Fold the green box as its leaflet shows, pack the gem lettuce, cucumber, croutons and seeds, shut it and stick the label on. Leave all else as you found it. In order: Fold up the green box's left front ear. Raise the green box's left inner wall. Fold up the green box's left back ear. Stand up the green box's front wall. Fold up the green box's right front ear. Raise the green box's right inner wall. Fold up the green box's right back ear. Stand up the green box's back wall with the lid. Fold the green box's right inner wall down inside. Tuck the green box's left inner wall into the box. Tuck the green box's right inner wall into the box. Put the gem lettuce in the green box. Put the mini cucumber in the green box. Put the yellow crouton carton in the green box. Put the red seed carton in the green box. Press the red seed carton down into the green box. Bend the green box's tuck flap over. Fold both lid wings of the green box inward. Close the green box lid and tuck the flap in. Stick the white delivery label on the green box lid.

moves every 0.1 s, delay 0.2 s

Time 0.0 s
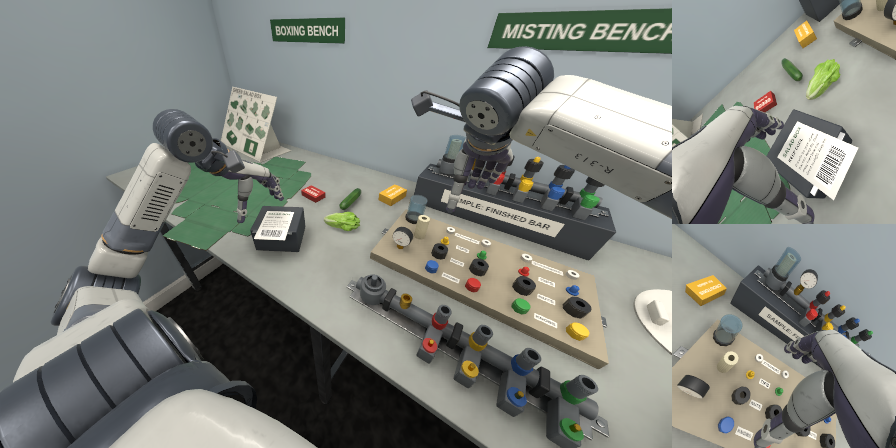C539 R561564354500600500559500581096t515488623i521606624m504606625r487607622l472604602e594533267 L453584370500600500441500419096t515512623i521394624m504394625r487393622l472396602e395592312 E536539

hold
R500498500 L500498500
R500492500e500492500 L500492500e500492500
R500484500e500484500 L500484500e500484500
R500477500e500478500 L500477500e500478500
R500472500e499475500 L500473499e500474502
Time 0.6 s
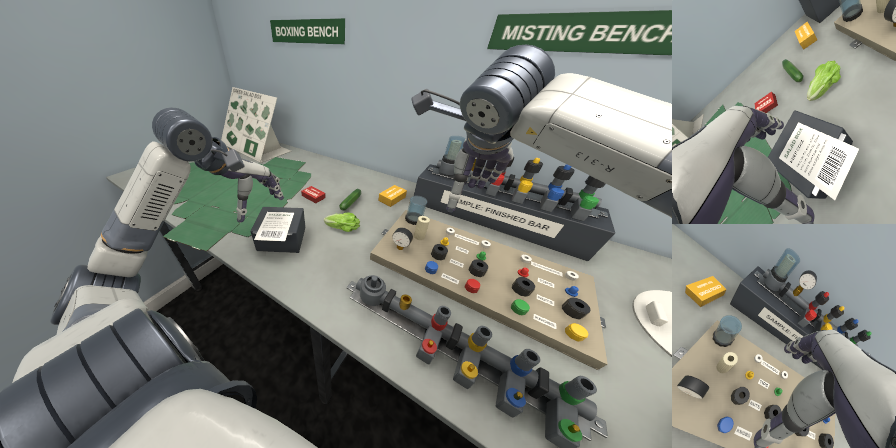C539 R561564354500600500559500581096t515488623i521606624m504606625r487607622l472604602e594534267 L453584370500600500441500419096t515512623i521394624m504394625r487393622l472396602e395593312 E536539

R500473500e499475500 L500473500e499474502
R500477500e500477500 L500477500e500477501
R500478500e500478500 L500478500e500478500
R500479500e500478500 L500479500e500479500
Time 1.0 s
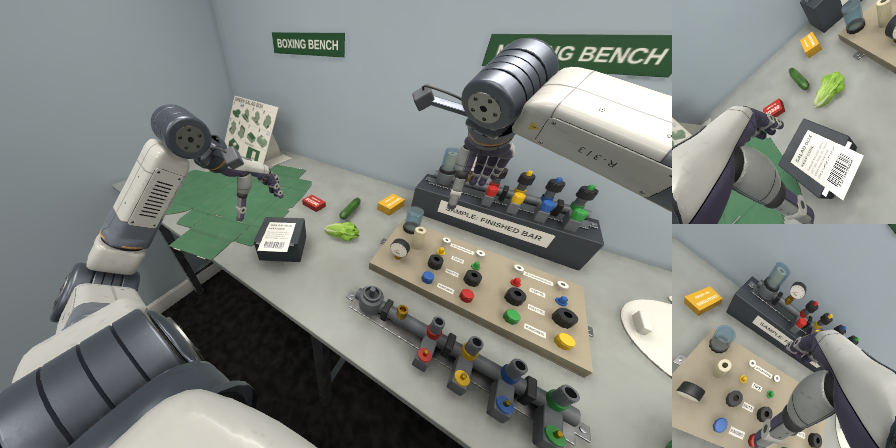C539 R561562354500600500559500581096t515488623i521606624m504606625r487607622l472604602e594533267 L453582370500600500441500419096t515512623i521394624m504394625r487393622l472396602e394592313 E536539

R500480500e500480500 L500480500e500480499
R500481500e500480500 L500480500e500480499
R500479500e500478500 L500479500e500478500
R500481500e501479500 L500481500e500480499
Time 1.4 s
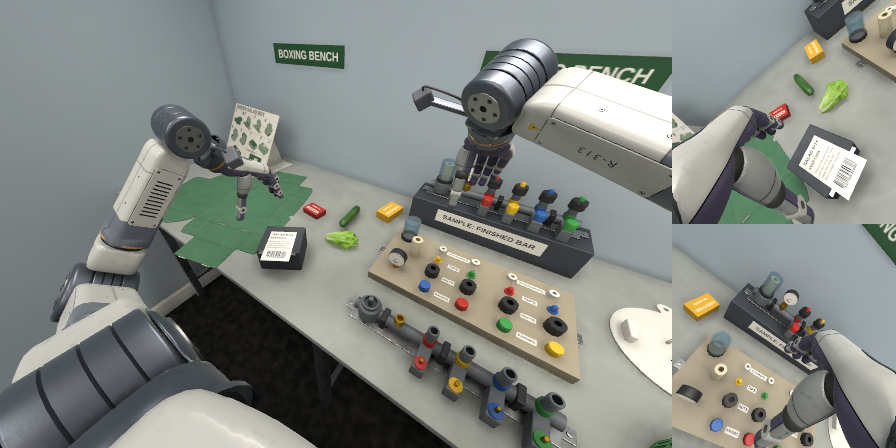C539 R561563354500600500559500581096t515488623i521606624m504606625r487607622l472604602e594533267 L454582370500600500441500419096t515512623i521394624m504394625r487393622l472396602e395592313 E536539

R500486500e502484500 L500487500e501485497
hold
hold
hold
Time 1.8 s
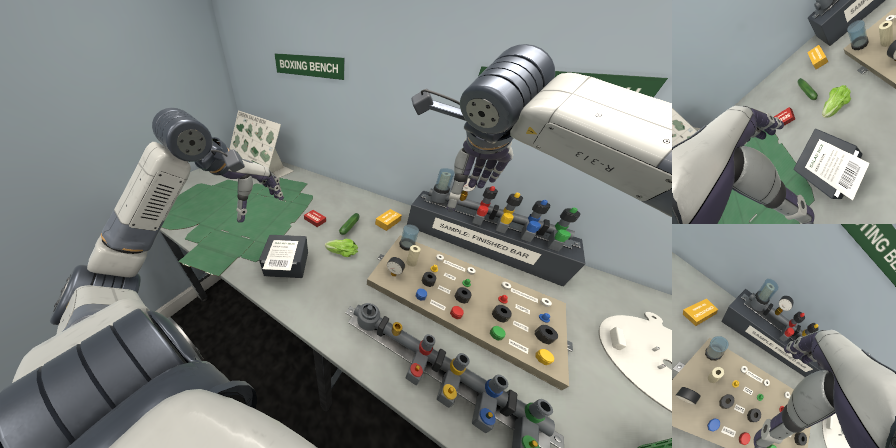C539 R561564354500600500559500581096t515488623i521606624m504606625r487607622l472604602e594534267 L453584370500600500441500419096t515512623i521394624m504394625r487393622l472396602e395593312 E536539

hold
hold
hold
L500499500 B500502503
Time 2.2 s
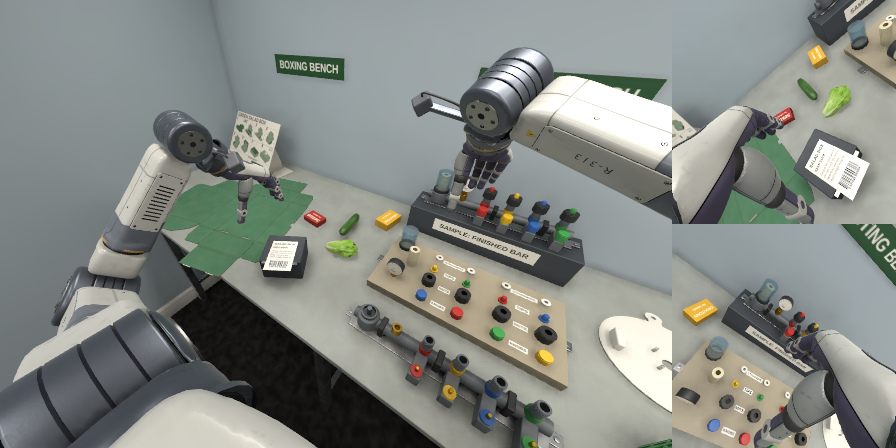C539 R561564354500600500559500581096t515488623i521606624m504606625r487607622l472604602e594533267 L454584370500600500441500419096t515512623i521394624m504394625r487393622l472396602e395592312 E536539

R500500500 B500506511
B500512522
B500519532
B500525542
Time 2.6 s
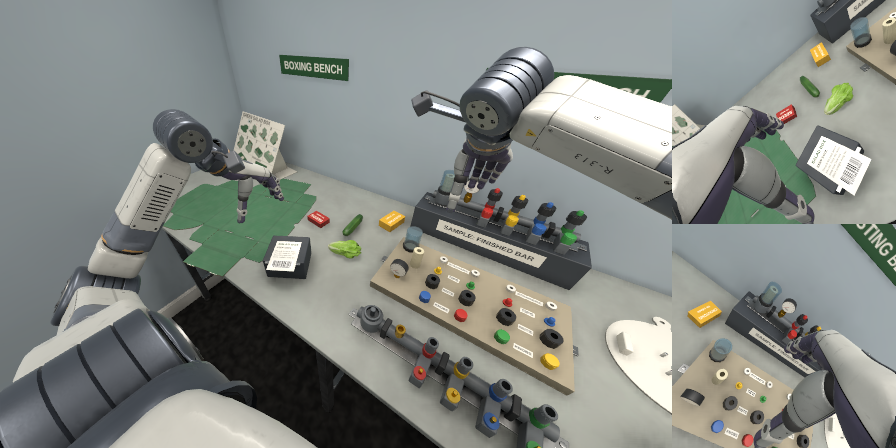C539 R561564354500600500559500581096t515488623i521606624m504606625r487607622l472604602e594533266 L453584370500600500441500419096t515512623i521394624m504394625r487393622l472396602e395592313 E536539

B501531551
B503535558
B505540566
B507543571
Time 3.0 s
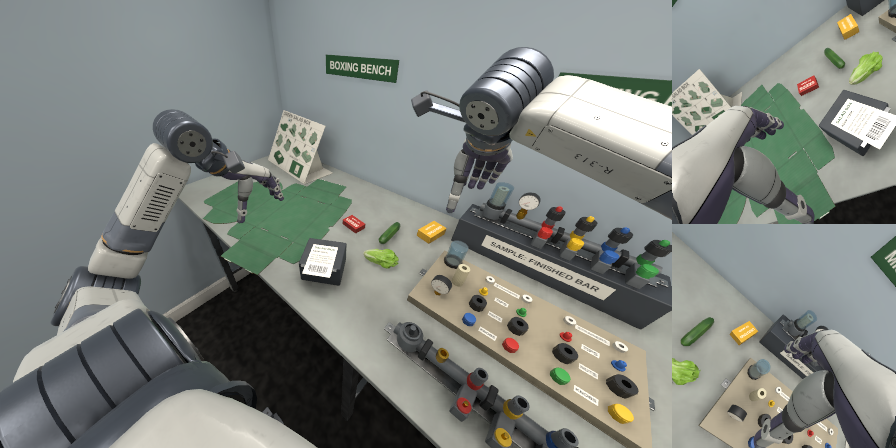C539 R561564354500600500559500581096t515488623i521606624m504606625r487607622l472604602e597533263 L453584370500600500441500419096t515512623i521394624m504394625r487393622l472396602e398592313 E536539

B510546576
B513547577
B516547578
B519545579
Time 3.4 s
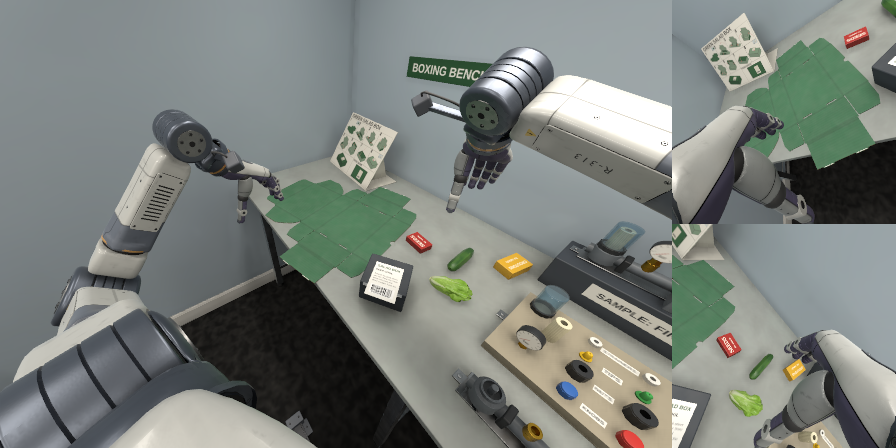C539 R561564354500600500559500581096t515488623i521606624m504606625r487607622l472604602e597533262 L453584370500600500441500419096t515512623i521394624m504394625r487393622l472396602e399593313 E536539

B521544579
B523541576
B525537571
B524533566
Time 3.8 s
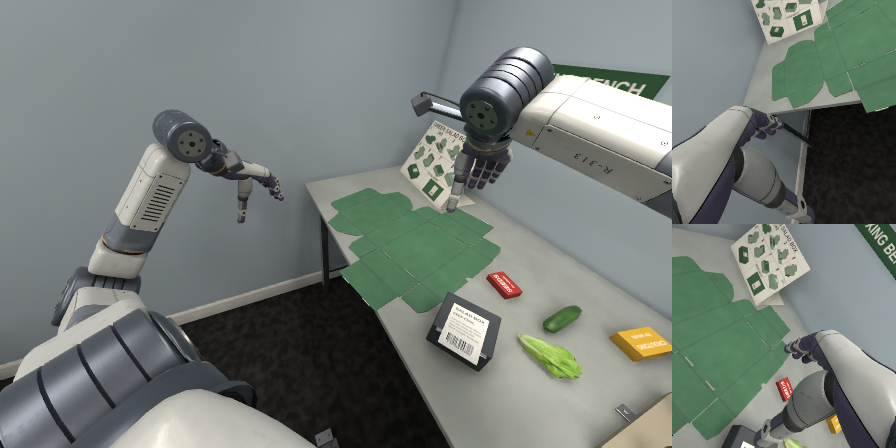C539 R561564354500600500559500581096t515488623i521606624m504606625r487607622l472604602e596533261 L453584370500600500441500419096t515512623i521394624m504394625r487393622l472396602e398593312 E536539

B522528560
B521523553
B518518544
B514514535
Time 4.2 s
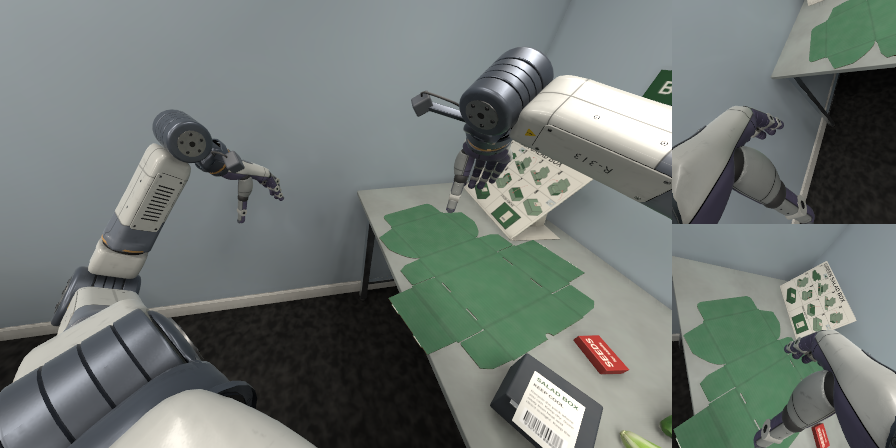C539 R561565354500600500559500581096t515488623i521606624m504606625r487607622l472604602e596533263 L454584370500600500441500419096t515512623i521394624m504394625r487393622l472396602e397593312 E536539

B510509525
B506505515
hold
hold
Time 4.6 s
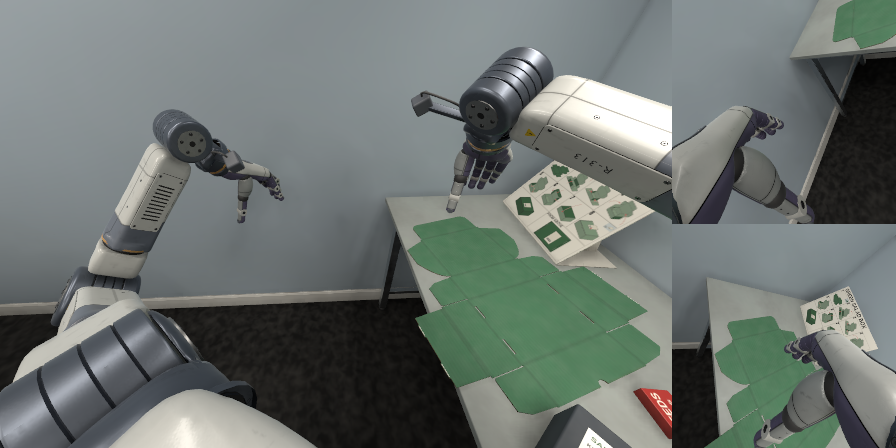C539 R561564354500600500559500581096t515488623i521606624m504606625r487607622l472604602e595533266 L454584370500600500441500419096t515512623i521394624m504394625r487393622l472396602e396592312 E536539

hold
L500500500
hold
hold
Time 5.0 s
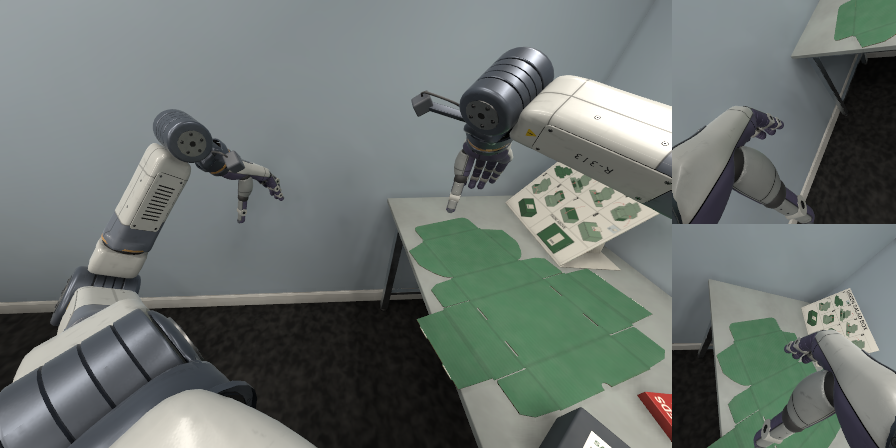C539 R561564354500600500559500581096t515488623i521606624m504606625r487607622l472604602e594533267 L453584370500600500441500419096t515512623i521394624m504394625r487393622l472396602e394592312 E536539

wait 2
E496500
E477500
E447499
E412498
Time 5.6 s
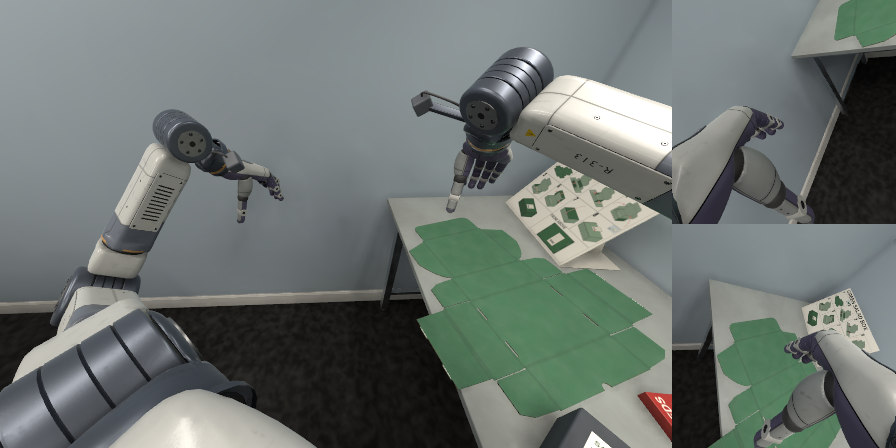C539 R561564354500600500558500581096t515488623i521606624m504606625r487607622l472604602e594533267 L453584370500600500441500419096t515512623i521394624m504394625r487393622l472396602e394592312 E536539

E385497
E372497
E375498
E395498
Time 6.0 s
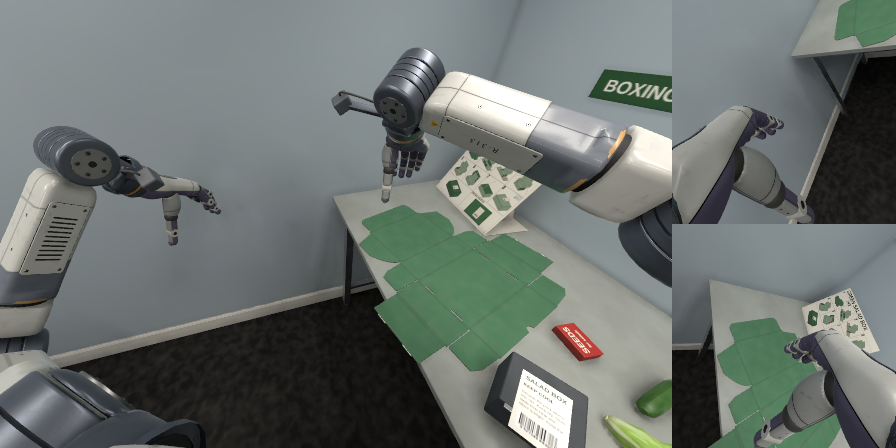C539 R520565367500600500531500595096t515488623i521606624m504606625r487607622l472604602e578533294 L412584349500600500469500405096t515512623i521394624m504394625r487393622l472396602e374593276 E518539

E428499
hold
hold
hold
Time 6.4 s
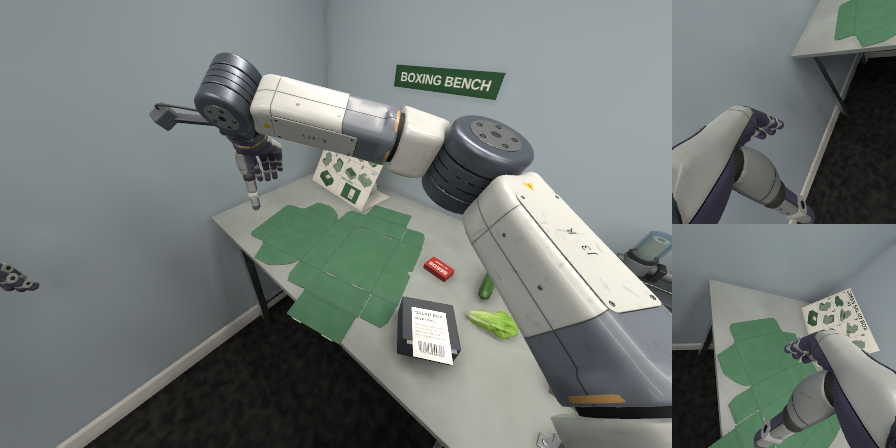C538 R454565361500600500484500599096t515488623i521606624m504606625r487607622l472604602e539534323 L366584296500600500516500401096t515512623i521394624m504394625r487393622l472396602e366593213 E491538

hold
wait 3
Lm500502500
Li498500500m500519499r500511501l500502501
Li496500500m500544485r500542494l502524507
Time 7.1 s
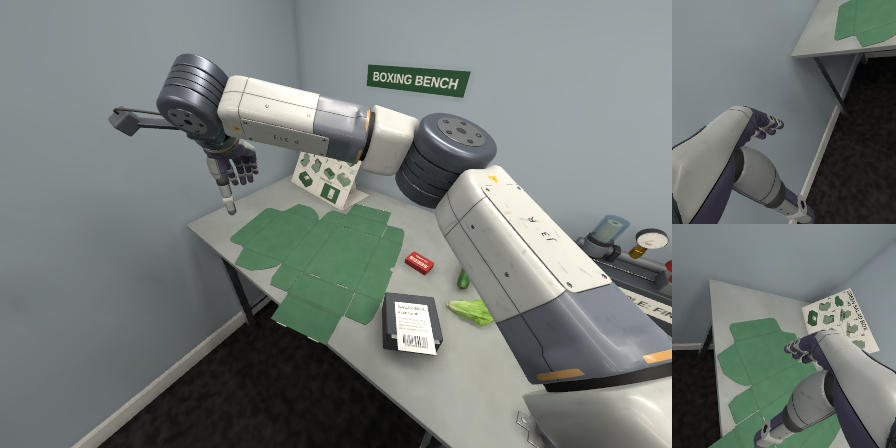C538 R446565358500600500478500598096t515488623i521606624m504606625r487607622l472604602e534534325 L363584288500600500522500402096t515512623i521394624m504394625r487393622l472396602e368593205 E488538

Li495500500m502555462r502563467l506554496
Lm502541456r503551448l507561468
Li498500500m502517469r502523457l505538455
Ll501510466
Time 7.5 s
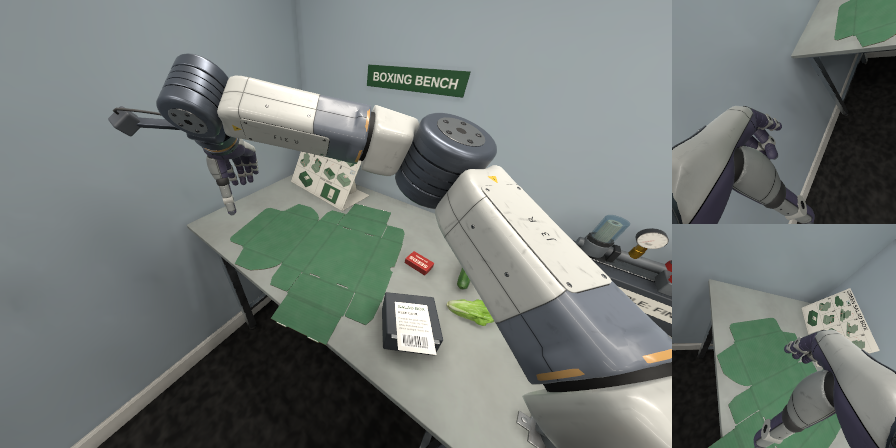C538 R446565358500600500478500598096t515488623i521606624m504606625r487607622l472604602e534534325 L363584288500600500522500402076t515512623i517395624m505448599r488450602l476438605e368593205 E488538

Lm500501494l500499484
Lm500500496r500500498
Rm500498500 Lr500499496l501500496
Ri498500500m500481499r500489501l500498501 Lr500500498
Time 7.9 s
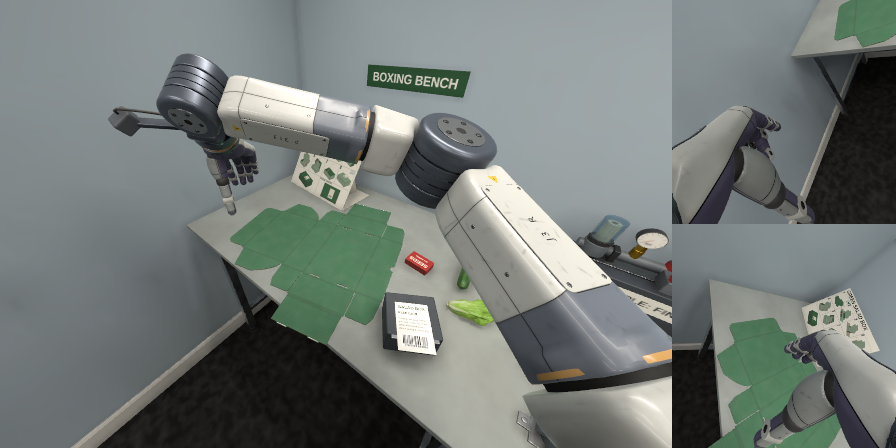C538 R446565358500600500478500598096t515488623i521606624m504606625r487607622l472604602e534534325 L363584288500600500522500402072t515512623i515395624m506457577r490461570l478461562e368593205 E488538

Ri496500500m500456485r500458494l502476507 Lr500500498
Ri495500500m502445462r502437467l506446496 Lr500500499
Rm502459456r503450448l507439468
Ri498500500m502483469r502477457l504463454
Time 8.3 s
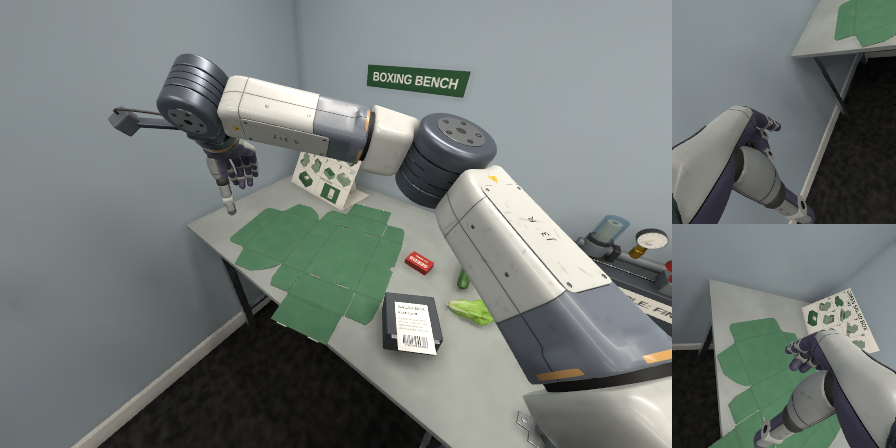C538 R446565358500600500478500598086t515488623i518605624m504572617r487577620l473589608e534534325 L363584288500600500522500402072t515512623i515394624m506456575r490460567l479461559e368593205 E488538

Rl502489463
Rm500499494l501500487
Rm500500496r500500498l501500498
Rm500500497r500500498l500500498
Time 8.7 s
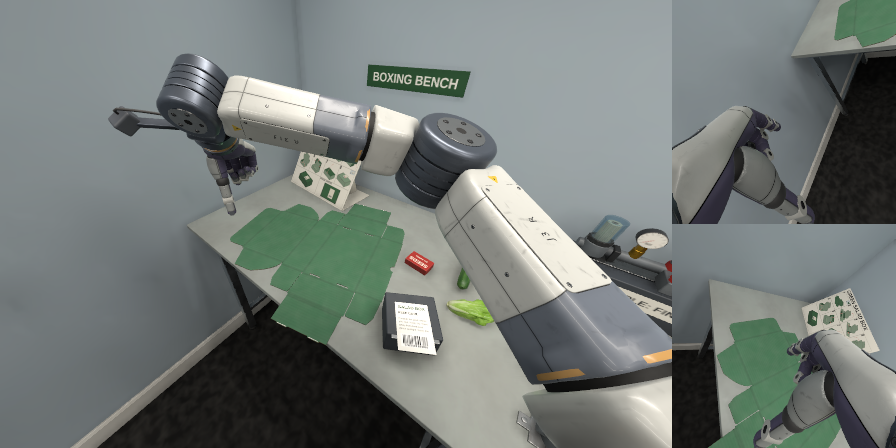C538 R446565358500600500478500598072t515488623i515605624m506544578r490539571l479539563e534534325 L363584288500600500522500402072t515512623i515394624m506456575r490460567l479461559e368593205 E488538

R498501499499499501500l500501497
R496503497497498503500r500500498
R493505495495497505500r500500498e503504502
R491506492492497507500e505501501
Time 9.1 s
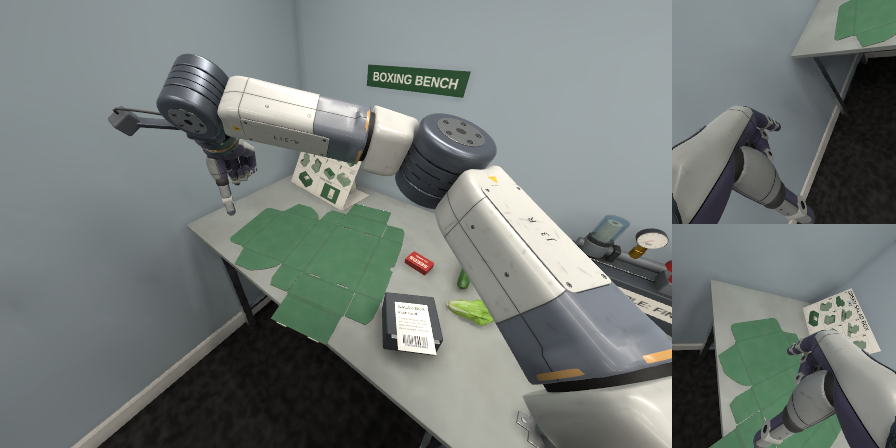C538 R446565357499600499477501597072t515488623i515606624m506544575r490539569l479539560e534534326 L363584288500600500522500402072t515512623i515394624m506456575r490460567l479461559e368593206 E488538

R488506490490496510500r500501499e506503502
R485506487488495512500r500501499e507506503
R482505485487494515500e507508504
R480502482485494517500e509509504
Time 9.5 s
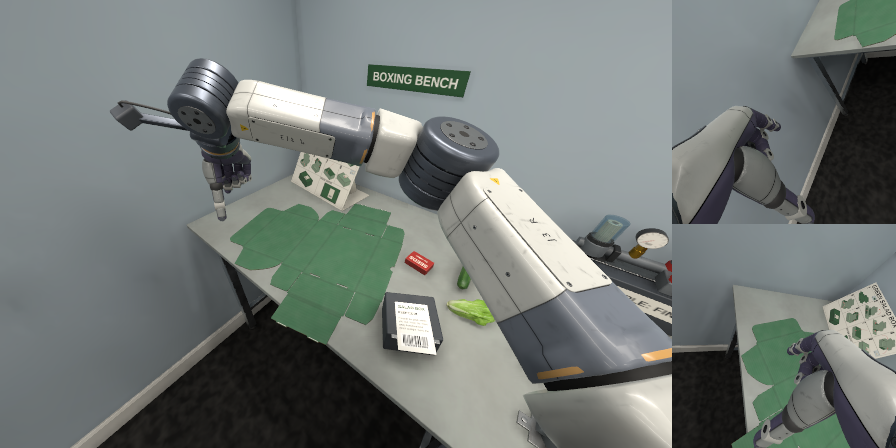C538 R441567354488598487472509596072t515488623i515606624m506544575r490540567l479539560e535535326 L363584288500600500522500402072t515512623i515394624m506456575r490460567l479461559e368593206 E488538

R479498480483495520500e510510504
R478493479481496522500e510511504
R477488478479497524500e511512504
R478481479477498526500e511512504
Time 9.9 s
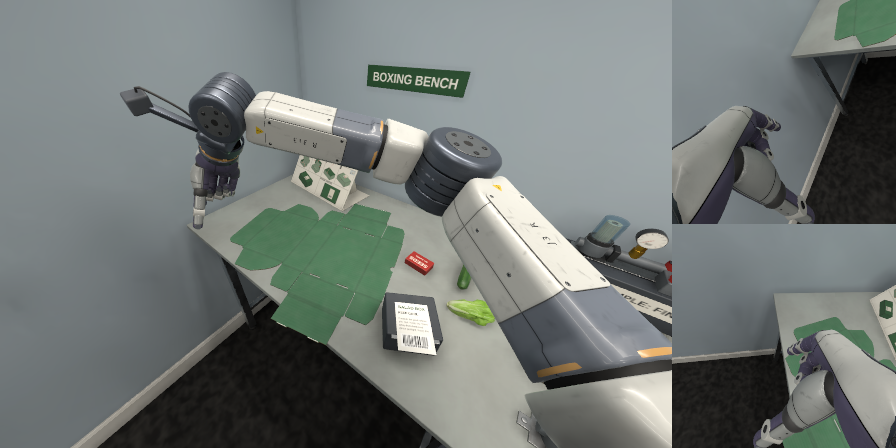C538 R432567345466587465461521589072t515488623i515606624m506544575r490540567l479539560e538538328 L363584288500600500522500402072t515512623i515394624m506456575r490460567l479461559e368593205 E488538

R479475480475500528500e511513504
R481468484474502529500e510515504
R484463490473504530500e512513503
R489459497470506531500e512515503
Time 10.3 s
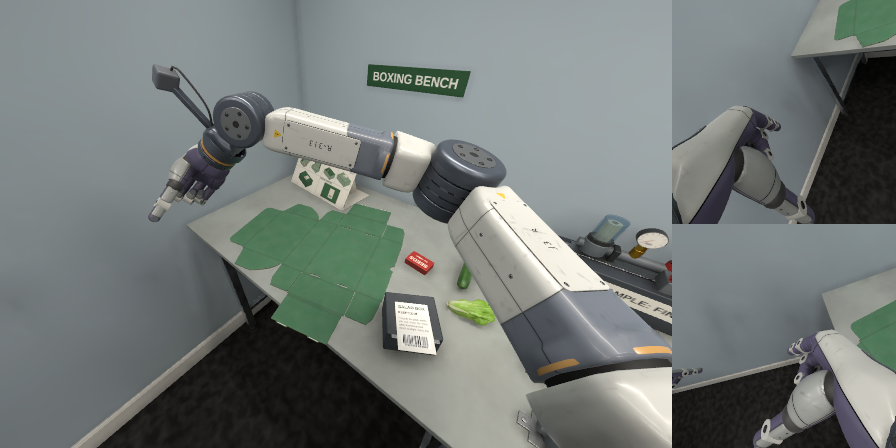C538 R422557336441554440449533580072t515488623i515606624m506544575r490540567l479539560e543543329 L363584288500600500522500402072t515512623i515394624m506456575r490460567l479461559e368593206 E488538

R495457506469508530500e513516502
R501455515467511530500e513517502
R507458527465513530500e511517502
R515463538464515529500e512517501
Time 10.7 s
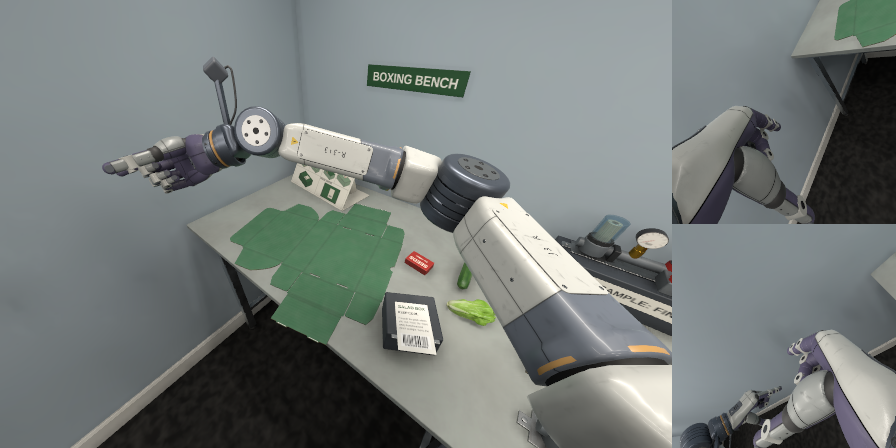C538 R417538335423497436440540570072t515488623i515606624m506544575r490540567l479539560e547548330 L363584288500600500522500402072t515512623i515394624m506456575r490460567l479461559e367592206 E488538

R522472549462518528500
R529482558461521526500
R535495563461522524500e512516500
R542509567460524522500e514519499
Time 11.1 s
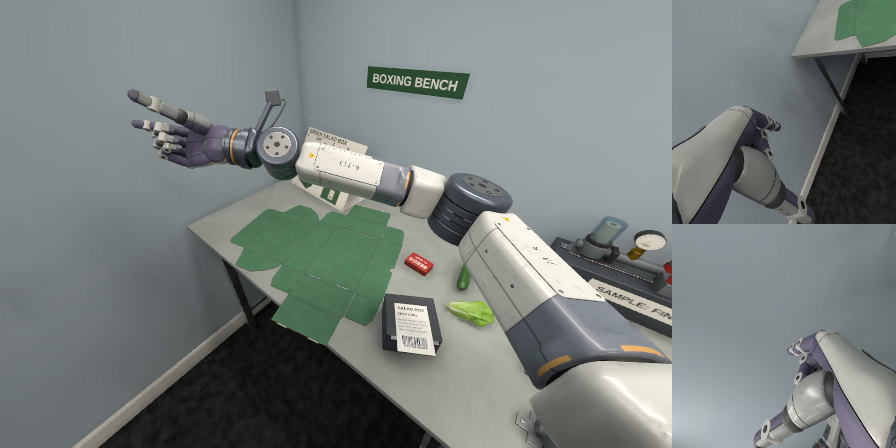C538 R424523353425441471437550560072t515488623i515606624m506544575r490540567l479539560e552556331 L363586288500600500522500402072t515512623i515394624m506456575r490460567l479461559e368594205 E488538

R547527567459525520500
R554539566457527518500
R561557563455529517500
R568570558452530516500
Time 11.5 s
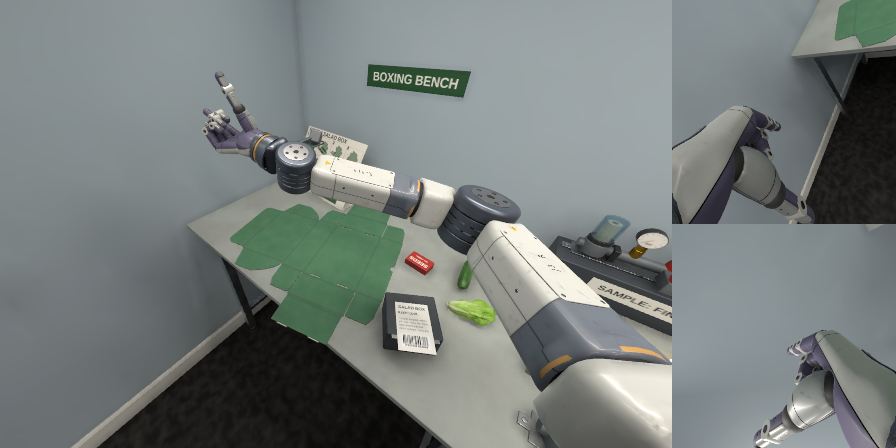C538 R443527383448422535439563549072t515488623i515606624m506544575r490540567l479539560e558562331 L363584288500600500522500402072t515512623i515394624m506456575r490460567l479461559e368593205 E488538

R574580550450531516500
R576584540450531518500
R575583529452530520500
R571578518454529522500e516515494
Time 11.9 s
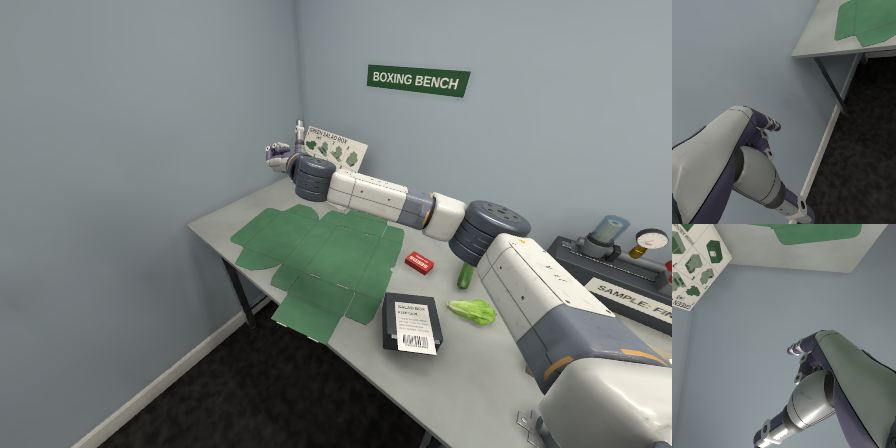C538 R472557407490460591440575526072t515488623i515606624m506544575r490540567l479539560e564568329 L363584288500600500522500402072t515512623i515394624m506456575r490460567l479461559e368593205 E488538

R565570508457528523500e516512494
R559562500460528525500e516511494
R552555494463528525500e514511494
R545547490466527525500e514509494
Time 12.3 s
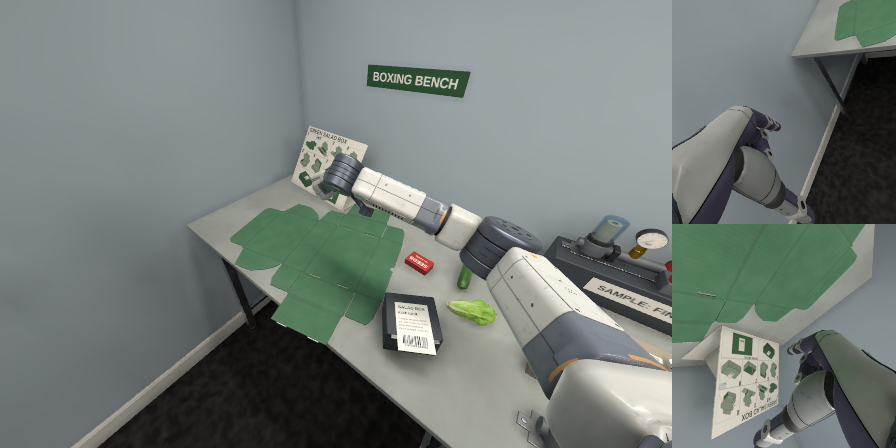C538 R502591414531525592424564508072t515488623i515606624m506544575r490540567l479539560e571575327 L363584288500600500522500402072t515512623i515394624m506456575r490460567l479461559e368593206 E488538

R537539487469525524500
R532532486472523523500
R526525485474521521500
R522520486477520519500e511505495
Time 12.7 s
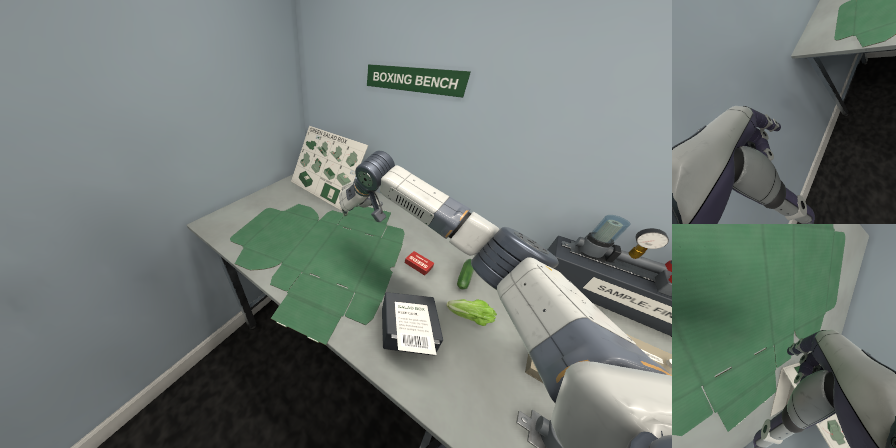C538 R521611408541574554409539515072t515488623i515606624m506544575r490540567l479539560e577580324 L363584288500600500522500402072t515512623i515394624m506456575r490460567l479461559e368593205 E488538

R517515487480517517500
R515510488482515515500
R511507490485513513500
R509505492487511510500
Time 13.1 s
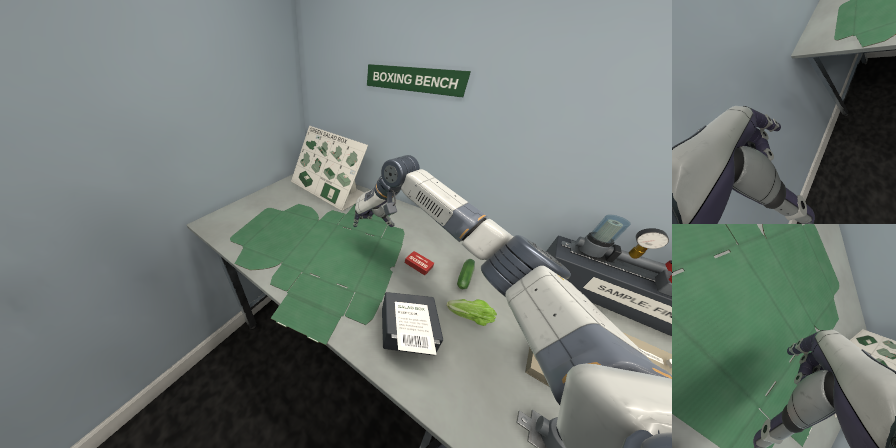C538 R529620401528595517407522530072t515488623i515606624m506544575r490540567l479539560e581583322 L363584288500600500522500402072t515512623i515394624m506456575r490460567l479461559e368593206 E488538

R507503493490508508500
R505502495493505506500
R503501497496503504500
R501501499498502501500
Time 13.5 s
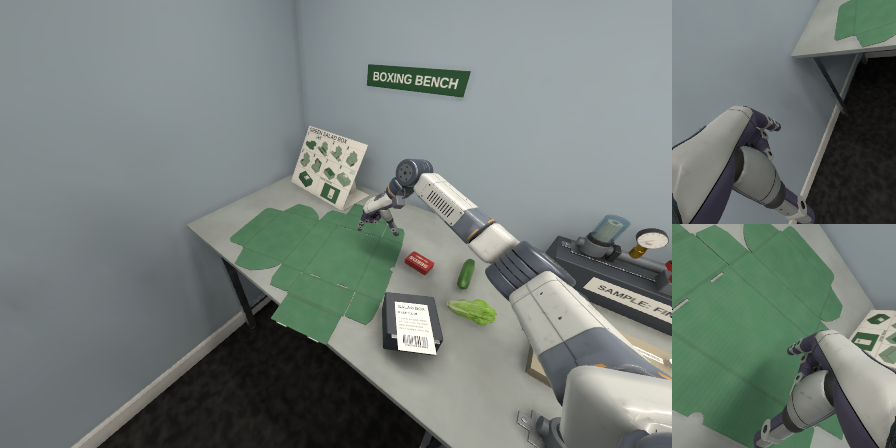C538 R532622397515599497410515540072t515488623i515606624m506544575r490540567l479539560e583585320 L363584288500600500522500402072t515512623i515394624m506456575r490460567l479461559e368593205 E488538

R500500500
R500500500500500500500
hold
hold
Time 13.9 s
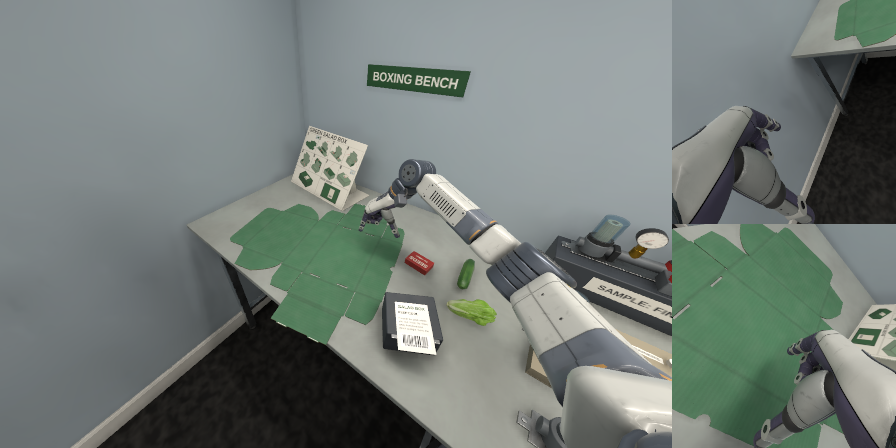C538 R532622396513599494410514542072t515488623i515606624m506544575r490540567l479539560e584585320 L363584288500600500522500402072t515512623i515394624m506456575r490460567l479461559e368593206 E488538

hold
L500502501
L501505503500499499500
L503509506500499497500e502505504
L505513509499499496500e503509507
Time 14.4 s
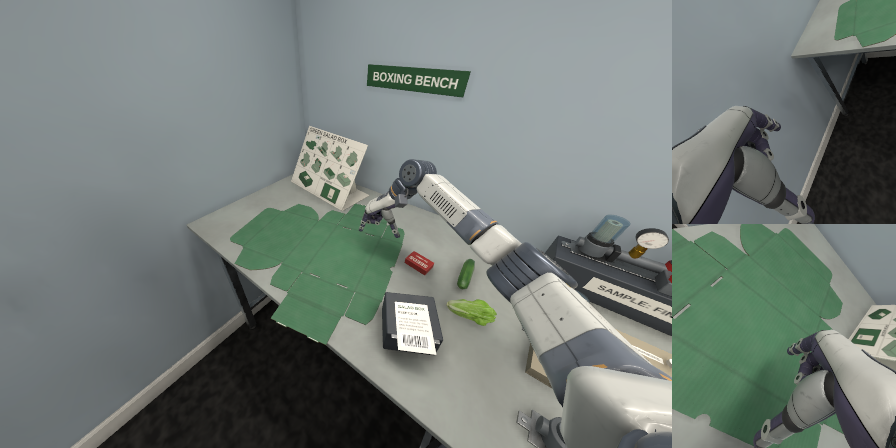C538 R532622396513599494410514542072t515488623i515606624m506544575r490540567l479539560e584585320 L363584288500600500522500402072t515512623i515394624m506456575r490460567l479461559e368593206 E488538

L507518512499499495500e505512509
L510522515499498494500e507515511
L514525519499498493500e507516513
R500500500 L518528523499498493500e509519516
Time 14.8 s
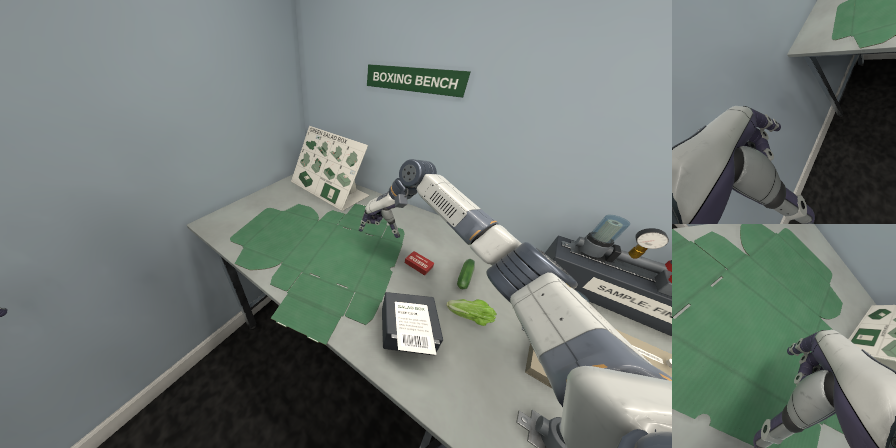C538 R532622396513599494410514542072t515488623i515606624m506544575r490540567l479539560e584585320 L365590291505600499523498403072t515512623i515394624m506456575r490460567l479461559e369596208 E488538

L523530526499499492500e510521520
L528531529498500492500e512521523
L534531532498501492500e513521526
L542531536499501492500e515520529
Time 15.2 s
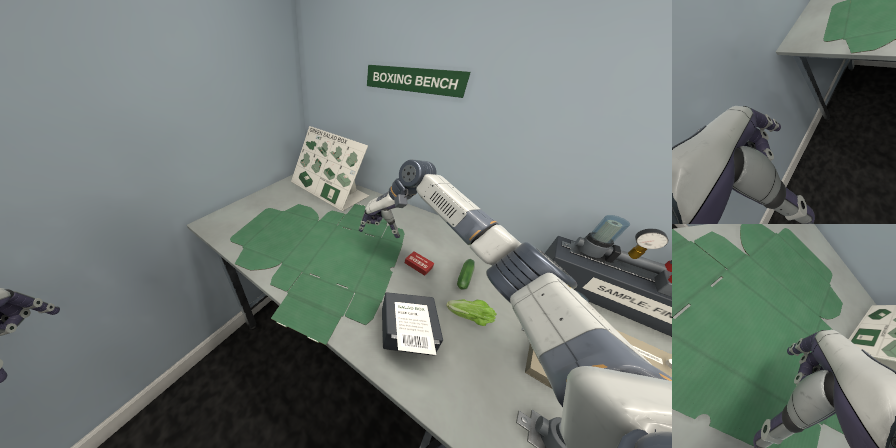C538 R532622396513599494410514542072t515488623i515606624m506544575r490540567l479539560e584585320 L373601300516599498525494403072t515512623i515394624m506456575r490460567l479461559e372603214 E488538

L549529538499502493500e517519532
L555526539499504494500
L562522539499505495500
L568519537499506496500e521513540
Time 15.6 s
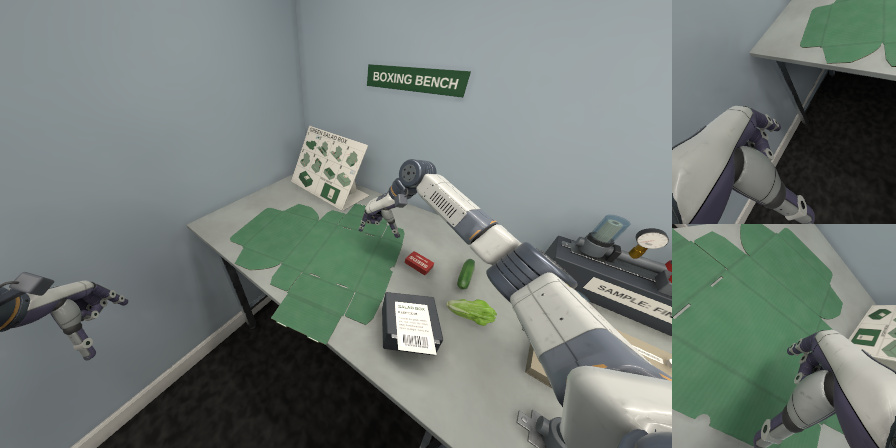C538 R532622396513599494410514542072t515488623i515606624m506544575r490540567l479539560e584585320 L389613314526596494522488403072t515512623i515394624m506456575r490460567l479461559e378611226 E488538

L573514536500507498500e522509542
L577510533501508499500e523506543
L579507529502508500500e524502542
L582504524503509501500e525499542
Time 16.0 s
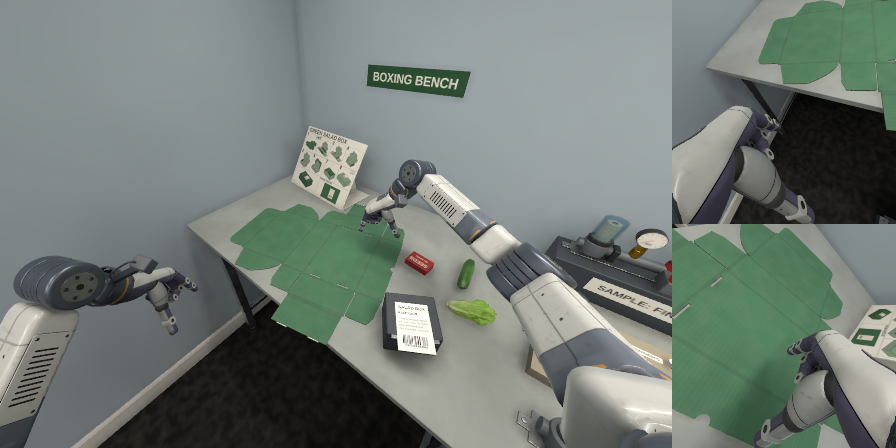C538 R532622396513599494410514542072t515488623i515606624m506544575r490540567l479539560e584585320 L417621330531595490513486402072t515512623i515394624m506456575r490460567l479461559e387617243 E488538

L581501519504510503500e525495542
L578499514505510504500e525493540
L574498509506510505500e525490537
L571497504506510506500e525488535
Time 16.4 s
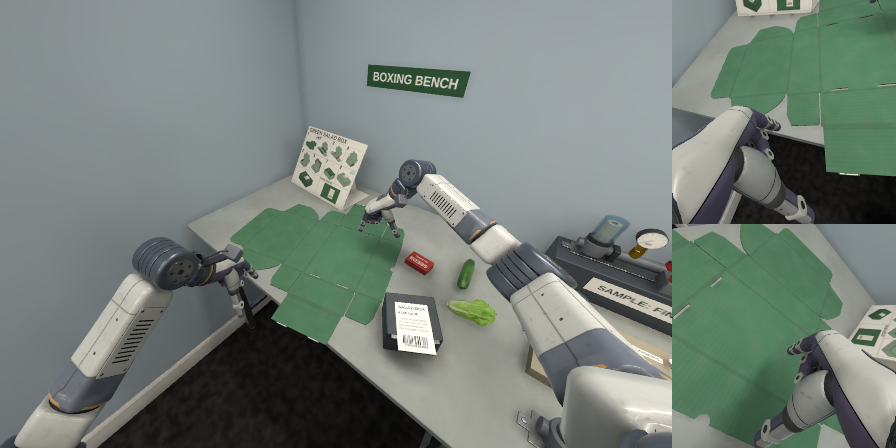C538 R532622396513599494410514542072t515488623i515606624m506544575r490540567l479539560e584585320 L450623340528596489500489401072t515512623i515394624m506456575r490460567l479461559e397616261 E488538

L566497500507510506500e524486532
L559498498507509506500e522486528
L552499496507509506500e520485525
L546500494507508506500e519485523
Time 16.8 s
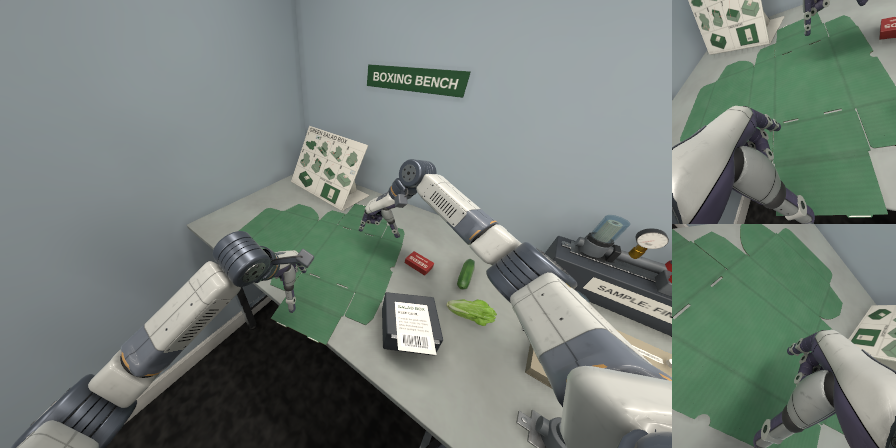C538 R532622396513599494410514542072t515488623i515606624m506544575r490540567l479539560e584585320 L479622343518598494487497401072t515512623i515394624m506456575r490460567l479461559e407611276 E488538

L539501493507507505500e517486519
L534501493506506505500e515488516
L527501494506506504500e513489513
L520501495505505503500e510491510
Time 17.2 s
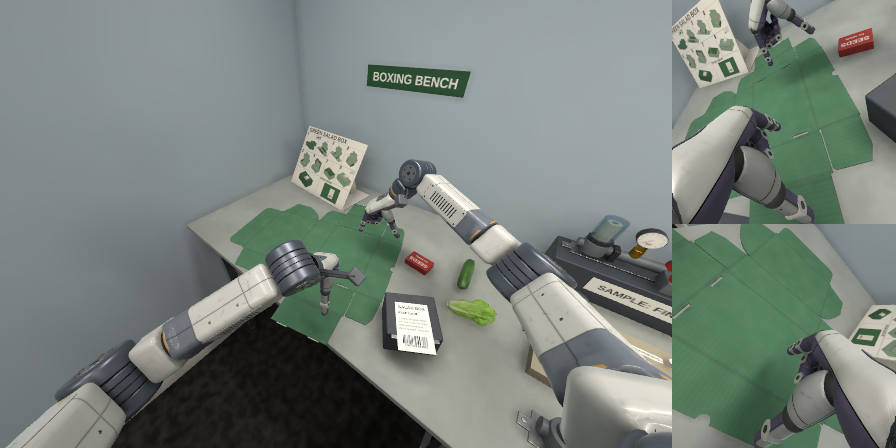C538 R532622396513599494410514542072t515488623i515606624m506544575r490540567l479539560e584585320 L498622341509600503475505403072t515512623i515394624m506456575r490460567l479461559e415605286 E488538

L514501496503503503500e507493507
L510501497502502502500e506495505
L505500498
hold
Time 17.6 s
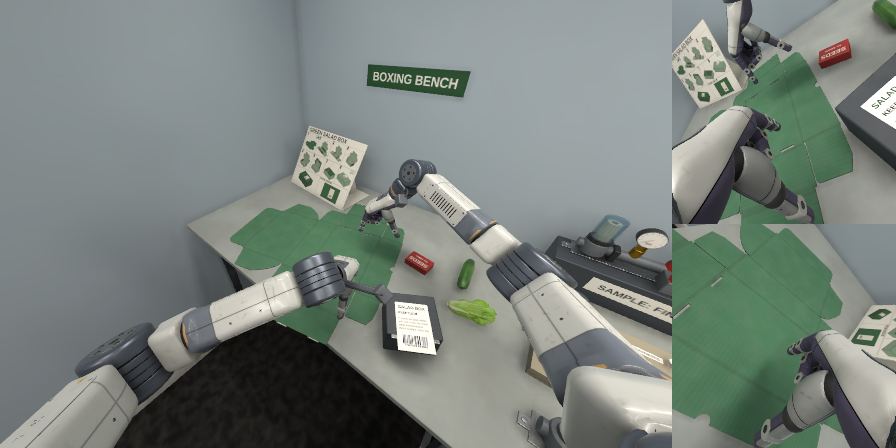C538 R532622396513599494410514542072t515488623i515606624m506544575r490540567l479539560e584585320 L507623339504600509469510406072t515512623i515394624m506456575r490460567l479461559e420601290 E488538

L500500500
hold
hold
R500505500t500504501i500496501 L500505500t500496501i500504501
R500509500t500512501i500489501 L500510500t500488501i500511501
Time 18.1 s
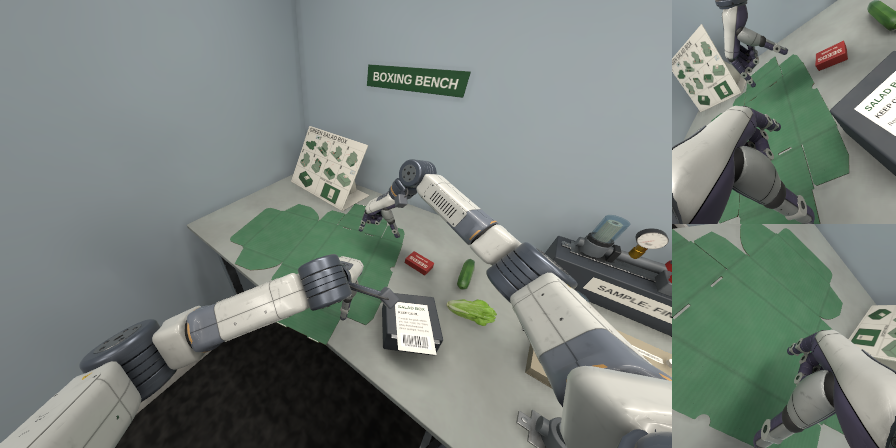C538 R532622396513599494410514542072t515488623i515606624m506544575r490540567l479539560e584585320 L508623339503599510468510406072t515512623i515394624m506456575r490460567l479461559e421601291 E488538

R500512500t500512501i500487501 L500513500t500488501i500513501
R500513500t500512499i500487495 L500512500t500488499i500513495
R500513500t500510493i500487487 L500512500t500490493i500513487
R500512500t500512486i500487483 L500512500t500488486i500513483
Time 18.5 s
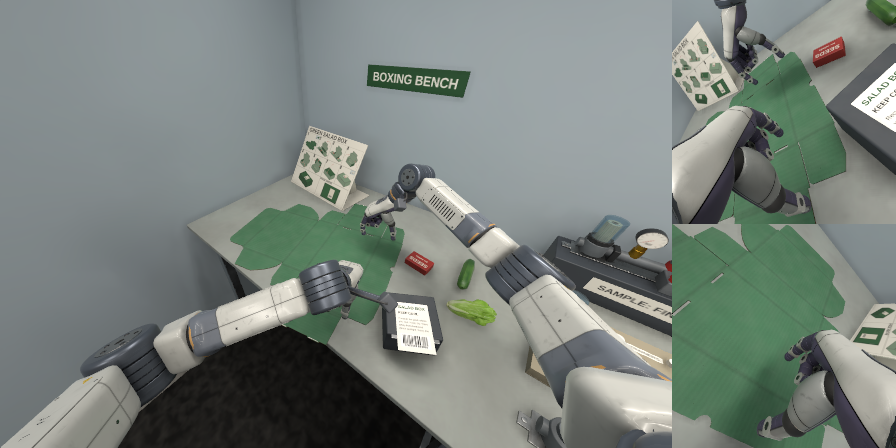C538 R532626396513599494410514542054t515500624i515593625m506544575r490540567l479539560e584586319 L508627339503599510468510406054t515500624i516407625m506456575r490460567l479461559e420602290 E488538

R500512500t501511484i500496492 L499513500t501489484i500504492
R500512500t500504491i501497495 L499512500t500496491i501503495
R500512500t499502498i500499500 L500512500t499498498i500501500
R500511500t499504500i500495498m500500498r500500498l500500499 L501511499t499496500i500505498m500500498r500499498l500500499
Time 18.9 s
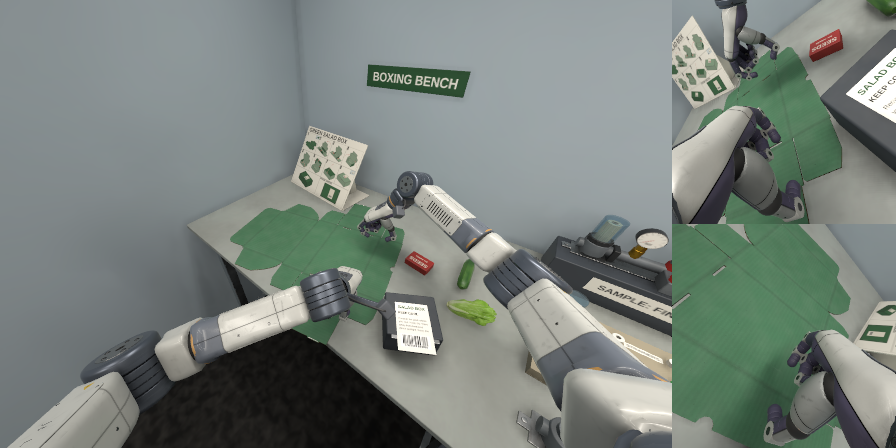C538 R532631396513599494410514542032t516514610i516579610m506544575r490540567l479539560e583588319 L508632339503599510468510406032t516486610i516421610m506456575r490460567l479461559e420605288 E488538

R500508500t500503499i500499500m500500499r500500499e501499500 L500508500t500497499i500501500m500500499r500499499l500500501
Rt501507498i501495499m500500498r500500498l500500498e501499500 L500503500t501493498i501505499m500500498r500500498l500500499
Rt501499498i500502499m500500501r500500501l500500501 Lt501501498i500498499m500500501r500500501l500500501
R500499500i500502499 Li500498499
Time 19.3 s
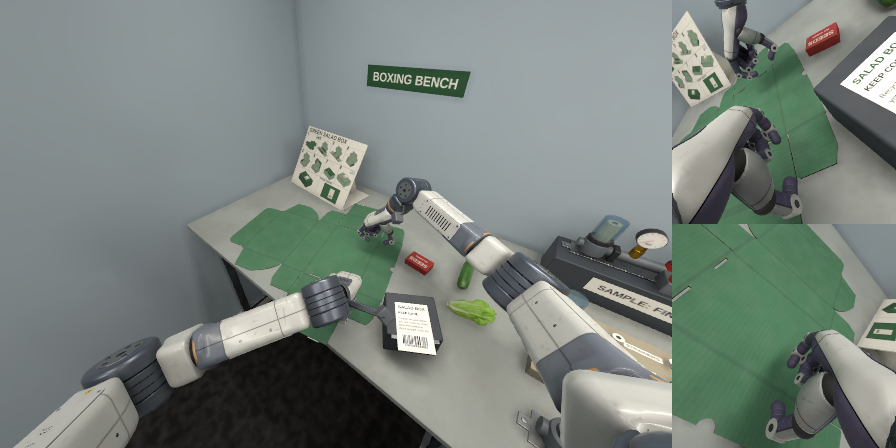C538 R532635396513599494410514542027t515517608i516576609m506544573r490540565l479539559e583590318 L508636339503599510468510406027t515483608i516424609m506456573r490460566l479461559e420607286 E488538

Rt500497499 Lt500503499r500500501
hold
R500501500
R501509500
R501518499
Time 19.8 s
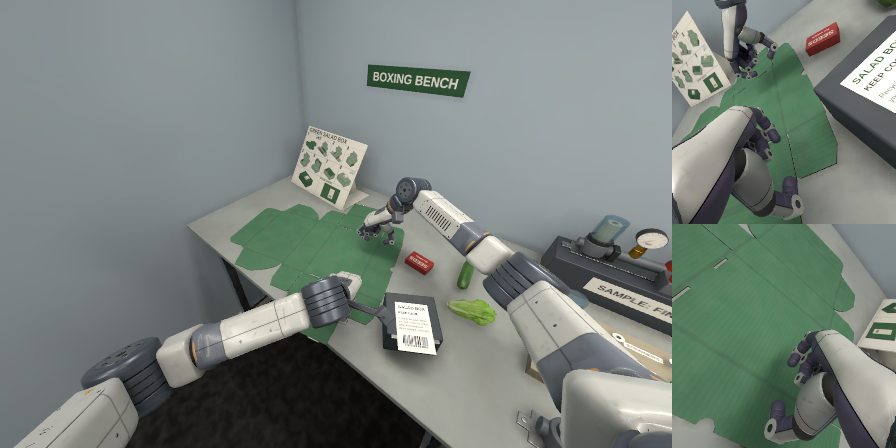C538 R532634396513599494410514542029t516517607i516577608m506544574r490540566l478539560e583589318 L508636339503599510468510406029t516483607i516423608m506456574r490460567l479461560e420607286 E488538

R502523498
R502524498
R502522499
R502520499
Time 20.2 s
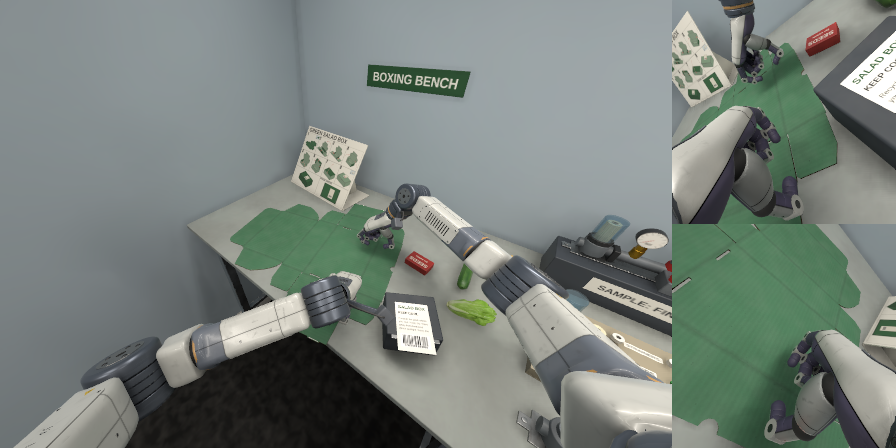C538 R533640396513599494410514542029t516517607i516577608m506544574r490540566l478539560e583592317 L508635339503599510468510406029t516483607i516423608m506456574r490460567l479461560e420606286 E488538

R501512500
hold
hold
Ri499502502
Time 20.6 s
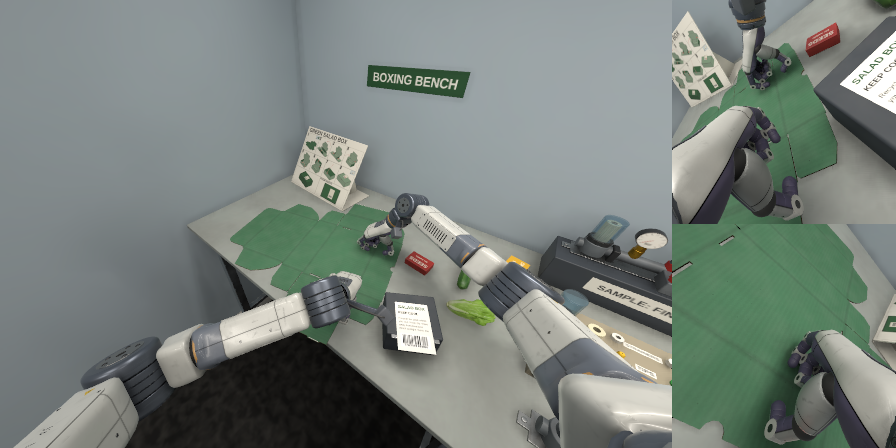C538 R533646396512599495410513542028t516517607i516576606m506544574r490540566l478539560e582594317 L508635339503599510468510406029t516483607i516423608m506456574r490460567l479461560e420607287 E488538

Ri499503503
R503509499 L500505501
R503512499i499504504 L501514502
R503513499 L501521502e499506495
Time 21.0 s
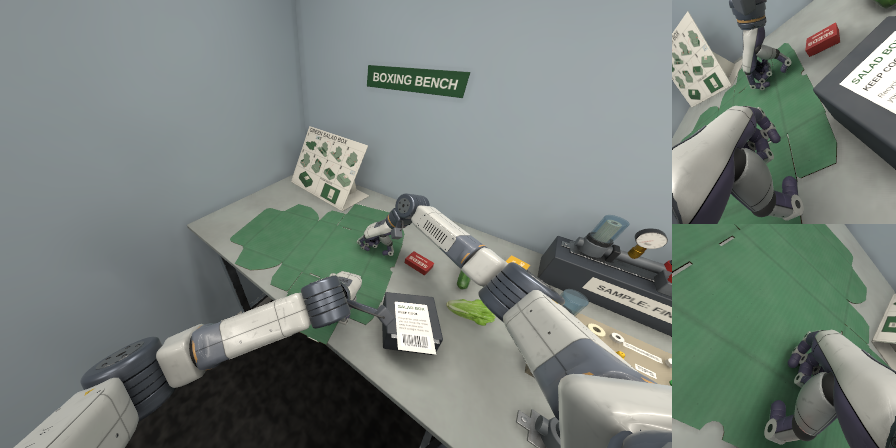C538 R533646396511599495410512542028t516517607i516576606m506544574r490540566l478539560e582595317 L508635339503599510468510406029t516483607i516423608m506456574r490460567l479461560e420607287 E488538

L501524502e499506495
Ri499505505 L500522503
L501517503
R503513498i498506505 L502511505
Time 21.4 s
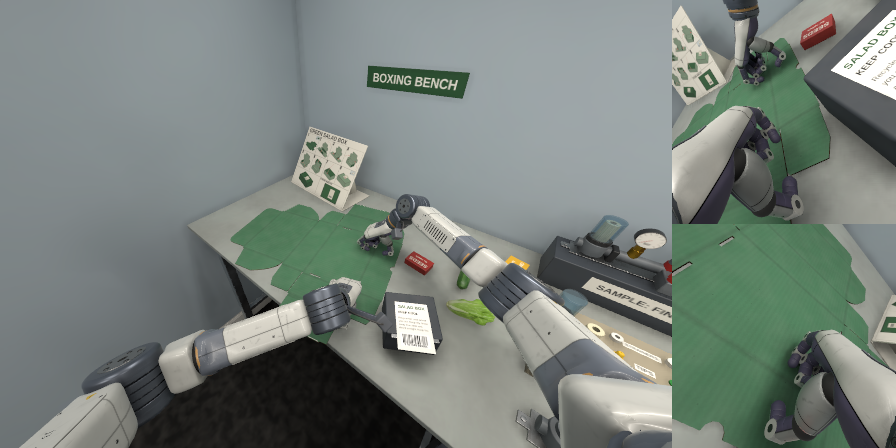C538 R533646397510599496410511542028t516517607i516575606m506544574r490540566l478539560e582595317 L508642339503599510468510406029t516483607i516423608m506456574r490460567l479461560e420609286 E488538

Ri498507505 L504505509
L505502512
Ri498508505 L504502512
L503501509
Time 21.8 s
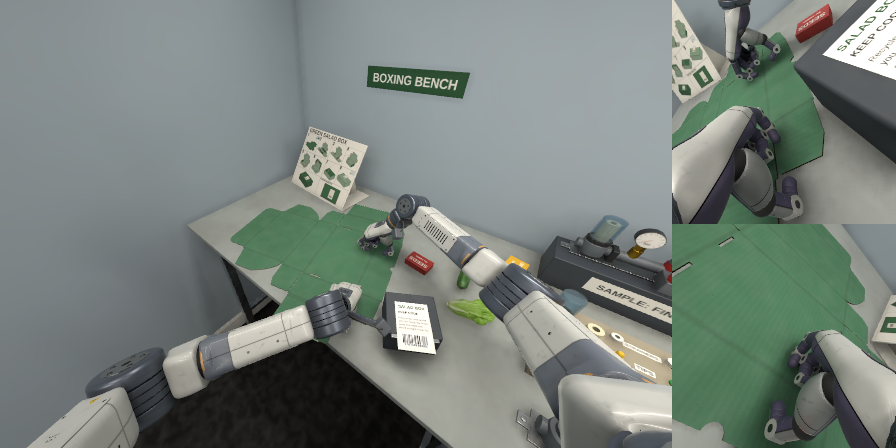C538 R533646397510599496410511542028t516517607i516575606m506544574r490540566l478539560e582595317 L509647341503599510468510406029t516483607i516423608m506456574r490460567l479461560e421610285 E488538

hold
Ri498508505 L501499505
Ri498509506 L501495504
L502490505t500498499
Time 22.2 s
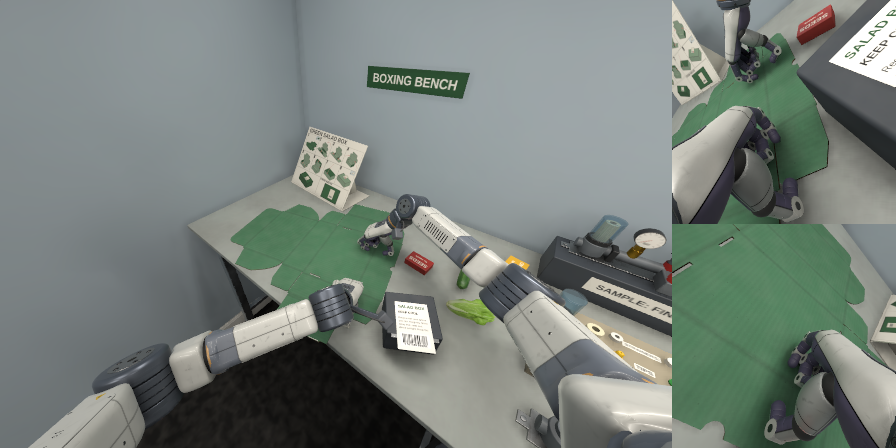C538 R533646397510599496410511542028t516517607i516576606m506544574r490540566l478539560e583595317 L510646344503599510468510406030t516485607i516423608m506456574r490460567l479461560e423609286 E488538

L502485506t500497499
Ri498510505 L503481508
Ri498510505 L505478511
L507477516t500496498e507485513
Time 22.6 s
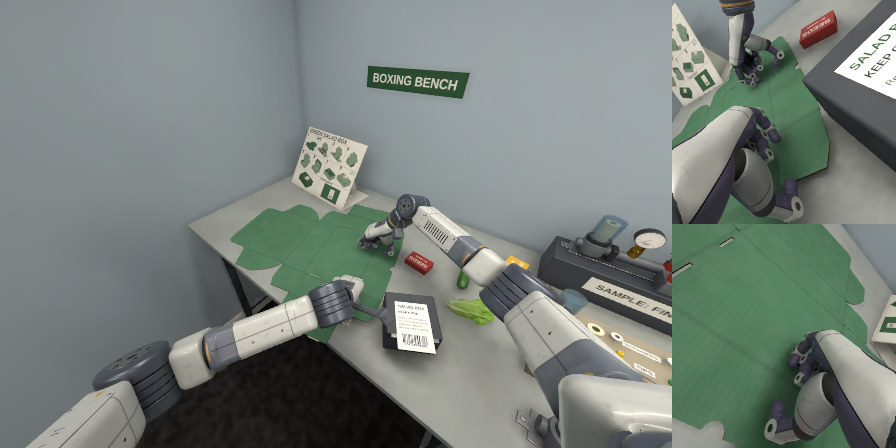C538 R533646397510599496410511542028t516517607i516576607m506544574r490540566l478539560e583595317 L510643344503599510468510406031t516485608i516423608m506456574r490460567l479461560e423608287 E488538

Ri498511505 L509476522
L511478528
L514484533
L516492536t501498499
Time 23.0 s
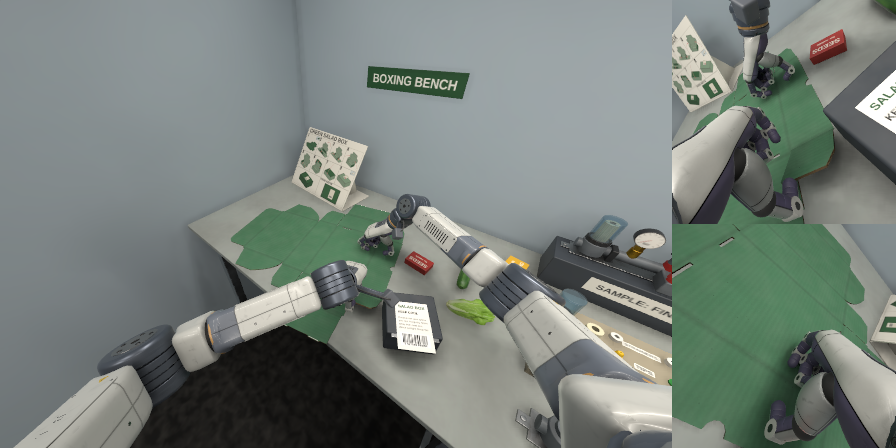C538 R533646397510599496410511542029t516517607i516577607m506544574r490540566l478539560e583595318 L513633348503599510468510406030t516484607i516423608m506456574r490460567l479461560e426603292 E488538

L516500537e520480514
Ri498511505 L516508536e517473515
L515515534t501502501e517473513
L513520530t501504501e517479509
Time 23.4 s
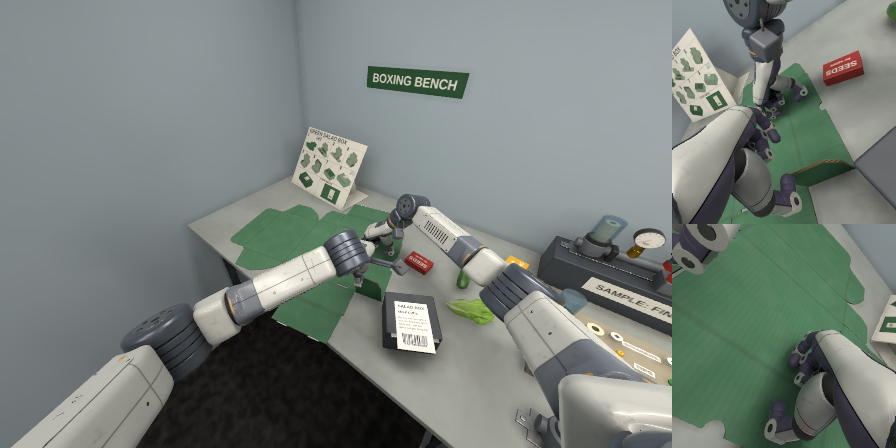C538 R533646397510599496410511542029t516517607i516577607m506544574r490540566l478539560e583595317 L518626361503599510468510406025t515480605i516423608m506456574r490460567l479461560e434595298 E488538

L510523525t501505502e517485506
L507518520501500499500t501503501e513489504
L504513512e508493503
Ri498512505 L499503502t500502500e496494502
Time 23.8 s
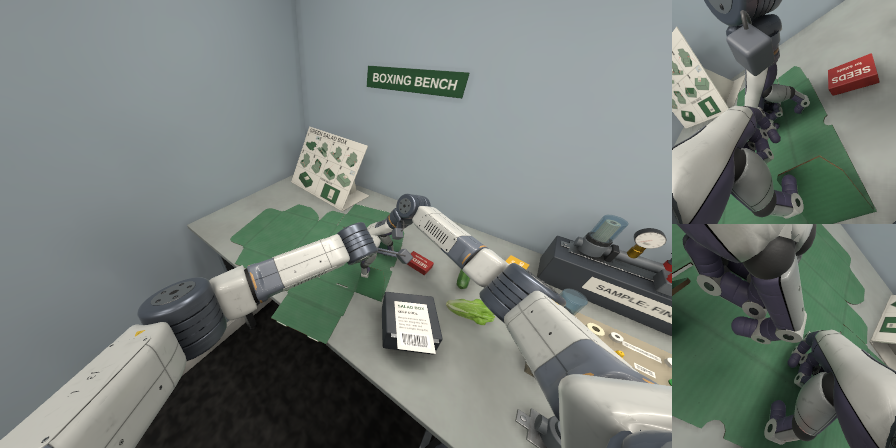C538 R533646397510599496410511542029t516517607i516577607m506544574r490540566l478539560e583595317 L523632372503600509468510406028t516482606i516423608m506456574r490460567l479461560e442586302 E488538

L495491491
L490484483
L487484477t499500500
L486489474
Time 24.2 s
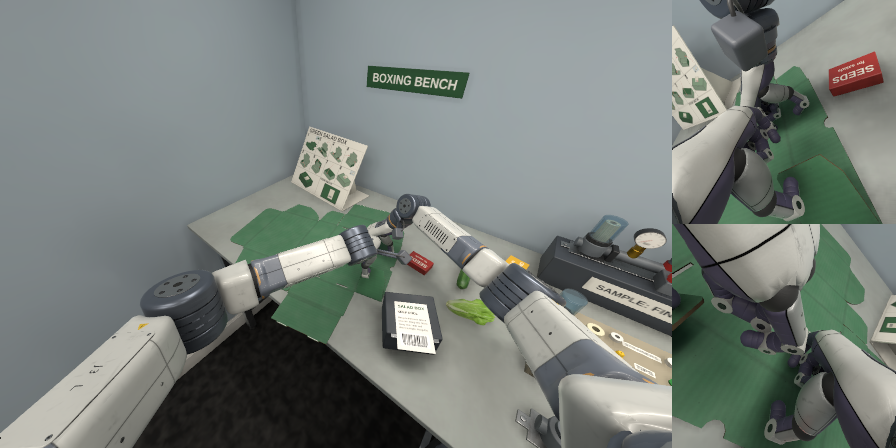C538 R533646396510599496410511542029t516517607i516577607m506544574r490540566l478539560e582595317 L524633372504599510468511406030t517485607i516423608m506456574r490460567l479461560e441583303 E488538

L486494471t500499500
L486497471t500499500
L485497471e476498496
L488492477e482494498
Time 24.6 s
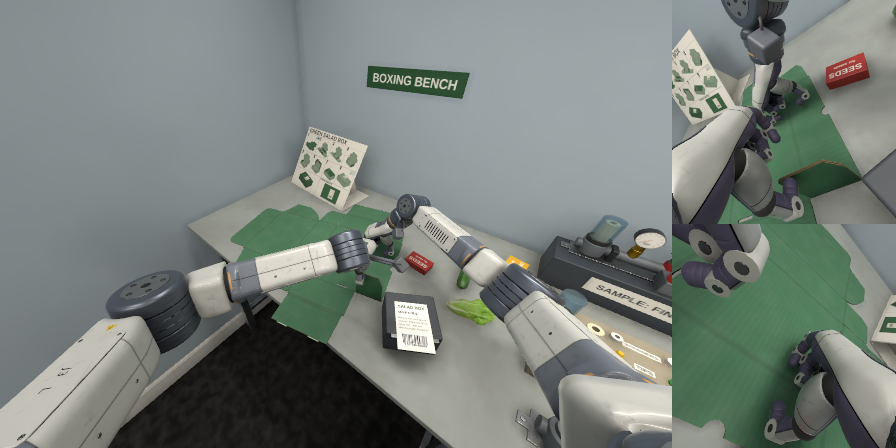C538 R533646397510599496410511542029t516517607i516577607m506544574r490540566l478539560e583595317 L518628361504599511468512406030t516485607i516423608m506456574r490460567l479461560e430583302 E488538

Ri498513505 L493486488
L491487493
L480496490
L468507484
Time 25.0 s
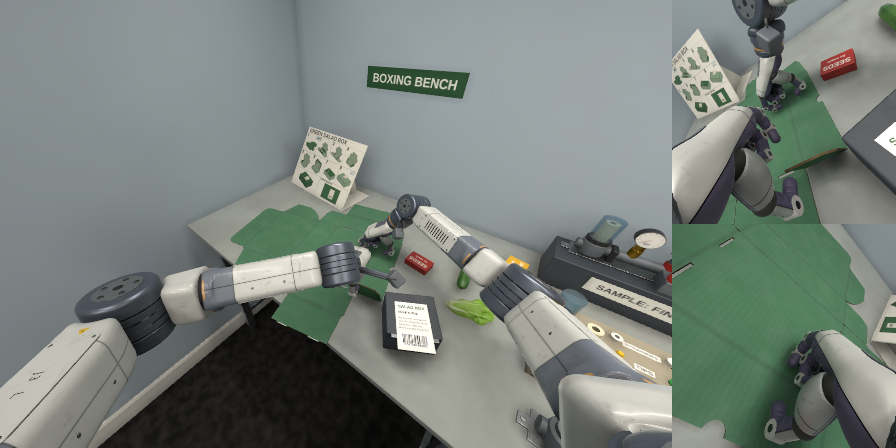C538 R533646397510599496410511542029t516517607i516577607m506544574r490540566l478539560e583595317 L514624351504599511468512406029t516484607i516423608m506456574r490460566l479461560e423582301 E488538

L460516480e461515480
L458521478
L458522478
L459522479
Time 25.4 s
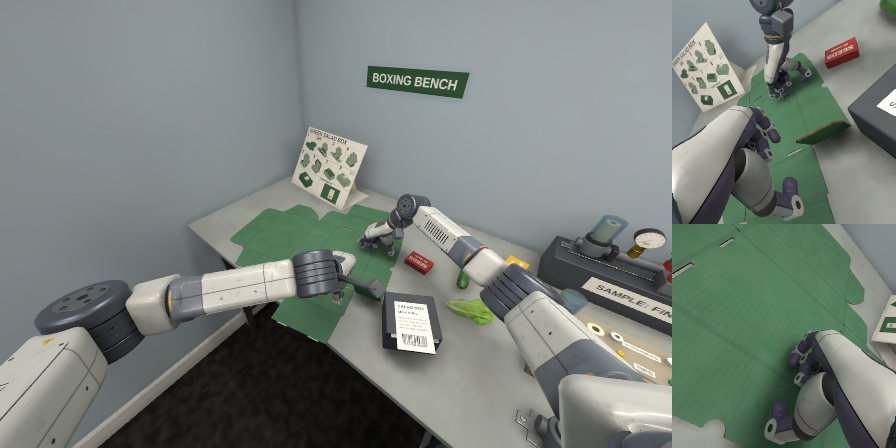C538 R533646397510599496410511542029t516517607i516577607m506544574r490540566l478539560e583595317 L502624344504599511468511406029t516484607i516423608m506456574r490460566l479461560e411584296 E488538

L461522480
L466519483
L475514488e477500480
L485509494
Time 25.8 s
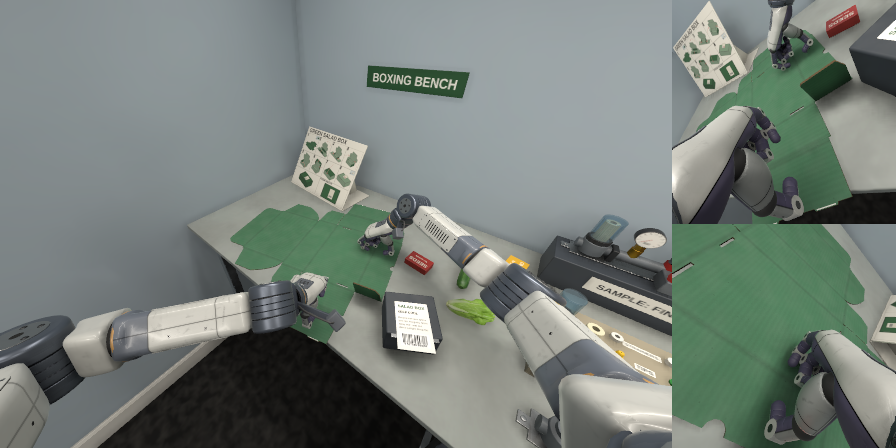C538 R533646397510599496410511542029t516517607i516577607m506544574r490540566l478539560e583595317 L485632334504599511468511406029t516484607i516423608m506456574r490460567l479461560e394589284 E488538

R501515500 L493505499
hold
hold
Ri497513505
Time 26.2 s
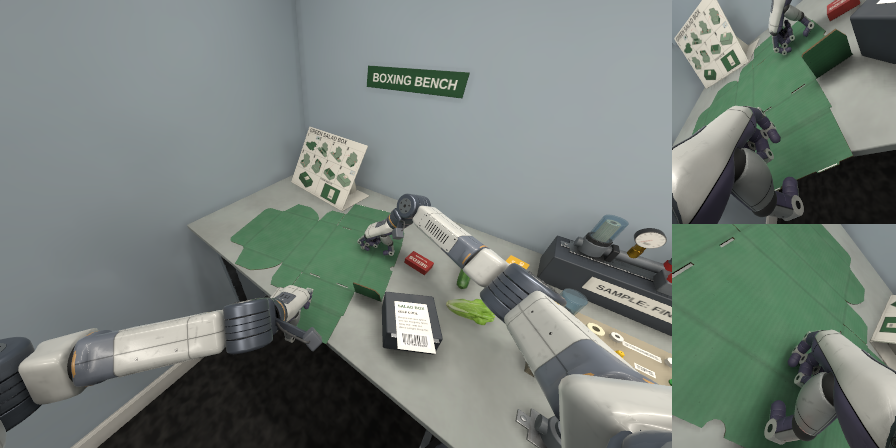C538 R533646397510599496410511542029t516517607i516577607m506544574r490540566l478539560e583595317 L478636330504599511468511406029t516484607i516423608m506456574r490460566l479461560e387589278 E488538

hold
hold
L500502504
L500503505
L500503505
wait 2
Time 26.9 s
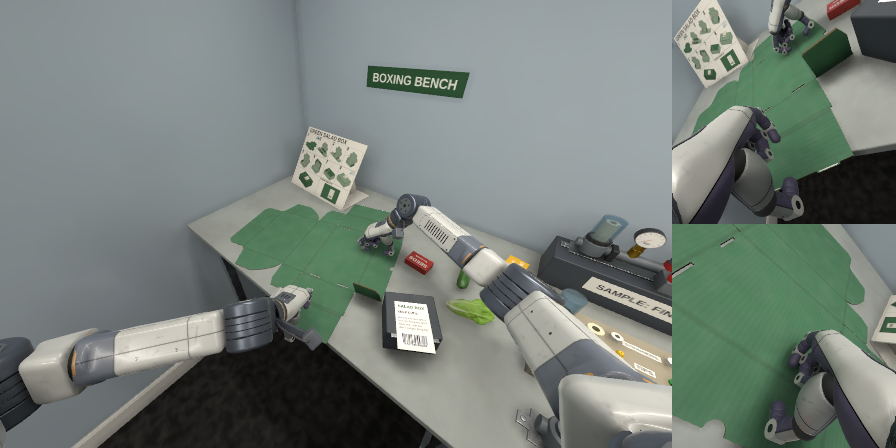C538 R533646397510599496410511542029t516517607i516577607m506544574r490540566l478539560e583595317 L478636330504599511468511406029t516484607i516423608m506456574r490460567l479461560e388589278 E488538

L501510502
L501517502499500500500
L501522501
L500521502
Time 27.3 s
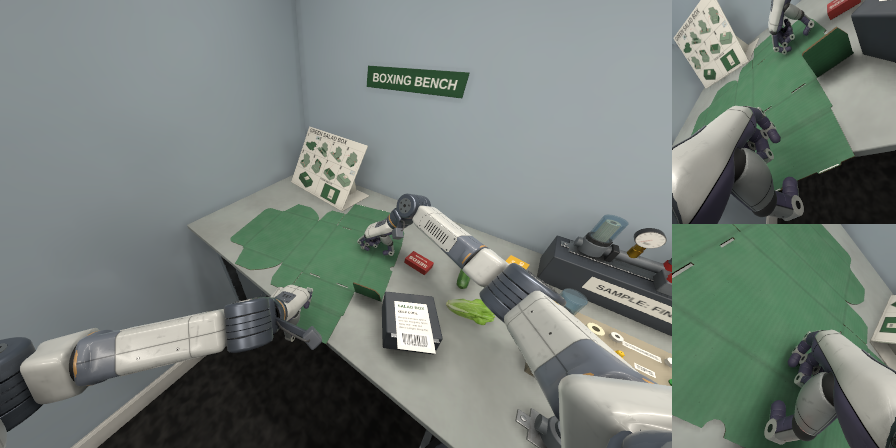C538 R533646397510599496410511542029t516517607i516577607m506544574r490540566l478539560e583595317 L478637330504599511468511406029t516484607i516423608m506456574r490460567l479461560e388590278 E488538

L500518502
L500514503
L502509507
L504505511
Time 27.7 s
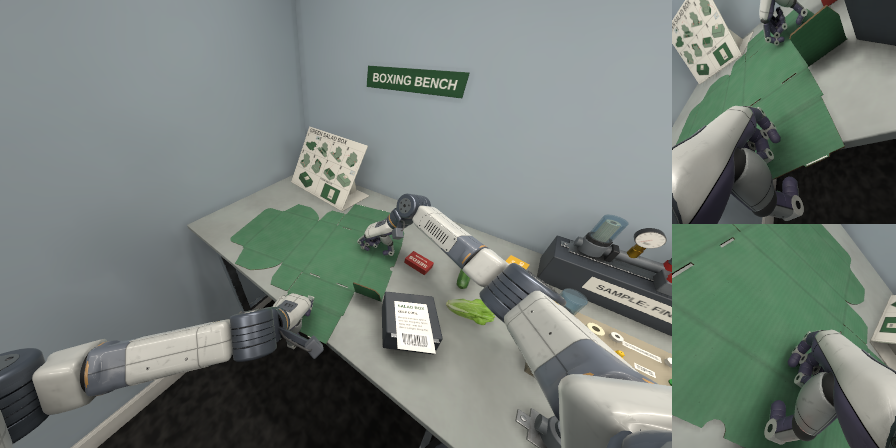C538 R533646397510599496410511542029t516517607i516577607m506544574r490540566l478539560e583595317 L478645330504599510468511406029t516484607i516423608m506456574r490460567l479461560e389594277 E488538

L505501512
L504501511e506496508
Ri497514505 L503501508e504496506
L501500506
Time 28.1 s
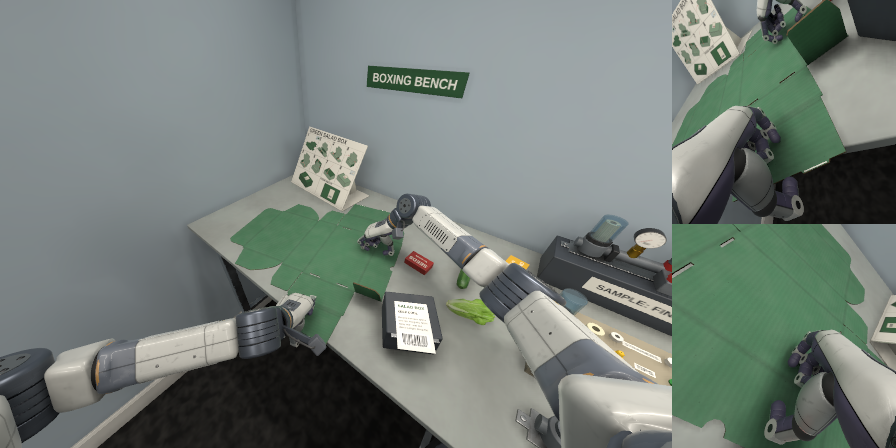C538 R533646397510599496410511542029t516517607i516577607m506544574r490540566l478539560e583595317 L479647333504599510468511406029t516484607i516423608m506456574r490460567l479461560e391595278 E488538

L500497505t500498499
L500493505
L501488506
L502484508t500497499
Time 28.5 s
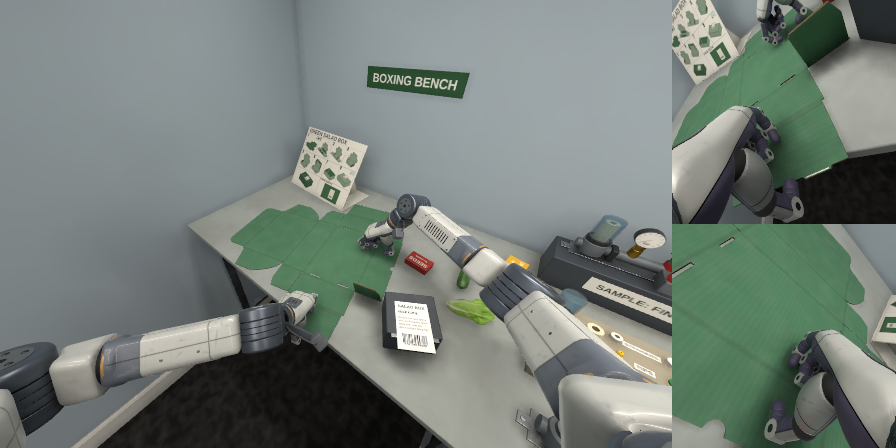C538 R533646397510599496410511542029t516517607i516577607m506544574r490540566l478539560e583595317 L480646334504599510467510406031t516485608i516423608m506456574r490460567l479461560e391594279 E488538

L503480510
L505478513t501496498
L506479517t501496498
L507480519
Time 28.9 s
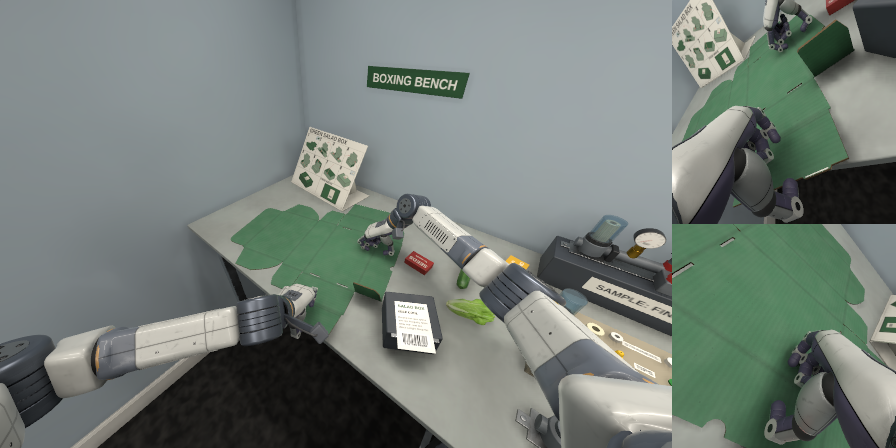C538 R533646397510599496410511542029t516517607i516577607m506544574r490540566l478539560e583595317 L481640335504599510468510406030t516485608i516423608m506456574r490460566l479461560e391591281 E488538

L507486517
L504493512
L497505496e496498497
L490515481
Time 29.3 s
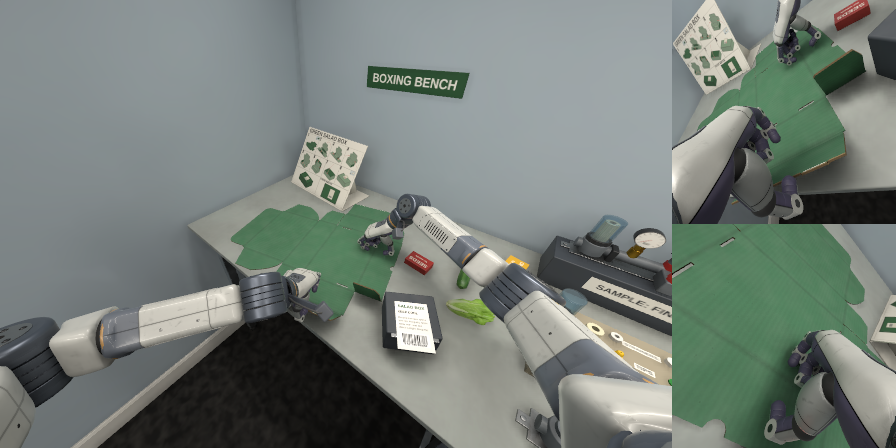C538 R533646397510599496410511542029t516517607i516577607m506544574r490540566l478539560e583595317 L483631340504599510467511406028t516482606i516423608m506456574r490460566l479461560e394587285 E488538

L488525477
L490531481t500501500
L494530492499500501500t500502501
L499526501
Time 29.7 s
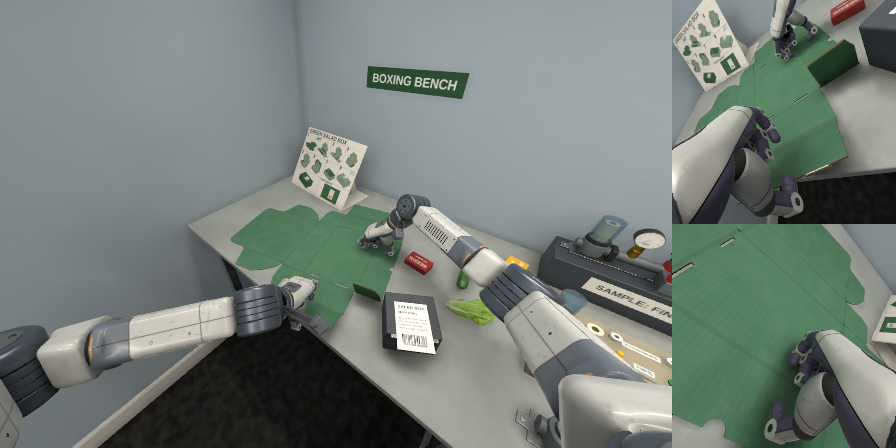C538 R533646397510599496410511542029t516517607i516577607m506544574r490540566l478539560e582595317 L480636334504599510468511406026t516481606i516423608m506456574r490460566l479461560e390589281 E488538

L503517509
L506508514
L507499519
L508492520e509492513
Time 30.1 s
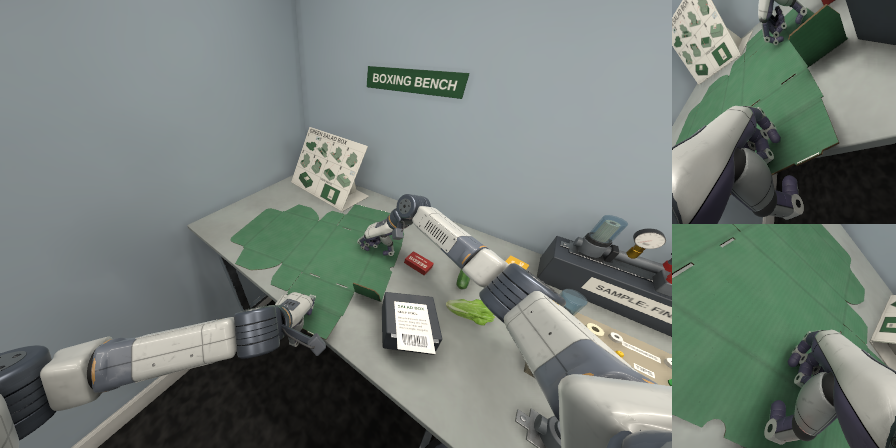C538 R533646397510599496410511542029t516517607i516577607m506544574r490540566l478539560e582595317 L479646332503600509468510406028t516483607i516423608m506456574r490460567l479461560e390594278 E488538

L507483520501500499500e507488513
L507476519502500499500
L508468520503500499500t500501500
Ri498513505 L509463522504500499500
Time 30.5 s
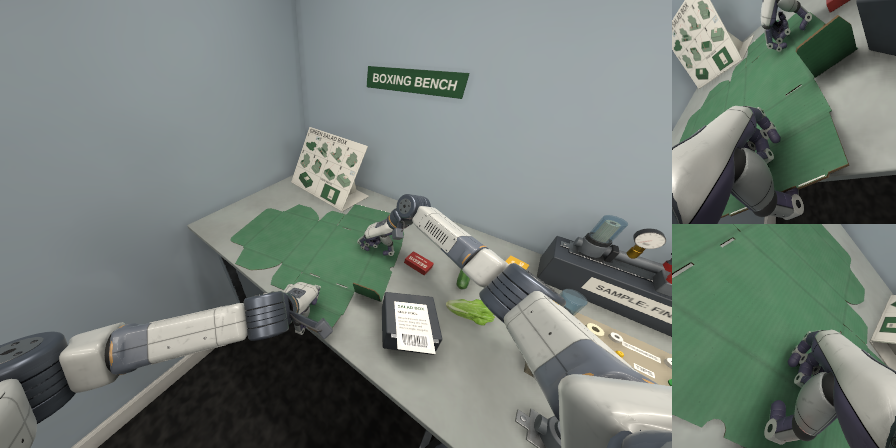C538 R533646397510599496410511542029t516517607i516577607m506544574r490540566l478539560e582595317 L482642338503599510468511406028t516483607i516423608m506456574r490460567l479461560e394591283 E488538

L511461527507500497500t499500500
L513462532510500496500e509486513
L516466537511500496500
L518472541511500496500
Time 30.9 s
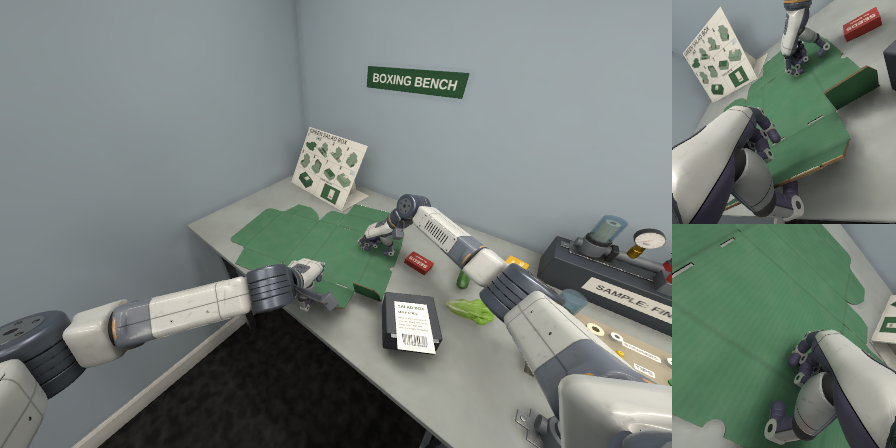C538 R533646397510599496410511542029t516517607i516577607m506544574r490540566l478539560e582595317 L486627347506598517468518407030t516484607i516423608m506456574r490460567l479461560e396586287 E488538

L520479545509500497500t500499499
L521486547507500497500
L521497547504500498500e530496516
L521508547t500498499e533497515
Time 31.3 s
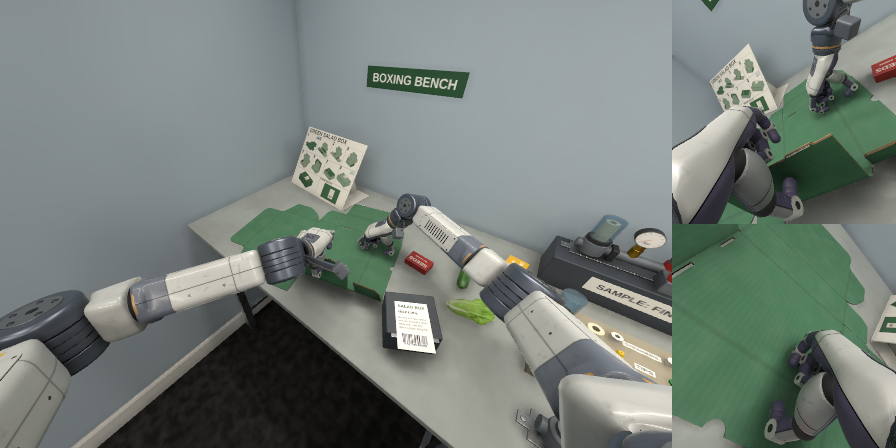C538 R533646397510599496410511542029t516517607i516577607m506544574r490540566l478539560e583595317 L493614363511594531469533411030t516485607i516423608m506456574r490459567l479461560e403582293 E488538

L519517544r500501498e534501513
L516521539e531505509
L511517527t501497499
L505510514
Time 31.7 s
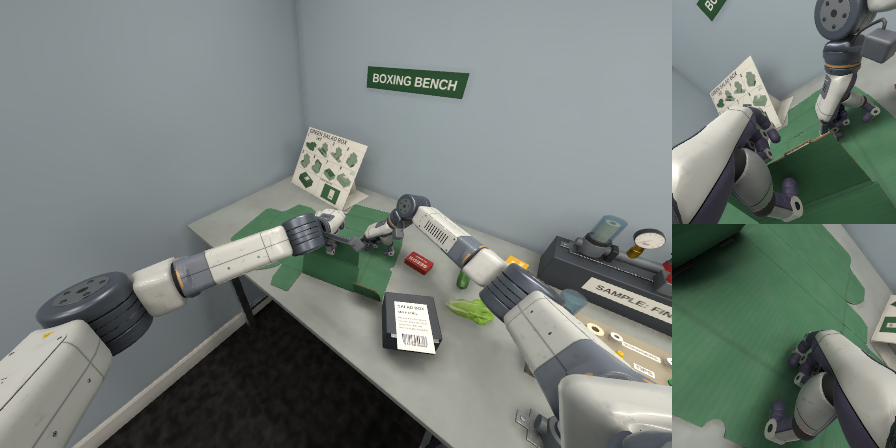C538 R533646397510599496410511542029t516517607i516577607m506544574r490540566l478539560e582595317 L501613380512593534469536412030t515485607i516423608m506456574r490459568l479461560e416580300 E488538

L495500492r500502499
L486490474t501498499r500501500
L480490461499499500500m500502499r500500501
L478495456496499501500r500499501e464496487
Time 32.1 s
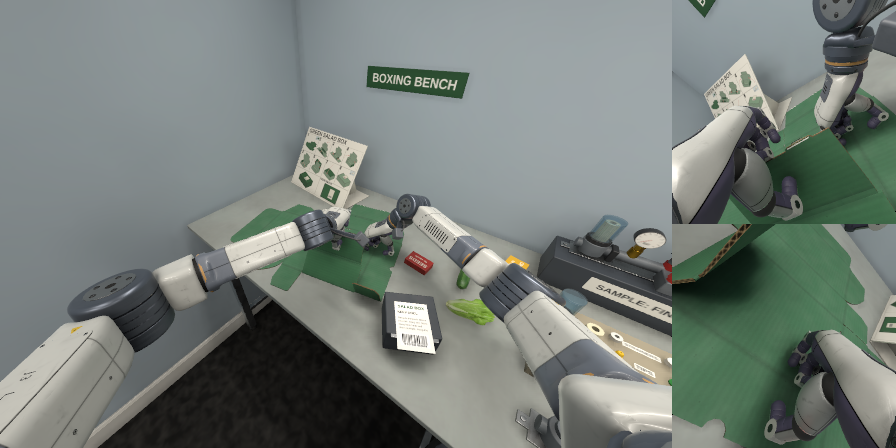C538 R533646397510599496410511542029t516517607i516577607m506544574r490540566l478539560e582595317 L504616385512593535469537412029t516483607i516423608m506455575r490460566l479461560e420581301 E488538

L477503455494500502500t500501500m501502500
R501513500 L477508455492500503500t500502501m501502500
R501506500 L478509456492500503500
R499497500 L479506459492500502500m500501500
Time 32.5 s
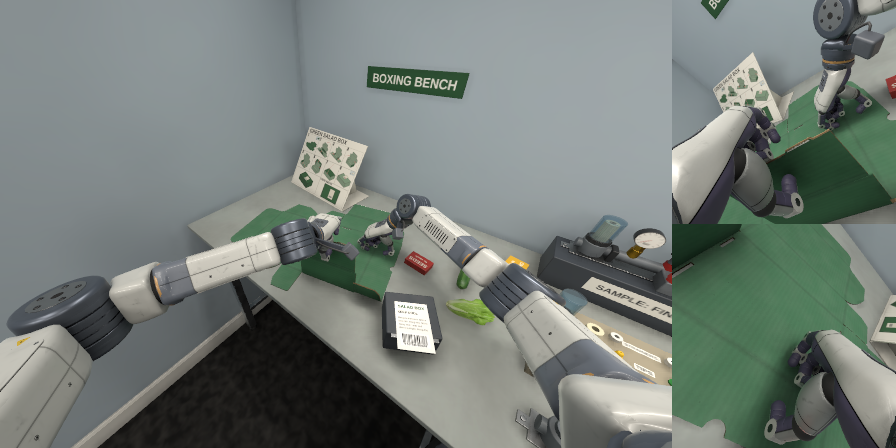C538 R533646397510599496410511542029t516517607i516577607m506544574r490540566l478539560e582595317 L496611368511594532469534411027t516482606i516423608m506456574r490460565l479461560e407580296 E488538

R490489498 L483492468492500502500
R479485496i498508502 L487480479493500502500m499499500
R466488494i500496498 L486482491e488481497
R457494493i502489496 L480494501497500500500e485489492
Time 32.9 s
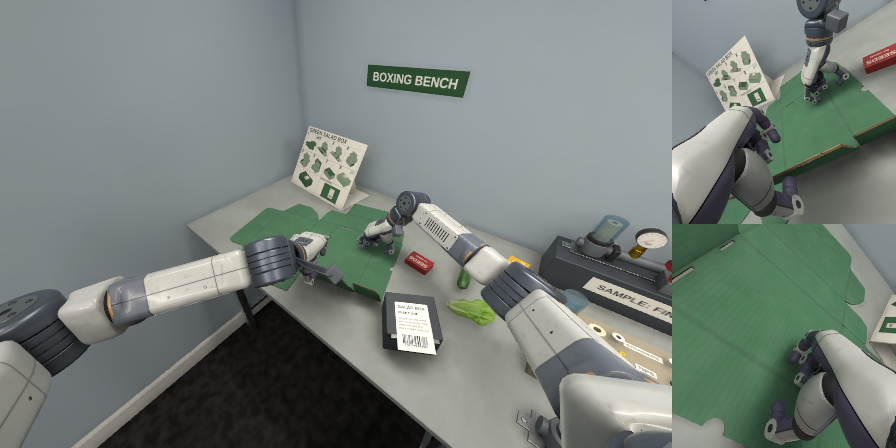C538 R532644395511599495410513542034t516517607i514588612m506544574r490540566l478539560e583594316 L487612350508597522469524408028t516483607i516423608m507458574r490460566l479461560e397579289 E488538

R452499492i502489496 L470503510497500500500
R452501493e477499507 L461509516497500500500
R455502493 L457516520497500500500
R463503494 L458522520497500500500
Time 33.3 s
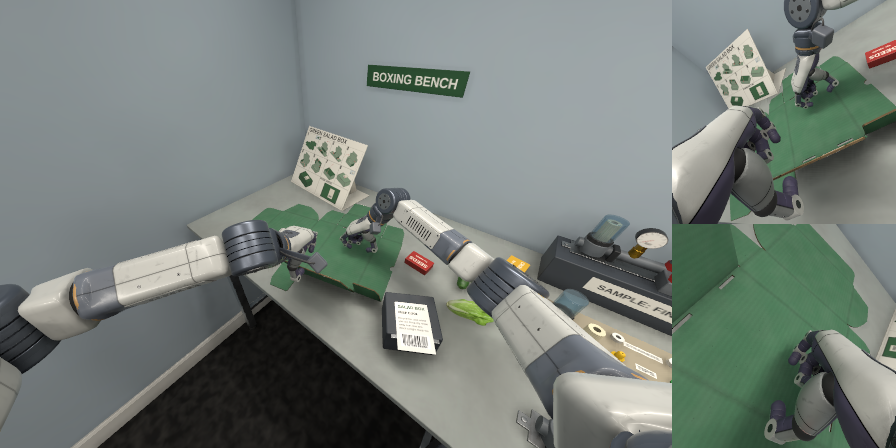C538 R516640393512599494410514542030t516517607i516580608m506544574r490540566l478539560e576594319 L480607350507598518468519407029t516483607i516423608m506457574r490460566l479461560e391574287 E488538

R476510494 L465531519
R490517497 L474539517498500501500
R499521498 L484546514497500502500
R502519499 L493545512497500502500e507514502
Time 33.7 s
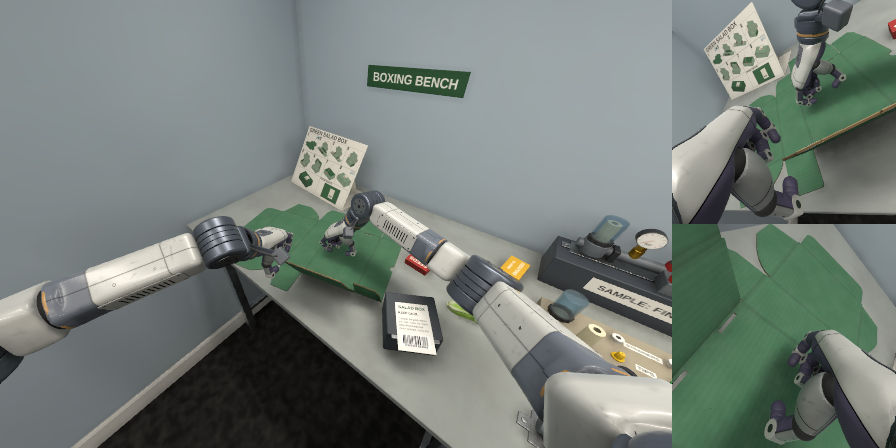C538 R501642390513599494410514542029t516517607i516578608m506544574r490540566l478539560e568594321 L463616358507599514468516406029t516483607i516423608m506457574r490460566l479461560e384576280 E488538

R502513499 L499537508498500502500
R503512498 L502527506499500502500
Ri499502503 L503515504
hold
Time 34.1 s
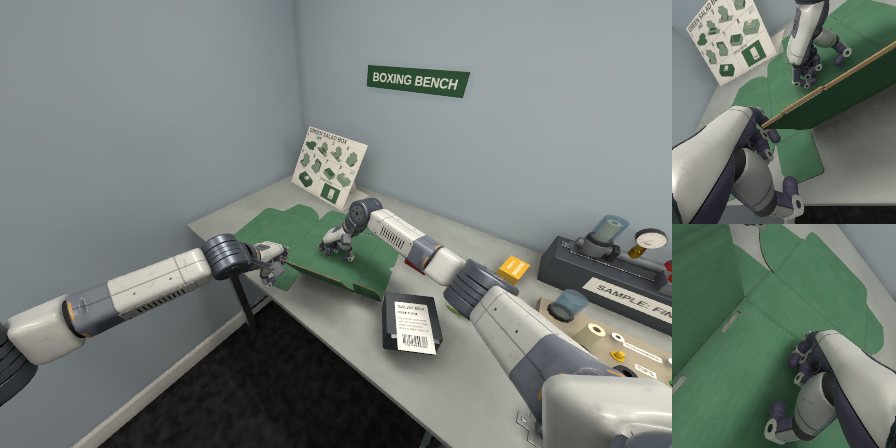C538 R500646390511599495410512542028t516517607i516576605m506544574r490540566l478539560e567597320 L459633362504599510468511406029t516483607i516423608m506457574r490460566l479461560e386582280 E488538

Ri499503504
hold
Ri499503505
hold
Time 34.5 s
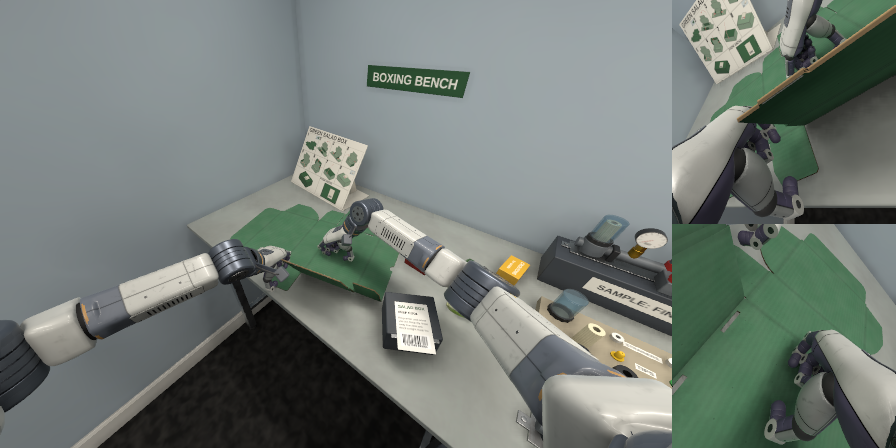C538 R500646390510599496410511542028t516517607i516576605m506544574r490540566l478539560e567597320 L459637363503599510468510406029t516483607i516423608m506457574r490460566l479461560e387583281 E488538

Ri499504505
L500501500
Ri499505505
hold
Ri499506505
hold
Ri499507505
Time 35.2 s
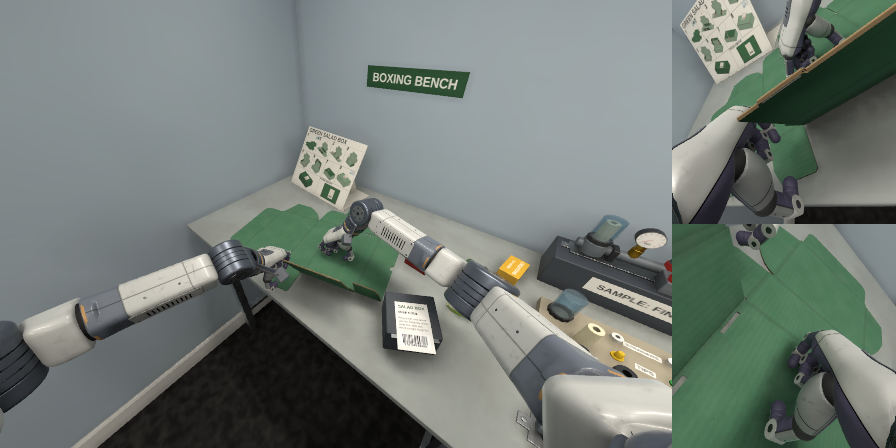C538 R500646390510599496410511542028t516517607i516576607m506544574r490540566l478539560e567597320 L459637363503599510468511406029t516483607i516423608m506457574r490460566l479461560e387583281 E488538

L499505502
L499512502
Ri499508505 L499519502
L499521502
Ri498508505 L499520502
L500516501
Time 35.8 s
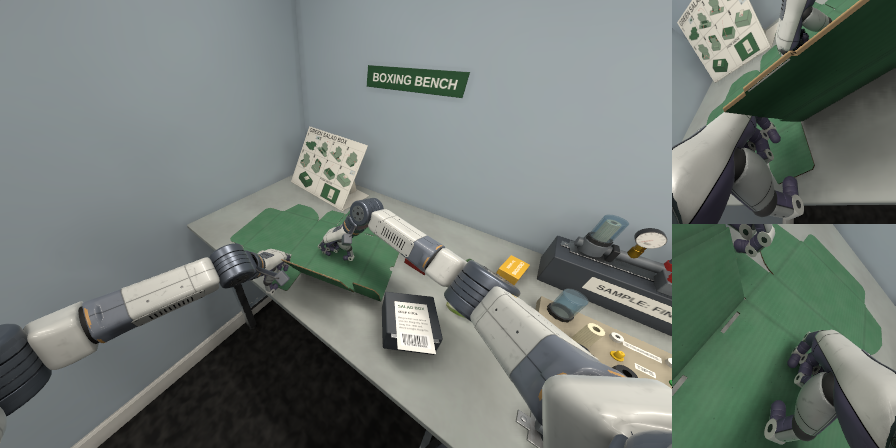C538 R500646390510599496410511542028t516517607i516576607m506544574r490540566l478539560e567597320 L459640363503599510468510406029t516483607i516423608m506457574r490460566l479461560e388585280 E488538

Ri498509505 L501511504
L503506509
L504502512
Ri498509504 L504502512
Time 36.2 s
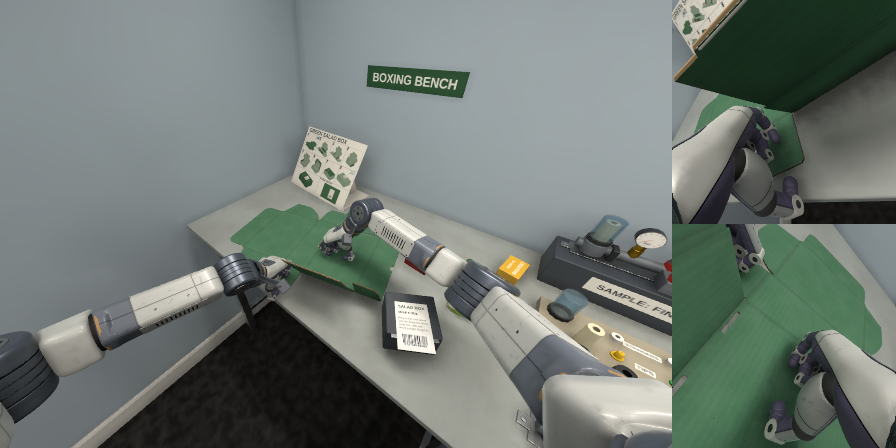C538 R500646390510599496410511542029t516517607i516576607m506544574r490540566l478539560e567597321 L459646363503599510468510406029t516483607i516423608m506457574r490460566l479461560e389588280 E488538

L503502509
Ri498510504
L501499504t499499499
L501496504t499498499
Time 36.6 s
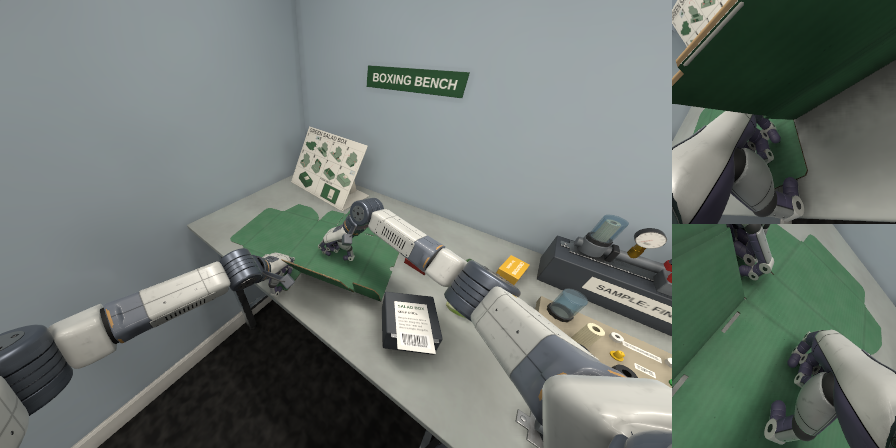C538 R500646390510599496410511542029t516517607i516577607m506544574r490540566l478539560e567597321 L460646367503599510468510406030t516485607i516423608m506457574r490460566l479461560e391588282 E488538

L501490505e499491504
L501486506
L502481508t500497499
L504479511t500497498
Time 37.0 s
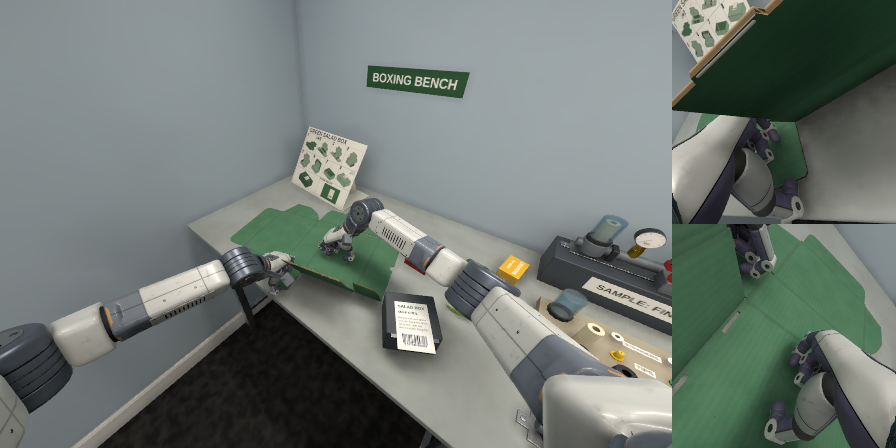C538 R500646390510599496410511542029t516517607i516577607m506544574r490540566l478539560e567597321 L461645367503599510468510406030t516485607i516423608m506457574r490460566l479461560e391587283 E488538

L506476516
L509475522t500496498
L512478528
L514485532
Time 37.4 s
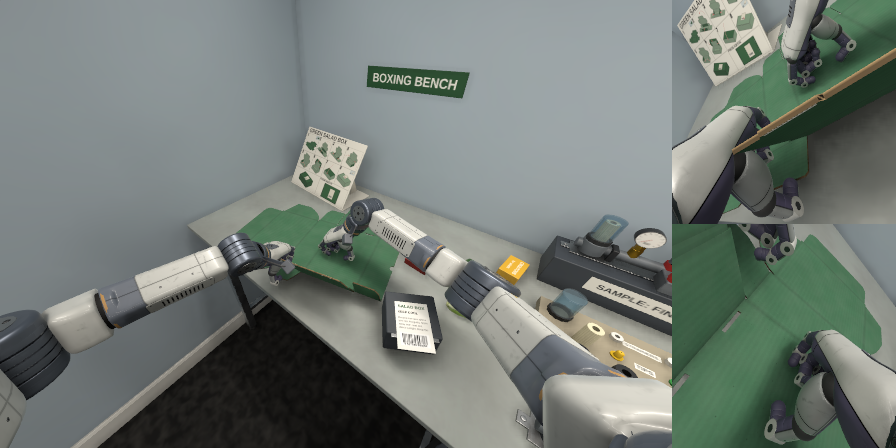C538 R500646391510599496410511542029t516517607i516578607m506544574r490540566l478539560e567597321 L462636370503599510468510406030t516485607i516423608m506457574r490460566l479461560e392583286 E488538

L515493535
L516501537
L515509536t500501500
Ri499508505 L514516533t500502501e535500517
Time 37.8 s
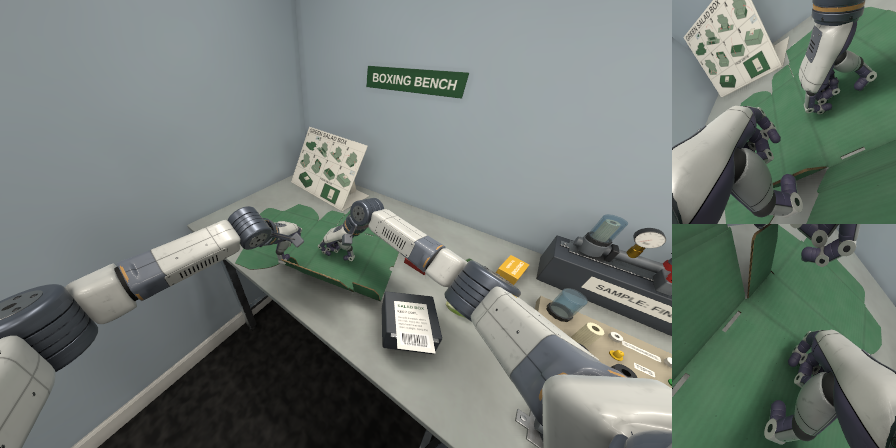C538 R500646391510599496410511542029t516517607i516578607m506544574r490540566l478539560e567597321 L467627381503599510468510406026t516481606i516423608m506457574r490460566l479461560e400578293 E488538

L512521530t500504501
L509525524500500500500t500506502
L507519518
L504513511t500502500
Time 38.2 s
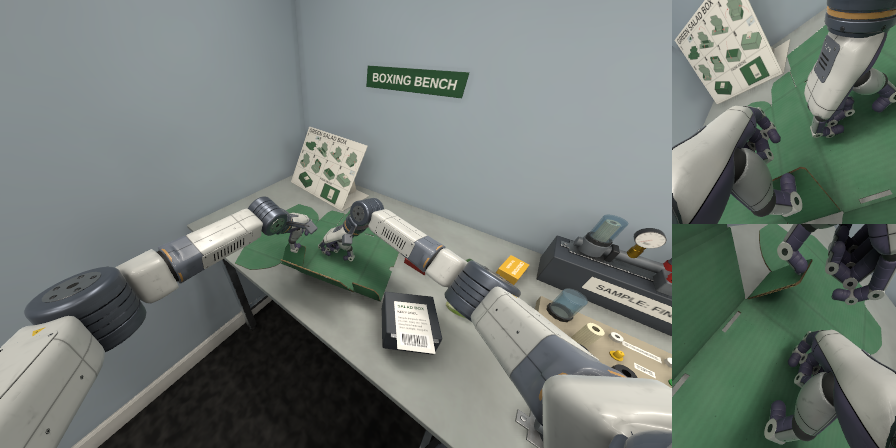C538 R500646390510599496410511542029t516517607i516577607m506544574r490540566l478539560e567597321 L473631393503600509467510406026t516481606i516423608m506457574r490460566l479461560e414578300 E488538

L500503502
L494491491t501501500
L489484482i501512500
Ri498509505 L487485477t501500500
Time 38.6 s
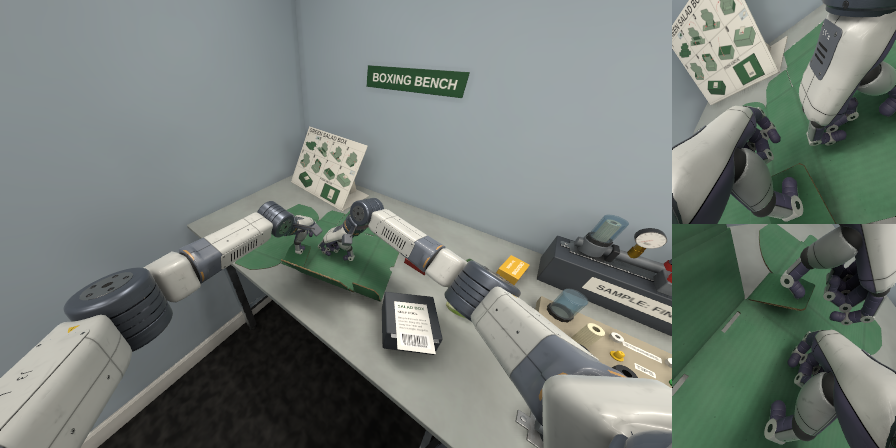C538 R500646390510599496410511542029t516517607i516577607m506544574r490540566l478539560e567597320 L475635397503600509467510406029t516484607i516423608m506457574r490460566l479461560e420580301 E488538

L487492479499499501500t500499500i500501500
L487499487499499503500t500491498i500501498m500500499r500500498l500500499
Ri498510505 L487504493499498505500t500489498i500502498m500500497r500500497l501500497
L486505494498497507500i501505498r500500497
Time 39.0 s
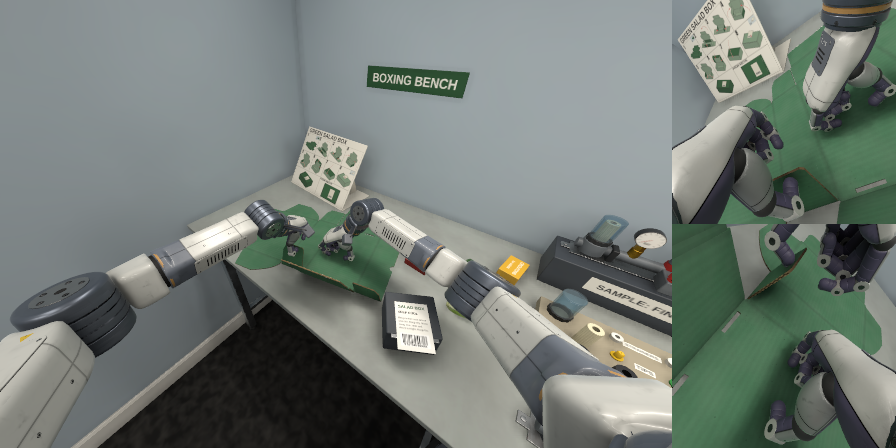C538 R500646390510599496410511542029t516517607i516577607m506544574r490540566l478539560e567597321 L470629388503599510468510406025t517484607i517432608m506457574r490460566l479461560e408578297 E488538

L485505494498497507500t501494499i501504499m501500497r500500497l501500497
L484506494499497507500t501495499i501504499m501500497r500500497l500500498
L484506495499497507500t501495499i501504499m500500497r500500497l500500498e493494498
L486505495499498507500t501495499i501505499m500500497r500499498l500499498
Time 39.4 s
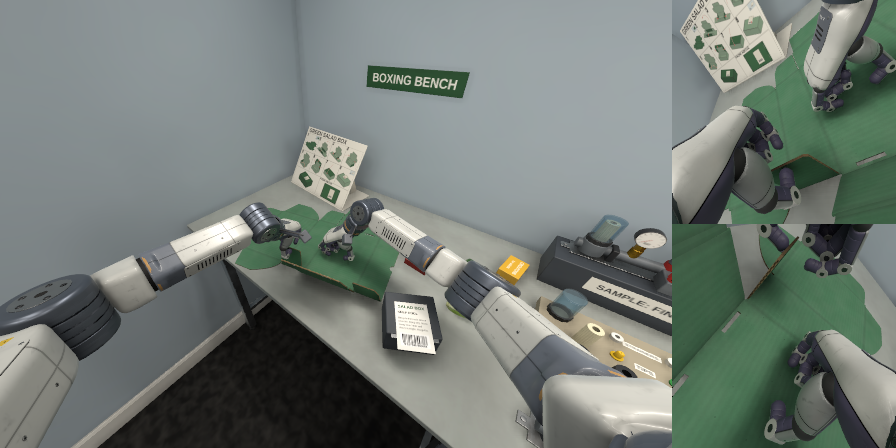C538 R500646390510599496410511542029t516517607i516577607m506544574r490540566l478539560e567597320 L464630384494599509470506405013t517474605i518434606m506457571r490460563l479461557e405577295 E488538

L490504497499498505500t500502501i499499502m500500506r500500505l500500504
L495504499t500498500i500502501m500500504r500500504l500500503
Ri498510504 Lt500503502i499496502m500500506r500500505l500501504
hold
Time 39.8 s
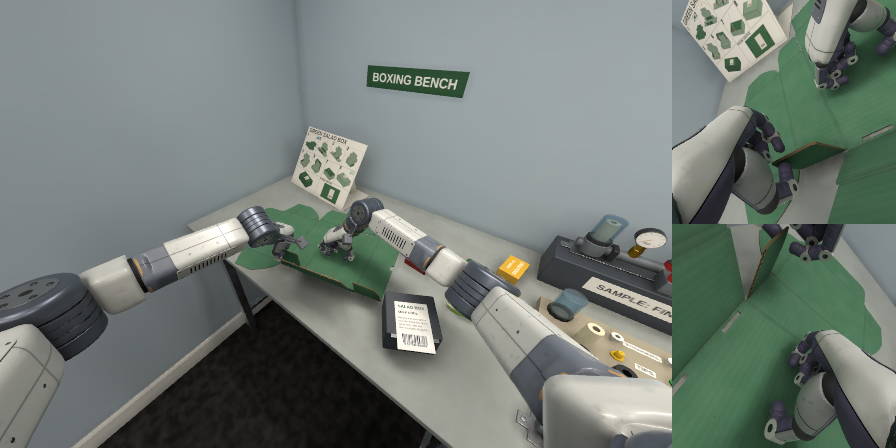C538 R500646390510599496410511542029t516517607i516577608m506544574r490540566l478539560e567597321 L458631381485599508473503404005t518468604i519439605m507457569r490460561l479460556e402576295 E488538

Lt500497501i500503501
Li500504501
Li500504500
Lt500497500i501505500
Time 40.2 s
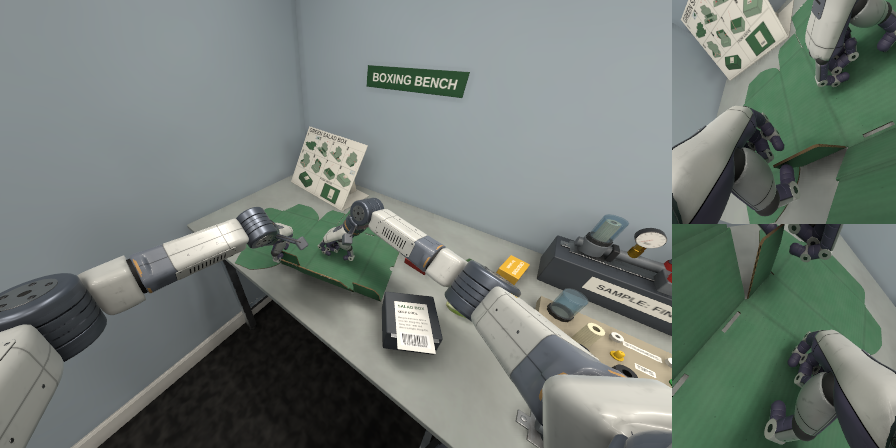C538 R500646390510599496410511542029t516517607i516577607m506544574r490540566l478539560e567597321 L458631381485599507474503404008t518470606i518436607m507457574r490460566l478461559e402576294 E488538

Li501505500
Lt500498500i501505500
Lt500498500i500505500
Ri498510504 Lt500502500i500503500
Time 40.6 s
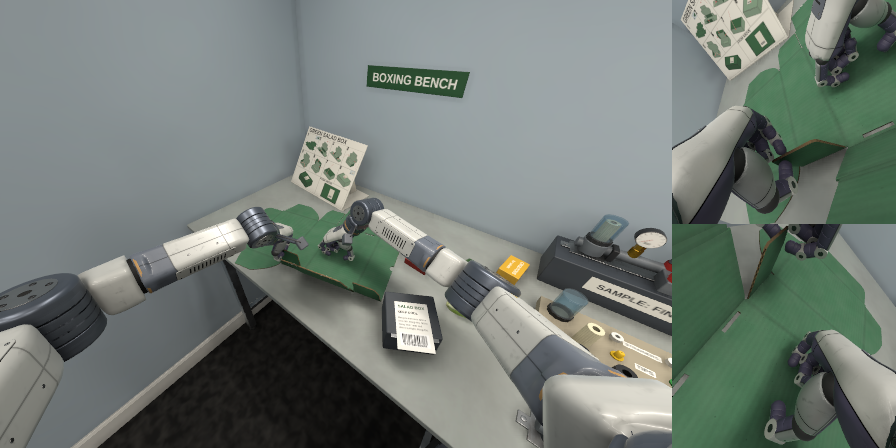C538 R500646390510599496410511542029t516517607i516577607m506544574r490540566l478539560e567597321 L458631381485599507474503404000t518465606i519443608m507457575r490460566l478461559e402576294 E488538

Lt500499499i500502499m500500499r500500499
Lt501495496i501504496m500500497r500500497l501499498
Lt501489494i502509494m500500497
Lt501489495m500500497r500500497l501499497
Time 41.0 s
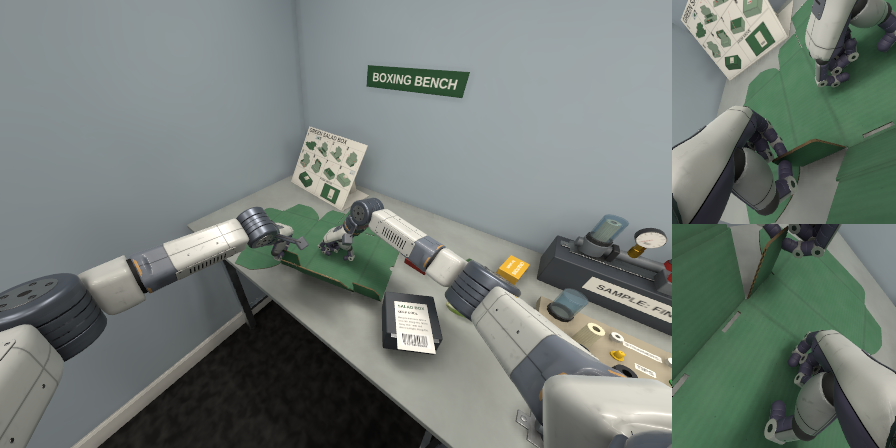C538 R500646390510599496410511542029t516517607i516577607m506544574r490540566l478539560e567597321 L458631381485599507474503404000t518465606i519447607m507457574r490460566l478461559e402576294 E488538

Li502509495m500500497r500500497
Li502510494m500500497r500500497l500500498
Lm500500497r500500497l500500498
Lm500500497r500500497l500500498
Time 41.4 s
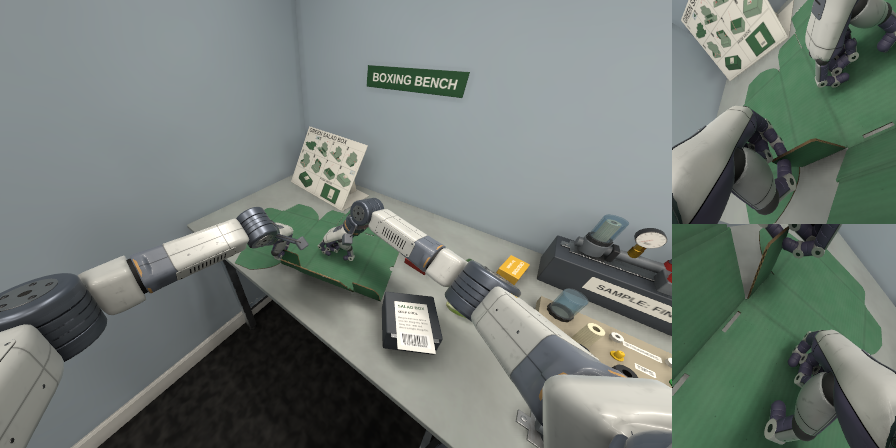C538 R500646390510599496410511542029t516517607i516578607m506544574r490540566l478539560e567597321 L458631381485599508474503404000t517463605i519447607m507457570r490460562l479460556e402576294 E488538

hold
R502508499 Lm500500497r500499497l500499498
R502498499
R504488495498495498500t500501500i500501501
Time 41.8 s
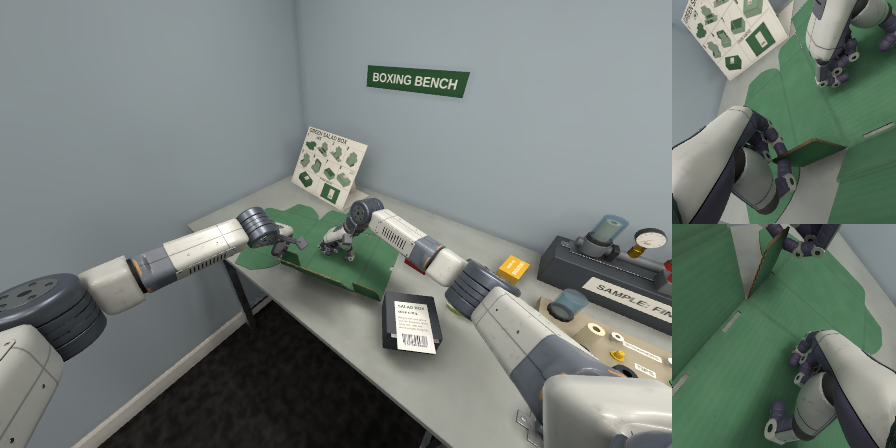C538 R500646390510599496410511542029t516517607i516578607m506544574r490540566l478539560e567597320 L458631381485599508474503404000t517462606i520447607m507457567r490460559l479460554e402576294 E488538

R506481488499489499500t500505499i501493497m500500498r500500498l501500499 Lm500499498r499499499l500499498
R509477482500483501500t501509498i503484494m500500497r500500497l501500497
R510479478499481502500t501512498i502486495m500500497r500500497
R511482477499480502500t500499501i500500501m500500502r500500501l500500501 Lm500499499r500498499
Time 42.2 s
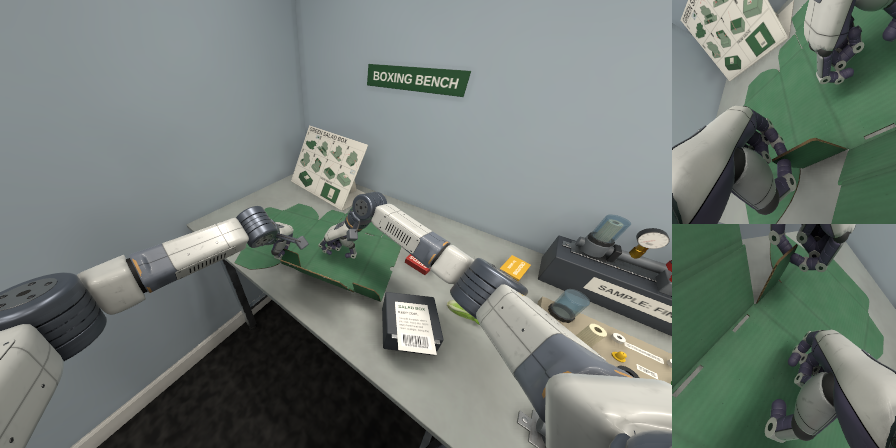C538 R502640386512599496406513533026t516519606i516576607m506544573r490540565l479539559e570595320 L458631381485599507474503404000t518462605i520448607m507456564r490459557l478459551e402575293 E488538

R511485476499480502500t500501500i500499501m500500501r500501500l500500501
R512486474499480502500t500494501i499505503m500500502r500500502l500500502
R512486473499480502500m500500501r500500501
R512487474499480502500e516495496
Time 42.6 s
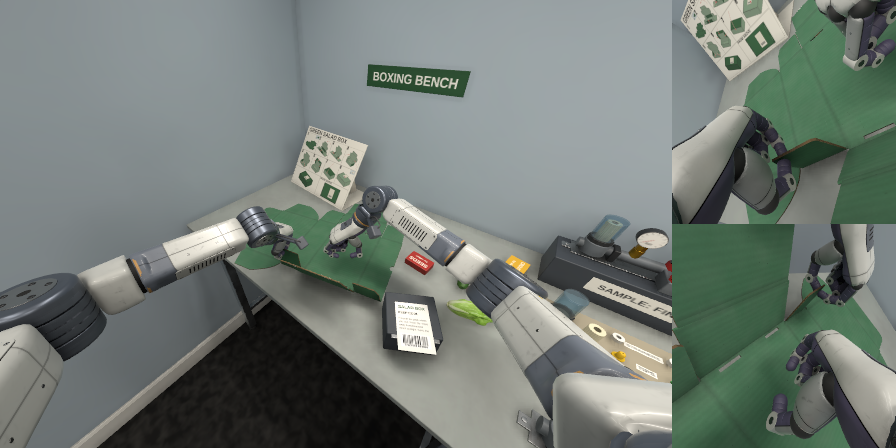C538 R506633376510600498401510505018t517524606i517570606m506544573r490540565l479539559e577594319 L458631381485599507474503404000t518462605i520448607m507455563r490457556l478458551e402575294 E488538

R512488474499480502500
R512489474498481502500
R512489473498480503500
R513490474499480503500
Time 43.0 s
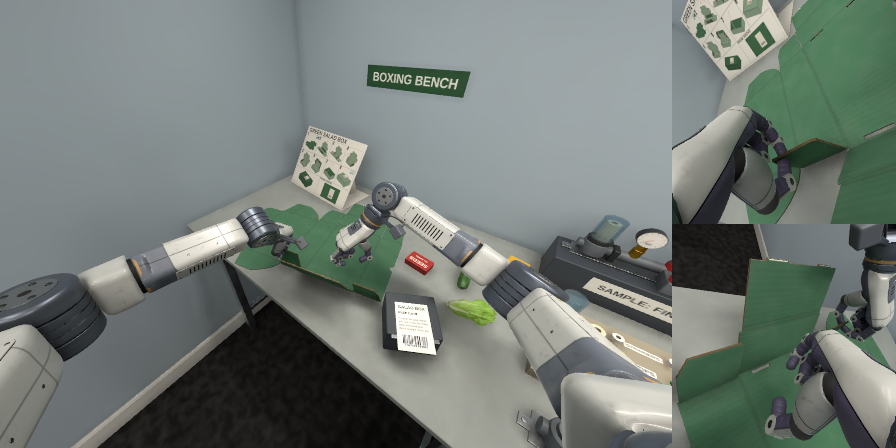C538 R511628366507600500403507477023t517521606i516573608m506544574r490540566l479539559e583593317 L458631381485599507474503404000t518462605i520448607m507455563r490457556l478458551e402576294 E488538

R512491475499480502500
R512493476499480502500
R511495476499480502500
R510499478499481502500
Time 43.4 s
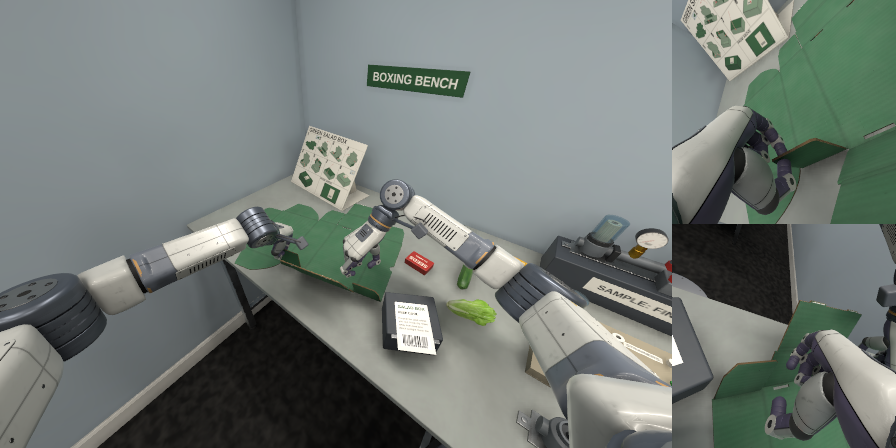C538 R516623355503600501413503451023t517521606i516573608m506544574r490540566l479539559e588593314 L458631381485599507474503404000t518462605i520448607m507455563r490457556l478458551e402576294 E488538

R509502481499482502500
R507509487499486501500
R504518494499493500500
R502524499499498500500
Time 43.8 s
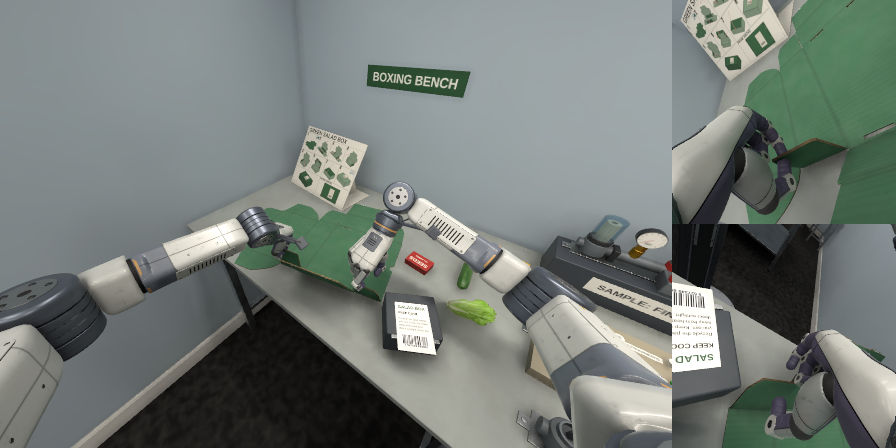C538 R520623346500600501429501430023t517521606i516573608m506544574r490540566l479539559e591593313 L458631381485599507474503404000t518462605i520448607m507455563r490457556l478458551e402576294 E488538

R501525501
R500519502
hold
R500504501
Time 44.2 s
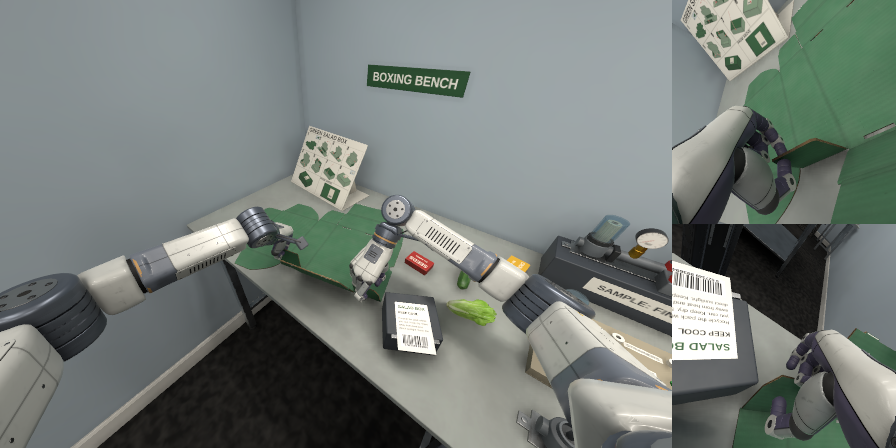C538 R521632346500600500432500427023t517521606i516573608m506544574r490540566l479539559e591596311 L458631381485599507474503404000t518462605i520448607m507455563r490457556l478458551e402576294 E488538

hold
Rt501505500i501495500
hold
Rt500504500i500497500
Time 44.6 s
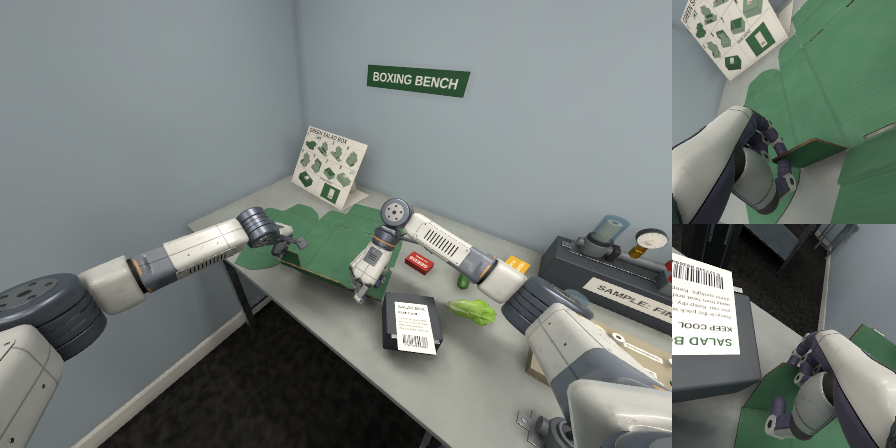C538 R521633346500600500432500427023t517521606i517573608m506544574r490540566l479539559e591597311 L458631381485599507474503404000t518462605i520448607m507455563r490457556l478458551e402576294 E488538

Rt500502500i500501499
hold
Rt499498500i500499499
Rt500500499i501495499m500500499l500500499
Rt500504498i501491497m500500497r500500497l500500497
Rt501509497i502488496m500500497l501500497
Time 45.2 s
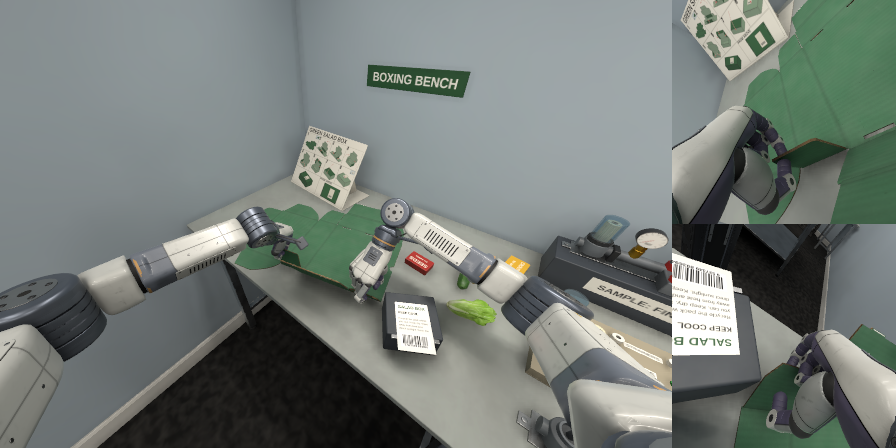C538 R521633346500600500432500427017t517525606i517571608m506544574r490540566l479539559e591597311 L458631381485599507474503404000t518462605i520448607m507455563r490457556l478458551e402576294 E488538

Rt501509498i502489496m500500497r500500497
Rt501508498i502490496m500500497r500500497l501501498
Rt500506499i501492497m500500497r500500497l500500498
Rt500505499i501493498m500500497r500500497l500500498
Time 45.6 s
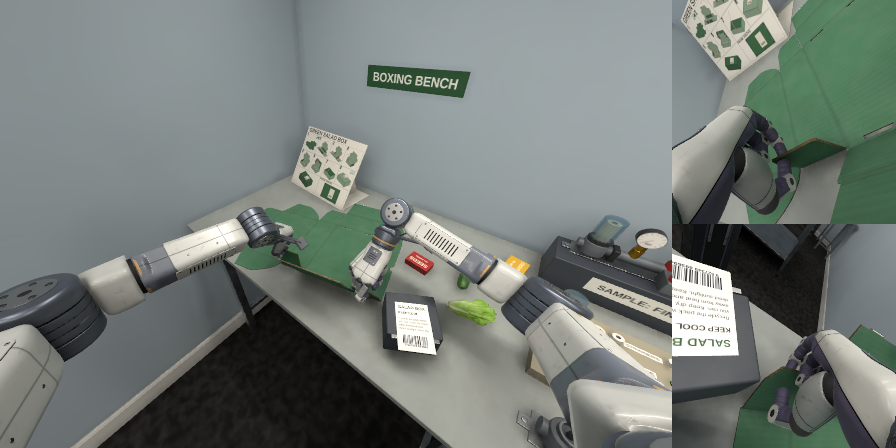C538 R521633346500600500432500427006t518532604i518563606m506543569r490540563l479539557e591597311 L458631381485599507474503404000t518462605i520448607m507455563r490457556l478458551e402576294 E488538

Rt501504499i501493498m500500497r500500497l500500498
Rt501504499i501493499m500501498l500501498
Rt501506498i501492498m500501498r500501498l500501498
Ri501492497l500501498
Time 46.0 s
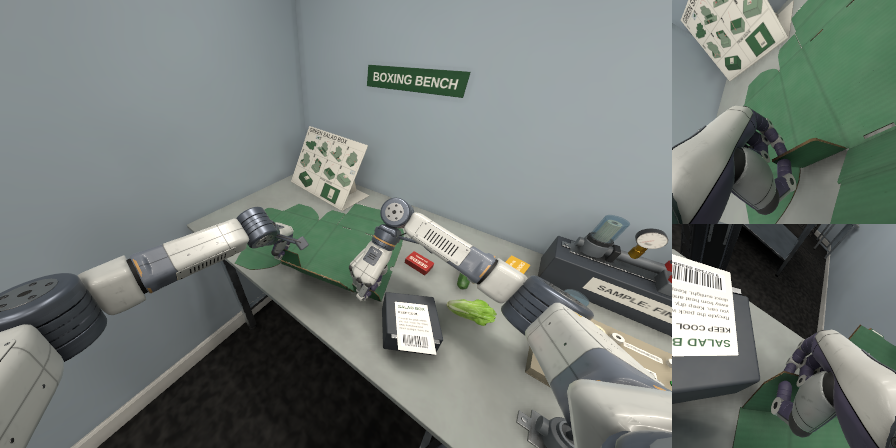C538 R521633346500600500432500427000t518538603i519557604m506544565r490540559l479540554e591597311 L458631381485599507474503404000t518462605i520448607m507455563r490457556l478458551e402576294 E488538

Rt501507498i502491496m500501499r500501499
Rr500501499l500501499
Ri502490496
Rt501507498r499501499
hold
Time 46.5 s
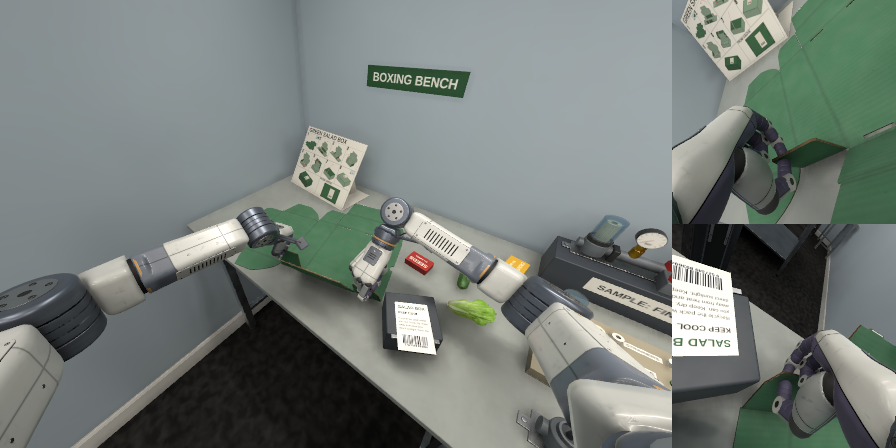C538 R521633346500600500432500427000t518539603i520556606m506545563r490541557l478541551e591597311 L458631381485599507474503404000t518462605i520448607m507455563r490457556l478458551e402576294 E488538

Re505491502
Ri499490494r500502499e509483505 Lt503490495
Re510479506
Re508481505
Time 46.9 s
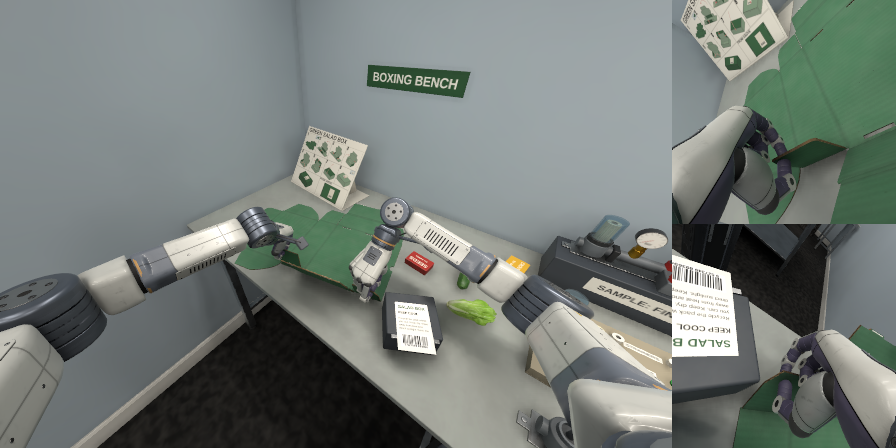C538 R521633346500600500432500427000t518540603i522555607m506545563r490542556l478542551e591596311 L458632381485599507474503404000t518462605i520448607m507455563r490457556l478458551e402576294 E488538

Re506483504
hold
hold
hold
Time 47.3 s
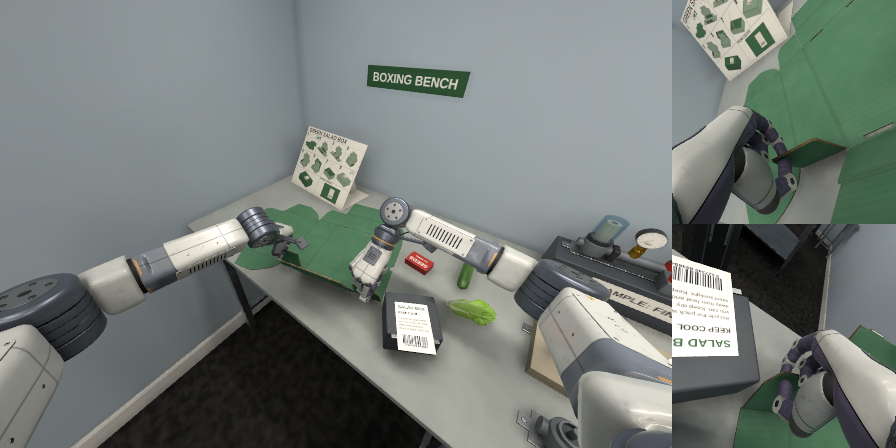C538 R521633346500600500432500427000t518540603i521555607m506545563r490543556l478542551e595588313 L458632381485599507474503404000t518463605i520448607m507455563r490457556l478458551e402576294 E488538

R499501500 L498501500
R497501498t503507498i500489493 L497500499
R492501495500501500500 L493500497499501501500
R487501492500502500500 L489500496500502501500
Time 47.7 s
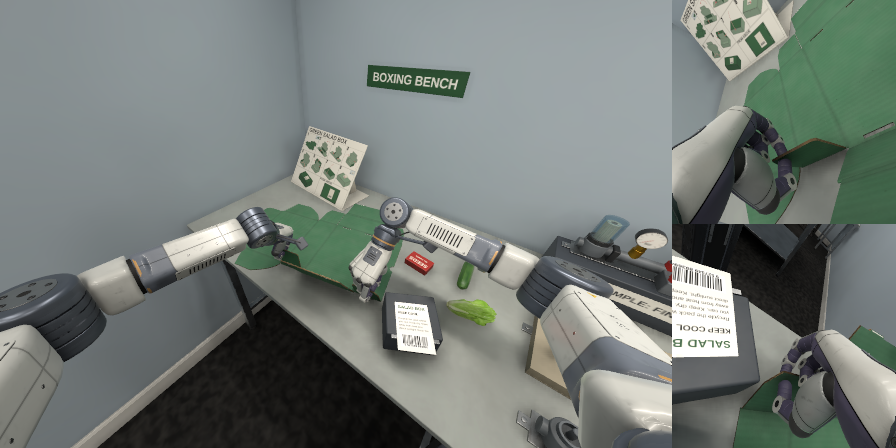C538 R520633346500600500432500427000t518539604i521555607m506545563r490543556l478542551e595587314 L458632381485599507473503404000t518463606i520448607m507455563r490457556l478458551e402576294 E488538

R481501488500504500500 L485500496500503500500
R476501485500505501500 L482500496500505500500
R469501482500507501500 L479500497499507500500
R465501481500509501500 L478500498500508500500
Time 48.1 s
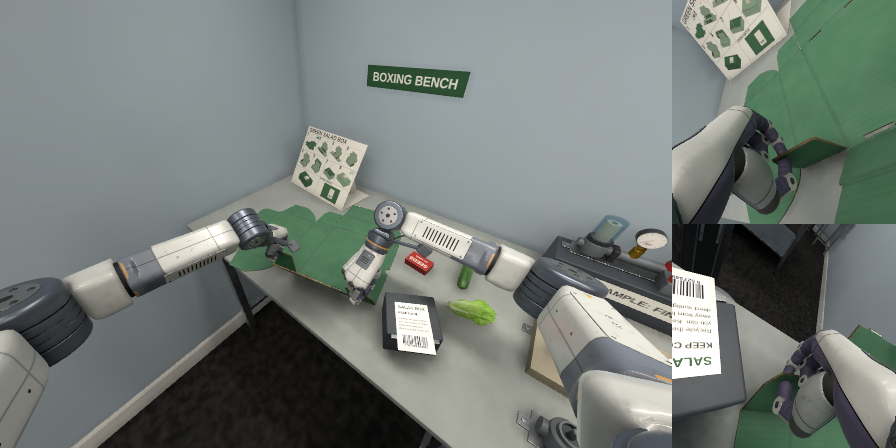C538 R515633342501600500429501429000t517539604i519555607m506545563r490543556l478542551e594588314 L453631379484598508470503405000t518462606i520448607m507455563r490457556l478458551e398575292 E488538

R460501479500511500500e486506505 L476500500500510499500
R455501478499512500500e483506506 L474500501500512500500
R451501478499514501500e479507507 L474500503499513500500
R450501480500515501500 L475500505499514500500
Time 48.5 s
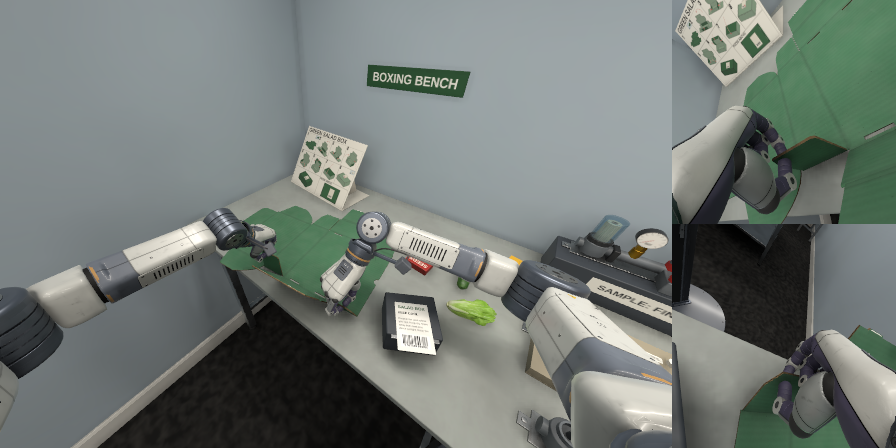C538 R500633334501600501421501439000t517539604i519555607m506545563r490543556l478542551e590591315 L444631379486599510458503409000t518462605i520448607m507455563r490457556l478458551e392575287 E488538

R449501481500516501500 L477500506500514500500
R450500483500516501500 L479500507500515500500
R451501485500515501500 L481501507500515500500
R453501488500515501500 L483501508500515500500
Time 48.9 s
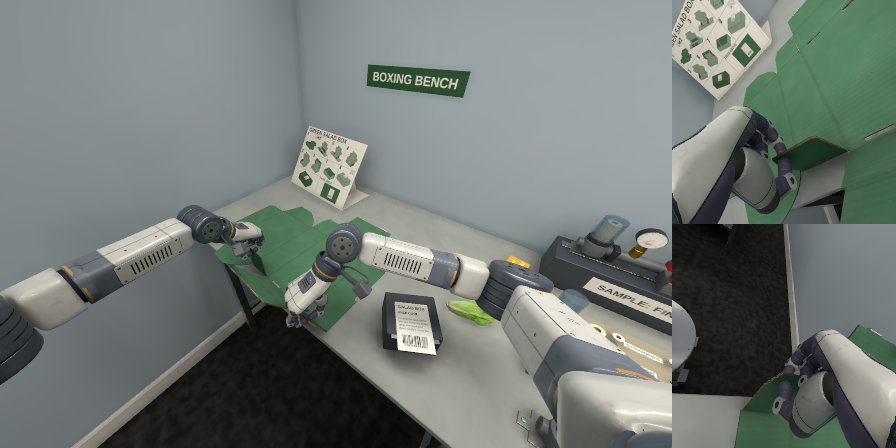C538 R480633325501600500410501456000t517539604i519555607m506545563r490543556l478542551e579593318 L434631381488599512441502419000t518462606i520448607m507455563r490457556l478458551e388574284 E488538

R457501490500514501500 L486500507500514500500
R463501493500513501500 L489500507500512500500
R469501495500511501500t503507498i502490492 L492500506500510500500
R475501496500509501500 L494501505500508501500
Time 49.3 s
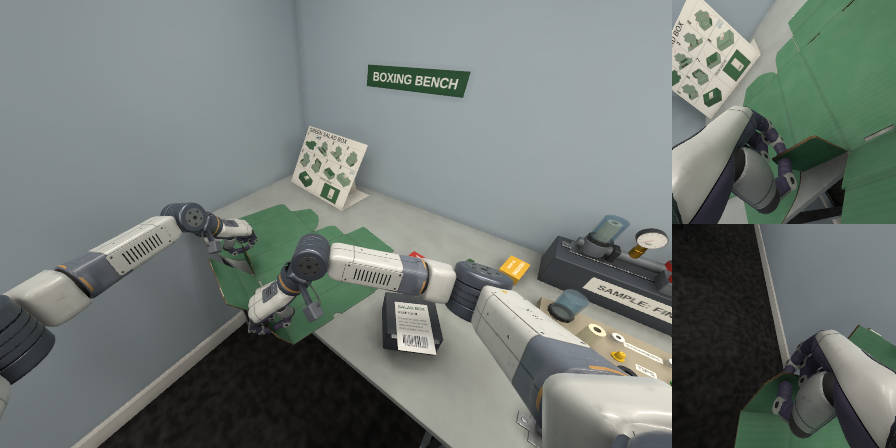C538 R461633320500600500403500475000t517539604i519555607m506545563r490543556l478542551e566596320 L428631384491599514426503433000t518462606i520448607m507455563r490457556l478458551e390576285 E488538

R483500497500506500500 L496501503500506501500
R489500498500504500500t502505499i499491493 L497500502500504501500t501493496i501508495
Rt500502499i498496497 Lt500498499i500503499
R498501500t499499500i500501501 L500500501500500500500t500501500i500499500
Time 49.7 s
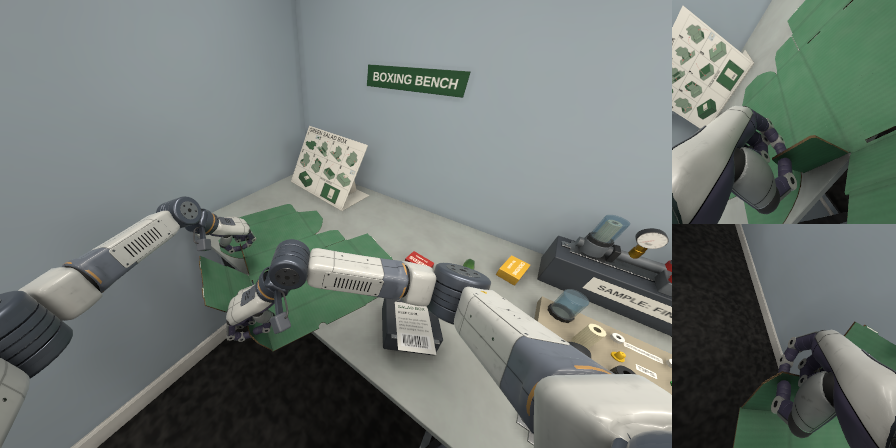C538 R452633319501600500401501486000t519539604i523554607m506545563r490543556l478542551e557597321 L426631385492599515419502442000t518462606i520448607m507455563r490457556l478458551e393577287 E488538

Rt500497500i502503501 Lt500503500i499496500
Rt500495500i501506500 Lt500505501i499494500
Rt500488502i499512500m500499505r500498504l501498502 Lt499513501i498485500m500501505r500502504l500502504
Rt500491502i497510500r500499503l501497503 Li498488500m500502507l500501503
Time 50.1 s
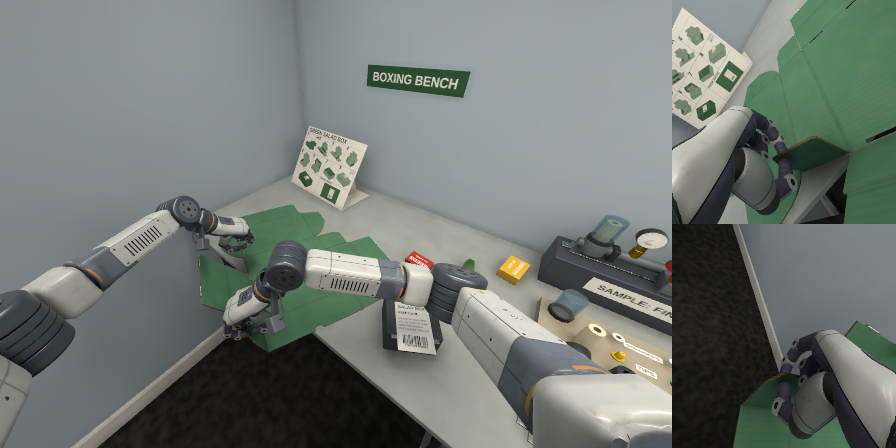C538 R451633319500600500401500487000t518537604i522556607m506545562r490543556l478542551e555598321 L425631386492599515418502442000t518464606i520446607m507455563r490457556l478458551e393577287 E488538

Rm500499510r500498507l501498506 L500500500t499507500m500502507r500502507l501502506
Rm500500506r500499504 Li499498500m499500506r500501504l501500503
Ri498500500m500500507l500500503 Lm499500505r500500504l500500503
R500500501t499493500i498506500m500501507r500500502l500500502 L500499500t499506500i499493500r500500502l500500502
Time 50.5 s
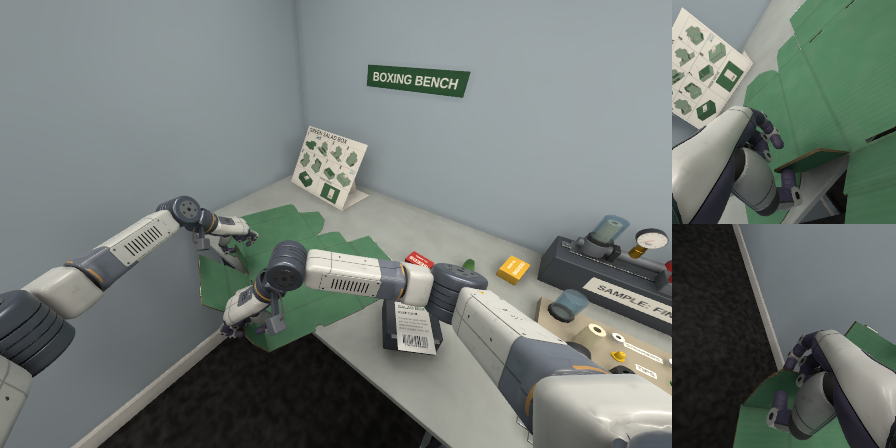C538 R451633319500600500401500487013t518527606i519567607m506544570r490541561l479539556e555598321 L425631386492599515418502442016t517476607i518433607m507457570r490459562l478460556e393577288 E488538

R500492500t498489501i498510500m500500507r500500502l500500502 L500492500t499510502i499490500r500500502
R500484500t498491501i498510500m500500505r500500502 L500484500t499509502r500500502e496489500
R500478500m500499499r500500502 L500478500t499503500l500500501
R500480500t500499500i499501500m500500496 L500479500r500501501
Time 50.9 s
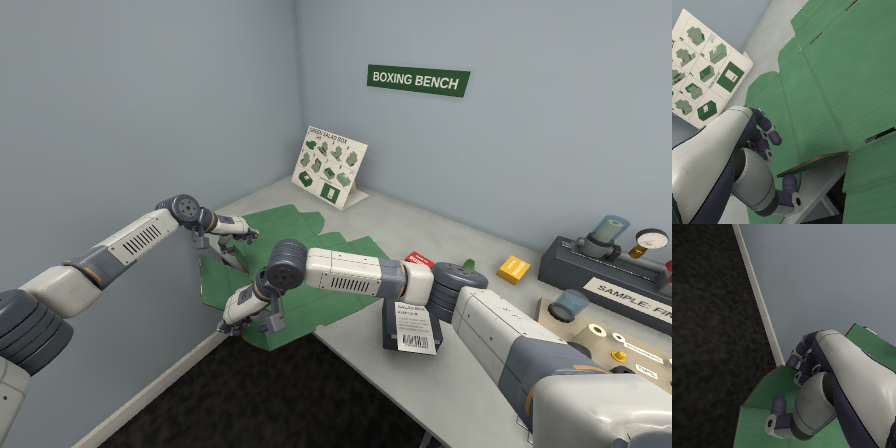C538 R451631319500600500401500487026t516519607i517575608m506544579r490541564l479539559e555597321 L425629385492599515418502442027t516483608i517425608m506457574r490459565l478460558e393577287 E488538

R500487499i500499500m500500495r500499501 L500487500
R500495500 Lt500499499
Ll501501501
hold
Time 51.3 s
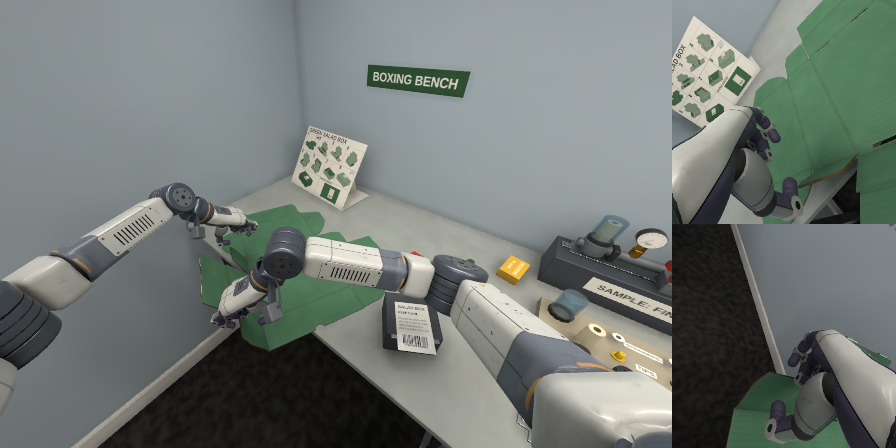C538 R451624319500600500401500487029t516517607i516578608m506544575r490540566l479539559e555594322 L425622386492599515418502442029t516484607i516423608m506457574r490460566l478460559e392572288 E488538

hold
hold
hold
L500500499
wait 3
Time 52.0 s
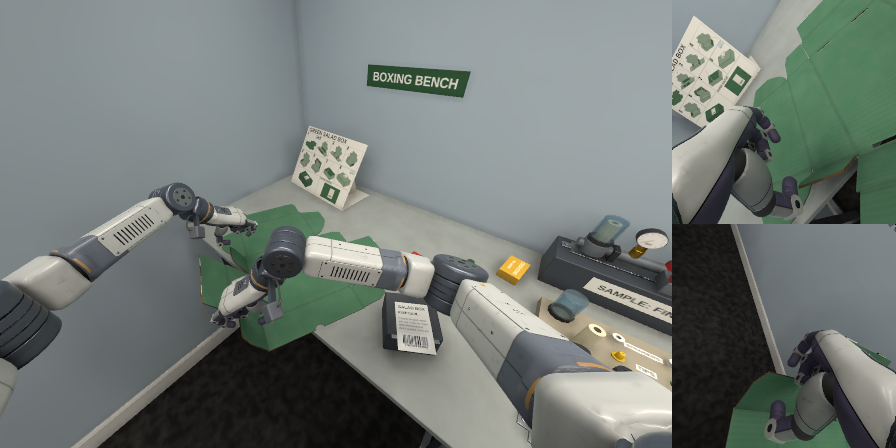C538 R451624319500600500401500487029t516517607i516577608m506544574r490540566l479539559e555594322 L426622385492599515418502442028t516483607i516423608m506457574r490460566l479461560e392572287 E488538

R508501505 L507502494499500500500
R518503511500499501500 L515506486498500500500
R530505518500497502500 L524510478496500501500
R540507524500496502500e539498496 L531513471494499501500
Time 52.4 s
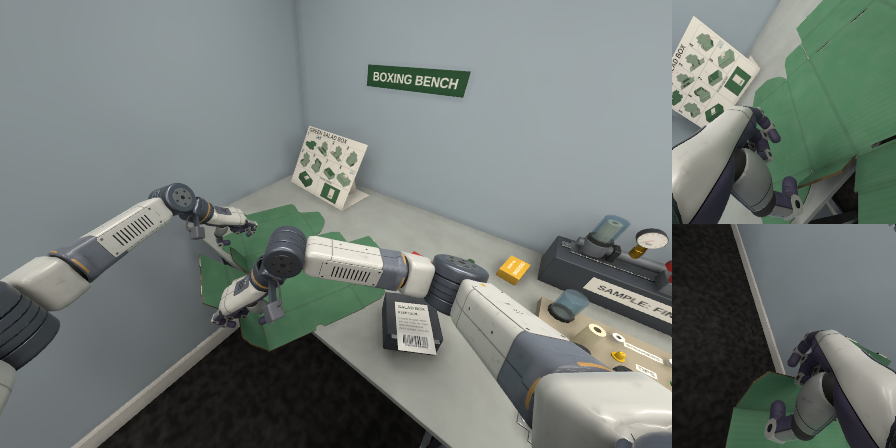C538 R452624319500600500401500487029t516517607i516577608m506544574r490540566l479539559e556594322 L426623385492599514419502442028t516483607i516423608m506457574r490460566l479461560e391572287 E488538

R545507528499496502500 L536514467493499501500
R547507529499497502500 L538515465493499501500e495499496
R548508530499496501500 L539516464493500501500e498499498
R548508530500496501500 L538516465493500501500e501501500
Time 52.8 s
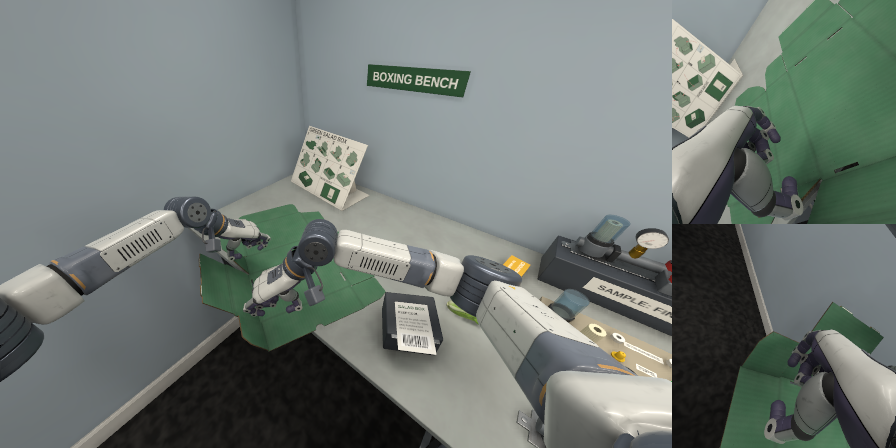C538 R467626329497600500402497482029t516517607i516577608m506544574r490540566l479539559e570593321 L438627373491599507419497441028t516483607i516423608m506457574r490460566l479461560e388573284 E488538

R548509530500496501500 L538516466493500501500e504502503
R547508529499496502500 L535515468494499501500
R547508529499496502500 L528512474495499500500
R548508529499496502500 L520508482496500500500
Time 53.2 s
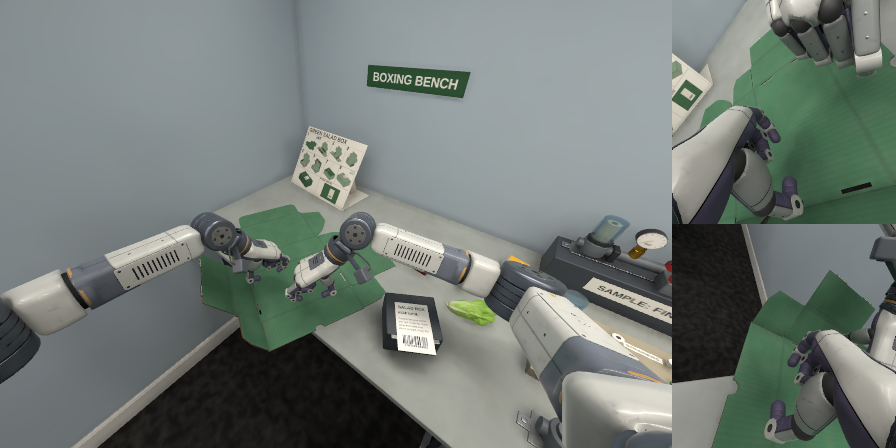C538 R486630341495600499403495477029t516517607i516577608m506544574r490540566l479539559e585593316 L454634359489599498419490442028t516483607i516423608m506457574r490460566l479461560e388574284 E488538

R548508530500496501500 L510504491
R547508530500496501500 L504502497499500500500
R546508529500496501500
R543507527500496502500
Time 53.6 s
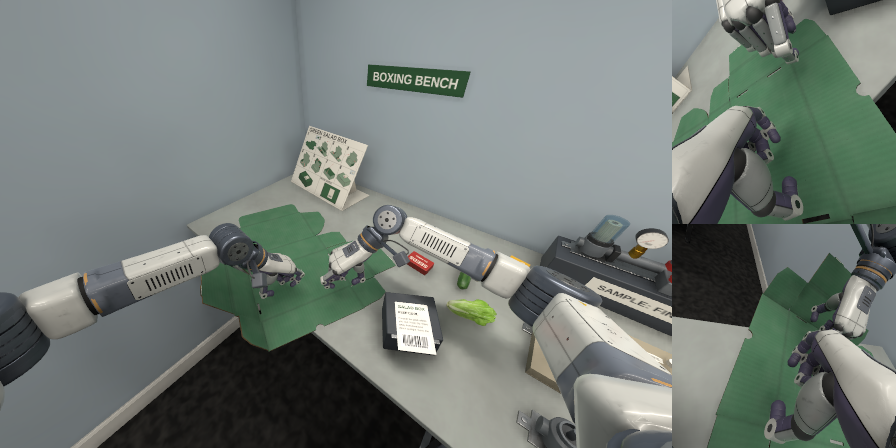C538 R506633353492600498404492472029t516517607i516577608m506544574r490540566l479539559e593592312 L462638350489599492420486442028t516483607i516423608m506457574r490460566l479461560e389575285 E488538

R534506521500497501500
R525504515500498500500e501494503
R512502508
hold
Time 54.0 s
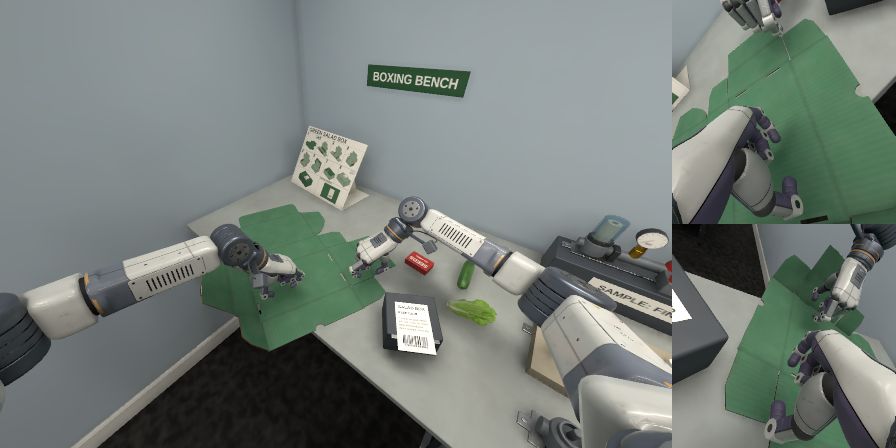C538 R523636363490599497406489467029t516517607i516577608m506544574r490540566l479539559e596591311 L463638350489599492420486442028t516483607i516423608m506457574r490460566l479461560e389575285 E488538

R500500500
R500500500500500500500
hold
hold
R502500499 L502500500 B500500502
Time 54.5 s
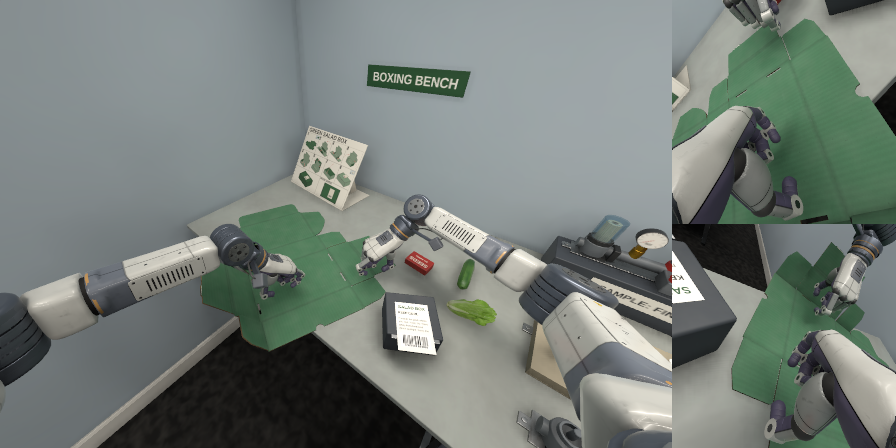C538 R526636366490599497407490466029t516517607i516577608m506544574r490540566l479539559e596590311 L463638350489599492420486442028t516483607i516423608m506457574r490460566l479461560e389575285 E488538

R504500499 L504500500500501500500 B500500504
R507500498500501500500 L506500501 B500500506
R509500498500502500500 L508500502500502500500 B501500508
R511500497500503500500 L510500503500502500500 B501500510
R513500498500503500500 L512500503500503500500 B500501511
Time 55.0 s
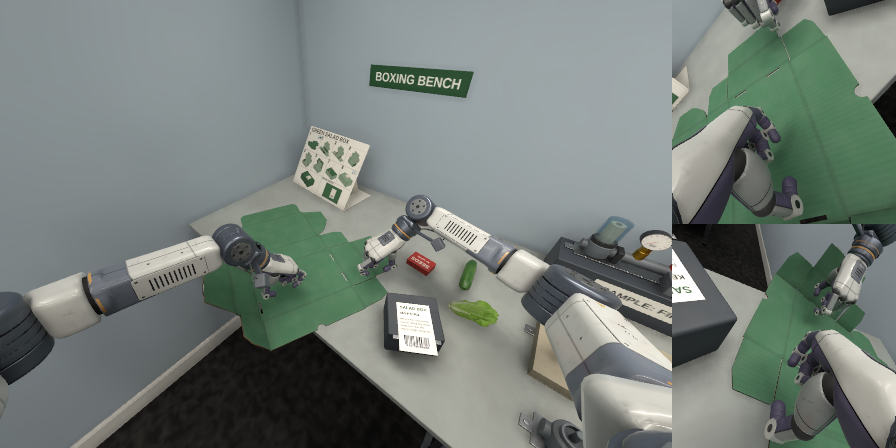C538 R528636365490599497406490466029t516517607i516577608m506544574r490540566l479539559e597590310 L464638350489599492419486442028t516483607i516423608m506457574r490460566l479461560e390575286 E488538

R515500497500503500500 L514500502500503500500 B500500513
R517499495500503500500 L515500502500503500500 B501500515
R519501495500503500500 L518500504500503500500 B501501517
R520500495500504500500 L518500504500504500500 B501501517
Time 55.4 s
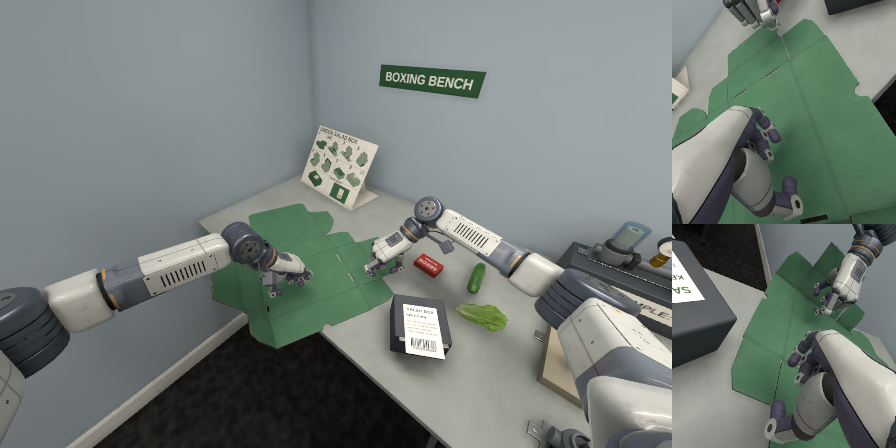C538 R533636364490599497405490470029t516517607i516577608m506544574r490540566l479539559e602589308 L469638352489599493417486445028t516483607i516423608m506457574r490460566l479461560e394576288 E488538

R521500494500504500500 L520500503500504500500 B501500519
R523500493500504500500 L522500502500504500500 B501500520
R524500493500504500500 L523500503500505500500 B500501521
R525500492499505500500 L523500503500505500500e518498510 B500501522
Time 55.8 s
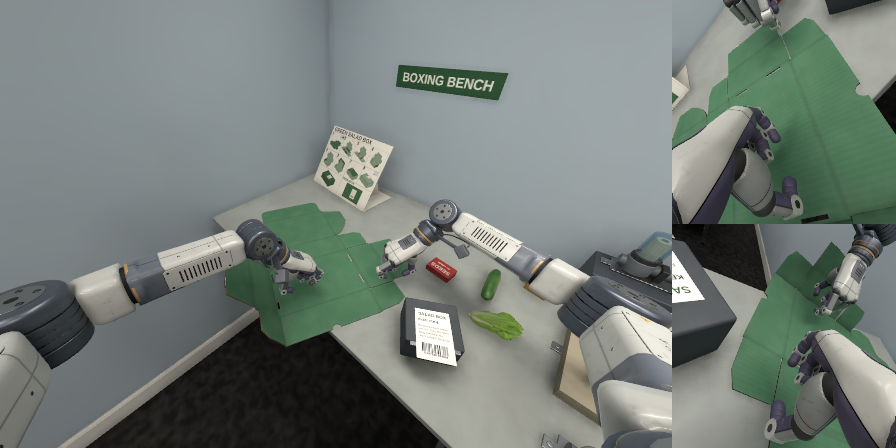C538 R541636362490599498404490475029t516517607i516577608m506544574r490540566l479539559e609588302 L476638353488599493415486450028t516483607i516423608m506457574r490460566l479461560e400577292 E488538

R524500490500505500500 L523500502500505500500 B501500523
R525500490500505500500 L525499502500505500500 B502500523
R526501490500505500500 L526501501500505500500 B501501524
R526500490500505500500 L525500501500505500500 B501501524
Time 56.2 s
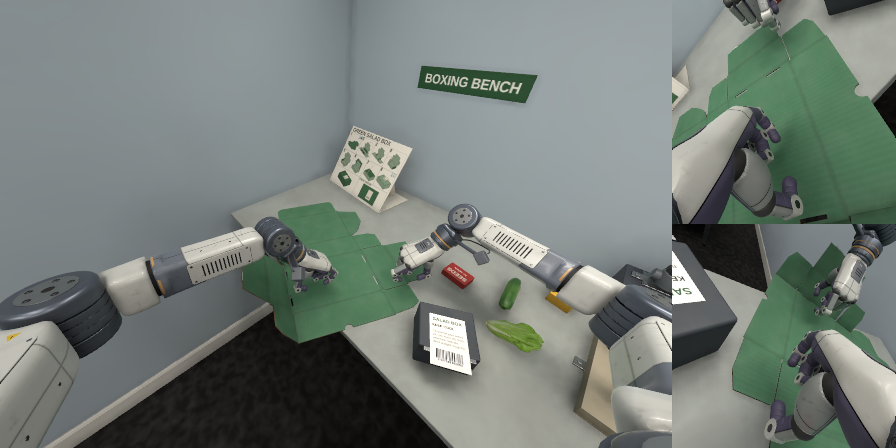C538 R551636359490599498402490482029t516517607i516577608m506544574r490540566l479539559e616585296 L486638354488599494411486456028t516483607i516423608m506457574r490460566l479461560e407577296 E488538

R525499488500505500500 L525500499500505500500 B501500524
R525500488500505500500 L525500500500505500500 B501501524
R525501488500505500500 L525500499500505500500 B501501523
R524500488500505500500 L524499499501505500500 B501500523
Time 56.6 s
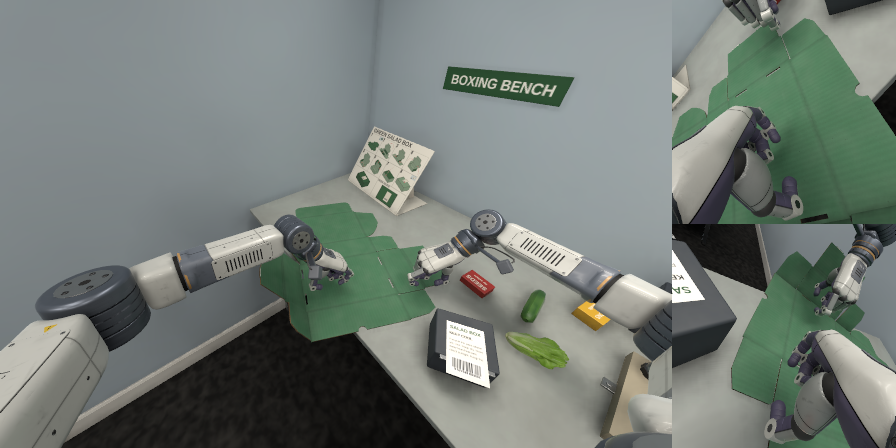C538 R562636354490599499401490489029t516517607i516577608m506544574r490540566l479539559e623581288 L496638354487599494408486462028t516483607i516423608m506457574r490460566l479461560e416577299 E488538

R523500488500505500500 L524500499501505500500 B501500523
R522500487500505500500 L524500498500505500500e520498505 B501500522
R521500487500504500500 L522500498500504500500 B501500520
R520500488500504500500 L520500498500504500500 B501501519
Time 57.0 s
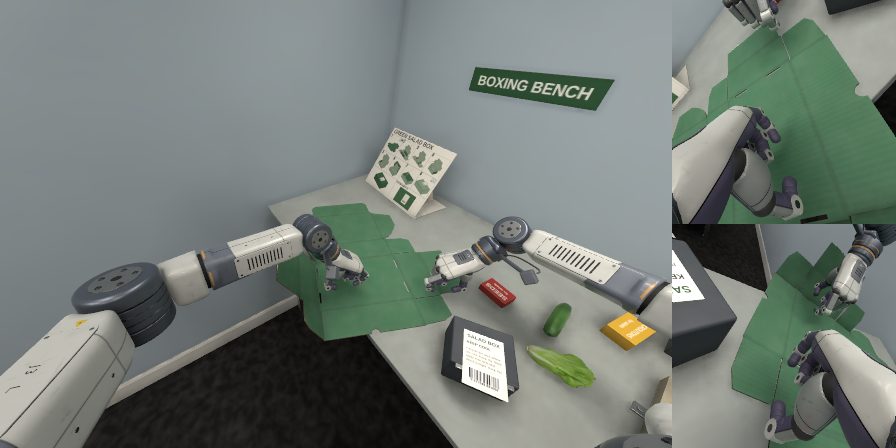C538 R571637349490599500401490496029t516517607i516577608m506544574r490540566l479539559e629575280 L506638354487599496406486469028t516483607i516423608m506457574r490460566l479461560e424578302 E488538

R518500489500504500500 L519500497500504500500 B501501519
R516499489499504500500 L517500497500503500500 B501500518
R515500490500503501500 L516500498500503500500 B501500516
R514501491500503500500 L515500498500503500500 B501500514
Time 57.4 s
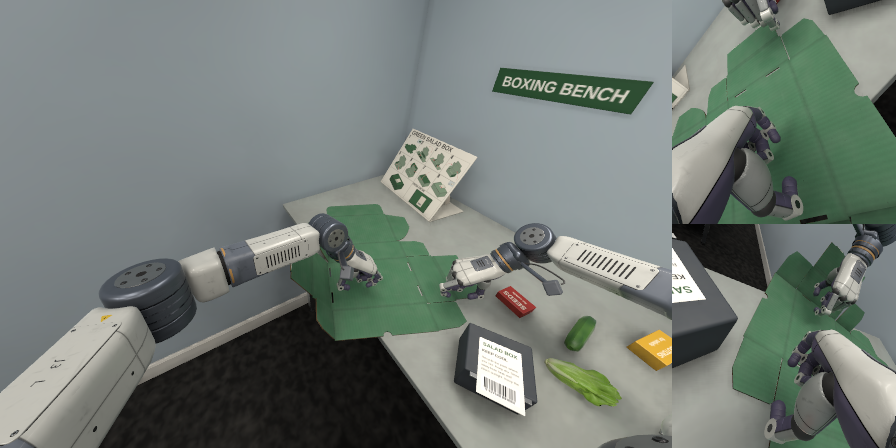C538 R580636344490599501401490502029t516517607i516577608m506544574r490540566l479539559e633567274 L514638353486599496404486475028t516483607i516423608m506457574r490460566l479461560e432578303 E488538

R512500492500503500500 L513500498500503500500 B500500512
R510500493 L511500498500502500500 B500500510
R508500494500502500500 L509500498500502500500 B500500508
R506500495 L507500499 B500500507
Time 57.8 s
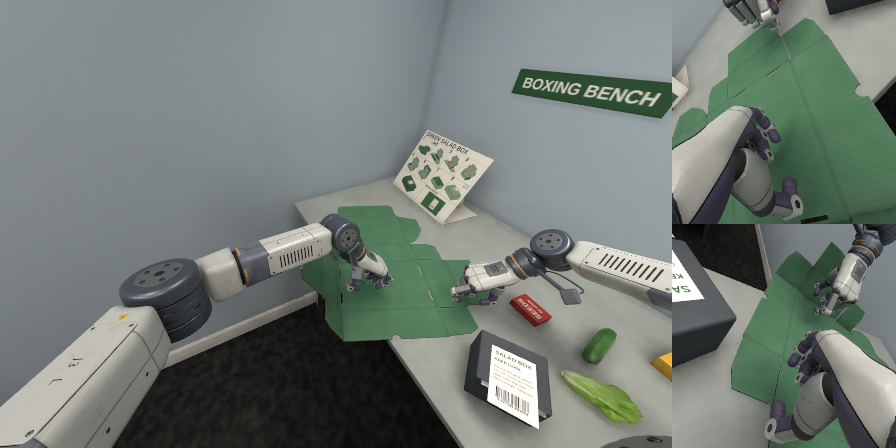C538 R585636340490599501401490506029t516517607i516577608m506544574r490540566l479539559e634561270 L521638352486599497403486479028t516483607i516423608m506457574r490460566l479461560e437578303 E488538

R504500496 L505500499500501500500 B500500505
R503500498 B501500503
hold
hold
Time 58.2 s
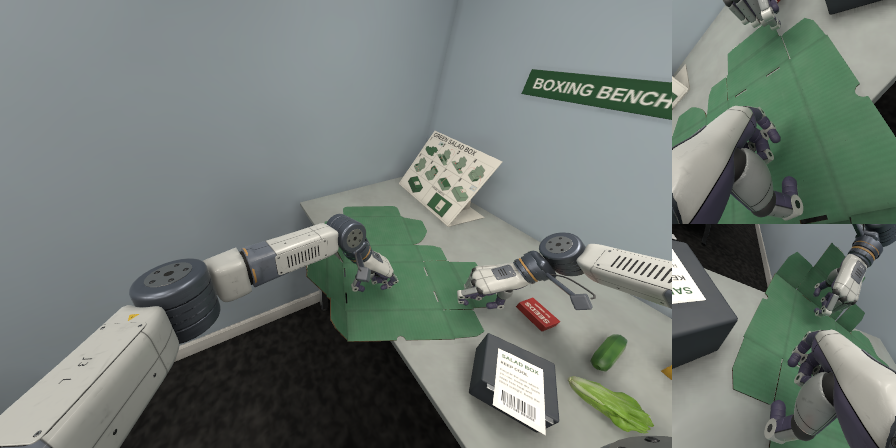C538 R588636338490599501401490508029t516517607i516577608m506544574r490540566l479539559e635558268 L524638352486599497403486481028t516483607i516423608m506457574r490460566l479461560e440578304 E488538

hold
hold
hold
R500499500e500501499 L500499500e499501501
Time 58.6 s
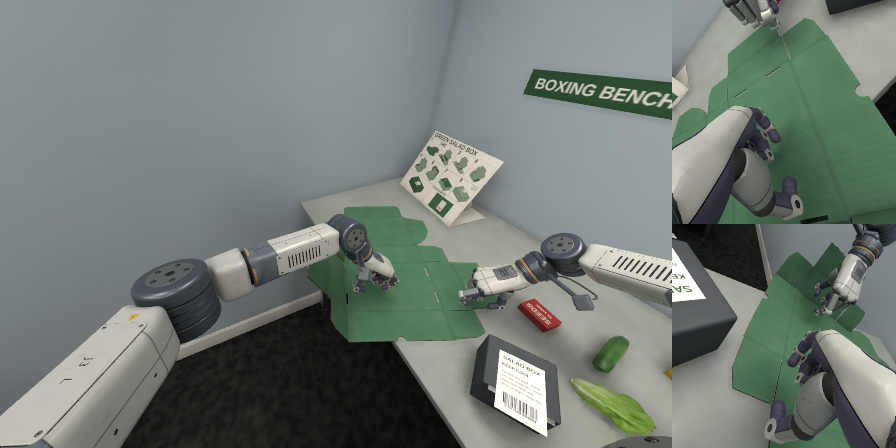C538 R588636338490599501401490508029t516517607i516577608m506544574r490540566l479539559e635557268 L524638351486599497403486481028t516483607i516423608m506457574r490460566l479461560e441578304 E488538

Re501504498 Le499504501
Re501507497 Le498506502
Re501508497 Le498507502
R500501499e501508497 L500501500e498507502
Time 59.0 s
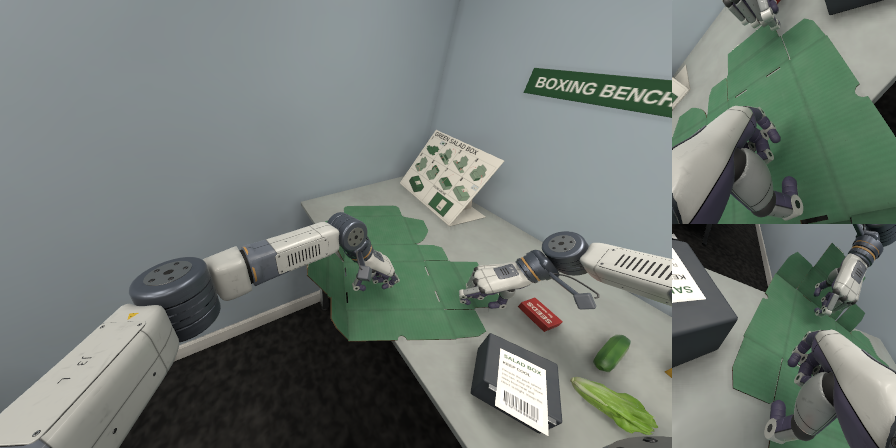C538 R588635338490599501401490508029t516517607i516577608m506544574r490540566l479539559e635556268 L524636351486599497403486481028t516483607i516423608m506457574r490460566l479461560e440578304 E488538

Re500505498 Le499505501
hold
hold
hold
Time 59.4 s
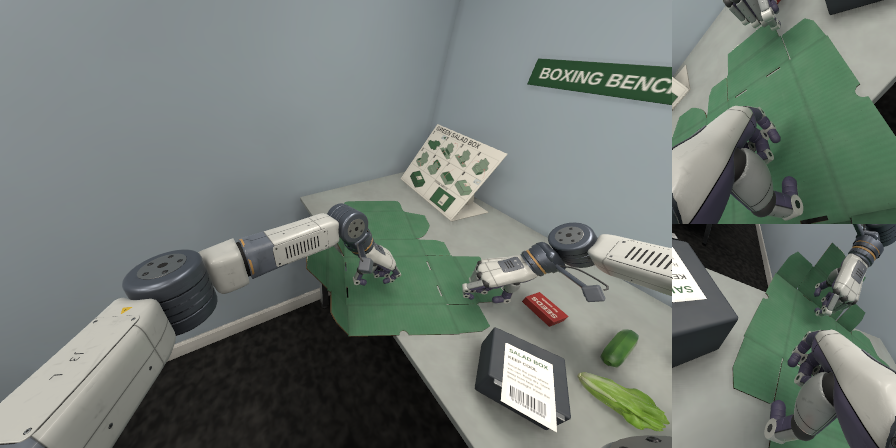C538 R588629338490599501401490508029t516517607i516577608m506544574r490540566l479539559e635553266 L524631351486599497403486481028t516483607i516423608m506457574r490460566l479461560e440574305 E488538

hold
E499500
E485506
E461515
E441522
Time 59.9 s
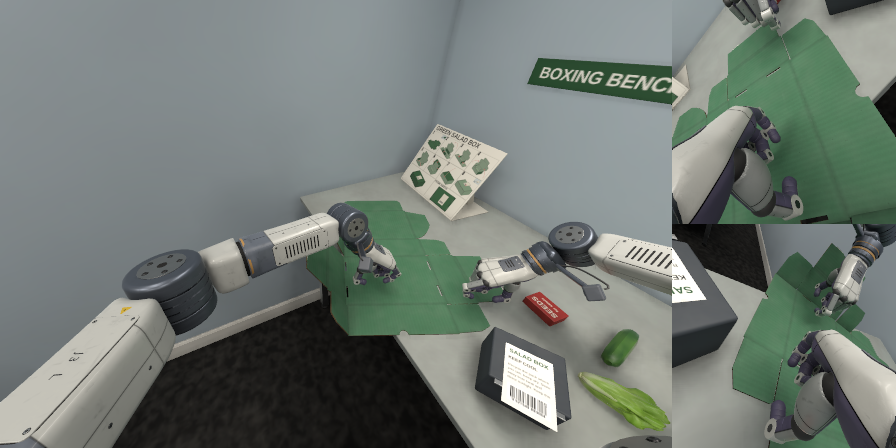C538 R588629338490599501401490508029t516517607i516577608m506544574r490540566l479539559e635554267 L524630351486599497403486481028t516483607i516423608m506457574r490460566l479461560e440574305 E488538

E439523
E458516
hold
hold
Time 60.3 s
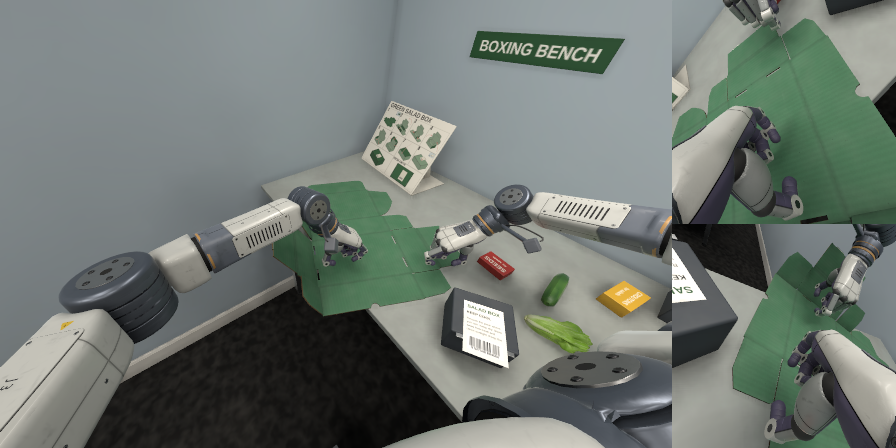C542 R565627354490599499401490488029t516517607i516577608m506544574r490540566l479539559e625552293 L499629355487599494409486462028t516483607i516423608m506457574r490460566l479461560e426573292 E476542

hold
hold
hold
hold
R500508500 L500507500
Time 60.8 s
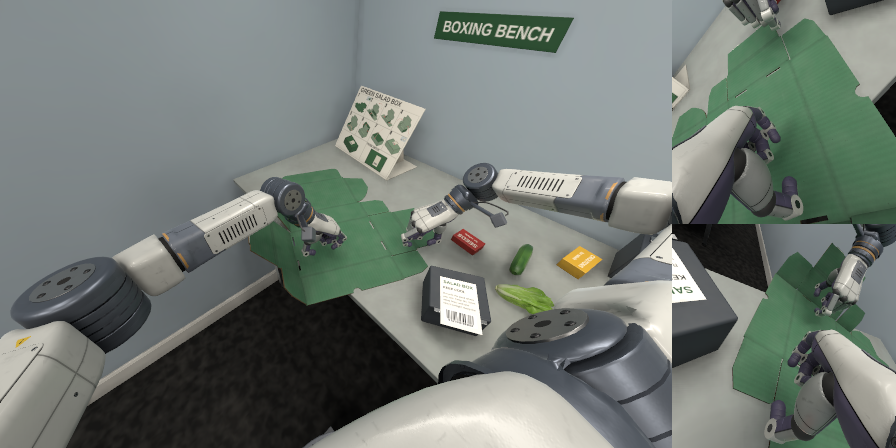C544 R555627359490599498402490481029t516517607i516577608m506544574r490540566l479539559e620551303 L490628355488599494412486455028t516483607i516423608m506457574r490460566l479461560e421572287 E472544

R500516501 L500514499
R500521501 L500519499
R501520501 L499520499
R501517500 L498520499
R500512499 L497516499
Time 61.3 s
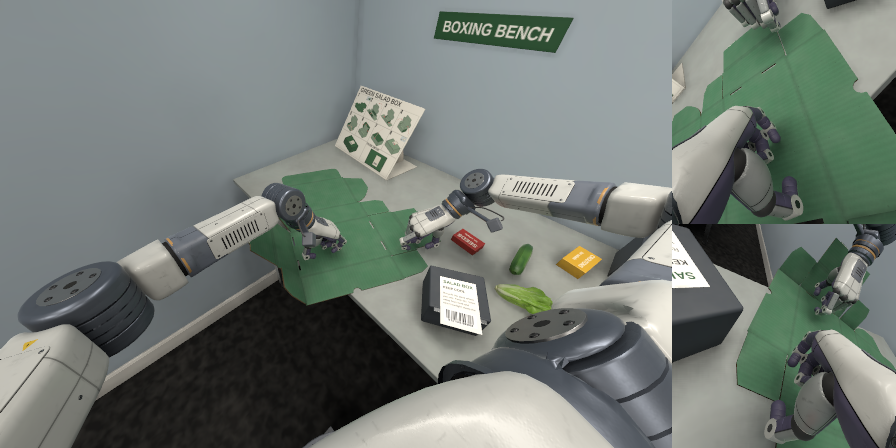C544 R555632359490599498402489481029t516517607i516577608m506544574r490540566l479539559e620554304 L490633354488599494412486455028t516483607i516423608m506457574r490460566l479461560e422575286 E472544

R495507498 L497513499
R490503498 Li499499503
R488502498 Li499498504
R490501499
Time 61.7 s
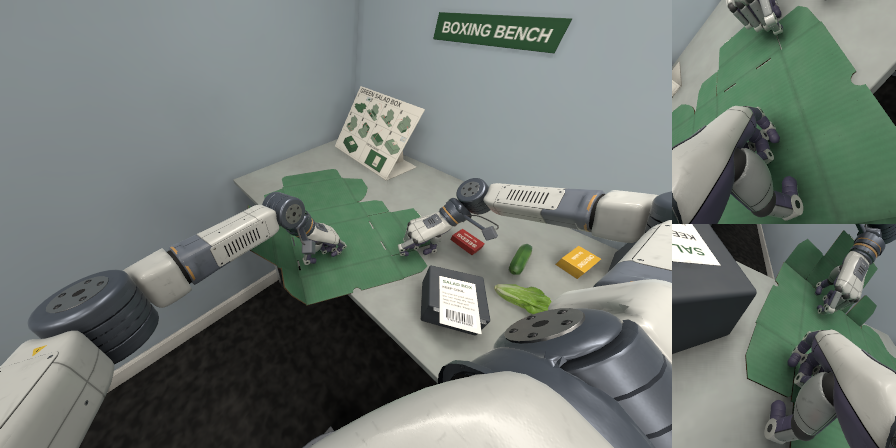C544 R555637359490599499402490481029t516517607i516577608m506544574r490540566l479539559e619557306 L490637355489599495411488455028t516483607i517424605m506457574r490460566l479461560e422578286 E472544

R494501500 Li499497505
R496500500
R497497500 Li499496506
R496492500
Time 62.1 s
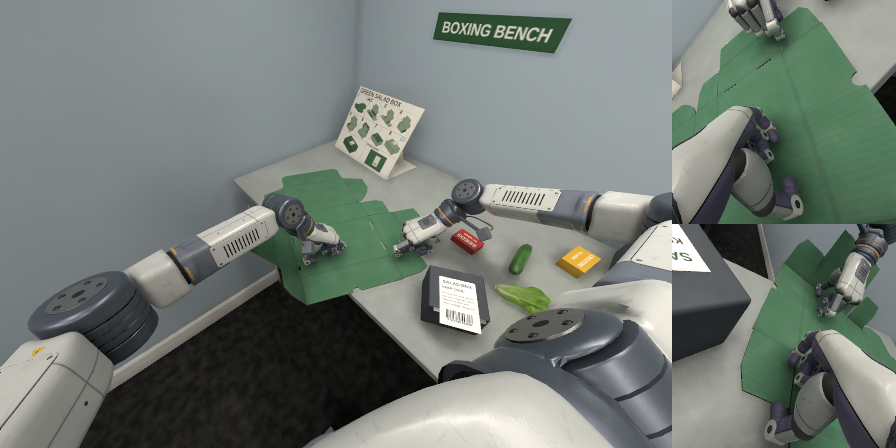C544 R552637359490600499402490481030t516516607i516577608m506544574r490540566l479539559e618558306 L490637355490599495411489455027t516483607i517424605m506457574r490460566l479461560e421578286 E472544

R495487500t500502499 Li498495506
R494483499
R491479499t500503498 Li498494506
R487476498 Li498493506
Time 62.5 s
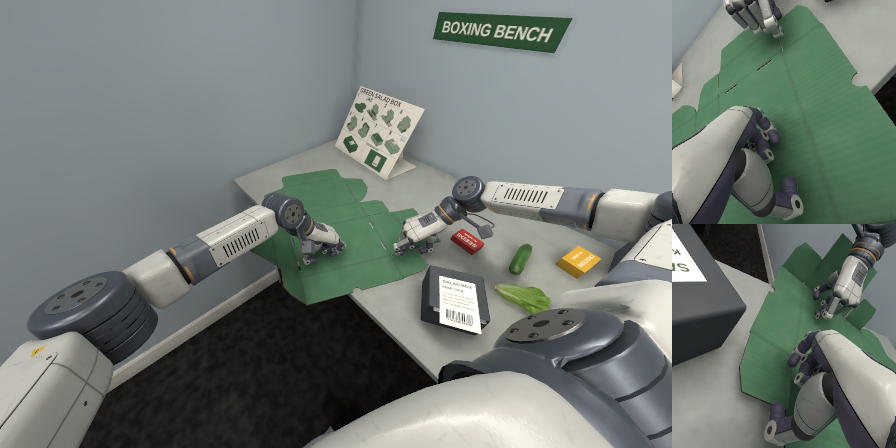C544 R551634358490600499402490481031t516515608i516577608m506544574r490540566l479539559e619556305 L490637355490599495411489455027t516483607i516425606m506457574r490460566l479461560e421578286 E472544

R481475496 Li498492506
R476476494t500503498
R470480492 Li498491505
R465486491t499503498 Li498491505
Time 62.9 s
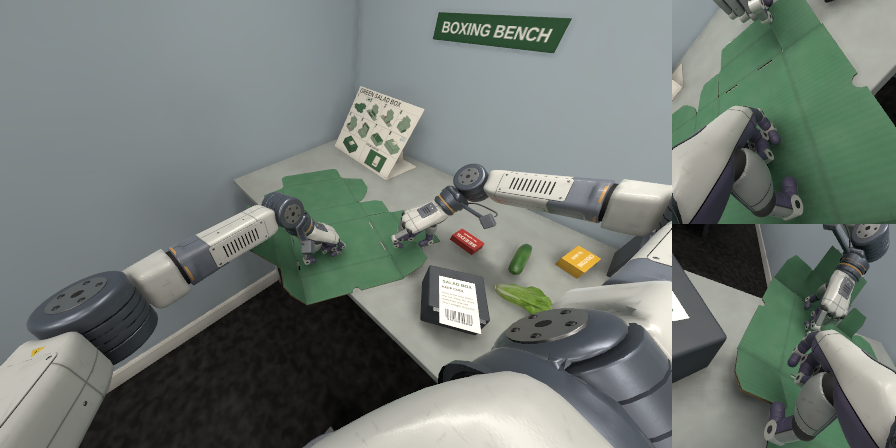C544 R548625358490600499402490481030t516515607i516577608m506544574r490540566l479539559e619553304 L490637355490599495411489455027t516483607i516425607m506457574r490460566l479461560e421578286 E472544

R461495490 L496513499i498490505
R462503490
R464511492t500498500
R468517493t500496501 Li498491505
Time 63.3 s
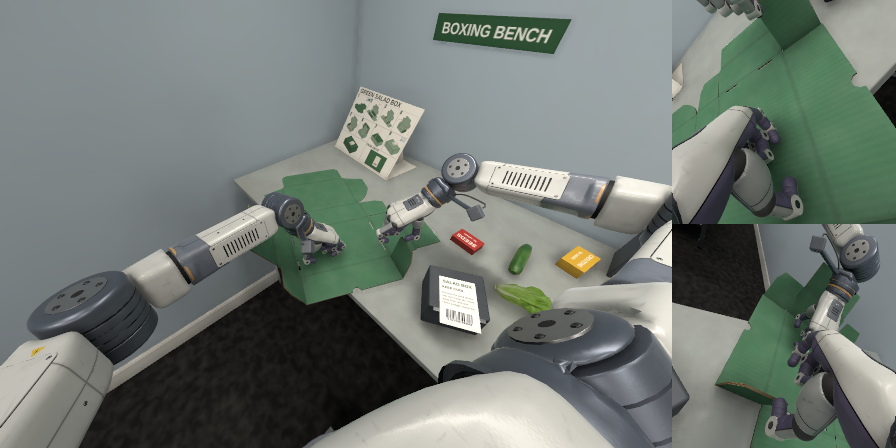C544 R536617354490600499402490481026t516520605i516577608m506544574r490540566l479539559e619556306 L490636355490599495411489455028t516483607i516424607m506457574r490460566l479461560e422578286 E472544

R473521494t500494502
R478521496
R486515498t500497501 Li498490506
R495509500t500498500 Li498489506
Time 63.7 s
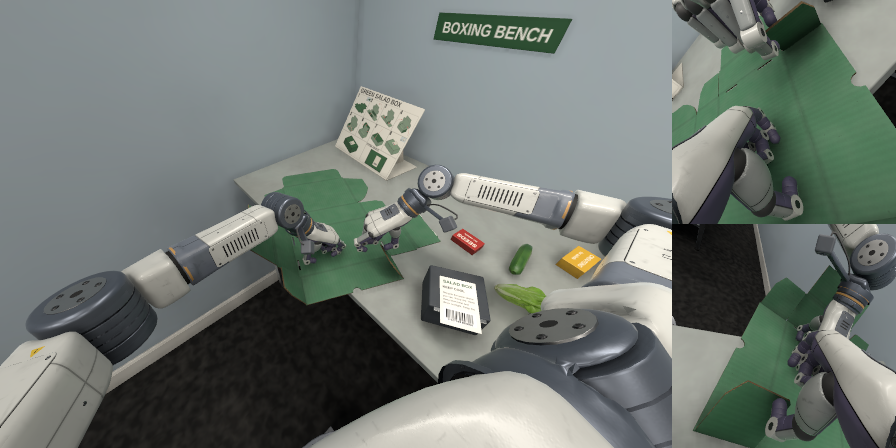C544 R523622350490600498402490481028t516518606i516577608m506544574r490540566l479539559e615566311 L490636355490599495411489455028t516483607i516424607m506457574r490460566l479461560e421578286 E472544

R507496504
R517486507i501494500
R525483509i501488500
R528487509t500501500i500496500
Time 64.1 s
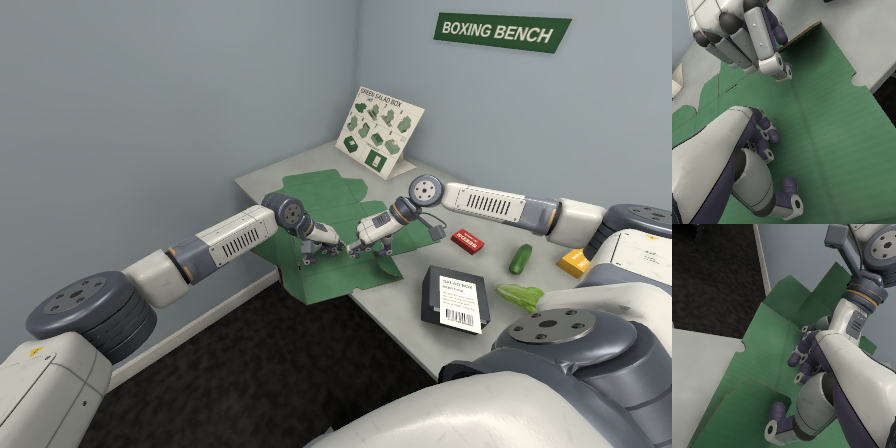C544 R520625349490599498402490481030t516515607i516577608m506544574r490540566l479539559e614568312 L490636355490599495411489455028t516483607i516424607m506457574r490460566l479461560e421578286 E472544

R525495505499502501500t500507499i500499499m500500499r500500499
R521502499499503501500t501510498i500498498m500500497r500500497l500500498
R521506495499503501500t501509498i501496498l501500497 Li498488505
R521506494500503502500t501506499i501496499m500500497r500500497
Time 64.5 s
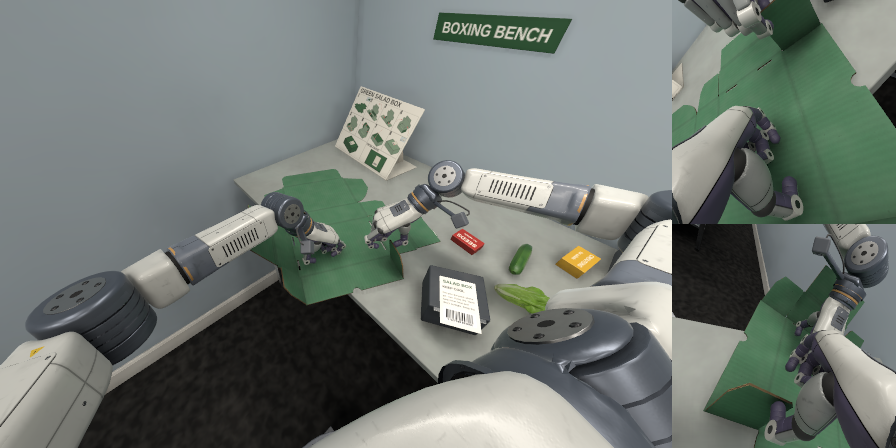C544 R531619351489599499402489482025t516517607i517570607m506544574r490540566l479539559e618559307 L490636355490599495411489455028t516483607i516424607m506457574r490460566l479461560e421578286 E472544

R521505494500504502500t501505499i501496499m500500497r500500497l501501498
R519505495499503501500t501505499i501495499m500500497l500501498
R512504498499502501500t501501501i500499502m500500504r500500504l500500504
Rt500498501i499501502l500499504
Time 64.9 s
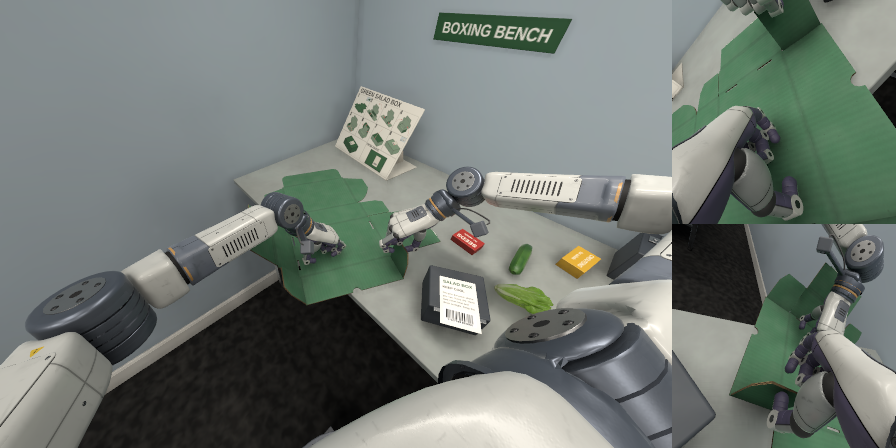C544 R539621348487599499402487487013t517527605i518566606m506544570r490540562l479539556e621547302 L490636355490599495411489455028t516483607i516423607m506457574r490460566l479461560e421578286 E472544

Rt500503500i500496500m500500503r500501502l500500502
Rt500501500i500499500m500500501r500501501l500500501
Rt501505499i501496499m500500499r500500499l500500499
Rt501509497i501492497m500500497r500500497l500500497
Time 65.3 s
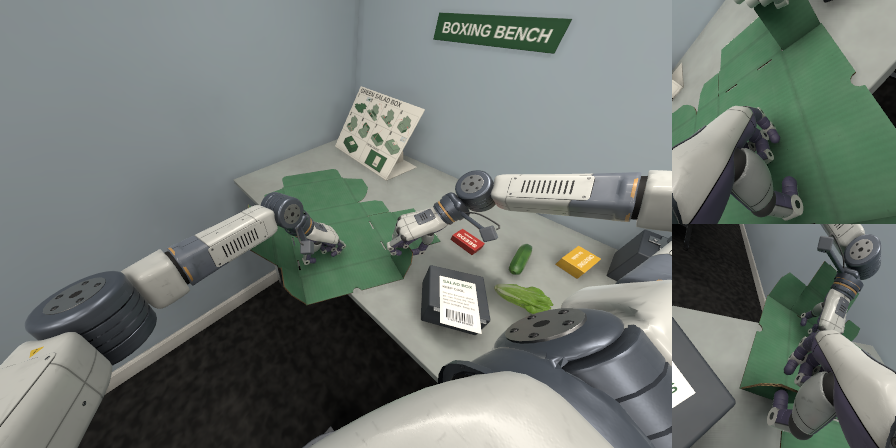C544 R542622347486599499402486489011t517528606i518564607m506544573r490540565l479539559e621544300 L490636355490599495411489455028t516483607i516423607m506457574r490460566l479461560e421578286 E472544

Rt501511496i502490496l501500497
Rt501509497i502492497m500500497r500500497l501501497
Rt501506498i501494498m500500497r500500497l501501498
Rt500506498m500500497l500500498
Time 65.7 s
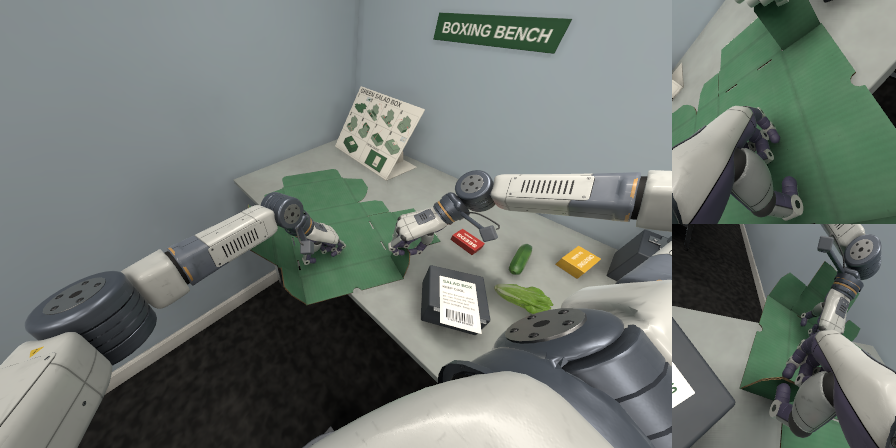C544 R542622347486599499402486489000t518537603i519555604m506544570r490540562l479539556e621544300 L490636355490599495411489455028t516483607i516423607m506457574r490460566l479461560e421578286 E472544

Rt500506498i500493498m500500497r500500497l500500498
Rt501507497i501492497m500500497l500500498
Rt501508497m500500497r500501498l500501498
Ri502491496r499501498
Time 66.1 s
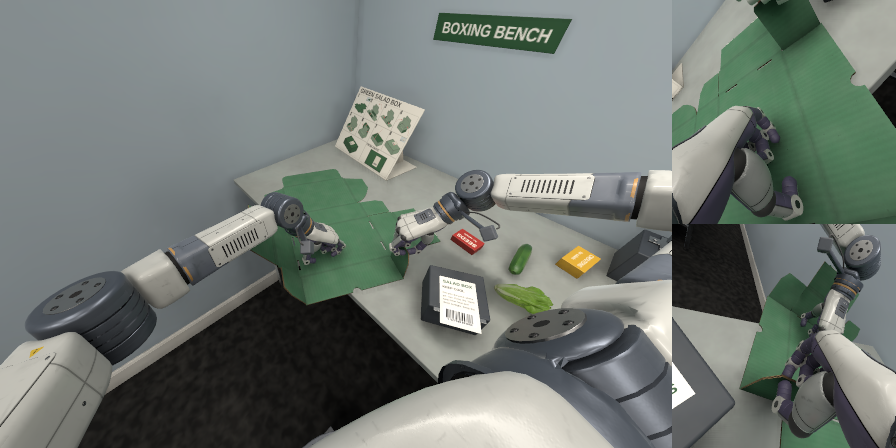C544 R542621347486599499402486488000t518539604i519555605m506544567r491540559l479540554e621544300 L490636355490599495411489455028t516483607i516423607m506457574r490460566l479461560e421578286 E472544

Rt501509496m500501498l500501499 Li498489506
R499502504 L498512500
R497499507t501509496i499491495r500501499l500501499 L498510500
R495496513
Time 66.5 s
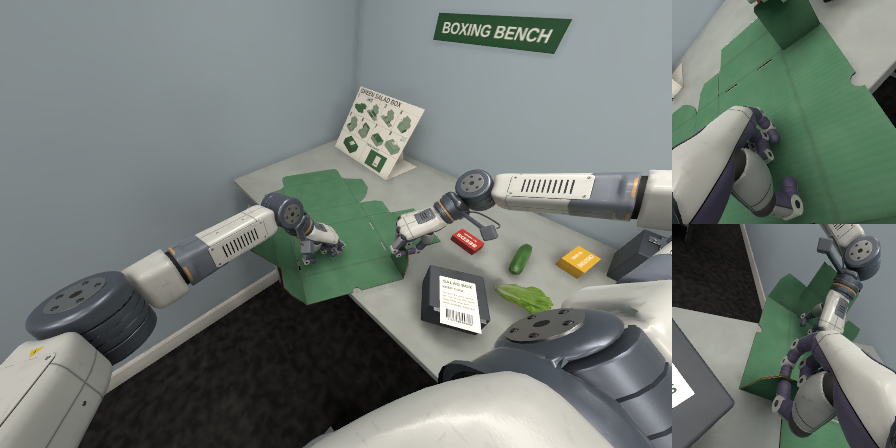C544 R542621348486599499402486488000t518540604i523553606m506544564r490541557l478541552e621544300 L490636355490599495411489455028t516483607i516423607m506457574r490460566l479461560e421578286 E472544

R493494521 Li498489505
R492496527
R491498532
R491501534500499498500
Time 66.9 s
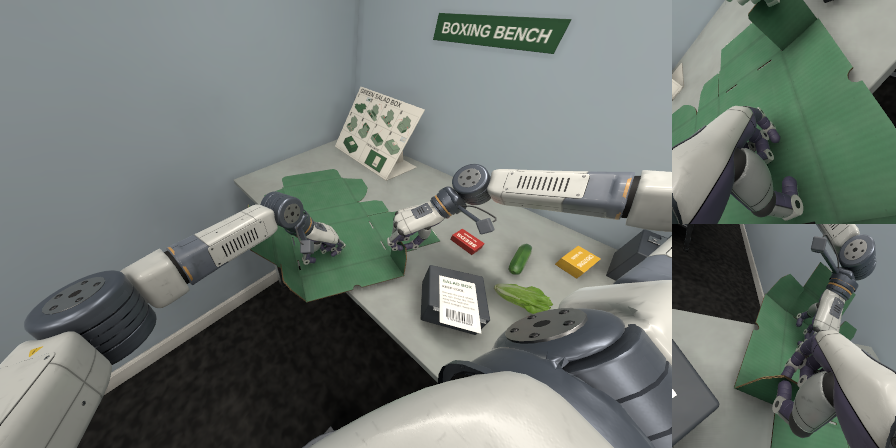C544 R540619351486599498402486488000t517539605i519554607m506545563r490542556l478542551e621547302 L490636355490599495411489455029t516483607i516422608m506457574r490460566l479461560e421578286 E472544

R490505536501496495500 Li498492504
R490511535501496495500
R490516533500498497500 Li499493504
R492519528
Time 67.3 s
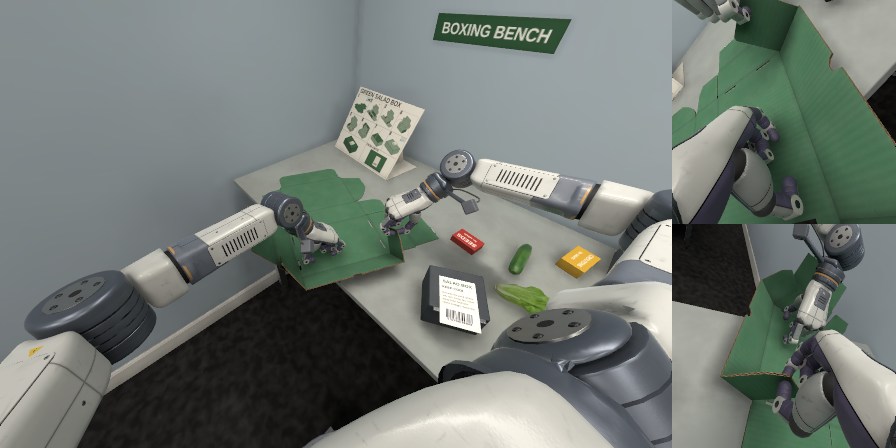C544 R537617363489599499402489485000t517539605i519554607m506545563r490542556l478542551e616562309 L490636355490599495412489455029t516483607i516420608m506457574r490460566l479461560e421578286 E472544

R493521523500500499500 Li499494504
R495519518
R497516512 L498511499
R499510505t501505498i501495497r500501500 Li499494504
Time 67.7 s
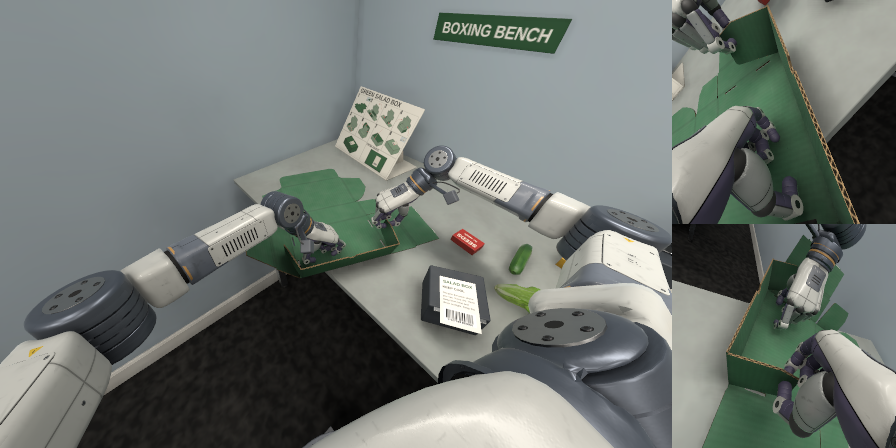C544 R534622373491600499402491483000t517539605i519554607m506545563r490542556l478542551e608575317 L490636355490599495411489455029t516483607i516421608m506457574r490460566l479461560e421578286 E472544

R501501498t499500500i500500499r500500499 Li499495504
R504494491t500498500i500502500r500499500e510487494
R507489485t500495501i499505500r500499500
R509488482t500489500i498512500m500500502r500499502l500499501 Li499495503
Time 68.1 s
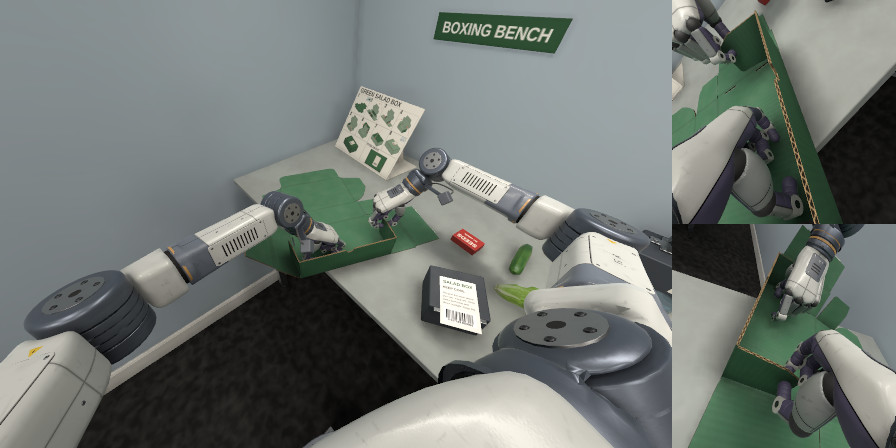C544 R533625375491600499402491483000t517539605i519554607m506545562r490542556l478542551e606577318 L490636355490599495411489455029t516483607i516421608m506457574r490460566l479461560e421578286 E472544

R510489482t498480501i497521500m500500505r500499503l501497503
R510486485t498483502i498518501m500500506r500499507l500499504 Li499496503
R510482489t499490501m500500506l500499503
R508474493t500496500m500500506l500501504
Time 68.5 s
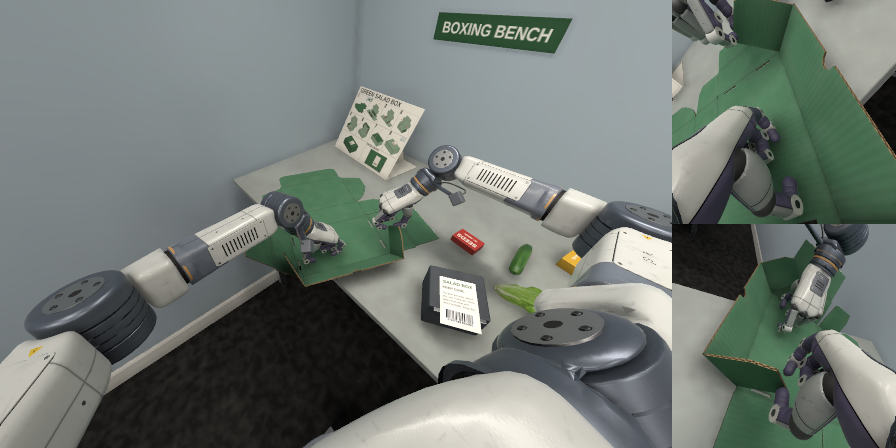C544 R536620368492600499402492483013t517527606i517566607m506545565r490541558l478541552e612569313 L490636355490599495411489455029t516483607i516421608m506457574r490460566l479461560e421578286 E472544

R506465496m500499505r500500502l501499504
R508471502r500500502l501499504 Li499497504
R513490509r500500502
R521509518m500500501r500500502
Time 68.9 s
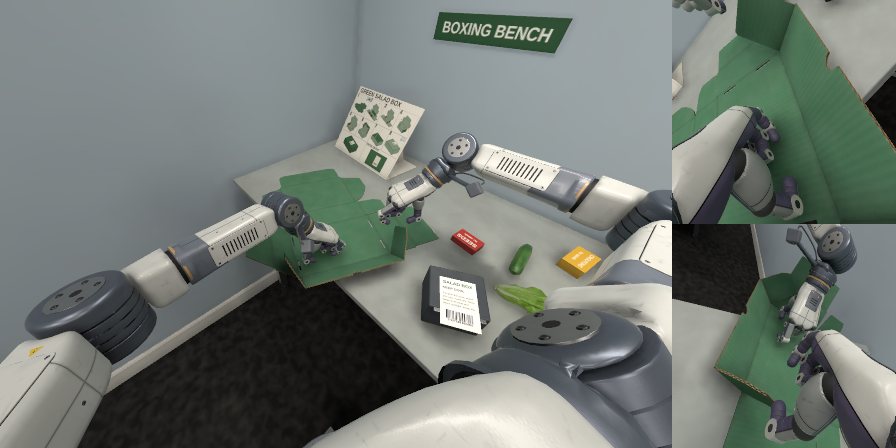C544 R540609364492600499402492483029t516517607i516577608m506544572r490540563l478540557e616561309 L490636355490599495411489455029t516483607i516421607m506457574r490460566l479461560e421578286 E472544

R529521525499499501500
R535527529
R538531531 Li499497504
R538532532
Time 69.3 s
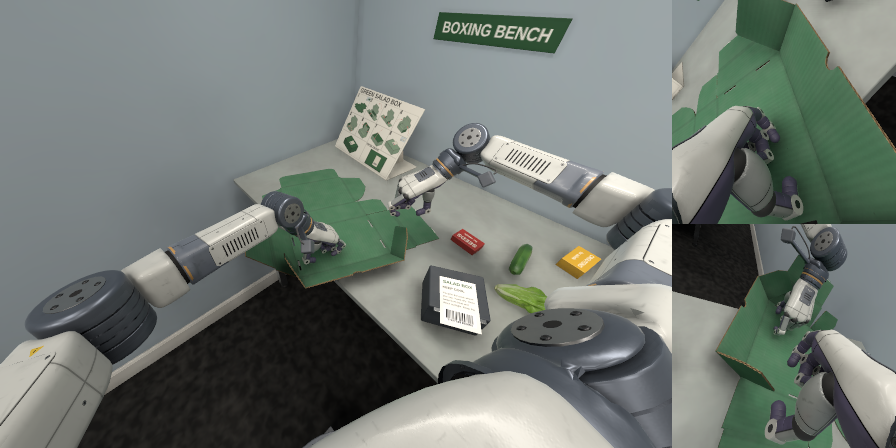C544 R547609370491600499402491483029t516517607i516577608m506544574r490540566l479539559e616562310 L490636355490599495411489455029t516483607i516422607m506457574r490460566l479461560e421578286 E472544

R537531532500499500500
R532526527
R524520521 Li499498503
R515513513
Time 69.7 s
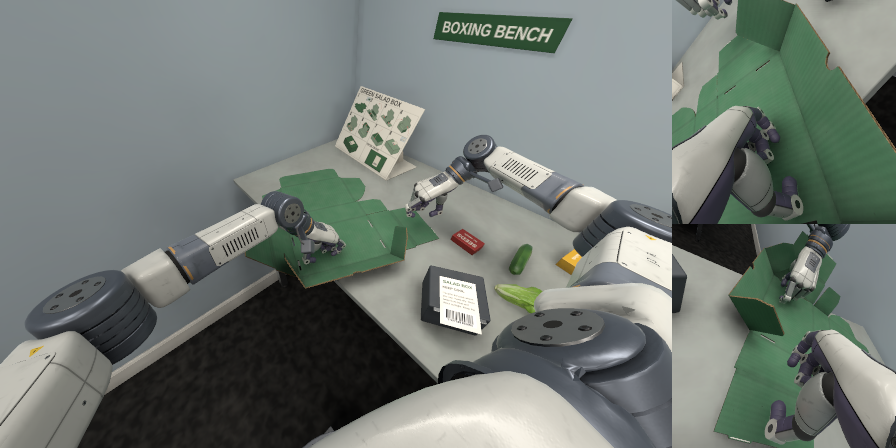C544 R563621383490599498402490482029t516517607i516577608m506544574r490540566l479539559e611571314 L490636355490599495411489455029t516483607i516422608m506457574r490460566l479461560e421578286 E472544

R506506506
hold
hold
R500501501500500500500
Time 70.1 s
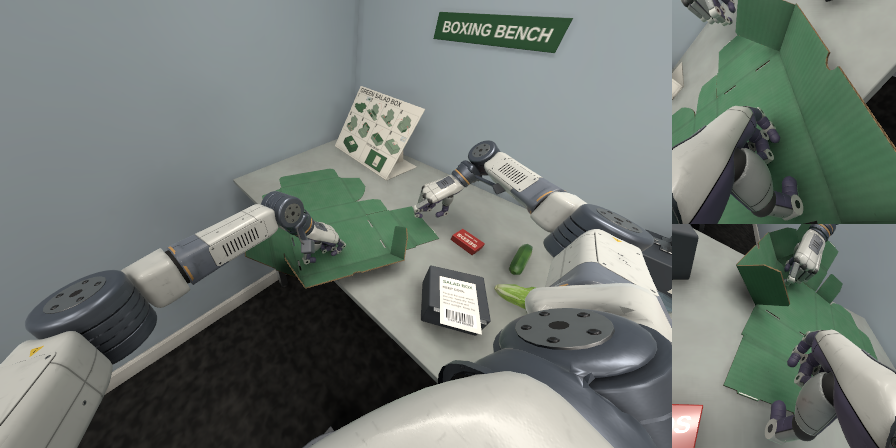C544 R570627388490599498402489481029t516517607i516577608m506544574r490540566l479539559e606576318 L490636355490599495411488455029t516483607i516422607m506457574r490460566l479461560e421578286 E472544

R500501502
R499505502 L497511498
R499513503 L497512498
R499520503500499500500 L497513498
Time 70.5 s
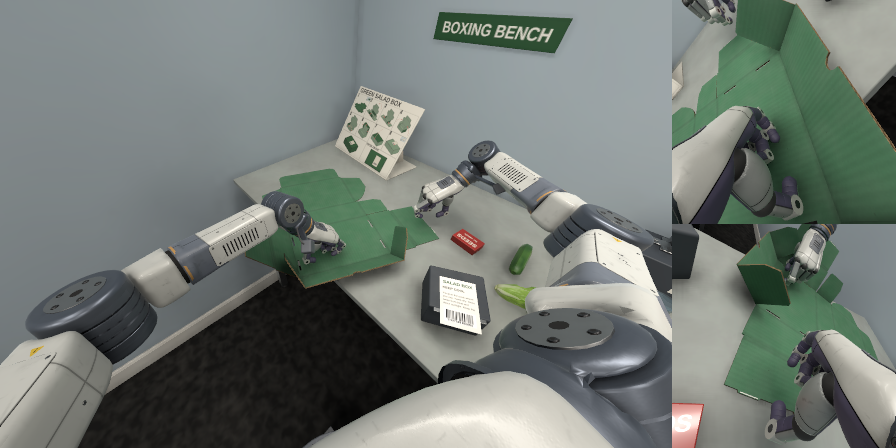C544 R570627388490599498402490481029t516517607i516577608m506544574r490540566l479539559e606576318 L490636355490599495412488455029t516483607i516422607m506457574r490460566l479461560e421578286 E472544

R499522504e493506505 Li499498504
R498519503
R499515503
R497511500 Li499497505
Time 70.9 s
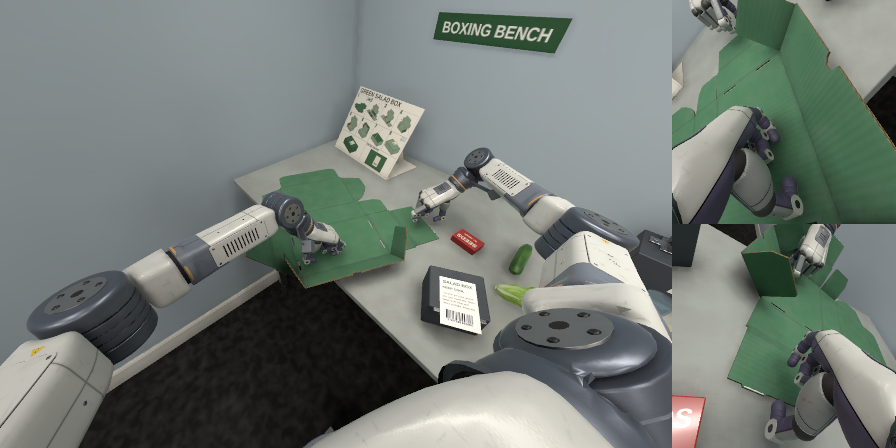C544 R570633389490599498403489480029t516517607i516577608m506544574r490540566l479539559e603578320 L490637355490599495412489455028t516483607i516423607m506457574r490460566l479461560e422578286 E472544

R493505498
R489502497
R489502498
R492502499
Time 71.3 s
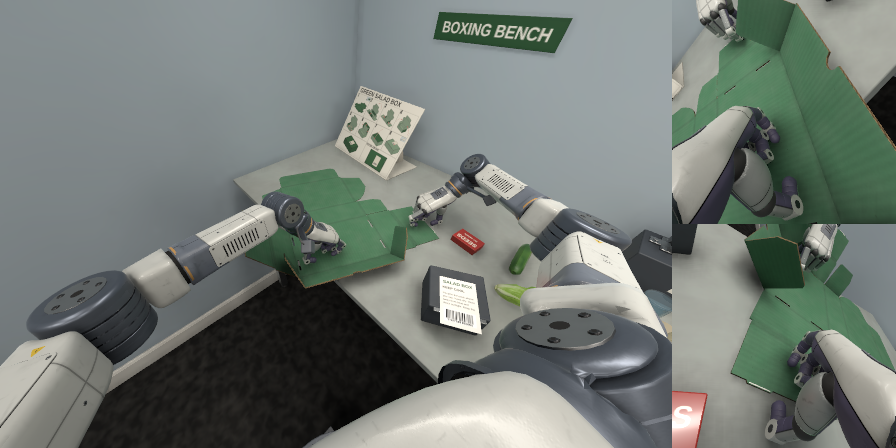C544 R569637389490599498402490480029t516517607i516577608m506544574r490540566l479539559e603579320 L490636355490599495412489455028t516483607i516423607m506457574r490460566l479461560e422578286 E472544

Rt501500500 Li499496505
hold
hold
R497502501t501502500
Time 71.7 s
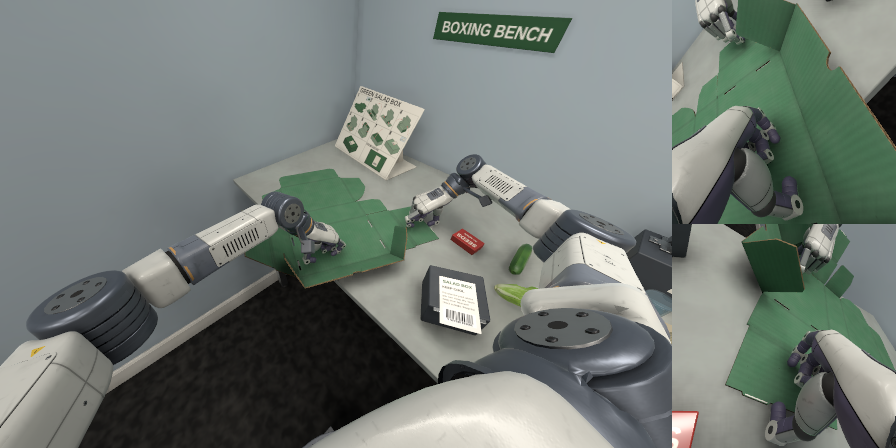C544 R566637388490599499402490481030t515515607i516577608m506544574r490540566l479539559e603579319 L490636355490599495412489455028t516483607i516423607m506457574r490460566l479461560e421578286 E472544

R497501501 Li499495506
R497497500
R497493500t501503499
R496488500
R494484500t501503498 Li499494505
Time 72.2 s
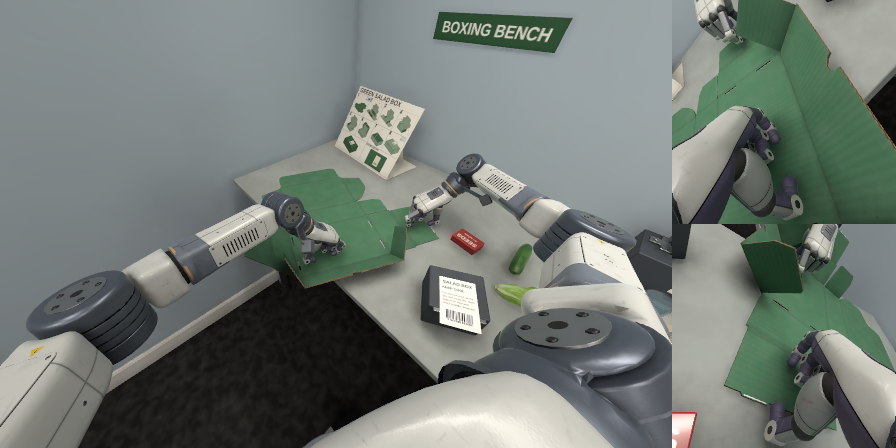C544 R566636388490599498402490480031t516515608i516577608m506544574r490540566l479539559e603579319 L490636355490599495411489455028t516483607i516424607m506457574r490460566l479461560e421578286 E472544

R491480499t501503498 Li499493505
R488478498
R484478497t500504498 Li499492505
R482480496t500504498
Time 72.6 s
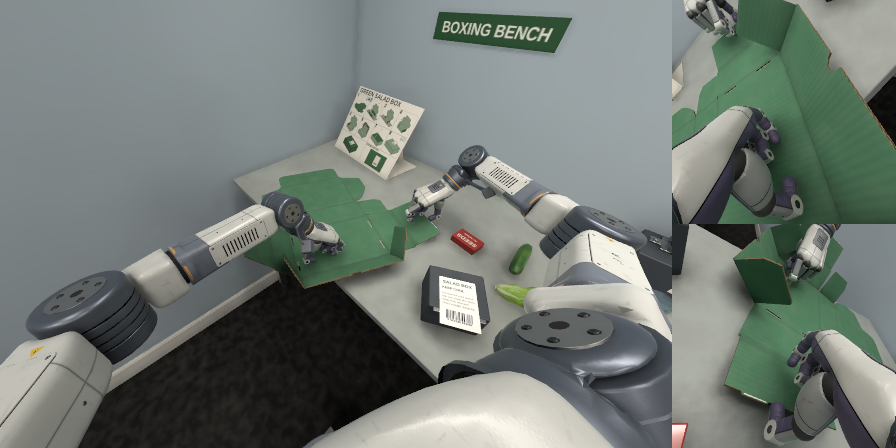C544 R564629388490600499402490480030t516515607i516577608m506544574r490540566l479539559e605577319 L490636355490599495411489455028t516483607i516424607m506457574r490460566l479461560e421578286 E472544

R484485496 Li499492505
R489493498 Li499492505
R505505504 Li499492505
R521516509 Li499492505
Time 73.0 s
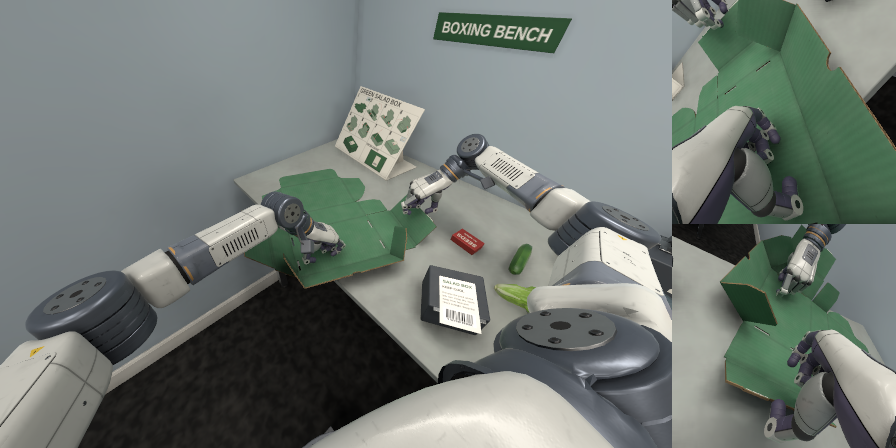C544 R559621386490600499402490481028t517518606i516577608m506544574r490540566l479539559e607574318 L490636355490599495411489455028t516483607i516423607m506457574r490460566l479461560e421578286 E472544

R527525510t500499500 Li499492505
R522530508t500497501
R512530505
R502526502
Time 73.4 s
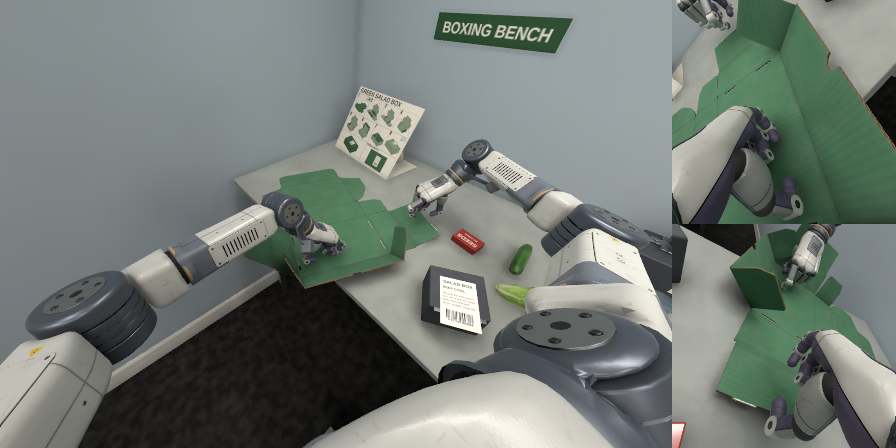C544 R567627388489599498402489481027t517519606i516577608m506544574r490540566l479539559e605576319 L490636355490599495411489455028t516483607i516423607m506457574r490460566l479461560e421578286 E472544

R493516500
R487507498 Li499491505
R484498496e505495498
R482491496
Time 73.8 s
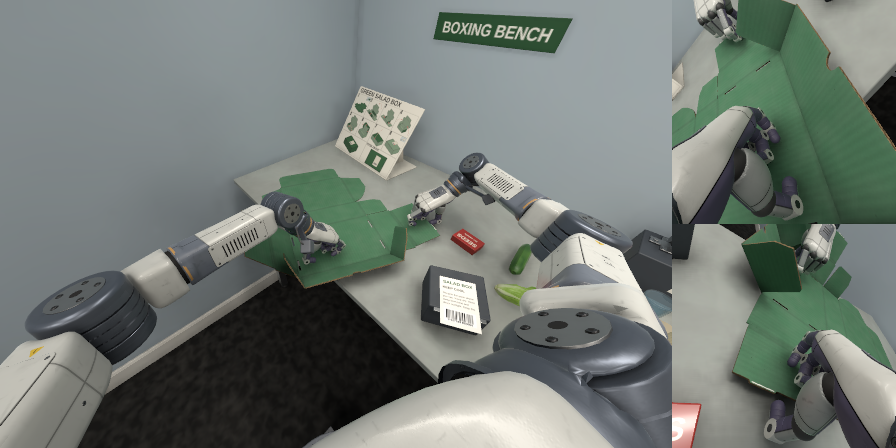C544 R567636389490599498403489480029t517517607i516577608m506544574r490540566l479539559e603580320 L490636355490599495411489455028t516483607i516423607m506457574r490460566l479461560e421578286 E472544

R482482496499500501500
R482475497499500502500
R482467497499500504500t499500500
R480463496499500505500
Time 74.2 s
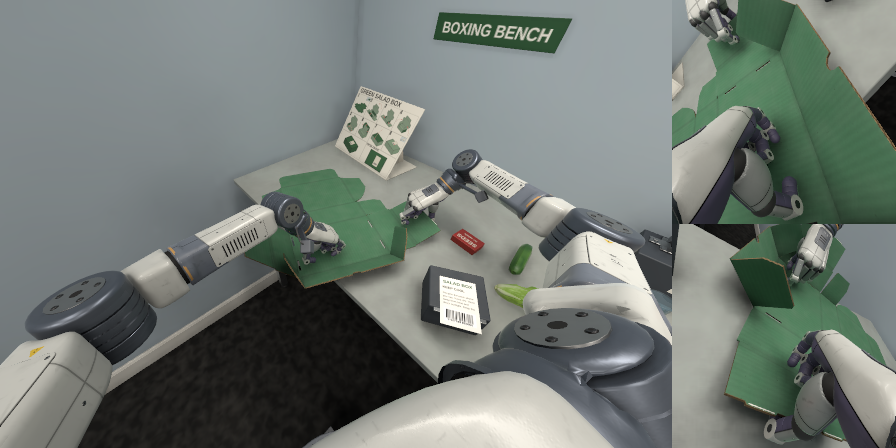C544 R560631386489599498403489481029t517516607i516577608m506544574r490540566l479539559e605578319 L490636355490599495411489455028t516483607i516423607m506457574r490460566l479461560e421578286 E472544

R476461494498500508500
R470462492497500511500
R464465491497500512500 Li499491505
R460470490497500512500
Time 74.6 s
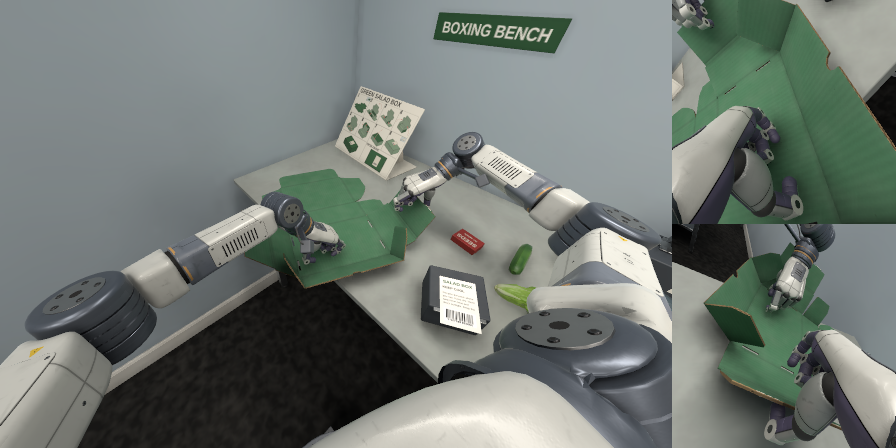C544 R551615384480598496404480481030t516516607i516577608m506544574r490540566l479539559e607574318 L490636355490599495411489455028t516483607i516423607m506457574r490460566l479461560e421578286 E472544

R455478488498500510500e499500501
R453486487498500508500t500501500
R453496487499500505500 Li499490505
R454505488
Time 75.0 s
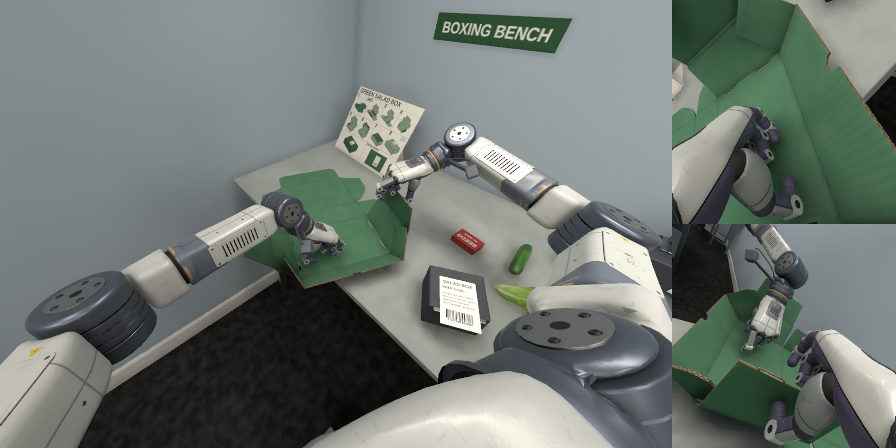C544 R533603378466594494408466481030t516516607i516577608m506544574r490540566l479539559e607574318 L490636355490599495411489455028t516483607i516423607m506457574r490460566l479461560e421578286 E472544

R457513489
R463517491t499502499m500499499
R475514494t499501499
hold
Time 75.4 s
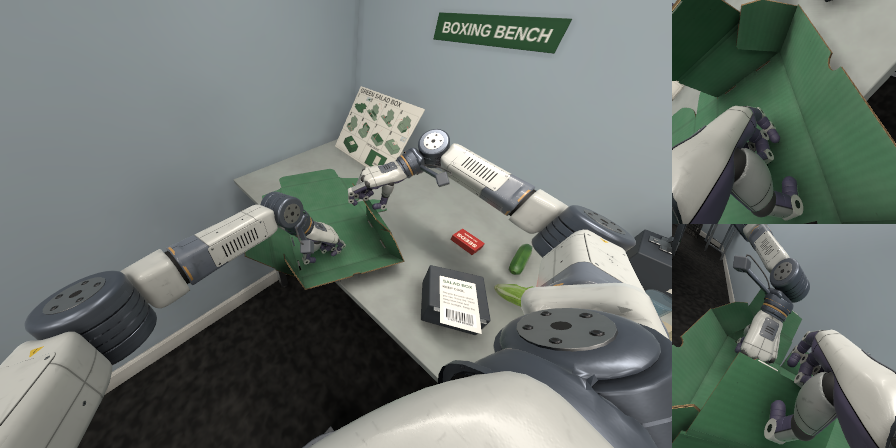C544 R515604373464593493409463482029t516517607i516577608m506544574r490540566l479539559e603578320 L490636355490599495411489455029t516483607i516422607m506457574r490460566l479461560e421578286 E472544

R511497505
R531488512
R543488516500500498500e513483494
R548492517500500496500t501499500
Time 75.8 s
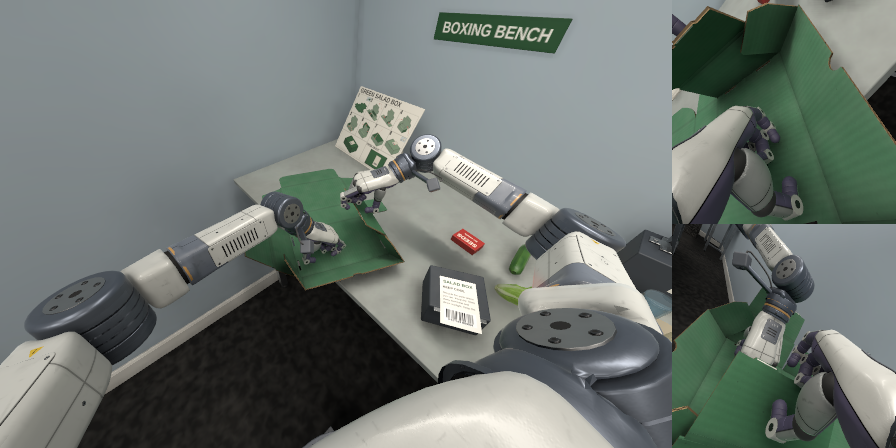C544 R514605372463593493409463482027t515518606i516577608m506543574r490540566l479539559e602580321 L490636355490599495411489455029t516483607i516422607m506457574r490460566l479461560e421578286 E472544

R549499517500500494500
R549503518501500493500m500500501 L498511499
R548506517501500493500 L498503499
R545504516501500493500 L498494500498499503500i499491505
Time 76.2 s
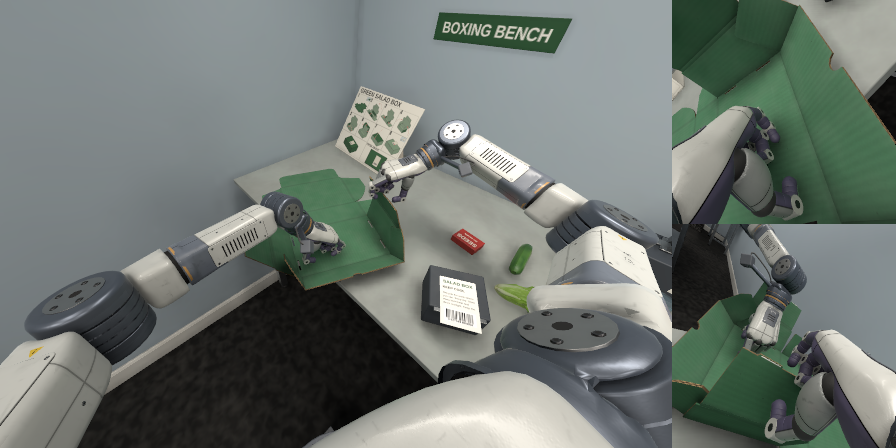C544 R533602378469595494407468482028t516517606i516577608m506544574r490540566l479539559e606574319 L490636355490599495411489455029t516483607i516422607m506457574r490460566l479461560e421578286 E472544

R534492512501500493500 L496488504499494502500
R522480509501500494500 L493486509499488501500i499496501e496485502
R508482512500502496500 L490489511500484501500i500505497
R498493519500505497500 L488495512500482501500i501508496
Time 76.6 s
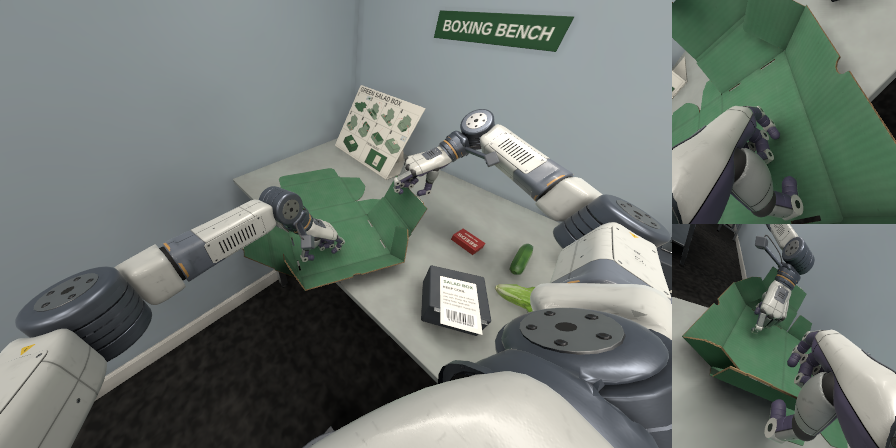C544 R550600383477597495405477481028t516517606i516577608m506543575r490540566l479539559e607571317 L488633355489599493414487450033t516483607i515414612m506457574r490460566l479461560e420576285 E472544

R491505531499508497500 L489500514500481500500i501507496
R489511541499510498500 L488501515500480500500i501504498
R486517546499512497500 L488501514500480500500
R486522545500512497500 L488500513500481500500
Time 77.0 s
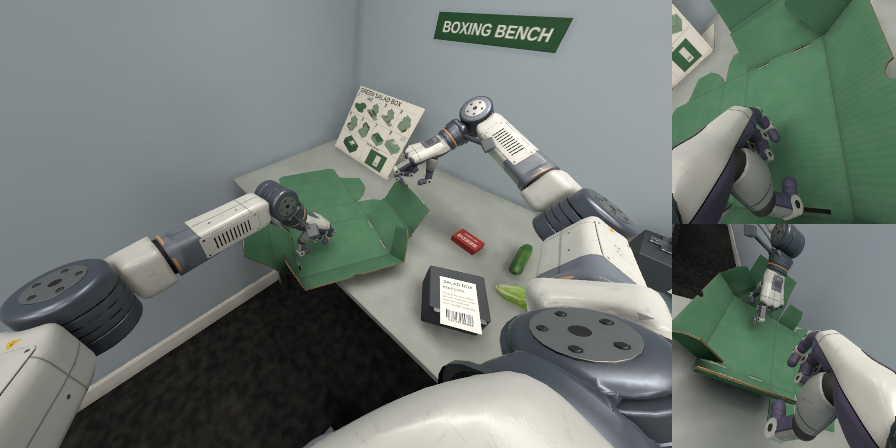C544 R549598393481598496402481489028t516517606i516577608m506543575r490540566l479539559e602572323 L484631360491599490430486430029t516483607i516422608m506457574r490460566l479461560e419572286 E472544

R486531539500512496500 L489500512500481500500
R487539532501513496500e477506512 L489500513500481500500
R488545523501513496500 L489500513500481500500
R490545515502511496500 L489500513500481501500e505492503
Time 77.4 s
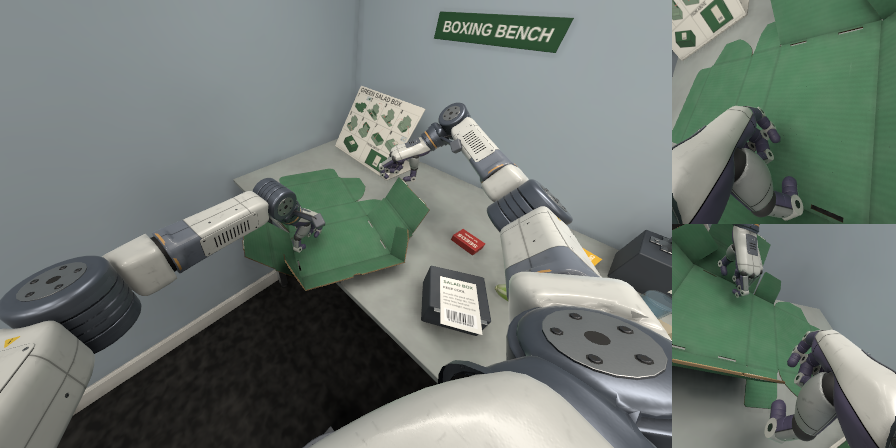C544 R544608410485599498401485506028t516517606i516577608m506543575r490540566l479539559e587574333 L479631365494599488451486414028t516483607i516422607m506457574r490460566l479461560e419571286 E472544

R492538507502509497500 L489501512500481501500
R494527502502506498500 L490503511500482500500
R497514500501504499500 L492509507500487500500
L495516503500492500500e505512499
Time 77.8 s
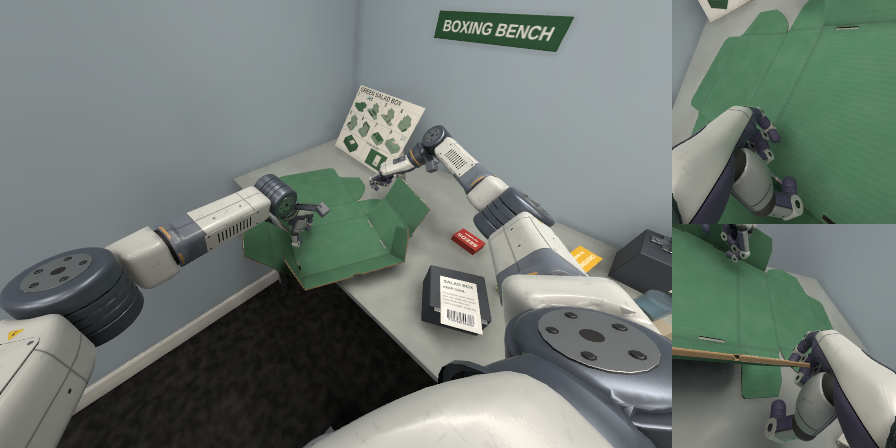C544 R540624415489599501403489520028t516517606i516577608m506543575r490540566l479539559e582579334 L475631370497599486476486404028t516483607i516422607m506457574r490460566l479461560e421568287 E472544

L497520500501496500500e503518498
L499520498e501519496
L500513498e501511498
R500501500
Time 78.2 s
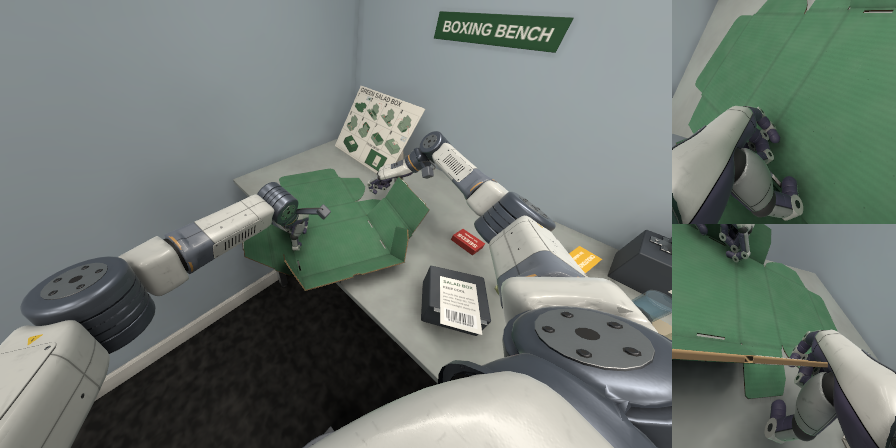C544 R539627415490599502403490522028t516517606i516577608m506543575r490540566l479539559e583581333 L473636372499599487487487402028t516483607i516424606m506457574r490460566l479461560e423573287 E472544

Li499499503
Li499498504
L499511497
Li499498505
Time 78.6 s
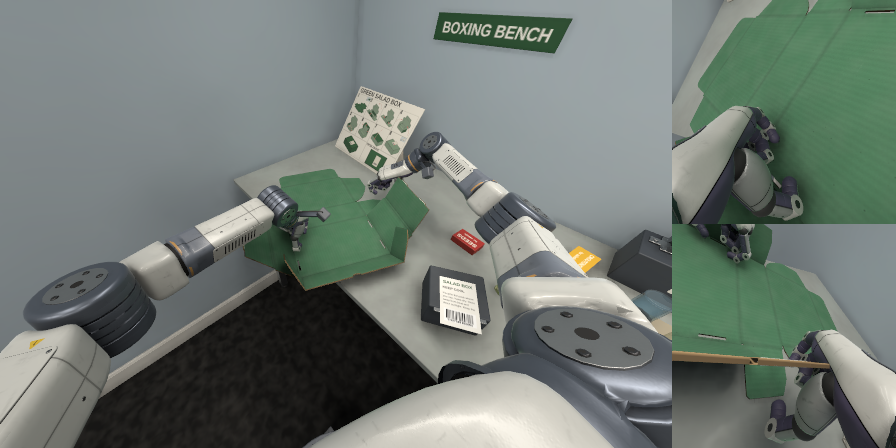C544 R539627415490599502403490522028t516517606i516577608m506543575r490540566l479539559e583581333 L473637373499599489487489401028t516483607i517424605m506457574r490460566l479461560e422575287 E472544

Li499497505
R500503503 Li499497505
Li499497505
R499502503 Li499496505
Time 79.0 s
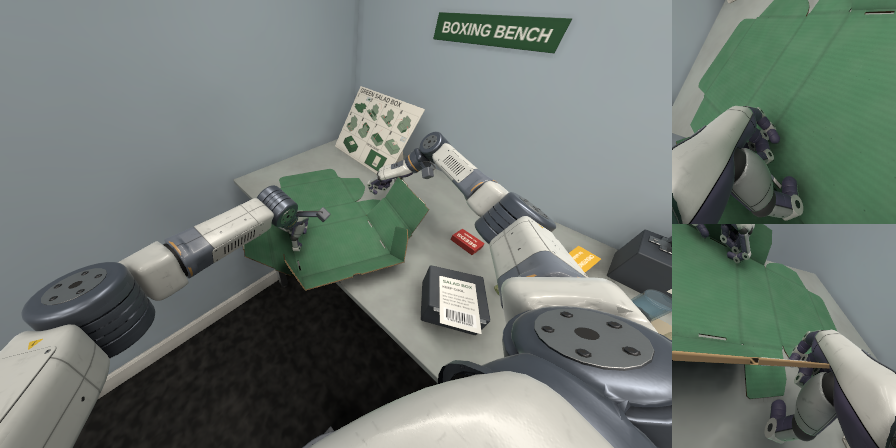C544 R539627415490599502403489522028t516517606i516577608m506543575r490540566l479539559e583581333 L473637373499599490487490401028t516483607i516424606m506457574r490460566l479461560e422575287 E472544

Li499496506
hold
Li498495506
R498505502500499500500
R495511503
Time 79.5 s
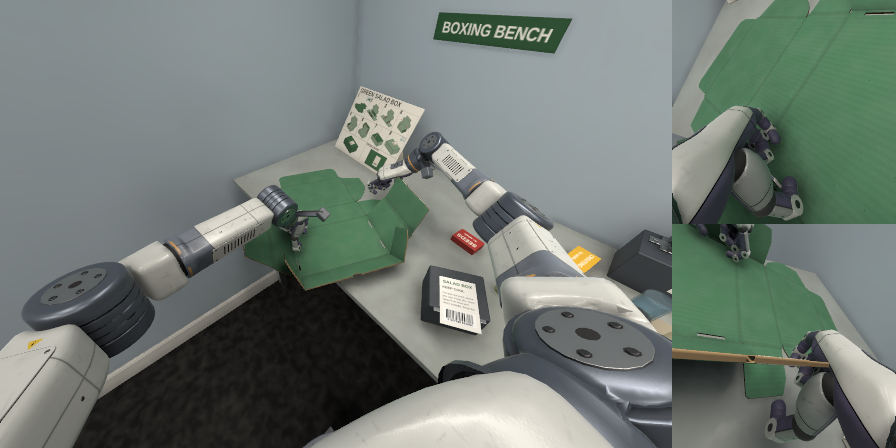C544 R539627416490599502403490522028t516517606i516577608m506543575r490540566l479539559e582581334 L473637373499599490487490401028t516483607i516424607m506457574r490460566l479461560e422575287 E472544

R494517504500499500500 L499513497i498494505
R496522503500499500500
R499522502 Li498493505
R500518502
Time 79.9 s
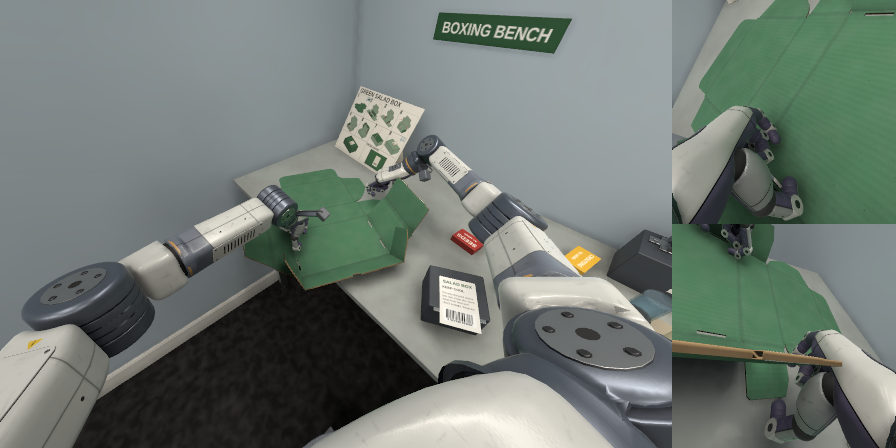C544 R538630416490599502403489521028t516517606i516577608m506543575r490540566l479539559e580582335 L473636373499599490487490401028t516483607i516424607m506457574r490460566l479461560e422575287 E472544

R497512501 Li498492505
R492506499
R489503498
R490503498 Li498492505
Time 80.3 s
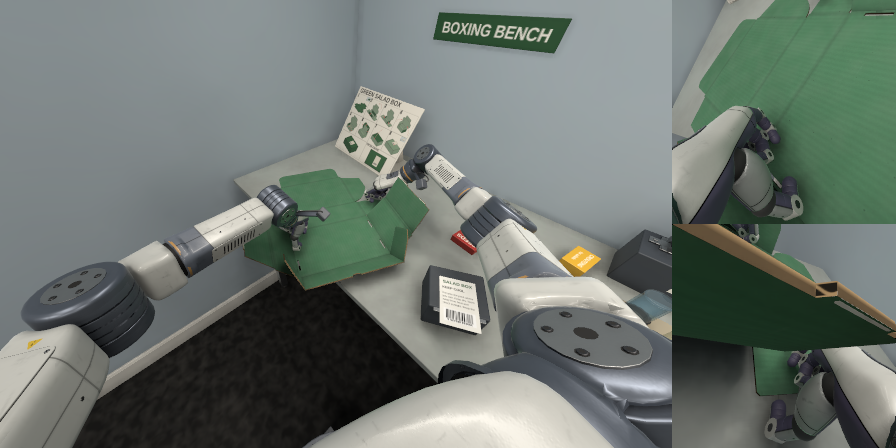C544 R537637416489599502403489520028t516517606i516577608m506543575r490540566l479539559e577584335 L473636373499599490487490401028t516483607i516424607m506457574r490460566l479461560e422575287 E472544

R491502499t501499500
R492502500t502500500
R493500501t503501500 Li498491505
R494497501
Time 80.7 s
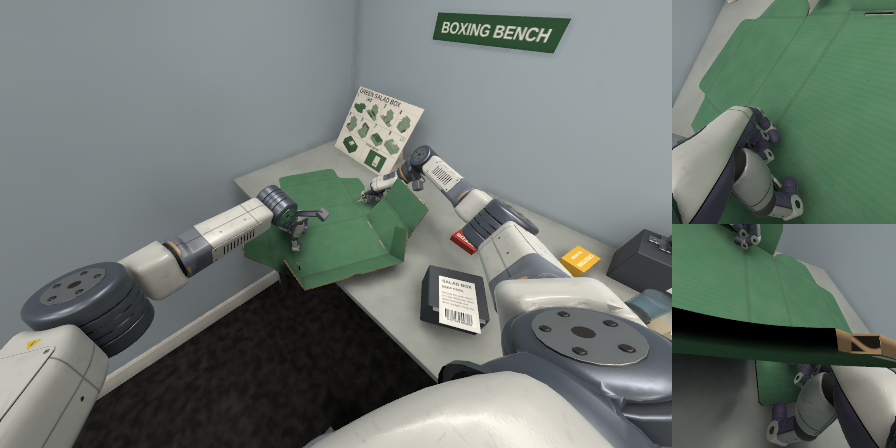C544 R535637415490599503403490520030t514515607i516577608m506543575r490540566l479539559e578585334 L472636373499599490487490401028t516483607i516424607m506457574r490460566l479461560e421575287 E472544

R494492500t505503499
R493486500t505504498
R490482499t506504498 Li498490505
R486479498t506505498
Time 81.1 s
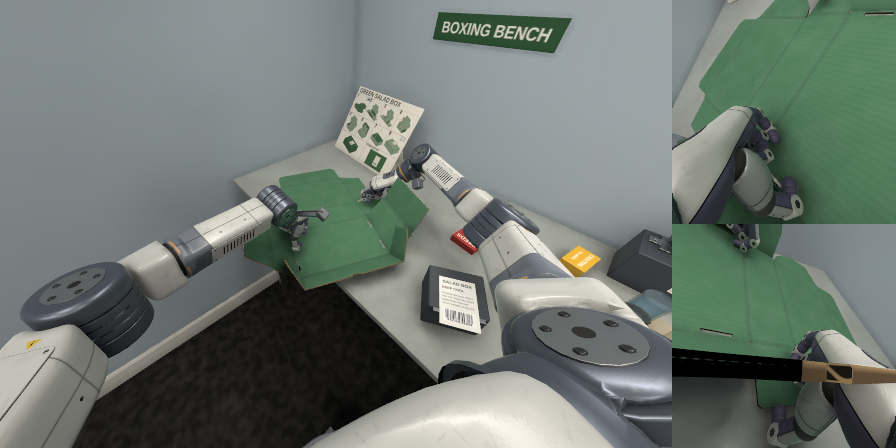C544 R534635415490599502403490520032t513514608i516577608m506543575r490540566l479539559e579585334 L473636373499599490487490401028t516483607i516424607m506457574r490460566l479461560e421575287 E472544

R481477496t506505497
R476477495e505493500 Li498489505
R470481493t506504498e503494501 L500513498496501501500
R465488491
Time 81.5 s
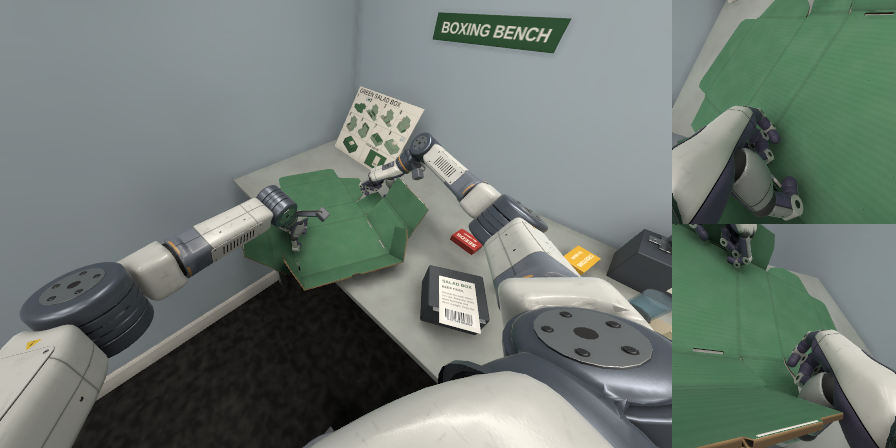C544 R532626414490599503403490520030t514516607i516577608m506543575r490540566l479539559e581582334 L472636373499599490487490401028t516483607i516423607m506457574r490460566l479461560e421575287 E472544

R463495490t504500499
R463501490
R465508491t501497501
R466514491t500496501
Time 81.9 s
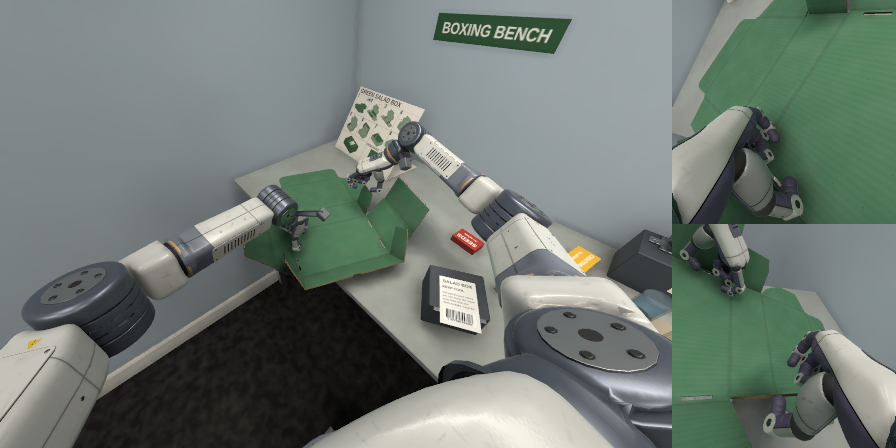C544 R520617411490599503403490520024t519521605i516577608m506543575r490540566l479539559e581580335 L473636373499599489487489401029t516483607i516422607m506457574r490460566l479461560e422575288 E472544

R470519492t499495501
R475521494t498496501
R483518497t498497500
R490514499t497498500
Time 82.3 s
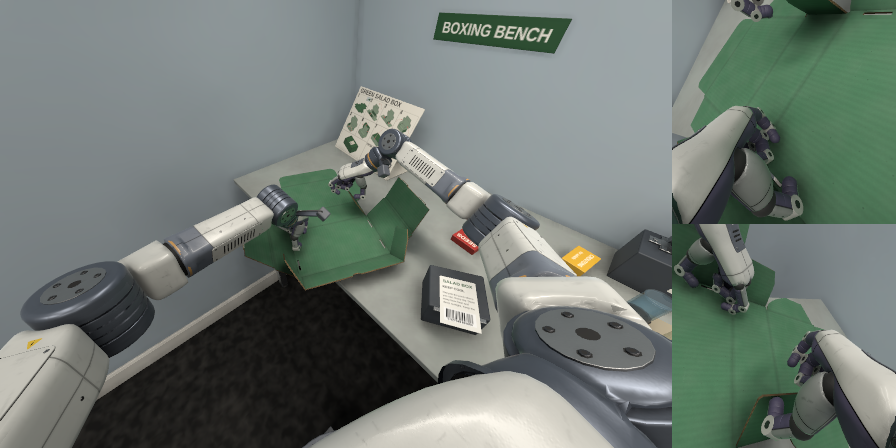C544 R506621406490599502403490520028t520518606i516577608m506543575r490540566l479539559e578584335 L473636373499599489487489401028t516483607i516423607m506457574r490460566l479461560e422574287 E472544

R501504503
R512491506
R522484510t500512500i501488500
R527485511t501512499
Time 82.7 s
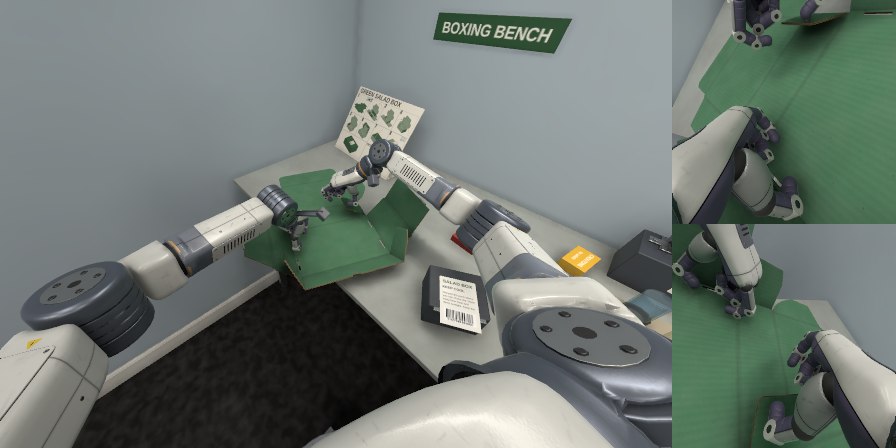C544 R502625404490599502403489520030t517515607i516577608m506543575r490540566l479539559e576586335 L473636373499599489487489401028t516483607i516423607m506457574r490460566l479461560e422574287 E472544

R524492512501498499500i501493500
R515499510502495499500t500502500
R509504511504491498500t500497499i501497498m500500499r500500499l500500499
R509506513506488497500t500502498i501492497m500500497r500500497l500500498
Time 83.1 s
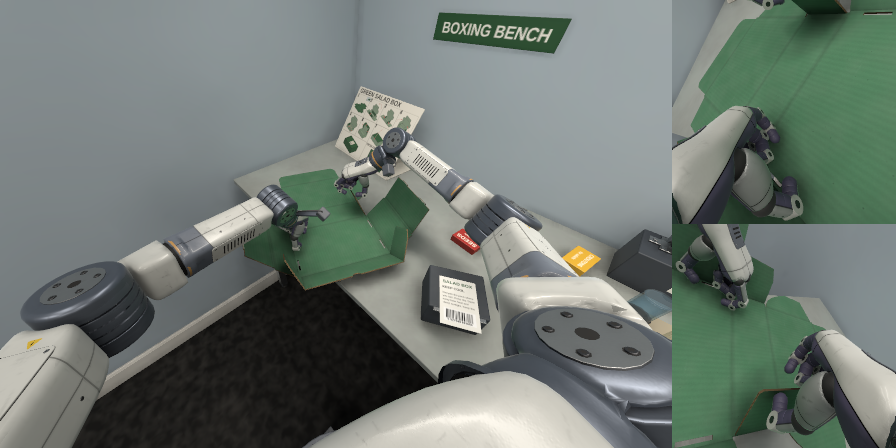C544 R511619408490599503402490519014t517526606i517567608m506543575r490540566l479539559e579583335 L473636373499599489487489401028t516483607i516423607m506457574r490460566l479461560e422574287 E472544

R510507515507485496500t501508496i502487495l501500497
R511507515507485496500t501510497m500500497r500500497
R510506514507486496500t501509498i501495498m500500497r500500497l501501497
R509505512506489497500t500497502i498509504m500500502r500500502l500500502
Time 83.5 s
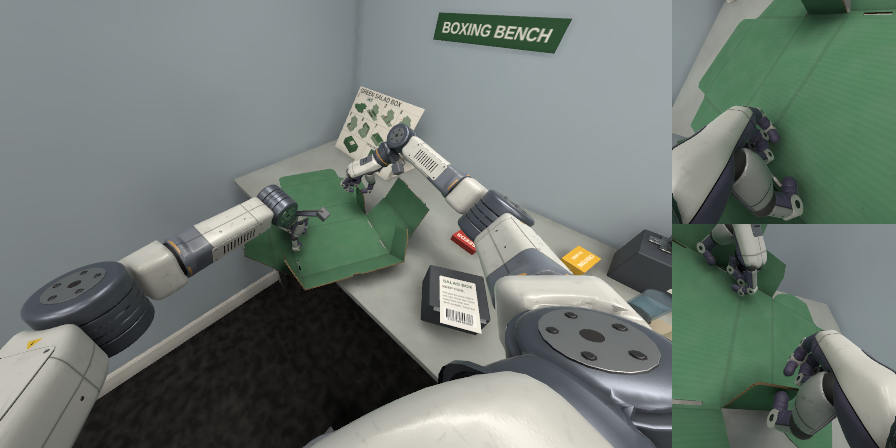C544 R516620412493599510400492503008t517528605i519560605m506543572r490540564l479539558e575581337 L473636373499599489487489401028t516483607i516423607m506457574r490460566l479461560e422574287 E472544

R505505508503493498500t500495504r500500502l500500502
R503504505501497499500t500494503
Rm500500502r500500502l500500502
hold
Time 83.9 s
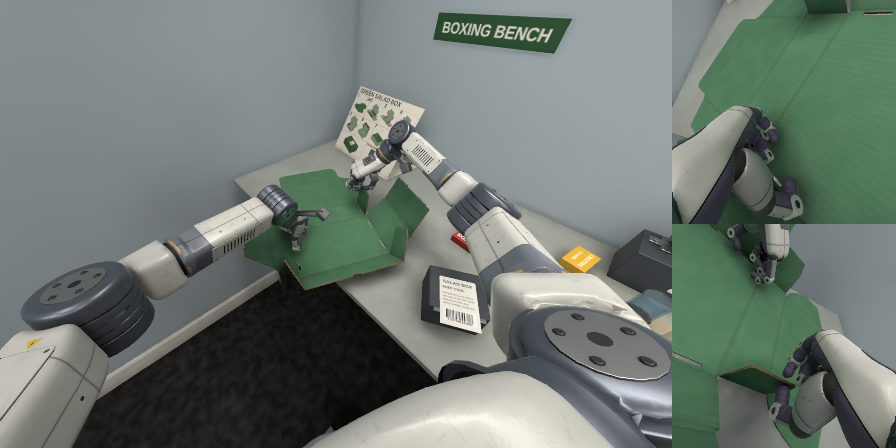C544 R519622416494598517401496486007t518531605i518562607m506543572r491540564l479539558e570579340 L473636373499599489487489401028t516483607i516423607m506457574r490460566l479461560e422574287 E472544

Rt500505500i501496501
hold
Ri501495500
Ri500494500
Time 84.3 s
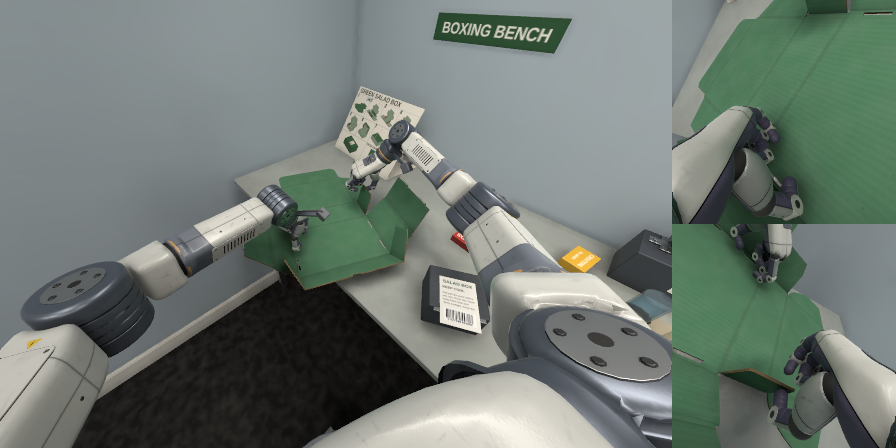C544 R520622417494598517401497486009t518530607i518564608m506543574r491540566l479539559e570579340 L473636373499599489487489401028t516483607i516423607m506457574r490460566l479461560e422574287 E472544

Rt500501500i500495500
Rt500498500i500495500
Rt500496500i501494500
Rt500501499i500498499
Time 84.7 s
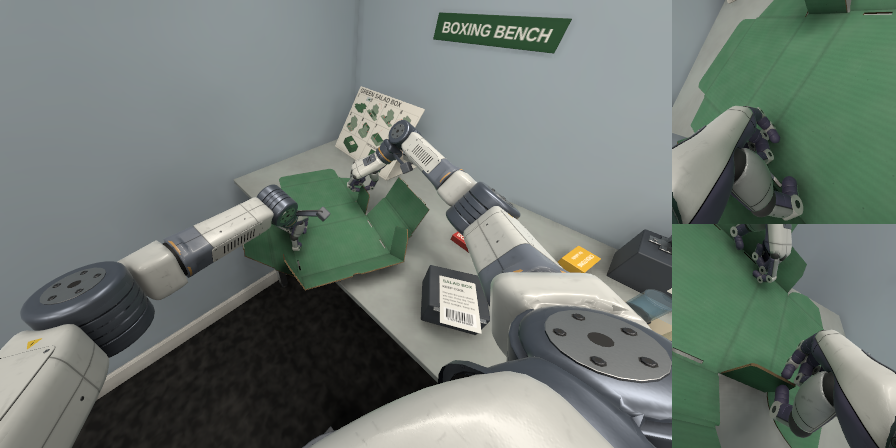C544 R520622417494598517401497486001t518534607i518557608m507543574r491540566l479539560e570579340 L473636373499599489487489401028t516483607i516423607m506457574r490460566l479461560e422574287 E472544

Rt500506498i501496497m500500498r500501498l500500499
Rt500505500i500498500m499500500r500501500l499500500
Rt500504501l500500501
Rt500502499i500498499l501500500
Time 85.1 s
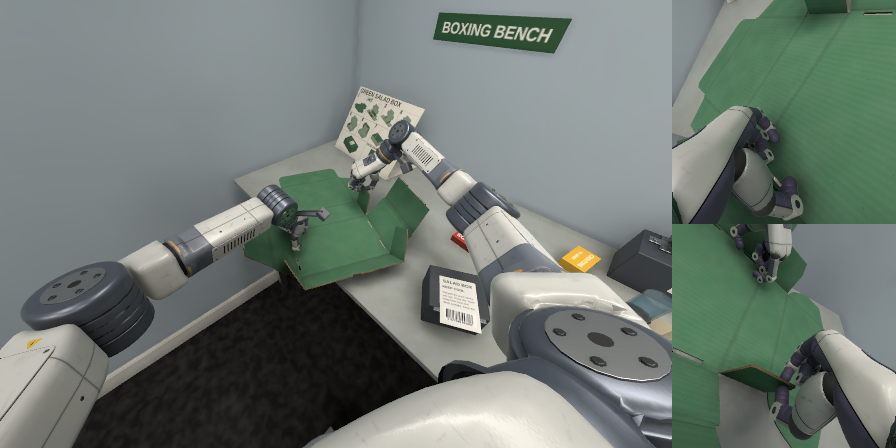C544 R520622417494598517401497486000t518534606i519552607m507543574r491540565l479539559e570579340 L473636373499599489487489401028t516483607i516423607m506457574r490460566l479461560e422574287 E472544

Rt501506496i502494495m500500497r499500498l501500498
Rt501510493i502490492r499500497
Rm501500497l501500497
Rt501510495i500489493m501500497r500500497
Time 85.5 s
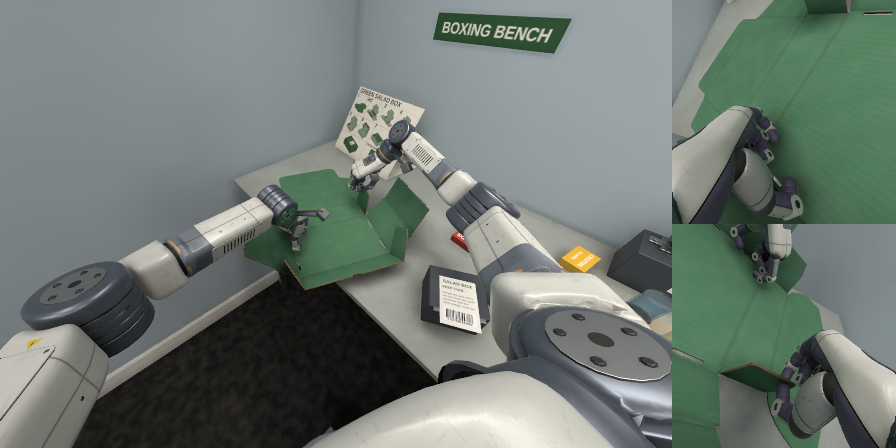C544 R520622417494598517401497486000t517536606i520552608m506543573r490541565l479539559e570579340 L473636373499599489487489401028t516483607i516423607m506457574r490460566l479461560e422574287 E472544

Rm500500497l501500497
Ri501489493m500500497r500500497
Rm500500497r500500497l500500498
Rt502510495m500500497l500500498
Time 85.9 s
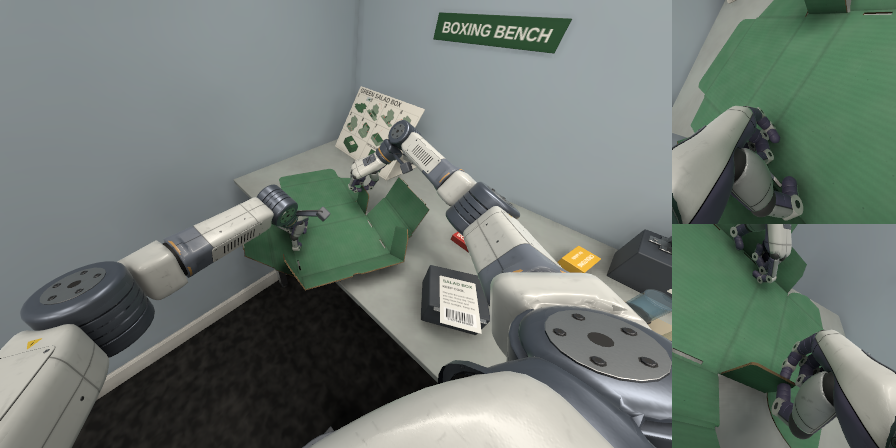C544 R519622417494598517401497486000t517537605i521551607m506543568r490540561l479539555e570579340 L473636373499599489487489401028t516483607i516423607m506457574r490460566l479461560e422574287 E472544

Rm500500497r500501497l500500498
L500509499
Rm500501498l500501499 L500500499
L504492496497502501500
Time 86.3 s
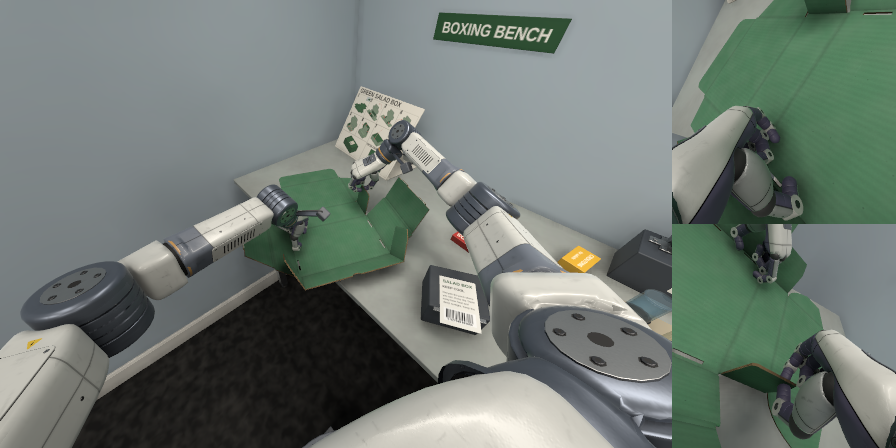C544 R519622416494598517401497486000t517537606i520551607m506543565r490541558l479539553e570579340 L473636373499599489487489401028t516483607i516423607m506457574r490460566l479461560e422574287 E472544

R500502502m500501499r500501499l500501499 L511486491498506501500
L520486484498510500500i500498501
L528491478499514500500i501507497
Rr499501499l500501499 L534498474499517500500i502509496e500498500
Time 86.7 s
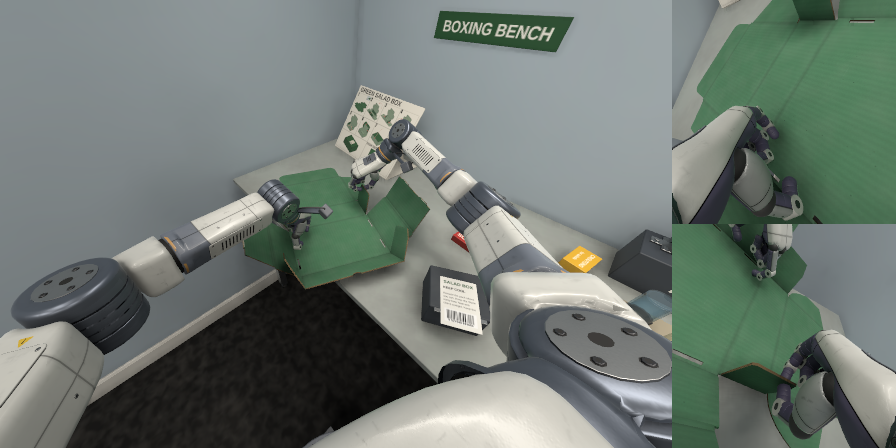C544 R520622416494598516401497486000t517537605i520551607m506544563r490542557l478540552e570579339 L476632369498599487482487403033t516483607i514413612m506457574r490460566l479461560e421573287 E472544

L536501473499518500500i501507496
L533501475500517500500i501503498
L530503476500515500500
L522508482500511500500
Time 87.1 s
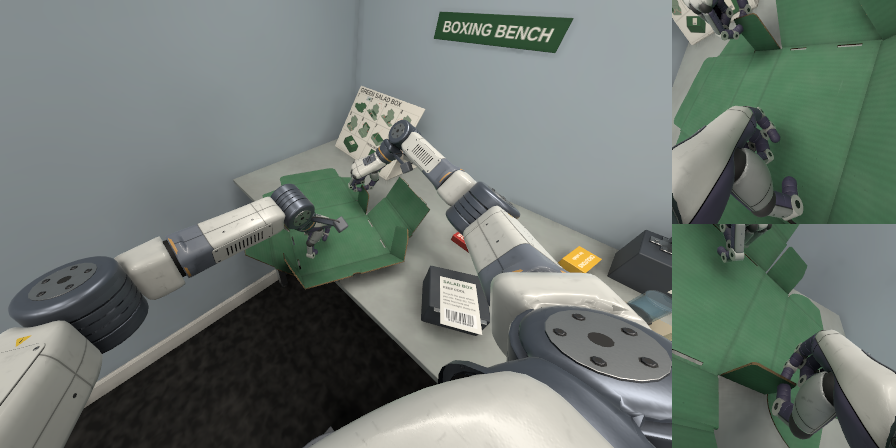C544 R519622416494598516401497486000t517537605i520551607m506545563r490542556l478541551e570579339 L489631359494599487460486409029t516483607i516422608m506457574r490460566l479461560e421572287 E472544

L512515488499507500500
R500500499 L504519494
R501498496 L500519497
R502495491 L499515499
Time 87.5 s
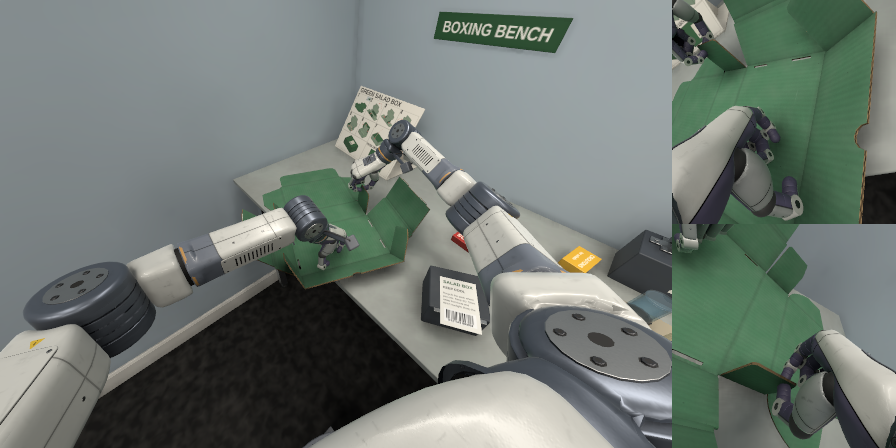C544 R519622416494598516401497486000t517537605i520551607m506545563r489542556l478541551e570579339 L496635352492599488448486416029t516483607i516422607m506457574r490460566l479461560e422575287 E472544

R504491486500500500500e522499493
R506491481 Li499498504
R507491478t502511495i502488492r500501500
R507493475499499500500 Li498496505
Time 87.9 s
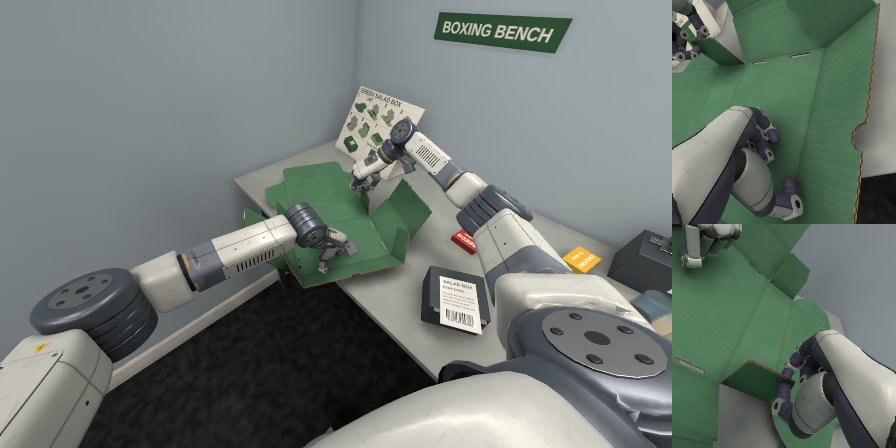C544 R521620412495598517401497485000t517537606i519551608m506544563r489542556l478541551e575579337 L497637353494599490447488416027t516483607i517425604m506457574r490460566l479461560e422577286 E472544

R507496473497498499500 Li498495506
R506501472494497498500 L495510499498499502500i498493506
R506506472493496498500 Li498493506
R506512474492496497500 Li498492506
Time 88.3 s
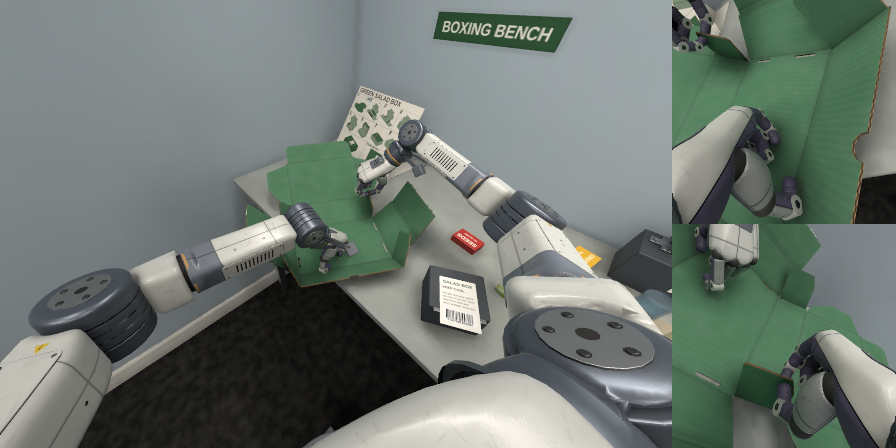C544 R524617402496599515401498484000t516537606i520551608m506544563r490543556l478541551e586579332 L497637352494599490447489416027t516483607i517426605m506457574r490460566l479461560e422577286 E472544

R506516476490495497500
R505520480491495497500 Li498491505
R503521484493497498500
R503520488496498498500 Li497490505
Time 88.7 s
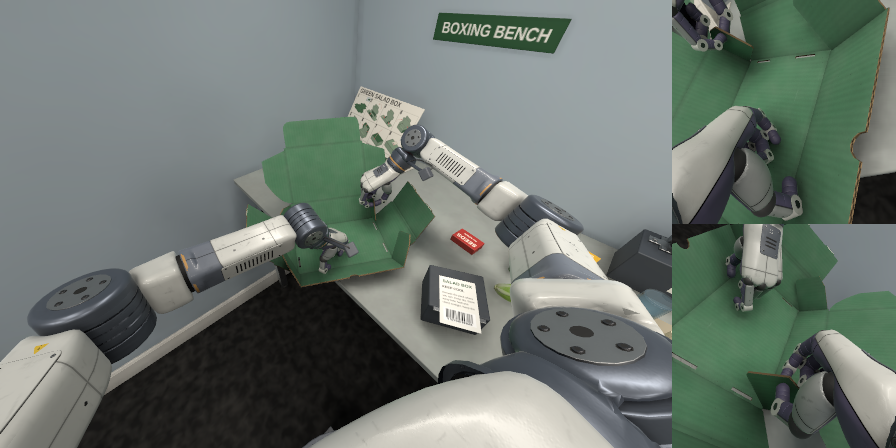C544 R527619392499600505402500479000t518536606i520550608m506544563r490543556l478541551e591579330 L497637353495599491447489416027t516483607i517425607m506457574r490460566l479461560e422577287 E472544

R503518492
R502516497 L496507501t501495500i500502503
R501515500 L496499502i500504502
L496489502t501495500i501505501
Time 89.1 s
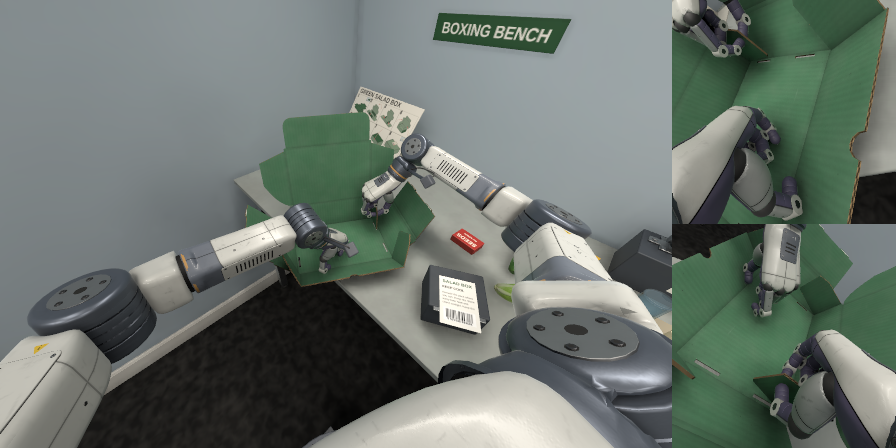C544 R528623386500600502403501477000t518536607i520550608m507545561r490543556l478541551e593580328 L497636353494599491447489416027t516483607i516424607m506457574r490460566l479461560e422577287 E472544

R501513503498500500500t501514493i502490493 L497478502i500504500
L494471499500503500500t500498500i500502499
L486473495502509498500
L478474490503514496500t500501499i501503499
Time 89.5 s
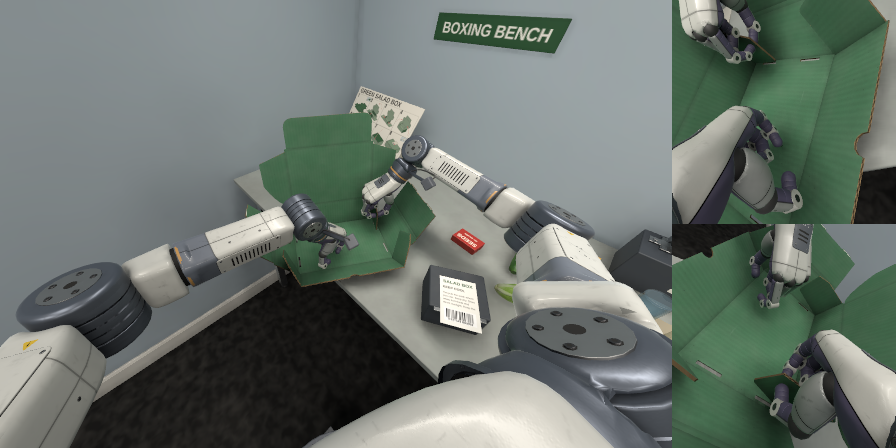C544 R528623386500600502403501477000t519535607i519550607m507546560r490543556l478541551e595580327 L496630352493599489447487416019t517478607i517429608m506457574r490460566l479461560e421575287 E472544

L472477487504516494500t500496498i501507497m501500498r500499498l500499498
L470477486504516494500t500499500i500499500m501500500r500499500l500499500
L469477485504516495500i499497501m500500501
L470478485504517495500r500500501l500500501
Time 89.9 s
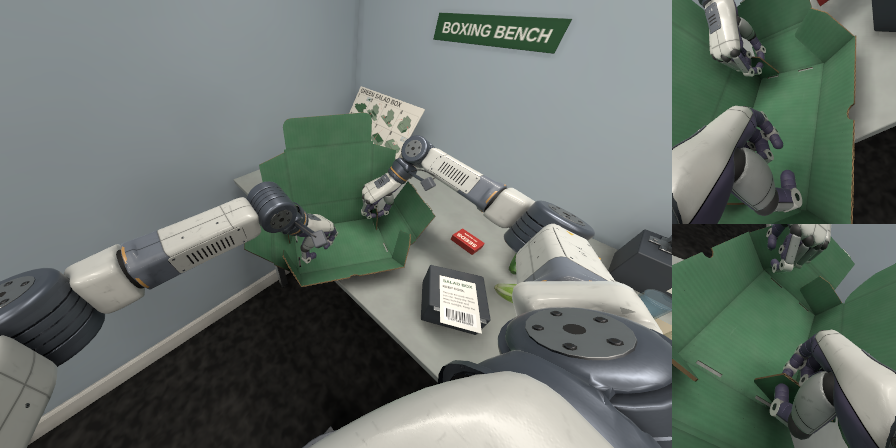C544 R528624386500600502403501477000t519535607i519550607m507546560r490543556l478541551e595580327 L487619347498600496432495427015t517475605i518434606m506457573r490460565l479461559e409572283 E472544

L470478485504517495500
L473481488504515495500
L479485491503511496500
L487492495501507497500
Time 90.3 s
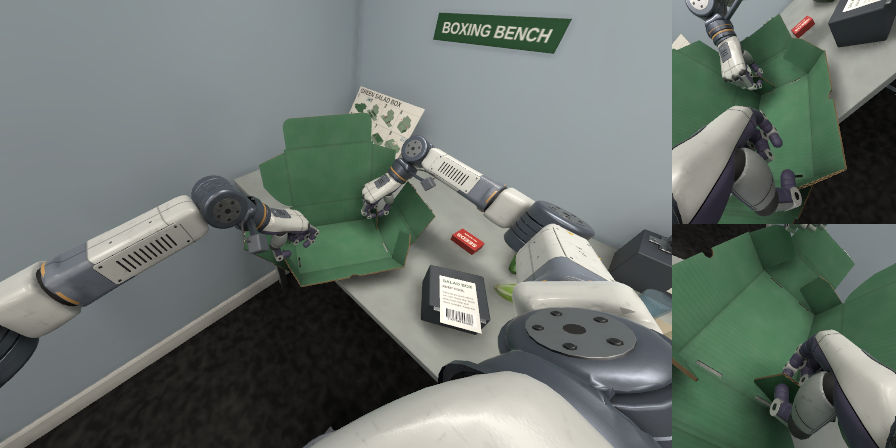C544 R528624386500600502403501477000t519535607i519550607m507546560r490543556l478541551e595580327 L475609340504600503417505445017t517476606i517430608m506457574r490460566l479461560e394572273 E472544

L494497499
L499501502499501500500e499496500
hold
hold
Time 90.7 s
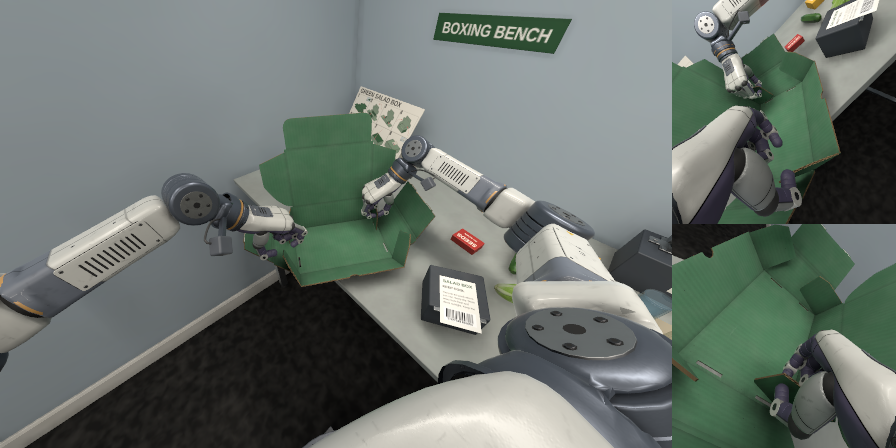C544 R528624386500600502403501477000t519535607i519550607m507546560r490543556l478541551e594580327 L470605337508600505412509453017t517476606i517430608m506457574r490460566l479461560e389572268 E472544

L500502503
R502514502
R503515500
R504516499
R504516498
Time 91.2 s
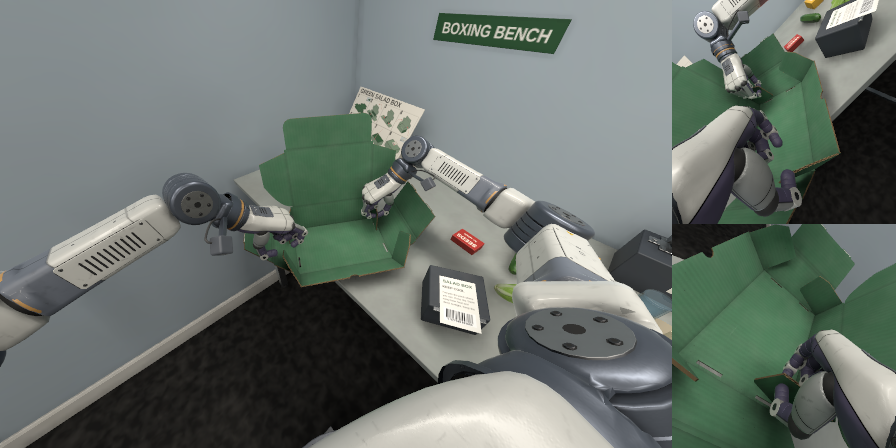C544 R528624386500600502403501477000t519535607i519550607m507546560r490543556l478541551e595580327 L470605337508600504412509453017t517476606i517430608m506457574r490460566l479461560e389571268 E472544

R504517499
R504517499
R503516499
R503515501
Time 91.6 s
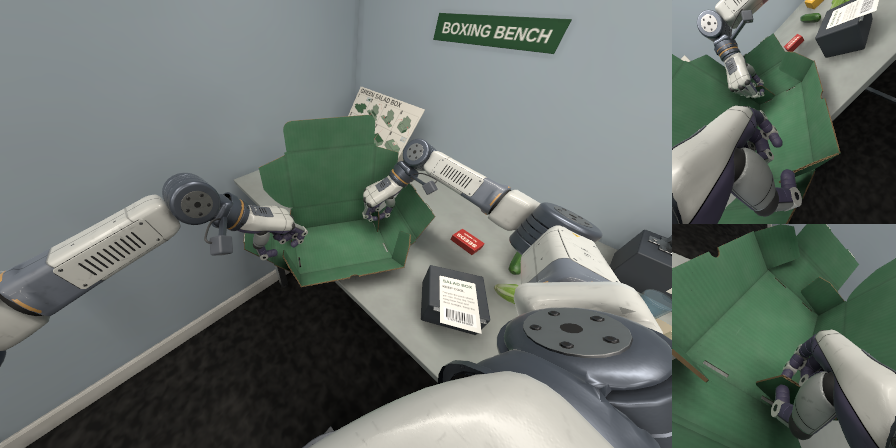C544 R529625384500600503403501477000t517535607i520549607m507546560r490543556l478541551e597580326 L470605337508600504412509453017t517476606i517430608m506457574r490460566l479461560e389571268 E472544

hold
hold
hold
L497503507500504500500
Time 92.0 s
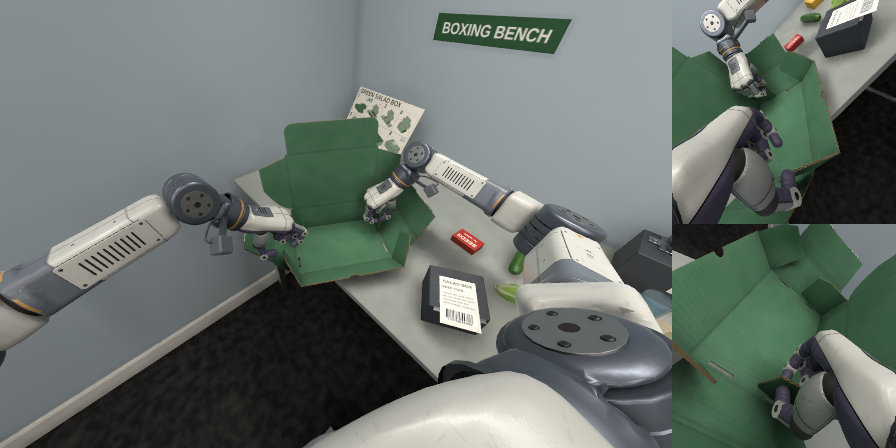C544 R529626383500600503403501477000t516534607i520549607m507545559r490543556l478541551e598580325 L470605337508600504412509453017t517476606i517430608m506457574r490460566l479461560e389571268 E472544

L493506510499508500500
L492512511499508500500
L494518509499506500500
L497523506
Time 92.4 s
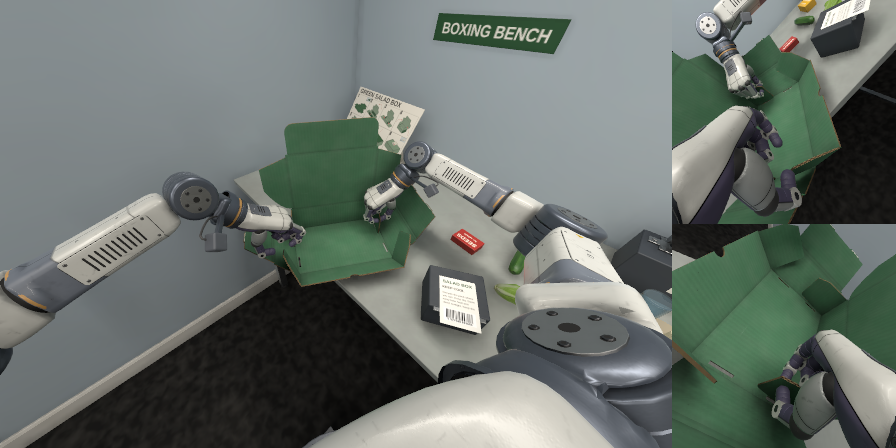C544 R529626383500600503403501477000t516534607i520549607m507545559r490543556l478541551e598580325 L468606339508600504409509459017t517476606i517430608m506457574r490460566l479461560e389572269 E472544

L499524504
L500523503500501501500
L501521503
L501514503500500500500
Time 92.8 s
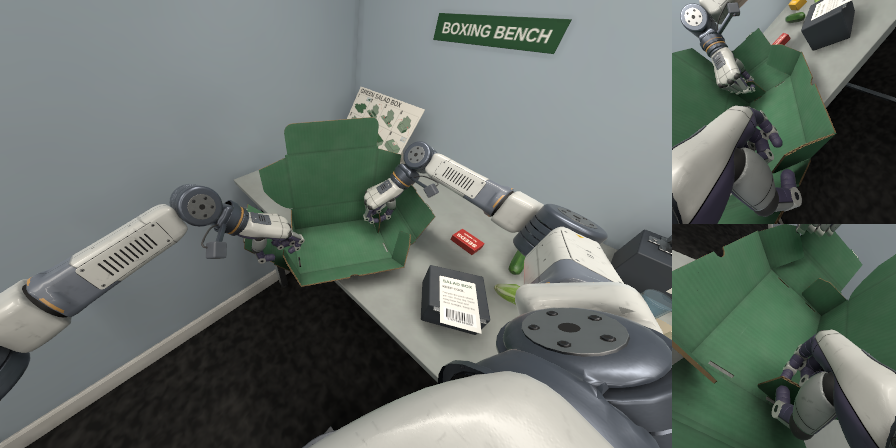C544 R529626383500600503403501477000t516534607i520549607m507545559r490543556l478541551e598580325 L467615340508600503408509462017t517476606i517430608m506457574r490460566l479461560e391577268 E472544

hold
hold
Lt501495500i501505500
L500502503
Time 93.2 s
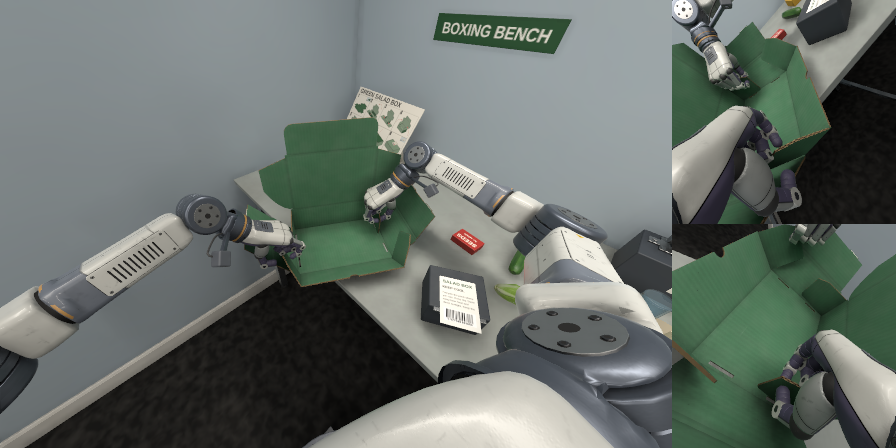C544 R529626383500600503403501477000t516534608i520548607m507545559r490543556l478541551e598580325 L467619340508600503408509463017t517476606i517430608m506457574r490460566l479461560e391580268 E472544

Li501505500
Li500505500
Lt500499500i500505500
Lt500499500i500505500
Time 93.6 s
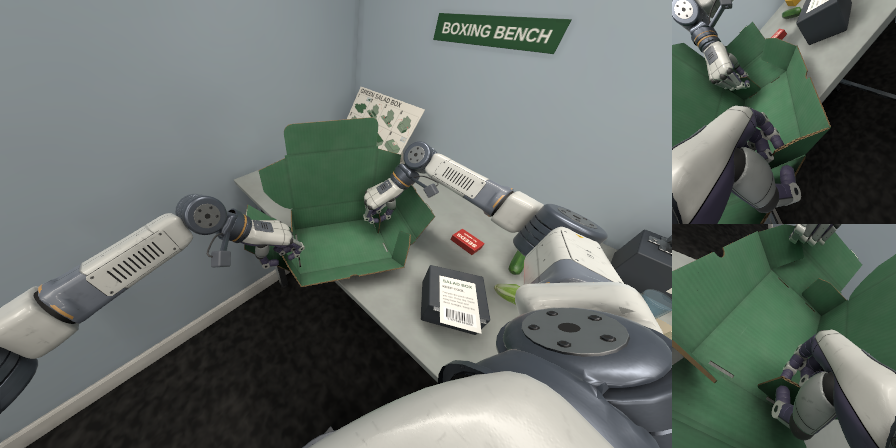C544 R529626383500600503403501477000t516534608i520548607m507545559r490543556l478541551e598580325 L467619340508600503408509463010t518471606i518435608m506457574r490460566l479461560e391580268 E472544

Lt500497500i501505500
Lt500496500i501505500
Lt500496500i501505500
Lt500497500i500505500
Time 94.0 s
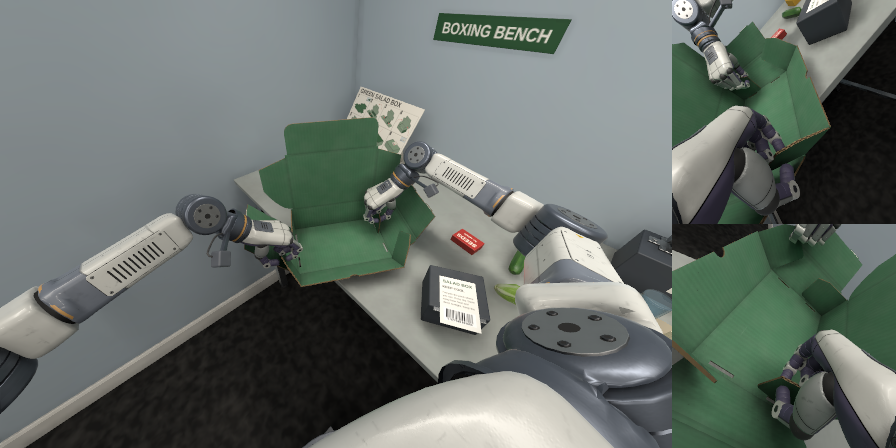C544 R529626383500600503403501477000t516534608i520549607m507545559r490543556l478541551e598580325 L467619340508600503408509463005t518469607i518441608m506457574r490460566l479461560e391580268 E472544

Lt500497500i500505500
Lt500497500i500505500
Lt500497500i500501500
Lt500498498i501505497m500499499r500500499l500500499
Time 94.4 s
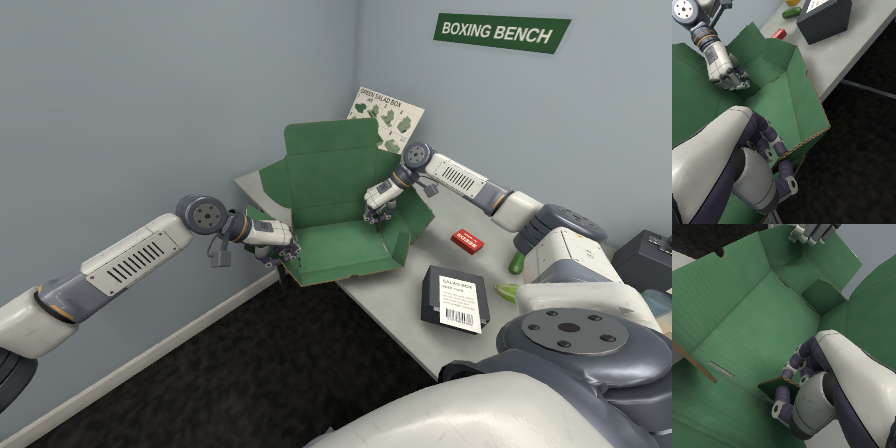C544 R529626383500600503403501477000t516534608i520548607m507545559r490543556l478541551e598580325 L467619340508600503408509463000t518465607i519446609m506457574r490460566l479461560e391580268 E472544

Lt501493495i502509494m500500497r500500497l500500497
Lt502490493i503512491m500500497l501500497
L501502504m500500497r500500497
L504502510500501498500t501489494i503512492m500500497r500500497l501499498
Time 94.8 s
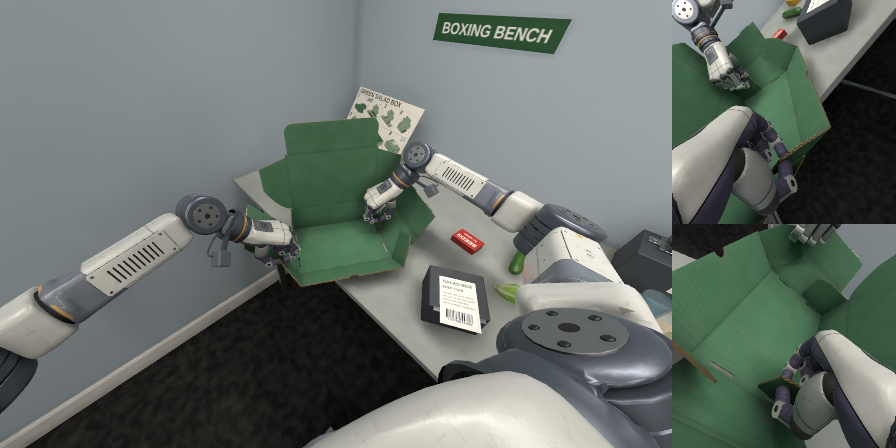C544 R529626383500600503403501477000t516534608i520549607m507545559r490543556l478541551e598580325 L467619340508600503408509463000t518464606i519447608m506457572r490460564l478460558e391580268 E472544

L508502518500502496500m500500497l500500498
L511502524501503494500m500500497r500500497l500500498
L512505526501504493500t501490496m500500497r500500497l500500498
L509509528501505490500
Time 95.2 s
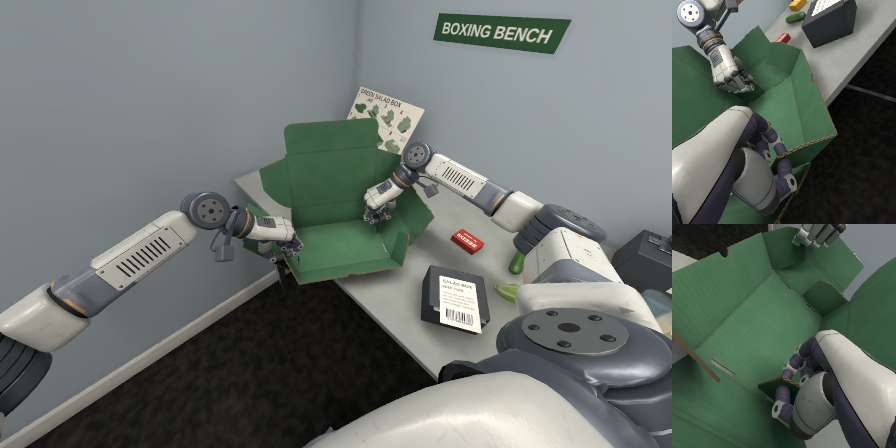C544 R529626383500600503403501477000t516534608i520548607m507545559r490543556l478541551e598580325 L470619344512599504407513464000t518463605i519448607m506457569r490460561l479460555e394581270 E472544

L505512528502505488500i502511494m500500497r500499497l500499498
R501512504 L500515526502506487500
L498517524502506488500
L497519521502504491500m500499498r499499499l500499499
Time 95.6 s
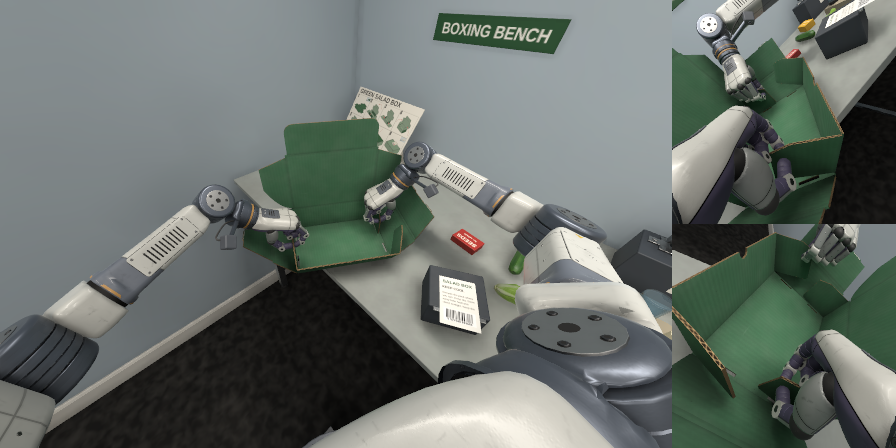C544 R529626383500600503403501477000t516534608i520548607m507545559r490543556l478541551e598580325 L473620354527596505408527471000t518463605i519449608m506456565r490459558l479459553e403585274 E472544

L497519517
L498514511
Li502511492r500498499l500500499
hold
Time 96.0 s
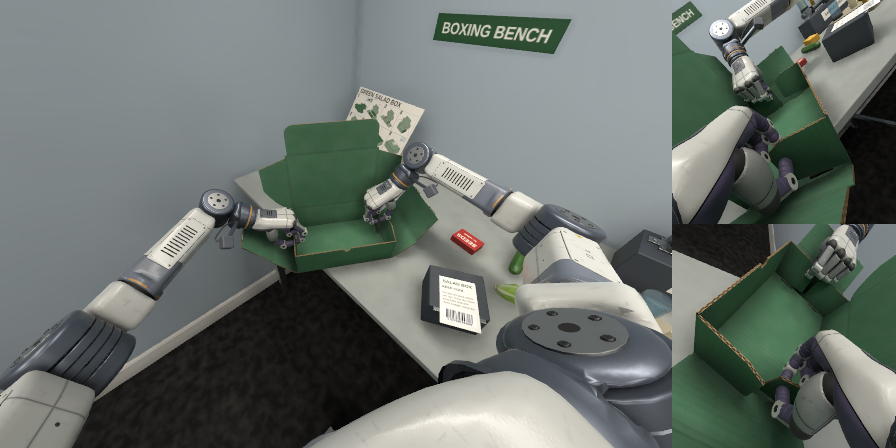C544 R529626383501600503403501477000t516534608i520548607m507545559r490543556l478541551e597580325 L472625361537593506410537476000t519463605i520448608m506455563r490458556l478458552e412589278 E472544

hold
R504510503 L502504503
R508509502 L506503502500501500500
R514509499497501500500 L512502501e502499502
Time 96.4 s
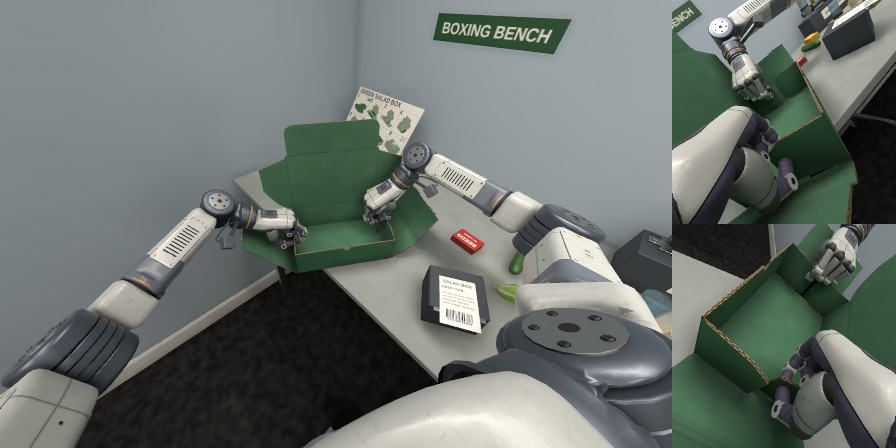C544 R529626383500600503403501477000t516534608i520548607m507545559r490543556l478541551e597580325 L472626361537593506410537476000t519463605i519448608m506455563r490457556l478458551e413589278 E472544

R520508496497502500500 L517502499500502500500e504499503
R526508493497503500500 L523502497500502499500e507502503
R530508491498503501500 L527503496500502499500e509503503
R531508491498503501500 L528503496500502500500
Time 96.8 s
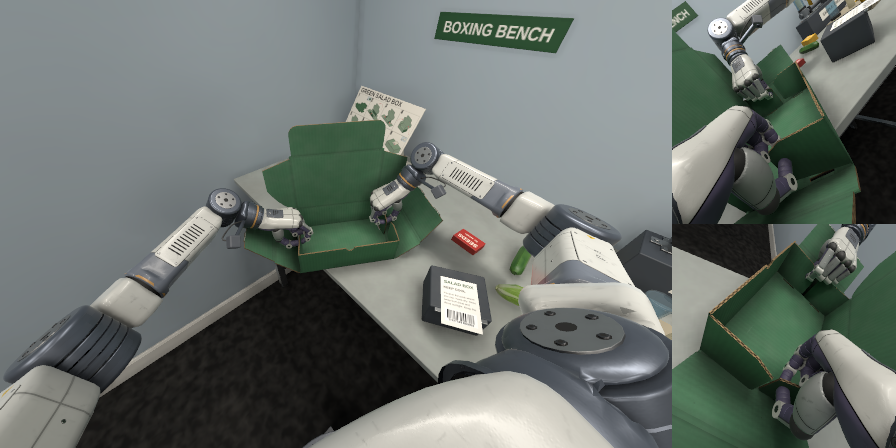C544 R535626381501600502402501478000t516534608i520548607m507546560r490543556l478541551e601579322 L477625360536593505410537478000t518463605i519448608m506455563r490457556l478458551e414588278 E472544

R530508491498503500500 L528503496500503500500e509499504
R528508492498503500500 L525503496e506496505
R525508493 L522503497500502500500e505494505
R519508495498502500500 L516503498e503495504
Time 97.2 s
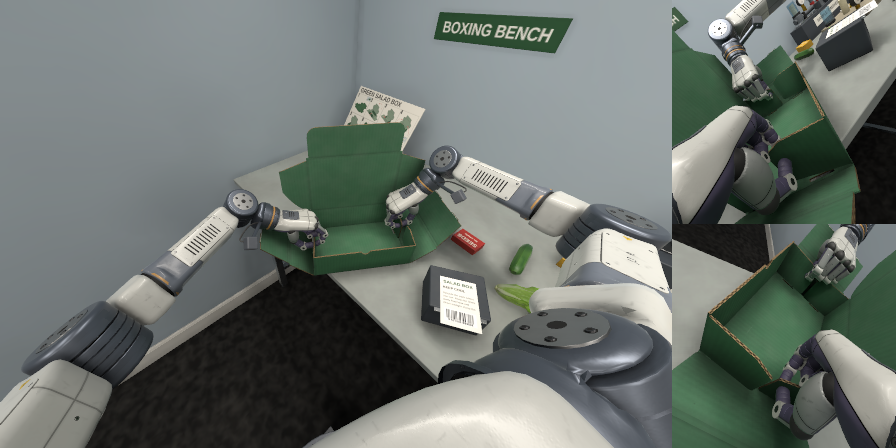C544 R546626377501600502402501482000t516534608i520548607m507546560r490543556l478541551e609573316 L487625358537593504409537481000t518463605i519448608m506455563r490457556l478458551e417588280 E472544

R513508497 L511504499e502496504
R508509499 L506508501499501499500e504498502
R505510500 L502512503e506500502
L500515504500501500500e506501502
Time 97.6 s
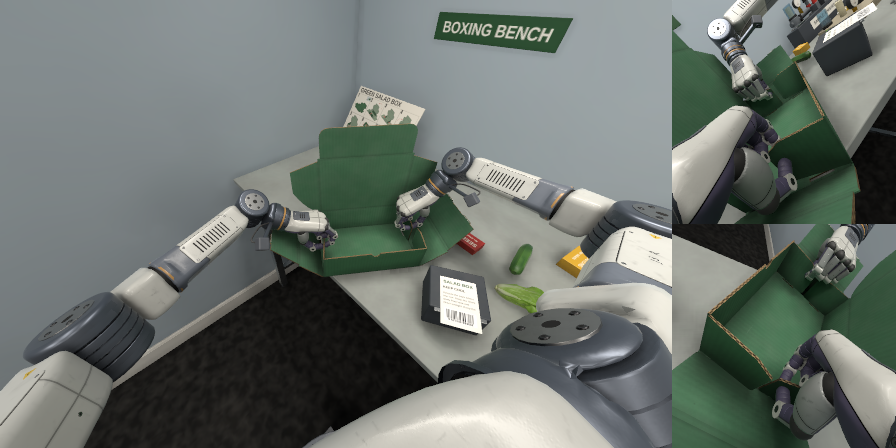C544 R551626375501600502401501484000t516534608i520548607m507546560r490543556l478541551e613568312 L493626357537593503409537483000t518463605i519448608m506455563r490457556l478458551e418586282 E472544

L500516503e505502501
L500515502e503503500
hold
L500515501498500500500
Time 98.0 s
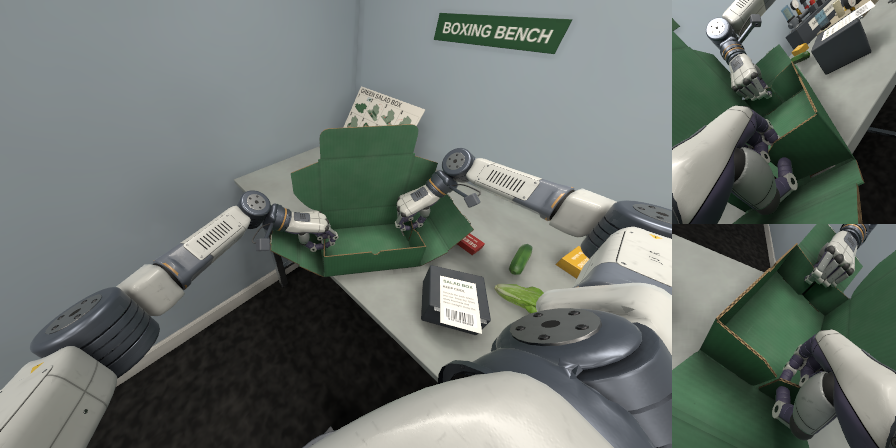C544 R552627376501600502401501484000t516534608i520548607m507546560r490543556l478541551e613568313 L493627359537593504409537485000t519463605i519448608m506455563r490456556l478458550e420584284 E472544

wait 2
R504509501t502508496i501496497m500500502
R504508501t500501500i500499500m500500501
R504506501t500498500i499502501
R504505501t500496500i499504501
Rt501491498i498515500m500500502r500499502l500499501
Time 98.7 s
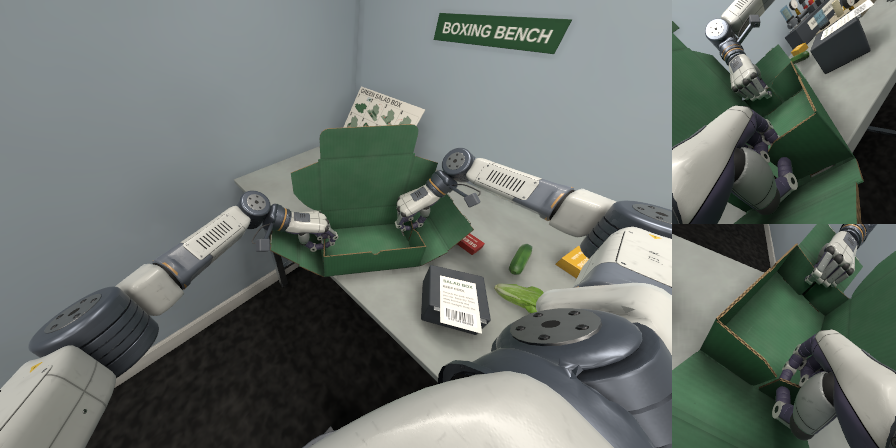C544 R552626375501600502401501484000t515534608i520548607m507546560r490543556l478541551e613568313 L493627359537593504408537485000t519462604i519448608m506455562r490456556l478458550e420584284 E472544

R503502503t500486498i497522499m500499506r500500504l501498505
R502493504t501493499i498517500m500496511r500499505l501499504
R502484504499501501500t501499499i499508500m500496513r501497505
R507475503499501503500m499500510r500497504l500499504
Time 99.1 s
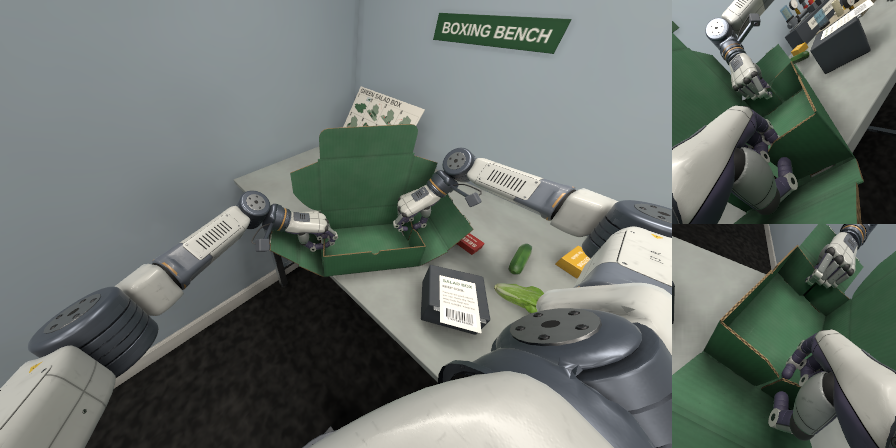C544 R552626375501600501401501484015t516524607i518562608m507546561r490542558l478540552e613568313 L492627359537593505408537485000t519463604i519448608m506455562r490456556l478458550e420584284 E472544

R516470502499501504500m499501504r500498503
R530468502499502507500m500501501r500500502l500499504
R542468502498502509500r500500502l501500502
R551471502498503511500
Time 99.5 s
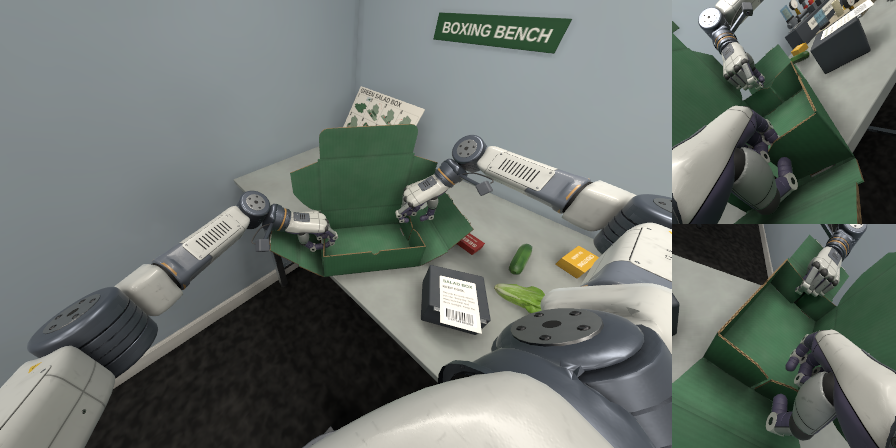C544 R555616375498600500401498485019t517523606i517570608m506544575r490540564l478539557e615563311 L492627359537593505408537485000t519463604i519448608m506455562r490456556l478458550e420584283 E472544

R554476501498503511500r500501501
R558483501498503511500
R560489501498502511500
R560494501498502511500
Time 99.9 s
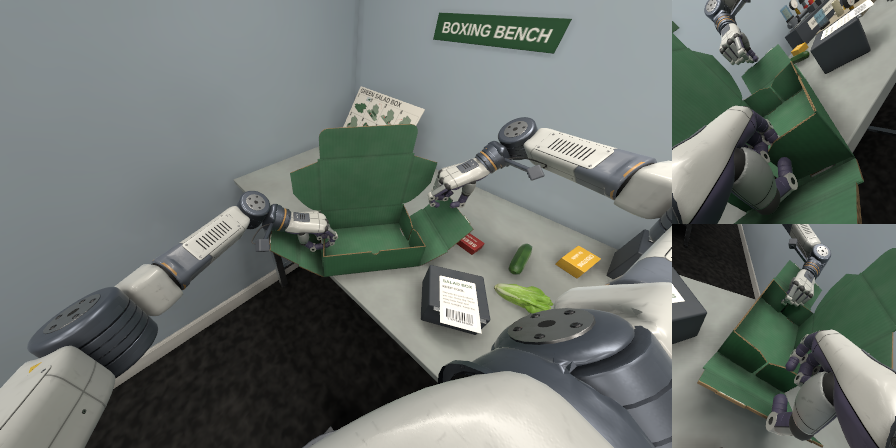C544 R573603374484599499402484489019t517524606i517570608m506544575r490540565l479539559e620550304 L492627359537593505408537485000t519463604i519448608m506455562r490456556l478458550e420584284 E472544

R556498502498503511500
R545500502499502509500
R532502502499501506500
R516503502 L500514501
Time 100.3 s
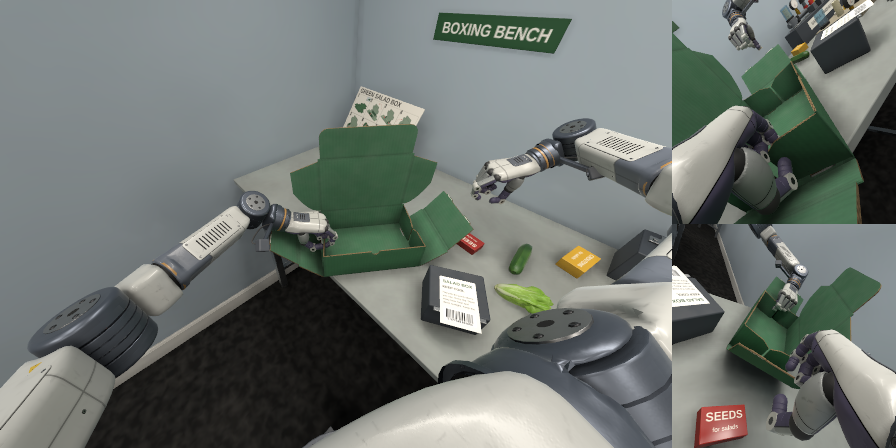C544 R597599374468595498405468493019t517524606i517570608m506544575r490540566l479539559e620550303 L492627359537593505408537485000t519463604i519448608m506455562r490456556l478458550e420584284 E472544

hold
hold
R500503503499500500500
R500503503
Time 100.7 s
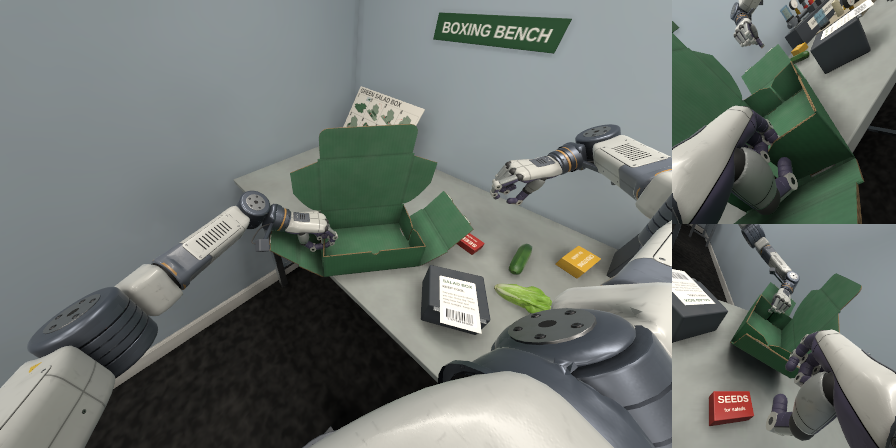C544 R605599373463593499407463494019t517524606i517570608m506544575r490540566l479539559e619555306 L492627359537593505408537485000t519463604i519448608m506455562r490456556l478458550e420584283 E472544

hold
Rt500500501i500501502
Rt501495509i499508511m499501511r500499505l500500501
Rt501482517i501521517m498514534r499501526l501498514
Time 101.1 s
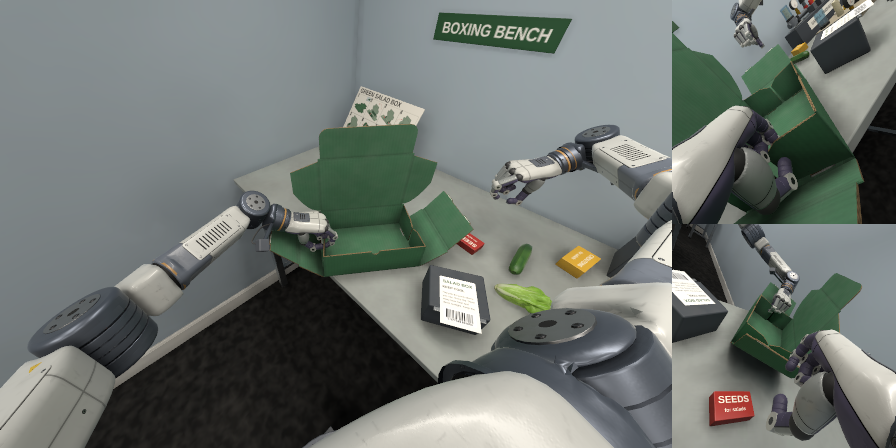C544 R605599373463593498407463494019t517524606i517570608m506544575r490540566l479539559e619555306 L492627359537593505408537485000t519463604i519448608m506455562r490456556l478458550e420584284 E472544

Rt501471515i503528513m498537546r497526550l499510538
Rt499471507i504522505m499557536r496559549l494542546
Rt499483501i504510500m500543516r499559528l491562528
Rt498492499i502506499m500525502r500536506l495551505
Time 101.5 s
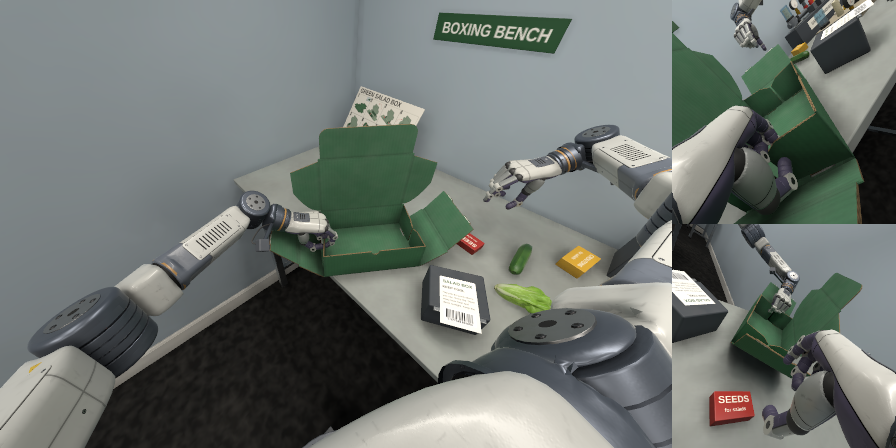C544 R605599373463593498407463494053t518506622i517592625m505556609r489542595l480537577e619555306 L492627359537593505408537485000t519463604i519448608m506455562r490456556l478458550e420584284 E472544

Rm500512500r501517498l499526494
Rl500510496
Rl500505497
hold
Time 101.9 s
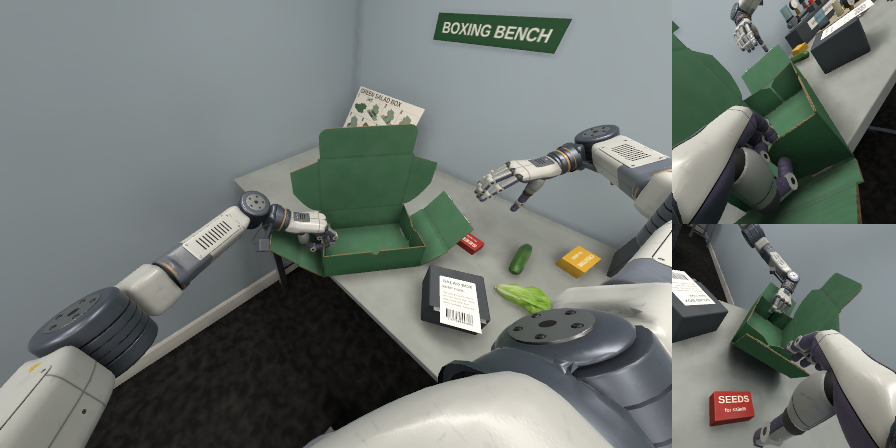C544 R605599373463593498407463494096t516489623i521606624m504603625r488601623l472599605e619555306 L492627359537593505408537485000t519463604i519448608m506455562r490456556l478458550e420584284 E472544

hold
hold
hold
hold
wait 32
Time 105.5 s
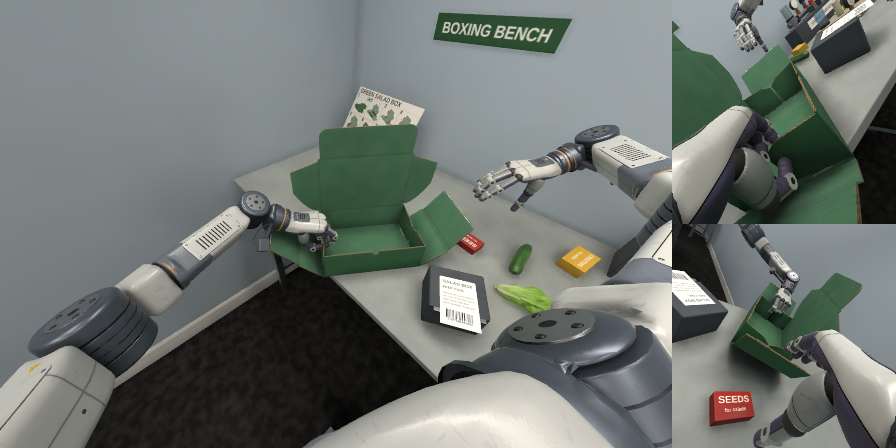C544 R605599373463593498407463494096t515488623i521606624m504607626r488606622l473603603e619555306 L492627359537593505408537485000t519463604i519448608m506455562r490456556l478458550e420584284 E472544

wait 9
Rt500508502i500493502m500495500r500496500l500496502
R500503503t500517501i500484501m500488499r500489500l500490505
R499506503499500500500m500489500r500489500l500490505
R497510503t499505500i500491500m500488500r500489500l500495502
R494520502t499502500i500497500m500495500r500496500l500497501
R491528502m500495500r500496500
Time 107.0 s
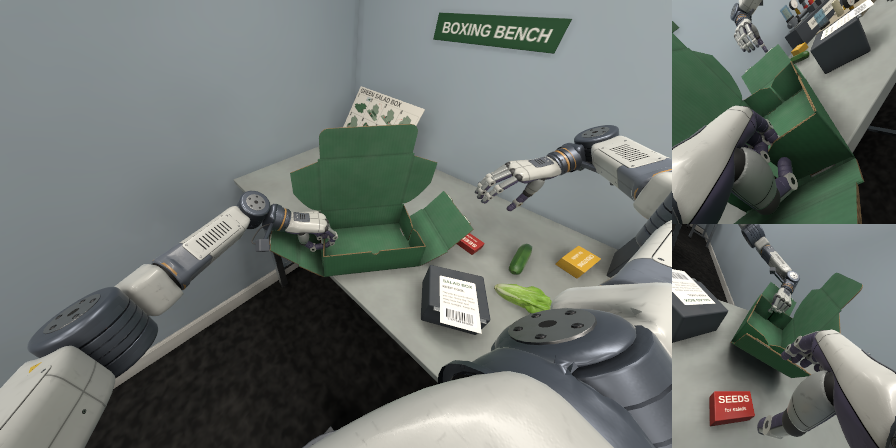C544 R605599373463593498407463494076t516503624i521591626m504596625r488597622l473594608e619555306 L492627359537593505408537485000t519463604i519448608m506455562r490456556l478458550e420584284 E472544

R489533501t500506500m500501500r500497500
R486533501t501513500i500496500m500499500
R481527500500500501500t501500500i501500500m500498500
R477518500500500502500t500496500i500501500m500498500
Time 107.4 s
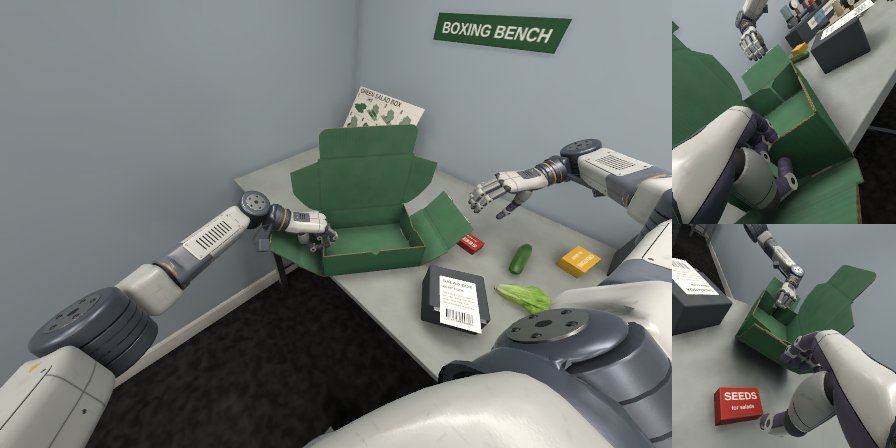C544 R602608373463593497407463494069t515505624i521588626m504590625r488590622l473591609e619556306 L492627359537593505408537485000t519463604i519448608m506455562r490456556l478458550e420584284 E472544

R479510499
R485505501500500502500
R489504501
R488504501
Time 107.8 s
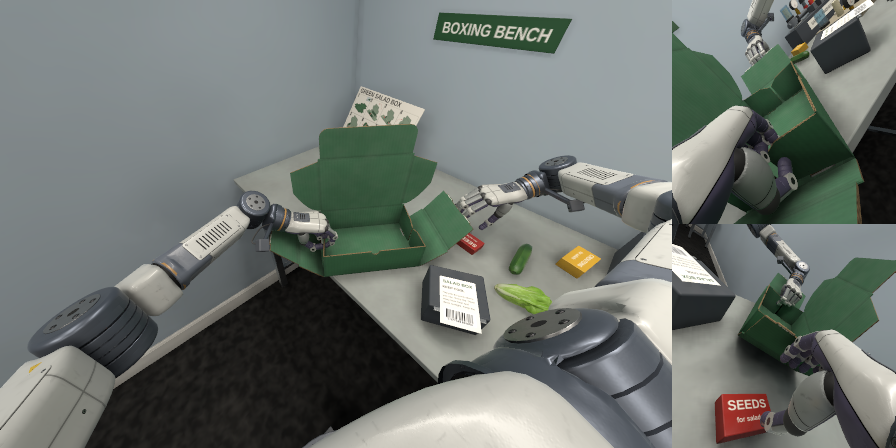C544 R593616372461592497408461494068t515506625i521588626m504589625r488589622l473591609e619556305 L492627359537593505408537485000t519463604i519448608m506455562r490456556l478458550e420584284 E472544

R487504501499500501500
R485503501e501500498
R484504500500500502500e502501497
R483503500e503501495
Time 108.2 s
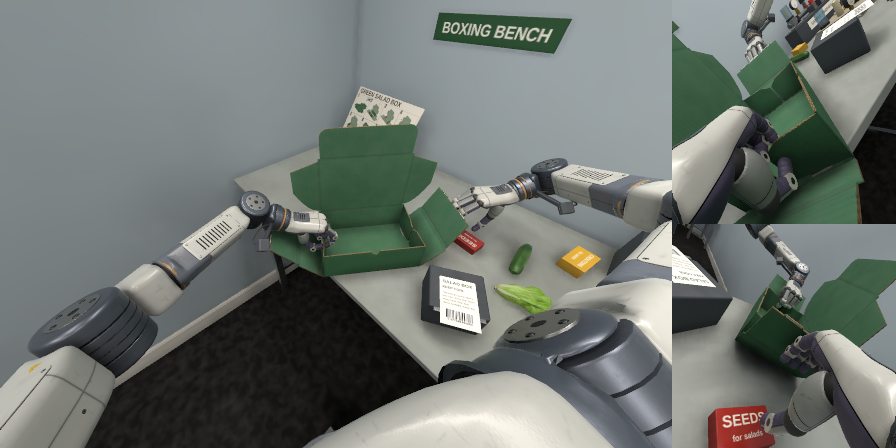C544 R588617371460592497409460494069t515505624i521588626m504589625r488589622l473591609e620554305 L492627359537593505408537485000t519463604i519448608m506455562r490456556l478458550e420584284 E472544

R477500499e504503493 Le505506500
R471496498499500501500
R468491499
R466492498
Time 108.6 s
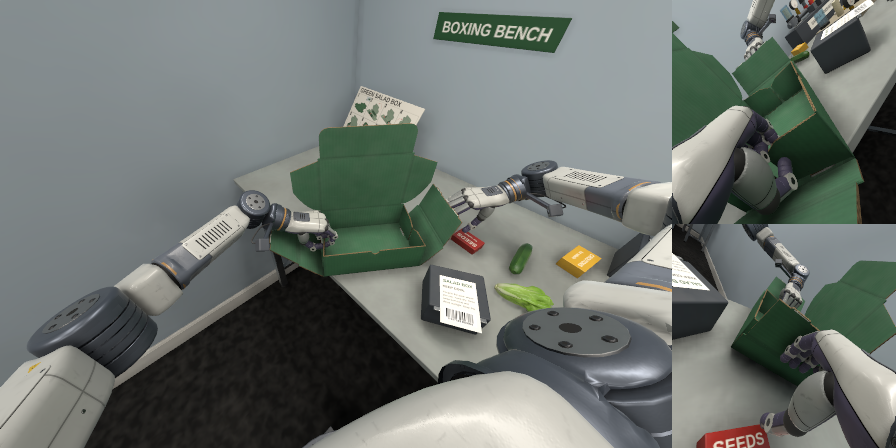C544 R581617370458591497409458494069t515505624i521588626m504589625r488589622l473591609e621554303 L492627359537593505408537485000t519463604i519448608m506455562r490456556l478458550e419584284 E472544

R469495498
R470496499t500503500i500497500m500498500r500497500l500497501
R470499499t500508500
R471502499500500500500t501522498i500493499m500494499
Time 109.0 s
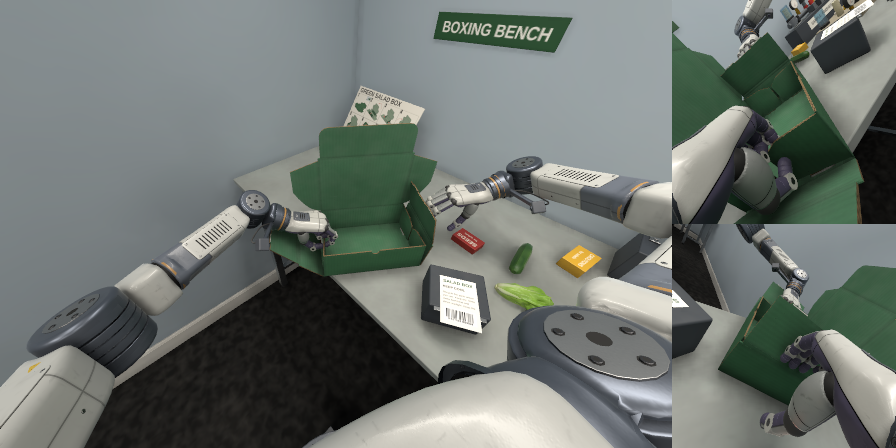C544 R568613369458591497409458494068t515505624i521588626m504588625r488589622l473591609e622554301 L492627359537593505408537485000t519463604i519448608m506455562r490456556l478458550e420584284 E472544

R473506499500500498500t500500499i500505500m500501500
R473508499500500496500t500496500i501509501m500502501r500497500l499500499
R476510499500500493500i501515502m499505502
R480511500500500491500t500502501i501505501m500497501r500497500l500498500
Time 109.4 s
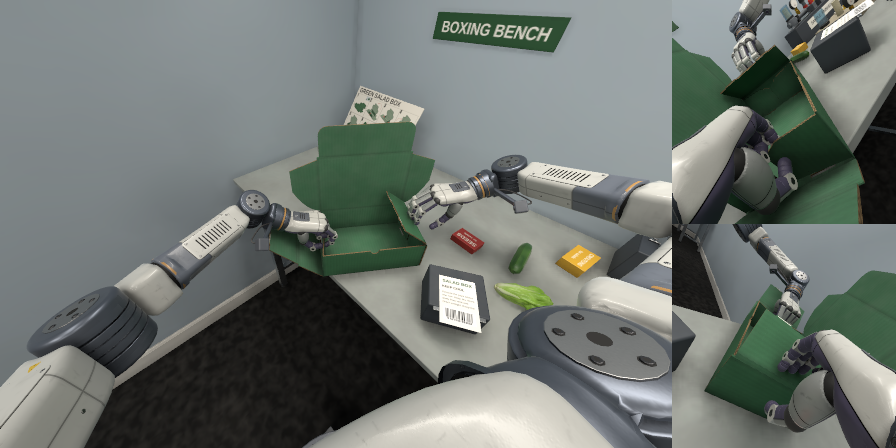C544 R557612368459591498409459495041t516519624i520571624m504579624r488586622l473588610e621554301 L492627359537593505408537485000t519463604i519448608m506455562r490456556l478458550e419584284 E472544

R486510500500500488500t500509500i500493500m500499500r500495500l501494500
R491510501500500486500t502526496i499482498m500495499
R495510502500500485500t503541487i499475495m500490498
R497510503500499485500t500498500i500498500m500497501r500496500l500497500
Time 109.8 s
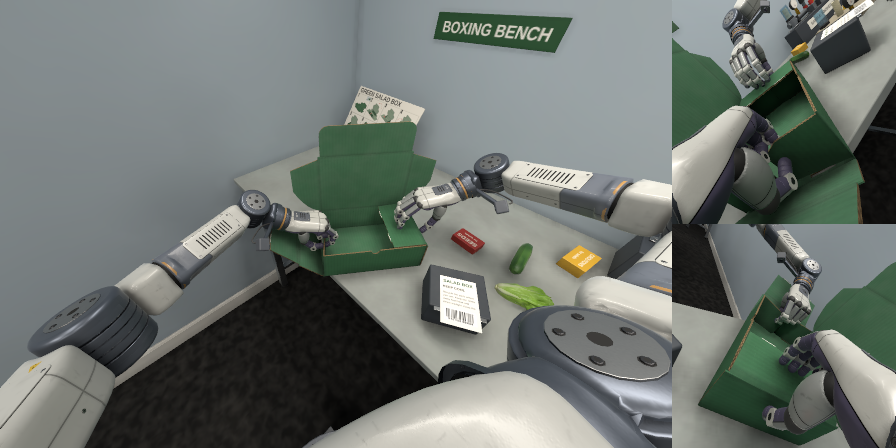C544 R550614366469595498405469494052t515515625i521582626m504581625r488582622l472585609e621554303 L492627359537593505408537485000t519463604i519448608m506455563r490456556l478458550e420584284 E472544

R496511503501499487500t500503500i501500500m500501501r500494500l500494500
R495513502501498488500t501508499i500499500m500502501
R500517502500498490500t501506499i499500500m500502500
R503520502499496493500t501506499i500501500
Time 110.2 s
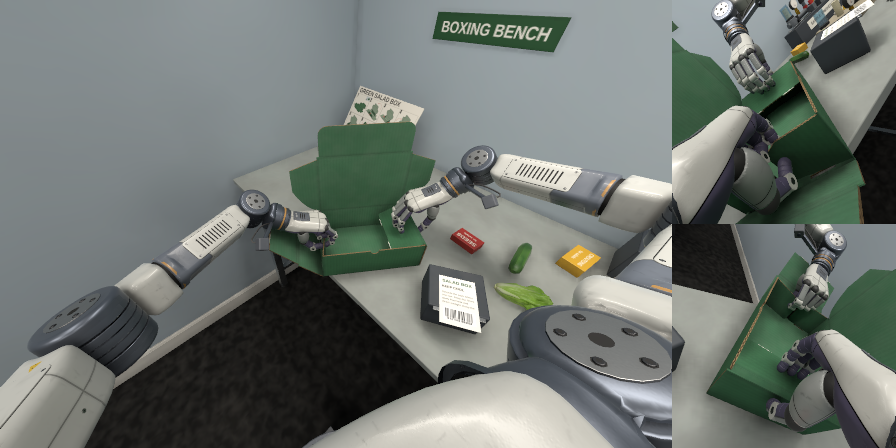C544 R549617366488599499401488494040t515520624i521573625m504577625r488577622l473579609e619555305 L492627359537593504408537485000t519463604i519448608m506455562r490456556l478458550e419584284 E472544

R503522502499496496500
R503522503500496497500t500506499i500497500m500498500r500497500l500498500
R503521502500496498500i500495500r500498499
R502520502e497501506
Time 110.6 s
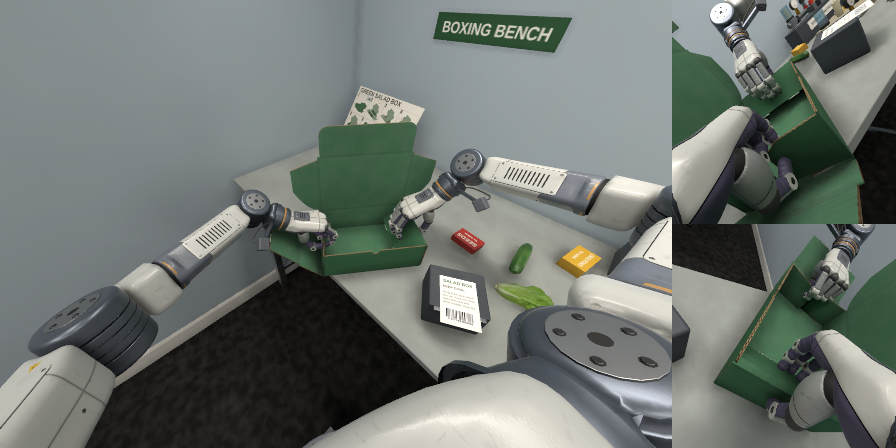C544 R550622366498600500401498489039t515522624i521574625m504578625r488574622l473575609e618557308 L492627359537593504408537485000t519463604i519448608m506455562r490456556l478458550e420584284 E472544

R502515503499498499500t501506500i500495500m500498500r500498500l500498500e498500505
R502509503t501507499r500499500e499500503
Rt501508499i500494499m500497500l500498500e500500501
R500504502500500500500t500510498i500494499m500496500r500499500l500498500
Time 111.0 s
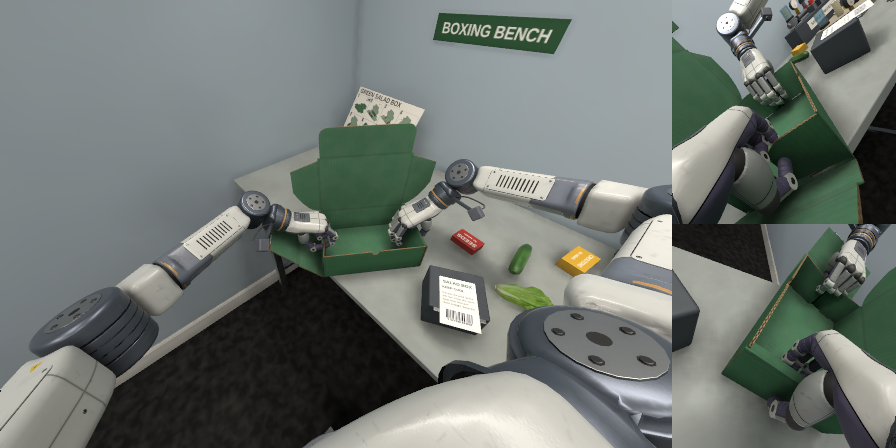C544 R551629366500600500401500486034t515525623i521571625m504576625r488572621l473573609e617558309 L492627359537593504408537485000t519463604i519448608m506455562r490456556l478458550e420584284 E472544

Rt501511498i500493499l500498500
R500503502t501512497m500497499l500498500
R500503502t501514497i500493499m500497500r500498500l500498500
R500503502t501515496i500493498m500497499l500498500
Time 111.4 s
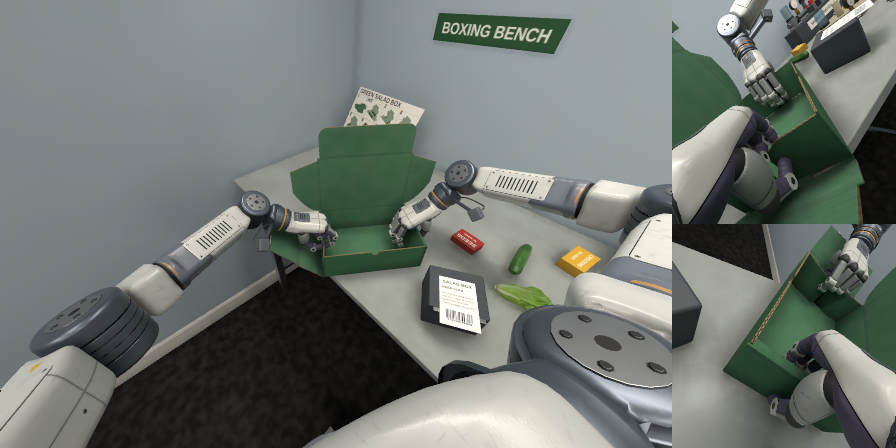C544 R551630366500600500401500485027t515528623i521568625m504572625r488570621l473571609e617558310 L492627359537593504408537485000t519463604i519448608m506455562r490456556l478458550e420584284 E472544

R500503502t501515496i499492498m500497500l500498500
R500503502t501516495i499492498m500497499r500498500l500497500
R501502502t502517495i500492498
R501502502t502518495i500493498m500498500r500498500
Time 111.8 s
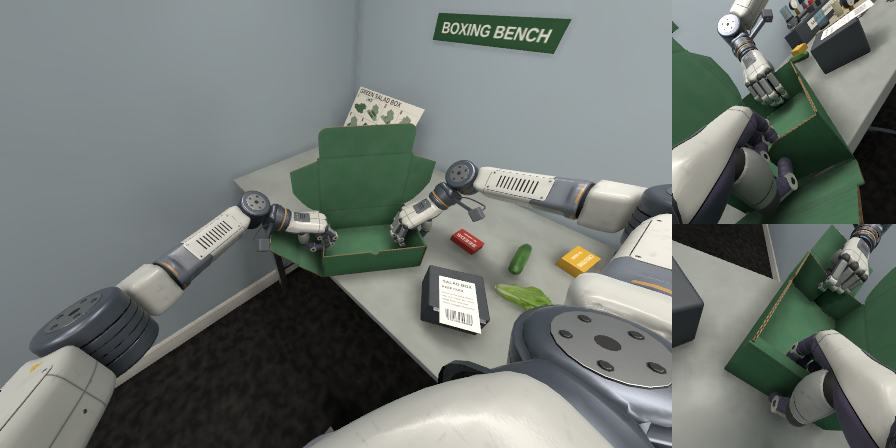C544 R552630367500600500401500485021t515530623i521565624m504568624r488568621l472568609e617558309 L492627359537593504408537485000t519463604i519448608m506455562r490456556l478458550e420584284 E472544

R500502502t502518495i500492498m500498500r500498499l500499500
R500502502t502518494i499492498m500497500r500497499l500498500
R500502502t502518493i500491497m500496499l500497500
Rt502519493i500491497m500496499
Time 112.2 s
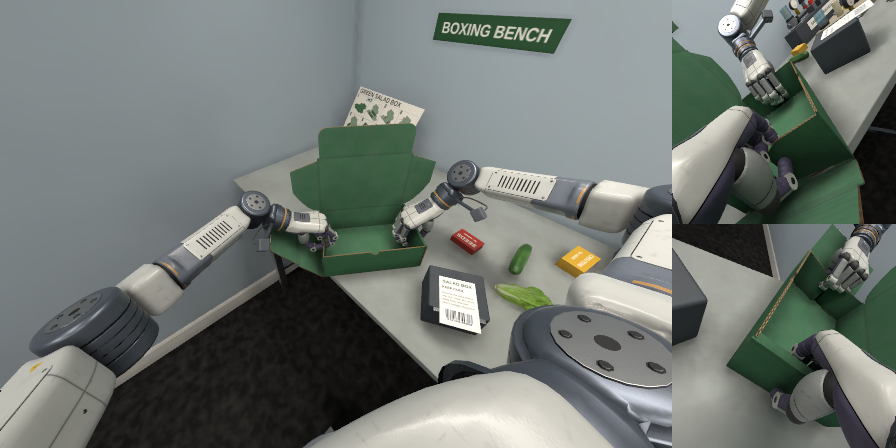C544 R553630367500600500401501485013t515535622i521561624m504566624r488566621l472566609e617558309 L492627359537593504408537485000t519463604i519448608m506455562r490456556l478458550e420584284 E472544

Rt502519492i500491497m500497499l500498500
R498501502t502520492m500498500r500499500
Rt502521491i499490497m500497500l500498500
Rt503522491i499488496
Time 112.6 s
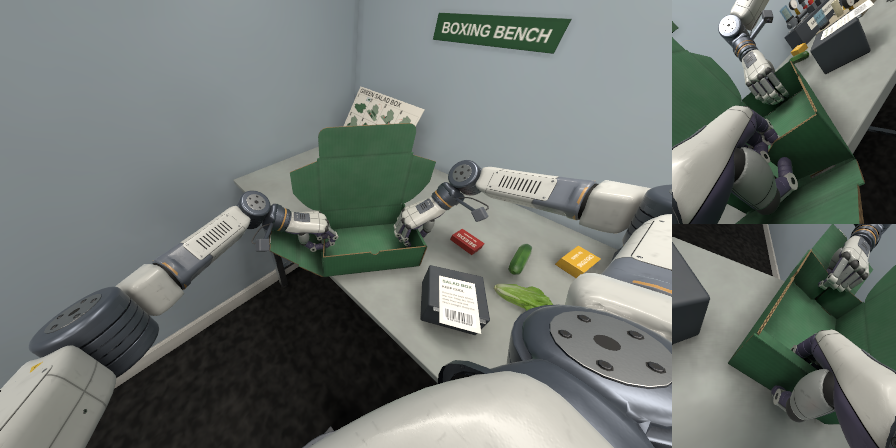C544 R553630367500600500401500485006t515539622i521558624m504561623r488564620l472563609e617558309 L492627359537593504408537485000t519463604i519448608m506455562r490456556l478458550e420584284 E472544

Rt503524490i499486495m500497499r500499500l500498500
Rt503525488i499485494m500496498l500498500
Rt503527488i499484494r500498500l500498500
Rt504528486i500484493m500496498
Rt504529486i500483493r500498500
Rt504530485m501495498r500498500
Rt504530484i499482492r500498500
Rt504531483r500498500
Rt505532483i500481491m500494498r500498499
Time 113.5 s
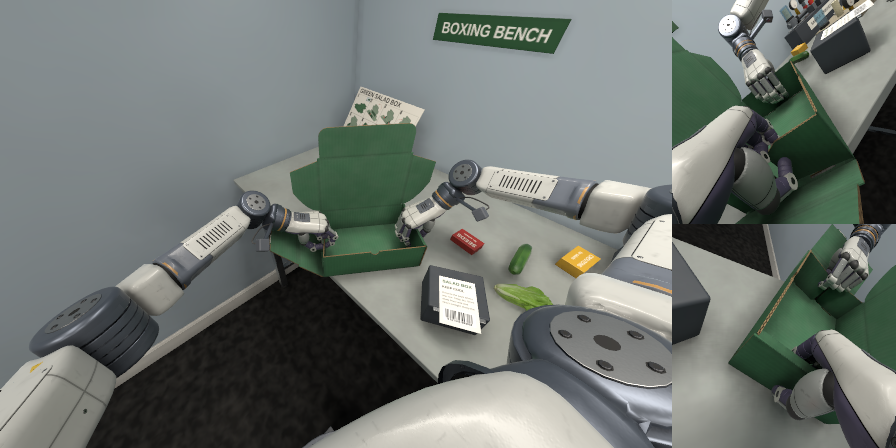C544 R554630367500600500401500485004t515539623i520558624m504559623r488560620l472559609e617558309 L492627359537593504408537485000t519463604i519448608m506455562r490456556l478458550e420584284 E472544

R497504502t504531484i500481492m500495498r500498499 L499514501t500494498i502507496
R497507502t503526487i499484493m500496498r500499500 L499511501t500499500i500502500
R498511501t502523489i497487494m500498499 L499508501t500502500i499499500e501499501
R498515500t500521491i496488495r500500501 L499505501t500505502i498497500e499496502
R498517501t502521491i499490496m500499500 L499503501t500508501i499489499m500500502r500501501l500501501e499495502
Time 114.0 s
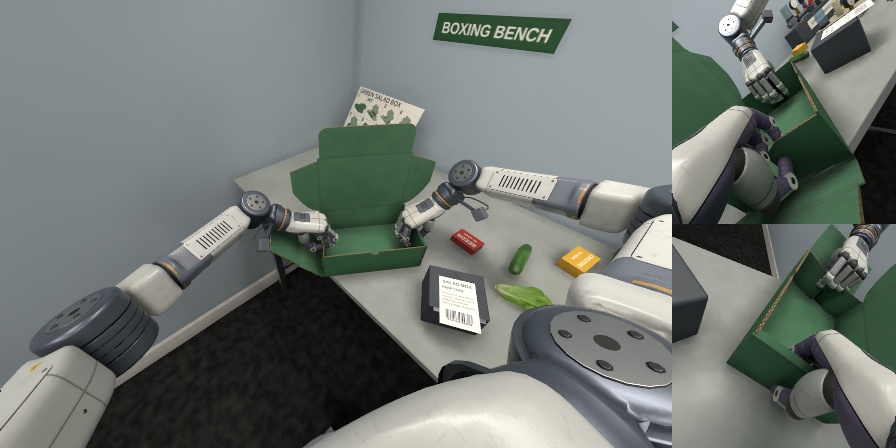C544 R553630367500600500401500486004t517539623i523557624m504558623r488559620l472559609e617558309 L492627359537593504408537485000t519463604i520447609m506455562r490456556l478458550e420584284 E472544

Rt502520492i499491497r500499500 L500500501t498513501i497480498m500500503r500501502l501503503
Rt502519492 L500495501t498509501i498486499m500500507r500501505l500501506
Rt501518493i499491497 L500488501t498506502m500501511r500503505l501501506
Rm500499500 L498481501t499502501m500501511r500502506l501500506
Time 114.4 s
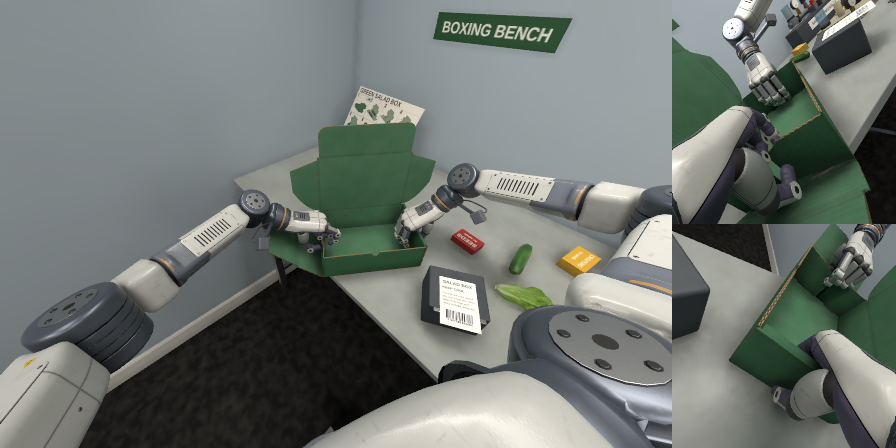C544 R553632367500600500401500485004t516539623i521557624m504558623r488559621l472559609e617558309 L492627359537593503408537484014t518473606i517432607m506455564r490458557l478460552e419582284 E472544

L495475500m500500506r500501505l501501503
Rt502517494 L487472499t500500499i500501500m500500501l500500502
L474471497500499500500m500500499r500500502l500500501
L462472496
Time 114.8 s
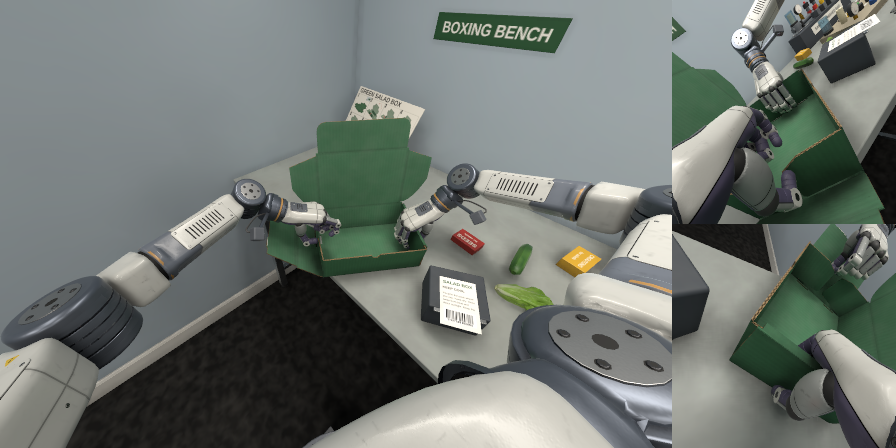C544 R553632367500600500401500485005t516539623i521557624m504559623r488559621l472559609e617558309 L491618358537593503408537484019t517477607i517429607m506456576r490460564l479461559e416578284 E472544

Ri499491497 L455474495500499500500m500500499
R500507500 L453477495501499500500
L451481494e471490484
L449486494500499500500e473490484
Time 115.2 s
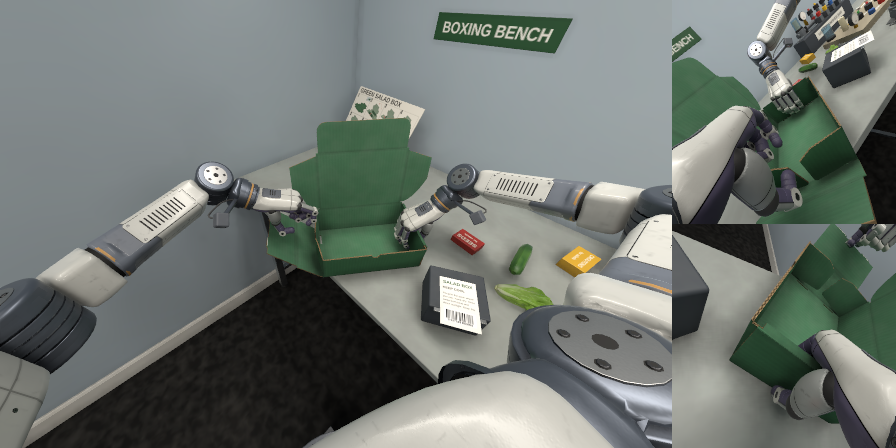C544 R553633367500600500401500485005t516538623i521557624m504559623r488559621l472559609e617558309 L475606356537593504409537483018t517477606i517430607m506456574r490460566l478461560e406574280 E472544

L448491494500499500500
L448495494500499500500
L450497494501499500500
L454498495
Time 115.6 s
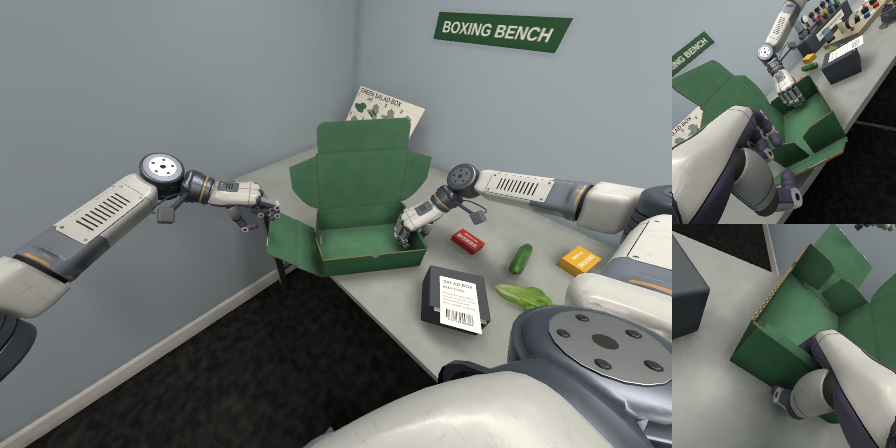C544 R553632367500600500401500485005t516539623i520557624m504559623r488559621l472559609e617558309 L455600353537593506409537482018t517477606i517430607m506456574r490460566l478461560e394570273 E472544

L465499496500499500500e488496489
L477500498
L490501500
hold
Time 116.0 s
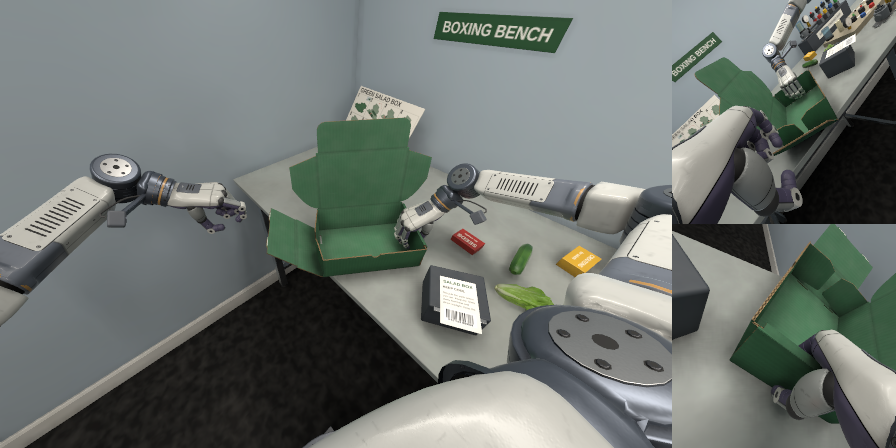C544 R553632367500600500401500485005t516539623i520557624m504559623r488559621l472559609e617558309 L438599351537593508409538481018t517477606i517430607m506456574r490460566l478461560e388570267 E472544

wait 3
L500501502
L500501503
hold
hold
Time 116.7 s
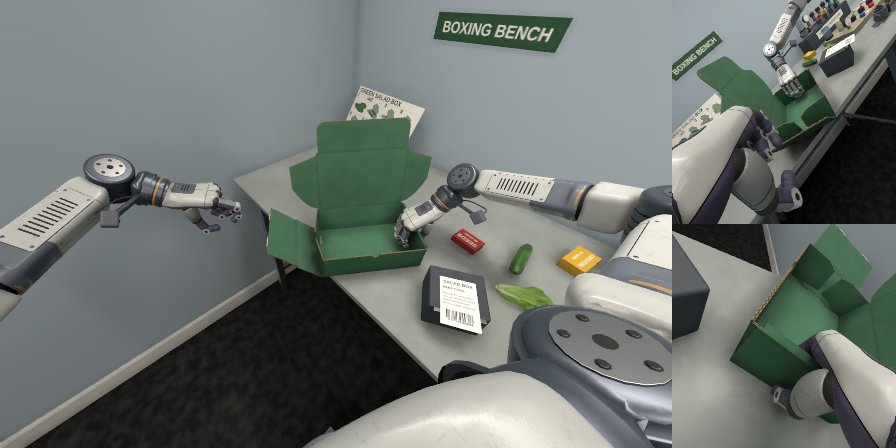C544 R553632367500600500401500485005t516539623i520557624m504559623r488559621l472559609e617558309 L436599351537593507409537481018t517477606i517430607m506456574r490460566l478461560e387569266 E472544

L499501502
hold
hold
Lt500501503i500497505m500500502r500500501
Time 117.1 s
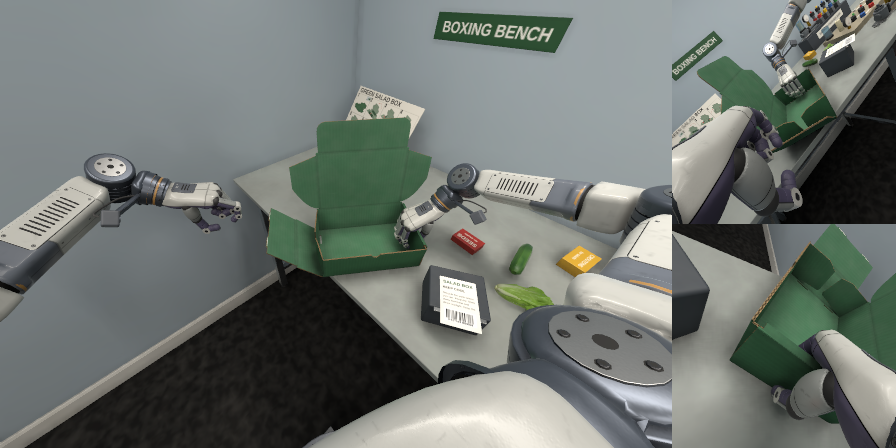C544 R553632367500600500401500485005t516539623i520557624m504559623r488559621l472559609e617558309 L436599351537593507409537481018t517477606i517430607m506456574r490460566l478461560e387569267 E472544

Lt501508512i499488514m499498518r500502509l501501503
Lt500521517i501475517m498481539r499493535l502503519
Lt500530513i503473511m498449546r495461553l498483543
Lt498526505i505479503m499446532r498442544l493447542
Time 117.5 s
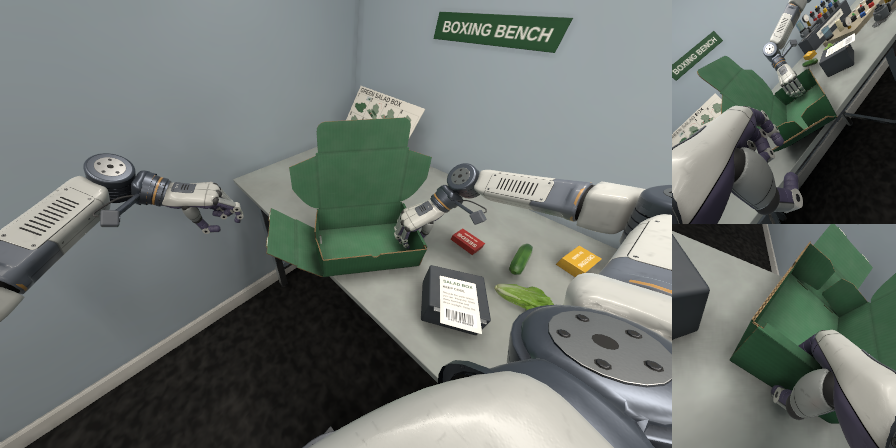C544 R553632367500600500401500485005t516539623i520557624m504559623r488559621l472559609e617558309 L436599351537593507409537481027t518481614i516421618m506456586r490462572l479462562e387569267 E472544

Lt498515500i504489499r499448520l490437522
Lt498506499i502496499m500480500r500468502l495457502
Lr500484498l500482494
Lt500494501i500503501m500501499r500499498l501501500
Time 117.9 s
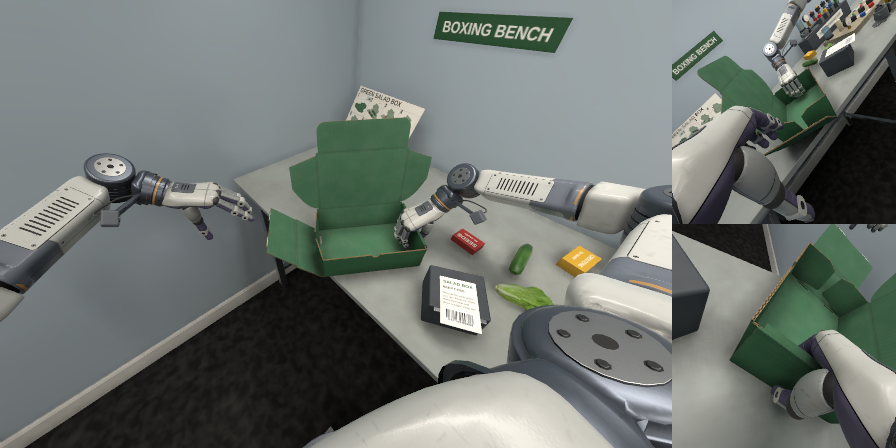C544 R553632367500600500401500485005t516539623i520557624m504559623r488559621l472559609e617558309 L436599351537593507409537481096t516511623i521395624m504401627r487404623l471408608e387569267 E472544

L499501500t500485501i500512501m500511499r500509499l501505502
L497501499t500485501m500511500r500511500l500506502
L495501499i500511500m500511500r500510500
L495501499i500504500m500505500r500505500
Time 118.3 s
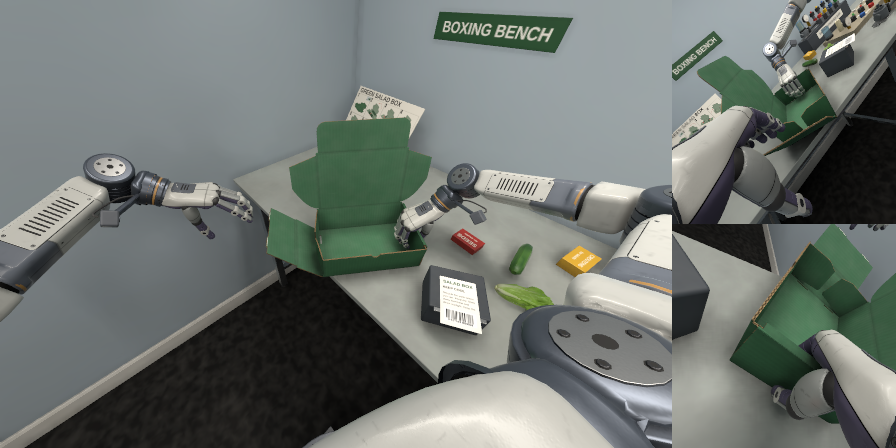C544 R553632367500600500401500485005t516539623i520557624m504559623r488559621l472559609e617558309 L436599351537593507409537481083t515501625i521403626m504403625r487403622l473408608e387569267 E472544

L497504499i500501500m499500500r500504500
L500509500t500493500i500503500m499500500l499497499
Rt501517493i500491497r499500500 L504518501t500499500i500502500m500502500
L509527502t500494500i500503500
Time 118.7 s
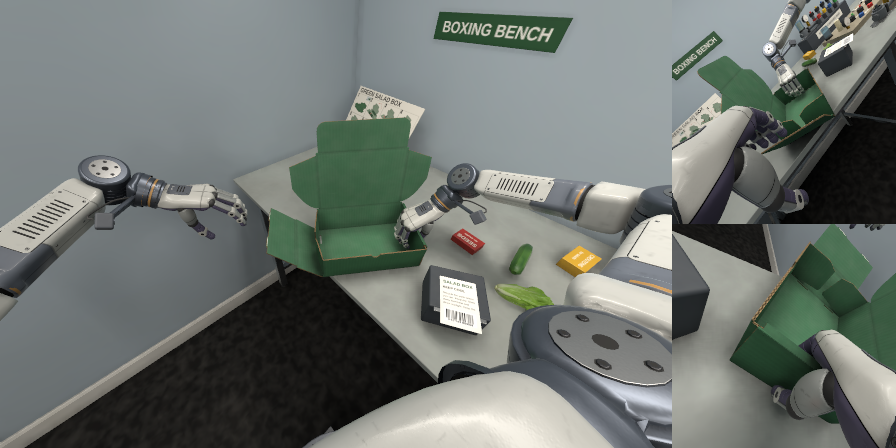C544 R553632367500600500401500485005t516539623i520557624m504559623r488559621l472559609e617558309 L434600350537593507409537481071t515495625i521409626m504408625r487410622l474412610e386570265 E472544

L512532503t500503500i500501500
L515532503e507513503
L520525504501499499500
L526517505
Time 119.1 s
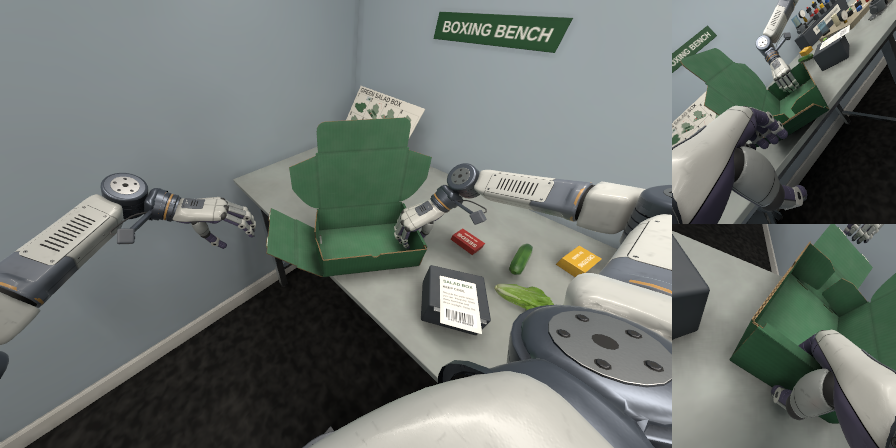C544 R553632367500600500401500485004t516539623i521558624m504559623r487559621l472559609e617558309 L438610350537593507409537481066t515492625i521412625m504411625r487411622l473412609e388575266 E472544

L529509505501500498500
L530506505
L530505506500500498500
L530504506500500498500e511503508
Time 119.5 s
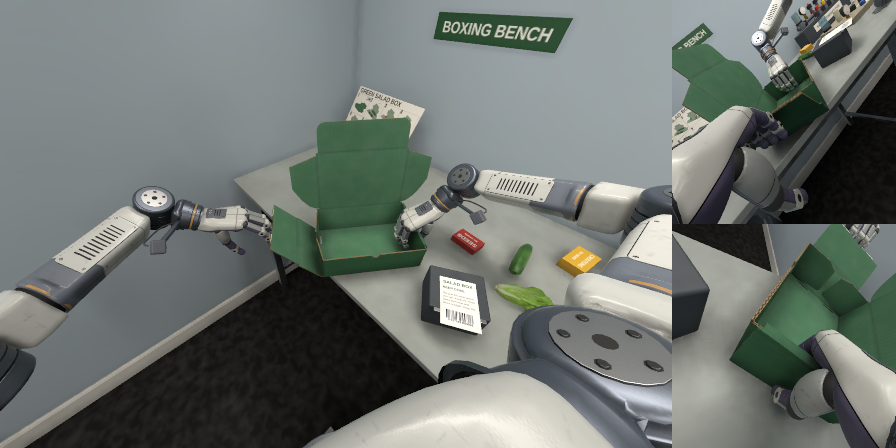C544 R553632367500600500401500485004t516539623i521558624m504559623r487559621l472559609e617558309 L448617352539592509410539481068t515495625i521412625m504411625r487411622l473412609e391579267 E472544

L531501505500500498500e510501508
L531496505e510499509
L531492505e511498509
L531491506e511496509
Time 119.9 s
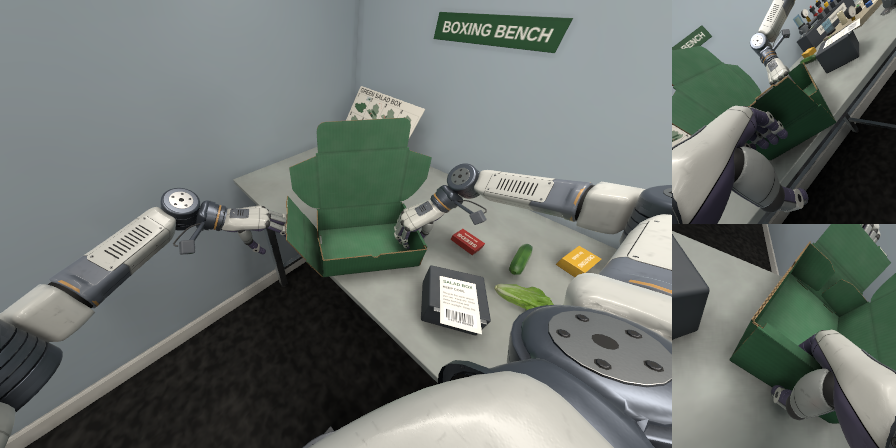C544 R553632367500600500401500485004t516539623i521558624m504559623r487559621l472559609e617558309 L461617353541591508411542481068t515495625i521412625m504411625r487411622l473412609e396581271 E472544

L532492506e513495511
L532494506e514496511
L531497506e515498510
L529501505t500497500i500503500m500502500r500503500l499500500e515500510
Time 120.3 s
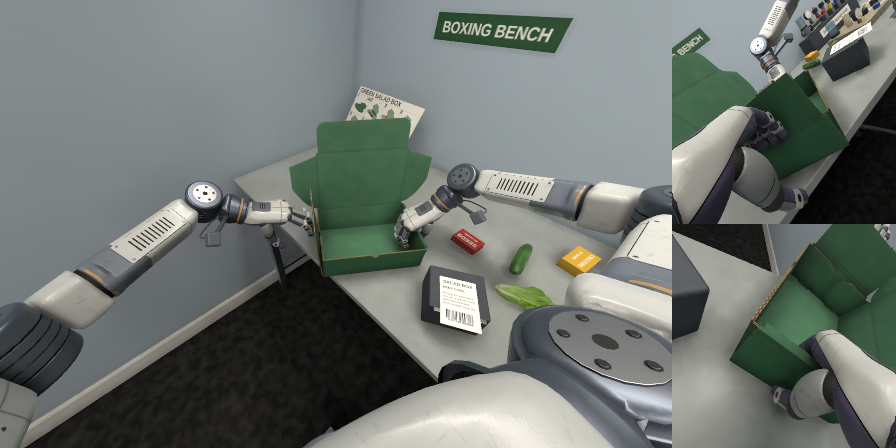C544 R553632367500600500401500485004t516539623i521558624m504559624r487559621l472559609e617558309 L474614355541591509411542481068t515495625i521412625m504412625r487411622l473412609e401580275 E472544

L528504505500500501500t500492500i500501500m500502500e515499509
Ri500492497r501498500 L527506504500500503500t501481499i500503500m500505500r500505500l500502500
L526508504499500506500t500498500i500493501m500500501l500503500
L521510504498500509500t500499500i500497501m500503501r500503500l500498499
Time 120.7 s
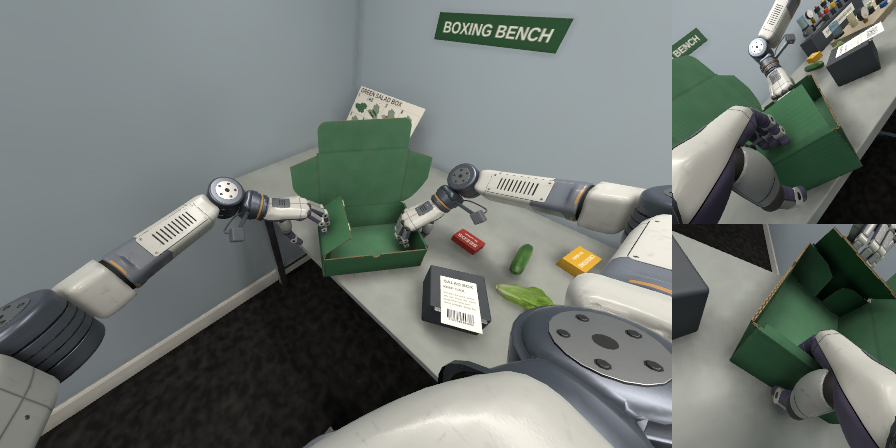C544 R554632367500600500401500485005t515538623i521557624m504559623r487559621l472559609e617558309 L485613357540591509411541481054t515490625i521424625m504416625r487413622l473414610e407578279 E472544

L515509504497500511500m500503500r500505500l499501498
L510508503497500513500l499500498
L506507503497500515500m500502500l499500499
L503508502497500515500t500497500i500503500m500503501r500503500l499499499
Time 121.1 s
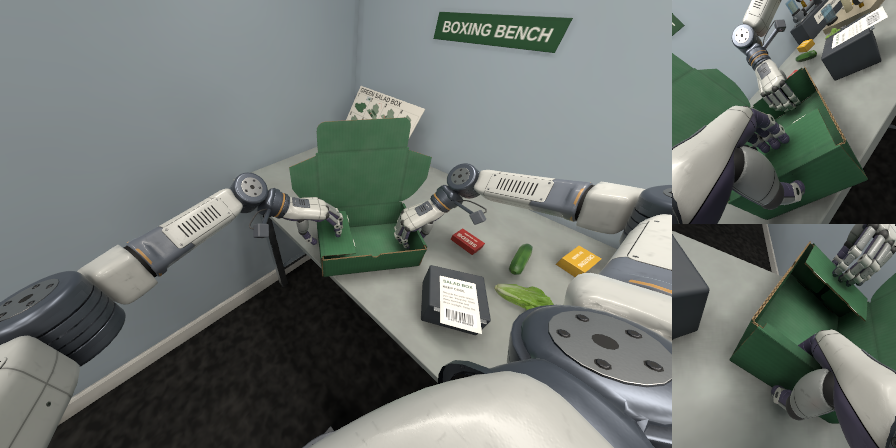C544 R553632367500600500401500485005t516539623i521557624m504559623r488558621l472559609e617558309 L492616358529596506407530480050t515485625i521420626m504421625r487419622l473418611e413575283 E472544

L501510502497500514500t500492499i500505499m500501500r500503500l500503500
L500512501497501513500t501478496i500512498m500505500e515486507
L498514501497502510500t499500500i500501500m500500501e514491506
L497517500498504507500t500498500i500501500m500500501r500504500l500502500
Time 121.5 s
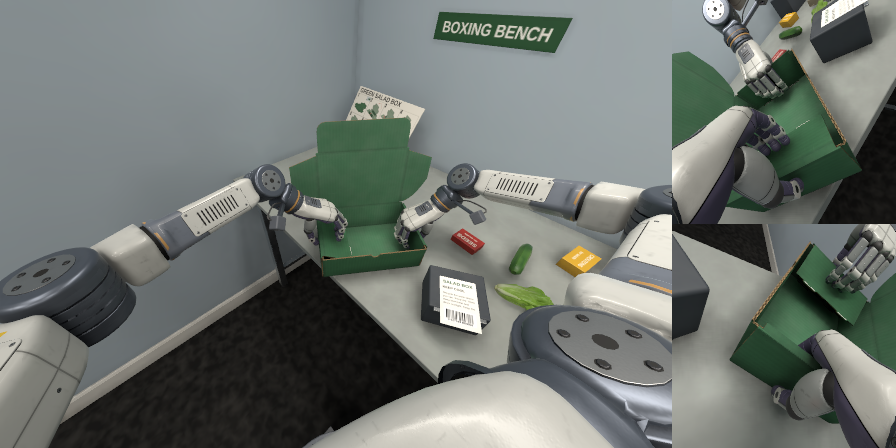C544 R553632367500600500401500485005t516539623i521558624m504559623r488558621l472559609e617558309 L493618358510599503403510479042t515481624i521424625m504423625r488422622l472420609e419568287 E472544

L498520500499504504500t500497500i500501500m500501500r500506500l500506500
L496520501499504503500t501494499i500504499r500506500l500507500
L496519501499504502500i500504500r500504500
L498519501499503501500t500496500i500504500m500502500r500501500l500503500
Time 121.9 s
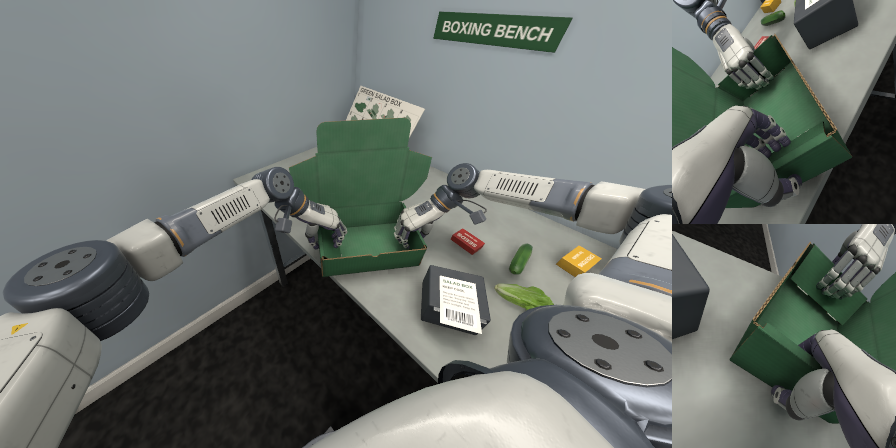C544 R553632367500600500401500485005t516539623i521558624m504559624r488558621l472559609e617558309 L492624358501600501401501484037t515477624i521426625m504424625r488427622l472425609e423566289 E472544

L499514501500502500500t500497500i500504500r500502500
L499507501500501500500t500495500i500505500m500502500l500502500
Lt500493498i500506499m500503499l500502500
Lt500492498i500506499m500503499r500502499l500502500
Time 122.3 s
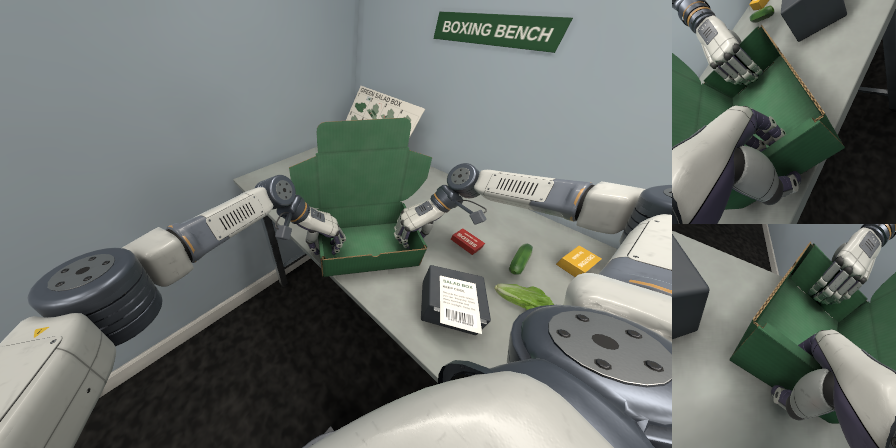C544 R553632367500600500401500485005t516539623i521558624m504559623r488558621l472559609e617558309 L491630358500600500401500488031t515474624i521429625m504427625r488430622l472429609e426570289 E472544

Rt502517494m500498499r500498499 Lt500491498i500506499m500504500l500502500
L500501501t500490498i500506499
L500501501t501489498i500506499m500502500
L499501501t501488497i500507498m500503499l500502500
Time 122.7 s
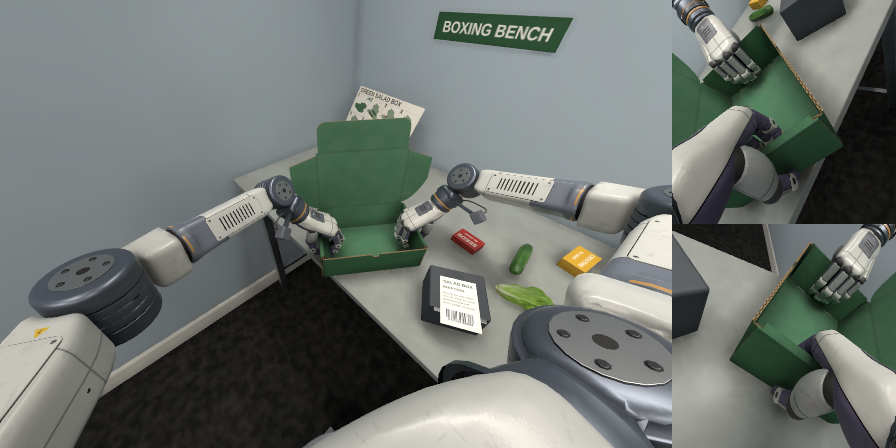C544 R553632367500600500401500485005t516539623i521557624m504559623r488558621l472559609e617558309 L491630358500600500401500488025t515472623i521432625m504430624r488432621l472431610e426570289 E472544

Lt501487496i500508498
L500500501t501487496i500509498m500503499r500501500l500502500
L499500501t501486496i500509498
L499500501t501485496i499510498m500503500l500501500
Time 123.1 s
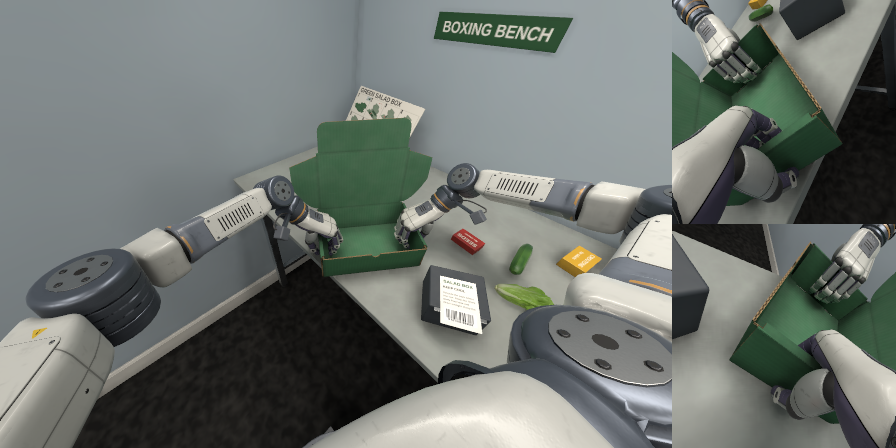C544 R553632367500600500401500485005t516539623i521557624m504558623r488558621l472559609e617558309 L490630357500600500401500488020t515469623i521434625m504433624r488432621l472433610e426570289 E472544

L498501501t501484495i499511497r500501500l500501500
L498501501t501484495i499513496m500505499l500502500
L498501501t501483494i500514496m500506498r500501500
L498501501t501482494i500515496r500501500l501502500
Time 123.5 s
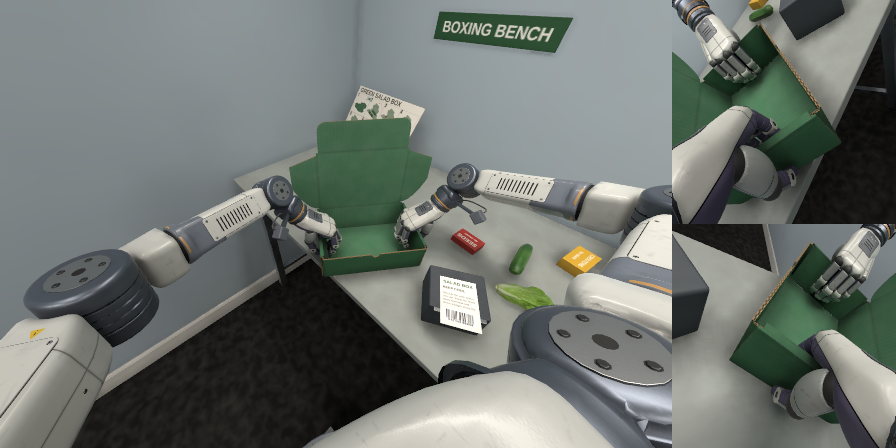C544 R553632367500600500401500485004t516539623i521557624m504558623r488558621l472559609e617558309 L490630357500600500401500488017t515467623i521434625m504434625r488433621l472435610e425570289 E472544

L498500501t502482493m500506498r500502500
Lt502481493i499514496l500502500
Lt502481493i499515495m501505499r500502500
Lt502481492m501505499r500502500l500502500
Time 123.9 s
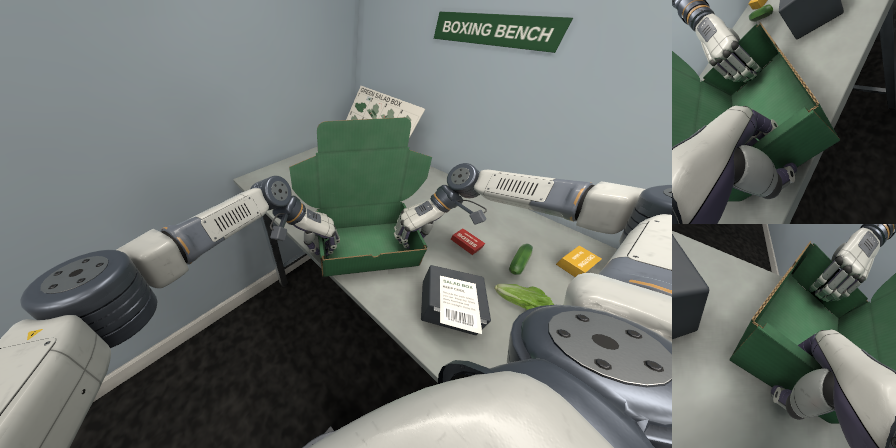C544 R553632367500600500401500485005t516539623i521557624m504558623r488558621l472559609e617558309 L489630357500600500401500488010t515463622i521438625m504437624r488435621l473437610e424570288 E472544

Lt502479491i499515494m500505498
Lt502479491i499515495m500505499r500502500l500502500
Lt502478490i499515494r500502500
Lt503477490i499516494m500505499r500502500l500502500
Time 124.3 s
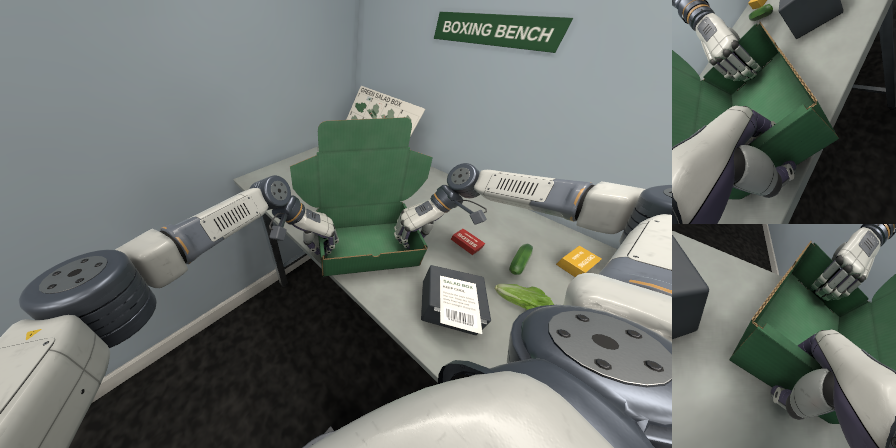C544 R553632367500600500401500485005t516538623i521557624m504558623r488558621l472559609e617558309 L488630357500600500401500488004t515460622i521441624m504440623r488437621l472439610e424570288 E472544

Lt503475488i499517493m500506497r500503499l500502500
Lt503474487m500507497
Rt503517493r500499500 Lt503472486i499519492r500502500
Lt503471486m500507497l501503499
Lt504470485r500502500
L502502501t504469484i498520491m501508497r500503499
L502506501t503472486i498518492m501507497
L502509501t502476489i497516493m501505498
L501512500t501479491i496514494m500504498r500501500l500501500
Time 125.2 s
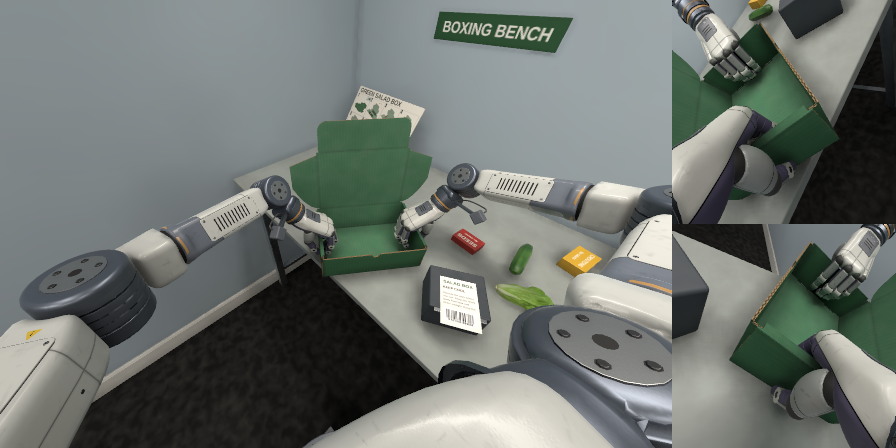C544 R553632367500600500401500485004t516539623i521557624m504558623r488558621l472559609e617558309 L488630357500600500401500488003t516460623i523442625m504442624r487441621l472442609e424570288 E472544

L501515501t501481492i498513495
Lt502480492i499511496m500503499
Lt502481492i500510496
Lm500502500
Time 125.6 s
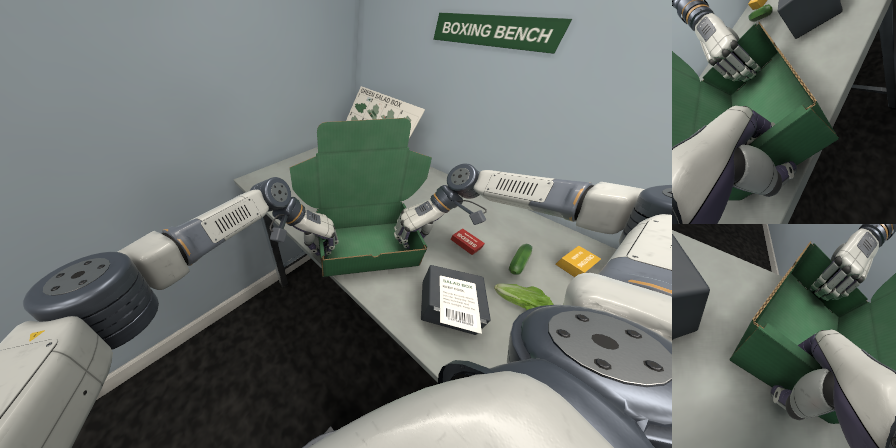C544 R553632367500600501401500485005t516539623i521557624m504558623r488558621l472559609e617558310 L489631358500600501401500488004t515461623i520443624m505442623r487442621l472443609e425571289 E472544

Lt502482493i500509497
hold
Lt502483493
hold
R500505500t502511496i500496498m500499499 L501507501t501490496i500506498m500501499
R499500500t500502500i500499500m500499500r500499500 L502502500t500498500i500501500m500501500r500501500e500496501
R498497499t500498500i500502500m500502500r500502500l500502500 L503498500t500501500i500498500m500498500r500498500l500498500
R499497499t500497500i500504500m500504500r500504500l500504500 Lt500503500i500496500m500496500r500496500l500496500
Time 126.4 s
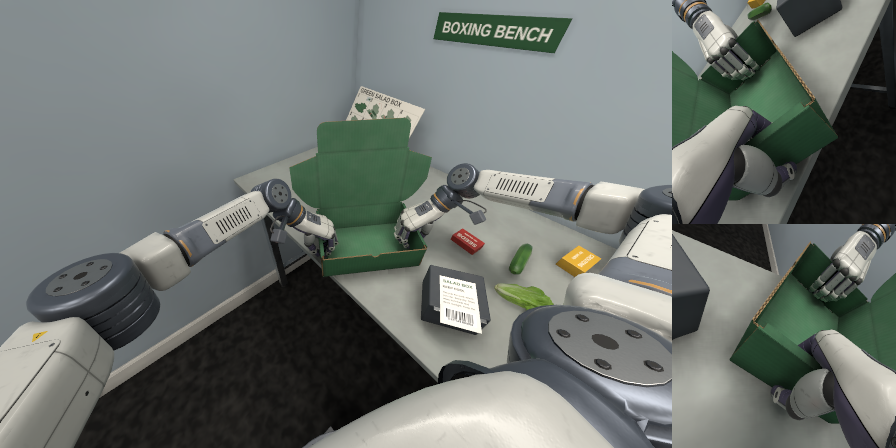C544 R553632367500600500401500485005t516538623i521558624m504559623r488558621l472559609e617558309 L489632358500600501401500488004t515462623i521443624m504442624r487442621l473443609e425572289 E472544

R500494500t500492499i500508500m500509500r500511500l500509500 L502495499t500508500i500491500m500491501r500491500l500489500
R500487500t500489500i500511501m500509502r500510500l500510500 L501487499t500512500i500490500m500491501r500490501
R500477500t499489500i500510500m500508501l500509500 L500477500t500510501i500492501l500490500
R500466500t499491500i500507500m500504501 L499467500t500505501m500497501
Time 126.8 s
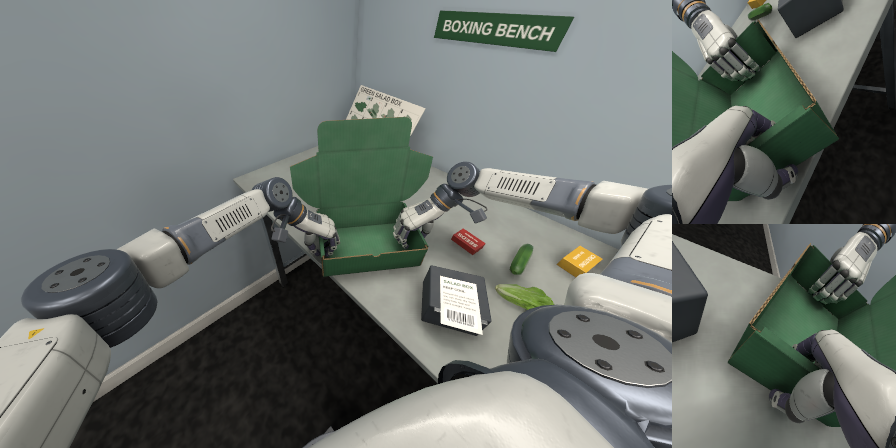C544 R553631366500600500401500485016t516532624i521563624m504563623r487563622l472563609e617558308 L489631357500600500401500488014t515467623i521438625m504437624r487438621l473438609e425570288 E472544

R500461500i500501500m500502500r500501500 L499461500
R502462500t500502500i500501500r500498500l501498500 L498462500m500499500r500499500e495477501
R506469500t501513499i500496500m500498500 L495469499
R512482501t502521497i499493499m500496499 L488482497
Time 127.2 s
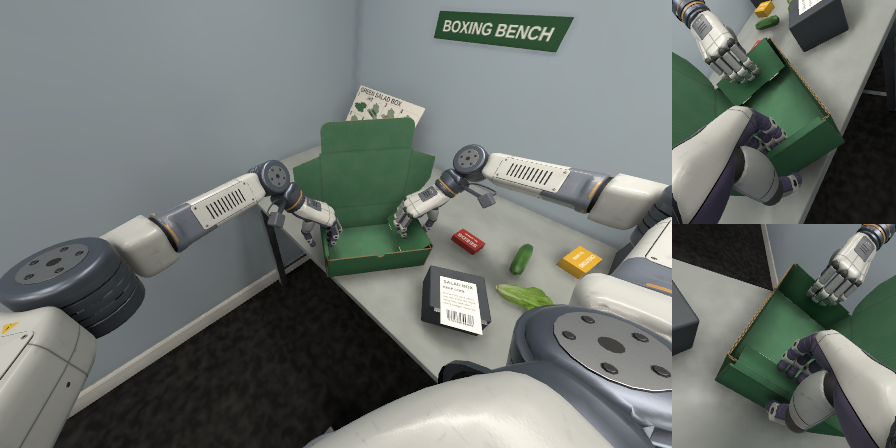C544 R553618366500600500401500485038t515519624i521573625m504572625r487570622l472572609e618556306 L489618357500600500401500488031t515476624i521430626m504431625r487430622l473428609e422564288 E472544

R515496501t502523494i499490498m500495498r500502500l500502500 L485496496
R511507501t499493502i500500501m500500501 L488507498
R505513500i501504501 L495513499
R501514500i501505502 L500514500
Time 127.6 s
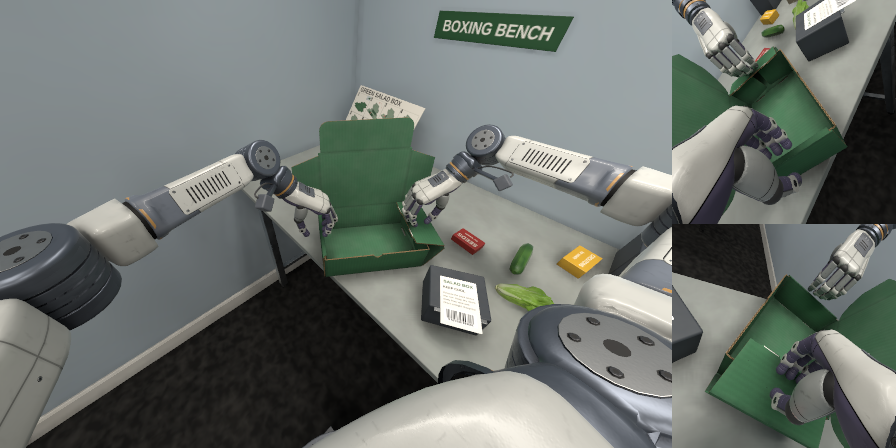C544 R557610366500600500401500485014t516538621i520566624m504568624r487569622l473570609e620554304 L485610356500600500401500488031t515476624i521430626m504430625r487430622l473428609e418558288 E472544

R501517500i500505502 L500514501
R502521500t500498500i500506502 L500518501
R503524501i501507502m500502501 L499521502i501497501
Ri501508502
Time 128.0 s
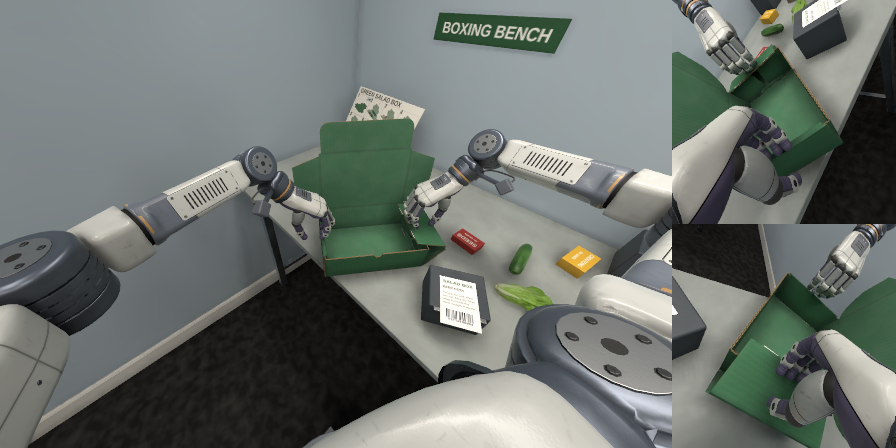C544 R558611367498600501401498486028t515524625i521566624m504569625r487571622l473572609e620554305 L485612357501600501401501488030t515476624i521432625m504430625r487430622l473428609e418561288 E472544

Rm500502501 Li501496502m499499501
Ri501508503 L498520502i501495502
Ri501509503m500503502 Lm499498502
Li501494503
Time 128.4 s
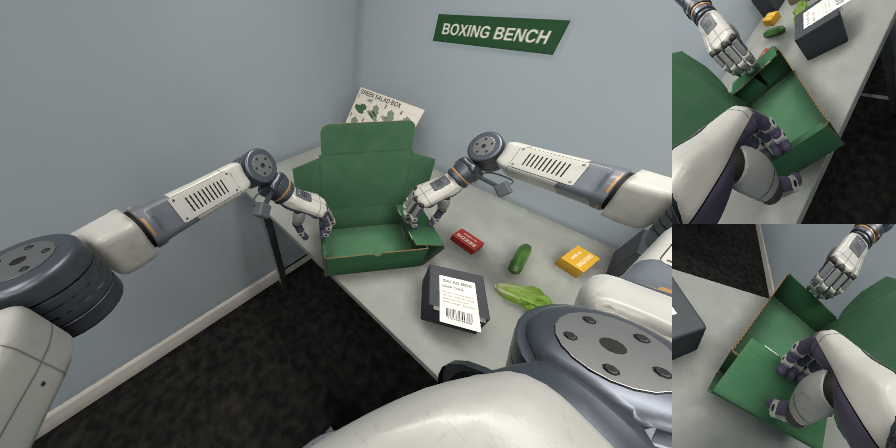C544 R557612368497600501401497486030t515523625i521567624m504569624r487571622l473572609e620555306 L485612357503600501401503487029t515476624i520433624m504431624r487430622l473428609e418562289 E472544

R503525501i502510503 L498523502i502493503m500497502
R503529501m499503502 L498527502
R503530501i502511503 L498528502i502492503m500496501
Ri502512503
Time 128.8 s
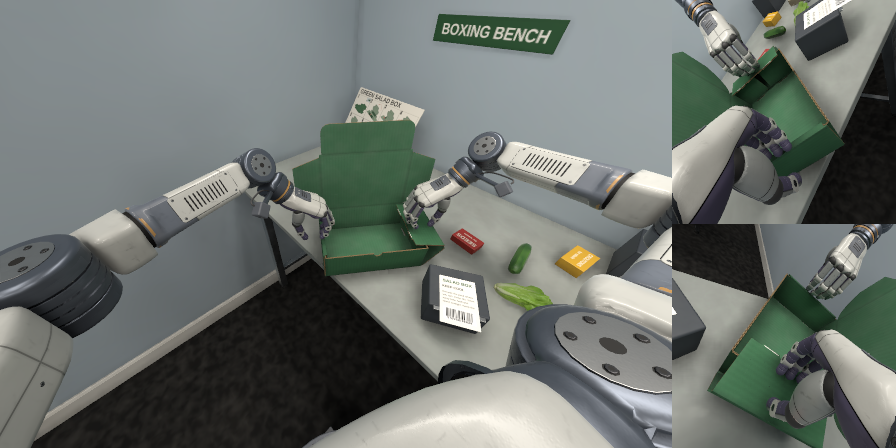C544 R557612368496600501401496486029t515523625i521567624m504569625r487571622l473572609e620555306 L485612358503600502401504487028t515476624i520433624m504432625r487430622l473428609e418562289 E472544

Ri502513503m499505502 L499528502i502491503m500495501
Ri502514503
Ri502515503m500506502 Li502490503
R504529502t500498500i503519503m500509502r500503500l500503500
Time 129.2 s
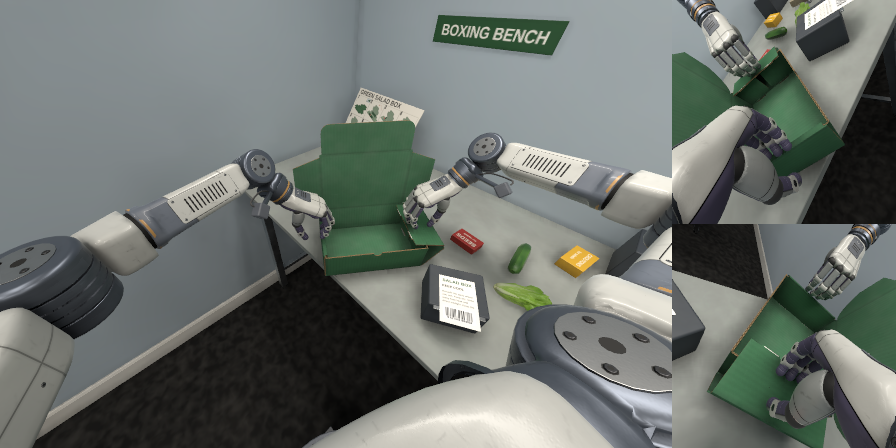C544 R557612369496600501401496486029t515523625i520566624m504568625r487571622l473572609e620555306 L485612358504600502401505487029t515476624i521432624m504431625r487430622l473428609e418563290 E472544

R505523502t500486500i503533500m500523501r500514500l500515500 L500525502i503490503
R506514503t500482500i504541498m500528501r500517500l500518500 L501522503i503489503
R506505503498499497500i504540496m500528499r500514500 L503519504m500496502e506498501
R506495504499500500500i503529494m500520498 L503516503
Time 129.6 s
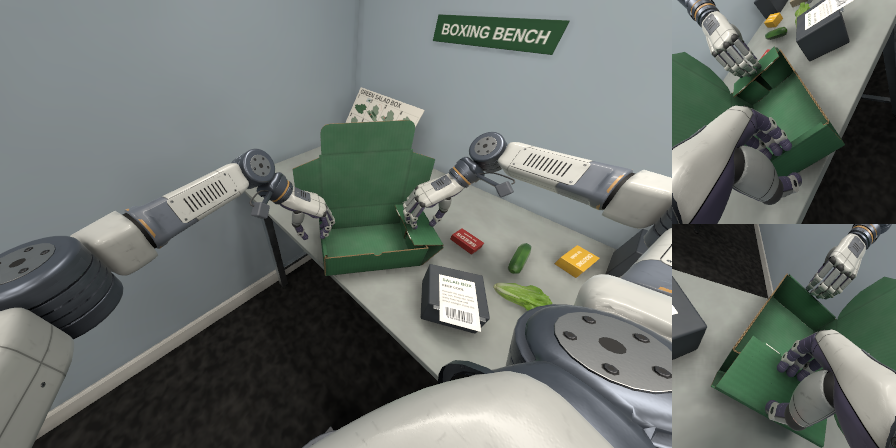C544 R558612368496600501401497486047t515516625i521577625m504579625r487579622l472582610e620555306 L485612358504600501401504487030t515476624i521432625m504430625r487430622l473428609e417563289 E472544

R510490505499502505500i498494501m500515499 L502515502i501485503
R515491506499504511500i497481504m500495501 Li501484503m499494502
R517496506498505514500i497480504m500487502 Li501484503m499494502
R516499506498505514500m500487501e505500491 L502515502i500483503
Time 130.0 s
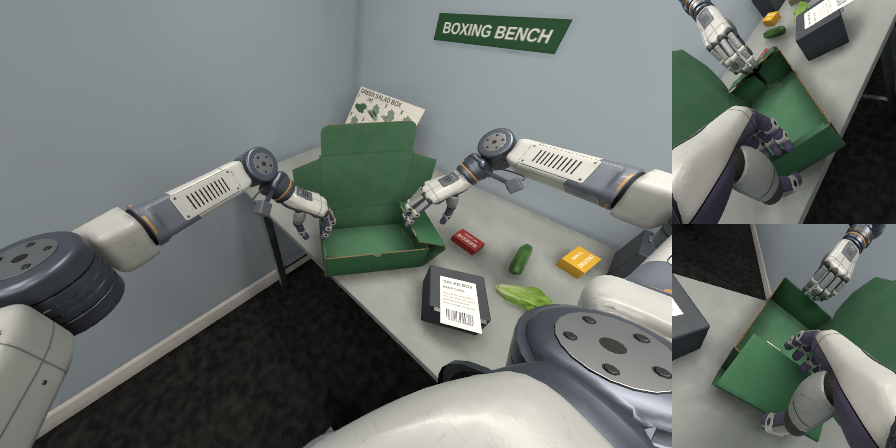C544 R562609368492600499401492487084t515505625i523604623m504603624r487589622l472591609e621554303 L486612357503600500401503488028t515476624i522434625m504431625r487430622l473428609e419561288 E472544

R511502505498504513500 Li500482502
R507504504499502511500 Li499481502
R504506504499501510500 Li499480502
R504508503499500510500 Li499480501
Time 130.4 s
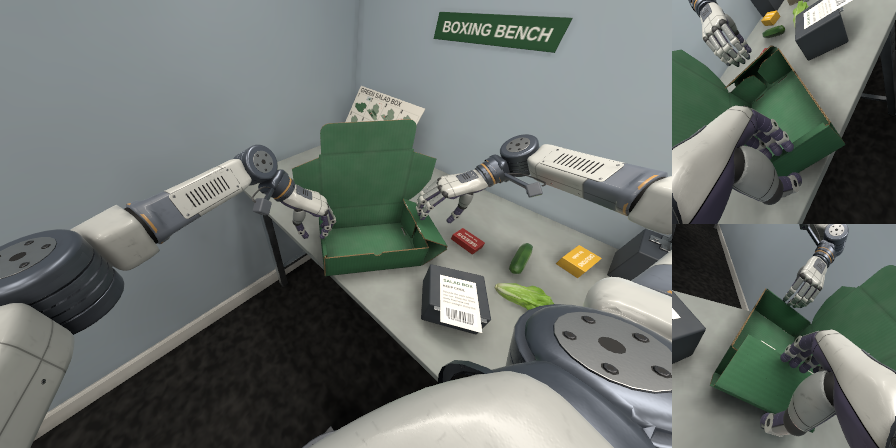C544 R566607369473596498404473494069t515505625i521589626m504589625r487589622l472591609e623553299 L485611357502600500401502488029t515476624i522434626m504430625r487430622l473428609e419561289 E472544

R503509503499500510500 Li499479501
R503509503499500510500
R503508503499500509500 Li499486500m501500500
R502506502499500507500e499508502 Li499489501m501504499e504504501
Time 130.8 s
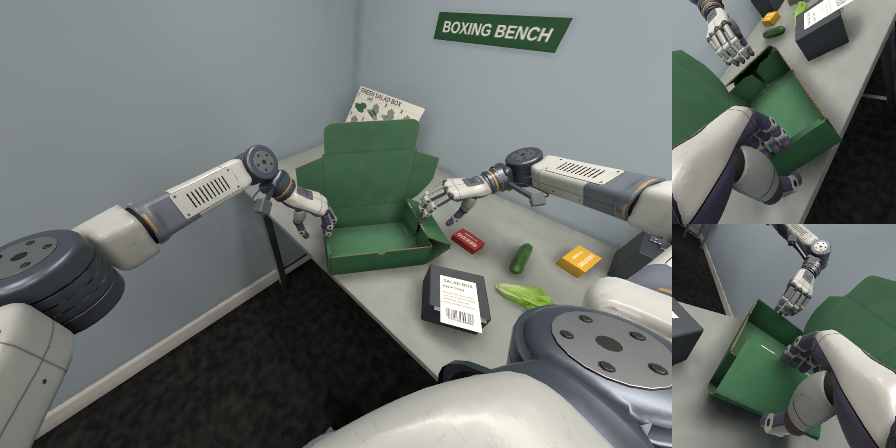C544 R567609369459591498409459494069t515505625i521589626m504589625r487589622l472591609e622553300 L486611357502600500401502488036t515476624i521425626m503426627r487430622l473428609e419561288 E472544

R501506502499500505500e500510500 Li499490501e504504501
R500504503500500504500e500509500 Li499492501m500503499e504504501
Li500493501
Li500494501
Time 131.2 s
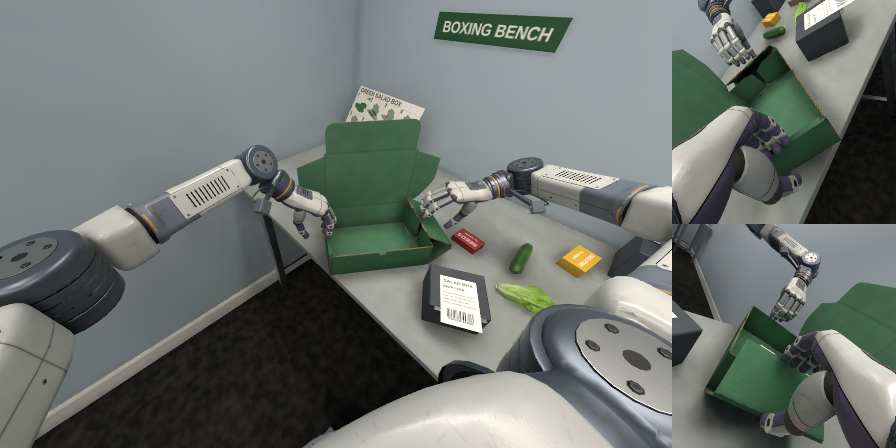C544 R567610369451587497413451495069t515505625i521589626m504589625r487589622l472591609e622555301 L486611357503600500401503488034t515476624i521424626m504429626r487430622l473428609e419561289 E472544

Li500495501
Li500496501
Li500497501
Li500497501
R500502503 Li500498501
R501503503 Li500498500
Li500499500
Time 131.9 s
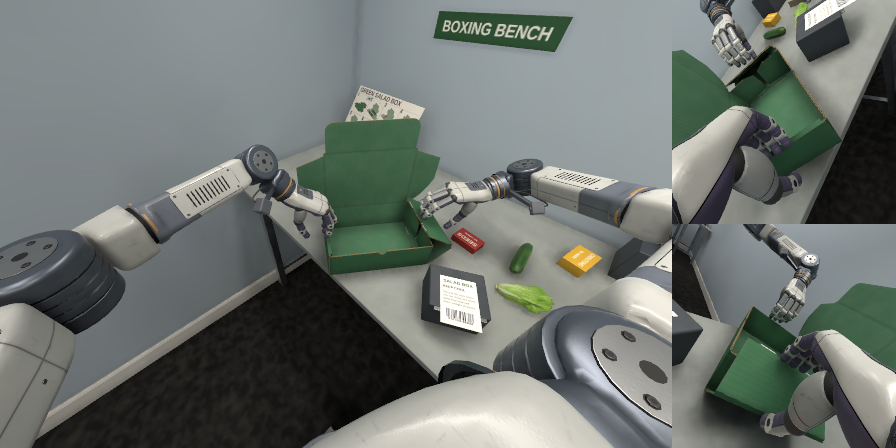C544 R567611369450587497414450495069t515505625i521589626m504589625r487589622l472591609e622556300 L486611357503600500401503488033t515476624i521426626m504430625r487430622l473428609e419561288 E472544

hold
L498515501i500500501
Li500500501
R500502502t500503500i500496500m500495500r500495500l500494501 Li500501501
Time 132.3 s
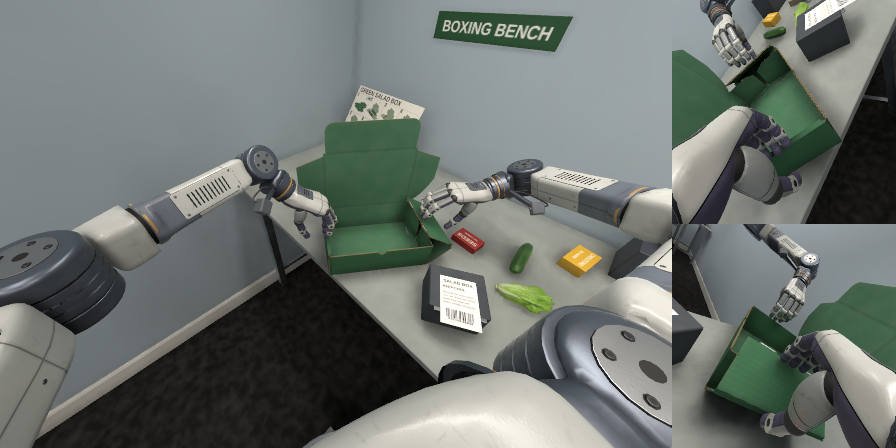C544 R567611369450587497414450495069t515505625i521589626m504589625r487589622l472591609e622556301 L486611357503600500401503488032t515476624i521427625m504430625r487430622l473428609e419561288 E472544

R504503503500500498500 Li500501501
R506505504500500495500t500503500i500496500m500495500r500495500l500496500 Li500502501
R505508504500500495500t500503500i500496500m500497500
R500509503500499496500t500503500 Li500502501
R491508501t501505500m500498500 Li500502501
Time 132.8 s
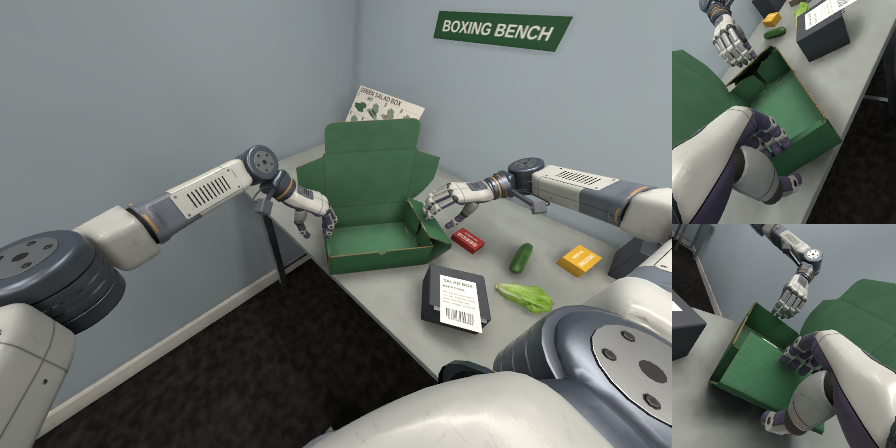C544 R569612369454589497412454495062t515508625i521585626m504584625r487584622l472585609e622556301 L486611357503600500401503488032t515476624i521428625m504430625r487430622l473428609e419561288 E472544

R484506500t501518498i500491499m500494499
R479502499500500499500t502529495i500485498m500492499 Li500502500
R477500499500500498500t500496500i500502500m500502500 Li500503500
R476500499500500496500t499485501
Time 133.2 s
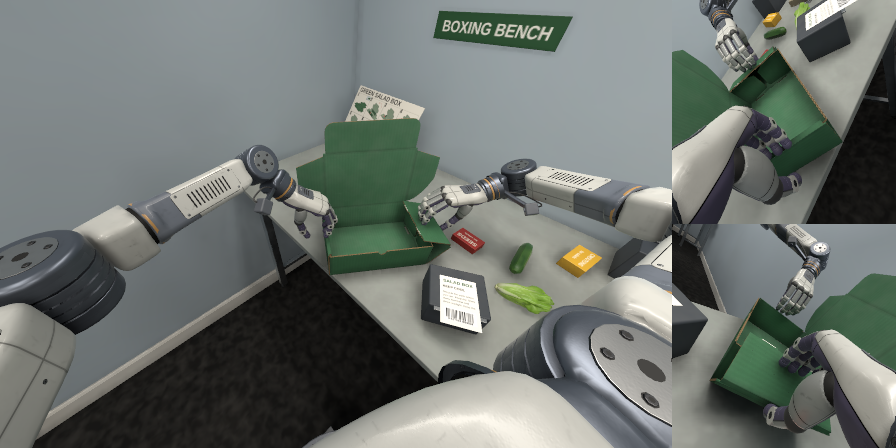C544 R565614369456590497411456494044t515519624i521578625m504579625r487583622l472585609e621556301 L486611357503600500401503488032t515476624i521429626m504430625r487430622l473428609e419561288 E472544

R477502499500500494500t499478502m500505501r500499500l500499500
R481504500501500491500t500491500i500504500m500502500r500501500l500501500
R485505500501500489500t500502500i500499500r500494500l500494500
R489506501500500487500t501513500i500495500m500498500
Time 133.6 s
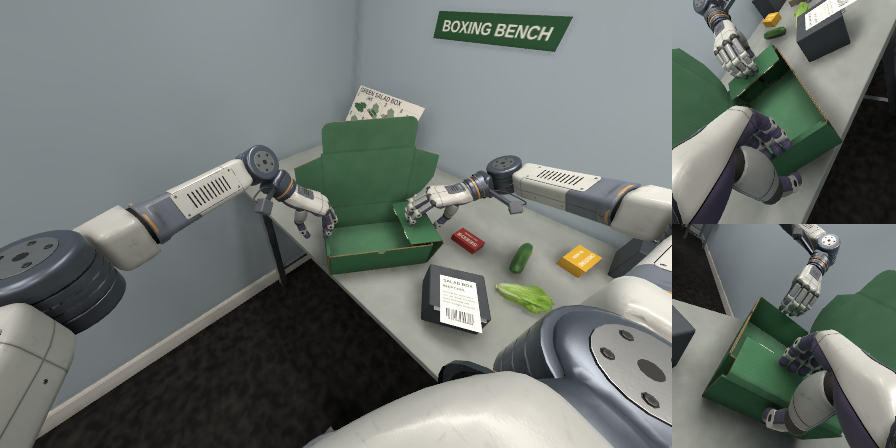C544 R556614368462593497408462493058t515509624i521582625m504582625r487583622l472584609e621556302 L486611357503600500401503488031t515476624i521431625m504430625r487430622l473428609e419561288 E472544

R491506501500500486500t501514499m500497500r500494500
R494507502501501486500t501512499i500495500
R497508502501500487500t500508499i500494499m500497500r500497500l500497500
R499509502501499489500t500508499i500493499m500496499r500497500
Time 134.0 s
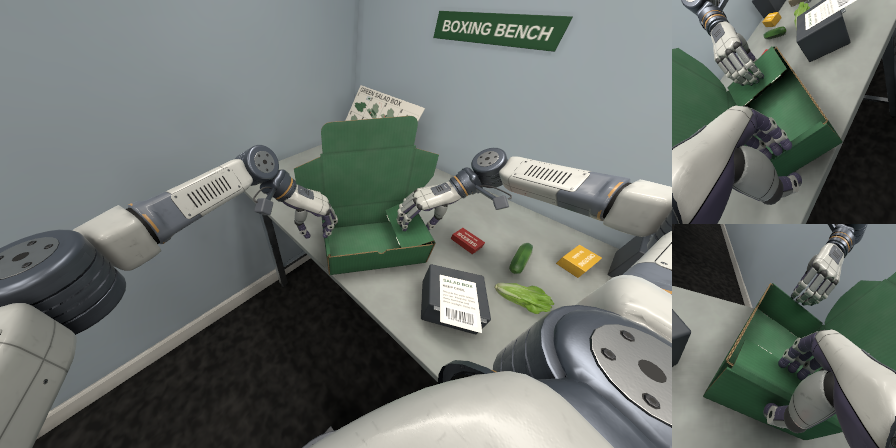C544 R553616367480598498402480493047t515517624i521579625m504581625r487577622l472579609e620556303 L486611357503600500401503488031t515476624i521431625m504430625r487430622l473428609e419561288 E472544

R500511502501498490500t500509499i500493499m500495499r500497500l500496500 Li500501501
R501514502500498492500t500510499i500493500m500496500r500497500l500497500 Li500501500
R502517502500497495500t500511498i500494499m500496500r500497500l500497500
R502519502500496497500t501512498i500494499m500496500r500497500l500497500
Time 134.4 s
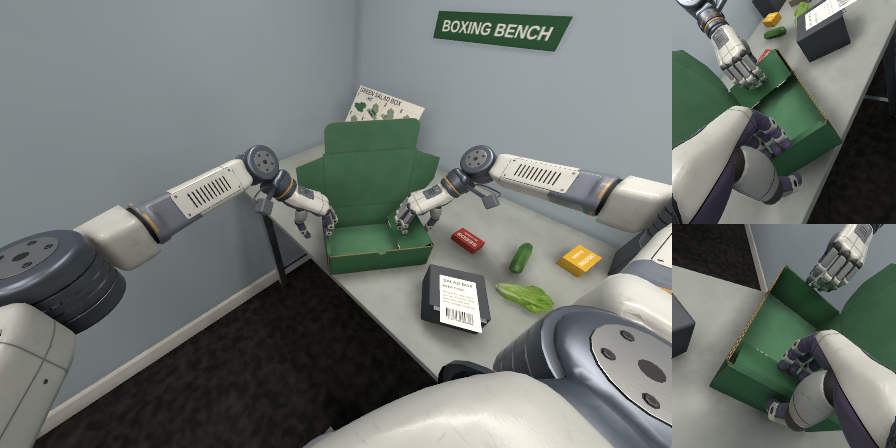C544 R554620367496600500400496492037t515522624i521573625m504576624r487574622l472575609e619556305 L486611357503600500401503488031t515476624i521430626m504430625r487430622l473428609e419561288 E472544

R501519501500496498500t501513497i500494499m500495499r500496500l500496500
R500518501499496499500t501513497i500494499
R499517501499497500500t501513497i500494499m500496500r500497500l500497500 Li501503501
Rt501514497m500496500r500497500l500497500
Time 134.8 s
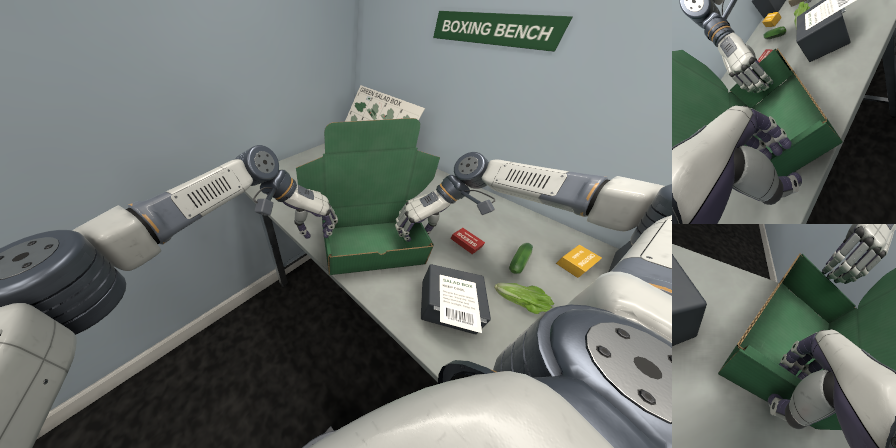C544 R555626367500600501401500487025t515528623i521566624m504571624r487569622l472571609e618556307 L486611357503600500401503488031t515476624i521429625m504430625r487430622l473428609e418561288 E472544

Rt501511498i500498500m500498500
R497503501t500506499i500501501
Rt501517495i500495499m500498500
Rt501518494 Li500503500
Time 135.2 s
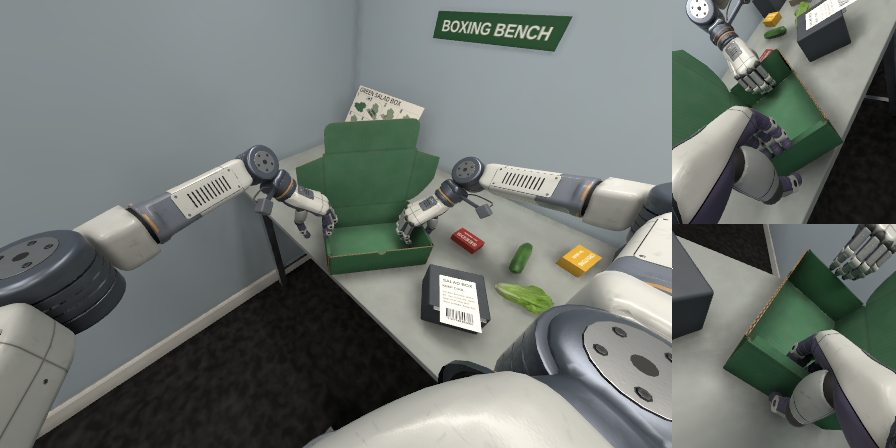C544 R555629368500600500401500485020t515530623i521563624m504567624r488566622l472568609e617556308 L486611357503600500401503487031t515476624i521430626m504430625r487430622l473428609e418561288 E472544

R498503502t501521493i500491498m500495499r500497500l501497500
Rt502519494i500491498m500495499r500496500
R498502501t502518494i499492498l500496500 Li500499501
R498502501t502519493i499492497m500496499r500497500l500497500 L496515501500501503500i500498501
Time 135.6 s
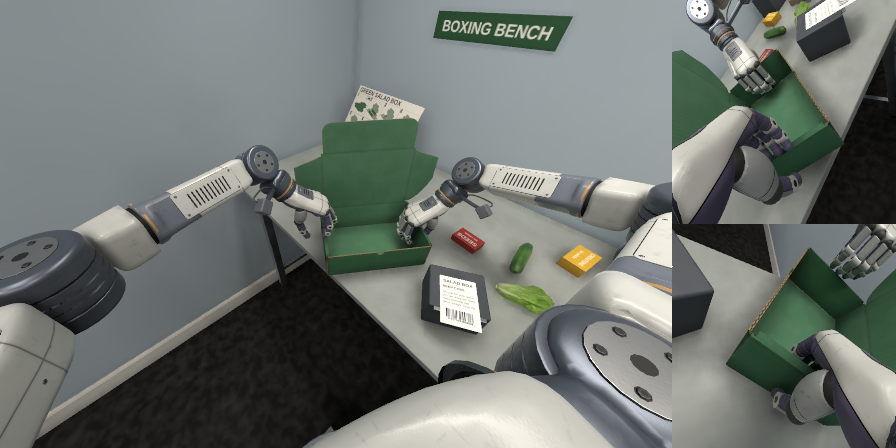C544 R556629368500600500401501485010t515537622i521559623m504563623r488564622l472566609e617556308 L486611357503600500401503487029t515476624i521433625m504431625r487430622l473428609e418561288 E472544

R498502501t502520492i499491497m500496499r500497500l500497500
R498502501t503521491i500490496r500497500 Li499497501
R499502501t503522491i500488496m500496500l500498500 Li499497501m500498501
R500502502t503523490i500487495m500496499r500498500l500498500 L497515501i499496502
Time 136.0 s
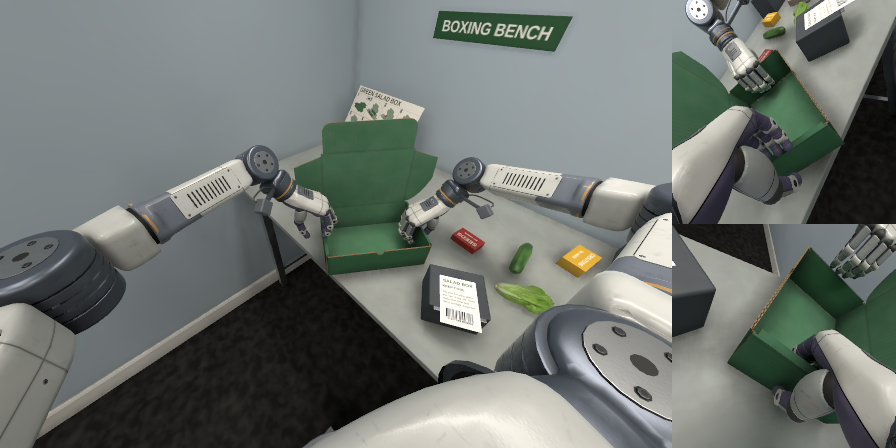C544 R556629368500600500401500485005t515539622i520558624m504559623r488560622l473562609e617556308 L486611357503600501401503488029t515476624i521433625m504431625r487430622l473428609e418561288 E472544

R500502502t503524489i499485494m500494498r500498500l500498500
R500502502t503525488i499483493m501493497r501494498l500498500 Li500496502m499498501
R501503502t503526488m501492497r501493497l500498500 Li500495501
Rt504527487i499482493
Rt504528486i499481492m500491496 Li500495501m500498500
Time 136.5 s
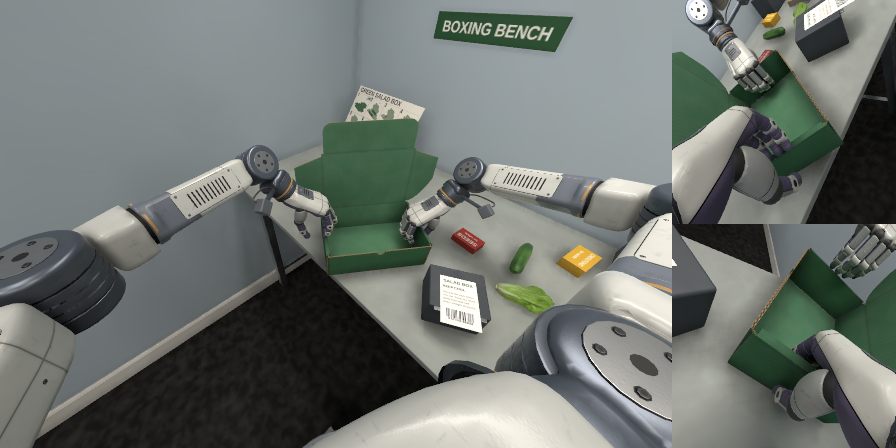C544 R557629368500600500401500485004t515540622i521558624m504559623r488559622l472560609e617556308 L486611357503600500401503488030t515476624i521432625m504430625r487430622l473428609e419561289 E472544

Rt504529485 Li500495501
Rt504530484i499480491
Rt504531484m500491496 Li500495502
Rt504532483 Li500495502
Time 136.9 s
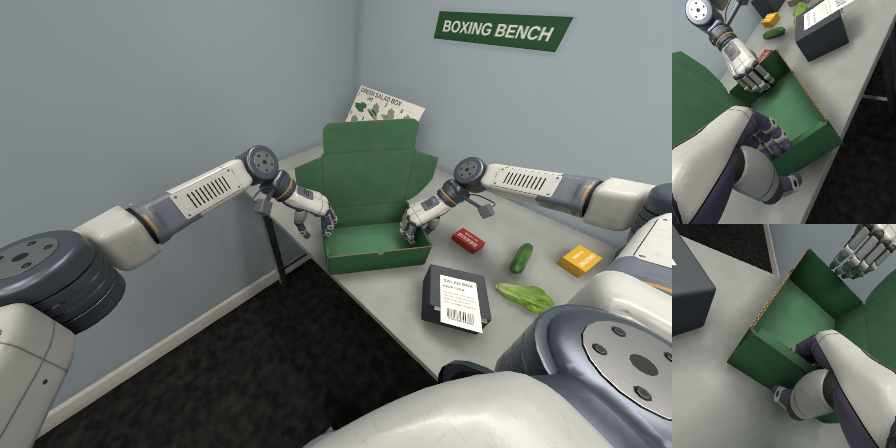C544 R557629368500600500401500485003t516540622i524558624m504558624r488558622l472559609e617556308 L486611357503600500401503488030t515476624i521431625m504430625r487430622l473428609e419561288 E472544

R502503501t503531484r500495498
Rt502529485i492483492r500496498 Li500494502
Rt502527487i492485493m501493496
R502503501t502525489i493484493 Lm501500501
Rt503523490l501498500 Lm500501500
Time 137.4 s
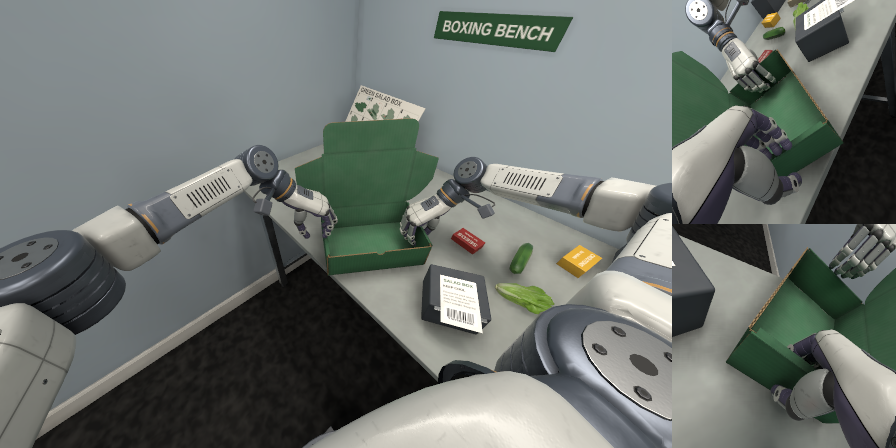C544 R557629368500600500401500485003t516539622i524558625m504558624r487558621l472558609e617556308 L486611357503600500401503488031t515476624i521431625m504429625r487430622l473428609e419561288 E472544

Lm500501500
R501504502t503522490i500484493 Li500494501
R501507503t502520492i501486495m500493497r501496499
R501511502t502518493i500487495r501497499 Li501494501
R502515502t502516493i500488495m500494497
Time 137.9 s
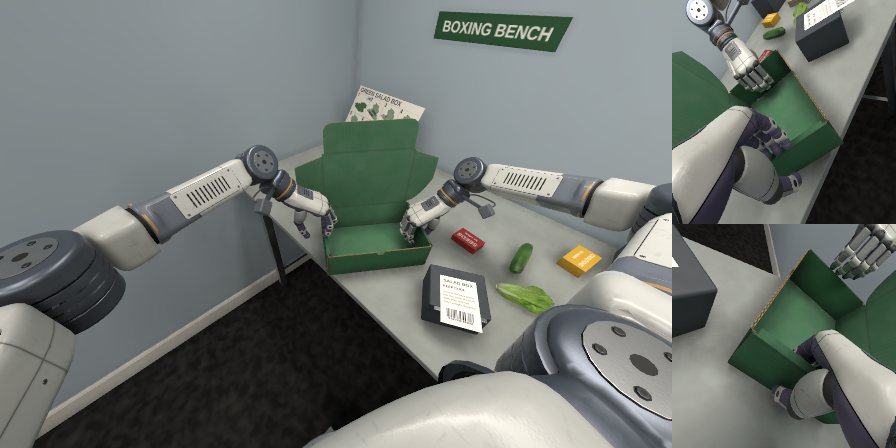C544 R557629368500600500401500484004t515540623i520558624m505558623r487558621l473558609e618556308 L486611357503600501401503488031t515476624i521430625m504430625r487430622l473428609e419561289 E472544

R502517502t501516494i499489496 Li501494502
R502516502t502518492i500491497m500498500r500498499
Rt502518493i499492497
Rr500499500l499500500
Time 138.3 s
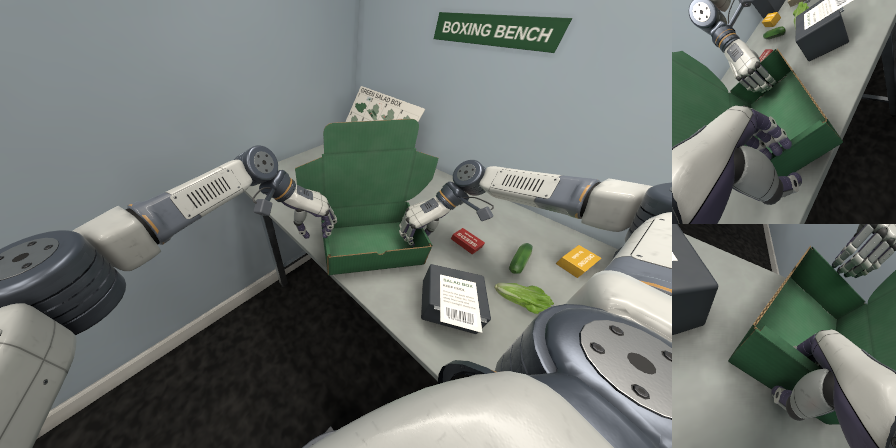C544 R557631368500600501401500485004t515538623i521557624m504557622r488557621l473557609e617557309 L486611357503600501401503488031t515476624i521430625m504430625r487430622l473428609e419561289 E472544

hold
R502510502t502515494
R501507502t501507498i500496499m500498500r500499499
R499502502t500499500i501500500m500501500r500500499l501500500 Li500495501
R498500503t500498500i500502500m500502500r500502500l501502500
Rt500496500i500504500m500504500r500504500l500504500
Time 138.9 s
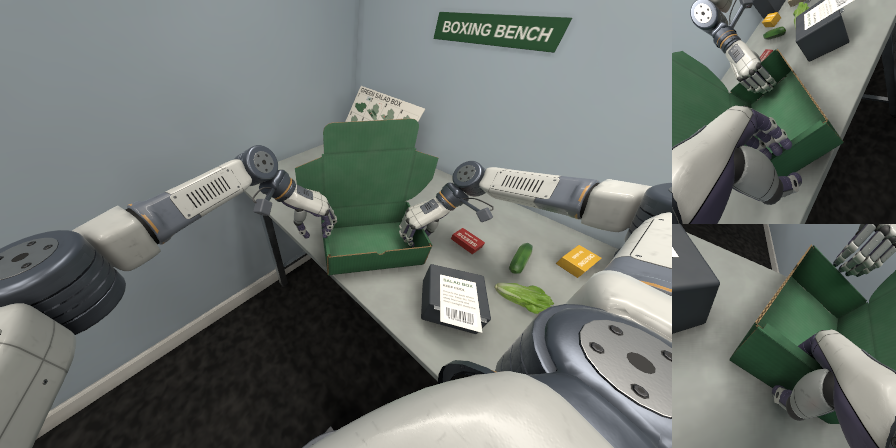C544 R557631368500600501401500485005t515539623i520558624m504559624r488558621l472558609e617557309 L486611357503600501401503488031t515476624i521430626m504430625r487430622l473428609e419561289 E472544

Rt500489500i500510500m500509500r500511500l500513500
R500501502t500487501i500511501m500509501r500510500l499512500
Rt500490501i500511500m500508501l500509500 Li500494502
Rt500496501i500507500m500505501
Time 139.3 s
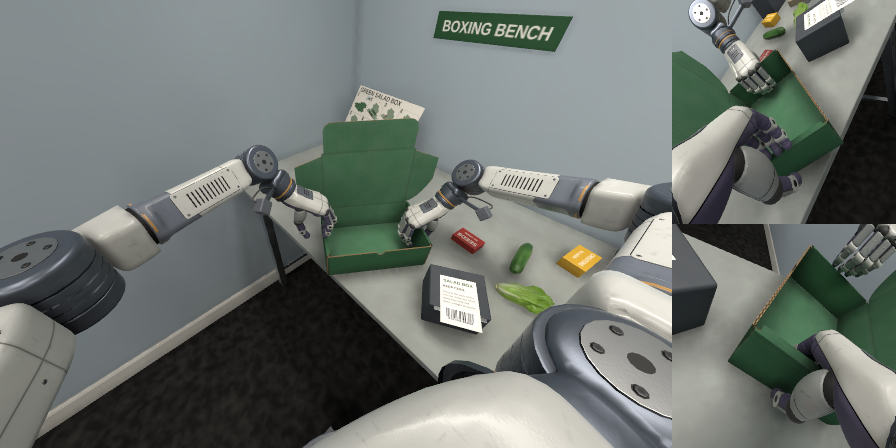C544 R556631368500600500401500485016t515533623i521564625m504564624r488563621l473563610e617557309 L486611357503600500401503488031t515476624i521431625m504430625r487430622l473428609e419561288 E472544

Ri500499500m500503501
hold
Li500493501
R500501503503499500500i500497500m500498500r500500501
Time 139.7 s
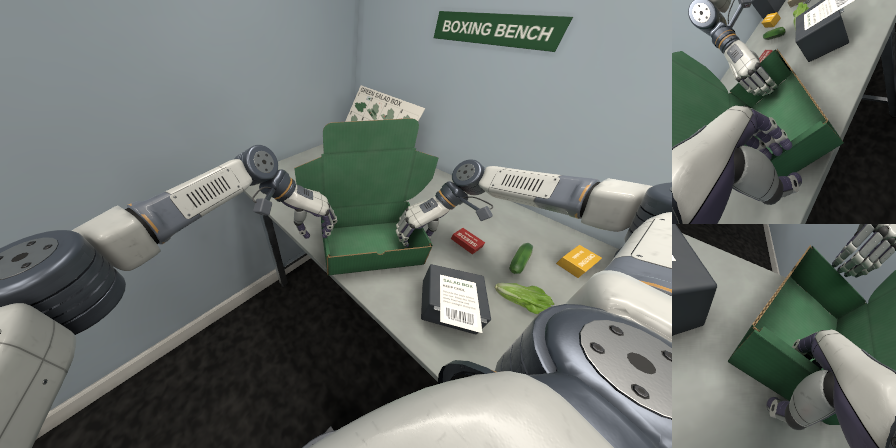C544 R556630368500600500401500485035t515524624i521574625m504573625r488571621l473572610e617557309 L486611357503600500401503488031t515476624i521431625m504430625r487430622l473428609e419561288 E472544

R499500504507499501500i501497500m500497500
R499498505512500502500
R499497506516500502500t500503500i500499500m500496500r500496500l500497500
R500497507519500502500t500505500m500494500r500494499l500495500
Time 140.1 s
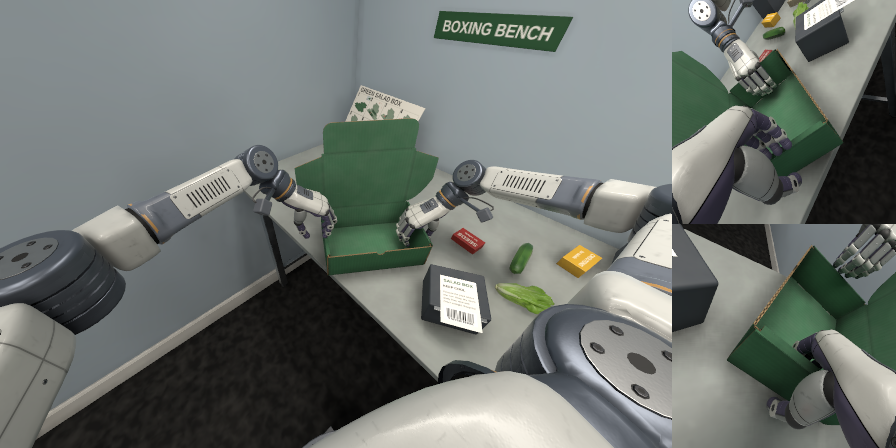C544 R556630368500600505401500484033t515524624i521571625m504572626r488571622l473572610e618556308 L486611357503600500401503488031t515476624i521430625m504430625r487430622l473428609e419561288 E472544

R499497507519500503500r500494499
R499498507519500503500t500504500i500501500m500500499r500496500l500496500
R499499507519500503500t501505498i500496499m500497498r500497500l500497500e509502481 Le502502500
R499500506516500503500t502518494i500488497m500493497
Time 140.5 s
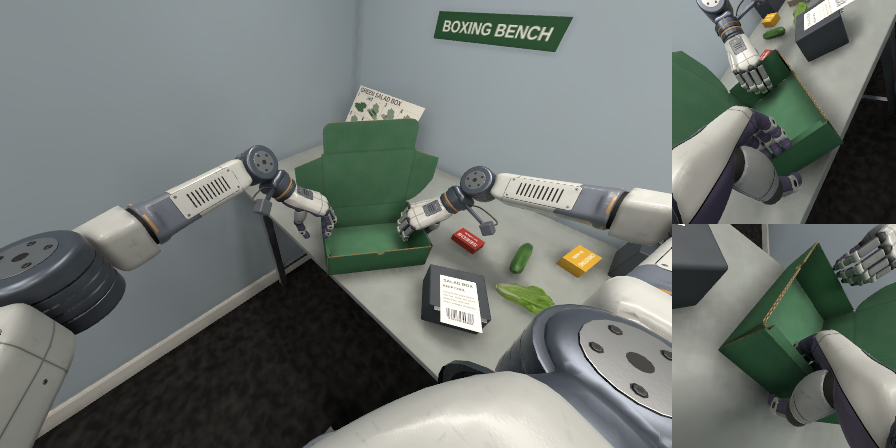C544 R556628371496596529401501484026t515528624i521570626m504567626r488566621l473568610e622555300 L486611357503600500401503488031t515476624i521430625m504430625r487430622l473428609e419561288 E472544

R500500506512500502500t504530487i499481495m500489497r500495498 Li500494502
R500501504507500501500t504533483i499481493m500489496r500495498
Rt503528485i499488495r500496499
Rt503524488i500488496m501493498l500497500 Li500491503
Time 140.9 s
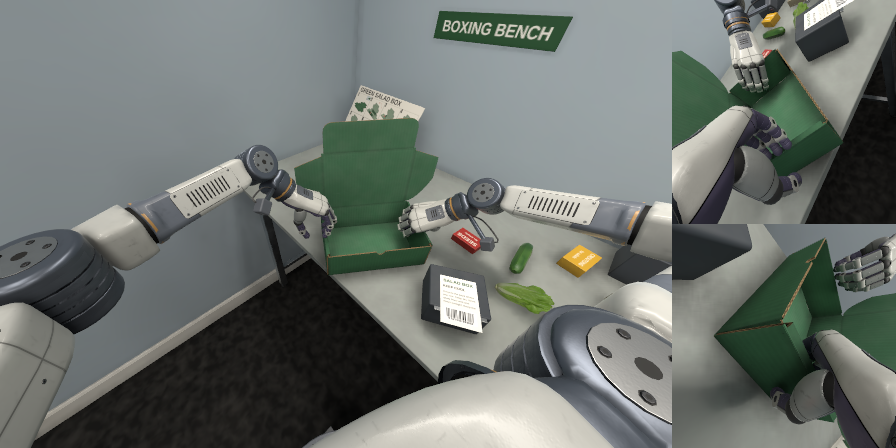C544 R556627374493586550401501485008t516538621i521561623m504562624r488562621l473565610e625556294 L486611357503600500401503488030t515476624i521431625m504430625r487430622l473428609e418561288 E472544

Rt503525488
Rt503526486i500487495m501492497r500497499
Rt503530484i499485494m500490496l500496500 Li500490502
hold
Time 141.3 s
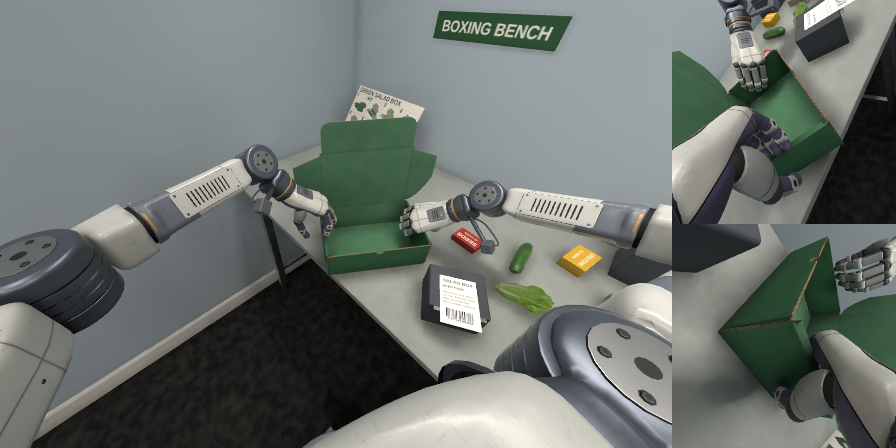C544 R556626374493585553401501485004t516541621i521559623m505559624r488560621l473562610e625556293 L486611357503600500401503488030t515476624i521432626m504430625r487430622l473428609e418560288 E472544

Rr501497499 Li500489501
Ri500485495
Li500489501
Rm501490496 Li500489501
hold
Li500489502
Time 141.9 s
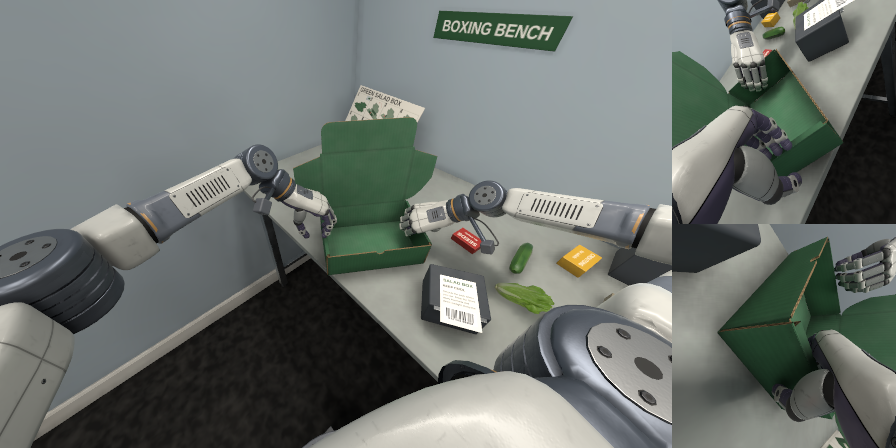C544 R556626374493585553401501485003t516540622i522558624m504558624r488559620l473559610e625556293 L486611357503600500401503488030t515476624i521431625m504430625r487430622l473428609e418560288 E472544

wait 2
Rt502525488i499489495m500492496 Li500489502
R498502502t501519492i499492497m500493497r500499500
R499504502t500515494i499495498m500494497
R499505502t499513496i499496499m500495498
R499506502t499511497i499497499m500496498
R499507502t499509497i500498499
R499508503r499500500
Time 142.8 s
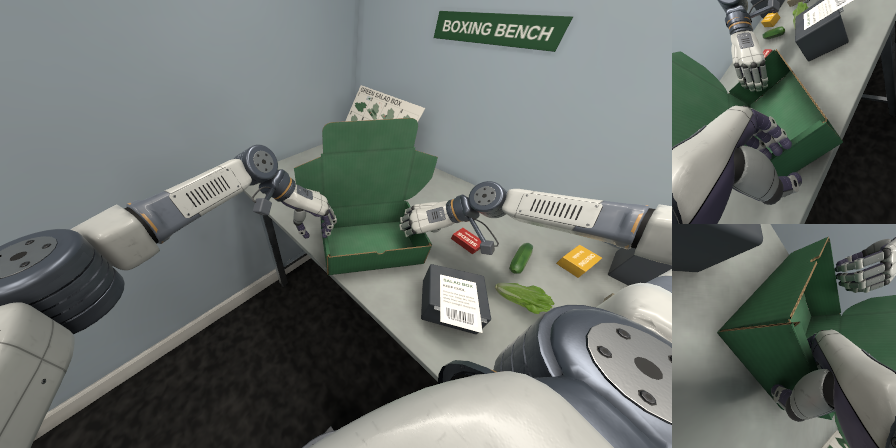C544 R556627374493585553401501484004t516539622i521559624m504558624r488559621l473559610e625556293 L486611357503600500401503488031t515476624i521430625m504430625r487430622l473428609e419561289 E472544

R499509503t500509497i500499500 Li500490503
R499510502t500508497m500497499
R499510502t501508497
R499510502 Li501490501
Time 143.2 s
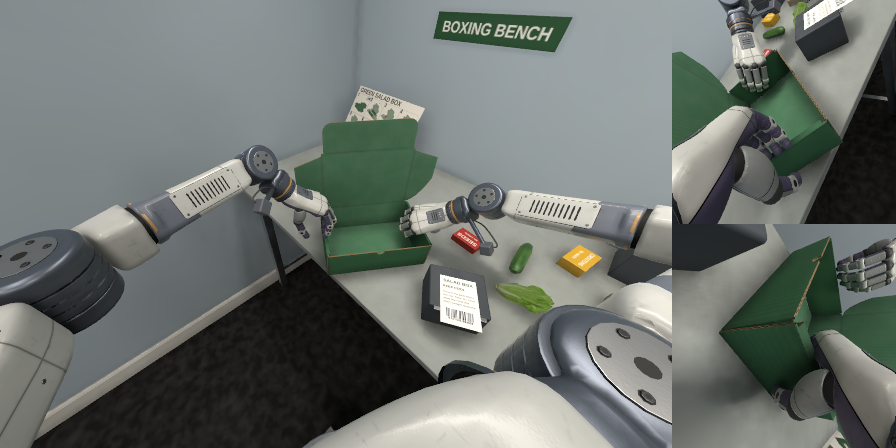C544 R556628374493584553401501485005t514539623i521559624m504558624r487559621l473559610e625556294 L486611357503600501401503488031t515476624i521430625m504430625r487430622l473428609e419561289 E472544

R499509503t503509497i500498499m500496498l500499500
R499509502t503509498
R499510502
R499511502i500499500m501496499
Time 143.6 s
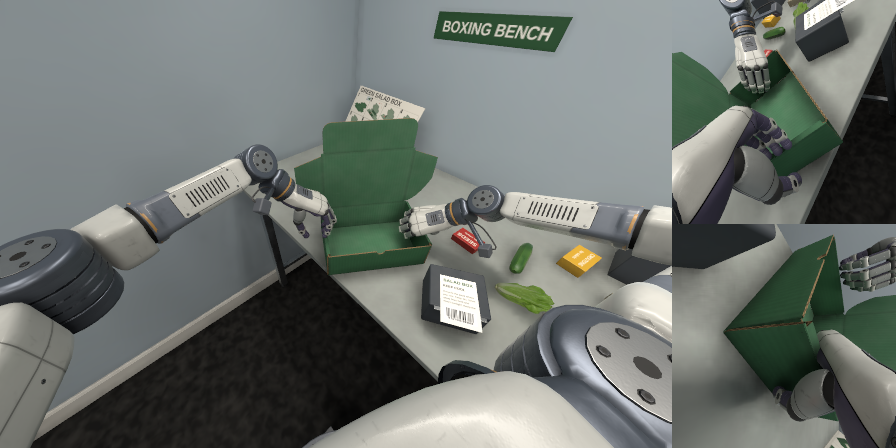C544 R556629374493584553401501485005t513539622i521559624m504558624r487559621l473559610e625556294 L486611357503600501401503488031t515476624i521430626m504430625r487430622l473428609e419561289 E472544

R500512502t503510497
R500513502 Li500491501
R500514502t504510497m500497499
R500515502t503510496i500497499m500498500 Li501492501
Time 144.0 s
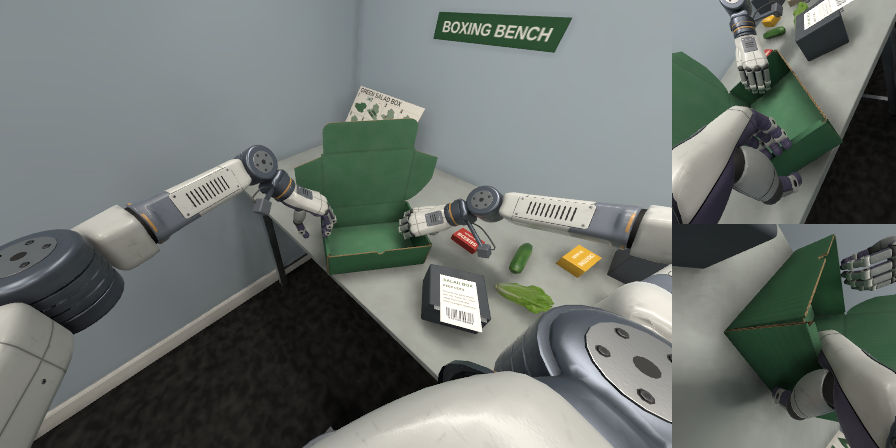C544 R556630375493584553401501485006t514538623i521559624m504558624r487559621l473558610e625556295 L486611357503600501401503488031t515476624i521429626m504430625r487430622l473428609e419561289 E472544

hold
Ri500497499
Li501493502
hold
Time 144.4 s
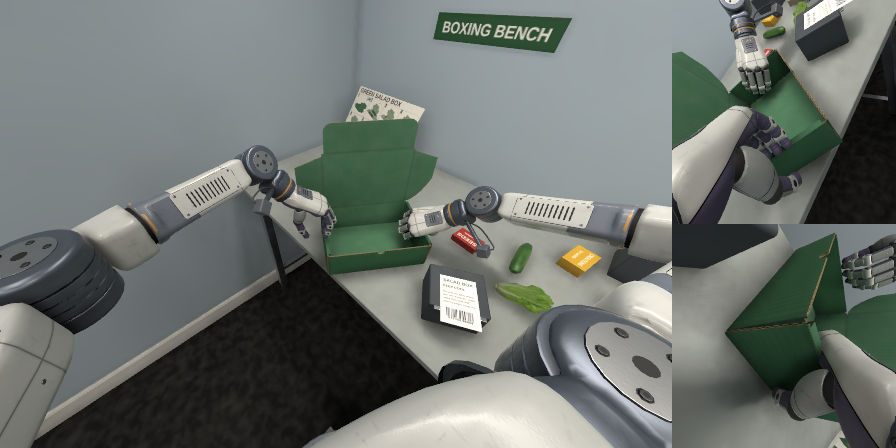C544 R556630375493585552401501485006t513537623i521558624m504558624r487559621l473558610e625556296 L486611358503600501401503488031t515476624i521429625m504430625r487430622l473428609e419561289 E472544

Li501494502
hold
Rt503514496i500496499m500497499
R500513502502499501500t505523491i499491497m500494498r501498500
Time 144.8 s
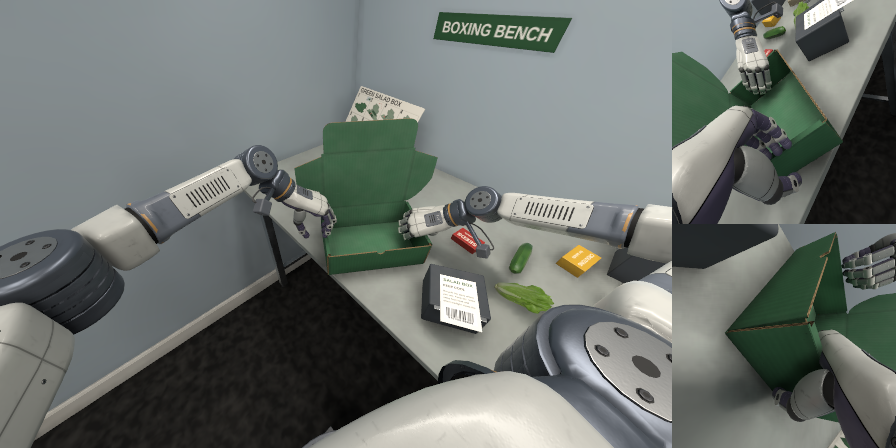C544 R556631375494585552401501485006t513537623i521558624m504558624r487559621l473558610e625556296 L486611358503600501401503488031t515476624i521429626m504430625r487430622l473428609e419561289 E472544

R500513503503499501500t505526489i499489496
R500514504504498501500t505527488i499489496m500493497l500499500 Li501494501
R500514504504498501500r500498499
R500515505505498501500
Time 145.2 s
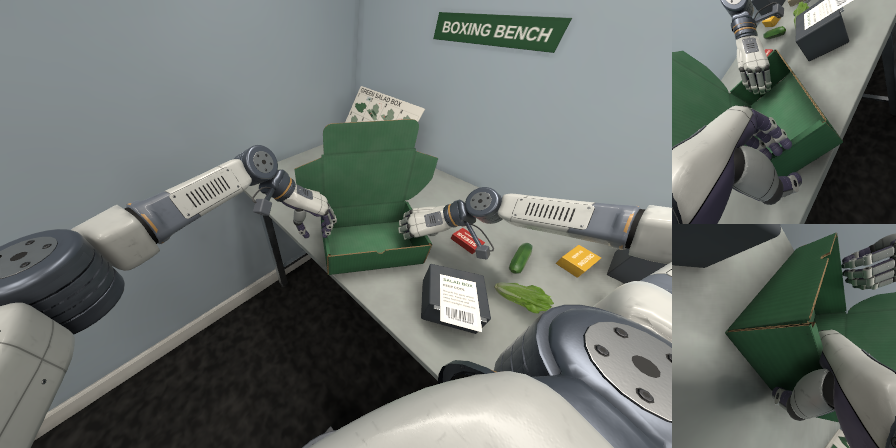C544 R556630375494584554401501486004t514538623i520557624m504557624r488558621l473558610e625556296 L486611358503600501401503488031t515476624i521429626m504430625r487430622l473428609e419561289 E472544

R500515505506498501500 Li501495501
R500516505507498502500t504525489
R500517506507498502500
R500518506508498502500t503524489i500491496r500499500 Li501496501
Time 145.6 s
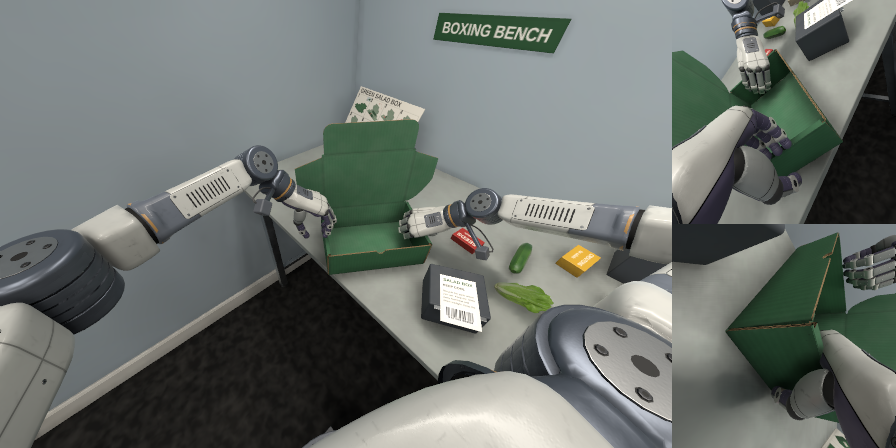C544 R556630376494583556401502486004t515538623i520557624m504557624r488558621l473557610e625556296 L486611358503600501401503488031t515476624i521429626m504430625r487430622l473428609e419561290 E472544

R500519506506500504500
R502506505497501501500t499523490m501494498 L502504506499500500500i502498501
R502506504
Li501500501
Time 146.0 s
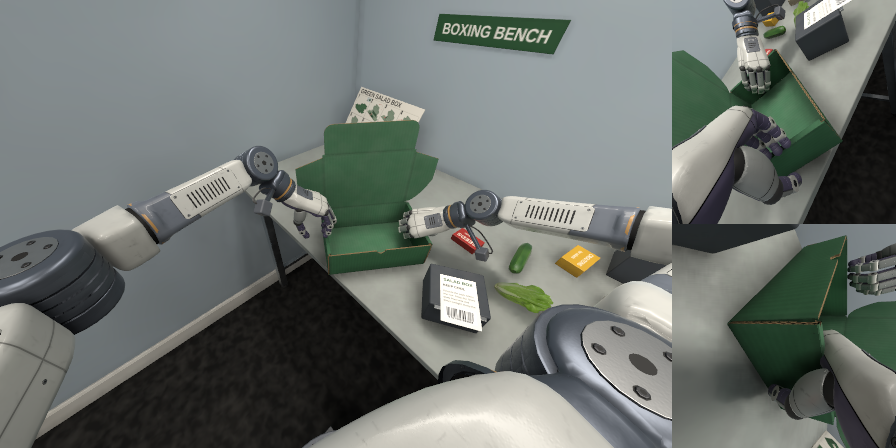C544 R556630377494579561402505483004t520538623i520557624m504557624r488557621l473557610e626556296 L486611358503600502401503487032t515476624i520428626m504430625r487430622l473428609e419561290 E472544

hold
Li499500500
Rt501521491r500497499
R499506500501499502500t500514494i500493498m500495498r500498499 L501505502i500501499
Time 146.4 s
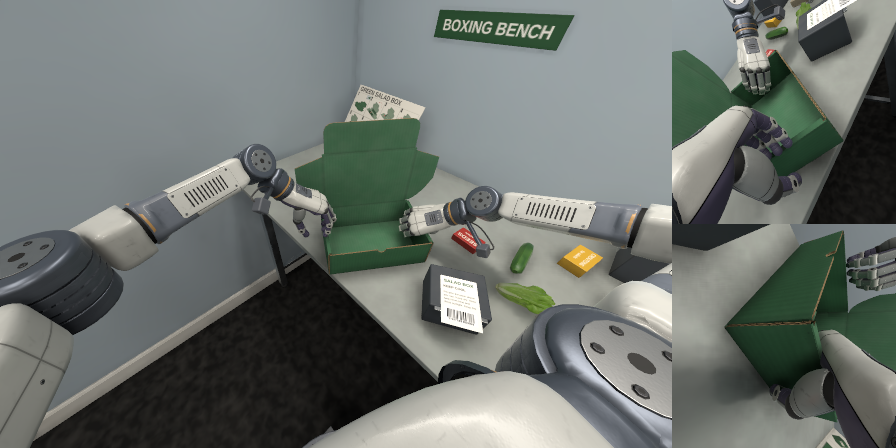C544 R556630376495582558401505485004t518539623i520558624m504558625r488558621l473557610e625555294 L486611357504600501401504487032t515476624i522428627m504430625r487430622l473428609e418561288 E472544

R499507500500499504500t500504499i500498500m500499500r500499500
R499508500500500505500t500499500i500502500m500502500r500502500l500502500 Li499501500
R499509500t500497500i500504500m500504500r500504500l500504500 Li499501500
R500510500502499502500t500495500i500508500m500508500r500507500l500508500 Li499502500
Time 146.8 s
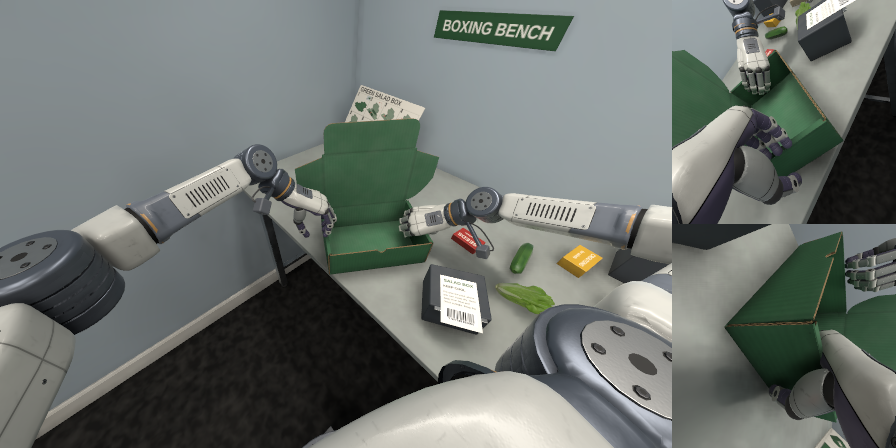C544 R556630376493581558401503484005t518538623i520558624m504558625r487558621l473557610e625556294 L486611358504600501401504488032t515476624i522428626m504430625r487430622l473428609e419561288 E472544

R500511500t498493500i500505501r500506500l500510500 L500504502
R501511500t497493500
R501512500503499501500t497496500i501501501r500502501l500503499
R502513501
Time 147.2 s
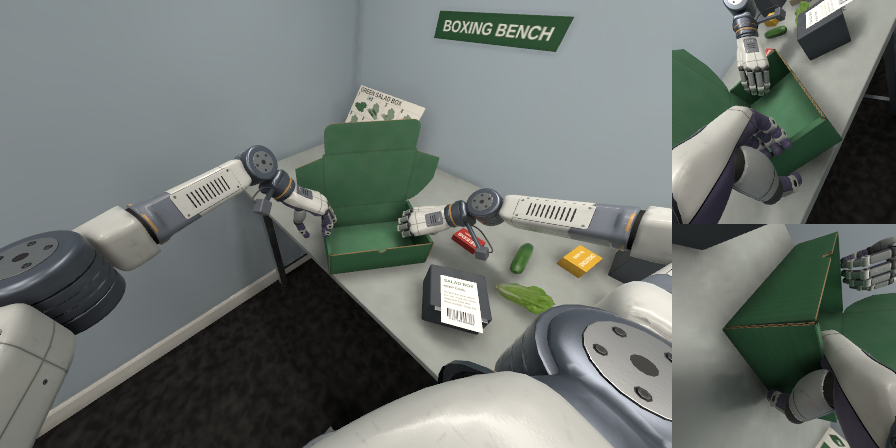C544 R556630376491581558401500485018t518531624i520564624m504565625r487564621l473565610e625556294 L486612358503600501401504488031t515476624i521429626m504430625r487430622l473428609e419561288 E472544

R502513501504499500500t499500501l499500500
Li500501499
hold
R502513500
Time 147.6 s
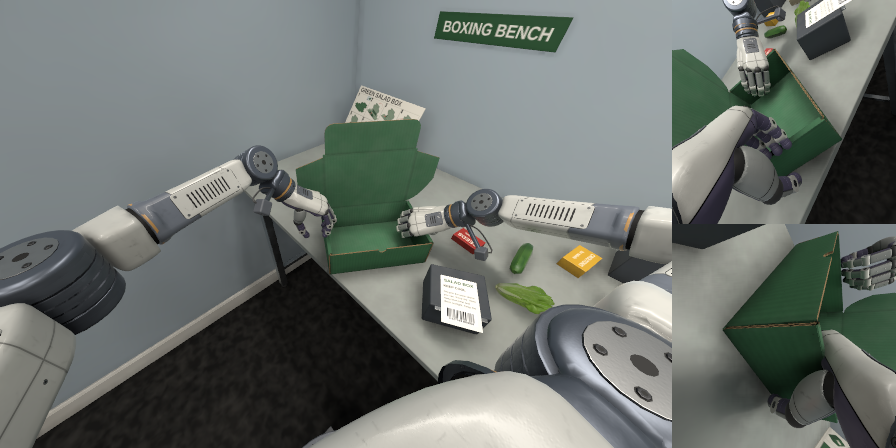C544 R556630377492581558401500485023t515527624i521565625m504566625r487566622l473568609e625556295 L486612358503600501401503487031t515476624i521430626m504430625r487430622l473428609e419561289 E472544

Li500500501
hold
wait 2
R501514501505498502500
R501515501
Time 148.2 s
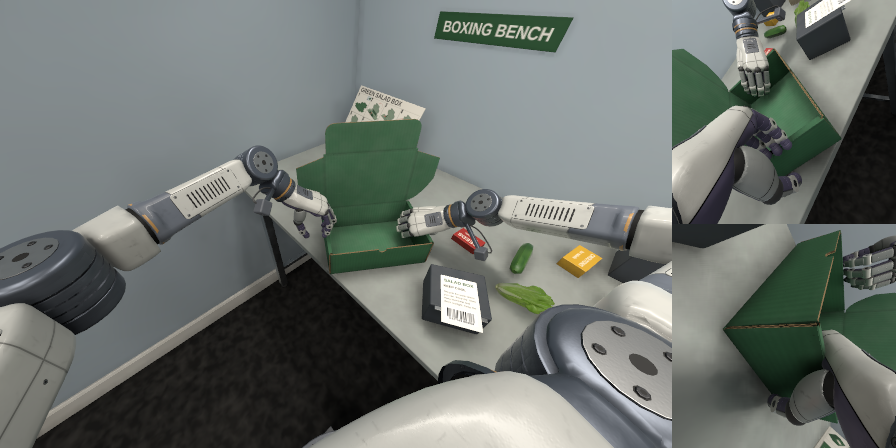C544 R556630377492581558401501485023t515528625i521565625m504566625r487566622l472569609e625556295 L486612358503600501401503488030t515476624i521431626m504430625r487430622l473428609e419561289 E472544

R502516501506499501500
R502517501506499502500
R502518500
R503520499502501504500
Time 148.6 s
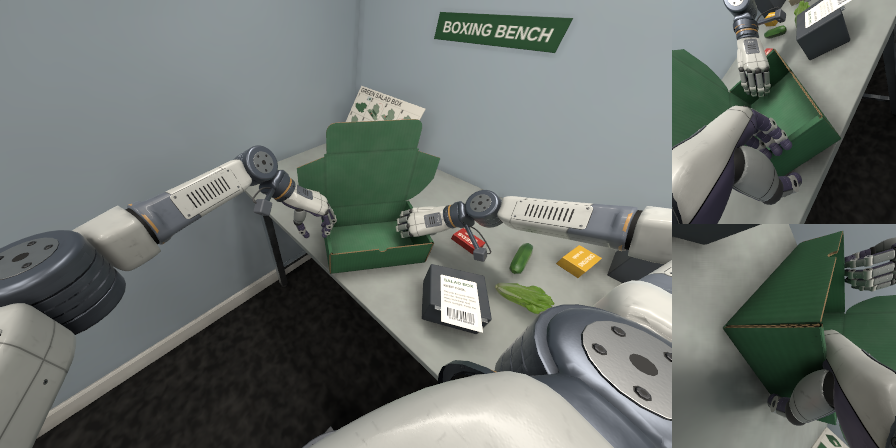C544 R555630378492579561401502484023t515528625i521565625m504566625r487566622l472569609e625556296 L486612358503600501401503487030t515476624i521431626m504430625r487430622l473428609e419561289 E472544

hold
hold
hold
R505514499497502505500t500496500i500505500m500504500r500504500l500504500
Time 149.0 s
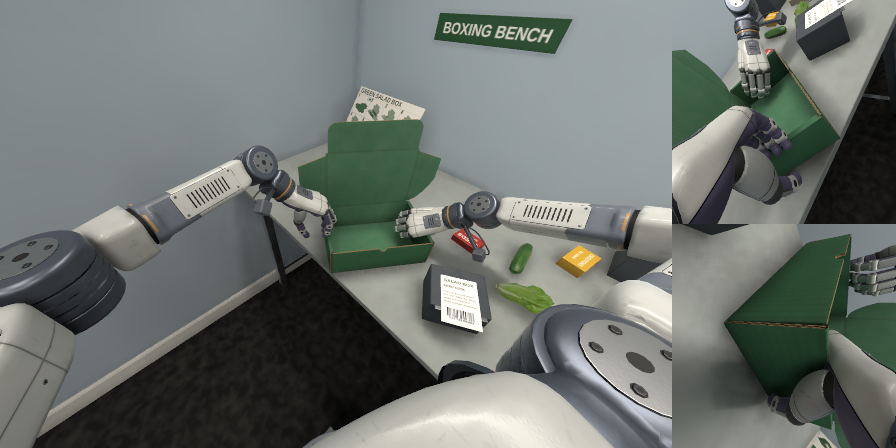C544 R555630379491576564402504482023t515528625i521565625m504566625r487566622l472569609e625556297 L486611358503600501401504487030t515476624i521431626m504430625r487430622l473428609e420561289 E472544

R506508499493502504500t500495499 Lm501499500
R506501499489502503500
R503495498485501503500t500499500i501504501 Lm500499500
R500492496485498500500
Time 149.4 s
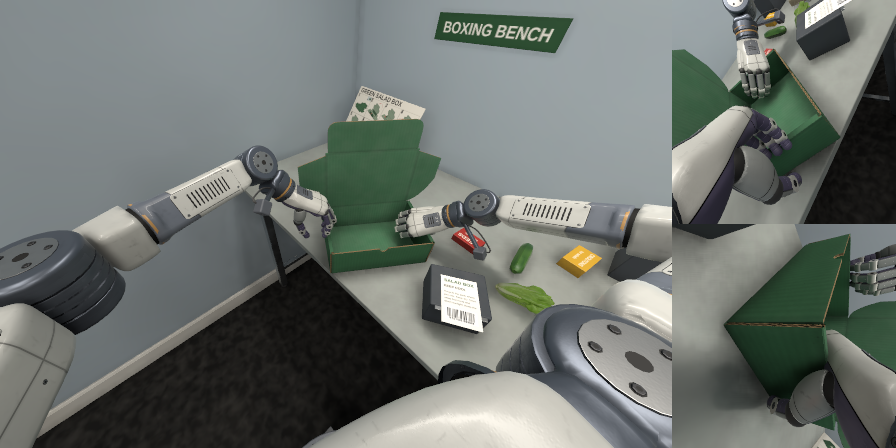C544 R556630378493579560402505482028t515525625i520567625m504569625r487569622l472571610e625555296 L486612358503600501401503488030t515476624i521431626m504430625r487430622l473428609e419561289 E472544

R499491494484499498500
R500494494483499497500i500499500
R501496495483499498500
R501497496483500498500
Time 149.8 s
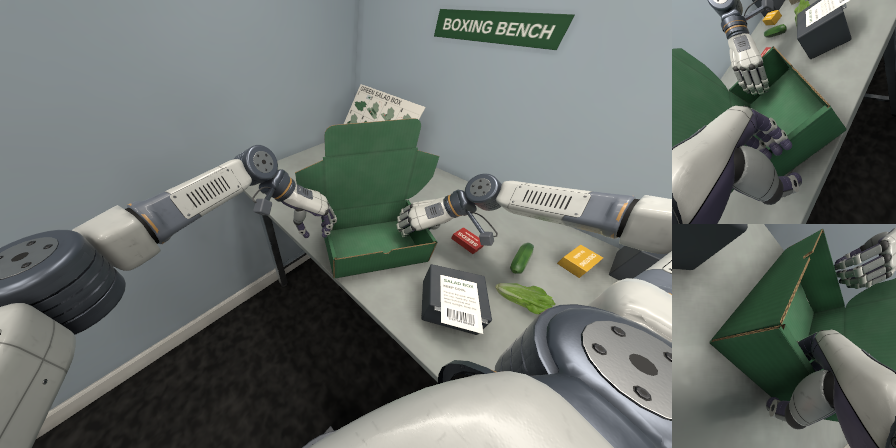C544 R556628374493591541401500483032t515524624i521571626m504570625r487570622l472572609e623555298 L486612357503600501401503488031t515476624i521431626m504430625r487430622l473428609e419561288 E472544

R501497495483500497500
R500497496486500497500
R500497497489500498500
R501499498494500499500
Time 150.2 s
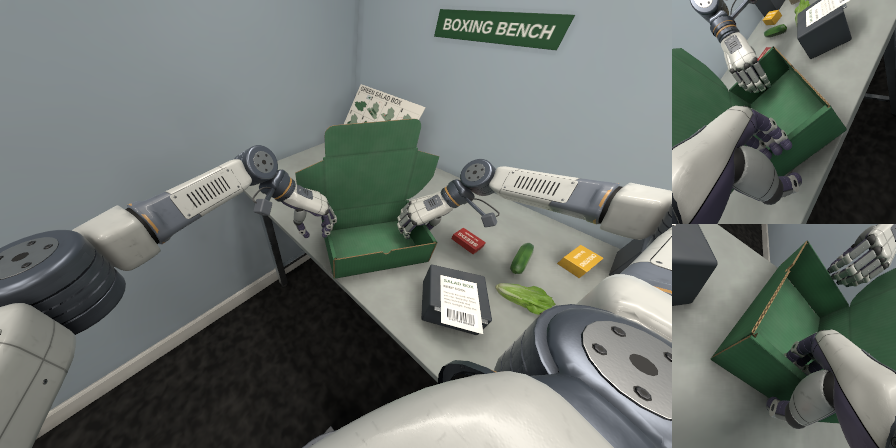C544 R556627371496598518402499482031t515524625i521570626m504570625r487570622l472572609e620556303 L486612357503600501401503488031t515476624i521431626m504430625r487430622l473428609e419561287 E472544

hold
R500501500
hold
hold
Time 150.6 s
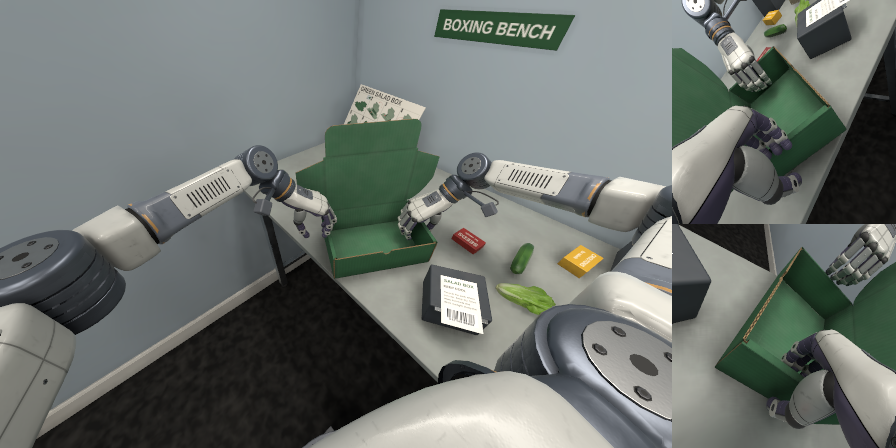C544 R557626370498600507402499482031t515524625i521570626m504570625r487570622l472572609e618556306 L486612357503600501401503488031t515476624i521431626m504430625r487430622l473428609e419561287 E472544

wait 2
R500500498
R499499497
hold
R500500500
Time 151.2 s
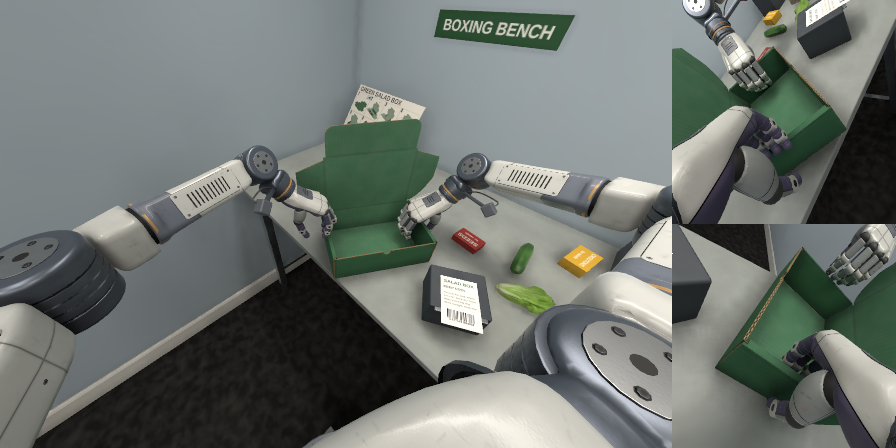C544 R557626370498600508402499482031t515524625i521570626m504570625r487570622l472572609e618556306 L486612357503600501401503487031t515476624i521431626m504430625r487430622l473428609e419561287 E472544

hold
hold
R501490499498499499500
R503478499496497499500
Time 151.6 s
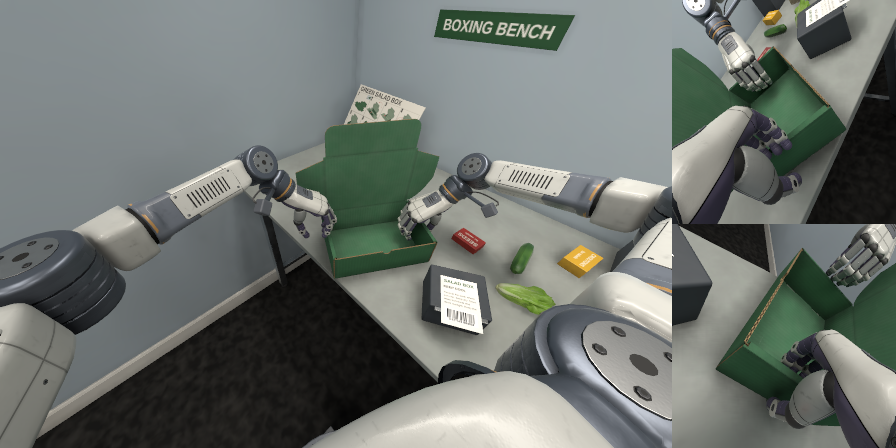C544 R556626370498600508402499482031t515524625i521570626m504570625r487570622l472572609e619556306 L486612357503600501401503487031t515476624i521431626m504430625r487430622l473428609e419561287 E472544

R504467500495496499500
R505464500494496498500
R510468500
R514478501
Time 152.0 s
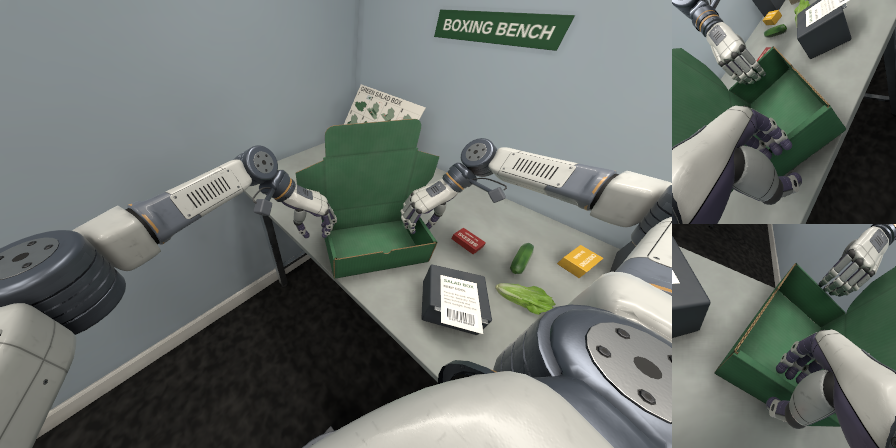C544 R558616369499600502402499478031t515524625i521570626m504570625r487570622l472572609e618556306 L486612357503600501401503487031t515476624i521431626m504430625r487430622l473428609e419561288 E472544

R513494501
R510507501
R505513501
R502514501
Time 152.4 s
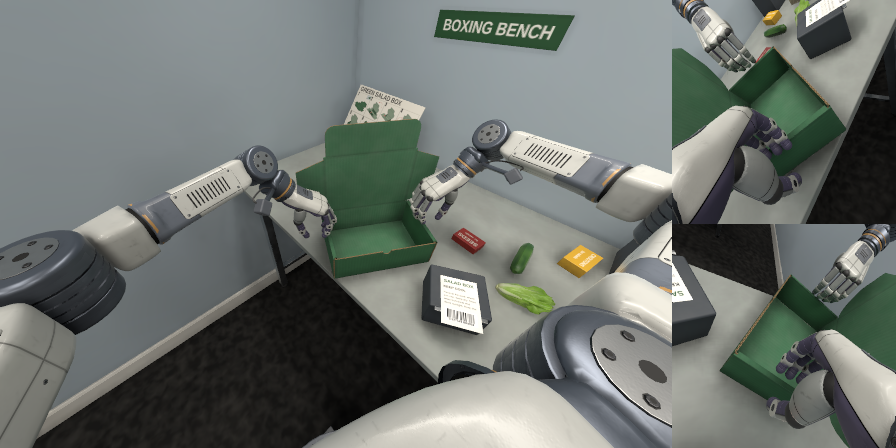C544 R562609369500600500403500477031t515524625i521570626m504570625r487570622l472572609e619555306 L486612357503600501401503488031t515476624i521431626m504430625r487430622l473428609e419561288 E472544

R500514500
R502517500
R503517501i500502500m499503503
Rm499505504
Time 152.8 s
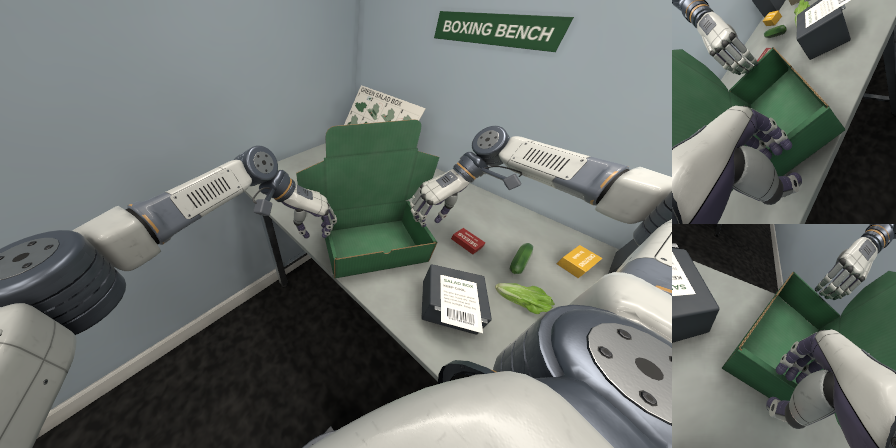C544 R563612370499600501403499477029t515524625i521568625m504567623r487570622l472572609e619555306 L486612358503600501401503488031t515476624i521431626m504430625r487430622l473428609e419561289 E472544

Ri500504501m499506505
Rm499508507
Rm499510507
Ri500499500m499511508 Lm500501501 E492499
R504515502m499513508 E470497
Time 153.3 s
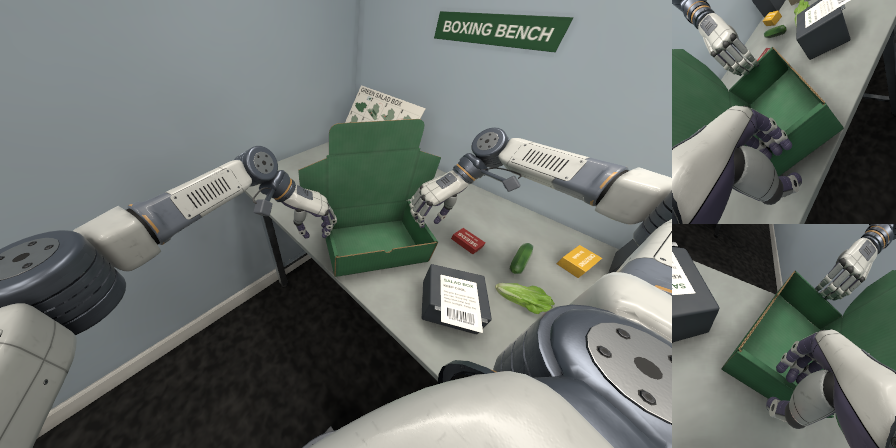C544 R563613370498600501403498477029t515524625i521571626m504564621r487570622l472572609e619555307 L486612358503600501401503488031t515476624i521431626m504430625r487430622l473428609e419561289 E472544

Rm499514509 E445494
Rm499515509 E432493
Rm499516509 E442494
Rm499516508 Lm500499499
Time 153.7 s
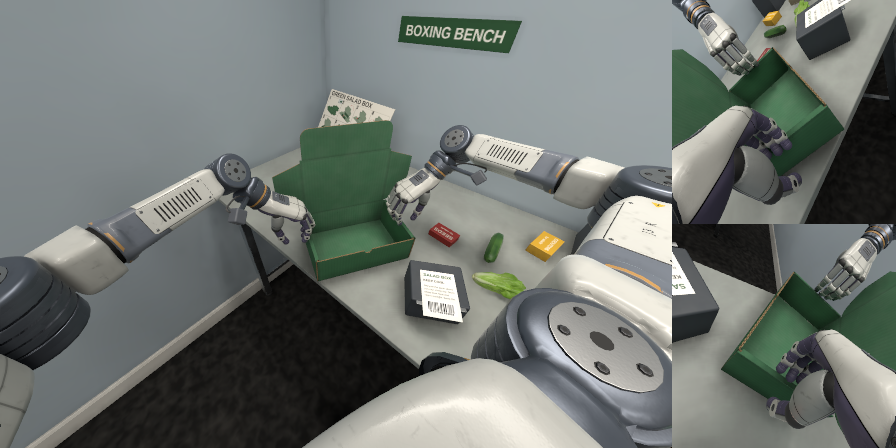C543 R542613378498600501407498463029t515524625i521570625m504565622r487570622l472572609e607556323 L468612354503600502404503474030t515476624i521431626m504431626r487430622l473428609e412561277 E464543

hold
Rm499517508
hold
Rm499518508
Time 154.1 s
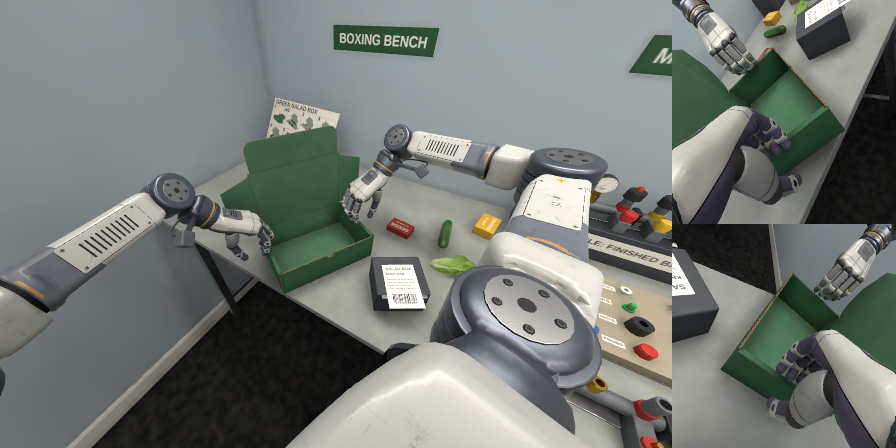C542 R518613382497600500414498449029t515524625i521570625m504566623r487570622l472572609e591556338 L448612348503600502409503459031t515476624i521431626m504430625r487430622l473428609e405562262 E455542

Rm499518507
Rm499519507
R503513503 L500497503
R503505502m499519507 L499488503
R502494502 L498479502500498500500
R500482501m499517505 L498474499500496500500
R503473498500497499500m500500499 L496474495501491499500e484482489
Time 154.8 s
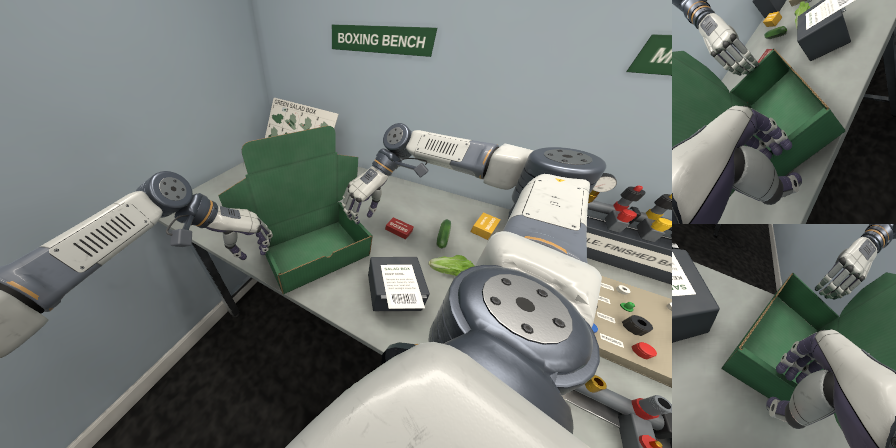C542 R518612382498600500414498449031t515524625i521570626m504570625r487570622l472572609e591556338 L448610347503600502409503458031t515476624i521431626m504430625r487430622l473428609e405561261 E454542

R513472491500492499500m501488496 L495476491502486498500e479481482
R525481486500488500500m501486496e510500491 L496481488502483498500e476482478
R533492483500484500500m500491497e514504487 L497484489502482497500e477482477
R538500481500482500500 L496484490503481497500
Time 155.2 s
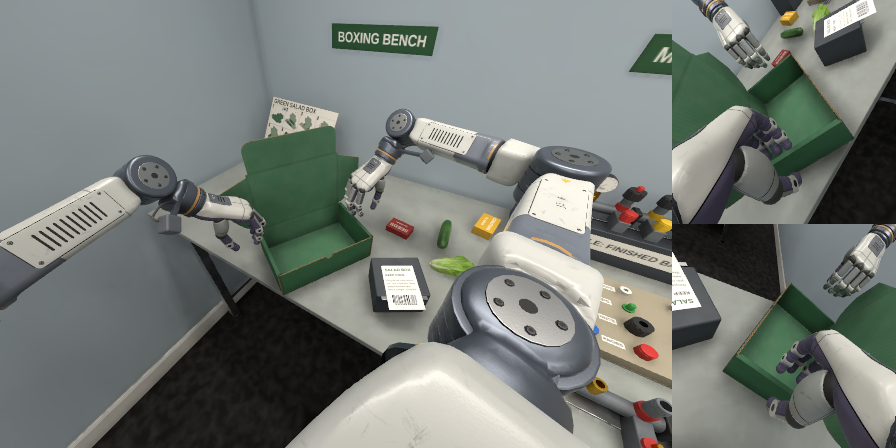C542 R521604381500600500417500445036t515524625i521570626m504579628r487570622l472572609e592555336 L447600345503600504415505448031t515476624i521431626m504430625r487430622l473428609e399554256 E454542

R540503480500482500500 L496483489503481497500
R541505478499482499500 L496485487502482498500
R541506477499482499500 L496485488502482498500
R542507477500482500500 L497485489502482497500
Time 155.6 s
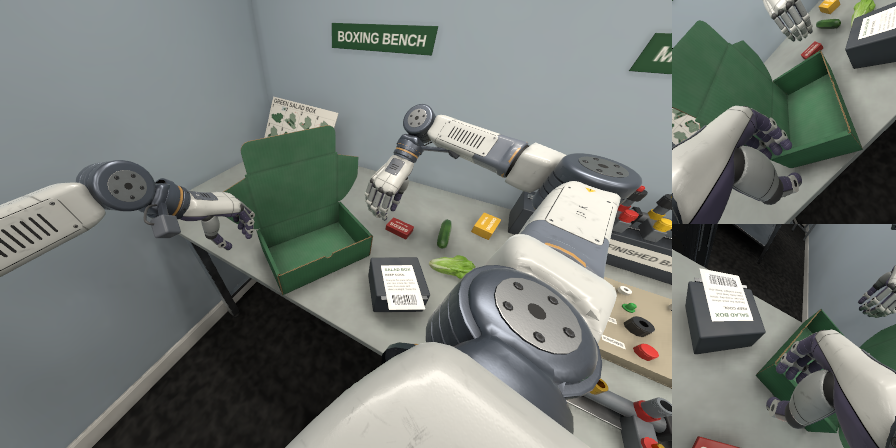C542 R536602373499600500432500427031t515524625i521570626m504570625r487570622l472572609e598556330 L445593341505599509432510428031t515476624i521431626m504430625r487430622l473428609e391545246 E454542

R543507478500482500500 L497485489502482497500e497466482
R543507478500482500500 L497486490502483498500
R543507477499482499500 L498488492502486498500
R543507477499482499500e514487476 L498493495501491498500e501489494
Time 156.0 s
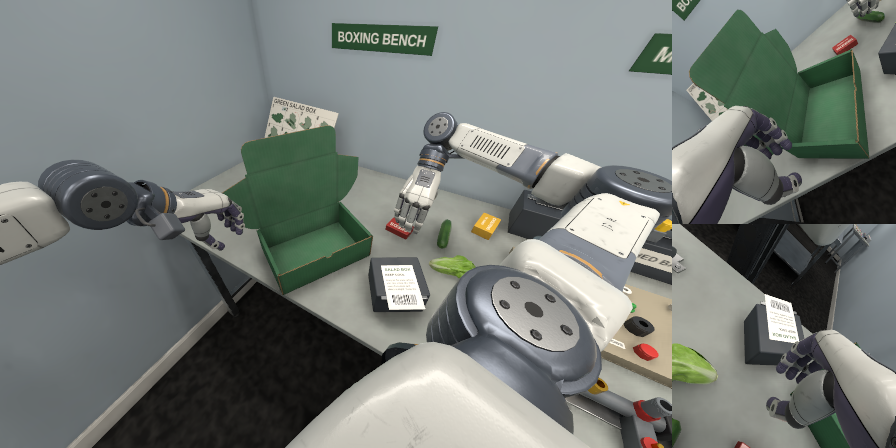C542 R553604364499600500453500412031t515524625i521570626m504570625r487570622l472572609e605556321 L444587336506599513453514413031t515476624i521431626m504430625r487430622l473428609e388534238 E454542

R541507478500482500500e512476476 L499497498e501493496
R536506481500485500500e509472479 Le501496499
R528504485500488500500e505478485
R518503491500492499500e502486492
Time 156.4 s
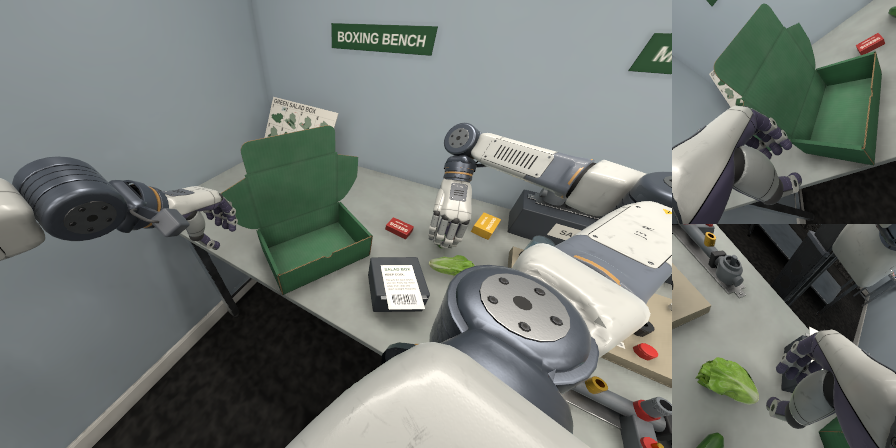C542 R570607354500600500477500403031t515524625i521570626m504570625r487570622l472572609e611551310 L443583334506599516466517408031t515476624i521431626m504430625r487430622l473428609e388526235 E454542

R508501496e501494496
Re500497499
hold
hold
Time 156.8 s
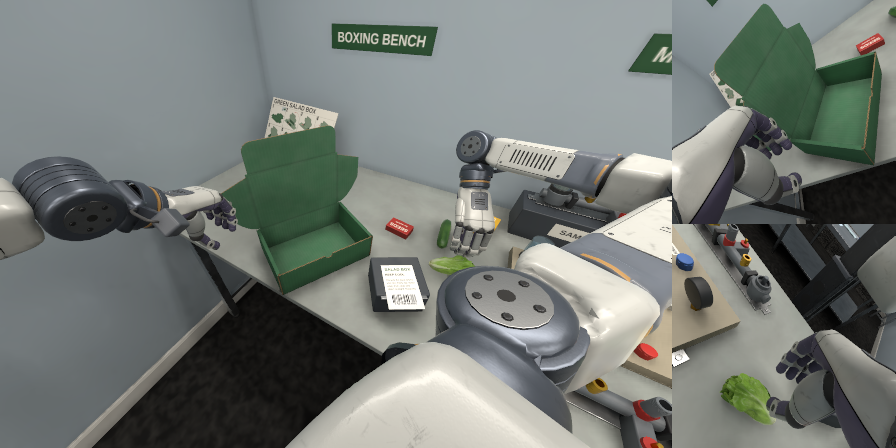C542 R579608350500600500489500401031t515524625i521570626m504570625r487570622l472572609e613545306 L443583334506599516465517408031t515476624i521431626m504430625r487430622l473428609e388526235 E454542

hold
hold
L500499499
R500500501 L500499498
hold
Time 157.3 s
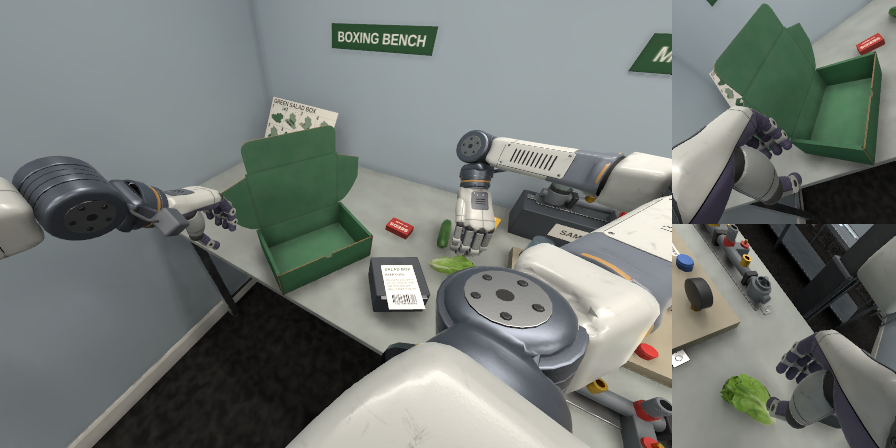C542 R579608350500600500489500401031t515524625i521570626m504570625r487570622l472572609e613545306 L443583334506599516465517408031t515476624i521431626m504430625r487430622l473428609e388526235 E454542

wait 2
Rt500499500i500501500
Rt500493501i501510502m500505501r500496498l500499500
Rt500480502i501522502m501516502r501481487l503488496
Rt500471500i502527500m502528501r502471468l506473483
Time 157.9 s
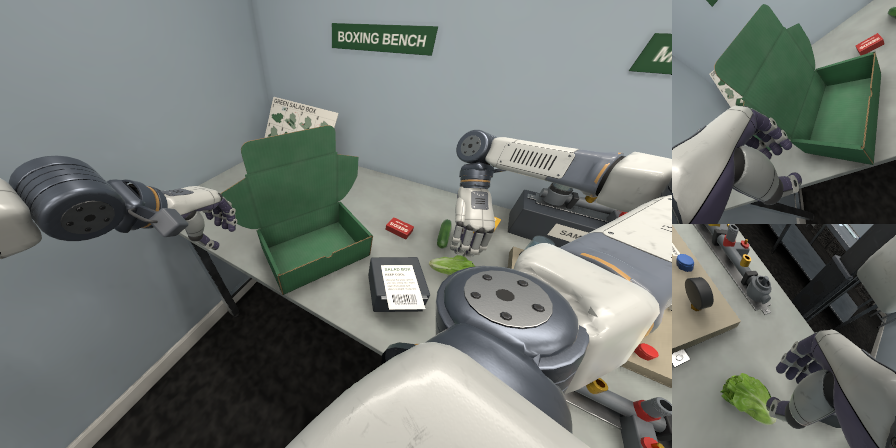C542 R579608350500600500489500401032t515523625i521571626m504570625r487570622l472572609e613545306 L443583333506599516465517408031t515476624i521431626m504430625r487430622l473428609e388525234 E454542

Rt500472497i502525497m502530499r502476452l507468462
Rr501490460l503481460
Rr501499481l500494471
Rr501500496l500500489
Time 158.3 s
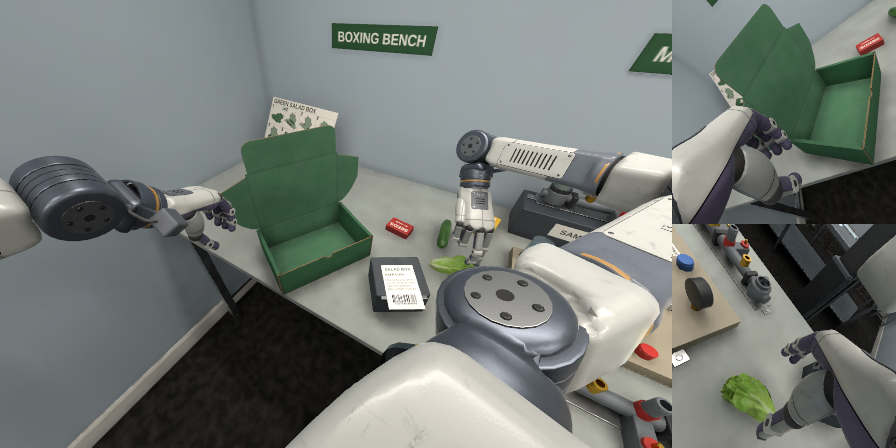C542 R579608350500600500489500401094t515492624i523602626m506601627r490539579l479539581e613545306 L443583333506599516465517408031t515476624i521431626m504430625r487430622l473428609e388525234 E454542

Rr500500498
Rr500501497l501501497 Lt500501500i500498500
Lt500508501i501490501m500495501r500504498
Lt500520502i502478502m500484503r501518488l502512496
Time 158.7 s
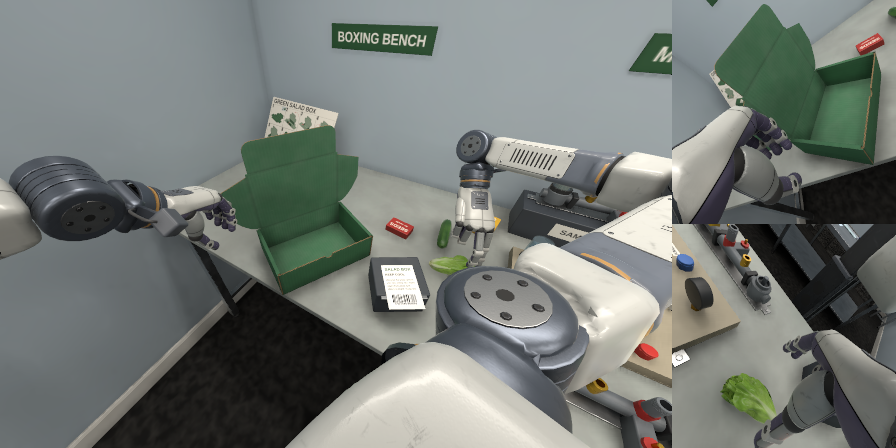C542 R579608350500600500489500401096t515488623i524605624m506606626r490539568l479538563e613545306 L443583333506599516465517408031t515476624i521431626m504430625r487430622l473428609e388525234 E454542

Rl500500499 Lt500530500i502473500m501473502r502530467l505526483
Lt500528497i502477497m502471499r503525456l506532462
Li501485496m502480497r502511462l503519460
Li501492498r501501478l500505472
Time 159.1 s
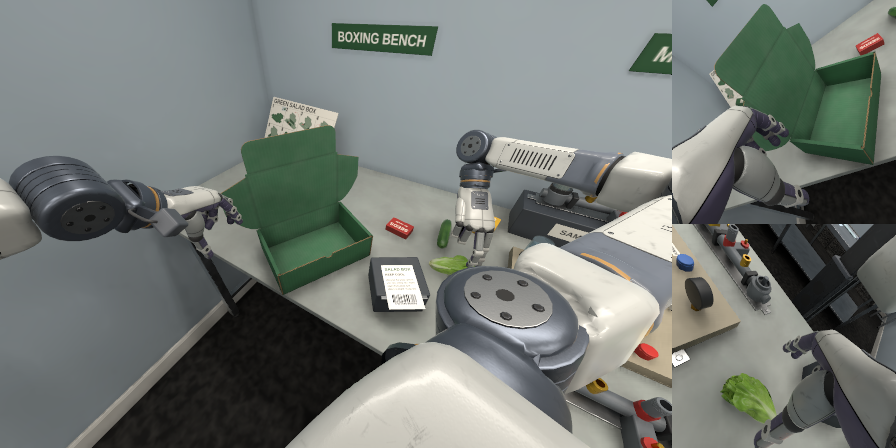C542 R579608350500600500489500401096t515488623i524605624m506606626r490540566l479539560e613545306 L443583333506599516465517408079t515501626i523405627m505408628r489456598l477449598e388525234 E454542

Lr500499491l500500487
Lm500499500r500499496l501500494
Ll501500497
R500501500500501500500t500507502i500492501m500493500 Lt500488501i500507501m500508500
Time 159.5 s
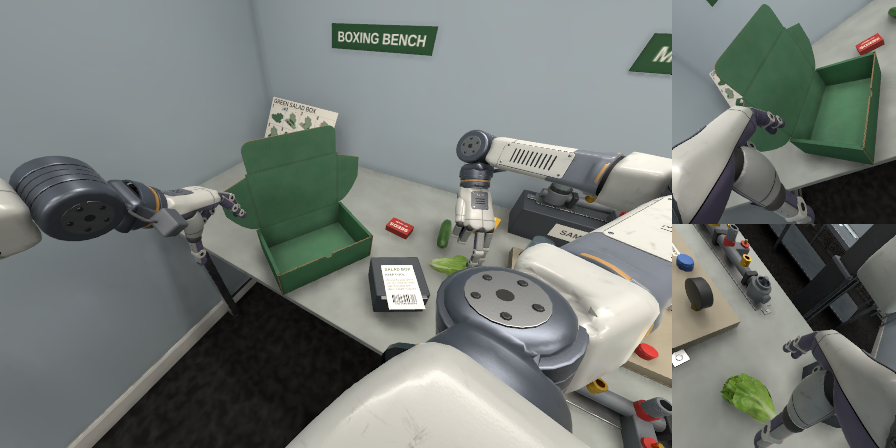C542 R579608350500600500489500401096t515488623i524605624m506606626r490540566l479539560e613545306 L443583333506599516465517408096t515512623i524394624m506394625r490460567l478461562e388525234 E454542

R501508500502503500500t500512502m500489500e500494498 Lt500483501i500512501m500512500
R502514500503505500500i500493500m501489499e500491497 Lt500485501i500514501m500512500
R503518499504506499500t500504500i500495500m501496500e501493495 Lt500487500i500512500m500512500
R503520499505506499500t500501499m500498500e501497496 Lt500486500i500512500m500512500
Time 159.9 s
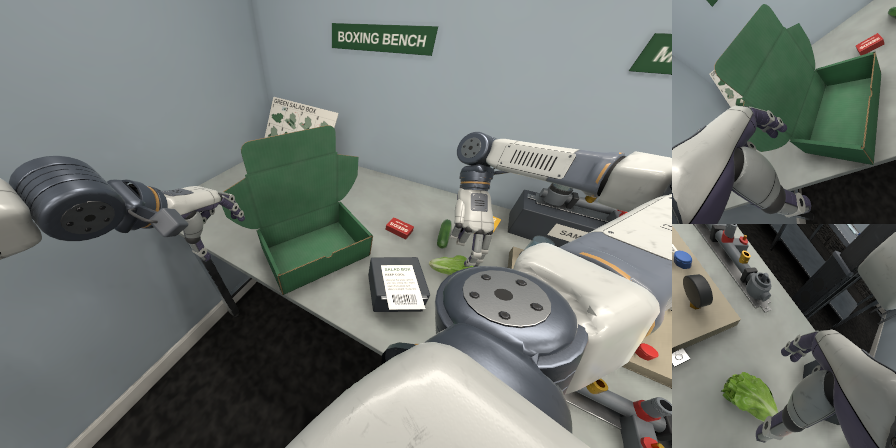C542 R579610350500600502486502401086t515496625i524598625m506597626r490540566l479539560e613544306 L443583333506599516465517408080t515499624i524404625m506403625r490460566l479461560e388525234 E454542

R503520500505506500500t500501500m500498500 Lt500487500i500511500m500512500
R502521500504506500500t500507501i500496501m500495500r500500498l500500498 Lt500488500i500511500m500512500
R501523501503504500500t500503500i500498500m500498500r500500499l500500499 Lt500491500i500512500m500512500
R500524501502502500500t500499500i500501500m500501500r500500501l500500501 Lt500502500i500501500m500501500
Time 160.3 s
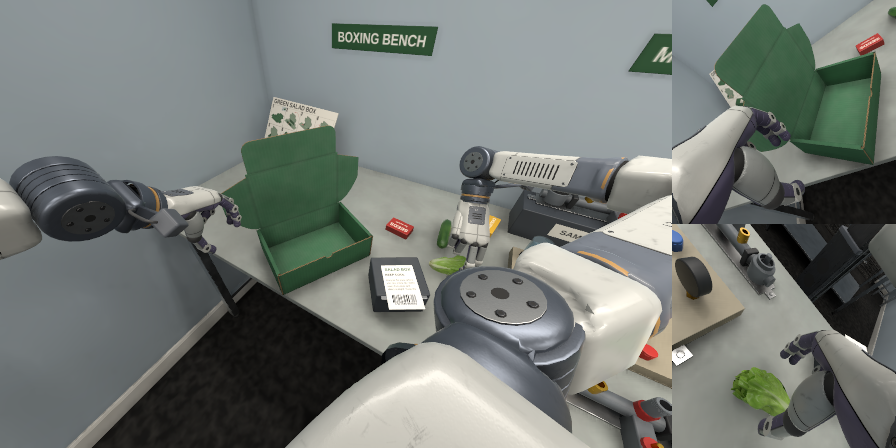C542 R580618351502600508478508403079t515500625i523594625m506593625r490540566l479539560e613542304 L443583333506599516465517408050t515484624i524419626m506418625r490460566l479461560e388525234 E454542

R500524501t500497499r500500501l500500501 Lt500497499i500503499m500502499r500500499l500500499
R501520501 Lt500498500i500504500m500505500r499500500l500499500
R501512501 Lt500496500i500505500m500504500
Lt501492498i499506499m500505499r500500498l500500498
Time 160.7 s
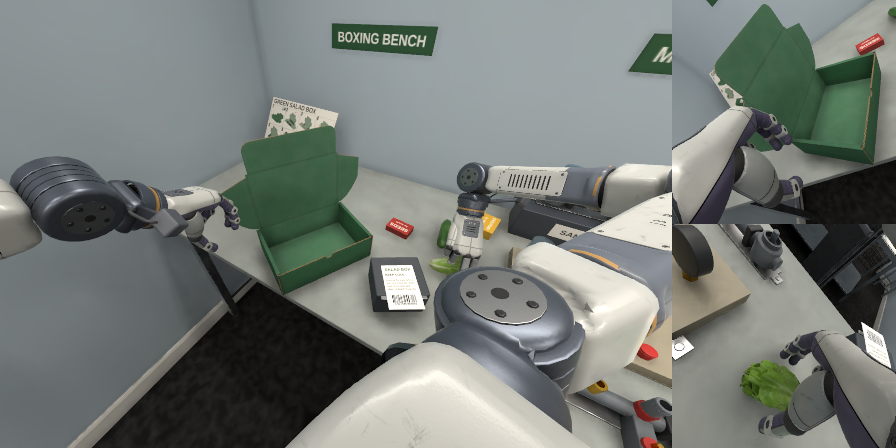C542 R580628351502599510475510404078t515501625i524594626m506593625r490540566l479539560e613543305 L443583333506599516465517408039t515479624i524426625m506424625r490460565l479461559e388525234 E454542

Lt500501500i500501500m501500500r500500501l500501500
Rt500506500i500496500m500495500 Lt500497500i500502500m500502500r501500500
Lt499504501i500498501m500499501r500500501
Rm500495500 Lt500496500i500502500m500502500r500500499l500499500
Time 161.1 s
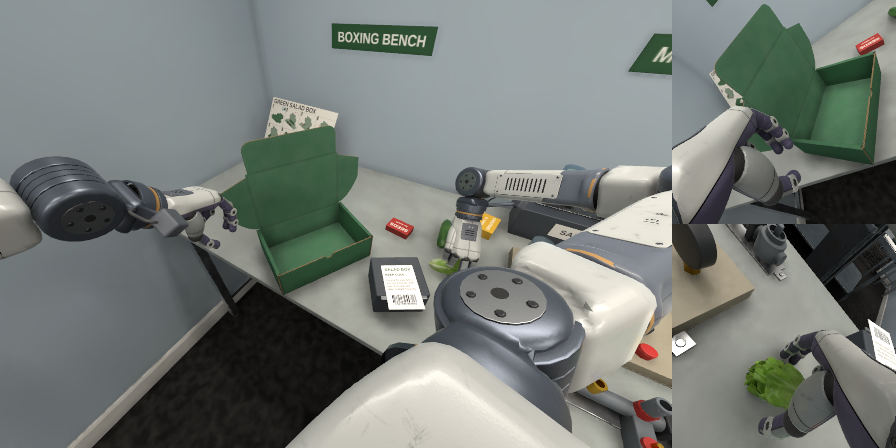C542 R581630351502599510475510404078t515500624i524594626m506593625r490540566l478539560e612544307 L443583333506599516465517408029t516475623i523431625m507429625r490460565l479461559e388525234 E454542

Rt500505500i500496500m500495500 Lt500502500i500499500m500501500r500500501
Rt500505500i500496500m500495500
Rt500505500i500496500m500495500 Lr500500501l501500500
Rt500505500i500496500m500495500
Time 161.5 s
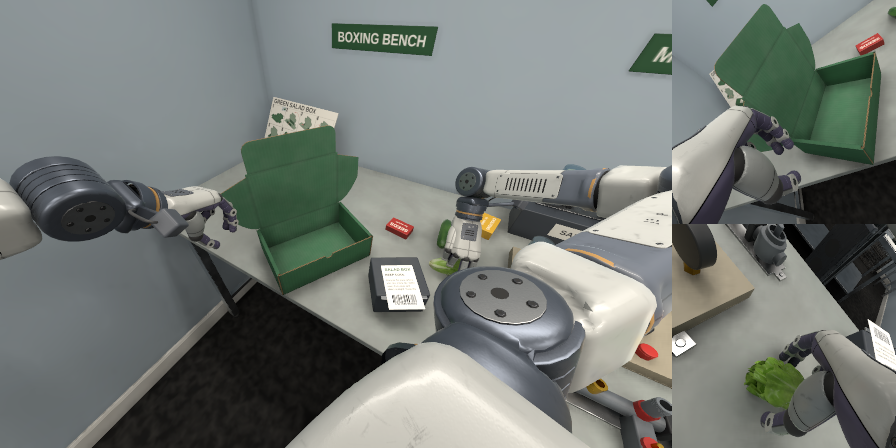C542 R580630351502599510475510404065t515508624i523588626m506586625r490540566l478539560e612544307 L443583333506599516465517408029t515475624i524431625m506430625r490460566l478461559e388525234 E454542

Rt500504500i500496500m500495500
Rt500504500i500496500m500495500
Rt500504500i500496500m500495500
Rt500504500i500495500m500495500
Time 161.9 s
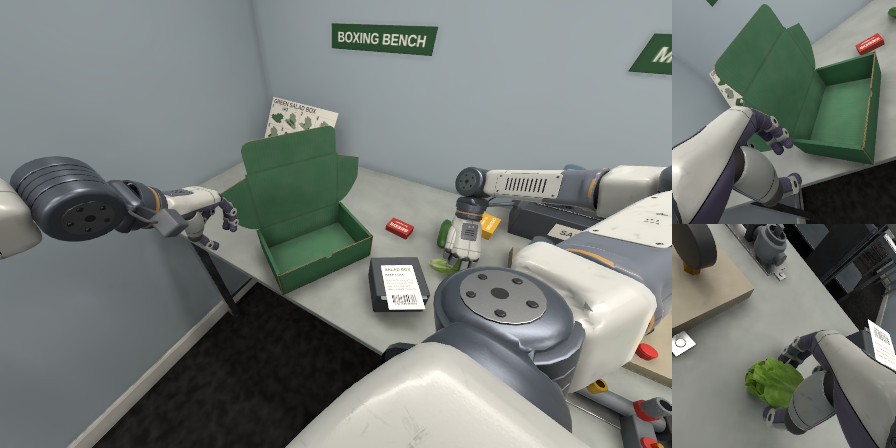C542 R580630351502599510475510404054t515513624i523583626m506580625r490540566l478539560e612544307 L443583333506599516465517408031t515476624i524430625m506430625r490460566l479461559e388525234 E454542

Rt500499500i500495500m500500499
Ri500499500m500501500
Rt500506499i500499499m500497499
Rt501513499i500496499m500494499r500500497l501500498
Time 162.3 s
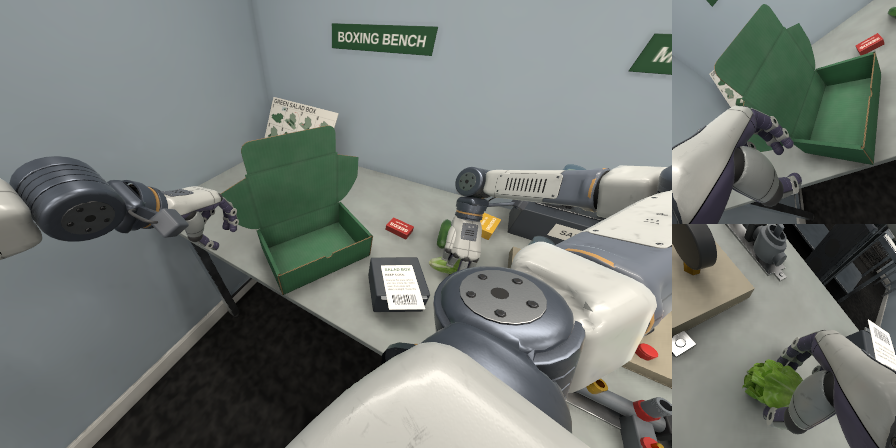C542 R580630351502599510475510404050t515513624i524579626m506578625r490540566l478539560e612544307 L443583333506599516465517408031t515476624i524430625m506430625r490460566l479461559e388525234 E454542

Rt501516498i500494499m500492498
Ri499493499r500500497l501500497
Ri499492499m500491498r500500497
Rt501513498r500500497l501500497
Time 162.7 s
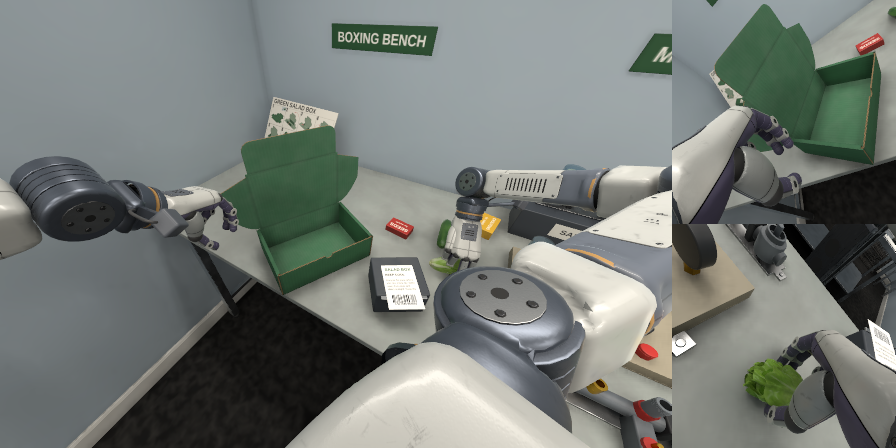C542 R580630351502599510475510404046t515517624i524579625m507577625r490540564l479539558e612544307 L443583333506599516465517408031t515476624i524430625m506430625r490460566l479461559e388525234 E454542

Rr500500497
Rr500500497l500500498
Rl500500498
R500494500r500501498
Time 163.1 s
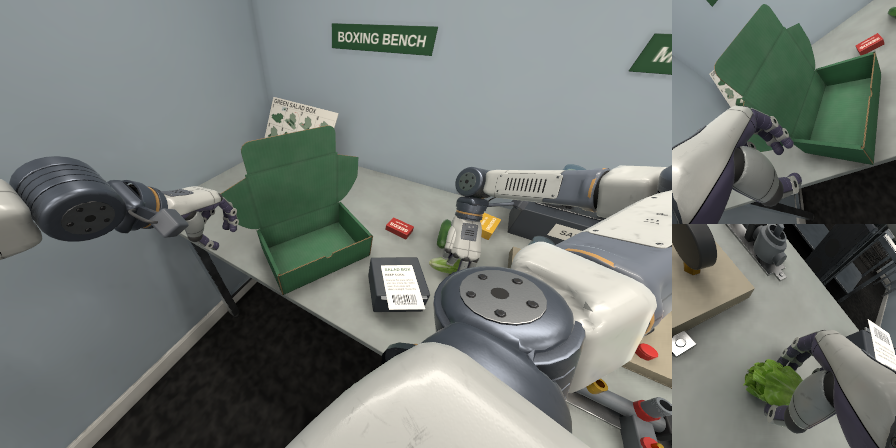C542 R580630351502599510475510404044t515517624i523578625m507575625r491540560l480539555e612544307 L443583333506599516465517408031t515476624i524430625m506430625r490460566l479461559e388525234 E454542

R500484500
R497473500500501500500r499501498l500501499
R493466502500502500500
R482464506500506500500
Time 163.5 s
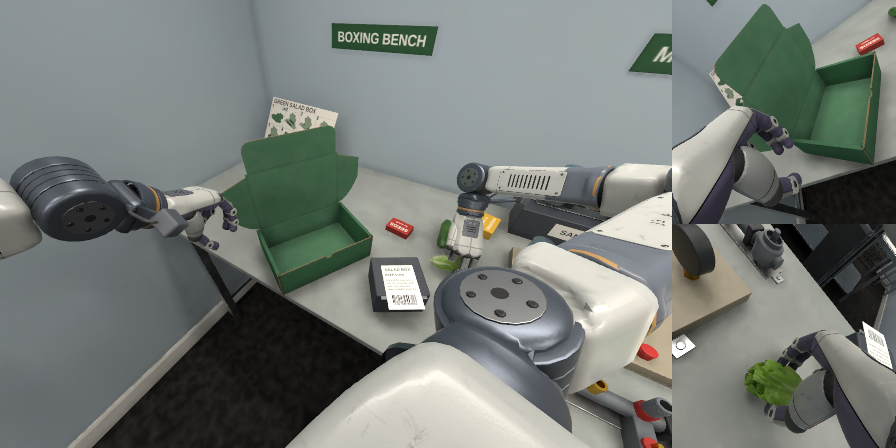C542 R580625351502599510475510404044t515517624i523577625m507575625r491540558l479539553e613543306 L443583333506599516465517408031t515476624i524430625m506430625r490460566l479461559e388525234 E454542

R468465511499510501500t500513498r500501499l500501499
R457468513499512502500
R451472513499512502500
R447475510499512502500r500502499l500501499
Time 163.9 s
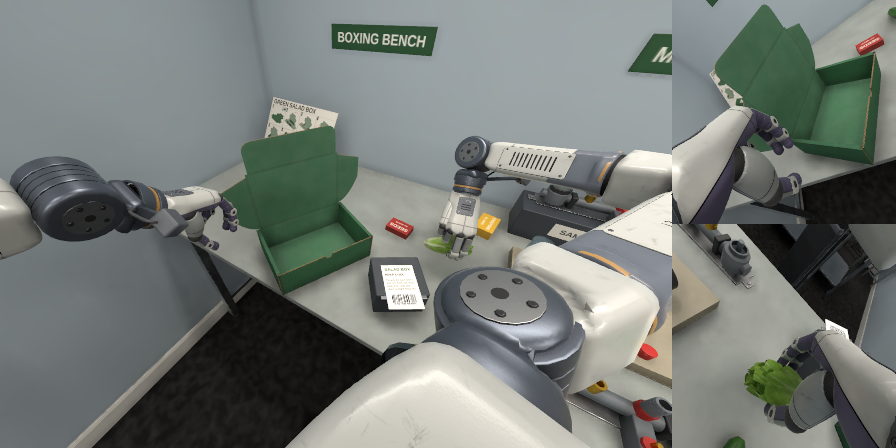C542 R571611354502600509465509407044t515517624i523577625m507575625r490541557l478541552e612542306 L443583333506599516465517408031t515476624i524430625m506430625r490460566l479461559e388525235 E454542

R445479507499512502500
R444483505500512501500
R442487504500511501500
R442491503499511501500
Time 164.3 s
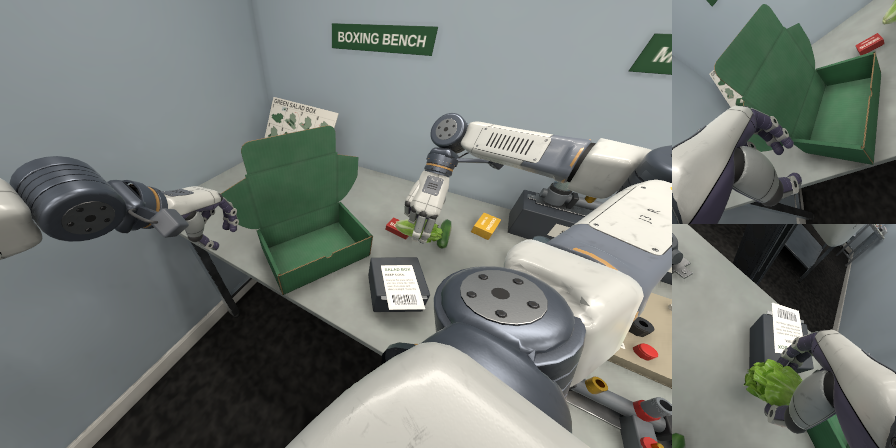C542 R549601358501600508450507414044t515517624i523577625m507575625r490543556l478542551e609545314 L443583333506599516465517408031t515476624i524430625m506430625r490460566l479461559e388525235 E454542

R442493502498511502500
R442496501499511502500
R442499501499511501500
R441502501499511501500
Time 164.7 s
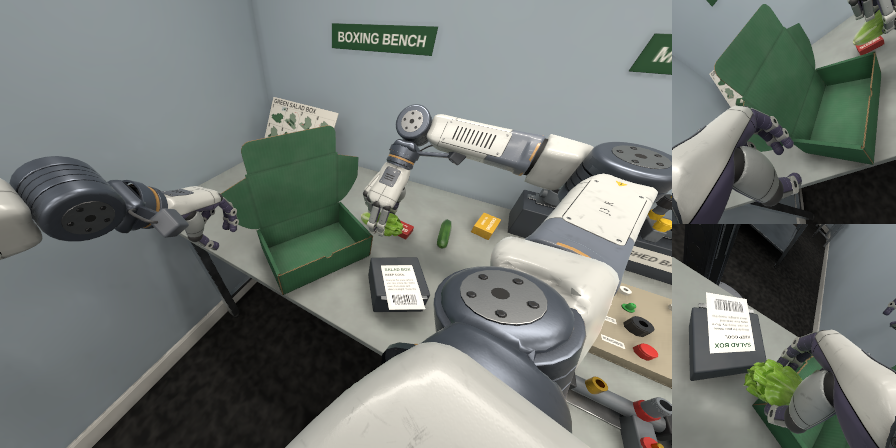C542 R526598359502600506437505423044t515517624i523577625m507575625r490543556l478542551e601549326 L443583333506599516465517408031t515476624i524430625m506430625r490460566l479461559e388525234 E454542

R441503502498511501500
R441505502498511501500
R442507501499511501500
R443509501499511501500e465512523
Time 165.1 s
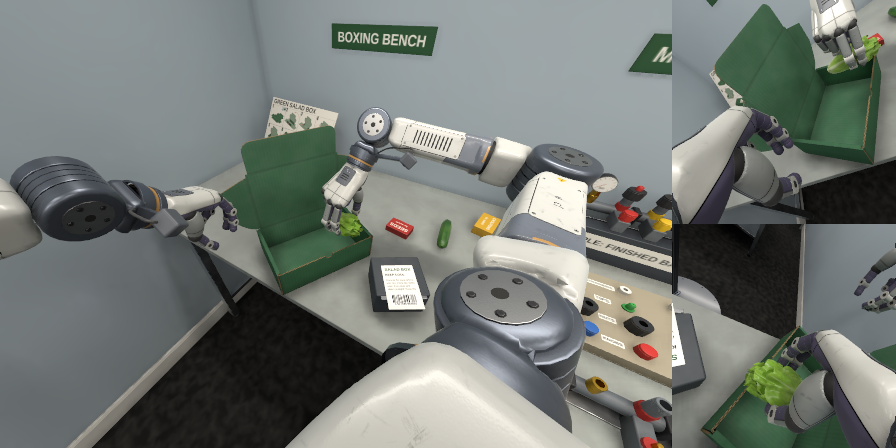C542 R501598359502600503426503433044t515517624i523577625m507575625r490543556l478542551e589555338 L443583333506599516465517408031t515476624i524430625m506430625r490460566l479461559e388525234 E454542

R445511501499512501500e465510520
R453511501499511501500e471508515
R465510501499508501500
R480507501499505501500
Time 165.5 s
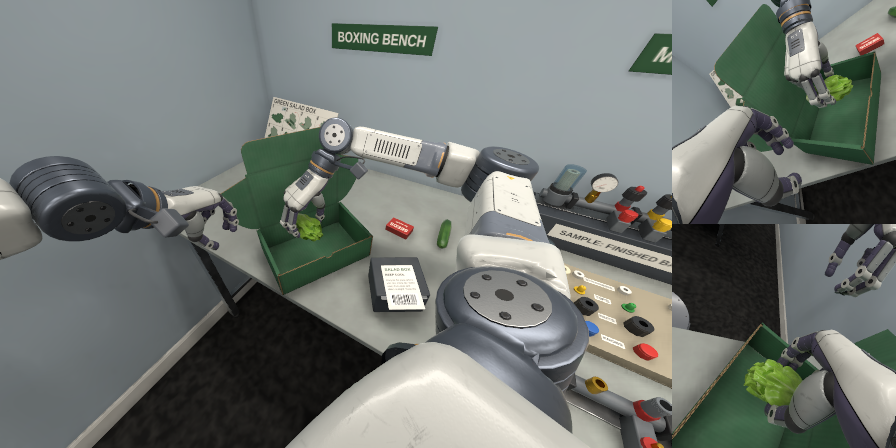C542 R478602359501600501416501446044t515517624i523577625m507575625r490543556l478542551e574561348 L443583333506599516465517408031t515476624i524430625m506430625r490460566l479461559e388525234 E454542

R492504500
hold
hold
hold
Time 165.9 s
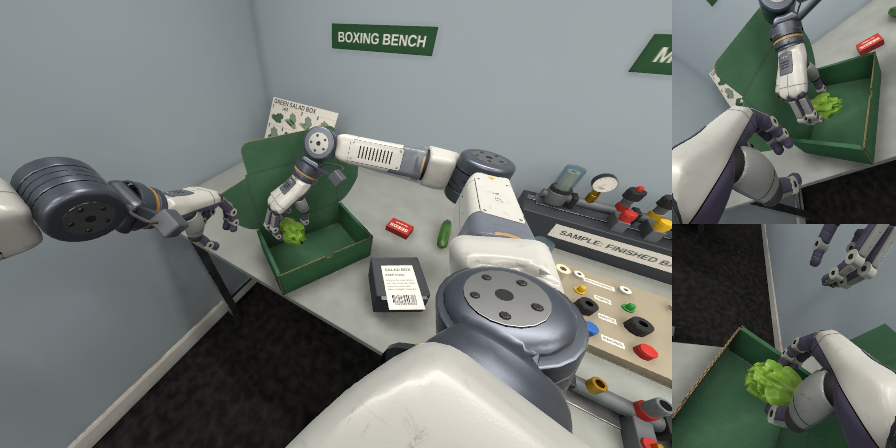C542 R471605359500600499413500451044t515517624i523577625m507575625r490543556l478542551e568563351 L443583333506599516465517408031t515476624i524430625m506430625r490460566l479461559e388525234 E454542

R500507501
R501516501501500500500
R501525500
R501531500
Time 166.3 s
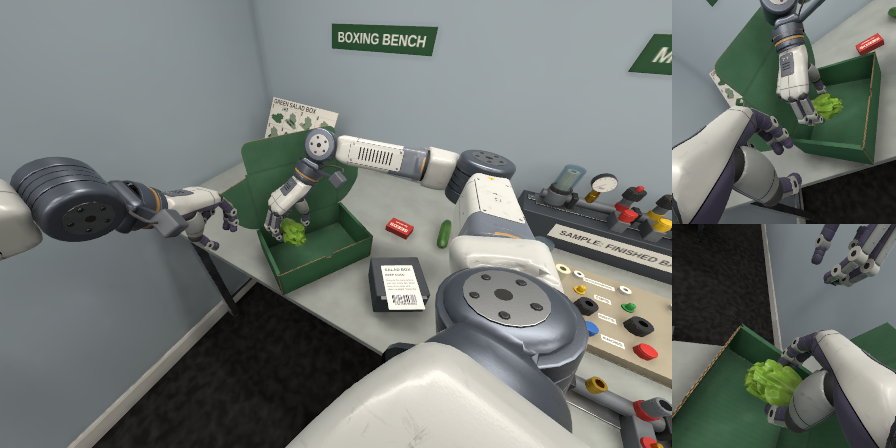C542 R471607360500600500413500451044t515517624i523577625m507575625r490543556l478542550e568563351 L443583333506599516465517408031t515476624i524430625m506430625r490460566l479461559e388525235 E454542

R501534500
R501534501500501500500
R500529500
R500523500
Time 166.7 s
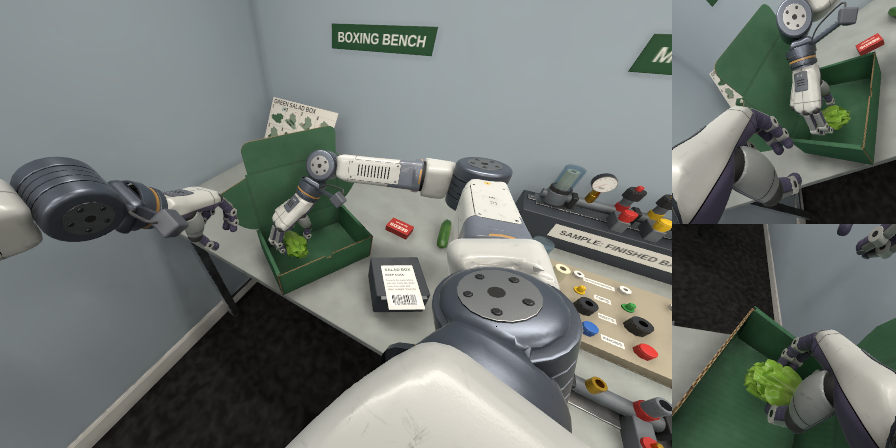C542 R471619360500600500413500451044t515517624i523577625m507575625r490543556l478542551e568566351 L443583333506599516465517408031t515476624i524430625m506430625r490460566l479461559e388525234 E454542

R500517500
R500513500t501510499i500496500m499494499
R500507500t500503500i500499500m500498500
Rt500499500i500501500m500501500
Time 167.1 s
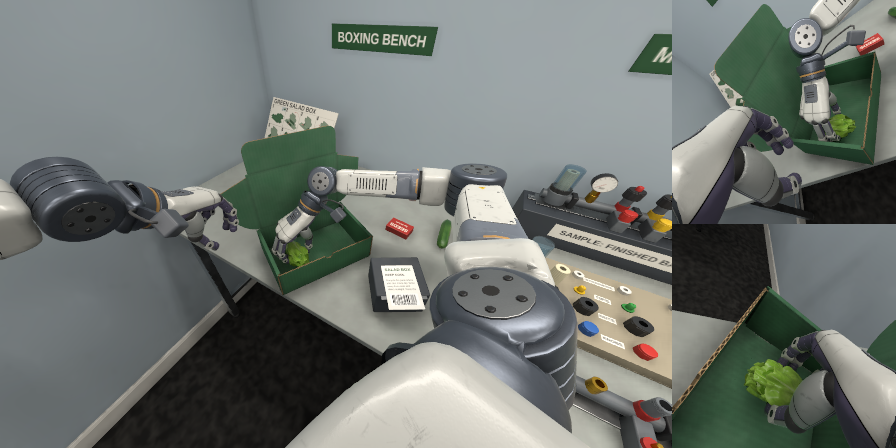C542 R471629360500600500412500452044t515517624i523577625m507575625r490543556l478542551e568569350 L443583333506599516465517408031t515476624i524430625m506430625r490460566l479461559e388525234 E454542

Rt500496500i500504500m500504500
Rt500495500i500505500m500506500
Rt500492500i500507500m500508500r500498504l500498504
Rt500494500i500504500l500499503
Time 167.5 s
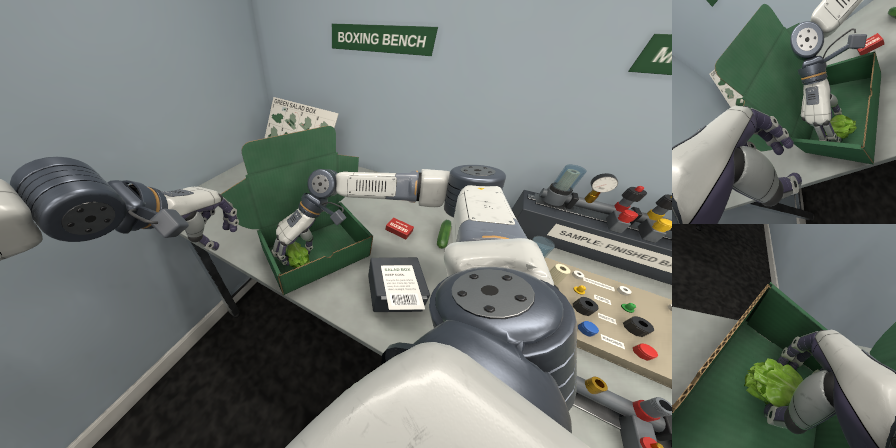C542 R471630360500600500412500452049t515515624i524580625m506578625r490543556l478542551e567570350 L443583333506599516465517408031t515476624i524430625m506430625r490460566l479461559e388525234 E454542

Rt500497500r500498507l501498506
Rr500500504l501499503
Rr500500502
R500499500r500500502l500500502
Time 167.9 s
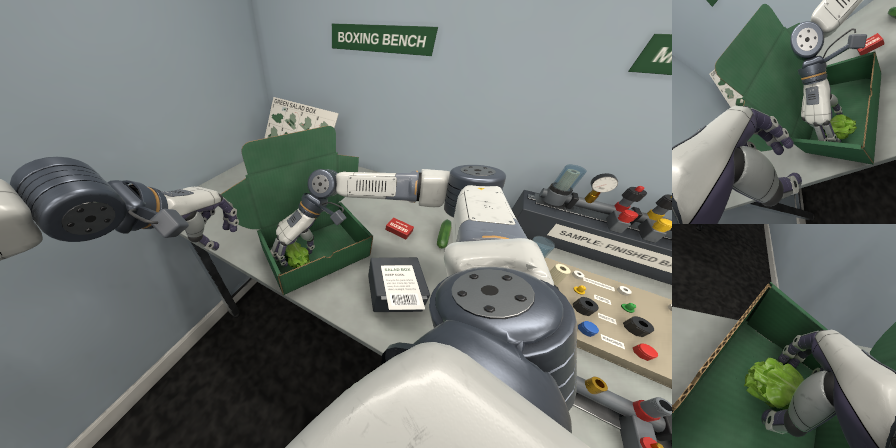C542 R471630360500600500412500452061t515509624i524585625m506584625r490541561l478540555e567570350 L443583333506599516465517408031t515476624i524430625m506430625r490460566l479461559e388525235 E454542

R500490500
R500479500r500500502e502491501
R500467500r500500502l500500502e503487501
R501460500t500505500i500495500m500495500
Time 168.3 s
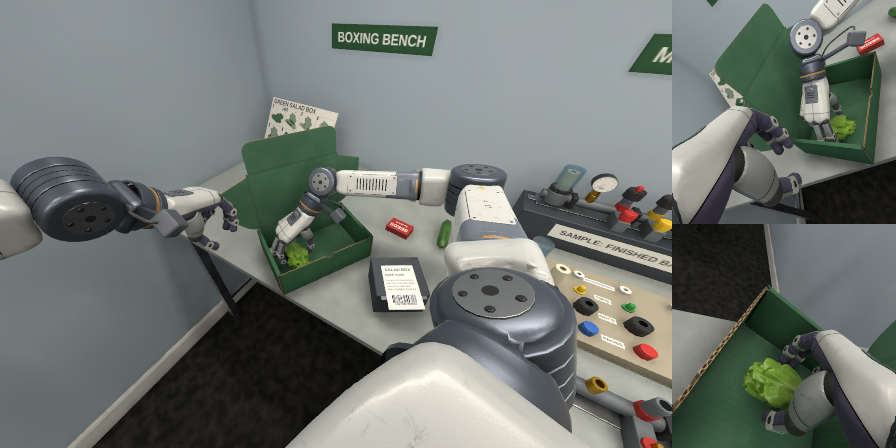C542 R471627360500600500412500452061t515509624i524585625m506585625r490541564l478539558e568570350 L443583333506599516465517408031t515476624i524430625m506430625r490460566l479461559e388525234 E454542

R511460502500503500500r500499501l501500501
R523466505500507500500t500505500i500495500m500495500
R539477508500512500500t500504500i500498500m500499500
R549487510500514500500t500499500i500500501
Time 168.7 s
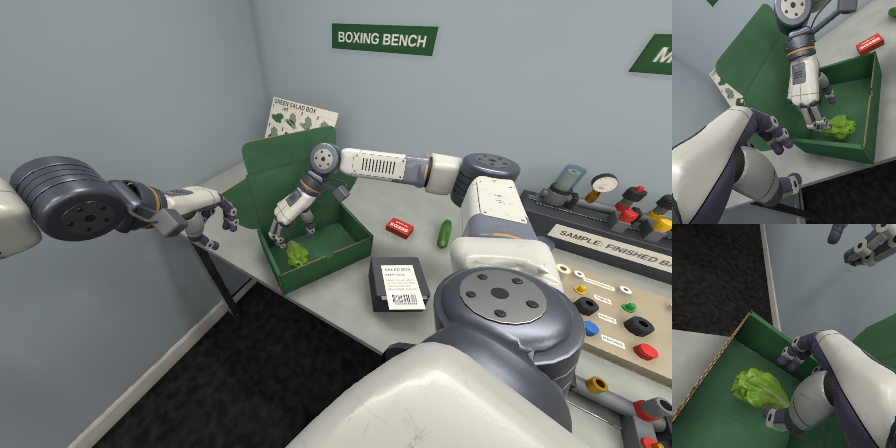C542 R474612360500600500411500454052t515513624i524580625m506580625r490540566l479539560e570564350 L443583333506599516465517408031t515476624i524430625m506430625r490460566l479461559e389525234 E454542

R556494512500515500500t500505500i500497500m500497500
R556497512500515500500t500499500i500499500m500499500
R555500512500514500500
R556501512500514500500t500498500i500501500
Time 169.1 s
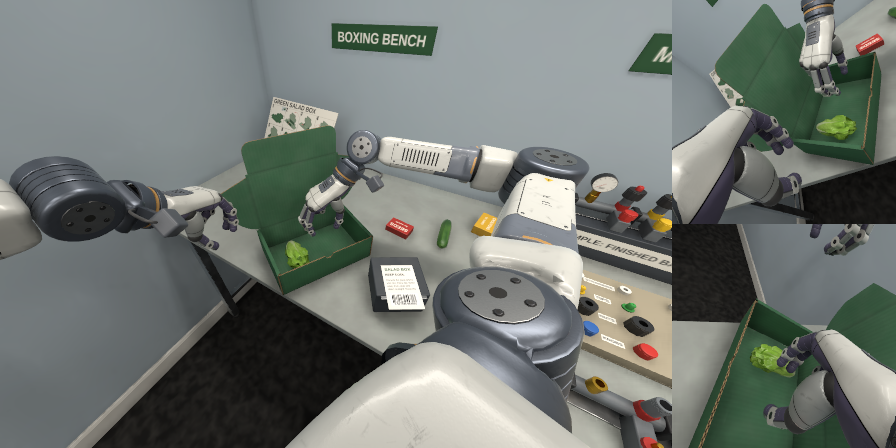C542 R494607365500600501404500473047t515516624i524578625m506578625r490540566l479539559e587557340 L443583333506599516465517408031t515476624i524430625m506430625r490460566l479461559e388525234 E454542

R556501513500514500500e531484463
R556501512499513500500e525485465
R556502513500513500500e522488466
R556503512500513500500e518487468
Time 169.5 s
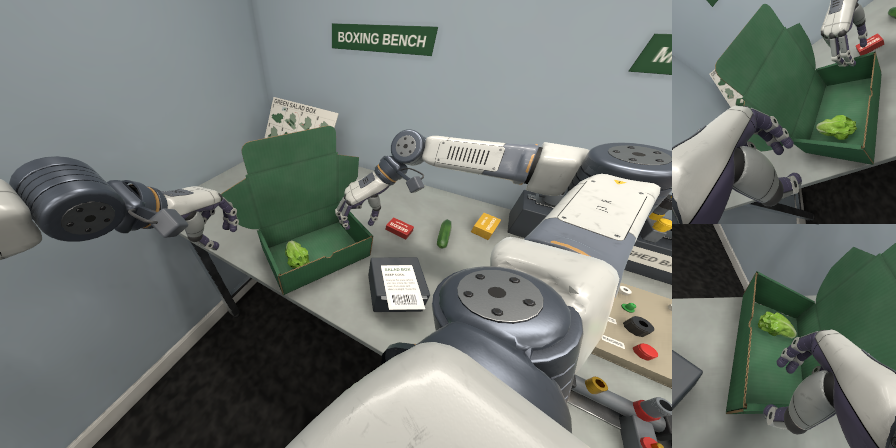C542 R517607370500600501400500492049t515515624i524579625m506579625r490540566l479539559e602549325 L443583333506599516465517408031t515476624i524430625m506430625r490460566l479461559e388526234 E454542

R555502512500513500500e516490469
R556503512500513499500
R556502512500513499500
R556502512500513500500
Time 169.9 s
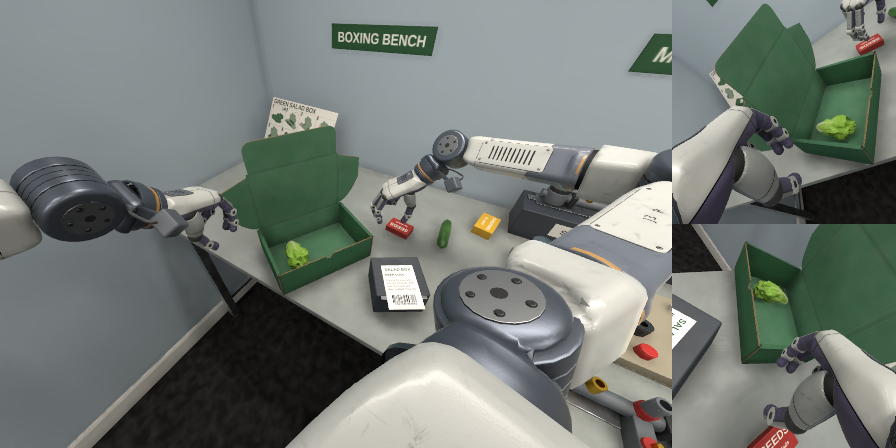C542 R540608375499600501401499511049t515515624i524579625m506579625r490540566l479539559e610544312 L443583333506599516465517408031t515476624i524430625m506430625r490460566l479461559e388525235 E454542

R556502512500513500500
R556503513500513500500
R553503512500513499500
R550502511500512499500
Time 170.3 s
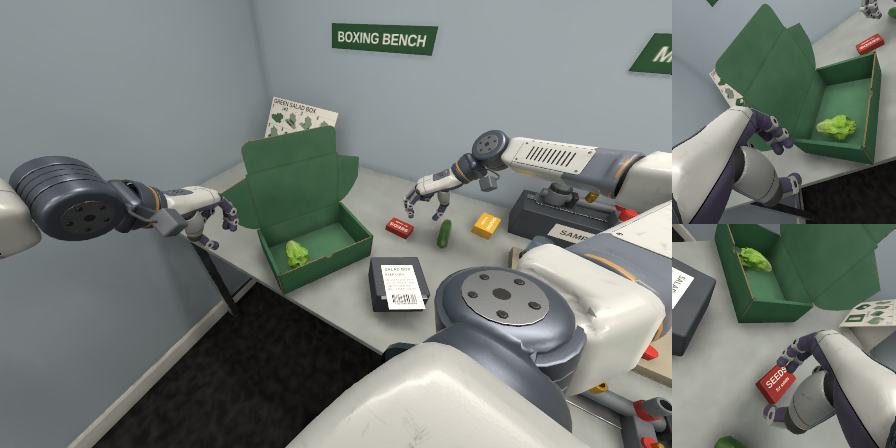C542 R563608380499600501404499529049t515515624i524579625m506579625r490540566l479539559e614542302 L443583333506599516465517408031t515476624i524430625m506430625r490460566l479461559e388525234 E454542

R540501509500510500500
R529501506500507500500
R515501503
hold
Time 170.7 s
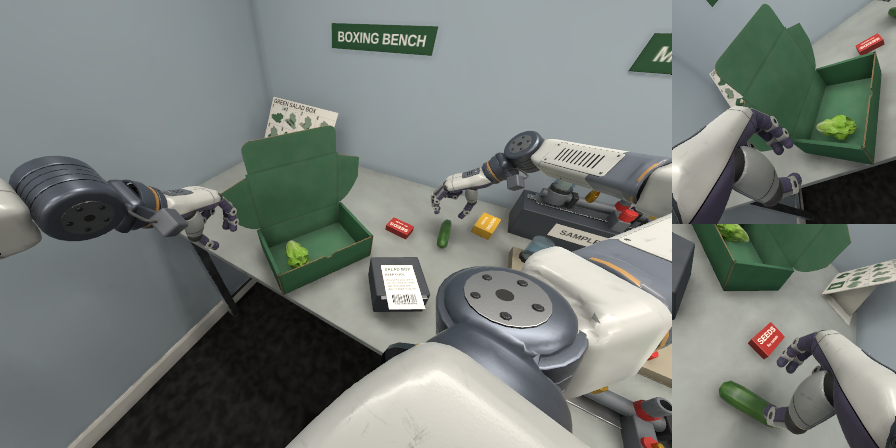C542 R581609384499600500410499544049t515515624i524579625m506579625r490540566l479539559e615543298 L443583333506599516465517408031t515476624i524430625m506430625r490460566l479461559e388525234 E454542

hold
hold
R500500500
R500502501
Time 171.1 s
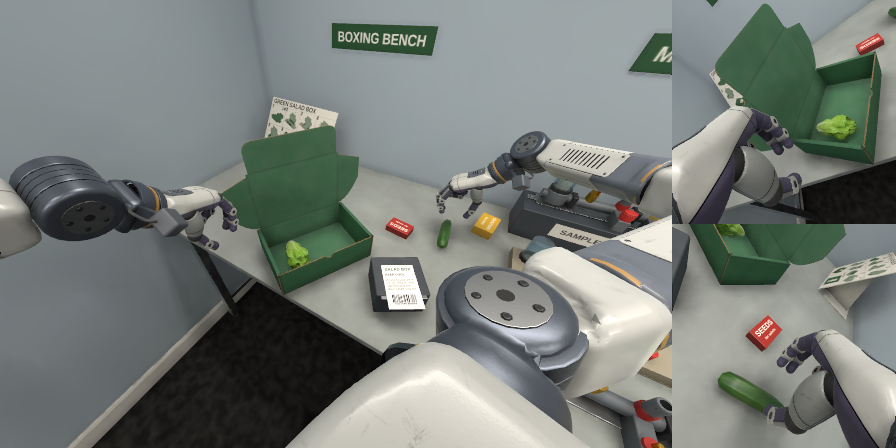C542 R584609384500600501411500545049t515515624i524579625m506579625r490540566l479539559e616543298 L443583333506599516465517408031t515476624i524430625m506430625r490460566l479461559e388525234 E454542

R500510501
R500519501499501500500
R500529500
R499534500
R500533501
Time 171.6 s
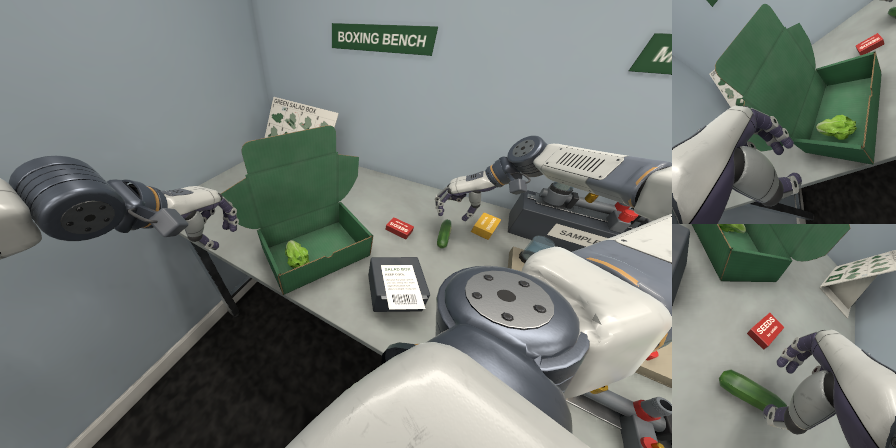C542 R584613385500600500411500546049t515515624i524579625m506579625r490540566l479539559e615544299 L443583333506599516465517408031t515476624i524430625m506430625r490460566l479461559e388525235 E454542

R500529501
R500525500
R500521499
R500513500
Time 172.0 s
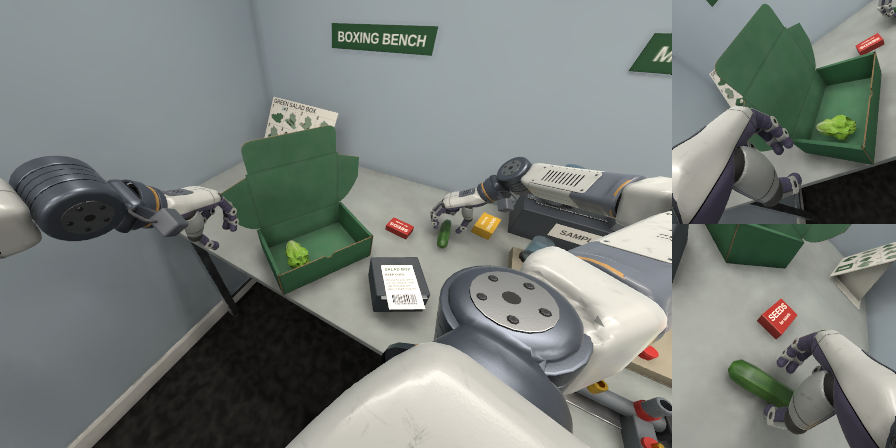C542 R584626385500600500411500546049t515515624i524579625m506579625r490540566l479539559e615549302 L443583333506599516465517408031t515476624i524430625m506430625r490460566l479461559e388525234 E454542

hold
R500500500
Rt500505500i500495500m500495500
hold
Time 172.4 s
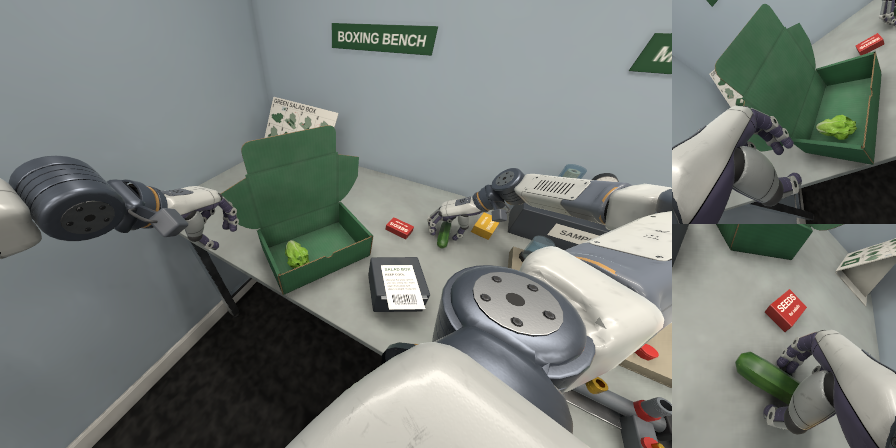C542 R584632385500600500411500546049t515515624i524579625m506579625r490540566l479539559e614551303 L443583333506599516465517408031t515476624i524430625m506430625r490460566l479461559e388525234 E454542

Rt500505500i500495500
Rt500504500i500495500m500496500
Rt500504500i500495500m500496500
Rt500504500i500495500m500496500
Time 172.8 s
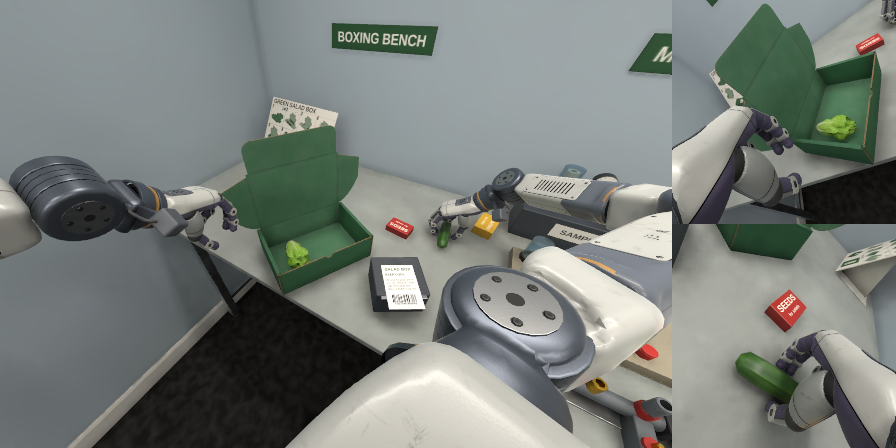C542 R584632385500600500411500546040t515519624i524574625m506574625r490540566l479539559e614551303 L443583333506599516465517408031t515476624i524430625m506430625r490460566l479461559e388525234 E454542

Rt500504500i500495500m500496500
Rt500504500i500495500m500496500
Rt500504500i500497500m500496500
Rt500499500i500501500m500495500
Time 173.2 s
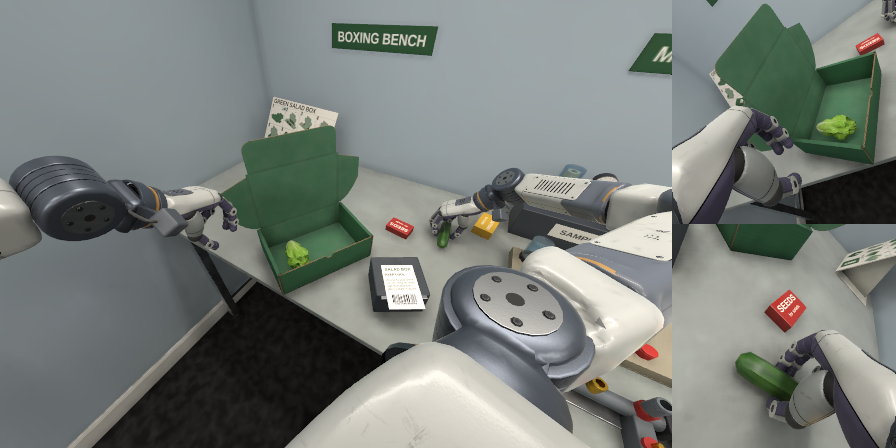C542 R584632385500600500411500546030t515523624i524568625m506569625r490540566l479539559e614551303 L443583333506599516465517408031t515476624i524430625m506430625r490460566l479461559e388525234 E454542

Rt500504499i500497499m500499499
Rt501510498i499494499m500498499r500501498l500500499
Rt501516496i499492498m500496498r500500497l500500497
Rt501515496m500494498
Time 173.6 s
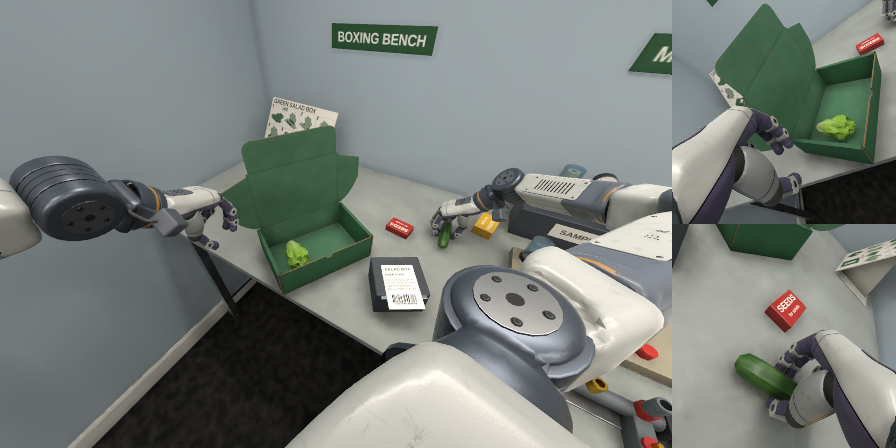C542 R584632385500600500411500546028t515523625i524567625m506566625r490540566l479539559e614551303 L443583333506599516465517408031t515476624i524430625m506430625r490460566l479461559e388525234 E454542

Rt501515497i499492498m499493498r500500497l501500497
Rt502514497r500500497
Rl501501498
Ri499492498r500500497l500500498
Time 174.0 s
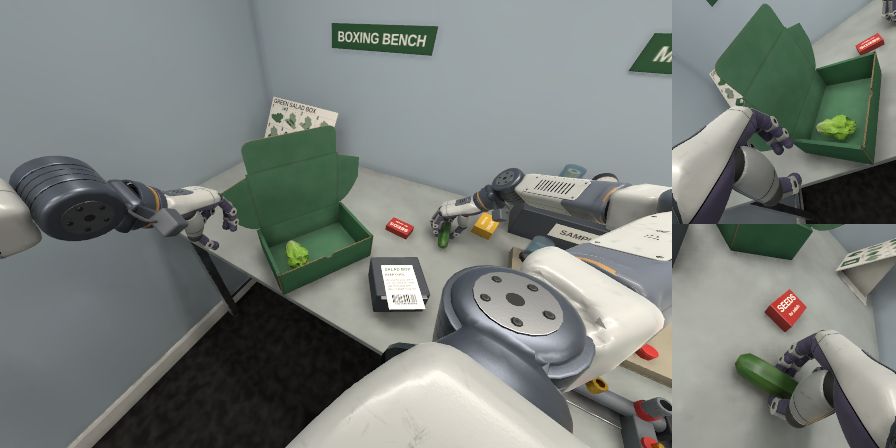C542 R584632385500600500411500546024t515527624i524565625m506566625r490540562l479539556e614551303 L443583333506599516465517408031t515476624i524430625m506430625r490460566l479461559e388525234 E454542

hold
Rm500494498r500501497l500500498
R500494500
R500484500
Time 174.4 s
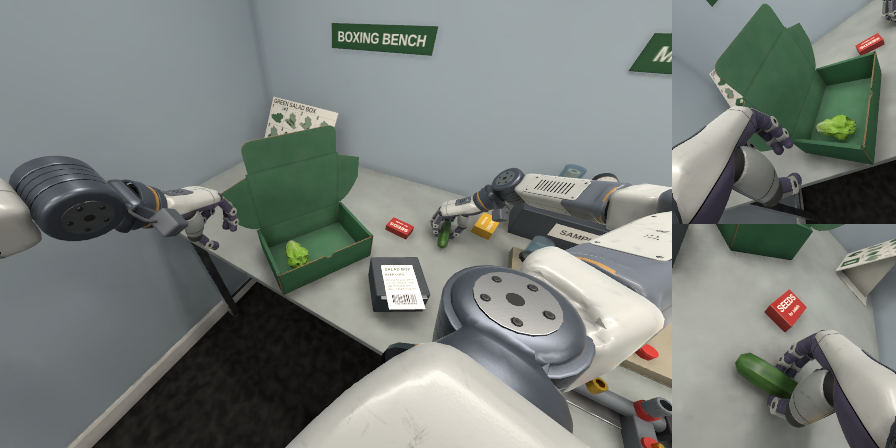C542 R584632385500600500411500546024t515526624i524565626m506566625r491540559l479540554e614551303 L443583333506599516465517408031t515476624i524430625m506430625r490460566l479461559e388525234 E454542

R497474499500499500500r499501499l500501499
R493468498500497500500
R481466497500493500500
R466469495500489501500r500501499l500501499
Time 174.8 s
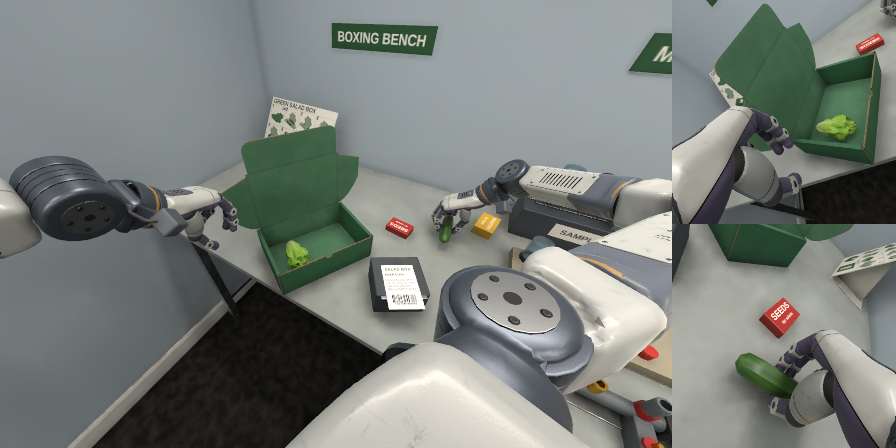C542 R583625385500600500411500545024t515526624i524565626m506566625r490541557l479541552e615549302 L443583333506599516465517408031t515476624i524430625m506430625r490460566l479461559e388525234 E454542

R453473493499485502500
R447476491499484502500e495495512
R445478491500484502500e494495514
R445480490500485502500e493500517
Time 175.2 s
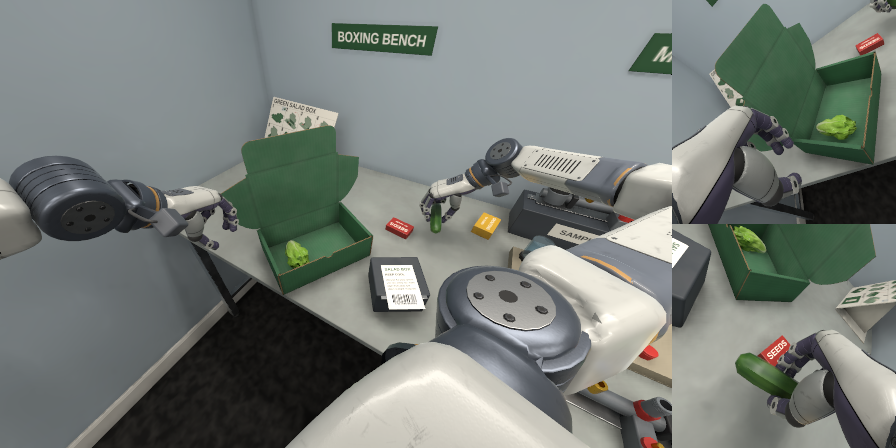C542 R568613382499600499404499529024t515526624i524565626m506566625r490542556l478542551e614546302 L443583333506599516465517408031t515476624i524430625m506430625r490460566l479461559e388525234 E454542

R445481491499485502500e491503521
R444482492499485502500
R444485492500485502500
R442487491500485502500
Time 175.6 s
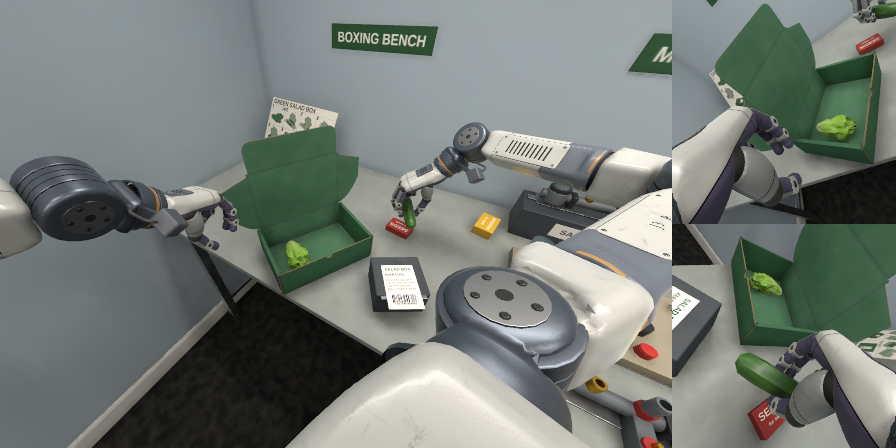C542 R546604378497600499400497508024t515526624i524565626m506566625r490542556l478542551e611545309 L443583333506599516465517408031t515476624i524430625m506430625r490460566l479461559e388525235 E454542

R443490491500485502500
R442493491500485503500
R442497492500485503500
R442501492500484502500
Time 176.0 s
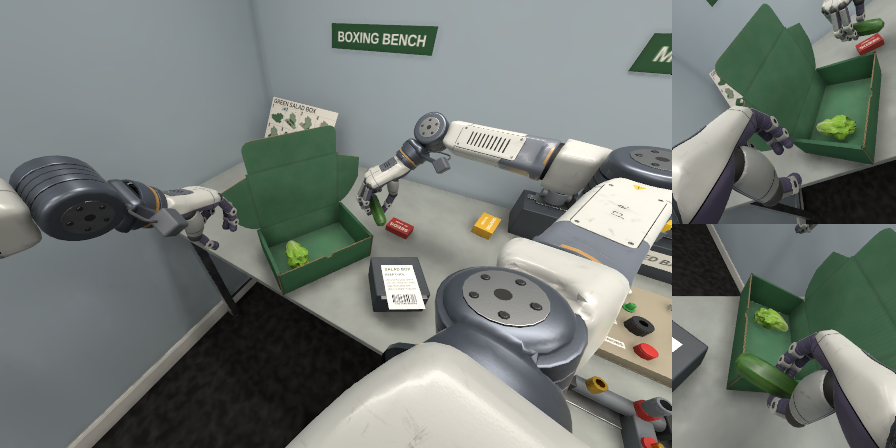C542 R522600375495600498401494487024t515526624i524565626m506566625r490542556l478542551e605548321 L443583333506599516465517408031t515476624i524430625m506430625r490460566l479461559e388525235 E454542

R444506493500484502500
R445511494500484502500t500514497r500501500
R453512495500486502500
R465512496500489502500
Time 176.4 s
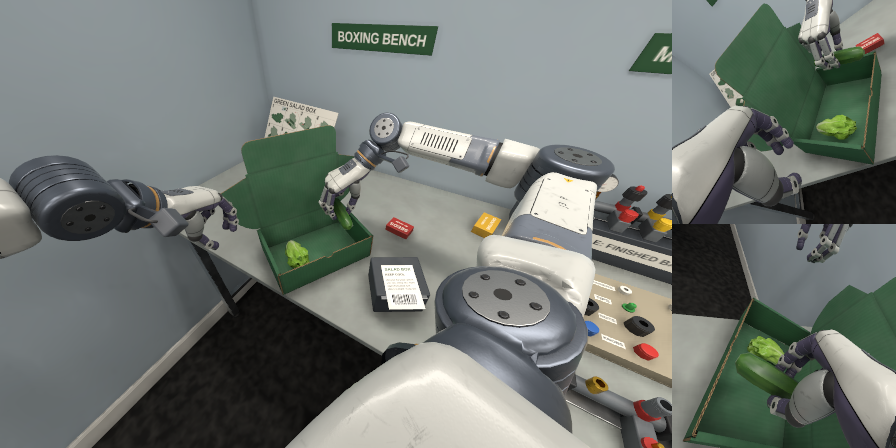C542 R499601371492600496407491465024t515526624i524565626m506566625r490542556l478542551e592555336 L443583333506599516465517408031t515476624i524430625m506430625r490460566l479461559e388525234 E454542

R479508498500493501500
R491504498
hold
hold
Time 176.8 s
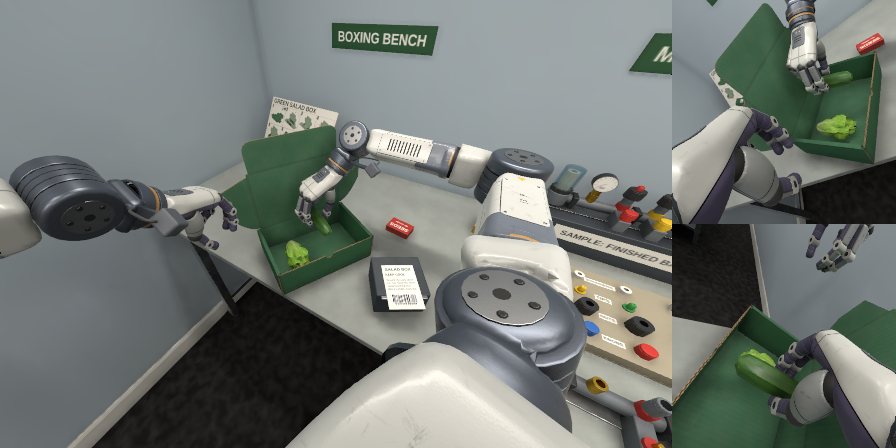C542 R486605370492599495413490452024t514526625i524565626m506566625r490543556l478542551e579560346 L443583333506599516465517408031t515476624i524430625m506430625r490460566l479461559e388525234 E454542

hold
R500507500
R500516501
R501526501t502514496
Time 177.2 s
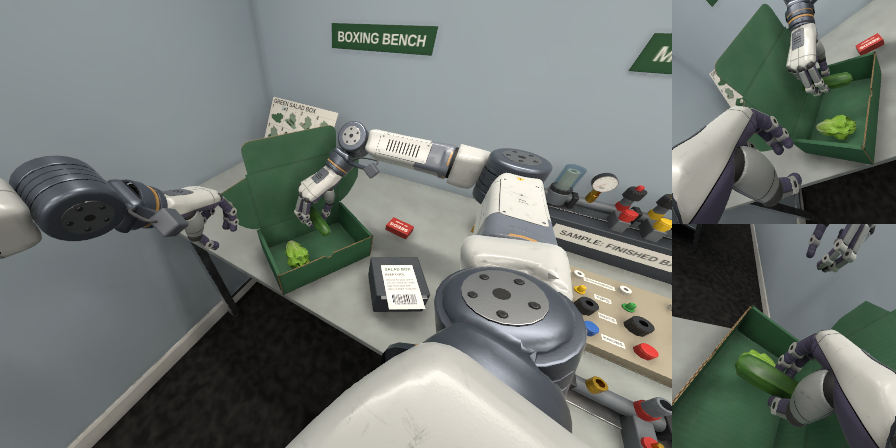C542 R485605370491599495413490452024t514526625i524565626m506566625r490543556l478542551e579560346 L443583333506599516465517408031t515476624i524430625m506430625r490460566l479461559e388525234 E454542

R501531500501500501500
R501534500e500502500
R500534500
R500528501
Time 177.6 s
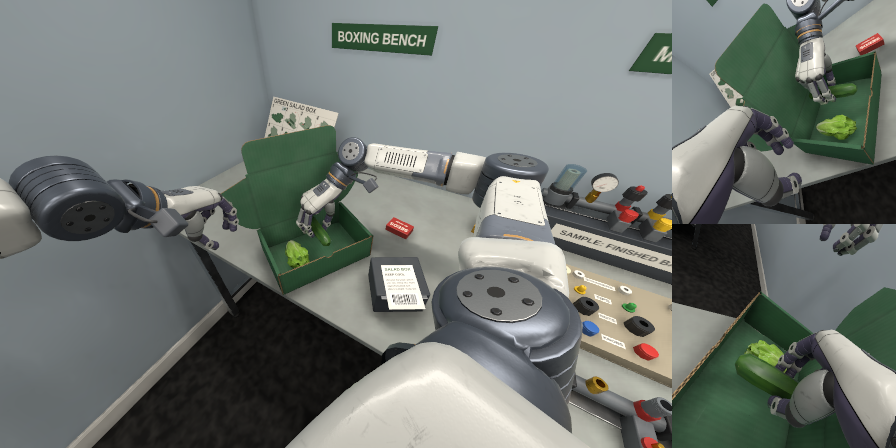C542 R486616370491599495413490452024t514526624i524565626m506566625r490543556l478542551e579562346 L443583333506599516465517408031t515476624i524430625m506430625r490460566l479461559e388525234 E454542

R500523500
R501517500
R501513499t502510497i499494498m500495498
R500507500t501504499i500498499m500498499
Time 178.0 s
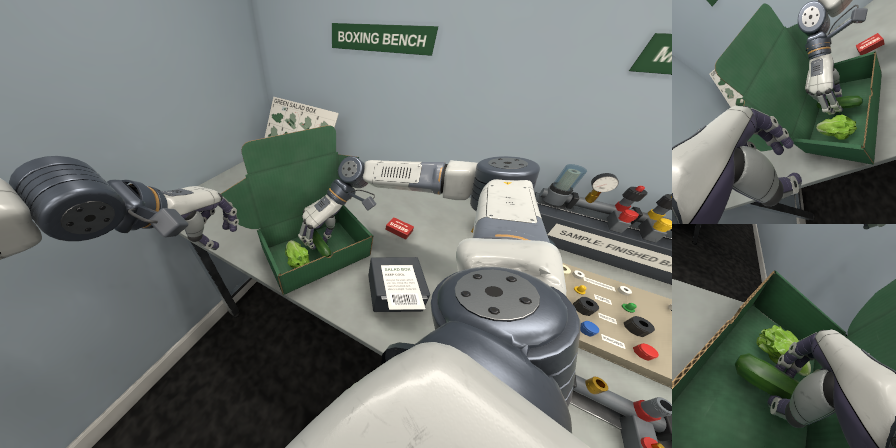C542 R486628370491599495413490452024t514526624i524565626m506566625r490543556l478542551e577564346 L443583333506599516465517408031t515476624i524430625m506430625r490460566l479461559e388525234 E454542

R500503500t500499500i500501500m500501500
Rt499497500i500503500m500504500
Rt500496500i500505500m500505500
Rt500494500i500509500m500507500r500499502l501498502
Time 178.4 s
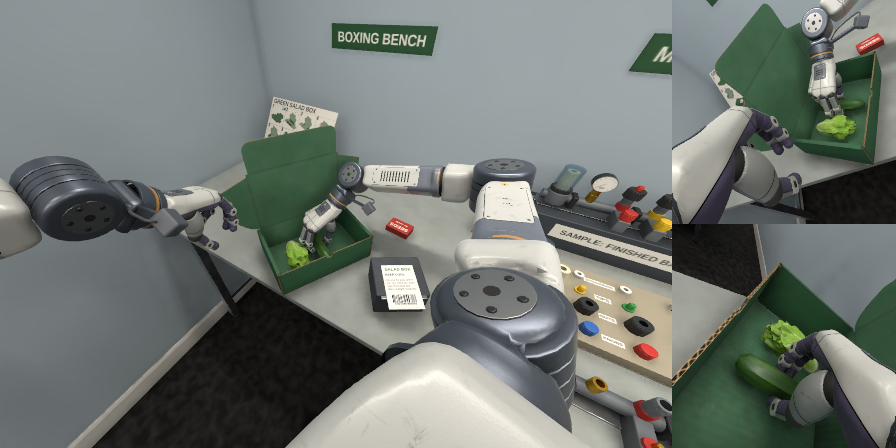C542 R486631370491599495413490452028t515524624i524566625m506567625r490543556l478542551e577565346 L443583333506599516465517408031t515476624i524430625m506430625r490460566l479461559e388525234 E454542

Rt500496500i500506500m500504500r500498506l501498505
Rt500499500i500503500r500499504l500499504
R500498500r500499503l500499503
R500489500r500500502
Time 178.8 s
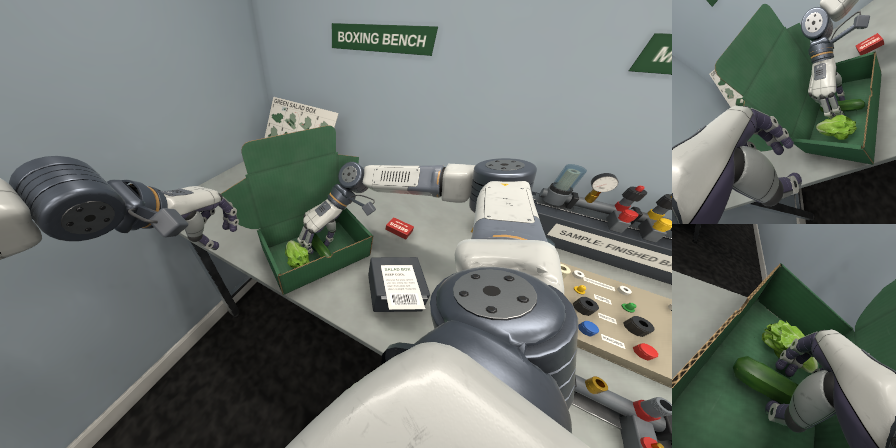C542 R486630370491599495413490452040t514519624i524574625m506573625r490541560l479540554e577565347 L443583333506599516465517408031t515476624i524430625m506430625r490460566l479461559e388525234 E454542

R500478500l500500502
R500465500r500500502l500500502
R502457500t500494500i500506500m500507500r500500502
R511458501501504499500t500483500i500516500m500517500l500500502
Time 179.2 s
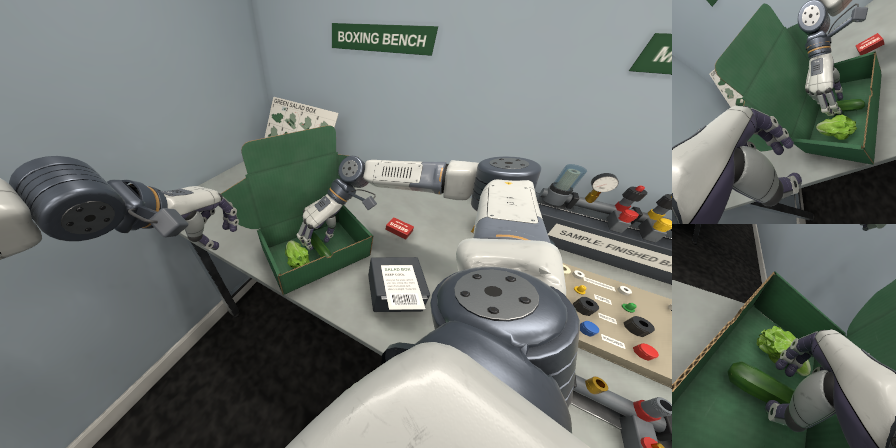C542 R486625370491599495413490452039t515520624i524574625m506573625r490541562l478539557e578564346 L443583333506599516465517408031t515476624i524430625m506430625r490460566l479461559e388525234 E454542

R523465503502509497500i500515500m500516500r500500502
R538477506504514495500l501500501
R549486508505517495500
R554493509505517495500i500501500r500499501
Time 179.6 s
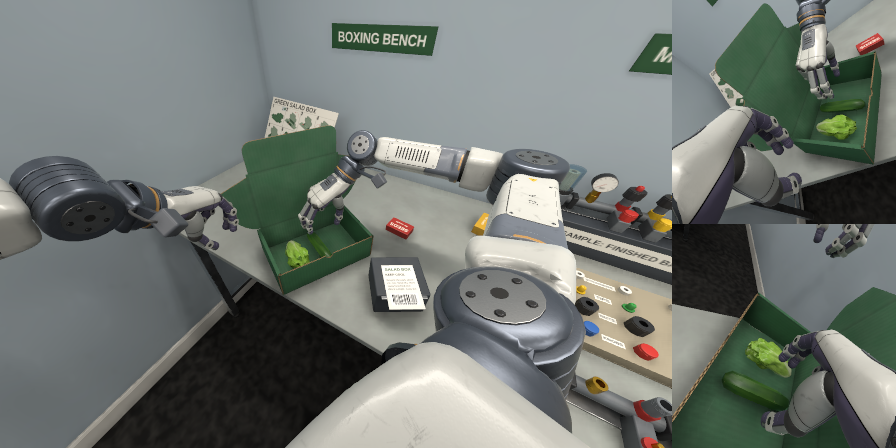C542 R492609371493600498409493459069t514505624i524589626m506589625r490541565l478539559e583559343 L443583333506599516465517408031t515476624i524430625m506430625r490460566l479461559e388525234 E454542

R556496509505517495500
R557498509505517494500e532485463
R557499509505517494500e528485462
R557500509505517495500e524486463
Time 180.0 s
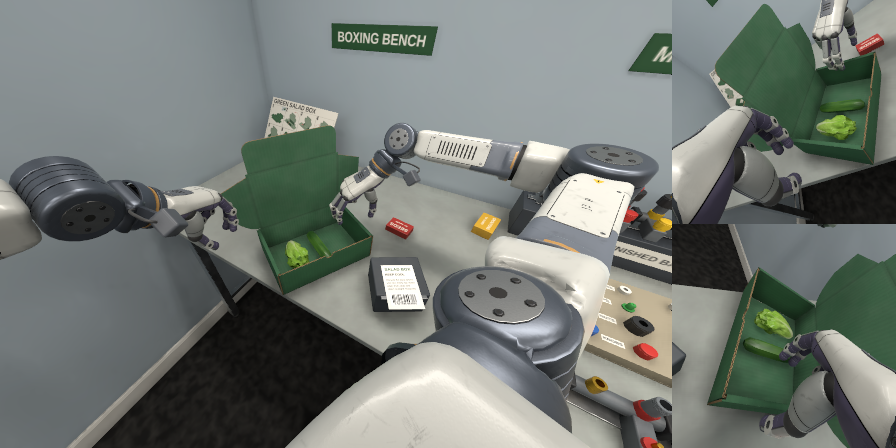C542 R515606375501600507402502482073t514503624i524591626m506591625r491540566l479539559e598551330 L443583333506599516465517408031t515476624i524430625m506430625r490460566l479461559e388525234 E454542

R558501509505517494500
R557500510505517495500
R558502510505516495500
R558502510505516495500
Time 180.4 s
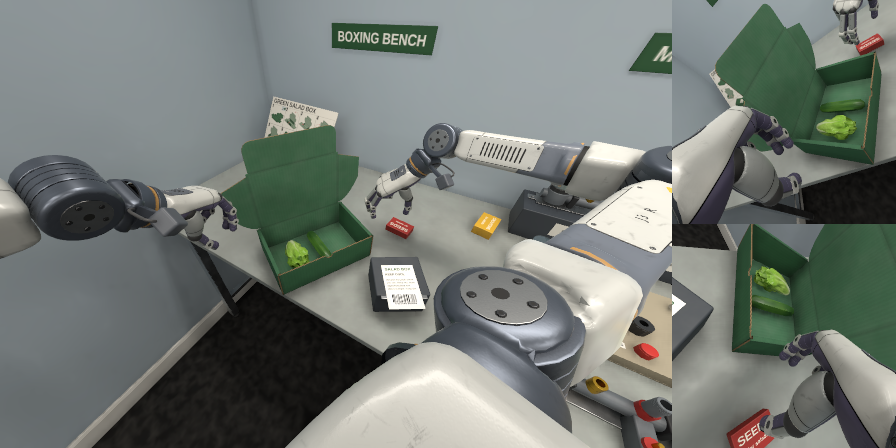C542 R539606379511599513401510507073t514503624i524591626m506591625r491540566l479539559e608545315 L443583333506599516465517408031t515476624i524430625m506430625r490460566l479461559e388525234 E454542

R558502510505516494500
R558502510505516494500
R557502510505516495500
R556502510505516495500
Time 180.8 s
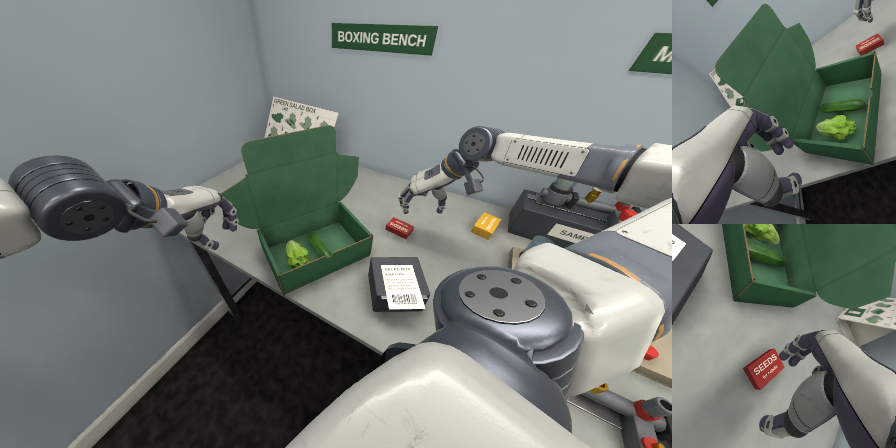C542 R563606383521596516406516530073t514503624i524591626m506591625r491540566l479539559e613540302 L443583333506599516465517408031t515476624i524430625m506430625r490460566l479461559e388525234 E454542

R557502510505516495500
R557502510505516495500
R558502510505516495500
R557502510505516494500
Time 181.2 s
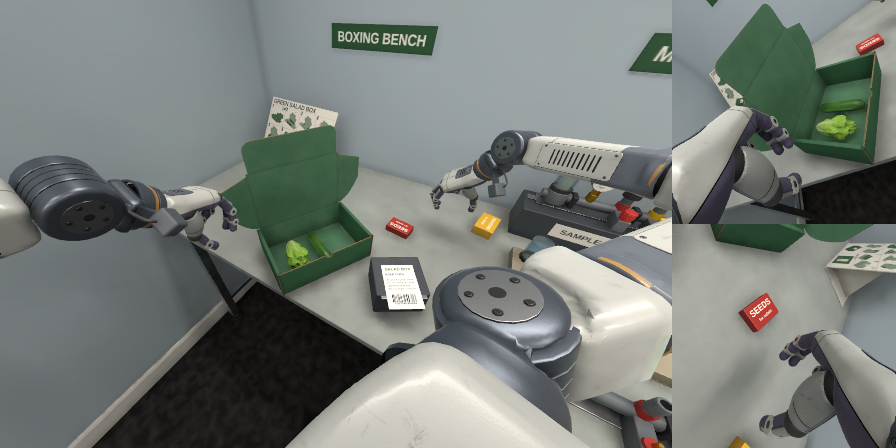C542 R586607388531594516416519552073t514503624i524591626m506591625r491540566l479539559e615537295 L443583333506599516465517408031t515476624i524430625m506430625r490460566l479461559e388525234 E454542

R552502509504514495500
R542502508503511496500
R530501506503508497500
R515501503502505498500
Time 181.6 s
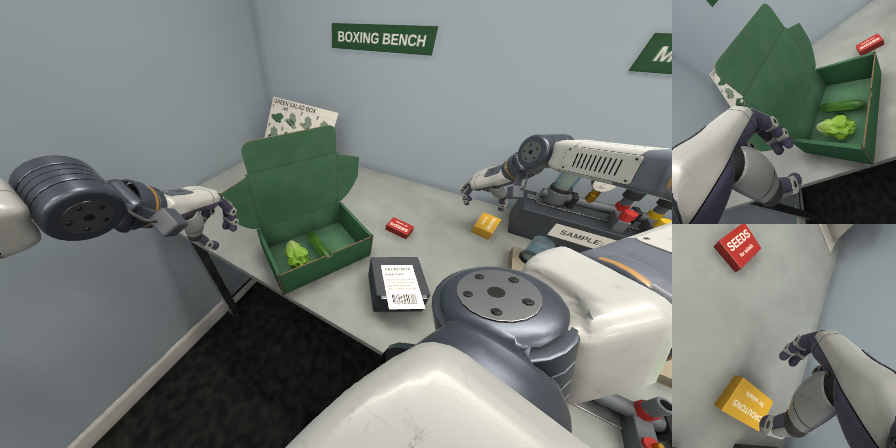C542 R609608391540590514431520569073t514503624i524591626m506591625r491540566l479539559e615536292 L443583333506599516465517408031t515476624i524430625m506430625r490460566l479461559e388525234 E454542

R505500501
hold
hold
hold
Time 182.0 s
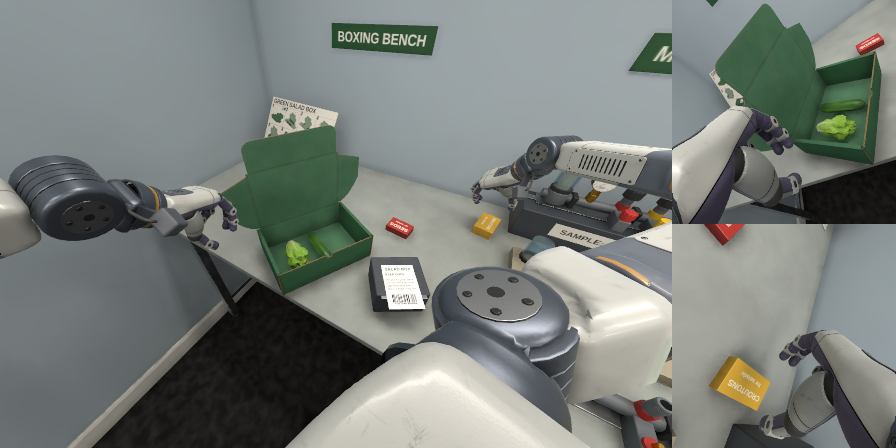C542 R615608393543589514436520574073t514503624i524591626m506591625r491540566l479539559e615536292 L443583333506599516465517408031t515476624i524430625m506430625r490460566l479461559e388525234 E454542

R503510500501499501500t501499500i500501500m500501500
R505520499503498503500
R508530500505496505500
R509534500505496505500
R508533501503497504500
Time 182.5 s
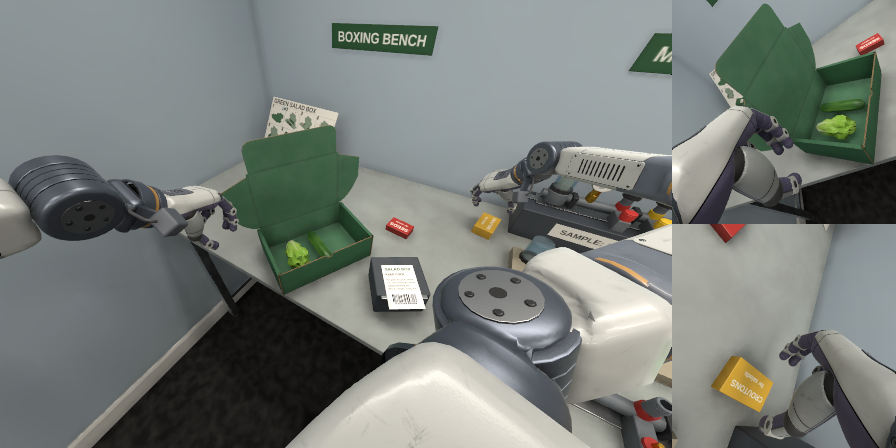C542 R616612393542590516434518573074t515502624i524591626m506591625r491540566l479539559e616538292 L443583333506599516465517408031t515476624i524430625m506430625r490460566l479461559e388525234 E454542

R506529502502499502500
R505525503
R504521502
R502513501
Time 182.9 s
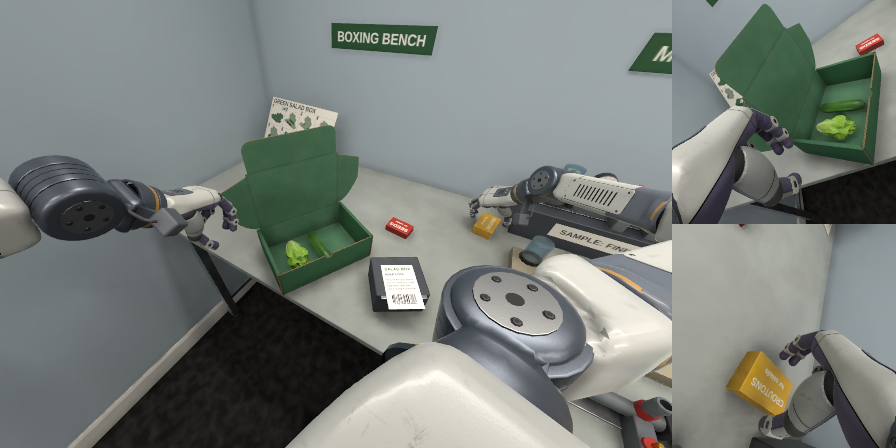C542 R619625393536591522431510571075t515502624i524591626m506592625r491540566l479539559e618549291 L443583333506599516465517408031t515476624i524430625m506430625r490460566l479461559e388525234 E454542

hold
hold
Rt500506500i500496500m500495500
hold
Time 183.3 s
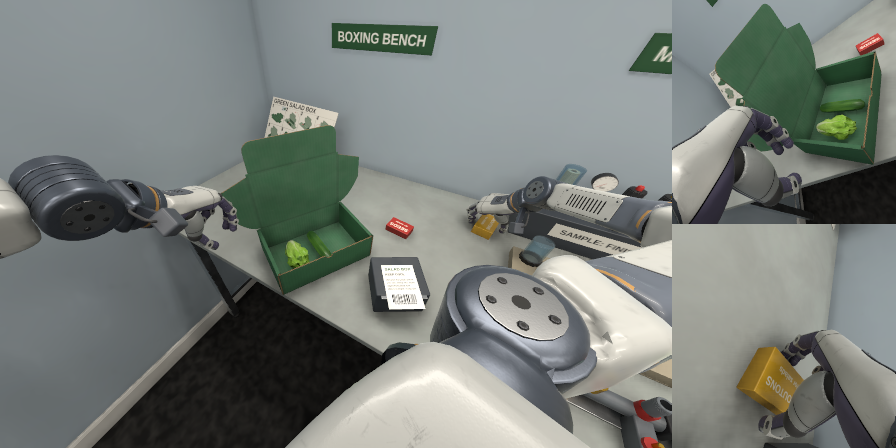C542 R620630394536591522431510571075t515502624i523591626m506592625r491540566l479539559e618553293 L443583333506599516465517408031t515476624i524430625m506430625r490460566l479461559e388525234 E454542

Rt500506500i500495500m500495500
Rt500505500i500495500m500495500
Rt500505500i500495500m500495500
Rt499505500i500495500m500495500
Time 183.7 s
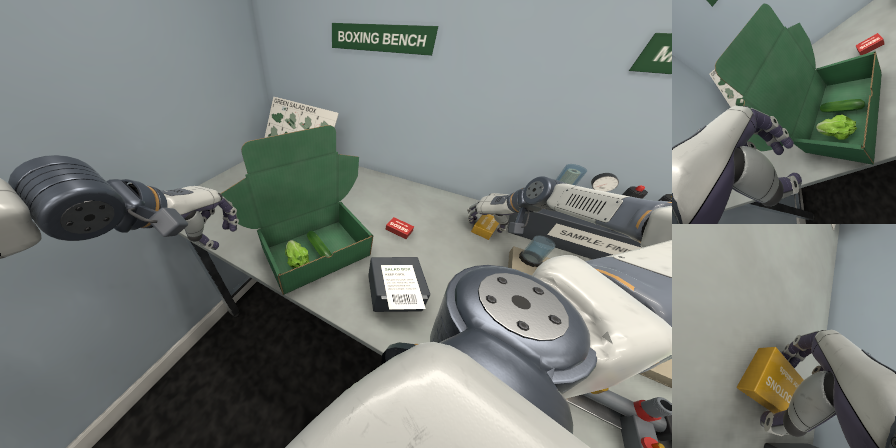C542 R620631394536591522431510571065t515507624i523588625m506587625r491540566l479539559e618552293 L443583333506599516465517408031t515476624i524430625m506430625r490460566l479461559e388525234 E454542

Rt499504500i501495500m500495500
Rt500504500i501495500m500495500
Rt500499500i500495500m500501500
Ri500495500m500501500
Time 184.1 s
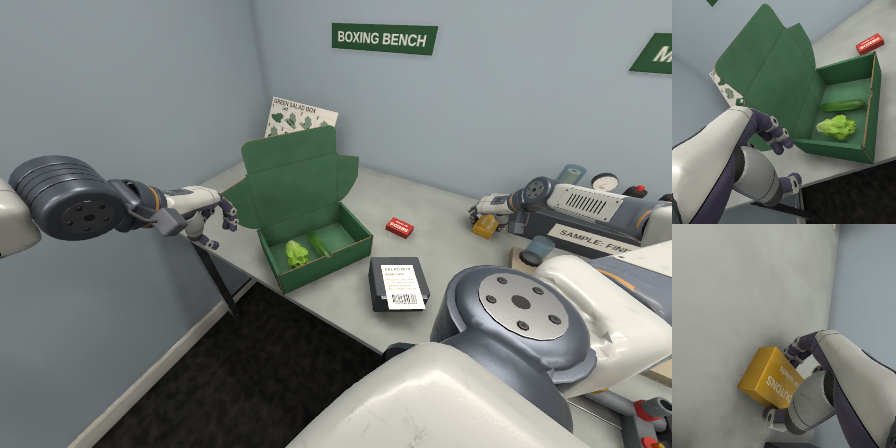C542 R620631394536591522431510571055t515512624i523582625m506581625r491540566l479539559e618552293 L443583333506599516465517408031t515476624i524430625m506430625r490460566l479461559e388525234 E454542

Rt500503500i500499500m500498500
Rt501511499i500498499m500495499r500500498l500500499
Rt501517498i499496499m500492498r500500497l500500497
Ri499494499
Ri499492500m500492499r500500497l501500497
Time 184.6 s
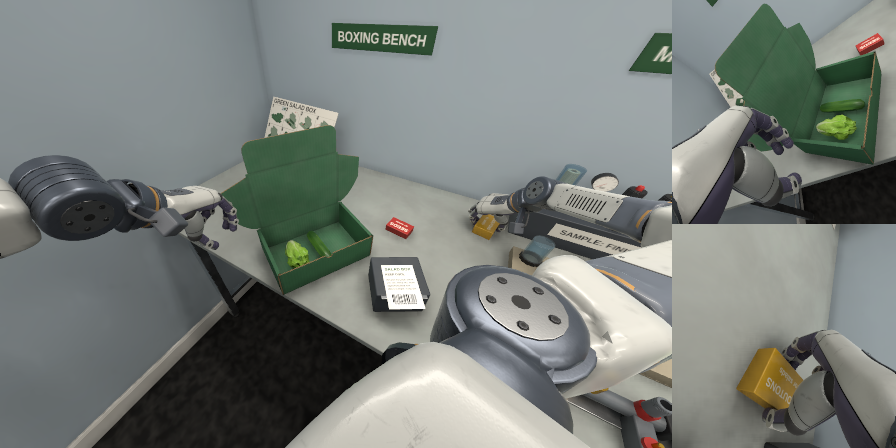C542 R620631394536591522431510571053t515512624i524580625m506580625r491540566l479539559e618552293 L443583333506599516465517408031t515476624i524430625m506430625r490460566l479461559e388525234 E454542

Rr500500497
Rl501501498
Rt500514498r499500497l500500498
hold
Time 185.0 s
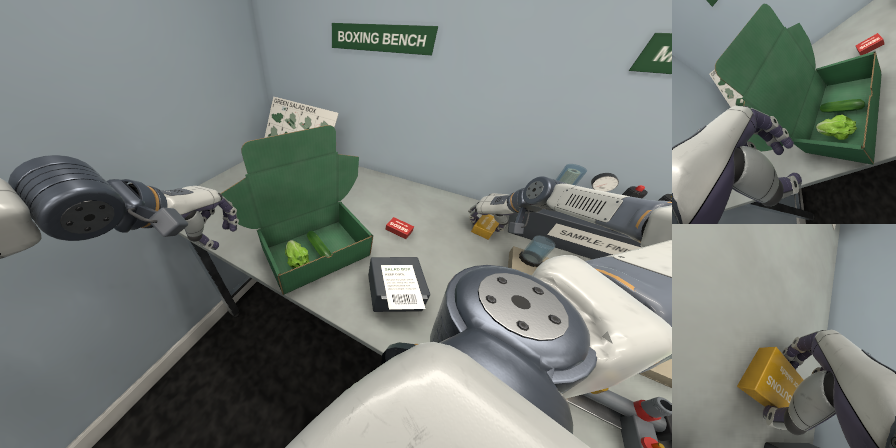C542 R620631394536591522431510571050t515514624i523579625m506579625r491540562l479539555e618552293 L443583333506599516465517408031t515476624i524430625m506430625r490460566l479461559e388525234 E454542

Rr500501497l500500498
R500495500
R500485500
R497475500r499501499l500501499
R492468499
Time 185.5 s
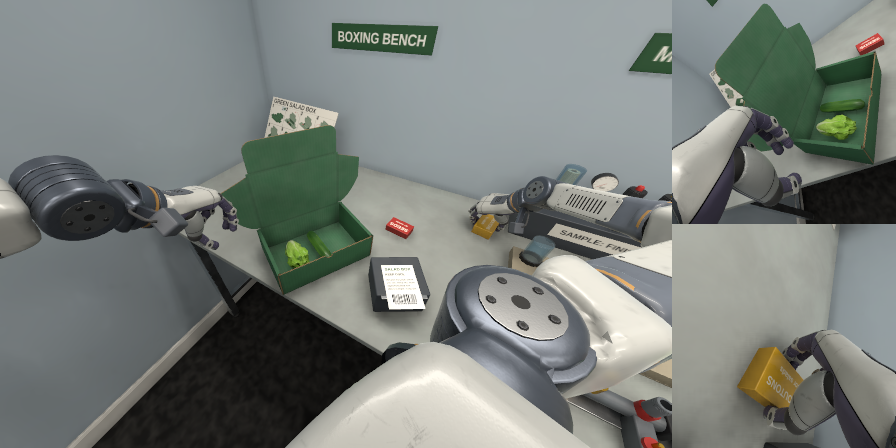C542 R620630394536591522431510571050t515514624i523579626m506579625r490540558l479540553e618552292 L443583333506599516465517408031t515476624i524430625m506430625r490460566l479461559e388525234 E454542

R480467497500501500500
R465471495500503500500i500493499r500501499l500501499
R452477494500504500500
R446480493500504500500
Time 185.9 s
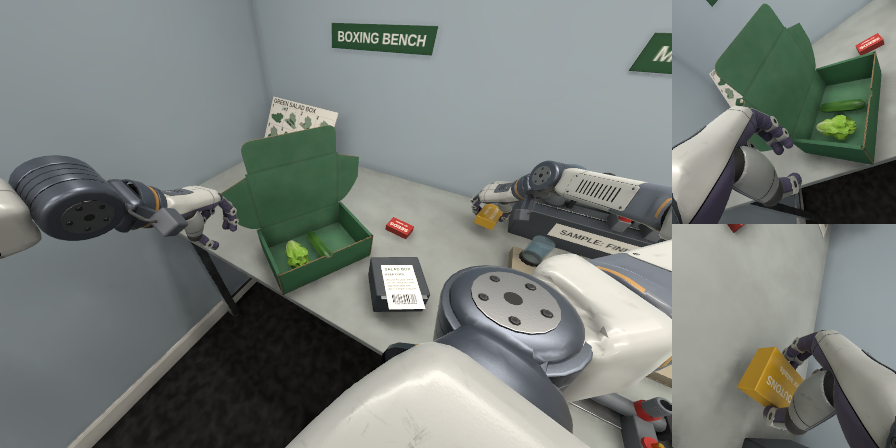C542 R617618393536591522431510572050t515514624i523579626m506579625r490541557l479541552e618545290 L443583333506599516465517408031t515476624i524430625m506430625r490460566l479461559e388525234 E454542

R444482492500504500500e490467506
R443483492500504501500
R445485492500504501500
R444486493500504501500
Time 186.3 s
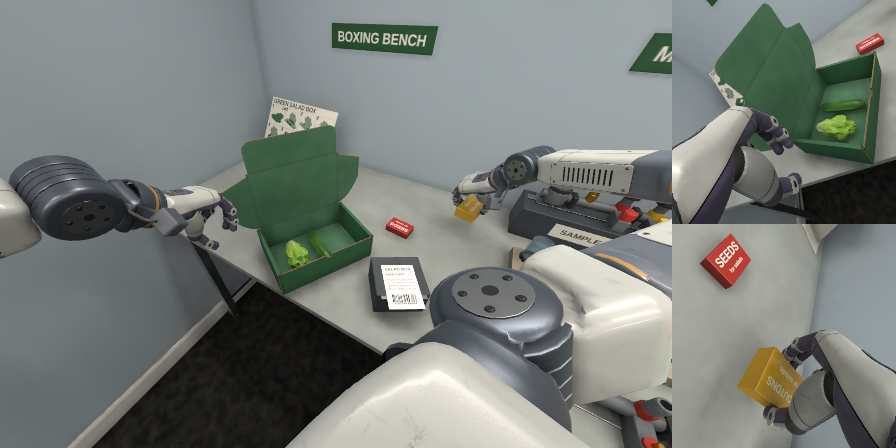C542 R596610390538590520435510575050t515514624i524579625m506579625r490542556l478542551e614530291 L443583333506599516465517408031t515476624i524430625m506430625r490460566l479461559e388525234 E454542

R443487493500504500500
R444488493500504500500e497510520
R444489492500504500500
R443489492500504501500
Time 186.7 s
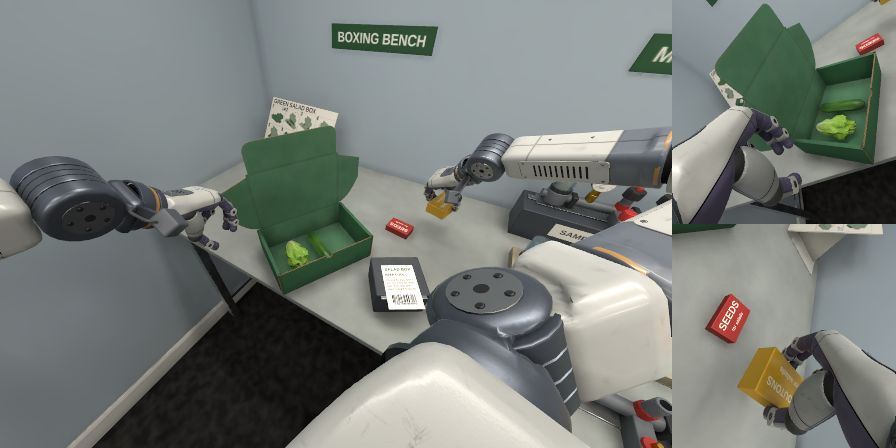C542 R573604387539590518439510579050t515514624i524579625m506579625r490542556l478542551e611526296 L443583333506599516465517408031t515476624i524430625m506430625r490460566l479461559e388525235 E454542

R443490492500504501500
R443491492500504500500
R442493492500504500500
R442495493500504500500
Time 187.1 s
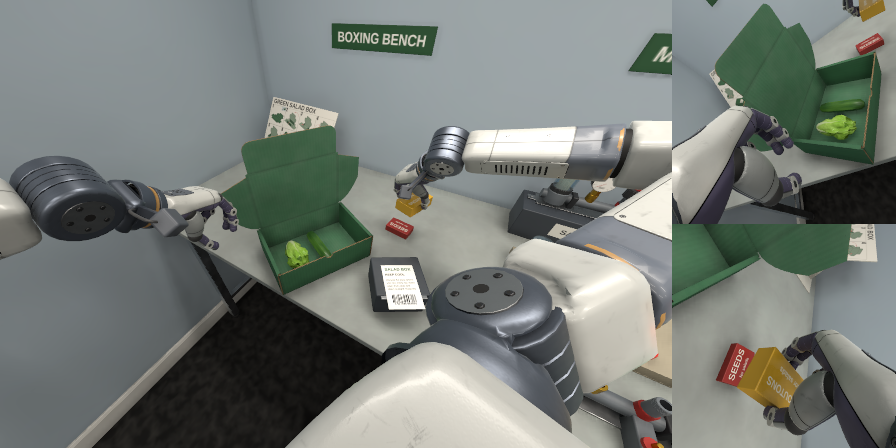C542 R550599384539591516443510582050t515514624i524579625m506579625r490542556l478542551e609532308 L443583333506599516465517408031t515476624i524430625m506430625r490460566l479461559e388525235 E454542

R442498493500504500500
R442501492500504500500
R444506493499505500500
R447513494499505500500
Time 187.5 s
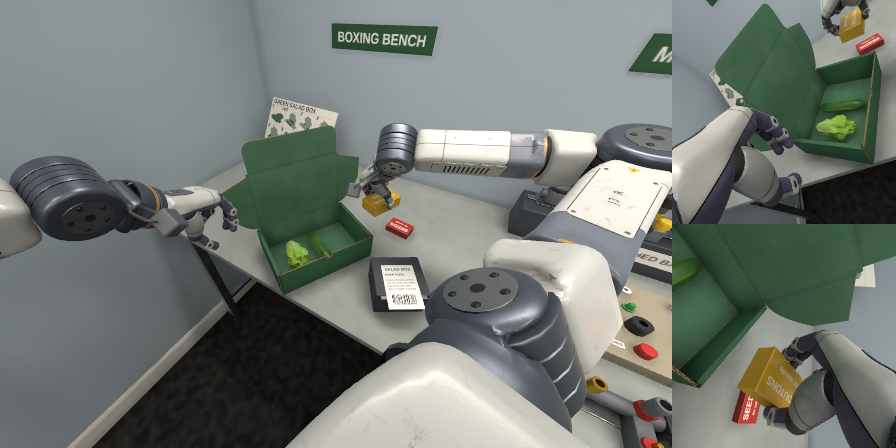C542 R526597380540591514448509585050t515514624i524579625m506579625r490542556l478542551e599545328 L443583333506599516465517408031t515476624i524430625m506430625r490460566l479461559e388525234 E454542

R454517495500504500500e452540531
R467517496500502500500
R480511498500501500500
R492506499500501500500
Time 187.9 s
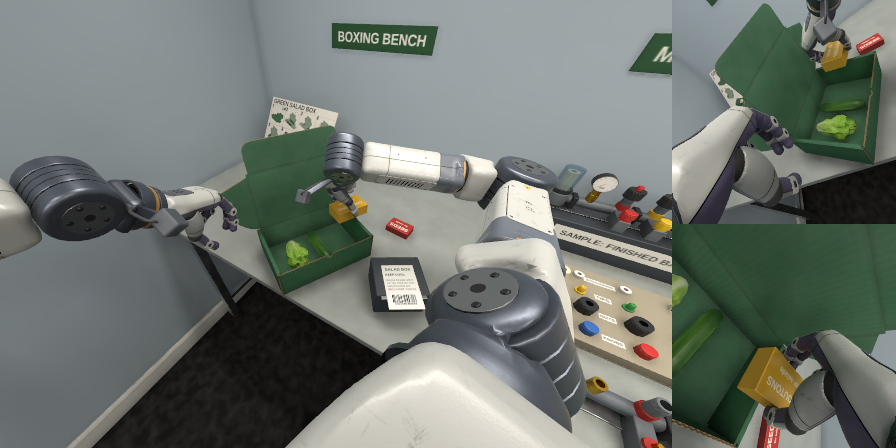C542 R505601378540591511454510588050t515514624i524579625m506579625r490542556l478542551e579565345 L443583333506599516465517408031t515476624i524430625m506430625r490460566l479461559e388525234 E454542

hold
hold
hold
R500508500
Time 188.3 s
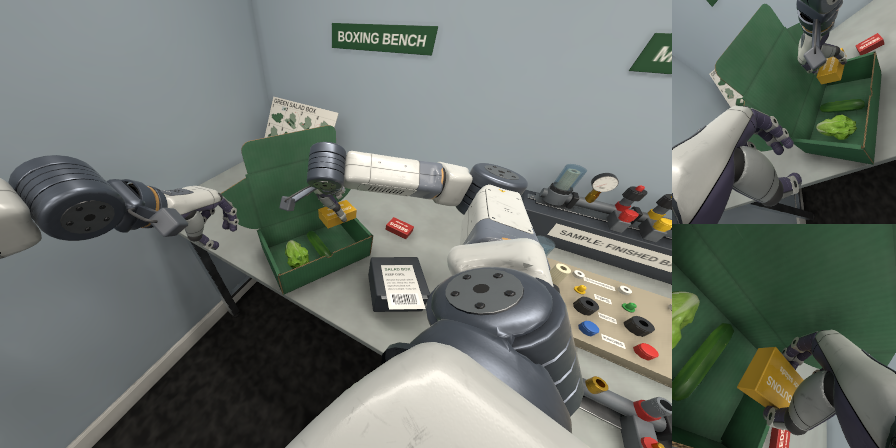C542 R500604377540591510455510589050t515514624i524579625m506579625r490542556l478542551e574569348 L443583333506599516465517408031t515476624i524430625m506430625r490460566l479461559e388525234 E454542

R500516500t502514498r500501499
R500526500
R500531500
R499535500
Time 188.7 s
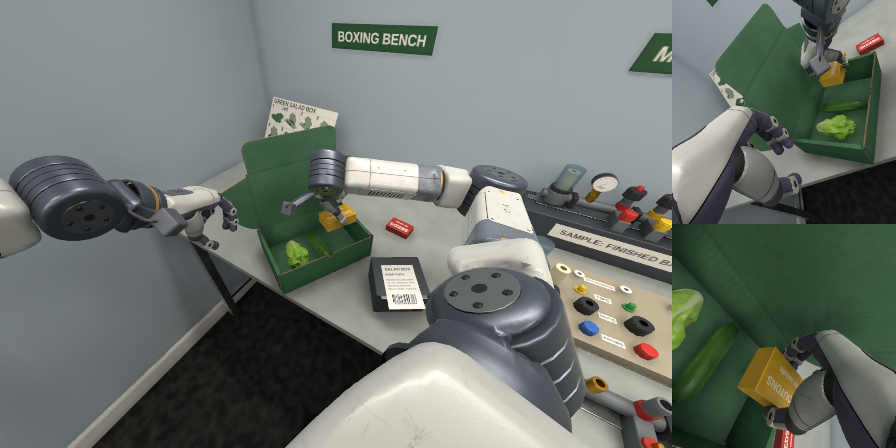C542 R500609377541591510455510589050t515514624i524579625m506579625r490542556l478542551e574569347 L443583333506599516465517408031t515476624i524430625m506430625r490460566l479461559e388525234 E454542

R499534501
R500530501
R501524500
R500518500
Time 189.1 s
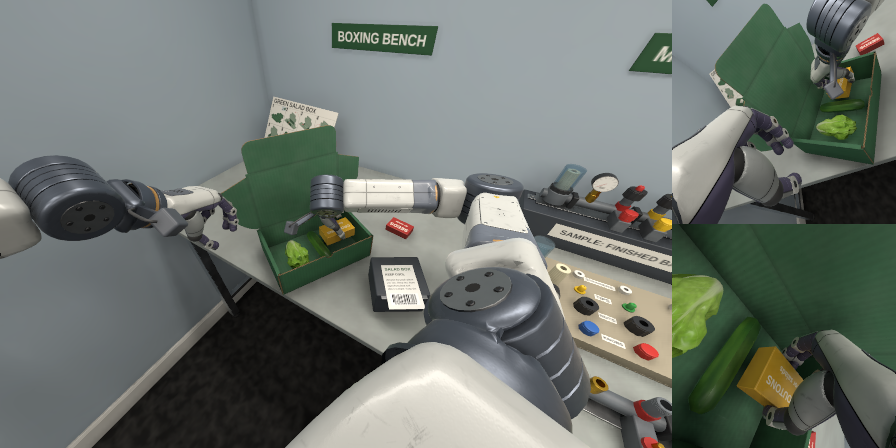C542 R499622378541591510455510589050t516514624i524579625m506579625r490543556l478542551e574573346 L443583333506599516465517408031t515476624i524430625m506430625r490460566l479461559e388525234 E454542

R499513500t501511499i499495499m500494498
R500508500t500504500i500498500m500498500
Rt500499500i500501500m500501500
Rt500497500i500503500m500504500
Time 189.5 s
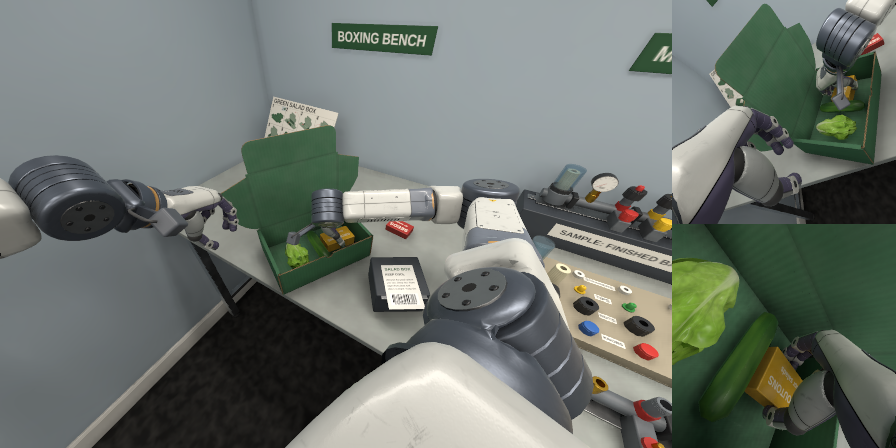C542 R499629378540591510455510589050t516514624i524579625m506579625r490543556l478542551e574575346 L443583333506599516465517408031t515476624i524430625m506430625r490460566l479461559e388525234 E454542

Rt500496500i500505500m500505500
R500500500t499494500i500507500m500507500r500498504l500499504
Rt499496500i500505500m500504500r500499503l500499503
Ri500504500r500498507l501498506
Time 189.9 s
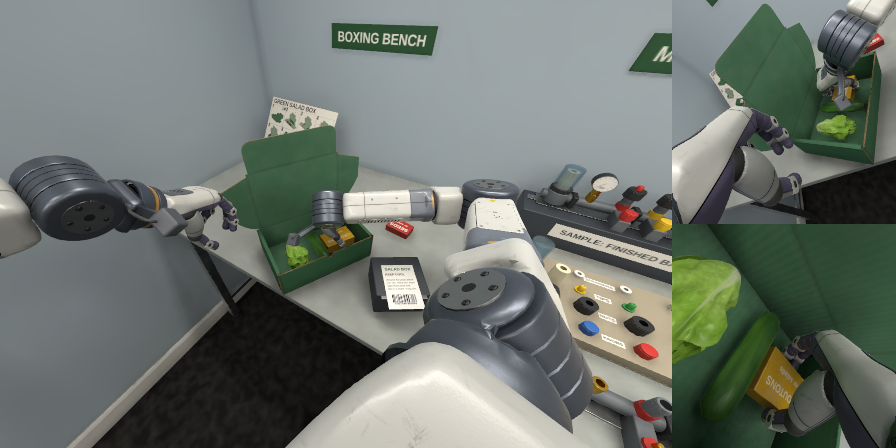C542 R499630378540591511455510589058t516510624i524583625m506583625r490543556l478542551e574575346 L443583333506599516465517408031t515476624i524430625m506430625r490460566l479461559e388525234 E454542

R500498500r500499504l500500503
R500490500l500500503
R500479500r500500502l500500502
R500466500i500499500r500500502
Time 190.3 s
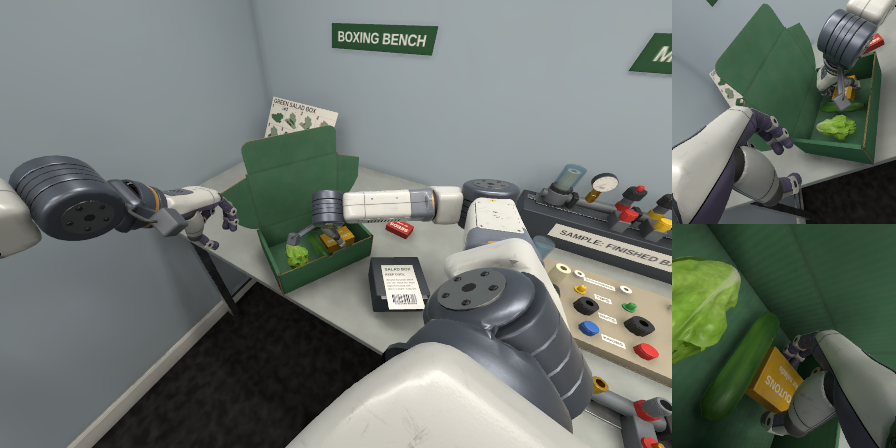C542 R499629377540591510455510589065t515507624i524587625m507587625r490540562l478540557e574575346 L443583333506599516465517408031t515476624i524430625m506430625r490460566l479461559e388525234 E454542

R500458500500499500500t500499500i499500500m500501500r500500502
R504459501499495500500i499500500r500500502l501500501
R508465502497490500500i500501500
R511476503496485500500
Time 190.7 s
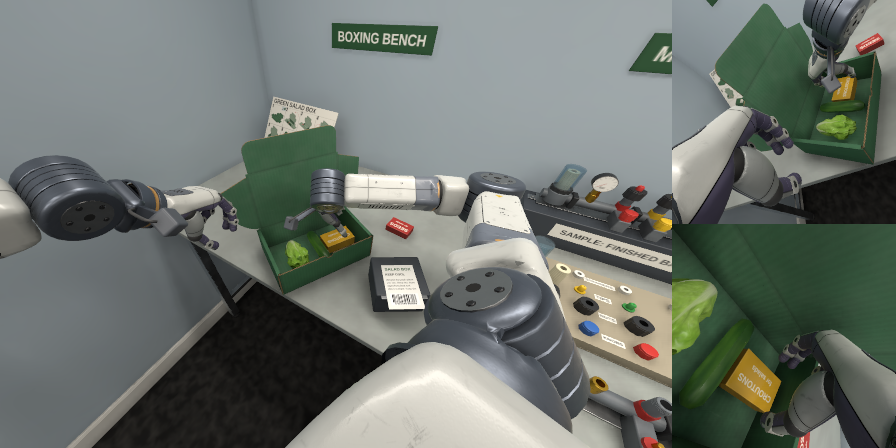C542 R500615378540591511454510588066t515506624i523587625m507587625r490540564l478540558e575572346 L443583333506599516465517408031t515476624i524430625m506430625r490460566l479461559e388525234 E454542

R513486503495483500500l500499501
R515493504495481501500
R516495504495481501500
R517496504495481501500
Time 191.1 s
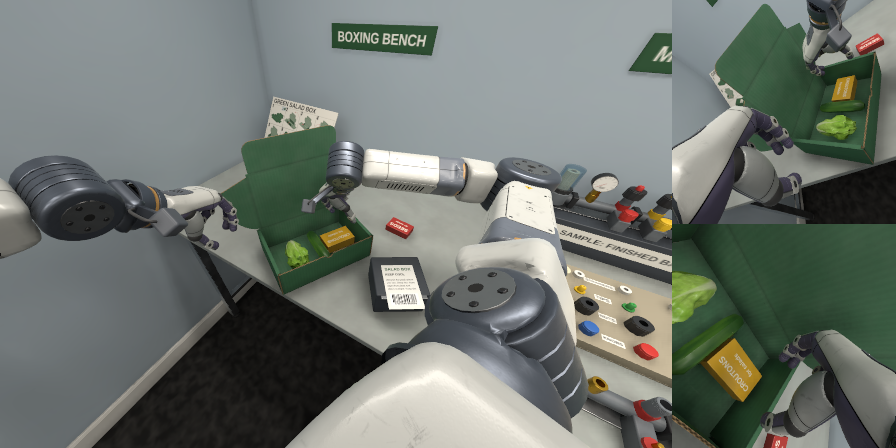C542 R504606379538592514437514576067t515506624i524588625m507587625r490540566l479539559e582564343 L443583333506599516465517408031t515476624i524430625m506430625r490460566l479461559e388525234 E454542

R517497504495481501500
R518498505495481501500
R518499505495481501500
R518500505495481500500
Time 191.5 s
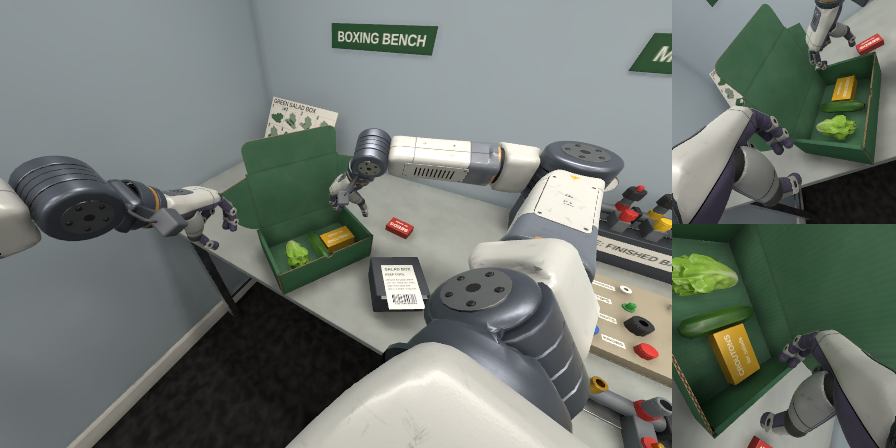C542 R511605381532593517418518555067t515506624i524588625m507587625r490540566l479539560e593553336 L443583333506599516465517408031t515476624i524430625m506430625r490460566l479461559e388525234 E454542

R518500505495481500500
R518501505495481501500
R518501505496481501500
R518502505496481500500
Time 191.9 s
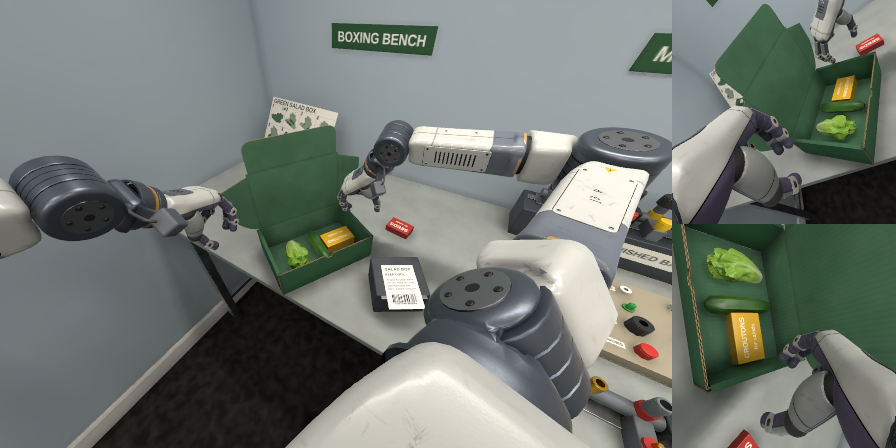C542 R518605383527594519407521529067t515506624i524588625m507587625r490540566l479539560e598545329 L443583333506599516465517408031t515476624i524430625m506430625r490460566l479461559e388525234 E454542

R519502505495480500500
R519502505495480500500
R518501505495481501500
R518502505495481500500
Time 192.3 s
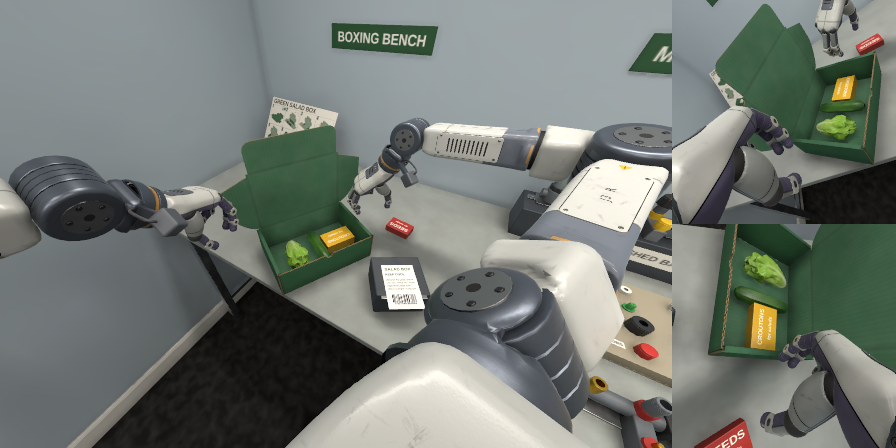C542 R525606385521596519402521502067t515506624i524588625m507587625r490540566l479539560e600543326 L443583333506599516465517408031t515476624i524430625m506430625r490460566l479461559e388525234 E454542

R518502505495480500500
R518503505495481500500
R518503505495481500500
R518503505495481500500
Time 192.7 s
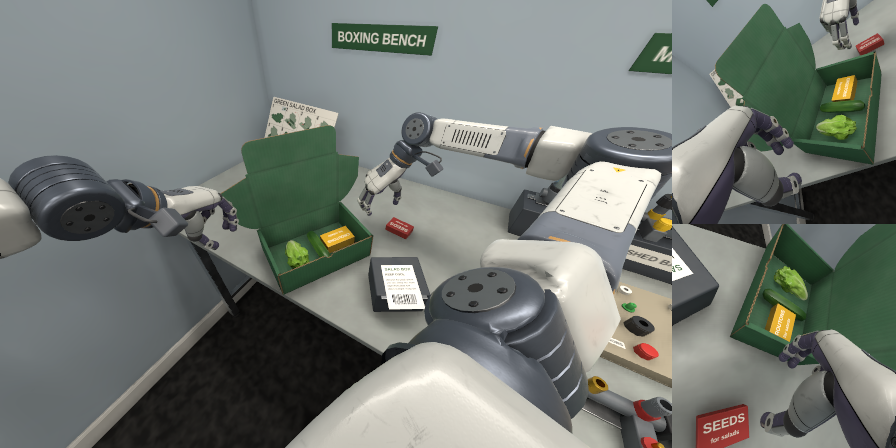C542 R532606387515597517406519474067t515506624i524588625m507587625r490540566l479539560e600544327 L443583333506599516465517408031t515476624i524430625m506430625r490460566l479461559e388525234 E454542

R518502506495480500500
R519502506495481500500
R518502506495481500500
R518502505496481500500
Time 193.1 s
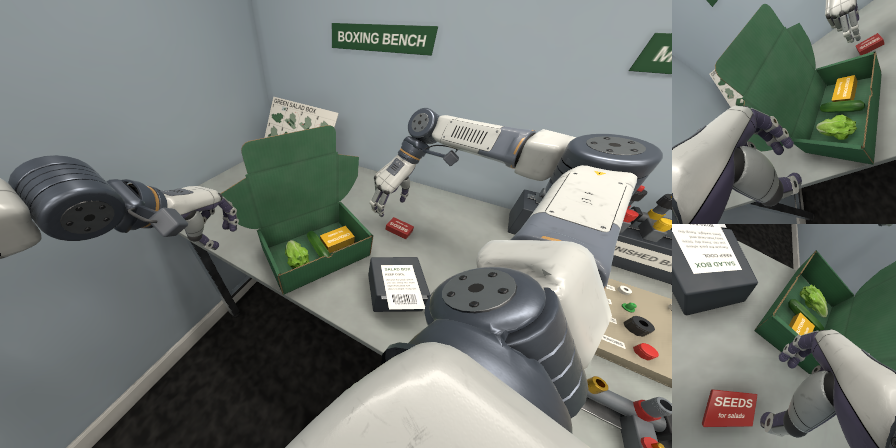C542 R540607389510598514416516448067t515506624i524588625m507587625r490540566l479539560e597548330 L443583333506599516465517408031t515476624i524430625m506430625r490460566l479461559e388525234 E454542

R517502505496482500500
R514502504496485500500
R511502503497488499500
R506501502498493499500
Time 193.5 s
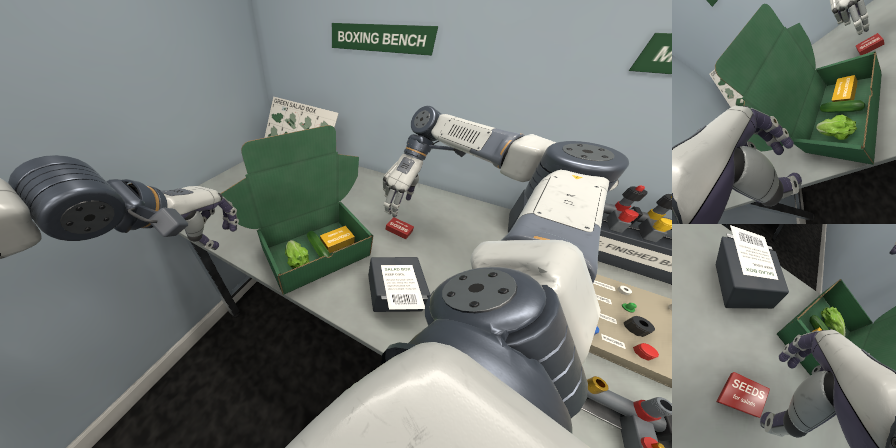C542 R547608391506599510433512427067t515506624i524588625m507587625r490540566l479539560e594552335 L443583333506599516465517408031t515476624i524430625m506430625r490460566l479461559e388525234 E454542

R502501501
hold
hold
hold
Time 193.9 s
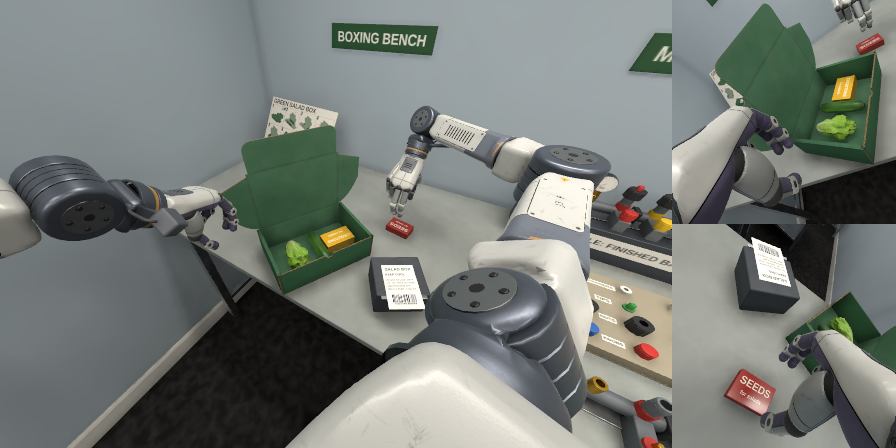C542 R549609391506599508439510421067t515506624i524588625m507587625r490540566l479539560e591555337 L443583333506599516465517408031t515476624i524430625m506430625r490460566l479461559e388525234 E454542

R500509500500501500500t500499500m500501500
R501519500
R502529500501501500500
R501534500501502500500
R501533500
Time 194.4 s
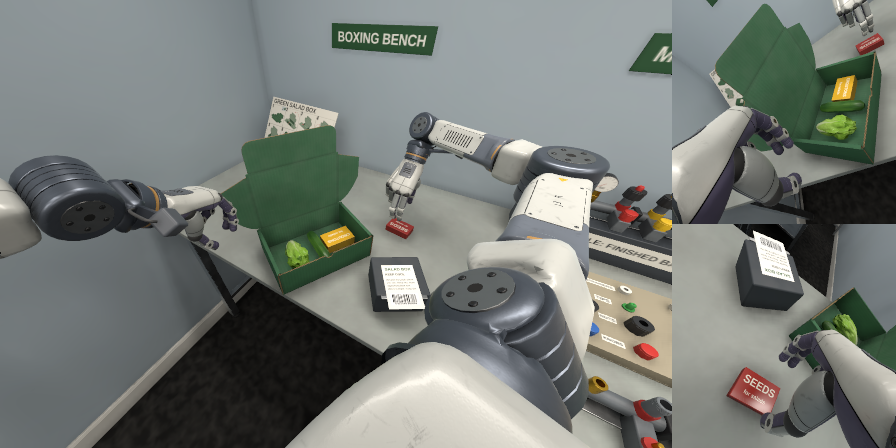C542 R549614391506599508438510422068t515505624i524588625m507588625r490540566l479539560e591555337 L443583333506599516465517408031t515476624i524430625m506430625r490460566l479461559e388525234 E454542

R501529500
R501525501
R501521501
R500513501
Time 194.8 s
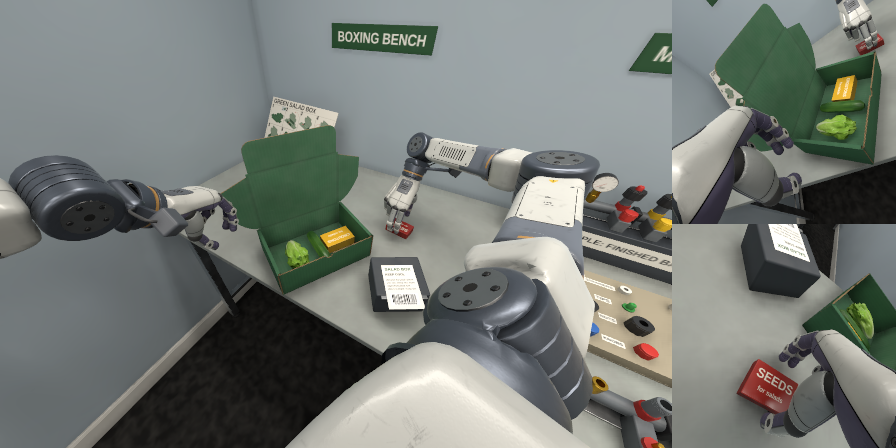C542 R550627391507599508437511423068t515505624i524588625m507588625r490540566l479539560e590557338 L443583333506599516465517408031t515476624i524430625m506430625r490460566l479461559e388525234 E454542

hold
hold
Rt500506500i500495500m500495500
hold
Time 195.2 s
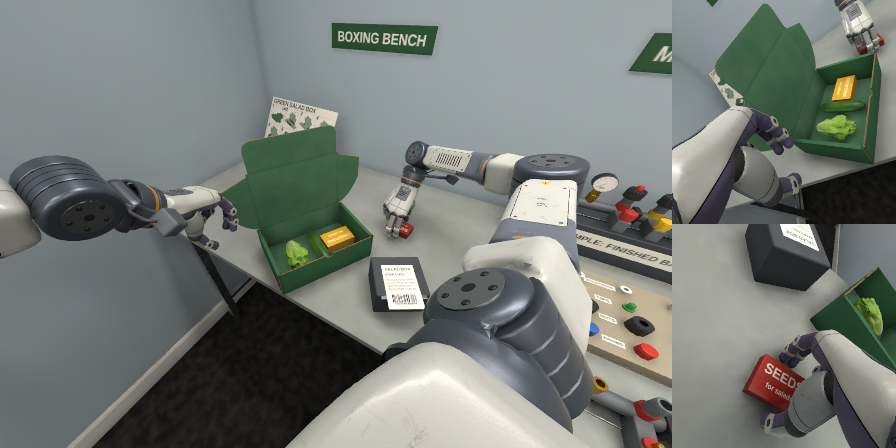C542 R550631392507599508437511423068t515505624i524588625m507588625r490540566l479539560e589559338 L443583333506599516465517408031t515476624i524430625m506430625r490460566l479461559e388525234 E454542

Ri500495500m500495500
Rt500505500i500495500m500495500
Rt500504500i500495500m500495500
Rt500504500i500495500m500495500
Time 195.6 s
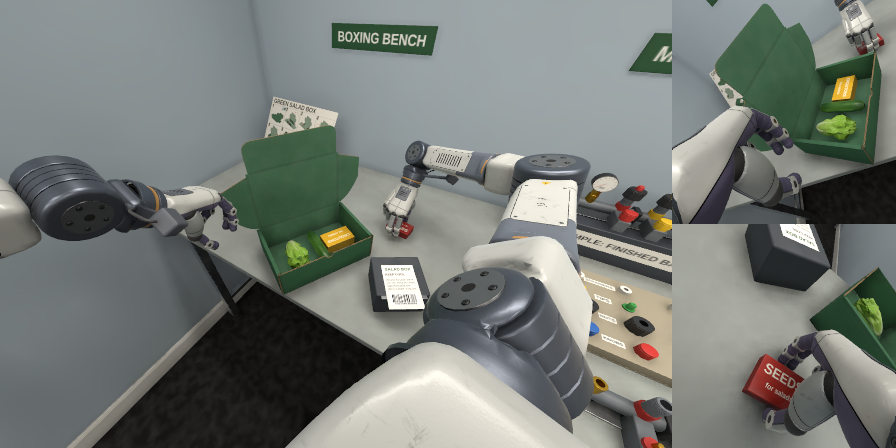C542 R550631392507599509437511423057t515511624i524583625m507583625r490540566l479539560e589559338 L443583333506599516465517408031t515476624i524430625m506430625r490460566l479461559e388525234 E454542

Rt500504500i500495500m500495500
Rt500504500i500495500m500495500
Rt500501500i500499500m500499500
Rt500507499i500498499m500498499r500500499l500500499
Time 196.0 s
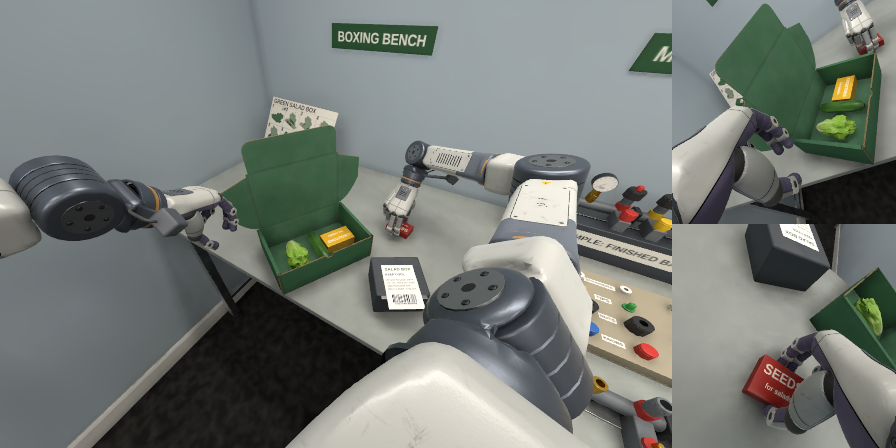C542 R550631392507599509437511423048t515514624i524577625m507577626r490540566l479539560e589559338 L443583333506599516465517408031t515476624i524430625m506430625r490460566l479461559e388525234 E454542

Rt501513498i499496499m500496498r500500497l501500497
Rt501515498i499494499m500494498
Ri499493499m499493498r500500497l501501497
Rt501514498i500492499m499492498r500500497l501500497
Rl500500498
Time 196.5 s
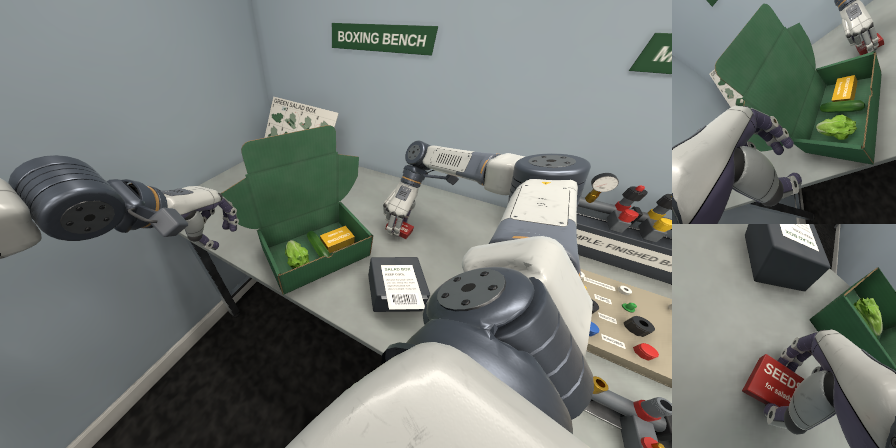C542 R550631392507599509437511423046t515516624i523577625m507577625r490540563l479539557e589559338 L443583333506599516465517408031t515476624i524430625m506430625r490460566l479461559e388525234 E454542

Rr500500497l500500498
hold
Rr500501497l500501498
R500495500
R500486500
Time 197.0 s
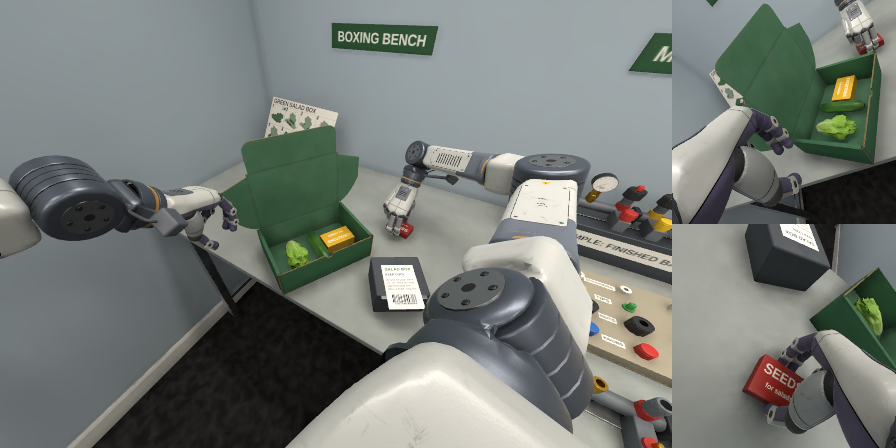C542 R550631392507599509437511423045t515516624i524576625m506577625r491540559l479539554e589559338 L443583333506599516465517408031t515476624i524430625m506430625r490460566l479461559e388525234 E454542

R499476500i499492499r499501499l500501498
R498468499500501500500
R489465496500503500500
R476465493500506500500t500514498m500493499r500501499l500501499
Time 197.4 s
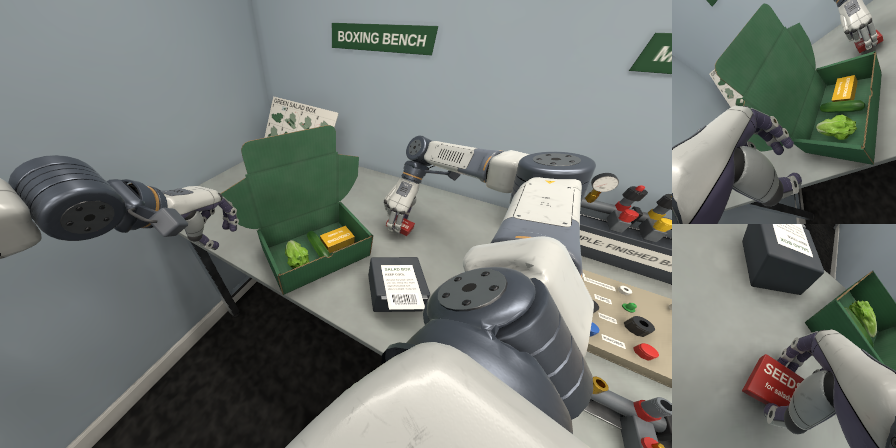C542 R550626392506599509437511423045t515516624i524576625m506577625r490541557l479540552e590557338 L443583333506599516465517408031t515476624i524430625m506430625r490460566l479461559e388525234 E454542

R465467490500509500500
R459468489500510500500
R455470488500510500500
R453474487499509500500
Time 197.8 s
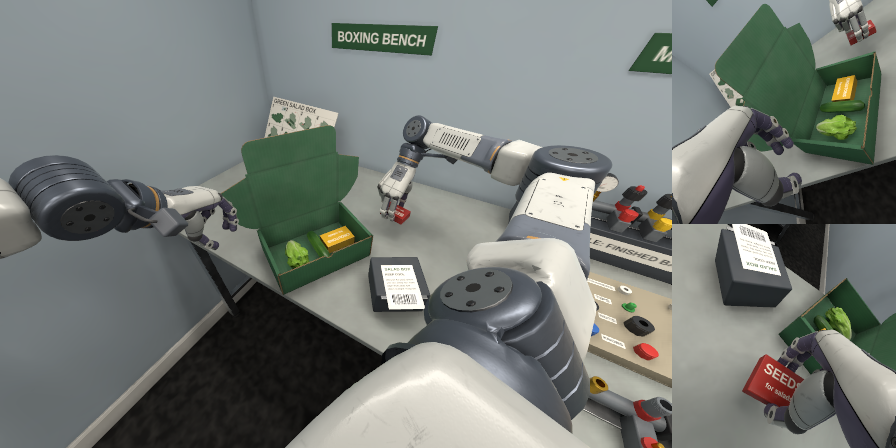C542 R541612389507599508431511428045t515516624i524576625m506577625r490542556l478542551e592555337 L443583333506599516465517408031t515476624i524430625m506430625r490460566l479461559e388525234 E454542

R451480485499509500500
R449488484500510500500
R449496484500510501500e486507512
R452505485499509501500
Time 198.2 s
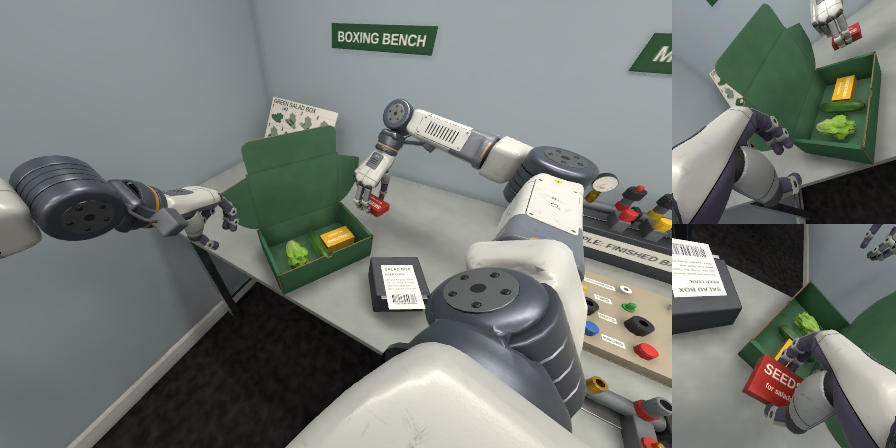C542 R522601384509599507422511438045t515516624i524576625m506577625r490542556l478542551e588557339 L443583333506599516465517408031t515476624i524430625m506430625r490460566l479461559e388525234 E454542

R459510487499508501500
R470513491500507500500
R482510495
R493505497500502501500
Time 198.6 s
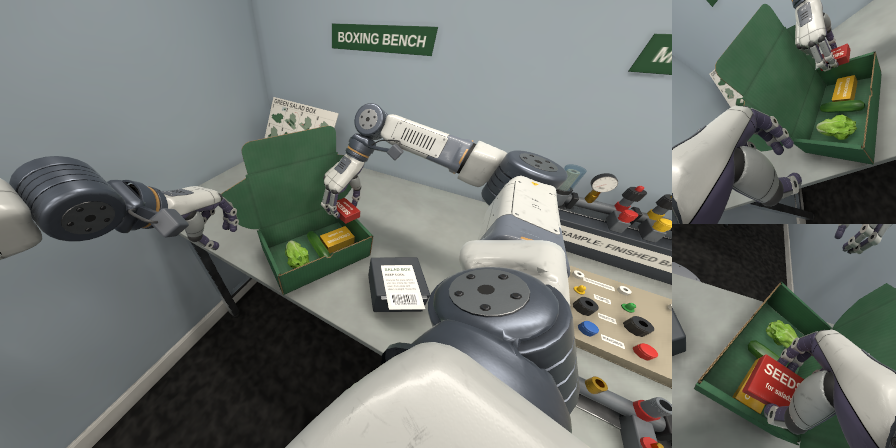C542 R503602377509599505415511448045t514516624i524576625m506577625r490542556l478542551e582561344 L443583333506599516465517408031t515476624i524430625m506430625r490460566l479461559e388525235 E454542

R499501499
hold
hold
R500508500
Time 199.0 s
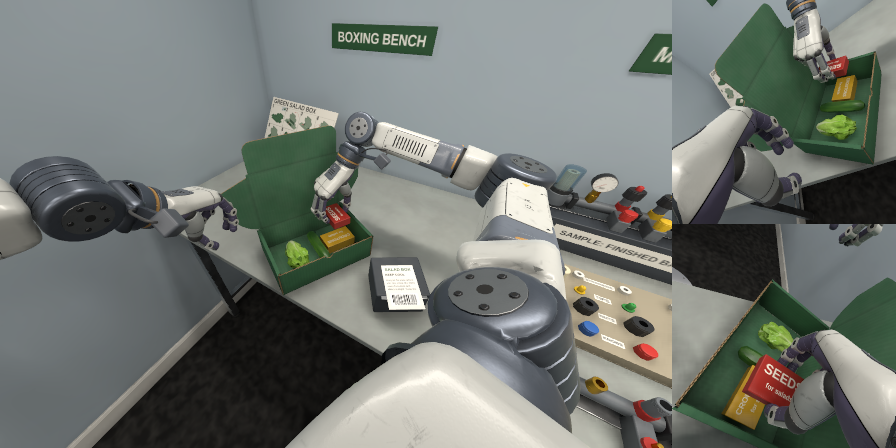C542 R498605376509599505413510452045t514516624i524576625m506577625r490542556l478542551e581563345 L443583333506599516465517408031t515476624i524430625m506430625r490460566l479461559e388525234 E454542

R500517500
R501526500
R501530501
R501528501
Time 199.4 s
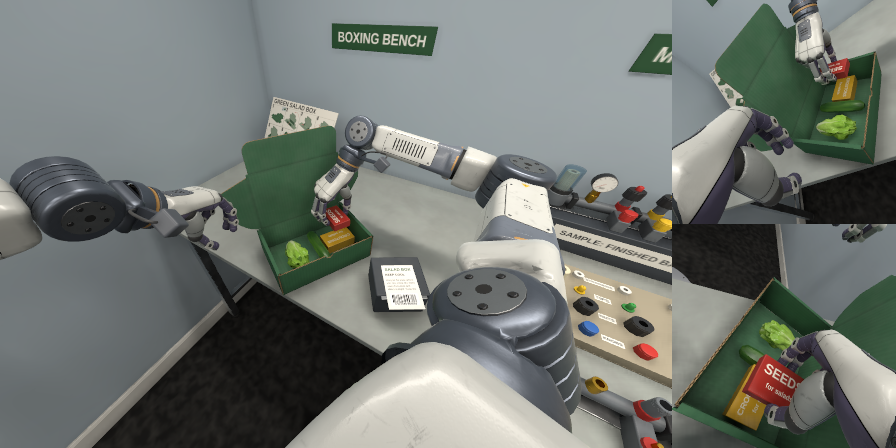C542 R498608376509599505413510452045t514516624i524576625m506577625r490542556l478542551e581563344 L443583333506599516465517408031t515476624i524430625m506430625r490460566l479461559e388525234 E454542

R500523500
R500518500
R500514500t501511499i499494500m500494499r500501500
R500508500t500504500i500498500m500498500
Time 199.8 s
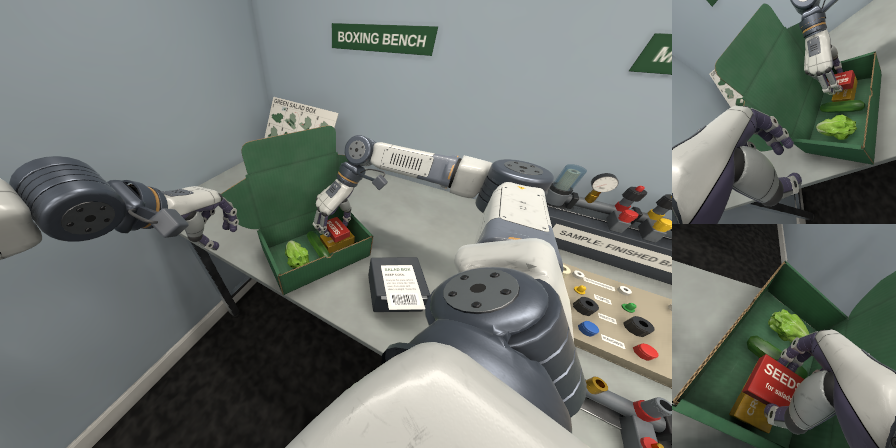C542 R498619376509599505413510452045t514516624i524576625m506577625r490542556l478542551e581565344 L443583333506599516465517408031t515476624i524430625m506430625r490460566l479461559e388525234 E454542

Rt500499500i500501500m500501500r500499500
Rt500497500i500503500m500503500r500499500
Rt500496500i500505500m500505500
Rt500494500i500507500m500507500r500499504l500498503
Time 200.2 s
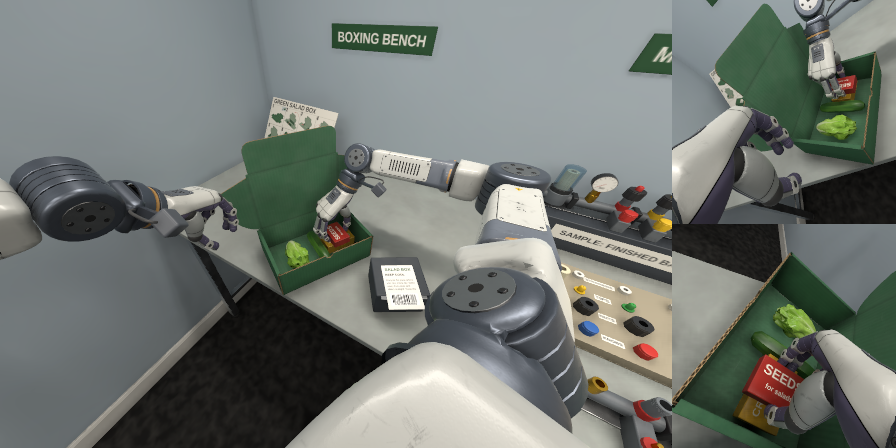C542 R498623376509599505413510452047t514515624i524577625m506577626r490543556l478542550e581566344 L443583333506599516465517408031t515476624i524430625m506430625r490460566l479461559e388525234 E454542

Rl500499503
Rt501498500r500499507l501498506
R500498500l501499503
R500492500r500500504l500500502
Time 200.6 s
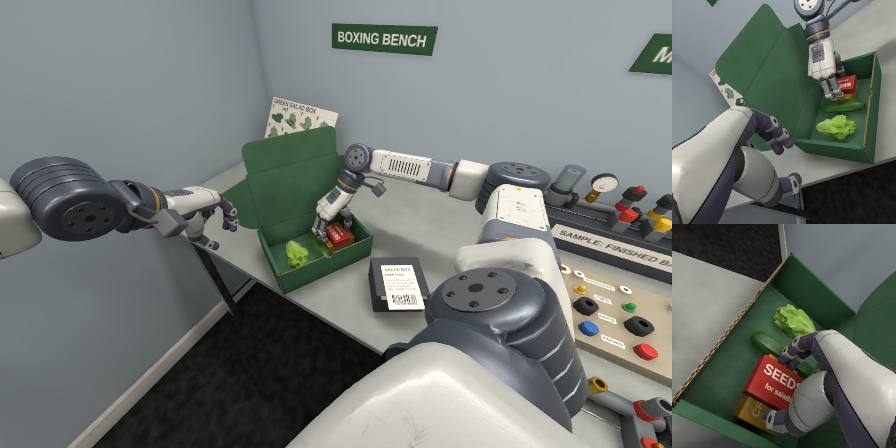C542 R498623376509599505413510452060t514509624i523584625m506584626r490541559l478540553e581566344 L443583333506599516465517408031t515476624i524430625m506430625r490460566l479461559e388525234 E454542

R500483500l500500502
R500473500r500500502
R502468500t500506500i500494500m500494500l501499503
R511472503498500503500t500512500i500488500m500488500
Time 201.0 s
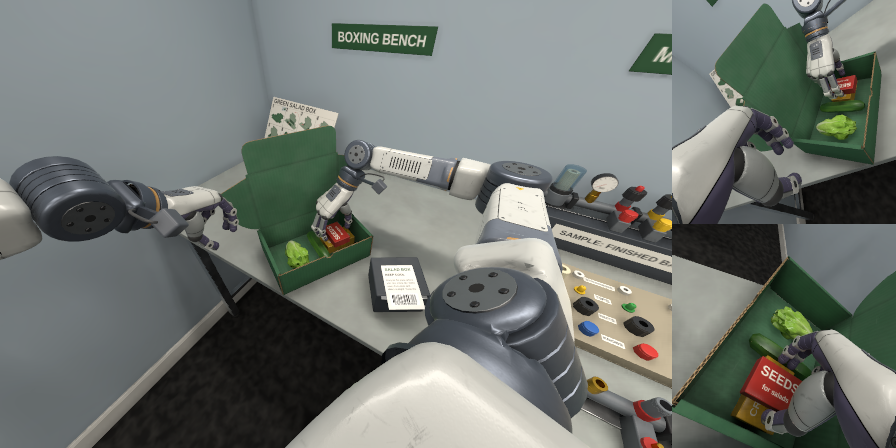C542 R498620376509599505413510452061t515509624i524585625m506585626r490541564l478540556e581565344 L443583333506599516465517408031t515476624i524430625m506430625r490460566l479461559e388525234 E454542

R522482505496501507500t500512500i500488500m500488500
R530489508495502509500t500501500i500499500m500499500
R532492509495502510500t500505499i500498499m500497499r500500499l500500499
R528494507495502509500t500502500i500496500m500496500r500500501l500501500
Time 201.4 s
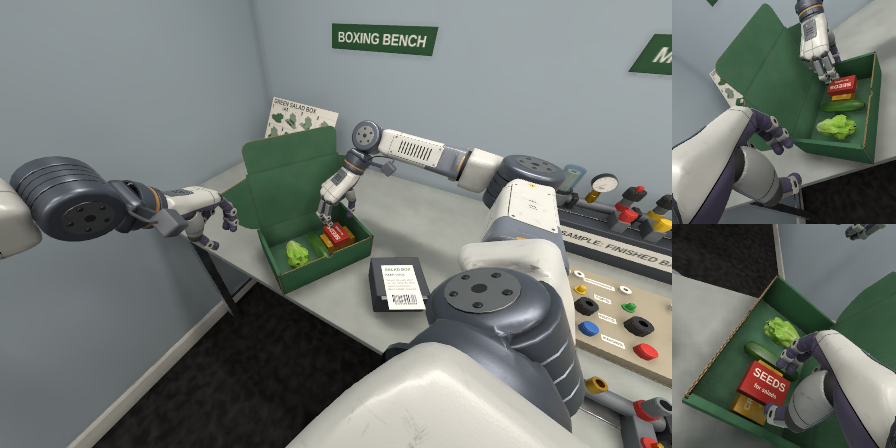C542 R503609377505600502412505452041t515519624i524574626m506575626r490540566l479539559e585561342 L443583333506599516465517408031t515476624i524430625m506430625r490460566l479461559e388525234 E454542

R521496505496501507500t500504500i500495500
R512498503t500500501i500501500m500499500r500500501l500500501
Rt500507499i500498499m500497499r500500499l500500499
R501500501500500500500t500502500i500499500m500499500r500500499l500499500
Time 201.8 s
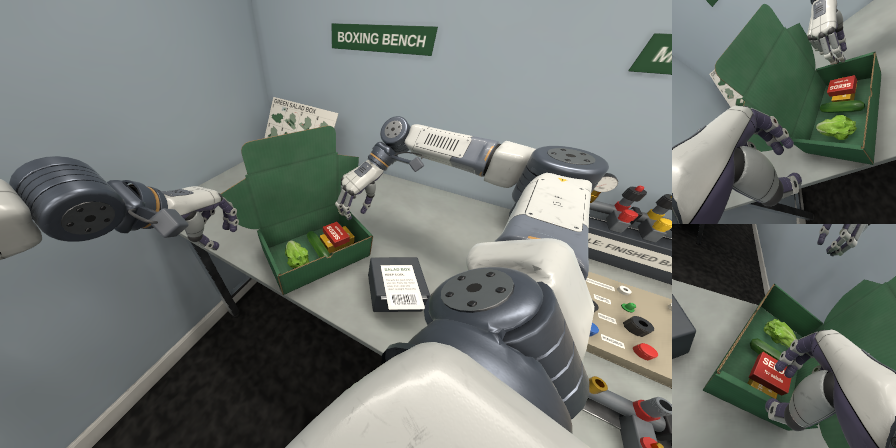C542 R513606380492600496411491454034t515522624i524571625m506571625r490540566l479539559e591555337 L443583333506599516465517408031t515476624i524430625m506430625r490460566l479461559e388525235 E454542

Rt500504499i500497500m500497499
R500500500t500498500i500500501m500501500l500500501
hold
R500501500e500498500 L500501500e500498501
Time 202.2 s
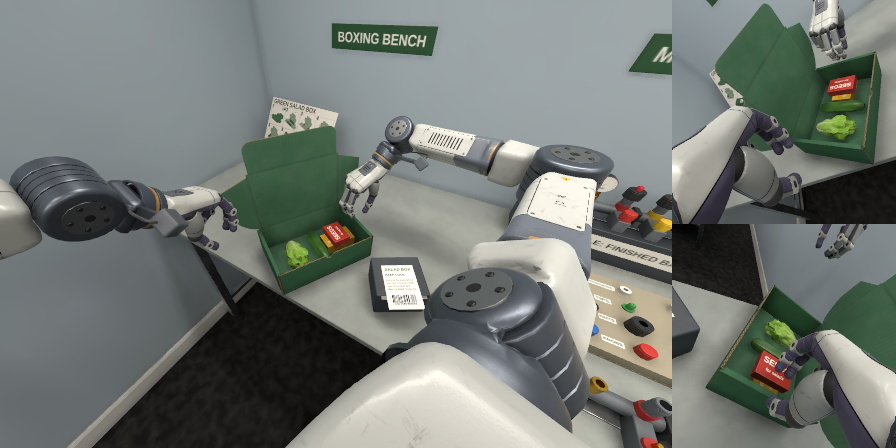C542 R514606380491599495412490454028t515526624i524569625m506568625r490540566l479539559e592554336 L443583333506599516465517408031t515476624i524430625m506430625r490460566l479461559e388525234 E454542

R500501500e500494500 Le500496501
Re499490501 Le499493502
Re499487501 Le499491503
Re499485501 Le499489504
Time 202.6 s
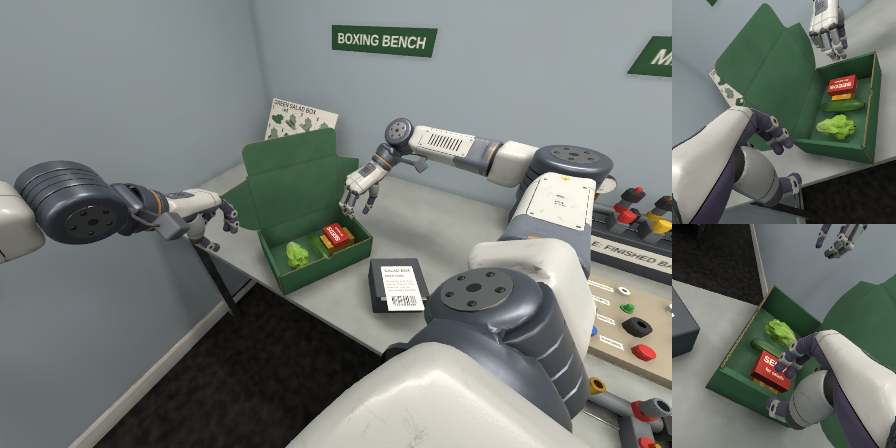C542 R514608380491600496412490454031t515524624i524570626m506570625r490540566l478539560e592555336 L443585333506599516465517408031t515476624i524430625m506430625r490460566l479461559e388526235 E454542

R500501500e498484502 Le499489504
Re498483502 Le499489504
Re497483502 Le499488505
Re497483502 Le499488505
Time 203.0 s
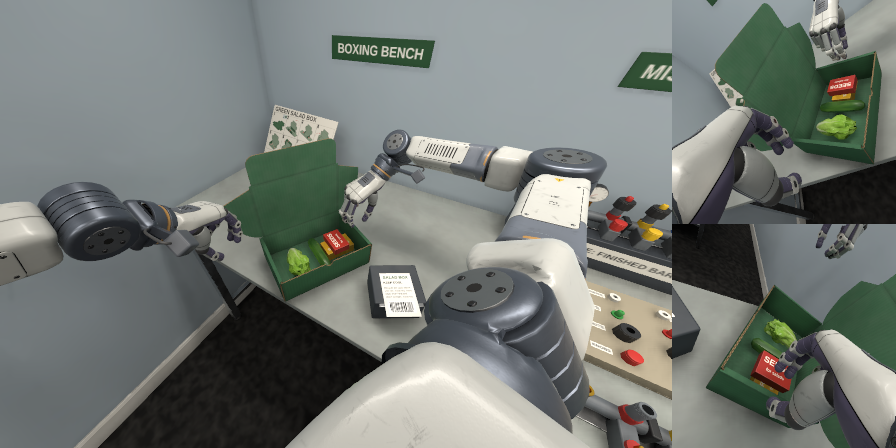C542 R514615380491599495412490454031t515524624i524570626m506570625r490540566l478539560e591557337 L443592333506599516465517408031t515476624i524430625m506430625r490460566l479461559e388530236 E454542

Re497484502 Le499489504
R500500500e497486502 L500500500e499491504
Re498488502 Le499493503
Re498490502 Le499494502
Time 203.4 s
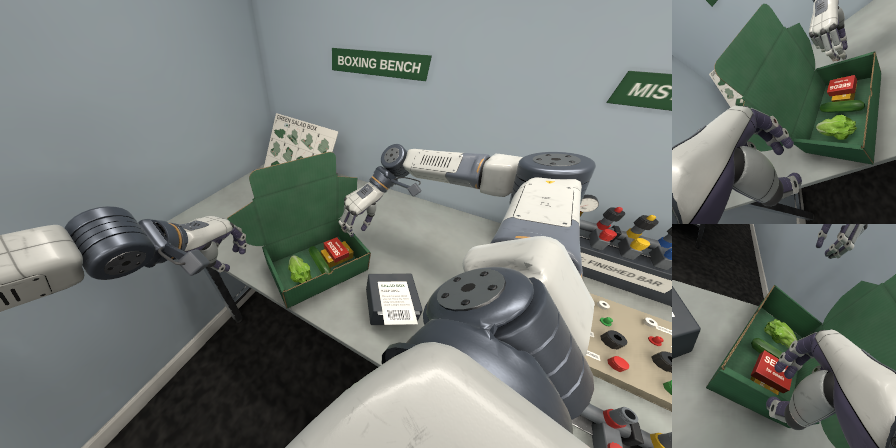C542 R514624380491599495412490454031t515524624i524570626m506570625r490540566l478539560e590559338 L443601333506599516465517408031t515476624i524430625m506430625r490460566l479461559e388534238 E454542

R500499500
Re499495501 L500499500e500497501
hold
L500499500
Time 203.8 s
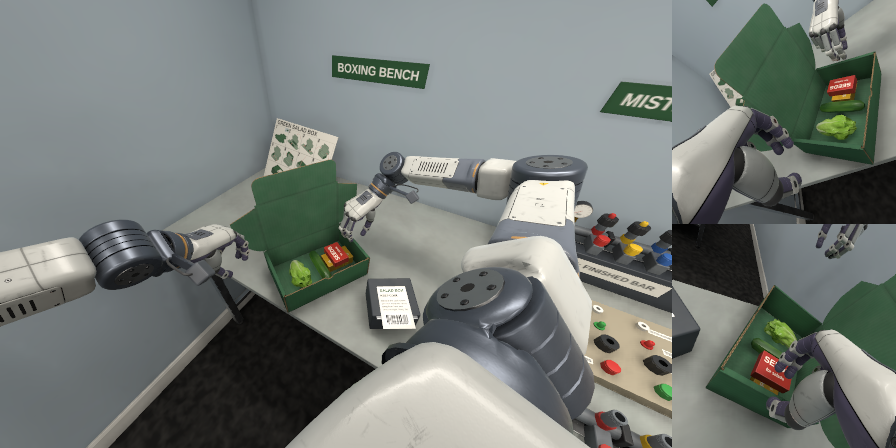C542 R514629380491599495412490454031t515524624i524570626m506570625r490540566l478539560e589559339 L443606333506599516465517408031t515476624i524430625m506430625r490460566l479461559e387536239 E454542

hold
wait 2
R499500500 L499499500
R497500500 L498500499 B500500498
R495500500 L497500498500499500500 B500500496
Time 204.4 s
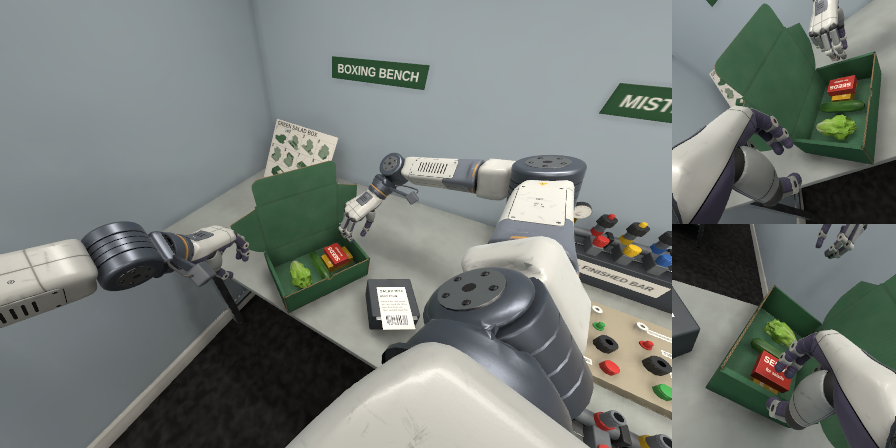C542 R514629380491600496412490454031t515524624i524570626m506570625r490540566l478539560e589559339 L443607333506599516465517408031t515476624i524430625m506430625r490460566l479461559e387536239 E454542

R494500500500499500500 L496500497 B500501495
R492500500500498500500 L494500497500498500500 B500500493
R490499500500498500500 L492500496 B500499491
R488500501500498500500 L492500496500498500500 B500500490
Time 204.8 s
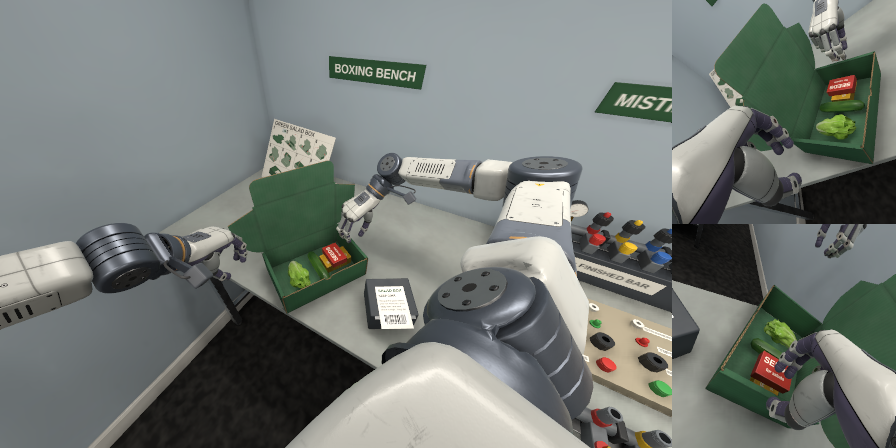C542 R512630380491599495412490454031t515524624i524570626m506570625r490540566l478539560e588560339 L442607332506599516466517407031t515476624i524430625m506430625r490460566l479461559e386536238 E454542

R487500501500497500500 L491500494500497500500 B500501489
R484500500500497500500 L489499492500497500500 B500500487
R482499499500497500500 L488500492500497500500 B500500485
R481500500500497500500 L488500493500497500500 B500500484
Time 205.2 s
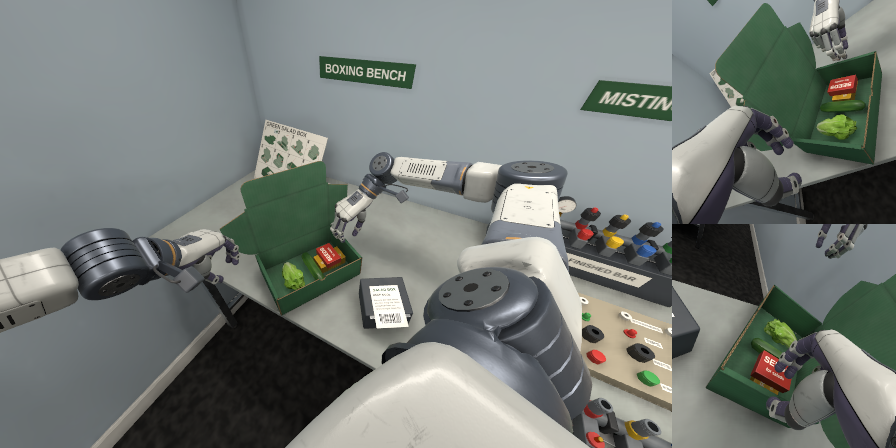C542 R507630380491599495414490450031t515524624i524570626m506570625r490540566l478539560e584563342 L438607330505599516470517406031t515476624i524430625m506430625r490460566l479461559e385537234 E454542

R480500500500497500500 L487500491500496500500 B500500483
R479501499500496500500 L486500490500496500500 B500500482
R477500498500496500500 L485500488500496500500e494498486 B500500481
R476499498500495500500 L484500488500496500500 B500500480
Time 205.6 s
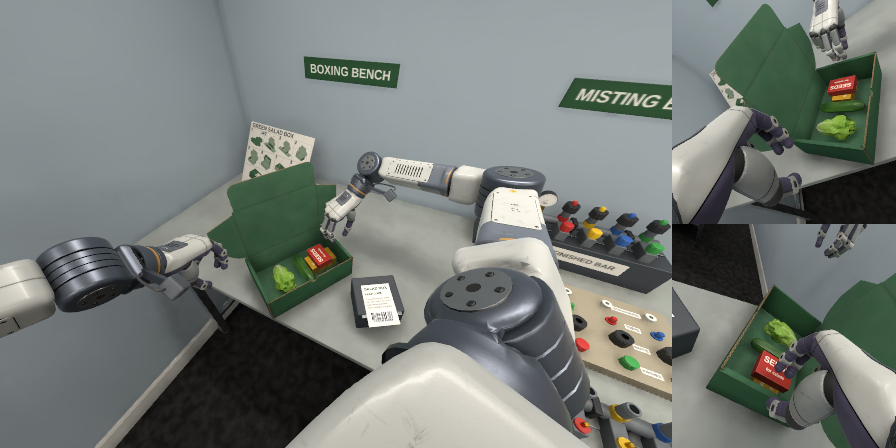C542 R499630380492599494416490447031t515524624i524570626m506570625r490540566l478539560e579567344 L433607327505599516475517405031t515476624i524430625m506430625r490460566l479461559e382537229 E454542

R475500498500495500500 L484500488500496500500 B500500479
R474500498500495500500 L484500487500495500500 B500500478
R474500497500496500500 L483500486500495500500 B500500477
R473499496500495500500 L483500485500495500500 B500500476
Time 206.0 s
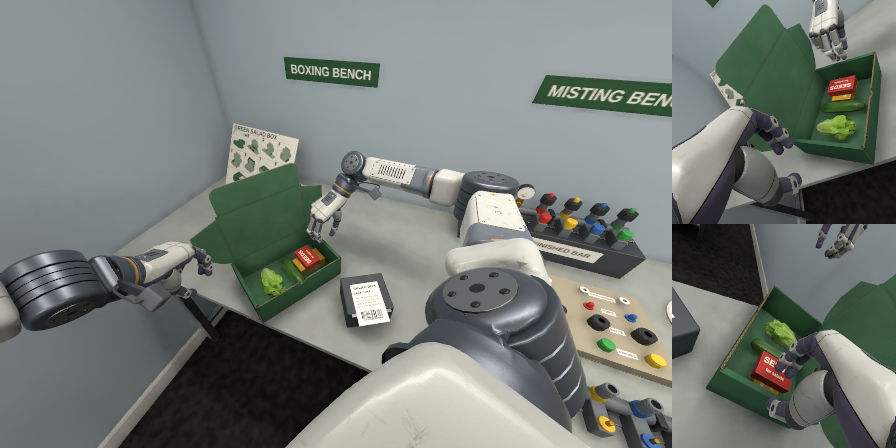C542 R489629379492599494420490441031t515524624i524570626m506570625r490540566l478539560e572572348 L426606322504599517480517404031t515476624i524430625m506430625r490460566l479461559e379537223 E454542

R473500495500495500500e477505508 L484500485500495500500 B500500477
R472500495500495500500 L484500485500495500500 B500500477
R472500494500495500500 L483500484499495500500e495498480 B500500476
R472500493500495500500 L483500483499495500500e496497480 B500500475
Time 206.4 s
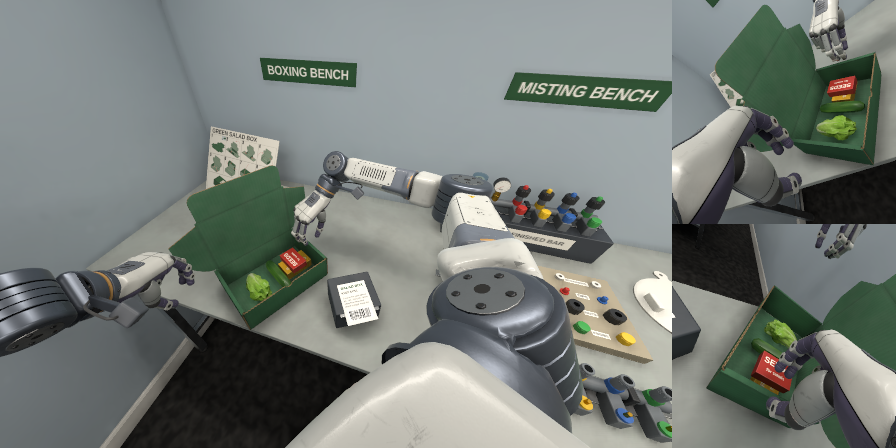C542 R478629378493599493424490436031t515524624i524570626m506570625r490540566l478539560e562576351 L419606316502598517487517402031t515476624i524430625m506430625r490460566l479461559e376538215 E454542

R472500493500495500500 L484500483500495500500e496498479 B500500475
R472500493500495500500 L485500483500495500500e496502479 B500500476
R472500493500495500500 L484500483500495501500e496501478 B500500476
R473500492500495500500 L485500483500495500500e497502479 B500500477
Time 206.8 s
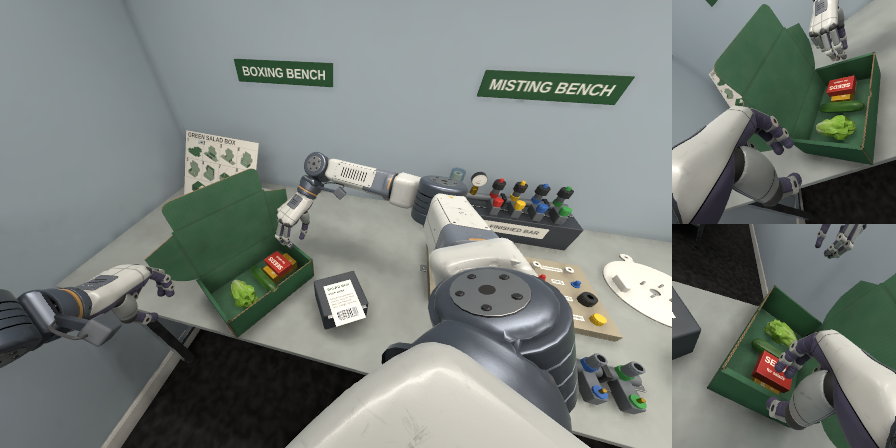C542 R467629375493599493429490430031t515524624i524570626m506570625r490540566l478539560e552578353 L413606309501599517494517402031t515476624i524430625m506430625r490460566l479461559e374538206 E454542

R474500492500495501500 L485500483500495500500 B500500477
R475500491500495500500 L487500483500495500500 B500500477
R476500491500495500500 L487500484500495500500 B500500478
R477500491500496500500 L488500484500496500500 B500500479
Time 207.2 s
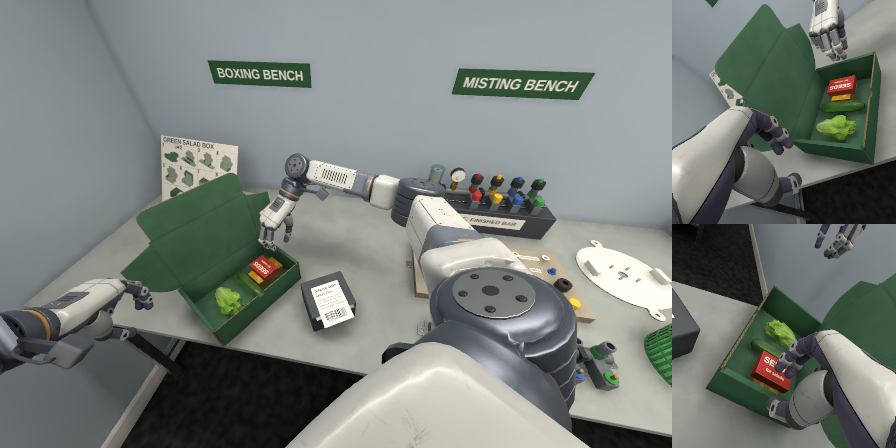C542 R456629371493599492434489426031t515524624i524570626m506570625r490540566l478539560e541580355 L406606302500599517501517401031t515476624i524430625m506430625r490460566l479461559e373539197 E454542

R478501491500496500500 L488500484500496500500 B500500480
R478500491500496500500 L490500485500496500500 B500500480
R480499492501496500500 L491500486499496500500 B500500482
R482500492501496500500 L491500486499496500500 B500500483
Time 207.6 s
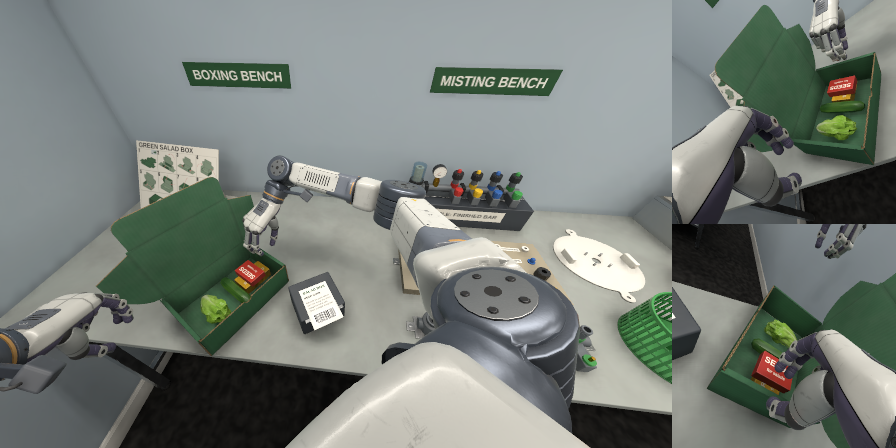C542 R447629368494599491439490422031t515524624i524570626m506570625r490540566l478539560e532581354 L402606295499598517507517402031t515476624i524430625m506430625r490460566l479461559e373540189 E454542

R483500493500497500500 L491500487500497500500 B500500484
R484500493500497500500 L492500488500497500500 B500500485
R486499493500497500500 L494500490500497500500 B500500487
R488500494500497500500 L495500491500497500500e501499489 B500500489
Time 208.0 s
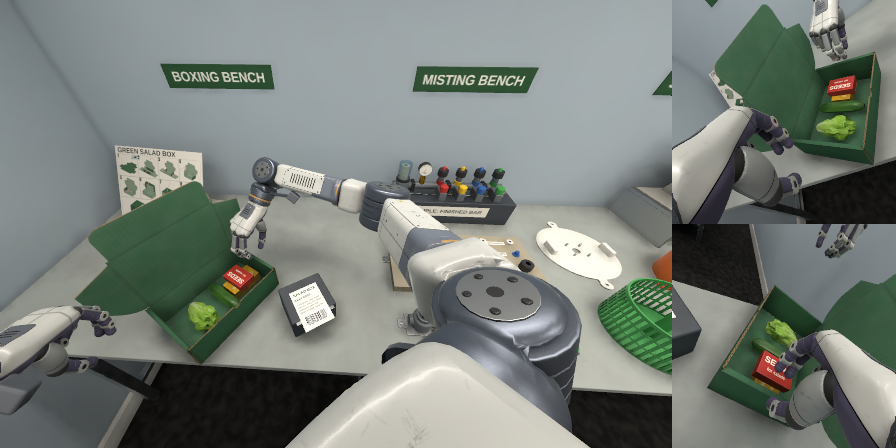C542 R439629365494599492443490419031t515524624i524570626m506570625r490540566l478539560e524581354 L398606290498599517512517402031t515476624i524430625m506430625r490460566l479461559e373542183 E454542

R490500495 L495501492e502497492 B500500490
R491500496500499500500 L495500493500498500500e502498493 B500500491
R493500496500499500500 L497500494e501501493 B500500493
R495500497500499500500 L498500496500499500500e500502494 B500500495
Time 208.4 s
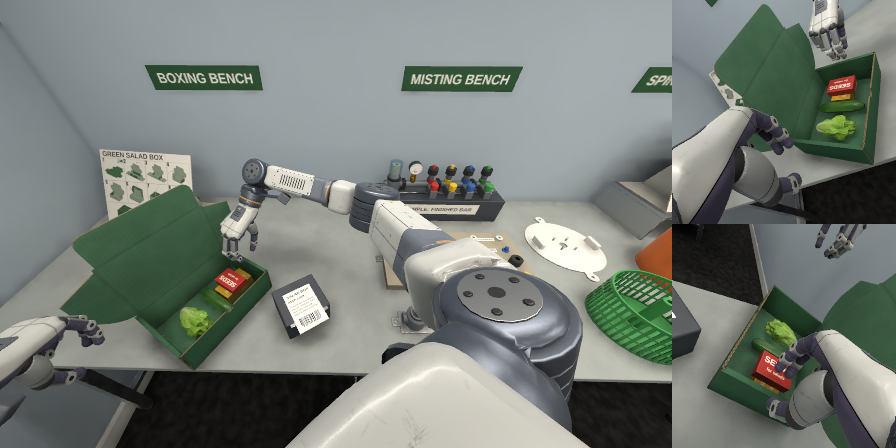C542 R434629362495599491446490417031t515524624i524570626m506570625r490540566l478539560e519581353 L395606286497599517516517403031t515476624i524430625m506430625r490460566l479461559e373541179 E454542

R497500498500499500500 L498500497 B500500497
R498501499 L499500498
hold
R499500500
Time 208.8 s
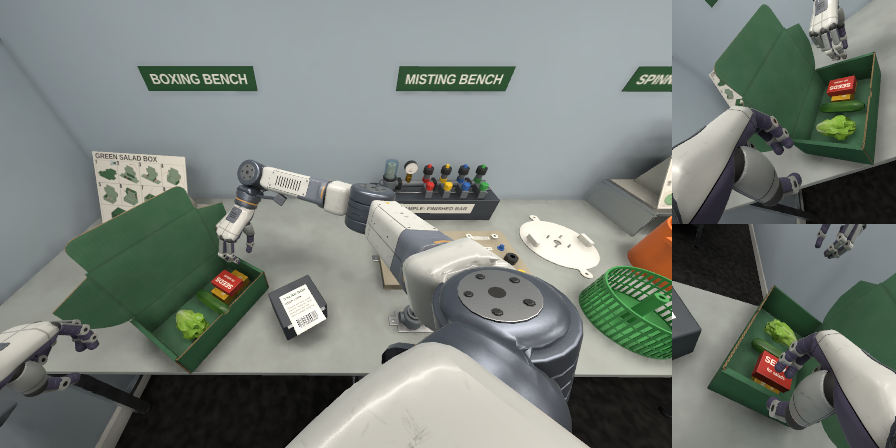C542 R433629361495599491447490416031t515524624i524570626m506570625r490540566l478539560e517582352 L395607285497599517517517403031t515476624i524430625m506430625r490460566l479461559e374542177 E454542

hold
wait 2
E508501
E532502
E565505
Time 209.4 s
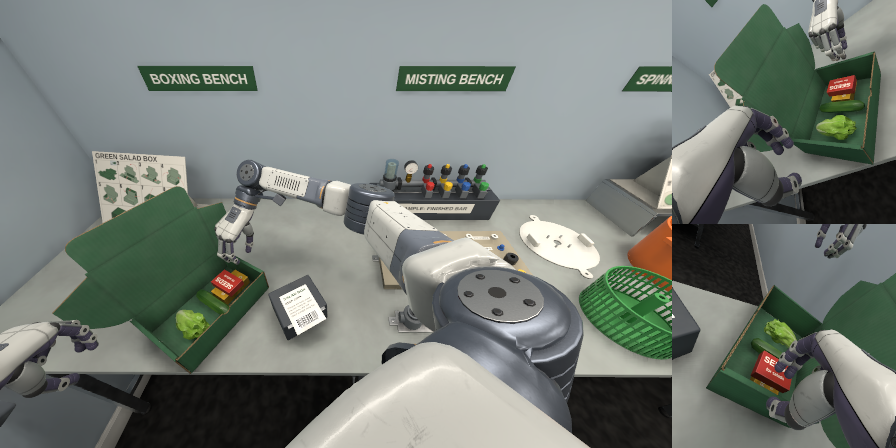C542 R432630361495599491447490416031t515524624i524570626m506570625r490540566l478539560e516582352 L395607284497599517517517403031t515476624i524430625m506430625r490460566l479461559e374542177 E454542

E596507
E614509
E614508
E597507
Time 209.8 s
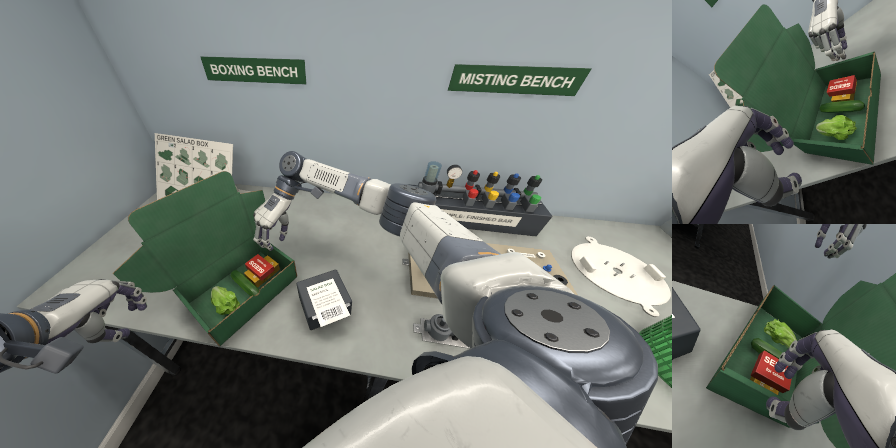C543 R463629373493599493430490430031t515524624i524570626m506570625r490540566l478539560e543581345 L409606306501599517495517402031t515476624i524430625m506430625r490460566l479461559e365542205 E467543

E564505
hold
hold
hold
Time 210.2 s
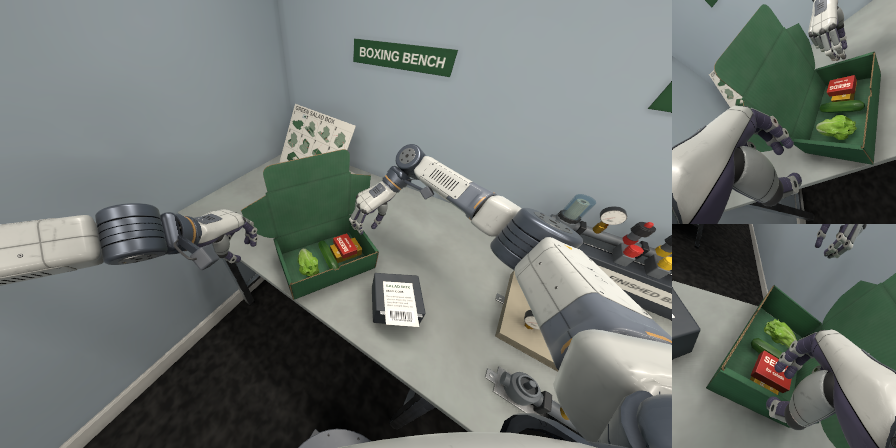C545 R526629375491599496407490466031t515524624i524570626m506570625r490540566l478539560e587581317 L450606337508599515454517413031t515476624i524430625m506430625r490460566l479461559e367541264 E492545

hold
hold
hold
R500508500 L505494506501497500500
R499517500 L511486512502493500500
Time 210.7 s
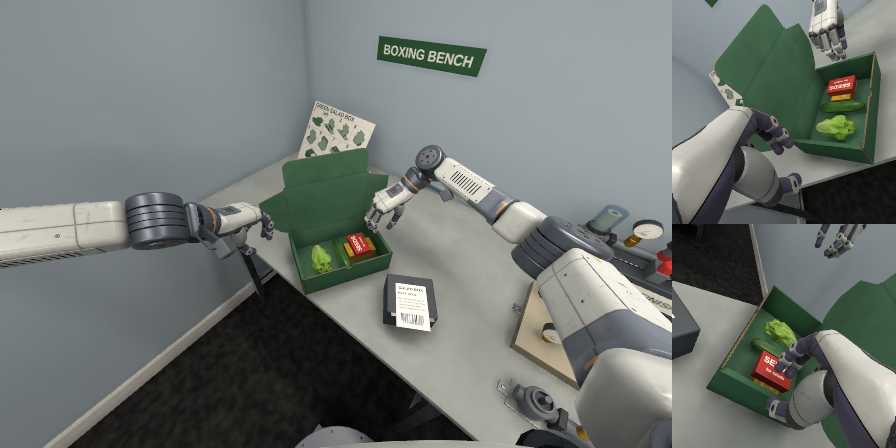C545 R533628374490599497405490470031t515524624i524570626m506570625r490540566l478539560e591580312 L455606339509599515450517415031t515476624i524430625m506430625r490460566l479461559e369541271 E495545

R499525500 L519477521502488500500
R500527501 L524472527503484500500
R500526501 L528467531504482500500
R499524500i500498499 L529465531504481499500e539478536
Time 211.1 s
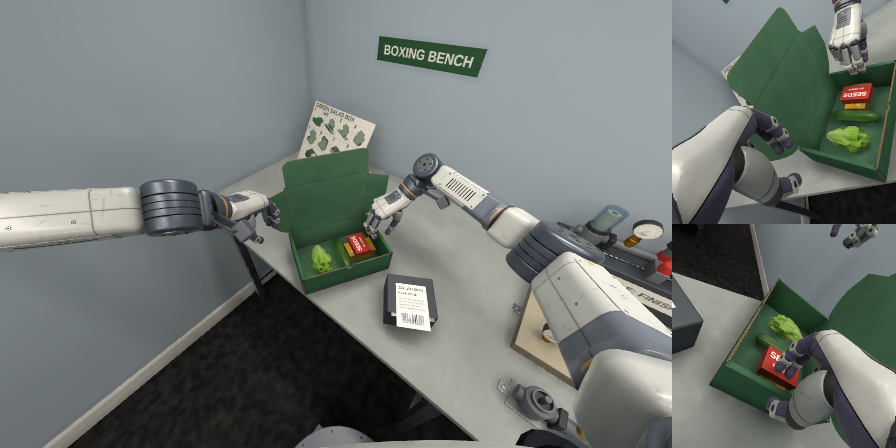C545 R533635374490599497405490470031t515524624i524570626m506570625r490540566l478539560e590583312 L460599345507598518461519410031t515476624i524430625m506430625r490460566l479461559e373539276 E495545

R500518500t500506499i500495499m500497499l500500499 L529465532504481499500
R500513499t500502501i500499500m500498501l501500500 L528467532505481500500
R500510500t500509498i500496499m500496499r500500499l501500499 L528468533505481500500
R499509500t500498500i500501500m500501500r500500501l501500500 L528469534504481500500
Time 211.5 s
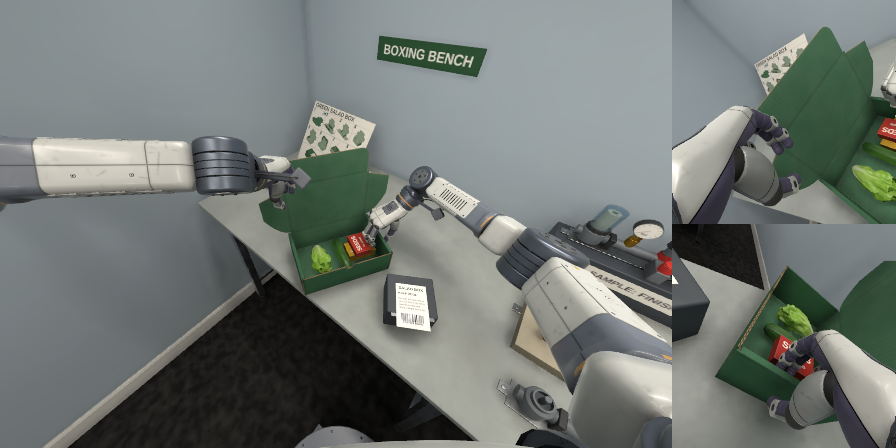C545 R533644374490599497405490470027t515526624i524567625m506569624r490540566l478539559e587587312 L471585359502597524486524404031t515476624i524430625m506430625r490460566l479461559e388531290 E495545

R500510500500500500500m500501500 L527472535504482500500e552483522
Rm500502502l500500501 L524478536504482500500e552487519
Rt500498501m500503502r499500503 L522484535504482500500e551493516
L519490532504484500500e547499514
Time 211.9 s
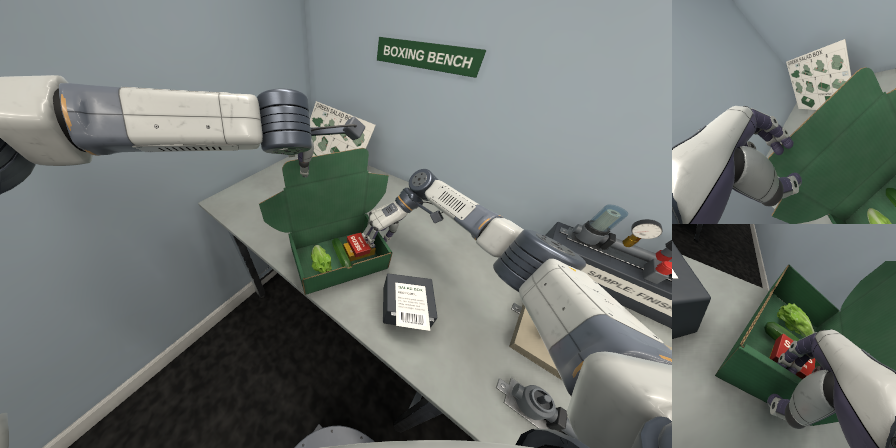C545 R532645375489599498405489470026t515526624i524567625m506567624r490540564l479539559e586588313 L482573373495595530512530405031t515476624i524430625m506430625r490460566l479461559e408525302 E495545

R501509500r499500504 L513502523503488500500
Rr500500504 L506513514502493500500
Rm500502501 L501521507
L499523504
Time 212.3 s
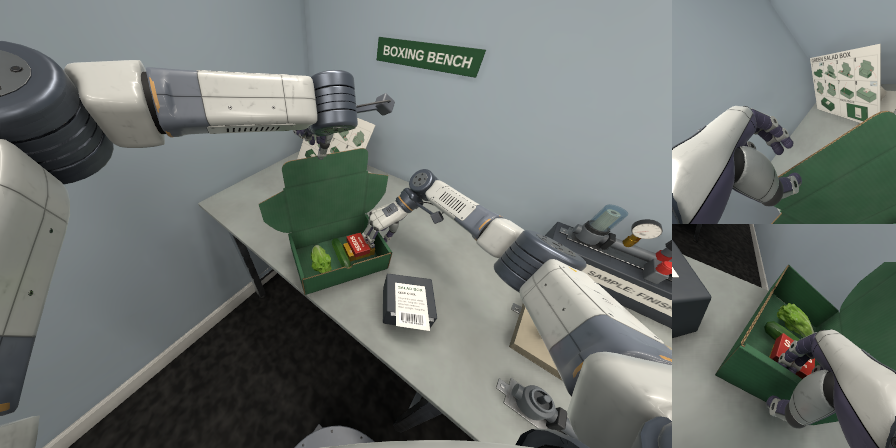C545 R532645375488599498405488470028t515525624i524568625m506568625r490540565l479539560e586588312 L488570384489594532531534411031t515476624i524430625m506430625r490460566l479461559e426524308 E495545

Rr500500504 L499524502
Rm500502501 L500522502
L500514502
Rr500500504 Le501499500
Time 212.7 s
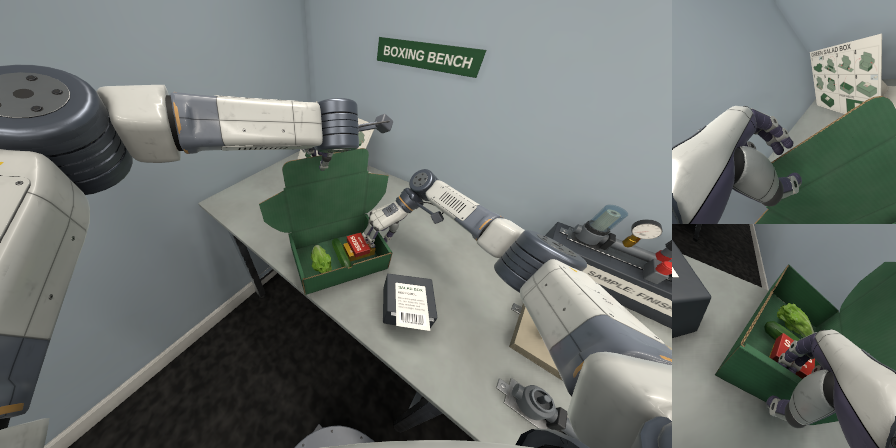C545 R532645375488599498405489470028t515525624i524568625m506568625r490540565l479539560e587588312 L489579384488594533532535412031t515476624i524430625m506430625r490460566l479461559e428528310 E495545

hold
Lt500496500i500505500m500504500
Rr500500504
Li500505500m500504500
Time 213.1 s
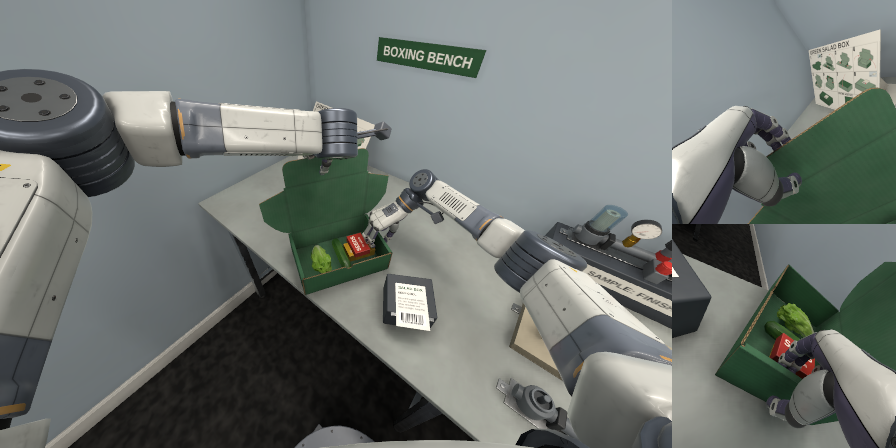C545 R532646375489599499405489470028t515525624i524568625m506569626r490540565l479539560e587588312 L489581384488594533532535412031t515476624i524430625m506430625r490460566l479461559e428529310 E495545

Rm500501500 Lt500497500i500505500m500504500
Lt500497500i500505500m500504500
Rr500501505 Li500505500m500504500
Lt500497500i500506500m500505500
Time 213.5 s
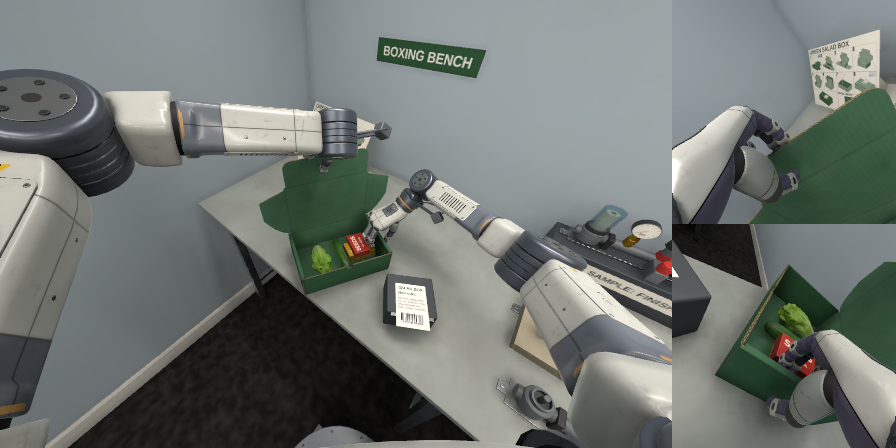C545 R532645375489599499405489470028t515525624i524568625m506569626r490540565l479539560e587588312 L489581384488594533531535412020t515472624i524437626m506436625r490460566l479461559e428529310 E495545

Lt500497500i500506500m500505500
Lt500497500i500506499m500505500
Lt499497500i500506499m500505500
Lt499497500i500505500m500505500
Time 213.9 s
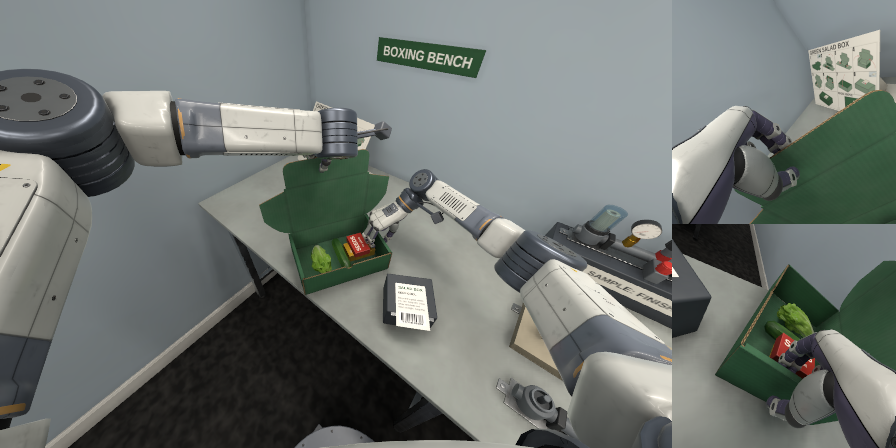C545 R532645375489599499405489470028t515525624i524568625m506569625r490540566l479539560e587588312 L489581384488594533531535412010t516468624i524443626m506442625r490460566l479461559e428529310 E495545

Lt500496500m500505500
Lt500496500m500504500
Lt500496500
Lt501495498i499505498m500502498r500500499
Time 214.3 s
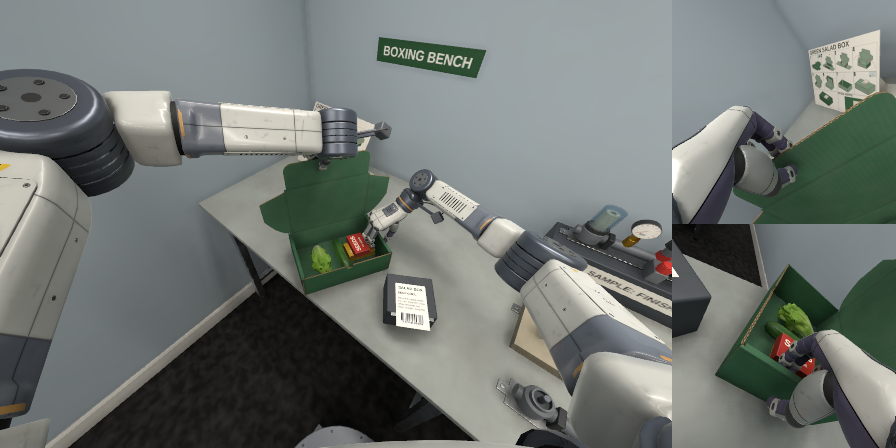C545 R532645375489599499405489470028t515525624i524568625m506569625r490540566l479539560e587588312 L489581384488594533532535412002t515465624i524448626m506448625r490460566l479461559e428529310 E495545

Lt502485494i497510496m499507495r500500497l500500498
Lt503476489i496514494m499512493
Lt503474489r500500497l500500497
Rm499500500 Li496514494m498512494r500500497
Lt503474489r500500497l501499498
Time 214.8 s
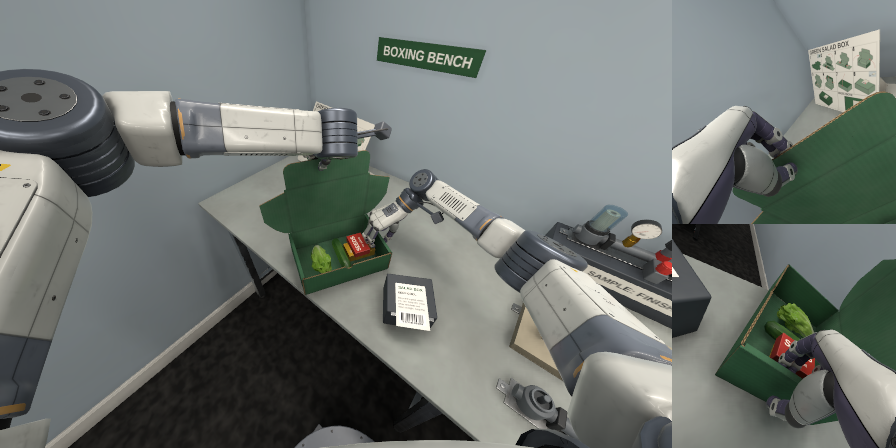C545 R532645375489599499405489470028t515525624i524568625m506569625r490540566l479539560e587588312 L489581384488594533532535412000t515463623i524450625m507449624r490460564l479460558e428529310 E495545

Lr500500497l501499498
Rr500500504 Li493512494m501510494r500500497l500499498
Rm501500500
Lt503473488m503510494r500499497l500500498
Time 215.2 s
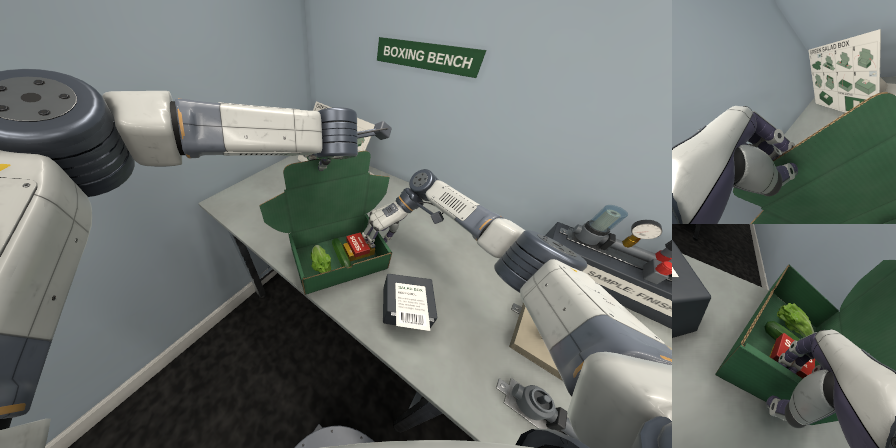C545 R532645375489599499405489470028t515525624i524568625m506569625r490540566l479539560e587588312 L489581384488594532532534412000t515463624i527451625m503451624r490460561l479460555e428529310 E495545

hold
Li493513494m503511493l500499498
L501502504
L501503505t502473488r499499499
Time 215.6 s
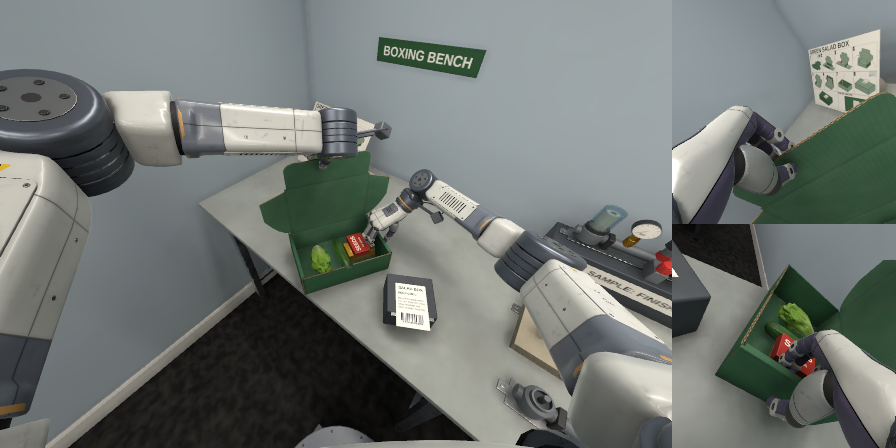C545 R532645375489599499405489470028t515525624i524568625m506569625r490540566l479539560e587588312 L489581384488594532532534412000t515463624i526451625m502451624r491459557l479459553e428529310 E495545

Rm500499500r499501504 L502503504i492514493m500510494
hold
Lm498509495r500498499
hold
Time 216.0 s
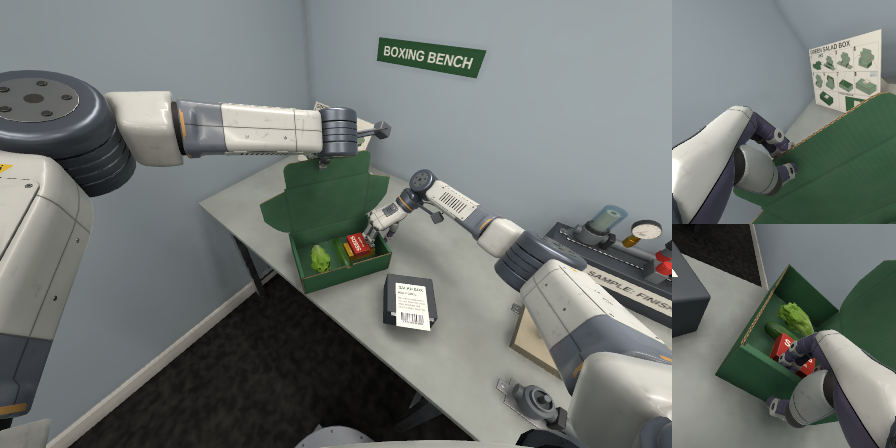C545 R532645375489599499405489470028t515525624i524568625m506569625r490540566l479539560e587588312 L489581385488594532532535412000t516463624i526451625m507450624r490459556l478458551e429530311 E495545

hold
Le496518504
Le492534507
Le491542507
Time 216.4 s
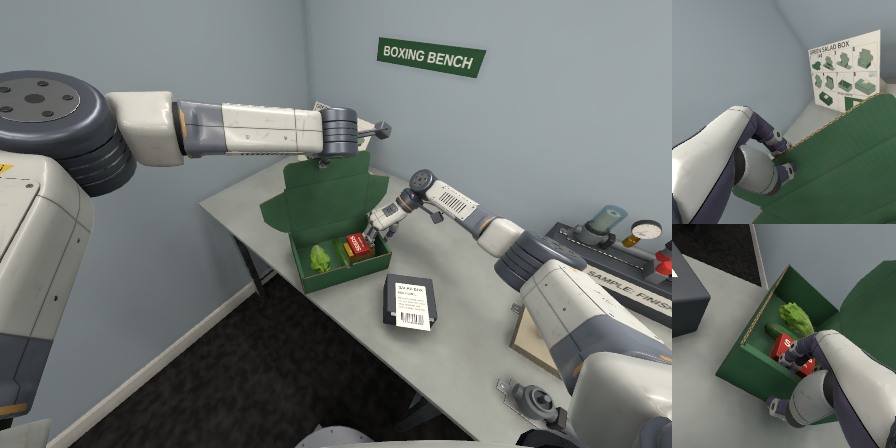C545 R532645375489599499405489470028t515525624i524568625m506568625r490540565l479539560e587588312 L489581385488594533532535412000t514463624i523451625m508450625r490457556l478458551e429530311 E495545

Rr500501505 Le496541506
Le500543505
Le501542503
Rr500501505 Le504542501
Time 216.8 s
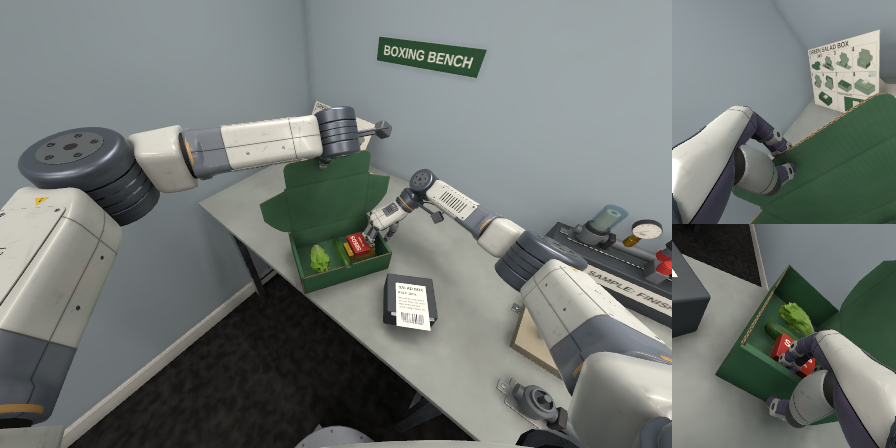C545 R532645375489599499405489470028t515525624i524568625m506568625r490540566l479539560e587588312 L489581385489594532532534412000t514463624i523451625m508450625r490457556l478458551e426544313 E495545

Lt505474488i496514494m497510494e508542500
Le510541498
Rr500500504 Le514540497
Le512529497
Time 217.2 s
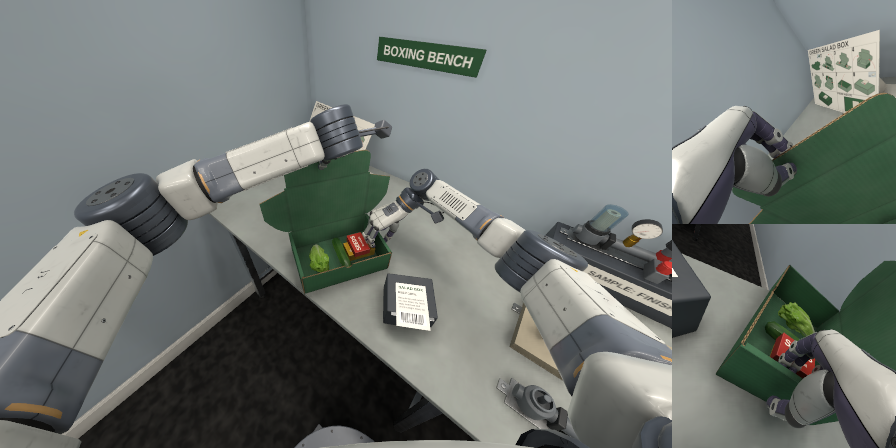C545 R532645375489599499405489470028t515525624i524568625m506568625r490540566l479539560e587588312 L489581385489594532532534412000t515463624i526451625m505450625r490457556l478458551e427560314 E495545

Li492514493m502511493
hold
Rm500501500
Lt503474488m499509495
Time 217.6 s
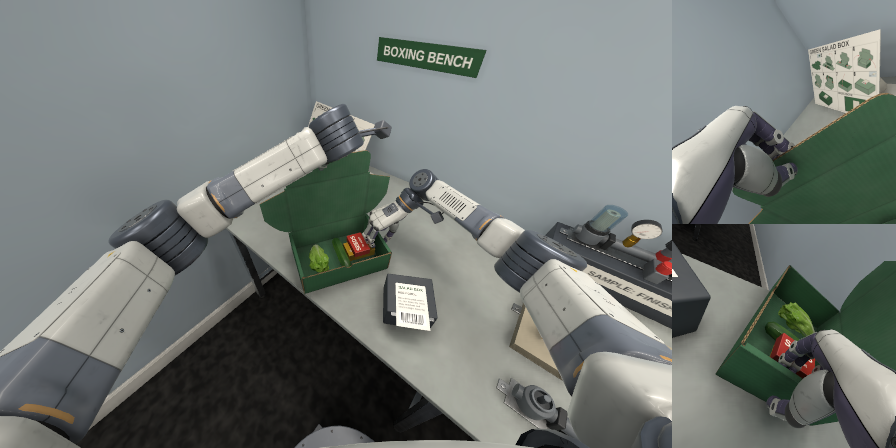C545 R532645375489599499405489470028t515525624i524568625m506568625r490540566l479539560e587588312 L489581385489594532532534412000t515463624i526451625m505450624r490457556l478458551e431572313 E495545

hold
L502503500501500501500
L505505494504500502500
L507507488508501503500
L508509485511501504500
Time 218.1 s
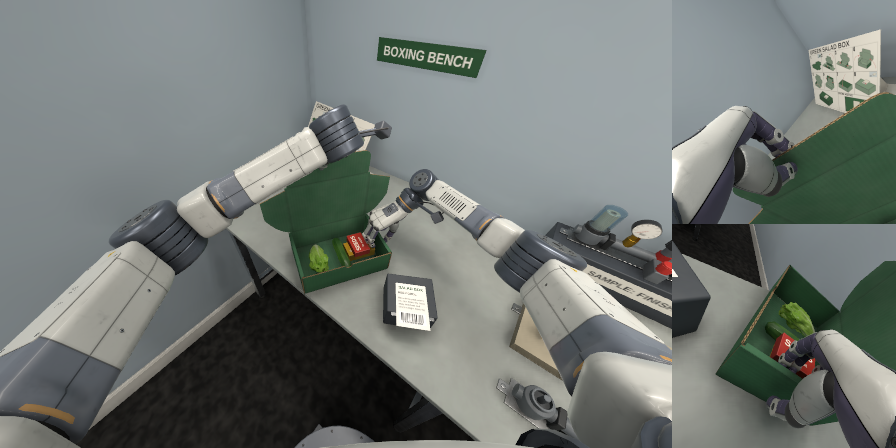C545 R532645375489599499405489470028t515525624i524568625m506568625r490540566l479539560e587588312 L489581385488594533532535412000t516463623i526451625m508450625r490457556l478458551e431572313 E495545

L507510486513500505500
Rm500501501 L507512488515500506500
L507513490516500507500
L507514490517500507500t504474488i493516492
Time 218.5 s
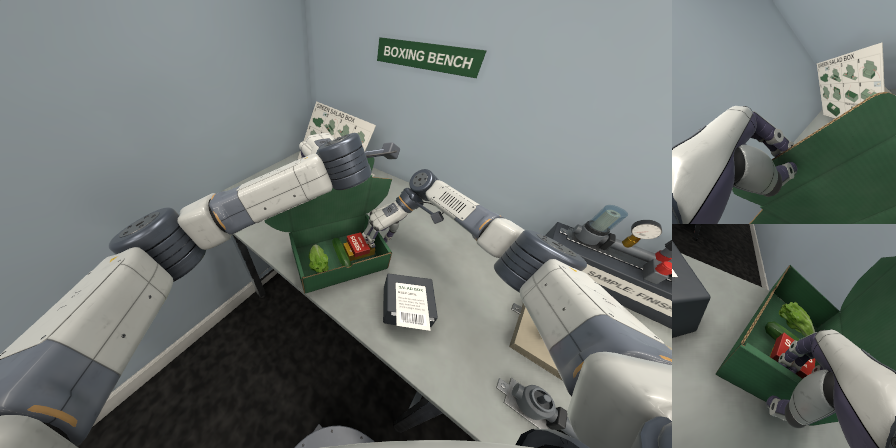C545 R532645375489599499405489470028t515525624i524568625m506568625r490540566l479539560e587588313 L491582379484587547530549418000t515462623i526451625m508450625r490457556l478458551e430575312 E495545

L506516491517500507500
Rr501501505 L505518492517501507500e500507498
L504520493517500507500t506476490m496512494
L503522495517500507500
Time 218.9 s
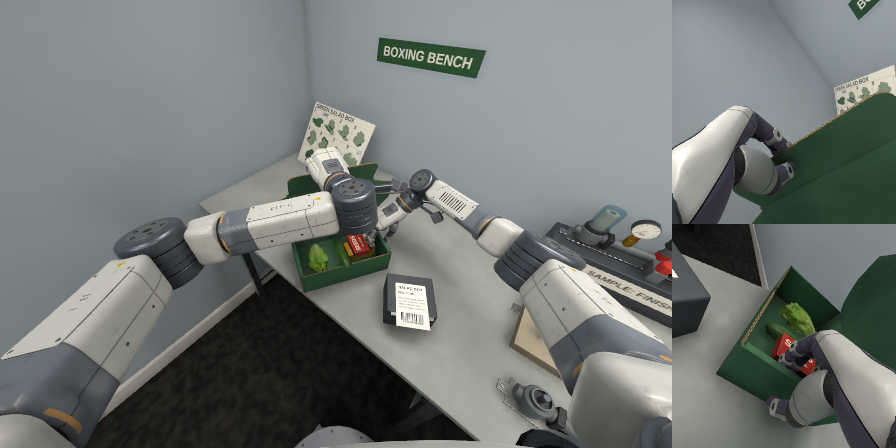C545 R532645375489599498405489470028t515525624i524568625m506569626r490540566l479539560e586588313 L493584374477571566525570433000t514461623i522449626m509449625r490457556l478458551e429579311 E495545

L502525497516500507500t507478490m498514492
L500526500516500507500t507479491m503516490e503521493
Rm500500499 L500527502516500507500e504527490
L501529503515500506500m496515492e505529488
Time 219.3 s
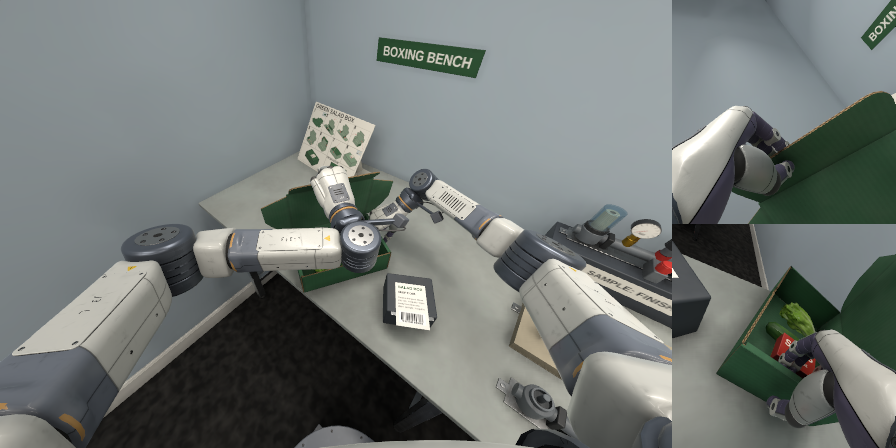C545 R532645375489599499405489470028t515525624i524568625m506569626r491540566l479539560e586588313 L494587371472550582517586453000t513459622i521448626m503447626r490457556l478458551e430582310 E495545

Rr499500504 L501528504513500505500e505527488
L500525504511500505500e505522490
L500519504507500504500t503486495i500510496m497508496e504517492
Rr499501504 L500511504503500502500t500498499i500501500m499501499e502511494
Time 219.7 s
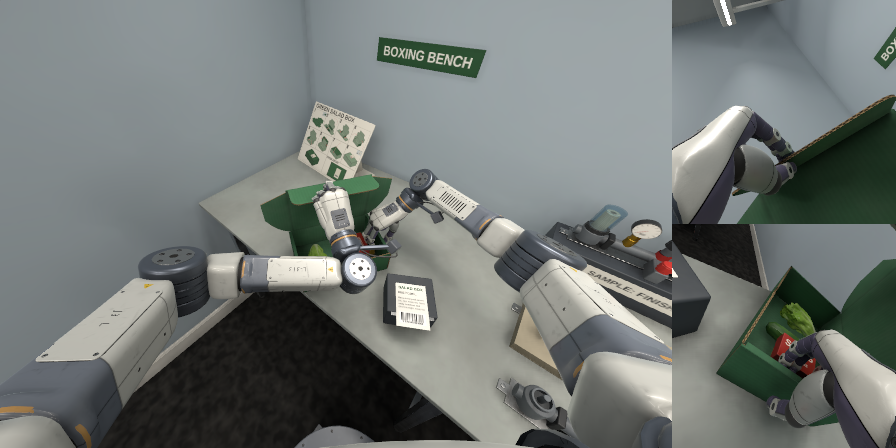C545 R532645375489599499405489470028t515525624i524568625m506569625r491540566l479539560e587588313 L494595370468528590510596473000t515462624i521449626m509448626r490457556l478458551e431592306 E495545

L500505504t500501500i499498500m500499500e500507496
Rm501500501 Lt500503499i498497499m501497499
L501500502497500500500t500509500i500490499m501489499r500501502l500501501
L501495499494500498500t500513500i500482499m500484498r500502504l501502503e498506496
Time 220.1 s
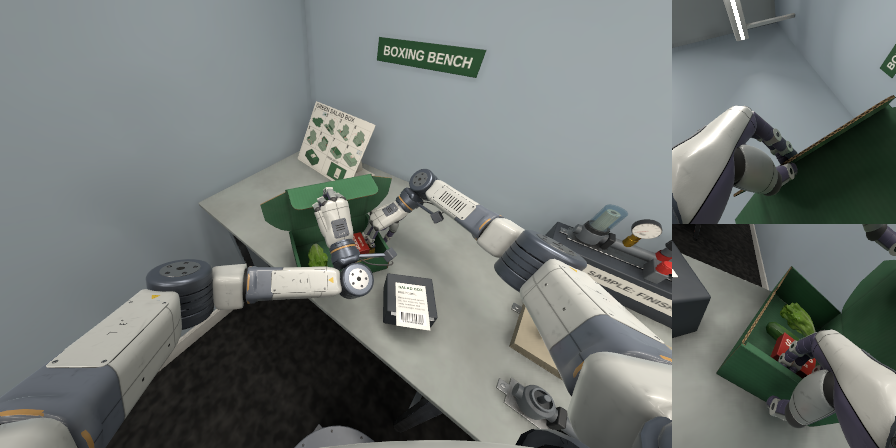C545 R532645375489599499405489470028t515525624i524568625m506569625r490540565l479539560e587588313 L494598370468520593507598481002t515463624i522446627m508446626r490457556l478458551e432597303 E495545

R501507500t500499500i500502500m500502500 L502488496491500497500t500508501i501485498m499488499r500503505l501503504e496510493
R501503500 L502484494489501497500i502490498m498497500r500501506l500501505e496512492
R501495500r499500505 L500479493487503497500i502496498r500500503e493507494
R500484500 L498475491486506496500i502502500m498504500r500500502l500500503e488499498
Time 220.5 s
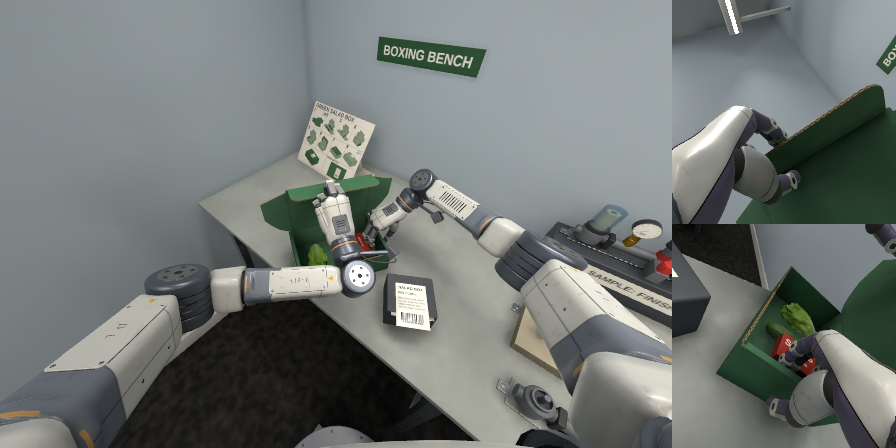C545 R532645375489599499405489470029t515525624i524568625m507569626r490540566l479539560e587588312 L495595369468527591509596475029t515474624i522430625m509430625r490459559l479460554e431599302 E495545

R499472500r500500502 L496471489486509496500i500505502m498503500r500500502e484491502
R499464499m499499500r500500499 L495470487486511495500i500506502m499502500l501500502e482489503
R501465500497503502500r501500498 L492474489487511493500t500502500i500501501m500498500r500500502e481492500
R504469504494507505500 L485482493491510488500r500500502e476497494
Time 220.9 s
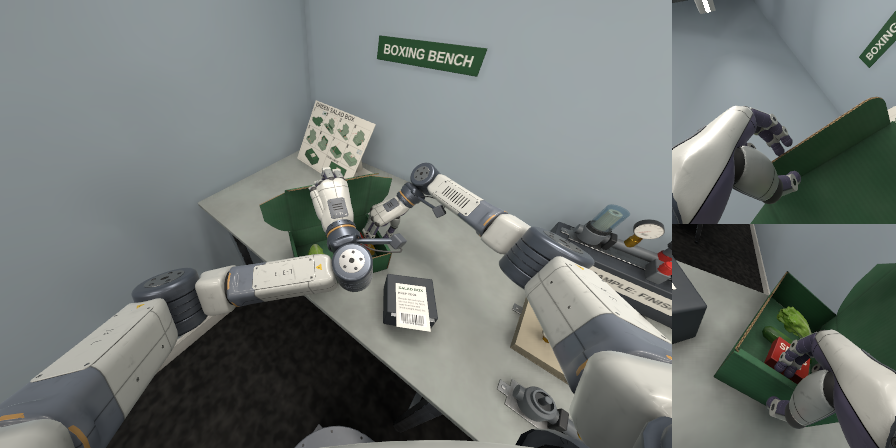C545 R532639374490599497405489470031t515524624i524570625m507571626r489540570l479539560e588585312 L495586364477546586511589456028t515474624i524429625m506432625r490460563l478461558e427599300 E495545

R506476506490511507500r500500498 L478490497494508485500
R506482507489513508500r500500498 L473496500496507483500
R506485506488513508500r500500498 L471500502496507482500
R507487506488513508500 L470503502496507482500
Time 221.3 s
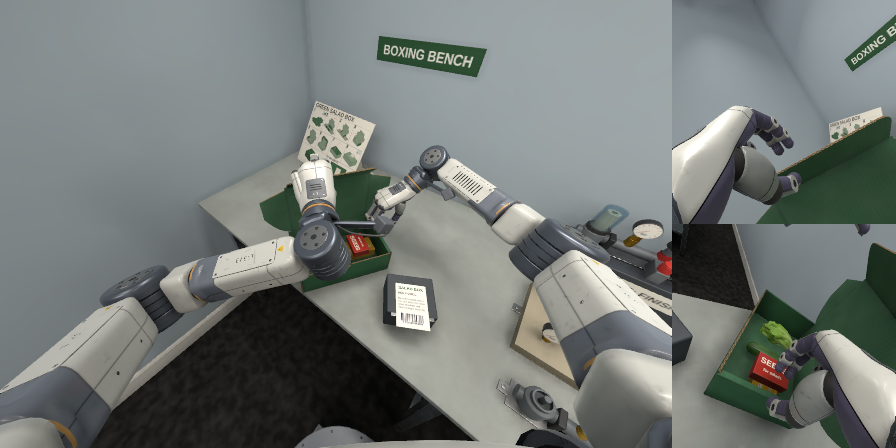C545 R533626375484598491404482479031t515524624i524570625m506570625r490540568l479539560e591581312 L490578361497559580516580442030t515476624i524430626m506431625r490460566l479461559e417597298 E495545

R508488507488513509500 L469505503496506482500e462505473
R508490507489513509500 L470507503497506482500e463503472
R508491507489513508500e505500497 L471509503497507482500e464502469
R508492507489513508500 L471512503496507482500e466502467
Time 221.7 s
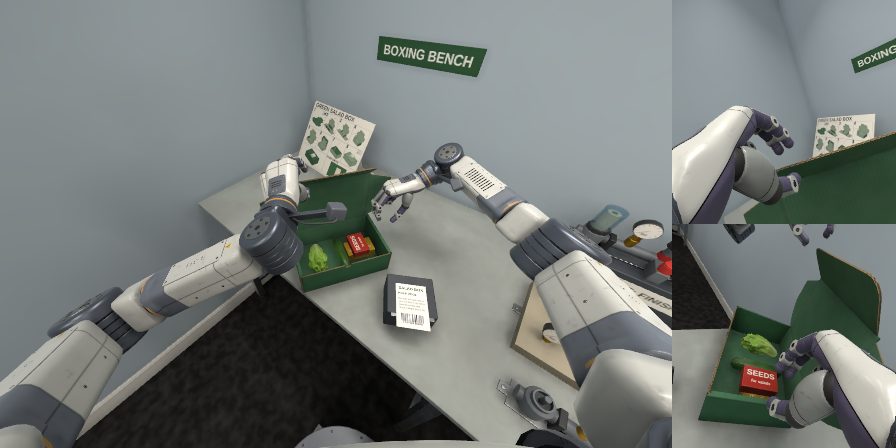C545 R536620377469593479405469502031t515524624i524570625m506570625r490540567l479539560e591582312 L479579362520562576530570435031t515476624i524430626m506430625r490460566l479461559e402600288 E495545

R508491507489513509500 L471513503496507482500e468500465
R507492507489513509500 L472515503496507482500e471499465
R508493508488514509500 L472517504496507482500e474498465
R508494508488513509500 L472518504496506482500e477498466
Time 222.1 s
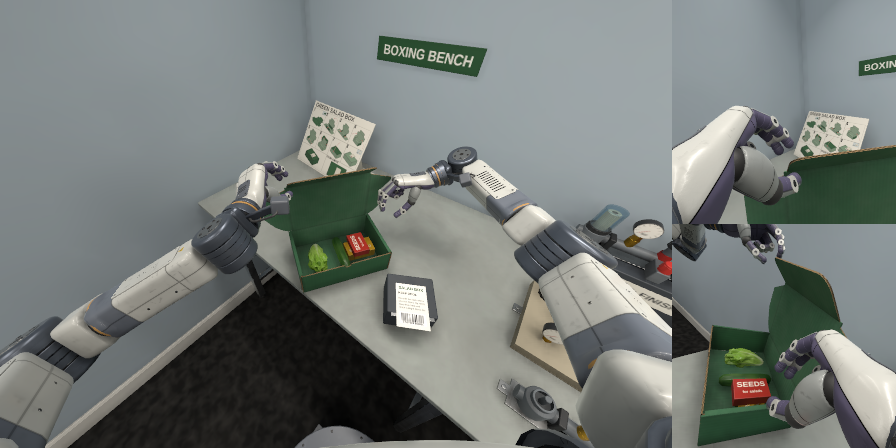C545 R538616380454584472412460524031t515524624i524570625m506570625r490540566l479539560e593582311 L468583363543557570539558429031t515476624i524430626m506430625r490460566l479461559e388601275 E495545

R508494508488513509500 L473519504496506482500e481498468
R507494508488513508500 L474519503496507482500e484498471
R508494509488513508500 L474520503496507482500e486498473
R508494510488513509500 L474520503496507482500e489499476
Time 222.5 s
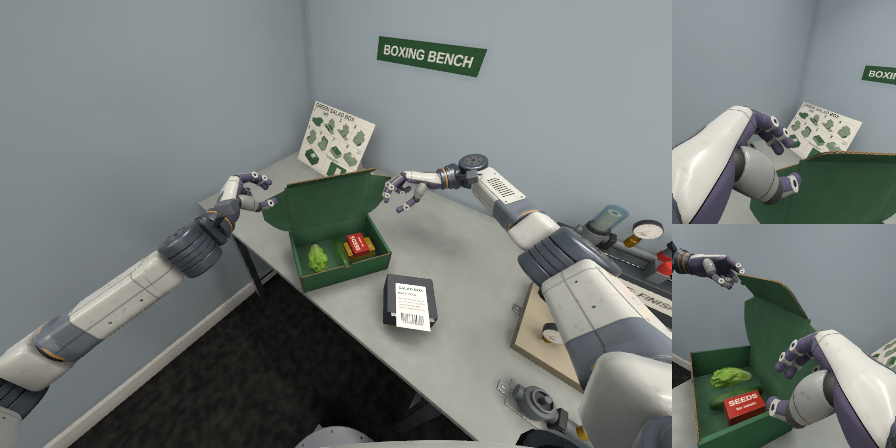C545 R541613383438572469424455547031t515524624i524570625m506570625r490540566l479539560e595584309 L458590364562547562546542422031t515476624i524430626m506430625r490460566l479461559e379600262 E495545

R508495510488513509500 L475520503497507482500e492499480
R507496510488512509500 L475520503497507482500
R507495510489512509500 L477519503497506484500
R507496510489512509500 L482516502497505487500
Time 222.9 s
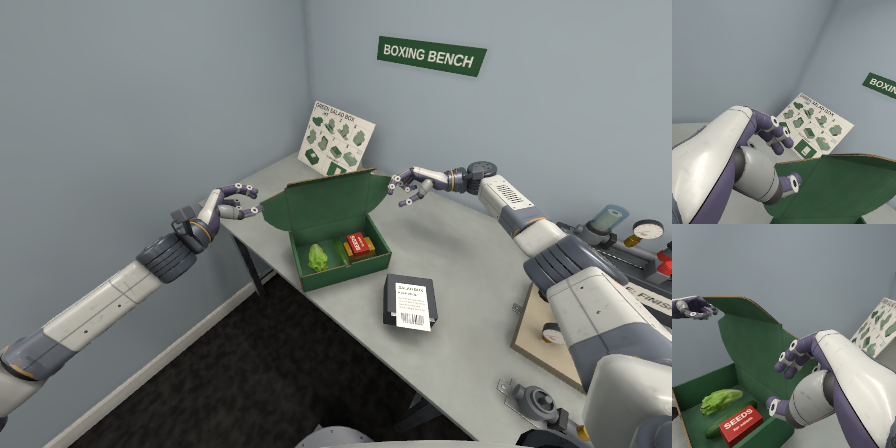C545 R543610387425559470440457567031t515524624i524570625m506570625r490540566l479539560e597586307 L448597365579532553546526415031t515476624i524430626m506430625r490460566l479461559e374599252 E495545

R506495511488513509500 L488511501498503491500
R506495511488513509500e504511492
R505496512488512509500e501511492
R504497512488512509500e500512492 L501499501500500500500
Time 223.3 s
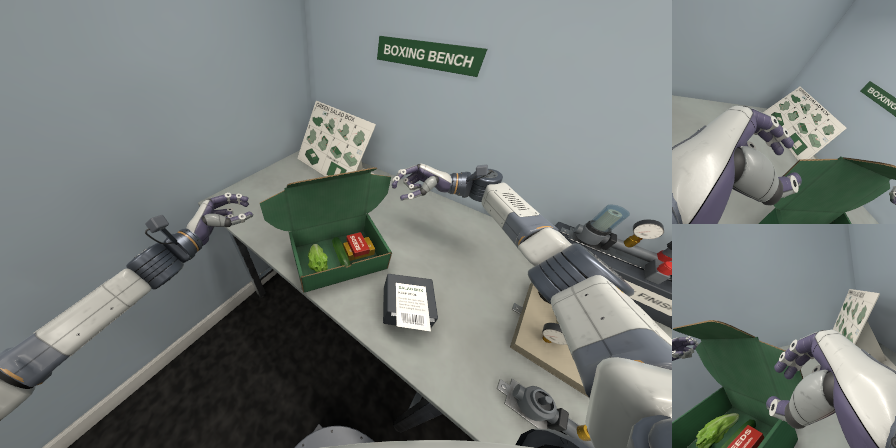C545 R546607391413544476458463583031t515524624i524570625m506570625r490540566l479539560e599589304 L440603365587518546544514411031t515476624i524430626m506430625r490460566l479461559e373599248 E495545

R503497512488512509500e501511492 L500500501
R503496512488512509500
R502497512489512508500
R501498510491510507500
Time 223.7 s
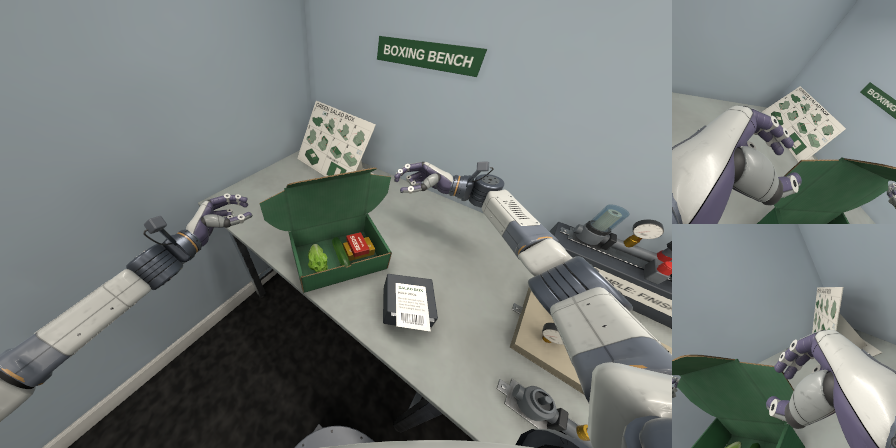C545 R547605397405529485477475594031t515524624i524570625m506570625r490540566l479539560e600594301 L440603365587517546544514411031t515476624i524430626m506430625r490460566l479461559e373599248 E495545

R500499507494506505500
hold
hold
hold
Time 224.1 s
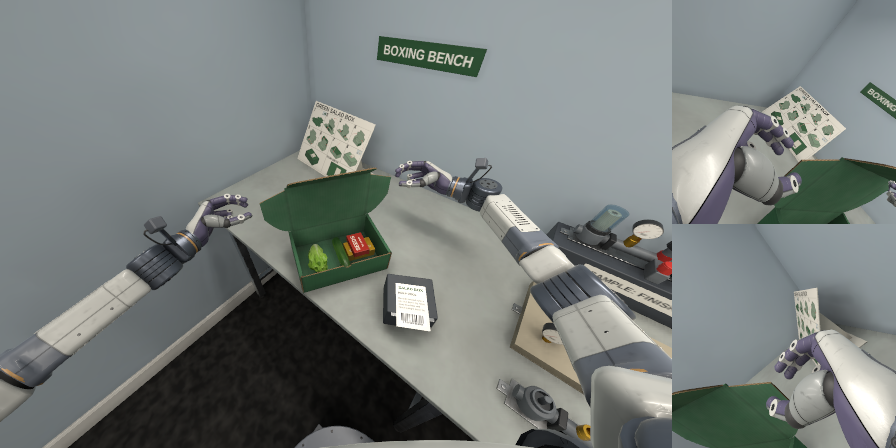C545 R548603401402518495492486599031t515524624i524570625m506570625r490540566l479539560e601596299 L440603365587517546544514411031t515476624i524430626m506430625r490460566l479461559e373599248 E495545

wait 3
L500499498
hold
hold
L500500500
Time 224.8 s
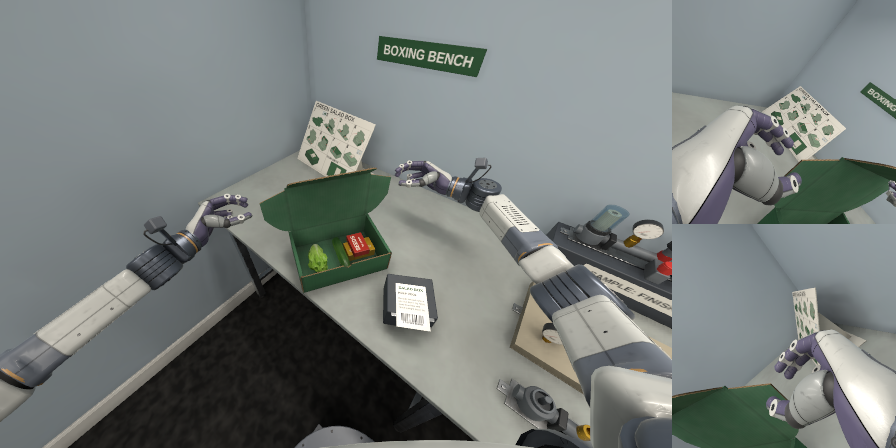C545 R548603401402517495493486599031t515524624i524570625m506570625r490540566l479539560e601596298 L440603365587517546544514411031t515476624i524430626m506430625r490460566l479461559e373599248 E495545

hold
hold
R497500496500502500500 L507501504
R492501492500504500500 L514502508500501500500
R484503493 L520503511
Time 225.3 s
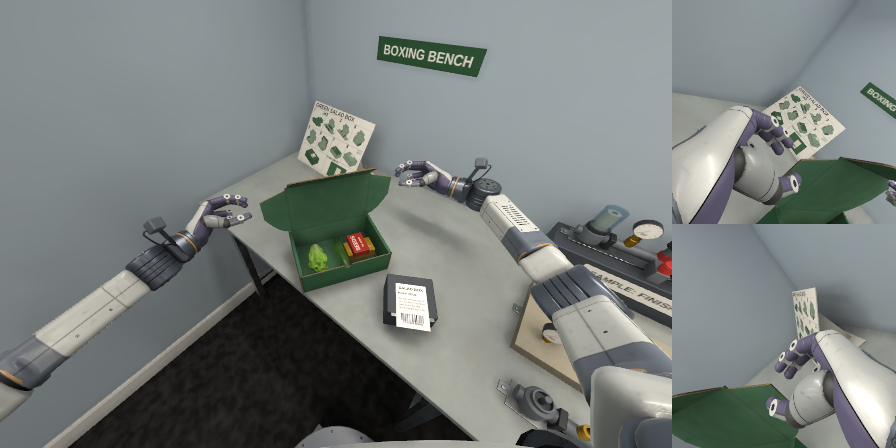C545 R548603401402517495493486599031t515524624i524570625m506570625r490540566l479539560e601596298 L440603365587517546544514411031t515476624i524430626m506430625r490460566l479461559e373599248 E495545

R477504497 L522504512500502500500
R475504500 L520505512
R479504501 L516504511
R488502500 L510502506
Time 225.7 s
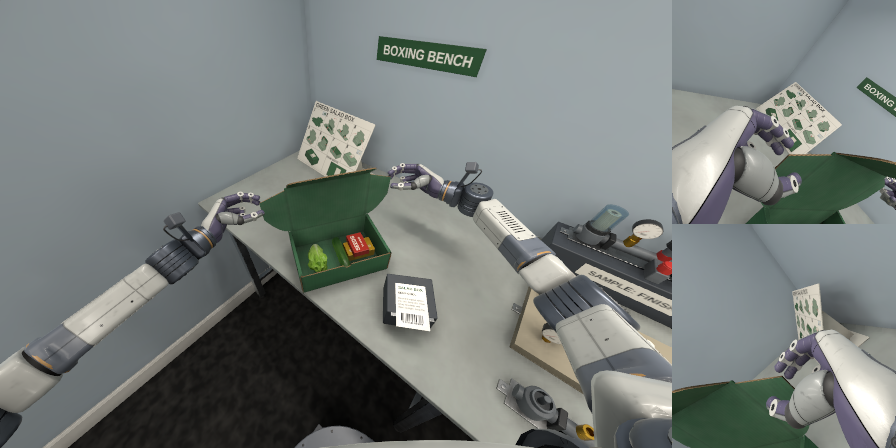C545 R540604399402517499496486599031t515524624i524570625m506570625r490540566l479539560e602599295 L448605369588517544542514410031t515476624i524430626m506430625r490460566l479461559e376602254 E495545

R496501499
L501500500
R500500500t500505500i500496500m500495500 Lt500495500i500506500m500505500
hold
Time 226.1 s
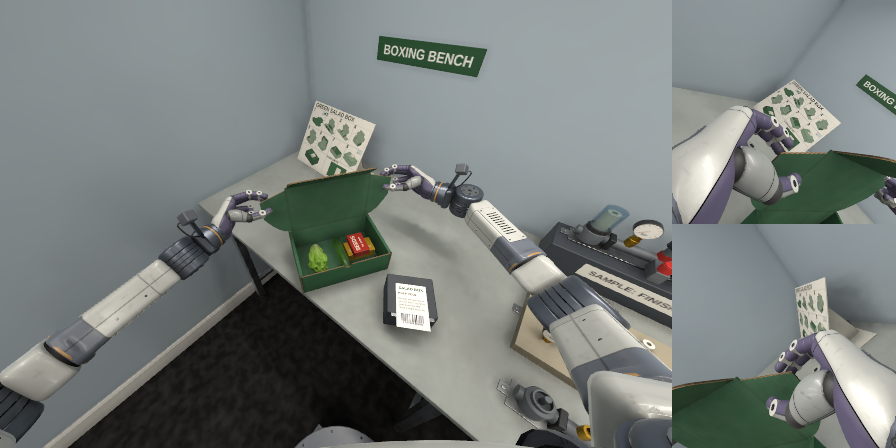C545 R536605399402517499496486599031t515524624i524570625m506570625r490540566l479539560e600600296 L451605372588517544542514410031t515476624i524430626m506430625r490460566l479461559e379604257 E495545

Rt500505500i500496500m500495500 Lt500495500i500506500m500505500
Rt500505500i500496500m500495500 Lt500496500i500506500m500505500
Rt500504500i500496500m500495500 Lt500496500i500506500m500505500
Rt500504500i500496500m500494500 Lt500496500i500506500m500505500
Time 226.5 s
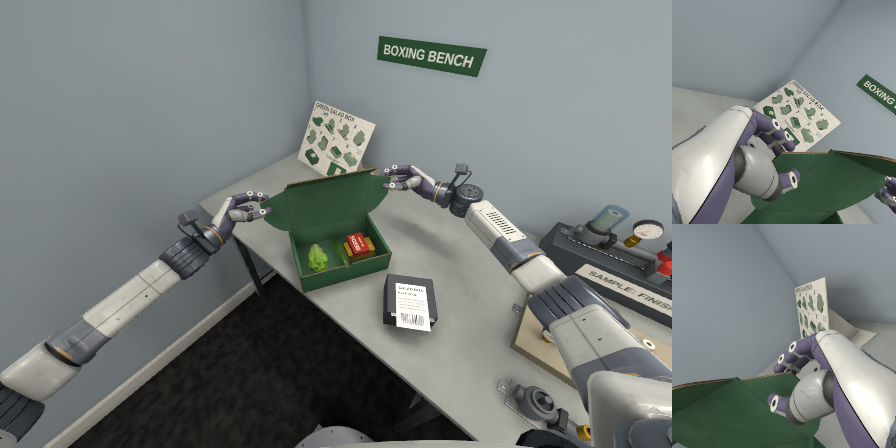C545 R536605399402517499496486599021t515529624i524565625m506564626r490540566l479539560e600600296 L452606372588517544542514410020t515471624i524436626m506436625r490460566l479461559e379604257 E495545

Rt500504500i500496500m500494500 Lt500496500i500506500m500505500
Rt500504500i500496500m500494500 Lt500496500i500506500m500505500
Rt500505500i500496500m500494499 Lt500496500i499507499m500505500
Rt500505500i500496500m500494499 Lt500496500m500505500
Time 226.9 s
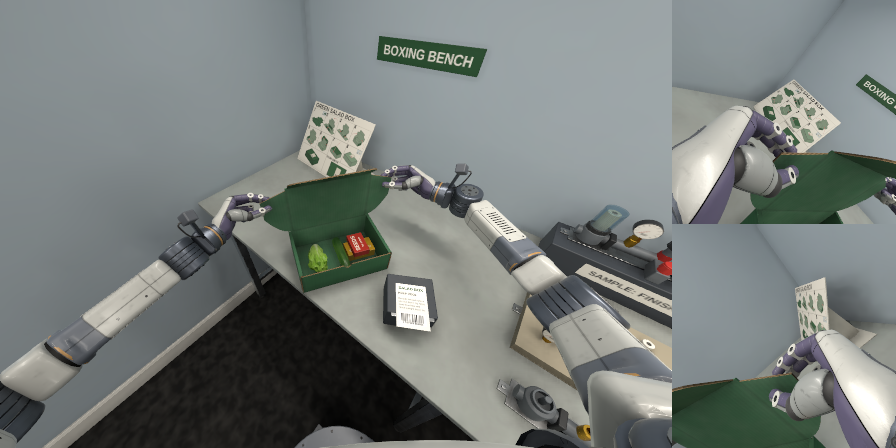C545 R536605399402517499496486599009t515534624i524560625m506557626r490540566l479539560e600600296 L452606372588517544542513410008t515466624i524443626m506442626r490460566l479461559e379604257 E495545

Rt500505500i500496500 Lt500496500i500502500m500505500
Rt499500500i500495500m501500500 Lt500497499i499502499m500502499
Ri500495500m500500499 Lt501490496i498507497m500504497r500500498l500500498
Rt500504499i500498500m500498499 Lt502482493i497511496m499507495r500500497
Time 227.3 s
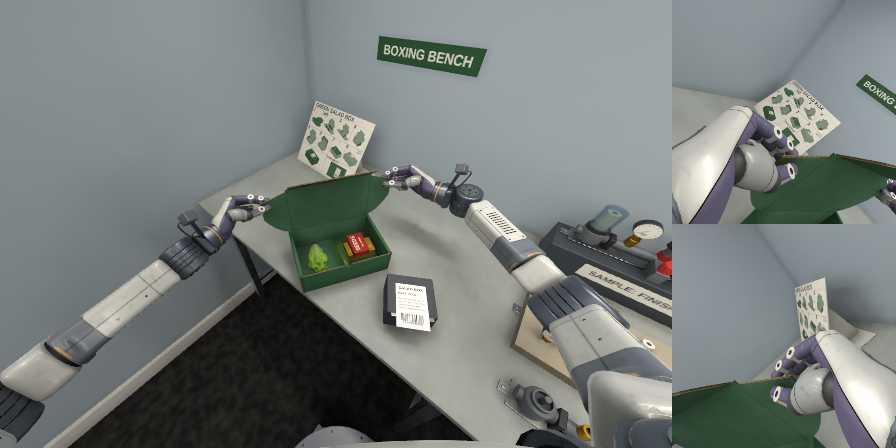C545 R536605399402517499496486599002t515538625i524555625m506553626r490540566l479539560e600600296 L452605372588517544542514410001t515463625i524447626m506448626r490460566l479461559e379604257 E495545

Rt501513497i499498499m499494498r500500498l500500499 Lt502480492i497511495m499508495l501500497
Rt502520493i498495497m499491496r500500497l500500497 Li497511495r500500497
Rt503524490i498491495m499489494r500500497l501500497 Li498512495m500508496r500500497l501500498
Rm499488493r500500497 Ll500500498
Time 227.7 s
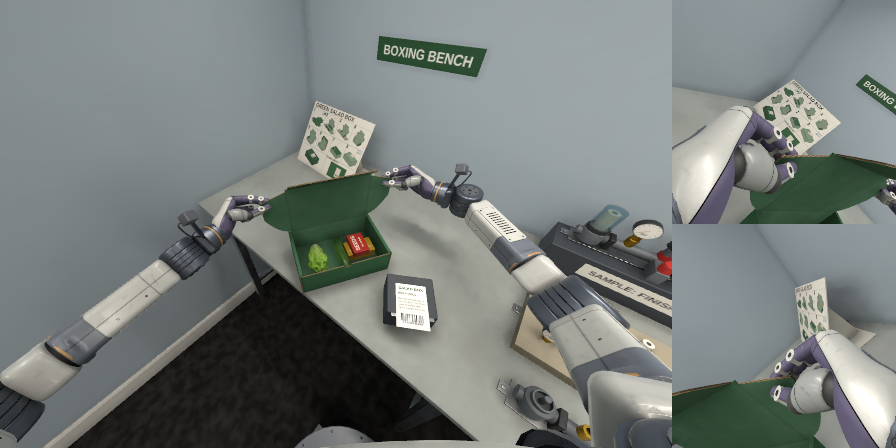C545 R536605399402517499496486599000t515539625i524554626m506553626r490540565l479539559e600600296 L452605372588517544542513410000t515461624i523448625m506448624r490460563l479461557e379604257 E495545

Rt502522491i498490496r500500497l501501497 Lr500500497l500500498
Rt502521491m500487494r500500497
Rr500500497l500500498 Lt501480492r500499497l500499498
Ri497490496r500500497l500500498
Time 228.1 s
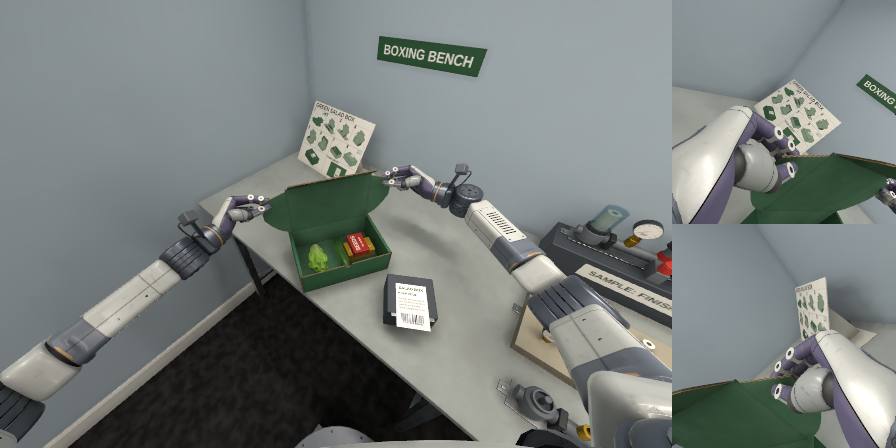C545 R536605399402517498496486599000t515541624i524554625m505553626r490540562l479540555e600600296 L452606372588517544542513410000t516461624i526449625m507449624r491460560l479461554e380604257 E495545

hold
Rm496488493r500501498l500501498 Lt502480492i495511495r499499498l500499498
R501499500
hold
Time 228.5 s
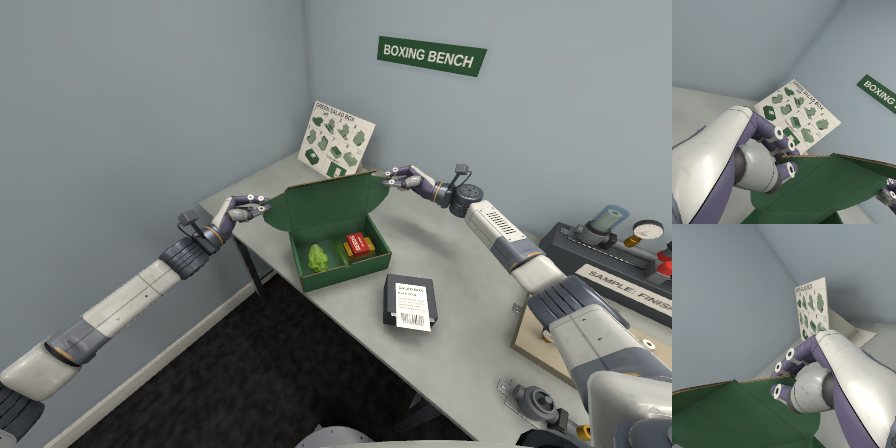C545 R536605399402517498496486599000t516540625i523553625m509553626r490540559l479540553e600600296 L452606372588517544542513410000t516461624i526449625m507449624r491459558l479460553e379604257 E495545

R501499500t502522491r499501499l500501499 Lr500498499
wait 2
R501500497500504500500r500501499 L501500498500496500500
R502500494499509500500 L502500496500491500500
R502501490499514500500 L503500493500486500500
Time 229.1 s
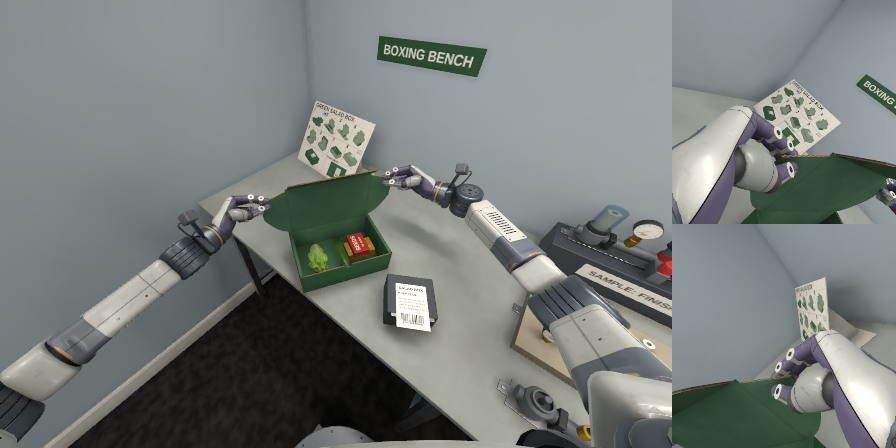C545 R536605399402517498496486599000t515540625i523554625m507553626r490541557l478542551e600600296 L452605372588517544542513410000t515461624i524448625m507449624r490457556l478459551e379604257 E495545

R502502487500517500500e524500476 L504500492500483501500
R500502486500519500500 L505501491501480500500e545543481
R499502485500520500500 L506501491501480500500e552541482
R496501484500520500500 L508501490500479500500e558538483
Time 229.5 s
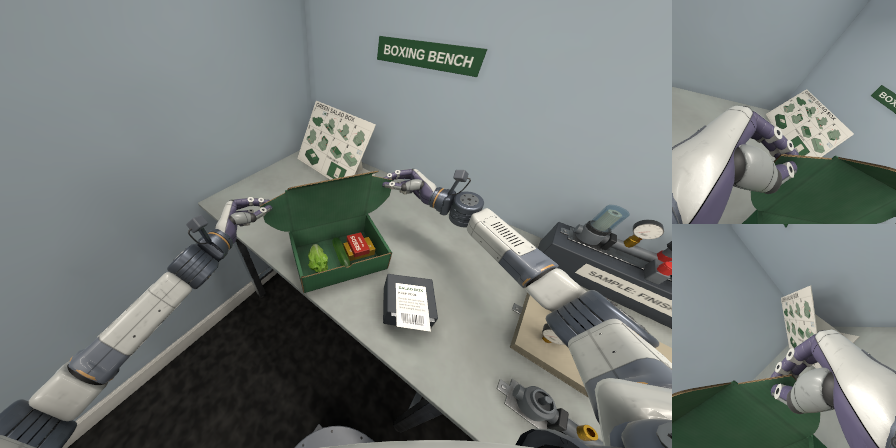C545 R537605396403518516513487598000t515540625i523554625m507553626r490542556l478542551e607601288 L452606370579518558556513419000t515461624i524449625m507448625r490457556l478459551e389617251 E495545

R494501482500520500500 L509501490500479500500e562533486
R491502481500520500500m498485492r500501499 L512501490500479500500
R488503480500519500500 L516502490500480500500e562521491
R481503479500518500500 L520502490500480500500e551513497
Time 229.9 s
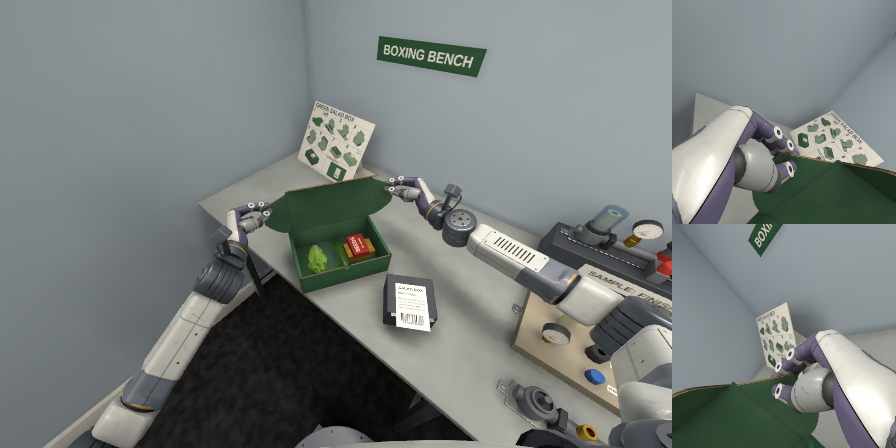C545 R537606391411518542540486590000t515541624i523554625m507554626r490542556l478542551e617593283 L453606367560518578577514438000t515460623i524448626m507447625r490457556l478459551e410631245 E495545

R477505478500517499500 L523503491500480500500t502483493i496514494m498511494e540507504
R478508478499514496500 L527503493500481500500e537503511
R482511479498509494500t502521491m501489494 L531504495500482501500e537501515
R490515479497502492500 L533505496499486502500e529499517
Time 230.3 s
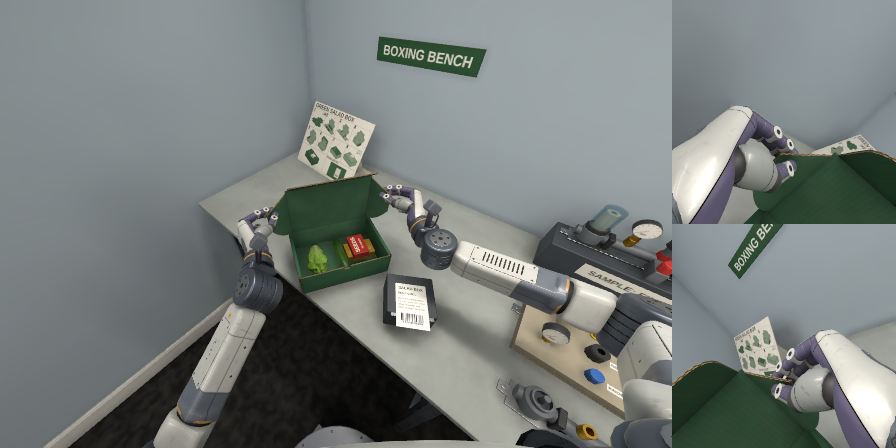C545 R533606384426517565563486576000t516541625i523554625m504552625r490543556l478542551e616594284 L458607363535518592592514463000t516459623i524447626m507447625r490457556l478459551e431637243 E495545

R497519478496497490500 L531507493497490504500m500508496e517497516
R501522478496495489500t499520492i497487495m500487493 L523510487495495506500t502480492i498513495m500506497e500498510
R500524479496494489500 L516514483494500507500e489499502
R499527481495493491500t497518492i498486495 L513518482494503507500e487501494
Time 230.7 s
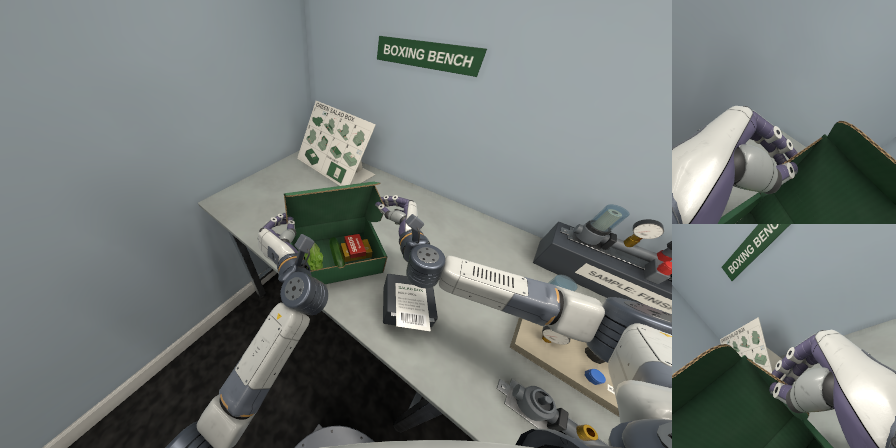C545 R531610375434526571568480571000t518542624i524557626m505554626r490543556l478542551e615596283 L468609360513520597597516484000t516463624i523447626m506449624r490457556l478459551e442637248 E495545

R500530483494493493500t495517492i498484494 L513520483494504506500i495514494m499504498
R502536484493494495500t495519491i497484494m502487493 L514523484493505505500t497479491
R501537486494495496500 L513528485493504504500
R500536489495495497500 L511533487494503502500t495483493i494519493m500509495
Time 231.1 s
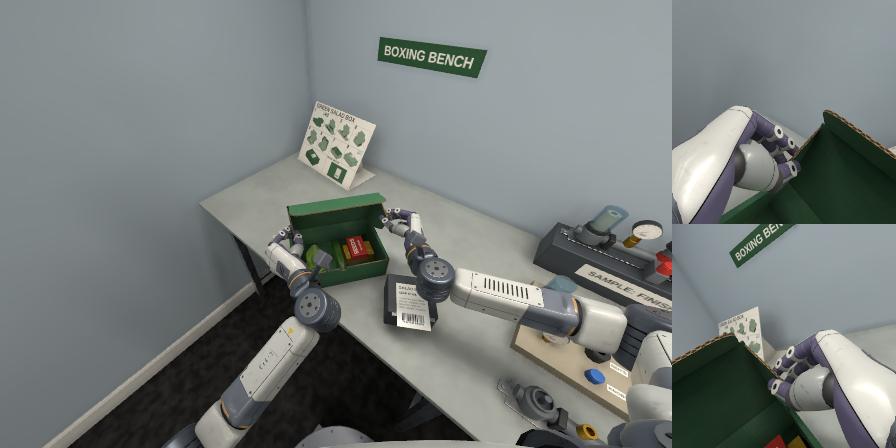C545 R533617369435536566562475575000t522544623i526561627m503554626r490543556l478542551e620594280 L472614352509527596596522485000t521461624i527443627m506450624r490457556l478459551e439638247 E495545

R499533491t495513495i498487496m498488495 L509535488
R502512499499496499500t501497501i500498499m500505502r500499502l500499501 L505527491t499489495
R503501500499495499500t500486503i500506500m501514503r500497503l500499504 L502521492
Rt498480503i499509500m501518503r500498506l500499503 L499511495499503501500t499496498i498508497m500498500r500501502l500500501e489499496
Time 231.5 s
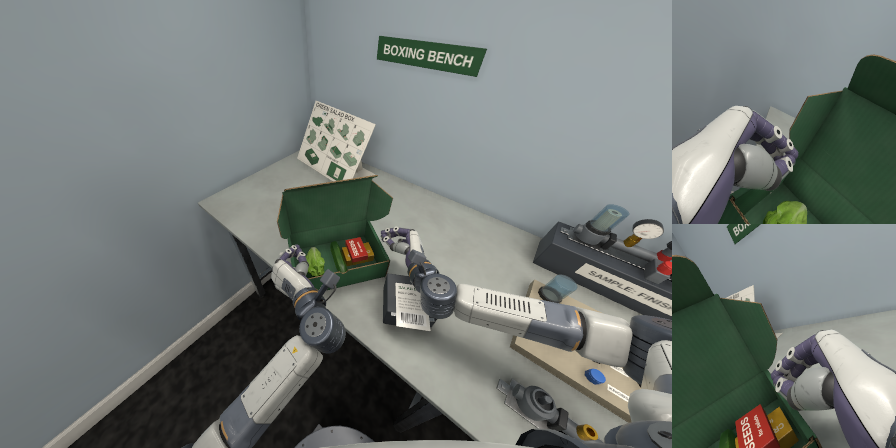C545 R533630363433542561557477579000t518550621i524557626m506546622r490543556l478542551e620595276 L475625346511534594595524480000t518453621i524447626m506454622r490457556l478459551e438639239 E495545

R502498501t497483502i500507499m500514501r500499504l501499505 L497501498500504501500t498508501i500497499m500489502r500502506l501502505
R505495499500498500500t497490501i500503500r500500503l501499504 L497497500500503500500t498517503i501488500m501483503r500501506
R510490496500497500500t498496500m499502500r500500502l501499504 L499498499t497517503m501484503r500502508l501502507
R514487492499496499500r500500502l500500502 L498495494499502500500i500492500m500491502r500501505
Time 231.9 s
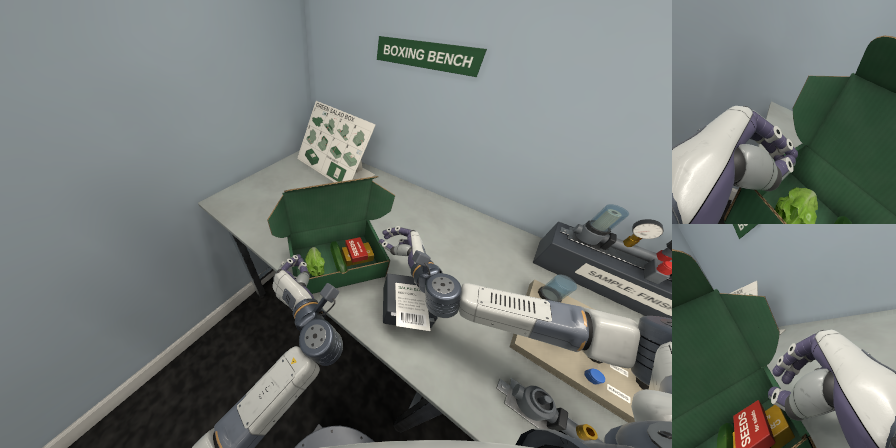C545 R534630363431543558554477581016t517533624i524565626m507563626r490540561l478540555e622593275 L474630344513534593594525477000t518454621i524446626m506451622r490458558l478459553e434639237 E495545

R516485491499496499500r500500502l500500502 L496492489499503500500r500501503l500500503
R515485492499496499500r500500502 L494489485498504500500r500500501
R512488494499496499500r500500502 L494487483498505501500
R507493496 L494487484499505501500
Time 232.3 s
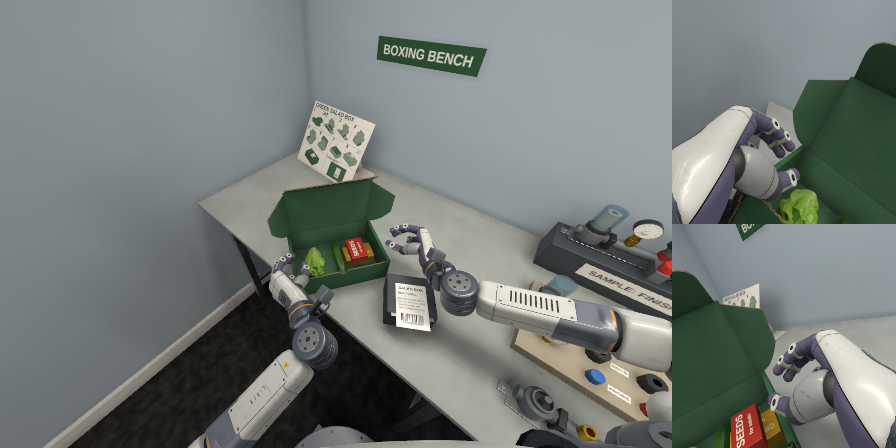C545 R539625360428544554549477584021t515529624i524565626m506565626r490540564l479539559e627586272 L473628341516535592594524474020t515471624i524435626m507436625r490460565l479461559e432638235 E495545

Rr500500501 L495490487499504500500
L497494492
R500500501
hold
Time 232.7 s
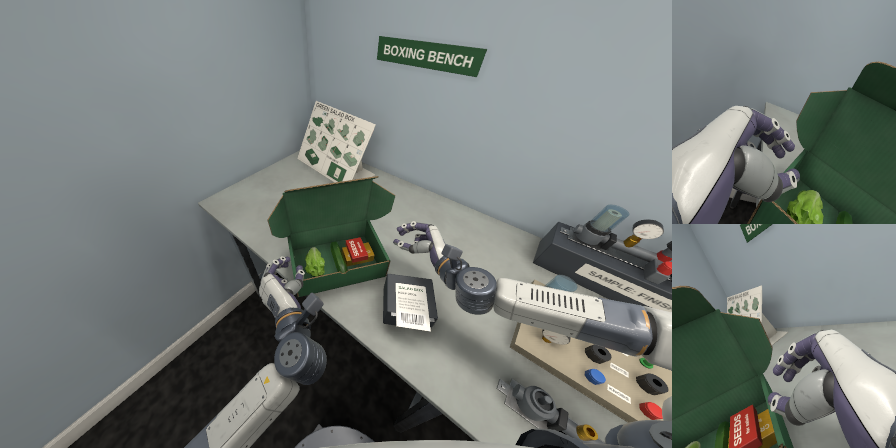C545 R543622358427545551546478586021t515529624i524565626m506565626r490540566l479539560e630581269 L472624335522537590591524468021t515471624i524435625m506435626r490460566l479461560e426638230 E495545

hold
hold
R502494507501500503500t500495500i500505499m500505499 L495495504501501499500t500505500i500495500m500495500
R504486514502499507500 L489489509503502497500e488497508
R507476524503498512500i500504500m500504500 L481481516505502495500e481495511
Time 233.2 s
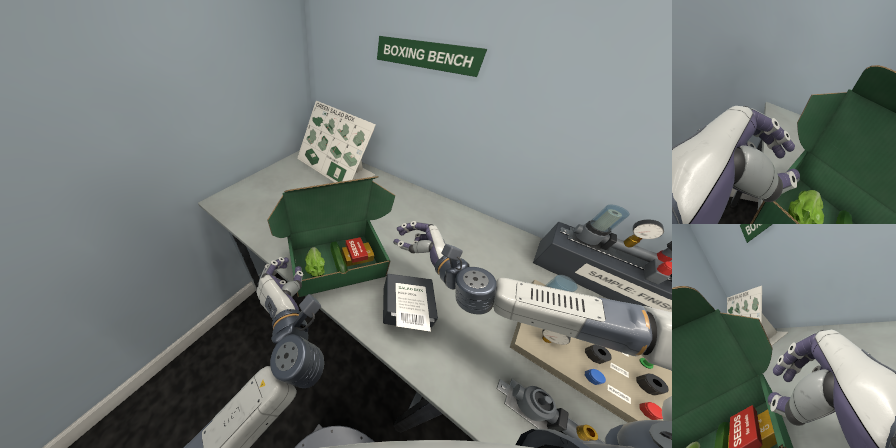C545 R543622358427545551546478586021t515529624i524565626m506565626r490540566l479539560e630581269 L471623334523537590591524467021t515471624i524435625m506435626r490460566l479461560e426638229 E495545

R508470531503498516500t500498500 L476476520506503493500m500498500e478494513
R508469534504498517500 L473472523507504492500e475492514
R505473532504498516500 L472471524507505492500
R493484526502499510500 L476475525506504493500
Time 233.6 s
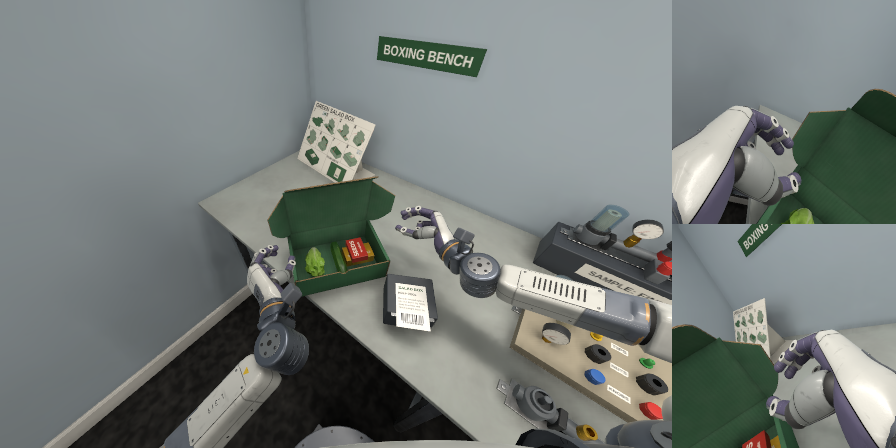C545 R545613367420532551547482586031t515524624i524570626m506570625r490540566l479539560e630581270 L465616340528530591592520466030t515476624i524430625m507431626r490460566l479461560e419636233 E495545

R481496520501500504500 L484482524505503495500
R476503516 L496492525504502497500
R480505513 L505500525e507500520
R488503507 L509504523e510500520
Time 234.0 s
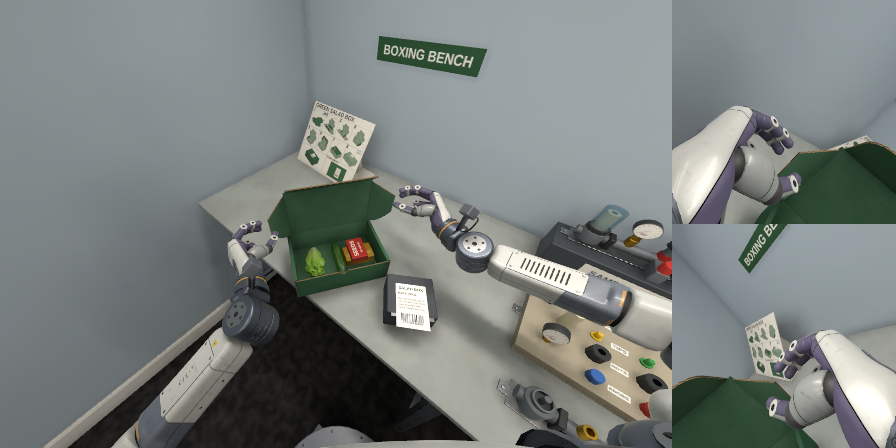C545 R542605378415518550548486587031t515524624i524570626m506570625r490540566l479539560e626586275 L456606350535519592591514462031t515476624i524430625m507430626r490460566l479461560e411633240 E495545

R496501502 L508504519e510500516
L505502510e507500509
L502500503
L500500500
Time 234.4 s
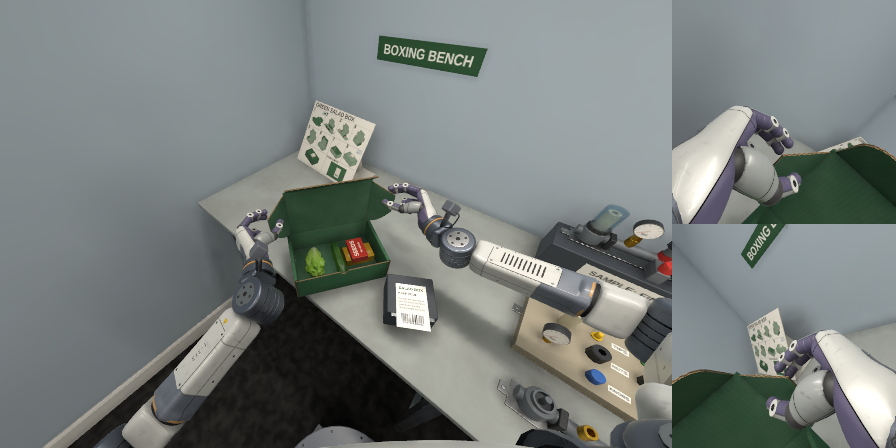C545 R536606381415517550548486586031t515524624i524570626m506570625r490540566l479539560e622589279 L458606359536517592591514461031t515476624i524430625m507430626r490460566l479461560e415633247 E495545

Rt500505500i500494500m500495500 Lt500495500i500505500m500506500
hold
Rt500505500i500494500m500495500 Li500505500m500506500
Rt500504500i500494500m500495500 Lt500496500i500506500m500506500
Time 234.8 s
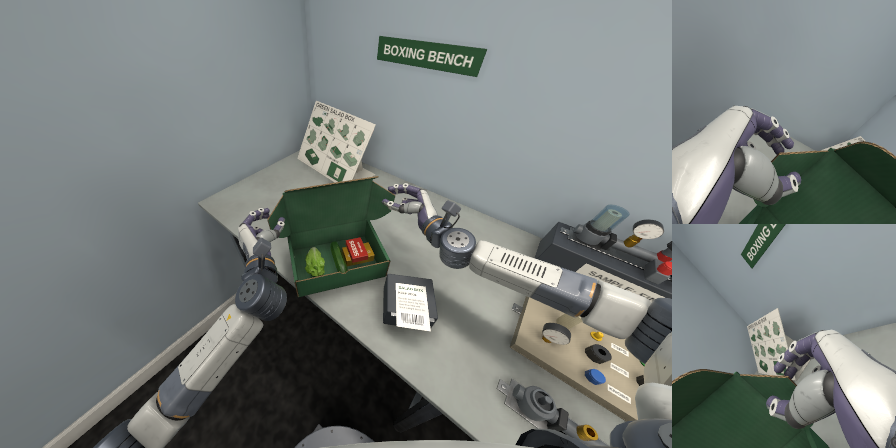C545 R537606381415517550548486586026t515526624i524567626m506568625r490540566l479539560e622589279 L459606360536517592591514461026t515474624i524433626m507433626r490460566l479461560e415633248 E495545

Rt500504500i500494500m500495500 Li500505500m500506500
Ri500494500m500495500 Lt500497501i500506500m500506500
Rt500504500i500493500m500495500 Lt500496501i500506500m500506500
Rt500504500i499493499m500495500 Lt500495500i500506500m500506500
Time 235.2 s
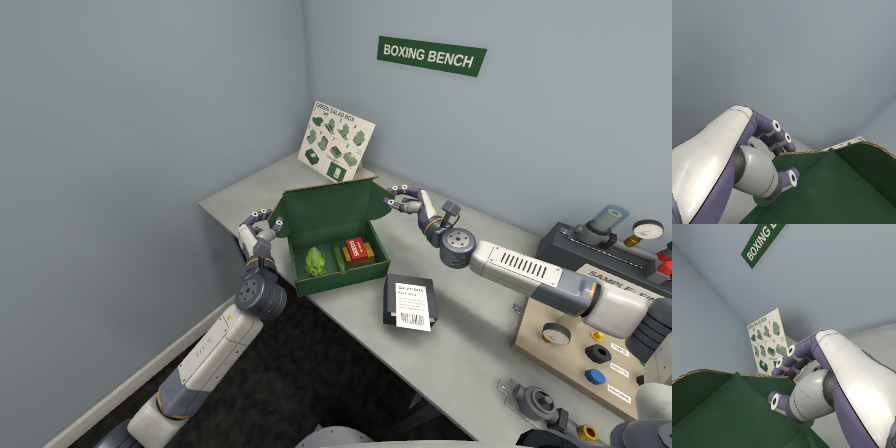C545 R537606382415517550548486586014t515531624i524559626m506561625r490540566l479539560e622589279 L459606360536517592591514461014t515469624i524439626m507440626r490460566l479461560e415633248 E495545

Rt500504500i499498499m500495500 Lt500493500i500506500m500506500
Rt500504500m500495500 Lt500493499i500506499m500505499
Rt499504500m500495500 Lt500494499
Rt499504500m500496500 Lt501494498i499503499m499504498
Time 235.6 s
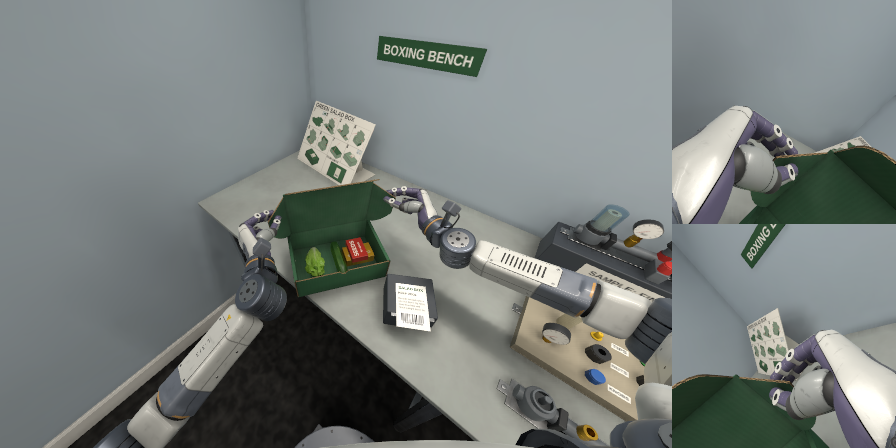C545 R537606382415517550548486586004t516536624i523554625m506555626r490540566l479539560e622589279 L459606360536517592591514461001t515463625i524446626m507447626r490460566l479461560e415633248 E495545

Rt500501500m500499499 Lt502485494i498507497m499508496r500500498l500500498
Rt501510497i499496499m500495497r500500499l500500499 Lt503476490i497512495m499512493r500500497
Rt502519492i498491497m499491494r500500497l500500497 Lt503474488i496513494m499513492l501500497
Rt503524489i498489495m499488493l501500497 Lt503475489m497513493r500500497
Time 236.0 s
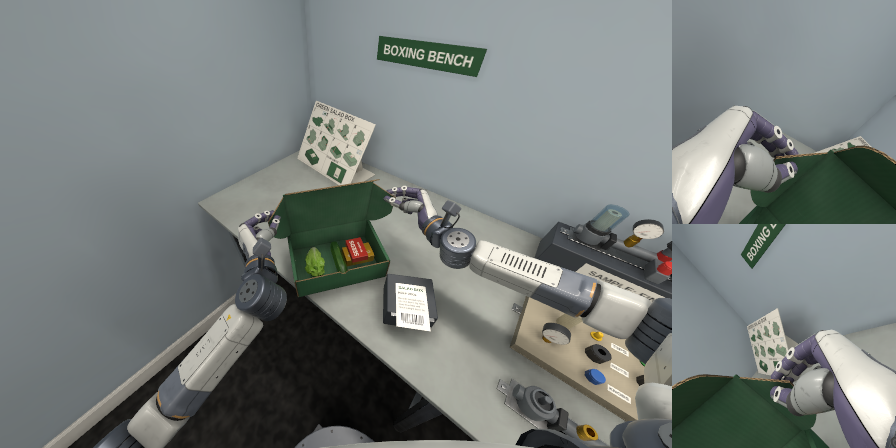C545 R537606381415517550548486586001t515538625i523555625m506553626r490540566l479539560e622589279 L459606360536517592591514461000t515461624i524448625m507448626r490460565l479461559e415633248 E495545

Rm499488493r500500497 Lr500500497l501499497
Ri498489495m500487493r500500497l501501498
Rl501500498 Lr500500497l500500498
Rr500500497l500500498 Ll500500498
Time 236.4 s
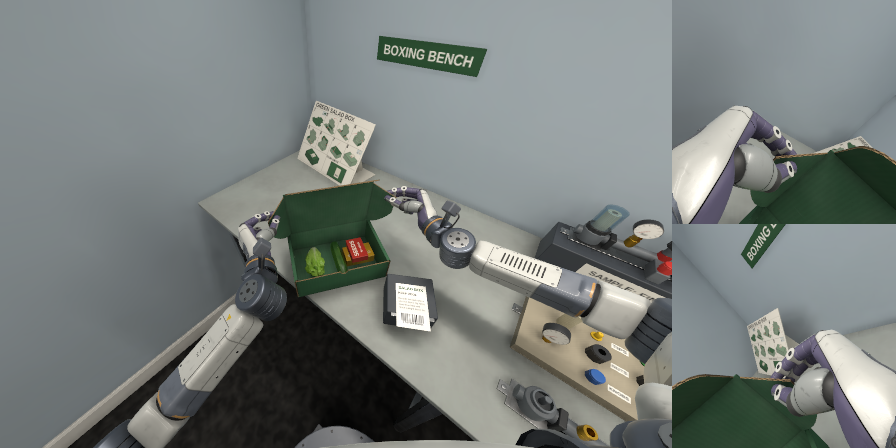C545 R536606381415517550548486586000t515540624i523553624m505553625r490540562l479539557e622589279 L459606360536517592591514461000t515461624i522448625m509449625r490460561l479460555e415633248 E495545

Rt502523490r500500497l500500498 Li499512495r500499497l500500498
hold
Ri498490496r500501498l500501498 Ll500499498
R499500499 L501500499500499500500t502475489r499499499
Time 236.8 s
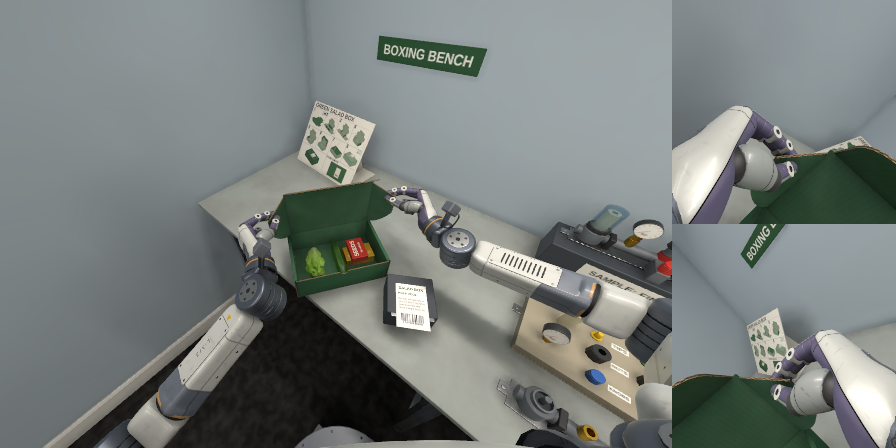C545 R537606381415518550548486586000t516540624i523553624m509552625r490540559l479540554e622589279 L459606360536517592591514461000t516461624i524448625m509449625r491459558l479460553e415633248 E495545

R497500496500504501500 L505500498500498500500
R494501491499508501500m496487493r499501499l500501498 L509501496499496500500
R489502486499511500500 L513502496499494500500i496511496r500499499l500499500
R486502485500513499500 L516502496500493501500
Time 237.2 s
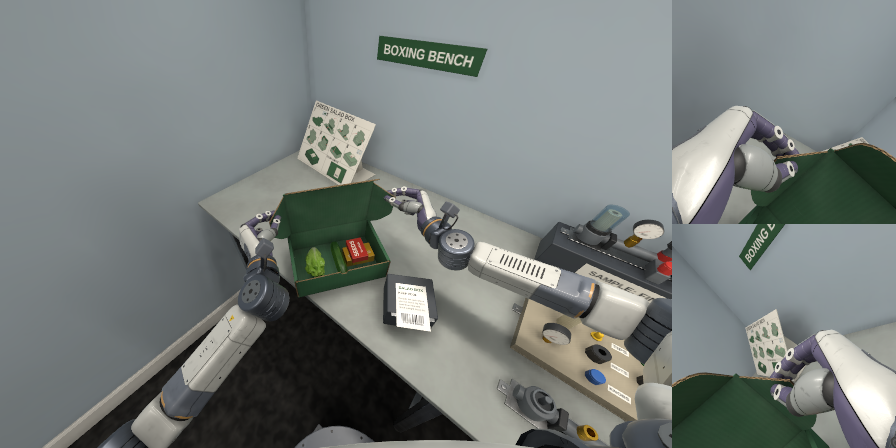C545 R536606381417517553552486584000t516540624i524553625m509552625r491541558l479541552e622589279 L460606360534518592592514463000t516461624i525448625m509449625r490458557l478459551e417633247 E495545

R483502486500514499500r500501499 L518502498500492501500
R480502488500514499500 L519502500499492501500e528503508
R481502491500512499500 L517502502499494501500e523501509
R482503493499509499500 L517503502499496501500e519501507
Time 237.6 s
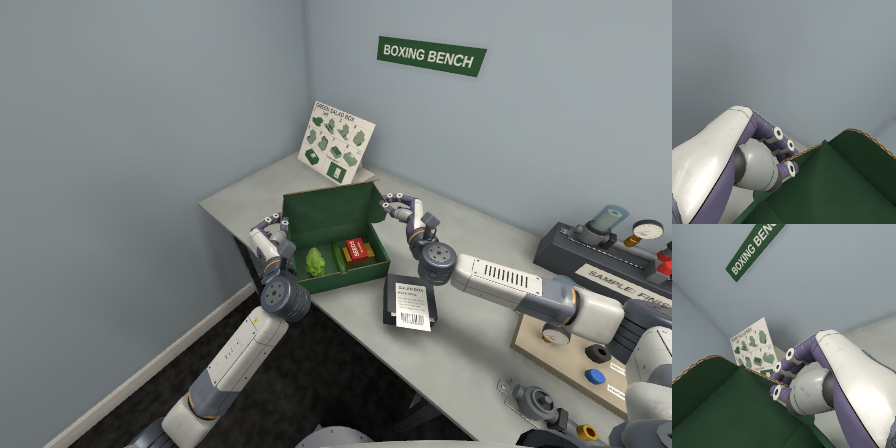C545 R532607376429518568567486573000t517539624i524553625m509552625r490542556l478542551e618593282 L464607359523518596595515474000t517462625i525447626m509449625r490457556l478458551e427636249 E495545

R487507490499503497500e490507506 L515506497498499502500e511502500
R492511485498498495500 L514511490496502503500e503502494
R496515482497495493500 L513515485494504505500t499475489i495515493m496516491
R498518481495494491500m496483491r500501500 L512518484494505506500
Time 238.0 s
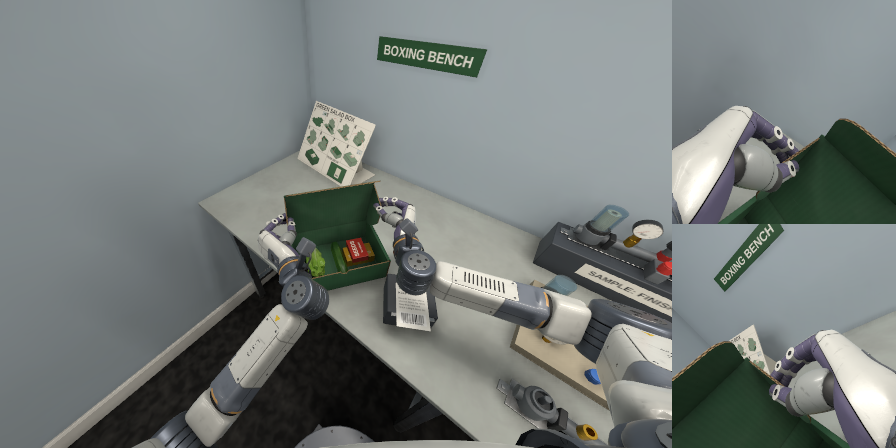C545 R529608373439520577575483564001t518539624i524555625m509554626r490542556l478542551e612599285 L468608357515520597597516482000t518461624i525445627m509446626r490457556l478458551e435636251 E495545

R498520481495493490500 L511521484493505506500t499477490
R498521483495492490500m498485492 L509522485493505506500m500514492
R498522485495493492500m501490494 L508523486493504505500
R498523486494494494500i496483494m503493496 L507524487494503503500
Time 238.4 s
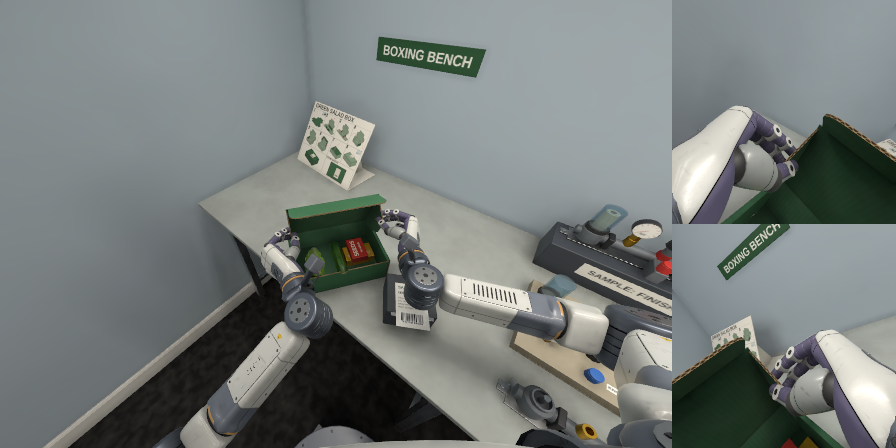C545 R530614366439530573570477567000t518539624i525558626m503551625r490543556l478542551e615597282 L470614350515527595595522478000t517461624i524442627m504448626r490457556l478458551e433637246 E495545

R498524486495494496500 L507526488t498477490
R499524488495494497500t498522490i496482493m502491495 L506527489496503500500e493501487
R498523490496495497500m501488494 L505526491e493500490
R497521492497495498500 L504524493e494500491
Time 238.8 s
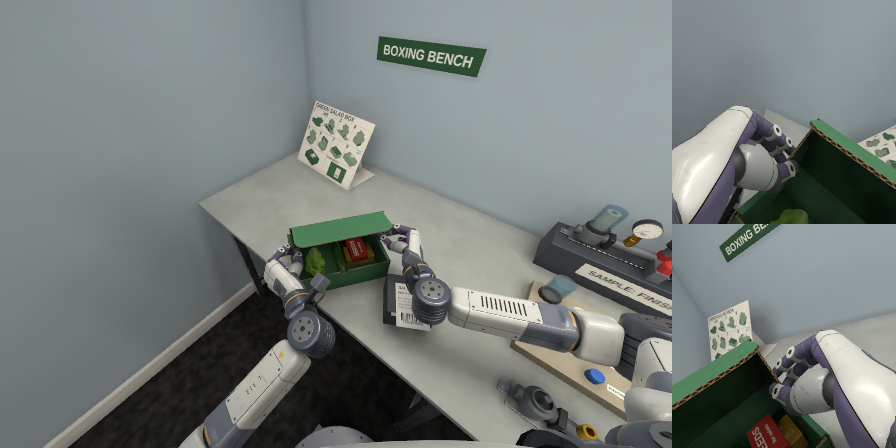C545 R532623360439539569565476572001t519540624i525560627m505553626r490543556l478542551e618596278 L472622344515532593594525476001t517461624i524442627m506448626r490457556l478458551e432638239 E495545

R496517494 L504520495e496500493
R496511495t497523490i495480492m497487493 L504515497t497477490i497518493m499513493
R495506496 L504510499
Ri496482493
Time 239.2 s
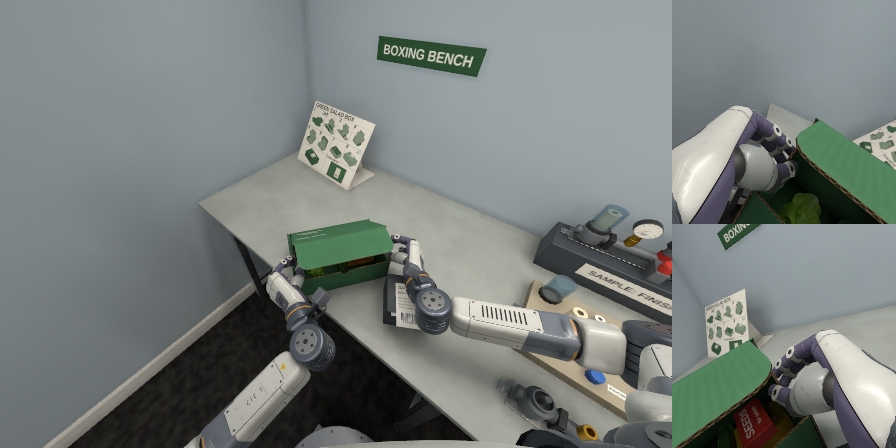C545 R533630357438541567564476573003t519538624i525559627m509554626r490543556l478542551e619597276 L472629341515533593594524476001t517461624i524443627m506448626r490457556l478458551e430638235 E495545

Lt496476489m502509495
hold
hold
L503503501t494476489
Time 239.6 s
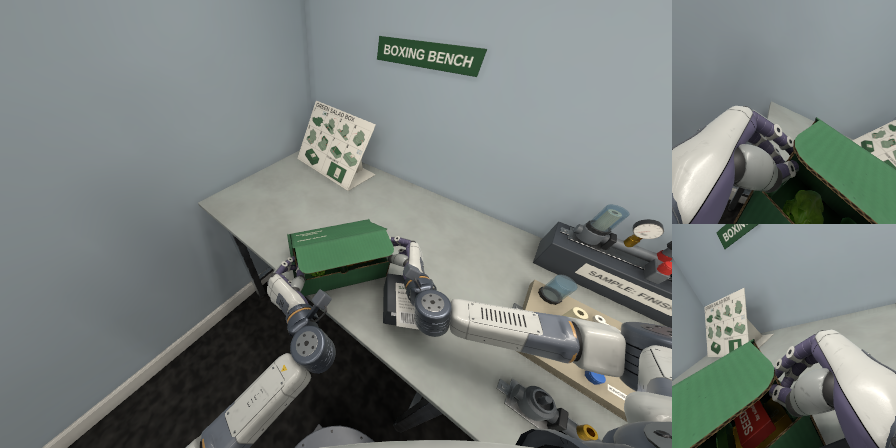C545 R533631357438541567564476573002t518539624i525559627m506552626r490543556l478542551e619597275 L472630341515533593594524476000t518461624i525443627m504451625r490457556l478458551e430638235 E495545

R495501499499496500500t498516494i497488496m499493496
R497500500499493500500t499504499i499497499m500498499 L501503500
R499499501499492500500t500499500i500502500m500502500 L501503499
R499499501499493499500t500497500i501504500m500504500 Lt493476489i494521491m501509495
R501498499t499494500i500506500m500509500r500500501l500500501 L502503500
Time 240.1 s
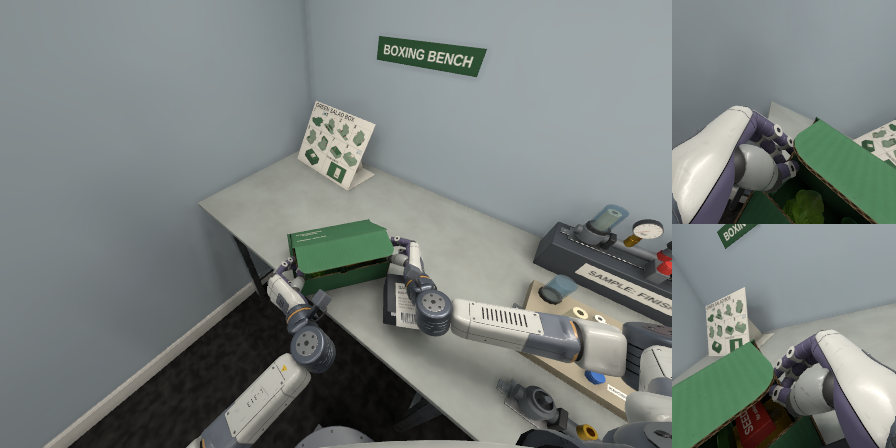C545 R533631357437541565562477575004t518538625i524560627m506552626r490543556l478542551e620597275 L472631341515534593594524476000t518462624i526443627m505450625r490457556l478458551e430638235 E495545

R506493495499496499500t498490499i499507499m500512500r500499502l500499504 L502502500
R512489492499495499500t498494500m500508500r500498506l501497504 Lt492474489i497517493m497508497
R518485490499494498500i499501499r500499504l501498505
R518486490499495499500i500498500l500500503e518470489
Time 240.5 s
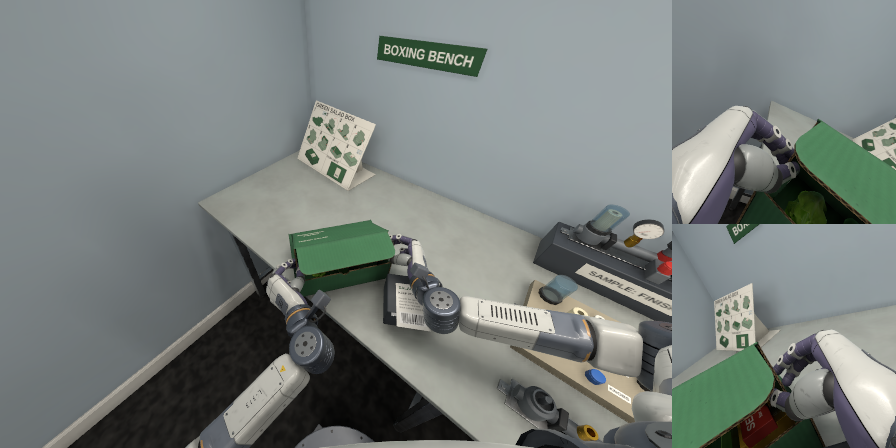C545 R534630356433543561557477579018t517531625i524566626m506561626r490542557l478541552e623593273 L472631341516534593594524475000t518463625i522447626m509449625r490457556l478458551e430638234 E495545

R512491494499497499500t499503500i500497500r500500502l500500503e511475498 Lm499508495
Re504482507
Ri500498500r500500502e500486512
Rr500500502l500500502e499487513
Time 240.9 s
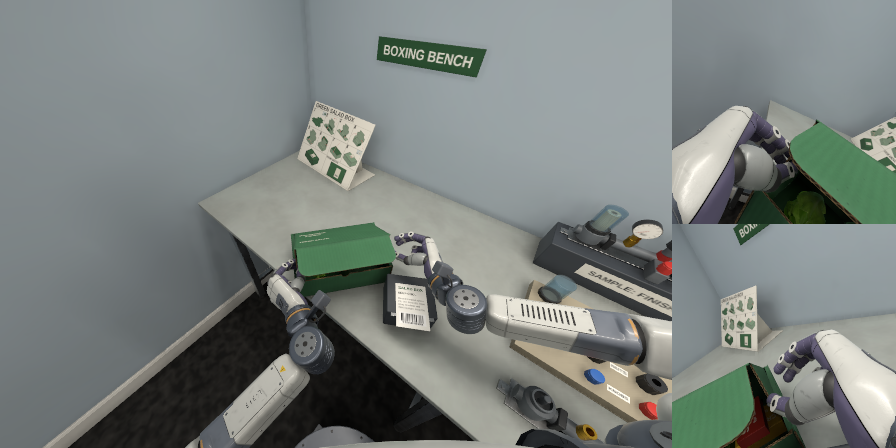C545 R540625352430545556551477583022t516528625i524566626m506565626r490541562l478540557e629583270 L472631341516534593594524475000t516462625i521446626m505450625r490457556l478458551e430638235 E495545

Rr500500502e499488512 Lt493475488
Re498488512
Rr500499501e498487512
Rr500499501l501500500e497485514
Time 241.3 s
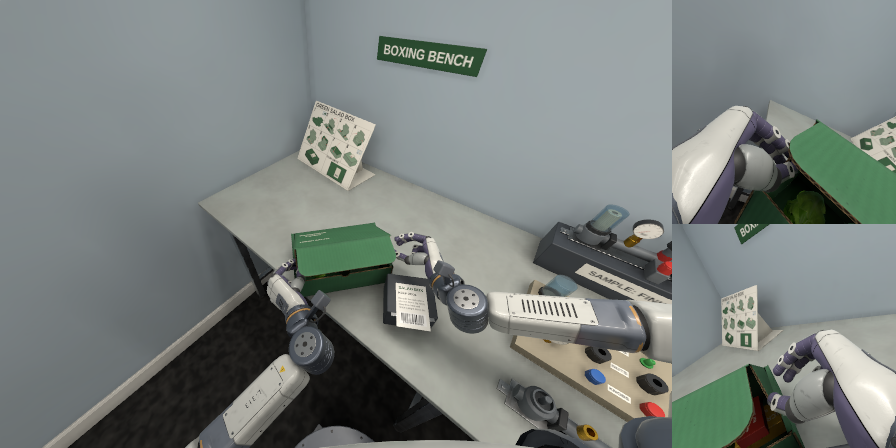C545 R540625352430545556551477583020t515529625i524565626m506565626r490541564l478539559e629577275 L473631341517534593594524474000t516462625i521446626m505450625r490457556l478458551e430638235 E495545

Re496484515
Re496485514
Re495484515
Re494485515
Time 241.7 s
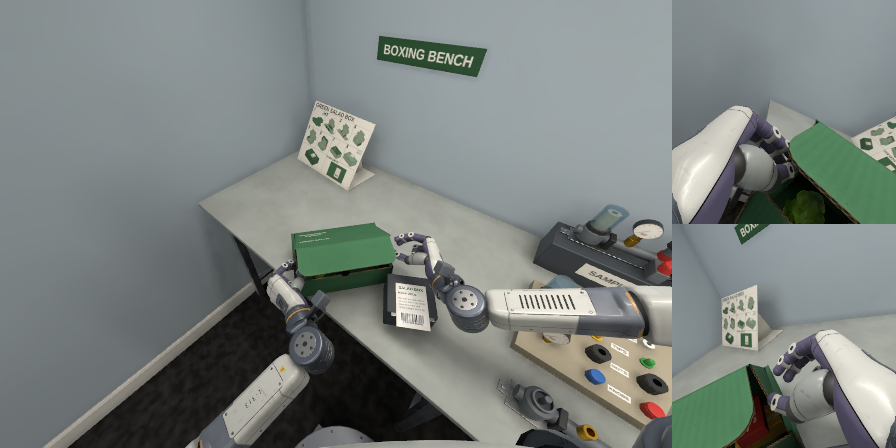C545 R540625352430545555551477583021t515529625i524564626m506565626r490540566l479539560e628571281 L473631341517534593594524474000t515462625i521446626m505450625r490457556l478458551e430638235 E495545

R502497500500497500500t500491500i500509500m501509500e498484507
R507494498500491498500t500487500i500513500m501513500e508485489
R511490496500486497500m500511500e517485473
R514489494500483496500t500494499e519486466
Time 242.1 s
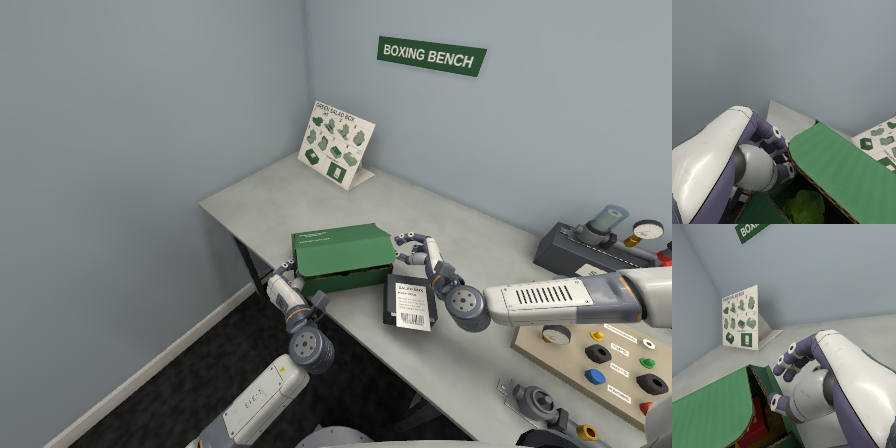C545 R540624352429545555550477584024t515528625i524566626m506567626r490540566l479539560e626565285 L473631341517534593594524474000t515462625i521446626m505450625r490457556l478458551e430638234 E495545

R515488494500481496500e518488463
R515486494499481495500e515490464
R513484495498482494500 Lt492475488i498518492m501507496
R507482495497482493500
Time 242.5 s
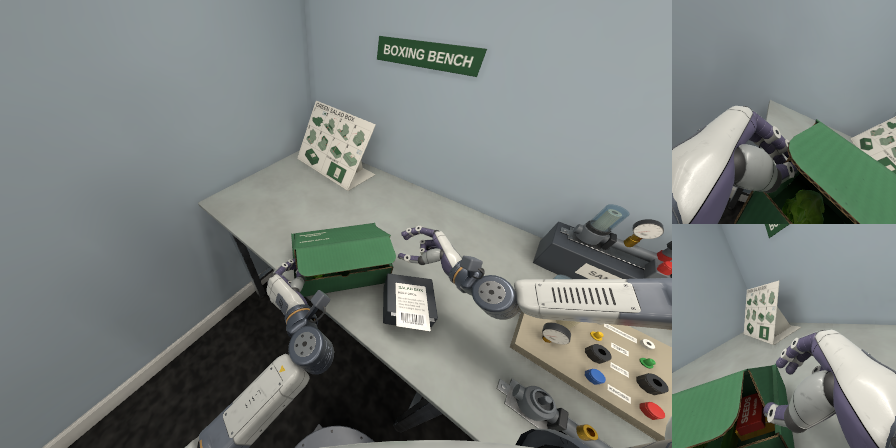C545 R545620349421548538529475592046t515517624i524577626m506577626r490540566l479539560e633559273 L472631341517534593594524474000t515462624i521446626m505450625r490457556l478458551e430638235 E495545

R501483497496483490500
R494483499495485488500 Li500518492m499507497
R487484501495487488500e498489509 Le498500498
R484487502495491489500e494480518 Le499500498
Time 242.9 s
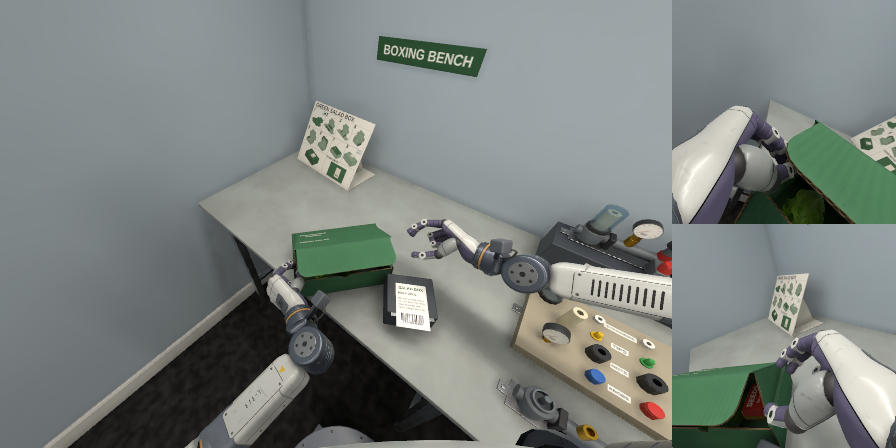C545 R548614346420558516502477597046t515516624i524577626m506578626r490540566l479539560e637556263 L472631341517534592594524474000t515462624i519447626m507449625r490457556l478458551e430638235 E495545

R485489504496494489500e492478522
R485490504496496489500e492484520
R477488505496495487500e489487526
R469487506495495484500e483489535
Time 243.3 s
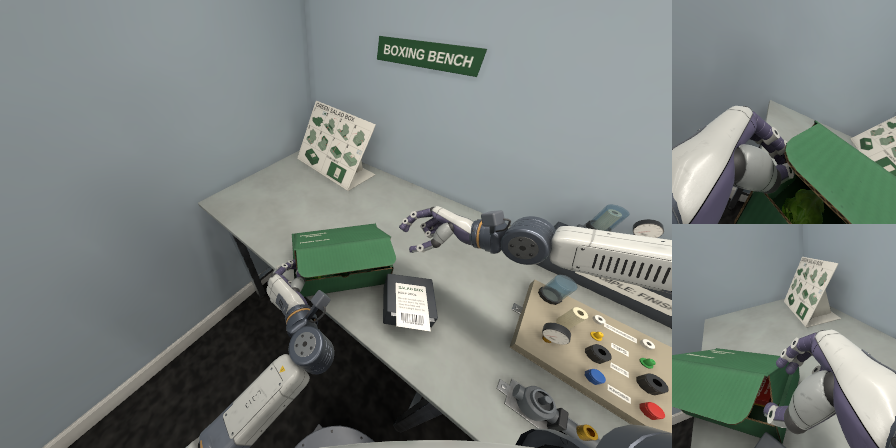C545 R543609347429571500485485598046t515516624i524577626m506578626r490540566l479539560e635550268 L473631341517534592594524474000t514462624i519447626m506450625r490457556l478458551e430638234 E495545

R463486506495496482500
R461488505495496482500
R460490504495496482500
R461495503495497482500
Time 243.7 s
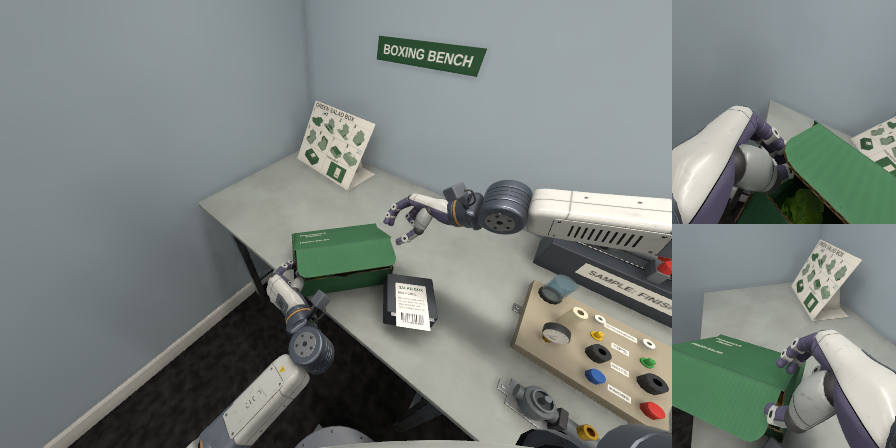C545 R532604348446584491477495597046t515516624i524577626m506578626r490540566l479539560e629544281 L472631341517534593594524474000t514462624i519447626m506450625r490457556l478458551e430638234 E495545

R462499503495497481500
R463504502494496481500e446472541
R464508502494497482500e441475537
R464510501494497482500
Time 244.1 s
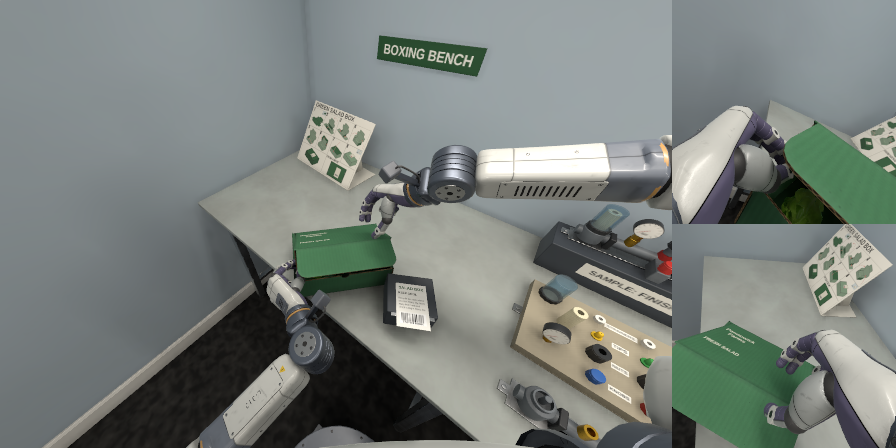C545 R517602349470594483473509596046t515516624i524577626m506578626r490540566l479539560e612533300 L472631341517534592594524474000t514462624i519446626m506450625r490457556l478458551e430638234 E495545

R465512499494497482500
R467513497496498483500
R477514495503499489500
R489515493510500496500
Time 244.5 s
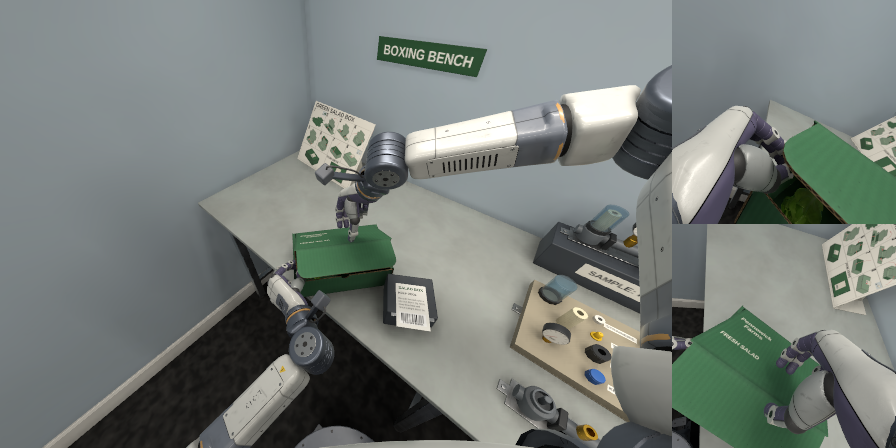C545 R504606349496596473473525593046t515516624i524577626m506578626r490540566l479539560e587525313 L473631341517534592594524474000t514462624i519446626m506450625r490457556l478458551e430638234 E495545

R499513492512500501500
R501510493511500503500e501498499
Re501498499
R500502499
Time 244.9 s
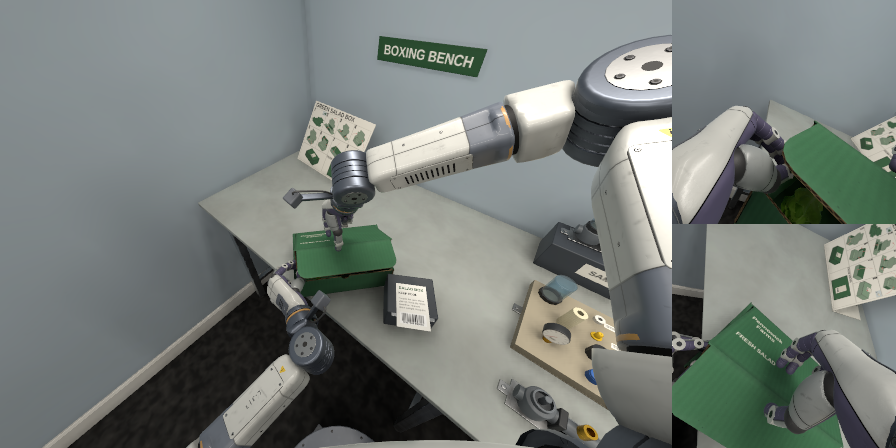C545 R498612347505598482475518595046t515516624i524577626m506578626r490540566l479539560e577524317 L473631341517534592594524474000t514462624i519447626m506450625r490457556l478458551e430638234 E495545

hold
hold
hold
R501501496501503500500
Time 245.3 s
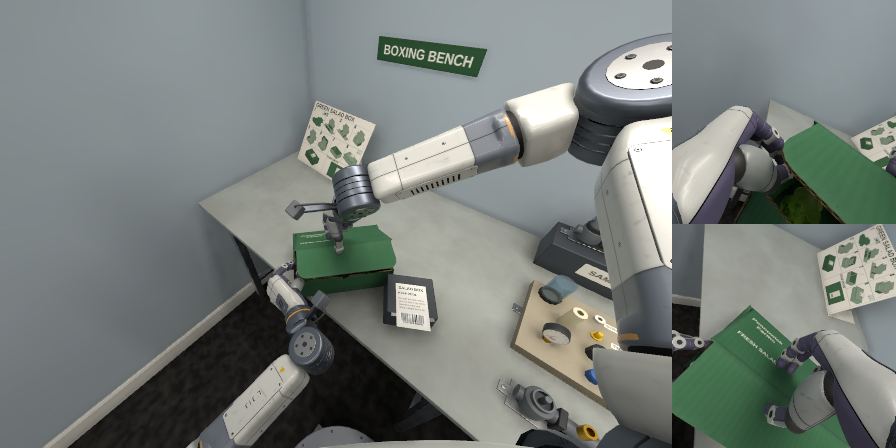C545 R498613346503599488474513596046t515516624i524577626m506578626r490540566l479539560e577524317 L473631341517534592594524474000t513462624i519447626m506450625r490457556l478458551e430638234 E495545

R502501493502506501500
R502503492502508501500
R502505493501507500500 Lt495481492i501513495m500505498
Lt498493498i501505498m500502499
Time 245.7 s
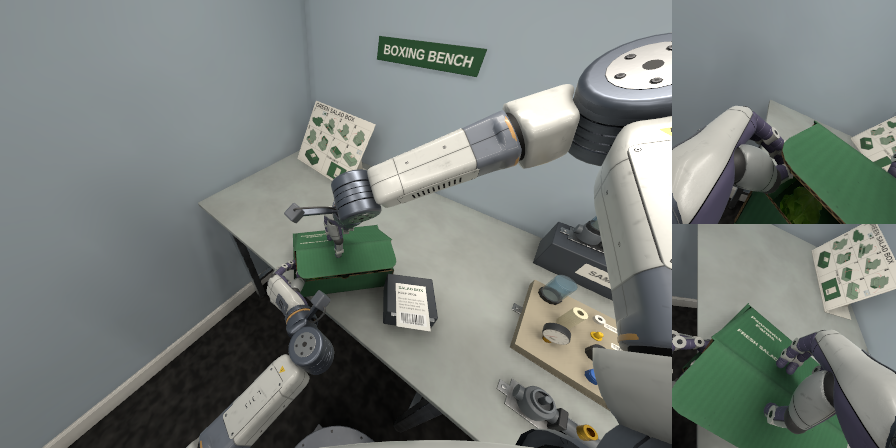C545 R499613345502599489479511597046t515516624i524577626m506578626r490540566l479539560e577524317 L473631341517534592594524474000t513462624i519447626m506450625r490457556l478458551e430638234 E495545

R501502498500502500500 L500501500t500501500i499499500m500499500
Rm500499500 Lt500503500i498497500m500496500
R501502499500500500500 Lt499504499i499495500m500494500
Rm500498499 Lt500511499i501487499m500485500r500501502l500501501
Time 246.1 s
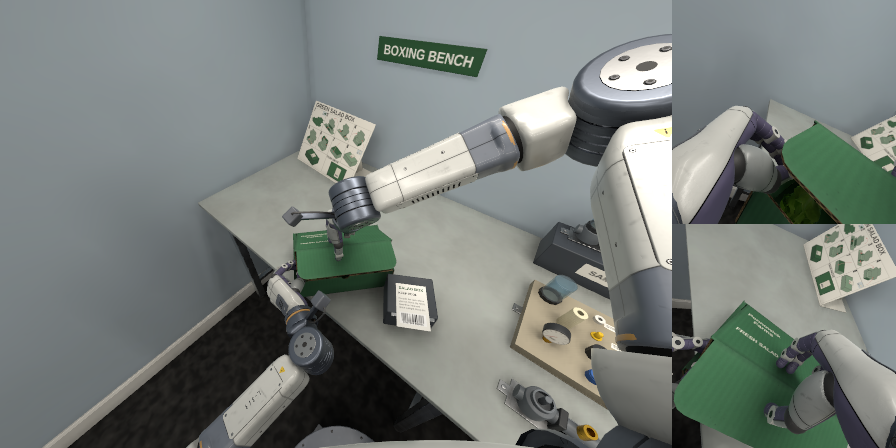C545 R499614343501600490485510598047t515516624i524577626m506579626r490540566l479539560e576524317 L473631340517535592594524474002t514464625i519445626m506449625r490457556l478458551e430638234 E495545

R500501500 Lt501509499i502490499r500502506l501502505
Rm500498500 Lt501504500i503494500r500500505l500501504
Li503499500m500498500r500501503l500501503
Rm500498500 Lr500500502l500500502
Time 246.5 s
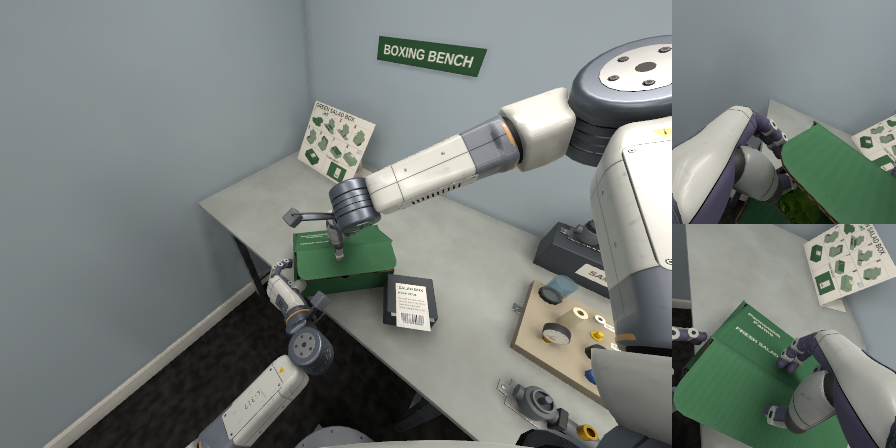C545 R499615343501600490485510598047t515516624i524577626m506578625r490540566l479539560e576524317 L473631340517535592593524473024t514474624i520434625m506435625r490459560l478460554e430638234 E495545

L500500499r500500502
L500498492i501500500r500500502l501500502
Rm500497500 L500497484r500500502
L497495479r500500502l500500502e492499487
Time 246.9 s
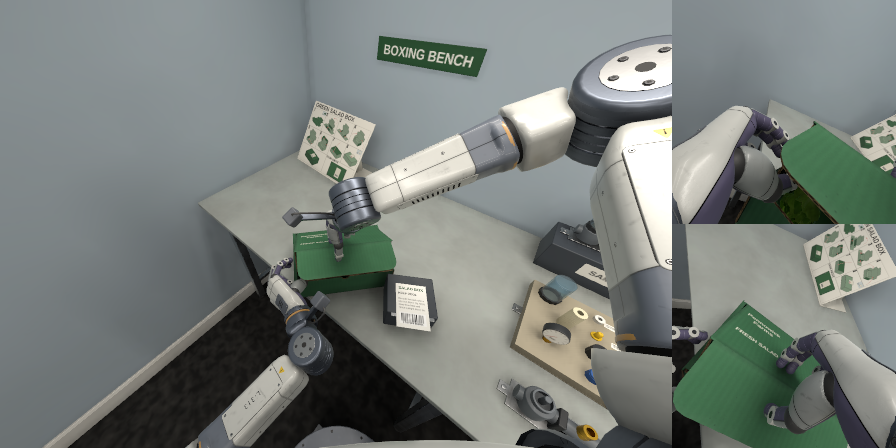C545 R499615343501600490485510598047t515516624i524577626m506578625r490540566l479539560e576524317 L473631340517535592593524474023t515472624i523434625m506434625r490459563l478460557e429638234 E495545

L492493478t500496500i500504500m500505500r500501502l500501502e486498486
L485490481500503502500
L482489485499507504500t500496500i500504500m500505500
L484489495499511507500t500496500i500504500m500505500
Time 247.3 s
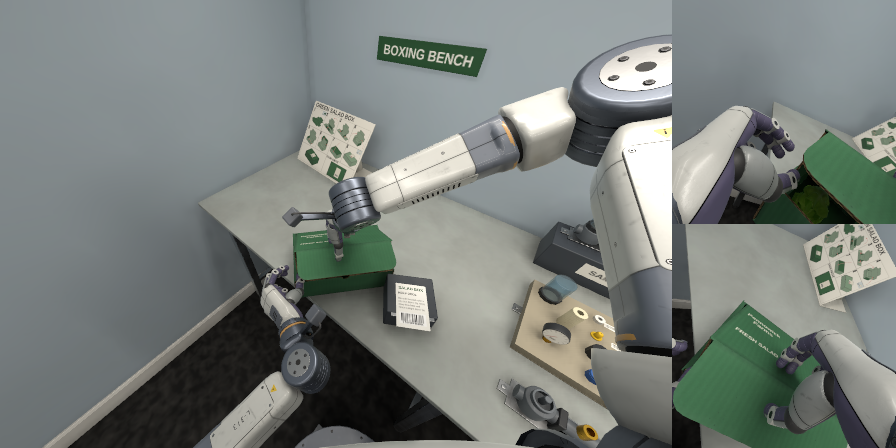C545 R499614343501600490485510598047t515516624i524577626m506578626r490540566l479539560e576524317 L470629332518535592593524473019t515471624i524436625m506437625r490459565l478461559e426638229 E495545

L488490504499514509500t500496500i500504500m500505500
L492491511498516510500t500496500i500505500m500505500
L493492513498517510500t500496500i500505500m500505500
L495492515498516510500t500496500i500505500m500505500
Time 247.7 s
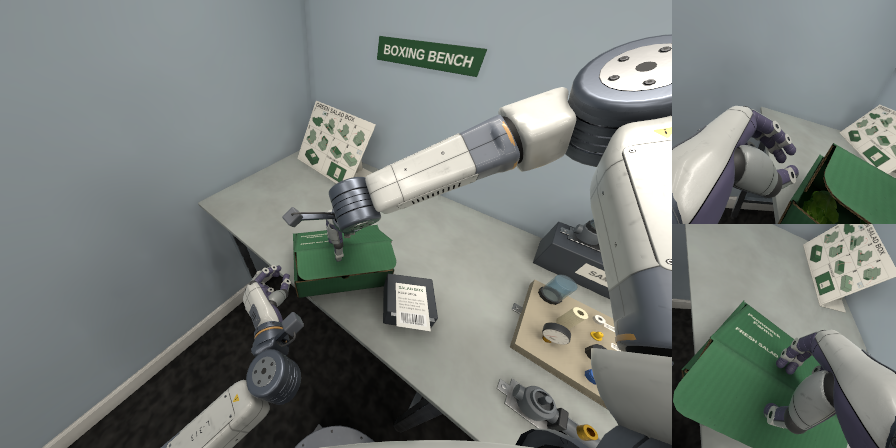C545 R499614343501600490485510598046t515516624i524577626m506577626r490540566l479539560e576524317 L465625331529539588584533458008t515466624i524441625m506443625r490460566l478461560e412634226 E495545

Rm500498499 L495493516498516510500t500496500i500505500m500504500e463477520
L497493517498517510500t500496500i500505500e464475523
L497494518498517510500t500496500e466474523
L498494519498516509500t500499500i500501500e471474523
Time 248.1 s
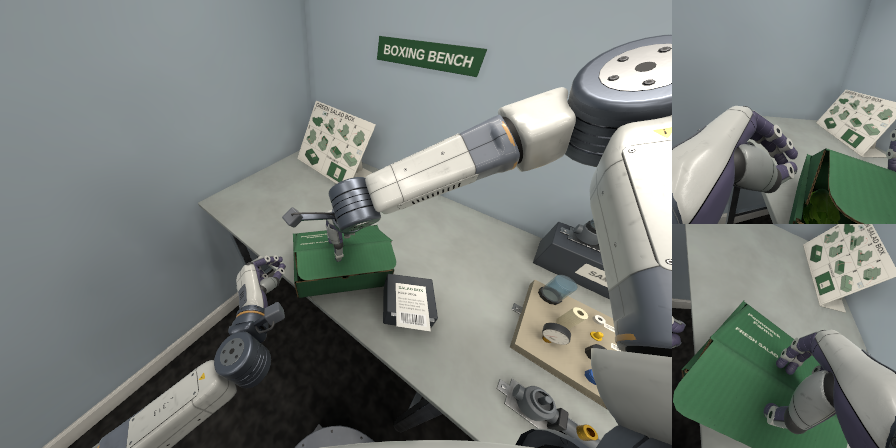C545 R499615343501600490485510598046t515516624i524577626m506577625r490540566l479539560e576524317 L464622336542547578567542439000t515461624i524447626m506449625r490460566l478461560e397626233 E495545

L499494520498516510500t501493497i499504498m500504498r500500499l501499499
Rm500499500 L500494521498517510500t502484494i498508497m499508496r500500497l501499498
L500495522498517510500t503476489i497512494m499512493l501500497
L501495522498516510500t502484494i498508497m499507496r500500497l501500497
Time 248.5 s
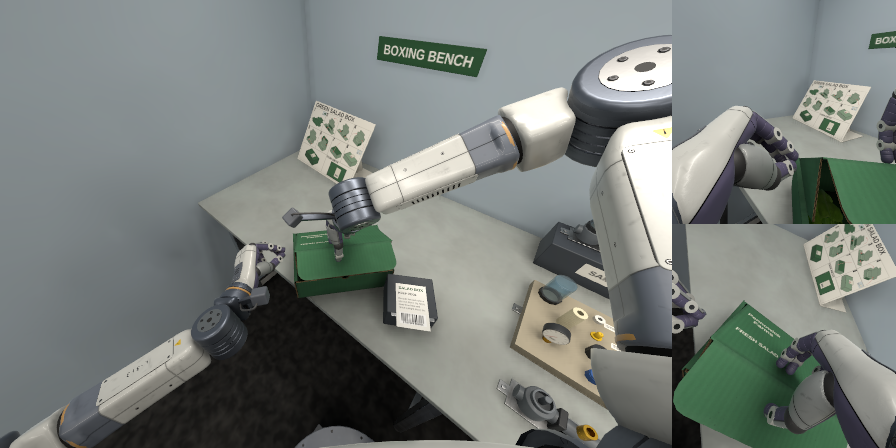C545 R499615343501600490485510598046t515516624i524577626m506576625r490540566l479539560e576524317 L464620344552555565544548424000t515458624i524450625m506450625r490460565l479461559e385615242 E495545

Rm500499501 L503496522498516510500t501494498i498504499m501502499r500500497
L504497522498516510500t500501500i498500500m502498501r500500497l500500498
Rm500500501 L504498522498517510500t499501500r500500497l500500498
L506499522498517510500r500499498l500499498
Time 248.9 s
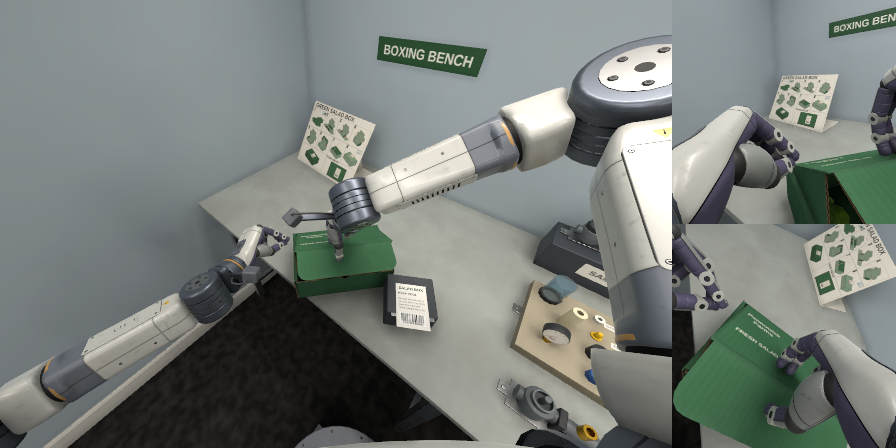C545 R499615343501600490485510598046t515516624i524577626m506576625r490540566l479539560e576524317 L465619352557565551519550416000t516456623i524449626m505452624r490460561l479461556e378604253 E495545

L507499521498516509500i500502499l500499499
L509500521497516510500m499500500r499499500l500499500
Rm500501500 L510502521497516510500r499499501l500500501
L512502521498517510500
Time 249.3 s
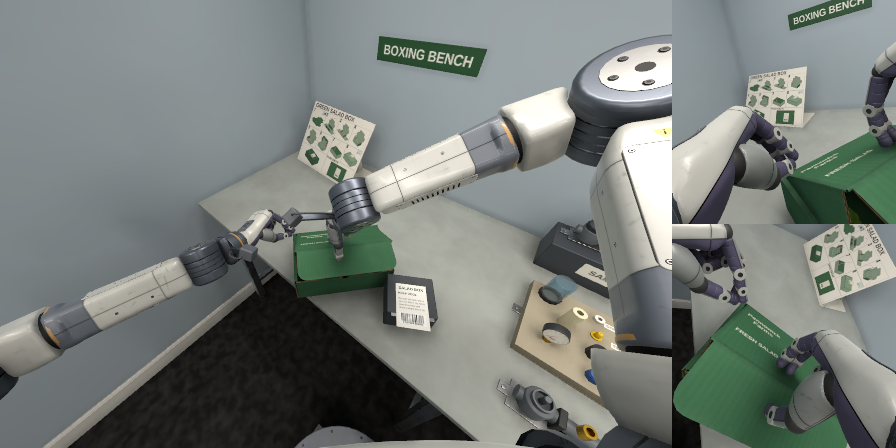C545 R499614343501600490485510598046t515516624i524577626m506576625r490540566l479539560e576524317 L467619361558574536491549413000t516457623i524449625m506451625r490459559l479460554e375590267 E495545

L513503520498517509500t500499499
Rm500501500 L513504519498516510500
L513505519498516510500
L513506519498516511500
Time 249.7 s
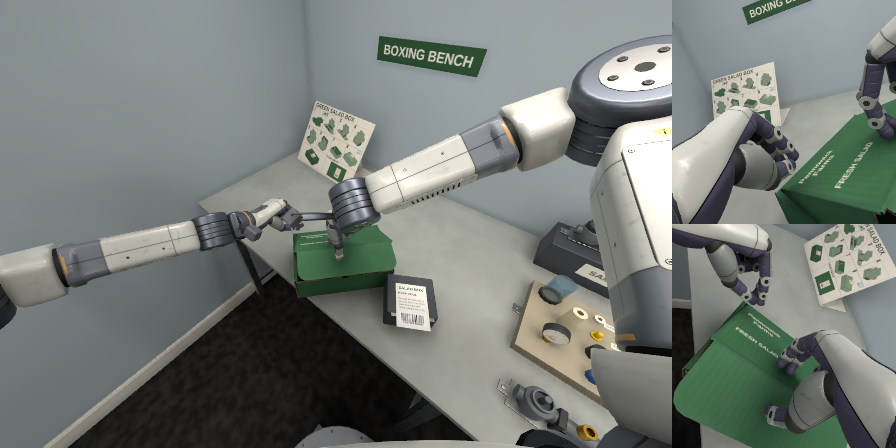C545 R499615343501600490485510598046t515516624i524577626m506577625r490540566l479539560e576524317 L472620368554582520465543417000t516457623i524449625m505451625r490459560l478460555e379570284 E495545

L513507519498516511500
L513508518498516511500e557466532
L514509517498517511500e555482526
L515511516498517511500e551495521
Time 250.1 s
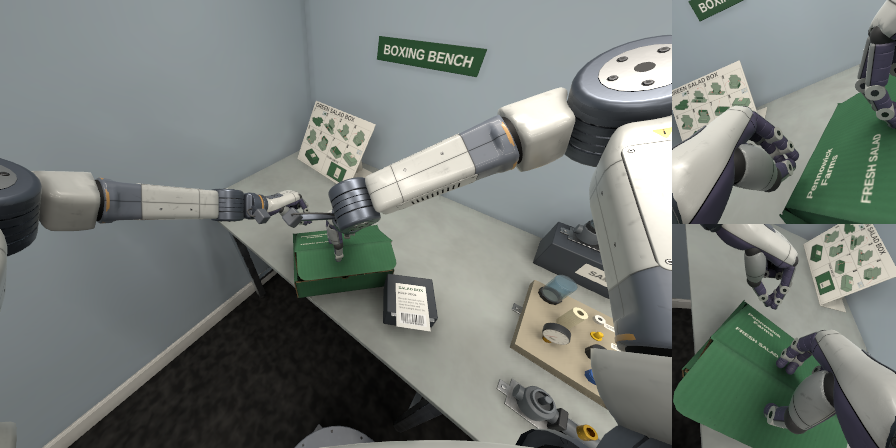C545 R499615343501600490485510598046t515516624i524577626m506577625r490540566l479539560e576524317 L477623376544589507441535427000t516458623i524449625m505451625r490459560l478460555e397545301 E495545

L515512515498516510500e548505518
L515513513498516510500m501501500e543515515
L516514512498516510500e543523513
L515515511498516510500t500498500e542530510
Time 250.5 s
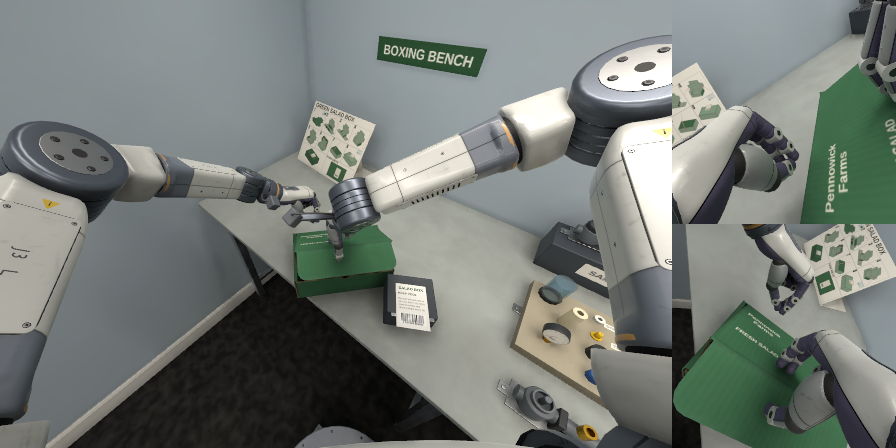C545 R499615343501600490485510598046t515516624i524577626m506577625r490540566l479539560e576524317 L483627382531595495422523442000t516458623i524449625m505451625r490459560l478460555e418542310 E495545

Re500501500 L514515510498515510500e541538507
L511513508499513508500e537540504
L508510506499510506500i499502499e532538498
L504505504e520524497
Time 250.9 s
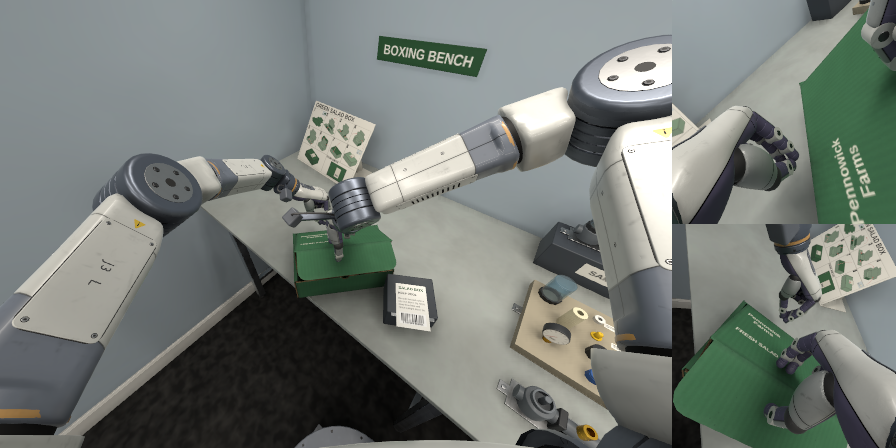C545 R499615343501600490485510598046t515516624i524577626m506577625r490540566l479539560e576524317 L488633385515598487408509461000t516458624i524449625m506451625r490459560l478460555e435554314 E495545

L501502501
hold
hold
hold
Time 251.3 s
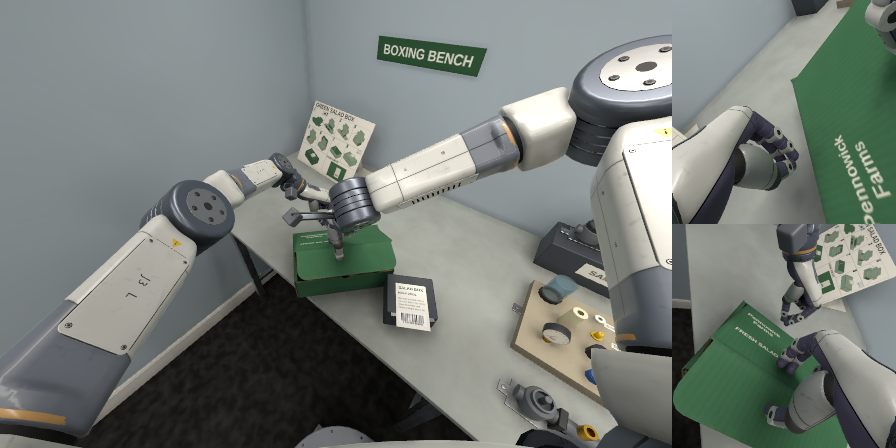C545 R499614343501600490485510598047t515516624i524577626m506578625r490540566l479539560e576524317 L490635386511598485406506467000t516458624i524449625m506451625r490459560l478460555e444564314 E495545

Lt500499499m499500500
Rm500499500 L500501500
R500501498503500500500 L500505499
R500502497508500501500 L500511497
R501504495513500502500e496502502 L500516495
R502505495517501502500e493504504 L500518494e493507498
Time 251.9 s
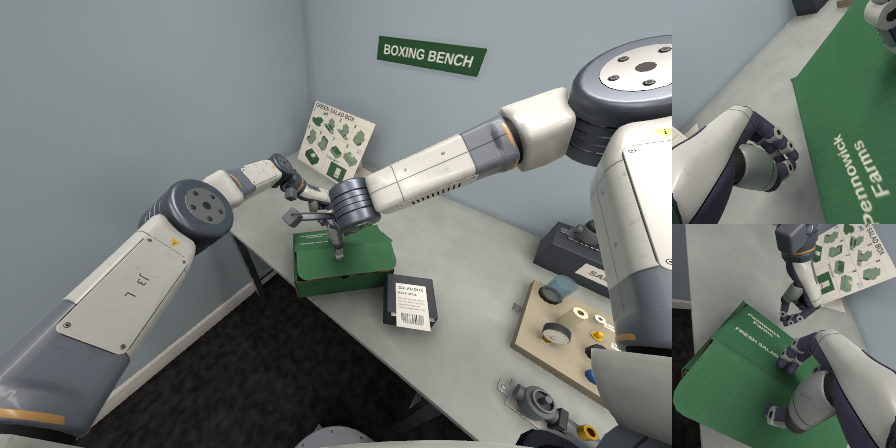C545 R499614343501600492485508598046t515516624i524577626m506578625r490540566l479539560e576524317 L490636386511598485406506467000t516458623i524449625m505451625r490459560l478460555e444564314 E495545

R501505495519501502500 L501517493e492508499
R500505496519500503500 L501514495t500498500e494507498
R500505498519500503500 L500508498m501501500e497503498
R501506498520500503500t500501501e491526510 L500504499500500501500e499501500
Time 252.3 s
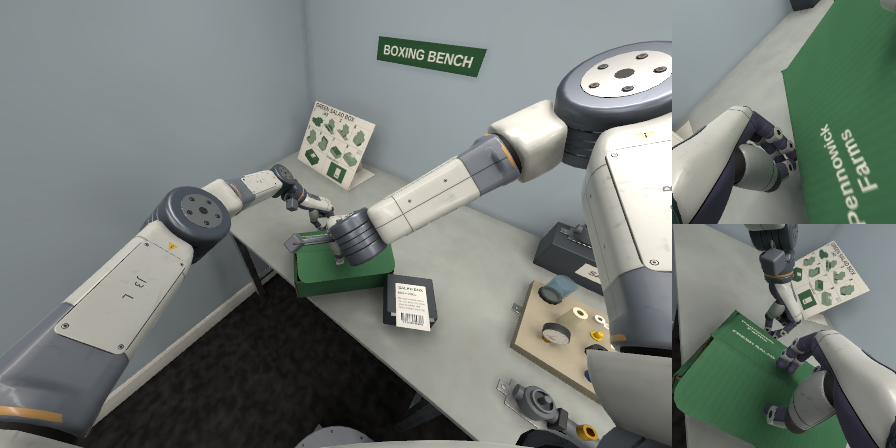C545 R499616342499599513485487598046t515516624i524577626m506577625r490540566l479539560e573526319 L490643384511598485406506467000t516458623i524449625m505451625r490459560l478460555e442567314 E495545

R500506498520500503500e492536510 Lm501501499
R500507499520500503500e496541510 Lt500498499
R500507500520500503500t500503500e495542508
R500508501520500503500e493541506
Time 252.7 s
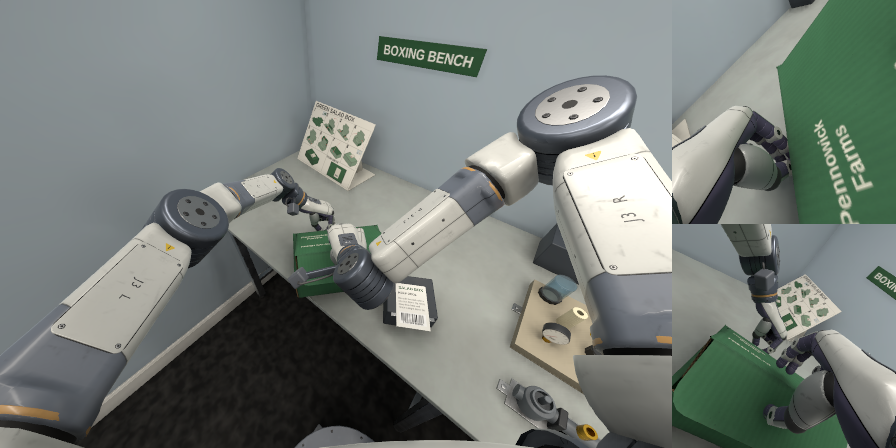C545 R499617342494592539486461591048t515515625i524577626m506577625r490540566l479539560e570535322 L490645383510598486406505467000t516458624i524449625m506451625r490459560l478460555e441568314 E495545

R500508502520500503500e494542504
R500508503520501503500t501504499e495541502
R501508503521501503500e495541500
R500507503519500503500t502504499e495536498
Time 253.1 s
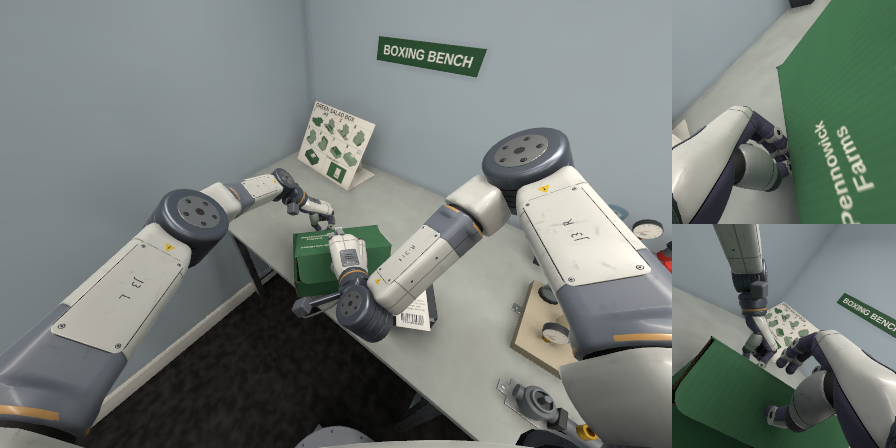C545 R499619342490578562488438577048t514515625i524577626m506577625r490540566l479539560e568552325 L490645383510598486406505467000t516458623i524449625m507451625r490459560l478460555e441568314 E495545

R500507504513500502500e499527497 Lm499500500
R500507507505500500500e505516497 Lt500498499
R499507511495501499500t502501501e514509496
R499508512487501498500e523505495
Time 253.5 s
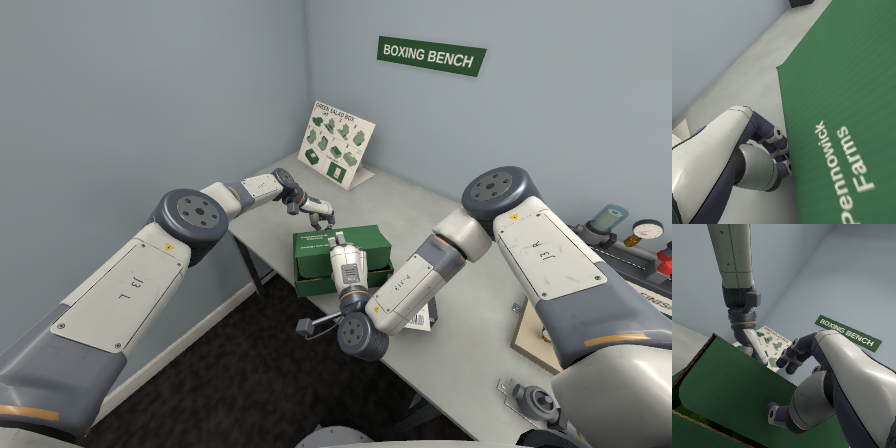C545 R499621343488561578491421561044t514518624i524577626m506577625r490540566l479539560e567565324 L490645383510598486406505467000t516458623i524449625m506451625r490459560l478460555e441568314 E495545

R500509511483500497500e526505493
R500511508481500497500t501501501e524505493
R500511506481500497500t501501500
R500510504482500497500 Lm501501500
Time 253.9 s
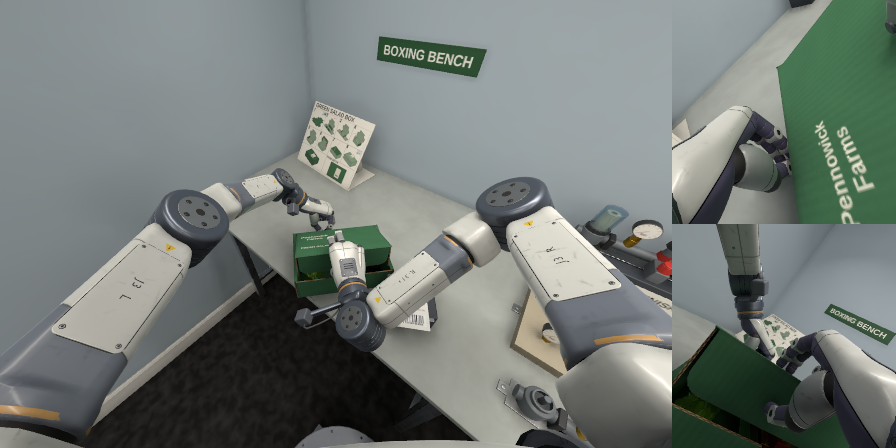C545 R499624345490572568489431572045t515517624i524577626m506577625r490540566l479539560e574568322 L490645383510598486406505467000t516458623i524450625m506451625r490459560l478460555e441568314 E495545

R500509504485500498500
R500507504488500498500r500500502
R500505503492500499500t500509499i500497499m500497499r499500500 Lm500501499
Rt500511499i500496500m500496500r500501498l500500498
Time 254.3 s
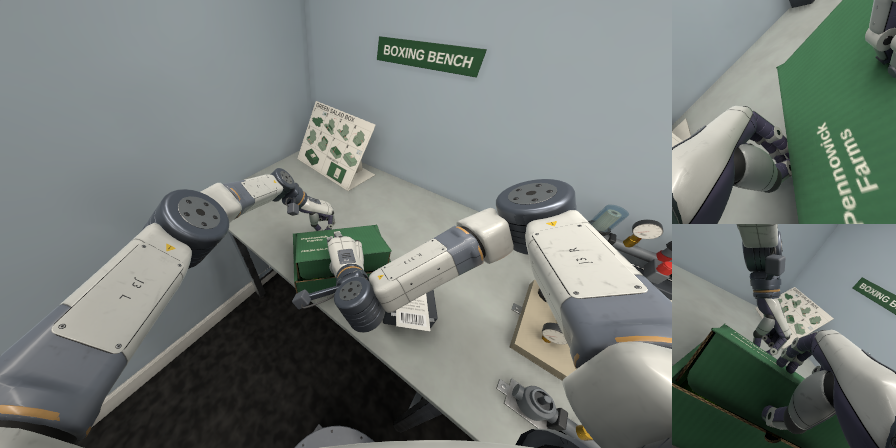C545 R499628346493587549487450586051t516512625i524578626m506578625r490540566l479539560e580567321 L490645384510598486406505467000t516458623i524450625m506451625r490459560l478460555e441568314 E495545

Rm500496500r500500497
Rr500500497l500500498
Rr500500498
R501503502497500499500l500501499
R501504501494500499500e501493501
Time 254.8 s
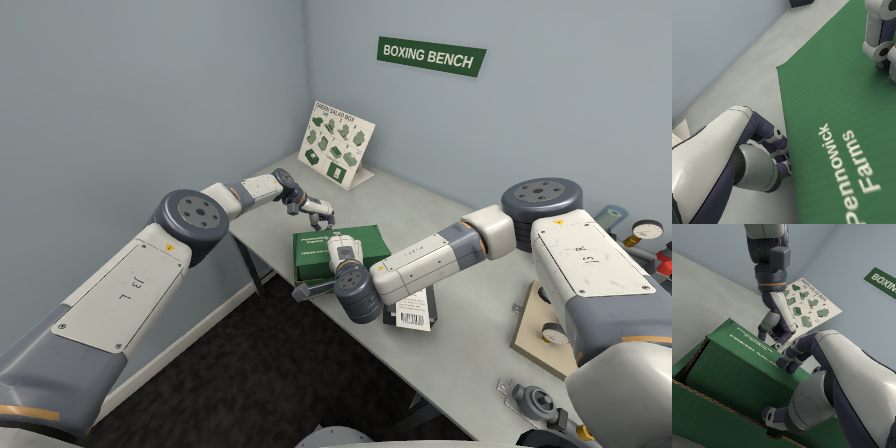C545 R498629346493590544487456589050t516512625i524577626m506578625r490540564l479539558e581567321 L490645384510598486406505467000t516458623i524450625m506451625r490459560l478460555e441568314 E495545

R501505500491500498500e502491501
R501506499488500498500l500500499
R501505499487500498500t500509499i499497499r500501499
R501506499486500498500
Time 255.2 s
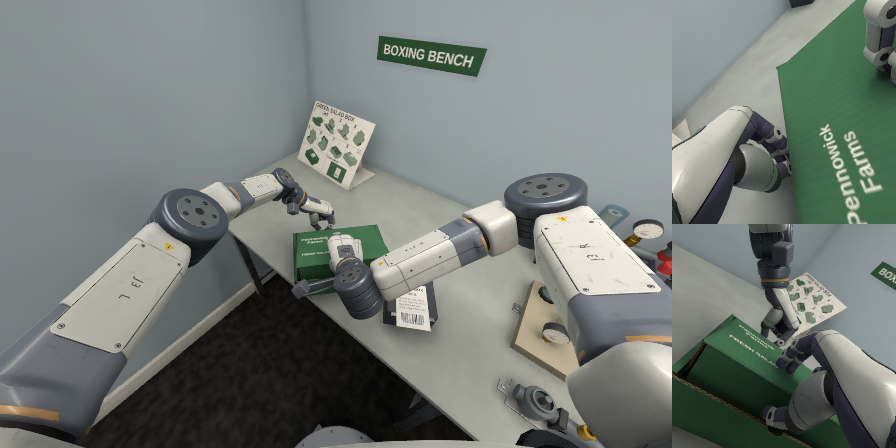C545 R499629345494592538486462591049t516514625i524577626m506578625r490540562l478540557e581564321 L490645383510598486406505467000t516458623i524450625m506451625r490459560l478460555e441568314 E495545

R501506499486500497500m500494499
R501506498486500497500m500495499r500500499l501500499
R501505498485500498500t500509499i500496500m500494499r500500498
R501506498484500498500t500509499i500495500m500494499r500501497l500501498e502492500 Lt500499500
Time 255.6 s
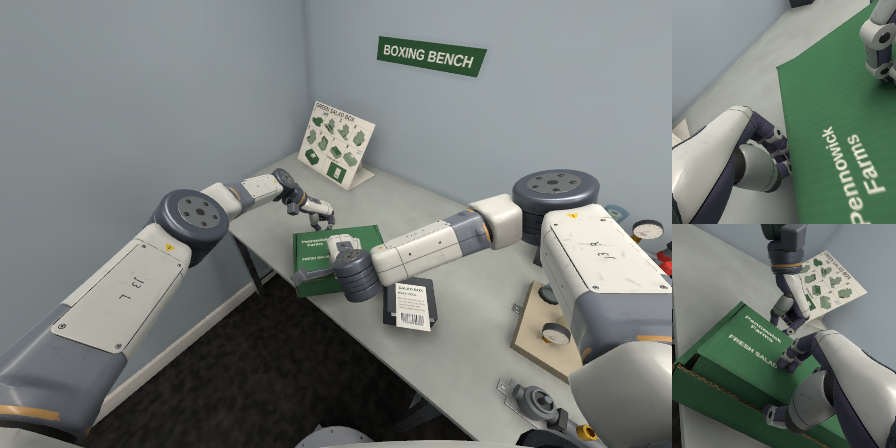C545 R499632344497598521485478597047t516515624i523576625m506579625r490541562l478540556e582562320 L490645383510598486406505467000t516458623i524450625m506451625r490459560l478460555e441568314 E495545

R501506499483501498500t500506500i500496500m500496500r500500499e500491501
R501506499483500497500t500499500i500501500m500502500r500500502l500500502 Lt500498499
R500506499484500497500t499491501i500505500m500506501r500500502l501498503
R500504499487500498500t499490501i500505500m500507501r500498504l500499503
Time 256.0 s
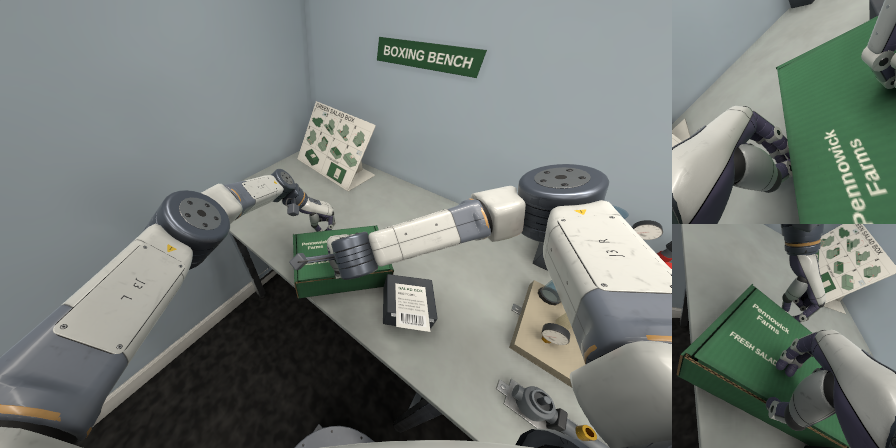C545 R499634342500600501485499599034t516524624i523574625m506573624r490542559l478541554e583560320 L490645383510598485406505467000t516459623i524450625m506451625r490459560l478460555e441568313 E495545

R500504498491500499500i500505500r500498504
R501505498494500499500t500497500l500500502
R501506498497500499500i501504501
Rr500501501
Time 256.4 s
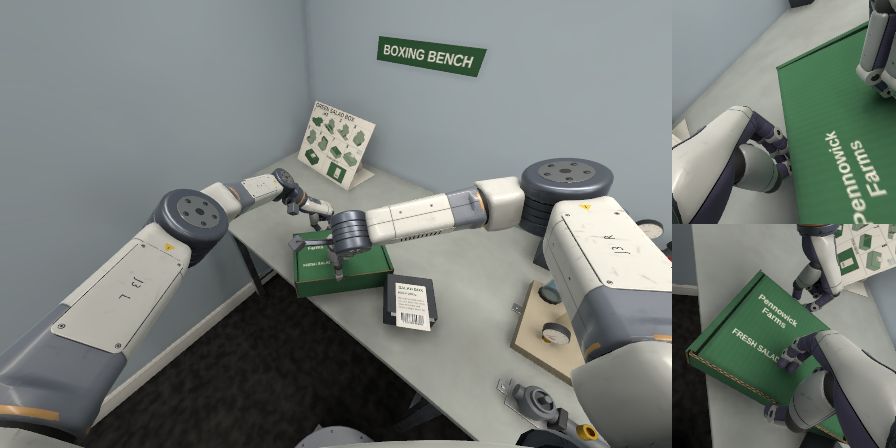C545 R499634342502599483485517597048t515515625i523578625m506579625r490540564l478539557e582558321 L490645383510598486406505467000t516459623i524450625m506451625r490459560l478460555e441568314 E495545

Rl500500501
hold
R501503499i502504501e498498501 L500497501e500497499
R500497499e498491501 L500490501e499490500
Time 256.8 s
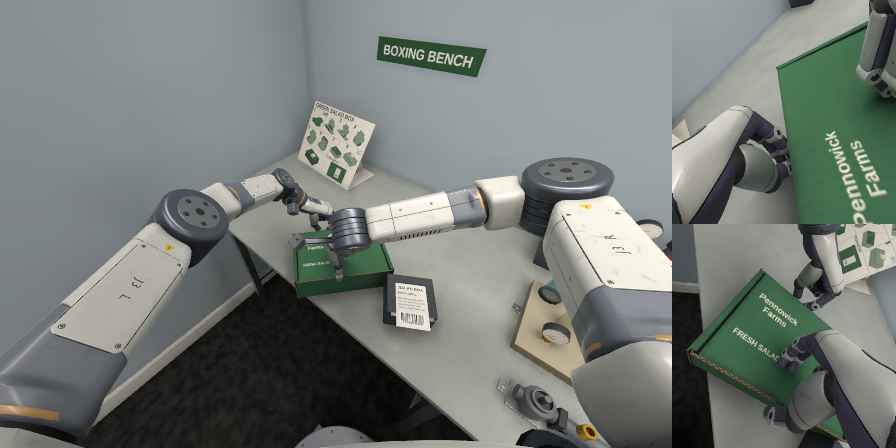C545 R499634341502598482486518597050t515514625i523579625m506580625r490540566l479539559e582558321 L490645383510598486406505467000t516459623i524450625m506451625r490459560l478460555e441568314 E495545

R500487499e499485500 L500482501e498482500
R500478500i500501500e500480500 L499476500e496475501
R500477500i499498499e501479500 L500478499i499502500e498477500
R500480500e500481500 L500480499e499480500
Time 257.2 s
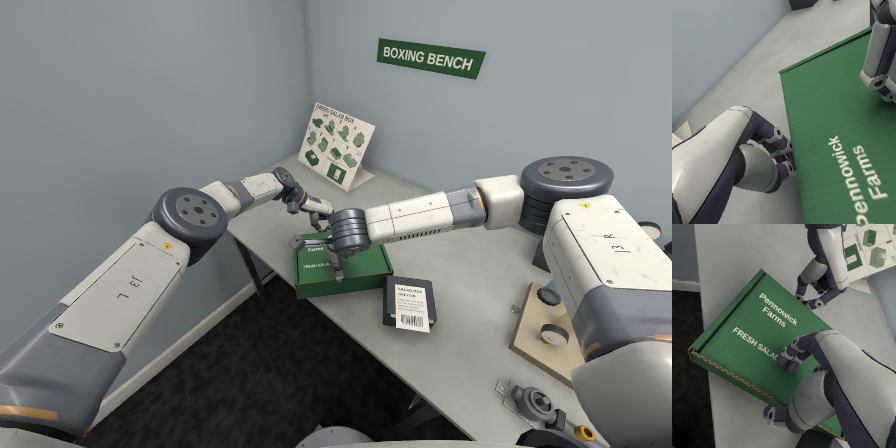C545 R499634341503598481486520597052t515514625i525582626m506580625r490540566l478539559e582557321 L490644383510598485406505467000t516459623i524450625m506451625r490459560l478460555e441567313 E495545

R500480501e500480500 L500481500e500480500
R500483501i500499500e500482500 L500483501e500483499
R500482500e500481500 L500482501e501482499
R500481500e500481500 L500482500e501482499
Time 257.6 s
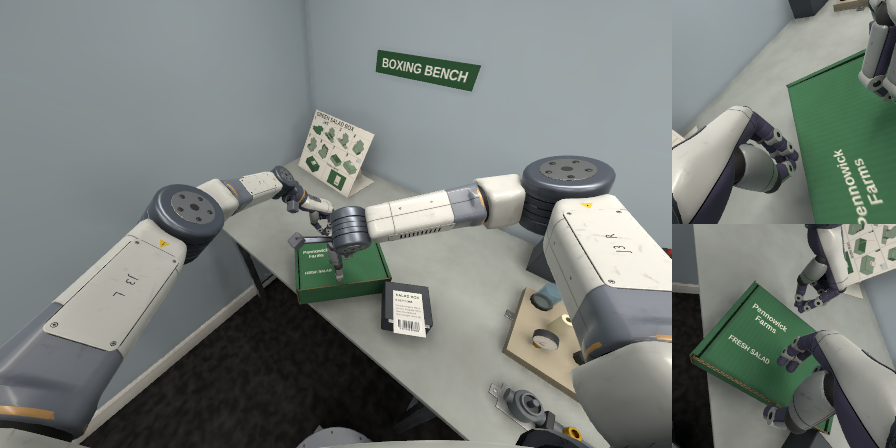C545 R499633341503598481486520597051t515514625i524580625m506580625r490540566l478539559e582557321 L490643383510598486406505467000t516459623i523450626m506451625r490459560l478460555e440566314 E495545

R500481500e500480500 L500480500e500480500
R500482500e500482500 L500481499e500481500
R500484500e500482500 L500484500e502483499
R500489500e499486500 L500490501e504490498
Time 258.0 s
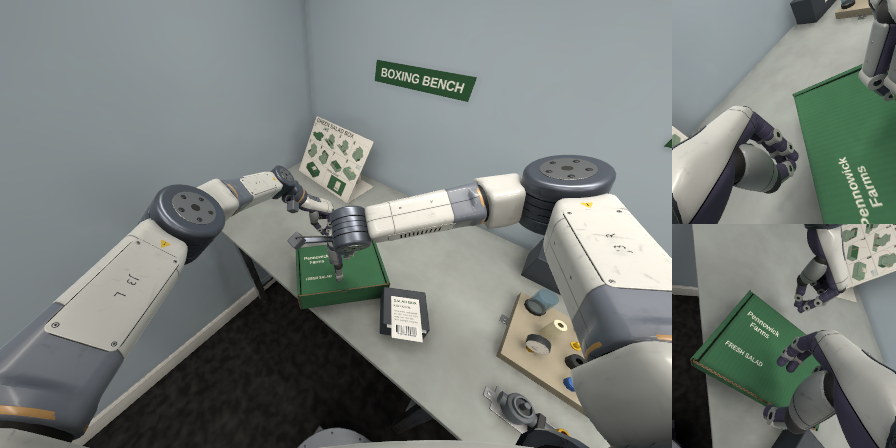C545 R499633341503598481486520597051t515514625i524580625m506580625r490540566l478539559e582557321 L490643383510598486406505467000t516459623i523450626m506451624r490459560l478460555e440566314 E495545

L500497500
hold
hold
hold
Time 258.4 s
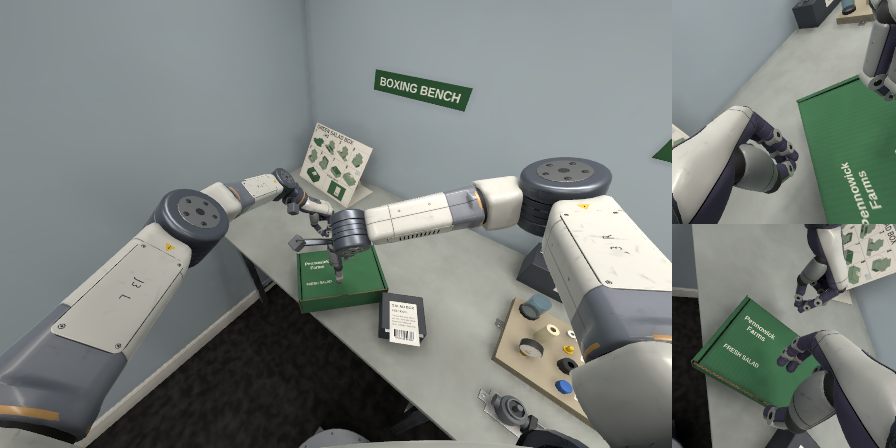C545 R499635341503598481486519597051t515514625i524580625m506580625r490540566l478539559e582558321 L490645383510598486406505467000t516459623i523450626m506451624r490459560l478460555e441568314 E495545

hold
R505503494504500500500t500505500i500495500m500495500 L496500493503500499500
R511507487508500501500 L491501486506500499500e458477499
R517511478512501501500i500495500m500495500 L485500478509500499500e443476495
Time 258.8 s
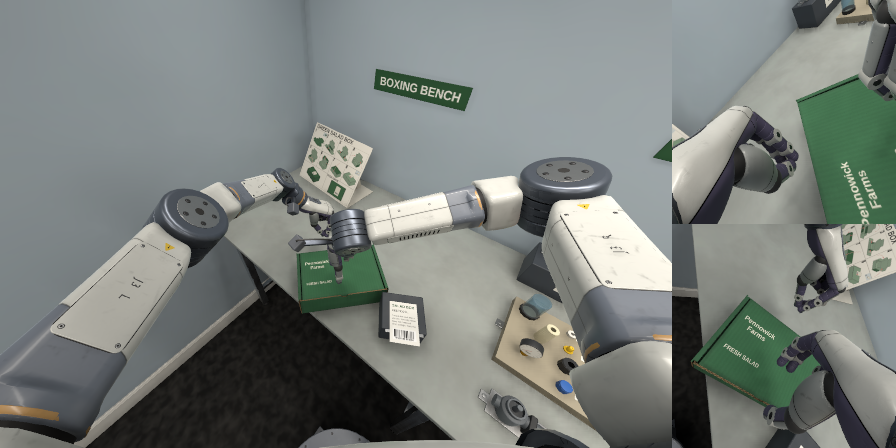C545 R499635341503598481486520597051t515514625i524580625m506580625r490540566l478539559e582558321 L490645383510598485406505467000t516459623i523450626m506451624r490459560l478460555e441568314 E495545

R519512474515501501500t500504500i500495500m500495500 L484499473511500498500e442481490
R522515471517501502500t500504500i500495500m500495500 L485498474510500498500
R524516470517501502500t500504500 L489499479508500498500
R525516469518502502500t501508498i499496499m500496498 L495500488504500499500
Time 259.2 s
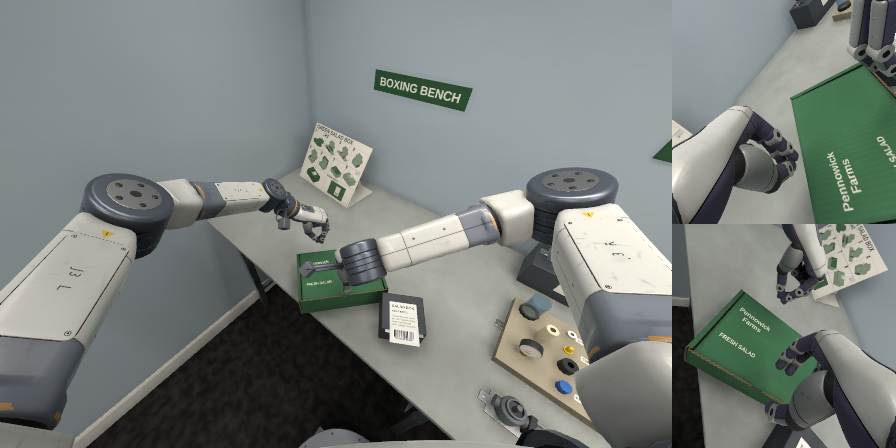C545 R506639334502600496486504599039t515519625i524573625m506574625r490540566l478539559e587562319 L485646376512599497406510468000t516459623i523450626m506451625r490459560l478460555e421559312 E495545

R524517470518502502500t500502500i500499500m500499500
R524517470518501502500e508538485 L500501499500500500500
R523517471518501502500e513545477
R523516470518501502500i500501500e517549469
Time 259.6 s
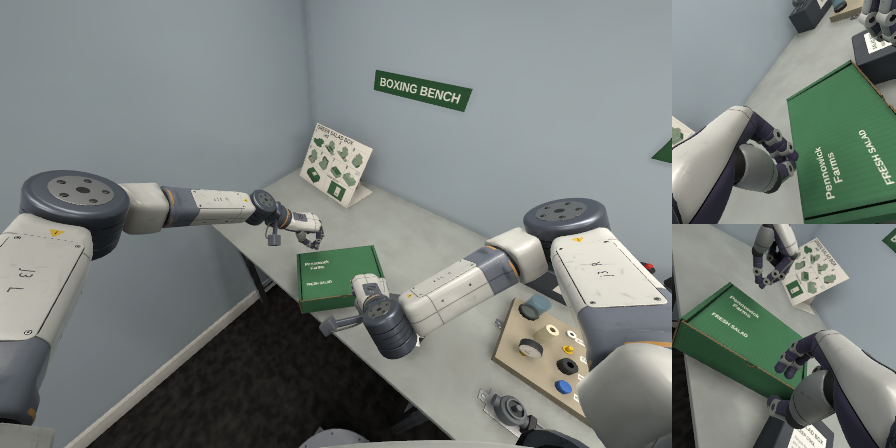C545 R515646322499598521489479597028t515526624i523569625m506569624r490540566l478539559e592574314 L482645371513599505406514469000t516459623i523450626m506451624r490459560l478460555e412557309 E495545

R524517470519501502500e519548463
R524517472519501501500e518542460
R524518473519502501500e517538458
R523518475518502502500e516532458
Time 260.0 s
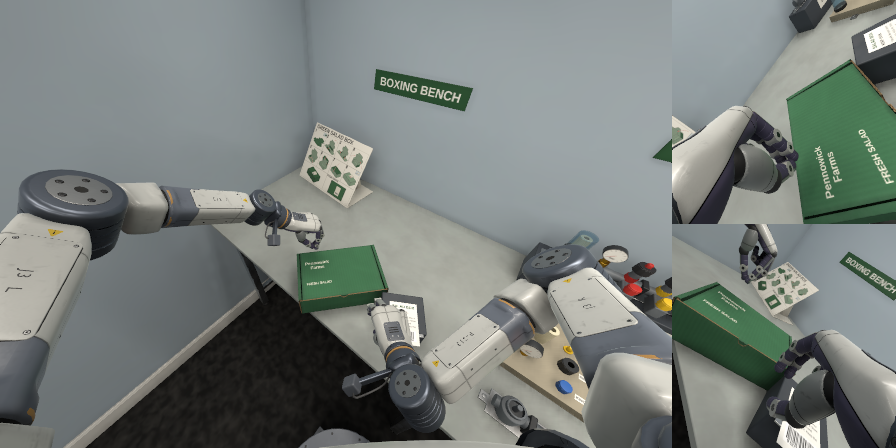C545 R525652311496589545491455589031t515524625i524570625m506570625r490540566l478539559e598592303 L482645371513599505406514469000t516459623i523450626m506451624r490459560l478460555e411556309 E495545

R522517476518501502500e514527459
R521516480518501502500e511522463
R520515482518501501500e507519467
R516512488515501501500e503514475
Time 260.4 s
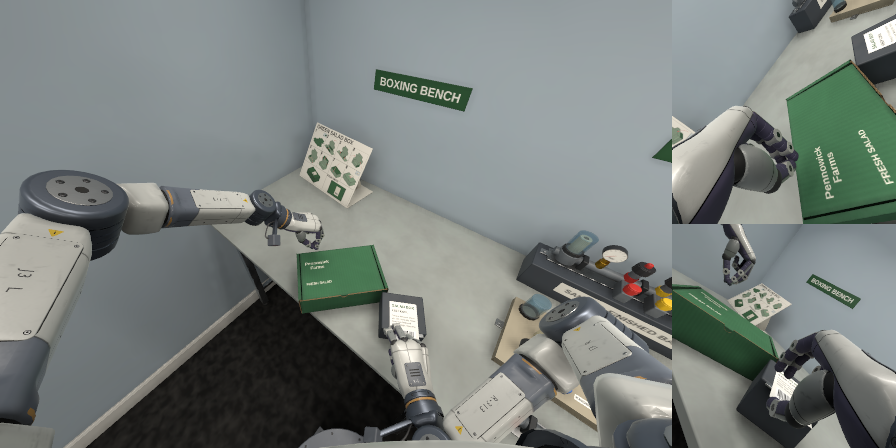C545 R534658301496575566495434575031t515524625i524570625m506570625r490540566l478539559e605606286 L482645371513599505406514469000t516459623i523450626m506451624r490459560l478460555e411556309 E495545

R512509492511501501500e501510482
R506505497506500501500
R502502499
hold
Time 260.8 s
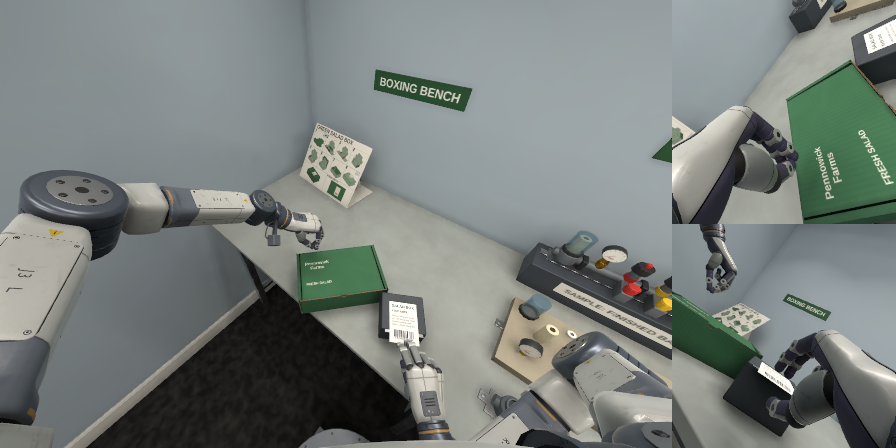C545 R541663296496559581497419559031t515524625i524570625m506570625r490540566l478539559e606612275 L482645371513599505406514469000t516459623i523450626m506451624r490459560l478460555e411556309 E495545

hold
R501500506e504499496
R502501512e508498492
R503501516500501500500e509497490
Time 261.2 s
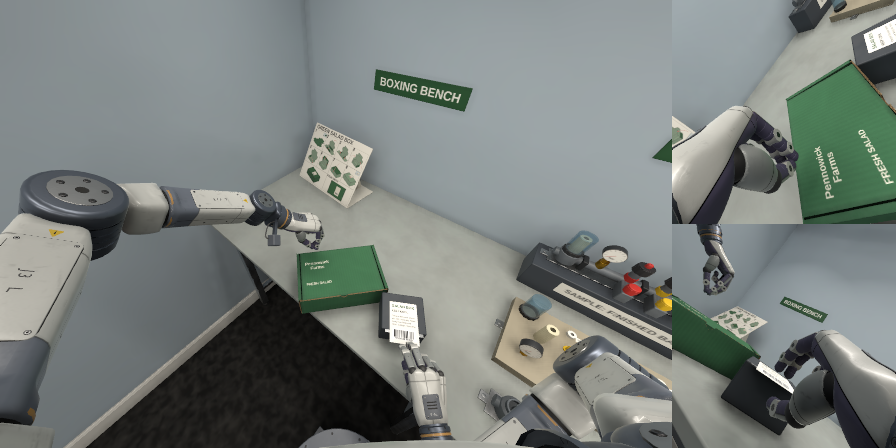C545 R542663296495558582497418557031t515524625i524570625m506570625r490540566l478539559e607612274 L482645371513599505406514469000t516459623i523450626m506451624r490459560l478460555e412556309 E495545

R503501517e509496491
R502501516e508497491
R503501515e507497492
R502500509e504498494
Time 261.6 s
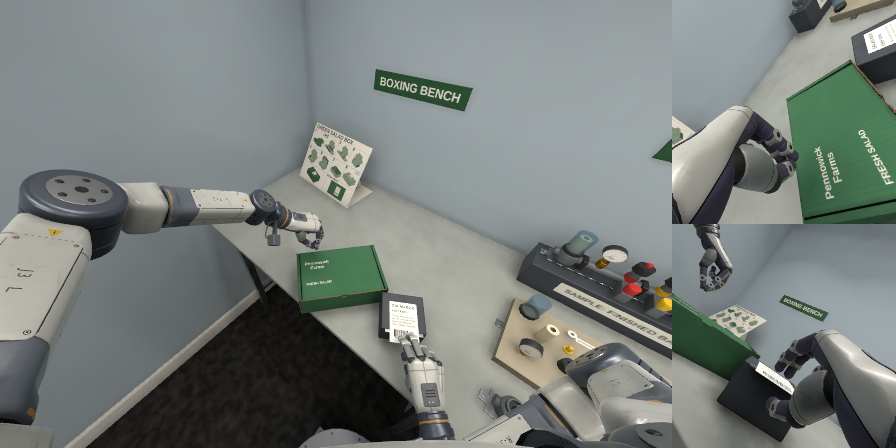C545 R543664302496558582497418558031t515524625i524570625m506570625r490540566l478539559e610611271 L482645371513599505406514469000t516459623i523450626m506451624r490459560l478460555e411556309 E495545

R501500504
hold
R500500500t500506500i500495500m500495500
hold
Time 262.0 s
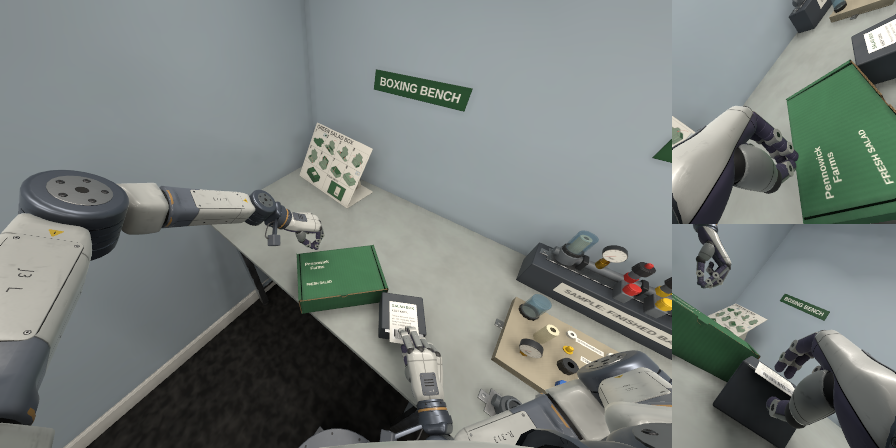C545 R543664306496558582497418558031t515524625i524570625m506570625r490540566l478539559e612610269 L482645371513599505406514469000t516459623i523450626m506451624r490459560l478460555e411556309 E495545

Rt500506500i500495500m500495500
Rt500505500i500495500m500495500
Rt500504500i500495500m500495500
Rt500505500i500495500m500494500
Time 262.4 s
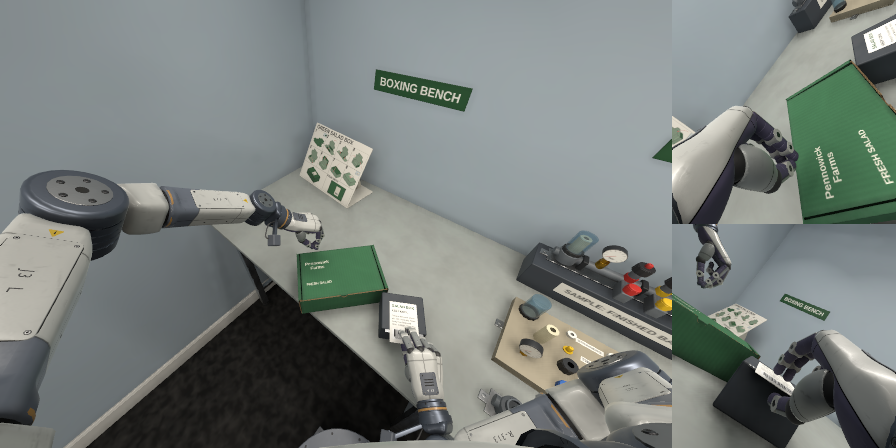C545 R543664306496558582497418558021t515529625i524565625m506565625r490540566l478539559e612610269 L482645371513599505406514469000t516459623i523450626m506451624r490459560l478460555e412556309 E495545

Rt500505500i500495500m500494500
Rt500505500i500495500m500494500
Rt500505500i500495500m500494500
Rt500505500i500495500m500494500
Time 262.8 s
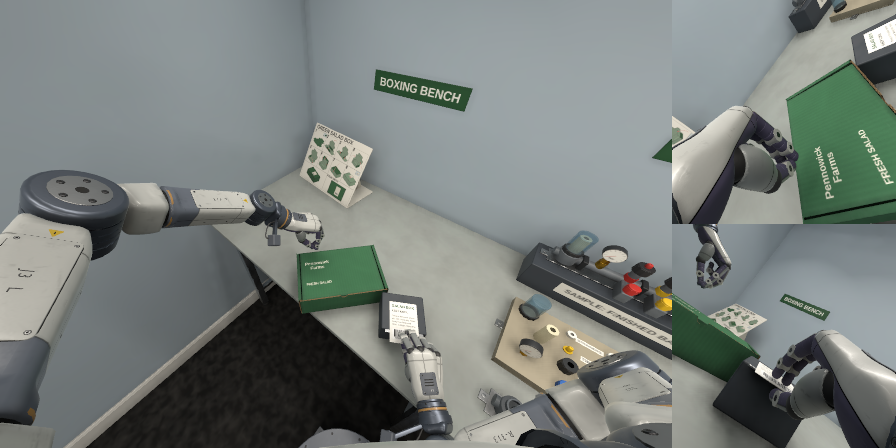C545 R543664306496558582497418558009t515535625i524559625m506558626r490540566l478539559e612610269 L482645371513599505406514469000t516459623i523450626m506451625r490459560l478460555e412556309 E495545

Rt500501499i500494500m500499499 Lt500497500
Rt500507498i499498499m499496498
Rt501515494i498495497m499492495r500500498l501500498
Rt502523491i497492495m499489494r500500497
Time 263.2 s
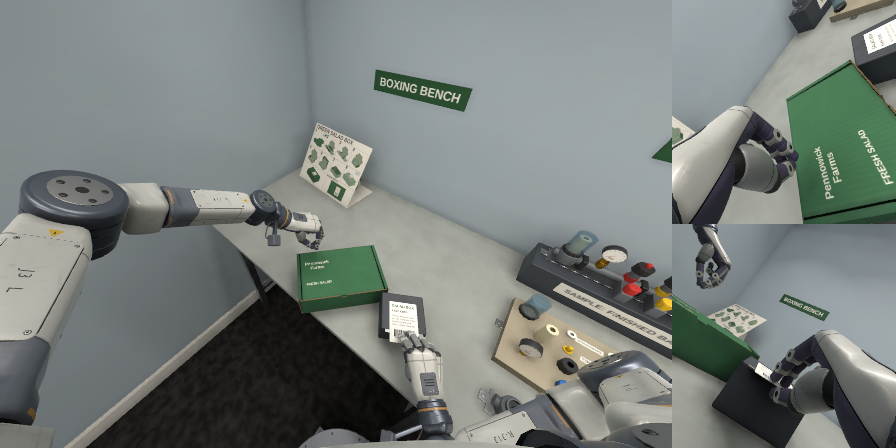C545 R543664306496557582497418557003t515537625i524554626m507555627r490540566l478539559e612610269 L482645371513599505406514469000t516459623i523450626m506451625r490459560l478460555e411556309 E495545

Rt503522491i498491496m499488494l501500497
Rt502518493i498489496m499487494r500500497
Rm499486493r500500497l500500498 Lt500498499
Rl500500498
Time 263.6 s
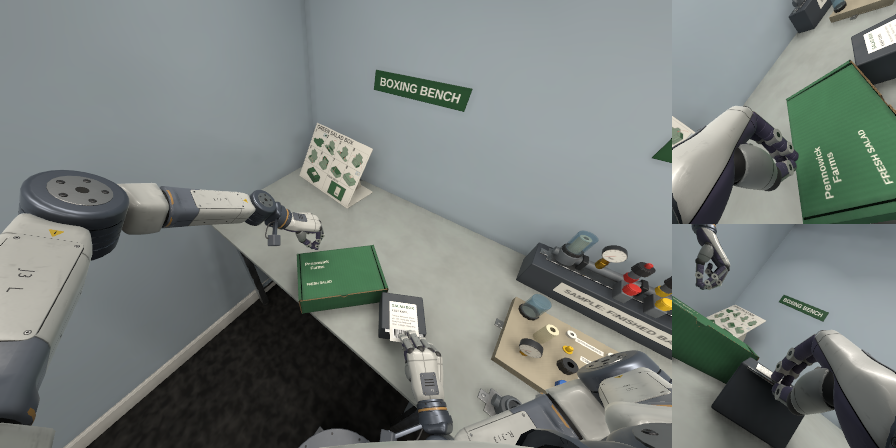C545 R543663306496557582498418557000t515542623i523555625m506556626r491540563l479539557e612610269 L482645371513599505406514469000t516458624i523450626m506451625r490459560l478460555e412557309 E495545

Rr499500497l500501498
hold
R500500499r500501497l500501498
R499496498e504499495
R499492496e506498491
R499488493m499489494r500501499l500501498e507497490
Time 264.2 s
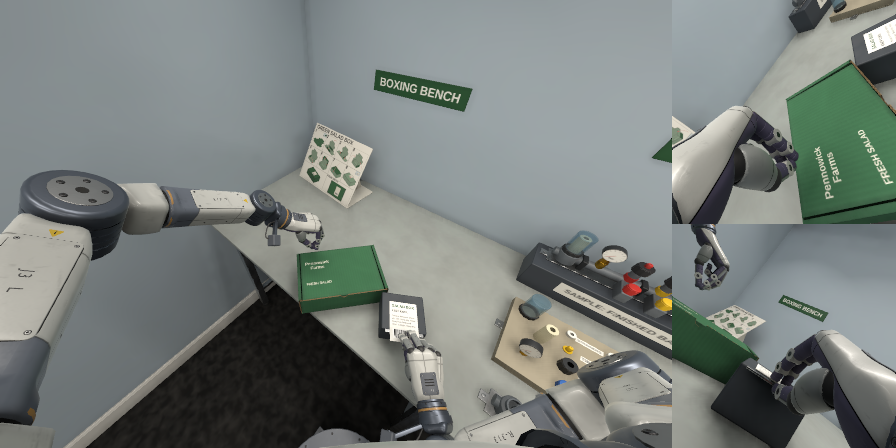C545 R543663306496557582498418557000t515542623i524554625m507555626r490540559l479540553e612610269 L482645371513599505406514469000t516459623i523450626m506451625r490459560l478460555e412557309 E495545

R498485489e507497490
R498483489e508497487
R498480491m499491495r499501499e509496487
R499476492e509493492
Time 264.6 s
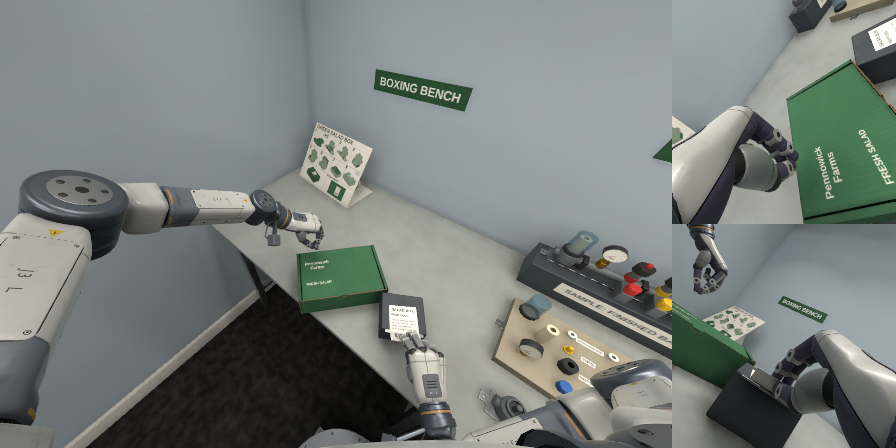C545 R543659304496558582497418557000t515542624i524553625m507552625r490541557l478541551e615609265 L482645371513599505406514469000t516459623i523450626m506451625r490459560l478460555e411556309 E495545

R499472494
R499467496
R497464502501499500500
R494465510501498500500
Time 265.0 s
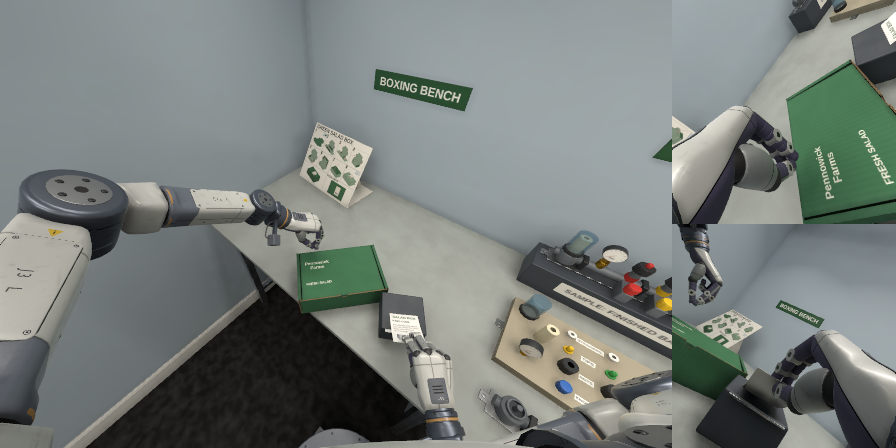C545 R542649300496558581497418558000t515542624i524553625m507552625r490542556l478542551e618606262 L482645371513599505406514469000t516459623i523450626m506451625r490459560l478460555e411556309 E495545

R487472523501496500500
R479481537501494500500e497493522
R473489546500492500500e492496527
R471494550500492500500e489497528
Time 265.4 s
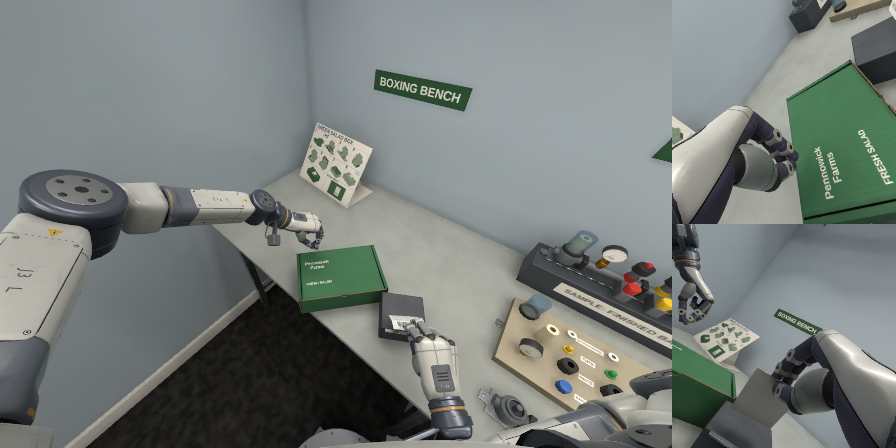C545 R540635304494557582496418557000t515542624i524553625m507552625r490542556l478542551e621601263 L482645371513599505406514469000t516459623i523450626m506451625r490459560l478460555e411556309 E495545

R471497549500492500500e487499527
R471498549500492500500e485499527
R471500549500493500500e484500527
R471501549500493501500e482500526
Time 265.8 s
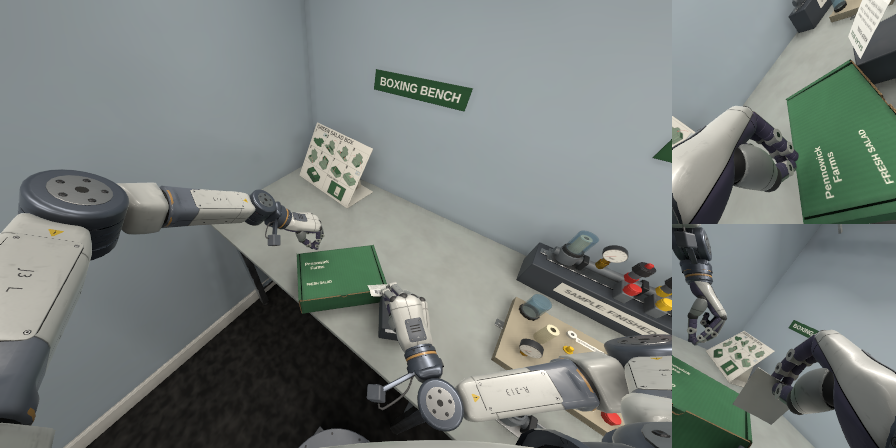C545 R528632323485557581489418556000t515542624i524553625m507552625r490542556l478542551e617600274 L482645371513599505406514469000t516459623i523450626m506451625r490459560l478460555e412556309 E495545

R471505548500493501500e481500526
R473508547500493500500e480500524
R477510540499494500500e481501520
R482510530499495500500e485502515
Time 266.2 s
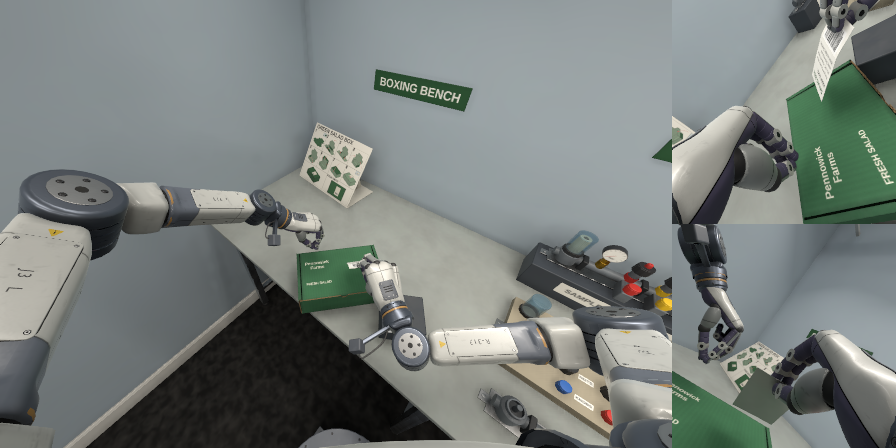C545 R515633343477557579484418554000t515542624i524553625m507552625r490542556l478542551e610600285 L482645371513599505406514469000t516459623i523450626m506451625r490459560l478460555e412556309 E495545

R489508518e490502509
hold
hold
hold
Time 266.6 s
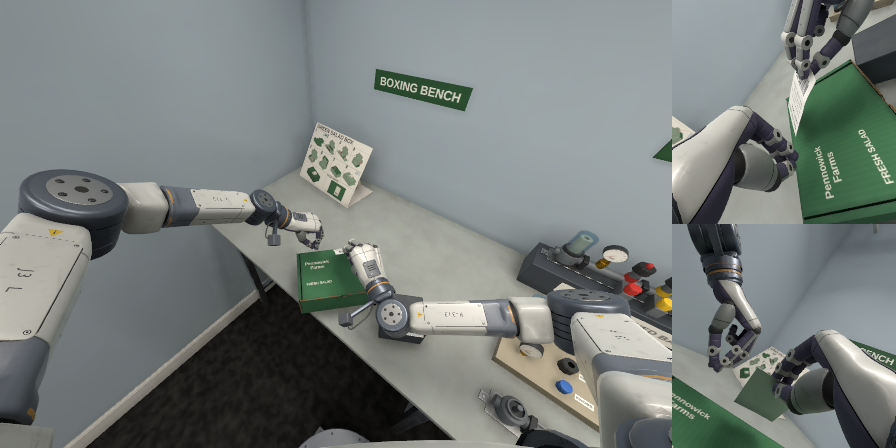C545 R508636356472557577480418554000t515542624i524553625m507552625r490542556l478542551e604601292 L482645371513599505406514469000t516459623i523450626m506451625r490459560l478460555e412556309 E495545

R500501500
R500502500
R499507499
R499513497 L501501500
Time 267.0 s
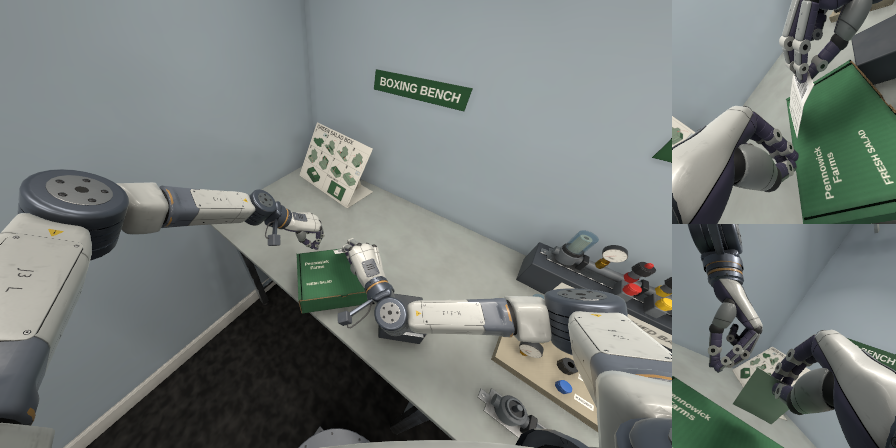C545 R507636357472557577480418554000t515542624i524553625m507552625r490542556l478542551e603601292 L482645371513599505406514469000t516459623i523450626m506451625r490459560l478460555e411556309 E495545

R499518498 L508503499
R499520499500499500500 L517505498
R500520496 L526509498
R502519491501500500500e496507496 L532511498
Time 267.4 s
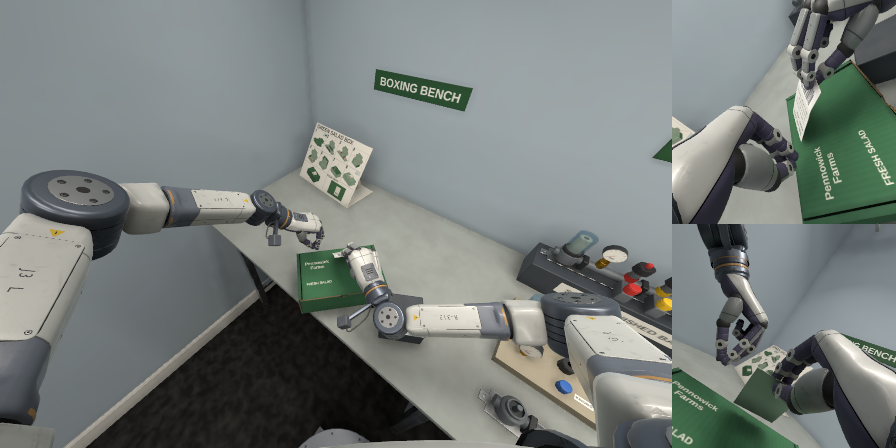C545 R507641356472557577480418554000t515542624i524553625m507552625r490542556l478542551e602603291 L483646371513599505406514468000t516459623i523450626m506451625r490459560l478460555e412557309 E495545

R502518488e496507496 L536512496
R502517488502500501500 L536512496500500500500
R502518489503500501500t502516493i497490495m498492496r500501499 L530514497
R502518490503500501500 L522516498
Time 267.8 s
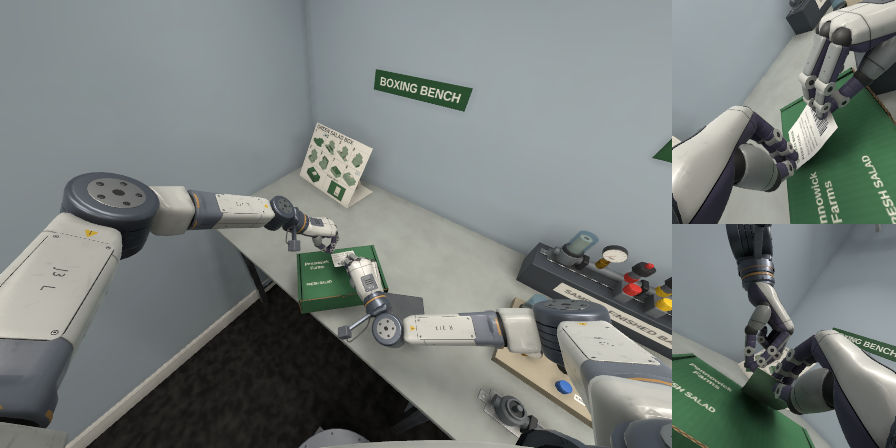C545 R507649353471556577480417553000t515542624i524553625m507552625r490542556l478542551e600606290 L495650369513599505406514469000t516459623i523450626m506451625r490459560l478460555e421560312 E495545

R501518492 L512519499
R500515494501500500500 L505520499
R500509497 L499517500500500500500
L497514499
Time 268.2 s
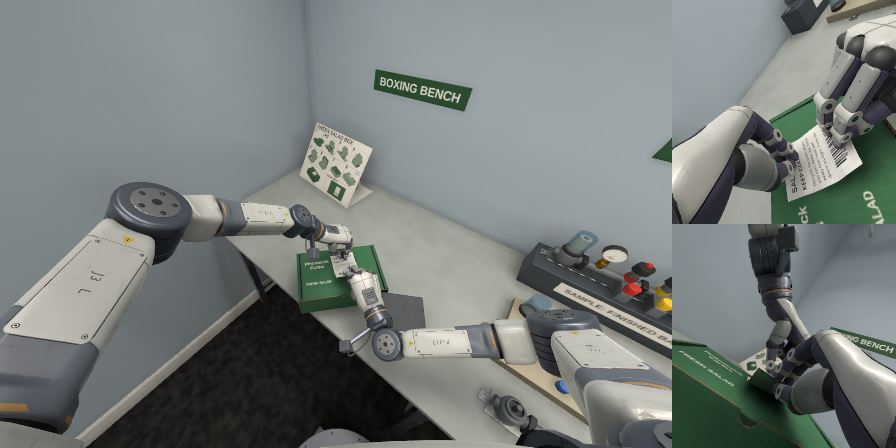C545 R508656349470553579481415550000t514542623i522553624m505552625r490543556l478542551e598610287 L505656368513599504406514469000t516459623i523450626m506451625r490459560l478460555e429565313 E495545

L497512499t500492497i499505498m499504498r500500501
L499510499t502478490i497513494m498511494
L500503498t504466480i494520489m498517489r500499499l500500499
Rt501512495i499492496m501494497 L502497494t504465480m497516490r500499497l500499498
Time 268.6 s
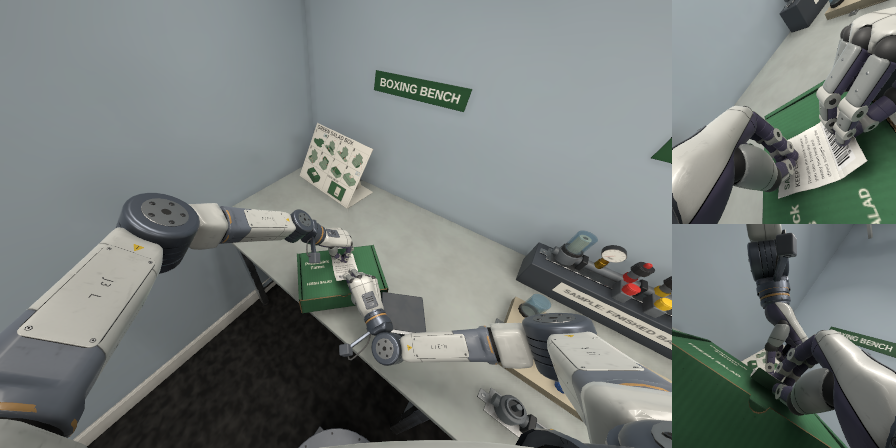C545 R508658349471553580481415549000t515542623i522553625m505552625r490543556l478542551e597612287 L505660369514599505406515469000t516457623i524449626m506450624r490459560l478460555e430569313 E495545

Rt500504499i500497499m500498499 L504495484i493518491
Rt500499500i500501500m500501500 L504496478r500499497l501499498
Rt500497500i500503500m499503500 L501503481i494519490l500499498
Rt500495500i500505500m499505500 L499510490m498516490r500499498
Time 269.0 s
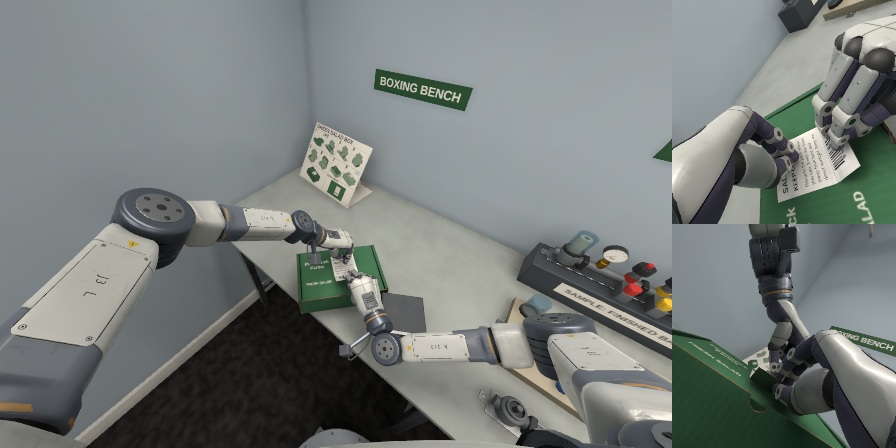C545 R508658348470553579481415550000t515542623i523553624m506552625r490543556l478542551e597612286 L505659365513599504406514469000t516452622i524450625m506453624r490458558l478459553e429566312 E495545

Rt500491500i500508500m500509500r500498504l500499504 L498513497
R500500500t500491501i501506501l500499503 L497513499
R501499496t500492501m501505501r500498507l501498506 L497514499
R501498492l500500503 Lt504475485i496515492m499512492r500499498l500499498
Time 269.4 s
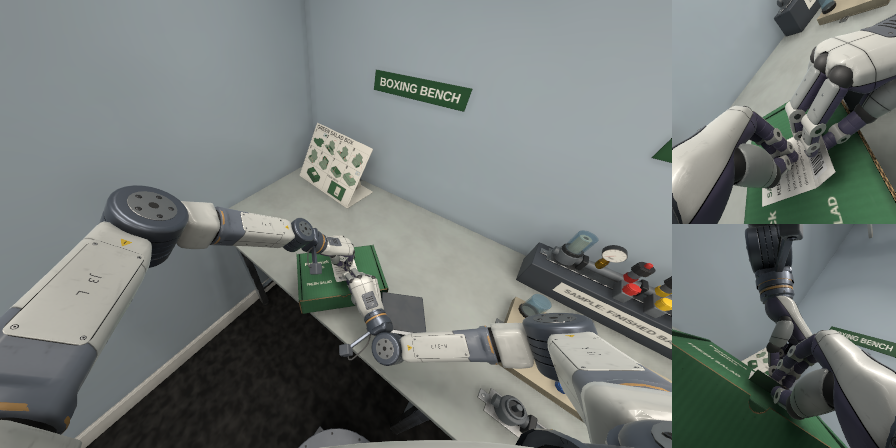C545 R508658349471553580481415549007t515536624i523559625m505557625r490542556l478541551e598612287 L506660361514599505406515468000t515452622i523451625m506453624r490457556l478458551e427566313 E495545

R502497488t500496500m501500500r500500504l500500503 Lt502483490i498511495m499508495
R502496484r500500502l500500502 Lt501491495i499506498m499504498r500499498
R503495479r500500502e508498496 Lt499500499i500502500m500500501r500499498l500499498
R503493477t501500499r500500502 L496514499t499505501i500497502m501497503r500500499l501500500
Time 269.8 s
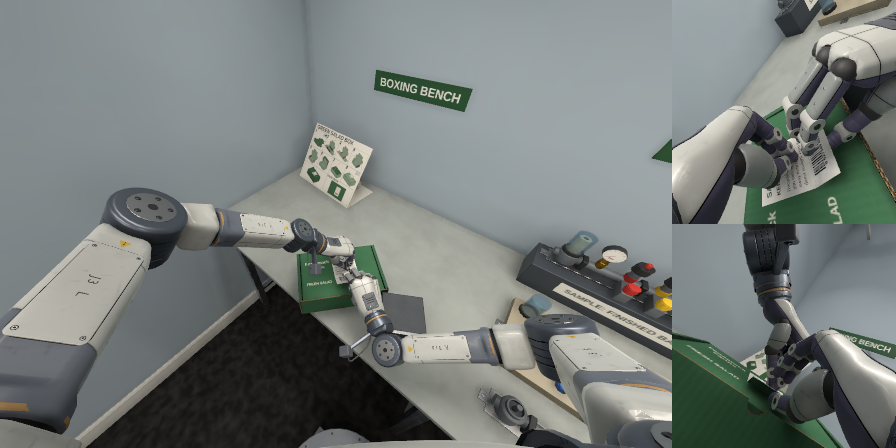C545 R509657347471553580481415549018t514529625i524562625m506562626r490540563l478540557e599612286 L506660361515599505406515469000t515452622i524451625m505453623r490456555l478457549e427566312 E495545

R502493476t503503499l501500501 Lt499504500m500496502r500501502l501502503
R502493475t503505498 Lt500489495i498505498m499502499r500502505l501503505
R503496490t501503500 Lt502475487i495512494m499509494
R501501500t500503500l500499501 Lt505467481i494516491m499514491r500500501l501500501
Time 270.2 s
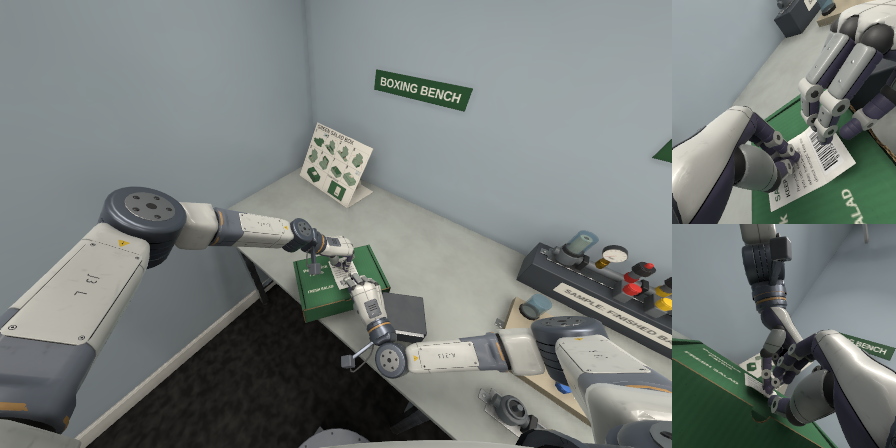C545 R509655340470553580481415549019t515528624i524562625m506562625r490540566l478540558e601611284 L506660361515599504406515469000t515455621i525452625m505454623r490457554l478457549e426566313 E495545

hold
Lr499499498l500499498
Li494517491
Lt504469481i494519490m498513491
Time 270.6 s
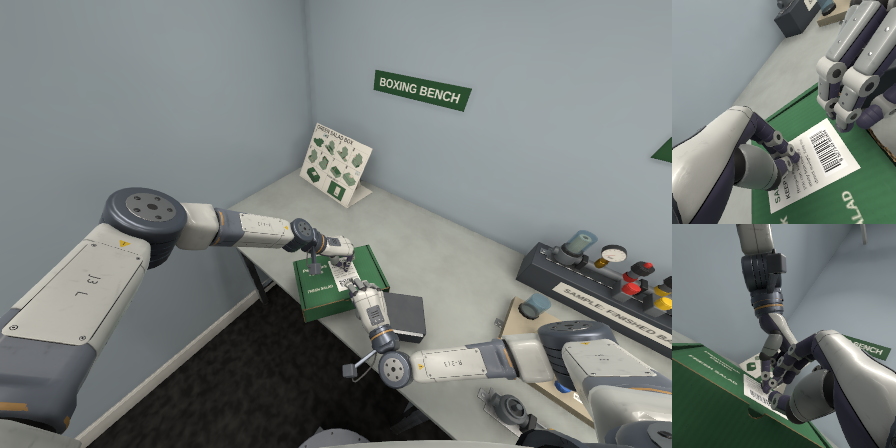C545 R510654337471553580481415549016t515531624i524562625m506562625r490541566l479539559e602611283 L506660361515599504406515469000t517452621i524452625m506455622r490458558l479459552e426566313 E495545

hold
R500502505 Lm498513492
R499503506 Li494517491
Lt504473483i495516492r500499499
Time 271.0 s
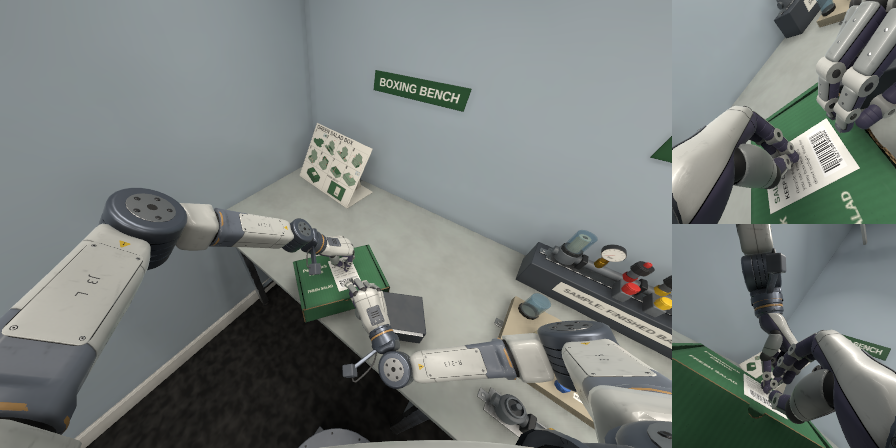C545 R510654337471553580481415549015t515532624i524562625m506562625r490541566l478539560e602611283 L506660361515599504406515469000t516450621i524452625m506454622r489457556l478458551e426566313 E495545

Lt502480488i496512494m498509495r500499498l500499498
Lt500488493i498508497m499505498r500499498
Lt498496496i499504499m498501500r500499498
Lt496504500i499498501m498497502r500499498l500499498
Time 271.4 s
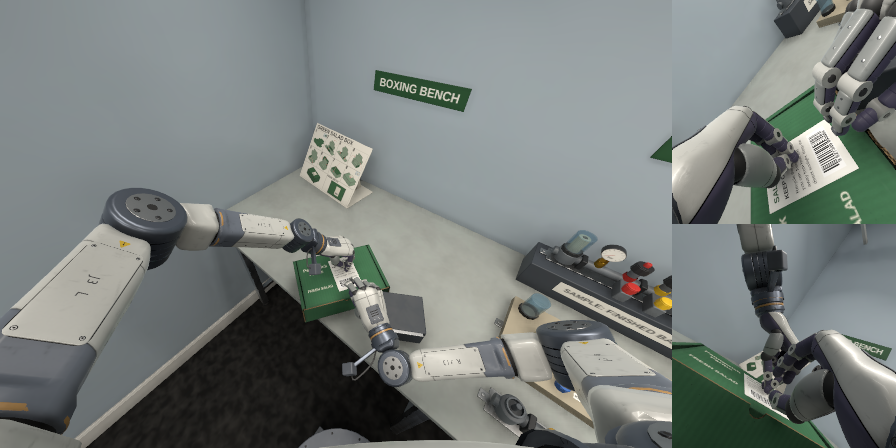C545 R510654338471553580481415549015t515532624i524562625m506562625r490541566l478539560e602611284 L506660361515599505406515469000t517450621i525451625m506454622r490457555l478458550e426566313 E495545

R503499502 L498510500500498502500t497507501i500496501m500496503r500500501l500500501
R509493502 L500500500500491502500r500501503l501501503
R518486503t500490500i500510500m500510500 L502492496500487501500i501497501r500502504l501502504
R528480504500498500500t500482500i500518500m500519500 L504487484500490501500m499496503r500502504l501502504
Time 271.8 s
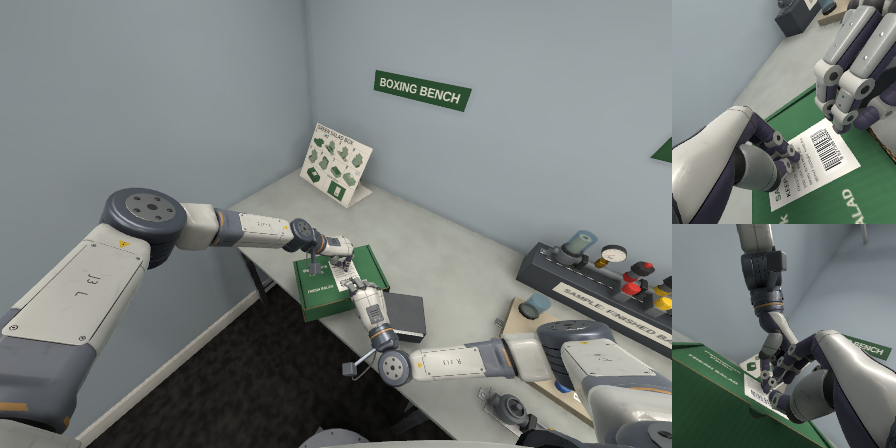C545 R510654338471553580481415549015t515532624i524562625m506562625r490541566l478539560e602611284 L506660361514599505407515468000t515453621i525452625m505454623r490456554l477457548e426566313 E495545

R536477506500496500500e533466495 L506488472t497504500r500501503
R543477511500494501500e536458493 L507494468500500500500l501501502
R546480516500492501500e535456490 L506503474r500500501
R546483519500491500500 L504511484i499500500
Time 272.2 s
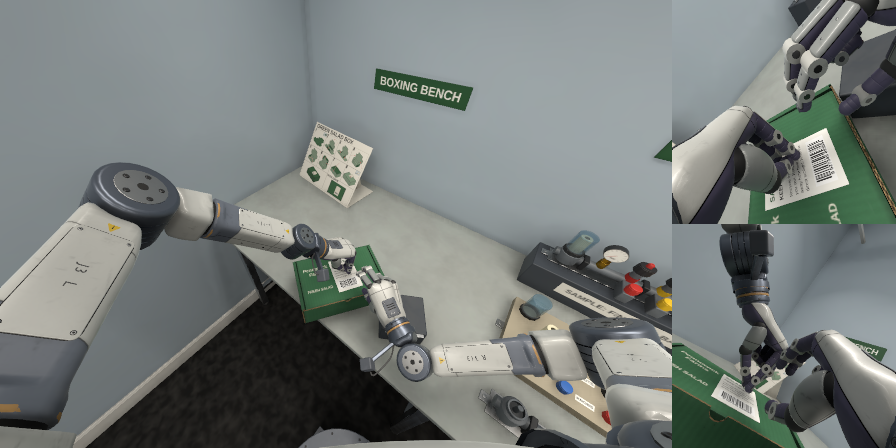C545 R520647339469553579479415549046t515517624i524577626m506578625r490541566l478539560e613602280 L507656354512599506411514456000t515455620i526449626m504453624r490458559l478459553e427556313 E495545

R541486518500492500500 L502515492t499498499i499502499m500501499r500500501l500500501
R533489513500494500500 L499515496t501483493i496510496m499508495
R521492508500496500500 L497513498t503471484i495516492m499515490r500500499l500499499
R510496504 Lt503474485i496512493m500512492r500499497l501499498
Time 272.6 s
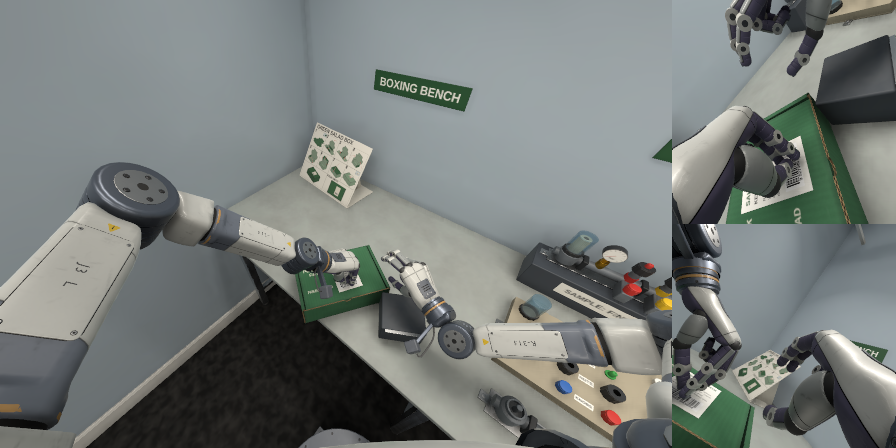C545 R538639345460553575475415547052t515514624i524580625m506581625r490541566l478539560e625585275 L508659347513599506411514456000t513457620i525450626m504450626r490458560l479460554e427557313 E495545

L496507499t502484491i500507496m501508496
L500499498t502491495i505503499m496506498r500499497l500499498
L501491498t501500499i506496502m496503500l500499498
L501479502t500507502i503492504m502499502r500499498
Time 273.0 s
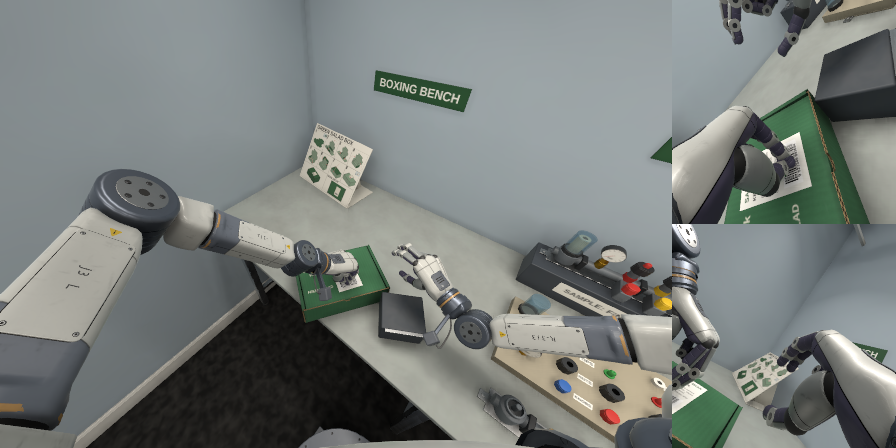C545 R544637348457553573473415546052t515514624i524580625m506581625r490541566l478539560e628581274 L508660348513599508411515456000t511453618i519456623m507449625r490458558l479459553e426559314 E495545

L497472500t499509502i502492503m502498501l500500499
L489471500t499516503i502486504m501489502r500501502l501501502
L479472501t500526503i501477502m502476501r500502506l501503504
L469471503t501527502i500477500m501472500l501502507
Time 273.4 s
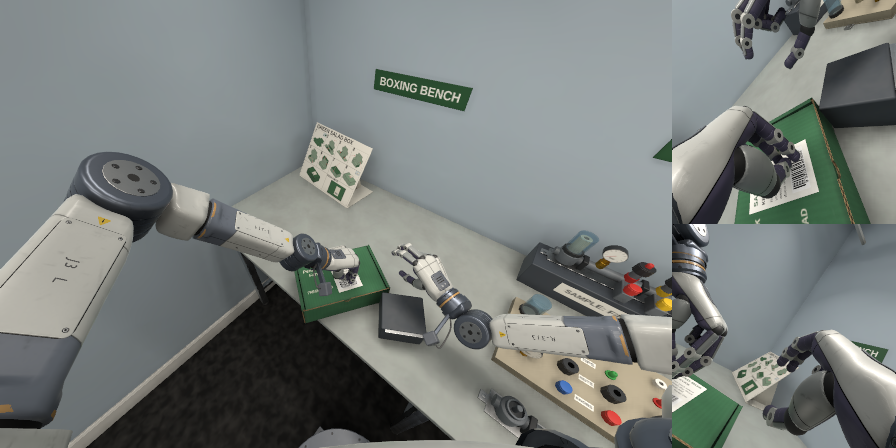C545 R543637348457553573473415546052t515514624i524580625m506581625r490541566l478539560e628581273 L508653346513599506411514457000t512457619i526450626m503449626r490457556l478458551e425551313 E495545

L464472503i498481499m502480499l500501506
L462473501t501509501i498488499m501491499r500500502
L467476500i498494499m501498499r500500502l500500502
L474481501t501500501i499498499
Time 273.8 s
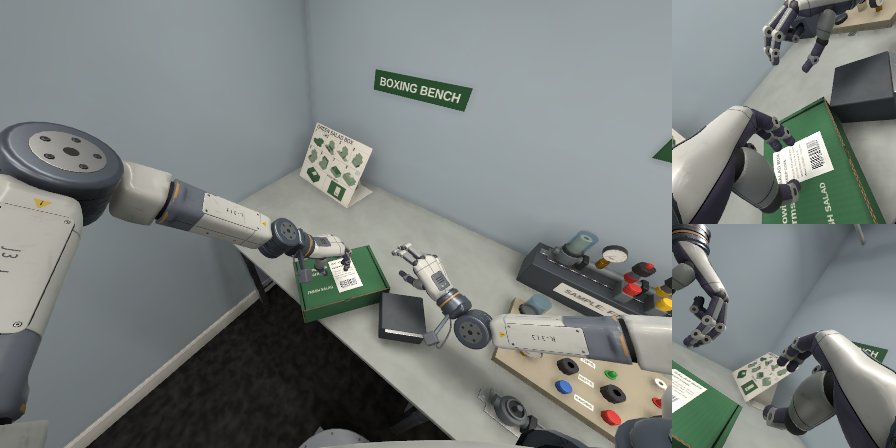C545 R543637348457553573473415546052t515514624i524580625m506581625r490541566l478539560e628581273 L496642347513599506411514456048t512486622i526425627m505421627r490459562l479461557e415541309 E495545

L483487501r500500502
L492494501t501499500
Lr500501501
Lt502499501i499501499m501501499r500501501
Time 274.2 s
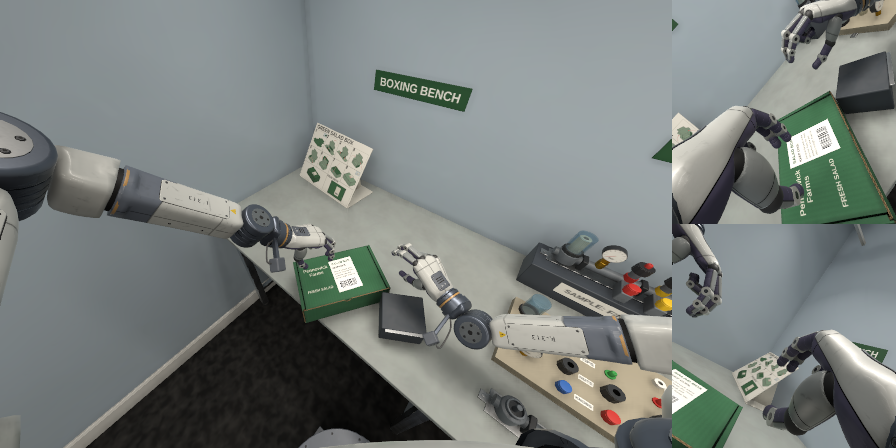C545 R544637348457553573473415546052t515514624i524580625m506581625r490541566l478539560e628581274 L486633348513599506411514457054t513488624i524419626m506419626r490459564l479461559e406534304 E495545

hold
hold
hold
hold
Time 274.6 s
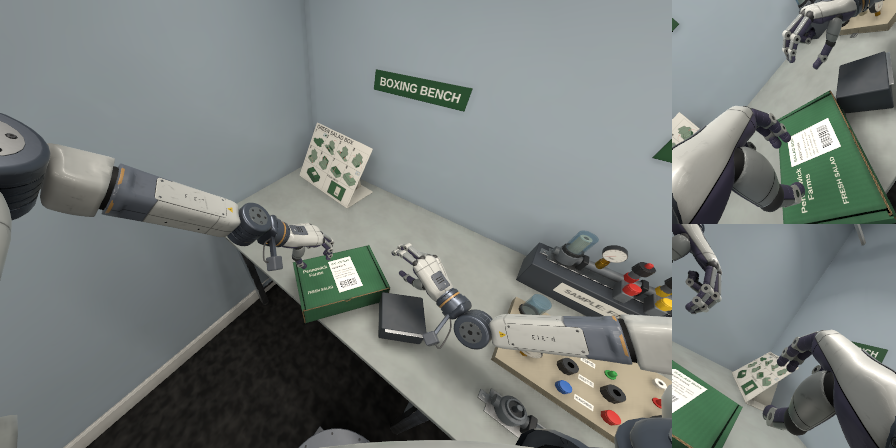C545 R543637348457553573473415546052t515514624i524580625m506581625r490541566l478539560e628581274 L485633348513599506411514457052t515487624i523420625m506420625r490460566l479461559e406534304 E495545

R500499498
R500498497
hold
hold
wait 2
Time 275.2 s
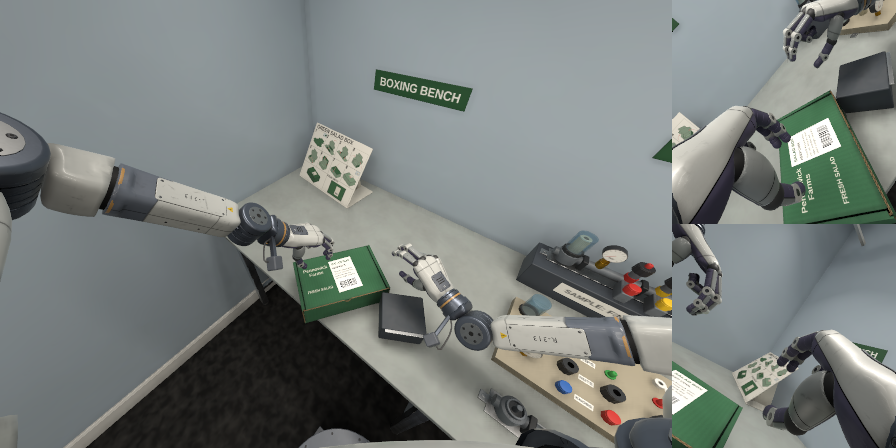C545 R543637347457553573473415546052t515514624i524580625m506581625r490541566l478539560e628581273 L485633348513599506411514457052t515487624i523420625m507420625r490460566l479461559e406534304 E495545

hold
hold
hold
hold
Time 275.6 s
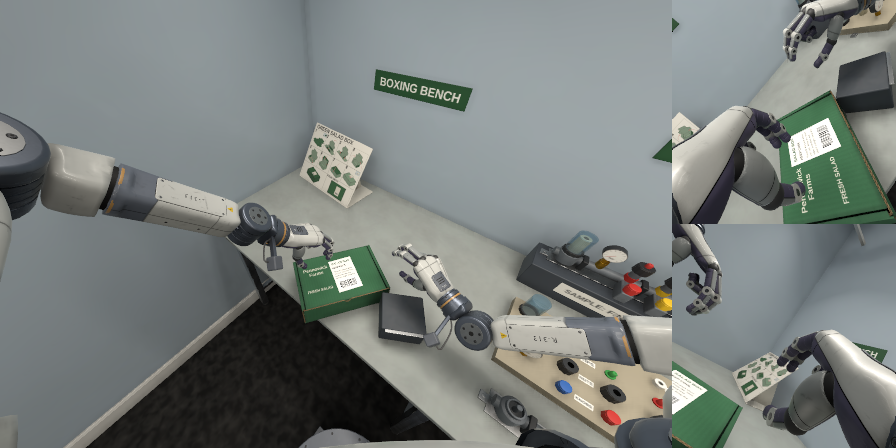C545 R543637347457553573473415546052t515514624i524580625m506581625r490541566l478539560e628581273 L485633348513599506411514457052t515487624i523420625m507420625r490460566l479461559e406534304 E495545

hold
hold
hold
hold
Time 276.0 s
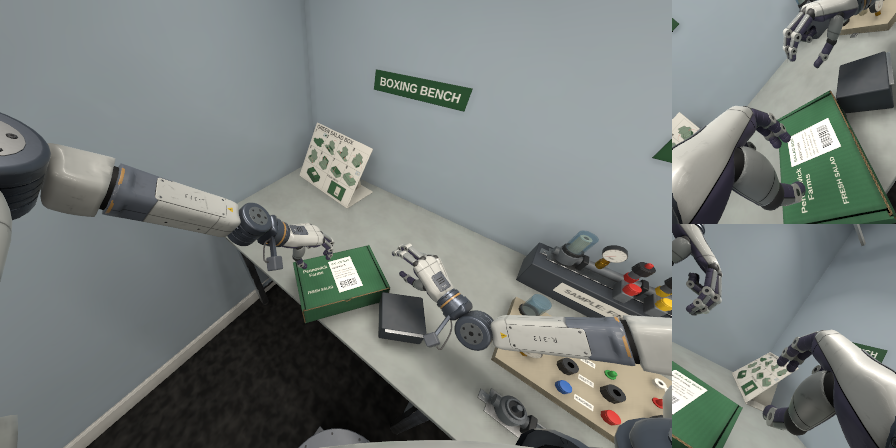C545 R543637347457553573473415546052t515514624i524580625m506581625r490541566l478539560e628581273 L485633348513599506411514457052t515487624i523420625m507420625r490460566l479461559e406534304 E495545

done
